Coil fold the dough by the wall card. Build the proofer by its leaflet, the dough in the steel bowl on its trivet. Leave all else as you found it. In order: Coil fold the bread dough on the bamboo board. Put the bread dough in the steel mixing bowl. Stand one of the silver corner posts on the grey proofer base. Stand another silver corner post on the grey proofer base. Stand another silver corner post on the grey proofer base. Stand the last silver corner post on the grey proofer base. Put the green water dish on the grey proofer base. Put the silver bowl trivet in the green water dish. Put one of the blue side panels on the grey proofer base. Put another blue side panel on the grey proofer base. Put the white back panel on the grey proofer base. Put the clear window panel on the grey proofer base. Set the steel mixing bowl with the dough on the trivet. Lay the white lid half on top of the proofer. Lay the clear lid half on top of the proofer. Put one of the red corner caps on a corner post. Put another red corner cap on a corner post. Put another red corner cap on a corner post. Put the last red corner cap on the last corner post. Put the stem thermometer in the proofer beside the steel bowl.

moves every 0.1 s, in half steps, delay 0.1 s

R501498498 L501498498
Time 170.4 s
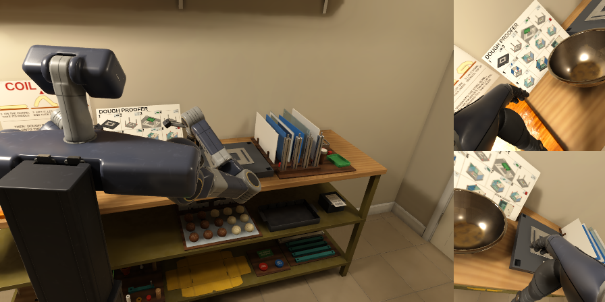C529 R471655524500600500503500600096t515488623i521606624m504606625r487607622l472604602e520649457 L369659516500600500497500400096t515512623i521394624m504394625r487393622l472396602e316653452

B503503503
B512512511
R496500500 B523524520
L488506505 B531533527
B535537531
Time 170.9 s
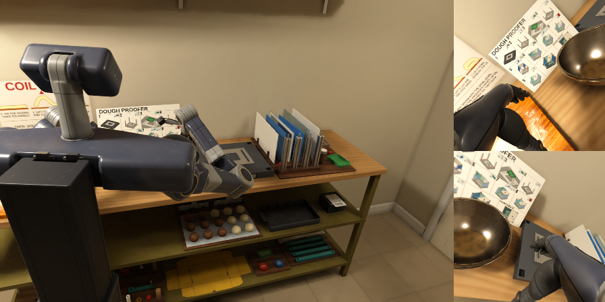C529 R460655532499600500499500600096t515488623i521606624m504606625r487607622l472604602e513649465 L359658520499600500501500400096t515512623i521394624m504394625r487393622l472396602e309652454

B535537530
B530532526
B521522518
B509509509
hold
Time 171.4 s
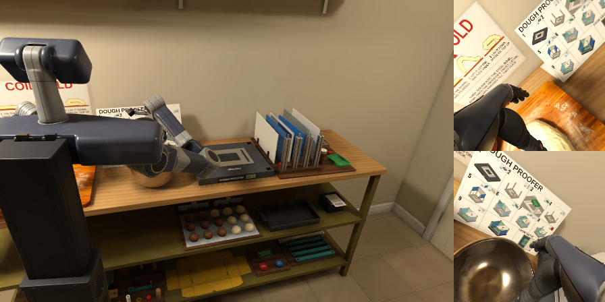C529 R427655553501600500489500599096t515488623i521606624m504606625r487607622l472604602e487649492 L327659530501600499511499401096t515512623i521394624m504394625r487393622l472396602e285653459

hold
hold
hold
hold
hold
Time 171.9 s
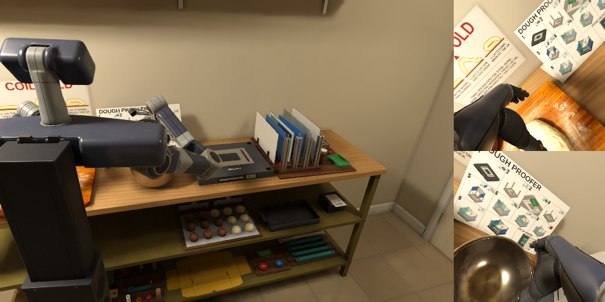C529 R429656552500600500490500599096t515488623i521606624m504606625r487607622l472604602e487649492 L329659530500600500511500401096t515512623i521394624m504394625r487393622l472396602e285653459

hold
hold
hold
hold
Lt500502500i500497499m500499500
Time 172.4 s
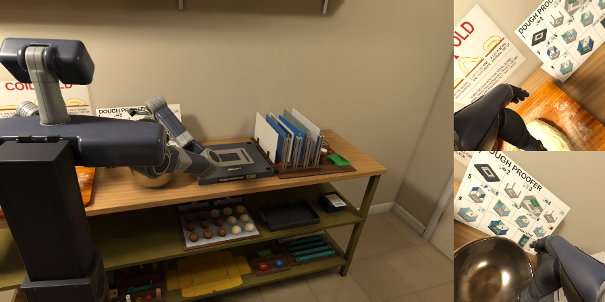C529 R429655552500600500490500599096t515488623i521606624m504606625r487607622l472604602e487649492 L329659529500600500511500401096t515512623i521394624m504394625r487393622l472396602e285653459

Lt500509496i500489495m500493497r500497498l500499499
Lt500517490i500482488m500485490r500489494l499493495
Lt501519487i500482487m500484488r500485491l499489492
Lt503515488i500486488m500484488r500485489l498482484
Lt500508492
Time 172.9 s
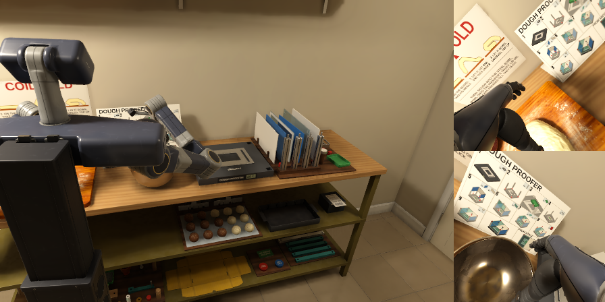C529 R429655552500600500490500599096t515488623i521606624m504606625r487607622l472604602e487649492 L329659529500600500511500401096t516533610i521373610m504375613r487378612l471385594e285653459

Lm500494495r500493494
Lr500494495l499496496
Li500500499l499497496
R515498492500498500500 L495504491500512500500l499496496
R532498484 L490512484500526500500l499496496
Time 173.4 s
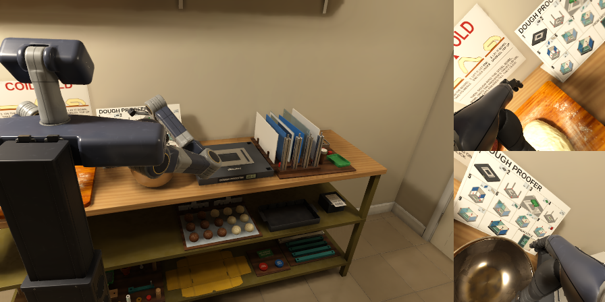C529 R430655551500600500489500599096t515488623i521606624m504606625r487607622l472604602e488649491 L329659529500600500507500400096t515536606i521370607m504369608r487369605l470378587e285653458

R550500475500496500500 L485516480500534500500
R563500471500494500500 L484516479500538500500
R569500472500494500500 L485516480500538500500
R569500472500494500500e534514448 L485516480500536500500
R569500469500494500500e533512447 L485518481500536500500
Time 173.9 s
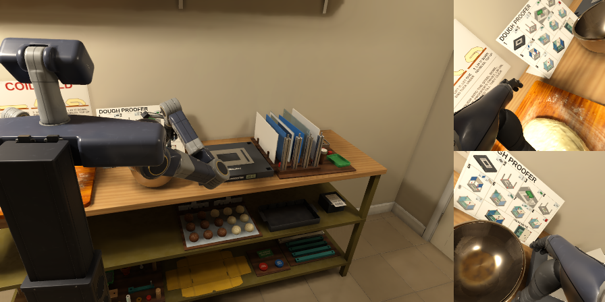C529 R447656544500600500484500599096t515488623i521606624m504606625r487607622l472604602e496654478 L324664524500600500472499404096t515536606i521370607m504369608r487369604l470376585e284659446

R569498469500494500500 L483518481500538500500
R568498471500494500500 L484516479501538498500
R569500472500494500500 L484516479501536498500e498504477
R570500470500494500500 L484518479500536500500e496498480
R569500469498494499500 L485516480499538502500
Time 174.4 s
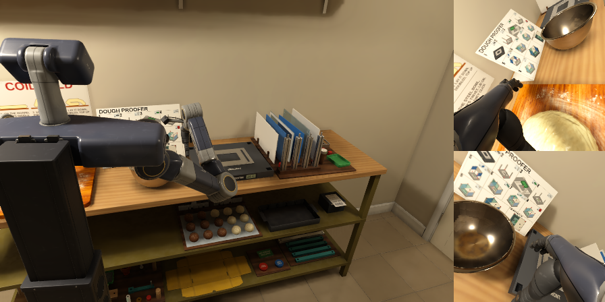C529 R466656536500600501478499598096t515488623i521606624m504606625r487607622l472604602e502658463 L320669519500600500440500420096t515536606i521370607m504369608r487369604l470376585e284661438

R569500469498494499500 L485516481500538500500
R568500471500494500500 L483518481500536500500
R559500475500494500500 L483518481500536500500
R545500480 L485516481500534500500
R527500486500498500500e508496484 L491508487500522500500
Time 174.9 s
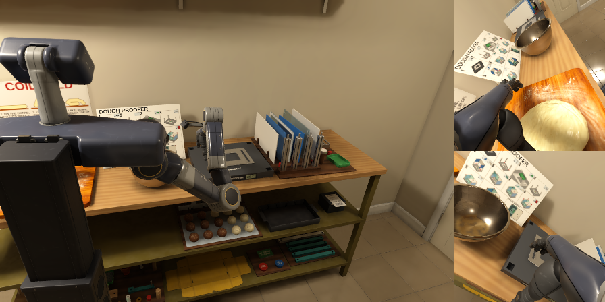C529 R482656530500600500473500596096t515488623i521606624m504606625r487607622l472604602e503660454 L316673514500600500418500443096t515536606i521370607m504369608r487369604l470376585e284661437

L496502494500508500500
R501498498
hold
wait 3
R500498496
L500500496
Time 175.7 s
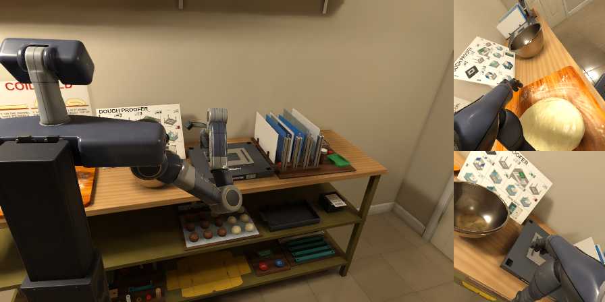C529 R484656529500600500473500596096t515488623i521606624m504606625r487607622l472604602e505660452 L315674513500600500414500449096t515536606i521370607m504369608r487369604l470376585e283661437

hold
hold
hold
L499524502500502500500
L500548504500504500500
L501558503e515518487
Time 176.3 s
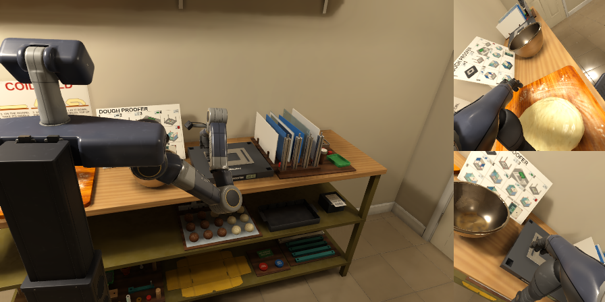C529 R484656528500600500473500596096t515488623i521606624m504606625r487607622l472604602e505660452 L315676513500600500414500449096t515536606i521370607m504369608r487369604l470376585e284662436

L500558500501502503500
L501554498
L501550498
L499546497
L498540499
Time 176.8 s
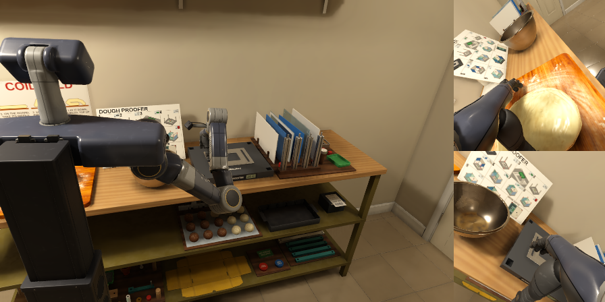C529 R484656528500600500473500596096t515488623i521606624m504606625r487607622l472604602e504660452 L315694514499600500413499451096t515536606i521370607m504369608r487369604l470376585e290668432

L501524498
hold
hold
hold
Lt500493507i500508507m500509507r500508507l502508508
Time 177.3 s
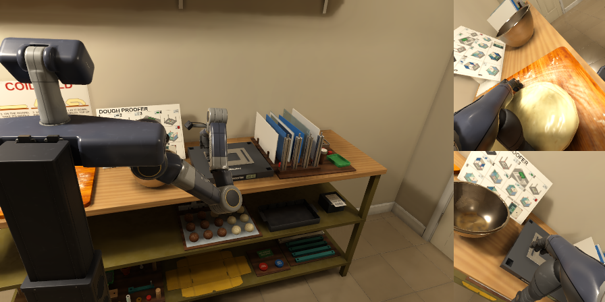C529 R484656528500600500473500596096t515488623i521606624m504606625r487607622l472604602e504660452 L315698514499600500413499451096t515537606i521370607m504369608r487369604l470376585e291669432

Lt500487510i500512510m500512510r500512510l502511511
Lt500488509i500512509m500512509r500512510l501512511
Lt500490507i500513509m500512509r500513509l500511508
Lt500501500i500513508m500513508r500514508l500513508
Lt500506495i500515508m500514507r500515506l500512507
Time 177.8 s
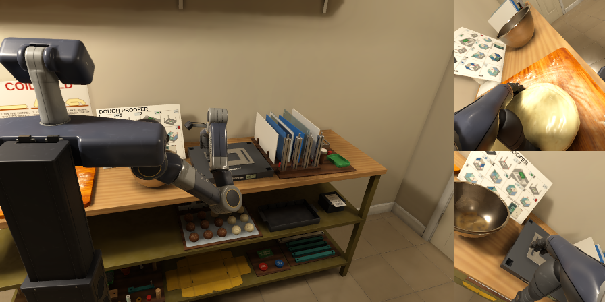C529 R484656528500600500473500596096t515488623i521606624m504606625r487607622l472604602e504660452 L316697514500600501413500451096t515529613i521384619m504384621r487386618l472397603e291669432

Li500509504m500516504r500515503
L491508496497500501500i500503500m500515502r500513502l500498499
Lt499494504i500507503m500503501r500504501
Lt500483510i500514505m501505501r500503501
Lt500472514i499522506m501509501r500505502l500501501
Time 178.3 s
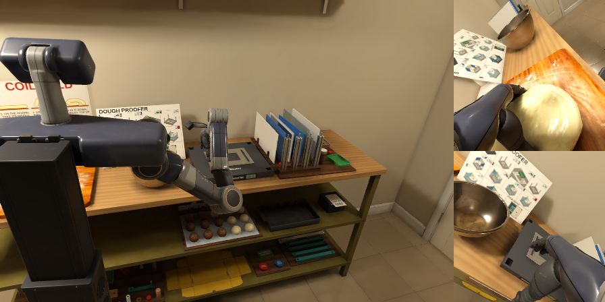C529 R484656528500600500473500596096t515488623i521606624m504606625r487607622l472604602e504660452 L316697515501600501412501452096t516530613i521390622m503391624r487393620l472398603e291669432

Lt501467512i499525506m501513502r500509502
Lt501466508i499526505m500516502
Lt500465506i500527502m500518501l500499499
Lt500465503i500526501m500516500r500507502l500498499
Lt500467502i500524500m500514500l500498499
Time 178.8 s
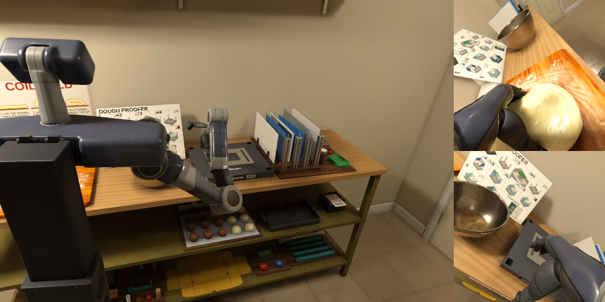C529 R484656528500600500473500596096t515488623i521606624m504606625r487607622l472604602e504660452 L316696514500600501413501452089t516508623i521406626m504404625r488398621l472397603e291669432

Lt500467501i500522499m500513499r500506501l500498499
Lt501464502i500528496m500520498r500505501l500501500
Lt501461502i500528496m500519498l500502501
Lt501460500i500526496m500518498r500505501l500499500
Li500523497l500497499
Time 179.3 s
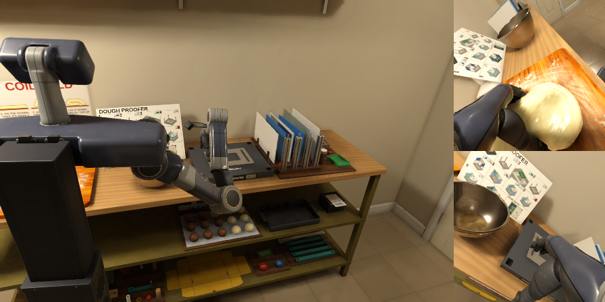C529 R484656528500600500473500596096t515488623i521606624m504606625r487607622l472604602e504660452 L316697514499600500413500451068t515499626i520418625m504415625r488400622l472397603e291669432

Lt502463498m500514498l500499500
Lt502463497i500521497l500502501
Ll500502501
Lt502464496i500520496m500512498l500503502
Li500520496m500512498l500503502
Lt502466495i500520496m500512498
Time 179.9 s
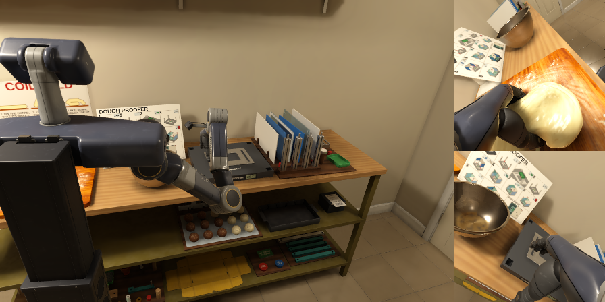C529 R484656528500600500473500596096t515488623i521606624m504606625r487607622l472604602e504660452 L315697514499600500413499451056t515492626i520423625m504420625r488402622l472400605e291669432

Lt502467495i500520497m500512498
Lt502467494i500520496m500513497r500503500l500503501
Lt502467494i500521496m500513498
Lt502467493i500521495m500513497l500503501
Lt502467492i500522495m500514497r499503500l499503502
Lt502466492i500522495m500515497r499503500l499504502
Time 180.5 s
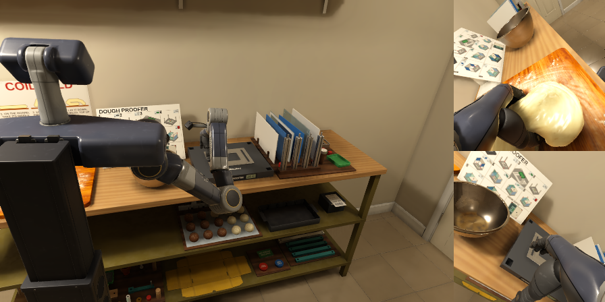C529 R484656528500600500473500596096t515488623i521606624m504606625r487607622l472604602e504660452 L316697514499600500412500452046t515487625i520428625m505424625r489404622l473405607e291669432

Lt503466491i500523494m500516497r499503500l500503501
Lt503466491i500524494m500516497r500503500l500502501
Lt503466490i500524493m500516496r500503500l500503501
Lt502466490i500523493m500516496r499503500l500503501
Lt502470491i500521494r499503500l500501501
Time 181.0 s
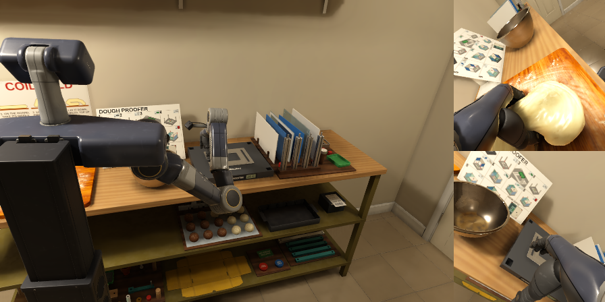C529 R484656528500600500473500596096t515488623i521606624m504606625r487607622l472604602e504660452 L316697514500600501412500452034t516482624i520434625m505431625r488408622l472406607e291669432

Lt501475494i500519495m499513497l500507502
Lt501480496i500516496m499511497l500501500
Lt501485498i501514497m500510498l500502501
Lt500488499i501511498m500508498l500501500
Lt500491499i500510498r500500499
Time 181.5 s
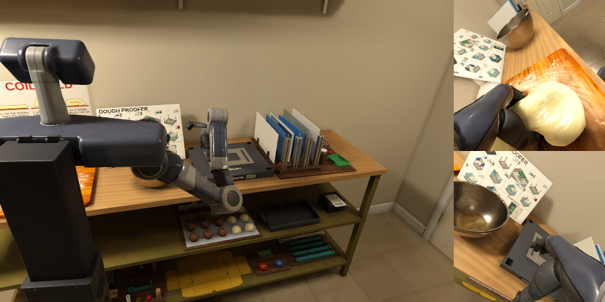C529 R484656528500600500473500596096t515488623i521606624m504606625r487607622l472604602e504660452 L316697515500600501412500452036t516484624i521434626m504433626r488409622l472408608e291669432

L494504495498498499500t500493499i500509498m500507498
L495484493489498495500i500508498l500504501
L495462491478498489500t500489499i500510498r500501500
L499444488472500484500t501482498i499512497m500509497r500502500l500504501
L504440487470500483500t501479498i499513497m500509497r500503500l500504501e469458541
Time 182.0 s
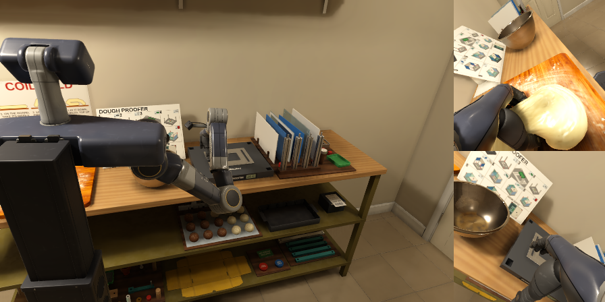C529 R484656529500600500473500596096t515488623i521606624m504606625r487607622l472604602e504660452 L316692513506599490413500451040t514489624i521435626m504433627r488410621l472410609e287665437

L509440486469500482500
L509448486467498482500t501481498i500511497r500502500
L509458486469500482500t501484498i500510497m500507497r500502500e481464531
L509466486469500482500t501487499i500508498m500506498e472452522
L507468486469500482500t501489499i500507498e471448519
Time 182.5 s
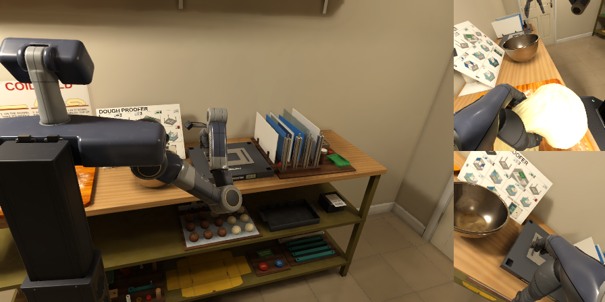C529 R484656529500600500473500596096t515488623i521606624m504606625r487607622l472604602e504660452 L318679509522589460413500451038t514488624i520436626m504434626r488413621l472412609e281655446

L507470486469500482500t501490499e478452518
L508472484467500482500t501491499i500506498m500506498e482456518
L508472484467500482500t502490500e489466519
L510472485469500482500t503487500i500507498r500501500e493472519
L508476488472500484500t503483499i500509498m500507498r500502500e498480519
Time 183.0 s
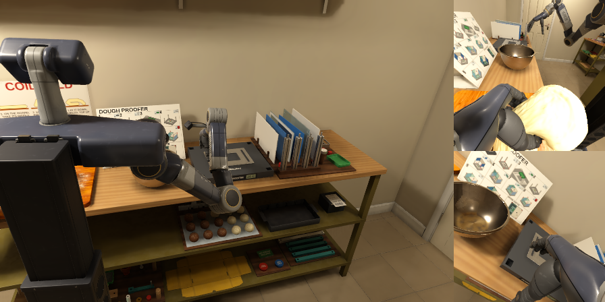C529 R484656529500600500473500596096t515488623i521606624m504606625r487607622l472604602e504660452 L321672504536567435413500451041t512491624i520436626m504434627r488414621l472413609e277644450

L499486502483500489500t503480498i500510497m500508497e503488521
L489498517496500498500r500502500e506490525
L482512531514500509500t503484498m501507497e503484521
L476520540527500518500t504487499i500507498e500482518
L475524543532500520500t503490500i500506499m500505498e500484513
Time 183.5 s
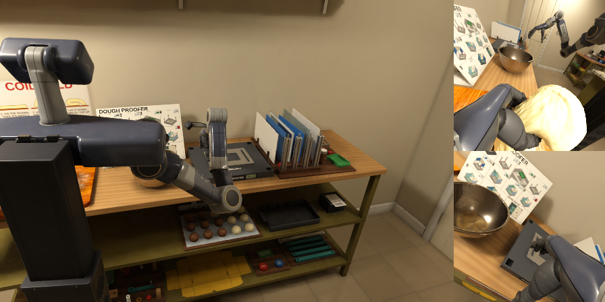C529 R484656529500600500473500596096t515488623i521606624m504606625r487607622l472604602e504660452 L319672508538563433413500451037t513488624i520437626m504435627r488415621l472413609e277641456

L475530543534500521500t502491500m500505498e500488509
L473532542534500521500i500506498e499490506
L473532542533500518500t500488499i500507498m500506498e499494502
L474534541533500518500t499485499i500509498m500507498e499500497
L475534537532500520500t499481498i500510497m500508497r499502500e502512492
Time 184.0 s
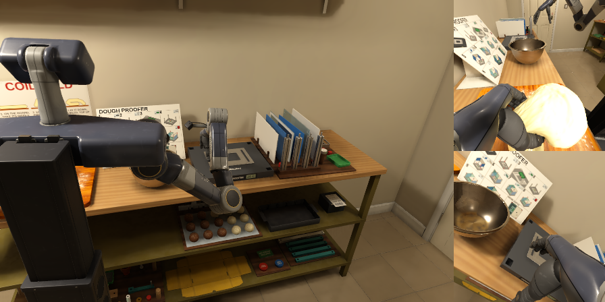C529 R484656528500600500473500596096t515488623i521606624m504606625r487607622l472604602e504660452 L312680520526585454413501451041t517490625i520436626m504434627r488416621l472414609e277639457

L481530526532500520500t498480498i500511497
L489526514534500521500t497481498i500510497
L494522504534498521500t497484499i500509498m499506498
L496520498533500518500t497486499i500508498
L496522498533500518500t496487499i500507498
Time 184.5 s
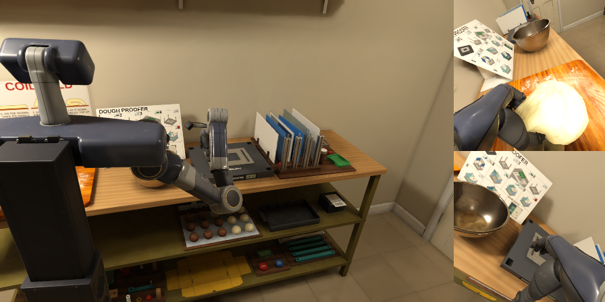C529 R484656528500600500473500596096t515488623i521606624m504606625r487607622l472604602e505660452 L308686528508599486413500451038t520488624i521437626m504435626r487416621l472414609e276644448

L497524496533500518500t496488499m500505498e498524445
L496524494531500518500t495489499i500506498
L495524496528500516500
L496522498517500511500t496485499i500508498m500506498
Lt496480498i500510498m500507498r501502500
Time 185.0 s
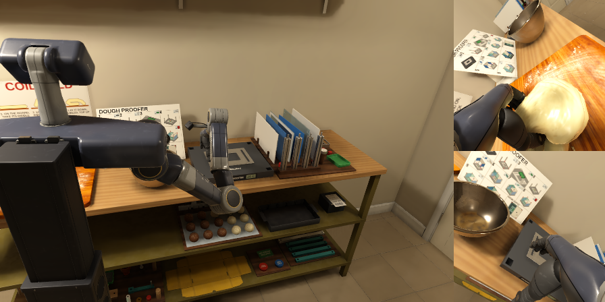C529 R484656528500600500473499596096t515488623i521606624m504606625r487607622l472604602e505660452 L308689528492599514413500451039t520490624i521437625m504435626r487417621l472414609e276649436

Lt497479498
Li499510497
L493520501t497483498i499509497
Lt496490500i500499500m499498500r500498501l500497499
Lt496505501i501480502m499483501r500489501l501493498
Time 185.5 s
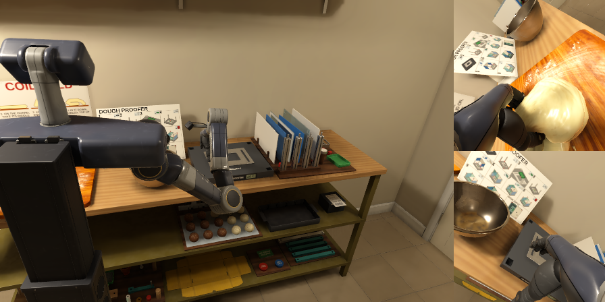C529 R484656528500600500473500596096t515488623i521606624m504606625r487607622l472604602e505660452 L308689528491598515413500451036t520488624i521438625m505436626r488418621l472413609e276649436

Lt495516500i500467500m499470500r500484500l500489496
Lt496518500i500468499m500474500r500486499l500492497
Lt496518499i500482498m500475498
L498510499501500498500t495514498i500495499m500485498
Lt494511497m500496499
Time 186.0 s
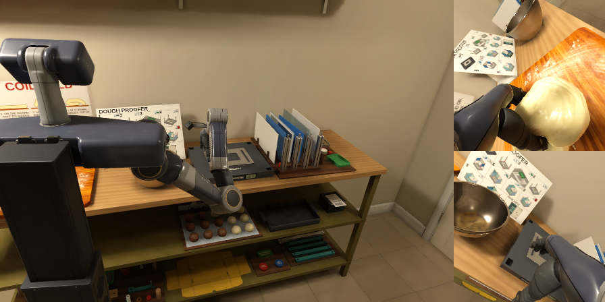C529 R484656528500600500473500596096t515488623i521606624m504606625r487607622l472604602e505660452 L307690528490598515413499451089t518504625i521400626m504400625r488400621l472402606e276649436

Lt496501499m500503500r500505500l500496498
Lt498489502i500504501m500507501l500502501
Lt498481503i500508502m500507501
Lt498482502i500508501r500504500l500504502
Lt498490501i500503500
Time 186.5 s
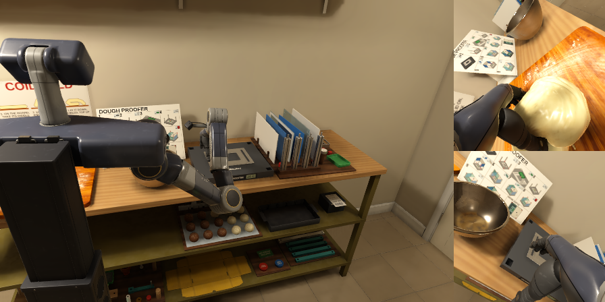C529 R484656528500600500473500596096t515488623i521606624m504606625r487607622l472604602e505660452 L307690528490598516413499451080t518500626i521406627m504404626r488402621l472404606e276650435

Lt497496500i500498499l500501501
Lt497499499m500500499r500504501l500502501
Lt497500499i500497499
Lt497500500r500505501
Lt497498500r500506500l500501500
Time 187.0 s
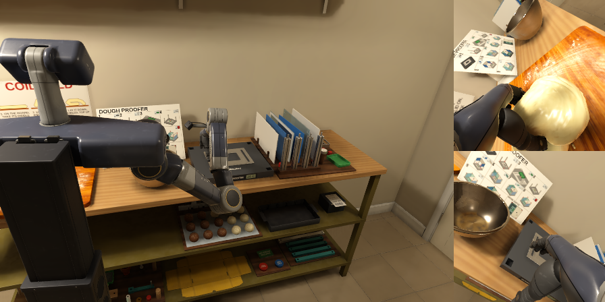C529 R484656528500600500473500596096t515488623i521606624m504606625r487607622l472604602e505660452 L307691528491598516413499451081t518501625i521405626m504405625r488404621l472407608e276650435

Lt497498500
hold
Lt497498500
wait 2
Lt498498500
hold
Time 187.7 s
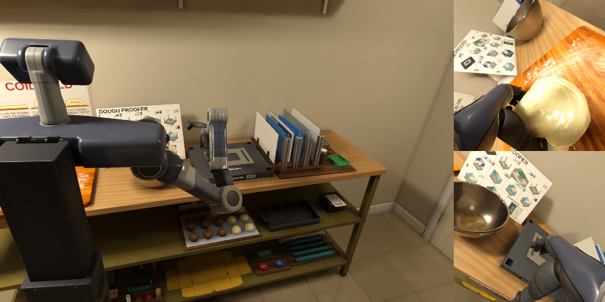C529 R484656528500600500473500596096t515488623i521606624m504606625r487607622l472604602e505660452 L307691528491598516413500451084t518503624i521405626m504405625r487407621l473411609e276650435

hold
L499486497493500496500t498499501i500499500r500502501
L499468497488500492500t497502500i500496500m500496501r500497501l500493498
L500458500486500491500t497507499i500492499m500491500r500493501l499488495
L500456500486500491500t498508498i500492498m500490500r500490500l500490496
L500456500486500491500t499507499i500495499r500491499l500493497e490464529
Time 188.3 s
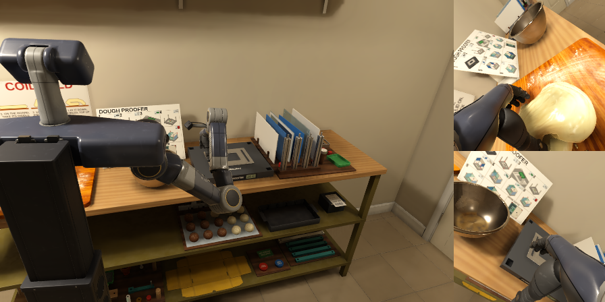C529 R484656529500600500473500596096t515488623i521606624m504606625r487607622l472604602e505660452 L307683528496600506413500451096t515509624i521397625m504397625r487400622l473402606e274645441

L501460498487500494500r500494499l499493496
L501474498493500496500t500501500l499495497
hold
hold
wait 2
L501512489498500499500
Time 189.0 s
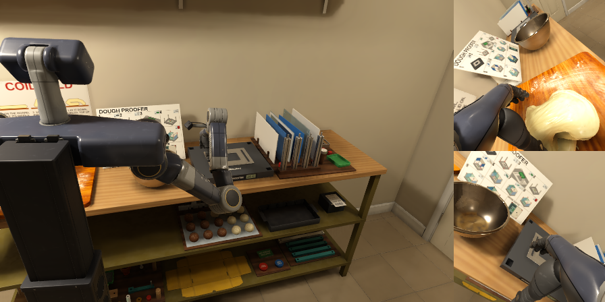C529 R484656529500600500473500596096t515488623i521606624m504606625r487607622l472604602e504660452 L307677528500600501413500451096t515512623i521394624m504394625r487394621l473399604e273640444

L500526482
L499538484
L500546491
L502548496
L502544496e507516495
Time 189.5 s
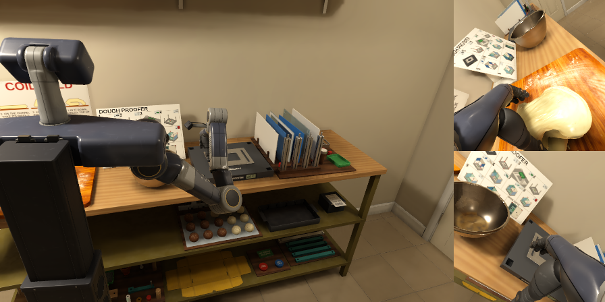C529 R484656528500600500473500596096t515488623i521606624m504606625r487607622l472604602e504660452 L307687526500600500413500451096t515513623i521394624m504394625r487394621l473399604e275646441

L502526496
Lr500501501
Lt499498501
hold
Lt499495501i500504501m500504500r501505501l500505502
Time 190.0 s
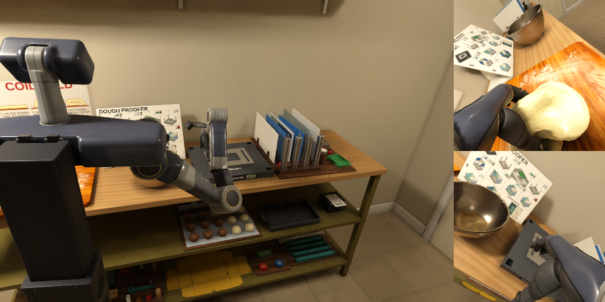C529 R484656528500600500473500596096t515488623i521606624m504606625r487607622l472604602e504660452 L308691526500600500413500451096t515513623i521394624m504394625r487391621l473399604e276647440

Lt500487501i500512501m500512500r501513501l500511505
Lt500485501m500512500l500512504
Li500511500m500512500r500513500l499512502
Lt499501502i500511500m500512500r500501501l500512500
Li500512500m500512500
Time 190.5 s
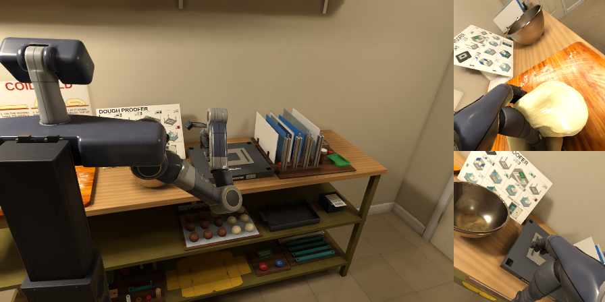C529 R484656528500600500473500596096t515488623i521606624m504606625r487607622l472604602e504660452 L308691526500600500413500451082t516505625i521410626m504407625r487401621l472414610e276647440

Li500511500m500512500l501501500
Li500512500m500512500l501496500
Lt499500500i500508500m500501500r500499500l501499501
Lt499484503i500506499m500503499r500501500l500502500
Lt499467504i499512497m500508498r500503500
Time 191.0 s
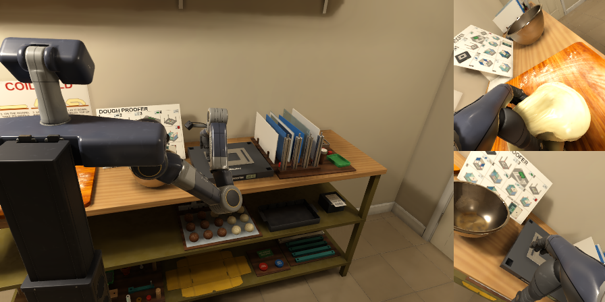C529 R484656528500600500473500596096t515488623i521606624m504606625r487607622l472604602e504660452 L308691526500600500413500451076t516511624i521425626m504414626r487399622l472414609e276647440

Lt500455501i499518495m500514497r500505501
Lt501460499m500513498r500505501l501504501
Lt501466496i500516496m500511498
Li500516496m500510498
Lt500472495m500510498r500503500l501502500
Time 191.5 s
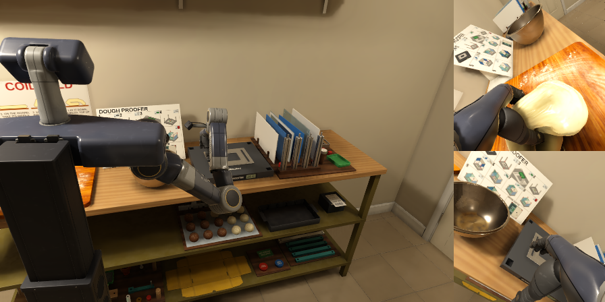C529 R484656528500600500473500596096t515488623i521606624m504606625r487607622l472604602e504660452 L308691525500600500413500451047t517487627i521430624m504421624r488403622l471416609e275647440

Lt500472494i500517495m500510498
Lm500511498r500503500
Lt500472493i500518495m500511498r500503500l501503500
Lt501466489i499526493m500519497r500503500
Lt501466489m500519497r500504500
Lt501467489i499525492m500518496r500504500l501504501
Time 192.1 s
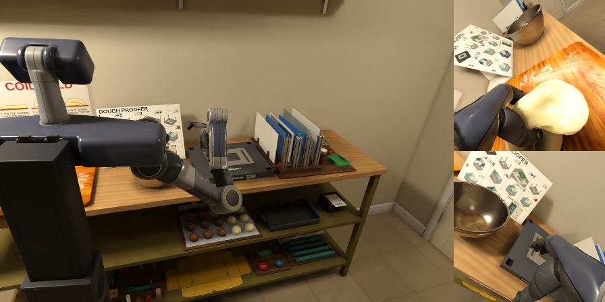C529 R484656528500600500473500596096t515488623i521606624m504606625r487607622l472604602e504660452 L308691525500600500413500451037t517483625i521435624m505427625r488405622l472417609e276647440

Lt501468490i500524492m500516496r500504500
Lt500473493i500521494m500514497l501502500
Lt500478495i498518495m500512497l501500500
Lt499483497i496515496m500511497
Lt499487498i498513497m500510498
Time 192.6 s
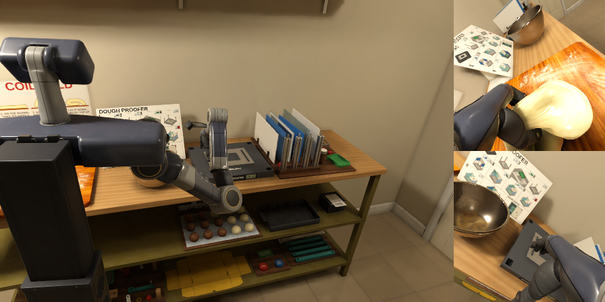C529 R484656528500600500473500596096t515488623i521606624m504606625r487607622l472604602e504660452 L308691526500600500413500451031t517483624i521440626m504434626r488409622l472418609e276647440

Lt499490499i500512497m500509498r499500500l501500500
Lt499491499i500510497m500508498l501499500
Lt499491500i500509498m500507498
Lt499492500l500499500
L495496497t499492499i499508498r500499500l500499500
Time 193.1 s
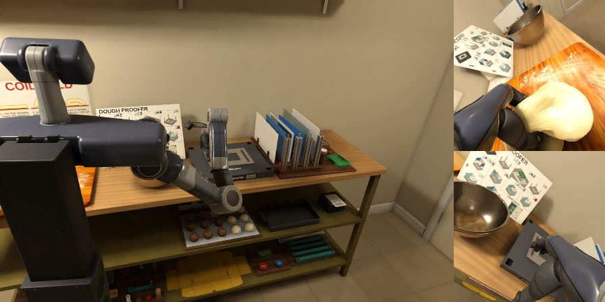C529 R484656529500600500473500596096t515488623i521606624m504606625r487607622l472604602e504660452 L308691526501600500413500451038t516490625i522440627m504434627r488409622l472418610e276647440

L495470497t499489499i499509497
L495436497t499486499i499510497
L498404499t500483498i499511496m500508497e481454511
L503382499t500482498i499511496l500499500e479440516
L508376497500500500500t501484499i500511497e483440521
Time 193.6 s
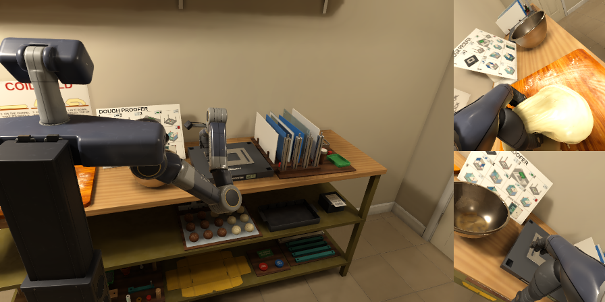C529 R483656529500600500473500596096t515488623i521606624m504606625r487607622l472604602e504660452 L307677526500600500413500451036t515490624i521441626m504436627r488408622l472417610e272639442

L512382497t501486499i500509497m500506498e487442523
L530394503t501488499m500505498l500499500e492446530
L553408510t501490500i499508498e499448539
L580434514t501491500i499507499e506460547
L596462518i499507498l501499500e512474553
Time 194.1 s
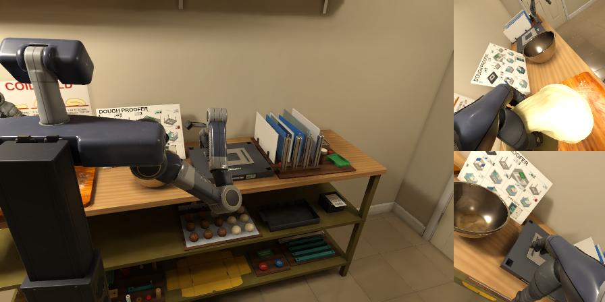C529 R483656529500600500473500596096t515488623i521606624m504606625r487607622l472604602e504660452 L315649527500600500413500451038t515491624i521440627m504437626r488408622l472415610e271626450

L605482518t501487499i500509497e516480554
L607492519t501485499i500510497e519480556
L607494519t501482499i499511497m500506498l500499500e528484565
L605494518e533486565
L605494518t500485499i499510497e540482568
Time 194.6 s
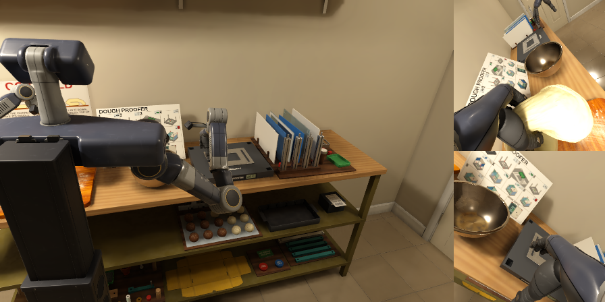C529 R484656529500600500473500596096t515488623i521606624m504606625r487607622l472604602e505660452 L345647533500600500413500451036t515490625i521441627m504437626r488408622l473413609e278621467

L605494518t500488499i500509497m500505498e546480569
L605494518t500490499i500508497m500504498l500499500e550478567
L605492518t500491500i500507498e555476565
L605492518t501491500e564482565
L605492518t501489500l500499500e570480563
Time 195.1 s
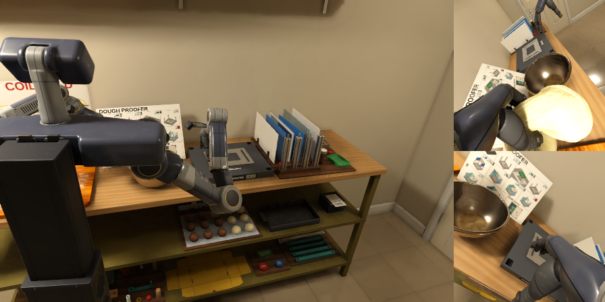C529 R484656529500600500473500596096t515488623i521606624m504606625r487607622l472604602e504660452 L374647539500600499413500451038t515491625i522440627m504437626r488408622l472412609e293616485

L604492519t501484499i499510497m500506498e575480556
L603492517t501481498i499512496r500501500e583486554
L603492517t501481498l500499500e585482546
L603496517t501484498e589484541
Re500498504 L602500519t501488499i499509497m500505498e594494535
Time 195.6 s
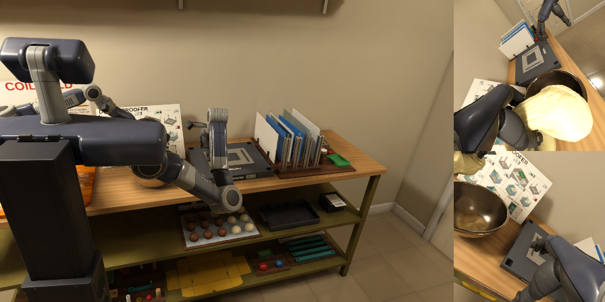C529 R484656529500600500473500596096t515488623i521606624m504606625r487607622l472604602e504659451 L404647544500600499413500451035t515489625i522441627m504437627r488409622l472411609e316612498

L597510516t500490499i499508497e590498526
Re504502506 L569528509t500491500i499507498e568512515
L539534506t500491499m500504498r500499500e539516508
L513526502t500492499e519516502
Lt500490500i500508498e506502501
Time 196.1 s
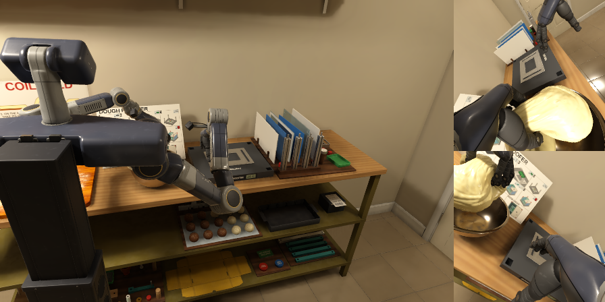C529 R484656529499600500473500596096t515488623i521606624m504606625r487607622l472604602e504660452 L424654548500600499413499451037t515490625i521440627m504437627r488409622l472411609e331614502

Lt501489500
Lt501488499i500509497
Lt501485499i499510497m500505498
R499498497 Lt501483499i499511497m500506498
Lt501484499
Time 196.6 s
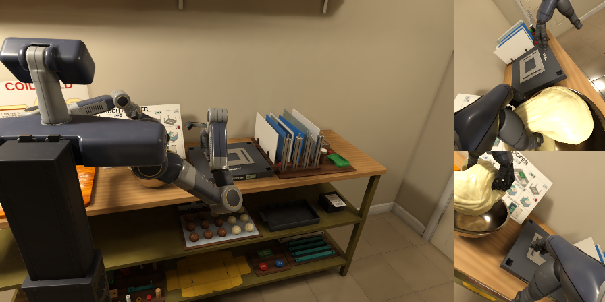C529 R484656529500600500473500596096t515488623i521606624m504606625r487607622l472604602e504660452 L424655548500600500413500451037t515490624i521440627m504437626r488408622l472411609e331614502

L495492496t500486499i500510497m500505498
Lt500489499i500509497
Lt500491499i500508497m500504498
hold
Lt500491500i499507498
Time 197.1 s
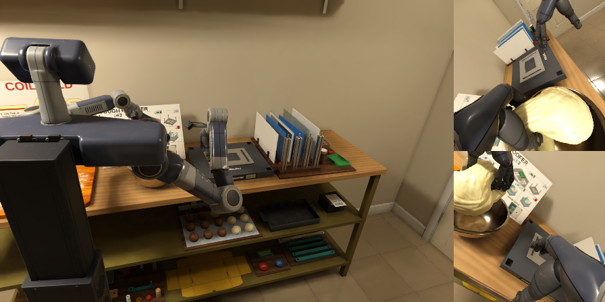C529 R484656529500600500473500596096t515488623i521606624m504606625r487607622l472604602e504660452 L424655548500600500413500451037t515491624i522441627m504437626r488408622l472411609e331614502

L498508495t501488500i499508498
L498534495t501486499i499509497m500505498
L495564496t501483499i499511497m501506498e501536498
L496586498e500546496
L497592496t501485499e502544496
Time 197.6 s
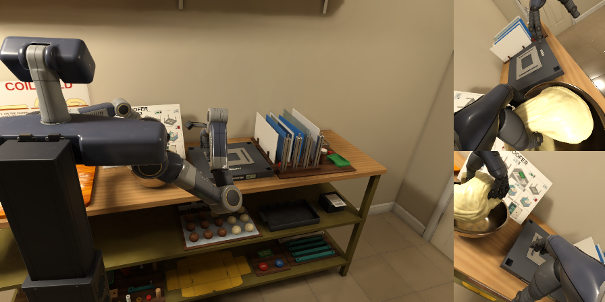C529 R484656529500600500473500596096t515488623i521606624m504606625r487607622l472604602e504659451 L424669548500600500413500451035t515489625i521440627m504437626r488408622l472411609e330622502

L497582496t501488499i500509497m500505498e504542495
L497564496t500490499m500504498e506532496
L498550495t500491499i500508497
L498532495t500492500i500507498m500504499
L499512493t501490500i500507498
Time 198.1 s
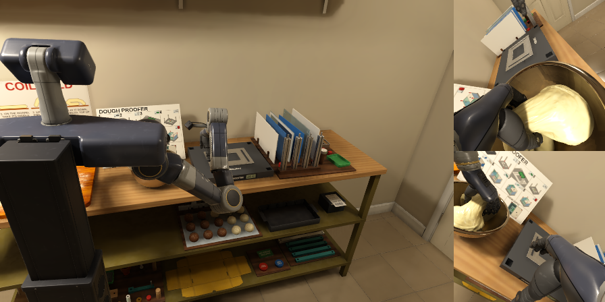C529 R484656529500600500473500596096t515488623i521606624m504606625r487607622l472604602e505660452 L423687549500600500413500451036t514490624i521441627m504437626r488408622l472411609e330630501

L500502491499500502500t502487499i499508497m500505498
Lt502485499i499510497
L499500493t502486499
L499504493t502489500i500505499m500502499l500498499
Lt501499501i500489501m499488501r500497500l500495498
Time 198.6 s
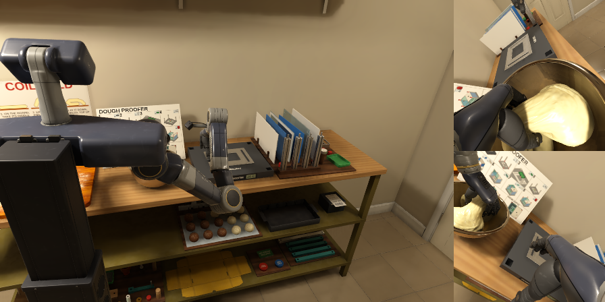C529 R484656529500600500473500596096t515488623i521606624m504606625r487607622l472604602e505660452 L423688549500600500413500451035t514489624i521441627m504437626r488408622l473411609e331631500

Lt501511501i500474501m500474501r500493500l500493497
Lt502516500i500469500m500471500r500493500
Lt502516499i500471498m500480499l500493497
Lt501507499i500484497m500487498
Ll499494497
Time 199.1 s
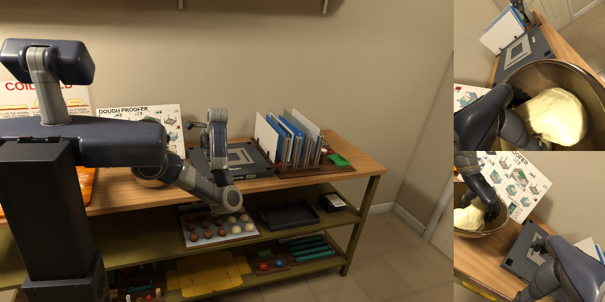C529 R484656528500600500473500596096t515488623i521606624m504606625r487607622l472604602e505660452 L424688548500600500413500451089t515507625i521402626m504404626r487401622l473405607e331631501

Lt500499500l499495498
hold
hold
hold
hold
hold
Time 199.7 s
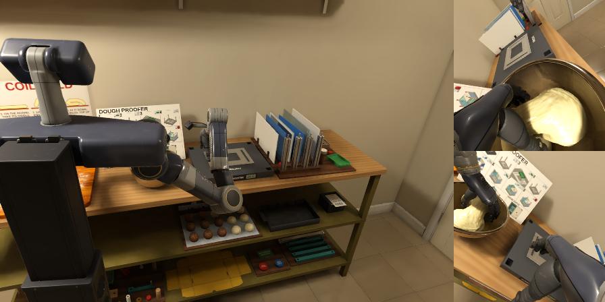C529 R484656529500600500473500596096t515488623i521606624m504606625r487607622l472604602e505660452 L423688548500600500413500451091t515506625i521400625m504400625r487401622l472401605e331631500

hold
hold
hold
hold
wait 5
L499466497
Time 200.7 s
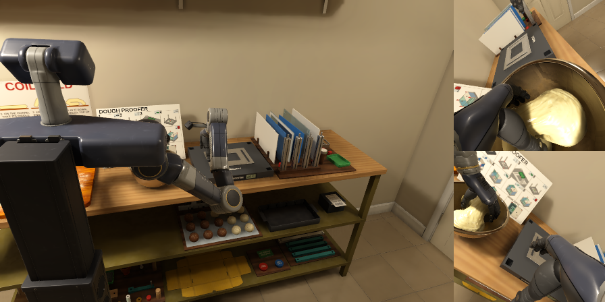C529 R484656529500600500473500596096t515488623i521606624m504606625r487607622l472604602e505660452 L423688548500600500413500451091t515506625i521400625m504400625r487401622l472401605e331631500

L499432497
L497408496e495452506
L494398495e493446505
L480394490501498498500e481448502
L463402484501496498500e462454495
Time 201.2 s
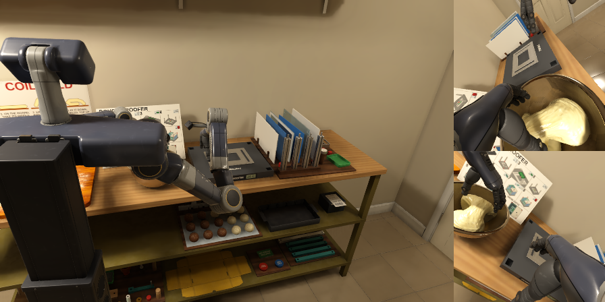C529 R484656529500600500473500596096t515488623i521606624m504606625r487607622l472604602e504660452 L423670548500600500413500451091t515506625i521400625m504400625r487401622l472401605e330622502

L439424475502494496500e437464487
L417448464504492495500
L405468458504492495500
L399484455503492495500e401504452
L398490455503490495500e403506444
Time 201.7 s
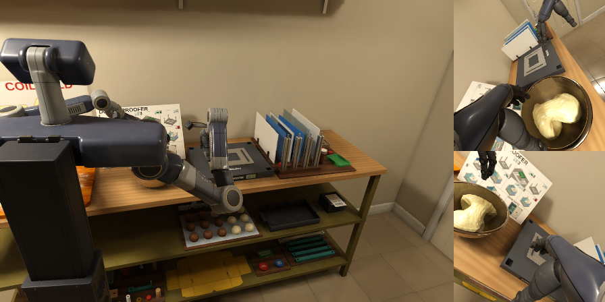C529 R484656529500600500473500596096t515488623i521606624m504606625r487607622l472604602e505660452 L403651540504600504417505445091t515506625i521400625m504400625r487401622l472401605e304614493

L399492455503490495500e410514434
L399492455503492495500e416518426
L398492457504492495500e418518413
L398492457504490495500e426518406
L399492455503490495500
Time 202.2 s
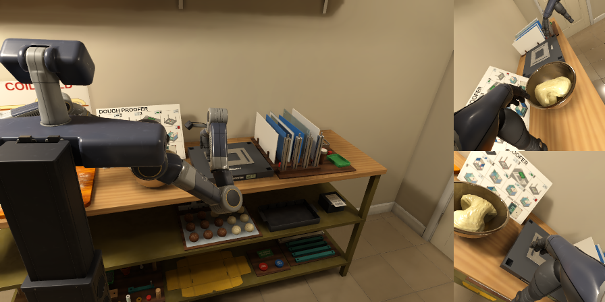C529 R484656529500600500473500596096t515488623i521606624m504606625r487607622l472604602e504659451 L375649528508599509423512438091t515506625i521400625m504400625r487401622l472401605e280618470

L399492455502490496500
L398490457504490495500e457530388
L398492457504492495500e467532384
L399492455503492495500e479536383
L399490455503490495500
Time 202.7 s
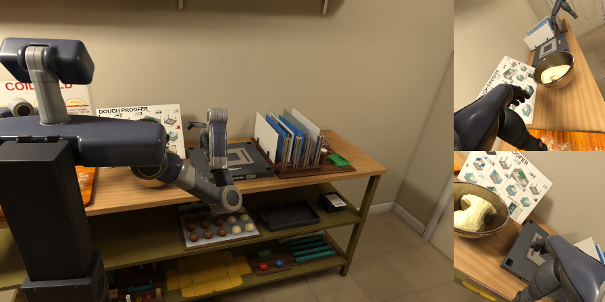C529 R484656529500600500473500596096t515488623i521606624m504606625r487607622l472604602e505660452 L347647517512598514429518432091t515506625i521400625m504400625r487401622l472401605e269627438

L401490456504490495500
L400492458504490495500e513534404
L400492458503492495500e518530413
L412492462502492496500e520526432
L428494469502494496500e517518451
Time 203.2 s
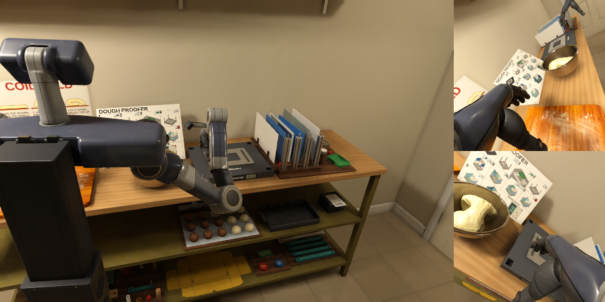C529 R484656528500600500473500596096t515488623i521606624m504606625r487607622l472604602e505660452 L320644506516597519437525426091t515506625i521400625m504400625r487401622l472401605e272637412

L460496483501496498500e510508476
L487498494
hold
hold
hold
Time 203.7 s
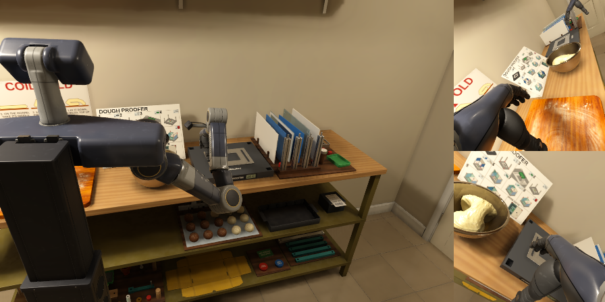C529 R484656529500600500473500596096t515488623i521606624m504606625r487607622l472604602e505660452 L313644503516597520439526425091t515506625i521400625m504400625r487401622l472401605e273639409

hold
hold
L501500498
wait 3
R501494498 L501496498
R501482498e499484502 L501482498e499484502
R499468497e499466502 L499466497e500466500
R499454497e501456503 L499454497e499456502
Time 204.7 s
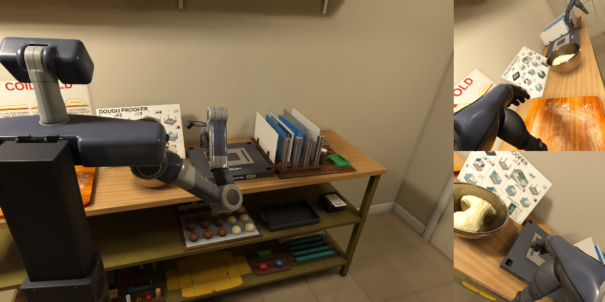C529 R484653529500600500473500596096t515488623i521606624m504606625r487607622l472604602e505656452 L313641503516597520439526425091t515506625i521400625m504400625r487401622l472401605e273635409

R499450497e505452504 L499450497e498454504
R501454498e503456504 L501454498e498456504
R501460498e499460502 L501460498e499460502
R501460498e499460502 L501460498e500462500
R499462497e498462499 L501462498e500462500
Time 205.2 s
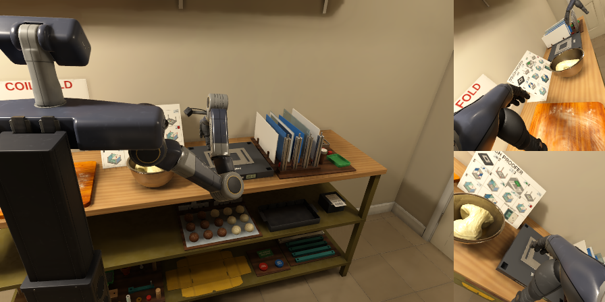C529 R484640529500600500473500596096t515488623i521606624m504606625r487607622l472604602e505644453 L313628503516597520439526425091t515506625i521400625m504400625r487401622l472401605e273623410

R499474497e495468496 L502472496e504468497
R501490498e495486496
L499498497
hold
R501496498
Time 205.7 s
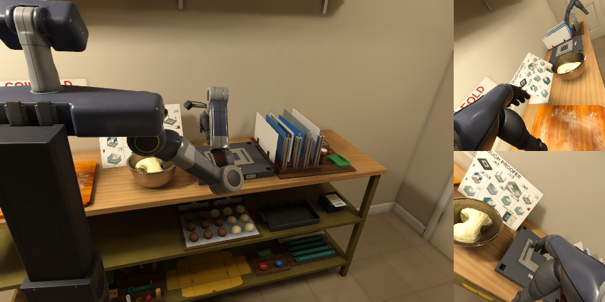C529 R484636529500600500473500596096t515488623i521606624m504606625r487607622l472604602e504640452 L313624503516597520439526425091t515506625i521400625m504400625r487401622l472401605e273619409

hold
hold
B501496501
B501489502
B502480504
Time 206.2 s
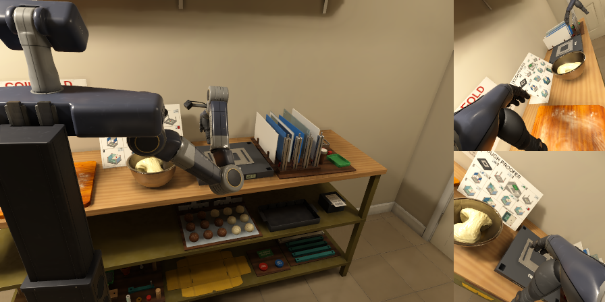C529 R484636529500600500472500596096t515488623i521606624m504606625r487607622l472604602e507640453 L313624503516597520440526425091t515506625i521400625m504400625r487401622l472401605e275619409

B502473506
B503466507
B504460508
B505455509
B505450510
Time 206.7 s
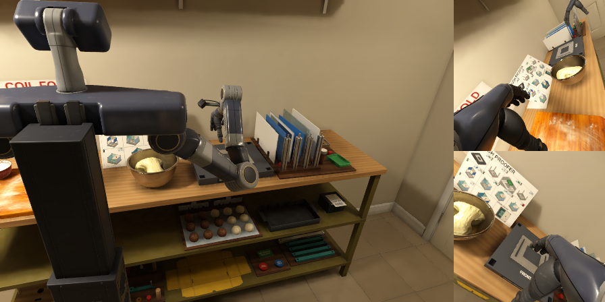C529 R497636534500600500470500596096t515488623i521606624m504606625r487607622l472604602e520640458 L327624504516597520441526423091t515506625i521400625m504400625r487401622l472401605e290619410

B505445511
R504500497 B505441512
B506438513
B507436513
B507434513
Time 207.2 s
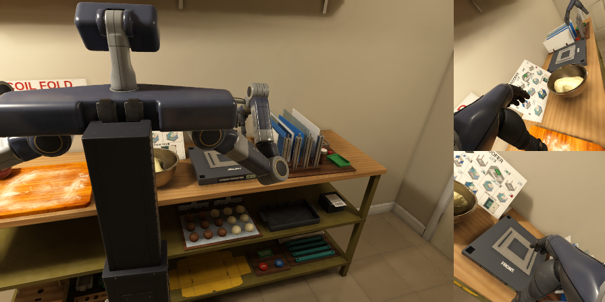C529 R525636546500600500466500594096t515488623i521606624m504606625r487607622l472604602e555640473 L356624508515597521445526420091t515506625i521400625m504400625r487401622l472401605e328619412

R500500500 B506434514
B506435514
B507436513
B506438512
B506442512
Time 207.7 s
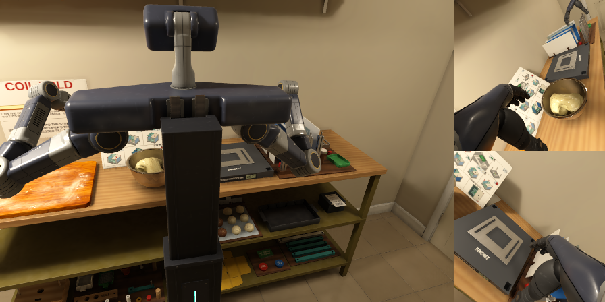C529 R554636561500600500461500592096t515488623i521606624m504606625r487607622l472604602e587640489 L388624514514597522449526418091t515506625i521400625m504400625r487401622l472401605e363619417

B505446511
B505450510
B504455509
B504462508
B503468507
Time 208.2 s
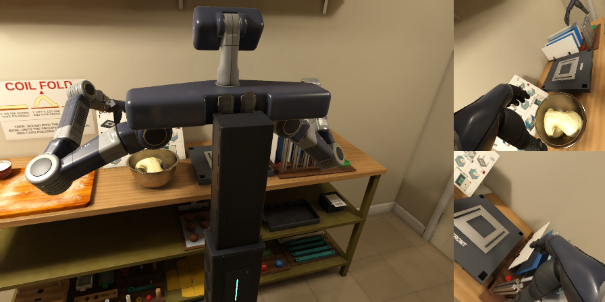C529 R576636573499600500457500590096t515488623i521606624m504606625r487607622l472604602e610640502 L412624520512597522453525416091t515506625i521400625m504400625r487401622l472401605e389619421

B502475505
B502482504
B501490502
hold
hold
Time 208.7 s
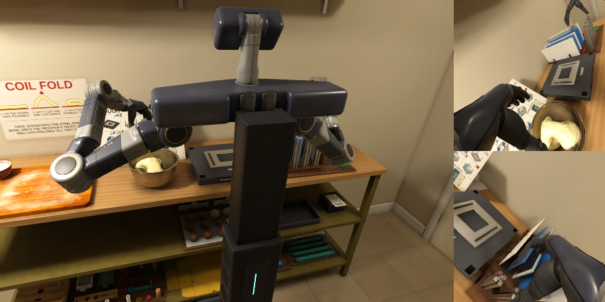C529 R584636578499600500456500590096t515488623i521606624m504606625r487607622l472604602e618640506 L420624522512597522454525415091t515506625i521400625m504400625r487401622l472401605e398619422

hold
hold
Ri501500500r500487501l500497502
Ri502500500m501500500r500460494l502476507
Ri502500500m502500500r502440468l506444494
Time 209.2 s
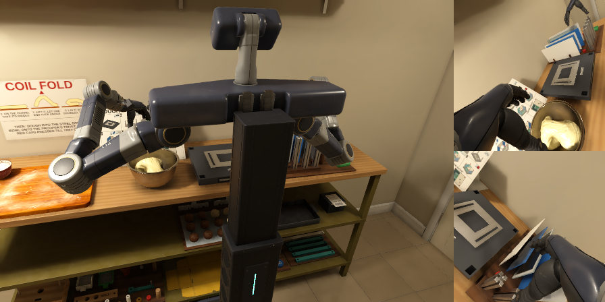C529 R583636578500600500456500590096t515488623i521606624m504606625r488603622l472604603e617640506 L419624522512597522454526415091t515506625i521400625m504400625r487401622l472401605e398619422

Rm502500500r503451451l507441464
Rr502478455l504465454
Rr501496477l501493469
Rl500501487
Rt500501501i500497501m500498500r500501497
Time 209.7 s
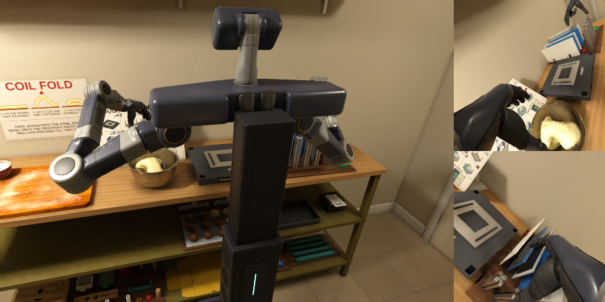C529 R583636578500600500456500590096t515488623i523606624m506606625r490540568l478539563e617640506 L419624522512597522454526415091t515506625i521400625m504400625r487401622l472401605e398619422

R498504490500506500500t500510501i500487501m500490500
R494510479500516500500t500513501i500486501m500488500r500500499
R492518471500524500500t500515501i501489500m500488500
R488526470500526500500t500513500i501490500m500488500
R490530475500520500500t500513500i500489500m500488500
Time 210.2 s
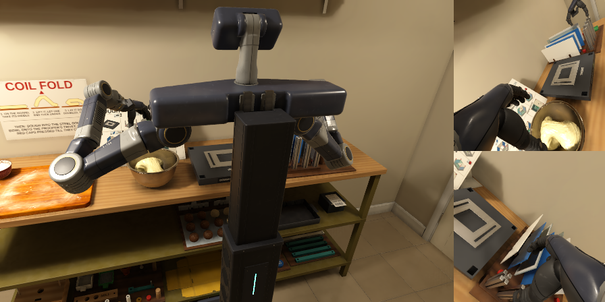C529 R582639573500600500468500595073t515503624i524590626m506592625r490540566l478539560e614645502 L420624522512597522454526415091t515506625i521400625m504400625r487401622l472401605e398619422

R494534484500512500500t500513500i500489500m500488500
R499524493t500511500i500489500m500488500
Rt499500500i500499500m500499500
R501500498t501511499i499494499m500494499r500500498l500501498
Rt500503500i500496500m500495500r500501500l500500499
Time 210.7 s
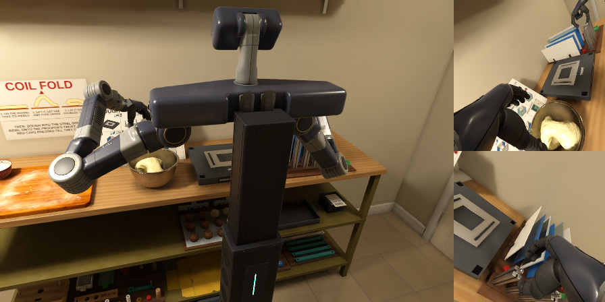C529 R580645571500600500476500597046t515517624i524576626m506578625r490540566l478539560e611650498 L420624522512597522454526415091t515506625i521400625m504400625r487401622l472401605e398619423

Rt500503500i500496500m500495500r500500501
Rt500507498i500496499m500496499r500500501
R501500498t500499500i500500499m500499500
R504500497t500498500i500501500
hold
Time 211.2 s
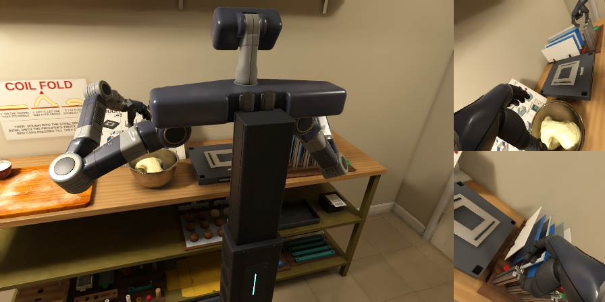C529 R580645571500600500476500597032t515524624i523571625m506571625r490540566l478539559e611650498 L420624522512597522454526415091t515506625i521400625m504400625r487401622l472401605e398619423

hold
R501522498
R499544497
R499552497e474528467
R499548497e475524470
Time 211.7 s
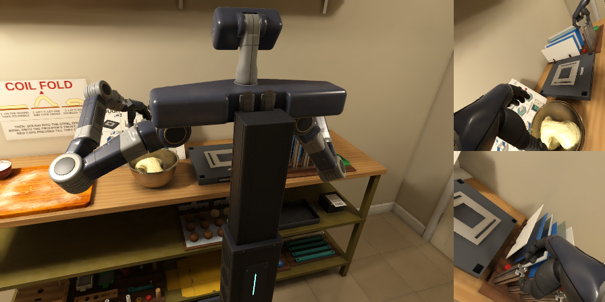C529 R580652571499600500476500597035t515522624i524572625m506572625r490540566l478539559e607654493 L420624522512597522454526415091t515506625i521400625m504400625r487401622l472401605e398619423

R501528498e480516481
R501508498
hold
hold
Rt500503500i500496500m500496500
Rt500511500i500489500m500489500
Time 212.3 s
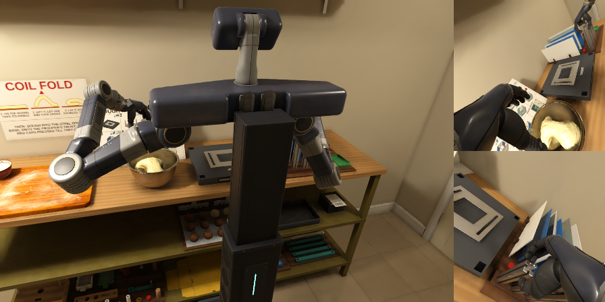C529 R580657571500600500476500597035t515522624i524572625m506572625r490540566l478539559e604657490 L420624522512597522454526415091t515506625i521400625m504400625r487401622l472401605e398619423

Ri500489500
Rt500504499i500498499m500498499
Rt502515495i499495497m500494496r500500498l501501498
Rt503529489i498488496m499487494r500500497
Rt504534485i498483494m499483492r500500497l501501497
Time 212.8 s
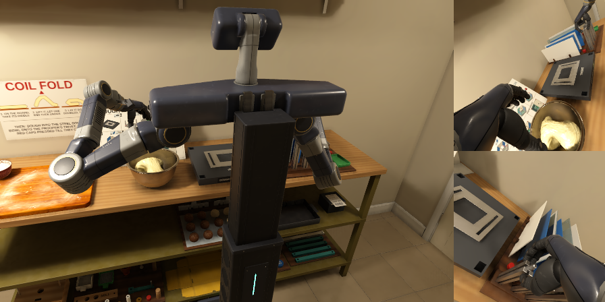C529 R580657571500600500476500597019t515530623i524564625m506564624r490540565l479539558e604657490 L420624522512597522454526415091t515506625i521400625m504400625r487401622l472401605e398619423

Rr500500497
Ri497481493m500483492r500500497l500500498
Rt503533485r500500497l500500498
Rr500500497l500500498
R503494499
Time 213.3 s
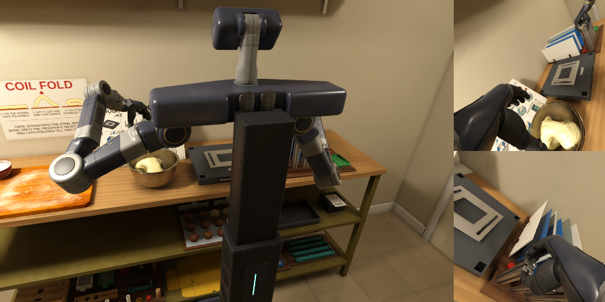C529 R580657571500600500476500597018t515531623i523564625m507563624r490540560l479540554e604657490 L420624522512597522454526415091t515506625i521400625m504400625r487401622l472401605e398619423

R503474499t504533485i498482494r500501497l500501498
R501450498
R496430503
R488424510m498483493r499501499l500501499
R466446537t504532486i497483494m498484493l500501499
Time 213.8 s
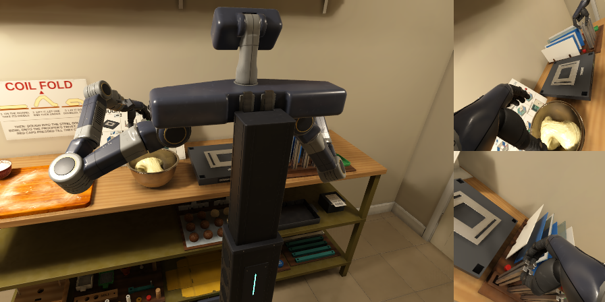C529 R580645572500600500476500597018t515531624i524564625m507563624r490541557l478541552e612648501 L420624522512597522454526415091t515506625i521400625m504400625r487401622l472401605e398619423

R442474561e507456581
R423492563501500498500t504530487i497484494r500502499e491466578
R412498553504500497500m500485493e477476571
R405500536505500498500t503529488i498484494e468482565
R400500523505500498500
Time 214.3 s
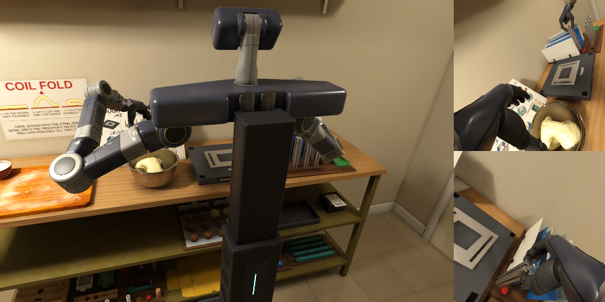C529 R561640587501600501475499597018t515531624i523564625m506563625r490543556l478542551e609639522 L420624522512597522454526415091t515506625i521400625m504400625r487401622l472401605e398619422

R399500515508500497500
R398500513508500497500
R399502511506498496500
R398502513506498496500e442478554
R398500513508498497500e439474553
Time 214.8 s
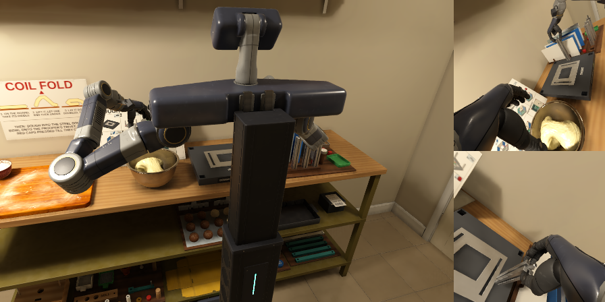C529 R532641592504600506475495597018t515531624i523564625m506563625r490543556l478542551e594634538 L419624522512597522454526415091t515506625i521400625m504400625r487401622l472401605e398619422

R399500511508500497500e432476549
R399500511508500497500e425476544
R398500513507498499500e420476537
R398502513505498498500e418474531
R399500511506500496500e416472526
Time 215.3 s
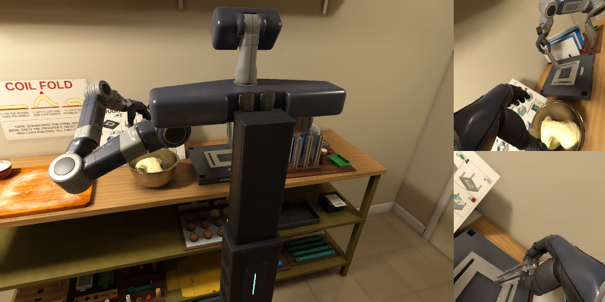C529 R503641596507599512474490596018t515531624i523564625m506563625r490543556l478542551e573627550 L419624522512597522454526415091t515506625i521400625m504400625r487401622l472401605e398619422

R399500511508500497500e415472519
R401500512508498497500
R401500512508498497500
R400500514507498499500
R400502514507498499500
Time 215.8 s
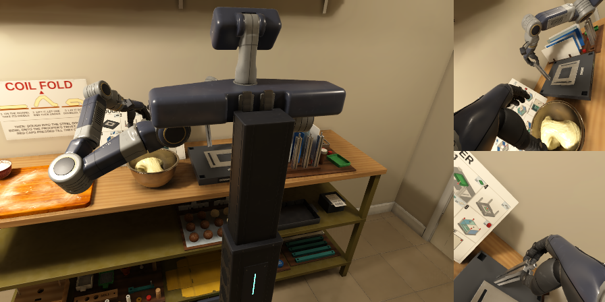C529 R477642600511598518473486595018t515531624i523564625m506563625r490543556l478542551e553621553 L419624522512597522454526415091t515506625i521400625m504400625r487401622l472401605e398619422

R405506512506500496500e410464483
R434520508505500498500
R464532505
R489526504
hold
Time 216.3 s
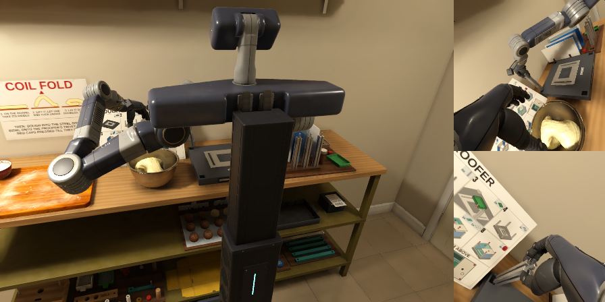C529 R455647604513597522472483594018t515531624i523564625m506563625r490543556l478542551e532615549 L419624522513597522454526415091t515506625i521400625m504400625r487401622l472401605e398619422

R505500498
hold
R504498497503498499500
R504502497504496500500
R504508497504496500500
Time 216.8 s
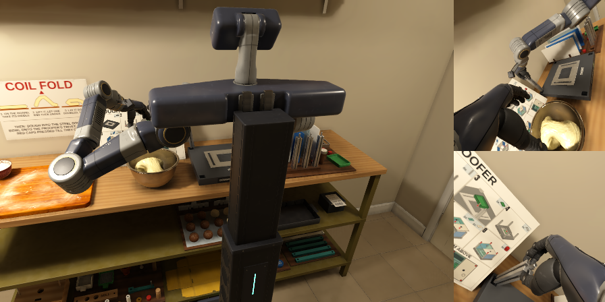C529 R455648604513596523471481594018t515531624i523564625m506563625r490543556l478542551e533616549 L419624522512597522454526415091t515506625i521400625m504400625r487401622l472401605e398619422

R505510498
R505508498
R501504494
R498500490
R496500485
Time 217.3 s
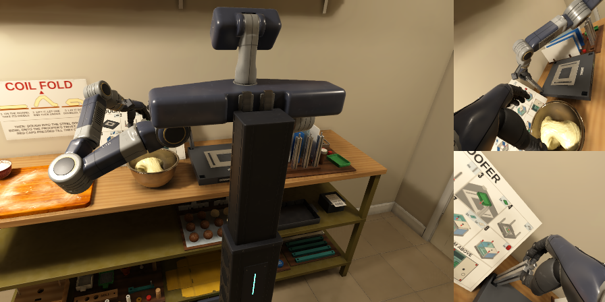C529 R455651604512596525469480593018t515531624i523564625m506563625r490543556l478542551e534618549 L419624522512597522454526415091t515506625i521400625m504400625r487401622l472401605e398619422

R496500485
R496498485t502529488m499486494
R497498488499500502500
R504500500494500504500
R514500516488500507500
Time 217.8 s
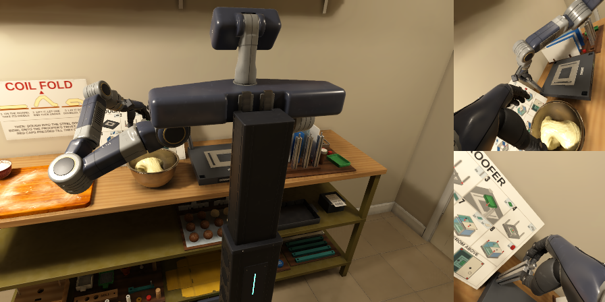C529 R453651600512596524470481593018t515531624i523564625m506563625r490543556l478542551e533618548 L419624522512597522454526415091t515506625i521400625m504400625r487401622l472401605e398619422

R521498530483500512500
R525498539479500512500
R528502543479500512500
R527506540480500513500
R520510528488500507500
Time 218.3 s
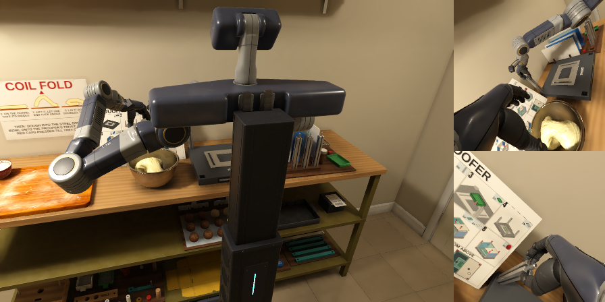C529 R458652609502600506471494595018t515531624i523563625m506563625r490543556l478542551e538618550 L419624522512597522454526415091t515506625i521400625m504400625r487401622l472401605e398619422

R510512512
R504508500
hold
R504500497500500500500
hold
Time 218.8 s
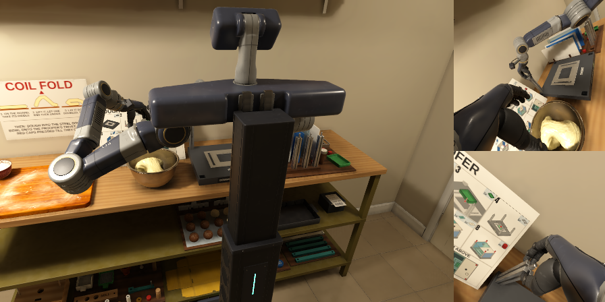C529 R460654612500600503471497596018t514531624i523563625m506563625r490543556l478542551e538618550 L419624522512597523454526415091t515506625i521400625m504400625r487401622l472401605e398619422

R503502499t502522492i499488496m500489496
Rt500508498i500496499m500496499
Rt500499500i500501500m500501500
Rt500498500i499502500m500502500
Rt500497500i499503500m500503500
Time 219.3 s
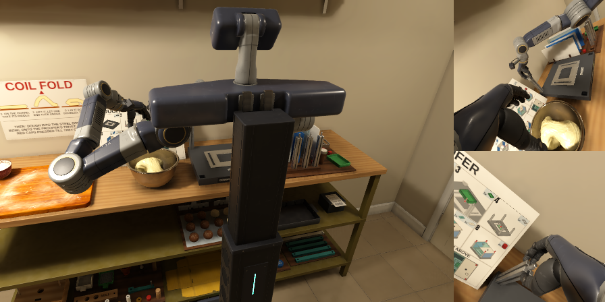C529 R460654612499600503471497596021t514529624i524565625m506565625r490543556l478542551e538618550 L419624522512597522454526415091t515506625i521400625m504400625r487401622l472401605e398619422

Rt500497500i500504500m500504500
Rt500493500i500506500m500506500r500498503l501498502
Rt501495500i501504500r500499503l500499503
Rr500498506l500498505
Rr500499504l500499504
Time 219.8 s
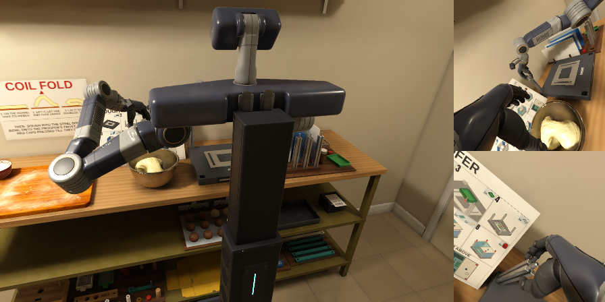C529 R460655612500600503471497596034t515522624i524571625m506572625r490542559l478541554e538618550 L419624522512597522454526415091t515506625i521400625m504400625r487401622l472401605e398619422

hold
Rt500500501r500500502l501500502
Rr500500502
Rr500500502l501500502
Rr500500502
hold
Rl500500501
Rr500499501
R505496498
hold
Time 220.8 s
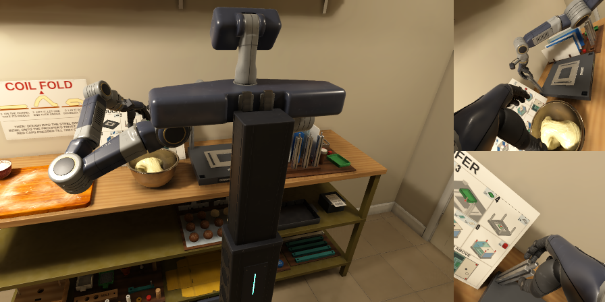C529 R460654612500600503471497596035t515522625i524571625m506572625r490540566l479539560e538618550 L419624522512597522454526415091t515506625i521400625m504400625r487401622l472401605e398619422

hold
hold
R503468499
R505436498e497466510
R522424491e515468514
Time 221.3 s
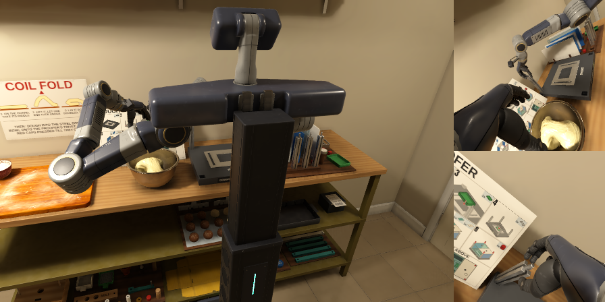C529 R460647612499600503471497596035t515522625i524571625m506572625r490540566l479539560e538615551 L419624522512597522454526415091t515506625i521400625m504400625r487401622l472401605e398619422

R547430485e537484516
R577456480e564508515
R599486475
R607500472498502499500
R608502470
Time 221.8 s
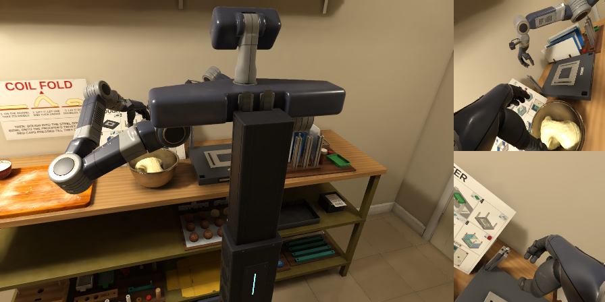C529 R478638607499600503471497596035t515522625i524571625m506572625r490540566l479539560e552616554 L419624522513597522454526415091t515506625i521400625m504400625r487401622l472401605e398619422

R606502469
R606502469e584532483
R606502469497502501500e582528478
R606504469e579528470
R605502471
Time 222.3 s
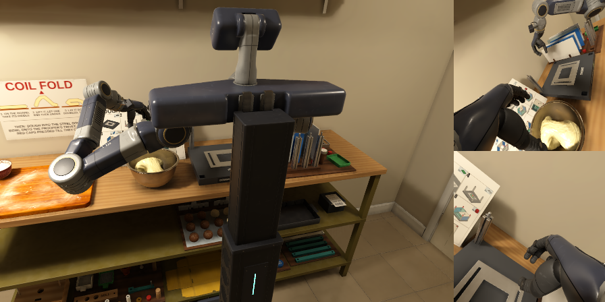C529 R509638598499600503473497596035t515522625i524571625m506572625r490540566l479539560e580629547 L419624522513597522454526415091t515506625i521400625m504400625r487401622l472401605e398619422

R608502470
R606502469498502499500
R605502471
R605500471e559520447
R605500471e557516443
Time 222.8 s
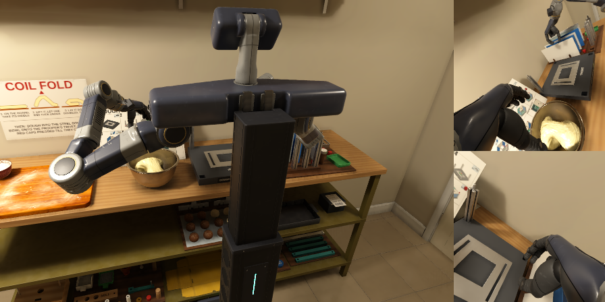C529 R538639590499600502474498596035t515522625i524571625m506572625r490540566l479539560e599637533 L419624522513597522454526415091t515506625i521400625m504400625r487401622l472401605e398619422

R603502470498502499500e549520440
R603502470e541520438
R603500470e538518436
R603500470498500499500m501500500
R603500470498502499500
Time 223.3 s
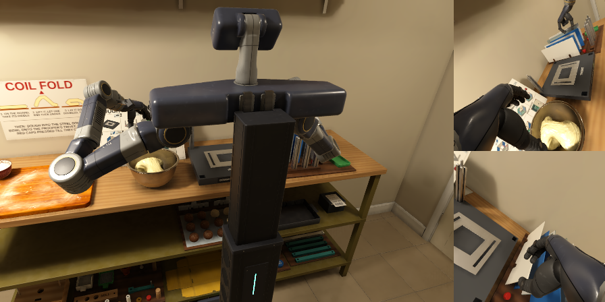C529 R567639582499600502474498597035t515522625i524571625m506572625r490540566l479539560e610643515 L420624522512597522454526415091t515506625i521400625m504400625r487401622l472401605e398619422

R603500470
R603502470
R598506472e516506445
R575522479498502499500
R545536486
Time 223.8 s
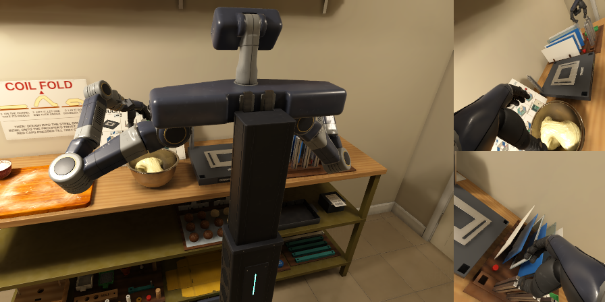C529 R593641575499600501476499597035t515522625i524571625m507572625r490540566l479539560e614647499 L420624522512597522454526415091t515506625i521400625m504400625r487401622l472401605e398619423

R519526494
hold
hold
hold
hold
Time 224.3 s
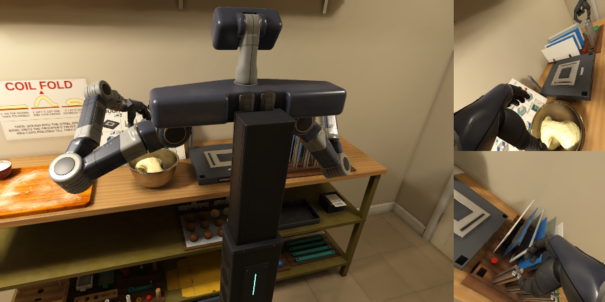C529 R595645574500600500476500597035t515522625i524571625m507572625r490540566l479539560e612649496 L419624522512597522454526415091t515506625i521400625m504400625r487401622l472401605e398619423

hold
R499522497
R499544497
R499554497
R499550497
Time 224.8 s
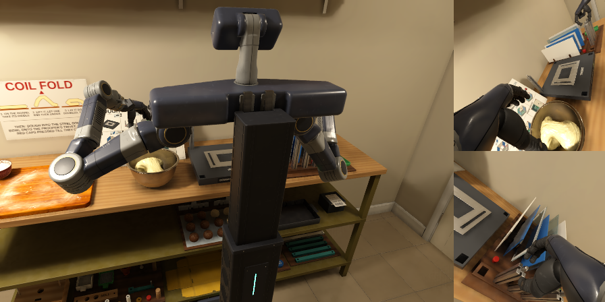C529 R595653574500600500476500597035t515522625i524571625m507572625r490540566l479539560e608654493 L420624522512597522454526415091t515506625i521400625m504400625r487401622l472401605e398619423

R501530498
hold
hold
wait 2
R499500497
hold
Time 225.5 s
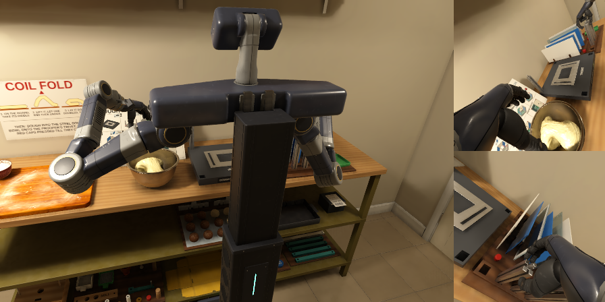C529 R595657574500600500476500597035t515522625i524571625m507572625r490540566l479539560e605656491 L420624522512597522454526415091t515506625i521400625m504400625r487401622l472401605e398619423

hold
hold
Rt500509500i500492500m500491500
Rt500505499i500499500m500498499
Rt501517495i499493498m499492497r500501498l500500498
Rt500505500i500495500m500495500r500501500l501500500
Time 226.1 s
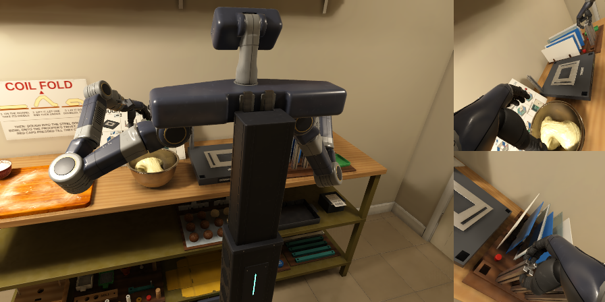C529 R595657574500600500476500597022t515530623i524567625m506567624r490540566l479539559e605656491 L420624522512597522454526415091t515506625i521400625m504400625r487401622l472401605e398619423

Rt500496501i500499501m500502501r500500501
Rt501510497i499496499m500496498r500500499l500500499
Rt503526489i498490496m499491495r500500497l500500497
R500500500t504534484i498485494m499485493
Rt504531486r500500497l501500497
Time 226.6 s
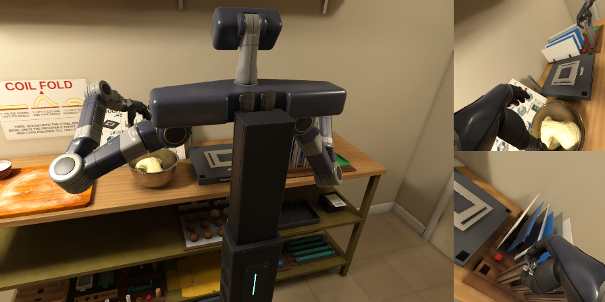C529 R595657574500600500476499597018t516533623i523566625m506565624r490540563l479539557e605656491 L420624522512597522454526415091t515506625i521400625m504400625r487401622l472401605e398619423

Rt503531486i498482494m499484494r500500497
Rl501501498
Rr500500497l500500498
hold
R501484498t504532485r500501497l500500498
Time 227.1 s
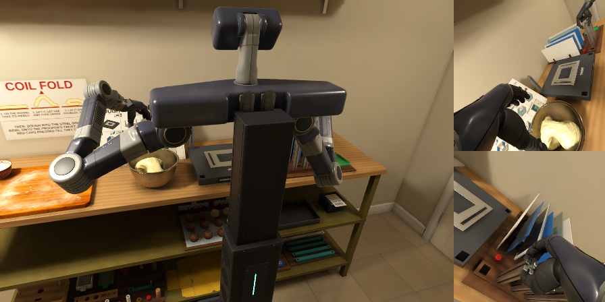C529 R595657574500600501476499597018t515533623i524565625m505565624r490540559l479540554e605656491 L420624522512597522454526415091t515506625i521400625m504400625r487401622l472401605e398619423

R501460498e528476516
R496436500e541462529
R488420503t503532485r499501499l500501499e545452544
R462432515
R428464529
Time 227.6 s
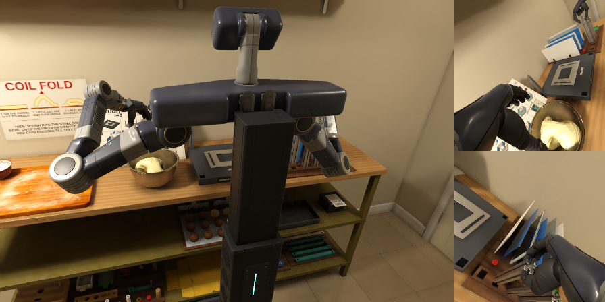C529 R591641576500600501476499597018t515533623i524565625m505565624r490542557l479541552e614646501 L420624522512597523454526415091t515506625i521400625m504400625r487401622l472401605e398619423

R405488540r500501499l500501499
R399498547503500499500
R408500553506500496500
R415500561509498495500e477478565
R420502568511498496500e474476563
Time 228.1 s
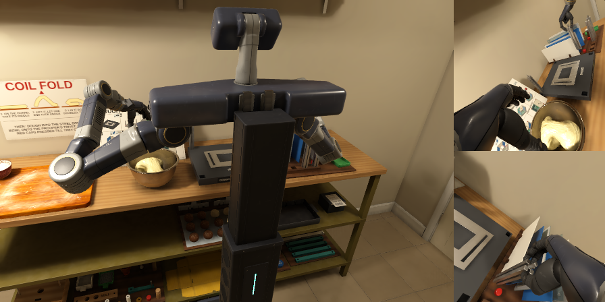C529 R565640591502600503475497597018t515533623i524565625m505565625r490542556l478542551e609641519 L419624522512597522454526415091t515506625i521400625m504400625r487401622l472401605e398619422

R427504576512498493500e467478559
R433504583515498492500e463478558
R435504584517498493500e460478554
R435506584517498493500e458478551
R435504584517498493500
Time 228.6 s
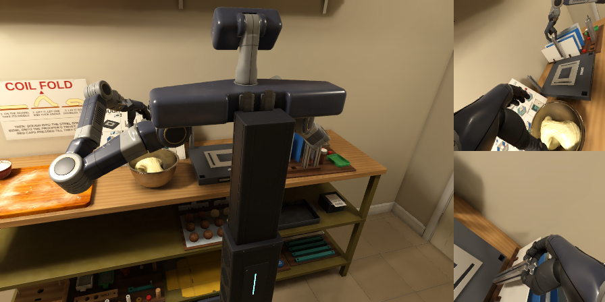C529 R546642615509598516473487595018t515533623i524565625m505565625r490542556l478542551e598634536 L419624522512597522454526415091t515506625i521400625m504400625r487401622l472401605e398619422

R446514569514498494500
R467534546509498495500
R487534523506500496500
R499518506
hold
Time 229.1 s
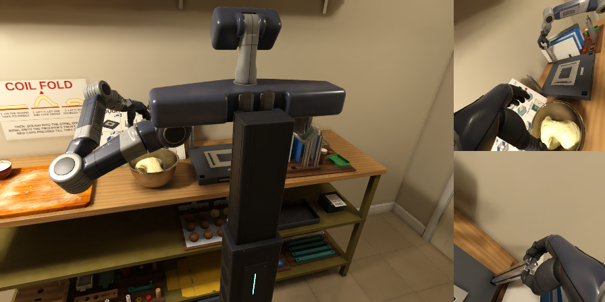C529 R537648627513597522471482594018t515533623i524565625m505565625r490542556l478542551e591633541 L419624522512597522454526415091t515506625i521400625m504400625r487401622l472401605e398619422

R504498497502500501500
hold
R503502499503500499500
R505508498508500497500
R504510495509500495500
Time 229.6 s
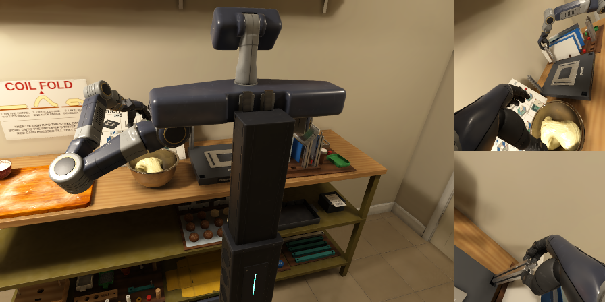C529 R537649627514596526471479593018t515533623i524565625m505565625r490542556l478542551e591635539 L419624522512597522454526415091t515506625i521400625m504400625r487401622l472401605e398619422

R503508495
R501506494
R499504493
R496500489
R494500486
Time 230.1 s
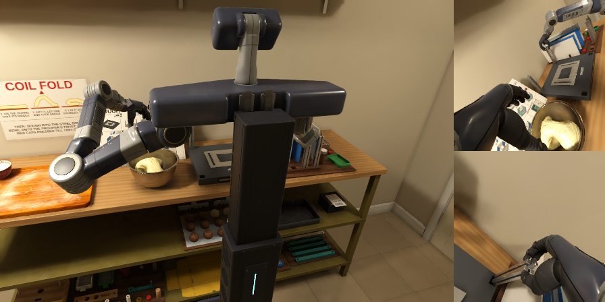C529 R537651625515595527471478593018t515533623i524565625m505565625r490542556l478542551e591637538 L419624522512597522454526415091t515506625i521400625m504400625r487401622l472401605e398619422

R494500484
R494500484
R499498493496500503500
R507498508491500505500e501484512
R517500524485500508500e502474519
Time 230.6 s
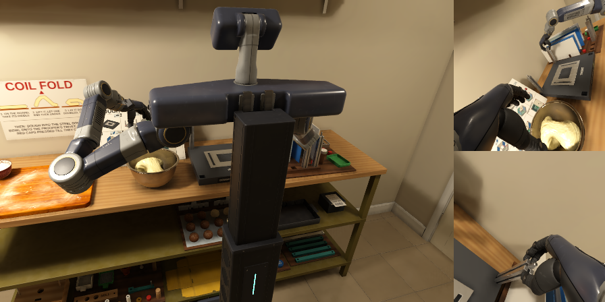C529 R536651624514596524471480594018t515533623i524565625m505565625r490542556l478542551e591636538 L419624522512597522454526415091t515506625i521400625m504400625r487401622l472401605e398619422

R522500533480500510500
R525500541479500512500
R527504544478500514500
R523508536484500510500
R512510517493500505500
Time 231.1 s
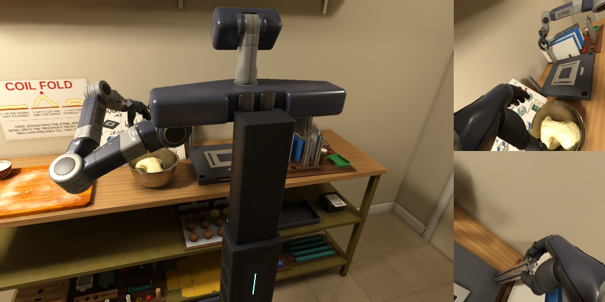C529 R542653634503600505472496596018t515533623i524565625m505565625r490542556l478542551e589628544 L419624522512597522454526415091t515506625i521400625m504400625r487401622l472401605e398619422

R505508503
hold
R502500496
hold
hold
hold
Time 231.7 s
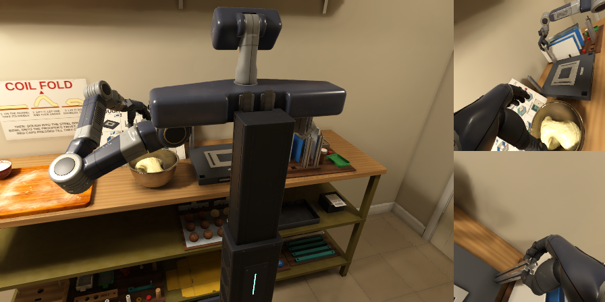C529 R542654635502600505473496596018t515533623i524565625m505565625r490542556l478542551e589629544 L419624522512597522454526415091t515506625i521400625m504400625r487401622l472401605e398619422

Rt503524490i498487495m500488495
Rt501509498i499495499m500496499
Rt500499500i500501500m500501500
Rt500498500i500502500m500502500
Rt500497500i500503500m500503500
Rt500497500i500504500m500504500
Rt500492500i500506500m500505500r500500503l500498504
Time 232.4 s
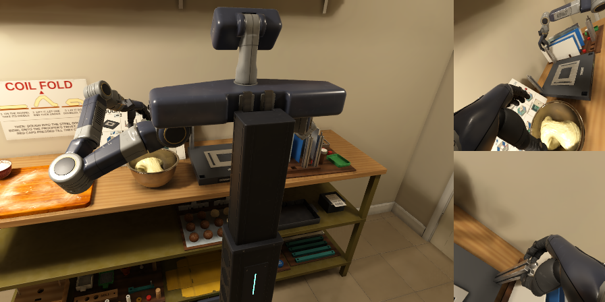C529 R542654635502600505473496596026t514529623i523569625m506569625r490542556l478542551e589629544 L419624522512597522454526415091t515506625i521400625m504400625r487401622l472401605e398619422

Ri500503500m500502500r500499504l500499503
Rt501495500m500501500r500498507l501498506
Rt501498501i500499500r500500504
Rr500500503l500500503
Rr500500502l500500502
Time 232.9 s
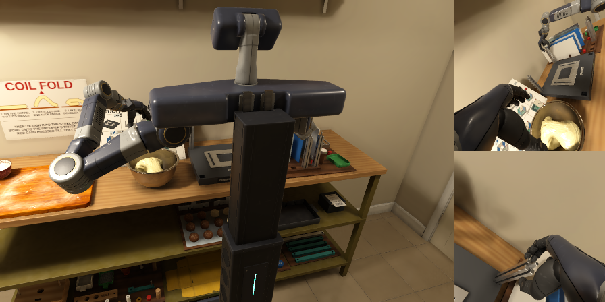C529 R542654635502600505473496596036t515521624i523572625m506572625r490541564l478539558e589629544 L419624522512597522454526415091t515506625i521400625m504400625r487401622l472401605e398619422

Rr500500502
Rr500500502
Rr500499501l501500501
R501494498r500499501
R501470498
R504442497
R516426486
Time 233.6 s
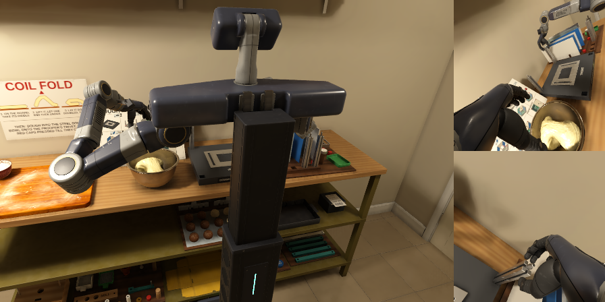C529 R542650635502600505473496596036t515521624i523572625m506572625r490540566l479539560e589628545 L419624522512597522454526415091t515506625i521400625m504400625r487401622l472401605e398619422

R531428473e529472501
R555454456
R574484440497500501500
R582502433
R582502433497502501500
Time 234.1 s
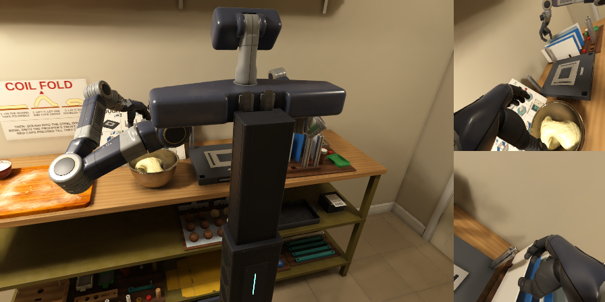C529 R558638622502600505473496596036t515521624i523572625m506572625r490540566l479539560e601627538 L420624522512597522454526415091t515506625i521400625m504400625r487401622l472401605e398619422

R580502432497502501500e548528443
R580502432e545526440
R580502432497500501500e539526439
R580502432496502503500e533524441
R582502433e530522439
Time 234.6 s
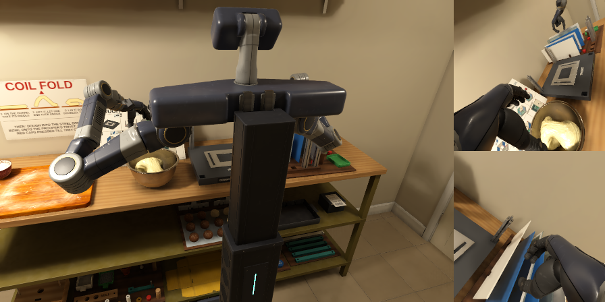C529 R579639603501600503474497597036t515521624i523572625m506572625r490540566l479539560e612635521 L420624522512597522454526415091t515506625i521400625m504400625r487401622l472401605e398619422

R582502433497502501500
R580502432
R579502434497500501500
R579502434497500501500
R575506437497502501500
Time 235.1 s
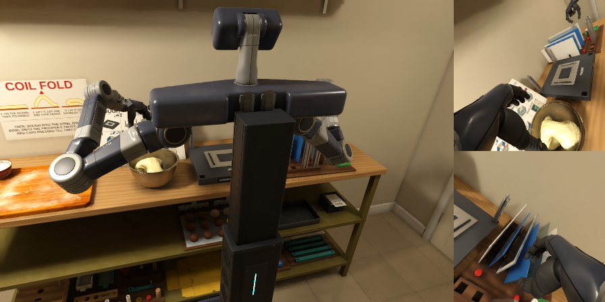C529 R601639585500600502475498597036t515521624i523572625m506572625r490540566l479539560e617641504 L420624522512597522454526415091t515506625i521400625m504400625r487401622l472401605e398619422

R554522453e501516452
R531536473497500501500
R515526487
hold
hold
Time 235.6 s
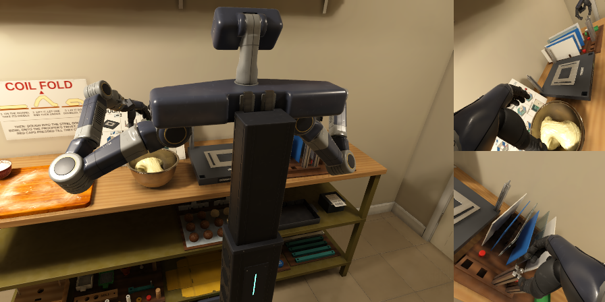C529 R610645578499600501476499597036t515521624i523572625m506572625r490540566l479539560e616645496 L420624522512597522454526415091t515506625i521400625m504400625r487401622l472401605e398619423

R499498497
hold
hold
R502522496
R502544496
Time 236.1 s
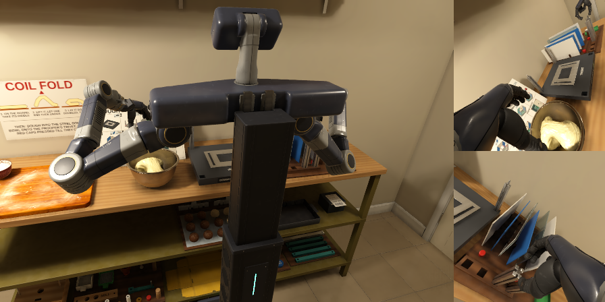C529 R610647578499600500476500597036t515521624i523572625m506572625r490540566l479539560e615646495 L420624522512597522454526415091t515506625i521400625m504400625r487401622l472401605e398619422

R501552498
R501548498
R499530497
hold
hold
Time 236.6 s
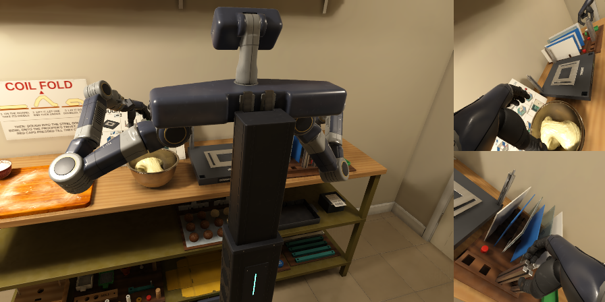C529 R610657578499600500476500597036t515521624i523572625m506572625r490540566l479539560e610652492 L420624522512597522454526415091t515506625i521400625m504400625r487401622l472401605e398619423

hold
Rt500509500i500493500m501492500
R501500498t500512500i500489500m501489500
Rt500505500i500495500m500496500
Rt501509497i500497499m499497498r500500499l500500499
Rt502523492i499492497m499491496r500500497l500500498
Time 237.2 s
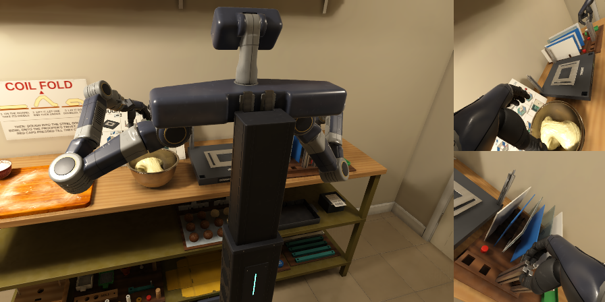C529 R610657578499600500476500597021t515529624i524565625m506565625r490540566l479539559e610651492 L420624522512597522454526415091t515506625i521400625m504400625r487401622l472401605e398619423

Rt504534485i498484495m499484493l500500497
Rt504533485i498483494m499483493r500500497
Rt503533484i497482493m499482492r500500497l501501497
Rr500500497
Rr500500497l501501498
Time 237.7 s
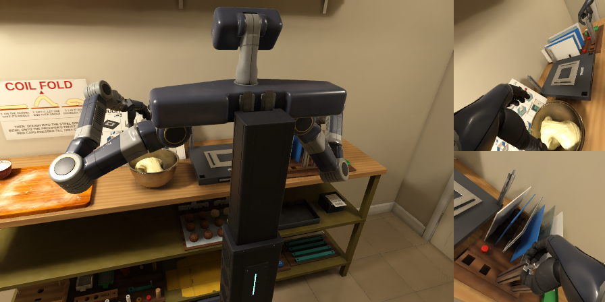C529 R610657578499600500476499597018t515532624i523565625m505564624r490540561l479540555e610652492 L420624522512597522454526415091t515506625i521400625m504400625r487401622l472401605e398619423

Rr500501497l500500498
R501484498
R501460498t503533485r500501498l500500498
R496438498e532466520
R491422500e538456527
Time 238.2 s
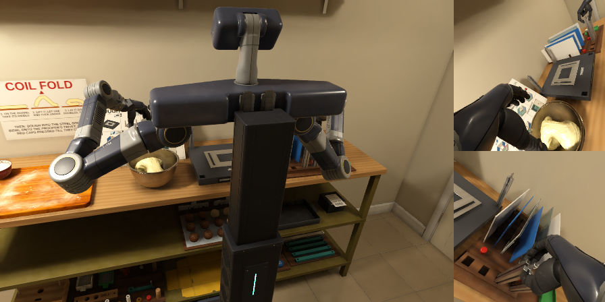C529 R610649578500600500476499597018t515532624i522564625m505564624r490541557l479540552e614648495 L420624522512597522454526415091t515506625i521400625m504400625r487401622l472401605e398619422

R465432503r499501499l500501499e526464533
R428462512
R403486517
R396494518
R396496516
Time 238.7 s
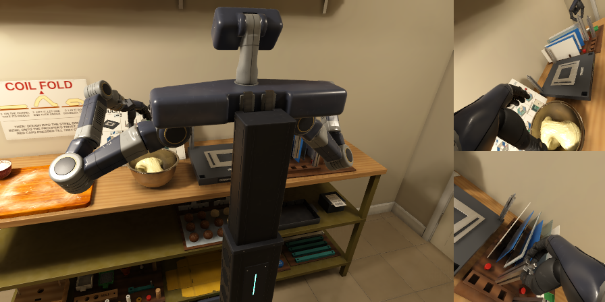C529 R590640582500600500476500597018t515532624i522564625m505564624r490542556l478541551e615643505 L420624522512597522454526415091t515506625i521400625m504400625r487401622l472401605e398619423

R397498515e483494545
R396498507e482492547
R396498498t502533485r500501499l500501500e476494549
R396498489e472494549
R399498480
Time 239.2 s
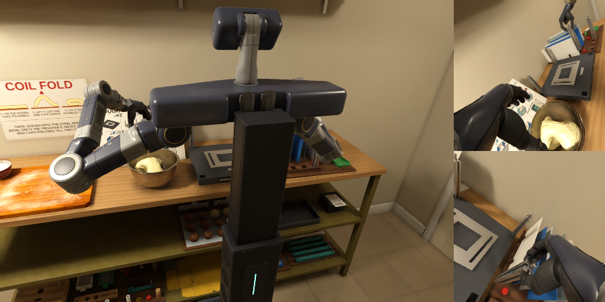C529 R563640584500600500476500597018t515532624i522564625m505564624r490543556l478542551e610642516 L420624522512597522454526415091t515506625i521400625m504400625r487401622l472401605e398619422

R400500472
R401500465499500497500
R402500459496498494500e454480562
R403500457496498494500e456462568
R403500457496498494500e461440572
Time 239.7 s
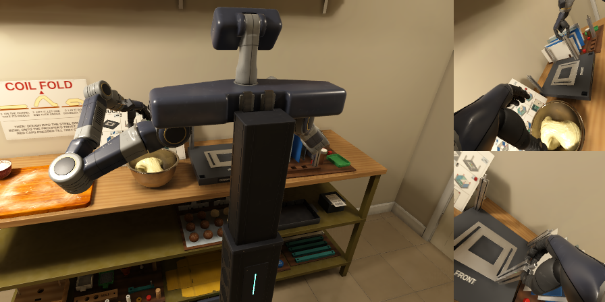C529 R533640574503600499475502597018t515532624i522564625m505564624r490543556l478542551e597637535 L419624522512597522454526415091t515506625i521400625m504400625r487401622l472401605e398619422

R404500455495498493500e457420575
R406502454495500493500e444412573
R406502454495500493500t501533485i499482493e426410566
R404502455495498493500e415410556
R404502455495498493500e407410544
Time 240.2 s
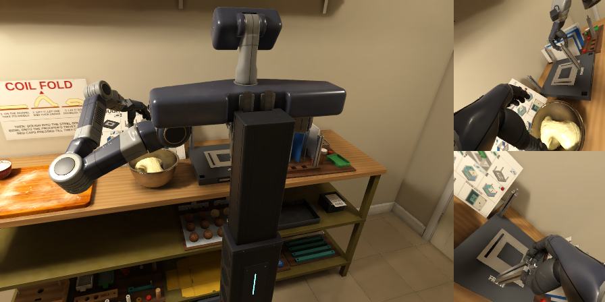C529 R506641562512599494474509596018t513532624i524564624m505564625r490543556l478542551e580613554 L419624522512597522454526415091t515506625i521400625m504400625r487401622l472401605e398619422

R406502454495500493500e397412530
R406500454495500493500e390414515
R406500454495498493500e390420502 Le498502504
R406502456495498493500t504532485i497484494m501483492e388444488
R423512462496498494500e406480483
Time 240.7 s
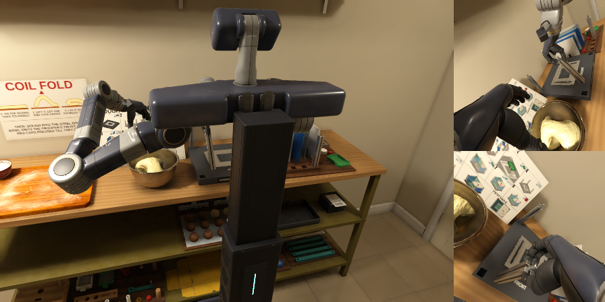C529 R479642550520597489475516595018t513531624i524563624m506564625r490543556l478542551e549591557 L419624522512597522454526415091t515506625i521400625m504400625r487401622l472401605e398619422

R452532475e440510486
R479534488e473516491
R497516496499500502500
R503500499t505533486
hold
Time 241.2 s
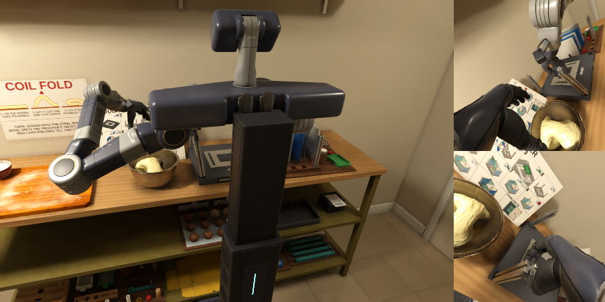C529 R471648547521597488475517595018t513531624i523563624m507564625r490543556l478542551e541593555 L419624522512597522454526415091t515506625i521400625m504400625r487401622l472401605e397619423

hold
hold
R501504498501502494500t506532486i498485495m498484493
R501510498501502489500
R501512498502502492500
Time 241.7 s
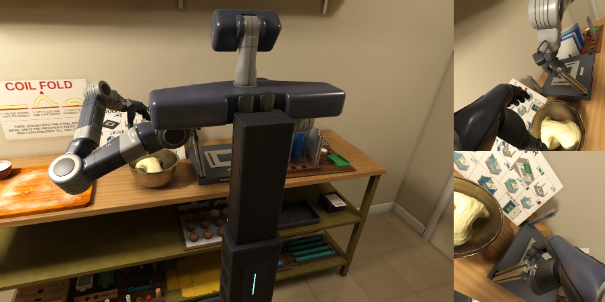C529 R471649547525596488476518595018t514531624i523564625m506564625r490543556l478542551e539593554 L419624522512597522454526415091t515506625i521400625m504400625r487401622l472401605e397619423

R501510498
R499504502
R496500503
R494500504
R490500506
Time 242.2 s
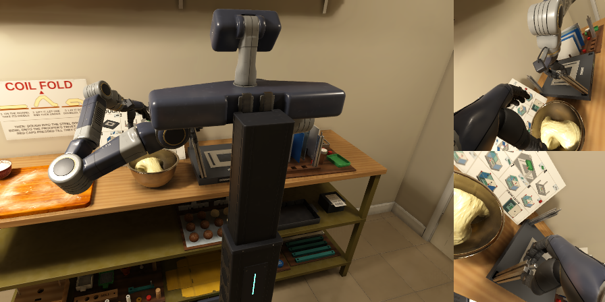C529 R470651548527596489477518596018t514531624i523564625m506564625r490543556l478542551e537594554 L419624522512597522454526415091t515506625i521400625m504400625r487401622l472401605e397619423

R488498507
R491498505
R505500498504500506500
R521500488507500512500
R536500482511500519500
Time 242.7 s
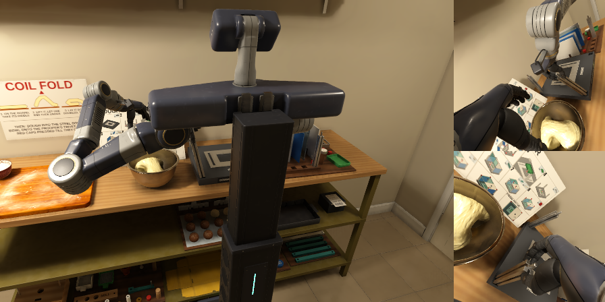C529 R469651548522597491476514596018t514531624i523564625m506564625r490543556l478542551e538595554 L419624522513597522454526415091t515506625i521400625m504400625r487401622l472401605e397619423

R543500476512500521500e548502516
R548502474512500521500e548502515
R546506474512500521500e545504513
R531512482507500512500
R515514492
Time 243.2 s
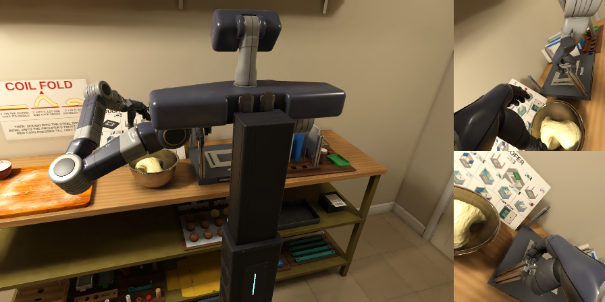C529 R479653543504600501475500597018t514531624i523564625m506564625r490543556l478542551e550596557 L419624522512597523454526415091t515506625i521400625m504400625r487401622l472401605e397620423

R506510496
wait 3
Rt503524491i499487496m500487495
Rt501508498i500496499m500496499
Rt500499500i500501500m500501500
Rt500498500i499502500m499502500
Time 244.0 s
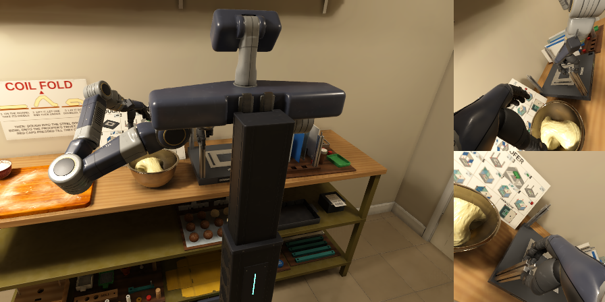C529 R479654542505600501475500597019t515530624i524564625m506564625r490543556l478542551e550597557 L419624522512597522454526415091t515506625i521400625m504400625r487401622l472401605e397619423

Rt500498500i499503500m500503500
Rt500497500i500504500m500504500
Rt500493500i501507500m500506500r500498504l501498503
Ri501504500m500504500r500499504l500499503
Rr500498507l500499504
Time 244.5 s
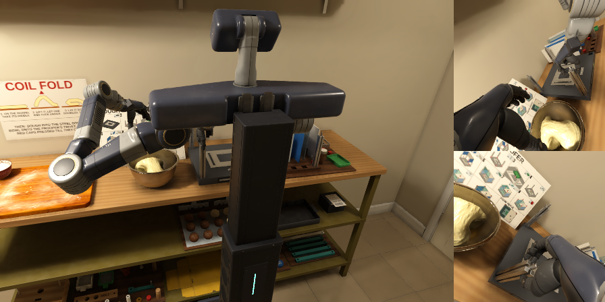C529 R479654542505600501475500597032t514524624i523571625m506571625r490541558l478541553e550597557 L419624522512597522454526415091t515506625i521400625m504400625r487401622l472401605e397619423

hold
Rt501500500r500500503
Rr500500502l500500502
Rr500500502
Rr500500502
Rl501500501
hold
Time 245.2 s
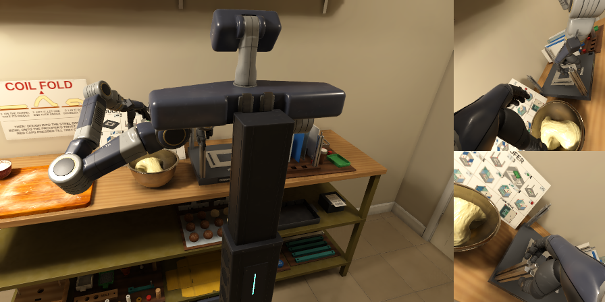C529 R479654542505600501475500597035t515522624i524572625m506572625r490540566l478540558e550597557 L419624522512597522454526415091t515506625i521400625m504400625r487401622l472401605e397619423

hold
Rl500499501
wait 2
R503468499l501499501
R507438499
R522426504e525458503
R544428510499500502500e551432500
R574456518e585444499
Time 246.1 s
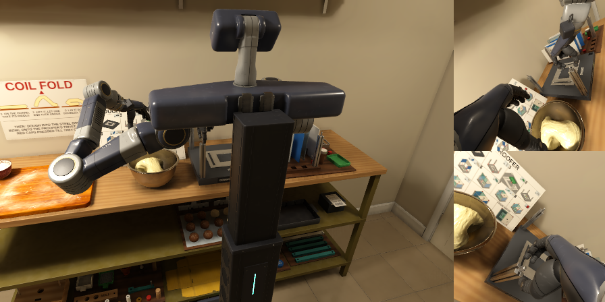C529 R482642543504600501475500597035t515522624i524572625m506572625r490540566l479539560e556587557 L419624522513597522454526415091t515506625i521400625m504400625r487401622l472401605e397619423

R598486523
R605500527
R604502528e629506478
R603500526e629504463
R601500525500502500500e632508449
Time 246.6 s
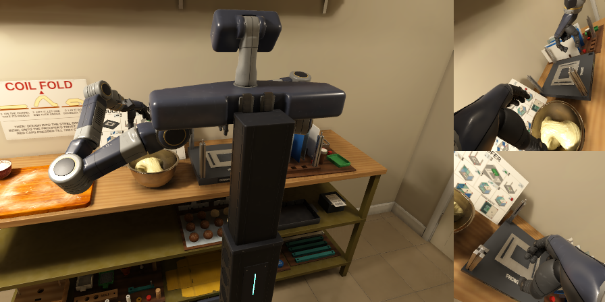C529 R509638550504600501475500597035t515522624i524572625m506572625r490540566l479539560e590586552 L420624522512597522454526415091t515506625i521400625m504400625r487401622l472401605e397619423

R603500526e633524431
R603500526e630540416
R605500527499500502500e618536395
R605502527e604528382
R605500527
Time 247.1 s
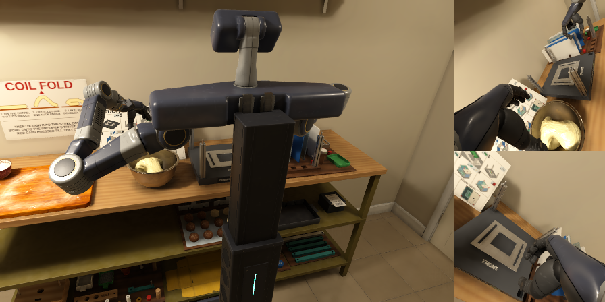C529 R537639558502600500475500597035t515522624i524572625m506572625r490540566l479539560e624594526 L420624522512597522454526415091t515506625i521400625m504400625r487401622l472401605e397620423

R603500526
R602500528e551526380
R602500528e536520389
R602502528e522522404
R603502526500502500500e514522416
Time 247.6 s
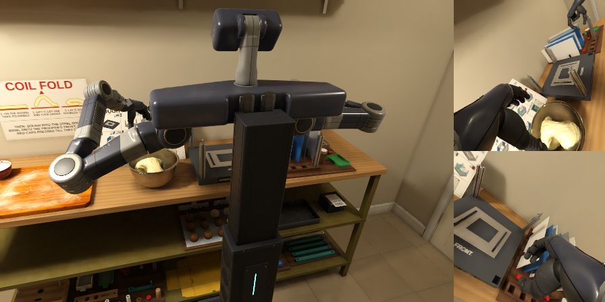C529 R565639565502600500475500597035t515522624i524572625m506572625r490540566l479539560e636601494 L420624522512597522454526415091t515506625i521400625m504400625r487401622l472401605e397620423

R603500526e507518430
R602500528500500500500e500518449
R602500528e500516458
R601500525502500501500e498510472
R601500525e498510481
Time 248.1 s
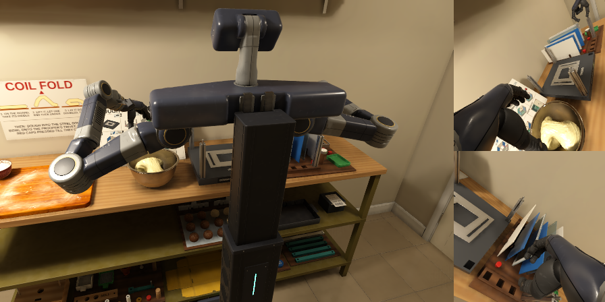C529 R594639573501600500476500597035t515522624i524572625m506572625r490540566l479539560e637606481 L420624522512597522454526415091t515506625i521400625m504400625r487401622l472401605e397620423

R601500525500500500500e498508495
R601502525e499506502
R597506525e499508511
R572520517e498514508
R540534509e496520503
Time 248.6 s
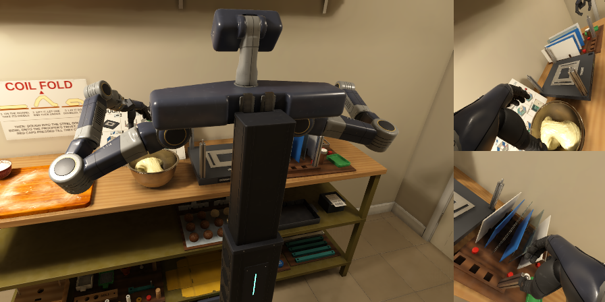C529 R621641581500600500476500597035t515522624i524572625m506572625r490540566l479539560e636608481 L420624522512597522454526415091t515506625i521400625m504400625r487401622l472401605e397620423

R517524502e497512501
R505508498
hold
hold
hold
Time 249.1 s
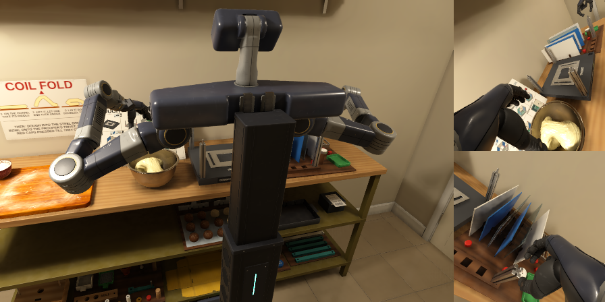C529 R625645581501600500476500597035t515522624i524572625m506572625r490540566l479539560e636610481 L420624522512597522454526415091t515506625i521400625m504400625r487401622l472401605e397619423

hold
R497498496
hold
R499498497
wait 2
R498520499
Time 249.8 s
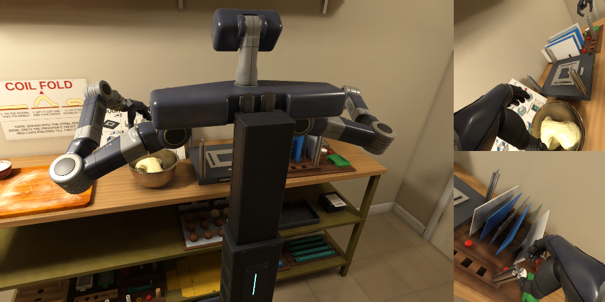C529 R625645581501600500476500597035t515522624i524572625m506572625r490540566l479539560e636610481 L420624522512597522454526415091t515506625i521400625m504400625r487401622l472401605e397619423

R496542498
R497552496
R502548496e494524495
R502530496e497510496
R499508497
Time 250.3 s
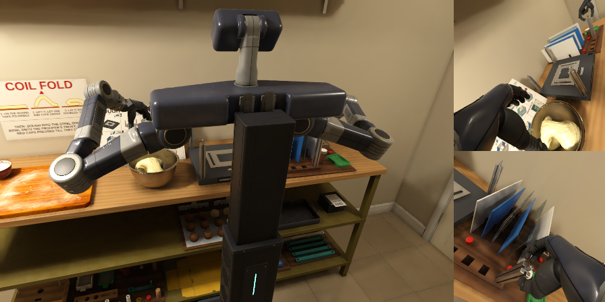C529 R624656581501600500476500597035t515522624i524572625m506572625r490540566l479539560e635616480 L420624522512597522454526415091t515506625i521400625m504400625r487401622l472401605e397619423

hold
hold
Rt500503500i500497500m500496500
Rt500511500i500489500m500488500
hold
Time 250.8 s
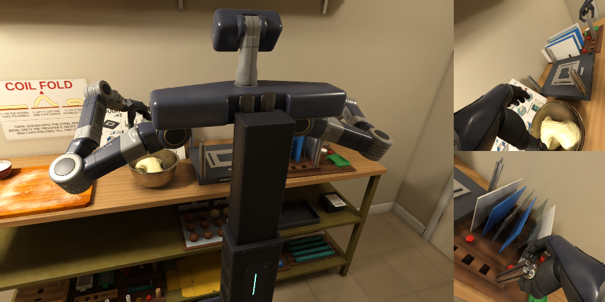C529 R624657582501600500476500597031t515524624i524570625m506569625r490540566l479539560e635616480 L420624522512597522454526415091t515506625i521400625m504400625r487401622l472401605e397619423

Rt500508499i499497500m500497499r500500499l500500499
Rt502520493i499494497m500493495r500500497l500500498
Rt504532486i498487495m499486492l501500497
Rt504533485i498483494m499483492r500500497
Ri497481493m499482492r500500497l501501497
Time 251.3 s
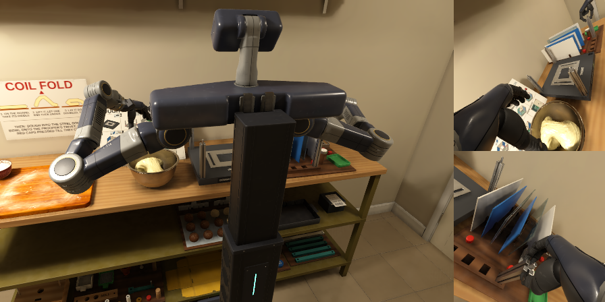C529 R624657582501600500476500597018t516532623i524565625m506564625r490540563l479539557e635616480 L420624522512597522454526415091t515506625i521400625m504400625r487401622l472401605e397619423

Rr500500497
Rr500500497l500500498
Rt503532485r500500497l500500498
R501494498
R501474498
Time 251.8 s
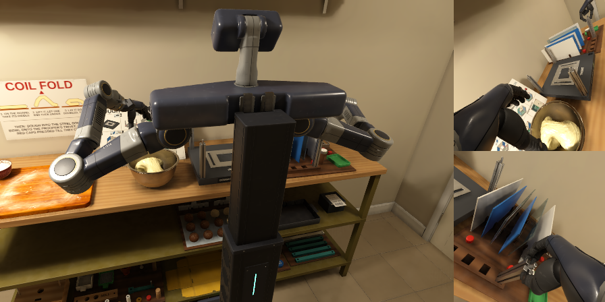C529 R624657581501600500476500597018t516532624i522565625m506564625r490540559l479540553e635616480 L420624522512597522454526415091t515506625i521400625m504400625r487401622l472401605e397619423

R499450497r500501498l500501499
R495430497
R485424495e509456509
R452446490497500496500t502532485r499501499l500501499e508458506
R417474484495500493500e505466512
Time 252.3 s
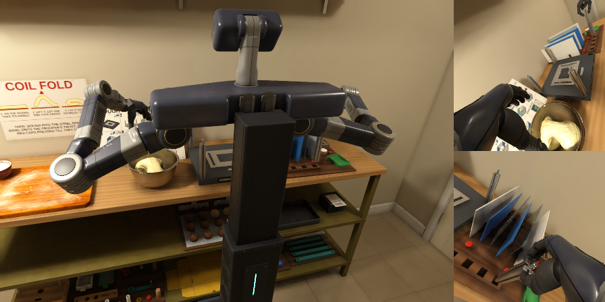C529 R623643581501600500476500597018t516532624i522565625m506564625r490541557l479541552e636609481 L420624522512597522454526415091t515506625i521400625m504400625r487401622l472401605e397619423

R400494482494498490500e504474520
R398500481495498491500r500502499e501474530
R398502481495498493500e501476534
R398500481495498493500e498472550
R398502481495500491500e493468565
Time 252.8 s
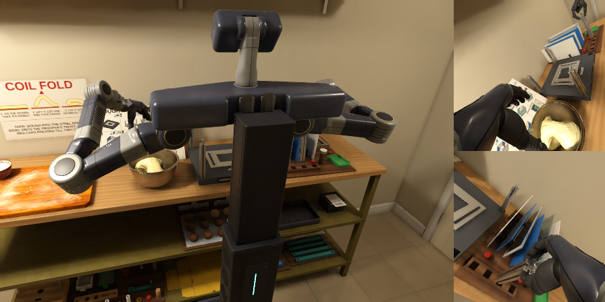C529 R594640577510599494475508596018t515532624i522565625m506564625r490543556l478541551e637599491 L420624522512597522454526415091t515506625i521400625m504400625r487401622l472401605e397619423

R398502481495500491500e489468577
R398500481495498491500
R398502481494498490500
R400502482495500493500
R404508482495500493500e449474600
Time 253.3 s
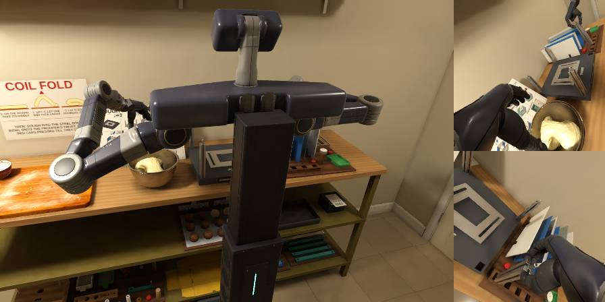C529 R566642572519598490475515596018t515532624i522565625m506564625r490543556l478541551e630592516 L420624522512597522454526415091t515506625i521400625m504400625r487401622l472401605e397619423

R431522486496498494500
R462534491
R486526493498500499500
hold
hold
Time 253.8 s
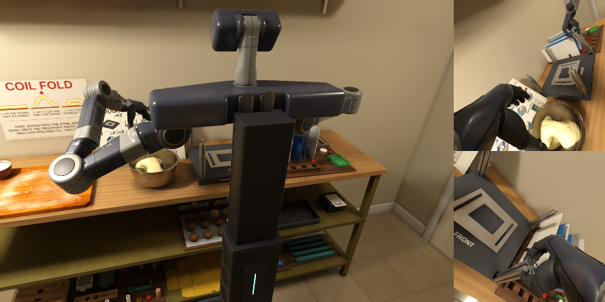C529 R553648570523596487475519595018t515532624i522565625m506564625r490543556l478541551e623591527 L419624522512597522454526415091t515506625i521400625m504400625r487401622l472401605e397619423

Rt501532485
hold
R501504498502498501500
R502510496502496501500
R502512496500496500500
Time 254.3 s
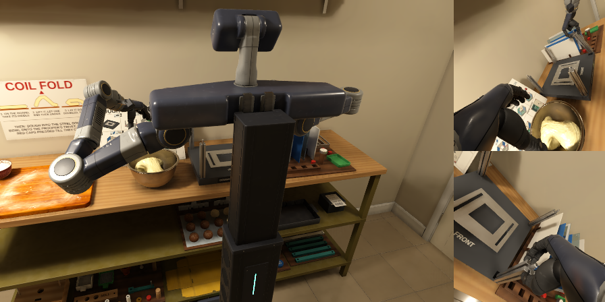C529 R553648570522597488475518595018t514532623i522564625m506564625r490543556l478541551e624592527 L419624522512597522454526415091t515506625i521400625m504400625r487401622l472401605e397619423

R503510499
R498504499t503532485i499483494
R493502501
R489500504
R488500505
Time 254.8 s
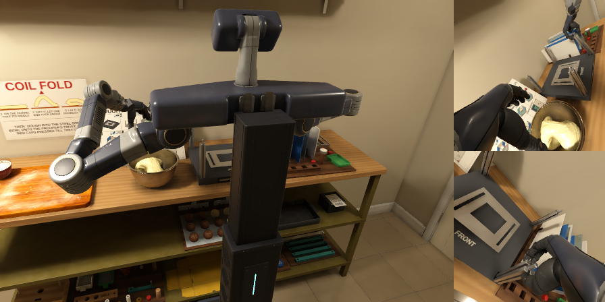C529 R552651570523597488473518595018t514532623i524564625m506564625r490543556l478541551e623594528 L420624522512597522454526415091t515506625i521400625m504400625r487401622l472401605e397619423

R488500507
R489500504502500501500
R504500495505500504500t504532485i498484494m499482492
R520500487507500512500e534512457
R535500479511500519500e548518425
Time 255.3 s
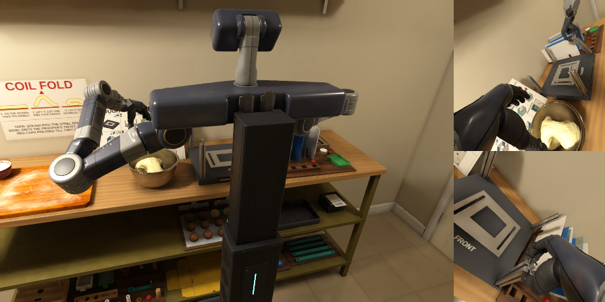C529 R550651572522597489473517595018t513532623i524564625m506564625r490543556l478541551e622594529 L419624522512597522454526415091t515506625i521400625m504400625r487401622l472401605e397619423

R544500474512500521500t505531486
R547504472511500523500
R544508474512500521500
R528512483509500513500
R511514492
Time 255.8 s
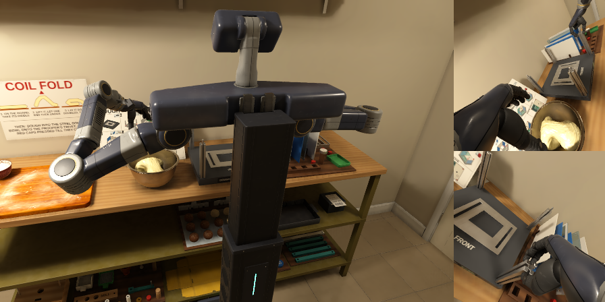C529 R561653565501600501472500596018t514532623i524564625m506564625r490543556l478541551e636605498 L420624522512597523454526415091t515506625i521400625m504400625r487401622l472401605e397620423

hold
R501502498
hold
hold
Rt503524491i498488496m500487495
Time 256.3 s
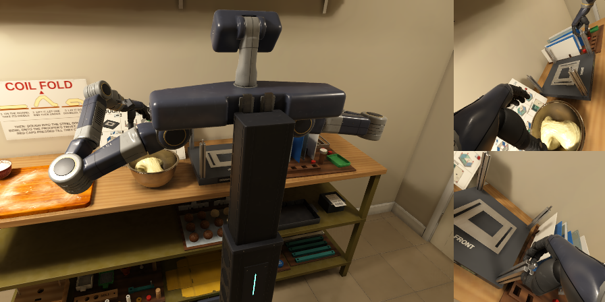C529 R561654565501600501471499596018t514532623i524564625m506564625r490543556l478541551e636605497 L419624522512597522454526415091t515506625i521400625m504400625r487401622l472401605e397620423

Rt501508498i499496499m500495499
Rt500499500i500501500m500501500
Rt500498500i500502500m499502500
Rt500498500i500503500m500503500
R501500498t500497500i500504500m500504500
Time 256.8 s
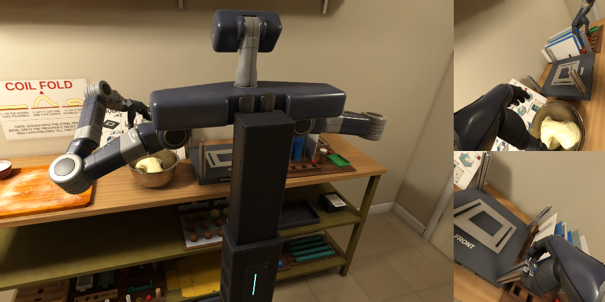C529 R561654565501600501471499596023t514529624i524566625m505566625r490543556l478541551e636605497 L420624522512597522454526415091t515506625i521400625m504400625r487401622l472401605e397620423

Rt501493500i500506500m500506500r500498504l500500503
Ri500504500m500504500r500499503l500499503
Rr500498506l501498506
Rm501500500r500499504
Rr500500504l500500503
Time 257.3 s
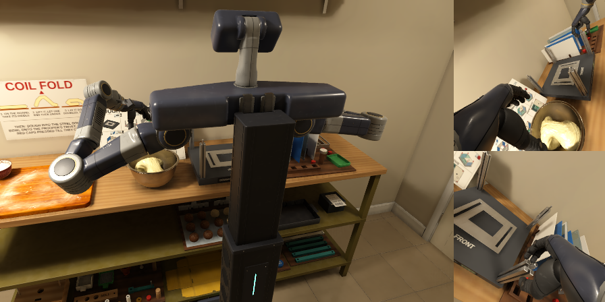C529 R561654565501600501471499596035t515522624i524572625m506572625r490541561l478540556e636605497 L420624522512597522454526415091t515506625i521400625m504400625r487401622l472401605e397620423

Rr500500502l500500502
Rr500500502
Rt500500501
Rr500500502l501500501
Rr500499501
Rr500499501
hold
R503500499
hold
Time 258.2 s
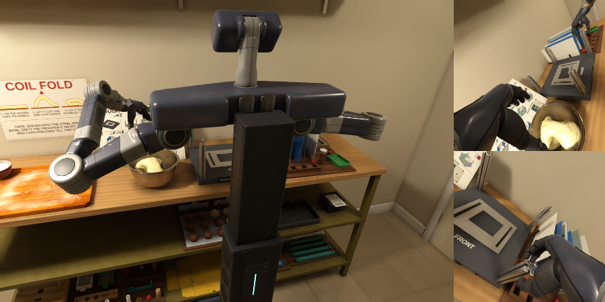C529 R561654565501600501471499596035t515522625i524572625m507572625r490540566l479539560e636605497 L420624522512597522454526415091t515506625i521400625m504400625r487401622l472401605e397620423

hold
hold
R500468496
R500436496e502454505
R499424497
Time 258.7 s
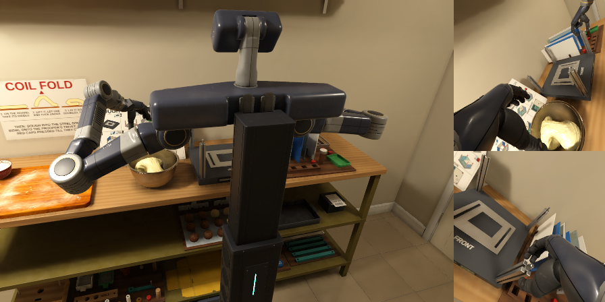C529 R561647565501600501471499596035t515522625i524572625m507572625r490540566l479539560e636601497 L420624522512597522454526415091t515506625i521400625m504400625r487401622l472401605e397619423

R499430497
R499458497
R501486498
hold
hold
B500499500
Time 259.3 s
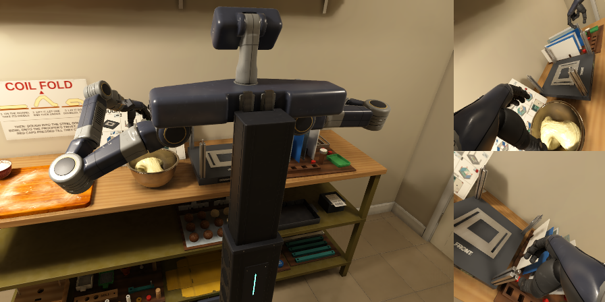C529 R561638565501600501471499596035t515522625i524572625m507572625r490540566l479539560e636595498 L420624522512597522454526415091t515506625i521400625m504400625r487401622l472401605e398619423

B499493503
B498482509
B497471516
B497460522
B496451526
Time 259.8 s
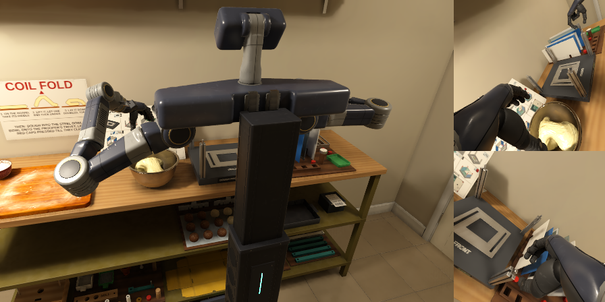C529 R565638568501600501468499595035t515522625i524572625m507572625r490540566l479539560e646596505 L425624520512597523457526413091t515506625i521400625m504400625r487401622l472401605e411619420

B495445529
B495442531
B495441532
B495443531
B495448529
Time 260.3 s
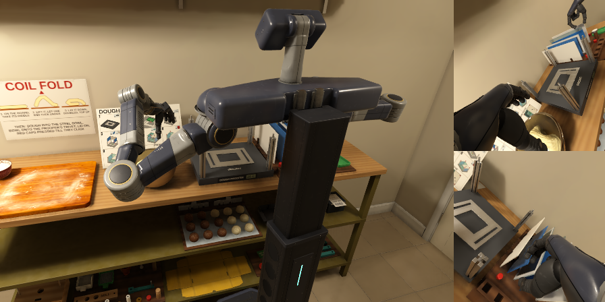C529 R583638580500600501457499590035t515522625i524572625m507572625r490540566l479539560e669595528 L450624516509597524467526409091t515506625i521400625m504400625r487401622l472401605e446619415

B496454525
B497463520
B498473515
B498485508
R492496494
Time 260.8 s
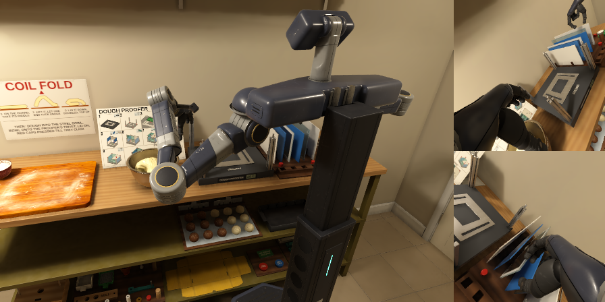C529 R593638589500600501450499587035t515522625i524572625m507572625r490540566l479539560e680595541 L465623515506597525474525407091t515506625i521400625m504400625r487401622l472401605e465619413

hold
hold
hold
hold
hold
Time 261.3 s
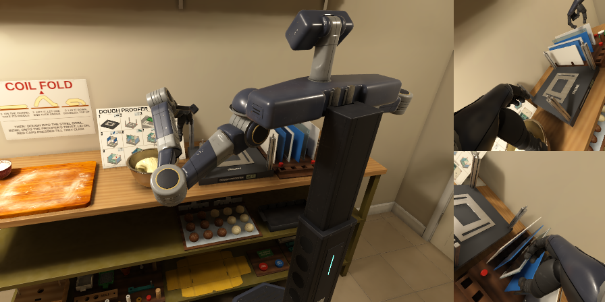C529 R592638589501600501450499587035t515522625i524572625m507572625r490540566l479539560e681595542 L464624515507597525475526407091t515506625i521400625m504400625r487401622l472401605e466619413

hold
hold
hold
hold
R530500503500488500500t500493500i500507501m500507500
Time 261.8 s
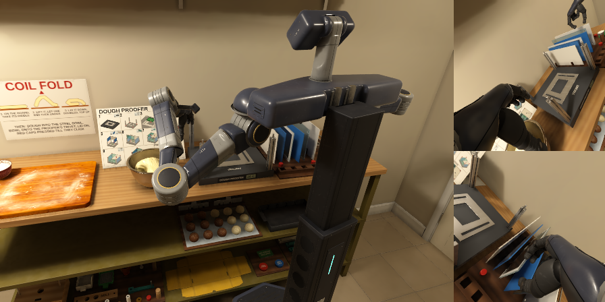C529 R593638589500600501450499587035t515522625i524572625m507572625r490540566l479539560e681595542 L465624515507597525475526407091t515506625i521400625m504400625r487401622l472401605e467619413

R562502510500474500500t500484500i500516501m500516500
R579500512500468500500t500478500i499522500m500522500
R582500513500466500500t501478500i499521500m500524500
R582500515500464500500t500484499e504560451
R580502514500464500500i500507499e487592476
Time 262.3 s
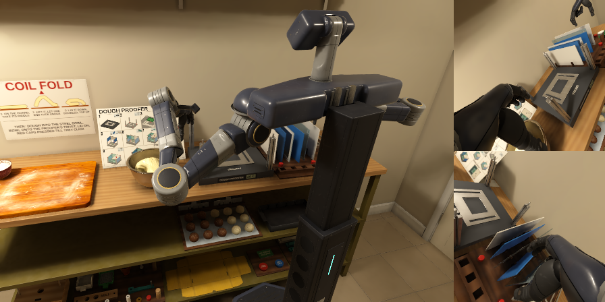C529 R611638592500600501430500571089t515496625i523599626m507599626r490540566l479539560e686606523 L465624515507597525475526407091t515506625i521400625m504400625r487401622l472401605e467619413

R580502514500464500500t500497499e482582491
R582502513500464500500e483552503
R583502512499464497500e489526508
R583502512499462497500e497500514
R582502513499462497500e502484519
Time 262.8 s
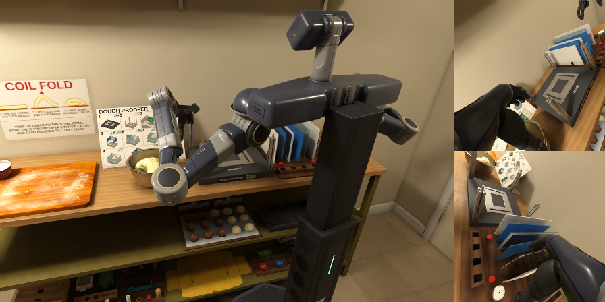C529 R633639596499600501410499543096t515491624i524603625m507603626r490540566l479539560e683619523 L465624515507597525475526407091t515506625i521400625m504400625r487401622l472401605e466619413

R582502513501464498500e502478523
R578506513500464500500e500478527
R574514512498464499500e499480530
R565526512499464497500e496482536
R556538509501464498500
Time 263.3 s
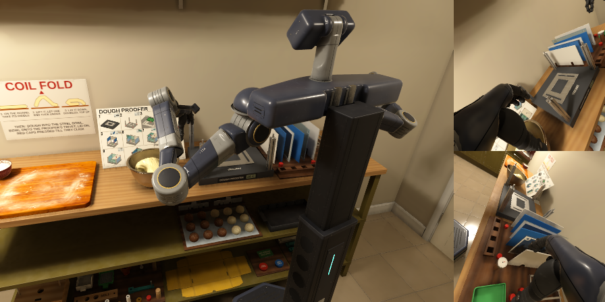C529 R655642600499600500400499510096t515490624i524603625m507603626r490540566l479539560e682614531 L465624515507597525475526407091t515506625i521400625m504400625r487401622l472401605e466619413

R542556505501464498500
R528574502501464498500
R515590501501464498500e482518527
R505598498501466498500e481522524
R501588498501470498500e481524522
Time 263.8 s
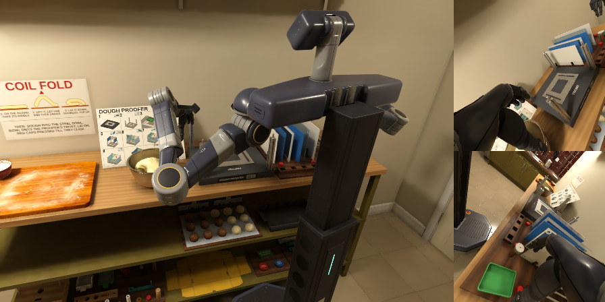C529 R663659602499600500402499478096t515490624i524603625m507603626r490540566l479539560e679616538 L465624515507597525475526407091t515506625i521400625m504400625r487401622l472401605e466619413

R499572497501476498500e483520521
R499542497500486500500
hold
R500500496
hold
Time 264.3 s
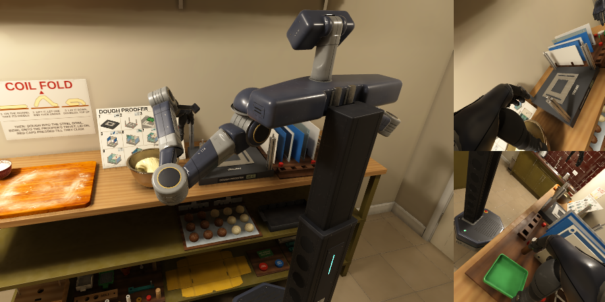C529 R663675602500600499408499461096t515490624i524603625m507603626r490540566l479539560e676620542 L465624515507597525475526407091t515506625i521400625m504400625r487401622l472401605e467619413

R501498498
hold
R498512499
R497538501503504499500
R498564499
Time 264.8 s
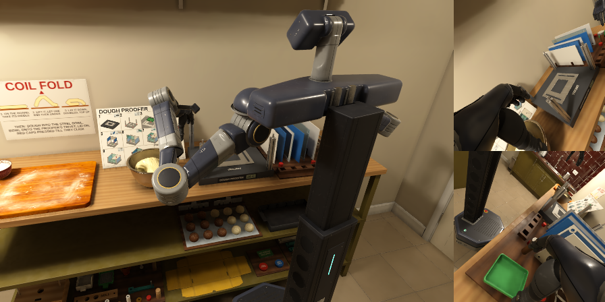C529 R663677602500600500408500462096t515490624i524603625m507603626r490540566l479539560e675622542 L465624515507597525475526407091t515506625i521400625m504400625r487401622l472401605e467619413

R501582498
R499582497e480524513
R499568497e483516512
R501546498
R501520498
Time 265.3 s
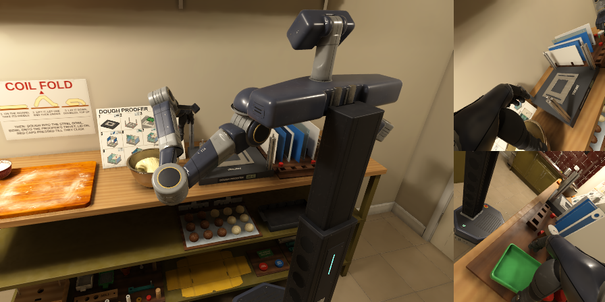C529 R663696602500600500407500463096t515490624i524603625m507603626r490540566l479539560e671628544 L465624515507597525475526407091t515506625i521400625m504400625r487401622l472401605e467619413

hold
hold
hold
hold
hold
R499498497
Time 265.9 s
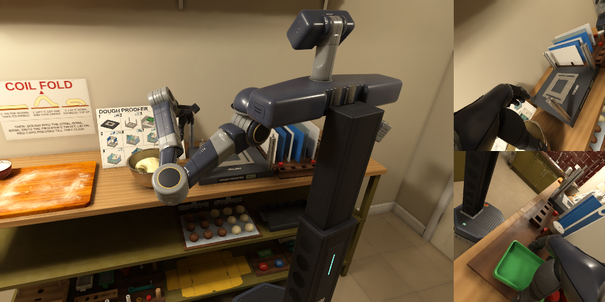C529 R663699602500600501407500463096t515490624i524603625m507603626r490540566l479539560e670629545 L465624515507597525475526407091t515506625i521400625m504400625r487401622l472401605e467619413

hold
R499498497
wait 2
Rt500506501i500496500m500497500
Rt500514501i500488500m500489500
Rt500513500i500488500m500489500
Rt500509500i500491500m500489500
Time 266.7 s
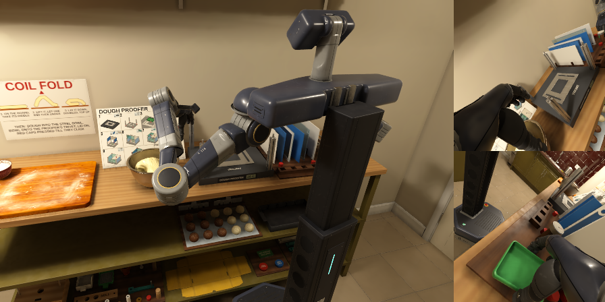C529 R663699602500600501407500463078t515501625i524593625m507594626r490540566l479539560e670629545 L465624515507597525475526407091t515506625i521400625m504400625r487401622l472401605e467619413

Rt500497500i500501500m500496500
Rt500514501i500494501m500496500r500500499l500500499
Rt501531499i499487501m499490499r500500497l500500497
Rt502544493i499479499m499483497
Rt503541494m499481497r500500497l501500497
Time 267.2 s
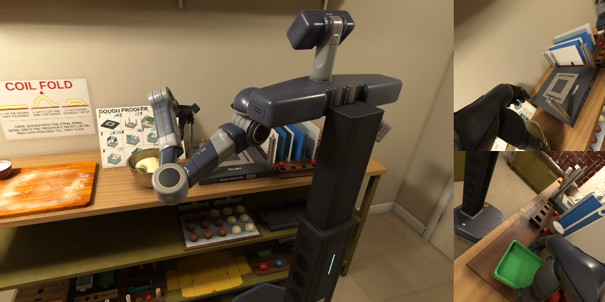C529 R663699602500600501407500463074t515503625i524592626m506592626r490540563l479539557e670629545 L465624515507597525475526407091t515506625i521400625m504400625r487401622l472401605e467619413

Ri499478499m500481497r500500497
Rl501501498
Rr500500497l500500498
hold
R499496497r500501497l500500498
R499476497
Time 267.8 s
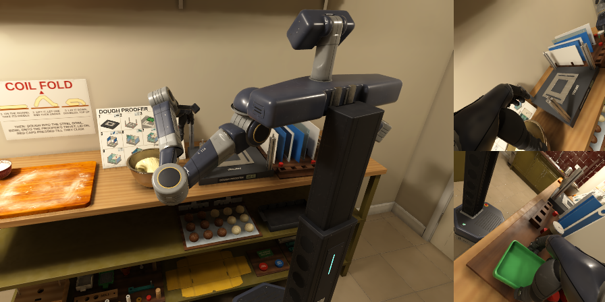C529 R662699602500600501407500463074t515503625i524592625m507592625r490540559l479540553e670629544 L465624515507597525475526407091t515506625i521400625m504400625r487401622l472401605e467619413

R501452498500502500500
R501426498500506500500r500501499l500501499
R501404498500510500500e528470480
R501394498500512500500e528464480
R499392497500514500500r499501499l500501499e525464485
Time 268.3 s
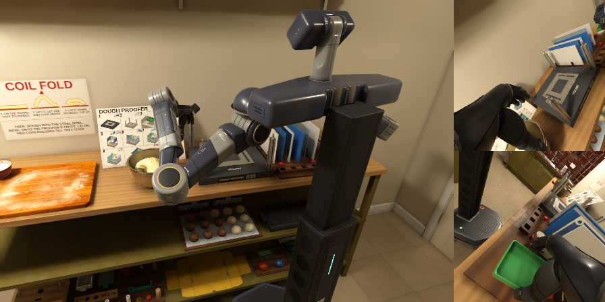C529 R663677602501600501405501469074t515503625i524592625m507592625r490541557l478541552e676622540 L465624515507597525475526407091t515506625i521400625m504400625r487401622l472401605e467619413

R499392497499514502500e520464490
R499392497499514502500e517462493
R487394498500516500500e515464492
R473398496500520500500e513470491
R444418491500522500500e509488486
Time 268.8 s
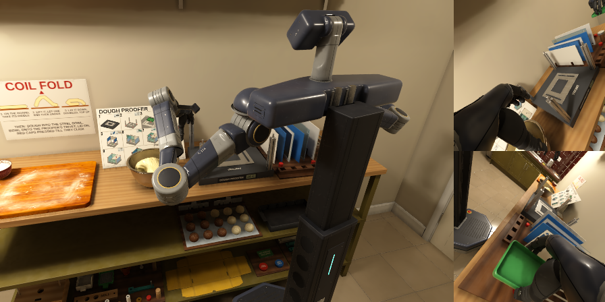C529 R659648602501600501401501484074t515503625i524592625m507592625r490542556l478542551e681613536 L465624515507597525475526407091t515506625i521400625m504400625r487401622l472401605e467619413

R418444489500526500500e505502485
R401470489500528500500e501512489
R394488489500526500500e497520492
R393498488500526500500e495520497
R391500487500526500500e494516504
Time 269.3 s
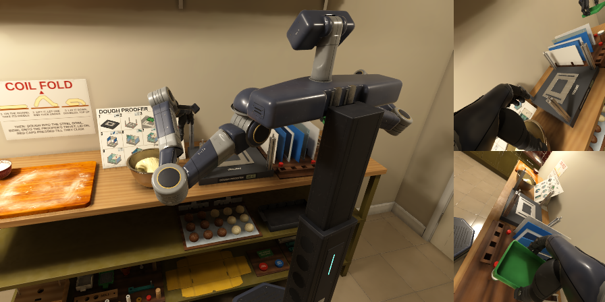C529 R633640600502600500400502509074t515503625i524592625m507592625r490542556l478542551e681616534 L465624515507597525475526407091t515506625i521400625m504400625r487401622l472401605e466619413

R391500487500526500500e492512512
R393500488500526500500e489506522
R393500488500526500500e487500531
R393500488503526499500e484494541
R393500488503526499500e480488550
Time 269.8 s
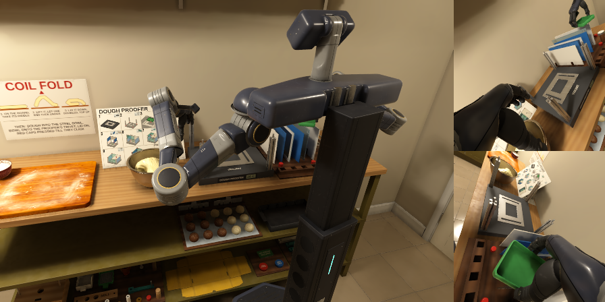C529 R603640597504600500406504533074t515503625i524592625m507592625r490542556l478542551e678616541 L465624515507597525475526407091t515506625i521400625m504400625r487401622l472401605e467619413

R393498488500526500500e472482562
R393498488500526500500e460476574
R393498488502526501500e448474579
R393498488500526500500
R394498489501526498500t504540494r500501499
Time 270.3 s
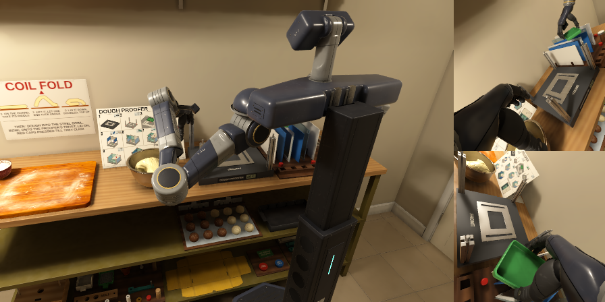C529 R572640594505600499417505555074t515503625i524592625m507592625r490542556l478542551e665609562 L465624515507597525475526407091t515506625i521400625m504400625r487401622l472401605e466619413

R394500489501526498500
R393498488502526501500e393474573
R393498486502526501500e387470563
R395498487500526500500
R394498489500526500500
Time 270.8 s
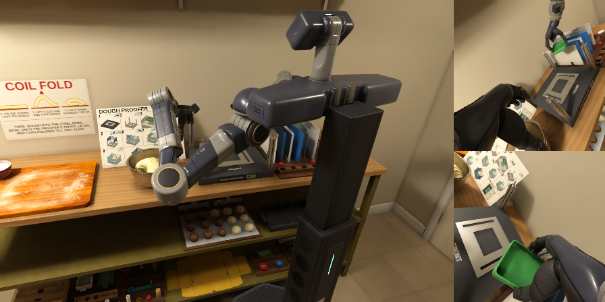C529 R545640592506600498431505572074t516503625i524592625m507592625r490543556l478542551e642603579 L465624515507597525475526407091t515506625i521400625m504400625r487401622l472401605e467619413

R394500489501526498500
R397512488503526499500e372488511
R401528488502528501500e377494498
R425556490500528500500
R450582493501526498500
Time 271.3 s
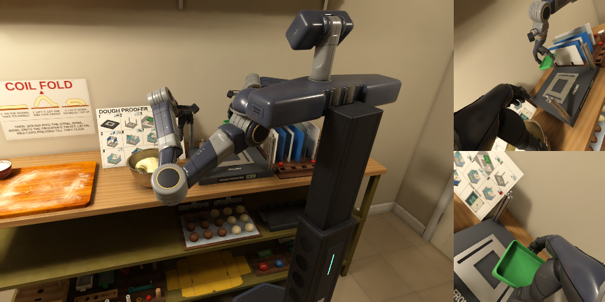C529 R515647589507600496455506589074t516503625i524592625m507592625r490543556l478542551e601601584 L465624515507597525475526407091t515506625i521400625m504400625r487401622l472401605e467619413

R477598498503522499500e456544485
R496606498502518501500e476548486
R505608498500516500500e486556484
R505606498500516500500e485556481
R503594499t501540494e488546483
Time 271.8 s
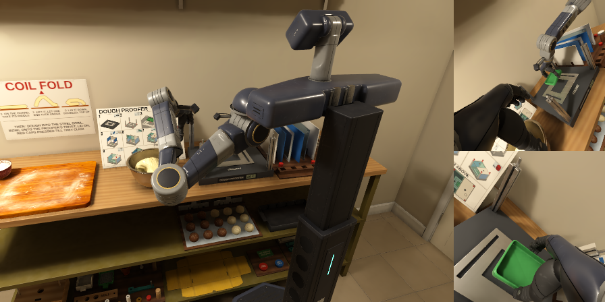C529 R511676589507600496472506596074t516503625i524592625m507592625r490543556l478542551e593615579 L465624515507597525475526407091t515506625i521400625m504400625r487401622l472401605e467619413

R503576499500504500500e493532488
R504542497
R504512500
R504500500501500503500
hold
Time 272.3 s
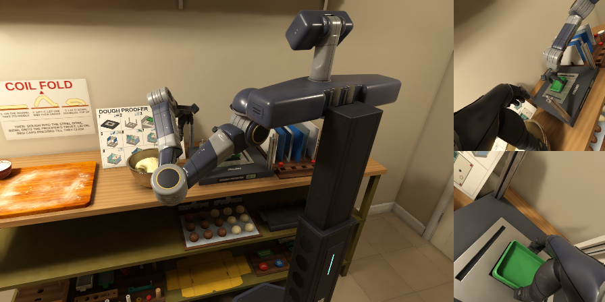C529 R511687589507600496473506596074t515503625i524592625m507592625r490543556l478542551e592619578 L465624515507597525475526407091t515506625i521400625m504400625r487401622l472401605e467619413

hold
hold
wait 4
R506506501
R508514502499502502500
R505510503
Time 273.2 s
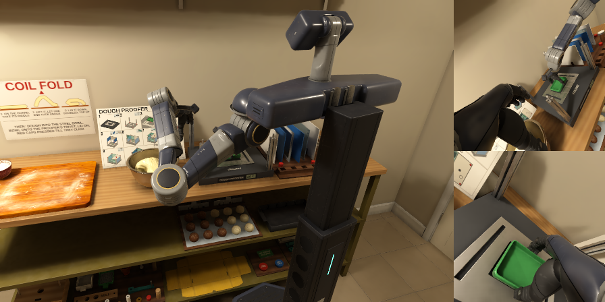C529 R512689589506600495474506596074t515503625i524592625m507592625r490543556l478542551e593620577 L465624515507597525475526407091t515506625i521400625m504400625r487401622l472401605e467619413

R499502502
R496500503
R497500501
R500502500503500504500
R504504497504500506500
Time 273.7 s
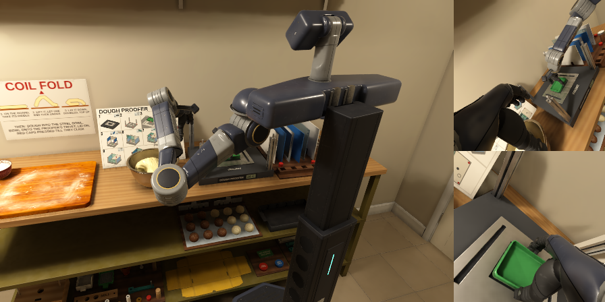C529 R511690589506600495474506596074t515503625i524592625m507592625r490543556l478542551e592621577 L465624515507597525475526407091t515506625i521400625m504400625r487401622l472401605e467619413

R507506499505500509500
R508506497505500507500
R505502498503500504500
R503500499
hold
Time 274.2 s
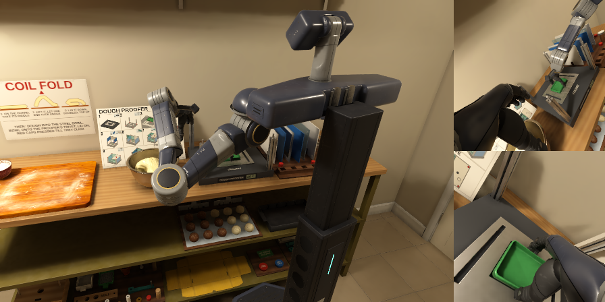C529 R511691589500600499474501597074t515503625i524592625m507592625r490543556l478542551e595623577 L465624515507597525475526407091t515506625i521400625m504400625r487401622l472401605e467619413

hold
Rt502521499i499489500m500491499
Rt500499500i500499500m500499500
Rt500499500i500502500m500501500
Rt500498500i500503500m500503500
Rt500498500i500504500m500504500
Rt500494500i500506500m500508500r500499502l500499501
Ri500505500m500508500r500497503l501497503
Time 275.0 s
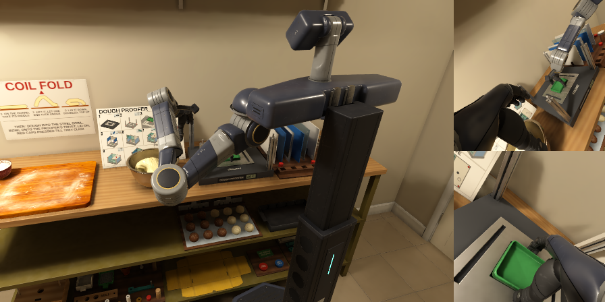C529 R511691589500600499474501597083t515498625i524596625m507595625r490543556l478542551e595623577 L465624515507597525475526407091t515506625i521400625m504400625r487401622l472401605e467619413

Rm500507500r500498506l500499504
Rr500499504l500499503
Rm499502500
Rm499500500r500500502l500500503
hold
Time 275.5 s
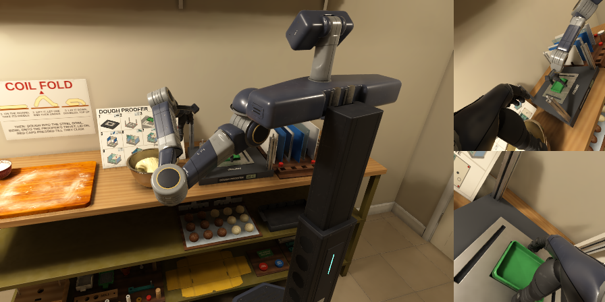C529 R511691589500600499474501597094t515494625i524600625m506603625r490540562l478539556e595623577 L465624515507597525475526407091t515506625i521400625m504400625r487401622l472401605e467619413

Rm500499500r500500502l501501503
Rm500498500r500500502l501500502
Rr500500502
R504482497m500498501r500500502
R504454497m500498501
R503426499m500499500e502464514
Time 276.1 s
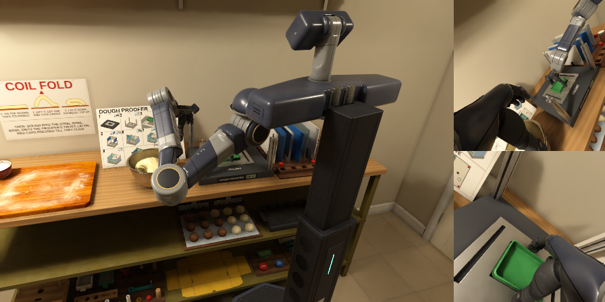C529 R511690589500600499474501597092t515494625i524600625m506601625r490540565l478540559e595622577 L465624515507597525475526407091t515506625i521400625m504400625r487401622l472401605e467619413

R503408499e501452516
R503398499e502452514
R503398499e498452513
R503398499e499454511
R503398499e498452508
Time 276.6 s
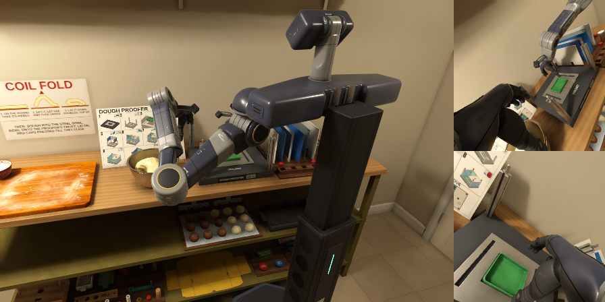C529 R511662589500600499474501597092t515494625i524600625m506600625r490540566l478540559e596608582 L465624515507597525475526407091t515506625i521400625m504400625r487401622l472401605e467619413

R503406499e493450505
R503418499
R503442499
R503474499
hold
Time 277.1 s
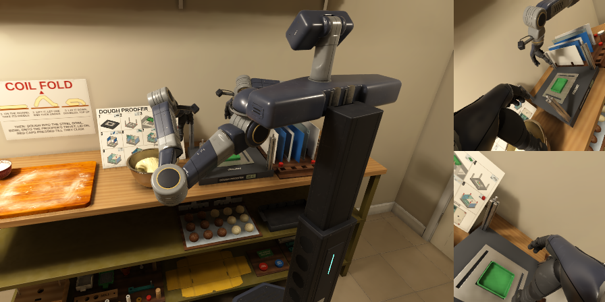C529 R511641589500600499474501597092t515494625i524600625m506600625r490540566l478540559e595599583 L465624515507597525475526407091t515506625i521400625m504400625r487401622l472401605e467619413

hold
hold
hold
B499498503
B495490513
B489480526
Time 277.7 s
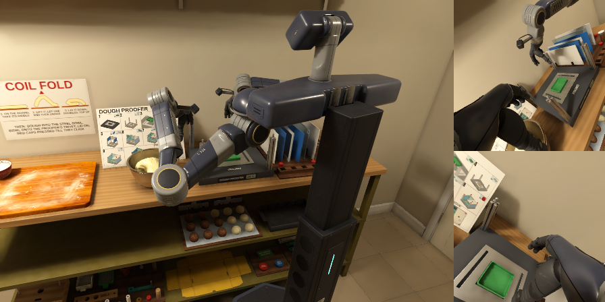C529 R510642588501600499472501596092t515494625i524600625m506600625r490540566l478540559e595599583 L465624513507597525476526406091t515506625i521400625m504400625r487401622l472401605e470619411

B483470539
B479461550
B476453560
R504498500 B474448567
B472445571
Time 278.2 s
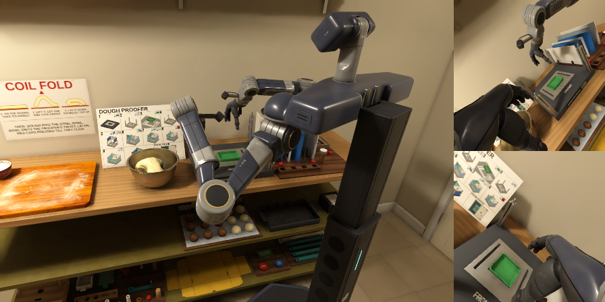C529 R514641574501600499453501589092t515494625i524600625m506600625r490540566l478540559e597599587 L485624491501597526496526403091t515506625i521400625m504400625r487401622l472401605e508619393

B472444573
B473444572
B474447568
B475452561
B479460553
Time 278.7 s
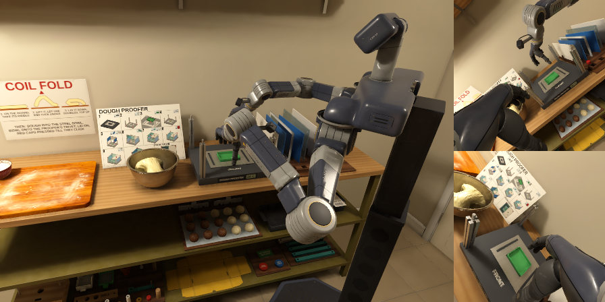C529 R520641559501600499433501575092t515494625i524600625m506600625r490540566l478540559e596599590 L512624472495597525519526405091t515506625i521400625m504400625r487401622l472401605e553619383

B483468543
B488477530
B493487516
hold
hold
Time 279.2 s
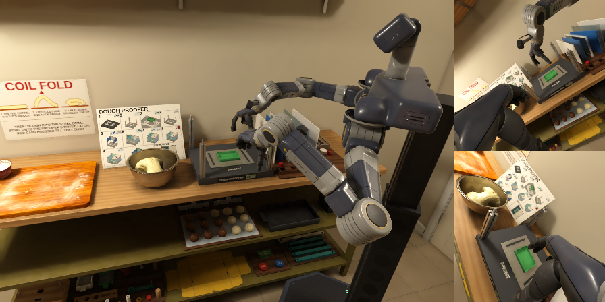C529 R524641553501600499425501566092t515494625i524600625m506600625r490540566l478540559e596599593 L527624465492597524531526408091t515506625i521400625m504400625r487401622l472401605e584619381

hold
hold
hold
hold
hold
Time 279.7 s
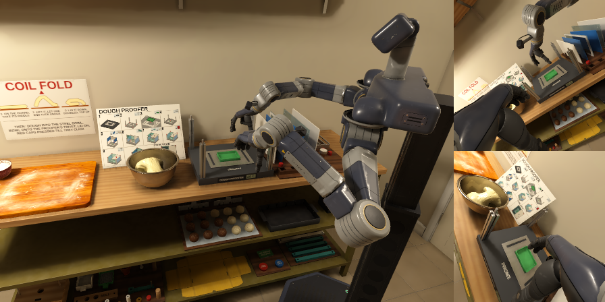C529 R524641552501600499425501566092t515494625i524600625m506600625r490540566l478540559e597599593 L526624465492597524530526408091t515506625i521400625m504400625r487401622l472401605e584619381

hold
hold
hold
R529498523500496500500t500504500i500495500m500495500
R556498549500490500500
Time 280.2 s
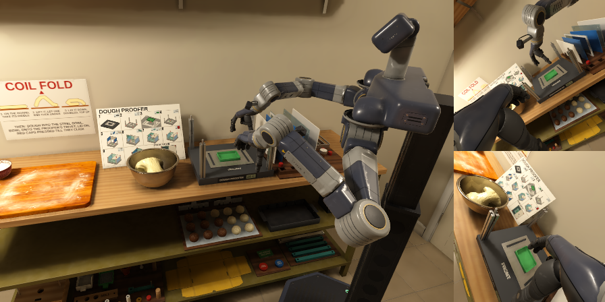C529 R526641554501600500424501565089t515495625i524598625m506599625r490540566l479540559e599599595 L526624464492597525530526408091t515506625i521400625m504400625r487401622l472401605e584619381

R574498567499488502500t500504500i500496500m500495500e580510568
R584498574499486502500t500503500i500498500e597506570
R586500575500484500500t500512501i499493501m500494500r500500498l500500499e609506564
R584500574501484498500t500503500i500498500m500498500r500500501l500499500
R582498573501486498500t500497499i500502500m500501500r500500501
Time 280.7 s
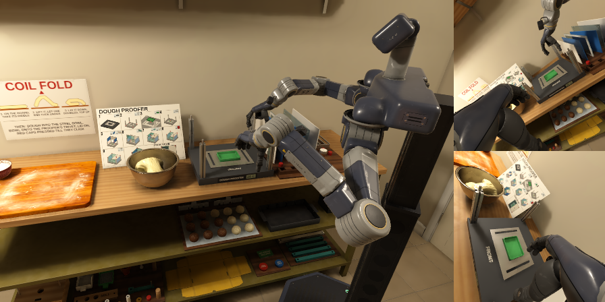C529 R547641574500600500416500554071t515505625i524591626m506591625r490540565l478539559e627602613 L526624465492597524530526408091t515506625i521400625m504400625r487401622l472401605e584619381

R582498573498486499500t500494499e630514530
R584498574498486499500e636512517
R584498574500486500500e639518503
R584500574500486500500e630518488
R584500574500486500500e628516475
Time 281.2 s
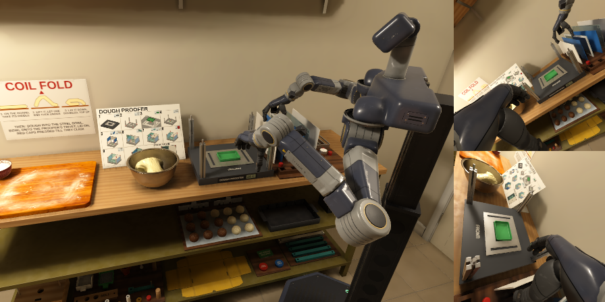C529 R568641592500600499410500543080t515500624i524594626m506594625r490540566l478539559e657606617 L526624465492597524530526408091t515506625i521400625m504400625r487401622l472401605e584619381

R582500573500484500500e618518464
R582498573500484500500e606516456
R584498574500486500500e593516452
R584500574501486498500e576516453
R584500574501484498500e562516455
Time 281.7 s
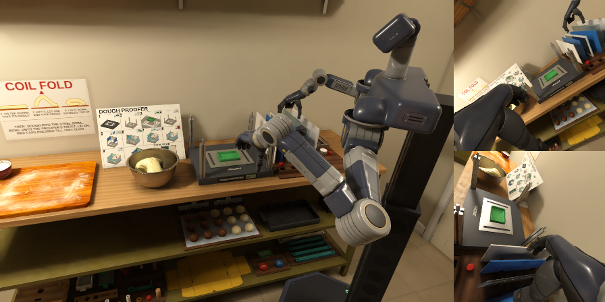C529 R591641612500600499405500530080t515499624i524594626m506594625r490540566l478539559e689611606 L526624465492597524530526408091t515506625i521400625m504400625r487401622l472401605e583619381

R583500576500484500500e549514459
R581500575500484500500e536512467
R582500573501484498500e526508475
R583498572503486499500e518502482
R583498572502486501500e512498490
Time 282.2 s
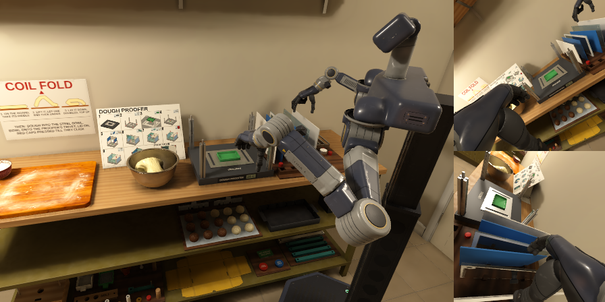C529 R614641633500600499401500516080t515499624i524594626m506594625r490540566l478539559e702614595 L526624465492597524530526408091t515506625i521400625m504400625r487401622l472401605e583619381

R584500574500484500500e505494498
R584498574500484500500e496488509
R583498572501484498500e491484514
R581502571501484498500e486480520
R578516569501482498500e480480523
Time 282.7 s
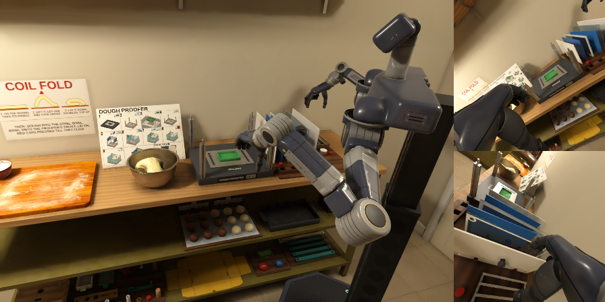C529 R639641656500600499400500499080t515499624i524594626m506594625r490540566l478539559e702611596 L526624465492597524530526408091t515506625i521400625m504400625r487401622l472401605e583619381

R570536563503480499500
R547568541500478500500
R523592518500478500500
R507594504503480499500e476528508
R504578497501484498500
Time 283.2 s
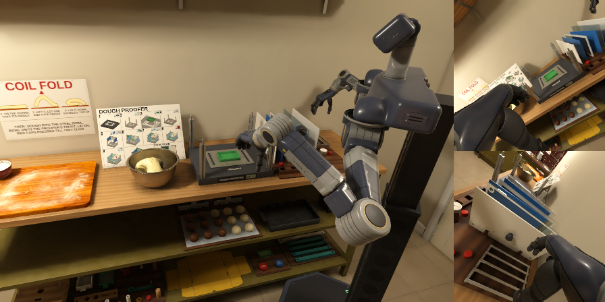C529 R649658666499600499402499481080t515499624i524594626m506594625r490540566l478539559e694613602 L526624465492597524530526408091t515506625i521400625m504400625r487401622l472401605e583619381

R502542496501492498500
hold
hold
hold
hold
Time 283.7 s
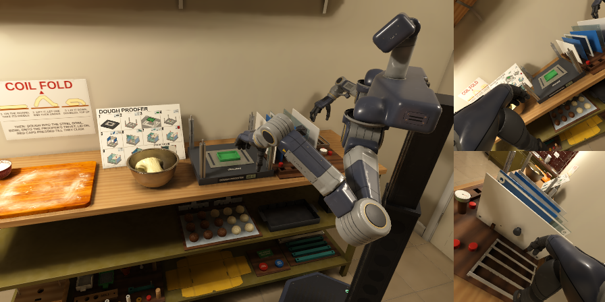C529 R649666666500600500403500476080t515499624i524594626m506594625r490540566l478539559e692616602 L526624465492597524530526408091t515506625i521400625m504400625r487401622l472401605e583619381

hold
hold
hold
R502498496
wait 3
R487522496
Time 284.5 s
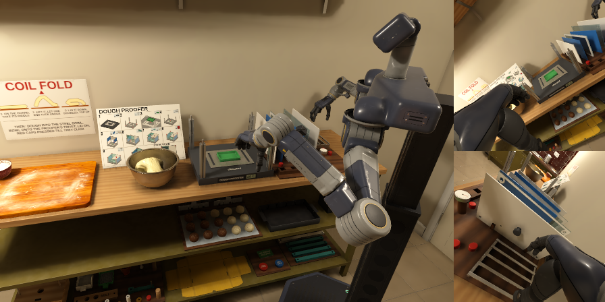C529 R649666665500600500403500476080t515499624i524594626m506594625r490540566l478539559e692616602 L526624465492597524530526408091t515506625i521400625m504400625r487401622l472401605e583619381

R472546493
R470568492502500501500
R476582495
R488584497e478528500
R497576496e479522501
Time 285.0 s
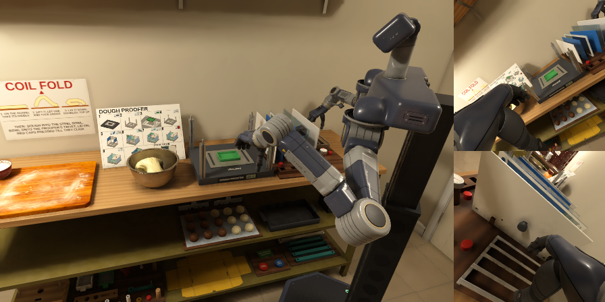C529 R643685664500600500403500476080t515499624i524594626m506594625r490540566l478539559e686625602 L526624465492597524530526408091t515506625i521400625m504400625r487401622l472401605e583619381

R501564498e479520501
R501548498
R503524499
R501508498
Rm501502500
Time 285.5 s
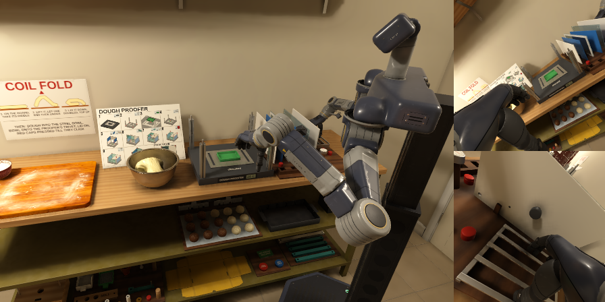C529 R643696665499600500403499476079t515500624i524594626m506592625r490540566l478539559e683628602 L526624465492597524530526408091t515506625i521400625m504400625r487401622l472401605e583619381

Rm501503500
Rt500504500i500497500m501496500
Rt500512500i500489500m500490500
Rt500512500i500489500m500495500
Rt500504500i500491500m500495500
Rt500513500i499498500m500494499r500500499
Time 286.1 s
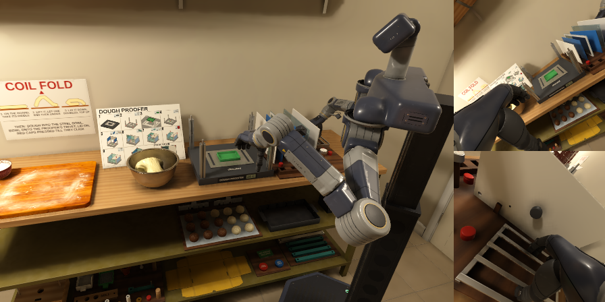C529 R643696664500600500403500476065t515506624i524585626m507586625r490540566l478539559e683628602 L526624465492597524530526408091t515506625i521400625m504400625r487401622l472401605e583619381

Rt501528497i499491500m499486498r500500497l501501498
Rt503541492i499484499m499481496l501501497
Rt503539492r500500497
Rt503540491i499481498m500478495r500500497l501500498
Rr500500497l501500498
Rt503539491r500500497l500500498
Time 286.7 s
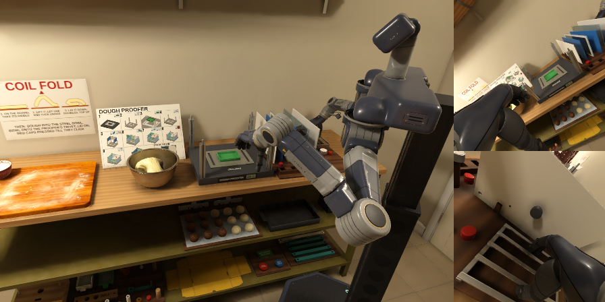C529 R643697665500600500403500476062t515509625i524586626m507586625r490540562l479540556e683628602 L526624465492597524530526408091t515506625i521400625m504400625r487401622l472401605e583619381

R504492497t502536493i499483499m499480496r500500497l500500498
R509472500t502533494i499484499m499481497l500500498
R514448503t502531495i499486499m499482497r500501498l500501498
R514426503t501528496i499487499m500484497r500501498
R512412499t501527496i499488499l500501499
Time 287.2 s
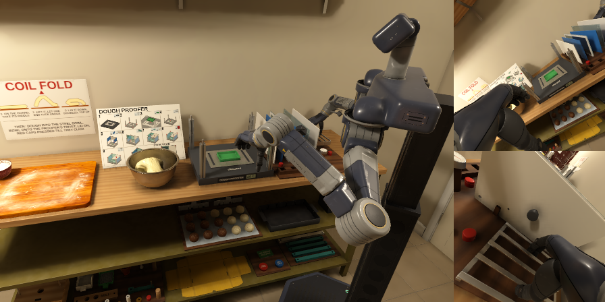C529 R645689665500600500403500476062t515509625i524586626m506586625r490540558l479540552e686625602 L526624465492597524530526408091t515506625i521400625m504400625r487401622l472401605e583619381

R505400498t501526496r500501499l500501499e528460502
R501390498t501527496e523452507
R502388496t502531494i499486499m499482496r499501499e519452507
R502388496t502533494i499485499m499481496r499501499e514452509
R499388497r500502499e509450509
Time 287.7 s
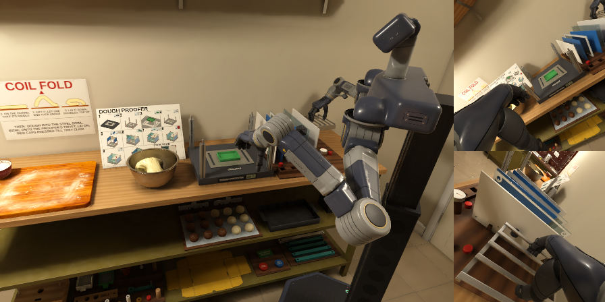C529 R646664665500600501403500476062t515508625i524586626m507586625r490542557l478542551e692616602 L526624465492597524530526408091t515506625i521400625m504400625r487401622l472401605e583619381

R494390495500502500500
R473400482500508500500
R450416467500514500500
R428446456499520502500e516492490
R414474447499524502500t501532494i499486499m500482496
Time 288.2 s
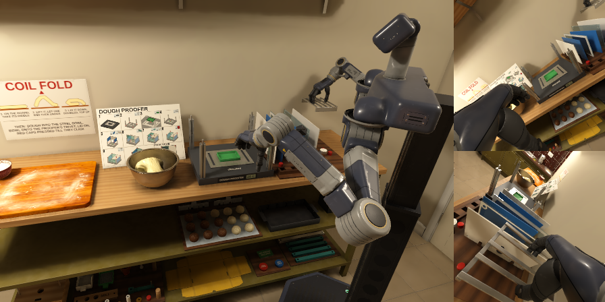C529 R638635661500600501401500484062t515508625i524585626m506585625r490543556l478542551e696605603 L526624465492597524530526408091t515506625i521400625m504400625r487401622l472401605e583619381

R407490444499526502500
R405496443499528502500t501531495
R405498443499528502500e497504501
R405498443501526503500t501529495i499487499m499483497e489496508
R405498443501526503500t501528496m499484497e479490516
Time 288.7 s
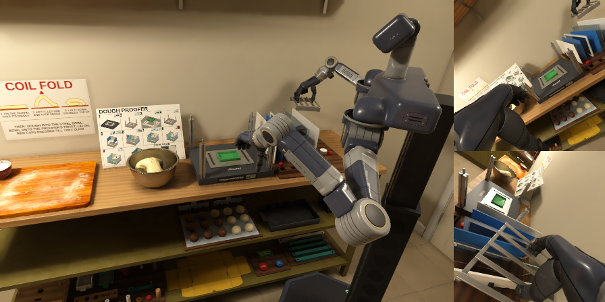C529 R611633646500600500400500509062t515508625i524585626m507585625r490543556l478542551e695607603 L526624465492597524530526408091t515506625i521400625m504400625r487401622l472401605e583619381

R405496443499528502500i499488499e472486522
R407496444499528502500t501527496e459476529
R407496444501526503500e454472531
R405498443501526503500
R405496443499528502500
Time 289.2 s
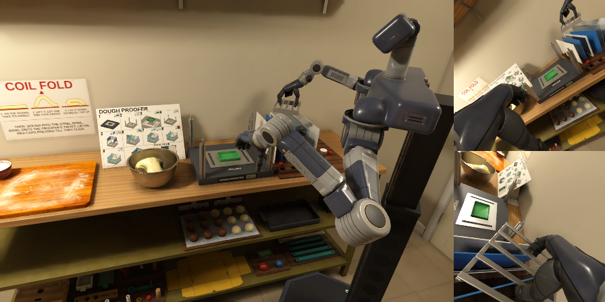C529 R587633632499600501405499531062t515508624i524585625m506585625r490543556l478542551e686602609 L526624465492597524530526408091t515506625i521400625m504400625r487401622l472401605e583619381

R407496444499528502500
R407496444501528503500e400466527
R407498444501528503500e388470521
R407496444499528502500e381476511
R408496442499528502500e376476500
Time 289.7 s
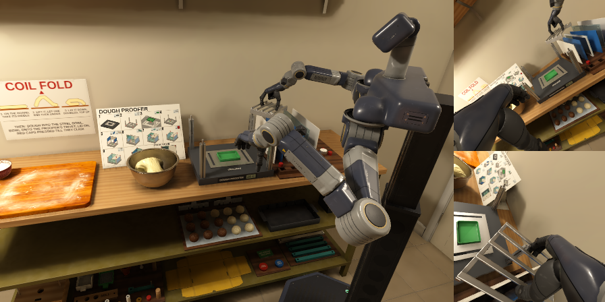C529 R560633617498600502417497555062t515508624i524585625m506585625r490543556l478542551e660594617 L526624465492597524530526408091t515506625i521400625m504400625r487401622l472401605e584619381

R407496444502526501500e373476487
R407496444502526501500e368486474
R407496444499528502500e372492462
R407498444499528502500e378490449
R409504445501526503500e380492435
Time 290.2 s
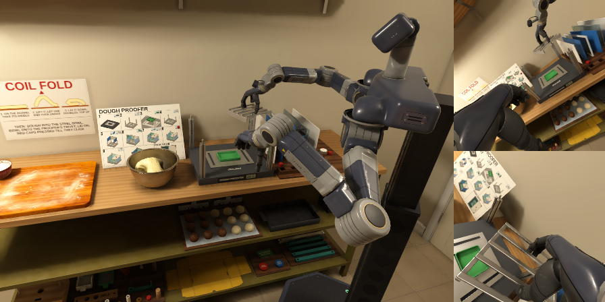C529 R530633601498600501436498577062t515508624i524585625m506585625r490543556l478542551e618589609 L526624465492597524530526408091t515506625i521400625m504400625r487401622l472401605e584619381

R414520447501528503500
R427542453501528503500
R452572470500526500500
R479596488500522500500e457548457
R496606498501518503500e479548474
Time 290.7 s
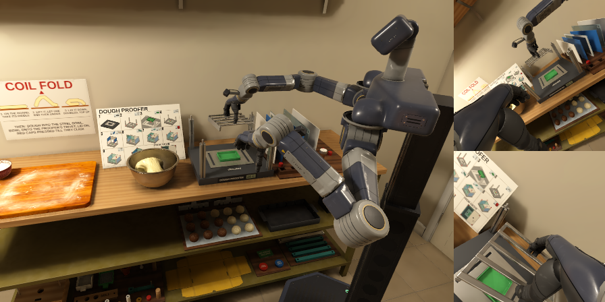C529 R510646589498600502458497591062t515508624i524585625m506585625r490543556l478542551e596596593 L526624465492597524530526408091t515506625i521400625m504400625r487401622l472401605e584619381

R504608502501516503500e484556474
R506608501499516502500e484560472
R503604499499516502500e485554466
R503592499502510501500e489550468
R504572500502504501500e492536476
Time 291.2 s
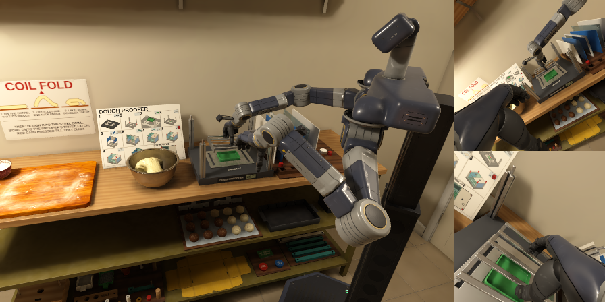C529 R510677589498600503472497596062t515508624i524585625m506585625r490543556l478542551e593611585 L526624465492597524530526408091t515506625i521400625m504400625r487401622l472401605e584619381

R506540501
hold
hold
hold
hold
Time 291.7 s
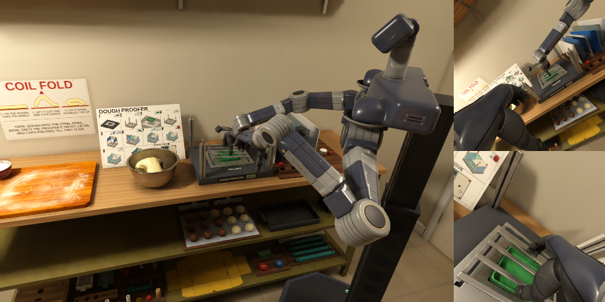C529 R510684589497600503473496596062t515508624i524585625m506585625r490543556l478542551e592613584 L526624465492597524530526408091t515506625i521400625m504400625r487401622l472401605e584619381

hold
R499508502499500493500
R501516503497500488500
R504510500498500490500
R508502497
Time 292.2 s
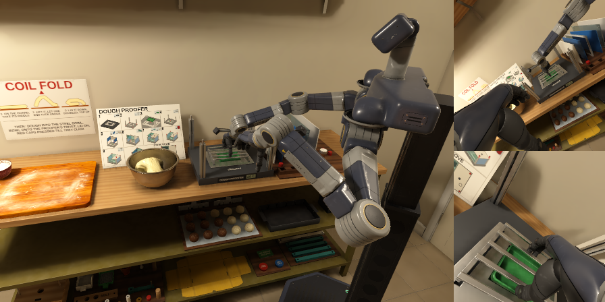C529 R510687589504600502473499596062t515508624i524585625m506585625r490543556l478542551e590614580 L526624465492597524530526408091t515506625i521400625m504400625r487401622l472401605e584619381

R510498498
R509498500
R506500501498500499500
R504504502497500496500
R501502503497500496500
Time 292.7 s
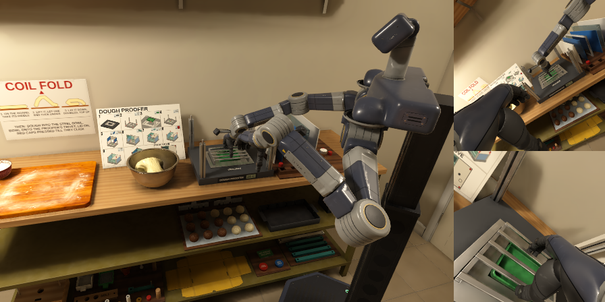C529 R511688589505600501473500596062t515508624i524585625m506585625r490543556l478542551e590615580 L526624465492597524530526408091t515506625i521400625m504400625r487401622l472401605e584619381

R499500502497500496500
R500500500497500496500
hold
R504502502
hold
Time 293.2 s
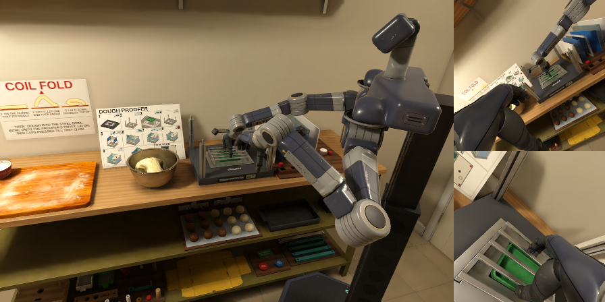C529 R511688589507600500473502596062t515508624i523585625m506585625r490543556l478542551e589615579 L526624465492597524530526408091t515506625i521400625m504400625r487401622l472401605e584619381

Rt500520498i500492500m500489498
Rt500507500i500497500m500496500
Rt500499500i500501500m500501500
Rt500498500i500502500m500502500
Rt500498500i500504500m500503500
Rt500497500i500505500m500504500
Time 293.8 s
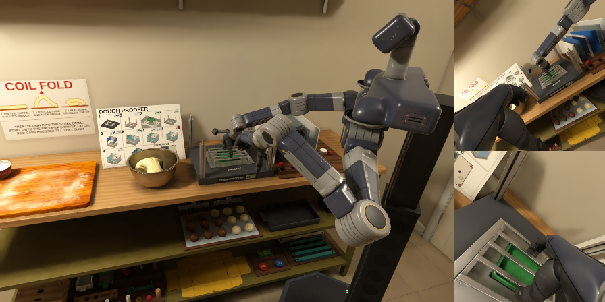C529 R511688589507600500473502596067t515505624i523586625m507587625r490543556l478542551e589615579 L526624465492597524530526408091t515506625i521400625m504400625r487401622l472401605e584619381

R504502502t500496500i500506500m500504500r500498504l500499501
Rt500497500i500502500m500505500l501498505
Rt500499500r500498507l500499504
Rt500501500m500501500r500500504l500499503
Rr500500503l500500502
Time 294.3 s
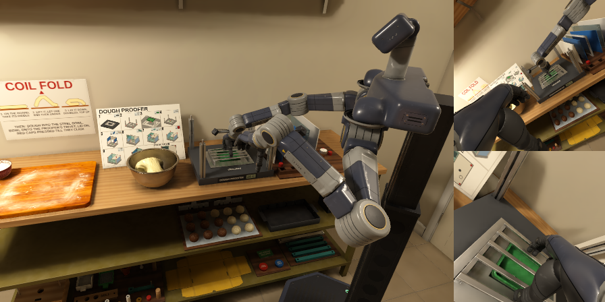C529 R511688589508600500473502596075t515501624i523592625m506591625r490541562l478540555e589615578 L526624465492597524530526408091t515506625i521400625m504400625r487401622l472401605e584619381

Rr500500502
Rl500500502
Rr500500502
Rl500500502
R504500502r500499501l501500501
R505500504m499501500l501500501
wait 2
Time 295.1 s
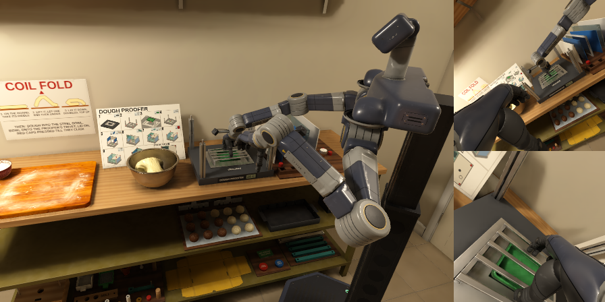C529 R511688589507600500473502596074t515502624i523591625m506591625r490540566l479539559e590615579 L526624465492597524530526408091t515506625i521400625m504400625r487401622l472401605e584619381

Rm500501500
hold
R504484500
R504454500
R504426502
R503408499m500499500e498454517
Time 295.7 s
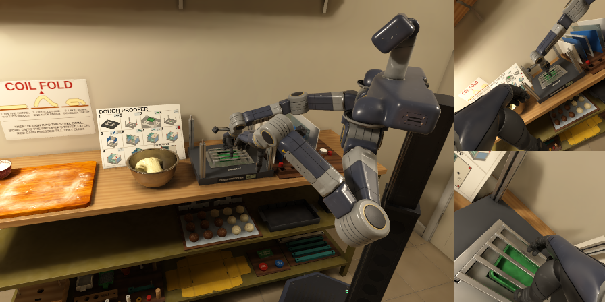C529 R511681589507600500473502596075t515502624i523591625m506592625r490540566l479539559e590611582 L526624465492597524530526408091t515506625i521400625m504400625r487401622l472401605e584619381

R503400499e497448514
R504398500e498450513
R504400500e496452507
R503400499e496446503
R504408502
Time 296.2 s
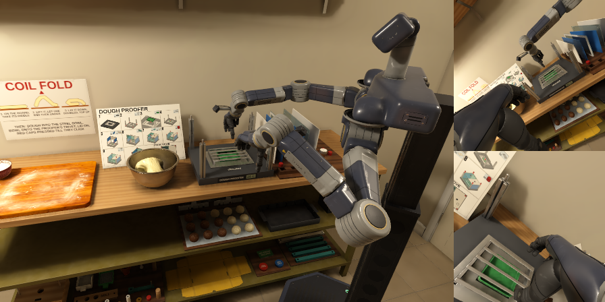C529 R511657589507600500473502596074t515502624i523591625m506591625r490540566l479539559e591600586 L526624465492597524530526408091t515506625i521400625m504400625r487401622l472401605e584619381

R504420502
R504444502
R502476501
hold
R504500500
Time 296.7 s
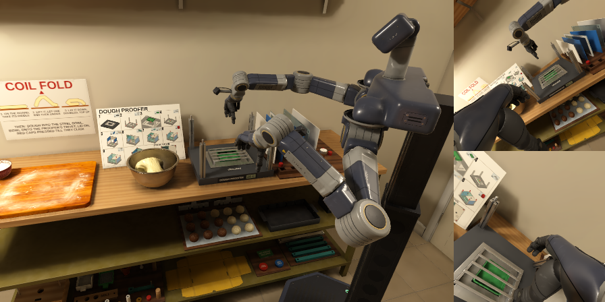C529 R511639589507600500473502596074t515502624i523591625m506591625r490540566l479539559e591591586 L526624465492597524530526408091t515506625i521400625m504400625r487401622l472401605e584619381

hold
R504498502
Ri500501500
Rt500497500i500504501m500503500r500499505l500499501
Rt500492500i499509501m499507501r499501525l501496513
Rt500488499i498511499m499512500r497527550l499509538
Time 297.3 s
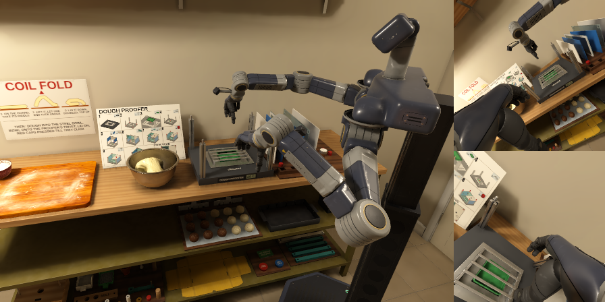C529 R511639589508600500473502596079t515500624i523595626m506593625r491539570l479538560e591591586 L526624465492597524530526408091t515506625i521400625m504400625r487401622l472401605e584619381

Rt501489499i498508498m498512500r496558548l493542546
Rr498558527l491563527
Rr500539504l495550504
Rt500499500i500504499r501517498l499525494
Rl501509496
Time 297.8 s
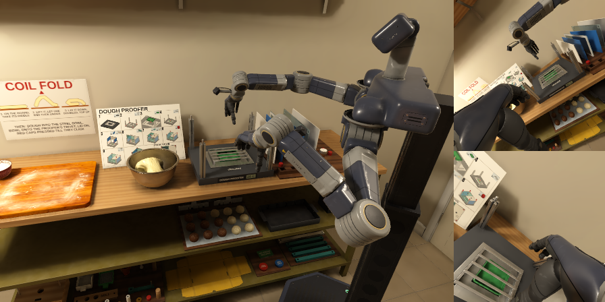C529 R511639589508600500473502596096t516488623i521602625m504606626r487602623l472598605e591591586 L526624465492597524530526408091t515506625i521400625m504400625r487401622l472401605e584619381

R511498505500496500500t499512501i500494500m500493499r500495499l500491504
R530498512502482501500t500514502i500486501m500488500r500489500l500492504
R546498520503470504500t500514501i500486501m500489500r500489500l500491504
R553498524503466504500t500512500i500489500m500488500r500489500l501491502
R555498524501466503500t500511500i500489500m500488500r500489500l501489502e568494562
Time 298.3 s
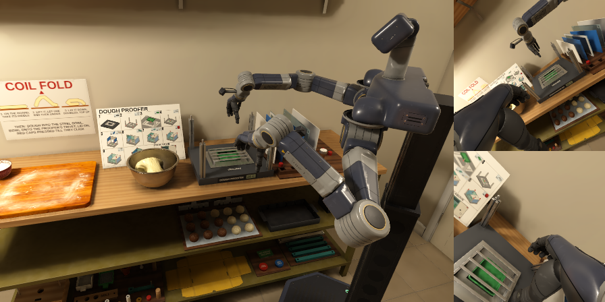C529 R517639592506600503458500591075t515503625i521590626m504594625r488594622l472592608e601591598 L526624465492597525530526408091t515506625i521400625m504400625r487401622l472401605e584619381

R553498524501464503500t500511500i500490500m500488500r500489500l500487500
R551496523504464502500t500510500i500489500m500488500r500488500l500489500
R552498521504464502500t500509500i500488500m500488500r500488500l500490500
R554498522502464501500t500509500i500487500m500488500r500488500l500489500
R553498524501466503500t500510500i500488500m500488500r500487500l500491500
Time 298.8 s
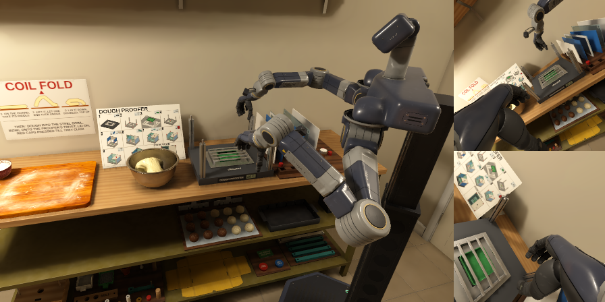C529 R531639598502600507430496571039t515519625i521572626m504574626r488575622l473573610e623592612 L526624465492597525530526408091t515506625i521400625m504400625r487401622l472401605e584619381

R553498524503466504500t500511500i500493500m500494500r500494500e582506529
R553498524504464502500t500504500m500494500r500494500e584504523 Le499496502
R553498524504464502500t500502500i500499500m500499500e584510519
R554498522501466503500t500505498i500497499m500497499e585514513
R551496523501466503500t500502500i500499500m500498500e588510507
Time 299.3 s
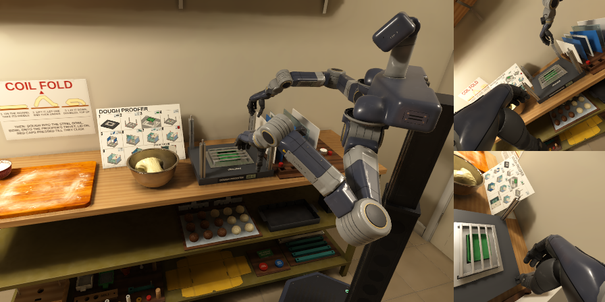C529 R545638605497599510410493543020t515529625i521562626m504564626r488563622l473565609e647594618 L526624465492597524530526408091t515506625i521400625m504400625r487401622l472401605e584619381

R551496523503464504500t500502500
R553498524504464502500i500501500
R553498524504464502500
R551498523503464504500
R551498523503464504500
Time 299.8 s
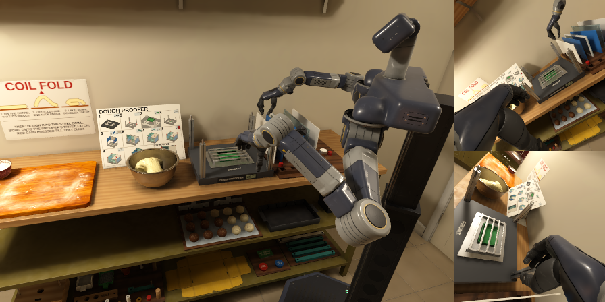C529 R559638611490599511401489510016t515532624i521562625m504562626r488563622l473565609e669599616 L526624465492597524530526408091t515506625i521400625m504400625r487401622l472401605e583619381

R553498524504464502500
R553498524504464502500e544520483
R553498524504464502500
R553498524504464502500
R553500524504464502500
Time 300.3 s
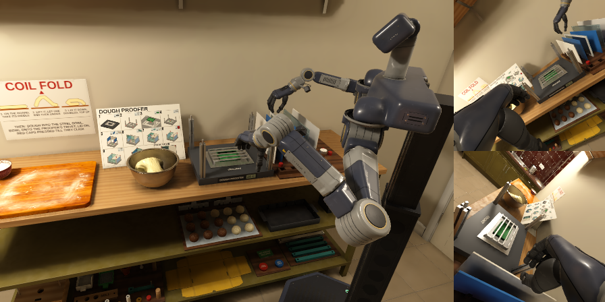C529 R573637618484598510404487476016t515532624i521562625m504562626r488563622l473565609e681607611 L526624465492597524530526408091t515506625i521400625m504400625r487401622l472401605e583619381

R557504525504464502500
R562514528504466502500
R569532531504470502500e525526481
R571546532502476501500e527528477
R561550525e522528477
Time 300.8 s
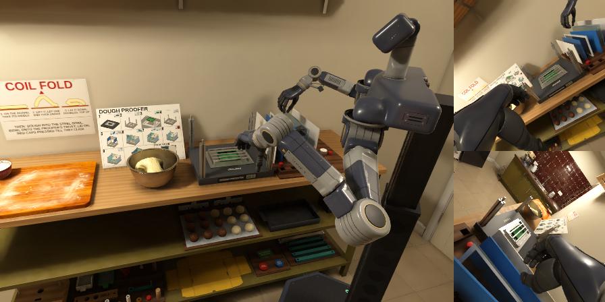C529 R590642626479598507416486447016t515532624i521562625m504562626r488563622l473565609e688615605 L526624465492597524530526408091t515506625i521400625m504400625r487401622l472401605e583619381

R541542516e518520482
R519522507
hold
R501500498
hold
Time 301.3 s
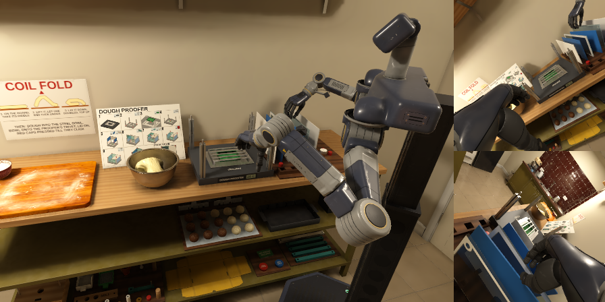C529 R597650629479598506418486445016t515532624i521562625m504562626r488563622l473565609e691618603 L526624465492597524530526408091t515506625i521400625m504400625r487401622l472401605e583619381

R501506498504498497500
R497522496510494489500
R494538495514494485500
R495544496511496487500
R501544498e496510498
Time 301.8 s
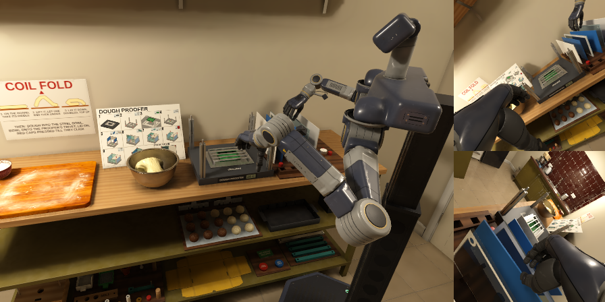C529 R597656629487598513419497441016t515532624i521562625m504562626r488563622l473565609e688618604 L526624465492597524530526408091t515506625i521400625m504400625r487401622l472401605e583619381

R508542502e504514493
R511534501
R507516499
hold
R501500498
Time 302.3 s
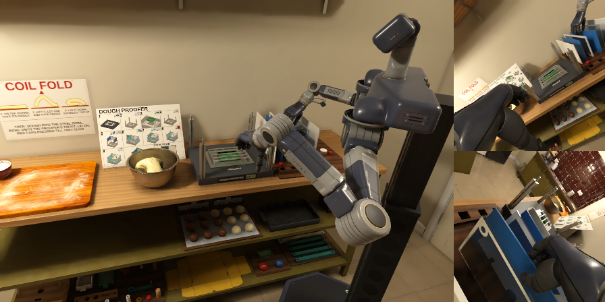C529 R598665629488598513419498441016t515532624i521562625m504562626r488563622l473565609e689620603 L526624465492597524530526408091t515506625i521400625m504400625r487401622l472401605e583619381

hold
hold
hold
R502498496
hold
R501498498
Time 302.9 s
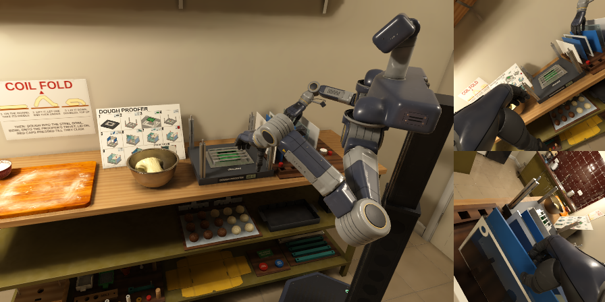C529 R598665629488598513419498441016t515532624i521562625m504562626r488563622l473565609e689621603 L526624465492597524530526408091t515506625i521400625m504400625r487401622l472401605e583619381

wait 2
Rt500504500i500496500m500498500r500496500l500497500
Rt503525493i500493500r499492500l500495500
Rt504525492i500493500r500492499l500496500
Ri500493500r500497499
Rt505527485
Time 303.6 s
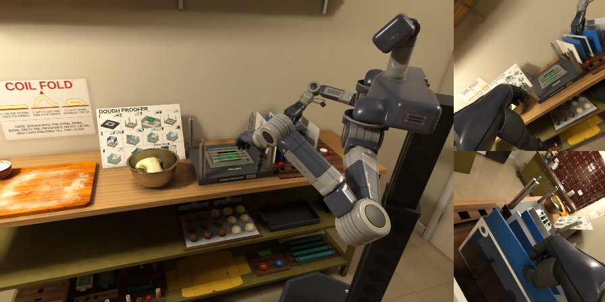C529 R598665629488598514419498441002t517544622i521560627m504560626r487555622l472561609e689620603 L526624465492597524530526408091t515506625i521400625m504400625r487401622l472401605e583619381

Rt505528483i499489497
Rt504527484i499488496
Rt502525486i499486496
Rt502524486
Rt501524486
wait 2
R499474493496496507500
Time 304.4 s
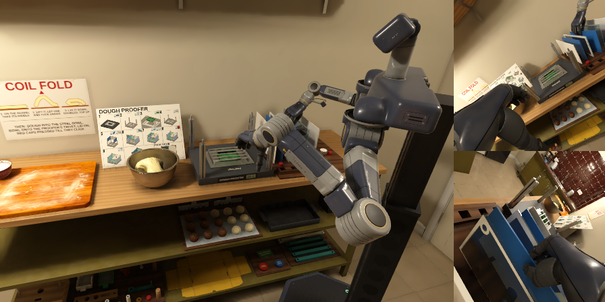C529 R598665629488598514419498442000t517548621i522562628m504560626r487556621l472561609e689621602 L526624465492597524530526408091t515506625i521400625m504400625r487401622l472401605e583619381

R503450495491492514500
R504430497489492514500
R502416501490494515500e499476511
R503398508e492458521
R498404517497498501500t504514491e485448526
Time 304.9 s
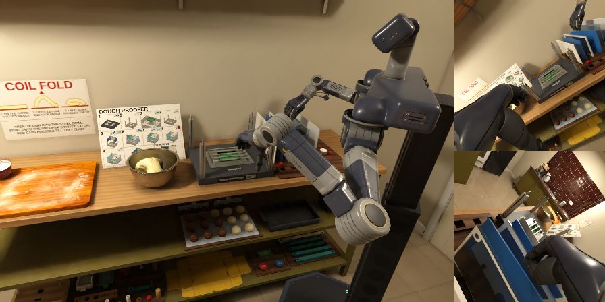C529 R598649630477597506423485438000t517557617i522562628m504560626r487556621l472561609e689616604 L526624465492597524530526408091t515506625i521400625m504400625r487401622l472401605e583619381

R493408519e480442528
R494402522e479440525
R494398522e475436524
R493398519501500498500
R493398514
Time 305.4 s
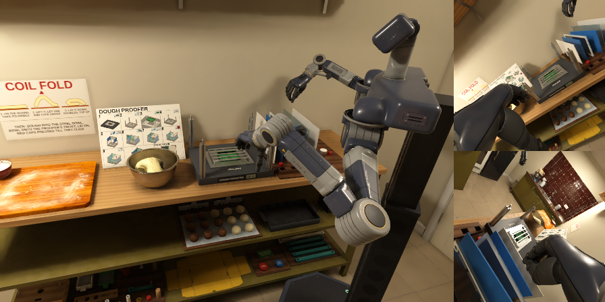C529 R597625635477597504423485437000t517557617i522562628m504560626r487556621l472561609e684603610 L526624465492597524530526408091t515506625i521400625m504400625r487401622l472401605e583619381

R486402506e463440516
R463426484502502501500e471450510
R441454458e471468508
R428478438503502499500e466484510
R425496430e470490507
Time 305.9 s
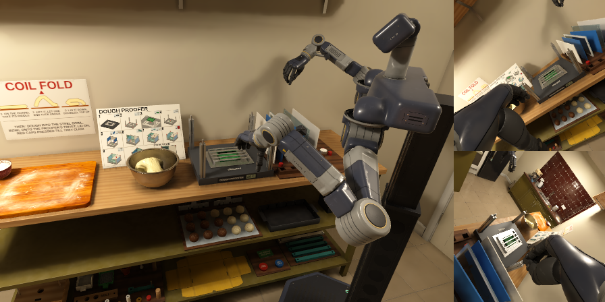C529 R586602632478597506423486438000t517557617i522562628m504560626r487556621l472561609e674588614 L526624465492597524530526408091t515506625i521400625m504400625r487401622l472401605e584619381

R425502430502502501500
R426504428503504504500
R426504428e456488508
R429504432502502501500e453482506
R437502438e454482504
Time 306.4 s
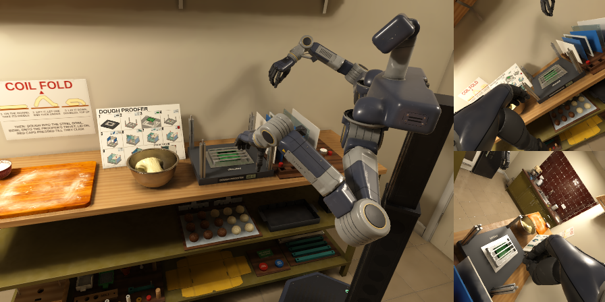C529 R566603614478597508421487440000t517557617i522562628m504560626r487556621l472561609e665586616 L526624465492597524530526408091t515506625i521400625m504400625r487401622l472401605e583619381

R449500449501502503500
R472500471
hold
hold
hold
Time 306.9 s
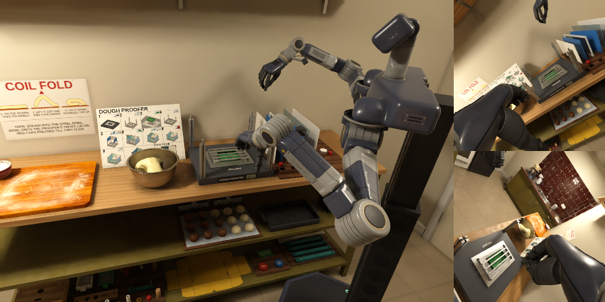C529 R555603604478597509421488440000t517557617i522562628m504560626r487556621l472561609e657583617 L526624465492597524530526408091t515506625i521400625m504400625r487401622l472401605e584619381

hold
hold
R515514519500504500500t498476508i499499498m500501500r500506500l500503500
R531530542500506500500t498475507i499500498
R543542559497508501500e543534499
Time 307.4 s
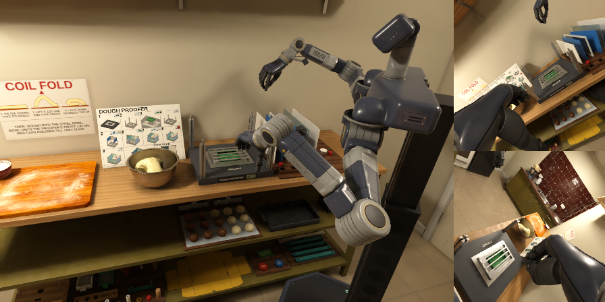C529 R557606607478597510420487442000t516548621i521560627m504561626r487559621l472562609e661586617 L526624465492597524530526408091t515506625i521400625m504400625r487401622l472401605e583619381

R550550567497512501500e546534496
R551552569497512501500t500498501i500500499e543538494
R549552568499510502500e540542491
R548552566499512502500e538538490
R548552566498512499500e532536489
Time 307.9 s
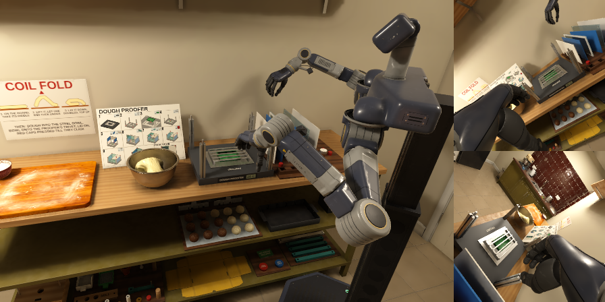C529 R570620625477597510414485451014t515533624i521561625m504561626r487562621l472563609e673597615 L526624465492597524530526408091t515506625i521400625m504400625r487401622l472401605e583619381

R549552568498512499500e528532489
R549552568497512501500e526532488
R550552567499510502500e518530491
R547554563500510500500e513528491
R542564556498510499500e509530491
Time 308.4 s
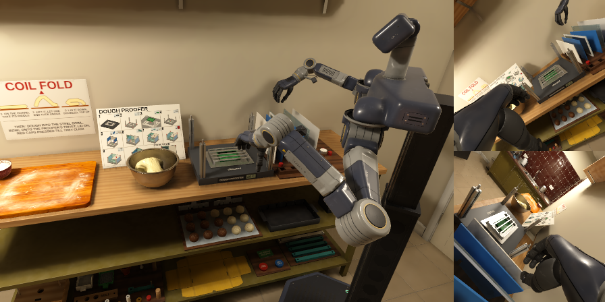C529 R583635644478597510410483461013t515533625i521561625m504561626r487562621l472563609e680606611 L526624465492597524530526408091t515506625i521400625m504400625r487401622l472401605e583619381

R534572545499508502500
R522568528500506500500
R510558512
R504532502
hold
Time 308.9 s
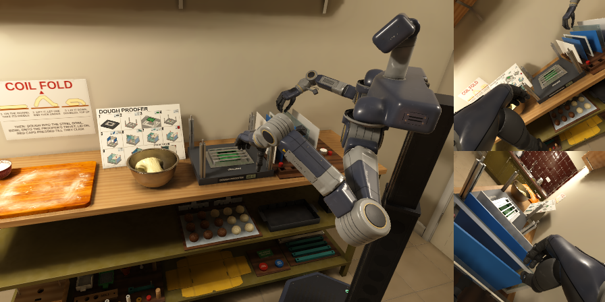C529 R589653653478597510408483466013t515533625i521561625m504561626r487562621l472563609e680615609 L526624465492597524530526408091t515506625i521400625m504400625r487401622l472401605e583619381

hold
R502498496
hold
R501508498
R498522499501500503500e499508497
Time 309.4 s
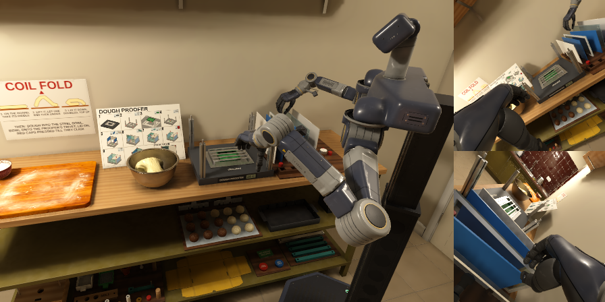C529 R589653653479597510408483466013t515533625i521561625m504561626r487562621l472563609e680615609 L526624465492597524530526408091t515506625i521400625m504400625r487401622l472401605e583619381

R496532498
R499536497
R502538496
R501536498
R501526498500502500500
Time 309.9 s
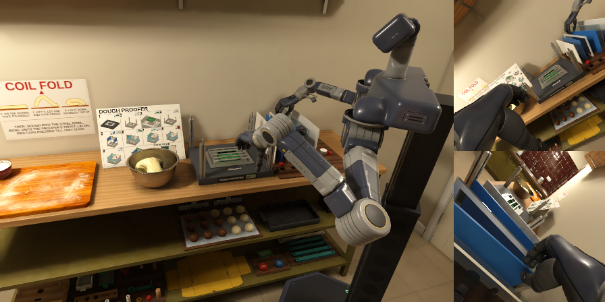C529 R589662653477597511408482466013t515533625i521561625m504561626r487562621l472563609e679619608 L526624465492597524530526408091t515506625i521400625m504400625r487401622l472401605e583619381

R501512498
R499504497
Rm500503501
Rm500504501
Rt500505500i500496500m500497501r500496500l500494500
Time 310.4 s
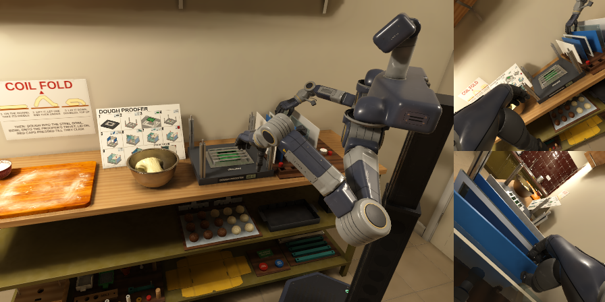C529 R589665653477597511407482467012t515533625i521561625m504558625r487562621l472563609e679621607 L526624465492597524530526408091t515506625i521400625m504400625r487401622l472401605e583619381

hold
Rt500505500i500496500m500496500r500496500l500494500
Rt500505500i500496500m500495500r500496500l500494500
Rt500500499i500496500m500496500r500496500
Rt500500499i500495500m500499500r500495500
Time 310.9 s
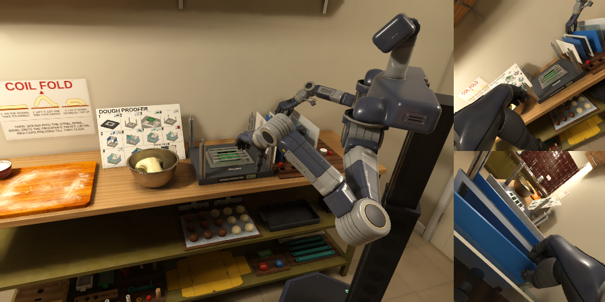C529 R589665653478597511407482467003t515537625i521555625m504553626r487555621l472554610e679621607 L526624465492597524530526408091t515506625i521400625m504400625r487401622l472401605e583619381

Rt500504499i500498500m500498499r500494500l501497499
Rt501519494i499494497m500495497r500494500l501497499
Rt503532487i499488494m501492496r501497499
Rt505540479i498483491m501490494r502493497
Rm501489494r502492496
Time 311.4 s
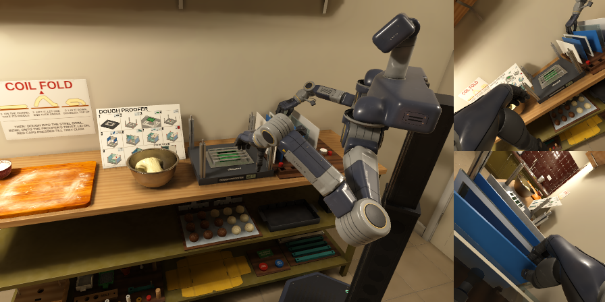C529 R589665653478597511408483466000t515539625i523552625m504552625r487553623l472552609e679621607 L526624465492597524530526408091t515506625i521400625m504400625r487401622l472401605e583619381

Rr501492496
hold
Rt504537480
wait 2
R503496495502500501500
R504494493
R504492493502500501500r502492496l502499500
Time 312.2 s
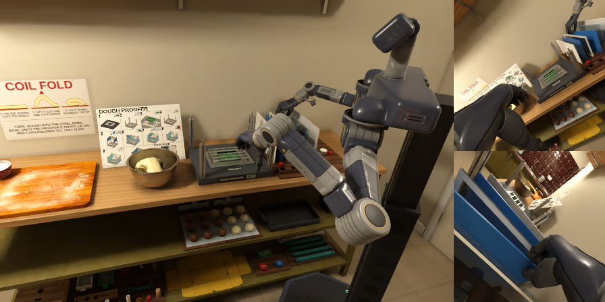C529 R589665653478597512408483466000t516539625i525552625m504552625r487552622l472551609e679621607 L526624465492597524530526408091t515506625i521400625m504400625r487401622l472401605e583619381

R504490491
R504488491503500504500
R505486489
R504484487t505537480i495483491l503498499
R503482488502502501500
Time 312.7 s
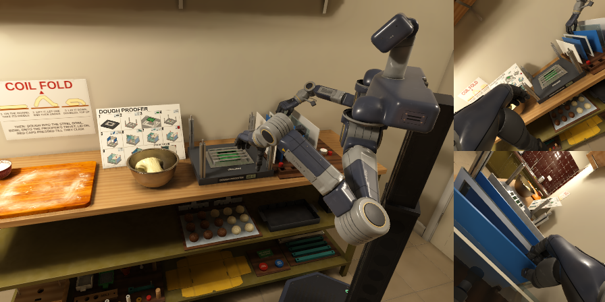C529 R589665653477597513408483465000t516539625i523552625m504552625r487553622l472551609e680622606 L526624466492597524530525408091t515506625i521400625m504400625r487401622l472401605e584619381

hold
hold
R502482492503500504500
R503480490
hold
R502478492i499484492r502491495
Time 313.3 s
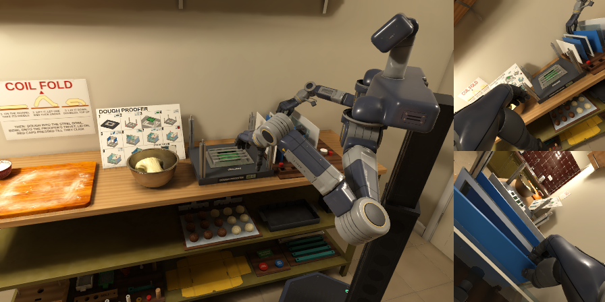C529 R589665653477597513408483465000t515539625i521552625m504552626r487553622l471551609e681622606 L526624466492597524530525408091t515506625i521400625m504400625r487401622l472401605e584619381

Re505488503
R501476494
hold
R501474494t504538479r500495497l501499499
hold
R502472492
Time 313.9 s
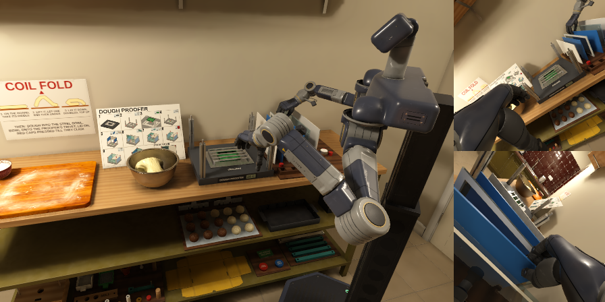C529 R589665652478597513408483465000t516539625i522552625m504552626r488553622l471551609e681621606 L526624466492597524530525408091t515506625i521400625m504400625r487401622l472401605e584619381

hold
hold
hold
R502480496501502503500
R503486499499502502500
R503488499
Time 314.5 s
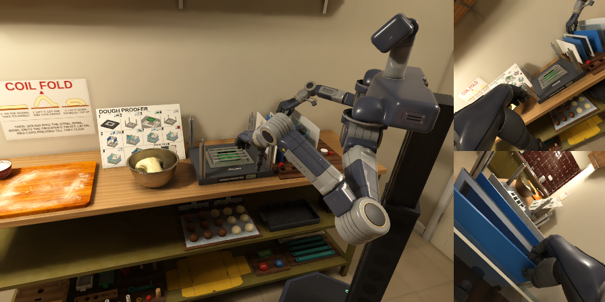C529 R589665652478597513408483466000t515540624i522553625m504553626r487553622l471551609e681621607 L526624466492597524530525408091t515506625i521400625m504400625r487401622l472401605e584619381

R504490500499500502500
R504494502497500501500
R505498503
R505500503500502500500
hold
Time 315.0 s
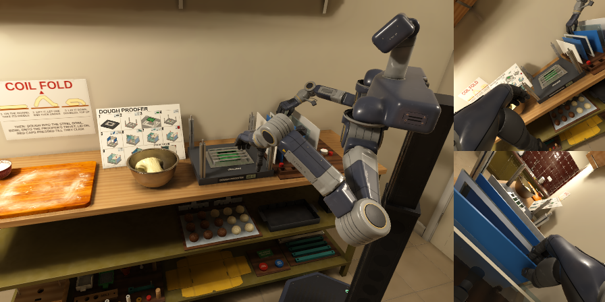C529 R590665652477597511408482465000t516540624i522553625m504553626r487554622l471551609e680621607 L526624465492597524530526408091t515506625i521400625m504400625r487401622l472401605e584619381

hold
R502498501
R500498500
R496498500
R494498499
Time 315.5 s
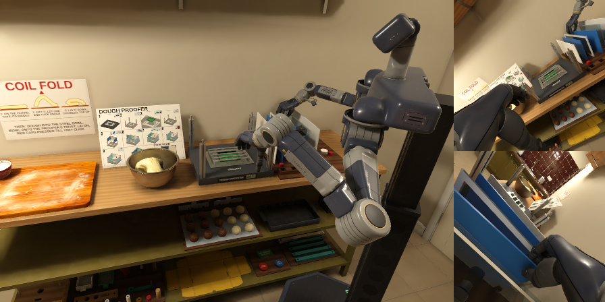C529 R589665652478597511408482466000t516540624i522553625m504553626r487554622l471551608e680621607 L526624465492597524530526408091t515506625i521400625m504400625r487401622l472401605e583619381

R492498498
R490498497
hold
Rr501495498l500500501
hold
hold
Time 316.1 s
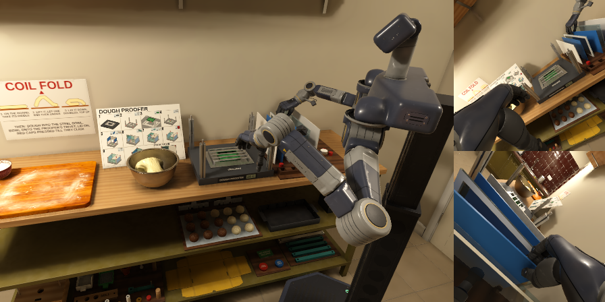C529 R589665653478597511408483466000t516540624i522552625m504553626r488553622l471551609e679621607 L526624465492597524530526408091t515506625i521400625m504400625r487401622l472401605e583619381

Rl502498499
R495498497
R501498498
R505496498
R504492497
R504488497
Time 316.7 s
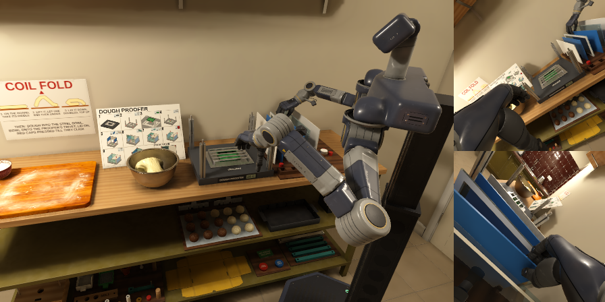C529 R589665652478597511408483466000t516540624i522553625m504553626r488554622l472549609e680621607 L526624465492597524531526408091t515506625i521400625m504400625r487401622l472401605e583619381

R503482495
R503480495
hold
hold
hold
hold
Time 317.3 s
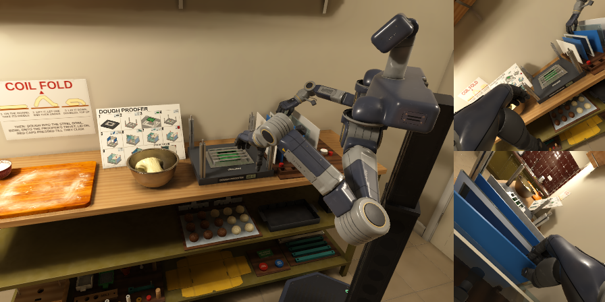C529 R589665652478597511408483466000t516540624i522553625m504553626r488554622l472549609e680621607 L526624466492597524530525408091t515506625i521400625m504400625r487401622l472401605e584619381

hold
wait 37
R503486495
R504492497
R504496497
R504500497
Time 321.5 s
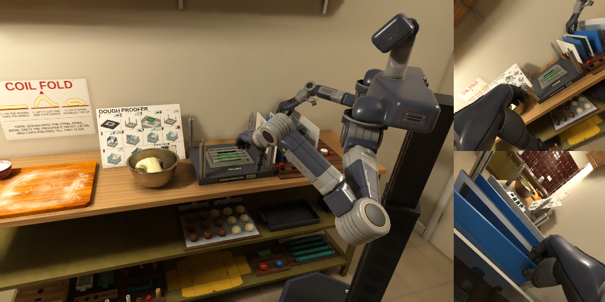C529 R589665653478597511408482466000t516540624i522553625m504553626r488554622l472549609e680621607 L526624465492597524530526408091t515506625i521400625m504400625r487401622l472401605e584619381

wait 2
Rt503529486i498487494m500491495r500496498
Rt501510497i499495499m500497499r500499499l501500500
Rt500499500i500501500m500501500r500501500l500501500
Rt500498500i500502500m501502500r500502500l500502500
Rt500497499i501503499m501503499r500503500l500503500
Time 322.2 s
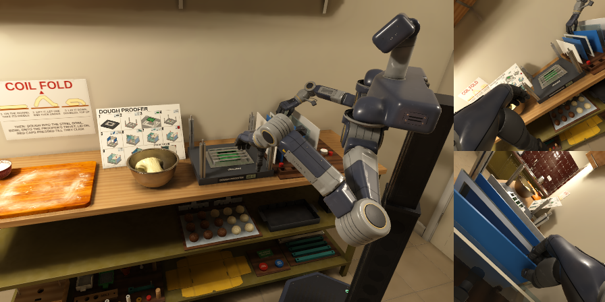C529 R589665653478597511408482466003t515538625i522555625m504555626r487556622l471550609e680622607 L526624465492597524530526408091t515506625i521400625m504400625r487401622l472401605e583619381

Rt500497499i501504499m500504499r500504500l501503500
Rt500494500i500507500m500506500r500505500l501511501
Rt500496500i499505501l501512500
R499498497i499501500l502511500
Ri499499500m499503500l501504500
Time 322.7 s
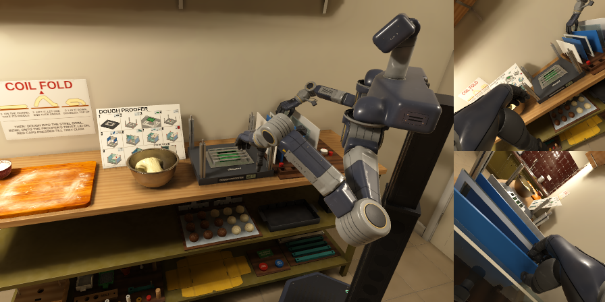C529 R590665653478597511407482466013t515532624i522562625m504559625r487561622l472564609e680622607 L526624465492597524530526408091t515506625i521400625m504400625r487401622l472401605e583619381

Rm499504500l501500500
Rl500498500
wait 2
R499482497m500505502e502484505
R497464496
R499456497m500504502
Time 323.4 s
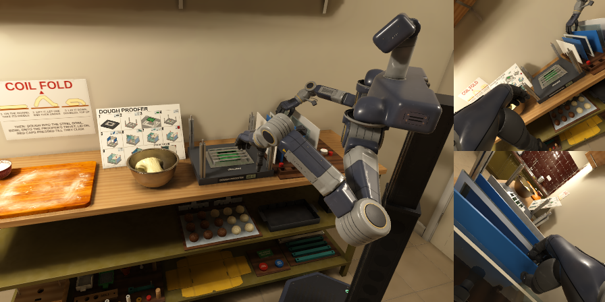C529 R590663653477597511408482466014t515532624i521561625m504562625r487561622l472563609e680619607 L526624465492597524530526408091t515506625i521400625m504400625r487401622l472401605e583619381

R501454498m500501500
R503454499m500498499
R504462497m500497499
R503478499
hold
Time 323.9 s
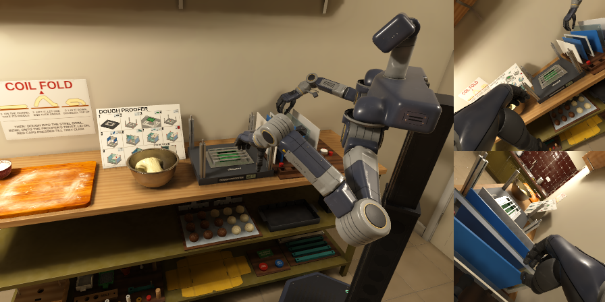C529 R589652652478597511408482466014t515532624i521561625m504562625r487561622l472563609e681615609 L526624465492597524530526408091t515506625i521400625m504400625r487401622l472401605e584619381

hold
R501498498
B500500499
B502501490
B504503474
B507505458
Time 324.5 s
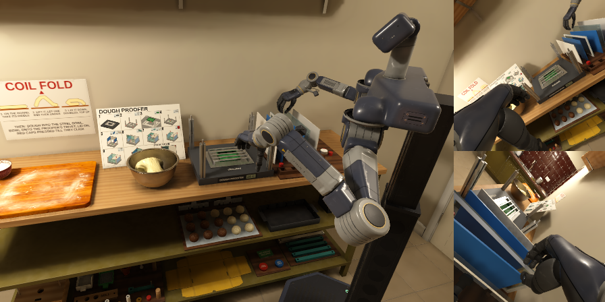C529 R593651653478597512407482468014t515532624i521561625m504561625r487561622l472563609e684615607 L525624468492597525528526408091t515506625i521400625m504400625r487401622l472401605e579619384

B510506446
B511507439
B511507438
B510506443
B508505454
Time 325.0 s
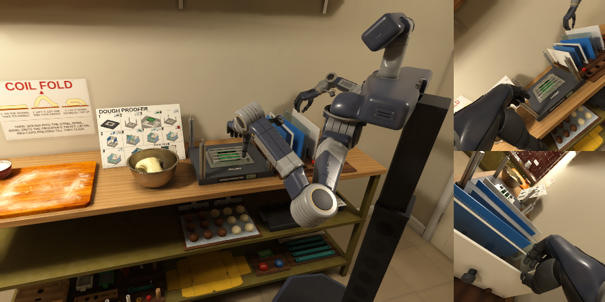C529 R623652661481597516402483489014t515532624i521561625m504561625r487561622l472563609e703615596 L517624494498597525508526404091t515506625i521400625m504400625r487401622l472401605e551619401

B505504469
B502502486
hold
hold
hold
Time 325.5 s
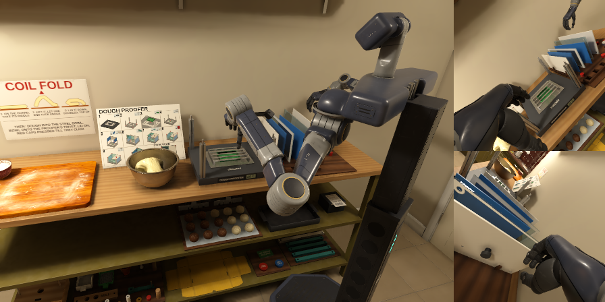C529 R635651662482597517402482497014t515532624i521561625m504561625r487561622l472563609e708615592 L516624503500597526500526403091t515506625i521400625m504400625r487401622l472401605e544619406

hold
hold
Lt514492502i500494498m500498500r500499499
Lt543467496i502484494m500486499r499492498l499498499
Lt556439480i504466481m500467493r498480494l496493496
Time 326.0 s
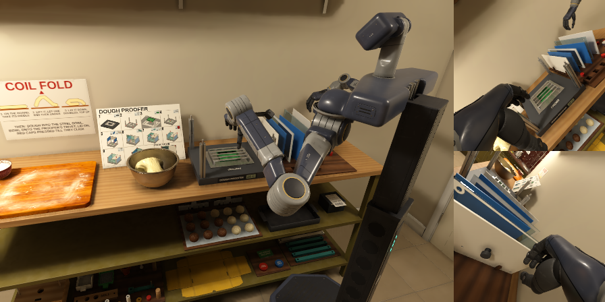C529 R634652662482597517402482497014t515532624i521561625m504561625r487561622l472563609e708615592 L516624504500597526500526403089t525501626i521397624m504399626r487400621l472400605e544619406

Lt539421460i504468479m500458483r497470488l492486491
Lt497422453i503476479m500468482r497471484l490482485
Lr497477484l492484485
Lt487480486i501496496m501493493r498488490
Lt497499501i500512510m501504503r499496496
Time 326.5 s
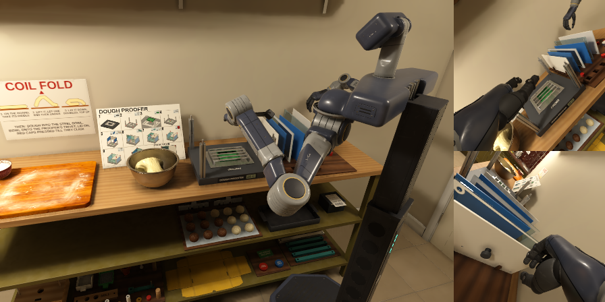C529 R634651662482597517402482497014t515532624i521561625m504561625r487561622l472563609e708615592 L516624504500597526500526403032t565402577i526359598m504352607r484362604l462383593e544619406

Lt501511512i497563521m500541520r501520513l499502502
Lt493521520i495595491m500593505r504575516l505539516
Lt481528521i495577452m501598458r507600478l514576498
Lt477524514i498533448m501558439r506574444l516572462
Lt482515507m501514457l504538454
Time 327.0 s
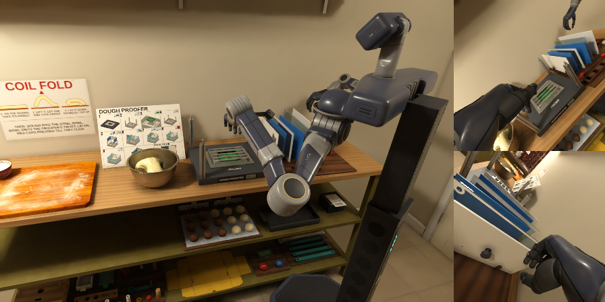C529 R634651662482597517402482497014t515532624i521561625m504561625r487561622l472563609e708615592 L516624503500597526500526403000t548423598i521458578m505457591r489453599l473443598e544619406

Lt493507502l506506469
Lt498503501m500500496r500500494
L502500501t499502501r500499496l501499495
R495498497500498500500 L512502526t499501500
R488498497 L522506555t499501500
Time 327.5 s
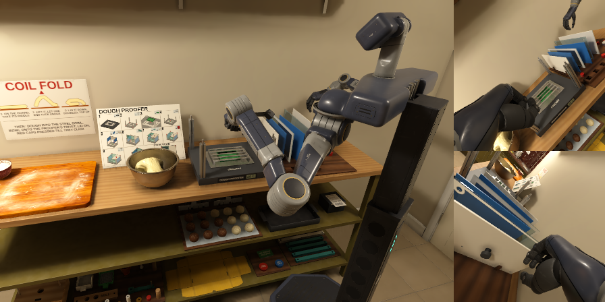C529 R634651662482597517402482496014t515532624i521561625m504561625r487561622l472563609e707615592 L516624504500597526501526403000t535434602i520458564m505460564r490463560l478462555e543619407

R484500497498496499500 L529510581e450486534
R479500497498496499500 L534512594502500501500e441482547
R473498496497494501500 L537512598e437480556
R470498494497494501500 L539512599e435482569
R470498494498494499500 L539512599504500500500e439480579
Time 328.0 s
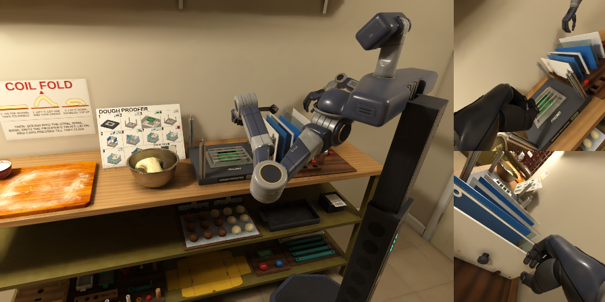C529 R628652661481597515402482492014t515532624i521561625m504561625r487561622l472563609e704614595 L525627529500597525500525403000t535435602i520458564m505460564r490463559l478462554e527614421

R468498493498492499500 L537510598504502500500e444480584
R466498492498492499500 L537510598e447482594
R467498495498494499500 L536512600e456488605
R469500496497494501500 L536512600504500502500e466492606
R468500493497492501500 L537512598e476494604
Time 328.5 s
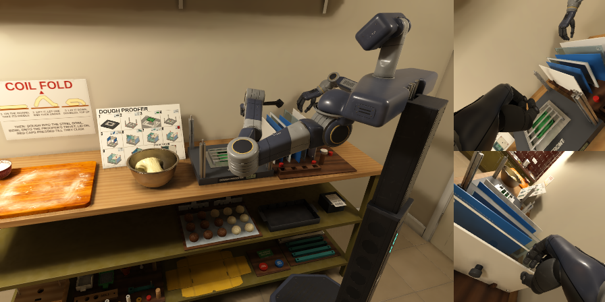C529 R620651660482598512402483487014t515532624i521561625m504561625r487561622l472563609e699613599 L534630554501596527499527404000t535435602i520458564m505460564r490463559l478462554e515610442

R468498493498492499500 L537512598e485496608
R468496493498492499500 L536510600e494496613
R466498492498494499500 L536512600503500499500e504502606
R465498494498494499500 L534512599504500500500e514502605
R466498492497492501500 L535512597e520500601
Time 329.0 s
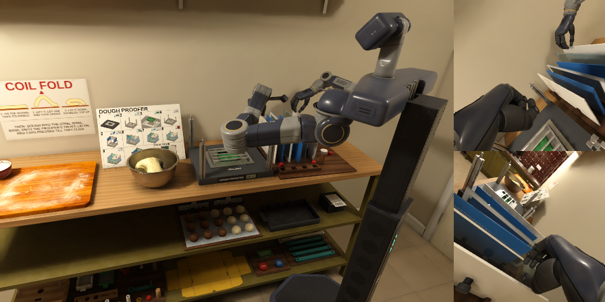C529 R609652659481598508403483480014t515532624i521561625m504561625r487561622l472563609e690612604 L546634585501596528498528404000t535435602i520458564m505460564r490463559l478462554e513608478

R466498492497492501500 L535512597e527496600
R468498493498494499500 L534510599
R466498492498494499500 L534510599504500502500
R466498492498494499500 L532510598
R466498492498492499500 L533512596e557492588
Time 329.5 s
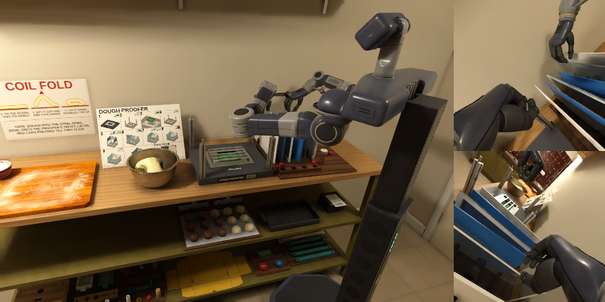C529 R600652658481598504405483474014t515532624i521561625m504561625r487561622l472563609e681611608 L556638614501596529498529404000t535435602i520458564m505460564r490463559l478462554e524607505

R468496493498492499500 L535512597504500500500e565490585
R468496493497494501500 L533514596
R470498492497494501500 L528534585
R475500492498494499500 L522558569
R481498493 L512570539
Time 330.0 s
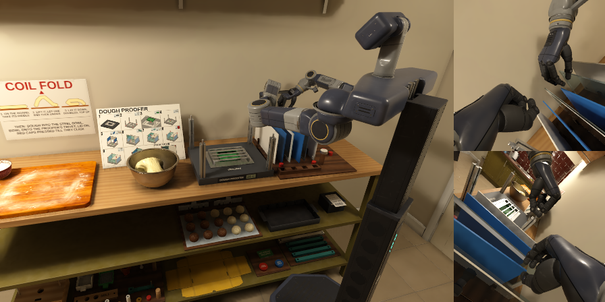C529 R591652657481598500407482468014t515532624i521561625m504561625r487561622l472563609e672610610 L565645640501595530497530405000t535435602i520458564m505460564r490463559l478462554e544608525

R485496495500498500500 L502568510
R490496493500498500500 L495544496
hold
R500498496
L502498496
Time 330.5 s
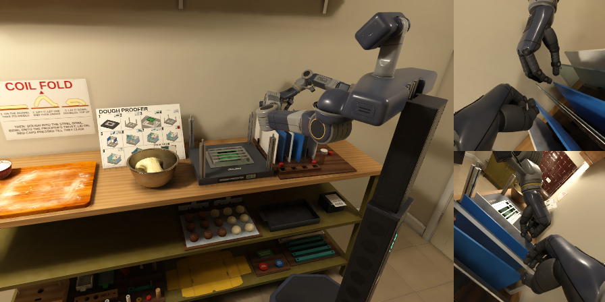C529 R588652657482598499408482466014t515532624i521561625m504561625r487561622l472563609e670610611 L566657643501595531498531405000t535435602i520458564m505460564r490463559l478462554e548613526

R502502496 L502500496
R502516496 L495506493498488499500
R502532496 L486514489494476499500e505488507
R501538498 L485520490494476499500
R502540496 L488524492496480500500
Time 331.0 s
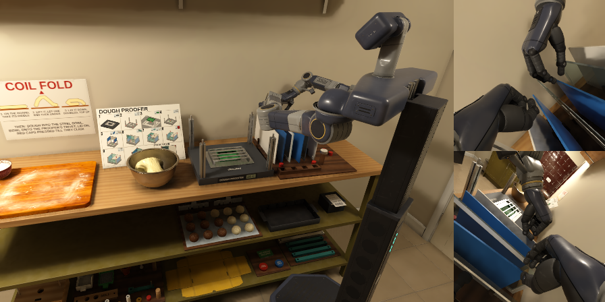C529 R588657657482598499407482466014t515532624i521561625m504561625r487561622l472563609e669613610 L564659643498596528508528404000t535435602i520458564m505460564r490463559l478462554e548611527

R500538496e487512500 L493532492497486501500
R500536496e486508502 L498530495
R500522496 L502520496
hold
Rm500503501
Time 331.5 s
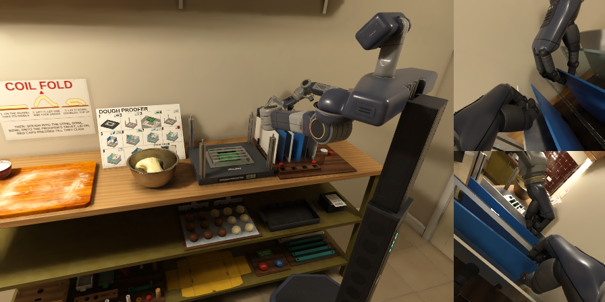C529 R589665657481598499408482467013t515532624i521561625m504559624r487561622l472563609e669615609 L563666642495596526516526405000t535435602i520458564m505460564r490463559l478462554e551614527

Rm500504501
Rm500504502 L498498495
Rm500505502
Rt500504500i500496500m500503501r500494500l500495500
Rm500502500
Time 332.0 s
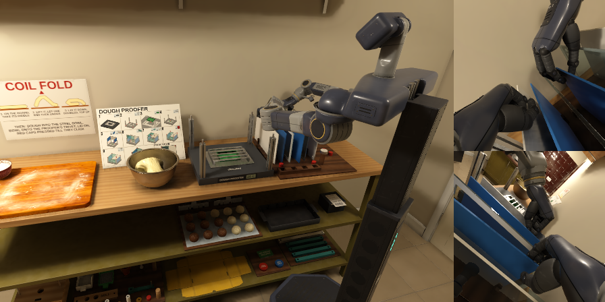C529 R589665657481598499408482467013t515532624i521561625m504559625r487561622l472563609e669615609 L563666642495596526516527405000t535435602i520458564m505460564r490463559l478462554e551614527

Ri500496500r500494500l500495500
Rt500503500i500501500m500502501r500494499l500495500
Rt500503500i500501500l500495500
Rt500503500
Rt500503501
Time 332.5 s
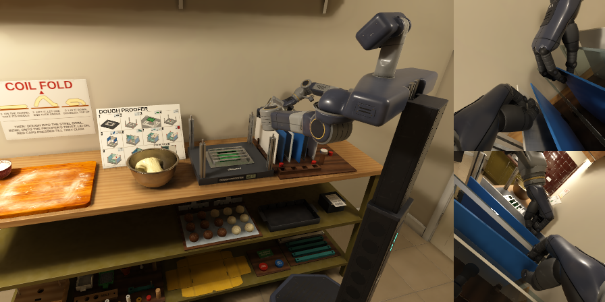C529 R589665657481598499408481467006t516538624i521559625m504558625r487551621l472554609e669615609 L563666642495596526516527405000t535435602i520458564m505460564r490463559l478462554e551614527

Rt499503501
Rt499504500
Rt500507497i500495499m500499500r500502500l500502500
Rt502520491i499488496m500496499
Rt505531482i499482492m500492496
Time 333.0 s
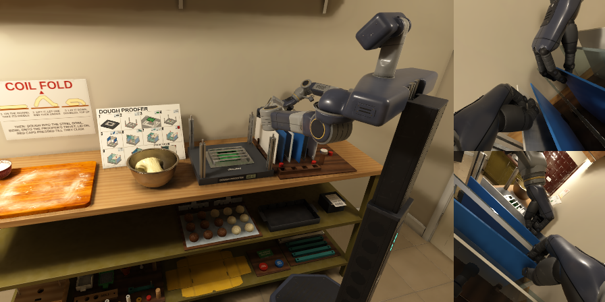C529 R589665657481598499408482467001t515542624i521557625m504557625r487552621l472554609e668615609 L563666642495596526516527405000t535435602i520458564m505460564r490463559l478462554e551614527

Rt505533481i499482492m500492496
Ri498481492m501490496r500499500l500499500
hold
Rr502493495l504494497
Ri503481491r502494496l504495497
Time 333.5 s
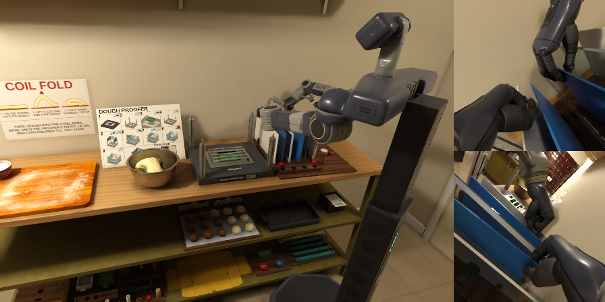C529 R589666657481598499407482466000t514544623i516556625m504557625r488550620l473553608e668615609 L563666642495596526516527405000t535435602i520458564m505460564r490463559l478462554e550614527

Ri504480491m500490495r501495496l503496497
Rr500497496l502497497
Rr500497496l502497497
Rr500497496l501497497
hold
hold
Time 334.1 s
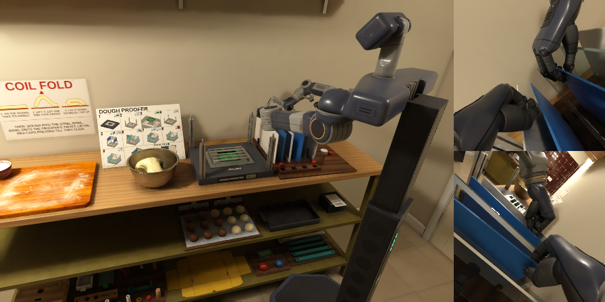C529 R589666657482598499408482466000t514544623i516556625m504556624r489542612l477545602e668615609 L563666642495596526516527405000t535435602i520458564m505460564r490463559l478462554e551614527

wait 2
L499502497
L499506497
R497496496 L499506497
R498494495 L499508497
R498490495 L499512497
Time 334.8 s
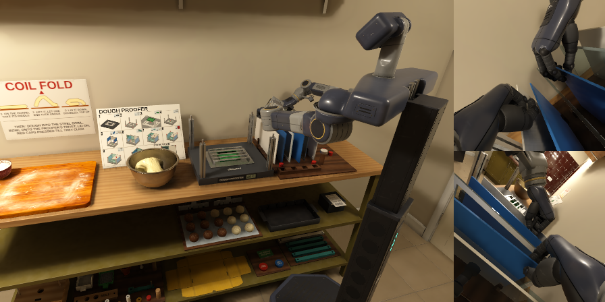C529 R589666657482598499408482466000t514544623i516556625m504556625r489542611l477545602e668615609 L563667643495596527516527405000t535435602i520458564m505460563r490463559l478462554e551614527

R498488495 L498516495m500500501
R498486495 L498518495
R499484493 L501520494
R499482493 L504516495i500501501
R499480493 L505518494
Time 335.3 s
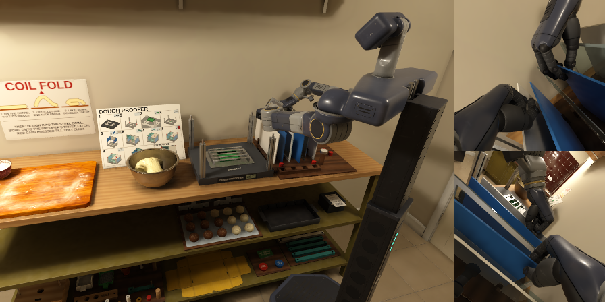C529 R589665657482598499407483466000t514543623i516556625m504556625r489542611l477545602e669615609 L562669643495596527516527405000t535435602i521457562m505460563r490463559l478462554e552615528

R500478491 Lm500499501
R500476491
R500474491 Li500501503m500499502
R500472491 L504516491
R500472491 Li500501504
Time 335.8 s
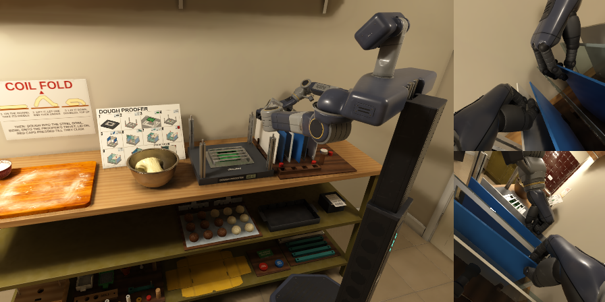C529 R589665657483598499407483467000t513544623i516556625m504557625r489542611l477545602e670615609 L562669644496596527517527405000t535435602i521458561m506460563r490463559l478462554e552615528

R500472491
Li499501505
hold
Li499500505
L504518493m499499502
L504520493i499500505
R500472491 L504522493i499500506m499498502
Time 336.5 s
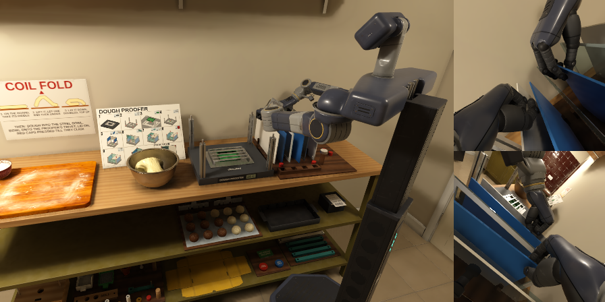C529 R589665656483599499407484467000t513544623i516557625m504557625r489542611l477545602e670615609 L562669644495596527517528405000t535435602i521459562m506460564r490463559l478462554e553615528

R500472491 L503524495
R502470492499498502500 L503526495
L503528495i500500507
R500472491r501499499l501498497 L503530495m499499503
R500472491r501499498 L501532494
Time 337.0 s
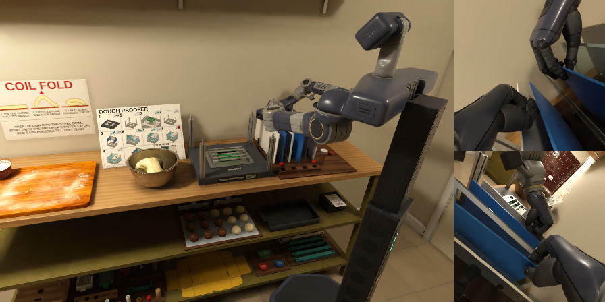C529 R589664656483599499407484467000t513544623i516557625m504557625r489542612l478544601e670615609 L562669644495596528517529406000t535435602i521459562m506460563r490463559l478462554e554615529

R500470491r500499497 L502534492
R501470489r500498496 L502536492i499499508m499498504
R501468489r500497496
R501468489
R499466488 Li499500509
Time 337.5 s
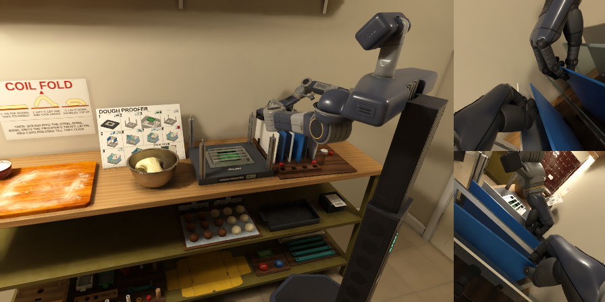C529 R590664656484599499407484467000t514544623i516557625m504557625r490542609l478543599e670614610 L562669645495596529517529406000t535435602i521458561m505460564r490463559l478462554e555615529

R499466488
Rr500502504 L500536487m499498504
Lm499498503
Rr500502503 Li499501509
Rr499503503
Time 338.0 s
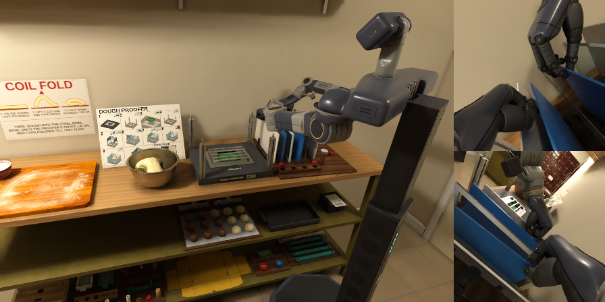C529 R590662656483599499407484466000t514544623i516557625m504557625r490540609l478543599e671614609 L562669645495596528517529406000t535435602i521458562m505460564r490463559l478462554e555615529

Rr499505504
R498484495r498507505 Li499501509
R500490496
R500494496r500502501 L499532488m499498502
R500498496 L500528491i499502509
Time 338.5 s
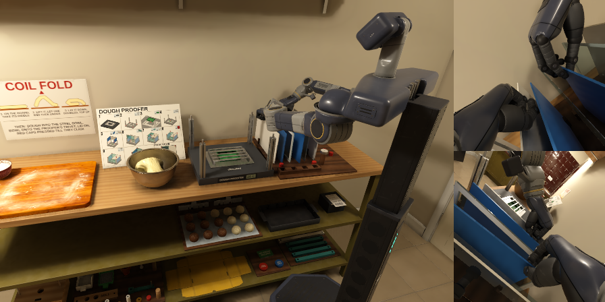C529 R590662656482598500407483466000t514544623i516557625m504557625r489541610l478543599e671615609 L562669645495596528517528406000t535435602i520458563m505459565r490463559l478462554e556615529

R500500496r500503502 L500524491i499502508
Rr500504503 L500518491m499499502
Rr500505505 L501516494m499500501
Rr500506505 L501514494i499501506
L501514494i500500504m500500501
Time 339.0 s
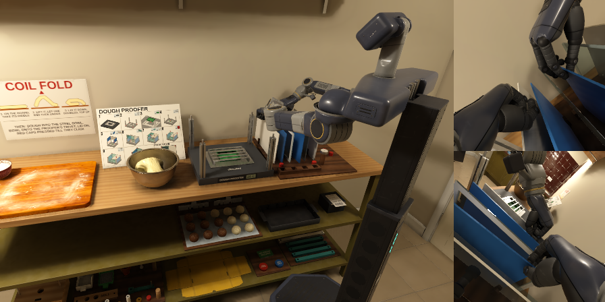C529 R590662656482598500407483466000t514545623i516557625m504557625r490541609l478543599e671615609 L562668645495596527517527405000t535435602i520460566m505458566r490463559l478462554e555614529

L501514494i500500503
Lm500501500
R501498494 Li500500502
Rt504524488i503484494m501492496r500501501 Li500499501m500501499
Rt501508497i501494498m500497499
Rt500499500i499501500m500501500r500501500l500501500 Lm500500498
Rt500498500i499502500m500502500r500503501l499502501 Li500500501
Rt500497500i499503500m500503500r500504501l499503501
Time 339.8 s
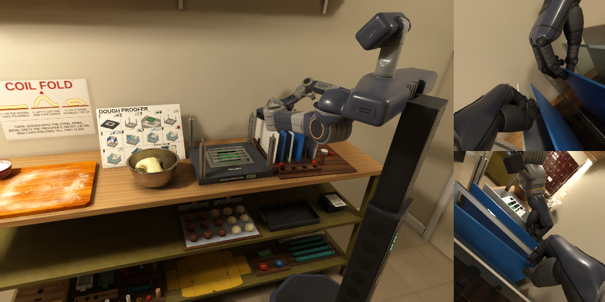C529 R590662656482598499408483466002t514543623i516559626m504559626r490540609l478544599e671615609 L562668645495596527516528405000t535435602i520459566m506459565r490463559l478462554e555614529

Rr500505502 Lm499501499
Rt500495501i501500500m500500499r500510505l498506504 Li500501500
Rr499510507 Lm499501498
Rt500497500r499511507 Li500500499
R497502496r499511507
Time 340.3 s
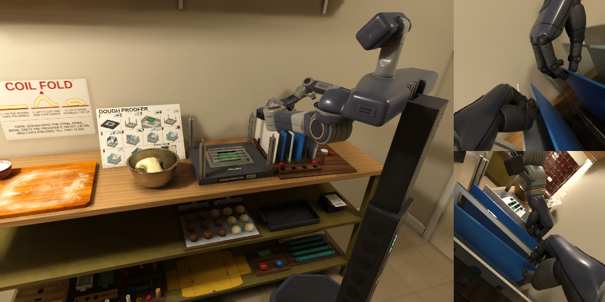C529 R591662656482598499408483466009t514537624i517561626m504561625r489545611l476550604e672615609 L562668645495596527517527405000t535436602i520459565m505459564r490463559l478462554e555614529

Ri501499499m500499500r499511507
Rr499512507 Li500500499
Rr499513507 Lm500501498
Ri500498499 Li500500499
Rr500514507 Li500500499
hold
Ri500497499m500498499r500515508
Ri500497500r500515508 Lm499501500
Ri500496500m500497499r499516508
R495504493498500499500r499516508
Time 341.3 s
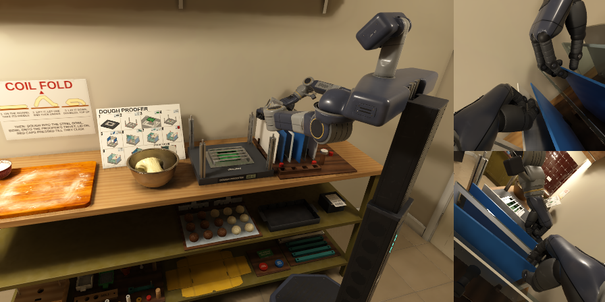C529 R591661656481598500407482467010t514537623i517562626m504562626r489548613l475551604e672615609 L562668645495596527517527405000t535435602i521458563m505460564r490463559l478462554e555614529

R494504495491508500500r499517508 Lm500500499
R492504498485516499500
R490504502480522499500i500496499m500496499r499518508
R489506504479524501500r499518508
R494512504482522500500i500498499
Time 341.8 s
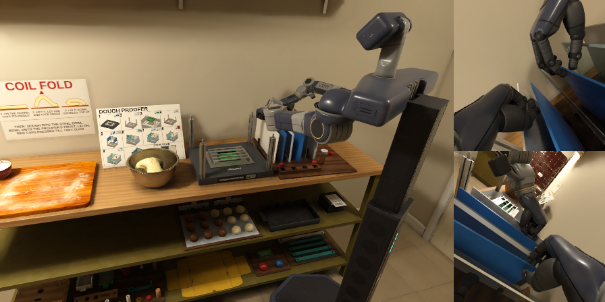C529 R590662656480598491404479482007t514537623i517558625m504559625r488562620l475551604e671616609 L562668645495596527517527405000t535435602i521458563m506460563r490463559l478462554e555614529

R498514504487518500500t501499500i501502500m500501500r500493498l499504502e496502500 Lm500499500
R500522500t501498500i502503500m500502500r500490498l498506503 Li499501501
R501526498t500498501r500491498l499506503
R499518497500500500500r500497500l499504502
Rm500502501r500499500
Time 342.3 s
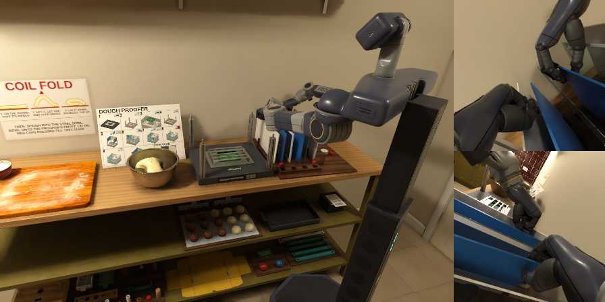C529 R589667657478596485403477494010t515535624i519560625m504559625r488557619l474556607e671618608 L562668645495596527517527405000t535435602i520458563m506459563r490463559l478462554e555614529

Li500501501m499500501
hold
Rt500505500i502497501m501500500r499500502l499499501
Lm499500500
Rt500506500i501495500r500498502l500498501
Rt500505500i500493500r500496500l500496501 Li500501501
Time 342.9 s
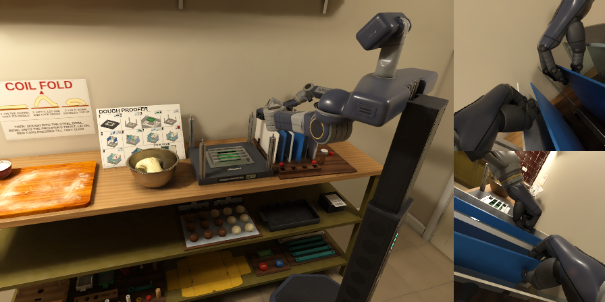C529 R589667658478596485403477495005t515538625i521558626m504559625r487556621l472558609e671619608 L562668645495596527517527405000t535435602i520458563m505460564r490463559l478462554e555614529

Rt500501500i500494500r500495500l500496500
Rt501503499i500498499m500499500r500497500
Rt501508497i499497497m500498499 Lm500500501
Rt502513496i499495497m500497499
Rt502513496
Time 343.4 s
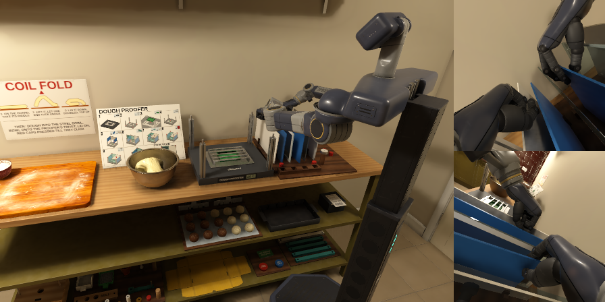C529 R589667658478596485403477495002t515540625i521555626m504559625r488551622l472553609e671618608 L562668645495596527517527405000t535435602i521458563m505460564r490463559l478462554e555614529

Ri500494498 Li500501502
Rt502511496
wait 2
L503514495
L502516496
R498500495 L502518496
R499500493 L504520497
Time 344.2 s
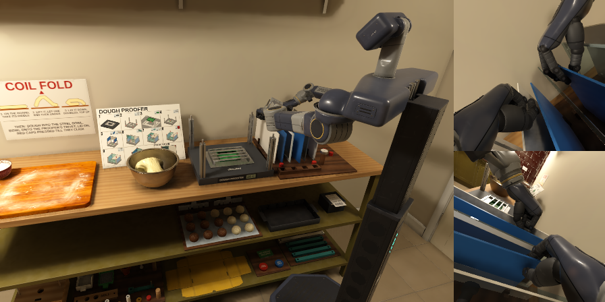C529 R589667657478596485403477494001t514541624i521555625m504559625r488551622l472553609e670618608 L562669645495596527517528405000t535436602i521459563m505460564r490463559l478462554e556615529

R498502490 L504522497
R498502490 L502524496m500500501
R498500490 L502526496i499500503
R498502490t505510497m500496498 L502526496
R498502490 L502526496496502500500m500499501
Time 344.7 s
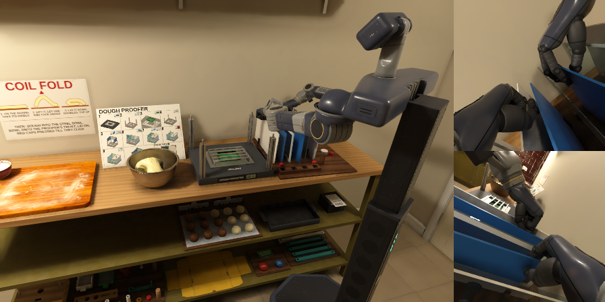C529 R590668657478597486403477495000t511542624i521555625m504559626r488551622l472553609e671619608 L562669646495596528517528406000t535436602i521459561m506461563r490463559l478462554e557615530

R497502488 Li499500504m500498502
Rt508510497 L501526494i499500505
R497502488
hold
Li500500506m499498503
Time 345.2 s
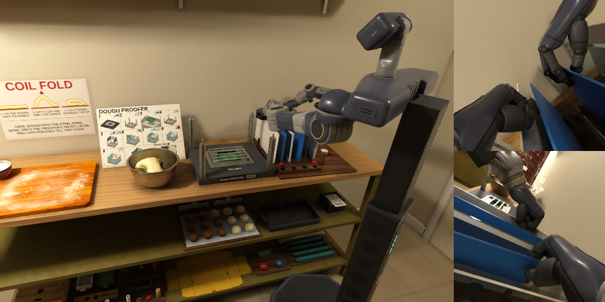C529 R590668656478597486403477495000t511542624i521555625m504559625r488551622l472553609e672619608 L562669646495596528517528406000t535435602i521459561m506460563r490463559l478462554e557615530

Rt510510497
hold
Li499499507m499498503
L502528496m499498504
L501530498i499499508
R499502488 L501532498
R499502488
R502502487
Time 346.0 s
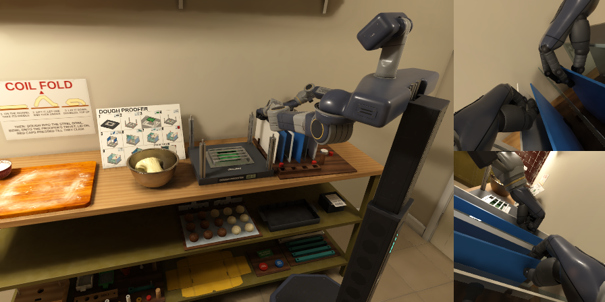C529 R590667656478597486403477495000t513542624i521555625m504559626r487552622l472553609e673619607 L562669646495596528517529406000t535435602i521458561m506460563r490463559l478462554e559615531

Li499499509
R500502487i499492497m500494497 Lm499498505
R500502487
hold
Rt502510496i500493497m501496498 Lm499497504
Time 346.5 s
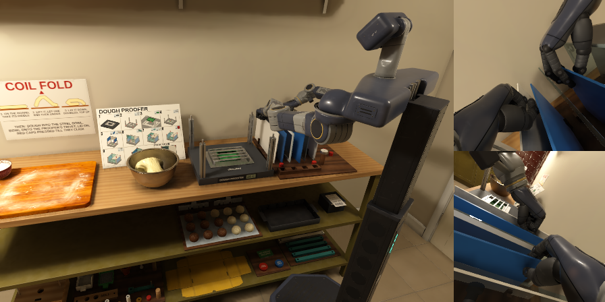C529 R590667656478597487403477495000t513543624i521556626m504561626r487553622l472553609e673620607 L562669646495596528517529406000t535435602i520458562m505460564r490463559l478462554e559615531

Rt503514495i500491497m501495498 Li500500509
Rt504524488i499485493m501491496 Li500500510
Rt507533481i498479490m500488494
Rr501498499
Ri498479490
Rt508531482m501487494
Rr501497499 Lm500497505
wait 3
R499498488 L501534494i499500509m499497505
R499494488
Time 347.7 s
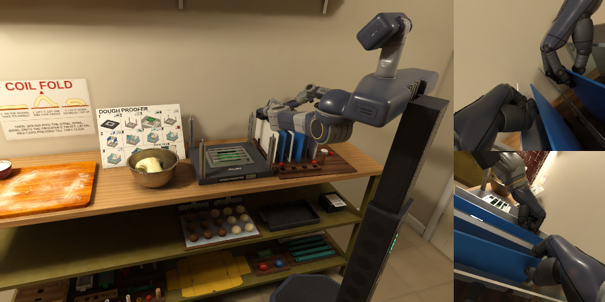C529 R591668655478597487403477495000t513545623i521556626m504561626r487553622l472553609e674620607 L562669647495596528517529406000t535435602i521458564m506460564r490463559l478462554e559615531

R499492488 L501534494i498500508
R499488488 Lm498497504
R501484489t507532482m501488495r501498499 L501536489
R501482489 Li499501507
R501480489497498501500 L502538487m498498504
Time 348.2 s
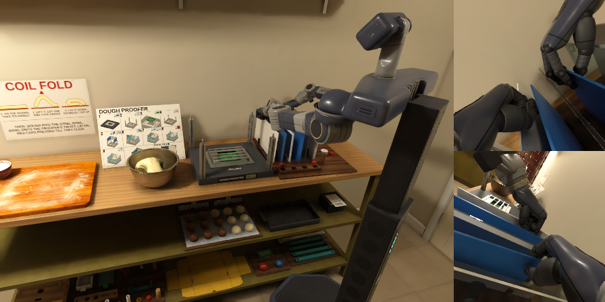C529 R591667655479597486403478495000t512546623i521556626m504561626r486553622l472553609e674619607 L562669648495596529518529406000t535435602i520458564m506459564r490463559l478462554e560614531

R501476489
R501474489 Li499501506
R500472491
R500468491 Li498502506
R500466491 Li498502506m498498504
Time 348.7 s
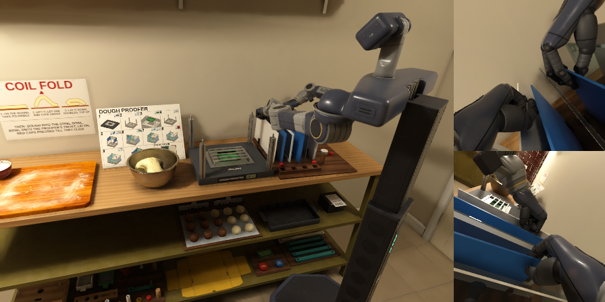C529 R591667655480597485402479496000t512546623i521557626m504562627r486553622l472553609e674619607 L562669648495596529519529406000t535435602i521458564m505459564r490463559l478462554e561614531

hold
Li498502505
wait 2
R500468491 L502540481
R499466488
R500466487 L503542479
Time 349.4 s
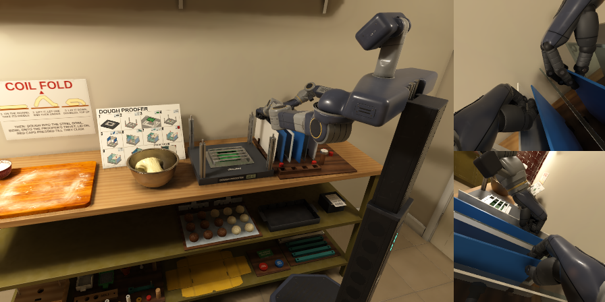C529 R591666655480597485402479496000t511547622i522558626m504562627r486553622l472553609e675619607 L562669648495596529519529406000t535435602i520458563m505460564r490463559l478462554e561614532

R500466487 L503544479
R498466486 L503546479
R498464486 L502548477
R497464483 L502550477m499497505
R497464483 L502552477
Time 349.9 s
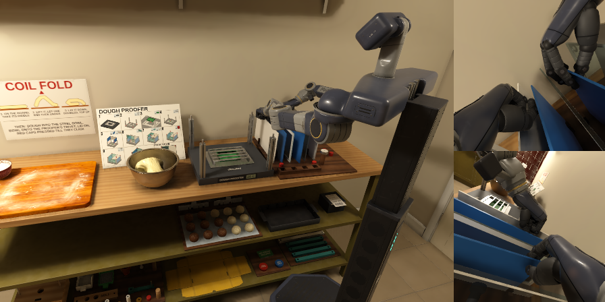C529 R592666655480597486402480497000t511548622i522558626m504563627r486553622l472553609e676619607 L562669648495595529519530407000t535435602i520459562m505460563r490463559l478462554e561614532

R495464482 Li498502506
R495464482
R496464480
R496462480
R496464480 Lm499496505
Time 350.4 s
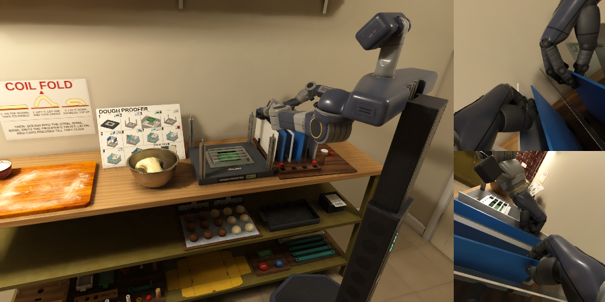C529 R592665655480597486402480497000t510549622i522558626m504563628r486552622l472553609e677619607 L562669649495595530519530407000t535435602i521459562m505460563r490463559l478462554e561614531

R495470482
Lm499497505
hold
hold
hold
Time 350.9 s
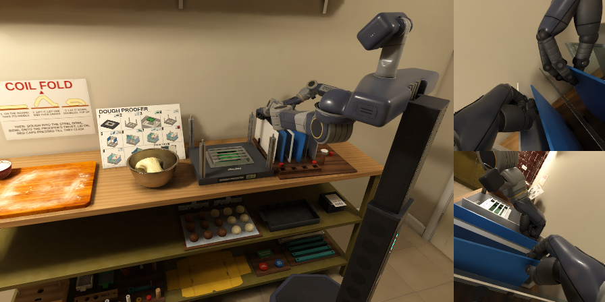C529 R592662653479597486402478496000t511548622i522558626m504562627r487551621l472553609e678618607 L562669648495596528519529406000t535435602i520457564m506459565r490463559l478462554e561614532

R495484491501496503500 Li499504504
R498482490e512490499
R499478488503496504500 Lm498498503
R501474485 Li499505504
R501472485503498504500 Li498505503m498498503
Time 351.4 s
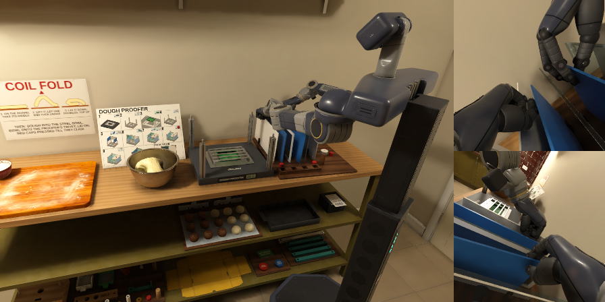C529 R592662653479597488403478495000t511548622i522558626m504563627r487551621l472553609e680618606 L562669648495596528518529406000t535435602i521458563m505459564r490463559l478462554e561614532

R502468483505498504500 Lm499498504
R502464479505496504500
R502462479
R502462477502494505500
R501460476504494506500
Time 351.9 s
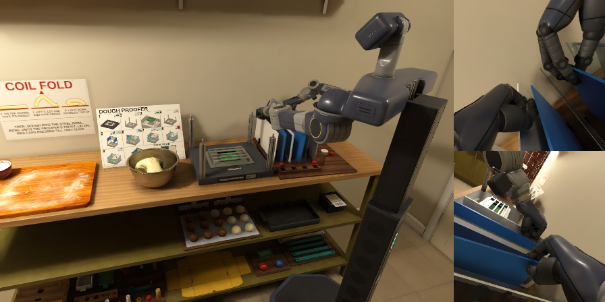C529 R593661652479597491403478495000t510549622i522559627m504563628r487551621l472553609e683618605 L562669649495596529519530406000t535435602i521459562m505461563r490463559l478462554e561614532

R499460475505494504500 Li497503505
R499460475506494505500 Li497503506m499496506
R497456474
R497458474504494506500 Li497502506m500496507
hold
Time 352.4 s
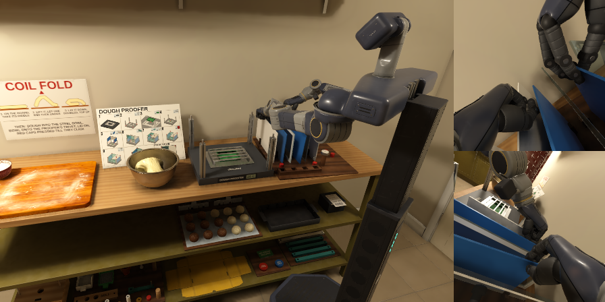C529 R594659650478597494403478495000t511549622i522559627m504563628r486550621l472553609e686618604 L562669649495596529518529406000t535435602i521459561m505460563r490463559l478462554e561614532

R494464479504494506500 Li498502507
hold
Lm500496506
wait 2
R490466480
hold
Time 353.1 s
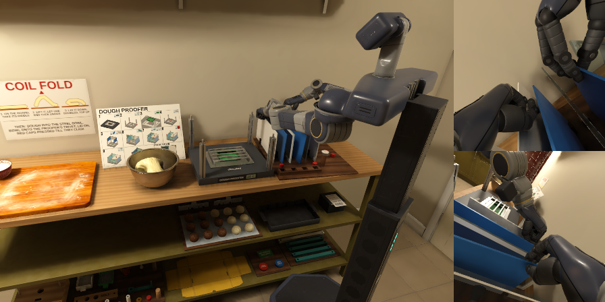C529 R594659650477597495403477495000t511549622i522559627m504563628r486550621l472553609e687618604 L563669649495596529518529406000t535435602i520459562m505460564r490463559l478462554e561614531

R488466479 Lm500496507
R486466478
R485466477
R483466476
Li499502507
R483468476
R485468477
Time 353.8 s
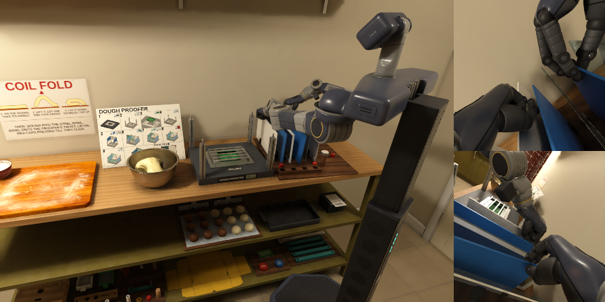C529 R594658650477597495403477495000t511548622i522558626m504562627r487550621l472553609e686618604 L563670648495596528517529406000t535435602i520459562m505459564r490463559l478462554e560615531

R486468478
R494468486503496504500 Li498501505m500499503
R495468487
R497468488 Lt499499499i499501504m499500502
R499468488 Lm499500501
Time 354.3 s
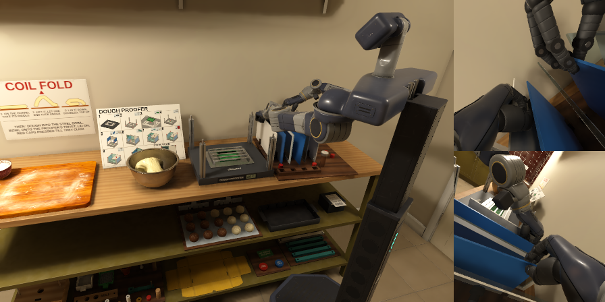C529 R594658649478597494403477494000t512548622i522558626m504562627r487549621l472553609e687618604 L562674647495596527518527405000t535436602i520460565m506457568r490463559l478462554e561616531

Lm499501501
Li499500503m500501500
R499468488
Lm500501499
Li499499502
Lt500498499m499502499
R498470490 Lm499502498
R497474492 Li499498502
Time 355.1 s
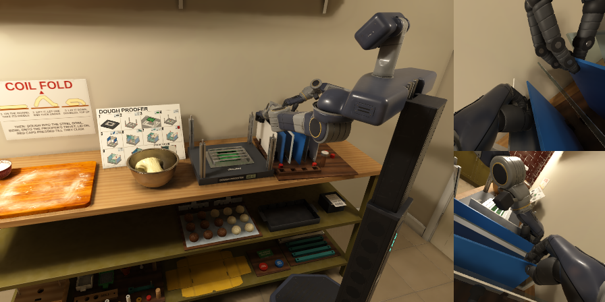C529 R594658649477597494403477494000t512548622i522558626m504562627r487549621l472553609e687619603 L562674648495596527517528405000t535435602i520460565m505458567r490463559l478462554e561616531

R499480493 Li499498501m500502498
R500486496 Lm500502497
R501490498e494498504 Lt499499499i499498501
R501496498e494498504 Lm499502496
R503500499e496496503 Li499499501m499503496
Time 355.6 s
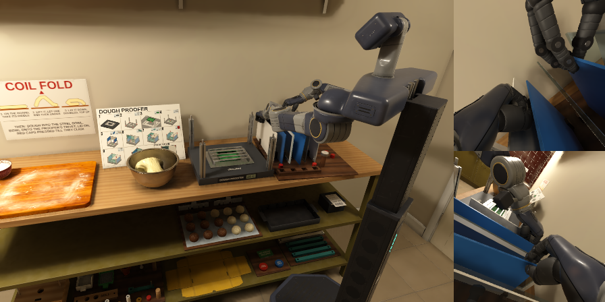C529 R594659649476597494403476493000t512548622i522558626m504562627r487549621l472553609e687619603 L562674647495596527517527405000t535434602i520458564m506458567r490463559l478462554e561616531

R503502499e495500502 Lm499503495
Li499499500
Lm499503494
hold
Li499500501
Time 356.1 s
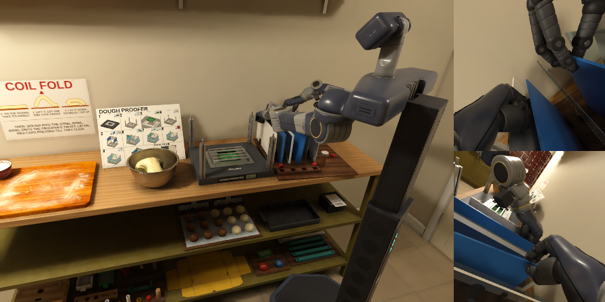C529 R594659649475597494403475493000t512549622i522559627m504563627r487550621l472553609e687619603 L562674647495596526517527405000t534434601i521457563m505460564r490463559l478462554e562616531

R501502498t507527483 L506506492
R501506498 L509498495
L508494497t499500500i499500501m500501496
R501504498 L506488496i499500501
L504482495
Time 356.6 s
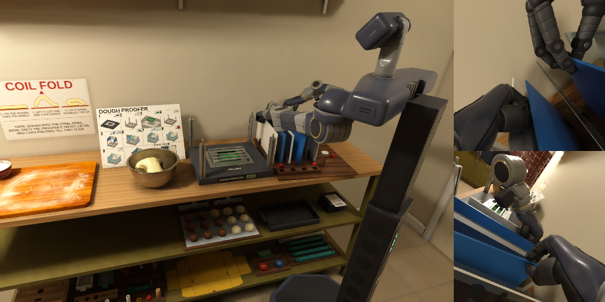C529 R594659649475597495404475493000t512549621i522559627m504563627r487550621l472553609e687619603 L563674647495597525517526405000t534435602i521458563m505461563r490463559l478462554e563616532

L503478495
L504478493t500499500m500500497
L504480493
L503480495
L503482495m499500498
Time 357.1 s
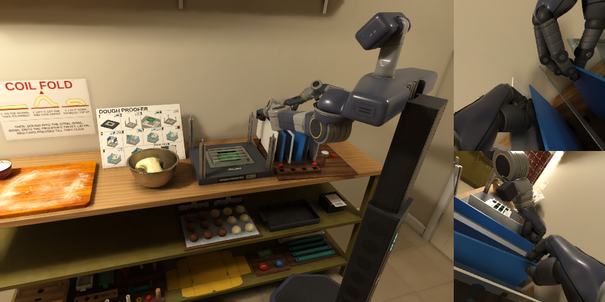C529 R594659649475597494404475492000t512549621i522559627m504563627r487550621l472553609e687619603 L563670647495596526517527405000t534435602i521459564m506461563r490463559l478462554e560614531

hold
Rt507526485i497475489 Li499499500m499499498
L504494493
hold
Lt500499499
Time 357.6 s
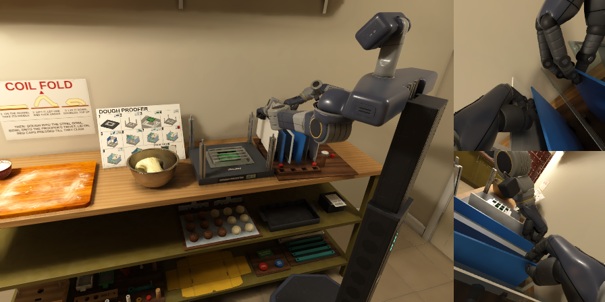C529 R594659649475597494404475492000t512549621i523559627m504563627r487550621l472553609e687619603 L563669647495596526517527405000t534435602i521458564m505459563r490463559l478462554e560614531

hold
L503504490m500500499
L503514486
L502520483m500501499
L502520483t499499499i499499499e489506495
L501516485
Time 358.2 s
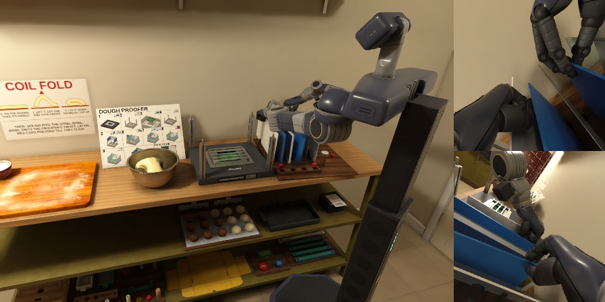C529 R594659649475597494404475493000t512549621i523559627m504563627r487550621l472553609e687619603 L563673645495596526517527405000t535434602i521458564m506459564r490463559l478462554e558615530

L502512487i499500499
L503510490
L503506490
Lm500501500
hold
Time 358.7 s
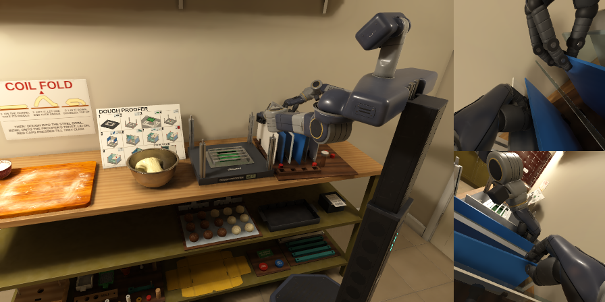C529 R594659649475597494404475492000t512549621i523559627m504563627r487550621l472553609e687619603 L563674644495597526517526405000t534434601i521457563m506460563r490463559l478462554e557616530

Li499501500
Lm499501500
Lt502508508i500499500m500500501
Rt506526485r501500500 Lt505528517m500499500
Lt508526512
Lt511528507i500501500m500501500
Lt513537504m500501500
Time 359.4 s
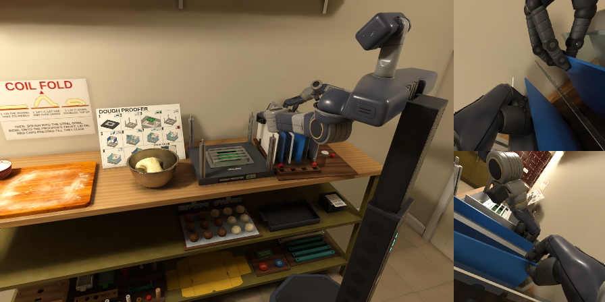C529 R594659649475597494404475493000t512549621i523559627m504563627r488549621l472553609e686619603 L563674644495597526517526405000t543462616i521457563m506459564r490463559l478462554e557616529

Lt510538503
Lt499536501i499500500
Lt492531498
L501504494t490526496
Lt496510499
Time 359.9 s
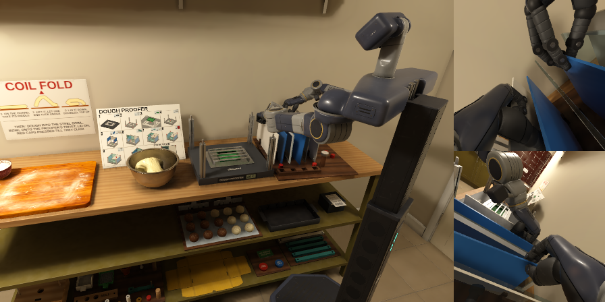C529 R594659649475597494404475493000t512549621i523559627m504563627r488549621l472553609e687619603 L563674644496597526516526405039t544512619i521457563m506459563r490463559l478462554e557616529

Lt498496502
Lt497489504
Lt495494502
Lt500501500i500503503m500502505r500501506l501501505
Li500502504m500500508r500500508l501500507
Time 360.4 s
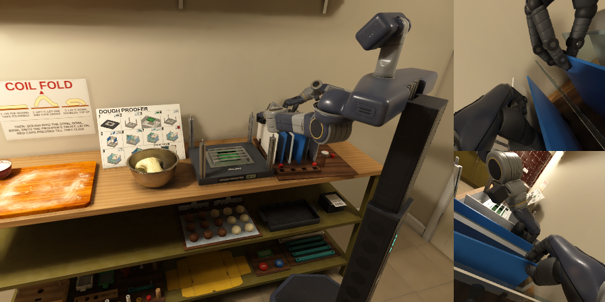C529 R594659649475597494404475493000t512549621i523559627m504563627r488549621l472553609e686619603 L563674644495596526517526405039t540512621i521458564m506460564r490463561l478463555e557616529

Li501500506m501499509r500500508l501500507
Li501499508m500499509r499499509l498500507
Li501499508m500498509r498498509l497499507
Li500498508m499498509r498498509l497499507
Rt506525485i497475488 Li500497508m499497509r499497509l498498507
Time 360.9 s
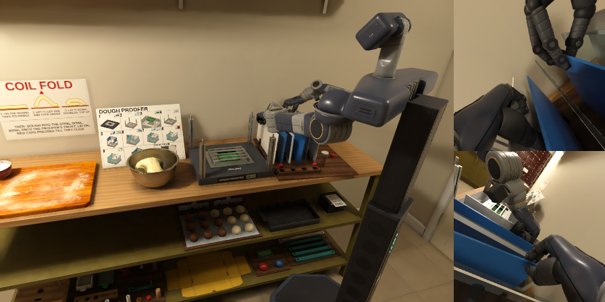C529 R594659649475597495404475493000t512549621i523559627m504563627r488549621l472553609e686619603 L563674644495596526516526405040t542514620i522458573m506460575r488462576l476462568e557616529

Li500497508m499497509r500496509l500497507
Li500496508m500496509r501495509l500496507
Li499496508m500496509r500494509l500496507
Li499495508m500495509r500494508l499495507
Li500494508m499494509r500493508l499495507
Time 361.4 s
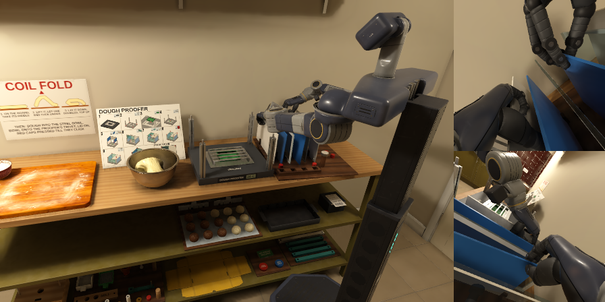C529 R594659649475597494404475493000t512549621i521559626m504562627r488549621l472553609e686619603 L563675644495597526517526405044t542514620i522453584m506457586r488455589l476458578e557616529

Li500494508m499494509r500492508l499494507
Li501493507m500493509r500491507l498494506
L500502496
L497500496i500492507m500492509r499490506l498492506
Rt505525486 L497500496i499492507m500492508r499490506l499492505
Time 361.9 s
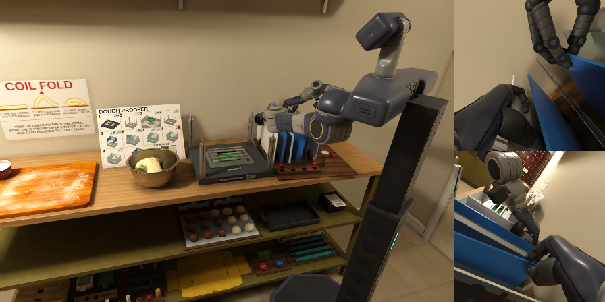C529 R594659649475597494404475493000t512549621i521559626m504562627r488549621l472553609e686619603 L562675643495597525518526405051t543514620i522445594m505451598r488441601l474448589e557616529

Li499491506m499491508r499489506l499491505
Li497491505m498490507r500488505l500490504
Li498490505m498490507r500488504l501490503
Li499490505m499489506r499487503l500489503
hold
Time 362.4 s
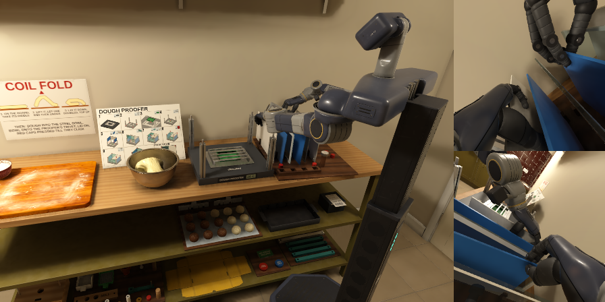C529 R594659649475597494404475493000t512549621i521559626m504562627r488549621l472553609e686619603 L562675644496597525516526405065t541515620i520432603m503436610r487424610l474433595e556617529

L498496495i504489504m503487505r499487501l498489501
L498494495i504489503m503487504r499487501l498489501
Li505489503m504487504r499486500l498489500
Li502488502m505487503r499486499l498489499
Li499487501m505486502r499486498l498489498
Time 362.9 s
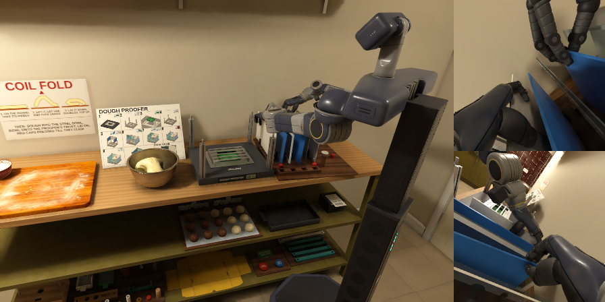C529 R594659649475597494404475493000t512549621i521559626m504562627r488549621l472553609e687619603 L562675643495597525517526405083t543514620i525414609m506418617r485401611l471414597e556617529

Li498487500m503486501r500489498l498489498
Lt498500500i498491501
Lt496500501i498493508m501492502r500497501
Lt488500502i498490511m500494502r501502504l500497502
Lt482499503i498496512m499490505r502502509l500491504
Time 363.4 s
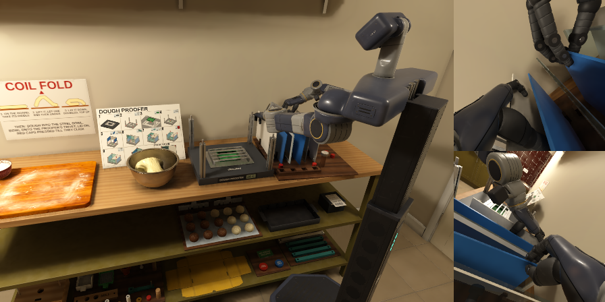C529 R594659649475597494404475493000t512549621i521559626m504562627r488549621l472553609e686619603 L562675644495597526518526405096t539514621i523396617m505405621r485390611l469403596e556616529

Lt478498502i498498506m499489504r502504509l502491505
Lt483498501i499500503l503497505
Lt488498500i499501501m502496501r501504504
Lt491500500i500501501m503498501r500500502l502502502
Lt489500500
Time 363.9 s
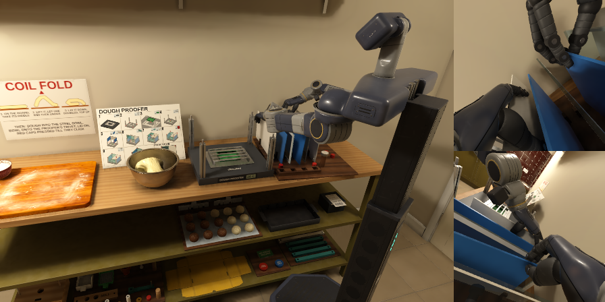C529 R594659649475597494404475493000t512549621i521559626m504562627r488549621l472553609e686619603 L562675644495596526519527405096t523512623i521393624m501394625r487394621l471395602e556617529

Lt511500499i501489495m500489498r499490497l498494496
Lt518498499i502493497m500484495r498485494l496496497
Li503494497m501484495r497485493l495496497
Lt512499498i502494497m502484493r498485492l496496497
Lt511500497m503485492r498486491l497496497
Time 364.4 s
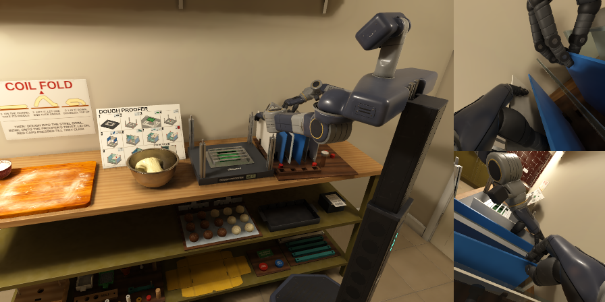C529 R594659649475597494404475493000t512549621i521559626m504562627r488549621l472553609e686619603 L562675644495596526517527405096t541512621i524387621m501374620r484374614l468393601e556617529

Lt506500498i501494497m502485491r499487490l498496497
Lt499500500i501494496m501486490r499487489l498496497
Li501494496m498487489r499490490
Li500494496m496487488l499496496
hold
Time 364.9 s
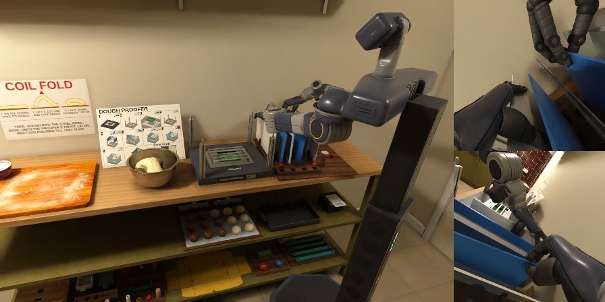C529 R594659649475597494404475493000t512549621i521559626m504562627r488549621l472553609e686619603 L562675643495597526516526405096t544513620i525381618m500351603r483356598l466390598e556617529

Rt505524487r500501500 Li500494496m500501502l499496496
Li501494496m501502504
Li501494496
Li501494496m501500501l499496496
Li500494496m502500501
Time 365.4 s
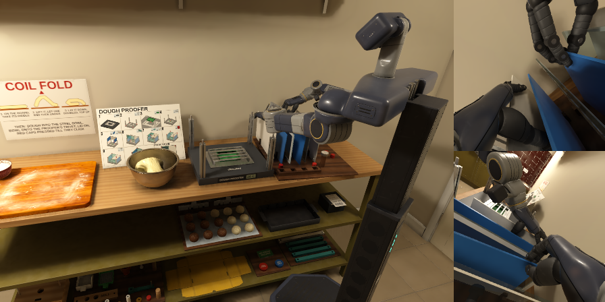C529 R594659649475597494404475493000t512548622i521559626m504562627r487549620l472553609e686619603 L562675643495596526516526405096t544513620i525375614m499349604r483355597l466388597e556617529

L502500496i500494495m503500501l499496496
Li500495495
Li501495495m503498498l498496496
Lm502497496
Li501494495m501496495l499496496
L502500496l499496496
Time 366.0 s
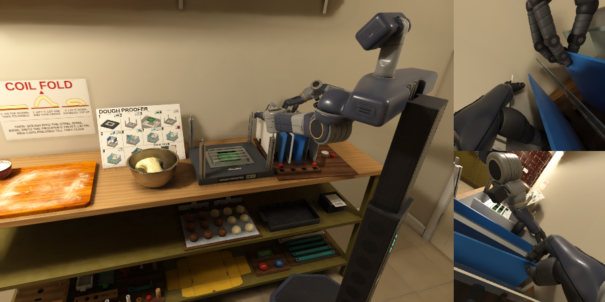C529 R594659649475597494404475493000t512548622i521559626m504562627r487549620l472553609e686619603 L562675643495597526516526405096t544512620i525369610m501346601r483355597l465386595e556617529

L502496496i500495495m500497497l499496496
L504488495
L504480497
L502472496i501495495m500502502l499496496
L500478496m500501501
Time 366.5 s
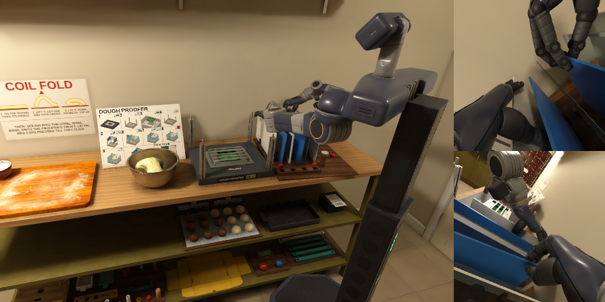C529 R594659649475597494404475493000t512548622i521559626m504562627r487549620l472553609e686619603 L563671644495596526516526405096t544512620i525366607m500344599r483355597l465384593e555615529

L500490496i501495495m502502502l498496496
Li501495495m503502502l498496496
L502498496i500495495l498496496
Lt501500500i500495495m502500501l500498498
Lt494500501i500495494l506508508
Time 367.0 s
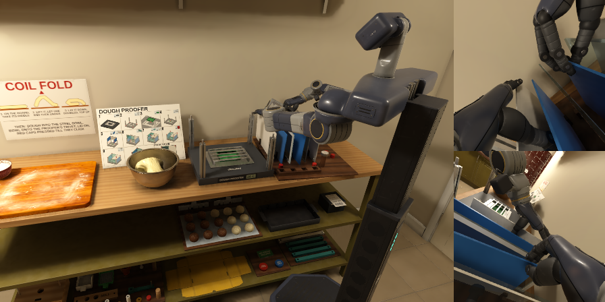C529 R594659649475597494404475493000t512548622i521559626m504562627r487549620l472553609e686619603 L563670643496597526516526405096t544512620i526359601m503346602r483355597l462379588e554615528

Li501496494l507506506
Li501496495m500500499l505507506
Li501496494m500499498l503508506
Lm500496494l502509506
Li500498497m501495493l502509506
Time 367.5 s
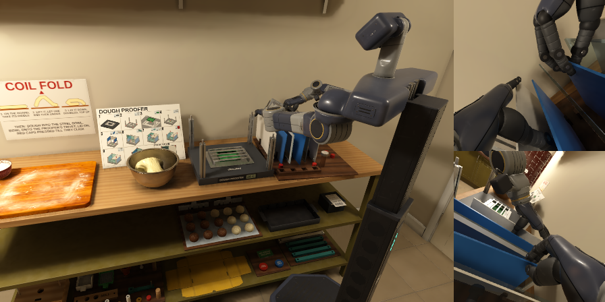C529 R594659649475597494404475493000t512548622i521559626m504562627r487549620l472553609e686619603 L563670643496596526516526405096t538512621i527356596m504347603r483355597l471393600e554615528

hold
Li500497496m501495493
Lm500497496
Li500498497m500499499
Lm500501501
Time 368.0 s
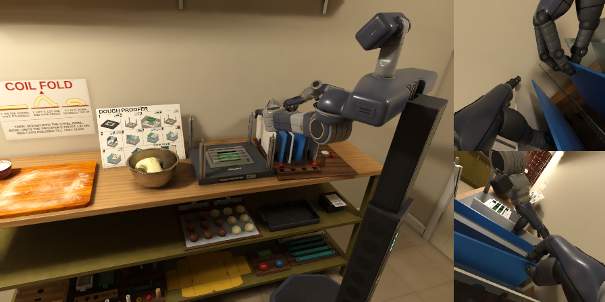C529 R594659649475597494404475493000t512548622i521559626m504562627r487549620l472553609e686619603 L563670643496597526516526405096t538512621i527355595m505343597r483355597l472400605e554615529

Lm500502502
Rt504523487i498476489m500487494r500502501 Lm500502503
Rt502511495i499488496m500494498r500501501 L502480492m500502503
R504500497t500499500i499500500m501500500r500501500 L503450484500498500500
Rt500498500i499502500m500501500r500502500l500502500 L503424475m499500500
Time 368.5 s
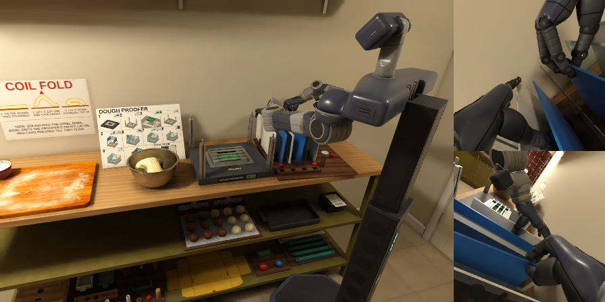C529 R594659649475597494404475493000t512548622i522559627m504563627r487549620l472553609e686619603 L563667643495597526516526405096t538512621i527356597m505345601r483355597l472400605e553614528

R502500496t500497500i499502499m500502499r500503500l500504500 L505408471500498500500m500499498e460458487
R502498496t500496500i500502499m500503499r500504500l500505500 L530422479e484460501
R501498498i500502499r500504500 L568456493m500498497e520476519
R497502501500500500500m500502500r500504500 L572504502m500496495
R492510503498502499500t500499500i500501500r500504501 L541548502
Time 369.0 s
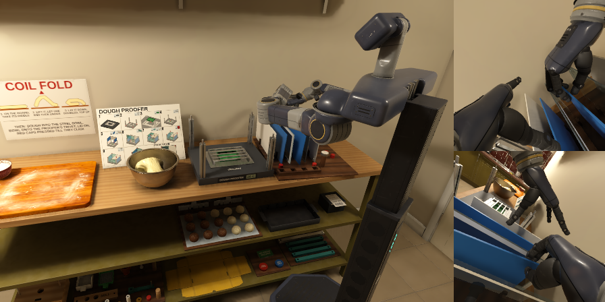C529 R594660650476597495403475492008t512543622i522564626m505568627r487553620l472559609e686619604 L574651639495596526517526405096t538512621i527356597m505346602r482355597l472400605e549606528

R489516504497504496500m500499500 L511572501500498500500m500498497
R488518503495504496500t501495501i500498500m500496500r500505501l500504500 L498570499m500501500
R489516504t502493502i500497500m500494499 L499548497m500502502
R492516503496502498500t502493502i500497500m500495499 L500518496m500502502
R496512500496502498500m499497499
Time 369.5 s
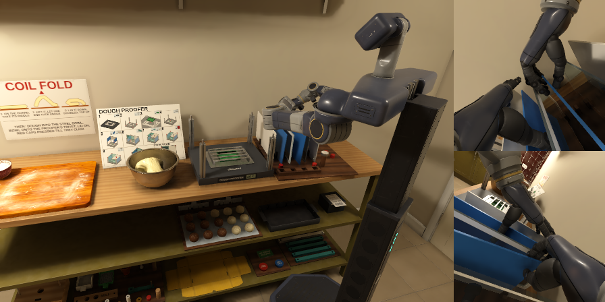C529 R591665652478597491403478496010t514537623i521562626m505562626r487560621l472562609e682620605 L575666640495597526518526405096t538512621i527356597m505346601r482355597l472400605e553614529

Rm499498500
L500498496
Lm500500501
R499498497m500501500
hold
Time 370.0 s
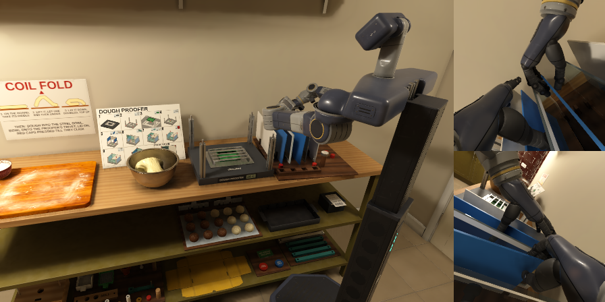C529 R591665652478597491403478497010t514535624i521561626m504559625r487560621l472563609e681621605 L575666640495596526518526405096t538512621i527356597m505346602r482355597l472400605e553614528

Rm500502500 L502502496
R500498496m500503501 L500520496m500500499
R501498494 L500536496e513508504
Rm501503501 L499538497m500500499e516510503
R499498493 L500532496
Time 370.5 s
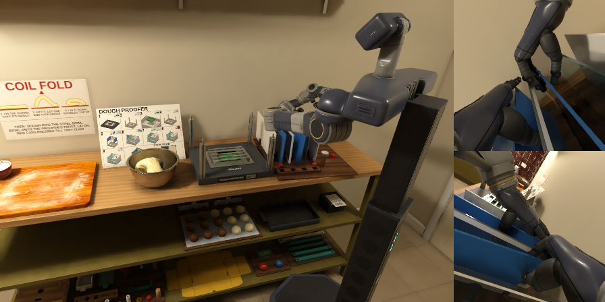C529 R591665652478597491403478497011t514535624i521561626m504561626r487560621l472563609e681621605 L576672640495597526518526405096t538512621i527356597m505346601r482355597l472400605e555615529

L500524496
L498518495m500502503
R500500496501500498500 Lm500505506l500501501
L499508493t502500500m501505507l500503502
Lt503500499m504505506l500505502
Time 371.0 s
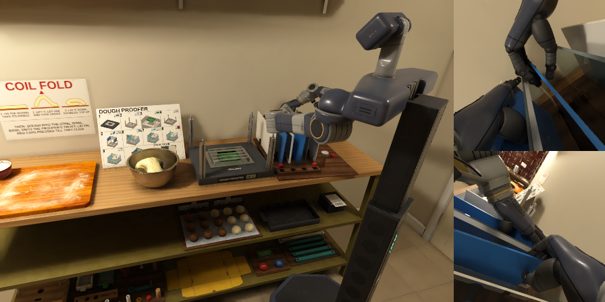C529 R592665651479597491402478497011t514535624i521561626m505561626r487560621l472563609e682621605 L576676640495596526518527405096t539512621i527356597m502347602r482355597l473401605e556617529

R497498496500500500500m499502500 Lt503500499m506504505
Rt501503501i500493500m499495500r500496501l500496500 Lt501500500m508503504l499502501
Lm509502501l500503502
Rt501504500i499492499m500495500r500496500l500496500 Lt499500500m509501500
Rt501500500i499494499m500494500r500494500l500495500
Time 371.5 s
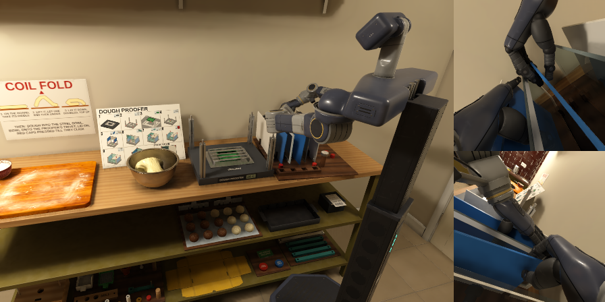C529 R591665651478597491402478497004t515537625i521554626m504557626r487556622l472559609e681621605 L575676640494596526519527406096t542512621i527356597m506349604r482355597l474407608e556617529

Rt501504499i500497499m500498499r500493500l500492500
Rt501509497i500496498
Rt501512496i500496498m501498498
Rt501509497
hold
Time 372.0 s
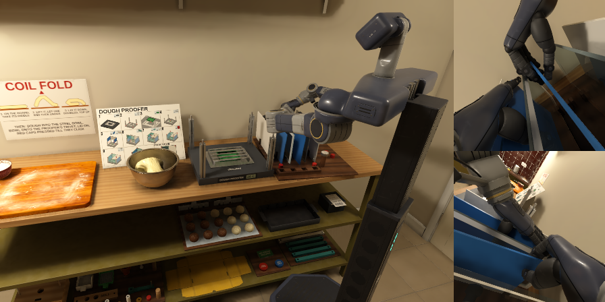C529 R591666651479597491402478497001t515539624i521553625m504557626r487549622l472551609e681621605 L575676640494597526520526406096t541512620i527356597m506348603r482355597l475409608e557617529

Rt501507498
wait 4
R500498496
hold
hold
R501498494 L500506496
R500498491 L502510496
R500498491 L502514496
R500498491t503509497m500496498 L500518496
Rt504510497i499495498m500495498 L500518496
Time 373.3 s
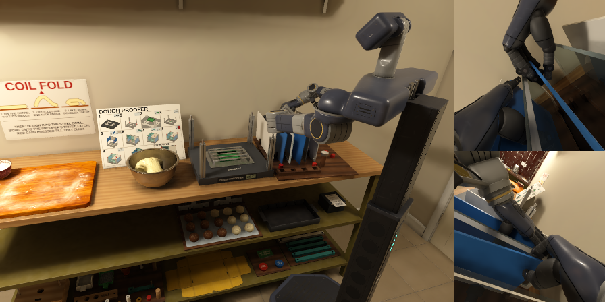C529 R591665651479597491402478497001t513539624i521553625m504557626r487549622l472551609e682621605 L575677640494596527520527406096t541512620i527356596m506347602r482355597l474409608e557618529

R499498493i499494498 L501516494
Rt505510497 Lt502500500m497501502l498492497
R499498493 Lm495502503l499493497
Lt503500499m495504504l499494497
Lt501500499m500504504l498494497
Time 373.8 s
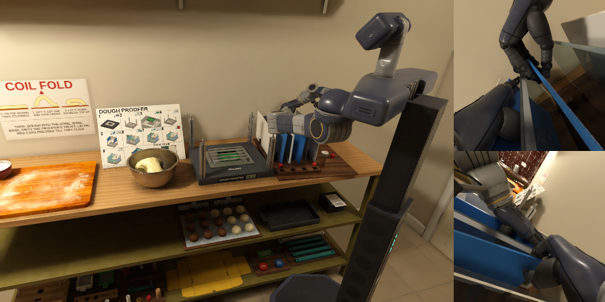C529 R592665651478597491402478497000t513539624i521553625m504556626r487549622l472551609e682621604 L575679641494596527519527406096t542512620i527356596m500346602r482355597l474403606e558619529

Rt506514495i499492497m500494497 Lt498500500m505503503l498495498
Rt507525489i499486494m500491495 Lt497500500m511500500l497495498
Rt509534482i499481491m501488494
Rt509534482i499481490m501488494 Lt505500498m504496496l500501501
Ri499480490r500499500 Lt508500498m504495494l500503501
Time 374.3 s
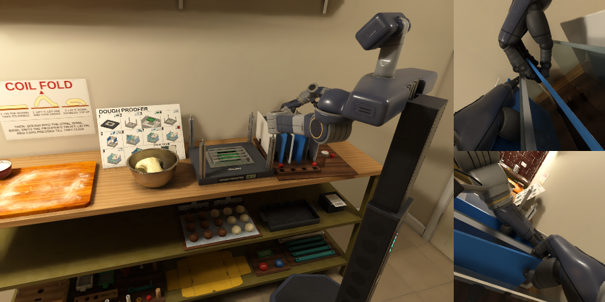C529 R592666651479597491402478497000t513541623i520552625m505556626r487549622l472551609e682621604 L576679641494596526520527406096t540512620i527356596m503348604r482355597l472399604e558619529

R499498493m500487493 Lt510499498m505495494l501503502
Rt510533482 Lt511499497m507497496l500503501
Lm508500500l500505503
L503510495t508500497m509504504l499506503
L504514493
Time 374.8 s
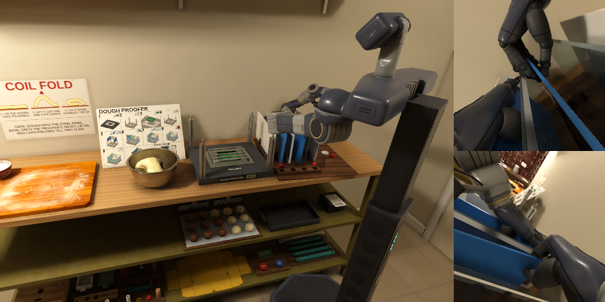C529 R592666650478597491402478497000t513541623i520552625m504556626r487548622l472551609e683621604 L575679641493596526519527406096t545512619i527356596m504344599r482355597l475405607e558619529

R500494491 L504520493
R499490488500500500500 L504524491
R499488488502500501500e508490502 L503528490
R500484487e508490502 L503534488
R498482486502498501500 L503538488
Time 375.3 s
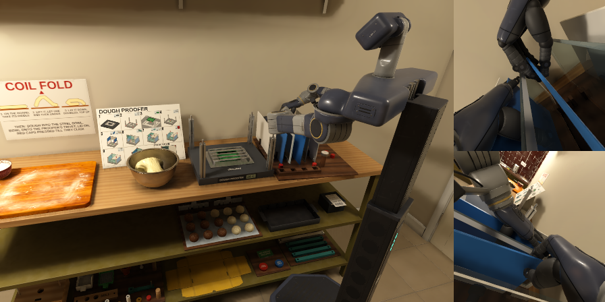C529 R592665650478597493402478497000t512541623i520553625m504557626r487548622l472551609e684620604 L575679641493596527519528406096t546513618i527355596m505347602r482355597l474408608e559619529

R499478484t508533482m501488494 L503544488
R499476484 L503548486
R497474483501498503500 L503552484
R498470481 L503554484
R498468481501498503500
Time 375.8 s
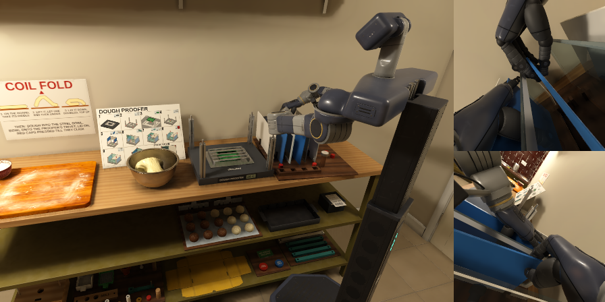C529 R592665650478597495402478497000t511543623i520554626m503558627r487549622l472551609e685620604 L575679641493596528519529406096t546514618i527355596m505347602r482355597l474408608e559619529

R496466480
R497464479501496503500
R497462479
R495462478503496504500
R496460476
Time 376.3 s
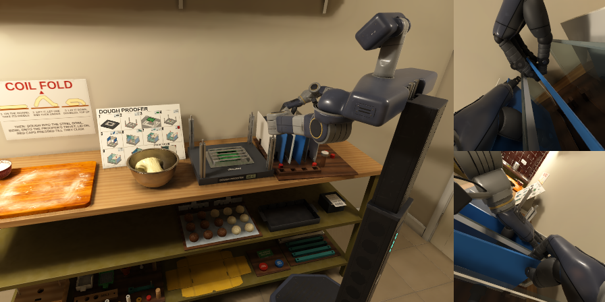C529 R593663649479598496402479497000t510545622i520555626m503559628r486550623l472551609e687620603 L575679641493596528519529406096t546514618i527355596m505347602r482355597l474408608e558619529

R496458476
R494458475500496504500
R495464478502496505500
R494472484
Lt498498501m500499500l498491496
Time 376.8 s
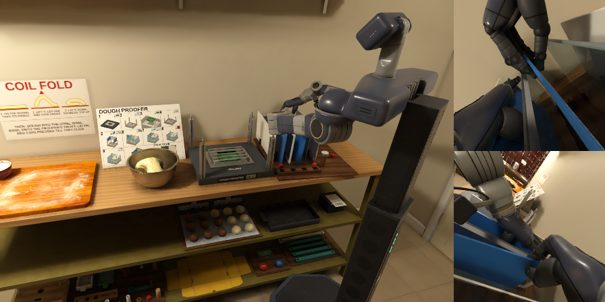C529 R593661647478598498403478497000t511545622i520555626m504559628r486549622l472551609e689619603 L575679641493596528519529406096t546514618i527355595m505347602r482355597l474409608e559619529

Lt496498502m499499500l499491496
Lt495498502l500492496
R493472483 Lm504502502l500493496
R494470481501496503500 Lt499500500m507499498l499494497
R494466479 Lt502500499m510496493l497495498
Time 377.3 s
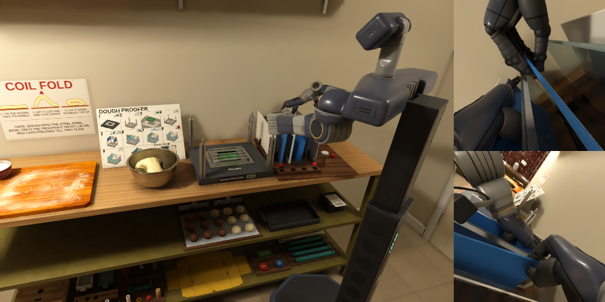C529 R593661647478598498402478497000t511545622i520555626m504559628r486549622l472551609e689619602 L576679641494596529520530406096t541512620i527355595m501346601r482355597l474400604e558620529

R493464477502496505500
R494462475502496505500
R495458473502496505500 Lt505500499m501497496l500505503
R494458471 Lt508499498m501495493l499505503
R494460471502494505500 Lt510499497m503496493l499505503
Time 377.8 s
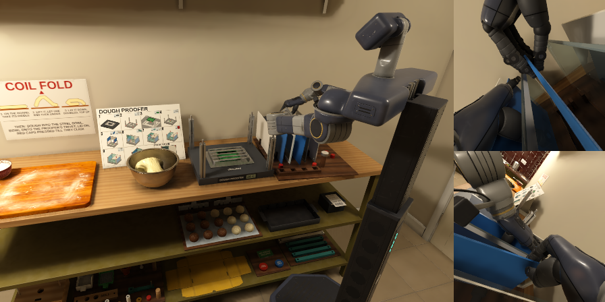C529 R594659647478597500403478497000t511545622i520555626m504560628r486549622l472551609e691619602 L576679642494595529520530407096t544512619i527355595m502343598r482355597l473399604e558620529

R495466473503494504500e508486502 Lt510499497m505496494l499506503
R493472479 Lt510500497m508499498
R492480485501498503500 Lm510504505l500502501
R491482487501498503500
R490484488
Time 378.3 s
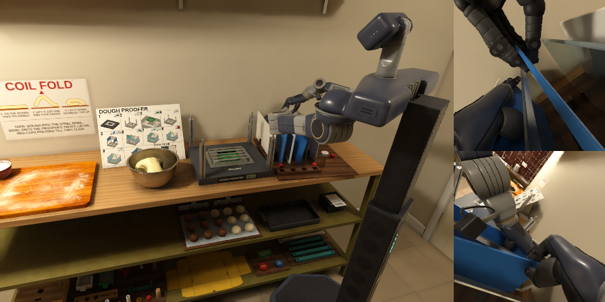C529 R594654643476597503403476496000t512545622i520555626m504559627r487547621l472551609e693617601 L575679641493596527519528406096t546510619i527355595m503342596r482355597l473405607e559619529

R493488492502498501500
hold
R494494499499498502500
R496494500t508529483r500502501
hold
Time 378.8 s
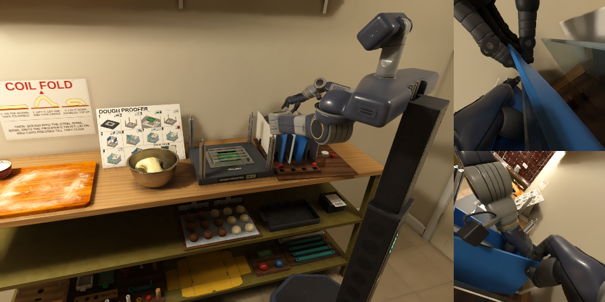C529 R593653642476597503403476494000t512545622i520555626m504559627r487547621l472551609e693617601 L575679641493596527519528406096t547510619i527355595m504343597r482355597l473405607e560619529

R496496500 L503550486
R496500500499500502500 L502538487
R498504499496502503500 L503522490
R504506500494504504500 L503510490
R509508495495504502500 L503498490
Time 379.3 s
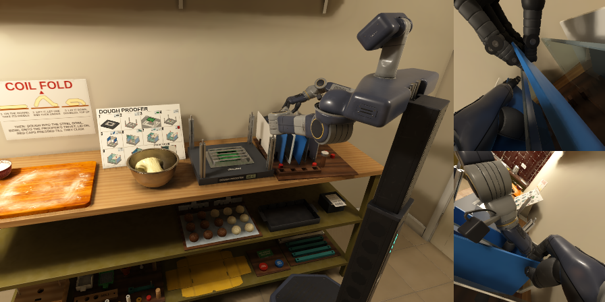C529 R595654643474597502403474497000t512545622i520555626m504559627r487547621l472551609e694619600 L575679641493596526519527406096t547510619i527355595m504343597r482355597l474405607e559619529

R513508486497504501500 L503488490m500505507l498493497e487490498
R513502477497504501500 L502478492m500508510l497491496
R512500475497504501500 L502470492t507501497m500511512l497492496
R508504479496502500500 L502468492t504501498m503505505l496493496
R501518498490500497500 L504476493t502501499m505497497l497497498
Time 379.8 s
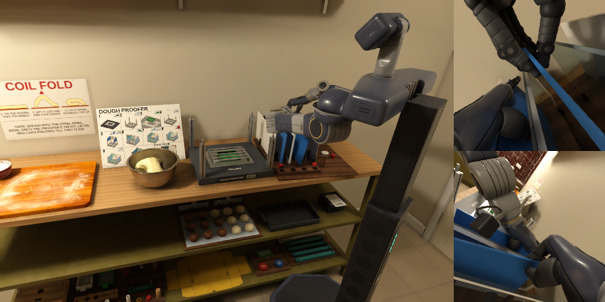C529 R597656639473596499404473501000t511545622i520555626m504559627r487548622l472551609e698621597 L575676640493596526518527405096t548511618i527355595m502353609r482355597l473396603e556617529

R497530516484500497500e470502516 L503488495m507495493l497502501
R495534524482500496500e464500520
R496530522485500495500
R497522514488500497500
R498516508492500498500
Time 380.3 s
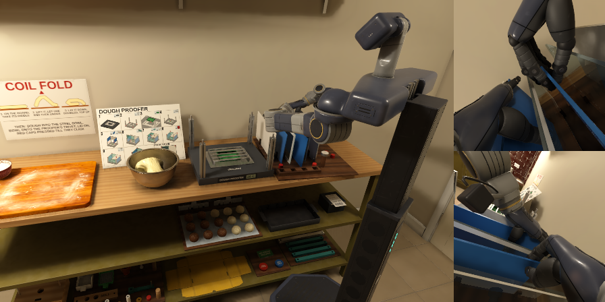C529 R596664644476596486403477505000t511545622i520555626m504559627r487548621l472551609e690622601 L575674640494596526519526405096t547512618i527355595m505351605r482355597l472400604e556616529

R499508502
hold
hold
L500510496
L501522494
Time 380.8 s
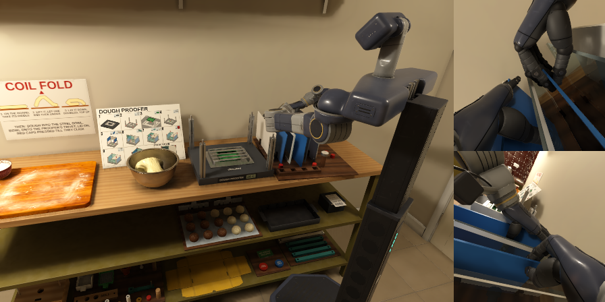C529 R596665645477596483403477506000t511545622i520555626m504559627r487548622l472551609e689622601 L575674640494596526519526405096t547512618i527355595m505350604r482355597l472400605e556617529

L502530492
L503532495t501500500m499501502l498500500
L504524495t501500500m499504505
L507514495t500499500m501505506
L507504495m504505506l499498499
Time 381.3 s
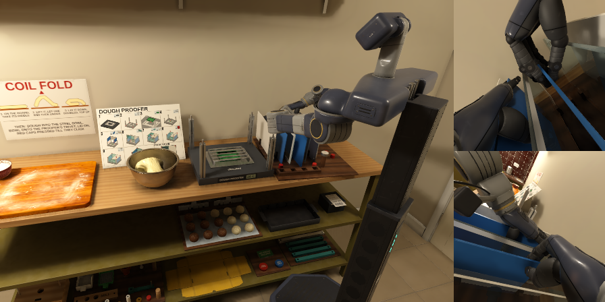C529 R596665645477596484403478506000t511545622i520555626m504559627r487548622l472551609e689622601 L576678640494597525519526405096t545513619i527355595m501350605r482355597l471401605e558618529

L506498492t500499500m508503504
L506492492m511500501
L506486492
L506482492
L506480492
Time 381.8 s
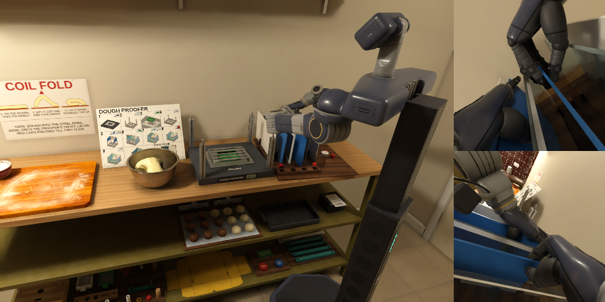C529 R596665645477596483403478506000t511545622i520555626m504559627r487548622l472551609e689622601 L576677640495597525520525405096t544512619i527355595m504350606r482355597l472401605e557618529

L505482494
L505486494
hold
Rr500503501
L504494495
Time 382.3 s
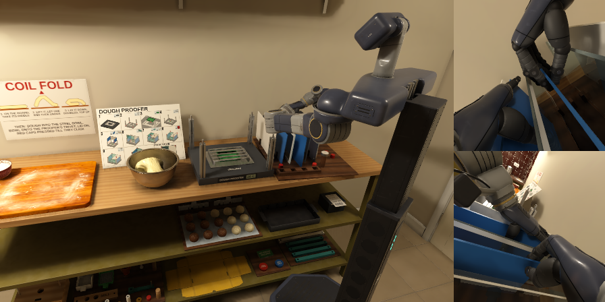C529 R596665645477596483403478506000t511545622i520555626m504559627r487548622l472551609e689622601 L576675640495597525520526406096t544512619i527355595m505352608r482355597l472401605e556617529

L503504495
L500514496
L500520496
L501524494
L501522494t499500500m498495494
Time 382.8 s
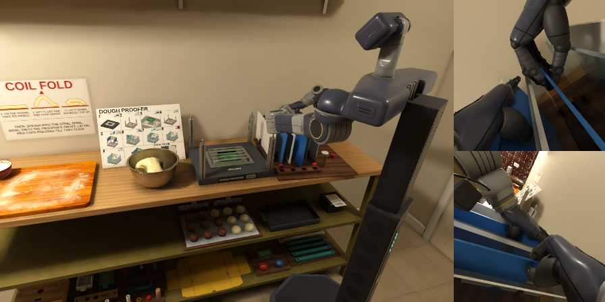C529 R596665645477596484403477506000t511546622i520556626m504560627r487548621l472551609e689622601 L576676640494596526520527406096t544512619i527355595m505351607r482355597l472400605e557618529

Lm498495494
Lt499500501m499495494
Lt499500501m503495494
L499510493t498503501m507495494
Lt504497501m511496494
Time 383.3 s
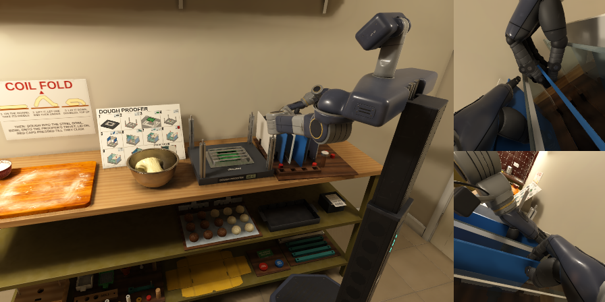C529 R596665645477596484403478506000t511546622i520555626m504560627r487548621l472551609e689622601 L576678640495596526519527406096t542512620i527355595m501344599r482355597l472400605e558619529

Lt507488501m513496493
Lt510469502m513498495
Ri499476488 Lt503459503m512500498
Lt500471503m511503503
Lt501493501m510507507l498498499
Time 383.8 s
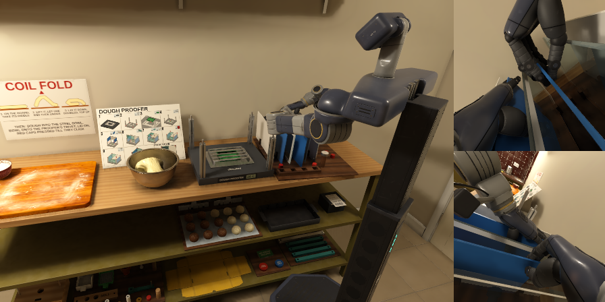C529 R596665645477596484403478506000t512545622i521555626m504560627r487548621l472551609e689622601 L576678640494597525519526405096t546482625i527355595m505343597r482355597l472400605e558619529

Lt504510499m508510511l498494496
Lt507508498m506511511l497491494
Lt507500498m505508509l497491494
hold
hold
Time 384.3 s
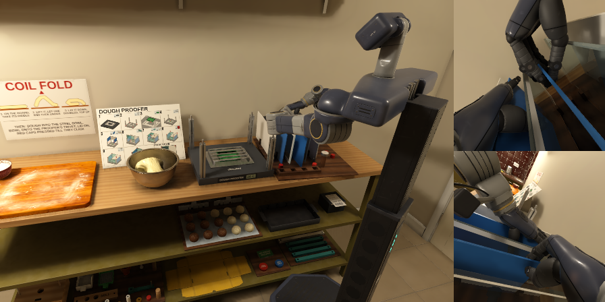C529 R596665645477596484403478506000t512545622i521555626m504560627r487548621l472551609e689622601 L575678640494596527520527406096t546482626i527355595m506351607r482355597l473395602e558619529

L501506498504504500500
L499506502513504502500e494506495
L498504504516504503500t513497496m498495494l498498499
L500502504518502504500t516496494m497495494
L500498504519502502500t518494494l498499499
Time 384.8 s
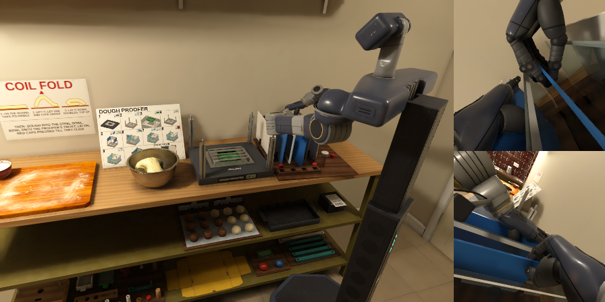C529 R596665645477596484403478506000t512545622i521555626m504560627r487548621l472551609e689622601 L575678642492593535518536408096t547483625i527355595m503352608r482355597l473394601e557621528

L502496505520504501500t518493494m501495493l497500500
L503498504514502498500t516491494m504493491
L504502500t519489493m507492490
L504498500t517490493m503498498
L504490500t517490493m499503504
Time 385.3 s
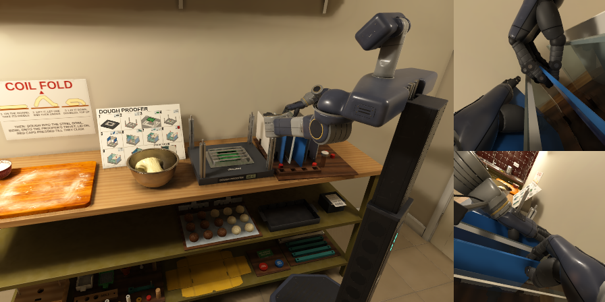C529 R596665645477596484403478506000t512545622i521555626m504560627r487548621l472551609e689622601 L574677643490590542514543411096t550484624i527355595m506343597r482355597l473394601e556622527

L506482501t516491494m497504506
L506476501m498503504l497500500
L507478499
Lt513494495
Lt510496497l496498499
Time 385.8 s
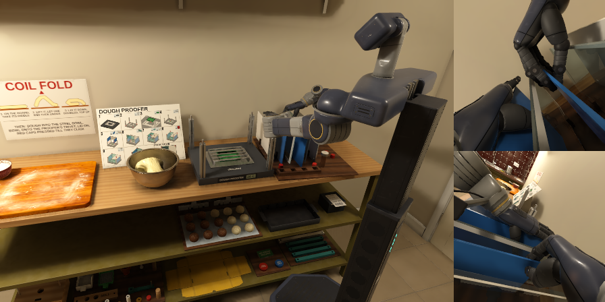C529 R596665645477596484403478506000t512545622i521555626m504560627r487548621l472551609e689622601 L574675643490589544514545412096t552481624i527355595m504347602r482355597l473395602e554622526

Lt507496498
Lt505496499l497498499
L503490495t504495499l498499499
L497484492t503496499l499499500
L495478493t499490500e489486499
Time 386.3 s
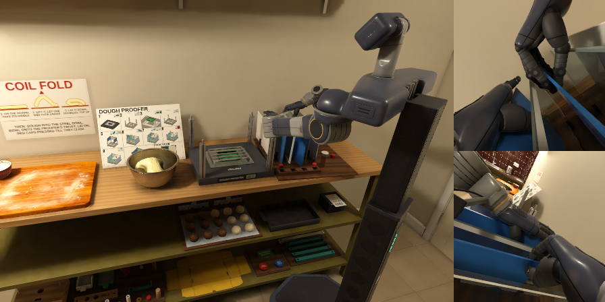C529 R596665645477596484403478506000t512546622i521555626m504560627r487548621l472551609e689622601 L574673643491589545515546412096t550479625i527355595m504347602r482355597l471394601e553621526

L495476493t494484500l498501501
Lt494481499l498502501
L498496495t496485498
hold
Rt508528484i498475488r499504502
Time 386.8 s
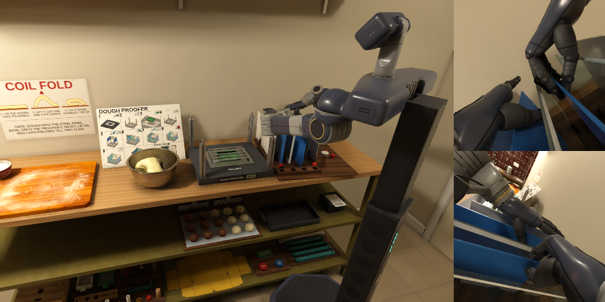C529 R596665645477596484403478506000t512546622i521555626m504560627r487548621l472551609e689622601 L574669643492589545516546412092t544458623i527355595m504347602r482355597l469395602e551619525

Rt506522489i498481492m501488495r499503501 L500496496
R502500496t502508497i500493498m500496498r500501500 L500486496
Rt500499500i501500500m500501500l500501500 L501472494
R502498496t501498500i502501500m500502500r500502500l500503500 L501456494
Rt500497500i500502499m500502499r500504500l500504500 L500444496
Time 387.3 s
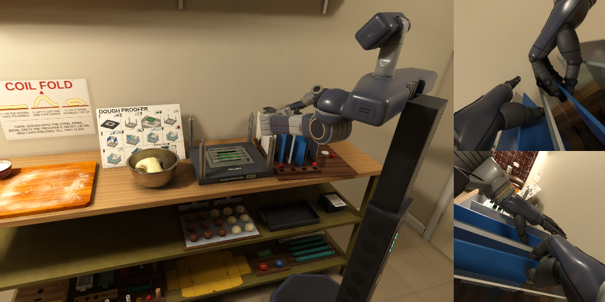C529 R596665645477596483403478506000t511545622i521558627m504562628r487549621l472551609e689622601 L574665642492589545516546413090t544456623i527355595m504347602r482355597l469395602e549617525

R499498497t500495500i500503499m500503499r500504500l500505500 L500432496e485462504
R498498499t502489501i500506498m500503498r500510500l500509500 L502424496e487456505
R497490501t503486502r500511500 L502420496e490456506
R498478499t503485503i500502500m500499499r500510500l500507500 L501420498e493458505
R499460497t502488502i500499500m500497499r501511501 L502420496e494460504
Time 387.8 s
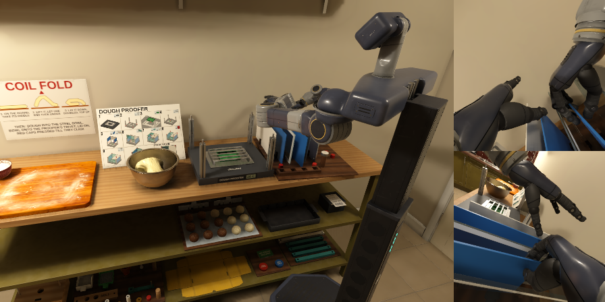C529 R595665645477596483403478506014t514536623i521563625m504566626r487558620l472561609e688621602 L573648642491589545516546413090t544456623i527355595m504347602r482355597l469395602e545608525

R500446496t501496501i500498500r501505501 L500420496e495460502
R500440491t500503500m500498500r500500501 L500424496e497460501
R500442491r500497500 L500434496
R499462493t499504500r500497500 L500460496
hold
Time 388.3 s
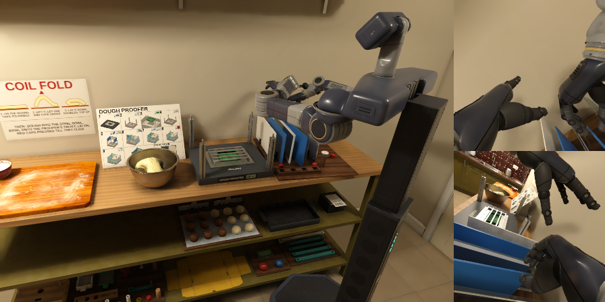C529 R595651645477596483403477506018t516529625i521562625m504563625r488565622l472564609e690615603 L574627642491589545516546413090t544456623i527355595m504347602r482355597l469395602e544597526

L499498497
hold
hold
hold
R503496490502498501500 L484494468t483522503i496538526m499554525r505554525l503515507
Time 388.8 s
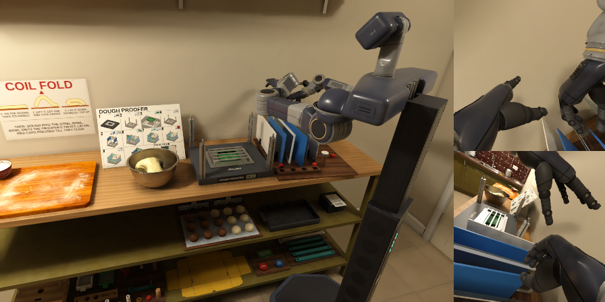C529 R595650645476596483403477506016t515531625i521562625m504562625r488563622l472564609e690615604 L574626642491589545516546412090t544456623i527355595m504347602r482355597l469395602e544597526

R503494484506494501500 L465490439t472532502i495554530m500567524r505553525
R502492479507492499500 L453488417t478524501i495551521m500554512r503540513e432498443
R501490476507490499500 L448486406t489516498i498527505m500522499r501517501e427494427
R504490478509490500500 L446486400t496508499i499511501e433496423
R507492477509490500500 L452490399496502498500t502506499l501500500e437496414
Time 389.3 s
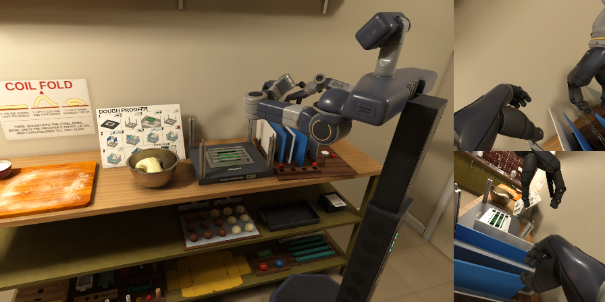C529 R595648641478597487403477498016t515531625i521562625m504562625r488563622l472564609e692615602 L563623623491589545516546413058t517487625i521414625m504415625r487412622l471411609e525597509

R507492477507490499500 L456494398t499503499r500502500l501502500e445498411
R504492478506490501500 L459496398496504500500t498501499e453496408
R504492478506490501500 L460498394494506499500t497500500e461496403
R504492478507490499500 L462498395494506499500e466488397
R502492477507490499500e506488501 L462500395494504499500
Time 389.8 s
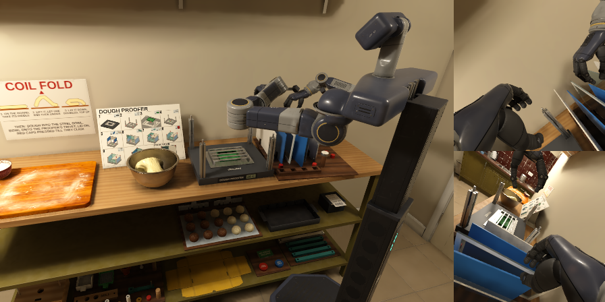C529 R597647635479597492403478487016t515531625i521562625m504562625r488563622l472564609e695614601 L551622596493590543514543411060t515491624i521416625m504415625r487415622l472413609e513595482

R504492478509490500500e507490499 L463500393492504498500
R504490478509490500500 L463498393492506498500
R505492476507490499500 L462500395494506499500
R504492478507490499500 L462500395494506499500
R504492478506490501500 L462500395494506499500e528490378
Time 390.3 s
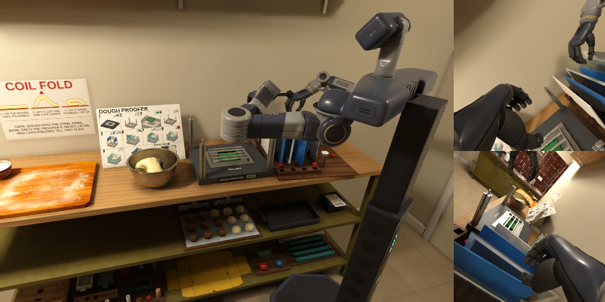C529 R598645630480598497405480477016t515531625i521562625m504562625r488563622l472564609e697613601 L541622570495592538510538408060t515491624i521416625m504415625r487415622l472413609e511593456

R504492478506490501500 L462498395494504499500e539488379
R506492478509490500500 L464498396494504499500
R507492477509490500500 L464500396494506499500
R506492478507490499500 L462500395494506499500
R503492479507490499500 L462500395494506499500
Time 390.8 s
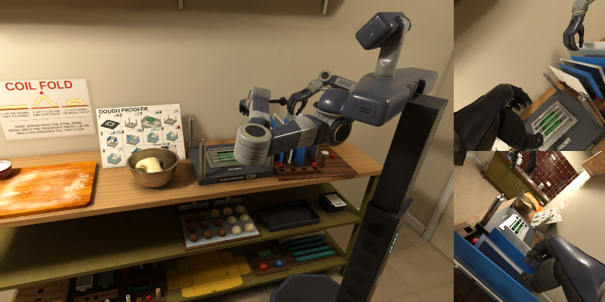C529 R599643625480598502408482466016t515531625i521562625m504562625r488563622l472564609e699612599 L530623542497594533506533406060t515491624i521416625m504415625r487415622l472413609e522594423

R504492478507490499500 L464500396494506499500e569540431
R506494478506490501500 L464500396494504499500e568534442
R506494478506490501500 L463500398494504499500e562532455
R507494481507492499500 L467498408494506499500e552526465
R505494485507494499500 L474498425e539516479
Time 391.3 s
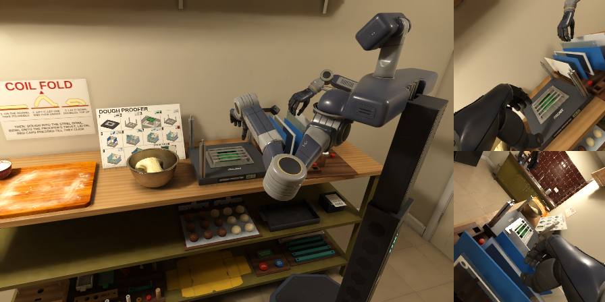C529 R600641619480598508412485456016t515531625i521562625m504562625r488563622l472564609e700611599 L519623511499596528502528404060t515491624i521416625m504415625r487415622l472413609e544607402

L485500457496502498500
R502498496500498500500 L494500484
hold
L502498501
hold
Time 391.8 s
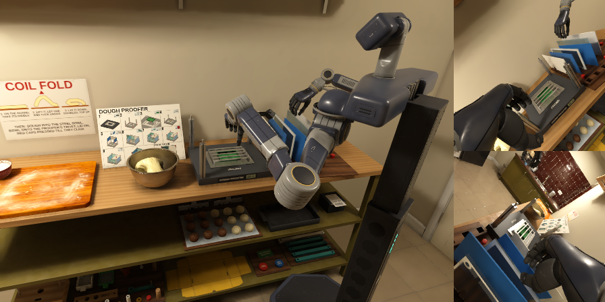C529 R600641618480597509413486453016t515531625i521562625m504562625r488563622l472564609e701611599 L516623503500597526500526403060t515491624i521416625m504415625r487415622l472413609e547608401

hold
hold
R503500499 L502500501
hold
hold
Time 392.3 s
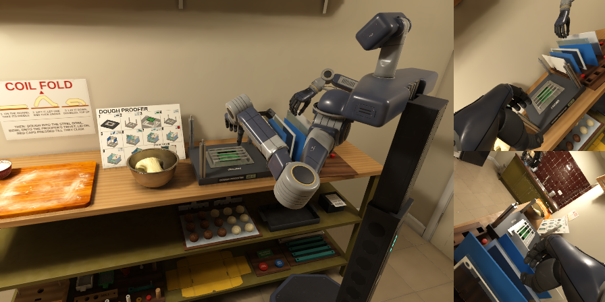C529 R600641618480597509413486453016t515531625i521562625m504562625r488563622l472564609e701611598 L516623503500597526500526403060t515491624i521416625m504415625r487415622l472413609e547607401

hold
hold
R503510495500496500500
R502524492499494502500
R501538494e501518494
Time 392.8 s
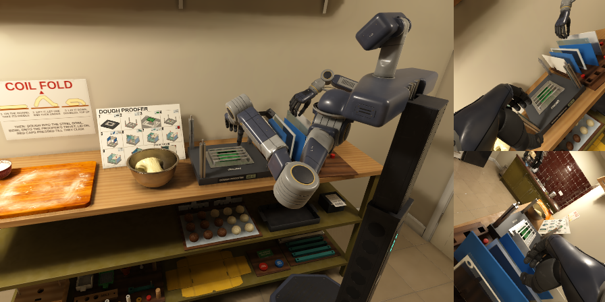C529 R600643617479597508414486451016t515531625i521562625m504562625r488563622l472564609e701613598 L516623503500597526500526403060t515491624i521416625m504415625r487415622l472413609e547607401

R502544496500498500500
R504530497
hold
hold
R501498498
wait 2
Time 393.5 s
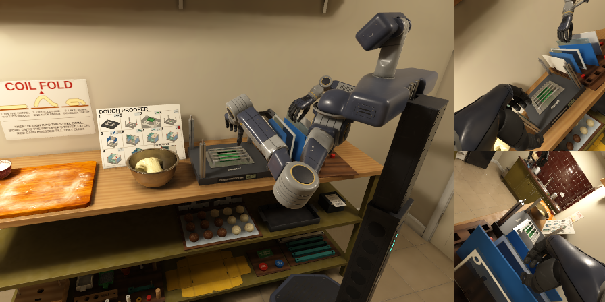C529 R601650617479597508414486450016t515531625i521562625m504562625r488563622l472564609e701616597 L516623503500597526500526403060t515491624i521416625m504415625r487415622l472413609e547607401

R500498500
hold
R502500501
hold
hold
hold
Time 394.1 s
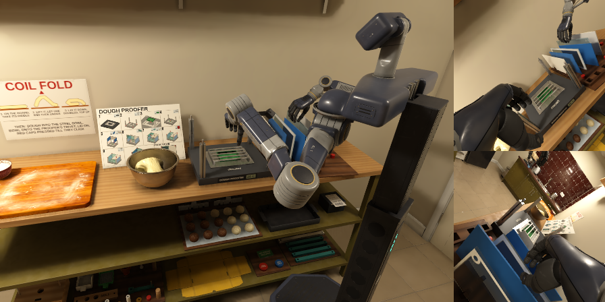C529 R600650617479597508414486450016t515531625i521562625m504562625r488563622l472564609e700616597 L516623503500597526500526403060t515491624i521416625m504415625r487415622l472413609e547607401

R500512496505512489500
R498528495509520482500
R498538495508518484500
R499544497508514488500e497490505
R503546499505508494500
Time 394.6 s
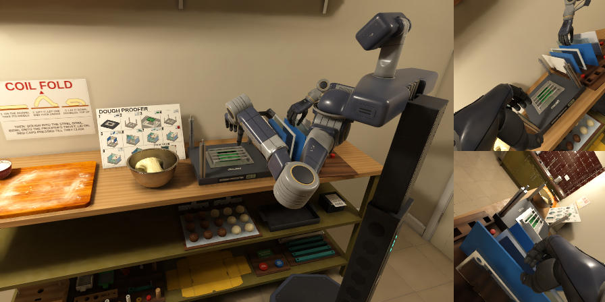C529 R600657617492599515408498461016t515531625i521562625m504562625r488563622l472564609e700613598 L516623503500597526500526403060t515491624i521416625m504415625r487415622l472413609e547607401

R505544498
R505528498
hold
hold
hold
Rt503519495i500493500m500497500r500493500l501496500
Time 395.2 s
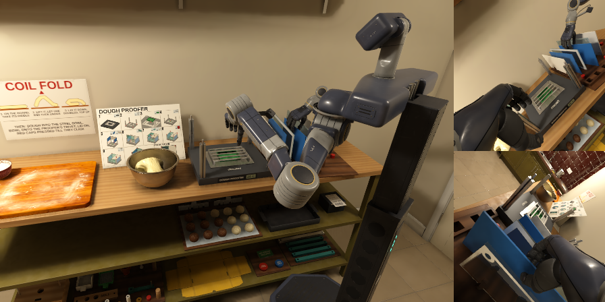C529 R601665617494598516407500463016t515531625i521562625m504562625r488563622l472564609e700616597 L516623503500597526500526403060t515491624i521416625m504415625r487415622l472413609e547607401

Rt504527492
Rt503522492i500493500
Rt504525487i500493499
Rt505530481i500492499
Ri500490498
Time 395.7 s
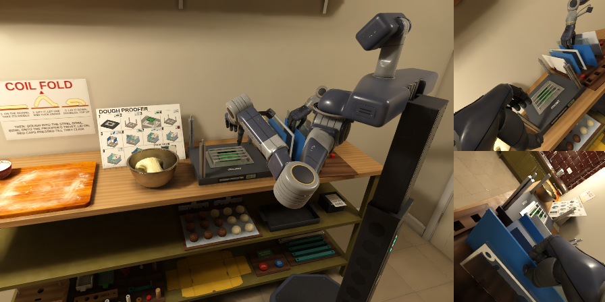C529 R601665617494598517407500463000t518547621i522562628m504560626r488557622l473560609e701616597 L516623504500597526500526403060t515491624i521416625m504415625r487415622l472413609e547608401

Ri499488497
Rt504526483i499486496m499498499r499498499
Rt503526483m499497498r499496498
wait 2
R500476496495488506500
R502454496491476514500
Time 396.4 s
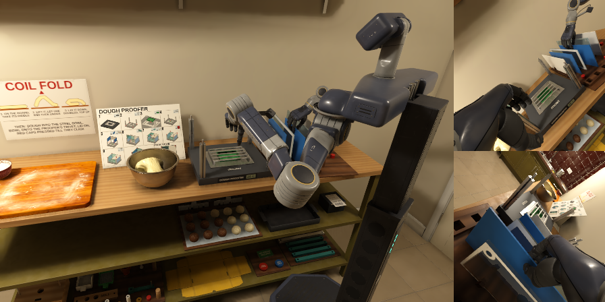C529 R602663617491599514409498459000t518549620i522563628m503560625r486556621l473560609e701616597 L516623504500597526500526403060t515491624i521416625m504415625r487415622l472413609e547608401

R504440502492472516500e496498503
R506436505493472514500e491490509
R503420517496482509500e484474519
R498408528498494504500e478456527
R492402534e474444530
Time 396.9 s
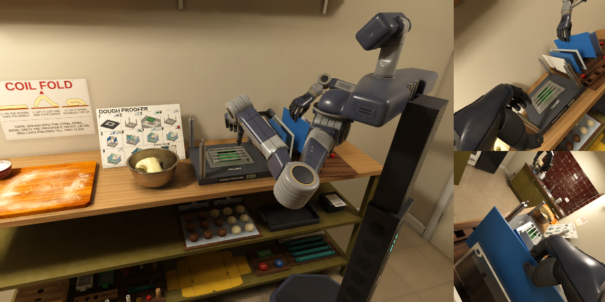C529 R601643621479598507419486443000t519550620i522563628m503560625r486556621l473560609e698611600 L516623503500597526500526403060t515491624i521416625m504415625r487415622l472413609e547607401

R490400535e473442527
R491398533e470440525
R493398532e464440525
R492398534e463440522
R488400530e458440517
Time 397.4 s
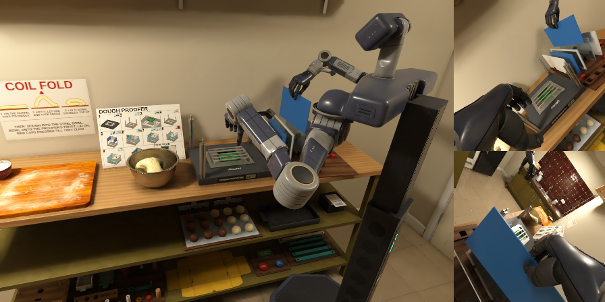C529 R598616631479598507419486444000t519550620i522563628m503560625r486556621l473560609e689595607 L516623503500597526500526403060t515491624i521416625m504415625r487415622l472413609e547607401

R467416508e449446518
R443436481502498501500e449458513
R426464455e455474509
R419490438e458484508
R418502431502498501500e455494509
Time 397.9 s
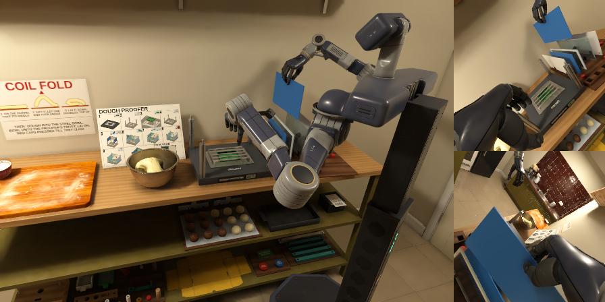C529 R582602625479597507419487443000t519550620i522563628m503560625r486556621l473560609e677584611 L516623503500597526500526403060t515491624i521416625m504415625r487415622l472413609e547608401

R420502432504498502500e449492509
R419502434e444490506
R421502435502500501500e438486503
R430500439502498501500e446488501
R444500451e456492499
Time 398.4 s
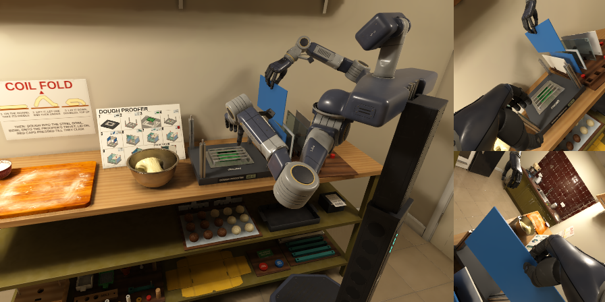C529 R559603607479597509420488441000t519550620i522563628m503560625r486556621l473560609e661581612 L516623503500597526500526403060t515491624i521416625m504415625r487415622l472413609e547607401

R471498473501500503500
hold
R506498501
hold
hold
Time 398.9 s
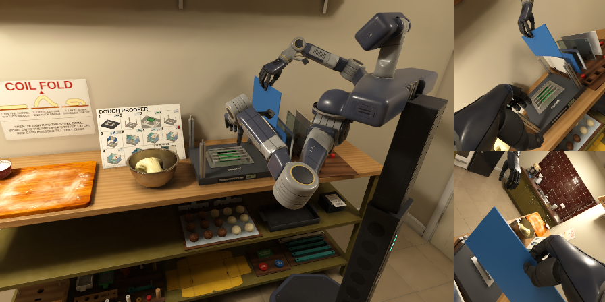C529 R555603604478597509420487441000t519550620i522563628m503560625r486556621l473560609e658581612 L516623503500597526500526403060t515491624i521416625m504415625r487415622l472413609e547607401

hold
R504508493504508502500
R504520487507516504500
R508526484509512504500
R509526482509504504500
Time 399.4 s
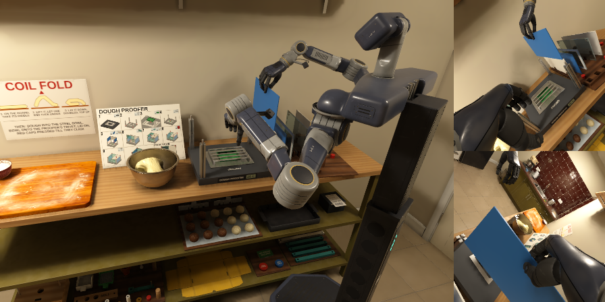C529 R555607602477596515416488447000t519550620i522563628m503560625r486556621l473560609e662581612 L516623503500597526500526403060t515491624i521416625m504415625r487415622l472413609e547607401

R508524484508500502500
R507516486505500503500e507498499
R506508487504500502500
R506502487
R505498489500500500500
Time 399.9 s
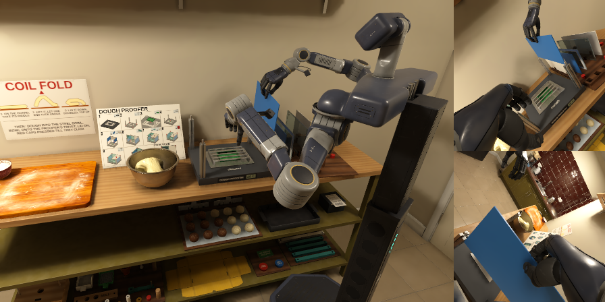C529 R556612599476595520416490446000t519550620i522563628m503560625r486556621l473560609e664581612 L516623503500597526500526403060t515491624i521416625m504415625r487415622l472413609e547608401

R504496493498502499500
R501496494
R498498495500502500500
R497498496500504500500
R497498496499504502500e490508502
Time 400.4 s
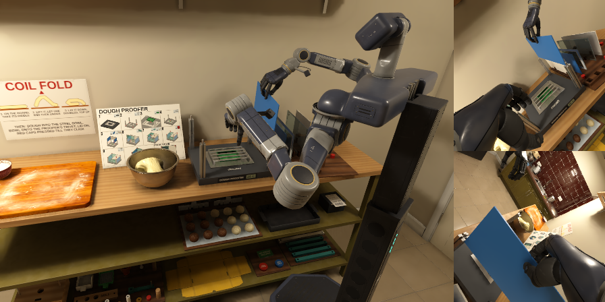C529 R556612597477595520415490449000t519550620i522563628m503560625r486556621l473560609e664580612 L516623503500597526500526403060t515491624i521416625m504415625r487415622l472413609e547608401

R499498497501504503500e492514503
R500496496e492514503
R504496497500500500500
R507498499500498500500
R509498500500496500500
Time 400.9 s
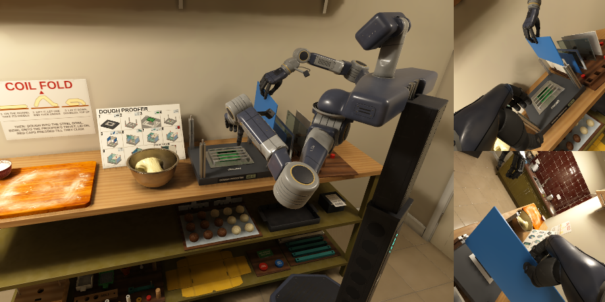C529 R555612597477595520414490449000t519550620i522563628m503560625r486556621l473560609e663582612 L516623503500597526500526403060t515491624i521416625m504415625r487415622l472413609e547607401

R509498500
hold
hold
hold
R504498497498500499500
R501502498494500499500
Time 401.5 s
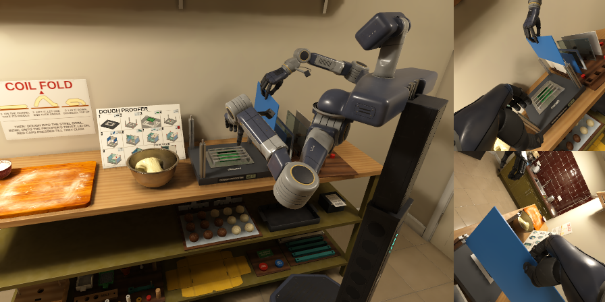C529 R556612597477595520415490448000t519550620i522563628m503560625r486556621l473560609e663583612 L516623503500597526500526403060t515491624i521416625m504415625r487415622l472413609e547607401

R501506503490500497500
R501510507488500497500
R500510509490500497500
R501508507492500498500
R501506507494500499500
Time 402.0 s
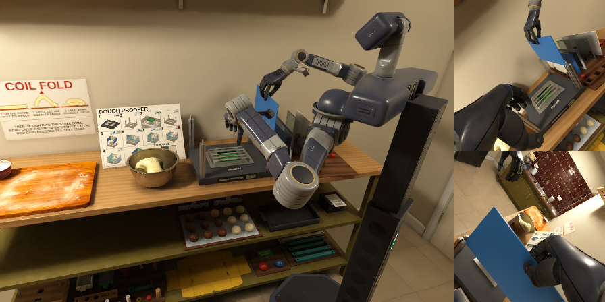C529 R555615598479597511415487450000t519550620i522563628m503560625r486556621l473560609e662587613 L516623503500597526500526403060t515491624i521416625m504415625r487415622l472413609e547607401

R501506507
R501504507498500499500
R500502509
R501500507
R500498504
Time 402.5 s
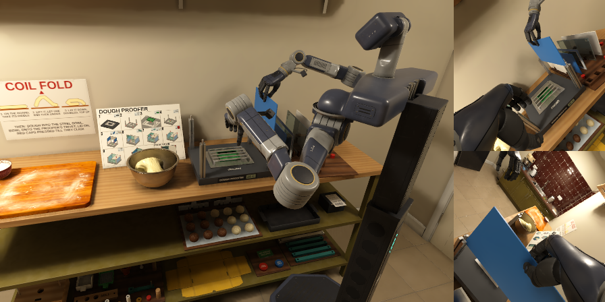C529 R555617601480598508415487450000t519550620i522563628m503560625r486556621l473560609e661589613 L516623503500597526500526403060t515491624i521416625m504415625r487415622l472413609e547607401

R499498502500498500500
R498500499500496500500
R499500497499496502500
R499500497501496503500
R498500499500496500500
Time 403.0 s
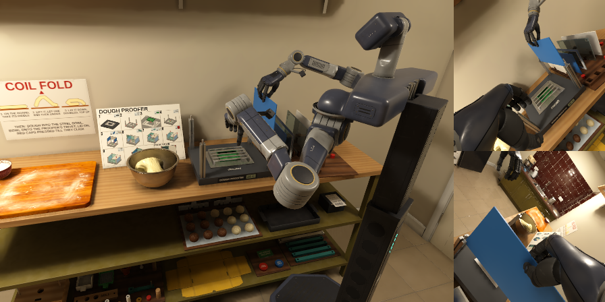C529 R554617601479597508416486448000t519550620i522563628m503560625r486556621l473560609e659590613 L516623503500597526500526403060t515491624i521416625m504415625r487415622l472413609e547607401

hold
hold
R504500500502502501500
R508500502502504501500
R509500500500504500500
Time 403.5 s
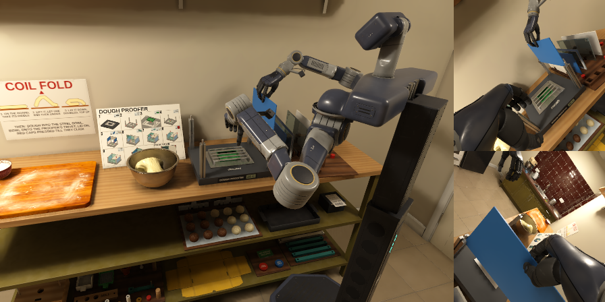C529 R553618601479598508416487447000t519550620i522563628m503560625r486556621l473560609e659590613 L516623503500597526500526403060t515491624i521416625m504415625r487415622l472413609e547607401

R504508500e504500500
R502518501e500506500
R503512499e500506500
L503498499
hold
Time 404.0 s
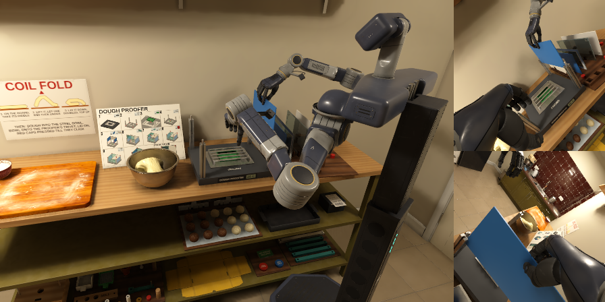C529 R554621602480598508415487448000t519550620i522563628m503560625r486556621l473560609e660591613 L516623503500597526500526403060t515491624i521416625m504415625r487415622l472413609e547608401

hold
hold
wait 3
R503524499
R503550499
R504566500e504536500
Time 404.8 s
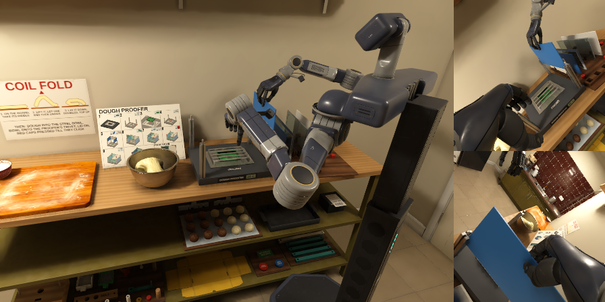C529 R554626602480598508415487448000t519550620i522563628m503560625r486556621l473560609e660595613 L516623503500597526500526403060t515491624i521416625m504415625r487415622l472413609e547608401

R504572500e505540498
R503576499499500502500e502546496
R504578497e504542495
R505578498e503540495
R503570499e501538494
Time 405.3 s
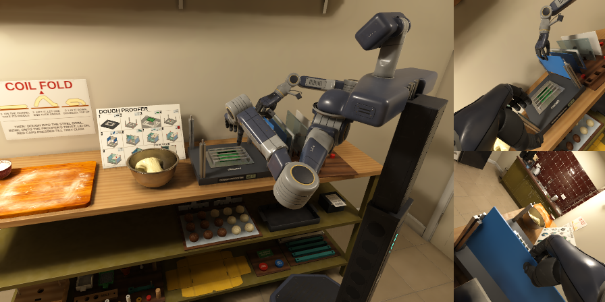C529 R554646602479598508415486448000t519550620i522563628m503560625r486556621l473560609e662604612 L516623503500597526500526403060t515491624i521416625m504415625r487415622l472413609e547607401

R503554499
R503536499
R503516499
hold
hold
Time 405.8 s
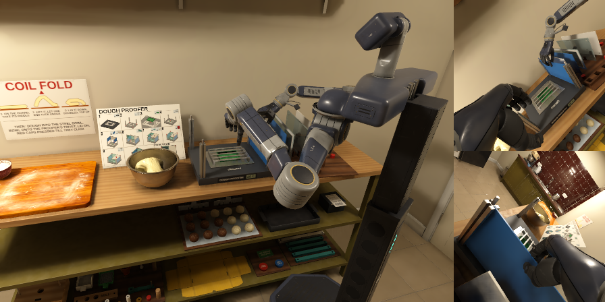C529 R554657602479597508415486448000t519550620i522564628m503561625r487557621l473560609e662611611 L516623503500597526500526403060t515491624i521416625m504415625r487415622l472413609e547607401

Rt502513493i499492498m501500500r501500500
Rt500501500i500499500m500499500r500499500
Rt500499500i500501500m500501500r500501500l500502500
R504500497t500498500i500502500m499503500r499503500l500503500
Rt500497499i500504499m500504499r500504500l500505500
Rt499489501i500512499m500508500r500508500l500508500
Rt497480503i499510498m501512500r501512500l500511500
Rt497481504i499504498m501507501r501510500l500507500
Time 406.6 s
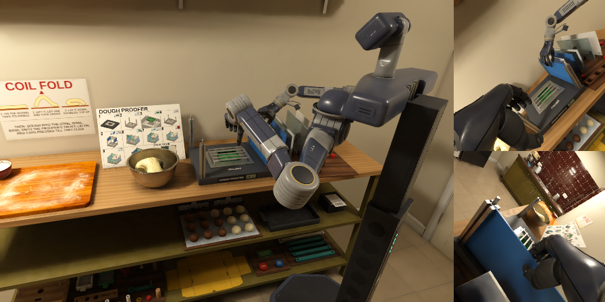C529 R554657601479597508416486448015t518541621i522573627m503568625r486564621l473568609e662611611 L516623503500597526500526403060t515491624i521416625m504415625r487415622l472413609e547607401

Rt498487502i499498498m501501500
Rt499493501i500497499l500501500
Ri500498500
hold
hold
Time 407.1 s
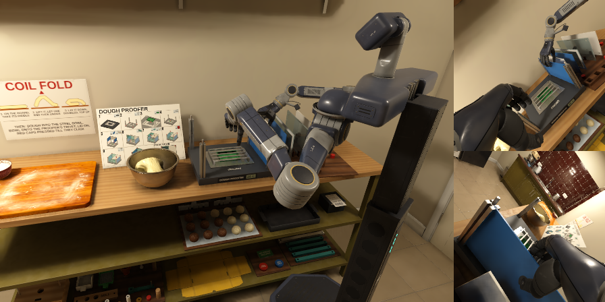C529 R554657602479598508416486448034t515523624i521572626m504571625r487572621l473574609e662611611 L516623503500597526500526403060t515491624i521416625m504415625r487415622l472413609e547607401

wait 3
R492482498
R486462497
R490438497e483464507
R499420497e489452508
R504420497e495454506
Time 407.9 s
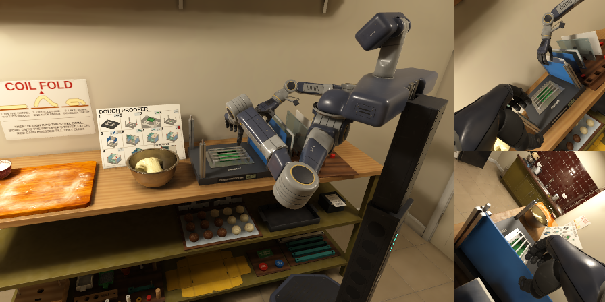C529 R551647601479598508416486448034t515523624i521572626m504571625r487572621l473574609e660604612 L516623503500597526500526403060t515491624i521416625m504415625r487415622l472413609e547607401

R504436497
R503464499
R502488501
hold
hold
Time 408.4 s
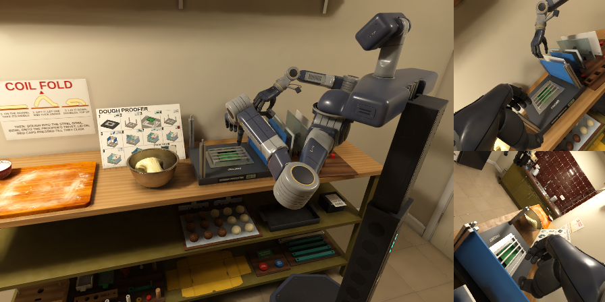C529 R552636601479597508416486448034t515523624i521572626m504571625r487572621l473574609e659599613 L516623503500597526500526403060t515491624i521416625m504415625r487415622l472413609e547608401

hold
hold
R503494499 L503494499
R503484499e496484500 L503484499e499482502
R503468499e497466501 L503468499e500466500
R503456499e497458501 L503456499e497458501
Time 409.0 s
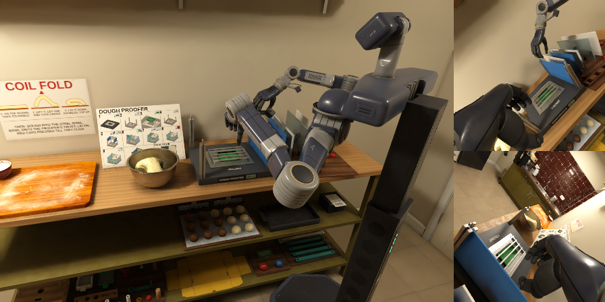C529 R551633601479598508416486448034t515523624i521572626m504571625r487572621l473574609e659596613 L516620503500597526500526403060t515491624i521416625m504415625r487415622l472413609e547603401

R504446500e496456500 L504446497e495454502
R503448499e496456500 L503448499e495454502
R503458499e496460500 L503458499e497458501
R503462499e496462500 L503462499e497462501
R503464499e497466501 L503464499e497466501
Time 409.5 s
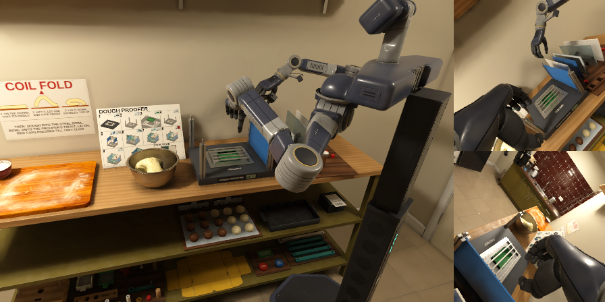C529 R552622601479598508416486448034t515523624i521572626m504571625r487572621l473574609e659586613 L516608503500597526500526403060t515491624i521416625m504415625r487415622l472413609e546594401

R503468499e497470501 L503468499e499468502
R503468499e498466499 L503468499e499466502
R503474499e498466499 L504474500e502468501
R504488500 L504486500e500482500
hold
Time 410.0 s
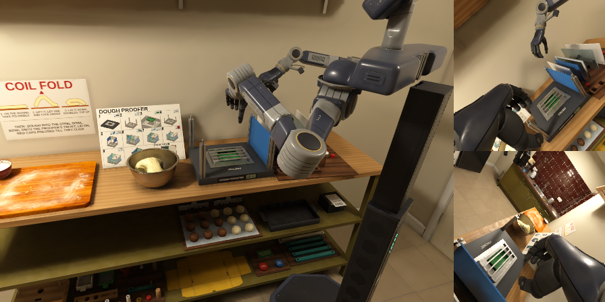C529 R551612601479598508416486448034t515523624i521572626m504571625r487572621l473574609e659576613 L516599503500597526500526403060t515491624i521416625m504415625r487415622l472413609e547584401

R503498499
hold
hold
hold
B504507509
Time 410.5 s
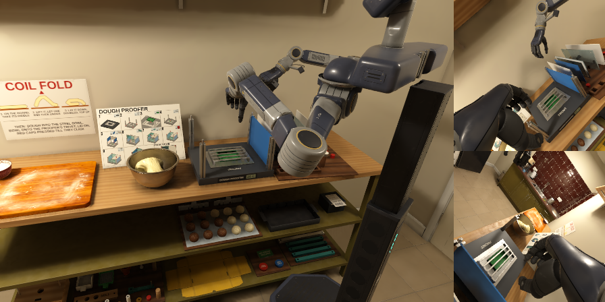C529 R551613601479598508416486448034t515523624i521572626m504571625r487572621l473574609e659576613 L516599503500597526500526403060t515491624i521416625m504415625r487415622l472413609e547584401

B510521526
B516534543
B520541552
B520542553
L495502493 B517535544
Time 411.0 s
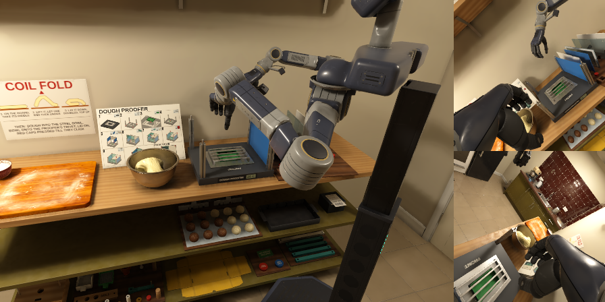C529 R515613579479598504425486436034t515523624i521572626m504571625r487572621l473574609e620576608 L495600477496597526516526405060t515491624i521416625m504415625r487415622l472413609e543584380

R514496503500500500500 B511522527
hold
hold
hold
hold
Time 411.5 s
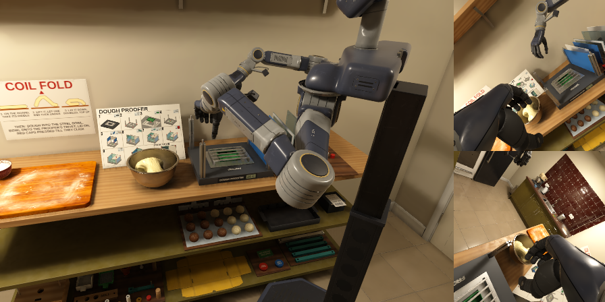C529 R509612573478597503428486432034t515523624i521572626m504571625r487572621l473574609e611576605 L494598470494597525519526405060t515491624i521416625m504415625r487415622l472413609e543583374

hold
hold
hold
R508496497
hold
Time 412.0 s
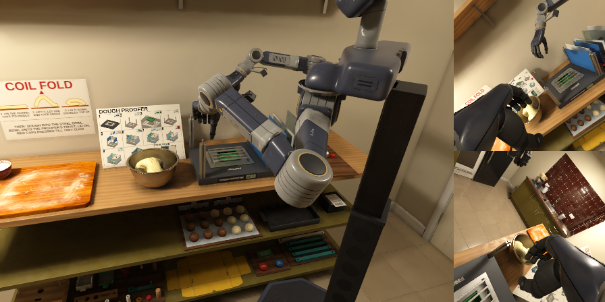C529 R505613571479598503428487432034t515523624i521572626m504571625r487572621l473574609e609576605 L490600468495597526520526406060t515491624i521416625m504415625r487415622l472413609e543584374

hold
R528508520500504500500t500504500i500494500m500496500r500495500l500495500 L504498502
R548520534500506500500
R566526548500508500500t500504500i500494499m500496500r500495500l500495500e574520507
R578528556500510500500t500504500i500495500m500496500r500495500l500495500e589518504
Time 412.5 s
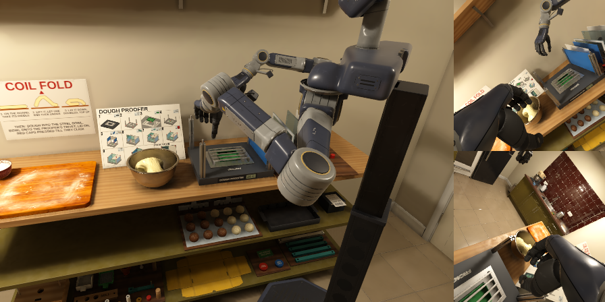C529 R516616579479598505425487435025t516527624i521566625m504567625r487567621l473569609e621579606 L491600468495597526520526406060t515491624i521416625m504415625r487415622l472413609e543584374

R585530559500510500500m500496500e593526496
R586530562500510500500t499503500m500496500e588530489
R584530561500510500500t500508498i500496498m500498499e584528483
R582530560498510499500t500502500i500500499m500499500e582526478
R580530559500510500500t501505499i500497499m500499500e575522474 L500500500
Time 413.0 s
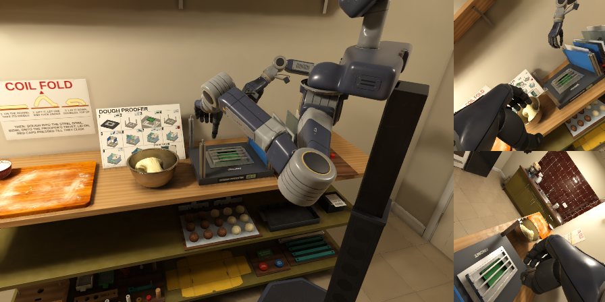C529 R539625595478597506419485443013t515534623i521560624m504562624r487563621l472565609e645587602 L492599468495597525520526405060t515491624i521416625m504415625r487415622l472413609e543584374

R580530559501512498500t501511497i499494499m500497500
R582530560501512498500t500498501i500502501m500500501
R582530560500510500500t499494502e557522465
R582532560500510500500e550518466
R578538558500510500500e540520468
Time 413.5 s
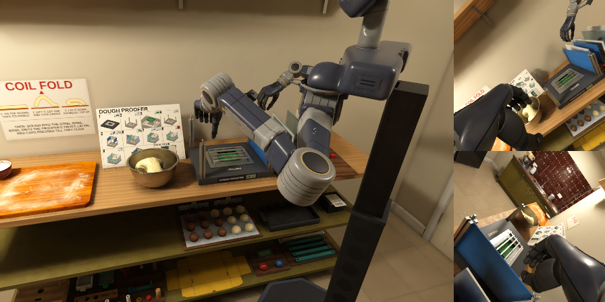C529 R561634612479597509413485452015t515532624i521562625m504562626r487563621l472565609e663593592 L492599468495597525520526406060t515491624i521416625m504415625r487415622l472413609e542584374

R574548554501506498500e530524470
R568558548501504498500e519526476
R554558540e512526479
R540550528e504522487
R523528513
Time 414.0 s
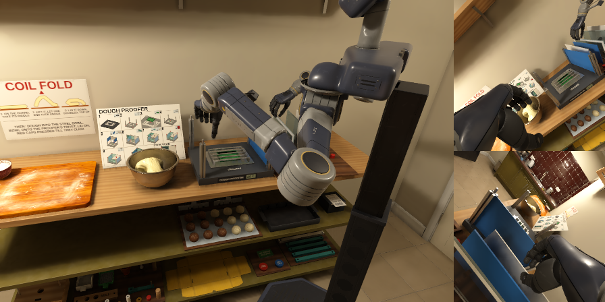C529 R577647624479597509412486455016t515532625i521562625m504562626r487563621l472565609e668599586 L492599469495597525520526405060t515491624i521416625m504415625r487415622l472413609e542584374

hold
hold
hold
hold
hold
R498500499
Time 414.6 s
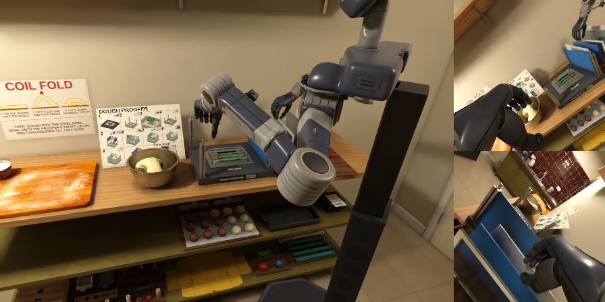C529 R578650625480597510412486455016t515532625i521562625m504562626r487563621l472565609e668601585 L492599469495597525520526405060t515491624i521416625m504415625r487415622l472413609e542584374

R496500498
R499498497
hold
hold
R498520495503498495500
R495540491505496489500
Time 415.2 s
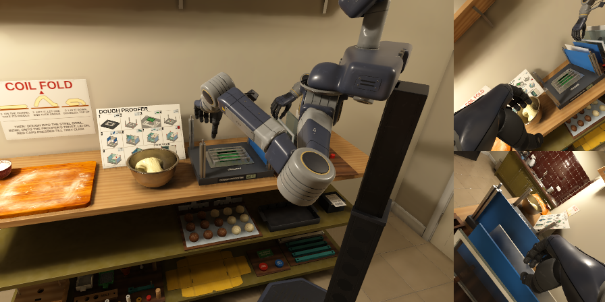C529 R578650625480598510412487455016t515532625i521562625m504562626r487563621l472565609e667601586 L492599469495597525520526405060t515491624i521416625m504415625r487415622l472413609e542584374

R495546493504496491500
R497544496e488510501
R502542496
R505536498
R505520498
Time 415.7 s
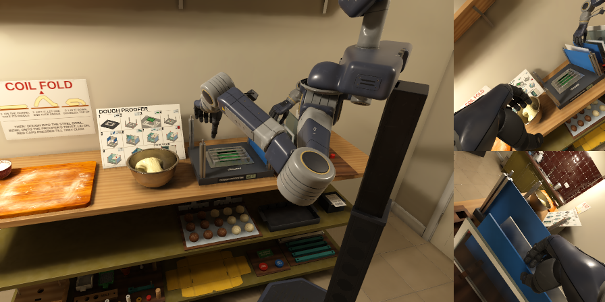C529 R577663624485598512412492453016t515532625i521562625m504562626r487563621l472565609e665605585 L491599469495597525520526405060t515491624i521416625m504415625r487415622l472413609e542584374

R503506499
hold
hold
Rt501510499i500493500m500498500r500493500l500496500
Rt504526492
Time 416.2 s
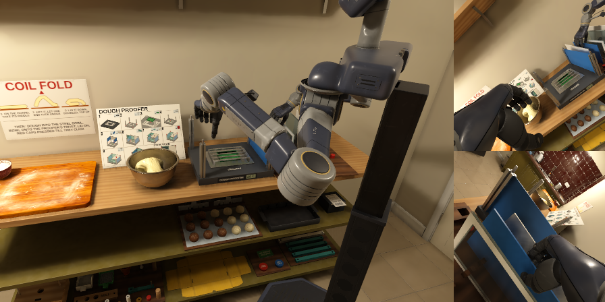C529 R577665624485598512412492453013t515534624i521561626m504562626r487561622l472564609e664605585 L492599469495597525520526405060t515491624i521416625m504415625r487415622l472413609e542584374

Ri500493500
Rt504526487i500494499
Rt506532479i499490498
Rt505532478i499488497
R496496494500498500500t504531477
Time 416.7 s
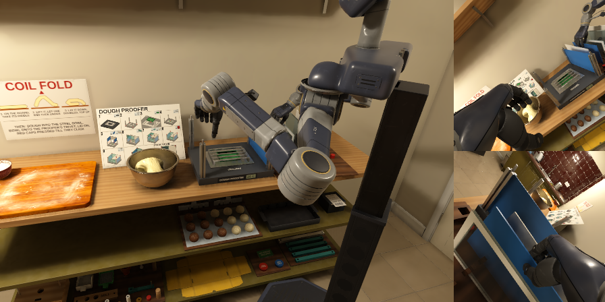C529 R578665625485598512412493453000t518550620i522564628m504561626r487556622l472561609e665605585 L492599469495597525520526405060t515491624i521416625m504415625r487415622l472413609e542584374

Rt504530477m500498499r501500500
Rt503529478m500497498
hold
hold
R497470492498496504500
R499446493496494507500
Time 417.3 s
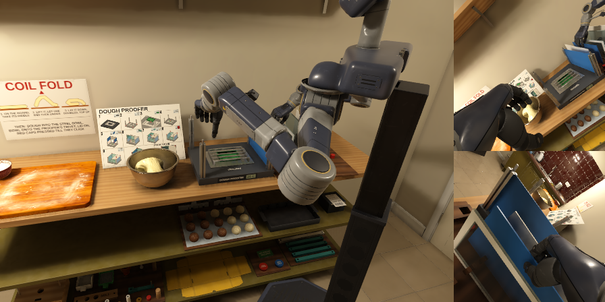C529 R578664625485598511413492452000t519551619i522565628m504561625r488557622l472561609e665605585 L492599469495597525520526405060t515491624i521416625m504415625r487415622l472413609e542584374

R501428498496494509500e509476509
R504422500496494507500t504527479m500498500e510468512
R504408506497496505500m500496500r499498499e506462516
R501398512m500493500r499495499e501454521
R498396513t503526480m500491498r500493498e498450523
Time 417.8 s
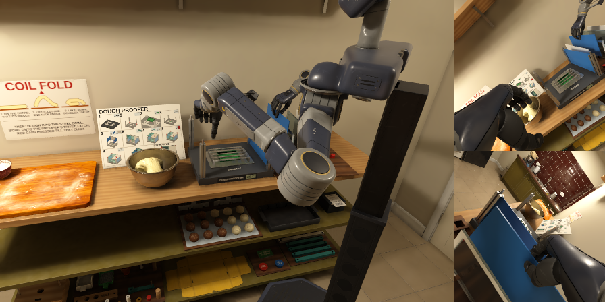C529 R578641626479598508415486449000t519553618i522566628m504561627r487558622l472561609e667596589 L492599468495597525520526406060t515491624i521416625m504415625r487415622l472413609e542584374

R498396513m501490496r501492498e496448522
R499394511t502527480m501490495r502493497e494446522
R497394510e489444522
R492394507e485442522
R481400502e478444523
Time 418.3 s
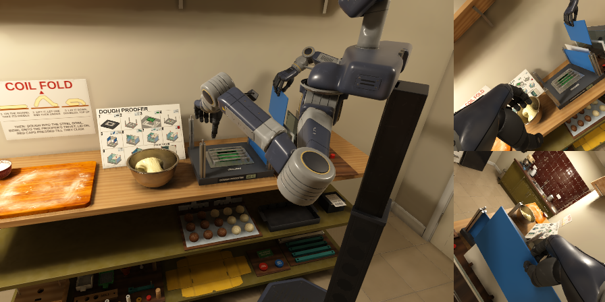C529 R577612629479598508415486449000t520552618i522566628m504559626r488553621l472561609e665580594 L492599469495597525520526405060t515491624i521416625m504415625r487415622l472413609e542584374

R452430484500498500500e466462524
R424460465e456474526
R410484456502498501500e453488524
R407496453502498501500e446492525
R408500451501498503500e442490523
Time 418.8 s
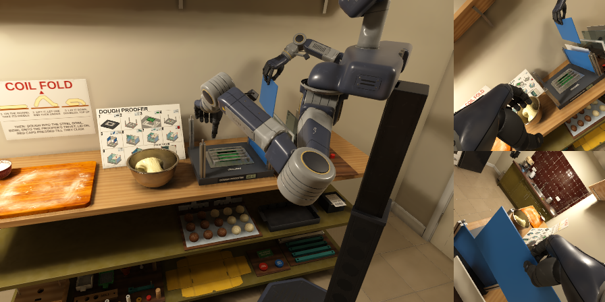C529 R556602621480598508416487447000t520552618i522566628m504559626r488553621l472561609e653573601 L491599469495597525520526405060t515491624i521416625m504415625r487415622l472413609e542584374

R410498452501498503500e439488521
R410498452502498501500e431488518
R410500452502498501500e427490518
R408498451501498503500e425490512
R408500451501498503500e418490509
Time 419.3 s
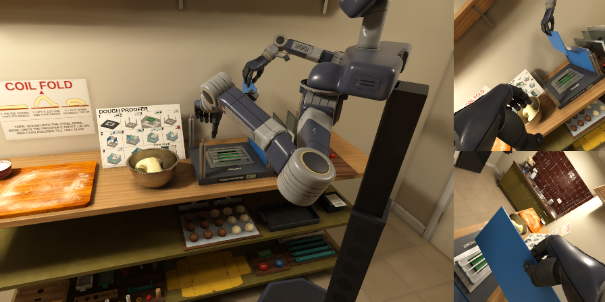C529 R530602608479597508417487445000t520552618i522566628m504559626r488553621l472561609e634570606 L492599469495597525520526405060t515491624i521416625m504415625r487415622l472413609e542584374

R409500454502498501500e416492504
R410498452502496501500e417490497
R410498452e410490492
R408496451501498503500e407492486
R410498452e408492480
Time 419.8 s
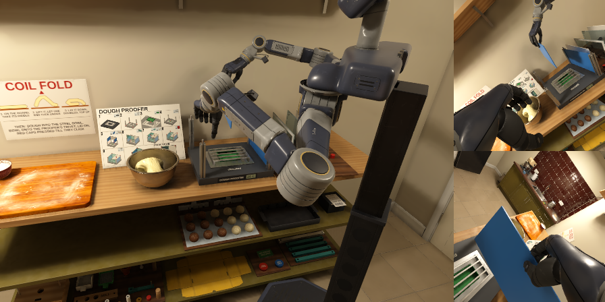C529 R503603596479597508419487443000t520552618i522566628m504559626r488553621l472561609e610567605 L491599469495597525520526405060t515491624i521416625m504415625r487415622l472413609e542584374

R412500453501498503500e407496472
R409498454e408498464
R411498454502498501500e408498455
R422500460502498501500e416498453
R439500466
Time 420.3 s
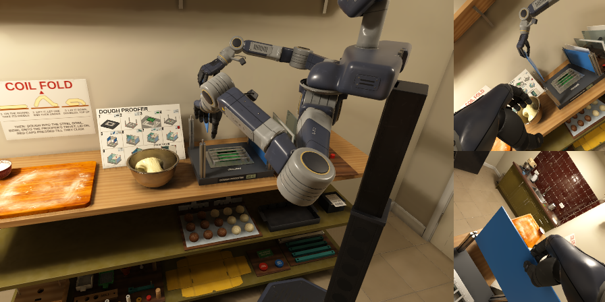C529 R480603584479597508420487441000t520552618i522566628m504559626r488553621l472561609e589566597 L491599468495597525520526406060t515491624i521416625m504415625r487415622l472413609e543584374

R469498482
R495496496
hold
R508496502501498503500
hold
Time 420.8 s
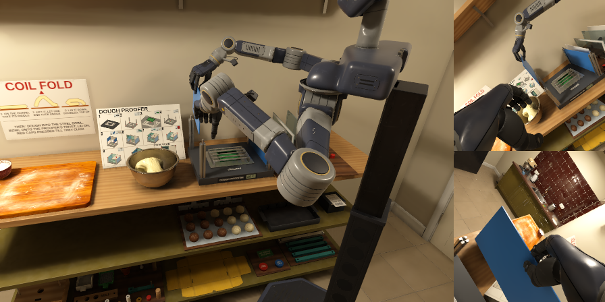C529 R473603581478597509420487441000t520552618i522566628m504559626r488553621l472561609e580566592 L492599468495597526520526406060t515491624i521416625m504415625r487415622l472413609e543584374

R503498499500500500500
hold
R503500499
R505508498504492497500
R507520495506486492500
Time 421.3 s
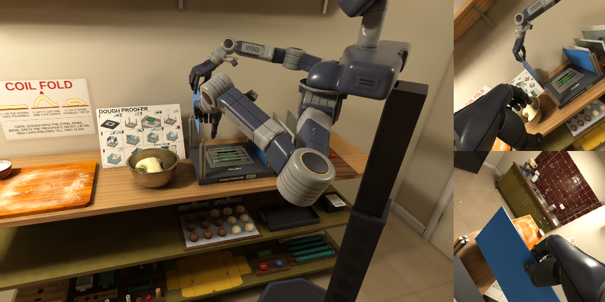C529 R473604581479597509422489439000t520552618i522566628m504559626r488553621l472561609e579567591 L491600468495597526520526406060t515491624i521416625m504415625r487415622l472413609e543584374

R508526488509490495500
R508528484511496501500
R509522486508500502500
R509516486505500503500
R509506486
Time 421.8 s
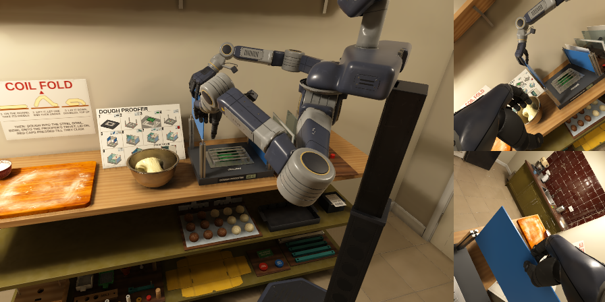C529 R474612577480597516425495434000t520552618i522566628m504559626r488553621l472561609e579569591 L491600468495597526520526406060t515491624i521416625m504415625r487415622l472413609e543584374

R508500488
R506498492e496492498
R504498495500502500500
R502496496
R499496497500504500500
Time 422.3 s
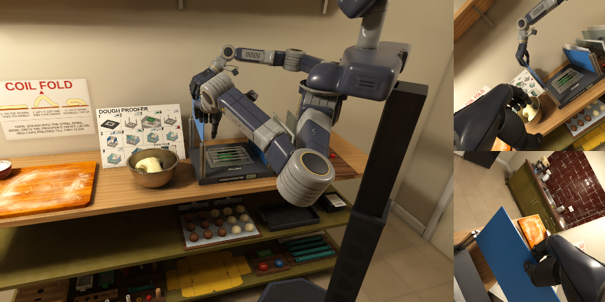C529 R474612575480597516424495435000t520552618i522566628m504559626r488553621l472561609e580568591 L491599468495597526520526406060t515491624i521416625m504415625r487415622l472413609e543584374

R499496497
R501496498500504500500
R501496498499504502500
R499496497499504502500
R504498500500500500500
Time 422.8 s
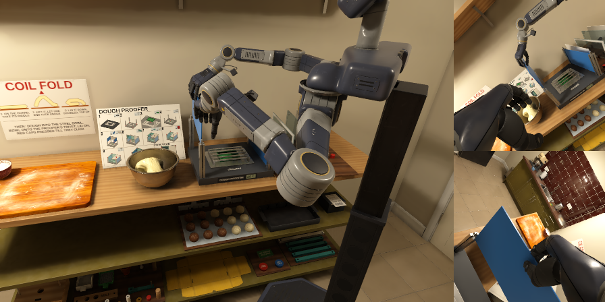C529 R473612575480597517422495438000t520552618i522566628m504559626r488553621l472561609e579567591 L491600468495597526520526406060t515491624i521416625m504415625r487415622l472413609e543584374

R509498500500496500500
R511498501500496500500
R509496500
R506496501500498500500
hold
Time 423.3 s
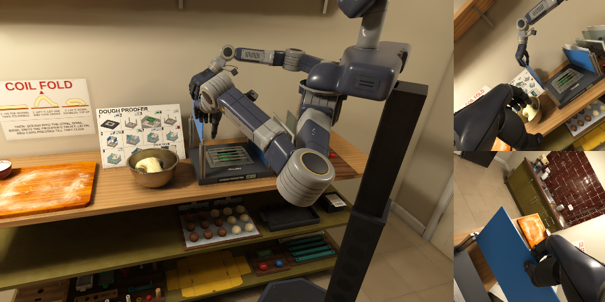C529 R474612575480597516423495436000t520552618i522566628m504559626r488553621l472561609e580567591 L491599468495597526520526406060t515491624i521416625m504415625r487415622l472413609e543584374

R504498500
hold
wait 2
R506496501
R508496502
hold
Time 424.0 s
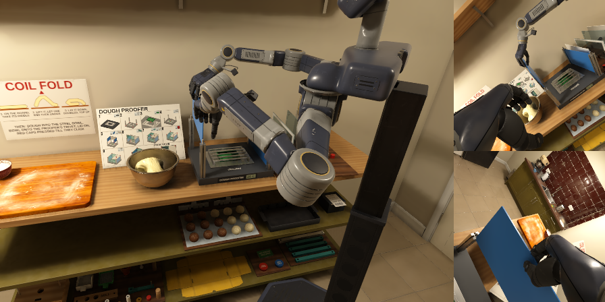C529 R474612575480597516423495436000t520552618i522566628m504559626r488553621l472561609e580568591 L491600468495597526520526406060t515491624i521416625m504415625r487415622l472413609e543584374

hold
hold
R503500499496500500500
R503502499494500499500
R503506504490500497500
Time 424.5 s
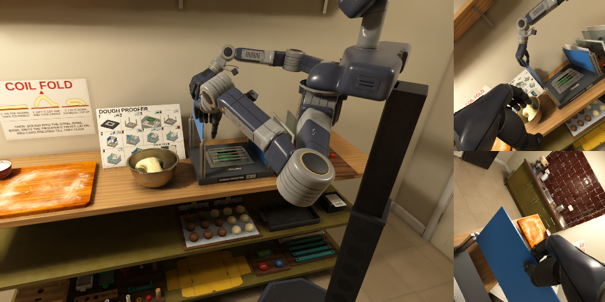C529 R474613575481597514423494436000t520552618i522566628m504559626r488553621l472561609e580568591 L491600468495597526520526406060t515491624i521416625m504415625r487415622l472413609e543584374

R503510508488500497500
R502510510490500497500
R502508510492500498500
R503506508494500499500
R503506508496500500500
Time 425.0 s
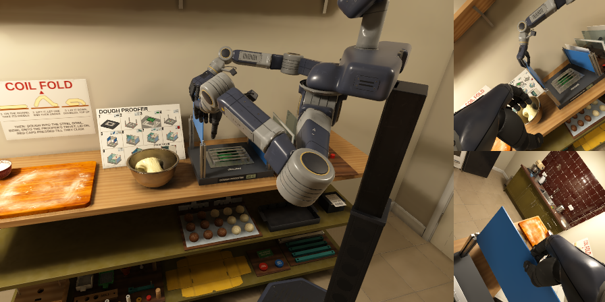C529 R474616577483598505423490437000t520552618i522566628m504559626r488553621l472561609e578572590 L491600468495597526520526406060t515491624i521416625m504415625r487415622l472413609e543584374

R502504510
R502500510
R501498507
R500500504500498500500
R501500503
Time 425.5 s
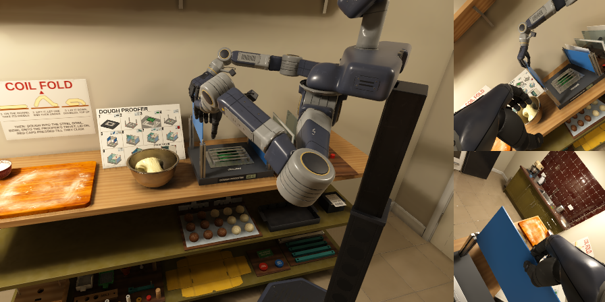C529 R473617579483598504424490436000t520552618i522566628m504559626r488553621l472561609e576573589 L491599468495597526520526406060t515491624i521416625m504415625r487415622l472413609e543584374

R500498500500496500500
R500498500500496500500
R500500500500496500500
R500500500500496500500
R500498500
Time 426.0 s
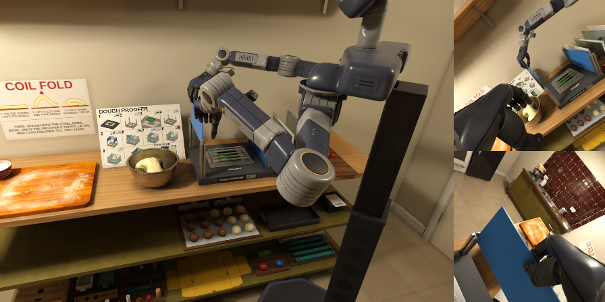C529 R472618579483599504426490434000t520552618i522566628m504559626r488553621l472561609e574574586 L491600468495597526520526406060t515491624i521416625m504415625r487415622l472413609e543584374

R504498500
R509498500499502502500
R510500503500504500500
R509502504500504500500
R506508501
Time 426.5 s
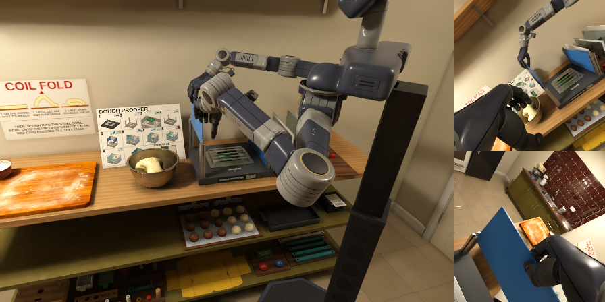C529 R472618580483599504425490435000t520552618i522566628m504559626r488553621l472561609e575574587 L491599468495597526520526406060t515491624i521416625m504415625r487415622l472413609e543584374

R504516500
R503512499
hold
hold
R506496501
R506500501
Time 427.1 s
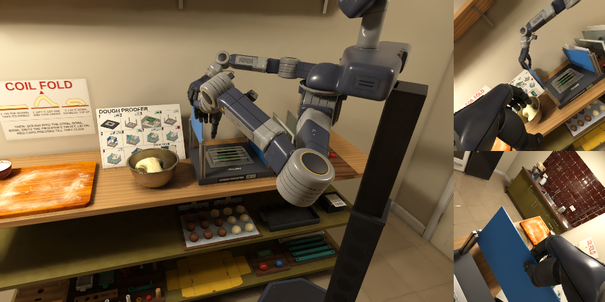C529 R472621579483599504424490435000t520552618i522566628m504559626r488553621l472561609e575576587 L491600468495597526520526406060t515491624i521416625m504415625r487415622l472413609e543584374

R504522500e494510495
R504548500e496522494
R504566500e495534491
R504572502e491538487
R504574500e490538484
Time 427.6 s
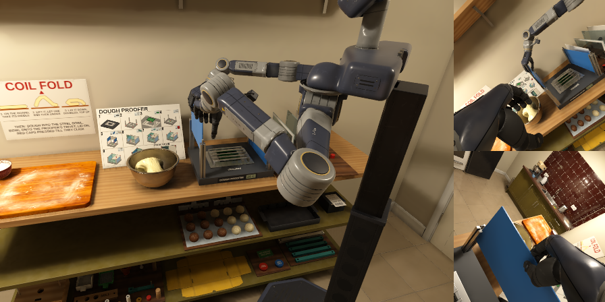C529 R472633580484599504424490435000t520552618i522566628m504559626r488553621l472561609e574582586 L491600468495597526520526406060t515491624i521416625m504415625r487415622l472413609e543584374

R504576500e487536480
R505576498
R504570500
R504554500
R506536501
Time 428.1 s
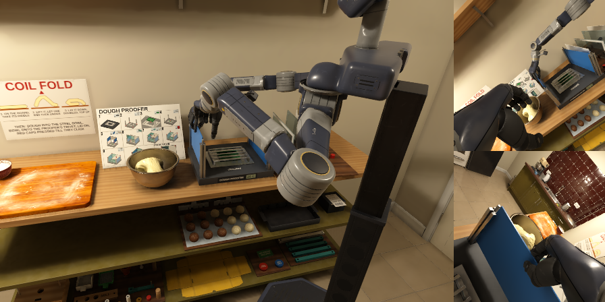C529 R472654580484599504424490435000t520552618i522566628m504559626r488553621l472561609e572592580 L491600468495597526520526406060t515491624i521416625m504415625r487415622l472413609e543584374

R504516500
R504502500500500500500
hold
hold
R504500500t502521486i499487497m500501500r500503501
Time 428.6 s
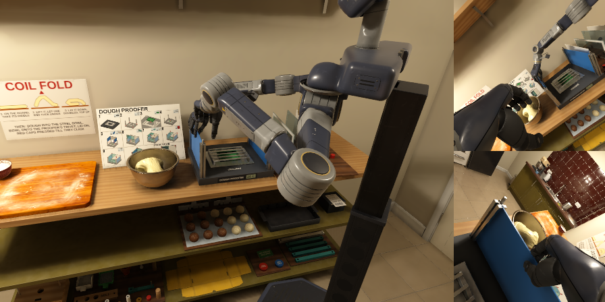C529 R472657580483599504425490435000t520552618i522566628m504560626r488553621l472561609e571593578 L491600468495597526520526406060t515491624i521416625m504415625r487415622l472413609e543584374

Rt501508496i500496499m500501500r500501500
Rt500499500i500501500l500501500
Rt500497501i500501500m500501500r500501500l500503500
R505500498t499497500i500502500m500502500r500502500l500504500
Rt499496500i500504499m500504500r500504500l500505500
Rt497482503i499509497m500510499r500512500l500511500
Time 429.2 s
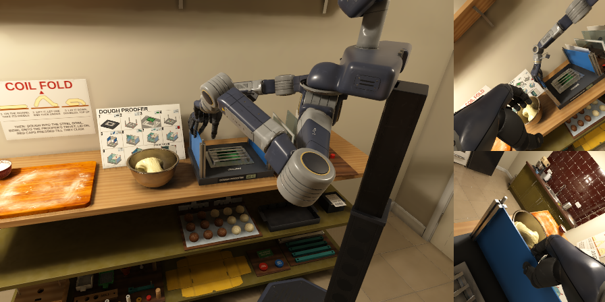C529 R472658580484599504425490435003t520549619i522570628m504563626r488557621l472565609e571593578 L491600468495597526520526406060t515491624i521416625m504415625r487415622l472413609e543584374

Rt497478505i499506498l500510500
Rt497481504i500501498r500511501l500505500
Rt498489502i500497499
Rt498494501i500497500
Ri500498500r500502500
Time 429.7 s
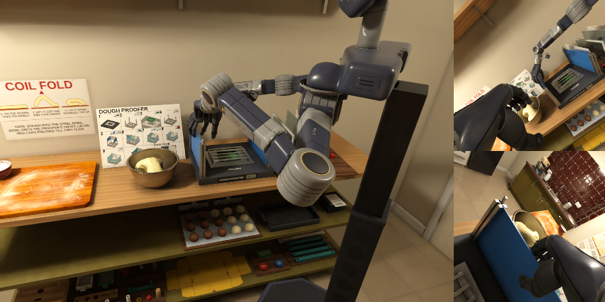C529 R472658580484599504425490435033t516524624i521573625m504572625r488571622l472574609e571593579 L491599468495597526520526406060t515491624i521416625m504415625r487415622l472413609e543584374

hold
Rt500499500
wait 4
R495478497t500503500i500498500m500499500r500497500l500497500
R489456495t501513497i500493498m500497499
R495428496t500504500i500497500m500499500
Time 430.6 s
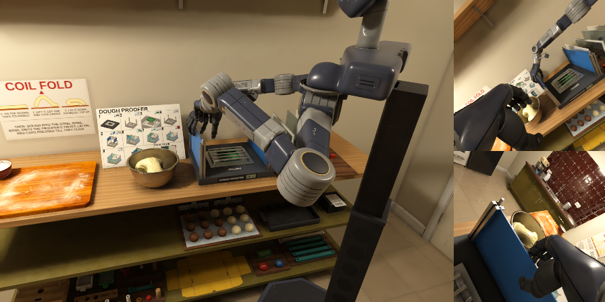C529 R470653579483599504425490435028t515527624i521569625m504571625r488570622l472572609e570591578 L491599468495597526520526406060t515491624i521416625m504415625r487415622l472413609e543584374

R509410504t501513497i500493499m500496499
R539420521499502502500t500498501i500501501m500500501e547466559
R569446536499506502500t499494502i500502501m500499501e575478574
R587474549499508502500t499491502e590492571
R594492553499508502500e594502559
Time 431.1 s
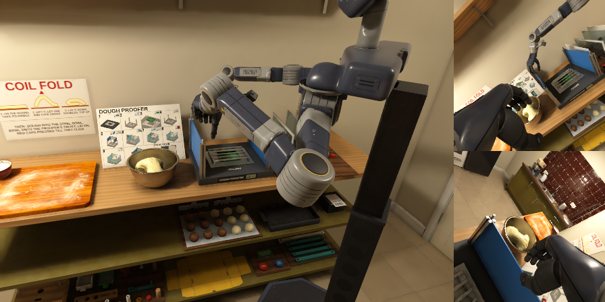C529 R482636586482598505422489438026t515527624i521568626m504569626r488569622l472571609e586584595 L491599468495597526520526406060t515491624i521416625m504415625r487415622l472413609e543584374

R596500554500508500500e595506546
R594500553500508500500e592508536
R593500552499506502500e592510527
R593502552499506502500e591508520
R594500553500508500500e587506513
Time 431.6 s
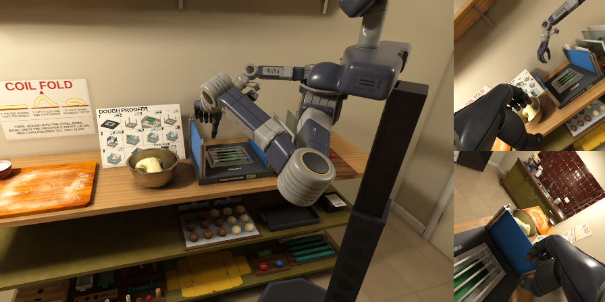C529 R505636599481598506419488443028t515525624i521568626m504568626r488569622l472571609e609586603 L491599468495597526520526406060t515491624i521416625m504415625r487415622l472413609e543584374

R594500553500508500500e586508506
R594500553500508500500e582508500
R593500552499508502500e580506495
R592500554499508502500
R593502552500508500500
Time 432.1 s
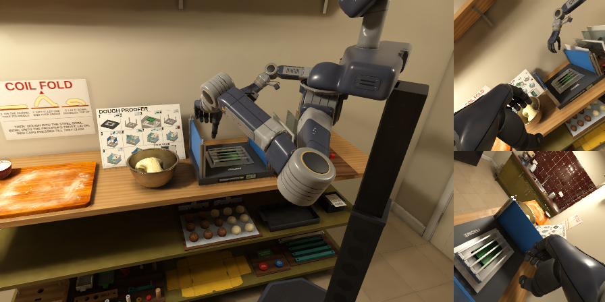C529 R534637616480598508414486451028t515525624i521568626m504568626r488569622l472571609e638588603 L492599469495597525520526406060t515491624i521416625m504415625r487415622l472413609e542584374

R593504552500506500500e564510482
R591512551500506500500e559510480
R585530548500506500500e548518479
R578546545e537524478
R565550536
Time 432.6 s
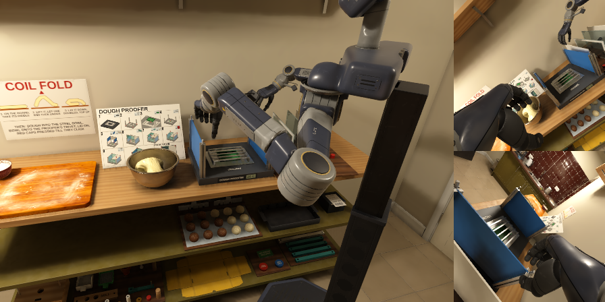C529 R558643630480597509412486455028t515525624i521568626m504568626r488569622l472571609e654593597 L492599469495597525520526406060t515491624i521416625m504415625r487415622l472413609e542584374

R548546525
R527528513
hold
hold
hold
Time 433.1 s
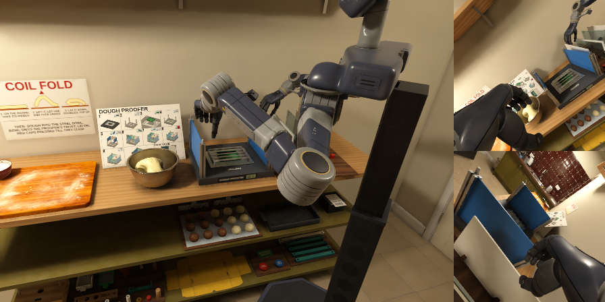C529 R564650633480598509412486455028t515525624i521568626m504568626r488569622l472571609e655597595 L492599469495597525520526405060t515491624i521416625m504415625r487415622l472413609e542584374

hold
hold
R498498499
R496498498
hold
hold
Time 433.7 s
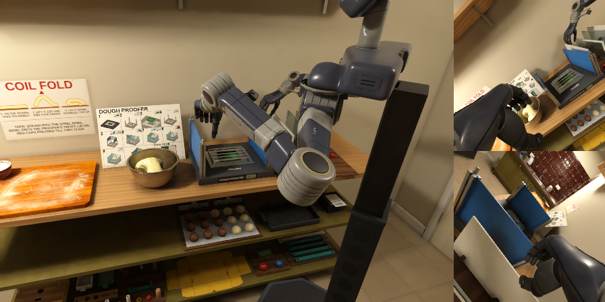C529 R564650633480598509412486455028t515525624i521568626m504568626r488569622l472571609e655597596 L492599469495597525520526405060t515491624i521416625m504415625r487415622l472413609e542584374

hold
R499520497501498498500
R497540496502494496500
R499546497e484514501
R503544499
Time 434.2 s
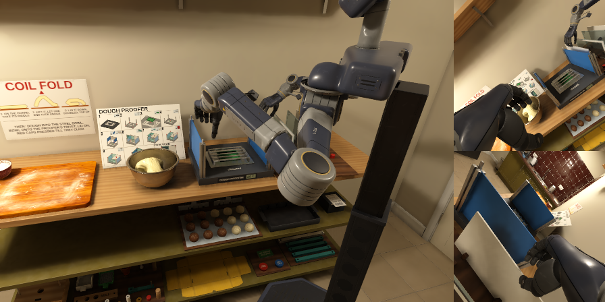C529 R563657633482598509413488453028t515525624i521568626m504568626r488569622l472571609e652599596 L492599469495597525520526406060t515491624i521416625m504415625r487415622l472413609e542584374

R507542499
R511536501
R509520500
R505506498
R503500499501500498500
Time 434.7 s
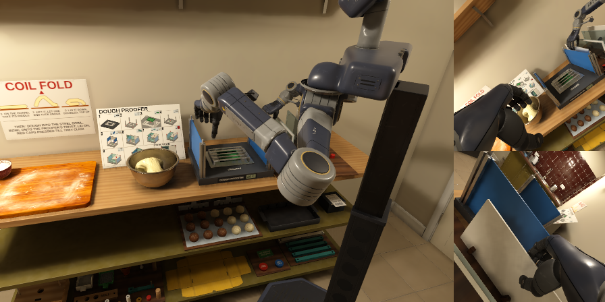C529 R565665633481598509413488453028t515525624i521568626m504568626r488569622l472571609e651603594 L492599469495597525520526405060t515491624i521416625m504415625r487415622l472413609e542584374

hold
Rt500509500i500493500m500492500r500492500l500492500
Rt502524495i501493500m500491499r499492501l500491500
Rt503526493i501493500m500493499r499492500l500492500
Rt504523493i500493500r500493499
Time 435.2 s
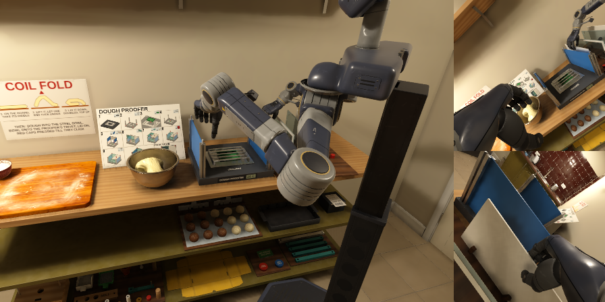C529 R564665633482598509413489453006t516541622i522562626m504561625r487562622l472563609e651603594 L492599469495597525520526405060t515491624i521416625m504415625r487415622l472413609e542584374

Rt504520491i499493499
Rt505526486i499493499
Rt505529482i499492499
Rt505530479m500499501
Rt505527480i499489498m500497501r500499500
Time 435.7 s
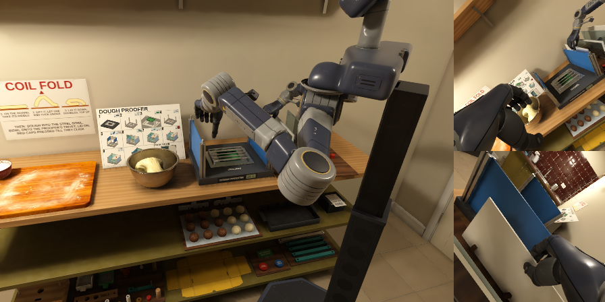C529 R565665634483598510412489453000t518551620i521565628m504562626r487557622l472561609e651603594 L492599469495597525520526405060t515491624i521416625m504415625r487415622l472413609e542584374

Ri499487497m500495500r500497500
hold
hold
Re497508496
Re493528488
Re485544480
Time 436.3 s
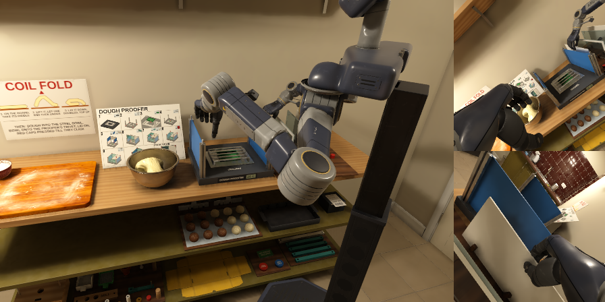C529 R565665634483598510412489453000t518551619i521565628m504561627r487557622l472561609e651603594 L492599469495597525520526405060t515491624i521416625m504415625r487415622l472413609e542584374

Re480548477
Re477546478
Re476544477
Re471542477
Re467540477
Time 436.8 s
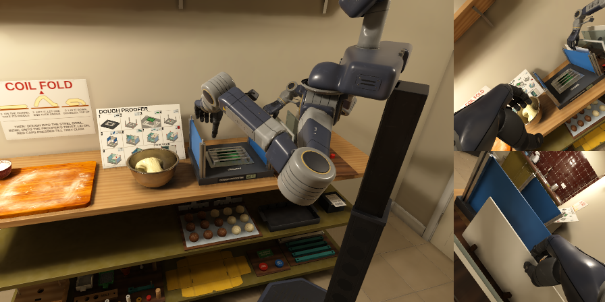C529 R565665634482598510412489453000t519551619i521565628m504561627r487557622l472561609e645618587 L492599469495597525520526405060t515491624i521416625m504415625r487415622l472413609e542584374

Re466536479
Re464532478
Re461530479
Re462526482
hold
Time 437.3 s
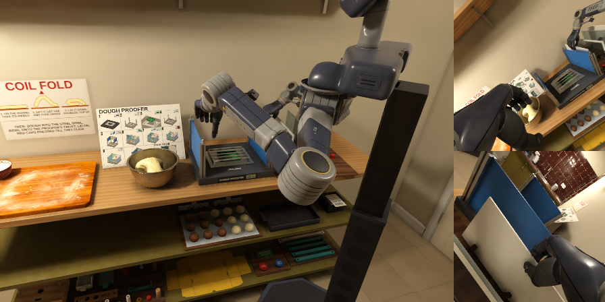C529 R565665634482598510412489453000t519551619i521565628m504561627r487557622l472561609e638625582 L492599469495597525520526405060t515491624i521416625m504415625r487415622l472413609e542584374

hold
hold
R497470492499496502500
R497446492499492502500
R499426497501494503500
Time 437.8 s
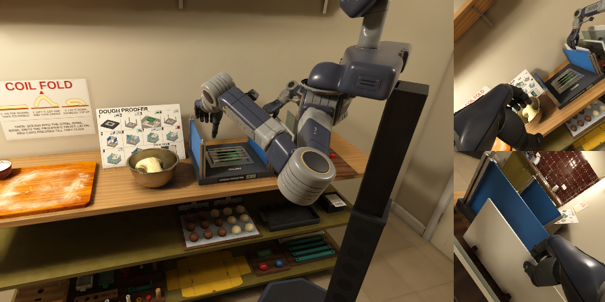C529 R565660633482598509414489450000t520552619i521565628m504560627r487556622l472561609e635626582 L492599469495597525520526405060t515491624i521416625m504415625r487415622l472413609e542584374

R501416498500494500500
R504406497
R503394499499500502500
R503390499498500504500m500499497r501500499
R503390499t502525482m501500498r501500498
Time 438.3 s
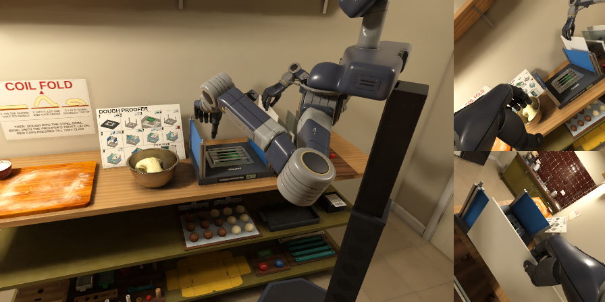C529 R565637633481598509415488448000t520553618i521566629m504561627r487556622l472561609e635620588 L492599469495597525520526406060t515491624i521416625m504415625r487415622l472413609e542584374

R503390499499500502500m501500498r501500498
R499390497499502502500t501524482m501496496r500498498
R491396496499508502500t500523483i499485497m500493496r500496498e494450530
R479408492501516503500m500490496r500494499
R466436488501524503500
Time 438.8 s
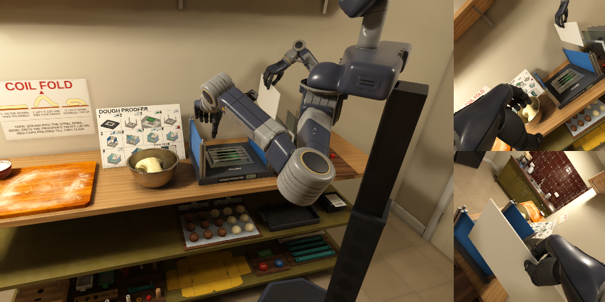C529 R563606633480597509412486454000t520554618i520568629m504562625r488556621l472561609e633605598 L492599469495597525520526405060t515491624i521416625m504415625r487415622l472413609e542584374

R455466487500532500500
R451488487500538500500t502523483m500497501r500501501
R448496484502538501500t501523483m500496501r500503502
R450498484502536501500m500494501r500504502
R452498485502536501500t500523483m500491498
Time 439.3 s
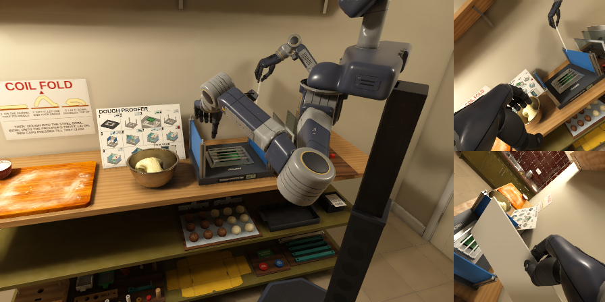C529 R549602630485597516402487485000t520554618i520567629m504562628r487558623l472561609e628607597 L491599469495597525520526405060t515491624i521416625m504415625r487415622l472413609e542584374

R452500485502538501500m500489496r500499499
R450498484502536501500t500523483m501490495r500498499
R450498484500536500500e474494503
R449498486500538500500
R451498487502538501500
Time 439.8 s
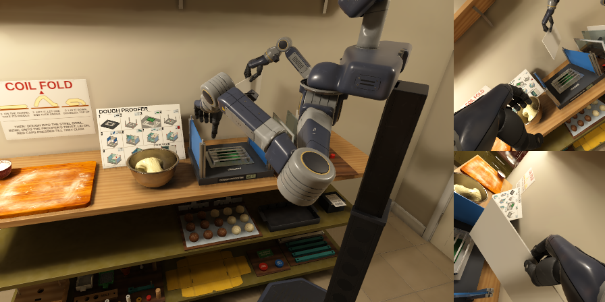C529 R534602627492597521403487521000t519554618i520567629m504561627r487558622l472561609e620606598 L492599469495597525520526405060t515491624i521416625m504415625r487415622l472413609e542584374

R451498487502536501500
R451498487502536501500
R452498485502536501500
R450498484502536501500
R449500486502538501500
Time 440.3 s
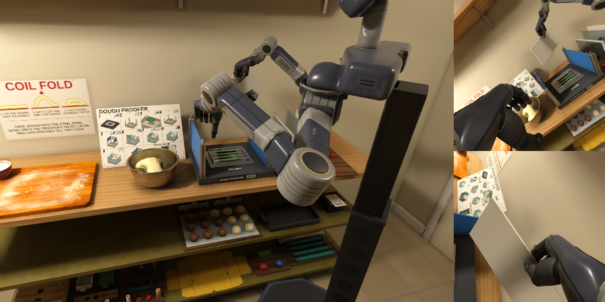C529 R520603624500597523416487553000t520554618i520567629m504561627r487558622l472561609e606602597 L491599469495597525520526405060t515491624i521416625m504415625r487415622l472413609e542584374

R451498487502538501500
R451498487500536500500
R452498488501534498500
R459498489503532499500
R477498493502520501500
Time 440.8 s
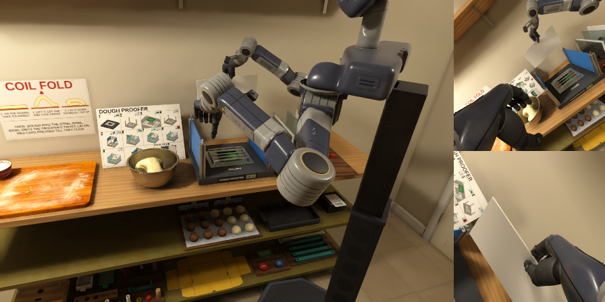C529 R506603621508597522439487578000t520554618i520567629m504561627r487558622l472561609e587594592 L491600468495597525520526405060t515491624i521416625m504415625r487415622l472413609e543584374

hold
hold
R506496501
hold
hold
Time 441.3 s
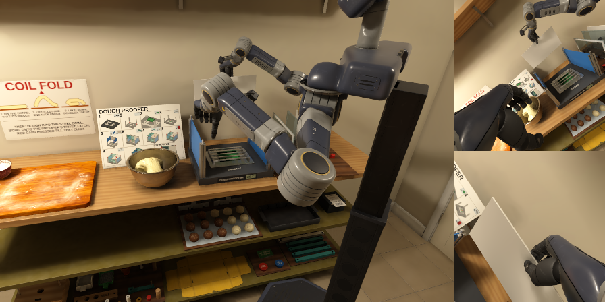C529 R505603621509597522441487580000t520554618i520567629m504561627r487557622l472561609e586594591 L492599468495597525520526406060t515491624i521416625m504415625r487415622l472413609e543584374

hold
hold
hold
hold
R504508500494498499500e501496503
R504518497490498497500
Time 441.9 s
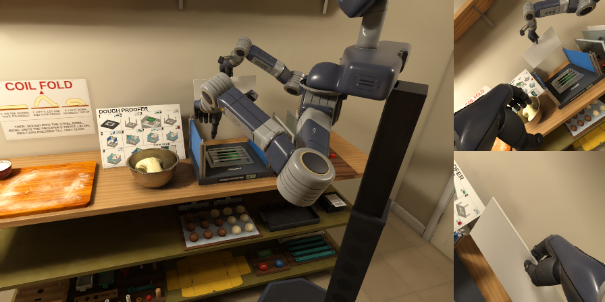C529 R505604620509597522441488579000t520554618i520567629m504561627r487557622l472561609e586594592 L491599468495597526520526406060t515491624i521416625m504415625r487415622l472413609e543584374

R497524496494500495500
R489528495499500493500
R489524495501500494500
R492516494502500496500
R491506496
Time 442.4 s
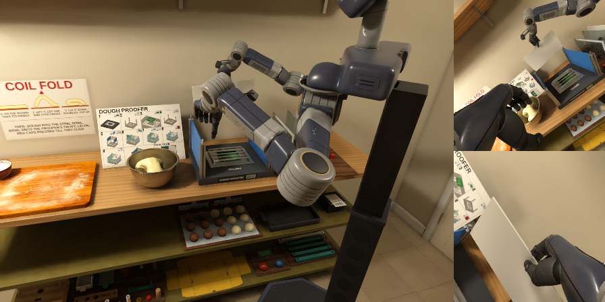C529 R503611620514597518440494580000t520554618i520567629m504561627r487557622l472561609e584594590 L491600468495597525520526406060t515491624i521416625m504415625r487415622l472413609e543584374

R491498496
R495496497
R499498502
R501498503500502500500
R501496503500504500500
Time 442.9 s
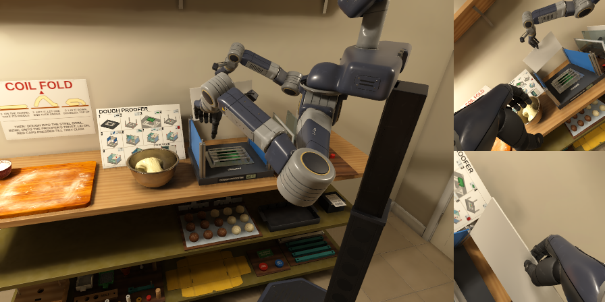C529 R500612619514597518440494580000t520554618i520567629m504561627r487557622l472561609e582594589 L491599468495597525520526406060t515491624i521416625m504415625r487415622l472413609e543584374

R500496504
R500496504500502500500
R501496503500504500500
hold
hold
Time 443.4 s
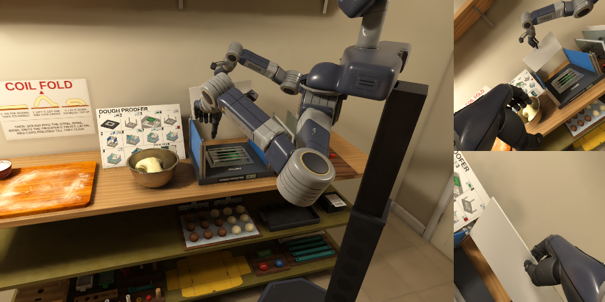C529 R500611620515597517443494582000t520554618i520567629m504561627r487557622l472561609e581592588 L491599468495597525520526406060t515491624i521416625m504415625r487415622l472413609e543584374

R504498497502498501500
R504498495502496501500
R505498494500496500500
hold
hold
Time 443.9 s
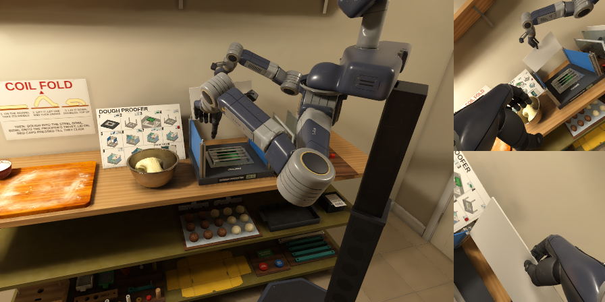C529 R500612619515597518441494580000t520554618i520567629m504561627r487557622l472561609e581593588 L491599468495597525520526406060t515491624i521416625m504415625r487415622l472413609e543584374

hold
R502498501498500504500
R502502501497500505500
R505508503498500508500
R508510502497500510500
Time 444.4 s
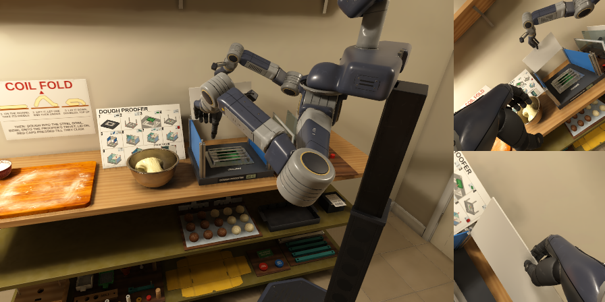C529 R500613620511598517441493580000t520554618i520567629m504561627r487557622l472561609e583595589 L491600468495597526520526406060t515491624i521416625m504415625r487415622l472413609e543584374

R511508501497500510500
R513506502498500508500
R511506501499500506500
R511506501
R513504502499500502500
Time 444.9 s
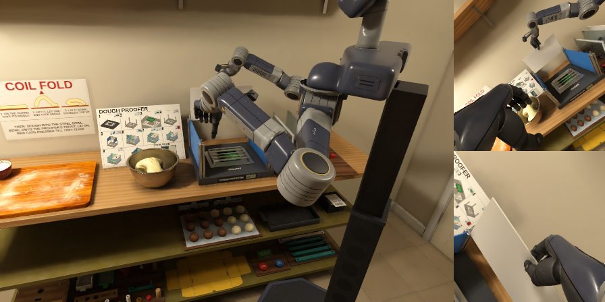C529 R501616620505599515442490581000t520554618i520567629m504561627r487557622l472561609e587600589 L491599468495597525520526406060t515491624i521416625m504415625r487415622l472413609e543584374

R514502503
R512500503
R509498504500498500500
R505498504
R503500504500498500500
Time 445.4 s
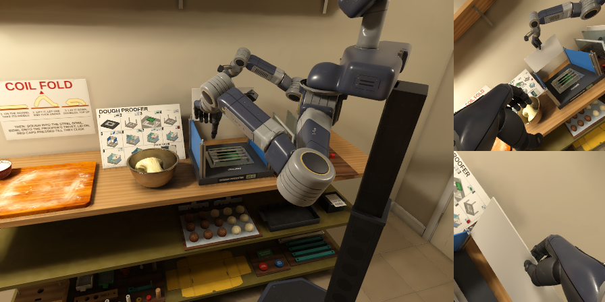C529 R503617621505599515441491580000t520554618i520567629m504561627r487557622l472561609e589601590 L491599468495597525520526406060t515491624i521416625m504415625r487415622l472413609e543584374

R503500504500496500500
R503500504
R503498504502498501500
R504498502502496501500
R504500500500498500500
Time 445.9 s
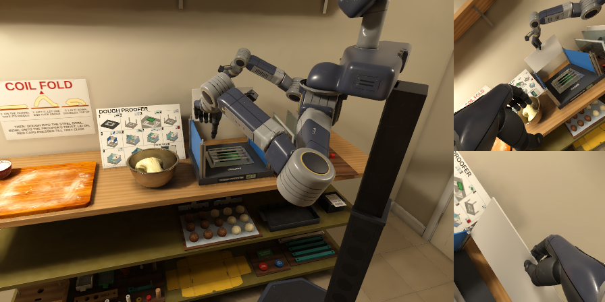C529 R503617622504599516438490578000t520554618i520567629m504561627r487557622l472561609e589601590 L491599468495597525520526406060t515491624i521416625m504415625r487415622l472413609e543584374

R506500496500502500500
R507500495500504500500
R504500495500504500500
R504508497e504500502
R504516500
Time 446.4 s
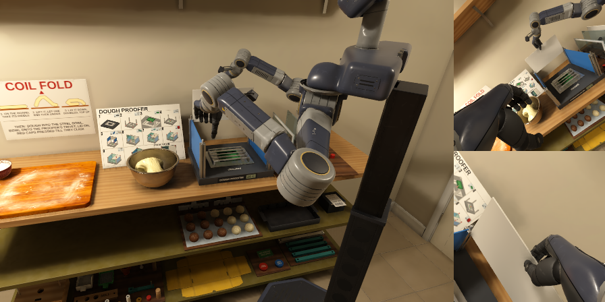C529 R503619621505599515440491580000t520554618i520567629m504561627r487557622l472561609e590602590 L491600468495597526520526406060t515491624i521416625m504415625r487415622l472413609e543584374

hold
R504502500
hold
hold
R503522499
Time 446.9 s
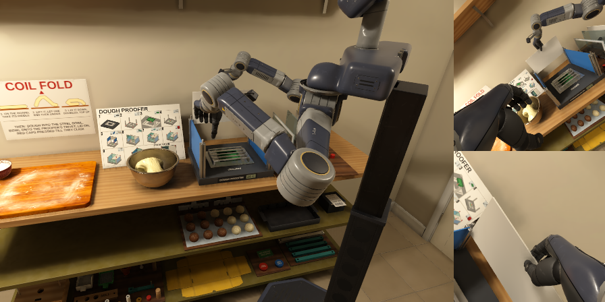C529 R504621621505599515440491580000t520554618i520567629m504561627r487557622l472561609e590603590 L491599468495597525520526406060t515491624i521416625m504415625r487415622l472413609e543584374

R502548501
R504566502
R504572500
R503576499
R503576499e511524487
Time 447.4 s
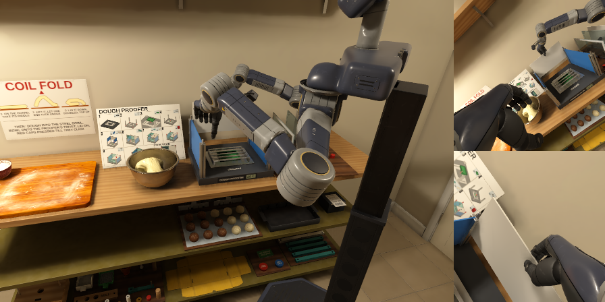C529 R503639622505599515440491580000t520554618i520567629m504561627r487557622l472561609e593611586 L491599468495597525520526406060t515491624i521416625m504415625r487415622l472413609e543584374

R503576499
R504570500
R504554497
R503536499
R503516499
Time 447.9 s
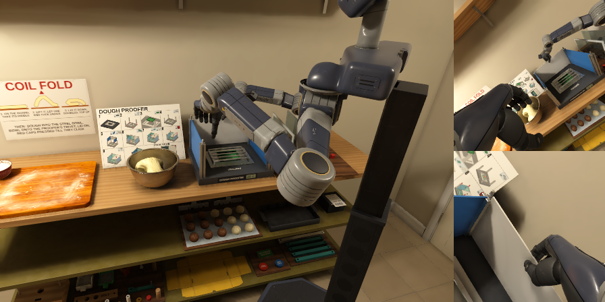C529 R503656621505599515440491580000t520554618i520567629m504561627r487557622l472561609e595616583 L491600468495597525520526406060t515491624i521416625m504415625r487415622l472413609e543584374

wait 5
R504496500
hold
hold
Rt501518488i500488498m500499499
Rt500506497i500496500
Rt500499500i500501500m500501500r500501500l500501500
R503498499t499498500i500501499m500501500r500503500l500503500
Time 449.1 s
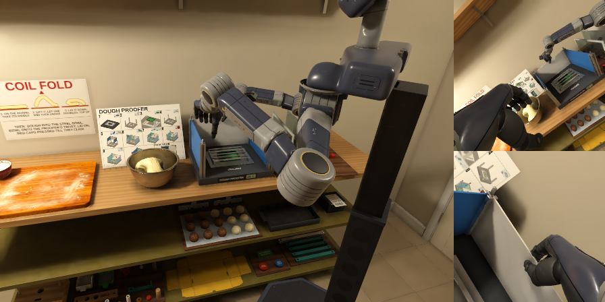C529 R504657622505599515440491580000t520553619i520570629m504562627r487557622l472561609e596617583 L491599468495597525520526406060t515491624i521416625m504415625r487415622l472413609e543584374

Rt499498499i499502499m500503500r500504500l500504500
Rt499498499i499503499m500504500r500505500l500505500
Rt497482503i500508496m500510499r500509500l500510500
Rt495472505i501510496r500509499l500510500
Rt496478504i502507496m500504499r500508499l501506500
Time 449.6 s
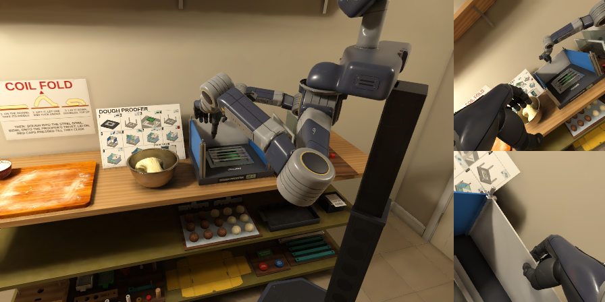C529 R503657621505599515440491580017t518539621i519573628m504570626r487566622l472571609e596617583 L491599468495597526520526406060t515491624i521416625m504415625r487415622l472413609e543584374

Rt498489502i501498498
Ri501494500r500502500
hold
hold
Ri500499500
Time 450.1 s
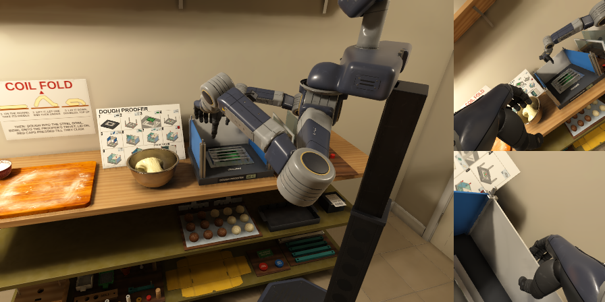C529 R504657621505599515440491580035t515523624i521572625m504572626r487572621l473574609e596617583 L491599468495597526520526406060t515491624i521416625m504415625r487415622l472413609e542584374

Ri500499500
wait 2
R498478508t500502500i500499500m500498499r500497500l500497500
R497454514t501513498i500493499m500496499
R501426512500498500500t500502500i500498500m500499500
R512410503500494500500t501512497i500493498m500496499l500499500e501468525
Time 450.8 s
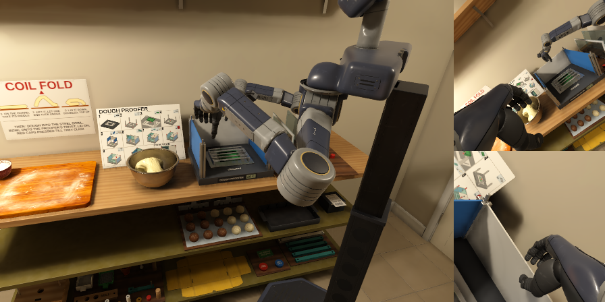C529 R503648623505599515440491579023t516530623i521567625m504569625r487569621l473572609e594614585 L491600468495597525520526406060t515491624i521416625m504415625r487415622l472413609e543584374

R537424502500482500500t499495501i500501500m500499500
R562452506500470500500
R573478509502466501500
R573494509502464501500
R572502508500462500500
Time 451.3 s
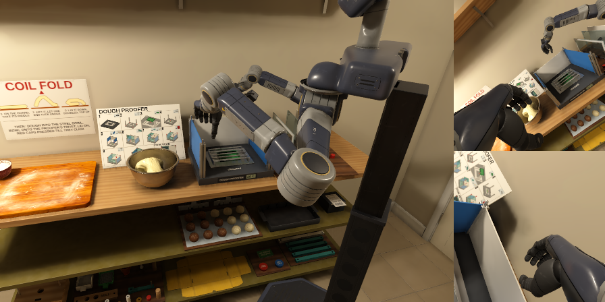C529 R518636625500598518421489561028t515525624i521568625m504568625r487569621l473571609e611617589 L492599468495597526520526406060t515491624i521416625m504415625r487415622l472413609e543584374

R570502507499462502500
R571500506501464503500e574518494
R571500506502464501500
R573500506500464500500
R572500508500464500500
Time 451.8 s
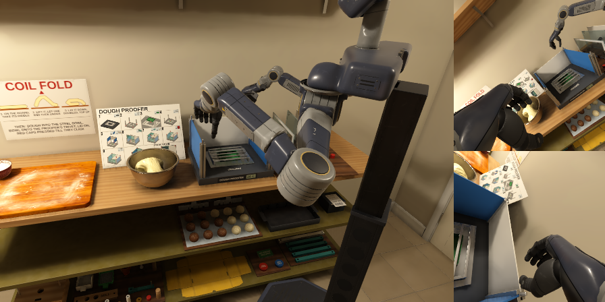C529 R537636627493598517405488529028t515525624i521568625m504568625r487569621l473571609e631622586 L491599468495597526520526406060t515491624i521416625m504415625r487415622l472413609e542584374

R572500508502464501500
R572502508500462500500
R572502508500462500500
R572500508502464501500
R572500508502464501500
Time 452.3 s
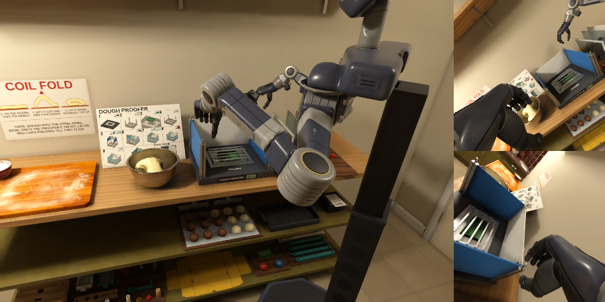C529 R556637629486598515401486494028t515525624i521568625m504568625r487569621l473571609e643623583 L492599469495597525520526406060t515491624i521416625m504415625r487415622l472413609e542584374

R573500506500462500500
R574504507500462500500
R576510508501464498500e528484502
R582528509501470498500e529490496
R584544510500476500500e527500486
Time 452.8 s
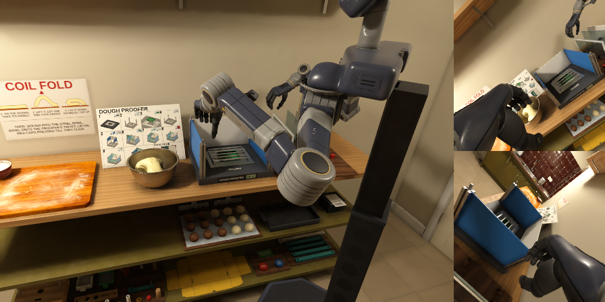C529 R576640631481598511409487462028t515525624i521568625m504568625r487569621l473571609e651620582 L492599469495597525520526406060t515491624i521416625m504415625r487415622l472413609e542584374

R571552506500484500500e520508481
R552550503
R526530502
R509508500
R501500498
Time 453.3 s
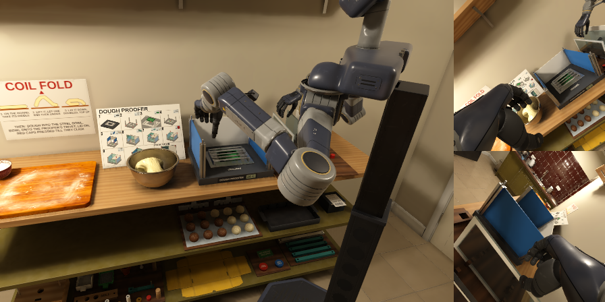C529 R588650632480598509412486455028t515525624i521568625m504568625r487569621l473571609e654622578 L492599469495597525520526405060t515491624i521416625m504415625r487415622l472413609e542584374

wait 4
R501500498
hold
hold
hold
R496518498500496500500
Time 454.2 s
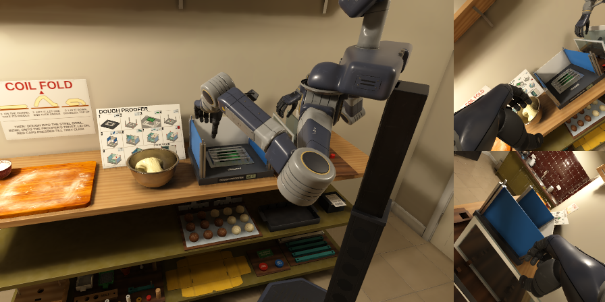C529 R588650632481598509411487456028t515525624i521568625m504568625r487569621l473571609e654622578 L492599469495597525520526405060t515491624i521416625m504415625r487415622l472413609e542584374

R492540498501494498500
R494546499501494498500
R498544499
R507542499
R512536499
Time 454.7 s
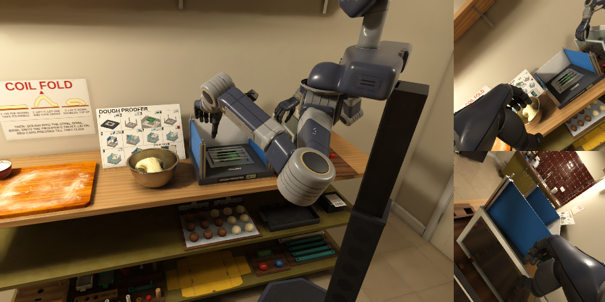C529 R586661632481598509413487452028t515525624i521568625m504568625r487569621l473571609e651625577 L491599469495597525520526405060t515491624i521416625m504415625r487415622l472413609e542584374

R509520500
hold
hold
hold
Rt501516500i500493501m500492501r499493501l500490500
Rt503525495
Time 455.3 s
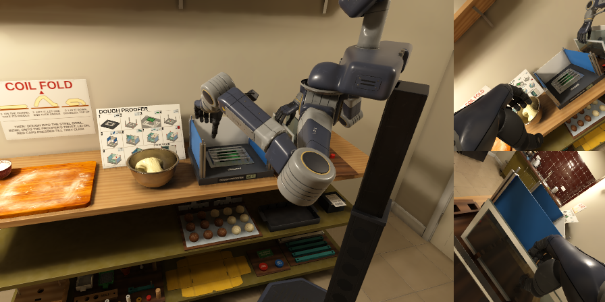C529 R587665632481598509413487452027t515526624i521568625m504568625r487569621l473571609e651626576 L492599469495597525520526405060t515491624i521416625m504415625r487415622l472413609e542584374

Rt504527492i500493500m500493500r500492500
Rt503519492i500493499r501492499
Rt504522489
Rt504527485i500493500
Rt504528482
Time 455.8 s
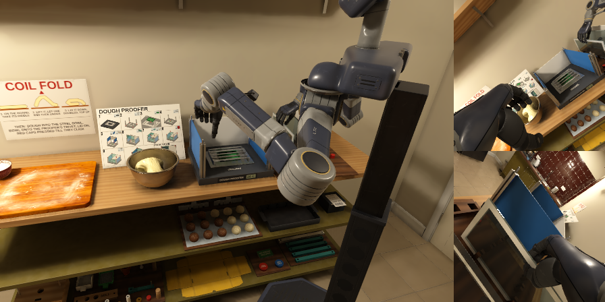C529 R588665632481598509413488452000t518549620i522564627m504560626r487557621l473561609e651625576 L492599469495597525520526405060t515491624i521416625m504415625r487415622l472413609e542584374

Rt504530478i500492499
Rt504529478i500488498m501497498r500498500
Ri500487497m501495497r500497500
hold
hold
R497470492500496500500
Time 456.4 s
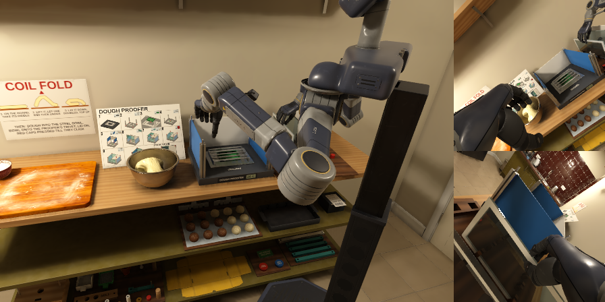C529 R588665633481598509413488453000t519553619i523566628m505562625r487557623l473561609e651625576 L492599469495597525520526405060t515491624i521416625m504415625r487415622l472413609e542584374

R499444493500492500500e512480517
R501424498501494503500e514472522
R504416497499494502500
R503404499m499496500r501498498
R502394501m499493500r501498497
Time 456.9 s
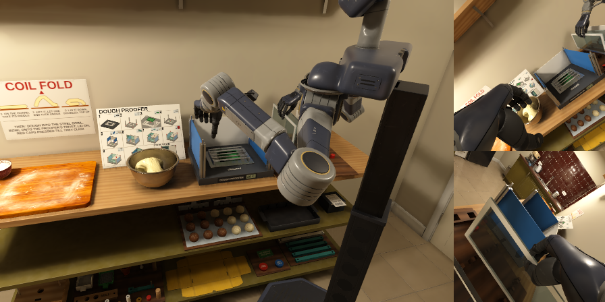C529 R588645632481598508416487448000t520554618i523567629m504563626r487558623l473561609e653619582 L492599468495597525520526406060t515491624i521416625m504415625r487415622l472413609e542584374

R502390501501500503500m499490499e508458533
R502388501t502526480m500488497r501495497e508452535
R502388501m501487494r501494498e502448537
R499390497499502502500t501527480m502490495r501493499e499448535
R492396485499506502500e498458526
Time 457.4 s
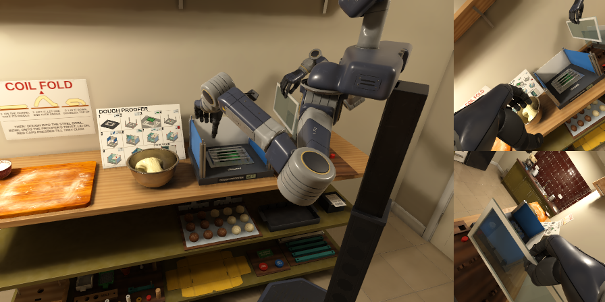C529 R588615633479598508415486448000t520554618i523568629m503560627r488555621l473561609e655606591 L492599469495597525520526405060t515491624i521416625m504415625r487415622l472413609e542584374

R479406470499514502500e498470517
R463440449500526500500e503498499
R451474432500534500500e505522485
R447494425500536500500e502532481
R446498425502538501500e498528486
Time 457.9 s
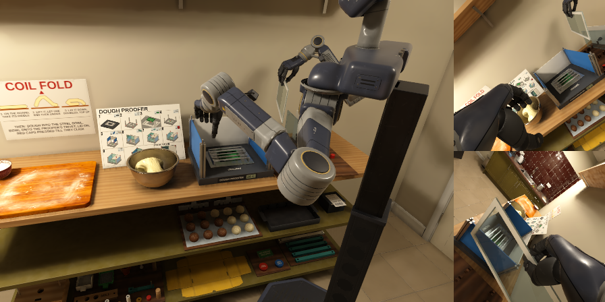C529 R577602619482598513405487471000t520554618i523568629m504560627r488554621l473561609e655606591 L492599469495597525520526405060t515491624i521416625m504415625r487415622l472413609e542584374

R446500425502538501500e493520492
R446498425499538502500e486510502
R446498423499538502500e476500513
R446498425500538500500e465488525
R447498425500538500500
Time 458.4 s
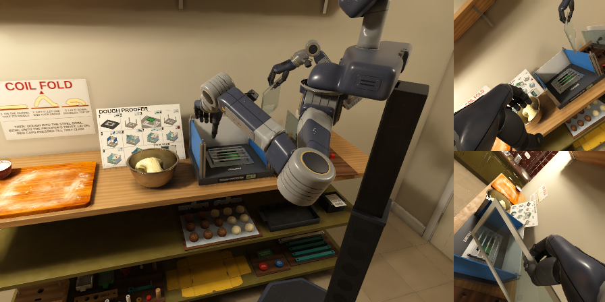C529 R563602601488597519401487503000t520554618i523568629m504560627r488554621l473561609e652608591 L492599469495597525520526405060t515491624i521416625m504415625r487415622l472413609e542584374

R446500425500536500500
R446500425499536502500
R447498425501538503500
R447498425502538501500e372428531
R446498425500538500500e367398522
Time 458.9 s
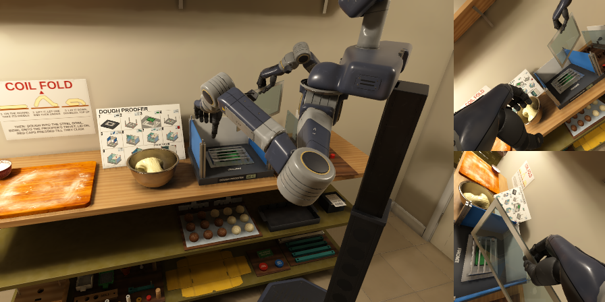C529 R546603579496597523409487540000t520554618i523568629m504560627r488554621l473561609e622594603 L491599469495597525520526405060t515491624i521416625m504415625r487415622l472413609e542584374

R445498426500538500500e363386502
R446500427500538500500e361390475
R447500425500538500500e367400453 Le497500501
R446498427499538502500e379416437
R451498432499536502500e399422429
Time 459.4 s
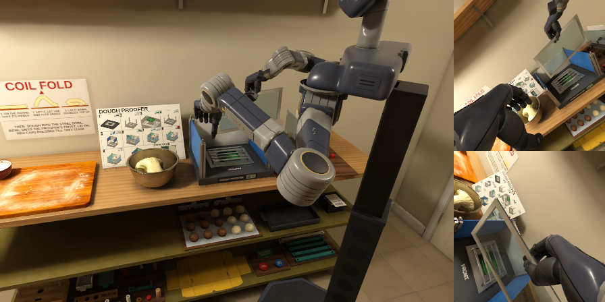C529 R530603559506597523430487570000t520554618i523568629m504560627r488554621l473561609e585566595 L491600468495597525520526405060t515491624i521416625m504415625r487415622l472413609e542584374

R461498443500530500500e423430429
R480496468502516501500e460460458
R497496492499504502500e489488486
hold
hold
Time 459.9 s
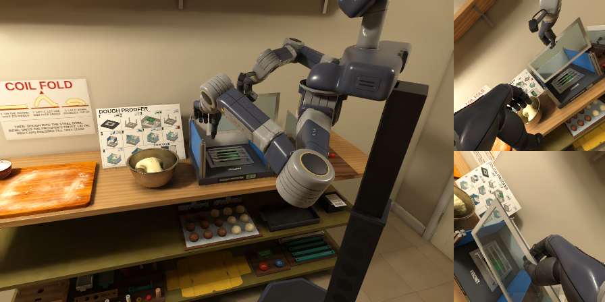C529 R524603550509597523441487579000t520554618i523568629m504560627r488554621l473561609e575556585 L491600468495597526520526406060t515491624i521416625m504415625r487415622l472413609e542584374

hold
hold
R501506494496492498500e507490504
R501516494495486497500e515482510
R497522496495490496500e510476503
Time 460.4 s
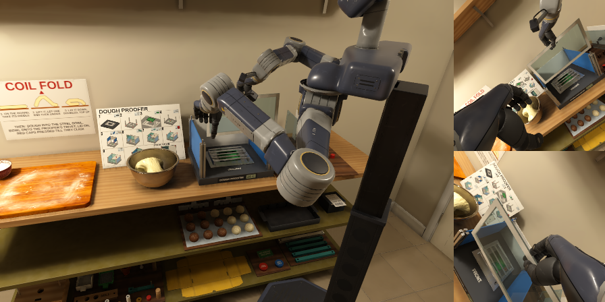C529 R524605550509597521436489576000t520554618i523568629m504560627r488554621l473561609e577554586 L491600468495597526520526406060t515491624i521416625m504415625r487415622l472413609e542584374

R495526497499496493500e496476489
R490522497501500494500e488482483
R491514496502500496500e489488486
R491506496e491490487
R491500496e495486488
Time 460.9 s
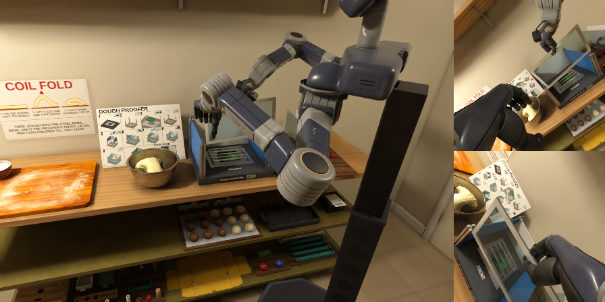C529 R521611549513597521434493575000t520554618i523568629m504560627r488554621l473561609e574550583 L491600468495597526520526406060t515491624i521416625m504415625r487415622l472413609e542584374

R496496500e497490492
R499496502499502502500e497498496
R500498504
R500498504500502500500
R500498504500504500500
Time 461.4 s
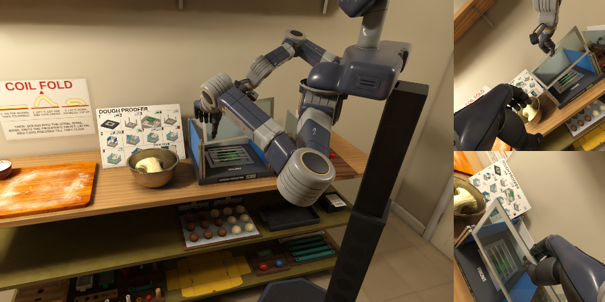C529 R519611550513597520435493576000t520554618i523568629m504560627r488554621l473561609e574549582 L491599468495597525520526406060t515491624i521416625m504415625r487415622l472413609e542584374

R500498504
R502498505500504500500
hold
R504496500502500501500
R504496497502498501500
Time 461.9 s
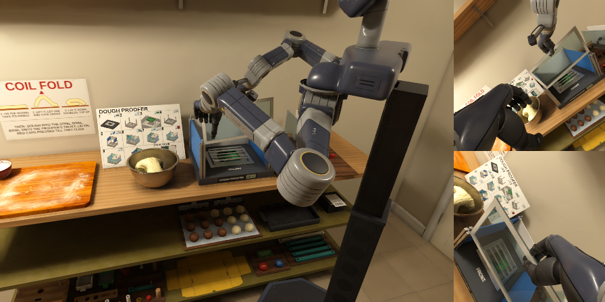C529 R519611550514597520437493578000t520554618i523568629m504560627r488554621l473561609e574549582 L491600468495597526520526406060t515491624i521416625m504415625r487415622l472413609e543584374

R503498495500496500500
R504498495
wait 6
R504498500
hold
hold
R504500502498500504500
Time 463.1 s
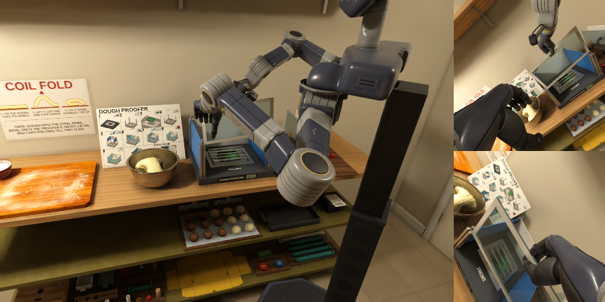C529 R519611549514597521436493576000t520554618i523568629m504560627r488554621l473561609e574549582 L491600468495597526520526406060t515491624i521416625m504415625r487415622l472413609e543584374

R503502504497500505500
R505506503498500508500
R510510503497500510500
R512510503497500510500
R510508503498500508500
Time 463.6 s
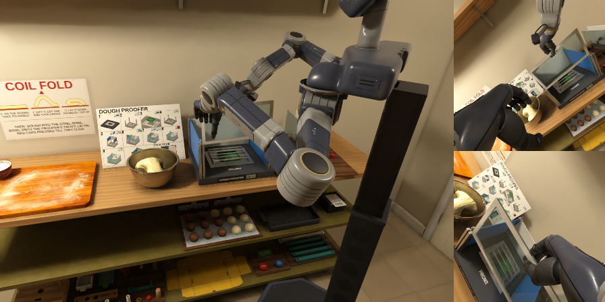C529 R519614550507598518436490577000t520554618i523568629m504560627r488554621l473561609e576551584 L491600468495597526520526406060t515491624i521416625m504415625r487415622l472413609e543584374

R511508501
R513506502498500504500
R513504504
R513500504
R512498503e504492500
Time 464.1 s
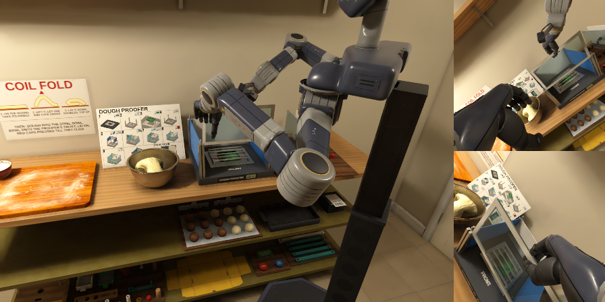C529 R522616550504598517437489577000t520554618i523568629m504560627r488554621l473561609e577552586 L491600468495597526520526406060t515491624i521416625m504415625r487415622l472413609e543584374

R507498504502498501500
R505500503
R505500504500496500500
R504500506
R504500506500498500500
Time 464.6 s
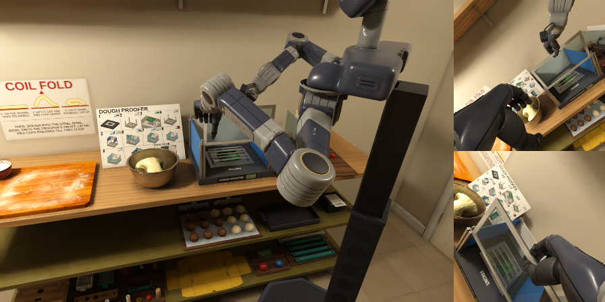C529 R522616551504598518435489575000t520554618i523568629m504560627r488554621l473561609e578551587 L491599468495597526520526406060t515491624i521416625m504415625r487415622l472413609e542584374

R505500504500496500500
R505500504
R504500502
R505500498501502503500
R504498495501504503500
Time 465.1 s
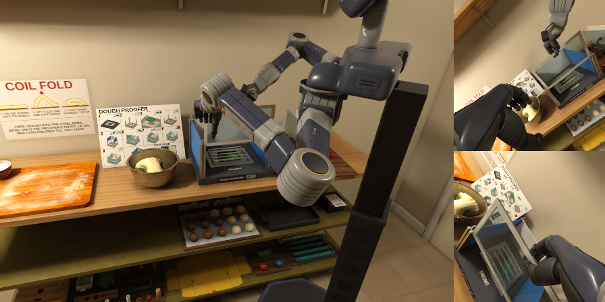C529 R522617552503598518434489574000t520554618i523568629m504560627r488554621l473561609e579552588 L491599468495597526520526406060t515491624i521416625m504415625r487415622l472413609e542584374

R504500495
R505510498
R506516501
R505510503
R504502502500500500500
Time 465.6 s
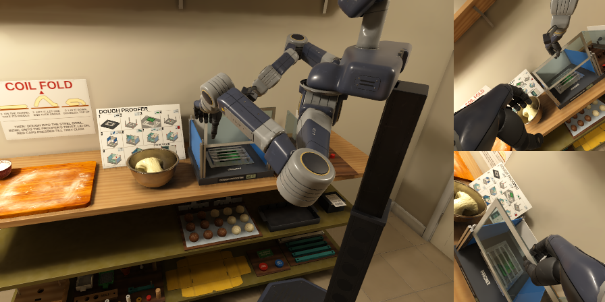C529 R523620552503598518435488575000t520554618i523568629m504560627r488554621l473561609e578553588 L491600468495597526520526406060t515491624i521416625m504415625r487415622l472413609e542584374

hold
hold
R503522499
R503550499e487528496
R504566500e485532495
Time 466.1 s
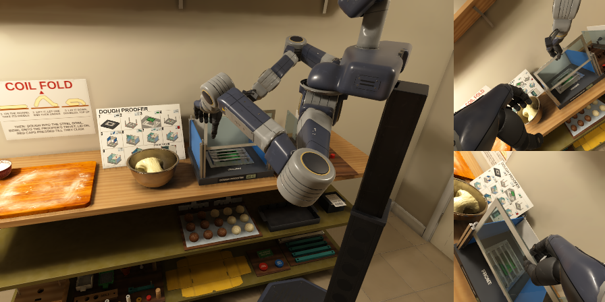C529 R523626552503598518435489575000t520554618i523568629m504560627r488554621l473561609e577557587 L491599468495597526520526406060t515491624i521416625m504415625r487415622l472413609e542584374

R504572502e484538492
R504576502e487544496
R504578500e485546490
R504576500e486544491
R504570500e488542492
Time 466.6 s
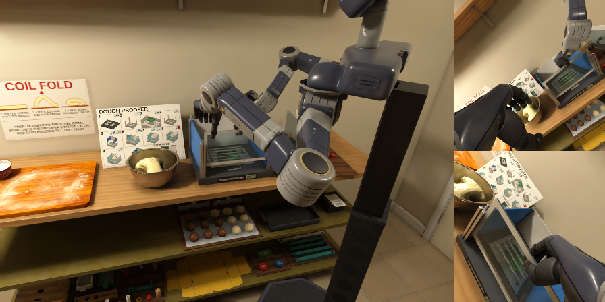C529 R523648552503598518435489575000t520554618i523568629m504560627r488554621l473561609e573569585 L491599468495597526520526406060t515491624i521416625m504415625r487415622l472413609e542584374

R503554499
R503536499
R504514502
R504502500
hold
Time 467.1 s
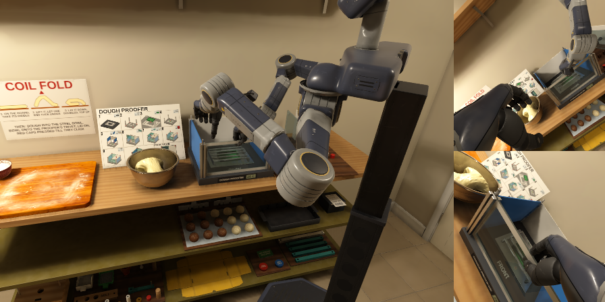C529 R523657552503598518435489575000t520554618i523568629m504560627r488554621l473561609e572574584 L491599468495597525520526406060t515491624i521416625m504415625r487415622l472413609e542584374

hold
R504498502t501521486i499489498m500500499r499502500
Rt500507496i500496500r500501500
Rt500499500i500501500m500500499l500501500
Rt500498500i500501499m500501500r501501500l500503500
Rt499497500i500502499m500503500r500503500l500504500
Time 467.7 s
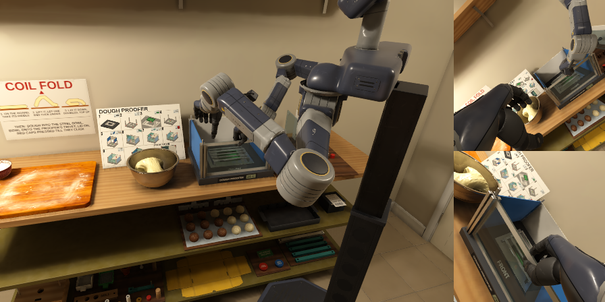C529 R523657552503598518435489575000t521552619i523570629m504561626r488555621l472562609e572575584 L491600468495597526520526406060t515491624i521416625m504415625r487415622l472413609e542584374

Rt499497500i500504499m500504500r500504500l500505500
Rt497482504i499506498m500509499r500512500l500510500
Rt496477505i498503498m500508499r500512500l500510500
Rt496479504i498500498r499510500l500505500
Rt498488502i499497499m500501500
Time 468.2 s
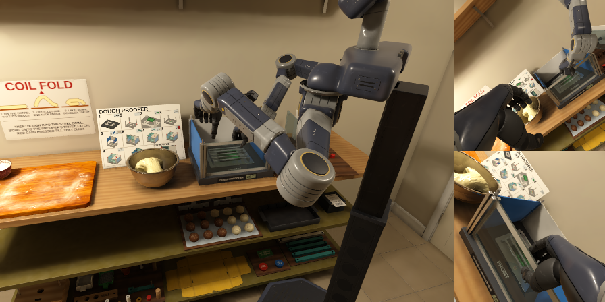C529 R523657552503598518435488575026t517532623i522575626m504571625r488568621l472574609e572574584 L491600468495597526520526406060t515491624i521416625m504415625r487415622l472413609e542584374

Rt499494501
Ri500498500r500501500
Rt499498500
hold
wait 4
R500484509
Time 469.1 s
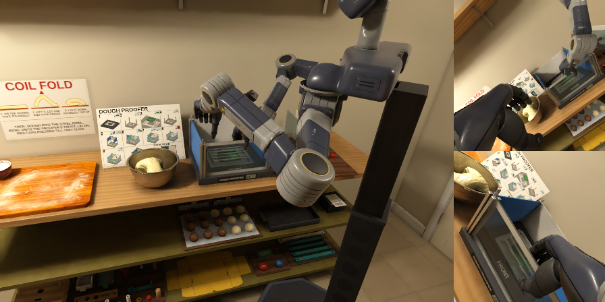C529 R523657552503598518435488575034t515523624i521572625m504571626r488572621l472574609e572574584 L491600468495597526520526406060t515491624i521416625m504415625r487415622l472413609e542584374

R497464516
R498438513e514456513
R503418504e513444511
R504420500e514452509
R504436500e514464509
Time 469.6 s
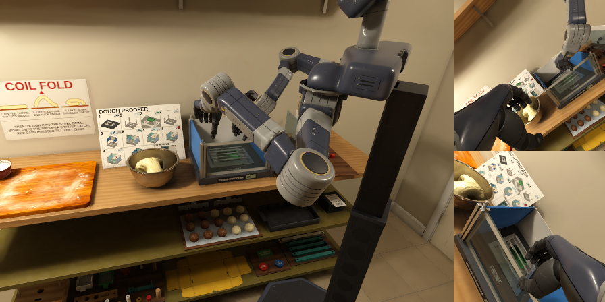C529 R522642554503598518435488575034t515523624i521572625m504571626r488572621l472574609e575563587 L491599468495597526520526406060t515491624i521416625m504415625r487415622l472413609e542584374

R502464501
hold
hold
hold
hold
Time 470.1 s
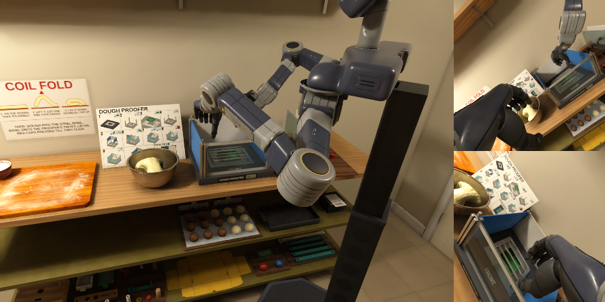C529 R522636554503598518435488575034t515523624i521572625m504571626r488572621l472574609e576561588 L491600468495597526520526406060t515491624i521416625m504415625r487415622l472413609e542584374

R504498500
B501503498
B504508491
B507516481
B510525471
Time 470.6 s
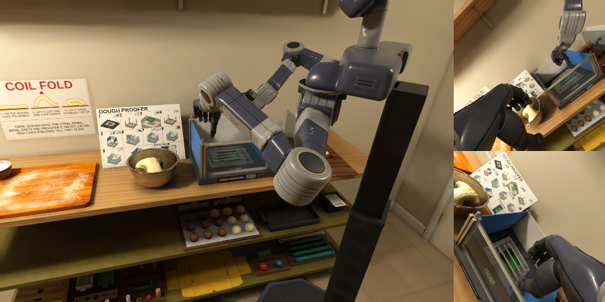C529 R522635555503598518437488577034t515523624i521572625m504571626r488572621l472574609e576561586 L489599470495597526517526405060t515491624i521416625m504415625r487415622l472413609e536584374

B514533461
B518540453
B521546447
B523550441
B525552437
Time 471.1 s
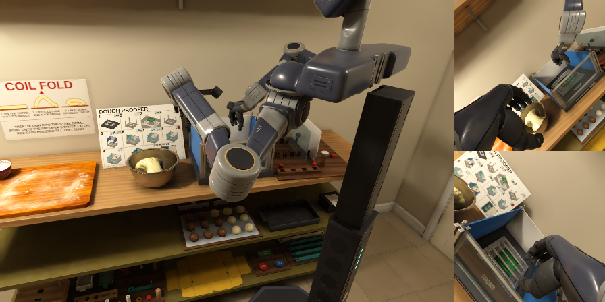C529 R516636558507598517453488587034t515523624i521572625m504571626r488572621l472574609e576561579 L467599480500597526499526403060t515491624i521416625m504415625r487415622l472413609e496584378

B526554434
B526555433
B526555434
B525553437
B523550440
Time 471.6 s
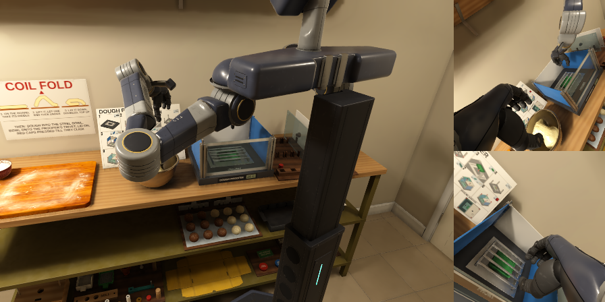C529 R509636564511598514476488596034t515523624i521572625m504571626r488572621l472574609e573561570 L443600502507597525475526407060t515491624i521416625m504415625r487415622l472413609e446584395

B521546445
B518540452
B515533461
B511526469
B507518478
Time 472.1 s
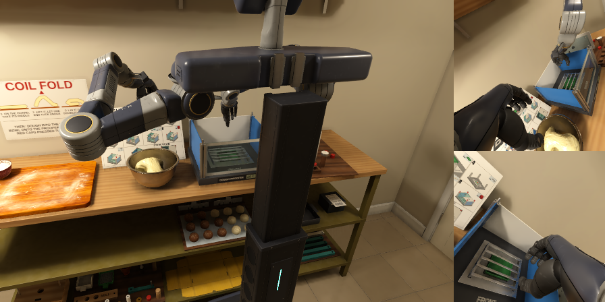C529 R506636570513598512493489599034t515523624i521572625m504571626r488572621l472574609e570561564 L430600519511597523459526413060t515491624i521416625m504415625r487415622l472413609e414584413

B504509489
hold
hold
hold
hold
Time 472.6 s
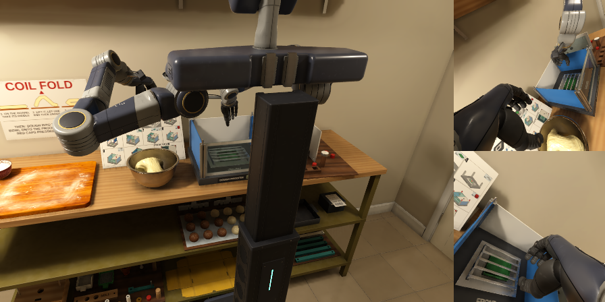C529 R507636570513598512495488599034t515523624i521572625m504571626r488572621l472574609e570561563 L430599521511597523457526413060t515491624i521416625m504415625r487415622l472413609e411584416

hold
hold
R503508499e502508501 L503508499e499508502
R505518498e502520501 L505516498e499518502
R505520498e500524500 L506520496e499522502
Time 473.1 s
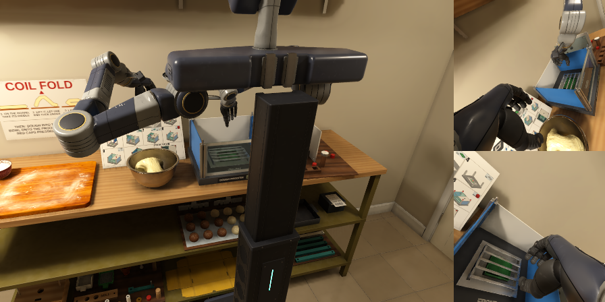C529 R506638570513598512495488599034t515523624i521572625m504571626r488572621l472574609e569563563 L429602521512597523457526413060t515491624i521416625m504415625r487415622l472413609e411586416

R505512498 L504512497e498514499
L503502499e497504501
hold
hold
hold
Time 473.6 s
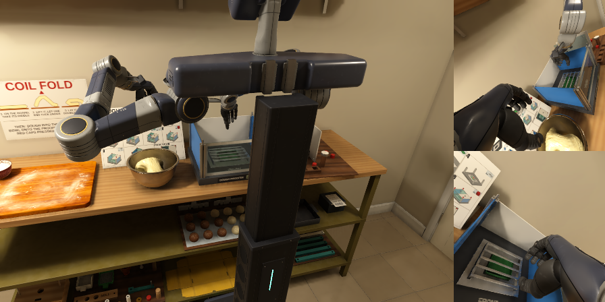C529 R506639570513598512495488599034t515523624i521572625m504571626r488572621l472574609e570565563 L429603521512597523457526413060t515491624i521416625m504415625r487415622l472413609e411588416

R487500494498486499500t500498500i500501500m500502500r500502500l500502500 L497508501499504502500t500499500i500501500m500502500r500502500l500502500
R469498490496470498500t500494500i500505500m500506500r500506500l500506500 L490520506498510504500t500495500i500505500m500505500r500505500l500506500
R463496489494464499500m500505500r500505500e501490498 L484530510496514505500r500505500
R461498488494464499500e503488499 L480534510495516506500t500495500i500505500m500505500r500505500l500505500
R464498487496464498500t500499500e498496499 L479536512495518506500t500501500i500501500m500501500
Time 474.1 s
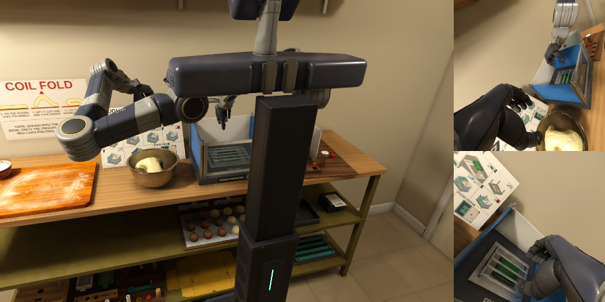C529 R498639568512599511470493595045t515517624i521576625m504576626r488577621l472579609e569563563 L425610523511597520448522417050t515486624i521421625m504421625r488421622l472420609e409590420

R462496486496464500500e498498499 L480536513495518506500t500491499i500505499m500502500r500502500
R462496486494464499500e500500500 L481536511495518506500t500497500i500502500m500502500
R464498487494464499500e498500499 L480536510496518507500t500491499i500505500m500503500
R464498487494464499500e498500499 L479536512496518507500t500502500i500499500m500501500
R464496487494464499500 L479536512495516506500
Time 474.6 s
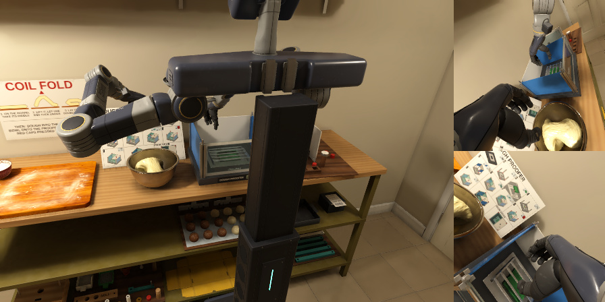C529 R487639564510599510440498580045t515517624i521577625m504577626r488577621l472579609e569563563 L418620527508599514433515427040t515479624i521426625m504424625r488422622l472421609e406592429

R464496487496464500500 L479538512495516506500
R464498487496464500500 L480538513495518506500
R462498486494464499500e489502499 L480536513495518506500
R462496486494464499500e489500499 L479534512496518507500
R464496487494464499500e485506499 L480536510496518507500
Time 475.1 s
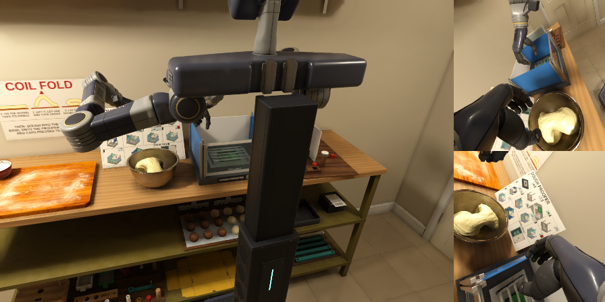C529 R477638561509599508418503557045t515517624i521577625m504577626r488577621l472579609e568564563 L412630530505600508422509438044t515483624i521423625m504424625r488422622l472421609e403593437

R464498487494464499500e487510500 L480536510495516506500
R462498486496464500500 L479536512495516506500
R462496486496464500500 L480536513495518506500
R463496489495464497500 L481536511495518506500e494494544
R464498487495462497500 L479538512496518507500
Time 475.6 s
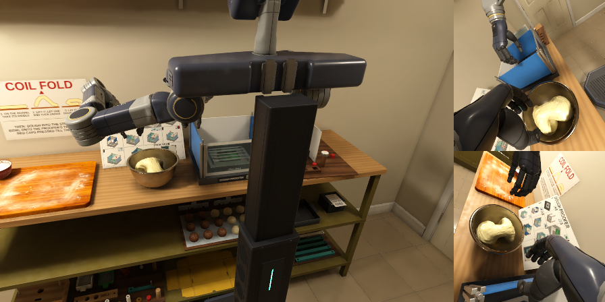C529 R464638558508600505403507522045t515517624i521577625m504577626r488577621l472579609e561567562 L405642534500600502412501453045t515483624i521423625m504424625r488422622l472421609e401594450

R464498487496462500500 L479536512496518507500
R464500487496464500500 L481536511495516506500
R464506487495464497500 L481536511495516506500
R464518487495464497500 L481540511496518507500
R466542488496468500500e455546483 L483544507496514507500
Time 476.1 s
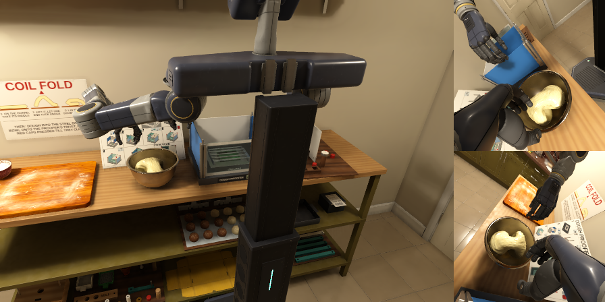C529 R453640555509600503401509486045t515517624i521577625m504577626r488577621l472579609e551578560 L398653538494600499405494469045t515483624i521423625m504424625r488422622l472421609e402595462

R474566490497474501500e456550481 L488548505497510505500
R487588494500484500500e469556481 L496550505498506504500
R499598497e480562481 L502546501
R505590498e488556483 L504536497
R505574498e490544484 L504528497
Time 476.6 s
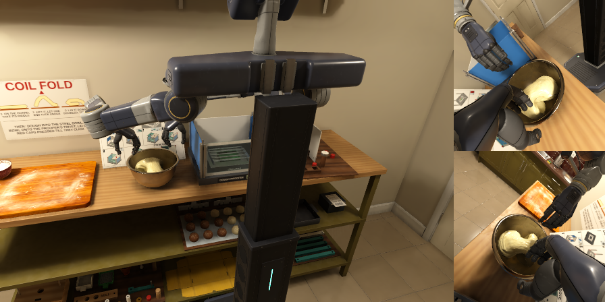C529 R449661554509600502404509473045t515517624i521577625m504577626r488577621l472579609e545590556 L396666539492600498404492474045t515483624i521423625m504424625r488422622l472421609e404598468

R504540497e492524489 L504514497
R504512497e495508496
hold
hold
hold
hold
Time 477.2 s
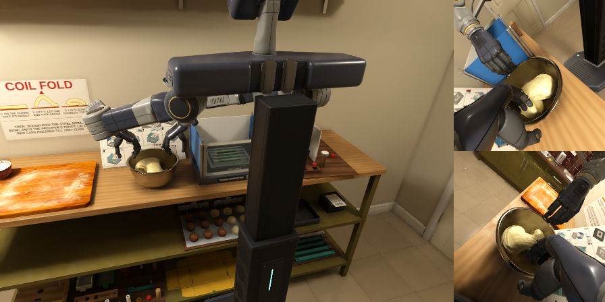C529 R449669553509600503404509473045t515517624i521577625m504577626r488577621l472579609e544595554 L396669539492600498404491474045t515483624i521423625m504424625r488422622l472421609e405600468

R503496499 L504496500
R504496500 L506496501
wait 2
R504498497
hold
R504506495 L502508496
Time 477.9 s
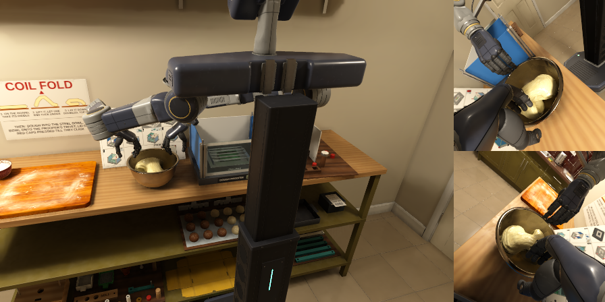C529 R449669554509600503404509473045t515517624i521577625m504577626r488577621l472579609e544595555 L397668539492600498404491474045t515483624i521423625m504424625r488422622l472421609e405600468

R506522492 L502524492
R506536492 L504536493
R504542495 L503542495e508512515
R504542497499498502500 L504542497
R504540497 L504540497
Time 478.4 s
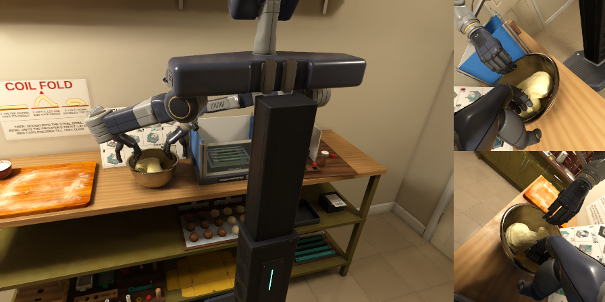C529 R450677553509600502404509473045t515517624i521577625m504577626r488577621l472579609e543601552 L396677538492600498404491474045t515483624i521423625m504424625r488422622l472421609e406604470

R504530497500500500500 L504530497
R504512497
hold
R504498497
hold
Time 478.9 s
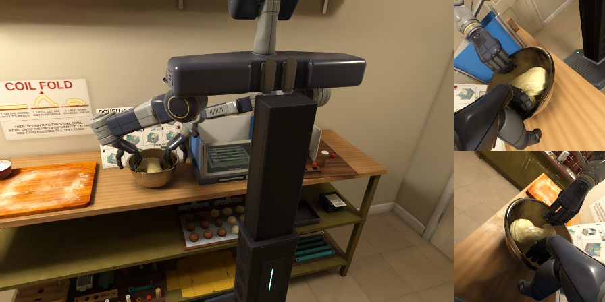C529 R450682552508600502404509473045t515517624i521577625m504577626r488577621l472579609e542604551 L396683538492600498404491474045t515483624i521423625m504424625r488422622l472421609e408606471

Rt500505500i500495500m500494500r500495500l500496500 L503498499t500495500i500504500m500505500r500505500l500505500
hold
Rt500505500i500495500m500494500r500495500l500496500 Li500504500m500505500r500505500l500505500
Rt500504500i500495500m500494500r500495500l500496500 L504498497t500497500i500504500m500505500r500505500l501505500
Rt500504500i500495500m500494500r500495500l500496500 Lt500497500i500504500m500504500r500505500l501505500
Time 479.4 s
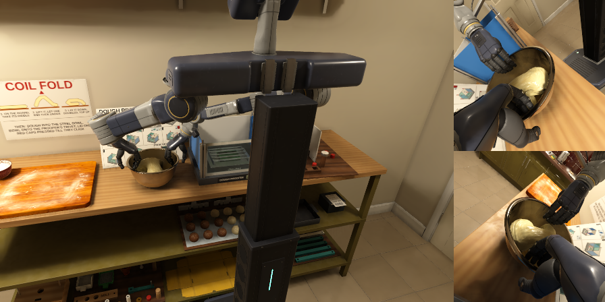C529 R450682552508600502404509473032t515523624i521570625m504569626r488571621l472574609e542604551 L396683538492600498404491474034t515478624i521428625m504430625r488429622l472428609e408606471

Rt500504500i500495500m500494500r500495500l500495500 Lt500497500i500504500m500505500r500505500l500505500
Rt500504500i500495500m500494500r500495500l500495500 Lt500497500i500504500m500505500r500505500l500505500
Rt500504500i500495500m500499499r500495500l500495500 Lt500497500i500504500m500505500r500503500l499500500
Rt500504500i500494500m500500499r500501500l500495500 Lt500496500i500504500m500505500r500500499l500499500
Rt500505500i500499500 Lt500496500i500504500m500499500
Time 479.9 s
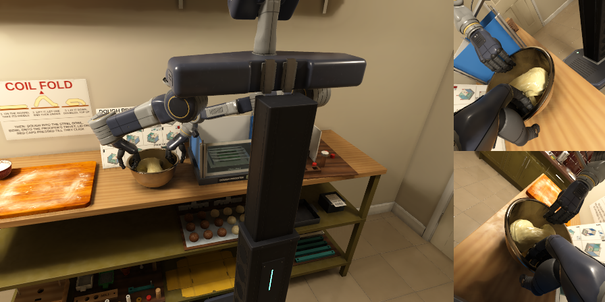C529 R449682552508600502404508473021t515529624i521563626m504564625r487566622l472567610e542604550 L397683538492600498404491474023t516473624i521435625m504436626r487433622l472431609e408606471

Rt500505500l501500500 Lt499496500i500504500m500499499
Rt500505500 Lt499496500i500499500
Rt500505500 Lt500496500r500499500
Rt500504500 Lt500496500m500499500
Rt500504500 Lt500496500
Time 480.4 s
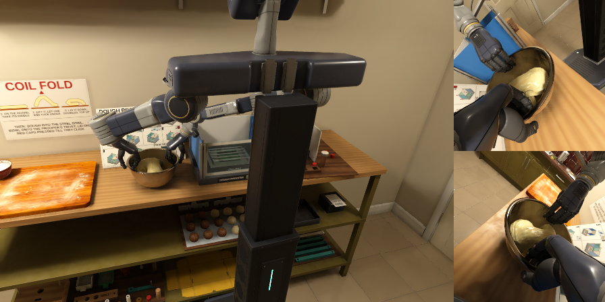C529 R449682552508600502404509473014t515536624i521564626m504565625r487568622l473568610e542604550 L396683538492600498404491474018t515467624i521434625m504435625r487432621l472431609e408606471

Rt500504500 Lt500497500
Rt500504500 Lt500497500
Rt500504500 Lt500497500
Rt500505498i500494499m500498500r500499500 Lt500497500
Rt502519492i499487496m500494498r500497499l500498499 Lt500497500
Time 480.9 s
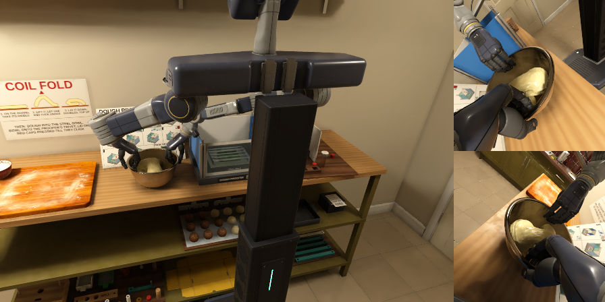C529 R450682552508600502404509473009t515540625i521564626m504565625r487567622l473568610e542604551 L396683538492600498404491474013t515462624i521434625m504434625r487432621l472430609e408606471

Rt504530483i499480492m501490496r500495499l500497499 Lt500497500
Rt504531482i499478491m501489495r500495499 Lt500497500
Rt503527485i499478491r501495499l500497500 Lt500497500
Rt502524487r501495499 Lt501494498i500504499m500501500
Rl500496500 Lt502481491i500511497m500505498r500502500l500501500
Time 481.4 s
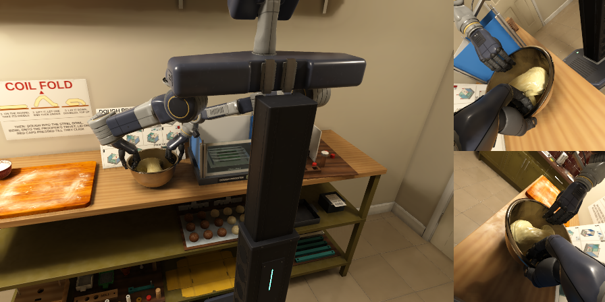C529 R449682552506600502404507473001t517547621i523562625m504563624r488565621l473567609e543604551 L396683538492600498404491473010t515459624i521435625m504434625r487432621l472430609e408606471

Lt504469483i500518494m500509497r500504499l500502500
Lt504470483i499519493m501509497r500504499l500503500
Lt503475486i499520493m501509497r501505499l500504500
Lt502477487
Lt502477488l500504499
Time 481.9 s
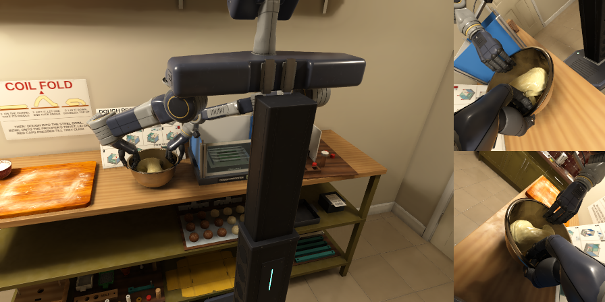C529 R449683552506600502404506472001t516546621i523562625m504563624r488565621l473567609e544605551 L396683538493600498404493474001t516453621i521437625m504436624r488433621l473432609e408606472

L503496499498498504500r500505499l500504499
Rt502524487r500495498l500496499
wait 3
L501494498
R505494498
hold
Rt502524488 Lt502477489l501504500
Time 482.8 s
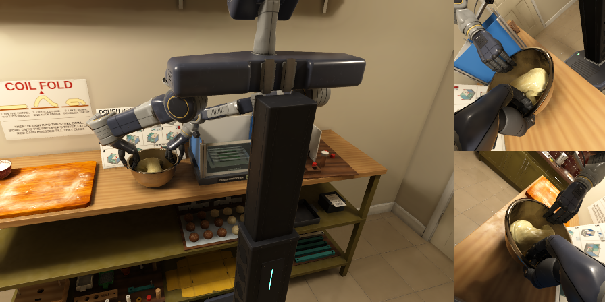C529 R449682552506600502404506472001t516546621i523562625m504562624r488564621l473566609e544604551 L396683538494600498404494474002t516453621i521437625m504437624r488434621l473432609e408606472

hold
R505492498 L502492496
R504476495 L500474496
R503454495e494466513 L500450496
R503434495e494454517 L500432496
R504422495t502523489l501497500e498452517 L501416494
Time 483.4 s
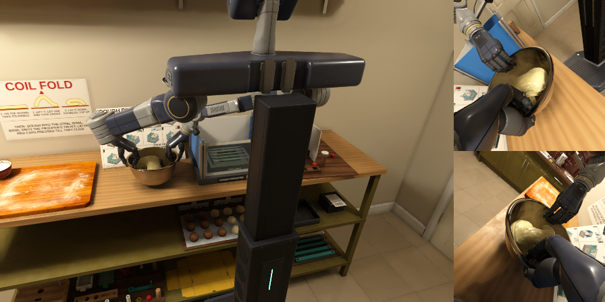C529 R449676552507600501404507472002t516546621i523562625m504562624r488564621l473566609e545599554 L396677537494600498404493474003t516454622i521437625m504436625r488433621l473432609e406603469

R505402498e500444518 L502396496e481452484
R505388498e501438516 L503386499e480444486
R505382498e498436513 L503382499e483446489
R506384496e496436509 L502382496e487450496
R505384498e495436506 L504380497t502477488i499519492m500509496r500506498e489444499
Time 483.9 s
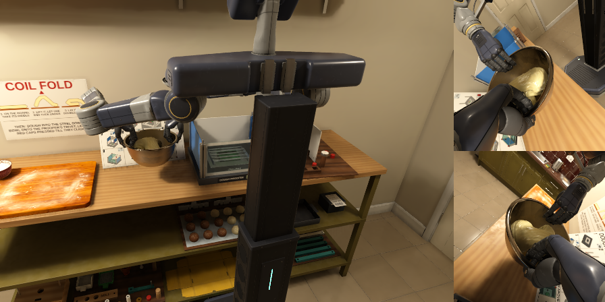C529 R449652552507600502404507473002t516545622i523562625m504562624r488564621l474566609e547587558 L396652537493600498404493474003t516454622i521437625m504436625r488433621l473432609e402593465

R509386500e496438503 L507382499e491444505
R523390507e509442504 L521386508e495446511
R545400517e527448509 L540394517t502478489l499504499e497448514
R571422532e549462513 L567418531e501460521
R590448544e566476514 L589444541e503478530
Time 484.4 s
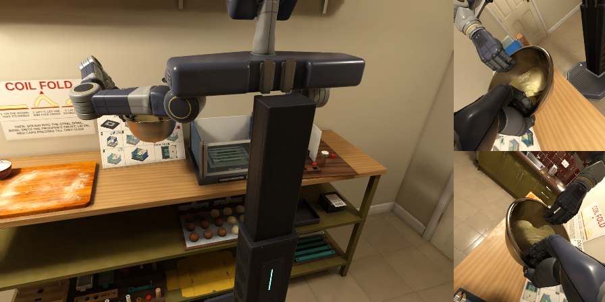C529 R453623554506600502404507473002t516546622i523562625m504562624r488564621l474566609e552571561 L400623539494600498404493474002t515454622i522437625m504437624r488434621l473432609e400579465

R601474549t502522490i497478491l499497499e581490513 L599468548e503488539
R604488551e581500508 L603484550e510494543
R603496548e579504503 L602492547e515494547
R603496548e579504498 L600494546e514494554
R603496548t504523489e574504494 L600494546t503479490e519494562
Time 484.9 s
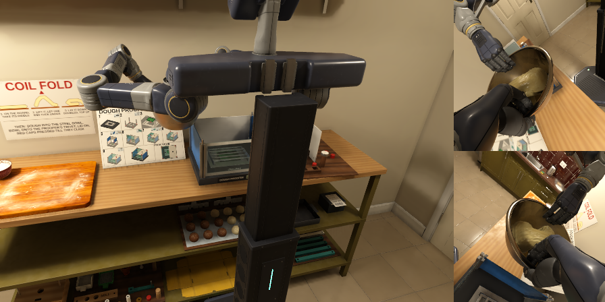C529 R479616567506600502404506472003t515545622i519562625m504562624r488564621l473566609e576570564 L426616552493600498404493474002t515454622i522437625m504437624r488434621l473433609e402576475

R603496548e572504488 L602494547e527492564
R605498549e567506486 L602494547e528490567
R604496551e562506483 L603492548e534488572
R604496551e559504480 L603494548e539490575
R604498551e552504481 L602496547e547488572
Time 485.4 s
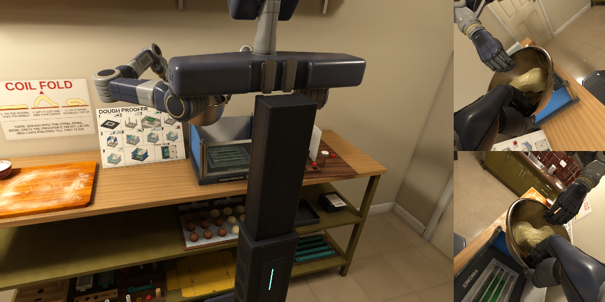C529 R509616582506600502404507472002t515545622i519562625m504562624r488564621l473566609e601573558 L456616568493600497404493474003t516454622i522437625m504437624r488434621l473433609e411575495

R603500550e545504482 L600496546e553488570
R598506545e539506483 L596504545e556492567
R584534538e528516484 L580532537e550508558
R564562529e517528488 L560560527e543526545
R533574514e505534494 L531574513e526534524
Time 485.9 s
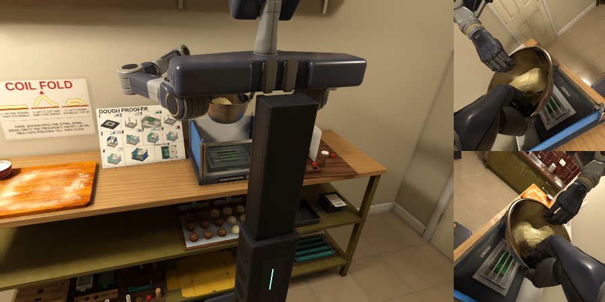C529 R535622594506600501404506472002t515545622i519562625m504562624r488564621l473566609e613579553 L482622580493600497404493474002t516454622i522437625m504437624r488434621l473433609e423577511

R509568504e496530498 L508568502e512532508
R497538496t505522490e492514503 L495538496e505518503
Re494500504 L495508493e505504504
Lt502479490r501506498e505496504
hold
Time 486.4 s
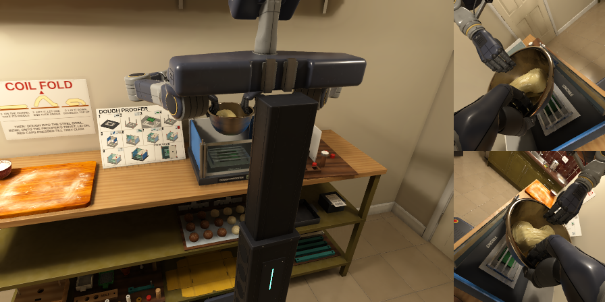C529 R537634596507600501404507472003t515545622i519562625m504562624r488564621l473566609e613584552 L484634582493600498404493474002t516454622i522437625m504437624r488434621l473433609e424582511

hold
R501528498 L499528497
R501562498 L497562496e508530502
R499586497e489538499 L498586495e513540502
R499594497l499498500e485540499 L497594496e515544501
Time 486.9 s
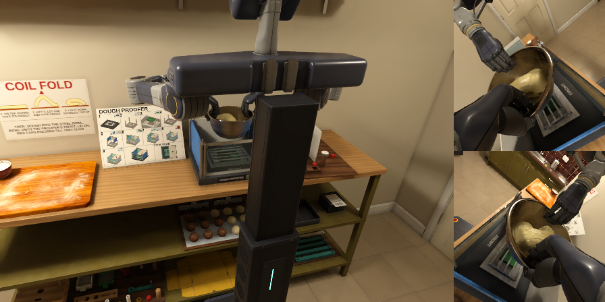C529 R538641596506600501404507472003t515545622i519562625m504562624r488564621l473566609e613588551 L485641581493600498404493474002t516454622i522437624m504437624r488434621l473433609e425586511

R500582496e485536499 L496582494e516540503
R500562496e485528499 L496562494e514530503
R501542498e486518502 L498542495e513520504
R499530497e488512503 L498530495e511512505
R499514497e491504505 L496514494e508504506
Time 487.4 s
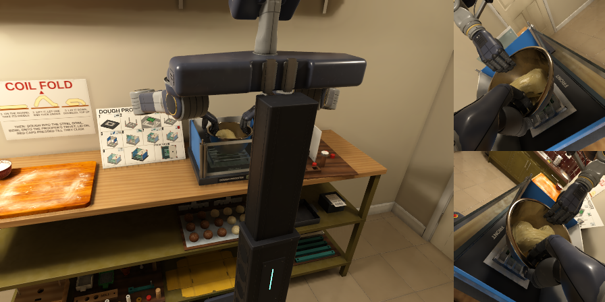C529 R538663596507600501404507472003t515545622i519562625m504562624r488564621l473566609e610599550 L485663581493600498404493474002t516454622i522437624m504437624r488434621l473433609e428597510

Re493496505 L495500496e506498505
Le505496504
hold
R501498498t503517492i501483493m500493497r500497499 L498500495t501484493i498514495m500506497r500505498l500503500
Rt501506498i501494498m500497499r500499500l500499500 Lt500495498i499505499m500502499r500502499l500501500
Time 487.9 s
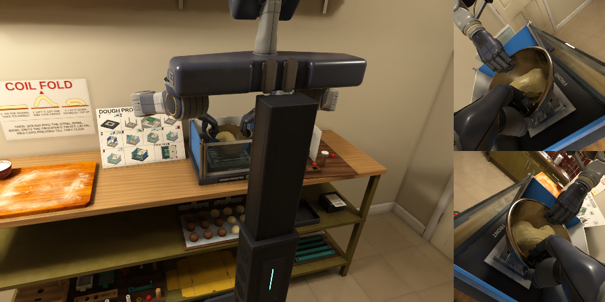C529 R538664596507600501404507472003t515545622i519562625m504562624r488564621l473566609e610599550 L485664581493600498404493474002t516454622i522437624m504437624r488434621l473433609e429598510

Rt500499500i499501500m500501500r500501500l500501500 L497496496t500501500i501499500m500499500r500499500l500499500
Rt500498500i499502500m500502500r500502500l500502500 Lt500502500i501498500m500498500r500498500l500498500
Rt500497500i499502500m500503500r500503500l499503500 Lt500502500i501498500m500497500r500497500l500497500
Rt500497500i499503500m500503500r500504500l499504500 Lt500503500i500497500m500497500r500496500l499496500
Rt500486501i500506500m500506500r500507500l499506500 Lt500514501i499494500m500495500r500494500l499495500
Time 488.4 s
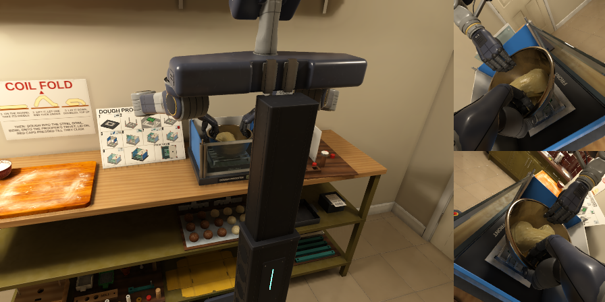C529 R538664596508600502404508473009t515541623i519565625m504565625r488567621l473568609e610599550 L484664581492600498404492473009t515458622i522434625m504434624r488431621l474430609e429597510

Ri501504500m500503500r500505500 Lt500515501m500497500l499497500
Rt500489501i502500500m500500501r500501500l500500501 Lt500512501i499499500m500501500r499499501l499500500
Rr500496500l500497500 L500498496i500503500m500502501r499503501l500503500
Rm500499500 Lr500505500l500503500
Lr500504500
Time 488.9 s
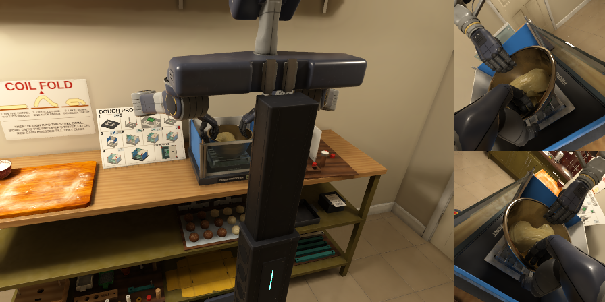C529 R538664596508600502404509473027t515527624i521568625m504569626r488570621l473571609e610599550 L484664581492600497404491473027t515473624i521431625m504431625r487428622l473427609e429597511

Lt500501500
Rt500499500 Lt500501501l500501500
Rr500500501 Lr500502500
hold
hold
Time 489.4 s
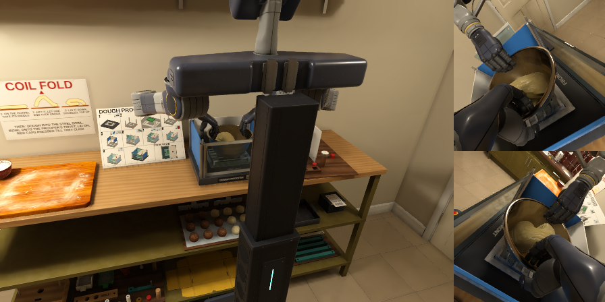C529 R538664596508600502404509473028t515526624i521568625m504568625r488569622l473571609e610599550 L484664581492600497404491473028t515475625i521432625m504432625r487430622l473428609e429597511

R495498496 L497500496
R494500495 L495502496r500502499
hold
hold
hold
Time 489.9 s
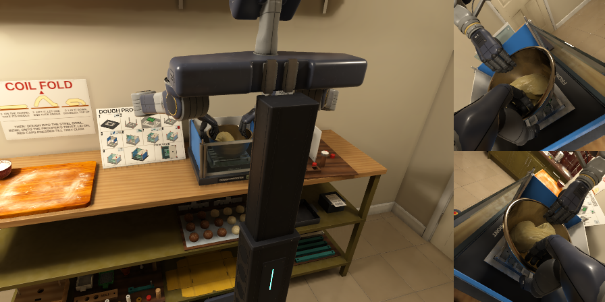C529 R537664596508600502404509473028t515525624i521568625m504568625r488569622l473571609e609599550 L484664581492600498404491473028t515475625i521432625m504432625r487430622l473428609e429597510

R499484497 L494474495
R501468498 L492446494
R503458499 L493420496l499501500e486456502
R504454497 L498406495l500501500e487448505
R502446496 L498396490501498498500r500499500e483448498
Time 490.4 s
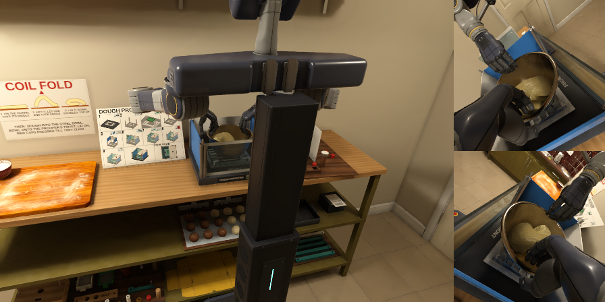C529 R538659596508600502404509473028t515525624i521568625m504568625r488569622l473571609e611596550 L483654581492600498404491473028t515475625i521432625m504432625r487432621l473429609e426592510

R499436497 L491396482501494498500e473452482
R497430496 L468412460504484495500e449462453
R499432493499502502500 L447434436506476492500l500499500e428480416
R505434485498506508500 L431450422507470490500e427492398
R515444478498508513500 L427456418508468488500e434498384
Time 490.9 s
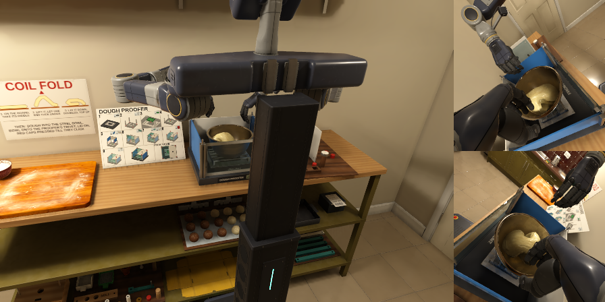C529 R538640595507600502404507474028t515525624i521568625m504568625r488569622l473571609e615587550 L475628571496600501409497459028t515475625i521432625m504432625r487431621l473429609e409580493

R523460476498510517500 L428460418508470488500e445498375
R530476475498512519500e543516463 L432462420508470488500
R532486476497514521500e544520455 L432462420507468490500
R532492476497514521500 L432462420507468490500
R531496473498514519500 L430464419507470490500
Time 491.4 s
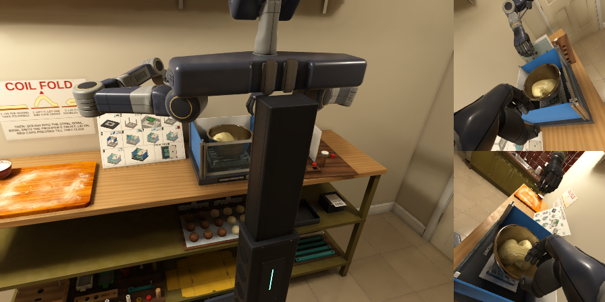C529 R543632590492600501402492484028t515525624i521568625m504568625r488569622l473571609e625590541 L457618551504599509424509436028t515475625i521432625m504432625r487431621l473429609e400580463

R529496472498512519500 L428462418508470488500
R529496472497512521500 L428462418508470488500e529518372
R530496475497512521500 L431462422507470490500e538514385
R529498476496512518500 L438466430506472492500e542514405
R526498479497512514500 L450474442504478493500e538514427
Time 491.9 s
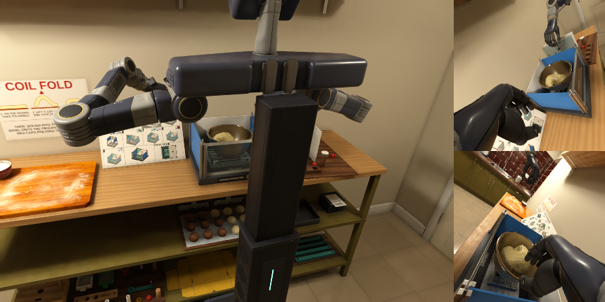C529 R552631582471596500404471498028t515525624i521568625m504568625r488569622l473571609e635602522 L436607528511597521450523417028t515475625i521432625m504432625r487431621l473429609e408586421

R515500487498506508500 L471486468502488496500
R504500495 L491496491
R500500500500500500500 L497500501
hold
hold
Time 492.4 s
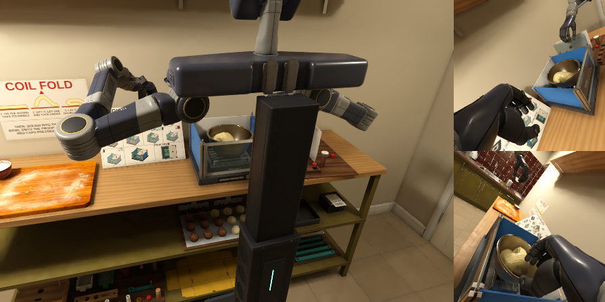C529 R554631580466594501406466502028t515525624i521568625m504568625r488569622l473571609e636605518 L430604523511597523457526413028t515475625i521432625m504432625r487431621l473429609e411587417

L503498495
R504498495 L505498494
R504500495 L504498495
R504500497
hold
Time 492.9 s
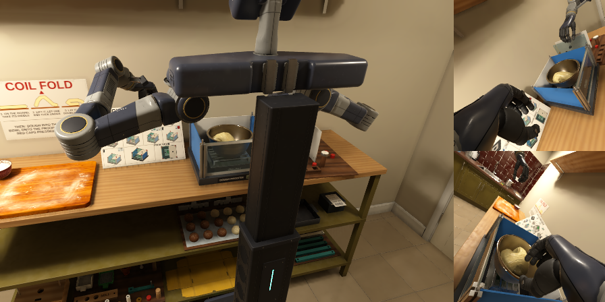C529 R555631579466594501406466502028t515525624i521568625m504568625r488569622l473571609e636605518 L431604522511597523457526414028t515475625i521432625m504432625r487431621l473429609e411587416

hold
hold
B499498501
B498493505
B495486510
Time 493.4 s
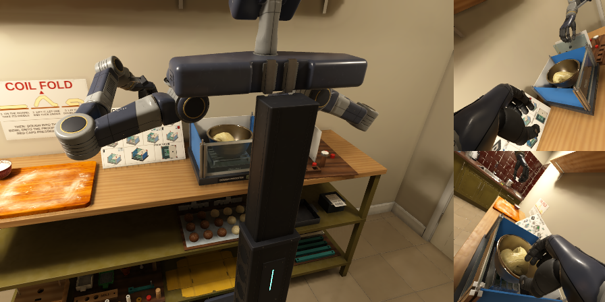C529 R555631580466594501406466502028t515525624i521568625m504568625r488569622l473571609e637605518 L431604522511597523457526413028t515475625i521432625m504432625r487431621l473429609e412587416

B493477516
B490469522
B488462527
B486456532
L505498498 B485451536
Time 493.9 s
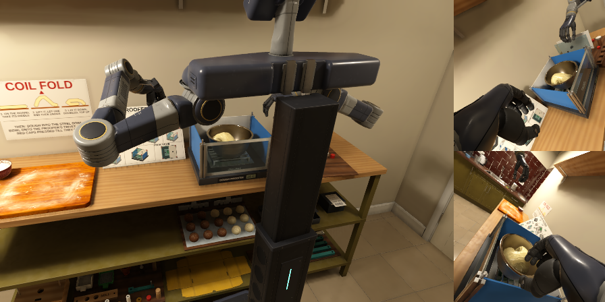C529 R561631582466594498406466494028t515525624i521568625m504568625r488569622l473571609e650605528 L443604514509597524464526410028t515475625i521432625m504432625r487431621l473429609e435587406

B483446539
B482442542
B482438544
B481436546
L505498503500500500500 B481435546
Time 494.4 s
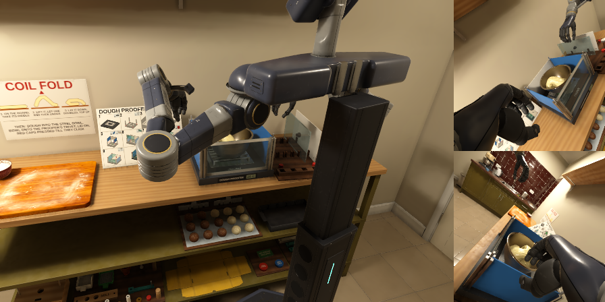C529 R573631587467594493408466479028t515525624i521568625m504568625r488569622l473571609e670605550 L467604502506597525479526406028t515475625i521432625m504432625r487431621l473429609e479587393

B481436546
B481437546
B482439544
B483442542
L499500497 B483446539
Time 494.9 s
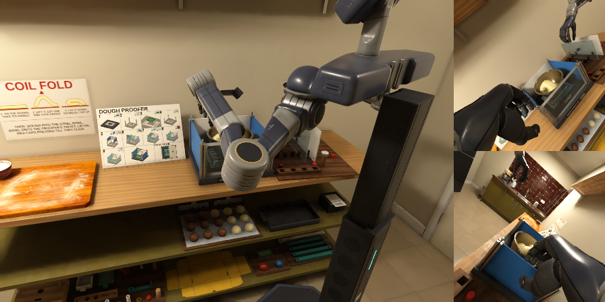C529 R586631596468594487413466463028t515525624i521568625m504568625r488569622l473571609e687605575 L497604493501597526496526403028t515475625i521432625m504432625r487431621l473429609e525587389

B484451535
B487457531
B489464526
B491471521
B493479516
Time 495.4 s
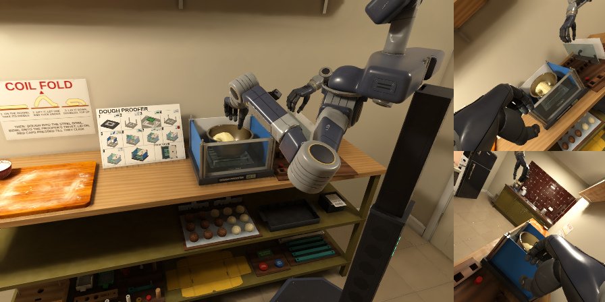C529 R594631604470594483419466453028t515525624i521568625m504568625r488569622l473571609e696605594 L518604491498597526508526404028t515475625i521432625m504432625r487431621l473429609e556587390

B495487510
hold
hold
hold
hold
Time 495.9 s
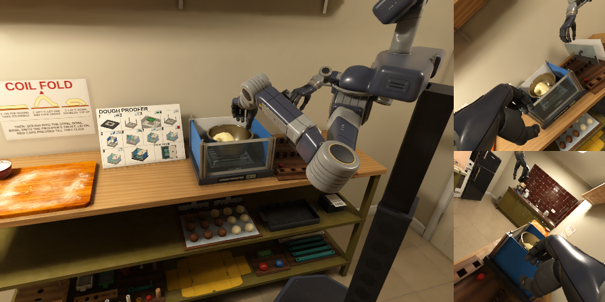C529 R595631605471594482420466451028t515525624i521568625m504568625r488569622l473571609e697605596 L521604490497597526510526404028t515475625i521432625m504432625r487431621l473429609e561587390

hold
hold
hold
Rt500497501i500505501m500502500r500499499
Rt500486502i501517502m500510502r500491495l501496499
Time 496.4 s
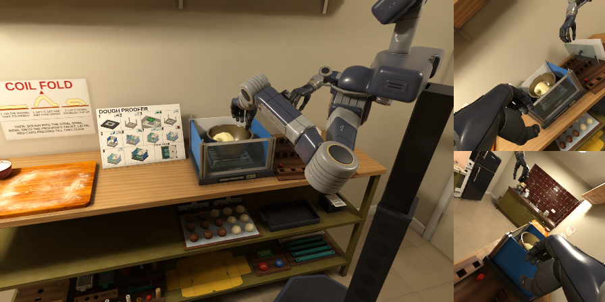C529 R595631605471594482420466451028t515525624i521568626m504569625r488569622l473571609e697605596 L521604490497597526510526404028t515475625i521432625m504432625r487431621l473429609e561587390

Rt500473501i502527501m501524502r501474476l505479490
Rt500471499i502526499m502530501r502474460l507469471
Rt500477497i502520497m502526498r501485456l504476457
Rr501497471l501491464
Rl500499484
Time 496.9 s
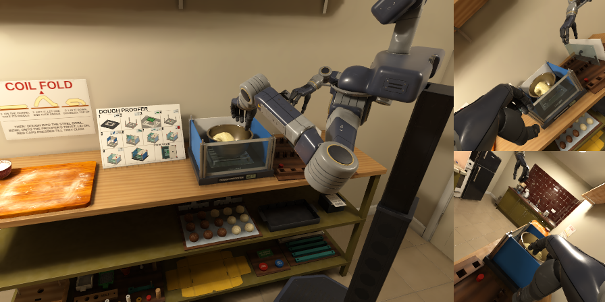C529 R595631605471594482420466451096t515491624i523603625m506603626r490540574l479538570e697605596 L521604490497597526510526404028t515475625i521432625m504432625r487431621l473429609e561587390

Rr500501496
Rr500500498l501500498
R509500504495504502500t500511501i500493500m500492500r500500499l500501498
R523500518484512506500t500516501i500489500m500488500l500501498
R535500528475518506500t500514501i500489500m500488500l500501499
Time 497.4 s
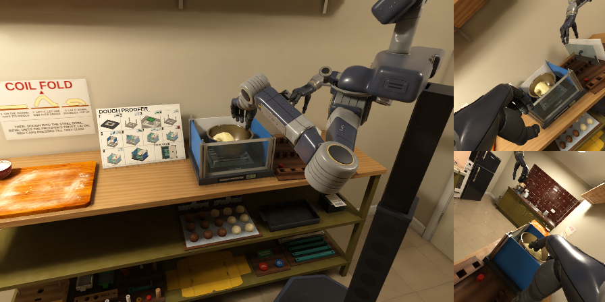C529 R596631606469593480419463454090t515495624i523599626m506601625r490540566l479538560e698607594 L521604490497597526510526404028t515475625i521432625m504432625r487431621l473429609e561587390

R542500532471520506500t500512500i500489500m500488500
R542500534470522507500t500513500i500488500m500488500e520520472
R540500533470522507500t500506500i500489500m500488500e519516474
R541502531470522507500t500504500i500495500m500494500e515518474
R541502531470522507500t500503500i500496500m500495500e513518473
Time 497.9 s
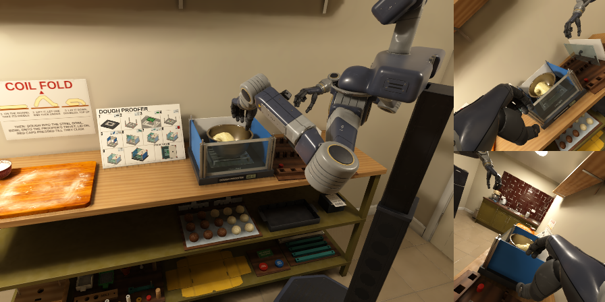C529 R606631614457582462416449484054t515513625i523580625m506582625r490540566l479539560e703613586 L521604490497597526510526404028t515475625i521432625m504432625r487431621l473429609e561587390

R539502530472522507500m500496500
R539500530472522507500t500501500m500499500
R541500529470522507500t501511499i500493500m500494499r500500498l500500498
R541502529470522507500t500503500i500498500m500498500r500500499l501500500
R541502531470522507500t500499500i500501500m501500500r500500501l500500501e509508482
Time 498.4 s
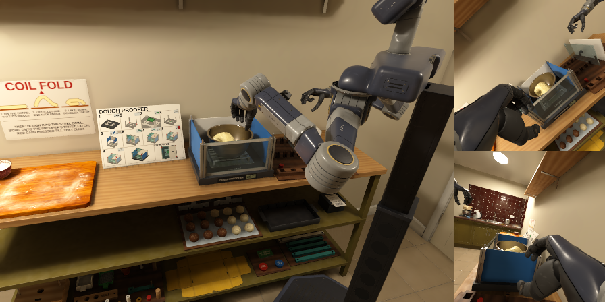C529 R617631623442566452420443518040t515520624i523574626m506576625r490540565l478539559e706618579 L521604490497597526510526404028t515475625i521432625m504432625r487431621l473429609e561587390

R541502531470520507500m500502500r500500501e502514481
R540504528472520507500e490532475
R538506527472522507500e483538472
R538510527471522506500e484534474
R537512525470522507500e483532476
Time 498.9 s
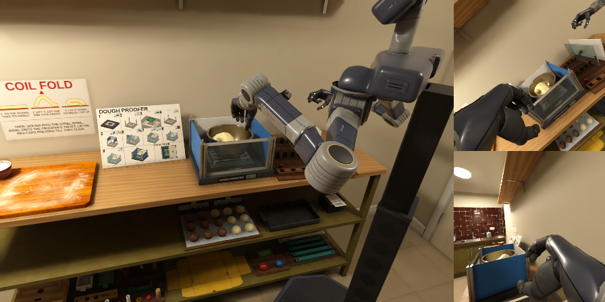C529 R627631631427547449431447550045t515517624i524577626m506577625r490540566l478539560e703625572 L521604490497597526510526404028t515475625i521432625m504432625r487431621l473429609e561587390

R537516525470522507500e477534473
R535522524471522506500e472536475
R531530519472522507500e469536476
R529536518471522508500e468534475
R526546515470522507500e463532475
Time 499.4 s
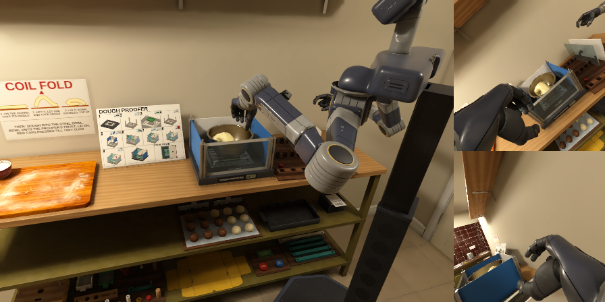C529 R636637638414527456448461576046t515517624i524577626m506577625r490540566l478539560e696635565 L521604490497597526510526404028t515475625i521432625m504432625r487431621l473429609e561587390

R523558513470520507500e460530478
R518574509472520507500e455530478
R510594503472522507500e457528479
R505606498472520507500
R503610495473520505500
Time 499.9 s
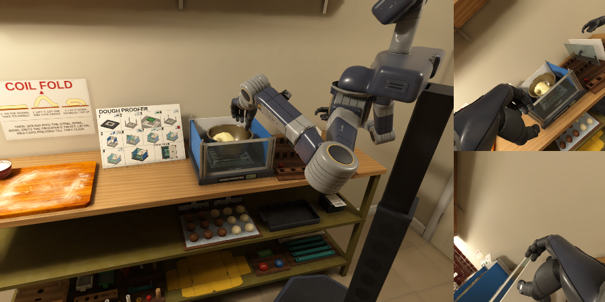C529 R640658641405509469468483593046t515517624i524577626m506577625r490540566l478539560e685642560 L521604490497597526510526404028t515475625i521432625m504432625r487431621l473429609e561587390

R503604495475518506500
R502590496479516506500
R504564497486512502500
R503530499
R503506499
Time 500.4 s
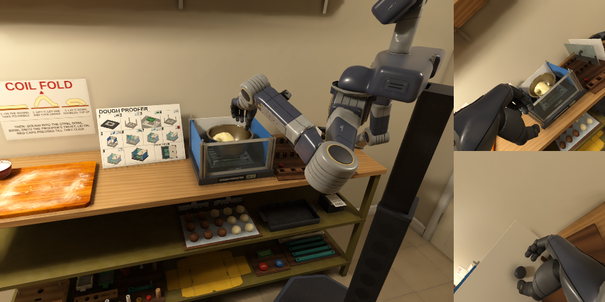C529 R640681641402500482482500598046t515517624i524577626m506577625r490540566l478539560e681643562 L521604490497597526510526404028t515475625i521432625m504432625r487431621l473429609e561587390

hold
hold
hold
R500500500
R497500501
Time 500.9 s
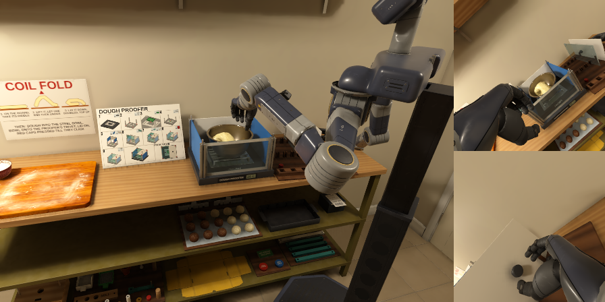C529 R640681641402500482482500598046t515517624i524577626m506577625r490540566l478539560e681643562 L521604490497597526510526404028t515475625i521432625m504432625r487431621l473429609e561587390

hold
R500498500
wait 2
R498500499
R478498494499500502500
R456498490
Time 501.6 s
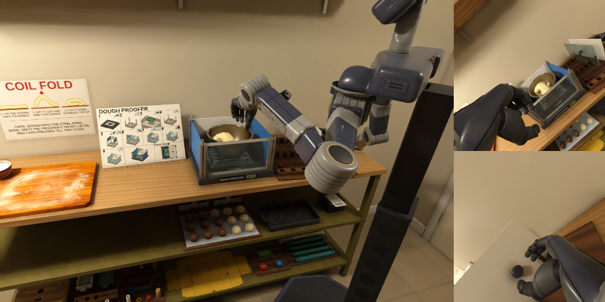C529 R639681642402500482482500598046t515517624i524577626m506577625r490540566l478539560e681643562 L521604490497597526510526404028t515475625i521432625m504432625r487431621l473429609e561587390

R448498488
R452498488
R473500491
R493500496
hold
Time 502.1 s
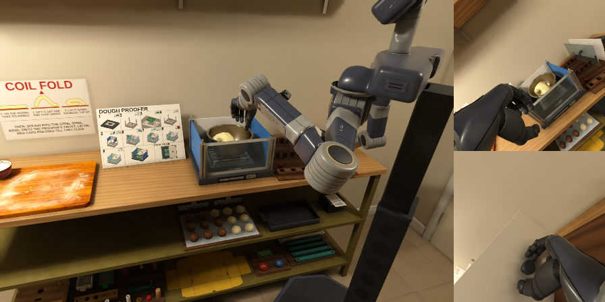C529 R627681639402500482482500598046t515517624i524577626m506577625r490540566l478539560e676646557 L521604490497597526510526404028t515475625i521432625m504432625r487431621l473429609e561587390

hold
Rt500505500i500496500m500497500
Rt500513500i500488500m500489500
Ri500488500m500489501
Rt500511500i500487500m500489500
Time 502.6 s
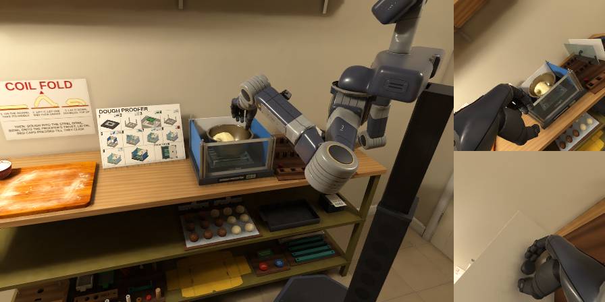C529 R627681639402500482482500598030t515525625i524569626m506570625r490540566l478539560e676646557 L521604490497597526510526404028t515475625i521432625m504432625r487431621l473429609e561587390

Rt500509500i500494500m500490500
Rt500499500i500499500m500494500
Rt501512496i499492497m500495497r500500499l501500499
Rt503526489i498485494m500490493r500500497l501500497
Rt504537483i497481493m499485492
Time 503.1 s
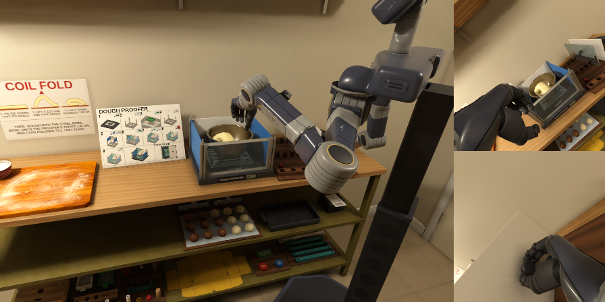C529 R627681639402500482482500598017t515530624i524562626m506562625r490540565l479539559e676646557 L521604490497597526510526404028t515475625i521432625m504432625r487431621l473429609e561587390

Ri496481493m499486493r500500497l501500497
Ri496480493m499485493r500500497
Ri497480492r500500497l501500498
Rt505534484r500500497l500500498
Rl501499499
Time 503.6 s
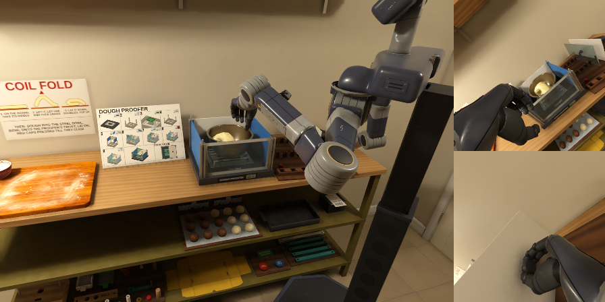C529 R627681639402499482482500598014t515532624i525561625m506561625r490540560l479539554e676646556 L521604490497597526510526404028t515475625i521432625m504432625r487431621l473429609e561587390

hold
hold
Ri496481493
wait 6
R504474500e506502483
R503448499
R503432499503500495500
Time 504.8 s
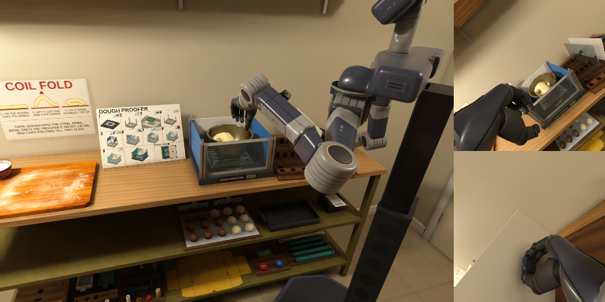C529 R627676639402500482482500598014t513532624i525561625m506561625r490540559l480538554e676647553 L521604490497597526510526404028t515475625i521432625m504432625r487431621l473429609e561587390

R503428499502500487500e476510466
R503426499504500478500e469510472
R501426498507500468500e474508481
R503424499507500463500l500499500e480504490
R501424498507500463500e492500503
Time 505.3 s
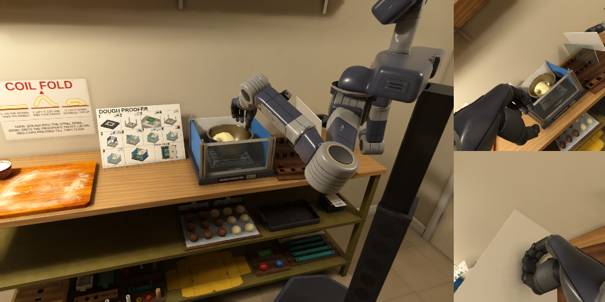C529 R627657639405525483483501598014t513532624i525560625m505561625r490540559l480538554e670649546 L521604490497597526510526404028t515475625i521432625m504432625r487431621l473429609e561587390

R500424500508500466500
R500424500508498466500
R499426497509498464500
R497426496508500466500
R493426496508500466500
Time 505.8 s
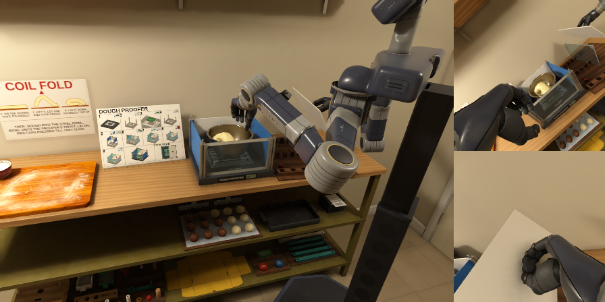C529 R627638639419557486483500599014t513532624i525560625m505561625r490540559l479537554e674647552 L521604490497597526510526404028t515475625i521432625m504432625r487431621l473429609e561587390

R484428492506498465500
R461436479507498468500
R438446468507498472500e516476554
R418466458505496480500e501484543
R407486453503496490500e483492530
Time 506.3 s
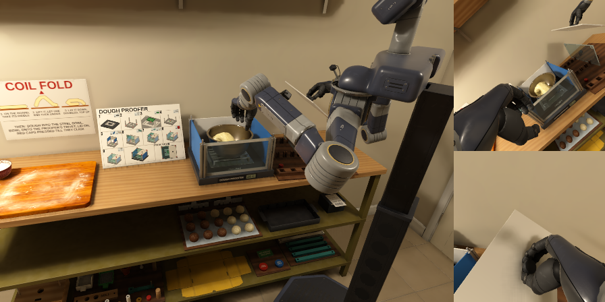C529 R617624634438577489481500598014t513532624i525560625m505561625r490540559l479537554e679642565 L521604490497597526510526404028t515475625i521432625m504432625r487431621l473429609e561587390

R403494448501498494500e475496524
R405494449501498494500
R406494452503496495500
R406496452502496496500
R406496450500496496500
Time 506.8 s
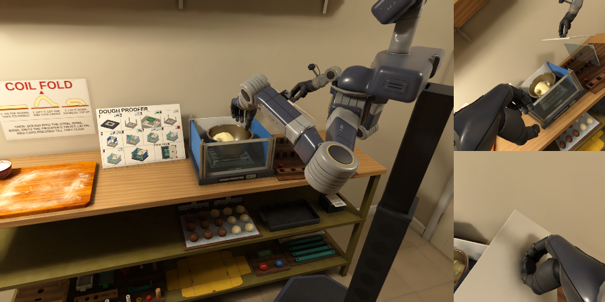C529 R587623620444582488478500598014t513532624i525560625m505561625r490540559l479537554e670639576 L521604490497597526510526404028t515475625i521432625m504432625r487431621l473429609e561587390

R406496450501498494500e449472551
R404494451503498495500e442468552
R406494452503496495500e432466545
R406494450503496495500e423464536
R406494450500498496500e418462527
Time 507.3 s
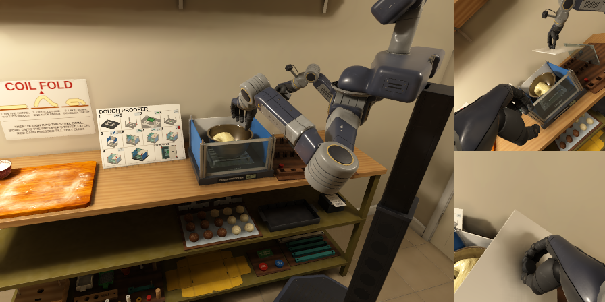C529 R562623608449585487476500597014t513532624i525560625m505561625r490540559l479537554e657632586 L521604490497597526510526404028t515475625i521432625m504432625r487431621l473429609e561587390

R406496450500498496500e413460520
R411498454503496495500e417462511
R434512466e442478496
R461524479e472496489
R487520489500500500500
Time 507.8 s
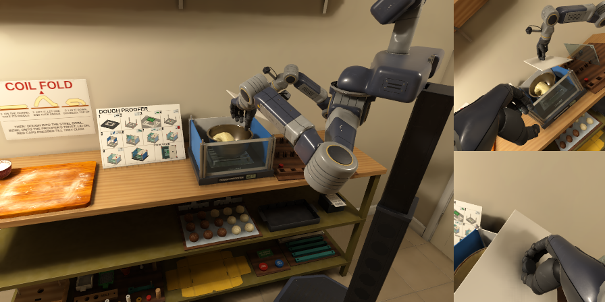C529 R538626596454588487474500596014t513532624i525560625m505561625r490540559l479537554e635623590 L521604490497597526510526404028t515475625i521432625m504432625r487431621l473429609e561587390

hold
hold
R504496502
R504500502499500502500
R509516504494508508500
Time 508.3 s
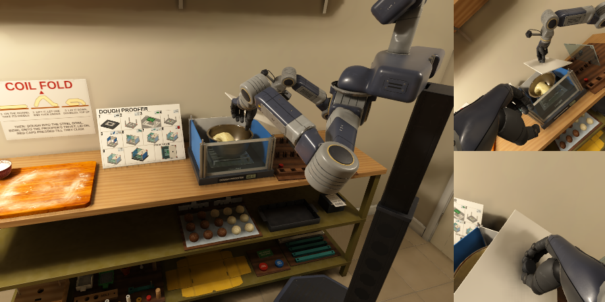C529 R538627596454588487474500596014t513532624i525560625m505561625r490540559l479537554e635624589 L521604490497597526510526404028t515475625i521432625m504432625r487431621l473429609e561587390

R515530505489514514500
R513528504490510511500
R508518502
R501510498
R496504498
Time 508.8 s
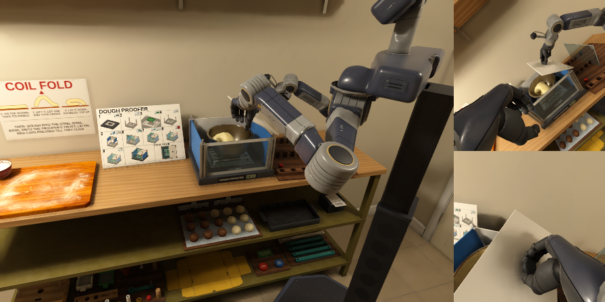C529 R539634596447584485480504598014t513532624i525560625m505561625r490540559l479537554e640630585 L521604490497597526510526404028t515475625i521432625m504432625r487431621l473429609e561587390

R495500497
R495498497
R496500498
R496502498501500498500
R491506496503500488500
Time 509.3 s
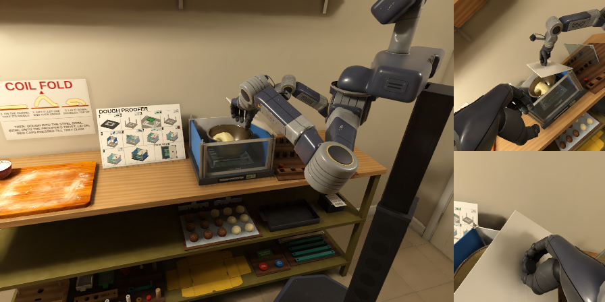C529 R537635596448584486480504598014t513532624i525560625m505561624r490540559l479537554e638629585 L521604490497597526510526404028t515475625i521432625m504432625r487431621l473429609e561587390

R486512493507500477500
R483516494510500471500
R485518495509500469500
R489520495509500469500e451460505
R495520496510500471500
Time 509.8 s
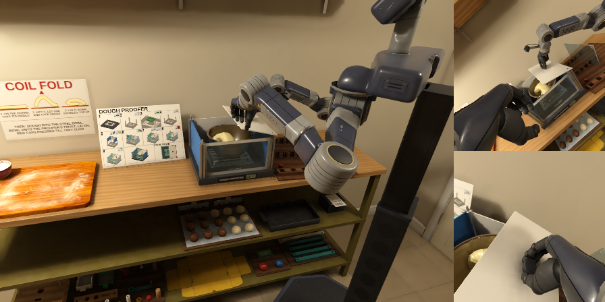C529 R534641595473596493481502598013t513533624i525561625m505561624r490540559l479537554e625620587 L521604490497597526510526404028t515475625i521432625m504432625r487431621l473429609e561587390

R501512498506500483500
hold
hold
hold
hold
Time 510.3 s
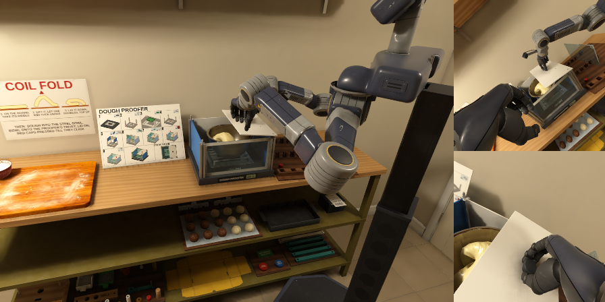C529 R534642595481598495481501598013t513533624i525561625m505561624r490540559l479537554e622618587 L521604490497597526510526404028t515475625i521432625m504432625r487431621l473429609e561587390

R504496500
R506496501
hold
hold
hold
R502510501504500493500
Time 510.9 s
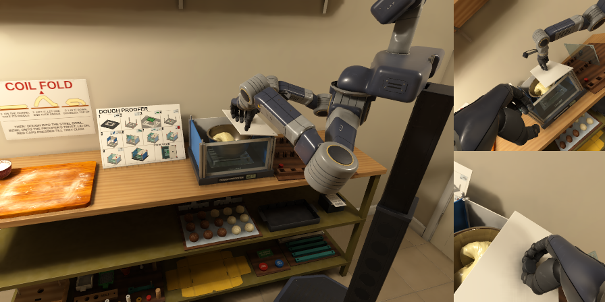C529 R534642595481598495481501598013t513533624i525561625m505561624r490540559l479537554e622618587 L521604490497597526510526404028t515475625i521432625m504432625r487431621l473429609e561587390

R500522500507500486500
R499522497505500485500
R499516497503500488500
R501508498
R504500500501500498500
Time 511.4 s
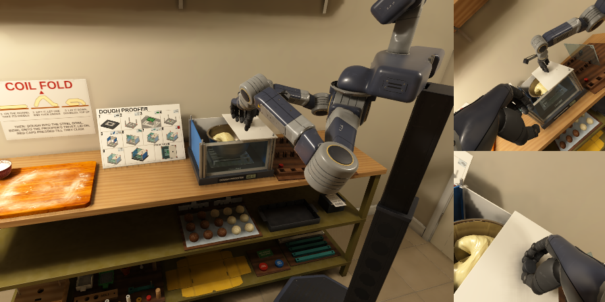C529 R533648595492600499481499598013t513533624i525561625m505561624r490540559l479537554e618616585 L521604490497597526510526404028t515475625i521432625m504432625r487431621l473429609e561587390

hold
hold
Rt505526489i497486495m500489495
R502498501t501509498i499495499m500496499
Rt500499500i500501500m500501500
Rt500498500i500502500m500502500
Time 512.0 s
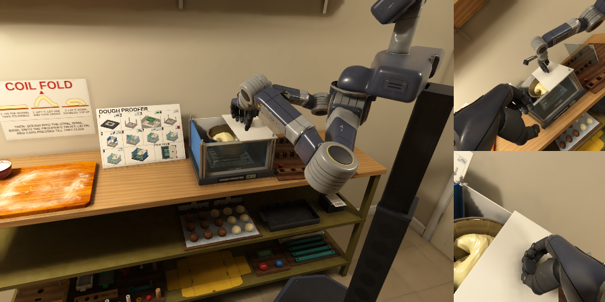C529 R533648595492600499481499598016t513531624i526562626m505561625r490540559l479537554e618616585 L521604490497597526510526404028t515475625i521432625m504432625r487431621l473429609e561587390

Rt500497500i500503500m500504500
Rt500496500i500504500m500505500
Rt501487500i499513499m500514500r500500502l500501502
Rt502485500i499515499m501517500l500501503
Ri498510499m501516500r500501504l500500502
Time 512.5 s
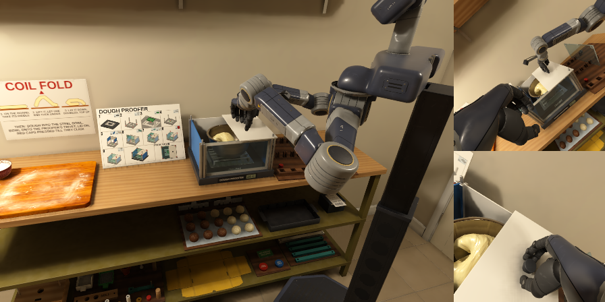C529 R533648595492600499481499598040t514519624i525575625m505575624r490540561l479538556e618616585 L521604490497597526510526404028t515475625i521432625m504432625r487431621l473429609e561587390

Rt501498500i499502500m501504500r500501504l500500502
Ri499498501m500498501
Rt500503501m500496501r500500502
Rm500496501r500500502l500501501
Ri500499500
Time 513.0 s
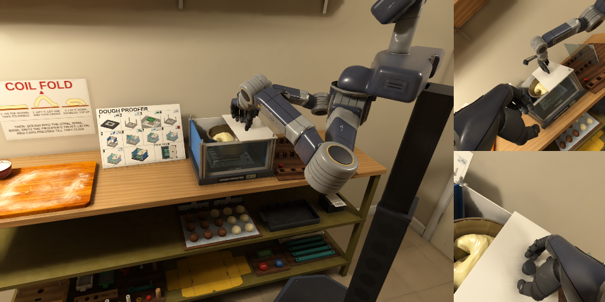C529 R533648595492600499481499598044t515518625i524576626m506578625r490540565l479538558e618616585 L521604490497597526510526404028t515475625i521432625m504432625r487431621l473429609e561587390

Rl500501501
R503496499
R504474497
R503446499
R503434499
R504438497e484468510
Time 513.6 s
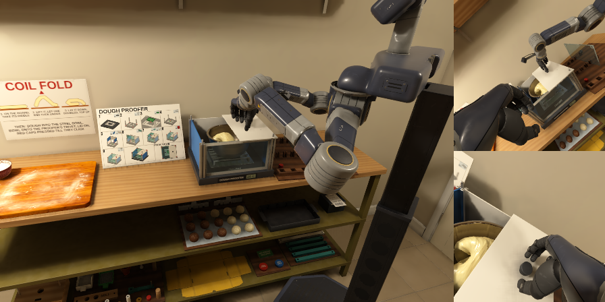C529 R533640595492600499481499598042t515518625i524575626m506576626r490541566l478539559e616613586 L521604490497597526510526404028t515475625i521432625m504432625r487431621l473429609e561587390

R503462499
R504486502
hold
hold
B500501499
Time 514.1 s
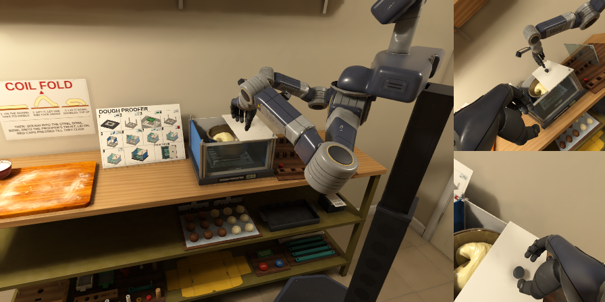C529 R533633594492600499481499598042t515518625i524575626m506576626r490541566l478539559e614610587 L521604490497597526510526404028t515475625i521432625m504432625r487431621l473429609e561587390

B502504489
B506509473
B509513462
B508513464
B505508477
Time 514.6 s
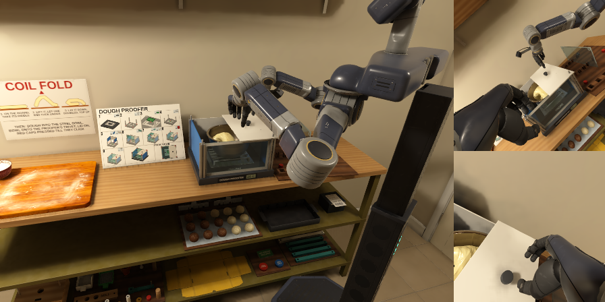C529 R539633602492600500490499599042t515518625i524575626m506576626r490541566l478539559e618610587 L517604499499597526502526403028t515475625i521432625m504432625r487431621l473429609e551587394

hold
hold
hold
hold
hold
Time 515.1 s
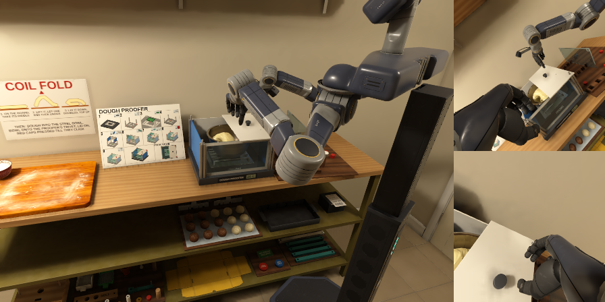C529 R541633604492600500492499600042t515518625i524575626m506576626r490541566l478539559e620610588 L517604501500597526499526403028t515475625i521432625m504432625r487431621l473429609e545587397

hold
hold
hold
hold
hold
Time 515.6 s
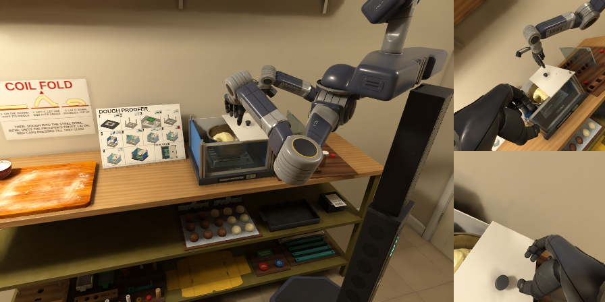C529 R539633604492600500492499600042t515518625i524575626m506576626r490541566l478539559e620610587 L516604501500597526499526403028t515475625i521432625m504432625r487431621l473429609e545587397

R536498513498500513500t500498500i500502500m500502500 L504498500
R568498529498498523500
R593498538494498530500
R605498540494498535500e629570496
R610498540495498538500e633570474
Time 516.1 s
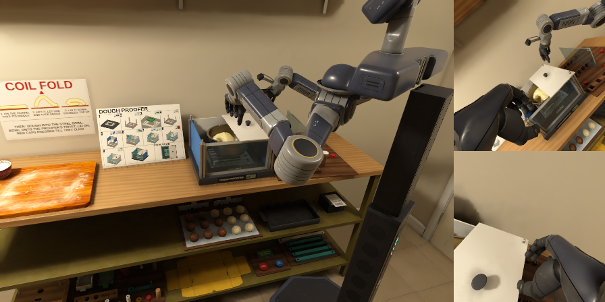C529 R557633611470595497491500600046t515517625i524577626m506578626r490541566l478539559e644623589 L516604501500597526499526403028t515475625i521432625m504432625r487431621l473429609e545587397

R606498538493498537500e626570448
R603498539493498537500e610566425
R602498541496498536500e592560407
R604500542496498536500e568552397
R606500543493498537500e545542399
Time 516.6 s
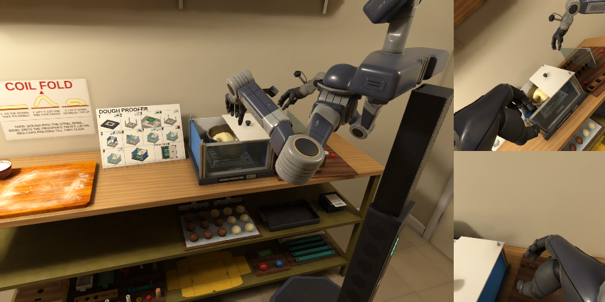C529 R582632621442581492488501599046t515517625i524577626m506578626r490541566l478539559e668638573 L516604501500597526499526403028t515475625i521432625m504432625r487431621l473429609e545587397

R606500543493498537500e525530412
R604500542496498536500e512520430
R601506540496498536500e506514447
R597514538495498538500
R588528534495498538500
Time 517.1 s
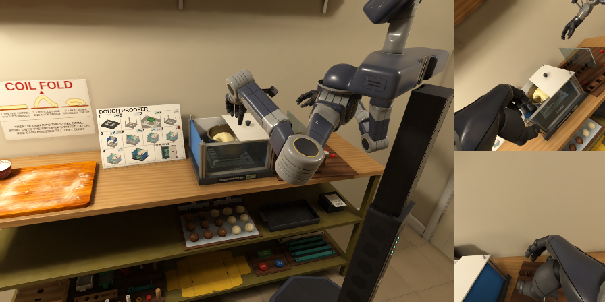C529 R609632632417555488486502599046t515517625i524577626m506578626r490541566l478539559e675646550 L516604501500597526499526403028t515475625i521432625m504432625r487431621l473429609e545587397

R577546529495498538500
R560570523494498535500
R543592517495498533500
R523604507497498530500
R509610500497498525500
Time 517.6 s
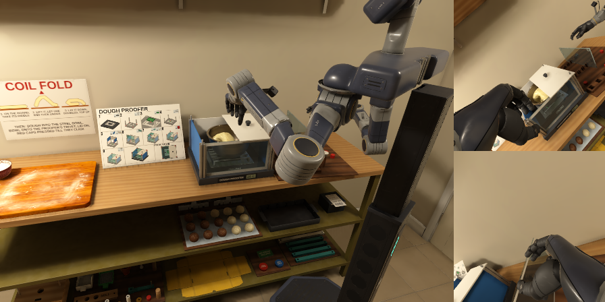C529 R626652639404521484484501599046t515517625i524577626m506578626r490541566l478539559e672648545 L516604501500597526499526403028t515475625i521432625m504432625r487431621l473429609e545587398

R503612499496498522500
R503610499496498522500
R503598499497500521500e514486549
R503580499497500514500e513484555
R503546499499500506500
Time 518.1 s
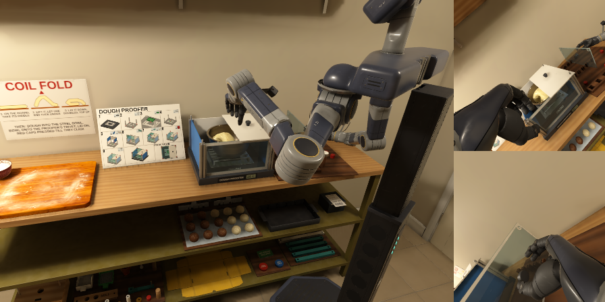C529 R626679639402500482482500598046t515517625i524577626m506578626r490541566l478539559e674645555 L516604501500597526499526403028t515475625i521432625m504432625r487431621l473429609e545587397

hold
R502502496500500500500
R502500496
hold
hold
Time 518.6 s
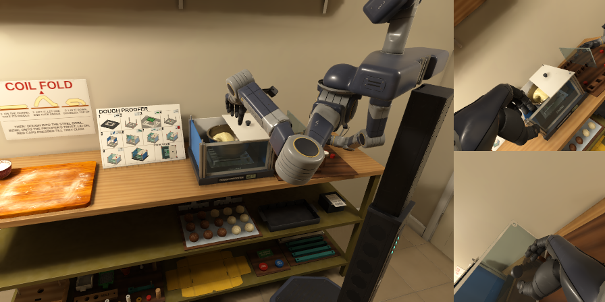C529 R626681639402500482482500598046t515517625i524577626m506578626r490541566l478539559e674644557 L516604501500597526499526403028t515475625i521432625m504432625r487431621l473429609e545587397

hold
R501500498
R499500497
hold
R501500498
hold
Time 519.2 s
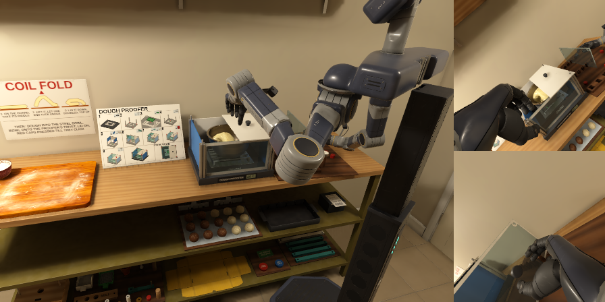C529 R626681639402500482482500598046t515517625i524577626m506578626r490541566l478539559e674645557 L516604501500597526499526403028t515475625i521432625m504432625r487431621l473429609e545587397

hold
R486498497
R467498495
R460498491
R460498491
R462498491
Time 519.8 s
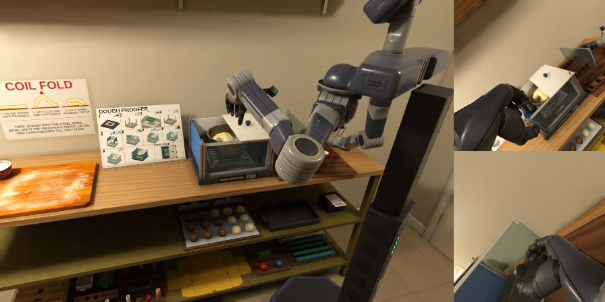C529 R620681638402500482482500598046t515517625i524577626m506578626r490541566l478539559e672645555 L516604501500597526499526403028t515475625i521432625m504432625r487431621l473429609e545587397

R470498492
R484500497
R496500498
hold
hold
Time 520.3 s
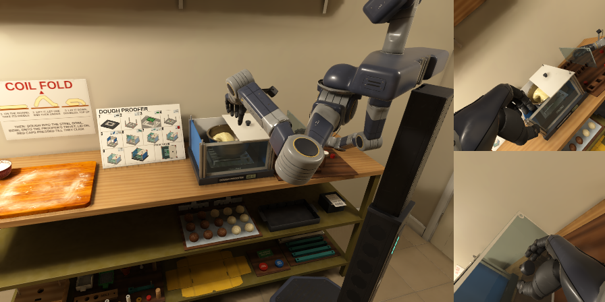C529 R613681637402500482482500598046t515517625i524577626m506578626r490541566l478539559e670646553 L516604501500597526499526403028t515475625i521432625m504432625r487431621l473429609e545587397

Rt500509500i500491500m500491500
Rt500513500i500488500m500488500
Rt500513500i500487500m500487500
Rt500512500i500488500m500488500
Rt501508497i499496498m500496498r500500499
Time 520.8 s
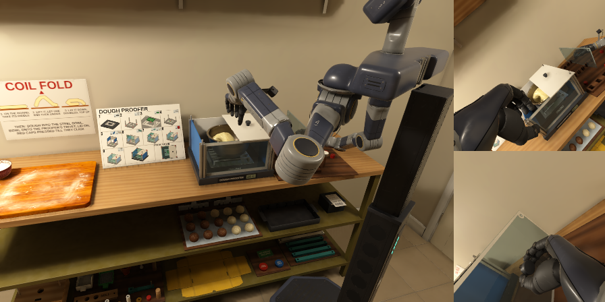C529 R613681637402500482482500598020t515529625i524564626m506564626r490541566l478539559e670646553 L516604501500597526499526403028t515475625i521432625m504432625r487431621l473429609e545587397

Rt502521492i498491496m500492495r500500497l501500498
Rt504533484i497486493m499487492
Rt504533485i498484494m499486493r500500497l501501497
Rt504533485i498481493m499485493r500500497
Rt504532485l500500498
Rr499500497l500500498
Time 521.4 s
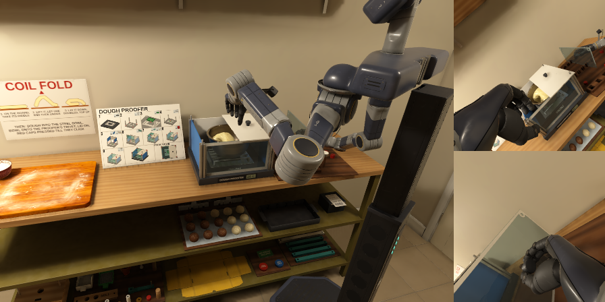C529 R613681636402499482482500598014t515533623i525563624m506562625r491541561l479540555e670646553 L516604501500597526499526403028t515475625i521432625m504432625r487431621l473429609e545587397

hold
Rr500501497l500501498
Rm500484492l502498500
hold
hold
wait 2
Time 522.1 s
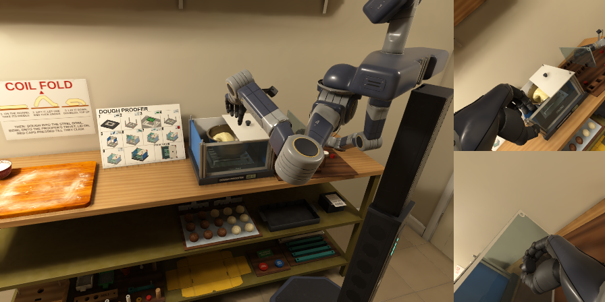C529 R613681637402499482482500598014t516533623i525562624m507562625r491541558l480538554e670646553 L516604501500597526499526403028t515475625i521432625m504432625r487431621l473429609e545587397

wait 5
R504474500
R504448500501500498500
R504434500503500495500
R503430499503500488500
R503426499504500478500
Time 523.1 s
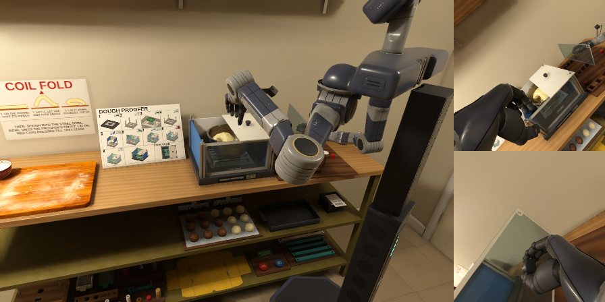C529 R613669637402505482482500598014t513533623i525561624m507562625r491541558l480538554e669648546 L516604501500597526499526403028t515475625i521432625m504432625r487431621l473429609e545587397

R503426499506500470500
R501426498508500466500l499500500
R501426498508500466500e513498500
R499426497508500466500
R501426498508500466500
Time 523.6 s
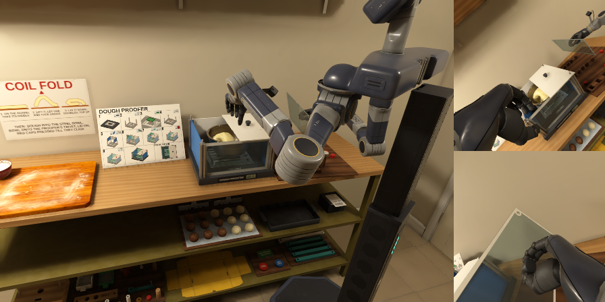C529 R613650637409537483482500598014t514533623i525561624m507562624r490541558l479538554e671648544 L516604501500597526499526403028t515475625i521432625m504432625r487431621l473429609e545587398

R498426499508500466500
R498428499507498468500
R499428497505498467500
R499428497506500465500
R498430499507500468500e538462577
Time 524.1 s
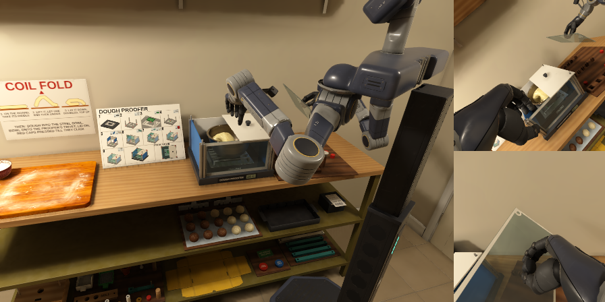C529 R613632637427566486482501598014t514533623i525561624m507562624r490541558l479538554e679643558 L516604501500597526499526403028t515475625i521432625m504432625r487431621l473429609e545587397

R498438499507500472500
R499462497504500482500
hold
hold
hold
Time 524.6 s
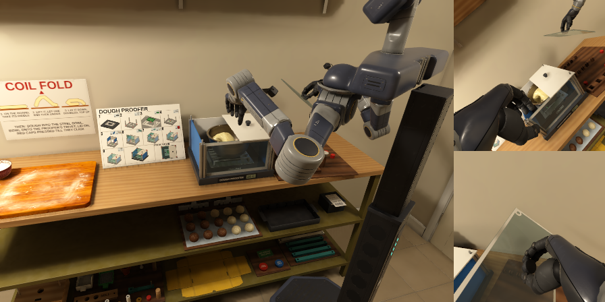C529 R613624637437577488482500598014t514533623i525561624m507562624r490541558l479538554e683637568 L516604501500597526499526403028t515475625i521432625m504432625r487431621l473429609e545587397

B501501501
B505506509
B513517524
B521529541
B528538554
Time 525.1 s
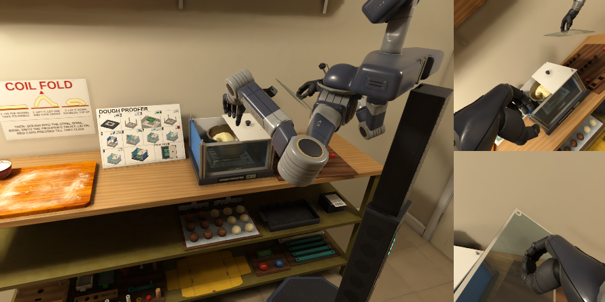C529 R596624635437576484475500597014t514533623i525561624m507562624r490541558l479538554e668637570 L509603492497597525506525403028t515475625i521432625m504432625r487431621l473429609e542587390

B532544562
B533546564
B531544562
B527539554
B521530542
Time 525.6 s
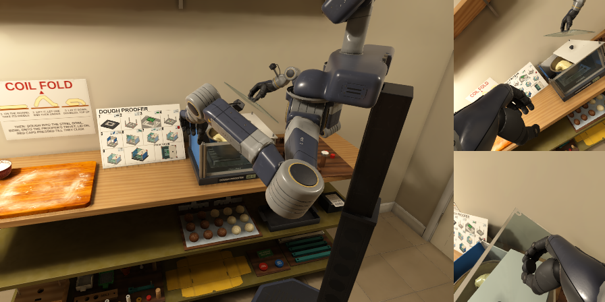C529 R534624615443577471455500589014t514533623i525561624m507562624r490541558l479538554e627637569 L479605458493597525527526407028t515475625i521432625m504432625r487431621l473429609e538587369

B513518527
B505506511
hold
hold
hold
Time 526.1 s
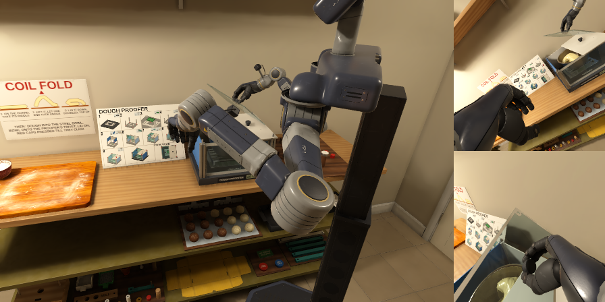C529 R520624608444576467449500586014t514533623i525561624m507562624r490541558l479538554e609637566 L476604447491597524533526409028t515475625i521432625m504432625r487431621l473429609e538587359

hold
hold
hold
hold
hold
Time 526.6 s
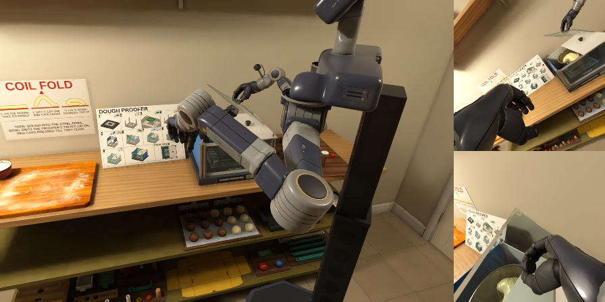C529 R518624607445577467449500586014t514533623i525561624m507562624r490541558l479538554e609637567 L475604446491597524533526409028t515475625i521432625m504432625r487431621l473429609e538587359

hold
R487496489506502487500
R468494474511506472500
R458492466514506467500
R458494466514506467500
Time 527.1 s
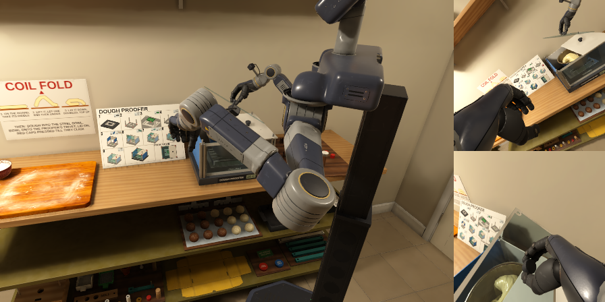C529 R514624603457587474452503588014t514533623i525561624m507562624r490541558l479538554e604632575 L475604447491597524533526409028t515475625i521432625m504432625r487431621l473429609e538587359

R462494468516508468500
R463492471516508468500
R463492471514506467500
R461494470514506467500
R459494469514506467500e415438523
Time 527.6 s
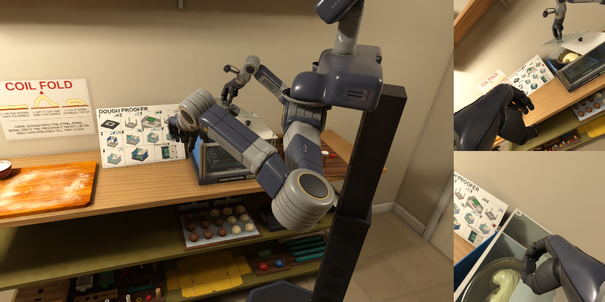C529 R503624596486598489460504591014t514533623i525561624m507562624r490541558l479538554e585617587 L475604447491597524533526409028t515475625i521432625m504432625r487431621l473429609e538587359

R460496467514506467500
R461496470516508468500
R461496470516506468500
R460496467514506467500e416422490
R460496467514506467500e423392494
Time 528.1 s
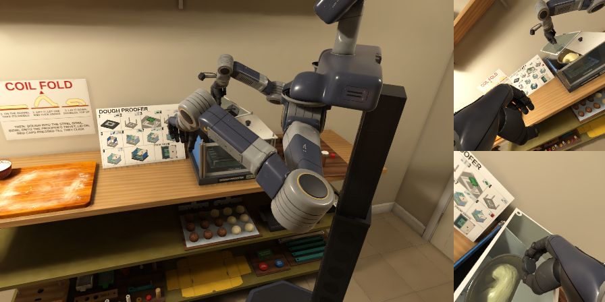C529 R492623588519598503467504594014t514533623i525561624m507562624r490541558l479538554e561600587 L475604447491597524533526409028t515475625i521432625m504432625r487431621l473429609e538587359

R463496471516506468500e421396475
R464500474515508469500e422414455
R471514477511506477500e437454451
R481524484508504484500
R493520492504502491500
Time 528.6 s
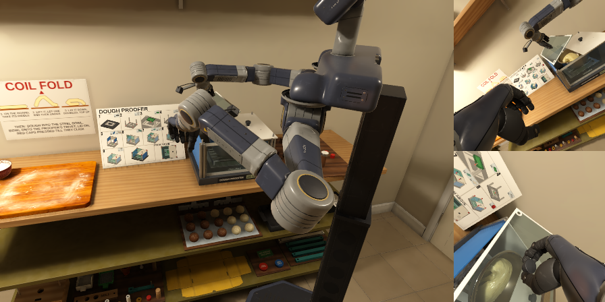C529 R484626581544589512473500596014t514533623i525561624m507562624r490541558l479538554e543583577 L475604446491597524533526409028t515475625i521432625m504432625r487431621l473429609e538588359

hold
hold
hold
hold
hold
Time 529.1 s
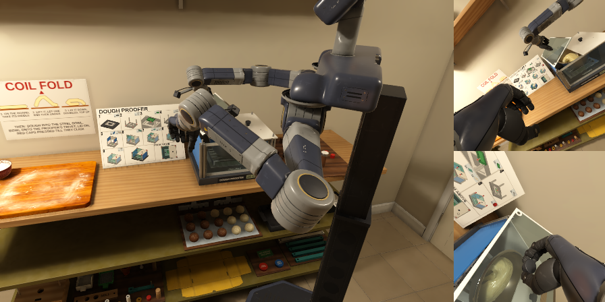C529 R484627581545588513474500596014t514533623i525561624m507562624r490541558l479538554e542583576 L475604447491597524533526409028t515475625i521432625m504432625r487431621l473429609e538588359

R494516495503508495500
R486532491507514490500
R490530493505510494500
R501518498
R508508502
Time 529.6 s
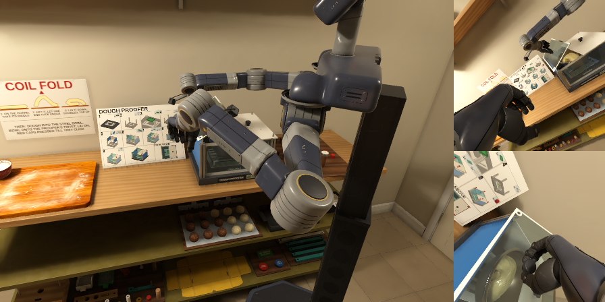C529 R481633580550586512481498598014t514533623i525561624m507562624r490541558l479538554e537585569 L475604446491597524533526409028t515475625i521432625m504432625r487431621l473429609e538588359

R512502503
R513498504
R514498503
R511500501
R508504502
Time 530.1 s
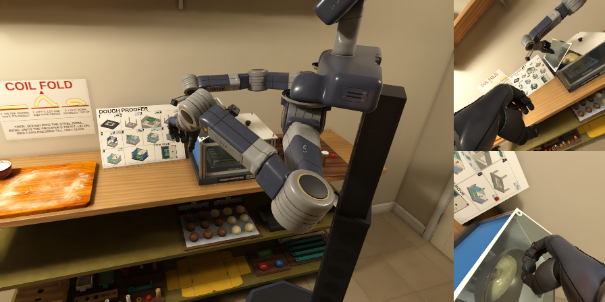C529 R484635580550586512480498598014t514533623i525561624m507562625r490541558l479538554e539587571 L475604447491597524533526409028t515475625i521432625m504432625r487431621l473429609e538588359

R513508504497500512500
R522512506492500525500
R525516508491500531500
R523518507491502531500
R518520504490502531500e550522535
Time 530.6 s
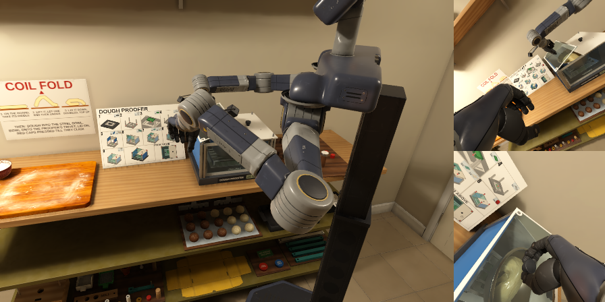C529 R487639581529595506481499598014t514533623i525561624m507562625r490541558l479538554e550593581 L475604447491597524533526409028t515475625i521432625m504432625r487431621l473429609e538588359

R512520503490500529500
R506512501496500518500
hold
hold
hold
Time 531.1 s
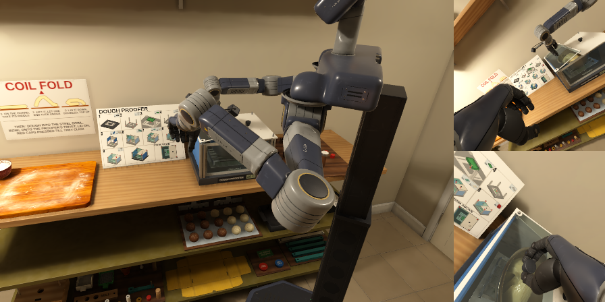C529 R488643582516599503481500598014t514533623i525561624m507562625r490541558l479538554e557597586 L475604447491597524533526409028t515475625i521432625m504432625r487431621l473429609e538588359

hold
hold
hold
R504494500
hold
hold
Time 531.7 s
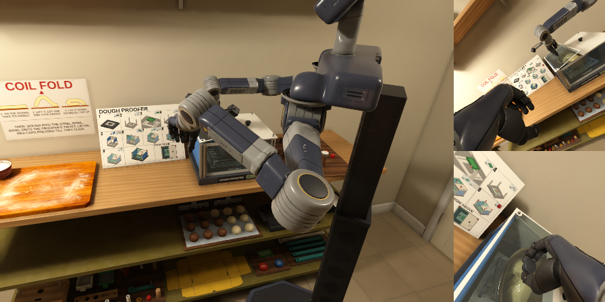C529 R488642581516599503481500598014t514533623i525561624m507562625r490541558l479538554e557596586 L475604447491597524533526409028t515475625i521432625m504432625r487431621l473429609e538587359

hold
R506512501497500512500
R508524502494498522500
R510522503495498520500
R509514500496500513500
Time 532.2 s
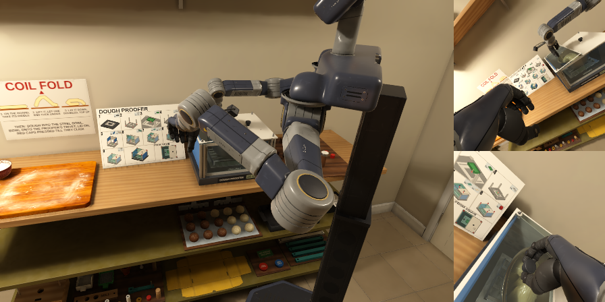C529 R488646582505600500480501598014t514533623i525561624m507562624r490541558l479538554e563601588 L475604447491597524533526409028t515475625i521432625m504432625r487431621l473429609e538588359

R504506500498500508500
R503500499
hold
hold
R503498499t503525490i497487496m499488495
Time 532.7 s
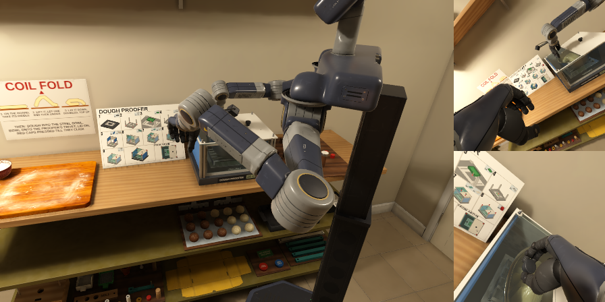C529 R488648581501600499480501598014t514533623i525561624m507562625r490541558l479538554e565603588 L475604447491597524533526409028t515475625i521432625m504432625r487431621l473429609e538587359

Rt501509498i499496499m500496499
Rt500499500i500501500m500501500
Rt500498500i500502500m500502500
Rt500498500i500503500m500503500
Rt500497500i500504500m500504500
Rt500488500i500513500m500512500r500499503l500500503
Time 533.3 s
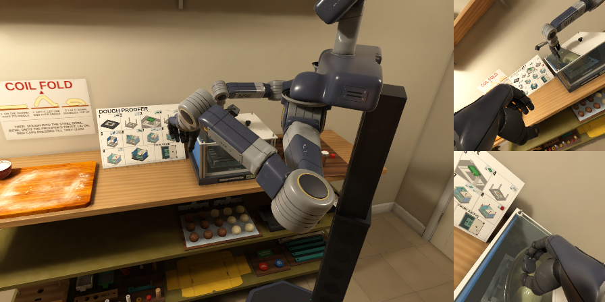C529 R488648581501600499480501598022t514529624i526566625m507566625r490541558l479538554e565603588 L475604447491597524533526409028t515475625i521432625m504432625r487431621l473429609e538587359

R504498502i500514500m500513499r500498503
Rt501492500i498509500m499508500r500499505
Ri498500500m499501500r500500504l501500502
Ri499497501
Rr500500502
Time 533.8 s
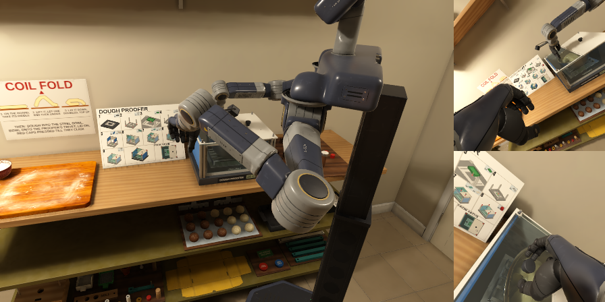C529 R488648582501600499480501598043t515518624i524576625m506576625r491540564l479538558e565603588 L475604447491597524533526409028t515475625i521432625m504432625r487431621l473429609e538587359

Rr499500502l500501501
hold
Rl500501501
hold
Ri499499499
hold
R503500499
hold
R502500501i500500501
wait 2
R503472499i501501500
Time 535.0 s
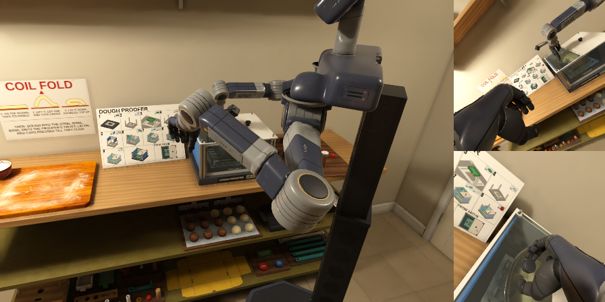C529 R488648581501600499480501598042t515518624i523574626m506576625r490540566l479539559e565603588 L475604446491597524533526409028t515475625i521432625m504432625r487431621l473429609e538587359

R502444501
R502430501e489464508
R503436499e491462509
R503460499e492480503
Re495498497
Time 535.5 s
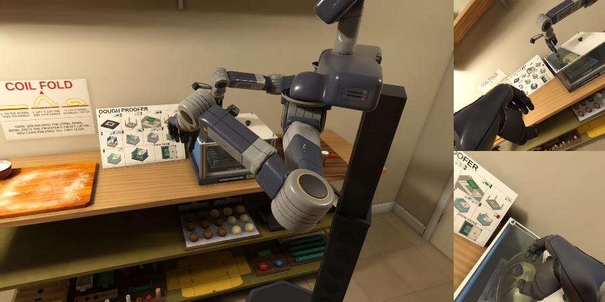C529 R488633581501600499480501598043t515518624i524575625m506576625r490540566l479539559e563595590 L475604447491597524533526409028t515475625i521432625m504432625r487431621l473429609e538588359

hold
hold
B500500499
B502503492
B505507478
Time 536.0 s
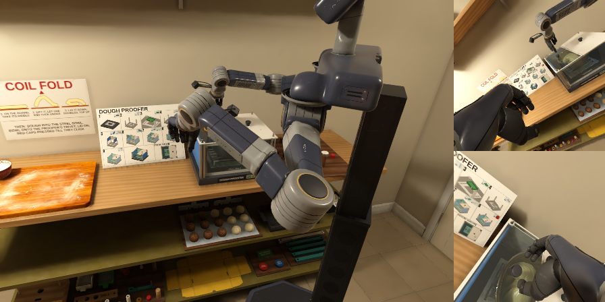C529 R489633582501600499481501598043t515518624i524575625m506576625r490540566l479539559e563596589 L475604448491597524532526409028t515475625i521432625m504432625r487431621l473429609e537587359

B509511462
B512515449
B515518440
B516520434
B517520431
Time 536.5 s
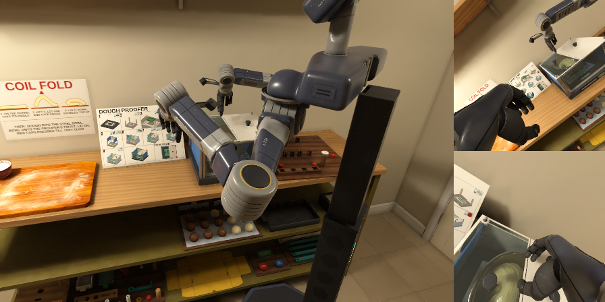C529 R502633597501600499501501600043t515518624i524575625m506576625r490540566l479539559e577596589 L462604468497597526513526404028t515475625i521432625m504432625r487431621l473429609e505587369

B516520433
B515518439
B512515448
B509511461
B506507476
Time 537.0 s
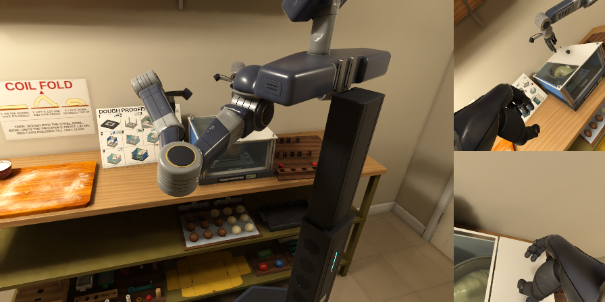C529 R521633609501600498522501597043t515518624i524575625m506576625r490540566l479539559e592596585 L453604491502597526492526404028t515475625i521432625m504432625r487431621l473429609e475587386

hold
hold
hold
hold
hold
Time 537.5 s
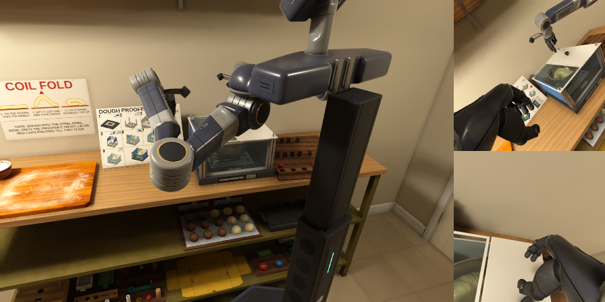C529 R523633609501600499524501597043t515518624i524575625m506576625r490540566l479539559e593596585 L454604493502597526491526404028t515475625i521432625m504432625r487431621l473429609e473587387

hold
hold
hold
R505498498
hold
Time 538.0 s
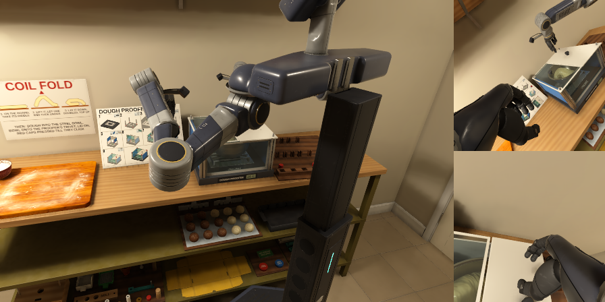C529 R522633610501600499524501597043t515518624i524575625m506576625r490540566l479539559e593596585 L453604493503597526491526404028t515475625i521432625m504432625r487431621l473429609e473587387

R509498495500496500500i500499500
R528500487500484500500t500505500i499497500m500498500r500500499
R550500475500472500500t500500501i500499500m500501500r501500500
R564500469499466502500t500507499i500496499m500497499r500500499l500500499
R569498469499464502500t500499500i500501500m500499500r500500501l500500501e596508486
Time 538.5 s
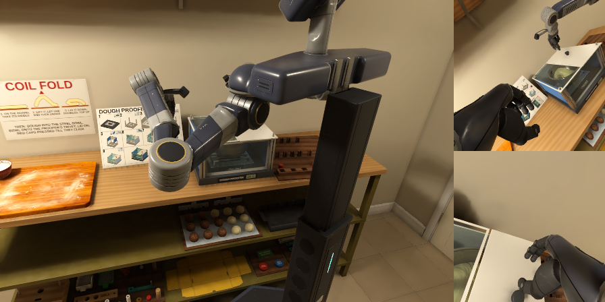C529 R531633605501600499505501600039t515521624i524573625m506575625r490540566l479539559e607599584 L453604493503597526491526404028t515475625i521432625m504432625r487431621l473429609e473587387

R569498467500464500500m500499501l500500501e596504480
R567500468500462500500e597506469
R565500467500462500500e600508460
R565500467500464500500e597506452
R567500468497464501500
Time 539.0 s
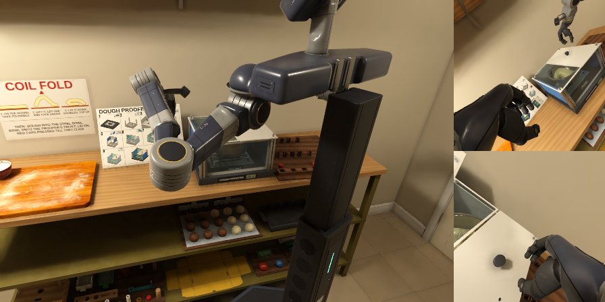C529 R550633596501600500470500595040t515520624i524574625m506574626r490540567l478539560e634600574 L453604493503597526491526404028t515475625i521432625m504432625r487431621l473429609e473587387

R568498466497462501500
R568498466500462500500
R565500467500462500500e586498411
R565506467500462500500e577492402
R561510472500466500500
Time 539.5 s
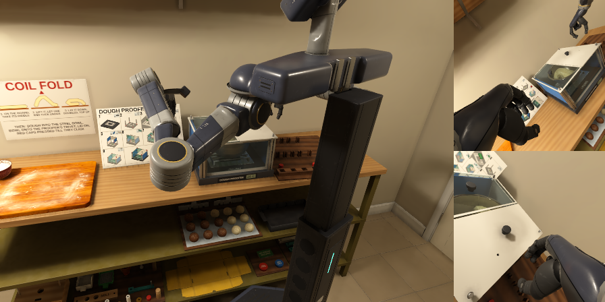C529 R568634587501600500438501578040t515520624i524574625m506574626r490540567l478539560e659600550 L453604493503597526491526404028t515475625i521432625m504432625r487431621l473429609e473587387

R541512480499476502500
R524514487500484500500e525490457
R518516491500486500500e527446477
R518516491500486500500e532396489
R517516488500486500500e522350504
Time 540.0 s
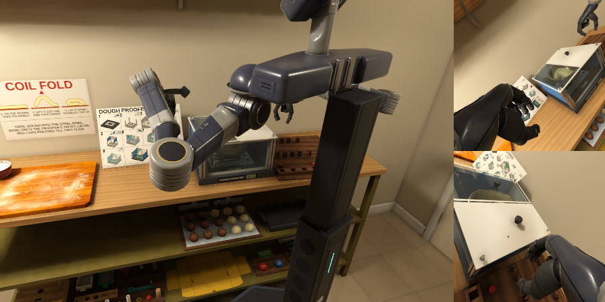C529 R575638583500600500424500566040t515520624i524574625m506574626r490540567l478539560e668588538 L453604493503597526491526404028t515475625i521432625m504432625r487431621l473429609e472587387

R521524488500488500500e505330512
R525556490499484502500e486378520
R521588493499478502500e483454530
R513604495499480502500e487522536
R505608498500484500500
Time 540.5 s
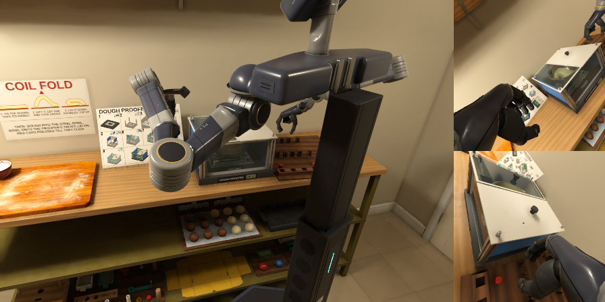C529 R580656581500600499415501552040t515520624i524574625m506574626r490540567l478539560e666566545 L453604493503597526491526404028t515475625i521432625m504432625r487431621l473429609e472587387

R501608498500484500500
R502604496502486501500
R502590496502492501500
R502568496
R501536498
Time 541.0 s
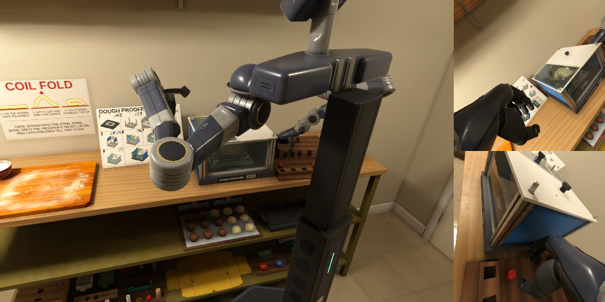C529 R580682581500600500410500543040t515520624i524574625m506574626r490540567l478539560e663585550 L453604493502597526491526404028t515475625i521432625m504432625r487431621l473429609e472587387

R501510498
hold
R503498499500500500500
hold
hold
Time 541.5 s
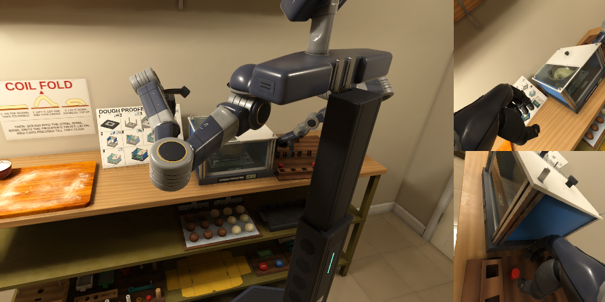C529 R580684581500600500410500543040t515520624i524574625m506574626r490540567l478539560e663586550 L453604493502597526491526404028t515475625i521432625m504432625r487431621l473429609e472587387

R500518500
R499538502
R499546502
R500546500
R501546498
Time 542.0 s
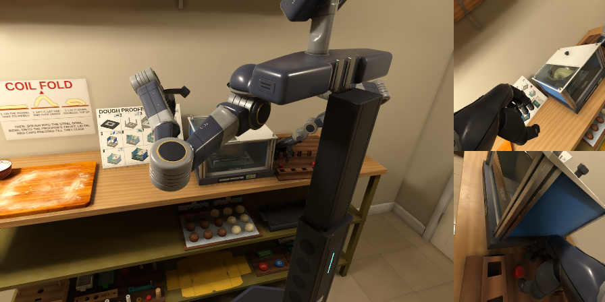C529 R580693581500600499410500544040t515520624i524574625m506574626r490540567l478539560e660593551 L453604493502597526491526404028t515475625i521432625m504432625r487431621l473429609e472587387

R501540498
R502522496
R502506496
R503500499
hold
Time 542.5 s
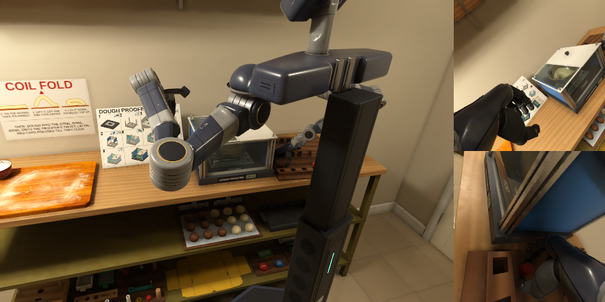C529 R580699581500600500410500544040t515520624i524574625m506574626r490540567l478539560e659597552 L453604493502597526491526404028t515475625i521432625m504432625r487431621l473429609e472587387

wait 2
Rt500505500i500495500m500495500
hold
Ri500495500m500494500
Rt500504500i500495500m500494500
Ri500495500m500494500
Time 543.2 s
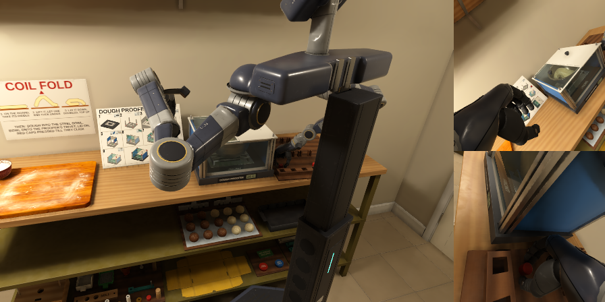C529 R580699581500600500410500544028t515525624i524568625m506567626r490540567l478539560e659597552 L453604493502597526491526404028t515475625i521432625m504432625r487431621l473429609e472587387

Rt500504500i500495500m500494500
Rt500504500i500495500m500494500
Rt500504500i500495500m500494500
Rt500499500i500494500m500499499
Rt500504499i500498499m500497498r500500499
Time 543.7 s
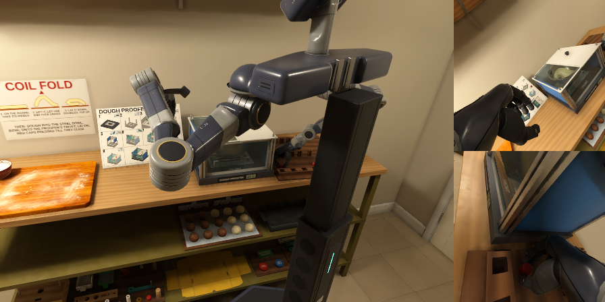C529 R580699581500600500410500544019t515527625i524561626m506561626r490540567l478539560e659597552 L453604493503597526491526404028t515475625i521432625m504432625r487431621l473429609e472587387

Rt501511497i499497498m500495497r500500498l501500498
Rt501517496i499496498m500493498r500500497l501500497
Rt501513497m500495499r500500497
Rt500511497m500495498r500500497l501500497
Rm500494497r500500497
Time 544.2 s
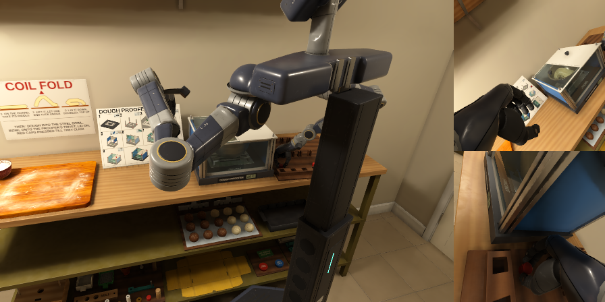C529 R580699581500600500410500544017t516529624i524562625m506561626r490540563l479539557e659597552 L453604493503597526491526404028t515475625i521432625m504432625r487431621l473429609e472587387

Rr500500497l501500498
Rr500500497l500500498
Re503510488
Rt501511497i499494498r500501497l500500498e508520475
Rt501512497l500501498e509526467
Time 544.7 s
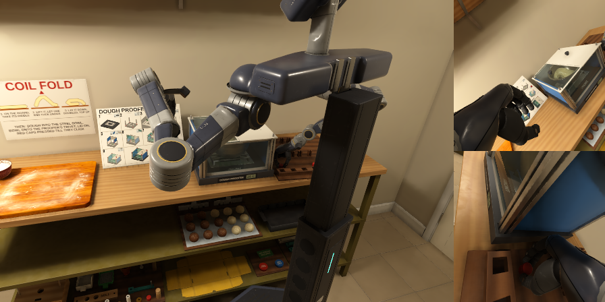C529 R580699581500600500410500544017t515529624i524561625m507560625r490540559l479539553e660599549 L453604493503597526491526404028t515475625i521432625m504432625r487431621l473429609e472587387

Re509534458
Rr500501499l500501499e507542448
Rl500501499e503546444
hold
Rr499501499l500501499e499512484
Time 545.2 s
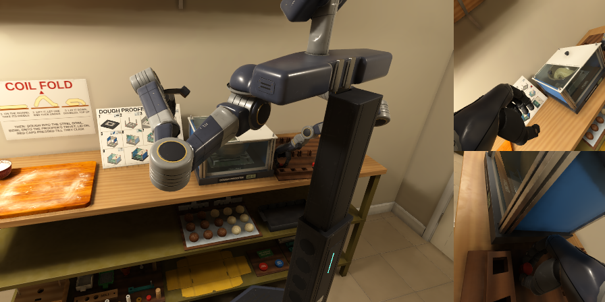C529 R580699581500600500410500544017t516529624i524561625m507560625r490541557l478541551e661609537 L453604493503597526491526404028t515475625i521432625m504432625r487431621l473429609e472587387

hold
hold
hold
R503474499e508474515
R503446499e516444530
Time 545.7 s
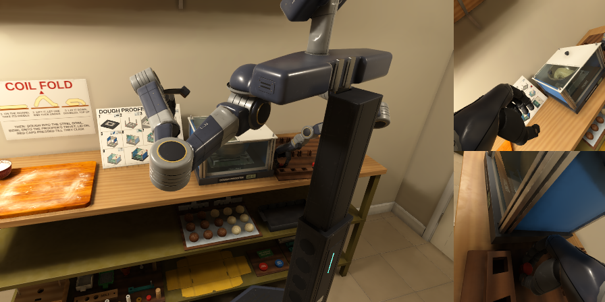C529 R580697581500600500410500544017t516529624i524561625m507560625r490542556l478542551e662607537 L453604493503597526491526404028t515475625i521432625m504432625r487431621l473429609e472587387

R501422498e517420539
R499406497e518410531
R501396498t501513496r500501500e518414513
R501394498t501515496i499493498m499493498e514414507
R501392498m499493497e506390516
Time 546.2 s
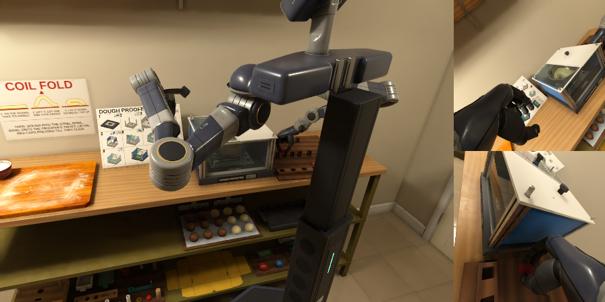C529 R580671581500600500410500544016t516529624i524561625m506560625r490543556l478542551e667584543 L453604493503597526491526404028t515475625i521432625m504432625r487431621l473429609e472587387

R501392498500500500500e499382511
R496392500m500492497e497396496
R488396501502500501500e492420489
R466406506504502500500e482434509
R439424510505504498500e471464541
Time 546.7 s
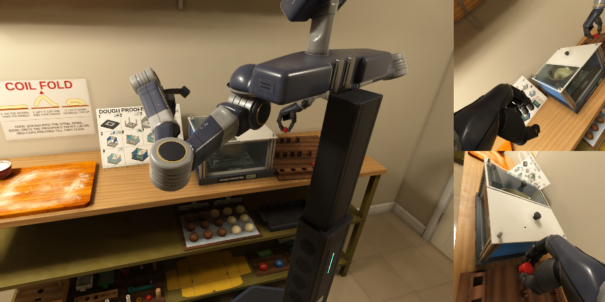C529 R576642582500600502410500544016t516530624i524561625m506560626r490543556l478542551e665558544 L453604493502597526491526404028t515475625i521432625m504432625r487431621l473429609e472587387

R416452517508506497500e457496575
R403476522510508498500
R395490524510508498500
R395496524510508498500
R396498521512508499500
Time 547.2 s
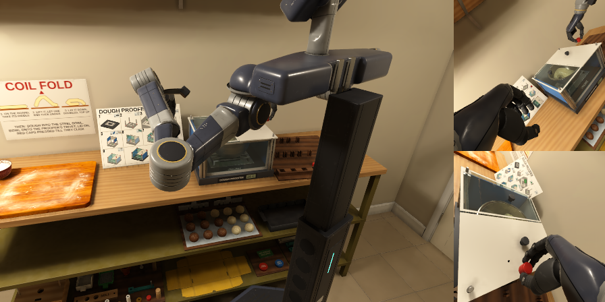C529 R549635589504599510413499550016t516530624i524561625m506560626r490543556l478542551e646563570 L453604494502597526491526404028t515475625i521432625m504432625r487431621l473429609e472587387

R397498519512508499500e394526575
R397498519512508499500e387518563
R397498519512506499500e381516549
R396498521512506497500e380514537
R396498521512506497500e377514525
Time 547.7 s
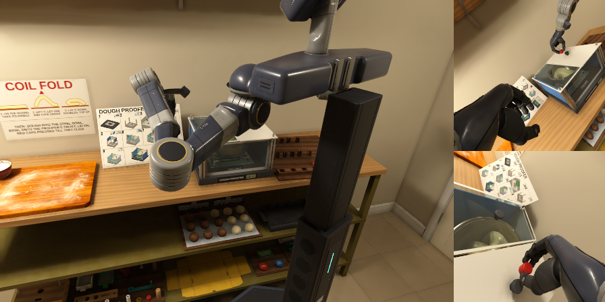C529 R520635596507598520417495555016t516530624i524561625m506560626r490543556l478542551e614568586 L453604493502597526491526404028t515475625i521432625m504432625r487431621l473429609e473587387

R396498521512508499500e380510513
R396498521512508499500e387506503
R399498520512506499500e390508493
R398498522512506499500e388512483
R398500522512506497500e386516473
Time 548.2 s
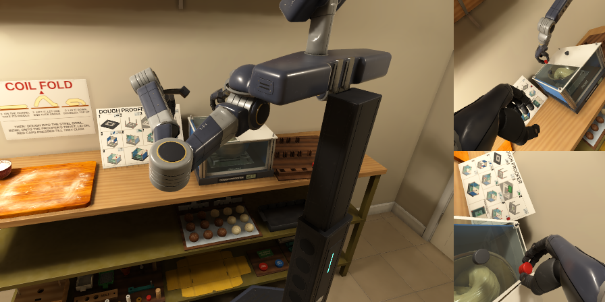C529 R490635602511595529421491560016t516530624i524561625m506560626r490543556l478542551e582571586 L453604493502597526491526404028t515475625i521432625m504432625r487431621l473429609e473587387

R398500522511506496500e389518464
R399498524512506499500e391518454
R402498523512506499500e394516444
R420502519509506500500i498492498m500493497
R444504515508504502500
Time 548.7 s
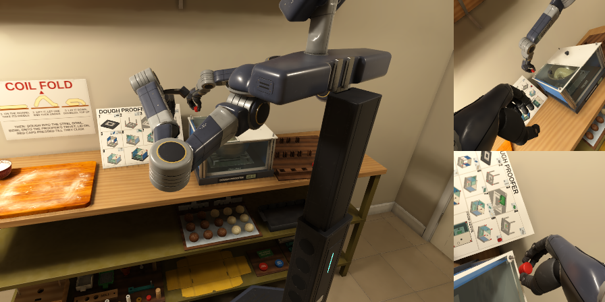C529 R463635608516592537425488564016t516530624i524561625m506560626r490543556l478542551e553575573 L453604493503597526491526404028t515475625i521432625m504432625r487431621l473429609e473587387

R475504510
R497500505
R505498503502500501500
R505498503
hold
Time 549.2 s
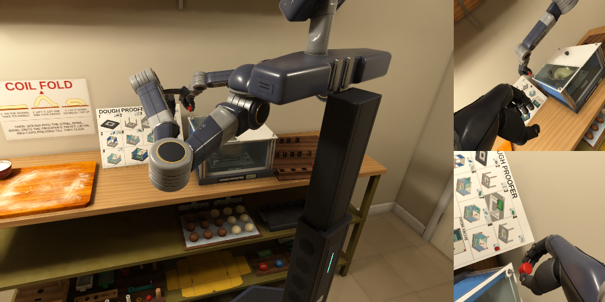C529 R459636610516591539425486565016t516530624i524561626m506560626r490543556l478542551e549577569 L453604493502597526491526404028t515475625i521432625m504432625r487431621l473429609e473587387

R503500499
R503510499499498502500
R504522502500496504500
R505526503500498504500
R504524502498498504500
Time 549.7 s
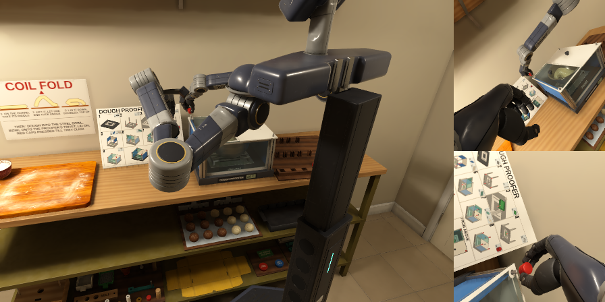C529 R459640610514591539424484564016t516530624i524561626m506560626r490543556l478542551e550579570 L453604493503597526491526404028t515475625i521432625m504432625r487431621l473429609e473587387

R504518502
R504510502
R504506502
R505502503
R506500505
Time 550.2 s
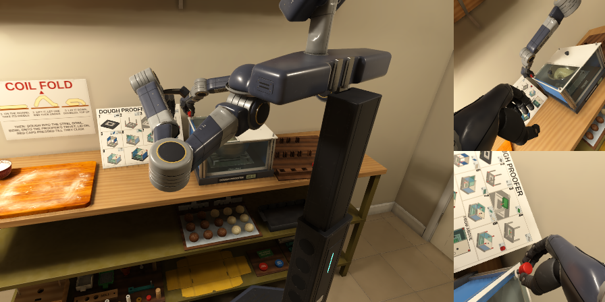C529 R459643611513591538424484563016t516530624i524561626m506560626r490543556l478542551e550582570 L453604493503597526491526404028t515475625i521432625m504432625r487431621l473429609e473587387

R507500508499500502500
R508500511486500506500
R510498512472500511500
R510496512467500513500
R508496511466500515500e520506514
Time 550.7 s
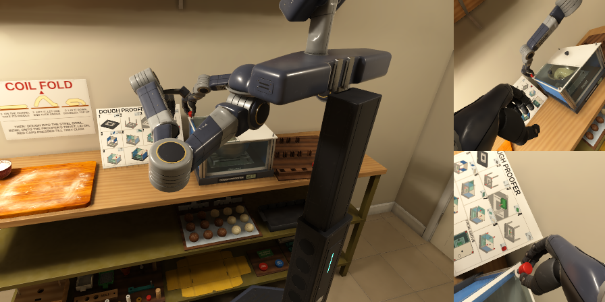C529 R460644613506597522425490565016t516530624i524561626m506560626r490543556l478542551e554583573 L453604493503597526491526404028t515475625i521432625m504432625r487431621l473429609e473587387

R506498510468500516500e517508511
R505498507469500514500
R506504501478500509500
R504506497491500505500
R502502496
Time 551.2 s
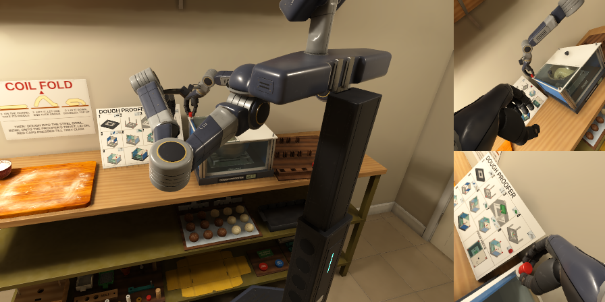C529 R460645613496600500426497567016t516530624i524561626m506560626r490543556l478542551e558585575 L453604493503597526491526404028t515475625i521432625m504432625r487431621l473429609e473587387

R504500497
hold
hold
hold
hold
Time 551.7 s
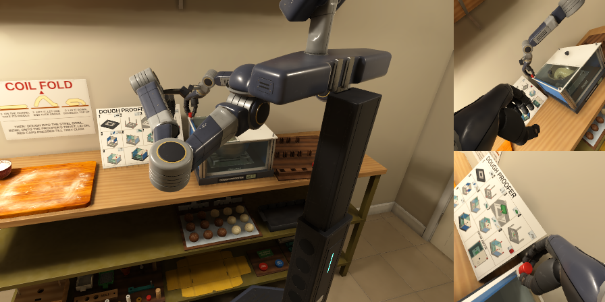C529 R460645613496600500426497567016t516530624i524561626m506560626r490543556l478542551e558586575 L453604493503597526491526404028t515475625i521432625m504432625r487431621l473429609e473587387

hold
R505496498
hold
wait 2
R504504500t502524491i498487495m499489495l500500501
R504510500t504534485i497482492m499484492
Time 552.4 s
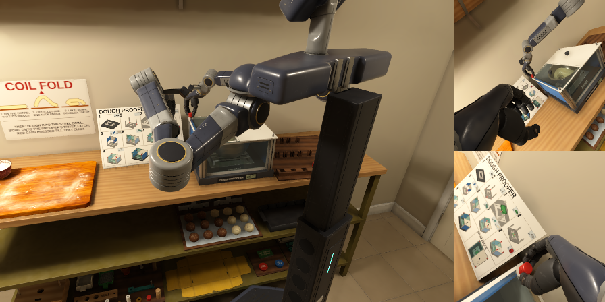C529 R460645613496600500426497567016t516530624i524561626m506560626r490543556l478542551e558585575 L453604493503597526491526404028t515475625i521432625m504432625r487431621l473429609e473587387

R504514500t504535484i497481492m499483492
R504514500t502528489i497484494m499485494l501500499
R504516497t502525491i496486495m499487495
R505522498498500499500t502529489i495485494m499486494
R505526498t503532486i496483493m500485492
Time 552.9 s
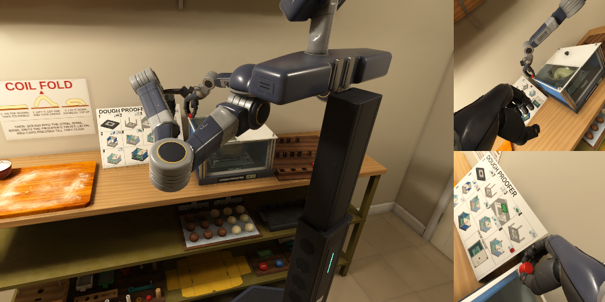C529 R460647613495600500426496567013t516531624i525559625m505559626r490543556l478542551e558587575 L453604493502597526491526404028t515475625i521432625m504432625r487431621l473429609e473587387

R504530500t504535483i497481491m500483491
R506530501i497482492m500482490
R506530501i496483493
R505524498m498482491
R505518498
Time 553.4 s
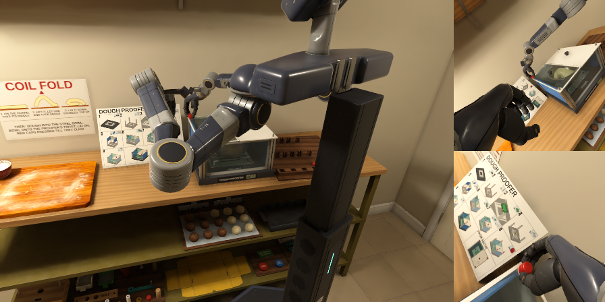C529 R460647613495600500426496567013t518531623i526559625m508559625r490543556l478542550e557588574 L453604493502597526491526404028t515475625i521432625m504432625r487431621l473429609e472587387

R506510501
R506504501
R506502501
hold
hold
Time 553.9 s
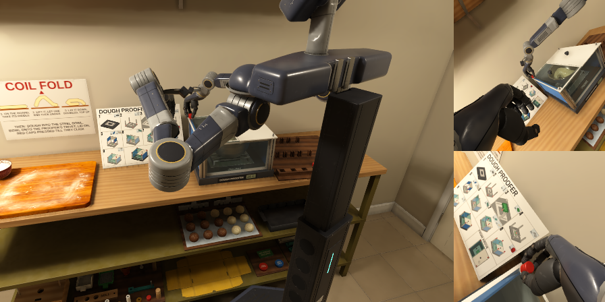C529 R460647613496600499426498567010t516533623i526558625m500557624r490543556l478542550e557587574 L453604493503597526491526404028t515475625i521432625m504432625r487431621l473429609e473587387

R505496498
R506488496t503533485i495482492m505483491
Rt502530488i495483493m505484492
Rt502531486m504483491
Rt502533485i494482492
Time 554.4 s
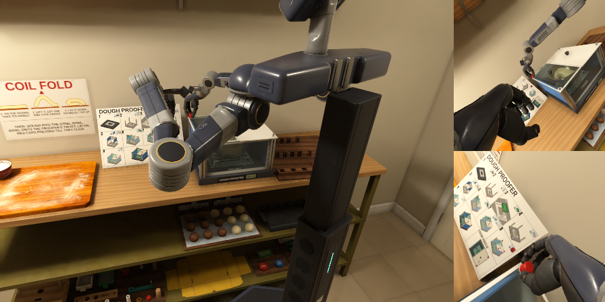C529 R460646613496600499426498567011t517533623i526559625m504558625r490543556l478542550e558587575 L453604493503597526491526404028t515475625i521432625m504432625r487431621l473429609e473587387

R504494495i493480491
Rt498534484m496482490
hold
hold
R504500500
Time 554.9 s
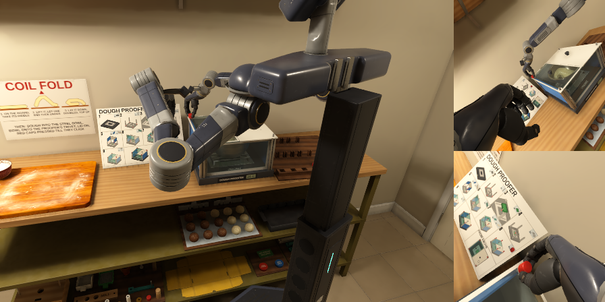C529 R460646613496600500426498567014t518532624i521562626m507559626r490543556l478542550e558587575 L453604493503597526491526404028t515475625i521432625m504432625r487431621l473429609e473587387

R504506502
hold
R504500500
hold
hold
Rt499534484
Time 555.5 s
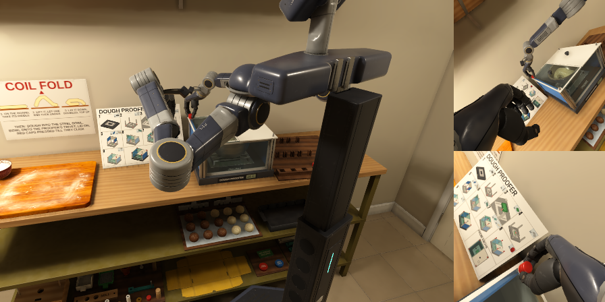C529 R460647613496600500426497567014t517532624i521562626m506559626r490543556l478542550e558587575 L453604493503597526491526404028t515475625i521432625m504432625r487431621l473429609e473587387

Rt499530488i500479491m499484491
Rt499515495i500491497m499492496
Rt501500500i499500500m500501500
Rt500499500i497502500m500502500
Rt500498500i498503500m500503500
Rt500497500i499504500m500504500
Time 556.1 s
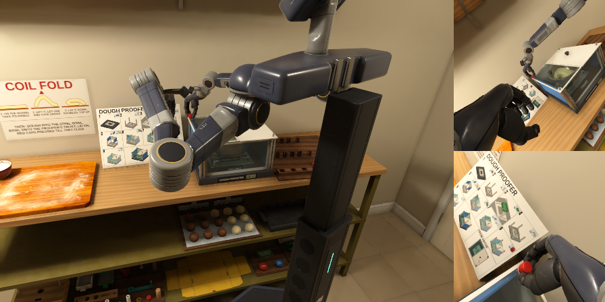C529 R460647613496600499426498567019t518529624i521565626m506561626r490543556l478542550e558587575 L453604493503597526491526404028t515475625i521432625m504432625r487431621l473429609e473587387

Rt499492500i500509500m500512500r500498502l500500502
Rt498493500i502505500m500510500r500499504l500499503
Rt498496500m500506500r500497505l501498506
Rt499500500i502500499r500499506l500499503
Rt499501500l501498503
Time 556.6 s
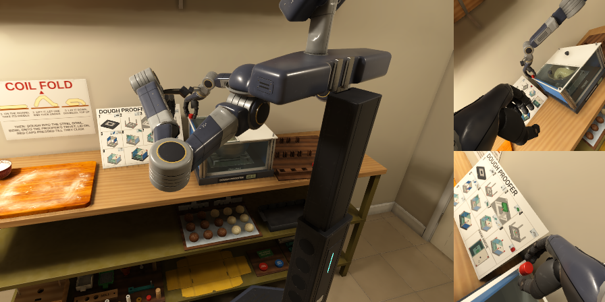C529 R460647613496600499426498567034t516522624i522571626m506571626r490540562l478540556e558587575 L453604493503597526491526404028t515475625i521432625m504432625r487431621l473429609e473587387

Ri501500500r500501503l501499503
Rr500500502l501500504
Rr500500502l500500502
Rl500500501
hold
R504482497
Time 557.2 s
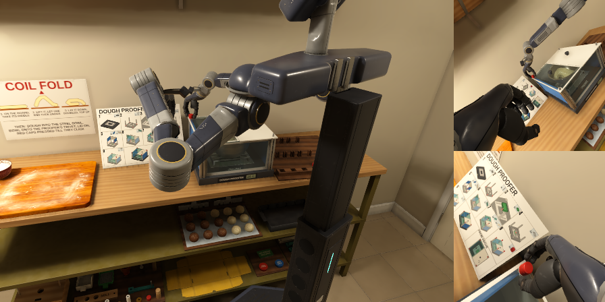C529 R460647613496600499426498567034t515523624i523571626m506571626r490540566l479539559e558587575 L453604493503597526491526404028t515475625i521432625m504432625r487431621l473429609e473587387

R504458497e500474504
R503442499
R504442500
R505460498
hold
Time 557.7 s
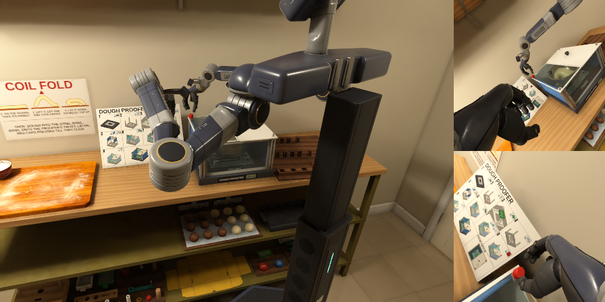C529 R460637613496600499426498567034t515523624i523571626m506571626r490540566l479539559e558581576 L453604493503597526491526404028t515475625i521432625m504432625r487431621l473429609e473587387

R503496499
R503498499
hold
B500501494
B501502481
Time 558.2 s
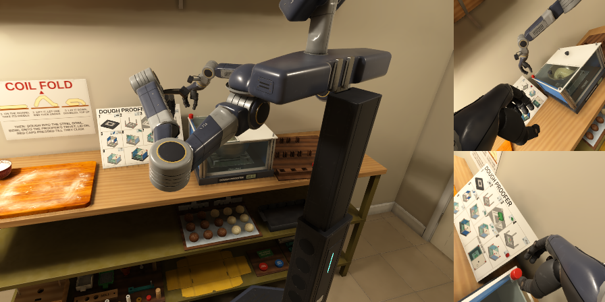C529 R460635613496600499426498567034t515523624i523571626m506571626r490540566l479539559e559581576 L453604493503597526491526404028t515475625i521432625m504432625r487431621l473429609e472587388

B502504465
B502506451
B503507441
B503508435
B503508434
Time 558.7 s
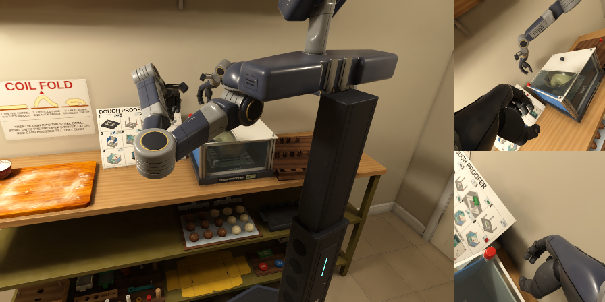C529 R484635629496600500438498579034t515523624i523571626m506571626r490540566l479539559e577581575 L457604512507597525474526407028t515475625i521432625m504432625r487431621l473429609e456587407

B503507438
B503506446
B502505458
B501503472
hold
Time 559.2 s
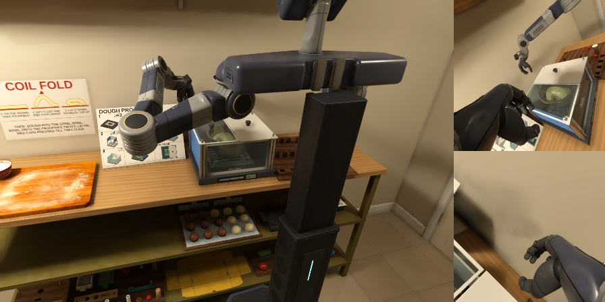C529 R516635642496600501456498590034t515523624i523571626m506571626r490540566l479539559e595581571 L466604534512597523456526414028t515475625i521432625m504432625r487431621l473429609e444587428

hold
hold
hold
hold
hold
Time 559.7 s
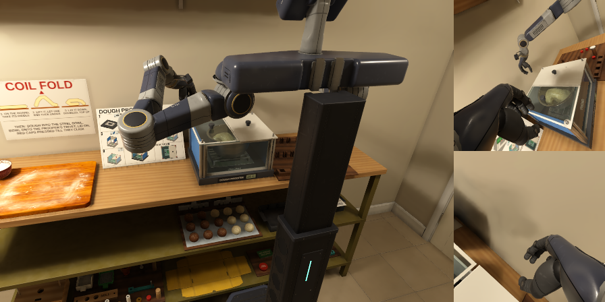C529 R517634642496600501456498590034t515523624i523571626m506571626r490540566l479539559e595581571 L466604534512597523455526414028t515475625i521432625m504432625r487431621l473429609e444587429

R535498484500498500500t500497500i500503500m500503500
R565498467501494498500
R590498457501494498500
R601498449499492497500e616498494
R603500448499492497500e614498484
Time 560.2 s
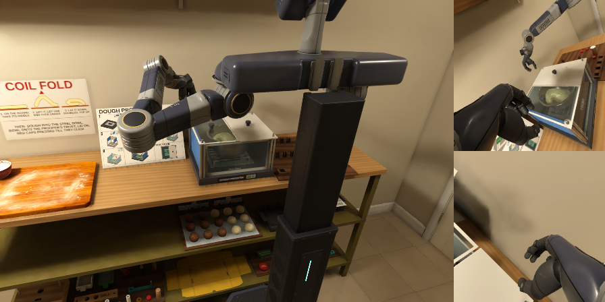C529 R531634635498600502453498588039t515520624i523574626m506574626r490540566l479539559e618581572 L466604534512597523455526414028t515475625i521432625m504432625r487431621l473429609e444587429

R601500449499492497500e607500476
R601500449497492496500e602498469
R601500449497490496500e602500459
R603498448497490496500e597500452
R603500448497492496500e592502444
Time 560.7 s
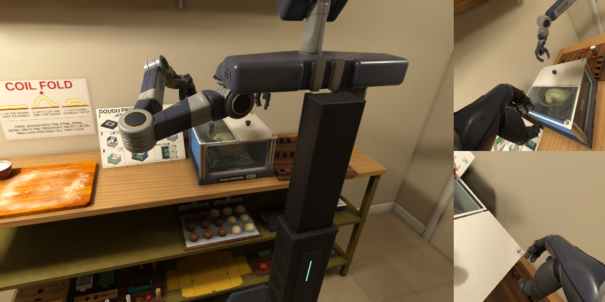C529 R559634622500600501446499584039t515520624i523574626m506574626r490540566l479539559e647580562 L466604534512597523455526414028t515475625i521432625m504432625r487431621l473429609e444587429

R601500447499492497500e586502437
R601500449499490497500e583500429
R601500449497490496500e574502425
R601500449497492496500e569502418
R601500449499492497500e563498411
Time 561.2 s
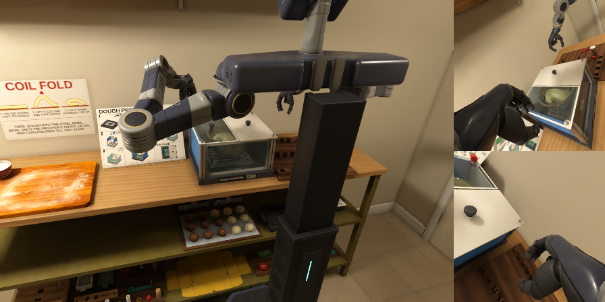C529 R587634608503600501439501579039t515520624i523574626m506574626r490540566l479539559e669581541 L466604534512597523455526414028t515475625i521432625m504432625r487431621l473429609e444587429

R601500449499492497500e554498408
R599498448499492497500
R598504450500492496500
R594520452500490496500
R585540457497490496500
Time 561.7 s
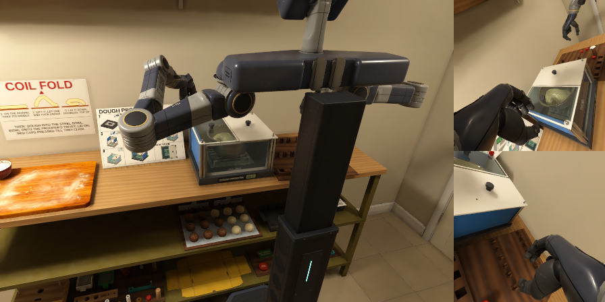C529 R614635594505600502433502574039t515520624i523574626m506574626r490540566l479539559e681583513 L466604534512597523455526414028t515475625i521432625m504432625r487431621l473429609e444587429

R562568468499492497500e505534440
R539592479499494497500e497542465
R519604489499494497500e491548487
R504606495e487552500
R499608497501496498500e482556505
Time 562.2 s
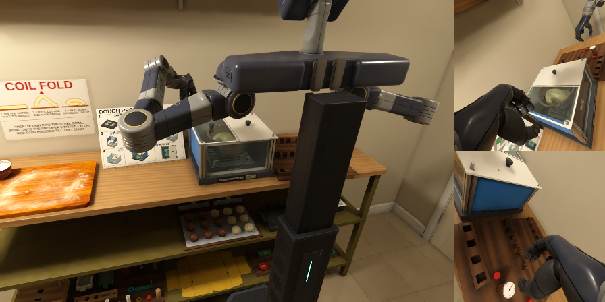C529 R626658588507600501428504570039t515520624i523574626m506574626r490540566l479539559e680596504 L466604534512597523455526414028t515475625i521432625m504432625r487431621l473429609e444587429

R499606497501496498500e480552508
R501592498501498498500
R501574498
R499540497
R499510497
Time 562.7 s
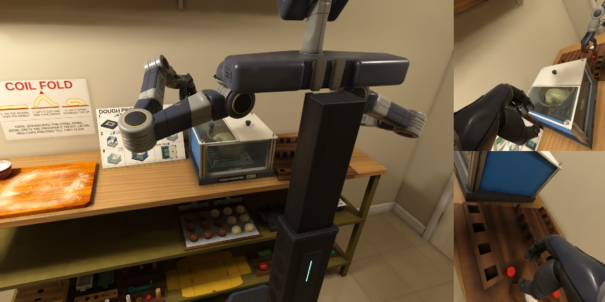C529 R626684588508600501427505568039t515520624i523574626m506574626r490540566l479539559e675607505 L466604534512597523455526414028t515475625i521432625m504432625r487431621l473429609e444587429

hold
R501498498
R501502498
R498518499500498500500
R496534498
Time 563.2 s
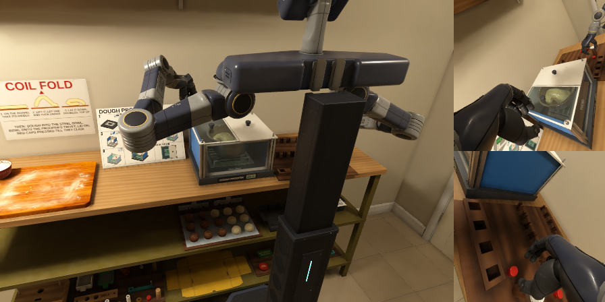C529 R626686588508600501426505568039t515520624i523574626m506574626r490540566l479539559e675608506 L466604534512597523455526414028t515475625i521432625m504432625r487431621l473429609e444587429

R498544499
R498548499
R499546497
R499540497e488516505
R501524498
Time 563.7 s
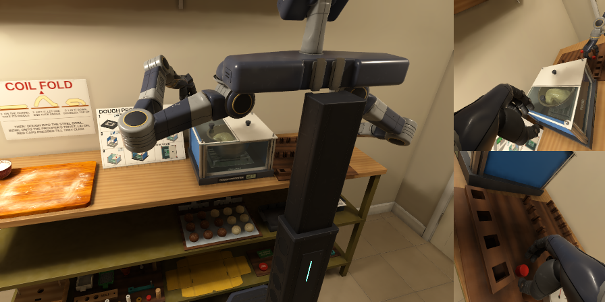C529 R625698588508600501426505567039t515520624i523574626m506574626r490540566l479539559e671615507 L466604534512597523455526414028t515475625i521432625m504432625r487431621l473429609e444587429

R501506498
hold
hold
Rt500504501i500495500m500495500
Rt500505501i500494500m500494500
Rt500505500i500494500m500494500
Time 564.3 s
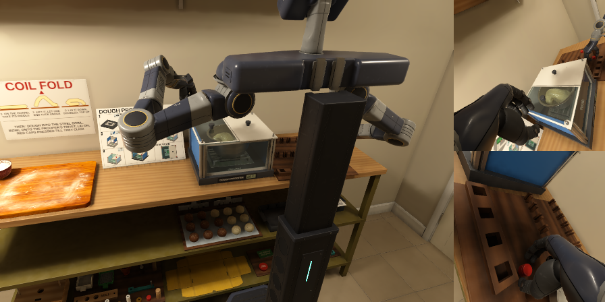C529 R625699588508600501426505567033t515523625i524570626m506570626r490540566l479539559e671615507 L466604534512597523455526414028t515475625i521432625m504432625r487431621l473429609e444587429

Rt500506500i500494500m500494500
Rt500506500i500494500m500494500
Rt500505500i500494500m500494500
Rt500506500i500494500m500494500
Rt500501499m500499499
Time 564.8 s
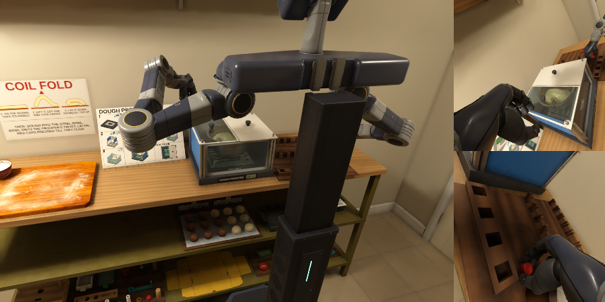C529 R625699588508600501426505567019t515528625i524562626m506563626r490540566l479539559e671615507 L466604534512597523455526414028t515475625i521432625m504432625r487431621l473429609e444587429

Rt500508498i500497499m500497498r500500499
Rt501515496i499495498m500494497r500500497l500500498
Rt502517495i499494497m500493497l501500497
Rt502513496i499495498m499494498r500500497
Rr500500497l501501497
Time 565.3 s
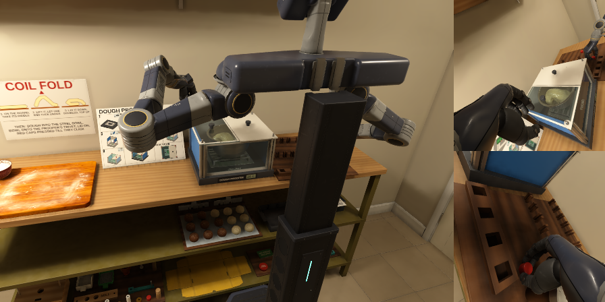C529 R625699588508600501426505567017t515531624i524561625m506563625r490540563l479539557e671615507 L466604534512597523455526414028t515475625i521432625m504432625r487431621l473429609e444587429

Rt501511497r500500497
Ri499494498r500500497l500500498
Rr500501497l500500498
hold
Rr500501498l500501498
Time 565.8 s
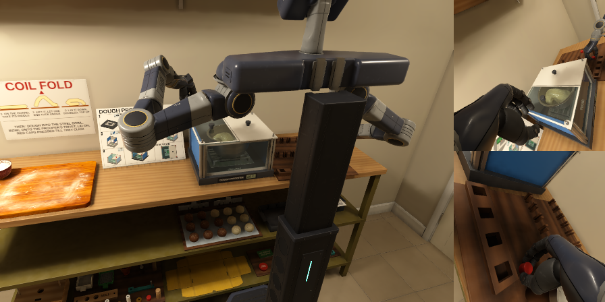C529 R625699588508600501426505567017t515530624i524561625m506562626r490541559l479540553e671615507 L466604534512597523455526414028t515475625i521432625m504432625r487431621l473429609e444587429

R498500499
Rr500501498
hold
Rr499501499l500501499
hold
R501486498
R501460498
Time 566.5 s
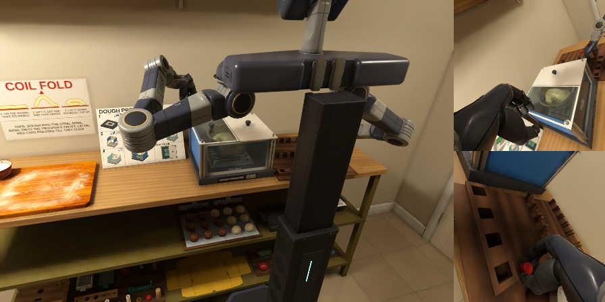C529 R625699588508600501426505567017t515530624i524561625m506562626r490542556l478541551e671614507 L466604534512597523455526414028t515475625i521432625m504432625r487431621l473429609e444587429

R501434498
R501410498
R501396498e528446498
R501390498t500513496i498493498m500493497r500501499e527442500
R501390498500500500500t500515496i498492498e522444500
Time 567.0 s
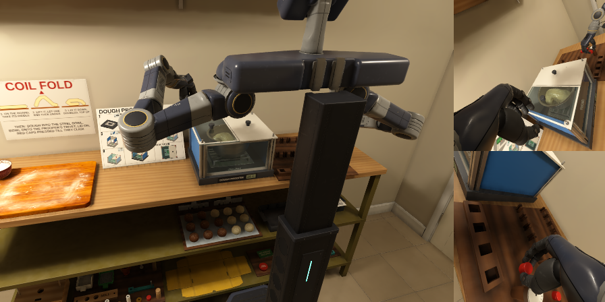C529 R625677588509600502426505567017t515530624i524561625m506562625r490542556l478541551e678602505 L466604534512597523455526414028t515475625i521432625m504432625r487431621l473429609e444587429

R500390500t501516495i498492497m500492497e520442501
R496390498e516444503
R491390496500498500500e513444504
R473400487503496499500e510448507
R444418477504494500500e506456514
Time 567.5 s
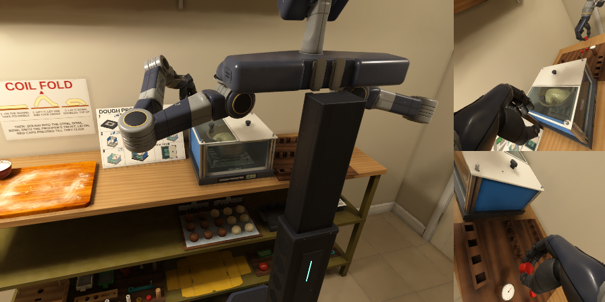C529 R624646587509600503426505567016t515531624i523561625m506562625r490543556l478541551e682586506 L466604534512597523455526414028t515475625i521432625m504432625r487431621l473429609e444587429

R419444470506490501500
R406472465509488500500
R398490464509488500500
R394496462509488500500e483500567
R397498461509488500500
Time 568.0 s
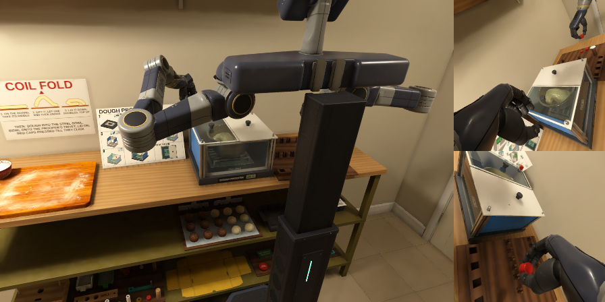C529 R599636579509599511420501559016t515531624i523561625m506562625r490543556l478541551e680583518 L466604534512597523455526414028t515475625i521432625m504432625r487431621l473429609e444587429

R397500461509488500500
R397500461509488500500
R397498461509486500500
R397498461509486500500e421528602
R397498461511488501500e404524600
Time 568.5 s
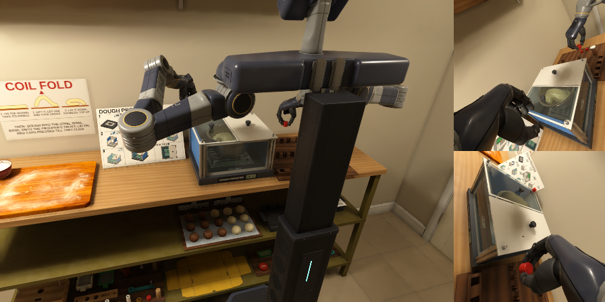C529 R573636571508598519413497550016t515531624i523561625m506562625r490543556l478541551e669589539 L466604534512597523455526414028t515475625i521432625m504432625r487431621l473429609e444587429

R395498460511488501500e389520595
R397498461509488500500
R398500459509488500500
R398500459509486500500
R398498459509486500500e370504539
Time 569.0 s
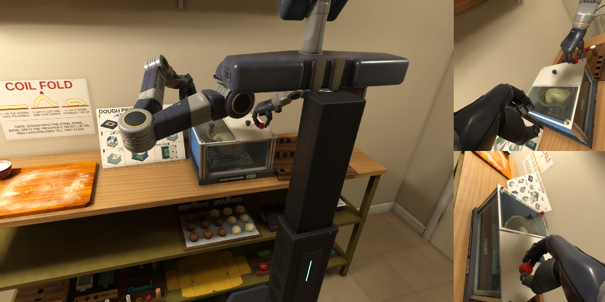C529 R540635560506595529408494538016t515531624i523561625m506562625r490543556l478541551e631596566 L466604534512597523455526414028t515475625i521432625m504432625r487431621l473429609e444587429

R399498462509488500500e371492528
R399498462511488501500e376496513
R399500460511486501500e382496500
R399500460509486500500e388492492
R399498460509486500500e392492483
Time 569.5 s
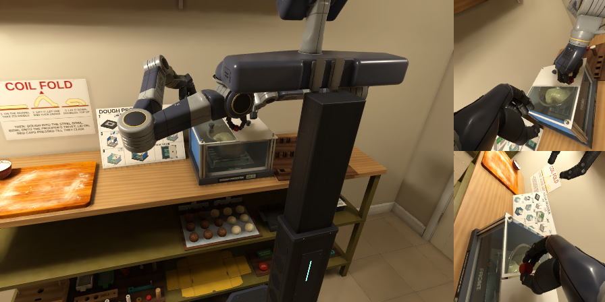C529 R511635550503592538404492526016t515531624i523561625m506562625r490543556l478541551e596594569 L466604534512597523455526414028t515475625i521432625m504432625r487431621l473429609e444587429

R399498462510486503500e400488476
R400498463510486503500
R412500466508488502500
R431504473506490501500
R457504483504494500500
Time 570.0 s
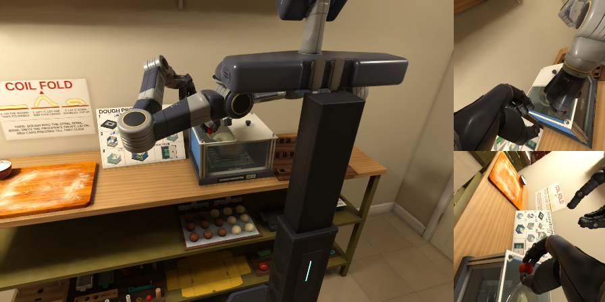C529 R483635541498589546401491514016t515531624i523561625m506562625r490543556l478541551e572592561 L466604534512597523455526414028t515475625i521432625m504432625r487431621l473429609e444587429

R485500495
R501498498501498503500
hold
R504500500
R504506500
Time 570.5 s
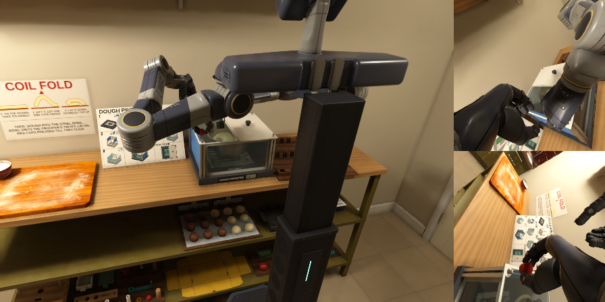C529 R479636540497588547401490512016t515531624i523561625m506562625r490543556l478541551e570592560 L466604534512597523455526414028t515475625i521432625m504432625r487431621l473429609e444587429

R505518498498500499500e502502501
R506524496
R507526499498502499500
R509522500
R506514501
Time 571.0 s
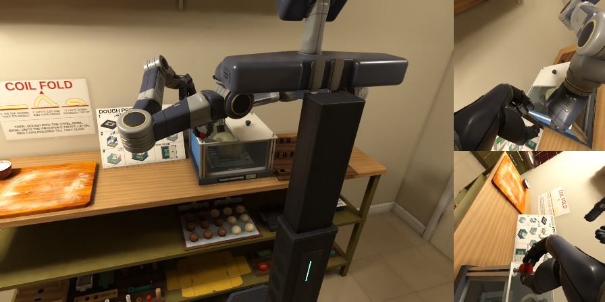C529 R480642540498589546401491512016t515531624i523561625m506562625r490543556l478541551e571595560 L466604534512597523455526414028t515475625i521432625m504432625r487431621l473429609e444587429

R503508499
R501506503
R503502504
R502500505
R501500507492500498500
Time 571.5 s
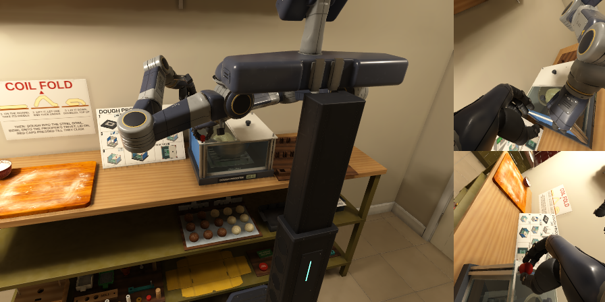C529 R480644540498589546401491512016t515531624i523561625m506562625r490543556l478541551e572596560 L466604534512597523455526414028t515475625i521432625m504432625r487431621l473429609e444587429

R501498512478500496500
R501496512468500493500
R501496512464500491500e516500508
R502498510464500491500t500516495e513498506
R501498507466500492500e509502504
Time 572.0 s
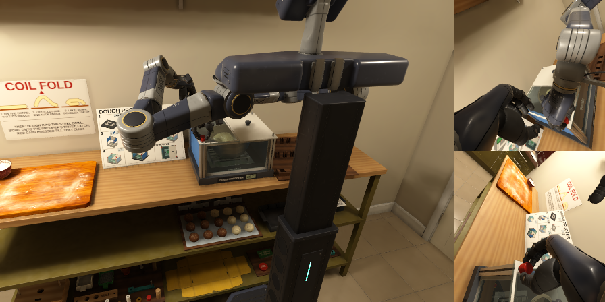C529 R480644543503597522401500514016t515531624i523561625m506562625r490543556l478541551e576596562 L466604534512597523455526414028t515475625i521432625m504432625r487431621l473429609e444587429

R501500503473500496500
R503504499483500498500
R504504495
L504498497
hold
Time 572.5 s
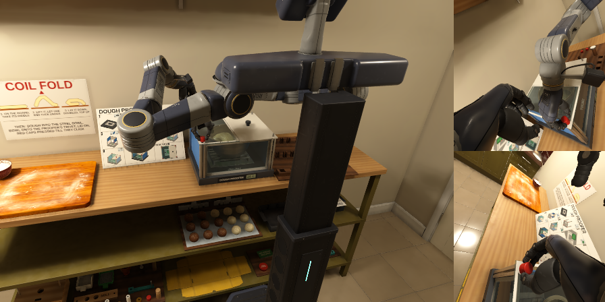C529 R480645542506600505401506513016t514531624i523561625m506562626r490543556l478541551e577598562 L466604534512597523455526414028t515475625i521432625m504432625r487431621l473429609e444587429

hold
hold
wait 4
R505504498t503525491i498487496m500487494r500500501
R505510498t504535484i497482493m500482491
R503514499t505536483i497481492
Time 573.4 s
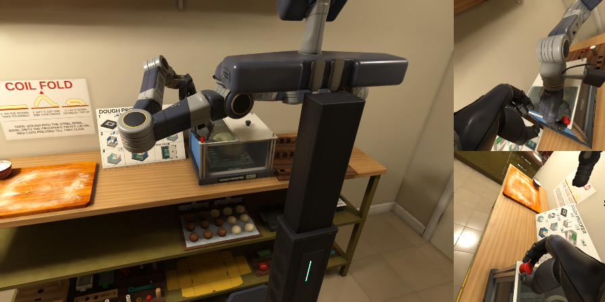C529 R480646542506600505401506513015t514531624i524561625m506562625r490543556l478541551e577598562 L466604534512597523455526414028t515475625i521432625m504432625r487431621l473429609e444587429

R503516499
R505518498r500500499
R505524498
R505528498
R507530499t505536483i497484494
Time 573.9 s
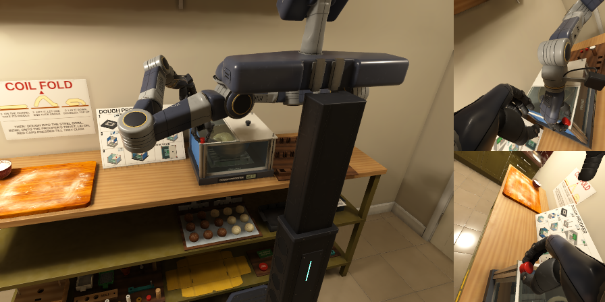C529 R479647542505600505401504513014t514532624i524559624m508561625r490543556l478541551e577600562 L466604534512597523455526414028t515475625i521432625m504432625r487431621l473429609e444587429

R507532499
hold
R507526499
R508520497
R508514497
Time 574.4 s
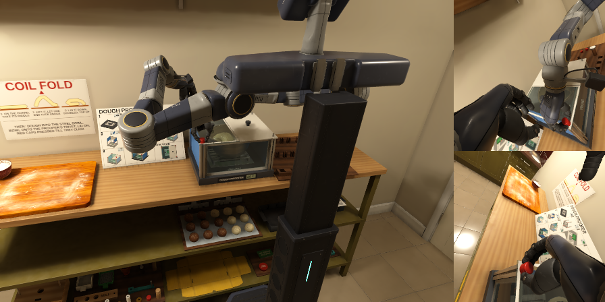C529 R479647542504600505401504513014t514532624i525559624m508562624r490543556l478541551e577600561 L466604534512597523455526414028t515475625i521432625m504432625r487431621l473429609e444588429

R507508499
hold
R508508497
hold
hold
R504498500e495488502
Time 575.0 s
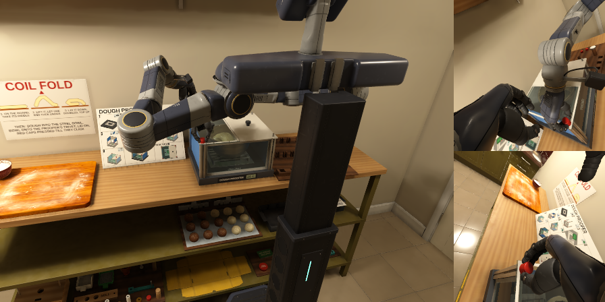C529 R480647542505600505401504513014t514532624i525559625m508562625r490543556l478541551e578600562 L466604534512597523455526414028t515475625i521432625m504432625r487431621l473429609e444587429

R504490502
R504490502
hold
hold
hold
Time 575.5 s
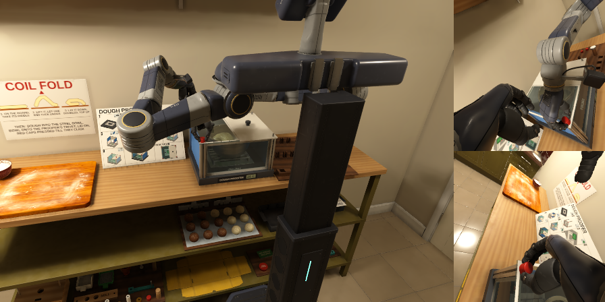C529 R480646543506600505401505513014t514532624i525559625m508562625r490543556l478541551e578598562 L466604534512597523455526414028t515475625i521432625m504432625r487431621l473429609e444587429

R504502495
R504506495
R504504495
hold
hold
hold
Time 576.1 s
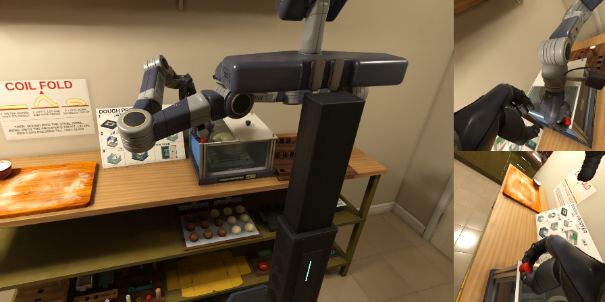C529 R480647542506600505401505513015t514531624i524560625m508562625r490543556l478541551e578599562 L466604534512597523455526414028t515475625i521432625m504432625r487431621l473429609e444587429

Rt504528489i496488495m498486494
Rt501510497i499496498m499495498
Rt500499500i500501500m500501500
Rt500498500i501502500m501502500
Rt500497500i500503500m501503500
Rt500497499i500504500m501504500
R504500497t500493499i500509500m499509500r500500503l500500503
Rt501495500i499508500m498508500r500499504l500499503
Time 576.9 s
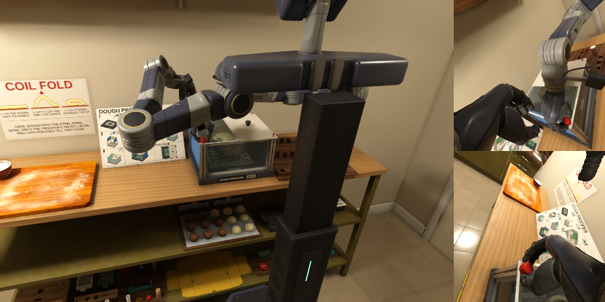C529 R480647542506600505401506513022t514527624i525563625m509566625r490543556l478541551e577599562 L466604534512597523455526414028t515475625i521432625m504432625r487431621l473429609e444587429

Ri499505501m498503501r500498507l501498506
Ri499501501r500499504l501499503
Rm499498500r500501503l500500503
Rr500500502l500500502
Rr500500502
hold
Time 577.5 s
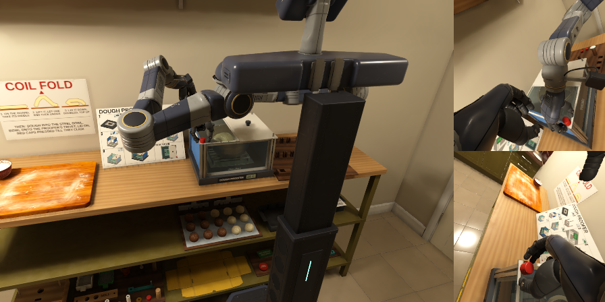C529 R480647542506600505401506513034t515522624i524571626m506571625r490541565l478540558e577599562 L466604534512597523455526414028t515475625i521432625m504432625r487431621l473429609e444587429

Rr500499501l501500501
R503494499t500497500i500504500m500503500
R503468499r500499501
R506442501500502500500m500503500
R536440513500510500500
R572454526500520500500e551482527
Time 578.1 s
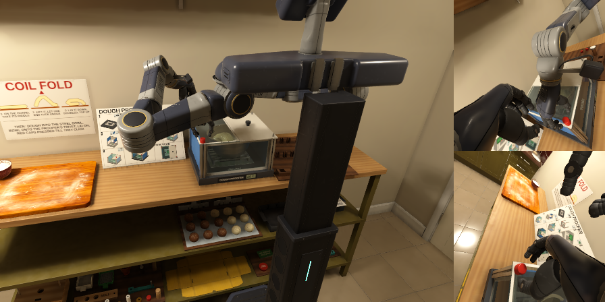C529 R483638543507600505401506516040t515520624i524574626m506574625r490540566l479540559e579595564 L466604534512597523455526414028t515475625i521432625m504432625r487431621l473429609e444587429

R593474537500524500500e579496530
R603492539499526502500e587508522
R605500540500528500500e592516516
R603502539500528500500e591514509
R601502538500528500500e592512503
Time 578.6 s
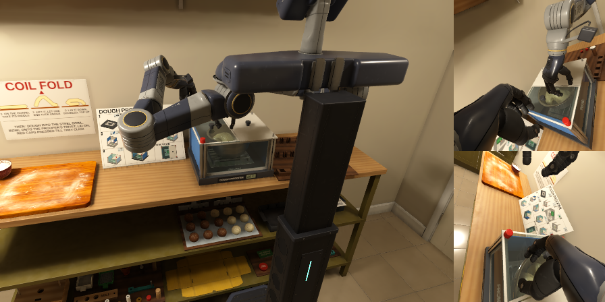C529 R507634553506600503408504538040t515520624i524574626m506574625r490540566l479540559e598596569 L466604534512597523455526414028t515475625i521432625m504432625r487431621l473429609e444587429

R603500539500528500500e596512495
R605500540500528500500e597510487
R605500540500528500500e596510480
R605500540500528500500e594508472
R603500539501526498500e593508465
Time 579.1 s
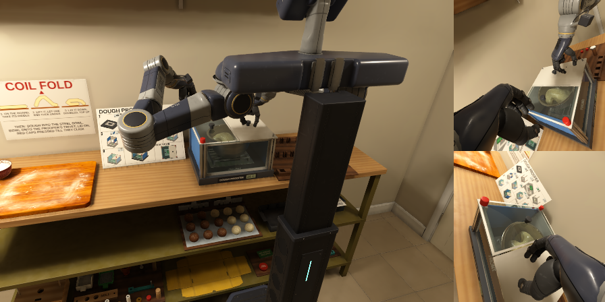C529 R538634565505600502423503563040t515520624i524574626m506574625r490540566l479540559e631600565 L466604534512597523455526414028t515475625i521432625m504432625r487431621l473429609e444588429

R603500539501526498500e592508458
R601500538500528500500e589508450
R601500538502528501500e586506442
R601500538502526501500e578504436
R603500539500526500500e573502433
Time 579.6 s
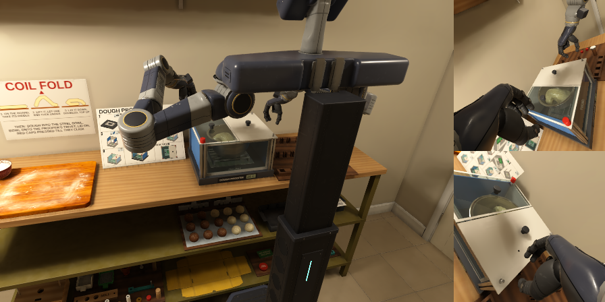C529 R566635577505600501441502581040t515520624i524575626m506574625r490540566l479540559e656602549 L466604534512597523455526414028t515475625i521432625m504432625r487431621l473429609e444587429

R603498539500528500500e562500432
R601498540500528500500e556502431
R601500540500528500500e546500433
R601500538500528500500e540500435
R601498538502528501500e532500440
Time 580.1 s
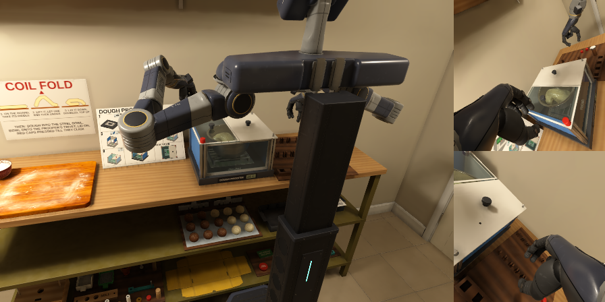C529 R594635588504600500465502594040t515520624i524575626m506574625r490540566l479540559e670603529 L466604534512597523455526414028t515475625i521432625m504432625r487431621l473429609e444587429

R601498540502526501500e524498447
R601500540500526500500e520498454
R601500538500528500500e515498460
R601498538502528501500e511496468
R601498538502528501500e510494474
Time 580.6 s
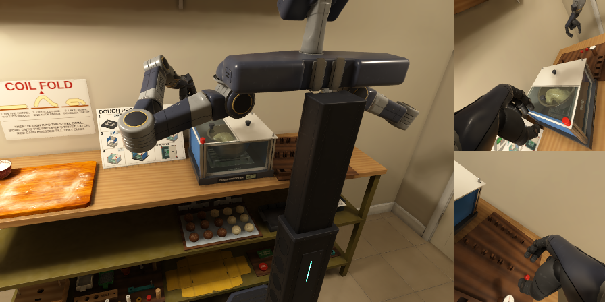C529 R620634598503600499488501599040t515520624i524575626m506574625r490540566l479540559e675602518 L466604534512597523455526414028t515475625i521432625m504432625r487431621l473429609e444587429

R601500538502528501500e506496483
R601500540502528501500e504496491
R600504537500528500500e502498496
R594520535500530500500e497504501
R584542532502532501500e495512502
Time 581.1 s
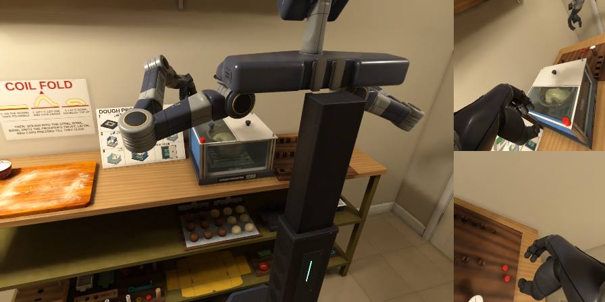C529 R650637610501600499518501598040t515520624i524575626m506574625r490540566l479540559e676601514 L466604534512597523455526414028t515475625i521432625m504432625r487431621l473429609e444587429

R562570523502530501500
R536592513502528501500
R513604504503526499500
R501608498501524498500e471550499
R497608496500524500500e470546503
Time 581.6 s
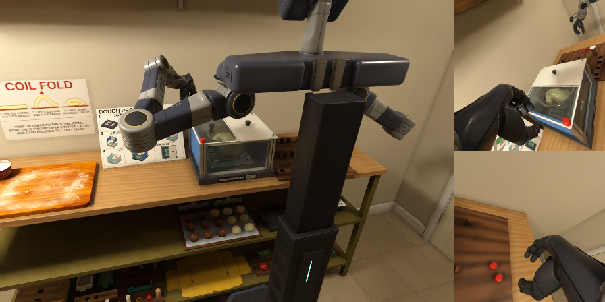C529 R660662614500600499544501590040t515520624i524575626m506574625r490540566l479540559e671613514 L466604534512597523455526414028t515475625i521432625m504432625r487431621l473429609e444587429

R496604498502522501500e465548503
R496594498503512499500e469542500
R499574497501504498500e478528500
R499540497
R499510497
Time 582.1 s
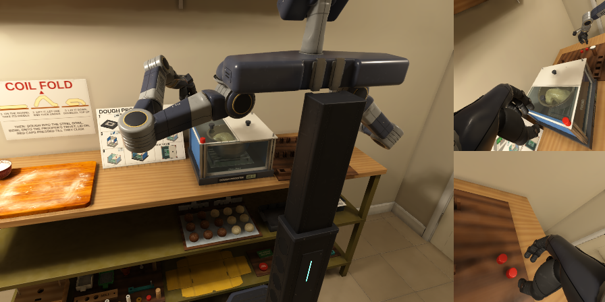C529 R660684614500600499553501585040t515520624i524575626m506574625r490540566l479540559e664622515 L466604534512597523455526414028t515475625i521432625m504432625r487431621l473429609e444587429

hold
hold
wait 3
R498498499
hold
hold
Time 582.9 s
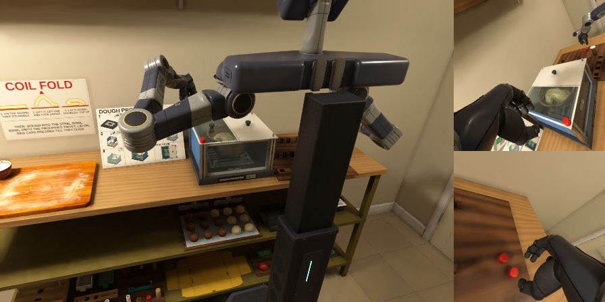C529 R659684614500600499553500585040t515520624i524575626m506574625r490540566l479540559e664622515 L466604534512597523455526414028t515475625i521432625m504432625r487431621l473429609e444587429

hold
R501520498502500501500
R500540500
R500548500
R500546500
R501546498
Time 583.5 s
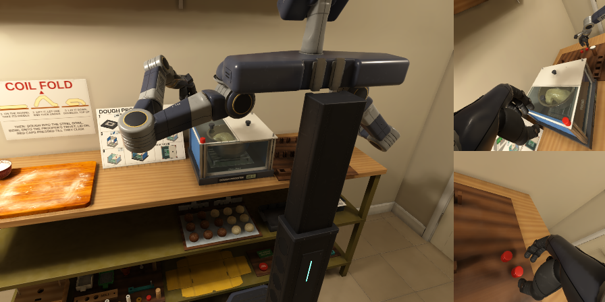C529 R659692614500600500553500585040t515520624i524575626m506574625r490540566l479540559e660626515 L466604534512597523455526414028t515475625i521432625m504432625r487431621l473429609e444587429

R501540498e490506506
R501524498
R501506498
hold
hold
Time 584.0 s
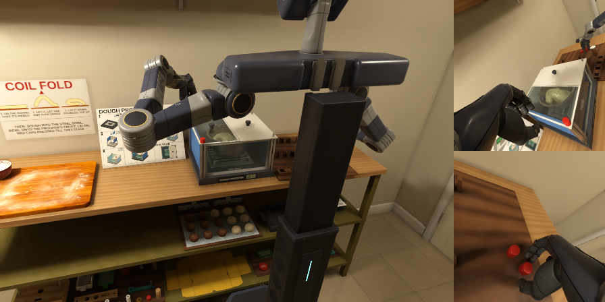C529 R659699614500600500553500585040t515520624i524575626m506574625r490540566l479540559e659627516 L466604534512597523455526414028t515475625i521432625m504432625r487431621l473429609e444587429

Rt500504500i500495500m500496500
Rt500505500i499494500m500495500
Ri499494500m500495500
Rt500504500i500494500m500495500
Ri500494500m500495500
Rt500503501i500494500m500495500
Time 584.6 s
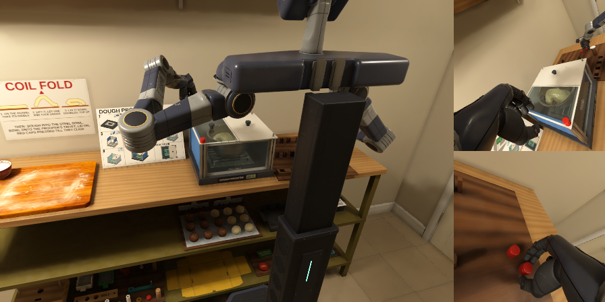C529 R659699614500600500553500585027t515525624i524566626m506567625r490540566l479540559e659627516 L466604534512597523455526414028t515475625i521432625m504432625r487431621l473429609e444587429

Rt500503500i500494500m500495500
Rt500504500i500494500m500495500
Rt500501500i500498500m500495500
Ri500499499m500495500
Rt501505499i499495499m500499499
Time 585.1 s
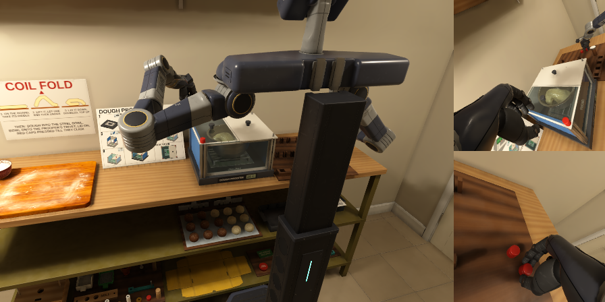C529 R659699614500600500553500585019t515527625i524560626m506560626r490540566l479540559e659627516 L466604534512597523455526414028t515475625i521432625m504432625r487431621l473429609e444587429

Rt501512497i499493498m500497498r500500499l500500499
Rt501514497i499492498m500496498r500500497l500500497
Rt501513497m500496498
Rt501513497i498492498m500495498r500500497l501500498
Rr500500497l501501498
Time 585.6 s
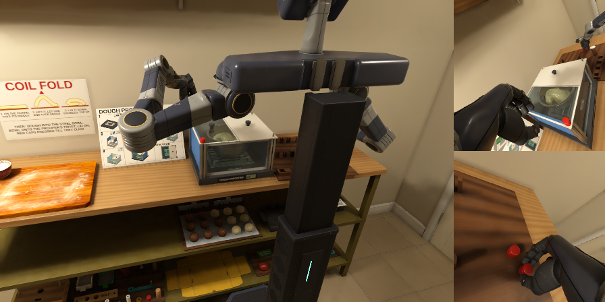C529 R659699614500600500553500585016t515529625i524559626m506560625r490540563l479540556e659627516 L466604534512597523455526414028t515475625i521432625m504432625r487431621l473429609e444587429

Ri498492497l501501498
Rr500500497l500500498
Rl500500498
R501496498t502514496r500501497l500500498
R501476498l500501498
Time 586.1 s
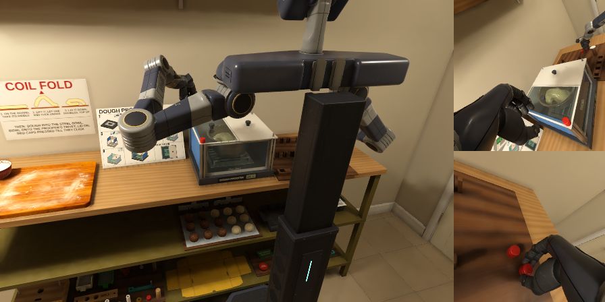C529 R659699614500600500553500585016t514528625i524559626m506560625r490540559l479540553e659627516 L466604534512597523455526414028t515475625i521432625m504432625r487431621l473429609e444587429

R501450498i499491497
R501424498r499501499l500501499
R501406498e529470496
R501396498t502514496m499494497r500501499e533462501
R499394497t502516496i497490497m499493497r500501499e530462506
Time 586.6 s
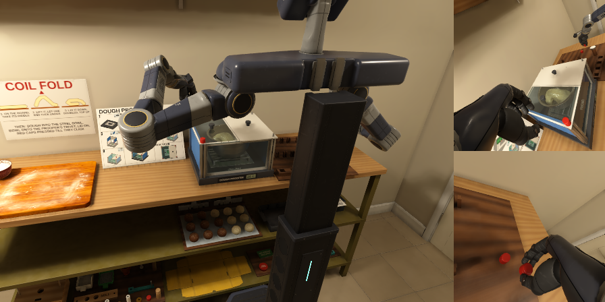C529 R659684614500600501553499585016t515529624i525559626m506560625r490542557l478542551e663623515 L466604534512597523455526414028t515475625i521432625m504432625r487431621l473429609e444587429

R501394498t502517495e527460509
R500394500m500493497r500501499e525458512
R496394498e523456516
R489396499500498500500e519456520
R467404504501492498500e513458528
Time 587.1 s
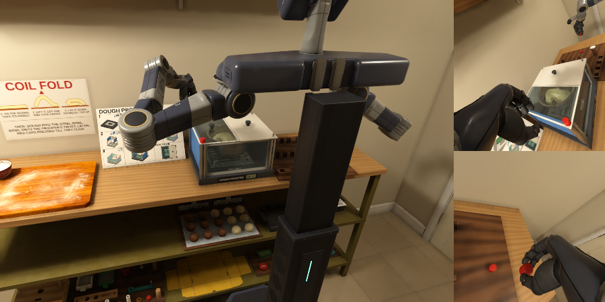C529 R659651614500600501553499585015t515529624i524559626m506560625r490543556l478542551e672609518 L466604534512597523455526414028t515475625i521432625m504432625r487431621l473429609e444587429

R443418508501488494500e505462540
R420446510502484492500e494472548
R403472513503480490500e485482553
R395488514502480487500
R394496513503480490500
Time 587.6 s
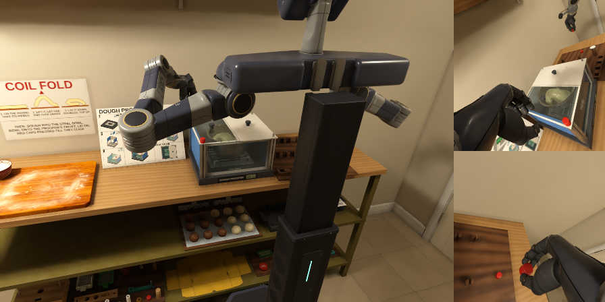C529 R639636618507600503540495592015t515529624i524559626m506560625r490543556l478542551e670602531 L466604534512597523455526414028t515475625i521432625m504432625r487431621l473429609e444587429

R394498513503478490500e464492560
R394500513503478490500e460488563
R394498513503478490500e453488564
R395498514503478490500e448492561
R395500514503478488500e442490561
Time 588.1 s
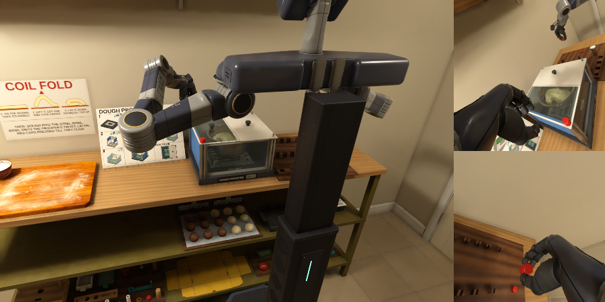C529 R609635622516598507519490598015t515529624i524559626m506560625r490543556l478542551e658600548 L466604534512597523455526414028t515475625i521432625m504432625r487431621l473429609e444587429

R395500511503478488500e438486559
R395498511503478490500e433484554
R395498514504478491500e427488549
R395498514504478491500e422484546
R396498512503478490500
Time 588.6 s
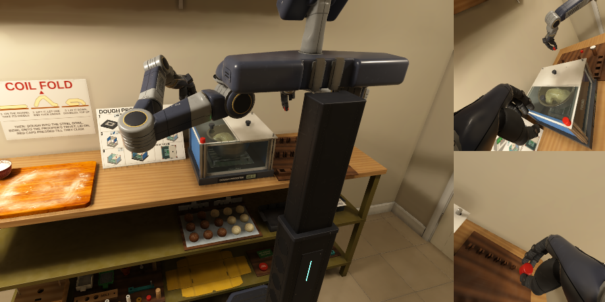C529 R580635627525596514497486599015t515529624i524559626m506560625r490543556l478542551e639596563 L466604534512597523455526414028t515475625i521432625m504432625r487431621l473429609e444587429

R396498512503478490500
R396498512504478491500
R396498512505478489500e413484522
R401500512503480488500e412480517
R420502510502482492500e429484510
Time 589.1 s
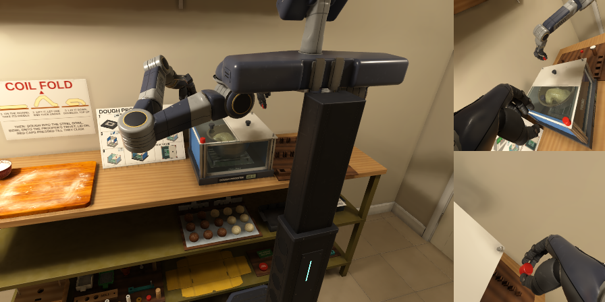C529 R550635632531592522475485596015t515529624i524559626m506560625r490543556l478542551e614592571 L466604534512597523455526414028t515475625i521432625m504432625r487431621l473429609e444587429

R444504506503486495500
R472504502
R496500500502498501500
hold
hold
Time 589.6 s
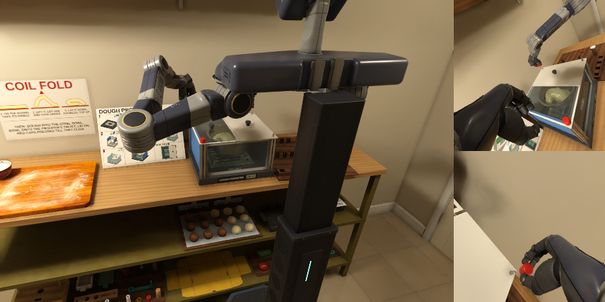C529 R539636633533591526467485593015t515529624i524559626m506560625r490543556l478542551e607591571 L466604534512597523455526414028t515475625i521432625m504432625r487431621l473429609e444587429

hold
hold
R504500497
hold
hold
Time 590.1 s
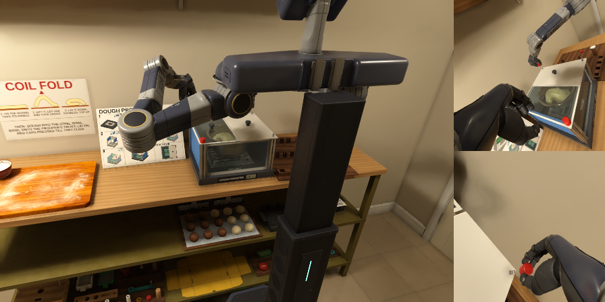C529 R540636633533591526467485593015t515529624i524559626m506560625r490543556l478542551e608591571 L466604534512597523455526414028t515475625i521432625m504432625r487431621l473429609e444587429

hold
R504522500501498503500
R504542502500498504500
R504534502i498489496m500494498
R504514502
R506506501
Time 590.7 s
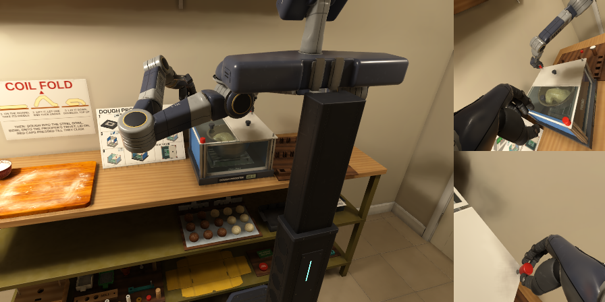C529 R540643634531591526466485593015t515529624i524558626m506560625r490543556l478542551e608595570 L466604534512597523455526414028t515475625i521432625m504432625r487431621l473429609e444587429

R508502502
R508500502
R510500503498500504500
R512500503491500514500
R513498506482500523500
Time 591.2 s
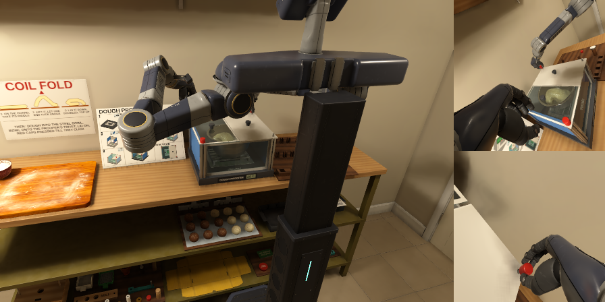C529 R541644635529592525467485593015t515529624i525558626m506560625r490543556l478542551e611596570 L466604534512597523455526414028t515475625i521432625m504432625r487431621l473429609e444587429

R513498506478500527500
R513498506477500529500e529506496
R512498503479500530500e527508495
R510498503480500528500e521510494
R504502500487500518500
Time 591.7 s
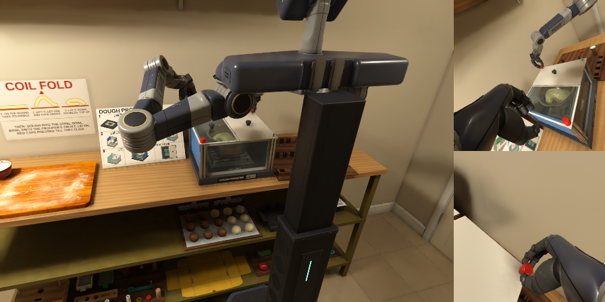C529 R542644636503600505469496595015t515529624i525558626m506560625r490543556l478542551e619598568 L466604534512597523455526414028t515475625i521432625m504432625r487431621l473429609e444587429

R501506498494500508500
hold
hold
hold
R502498496
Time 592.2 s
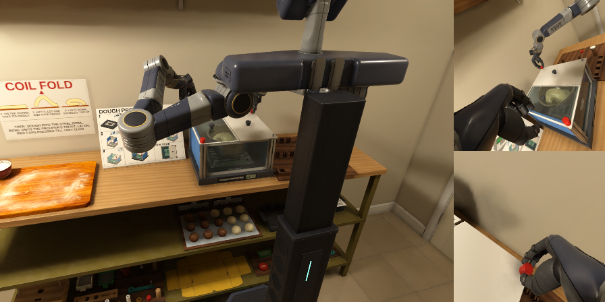C529 R542645636497600500469499595015t515529624i525558626m506560625r490543556l478542551e619599568 L466604534512597523455526414028t515475625i521432625m504432625r487431621l473429609e444587429

R502500496t502520493i497487495m500492496
R504506497t504531487i496482492m500486493r500500501
R503510499t505536483i495479490m499484491
R503512499
R501514498t504529489i495483493m499486494r499501499
R504516497t504526490i494485494m501487495
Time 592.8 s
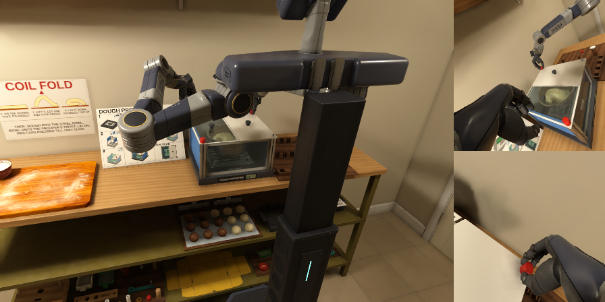C529 R542647636497600501469498595011t514531624i527556625m504559625r490543557l478542551e619600567 L466604534512597523455526414028t515475625i521432625m504432625r487431621l473429609e444587429

R504522497t504530487i494483492m501485493
R505528498t505533485i494481491m500484492
R503530499t505535484i494480491m500483491
R503530499i492485493
R504530497i494482492
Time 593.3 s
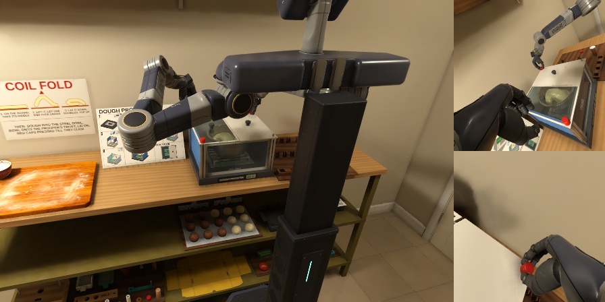C529 R541647636496600502469497595013t512531623i521557626m506561625r489543556l478542551e618601567 L466604534512597523455526415028t515475625i521432625m504432625r487431621l473429609e444587429

R508526497
R508518497
R509512500
R509506500
R507504499
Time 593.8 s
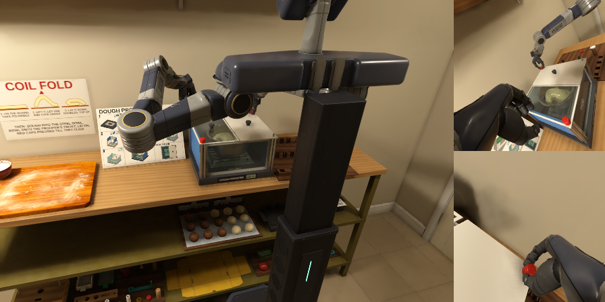C529 R542647636497600501469498595014t510531623i519556625m508562625r489543556l478542551e618601567 L466604534512597523455526414028t515475625i521432625m504432625r487431621l473429609e444587429

hold
hold
R506498496
R507490495
R506490496t509533486i501483492m497482491
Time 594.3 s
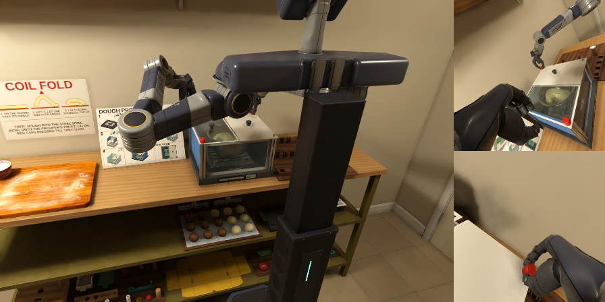C529 R542647635497600500469499595014t510531623i519556625m508562625r489543556l478542551e619601567 L466604534512597523455526414028t515475625i521432625m504432625r487431621l473429609e444587429

Rt509534485i501482492m497481491
R504492497t508535484i499482492m497480490
Ri496485493
Rt507536484
hold
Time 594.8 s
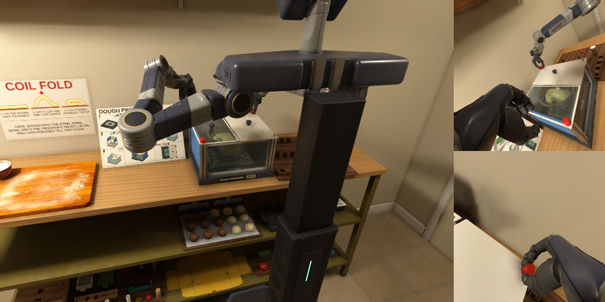C529 R542646635497600501469499595012t512531624i525554624m511562625r489543556l478542551e619601567 L466604534512597523455526414028t515475625i521432625m504432625r487431621l473429609e444587429

hold
R503502499
R502506501
hold
R503500499t508536483
hold
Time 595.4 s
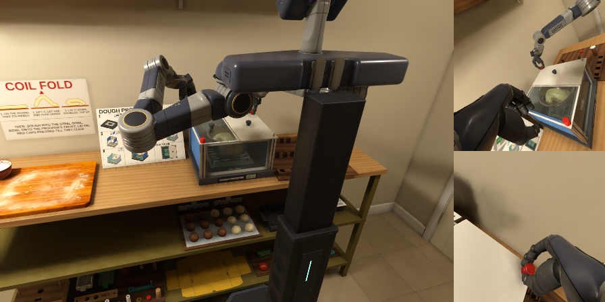C529 R542647636497600501469499595012t512531623i525554624m511562626r489543556l478542551e619601567 L466604534512597523455526414028t515475625i521432625m504432625r487431621l473429609e444587429

hold
Rt505523492i497491496m495486494
Rt501504499i499498499m499498499
Rt500499500i500501500m501501500
Rt500498500i500502500m502502500
Rt500497500i500503500m501503500
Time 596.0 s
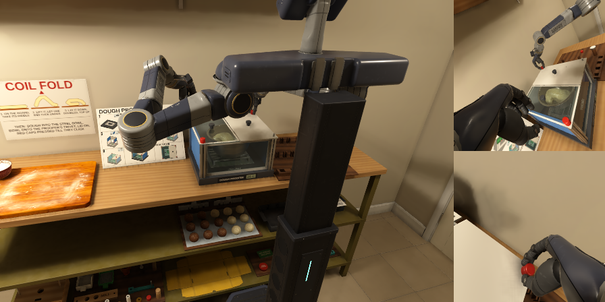C529 R542647636497600500469499595017t511528624i525556625m511564626r489543556l478542551e619601567 L466604534512597523455526414028t515475625i521432625m504432625r487431621l473429609e444587429

Rt501495500i501509500m500505499r500499501l500499501
Rt503492500i501516500m498507499r500500503l500498504
Rt503496501i499512501m496505500r500499504l500499503
Rm497502500r501497505l501499505
Rm497500500r500498505l501499504
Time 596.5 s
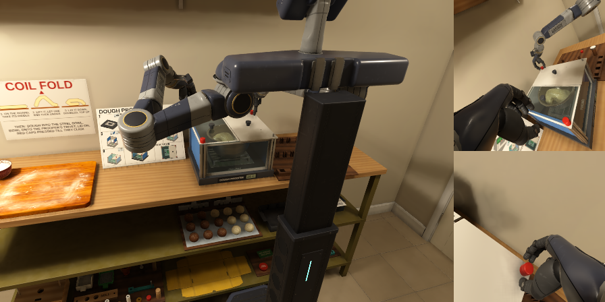C529 R542647636497600500469499595035t514522624i524571626m508571625r490541560l478540555e619601567 L466604534512597523455526414028t515475625i521432625m504432625r487431621l473429609e444587429

Rt501501500r500499505l501499504
Rr500500502
Rr500500502
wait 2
R504466497t500497500i500503500m500503500e503480508
R509436495e508468511
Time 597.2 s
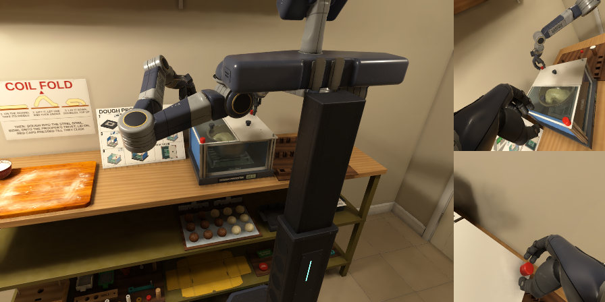C529 R542647636497600500469499595034t515522625i524571626m506571625r490540566l479539559e619599568 L466604534512597523455526414028t515475625i521432625m504432625r487431621l473429609e444588429

R543438494500506500500e532476502
R578456491500514500500e555490491
R602476487500518500500e570504480
R611492487498518499500e574510471
R613500488498518499500e572514466
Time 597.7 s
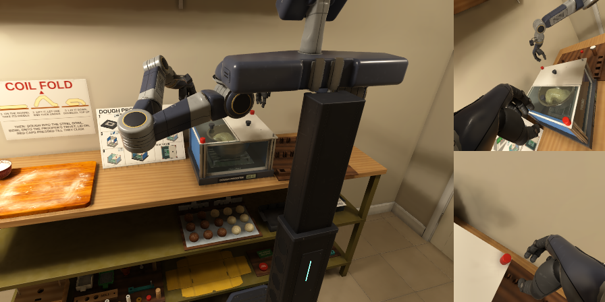C529 R560634634497600501479498598040t515520625i524574626m506574625r490540566l479539559e635597564 L466604534512597523455526414028t515475625i521432625m504432625r487431621l473429609e444587429

R611500487498518499500e569512463
R611500487498518499500e567510459
R611500487498518499500e560508458
R611498487498518499500e558508455
R611498487500518500500e554506453
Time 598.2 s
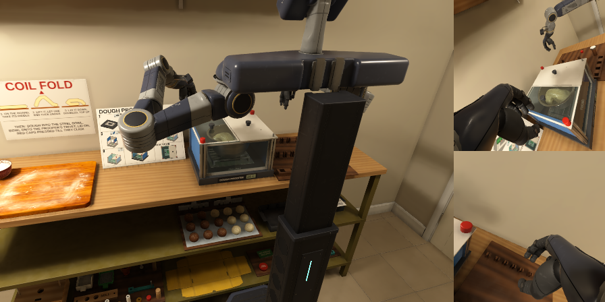C529 R590635630498600500497500600040t515520625i524574626m506574625r490540566l479539559e653601552 L466604534512597523455526414028t515475625i521432625m504432625r487431621l473429609e444587429

R611500487501518498500
R609500486499518497500
R609498486498518499500e539502452
R611498487498518499500e537500451
R611500487498520499500e533498454
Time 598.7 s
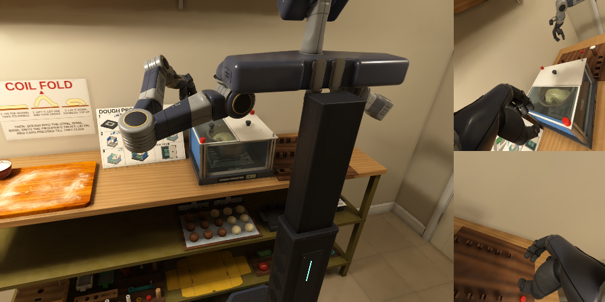C529 R621634627498600500514500599040t515520625i524574626m506574625r490540566l479539559e666602537 L466604534512597523455526414028t515475625i521432625m504432625r487431621l473429609e444587429

R609504486500520500500
R605518486501518498500
R595538488499518497500
R571566490498518499500e501526470
R543590494500516500500e492536476
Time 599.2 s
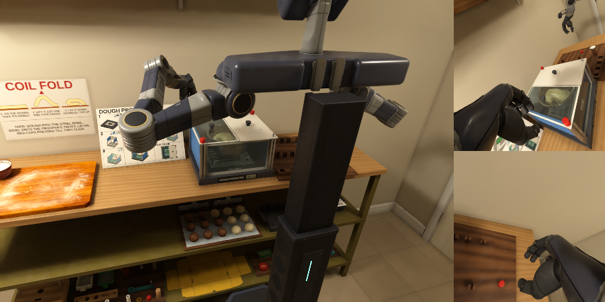C529 R649641624499600500532500595040t515520625i524574626m506574625r490540566l479539559e670606526 L466604534512597523455526414028t515475625i521432625m504432625r487431621l473429609e444587429

R520604496501512498500e482546482
R504608497501510498500e476548490
R499608497501508498500e472544493
R499606497501508498500e470542497
R499594497e473534500
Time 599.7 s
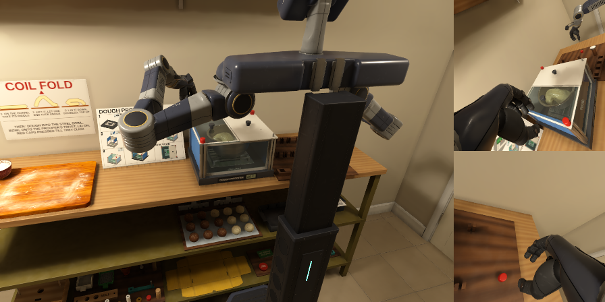C529 R653670623500600500542500591040t515520625i524574626m506574625r490540566l479539559e663619523 L466604534512597523455526414028t515475625i521432625m504432625r487431621l473429609e444587429

R499574497
R501540498
hold
R502498496
hold
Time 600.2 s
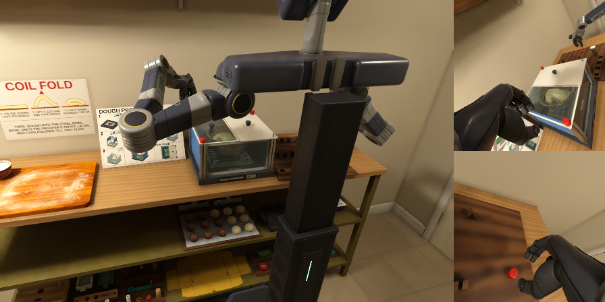C529 R653684623500600500543500590040t515520625i524574626m506574625r490540566l479539559e661622523 L466604534512597523455526414028t515475625i521432625m504432625r487431621l473429609e444587429

hold
hold
R498518499
R496538500500502500500
R496548500
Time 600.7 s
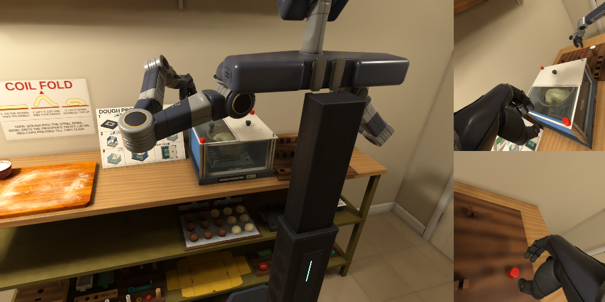C529 R653687623500600500543500590040t515520625i524574626m506574625r490540566l479539559e660623523 L466604534512597523455526414028t515475625i521432625m504432625r487431621l473429609e444587429

R498548499
R501546498e488506507
R501538498
R501522498
hold
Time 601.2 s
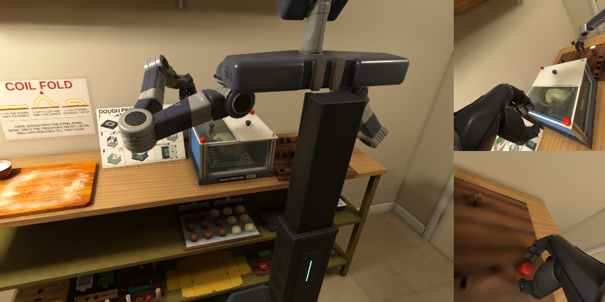C529 R653699624500600500544500590040t515520625i524574626m506574625r490540566l479539559e655626525 L466604534512597523455526414028t515475625i521432625m504432625r487431621l473429609e444587429

hold
R499498497
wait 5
Rt500506500i500494500m500495500
hold
Rt500506500i500494500m500495500
Rt500505500i500494500m500495500
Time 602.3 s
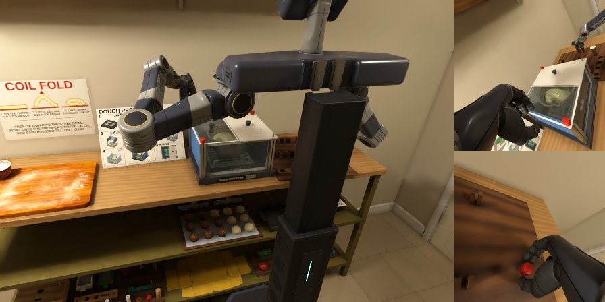C529 R652699623500600500544500590030t515525625i524569626m506570625r490540566l479539559e655626525 L466604534512597523455526414028t515475625i521432625m504432625r487431621l473429609e444587429

Rt500505500i500494500m500495500
Rt500505500i500494500m500495500
Rt500505500i500494500m500495500
Rt500500499i499498500m500498500
Rt501507498i499496499m500498499
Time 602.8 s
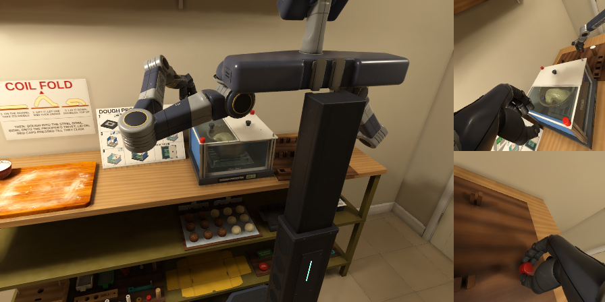C529 R653699623500600500544500590018t515529625i525561626m506563626r490540566l479539559e655626525 L466604534512597523455526414028t515475625i521432625m504432625r487431621l473429609e444587429

Rt502513496i499494498m500496498r500500497l500501498
Rt502518495i499492497m499494497l501500497
Rt501516495m499493497r500500497l501500497
Ri498491497r500500497l501501498
R499498497m500493497l501500498
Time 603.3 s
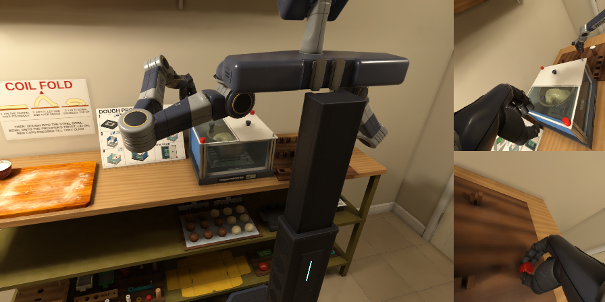C529 R653699623500600500544500590015t515532624i524561626m506563625r490540562l479539556e655626525 L466604534512597523455526414028t515475625i521432625m504432625r487431621l473429609e444587429

Rr500500497l500500498
hold
Rr500501497l500500498
R501486498
R501462498
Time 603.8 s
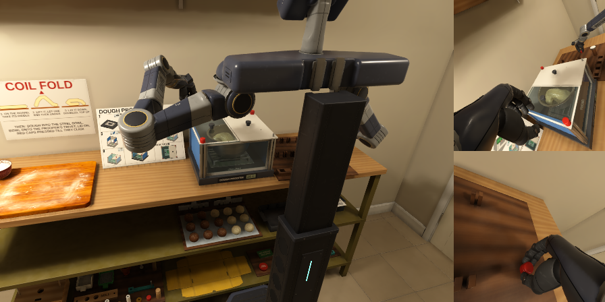C529 R652698623500600500544500590015t514532624i524561626m506563625r490541558l479540553e656626525 L466604534512597523455526414028t515475625i521432625m504432625r487431621l473429609e444587429

R501436498r500501498l500501499
R501414498e529476496
R501400498e533466501
R501394498499500502500r499502499l500501499
R500390500
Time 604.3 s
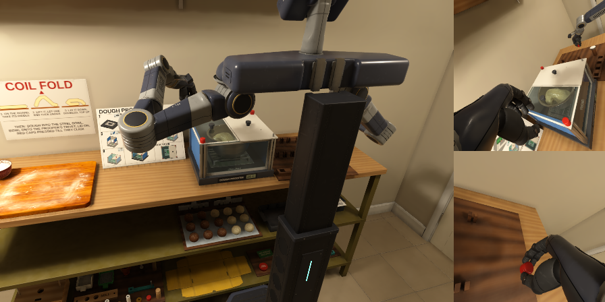C529 R652678623500600500544500590015t514532624i524561626m506563625r490542556l478541552e661621523 L466604534512597523455526414028t515475625i521432625m504432625r487431621l473429609e444587429

R500392500e525460512
R499392497e526454515
R495392496500498500500e522454515
R480398486501494498500e519460511
R459410471501488494500e515468505
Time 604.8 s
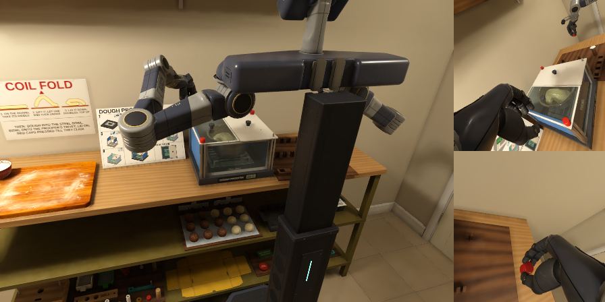C529 R650645622501600501542499591015t514532624i524561626m506563625r490543556l478541551e669608526 L466604534512597523455526414028t515475625i521432625m504432625r487431621l473429609e444587429

R439434457502484492500e510484498
R422464446503480490500e505496494
R412486439503476488500e501504494
R408494437503474488500e497508496
R410498438503474488500e494508504
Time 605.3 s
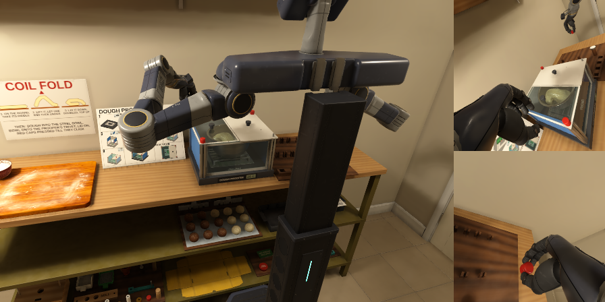C529 R629635608510599505523492597015t514532624i524561626m506563625r490543556l478541551e670607524 L466604534512597523455526414028t515475625i521432625m504432625r487431621l473429609e444587429

R409500440503474490500e491506514
R409500440503474490500e489504523
R410500438503476488500e483502534
R408500437505476489500e475502543
R408500437503474488500e465502554
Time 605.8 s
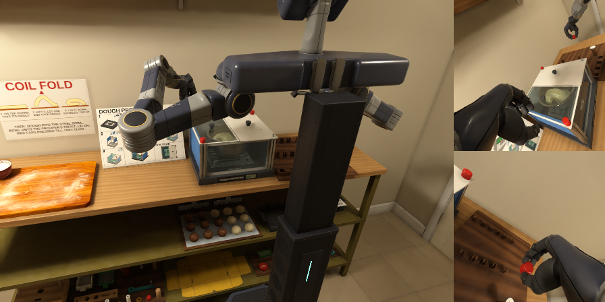C529 R606635594519598512500488599015t514532624i524561626m506563625r490543556l478541551e668608529 L466604534512597523455526414028t515475625i521432625m504432625r487431621l473429609e444587429

R410500438503474488500e455502565
R410500438503476488500e440504573
R410498438503476488500e427502578
R411498437503474488500e413502573
R413500437503474488500e399506566
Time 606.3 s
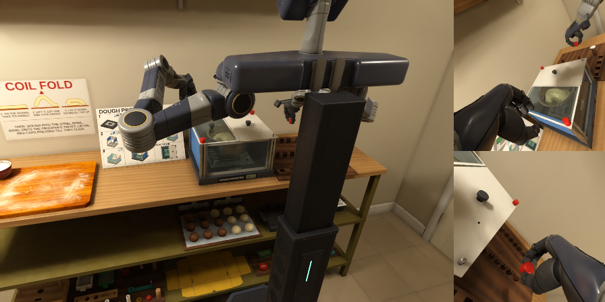C529 R578635576526594523472485595015t514532624i524561626m506563625r490543556l478541551e648609551 L466604534512597523455526414028t515475625i521432625m504432625r487431621l473429609e444587429

R413500437503476488500e386508560
R421502444503478490500e391488554
R437506456502482492500e410454552
R463506471503488495500e440448540
R488502488e476474517
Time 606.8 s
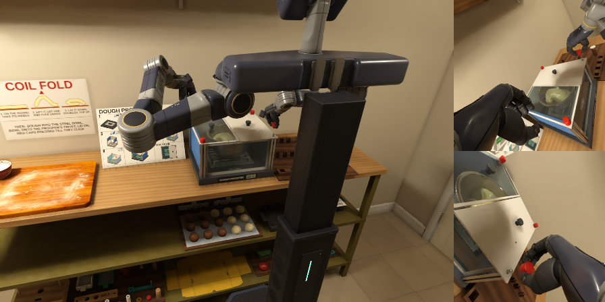C529 R559636563530590531454485587015t514532624i524561626m506563625r490543556l478541551e622602566 L466604534512597523455526414028t515475625i521432625m504432625r487431621l473429609e444587429

hold
hold
hold
hold
R499512497499500497500
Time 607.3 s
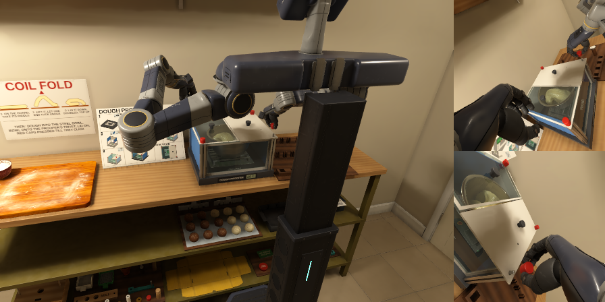C529 R559636563529591531453486587015t514532624i524561626m506563625r490543556l478541551e622602566 L466604534512597523455526414028t515475625i521432625m504432625r487431621l473429609e444587429

R502524496
R504528497502500496500
R504526497502502496500
R504520497
R505512498
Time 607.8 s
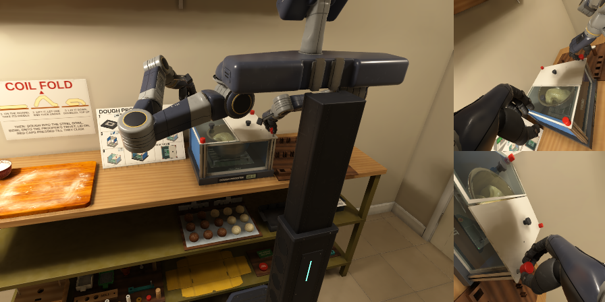C529 R559643563532590531454487588015t514532624i524561626m506563625r490543556l478541551e621604566 L466604534512597523455526414028t515475625i521432625m504432625r487431621l473429609e444587429

R504506500
R505502503
R507502504
R509500504497500501500
R509498504488500510500e540492495
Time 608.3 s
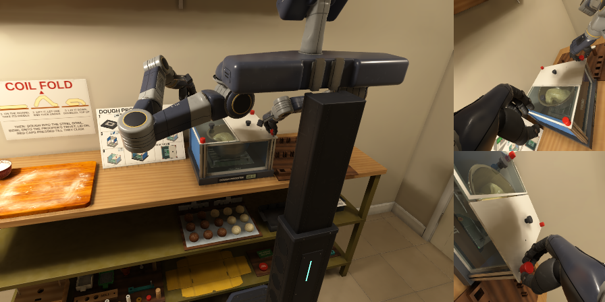C529 R560644564532590530454488588015t514532624i524561626m506563625r490543556l478541551e623604565 L466604534512597523455526414028t515475625i521432625m504432625r487431621l473429609e444587429

R510498507479500521500
R512496508475500524500
R511496505474500525500
R509498504474500525500
R507500504475498524500t502514496i498490496
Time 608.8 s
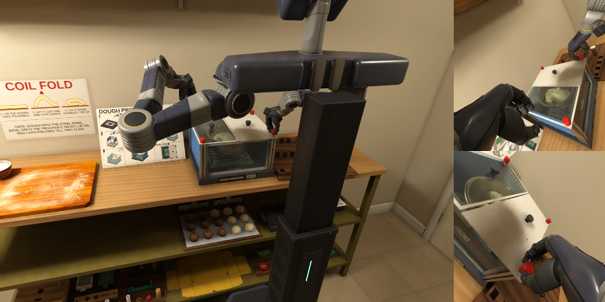C529 R561644565512599508455498589015t514532624i524561626m506563625r490543556l478541551e643606557 L466604534512597523455526414028t515475625i521432625m504432625r487431621l473429609e444587429

R503502499483500516500
R502504496494500508500
R499504497498500504500
hold
hold
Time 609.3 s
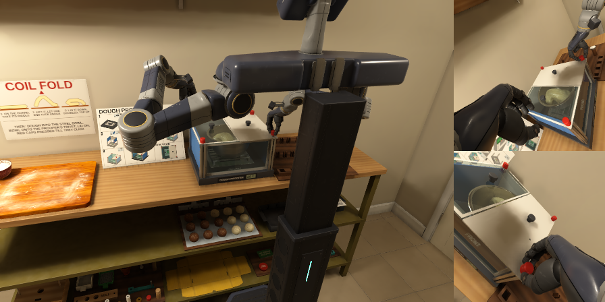C529 R561645565504600500455502589015t514531624i524560625m506563625r490543556l478541551e648608552 L466604534512597523455526414028t515475625i521432625m504432625r487431621l473429609e444587429

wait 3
R504500497
hold
R504500497
hold
hold
R503504499t502518494i498490497m500492497
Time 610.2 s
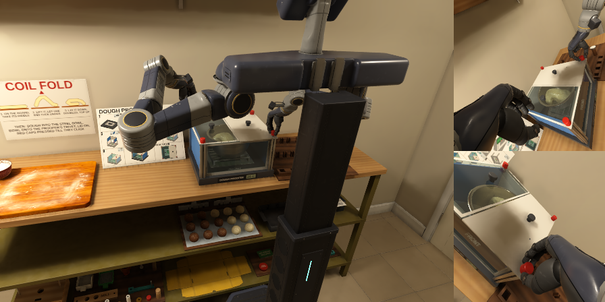C529 R561645565503600500455501589015t514531624i524560625m506563625r490543556l478541551e649608552 L466604534512597523455526414028t515475625i521432625m504432625r487431621l473429609e444587429

R503510499t504530488i497484494m500486494r500499501
R502514496t505535484i496481492m499483492r500500501
R502516496m499483492e503500499
R504518497i496481492
R504522497r500500499
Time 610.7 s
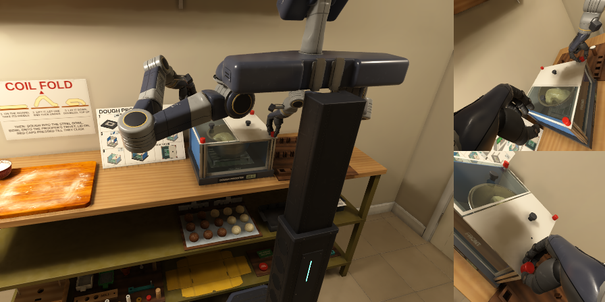C529 R561647565503600501455500589013t514533624i522560625m505562624r490543557l478541551e649608551 L466604534512597523455526414028t515475625i521432625m504432625r487431621l473429609e444587429

R503526499
R504528500t506535483
R505530498
R505530498
R505524498
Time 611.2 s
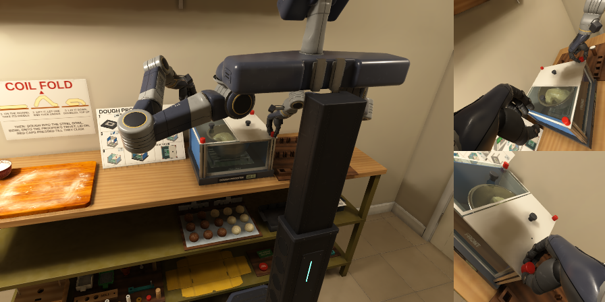C529 R561648565502600502455499589013t513533624i522559625m505562624r490543556l478541551e649608550 L466604534512597523455526415028t515475625i521432625m504432625r487431621l473429609e444587429

R505518498
R505510498
R505506498
R505506498
R504506495
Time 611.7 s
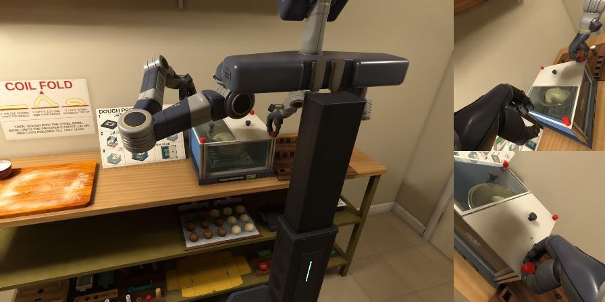C529 R561647565503600501455501589014t513532624i522560625m505562624r490543556l478541551e649608551 L466604534512597523455526414028t515475625i521432625m504432625r487431621l473429609e444587429

R504506495
hold
R504504497
R503498499
R502490501
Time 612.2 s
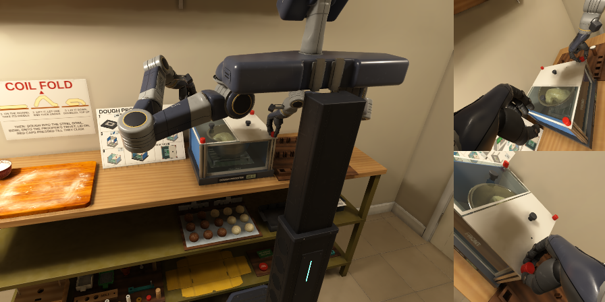C529 R561647565503600500455501589014t513532624i522560625m505562624r490543556l478541551e649608551 L466604534512597523455526414028t515475625i521432625m504432625r487431621l473429609e444587429

R502490501
hold
R504496497
hold
hold
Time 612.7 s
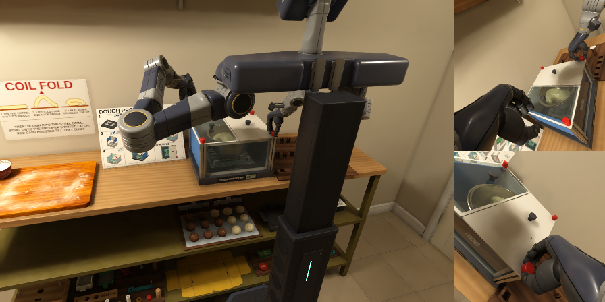C529 R561646565503600500455501589014t513532624i522560625m505562624r490543556l478541551e649608551 L466604534512597523455526414028t515475625i521432625m504432625r487431621l473429609e444587429

R502504496
R503508495
hold
hold
Rt504528489i499486495m500487495
R504500497t501510497i500495498m500495498
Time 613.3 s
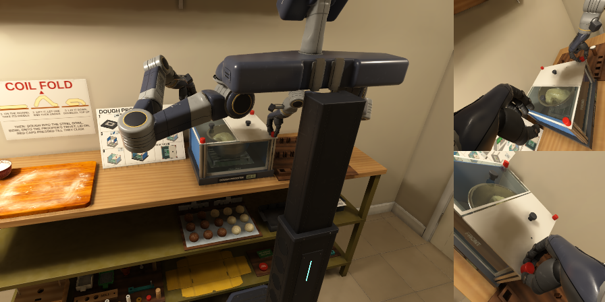C529 R561647565503600500455501589014t513532624i522560625m505562624r490543556l478541551e649609551 L466604534512597523455526414028t515475625i521432625m504432625r487431621l473429609e444587429

Rt500499500i500501500m500501500
Rt500498500i499502500m500502500
Rt500497500i499503500m500503500
Rt500497500i499504500m500504500
Rt501492500i500509500m501509500r500498504l500500503
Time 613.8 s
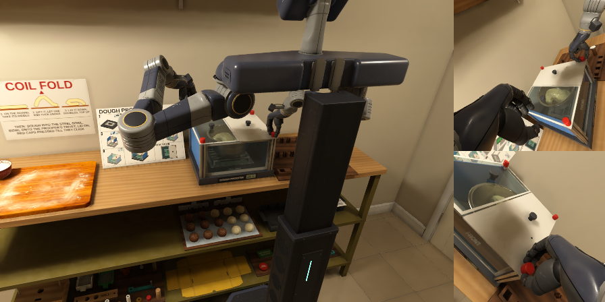C529 R561647565503600500455501589022t513528624i522564625m505566624r490543556l478541551e649609551 L466604534512597523455526414028t515475625i521432625m504432625r487431621l473429609e444587429

Rt501494500i501509500m501508501r500499504l500499503
Ri502505500m501503501r500498507l501498506
Rt501499500m501499500l501499504
R501500498i501499500r500499505
Rm500499500r500500502l500500502
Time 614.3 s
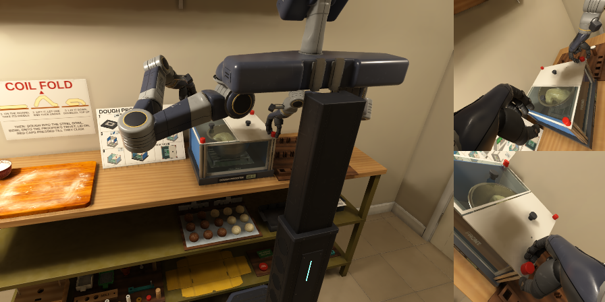C529 R561647565504600500455501589034t515522624i524571625m506572625r490540564l478540557e649609551 L466604534512597523455526414028t515475625i521432625m504432625r487431621l473429609e444587429

Rr500500502
hold
Rl501500501
R503494499t500495500i500505500m500505500
R503470499t500488500i500512500m500512500
R507446499500502500500i500511500e496476518
R532442507500510500500e515472505
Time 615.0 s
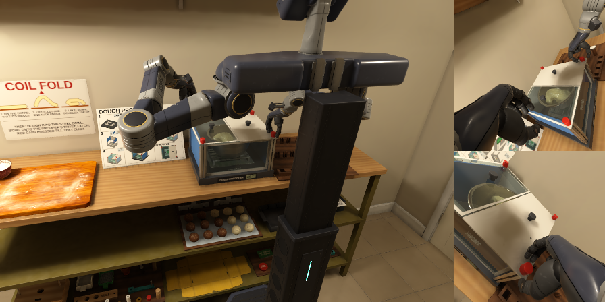C529 R561645565504600500455501589045t515517624i524576625m506577625r490540566l479539559e649608552 L466604534512597523455526414028t515475625i521432625m504432625r487431621l473429609e444587429

R562452519500518500500e544478479
R585472526500524500500e564490451
R598490528502528501500e573496429
R601500529501530503500e572496417
R600500528499530502500
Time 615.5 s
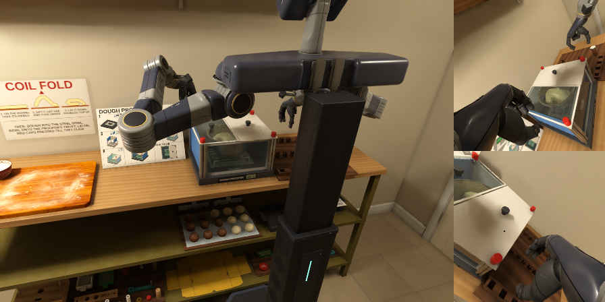C529 R579634570503600500472501596058t515510624i524583625m506583625r490540566l479539559e661603543 L466604534512597523455526414028t515475625i521432625m504432625r487431621l473429609e444587429

R599500530500530500500
R596500531502530501500
R597500529502530501500e532494425
R600500528500530500500e525490434
R599500530500530500500e516496443
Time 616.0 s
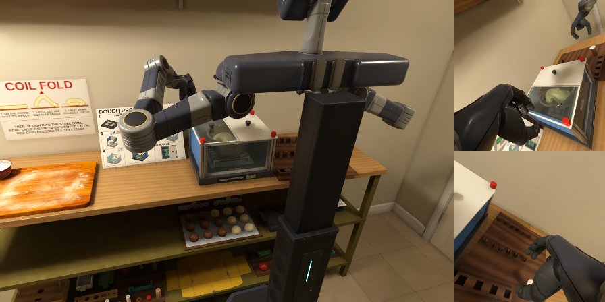C529 R609635580501600499504500600058t515510624i524583625m506583625r490540566l479539559e676602516 L466604534512597523455526414028t515475625i521432625m504432625r487431621l473429609e444587429

R597502529502530501500e508500451
R595514529502532501500e507504454
R588532525502532501500e500512462
R563560517500526500500
R538582509500520500500
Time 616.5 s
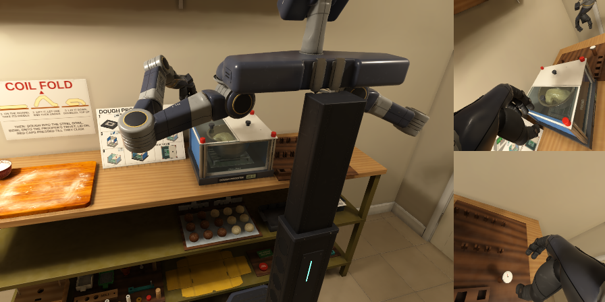C529 R632639587500600500530500595058t515510624i524583625m506583625r490540566l479539559e677604505 L466604534512597523455526414028t515475625i521432625m504432625r487431621l473429609e444587429

R516596503503516499500
R504598500503512499500e476544481
R499586497e480532486
R499566497500502500500e484524488
R499536497e489514495
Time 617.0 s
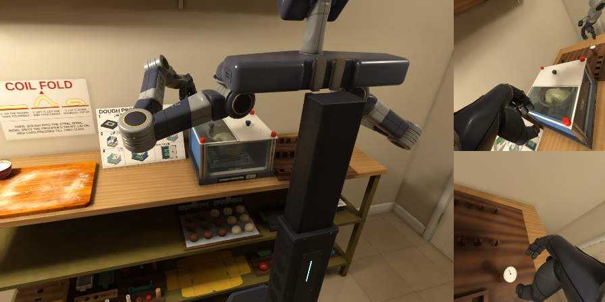C529 R637665589500600500543500590058t515510624i524583625m506583625r490540566l479539559e671616499 L466604534512597523455526414028t515475625i521432625m504432625r487431621l473429609e444587429

Re498504499
R501500498
hold
hold
hold
R503518499
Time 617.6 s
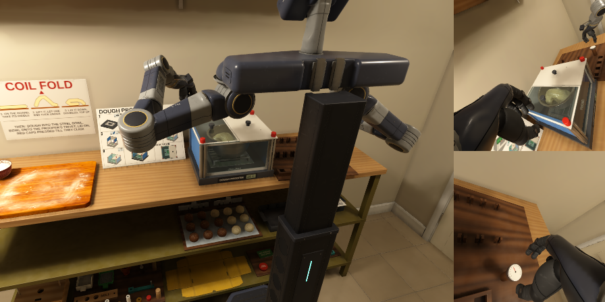C529 R637668589500600500543500590058t515510624i524583625m506583625r490540566l479539559e670617499 L466604534512597523455526414028t515475625i521432625m504432625r487431621l473429609e444587429

R503538499e501498503
R501546498e508488511
R502546501e508486515
R503544499e507486517
R501536498e502496510
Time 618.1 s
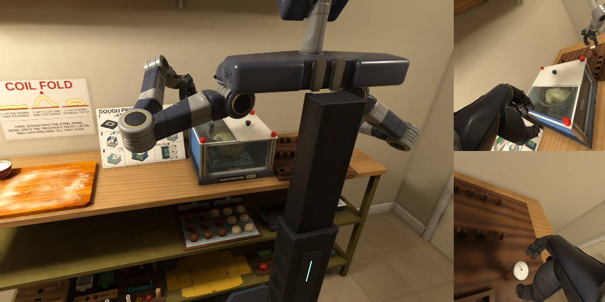C529 R637679589500600500543500590058t515510624i524583625m506583625r490540566l479539559e672615502 L466604534512597523455526414028t515475625i521432625m504432625r487431621l473429609e444587429

R499520497503502499500e496504503
R499506497e497504501
R501500498500500500500e500502500
hold
R501498498
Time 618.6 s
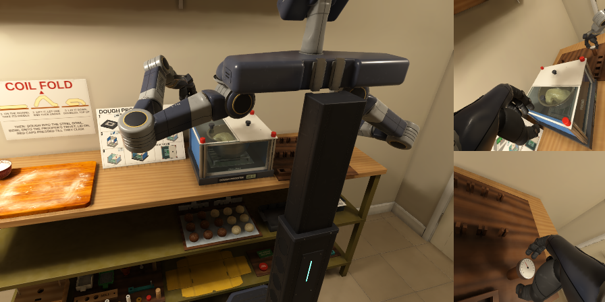C529 R637683589500600500544500590058t515510624i524583625m506583625r490540566l479539559e671615502 L466604534512597523455526414028t515475625i521432625m504432625r487431621l473429609e444587429

hold
hold
hold
R499498497
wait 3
Rt500506500i500495500m500495500
hold
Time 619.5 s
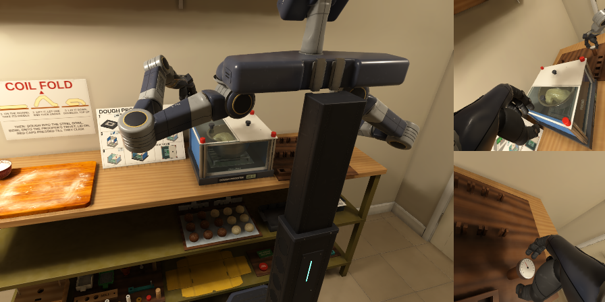C529 R637683589500600500544500590056t515511624i524582625m506582625r490540566l479539559e671615502 L466604534512597523455526414028t515475625i521432625m504432625r487431621l473429609e444587429

Rt500505500i500495500m500495500
Rt500504500i500495500m500495500
Rt500504500i500495500m500495500
Rt500504500i500495500m500495500
Rt500504500i500495500m500495500
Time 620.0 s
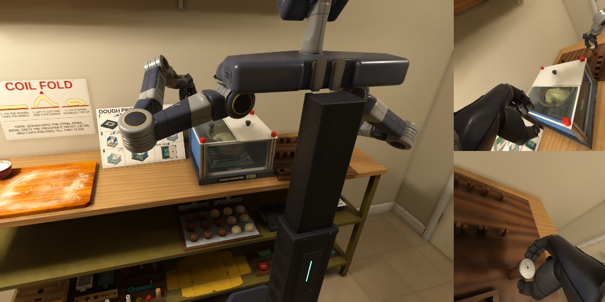C529 R637683589500600500544500590039t515519624i524573625m506573625r490540566l479539559e671615502 L466604534512597523455526414028t515475625i521432625m504432625r487431621l473429609e444587429

Rt500504500i500495500m500495500
Rt500504500i500495500m500495500
Rt500506499i499497499m500497499
Rt502521495i498491498m500491497r500500498l500500498
Rt503534489i498485496m499485494r500500497
Rt504537486i498482494m499483492r500500497l500500497
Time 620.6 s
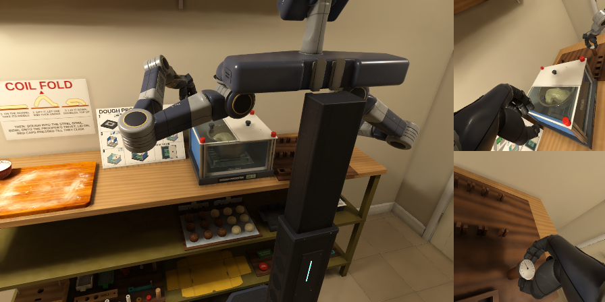C529 R637683589500600500544500590033t515522624i523570625m506570625r490540565l479540558e671615502 L466604534512597523455526414028t515475625i521432625m504432625r487431621l473429609e444587429

Rt504537486i498480494m500481492r500500497
Rr500500497l501501498
Ri497480494r500500497l501501498
Rr500500497l500501498
R501486498
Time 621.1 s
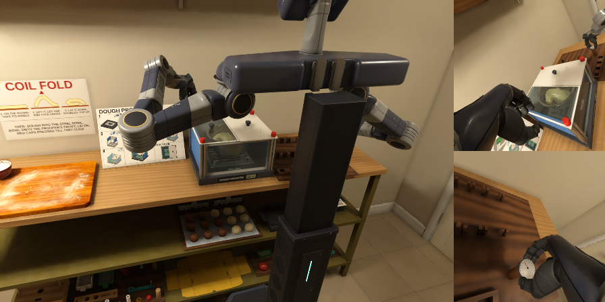C529 R637683589500600500544500590031t515523624i525569625m507569625r490540561l479540555e671615502 L466604534512597523455526414028t515475625i521432625m504432625r487431621l473429609e444587429

R501462498r500501497l500500498
R501442498
R501434498l500501498
R501428498e517466511
R501418498r500501499e521460512
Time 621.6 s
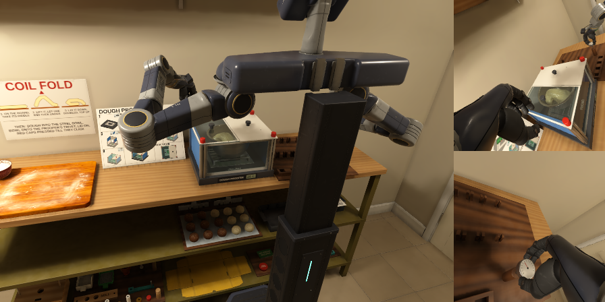C529 R637670589500600500544500590032t515523624i524569625m507569625r490541557l478541552e675609503 L466604534512597523455526414028t515475625i521432625m504432625r487431621l473429609e444587429

R501408498e518458513
R501398498e517456515
R501392498r499502499e517450519
R499392497e515448523
R486396497499496502500e511452528
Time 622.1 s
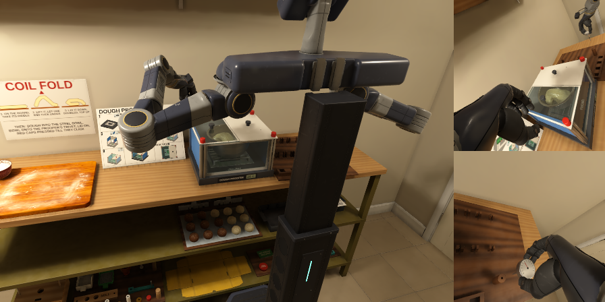C529 R637646589500600500544499590032t515523624i524569625m507569625r490542556l478542551e679599506 L466604534512597523455526414028t515475625i521432625m504432625r487431621l473429609e444587429

R463406498500488504500e506456534
R436432498499478506500e503468539
R411466495499470511500e491490547
R398488495498466513500e488506548
R394496495500466513500e481510553
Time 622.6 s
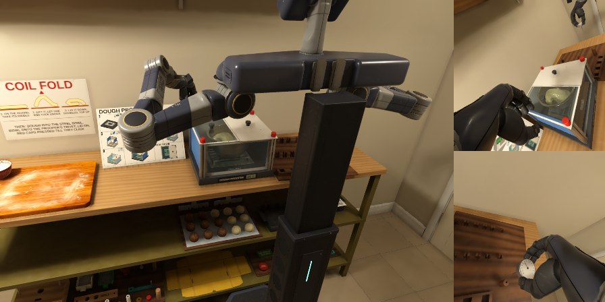C529 R620625589494600499526502597032t515523624i524569625m507569625r490543556l478542551e679590519 L466604534512597523455526414028t515475625i521432625m504432625r487431621l473429609e444587429

R394498493500464513500e476510555
R394500493500464513500e473512556
R394500493500466513500e467514559
R394500495500466513500e464514560
R395498496500464513500e458510559
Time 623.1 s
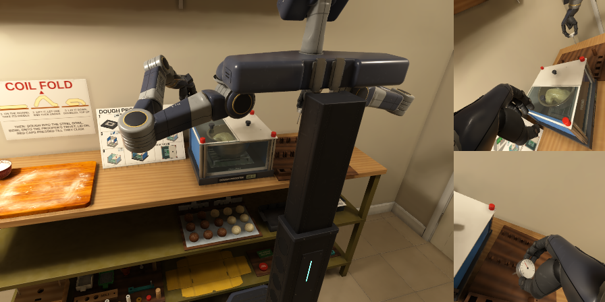C529 R590624588483598495492504600032t515523624i524569625m507569625r490543556l478542551e671593535 L466604534512597523455526414028t515475625i521432625m504432625r487431621l473429609e444587429

R395498496501464512500e453510560
R394500495501464512500e450514558
R394500493500464513500e448516552
R411506495500470513500e454516540
R439520497500478509500
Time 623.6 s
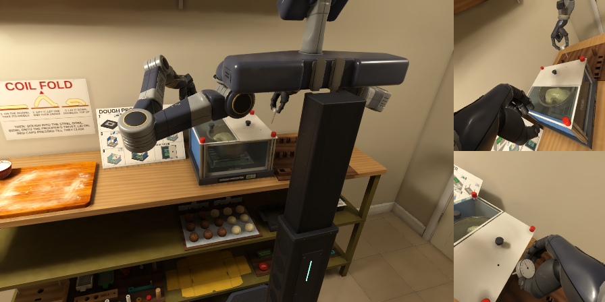C529 R560625587475596487458501591032t515523624i524569625m507569625r490543556l478542551e657596550 L466604534512597523455526414028t515475625i521432625m504432625r487431621l473429609e444587429

R468524498500486504500
hold
R504502497501500503500
R504498497
hold
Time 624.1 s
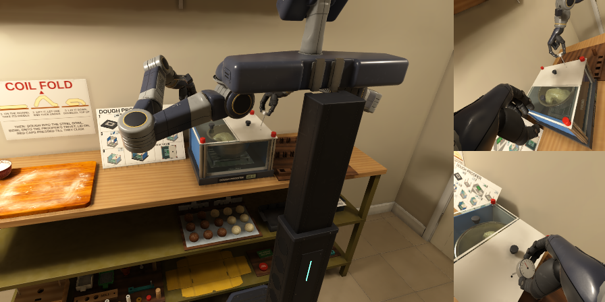C529 R554628586473595485451500587032t515523624i524569625m507569625r490543556l478542551e655599551 L466604534512597523455526414028t515475625i521432625m504432625r487431621l473429609e444588429

R502504501
R504516502
R504520500
R504514497
R504508500
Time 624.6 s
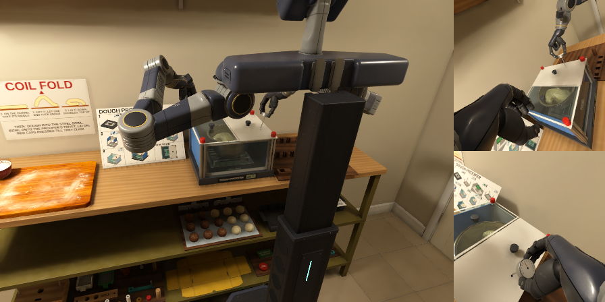C529 R554632587473595485451500587032t515523624i524569625m507569625r490543556l478542551e655601550 L466604534512597523455526414028t515475625i521432625m504432625r487431621l473429609e444588429

R506504501
R504502500502500496500
R498500495504500491500
R489498490510500485500
R482498487514500476500
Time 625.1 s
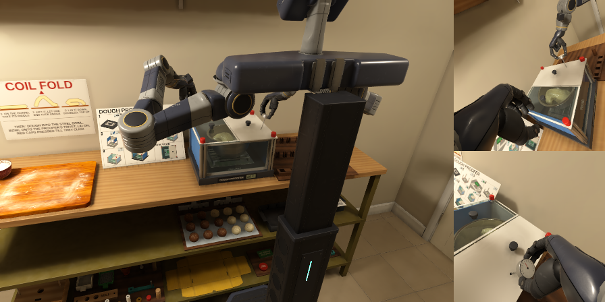C529 R554633587476596487451500587032t515523624i524569625m507569625r490543556l478542551e654601551 L466604534512597523455526414028t515475625i521432625m504432625r487431621l473429609e444588429

R477498484516500472500e448456552
R473502482516500472500
R480502486513500477500
hold
hold
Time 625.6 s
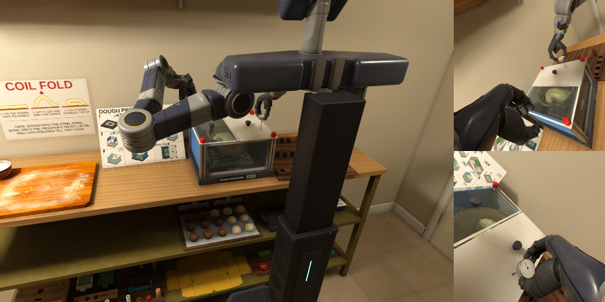C529 R548633584500600500451500587032t515523624i524569625m507569625r490543556l478542551e641591563 L466604534512597523455526414028t515475625i521432625m504432625r487431621l473429609e444587429

hold
hold
hold
R501522498
R501544498t505537485m499482493
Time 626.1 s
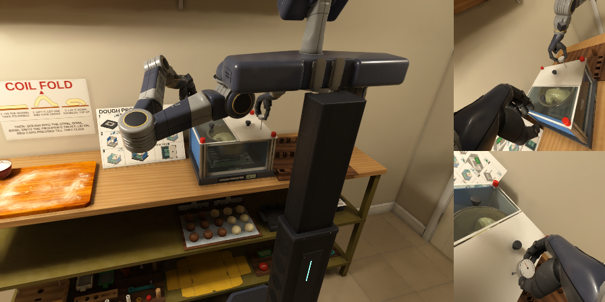C529 R549634584500600500451500587032t515523624i524569625m507569625r490543556l478542551e641593563 L466604534512597523455526414028t515475625i521432625m504432625r487431621l473429609e444587429

R501550498e504522493
R504546497
R504538497
R503528499
R501514498
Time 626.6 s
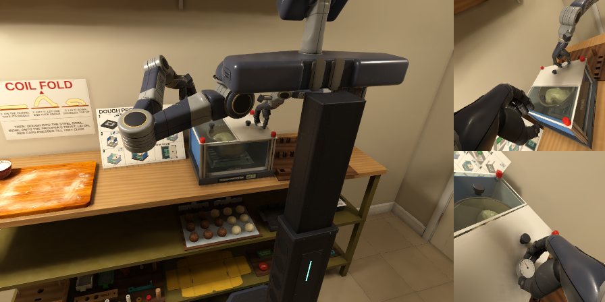C529 R549646584500600500451500587031t516523624i524569625m506569625r490543556l478542551e641599561 L466604534512597523455526414028t515475625i521432625m504432625r487431621l473429609e444587429

hold
hold
R504500497t503528491i498485496m499486495
Rt501510498i499495499m500495499
Rt500499500i500501500m500501500
Rt500498500i500502500m501502500
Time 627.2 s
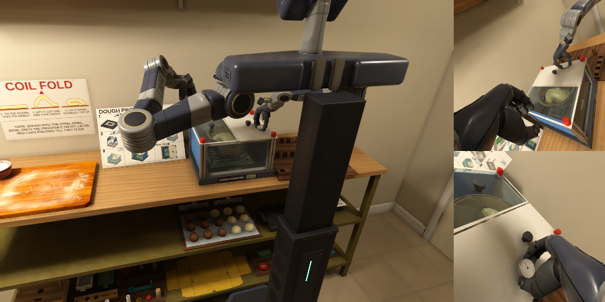C529 R549648584500600500451500587034t516521624i524570626m506570626r490543556l478542551e642599560 L466604534512597523455526414028t515475625i521432625m504432625r487431621l473429609e444587429

Rt500498500i500503500m500503500
Rt500497500i500504500m500504500
Rt500495500i500506500m500506500r500498504l501498502
Rt500497500i500503500m500503500r500499503l500499503
Rr500498506l501498506
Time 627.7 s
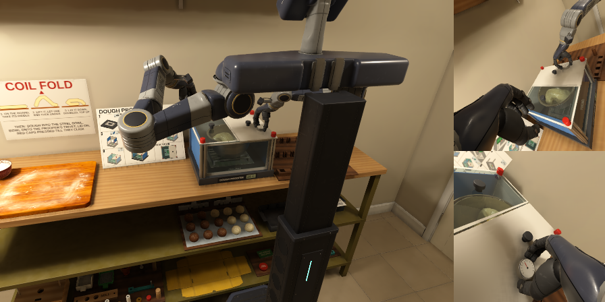C529 R549648584500600500451500587046t516516624i524577626m506577626r490542558l478540553e642599560 L466604534512597523455526414028t515475625i521432625m504432625r487431621l473429609e444587429

Rr500500504
Rr500500504l500500502
Rr500500502l500500502
Rr500500502
hold
Rr500500501l501500501
Rr500499501
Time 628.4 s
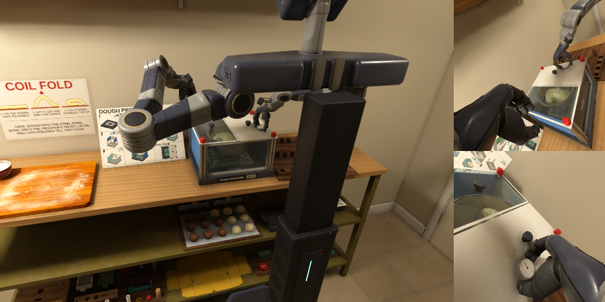C529 R549648584500600500451500587046t516516624i524577626m506576626r490540566l479539559e642599560 L466604534512597523455526414028t515475625i521432625m504432625r487431621l473429609e444587429

hold
Rr500499501
R503500499
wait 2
R503498499
hold
R503484499
R503462499
R507438495e504464511
R516422490e509454509
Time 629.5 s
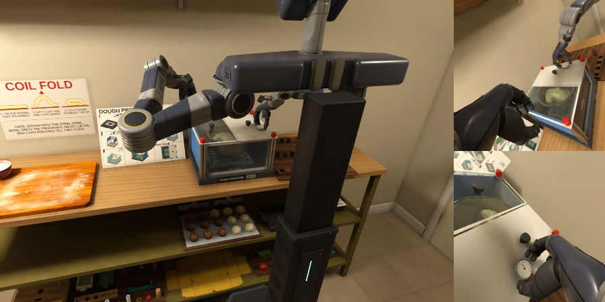C529 R549644584500600500451500587046t516516624i524577626m506576626r490540566l479539559e642597561 L466604534512597523455526414028t515475625i521432625m504432625r487431621l473429609e444587429

R537424484
R561440474
R577456469
R584466465e577486446
R578474467
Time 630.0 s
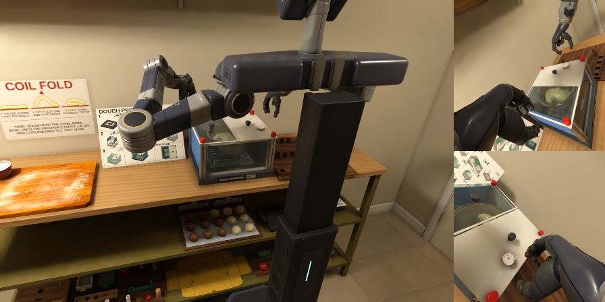C529 R563625578500600500451499587046t516516624i524577626m506576626r490540566l479539559e657588553 L466604534512597523455526414028t515475625i521432625m504432625r487431621l473429609e444588429

R566478474
R545484482
R520494492
hold
hold
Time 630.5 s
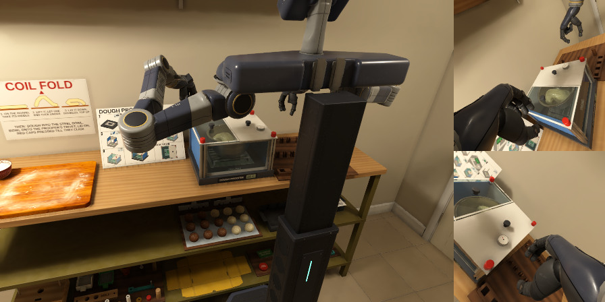C529 R576621573499600500451500587046t516516624i524577626m506576626r490540566l479539559e666588544 L466604534512597523455526414028t515475625i521432625m504432625r487431621l473429609e444587429

hold
hold
hold
hold
hold
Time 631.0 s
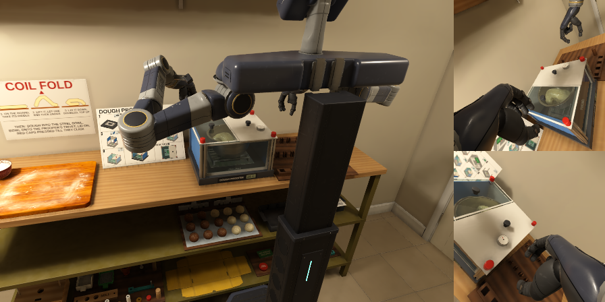C529 R575621573500600500451500587046t516516624i524577626m506576626r490540566l479539559e666588544 L466604534512597523455526414028t515475625i521432625m504432625r487431621l473429609e444587429

hold
hold
hold
hold
hold
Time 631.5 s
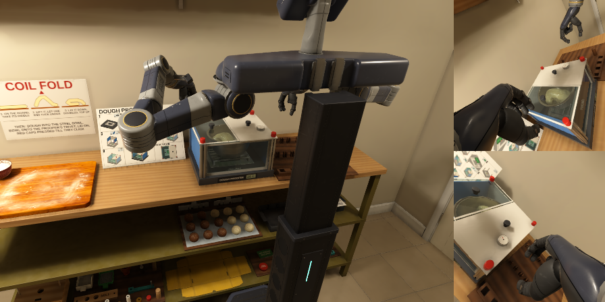C529 R575621573500600500451500587046t516516624i524577626m506576626r490540566l479539559e666588544 L466604534512597523455526414028t515475625i521432625m504432625r487431621l473429609e444587429

hold
hold
hold
hold
hold
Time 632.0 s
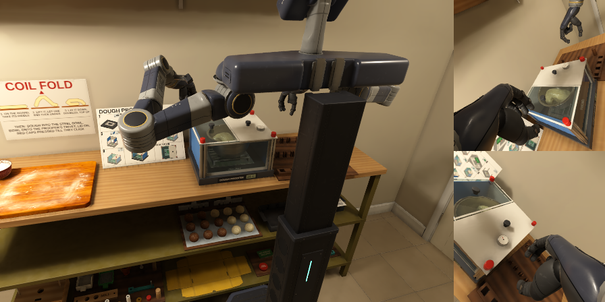C529 R575621573500600500451500587046t516516624i524577626m506576626r490540566l479539559e666588544 L466604534512597523455526414028t515475625i521432625m504432625r487431621l473429609e444587429

done
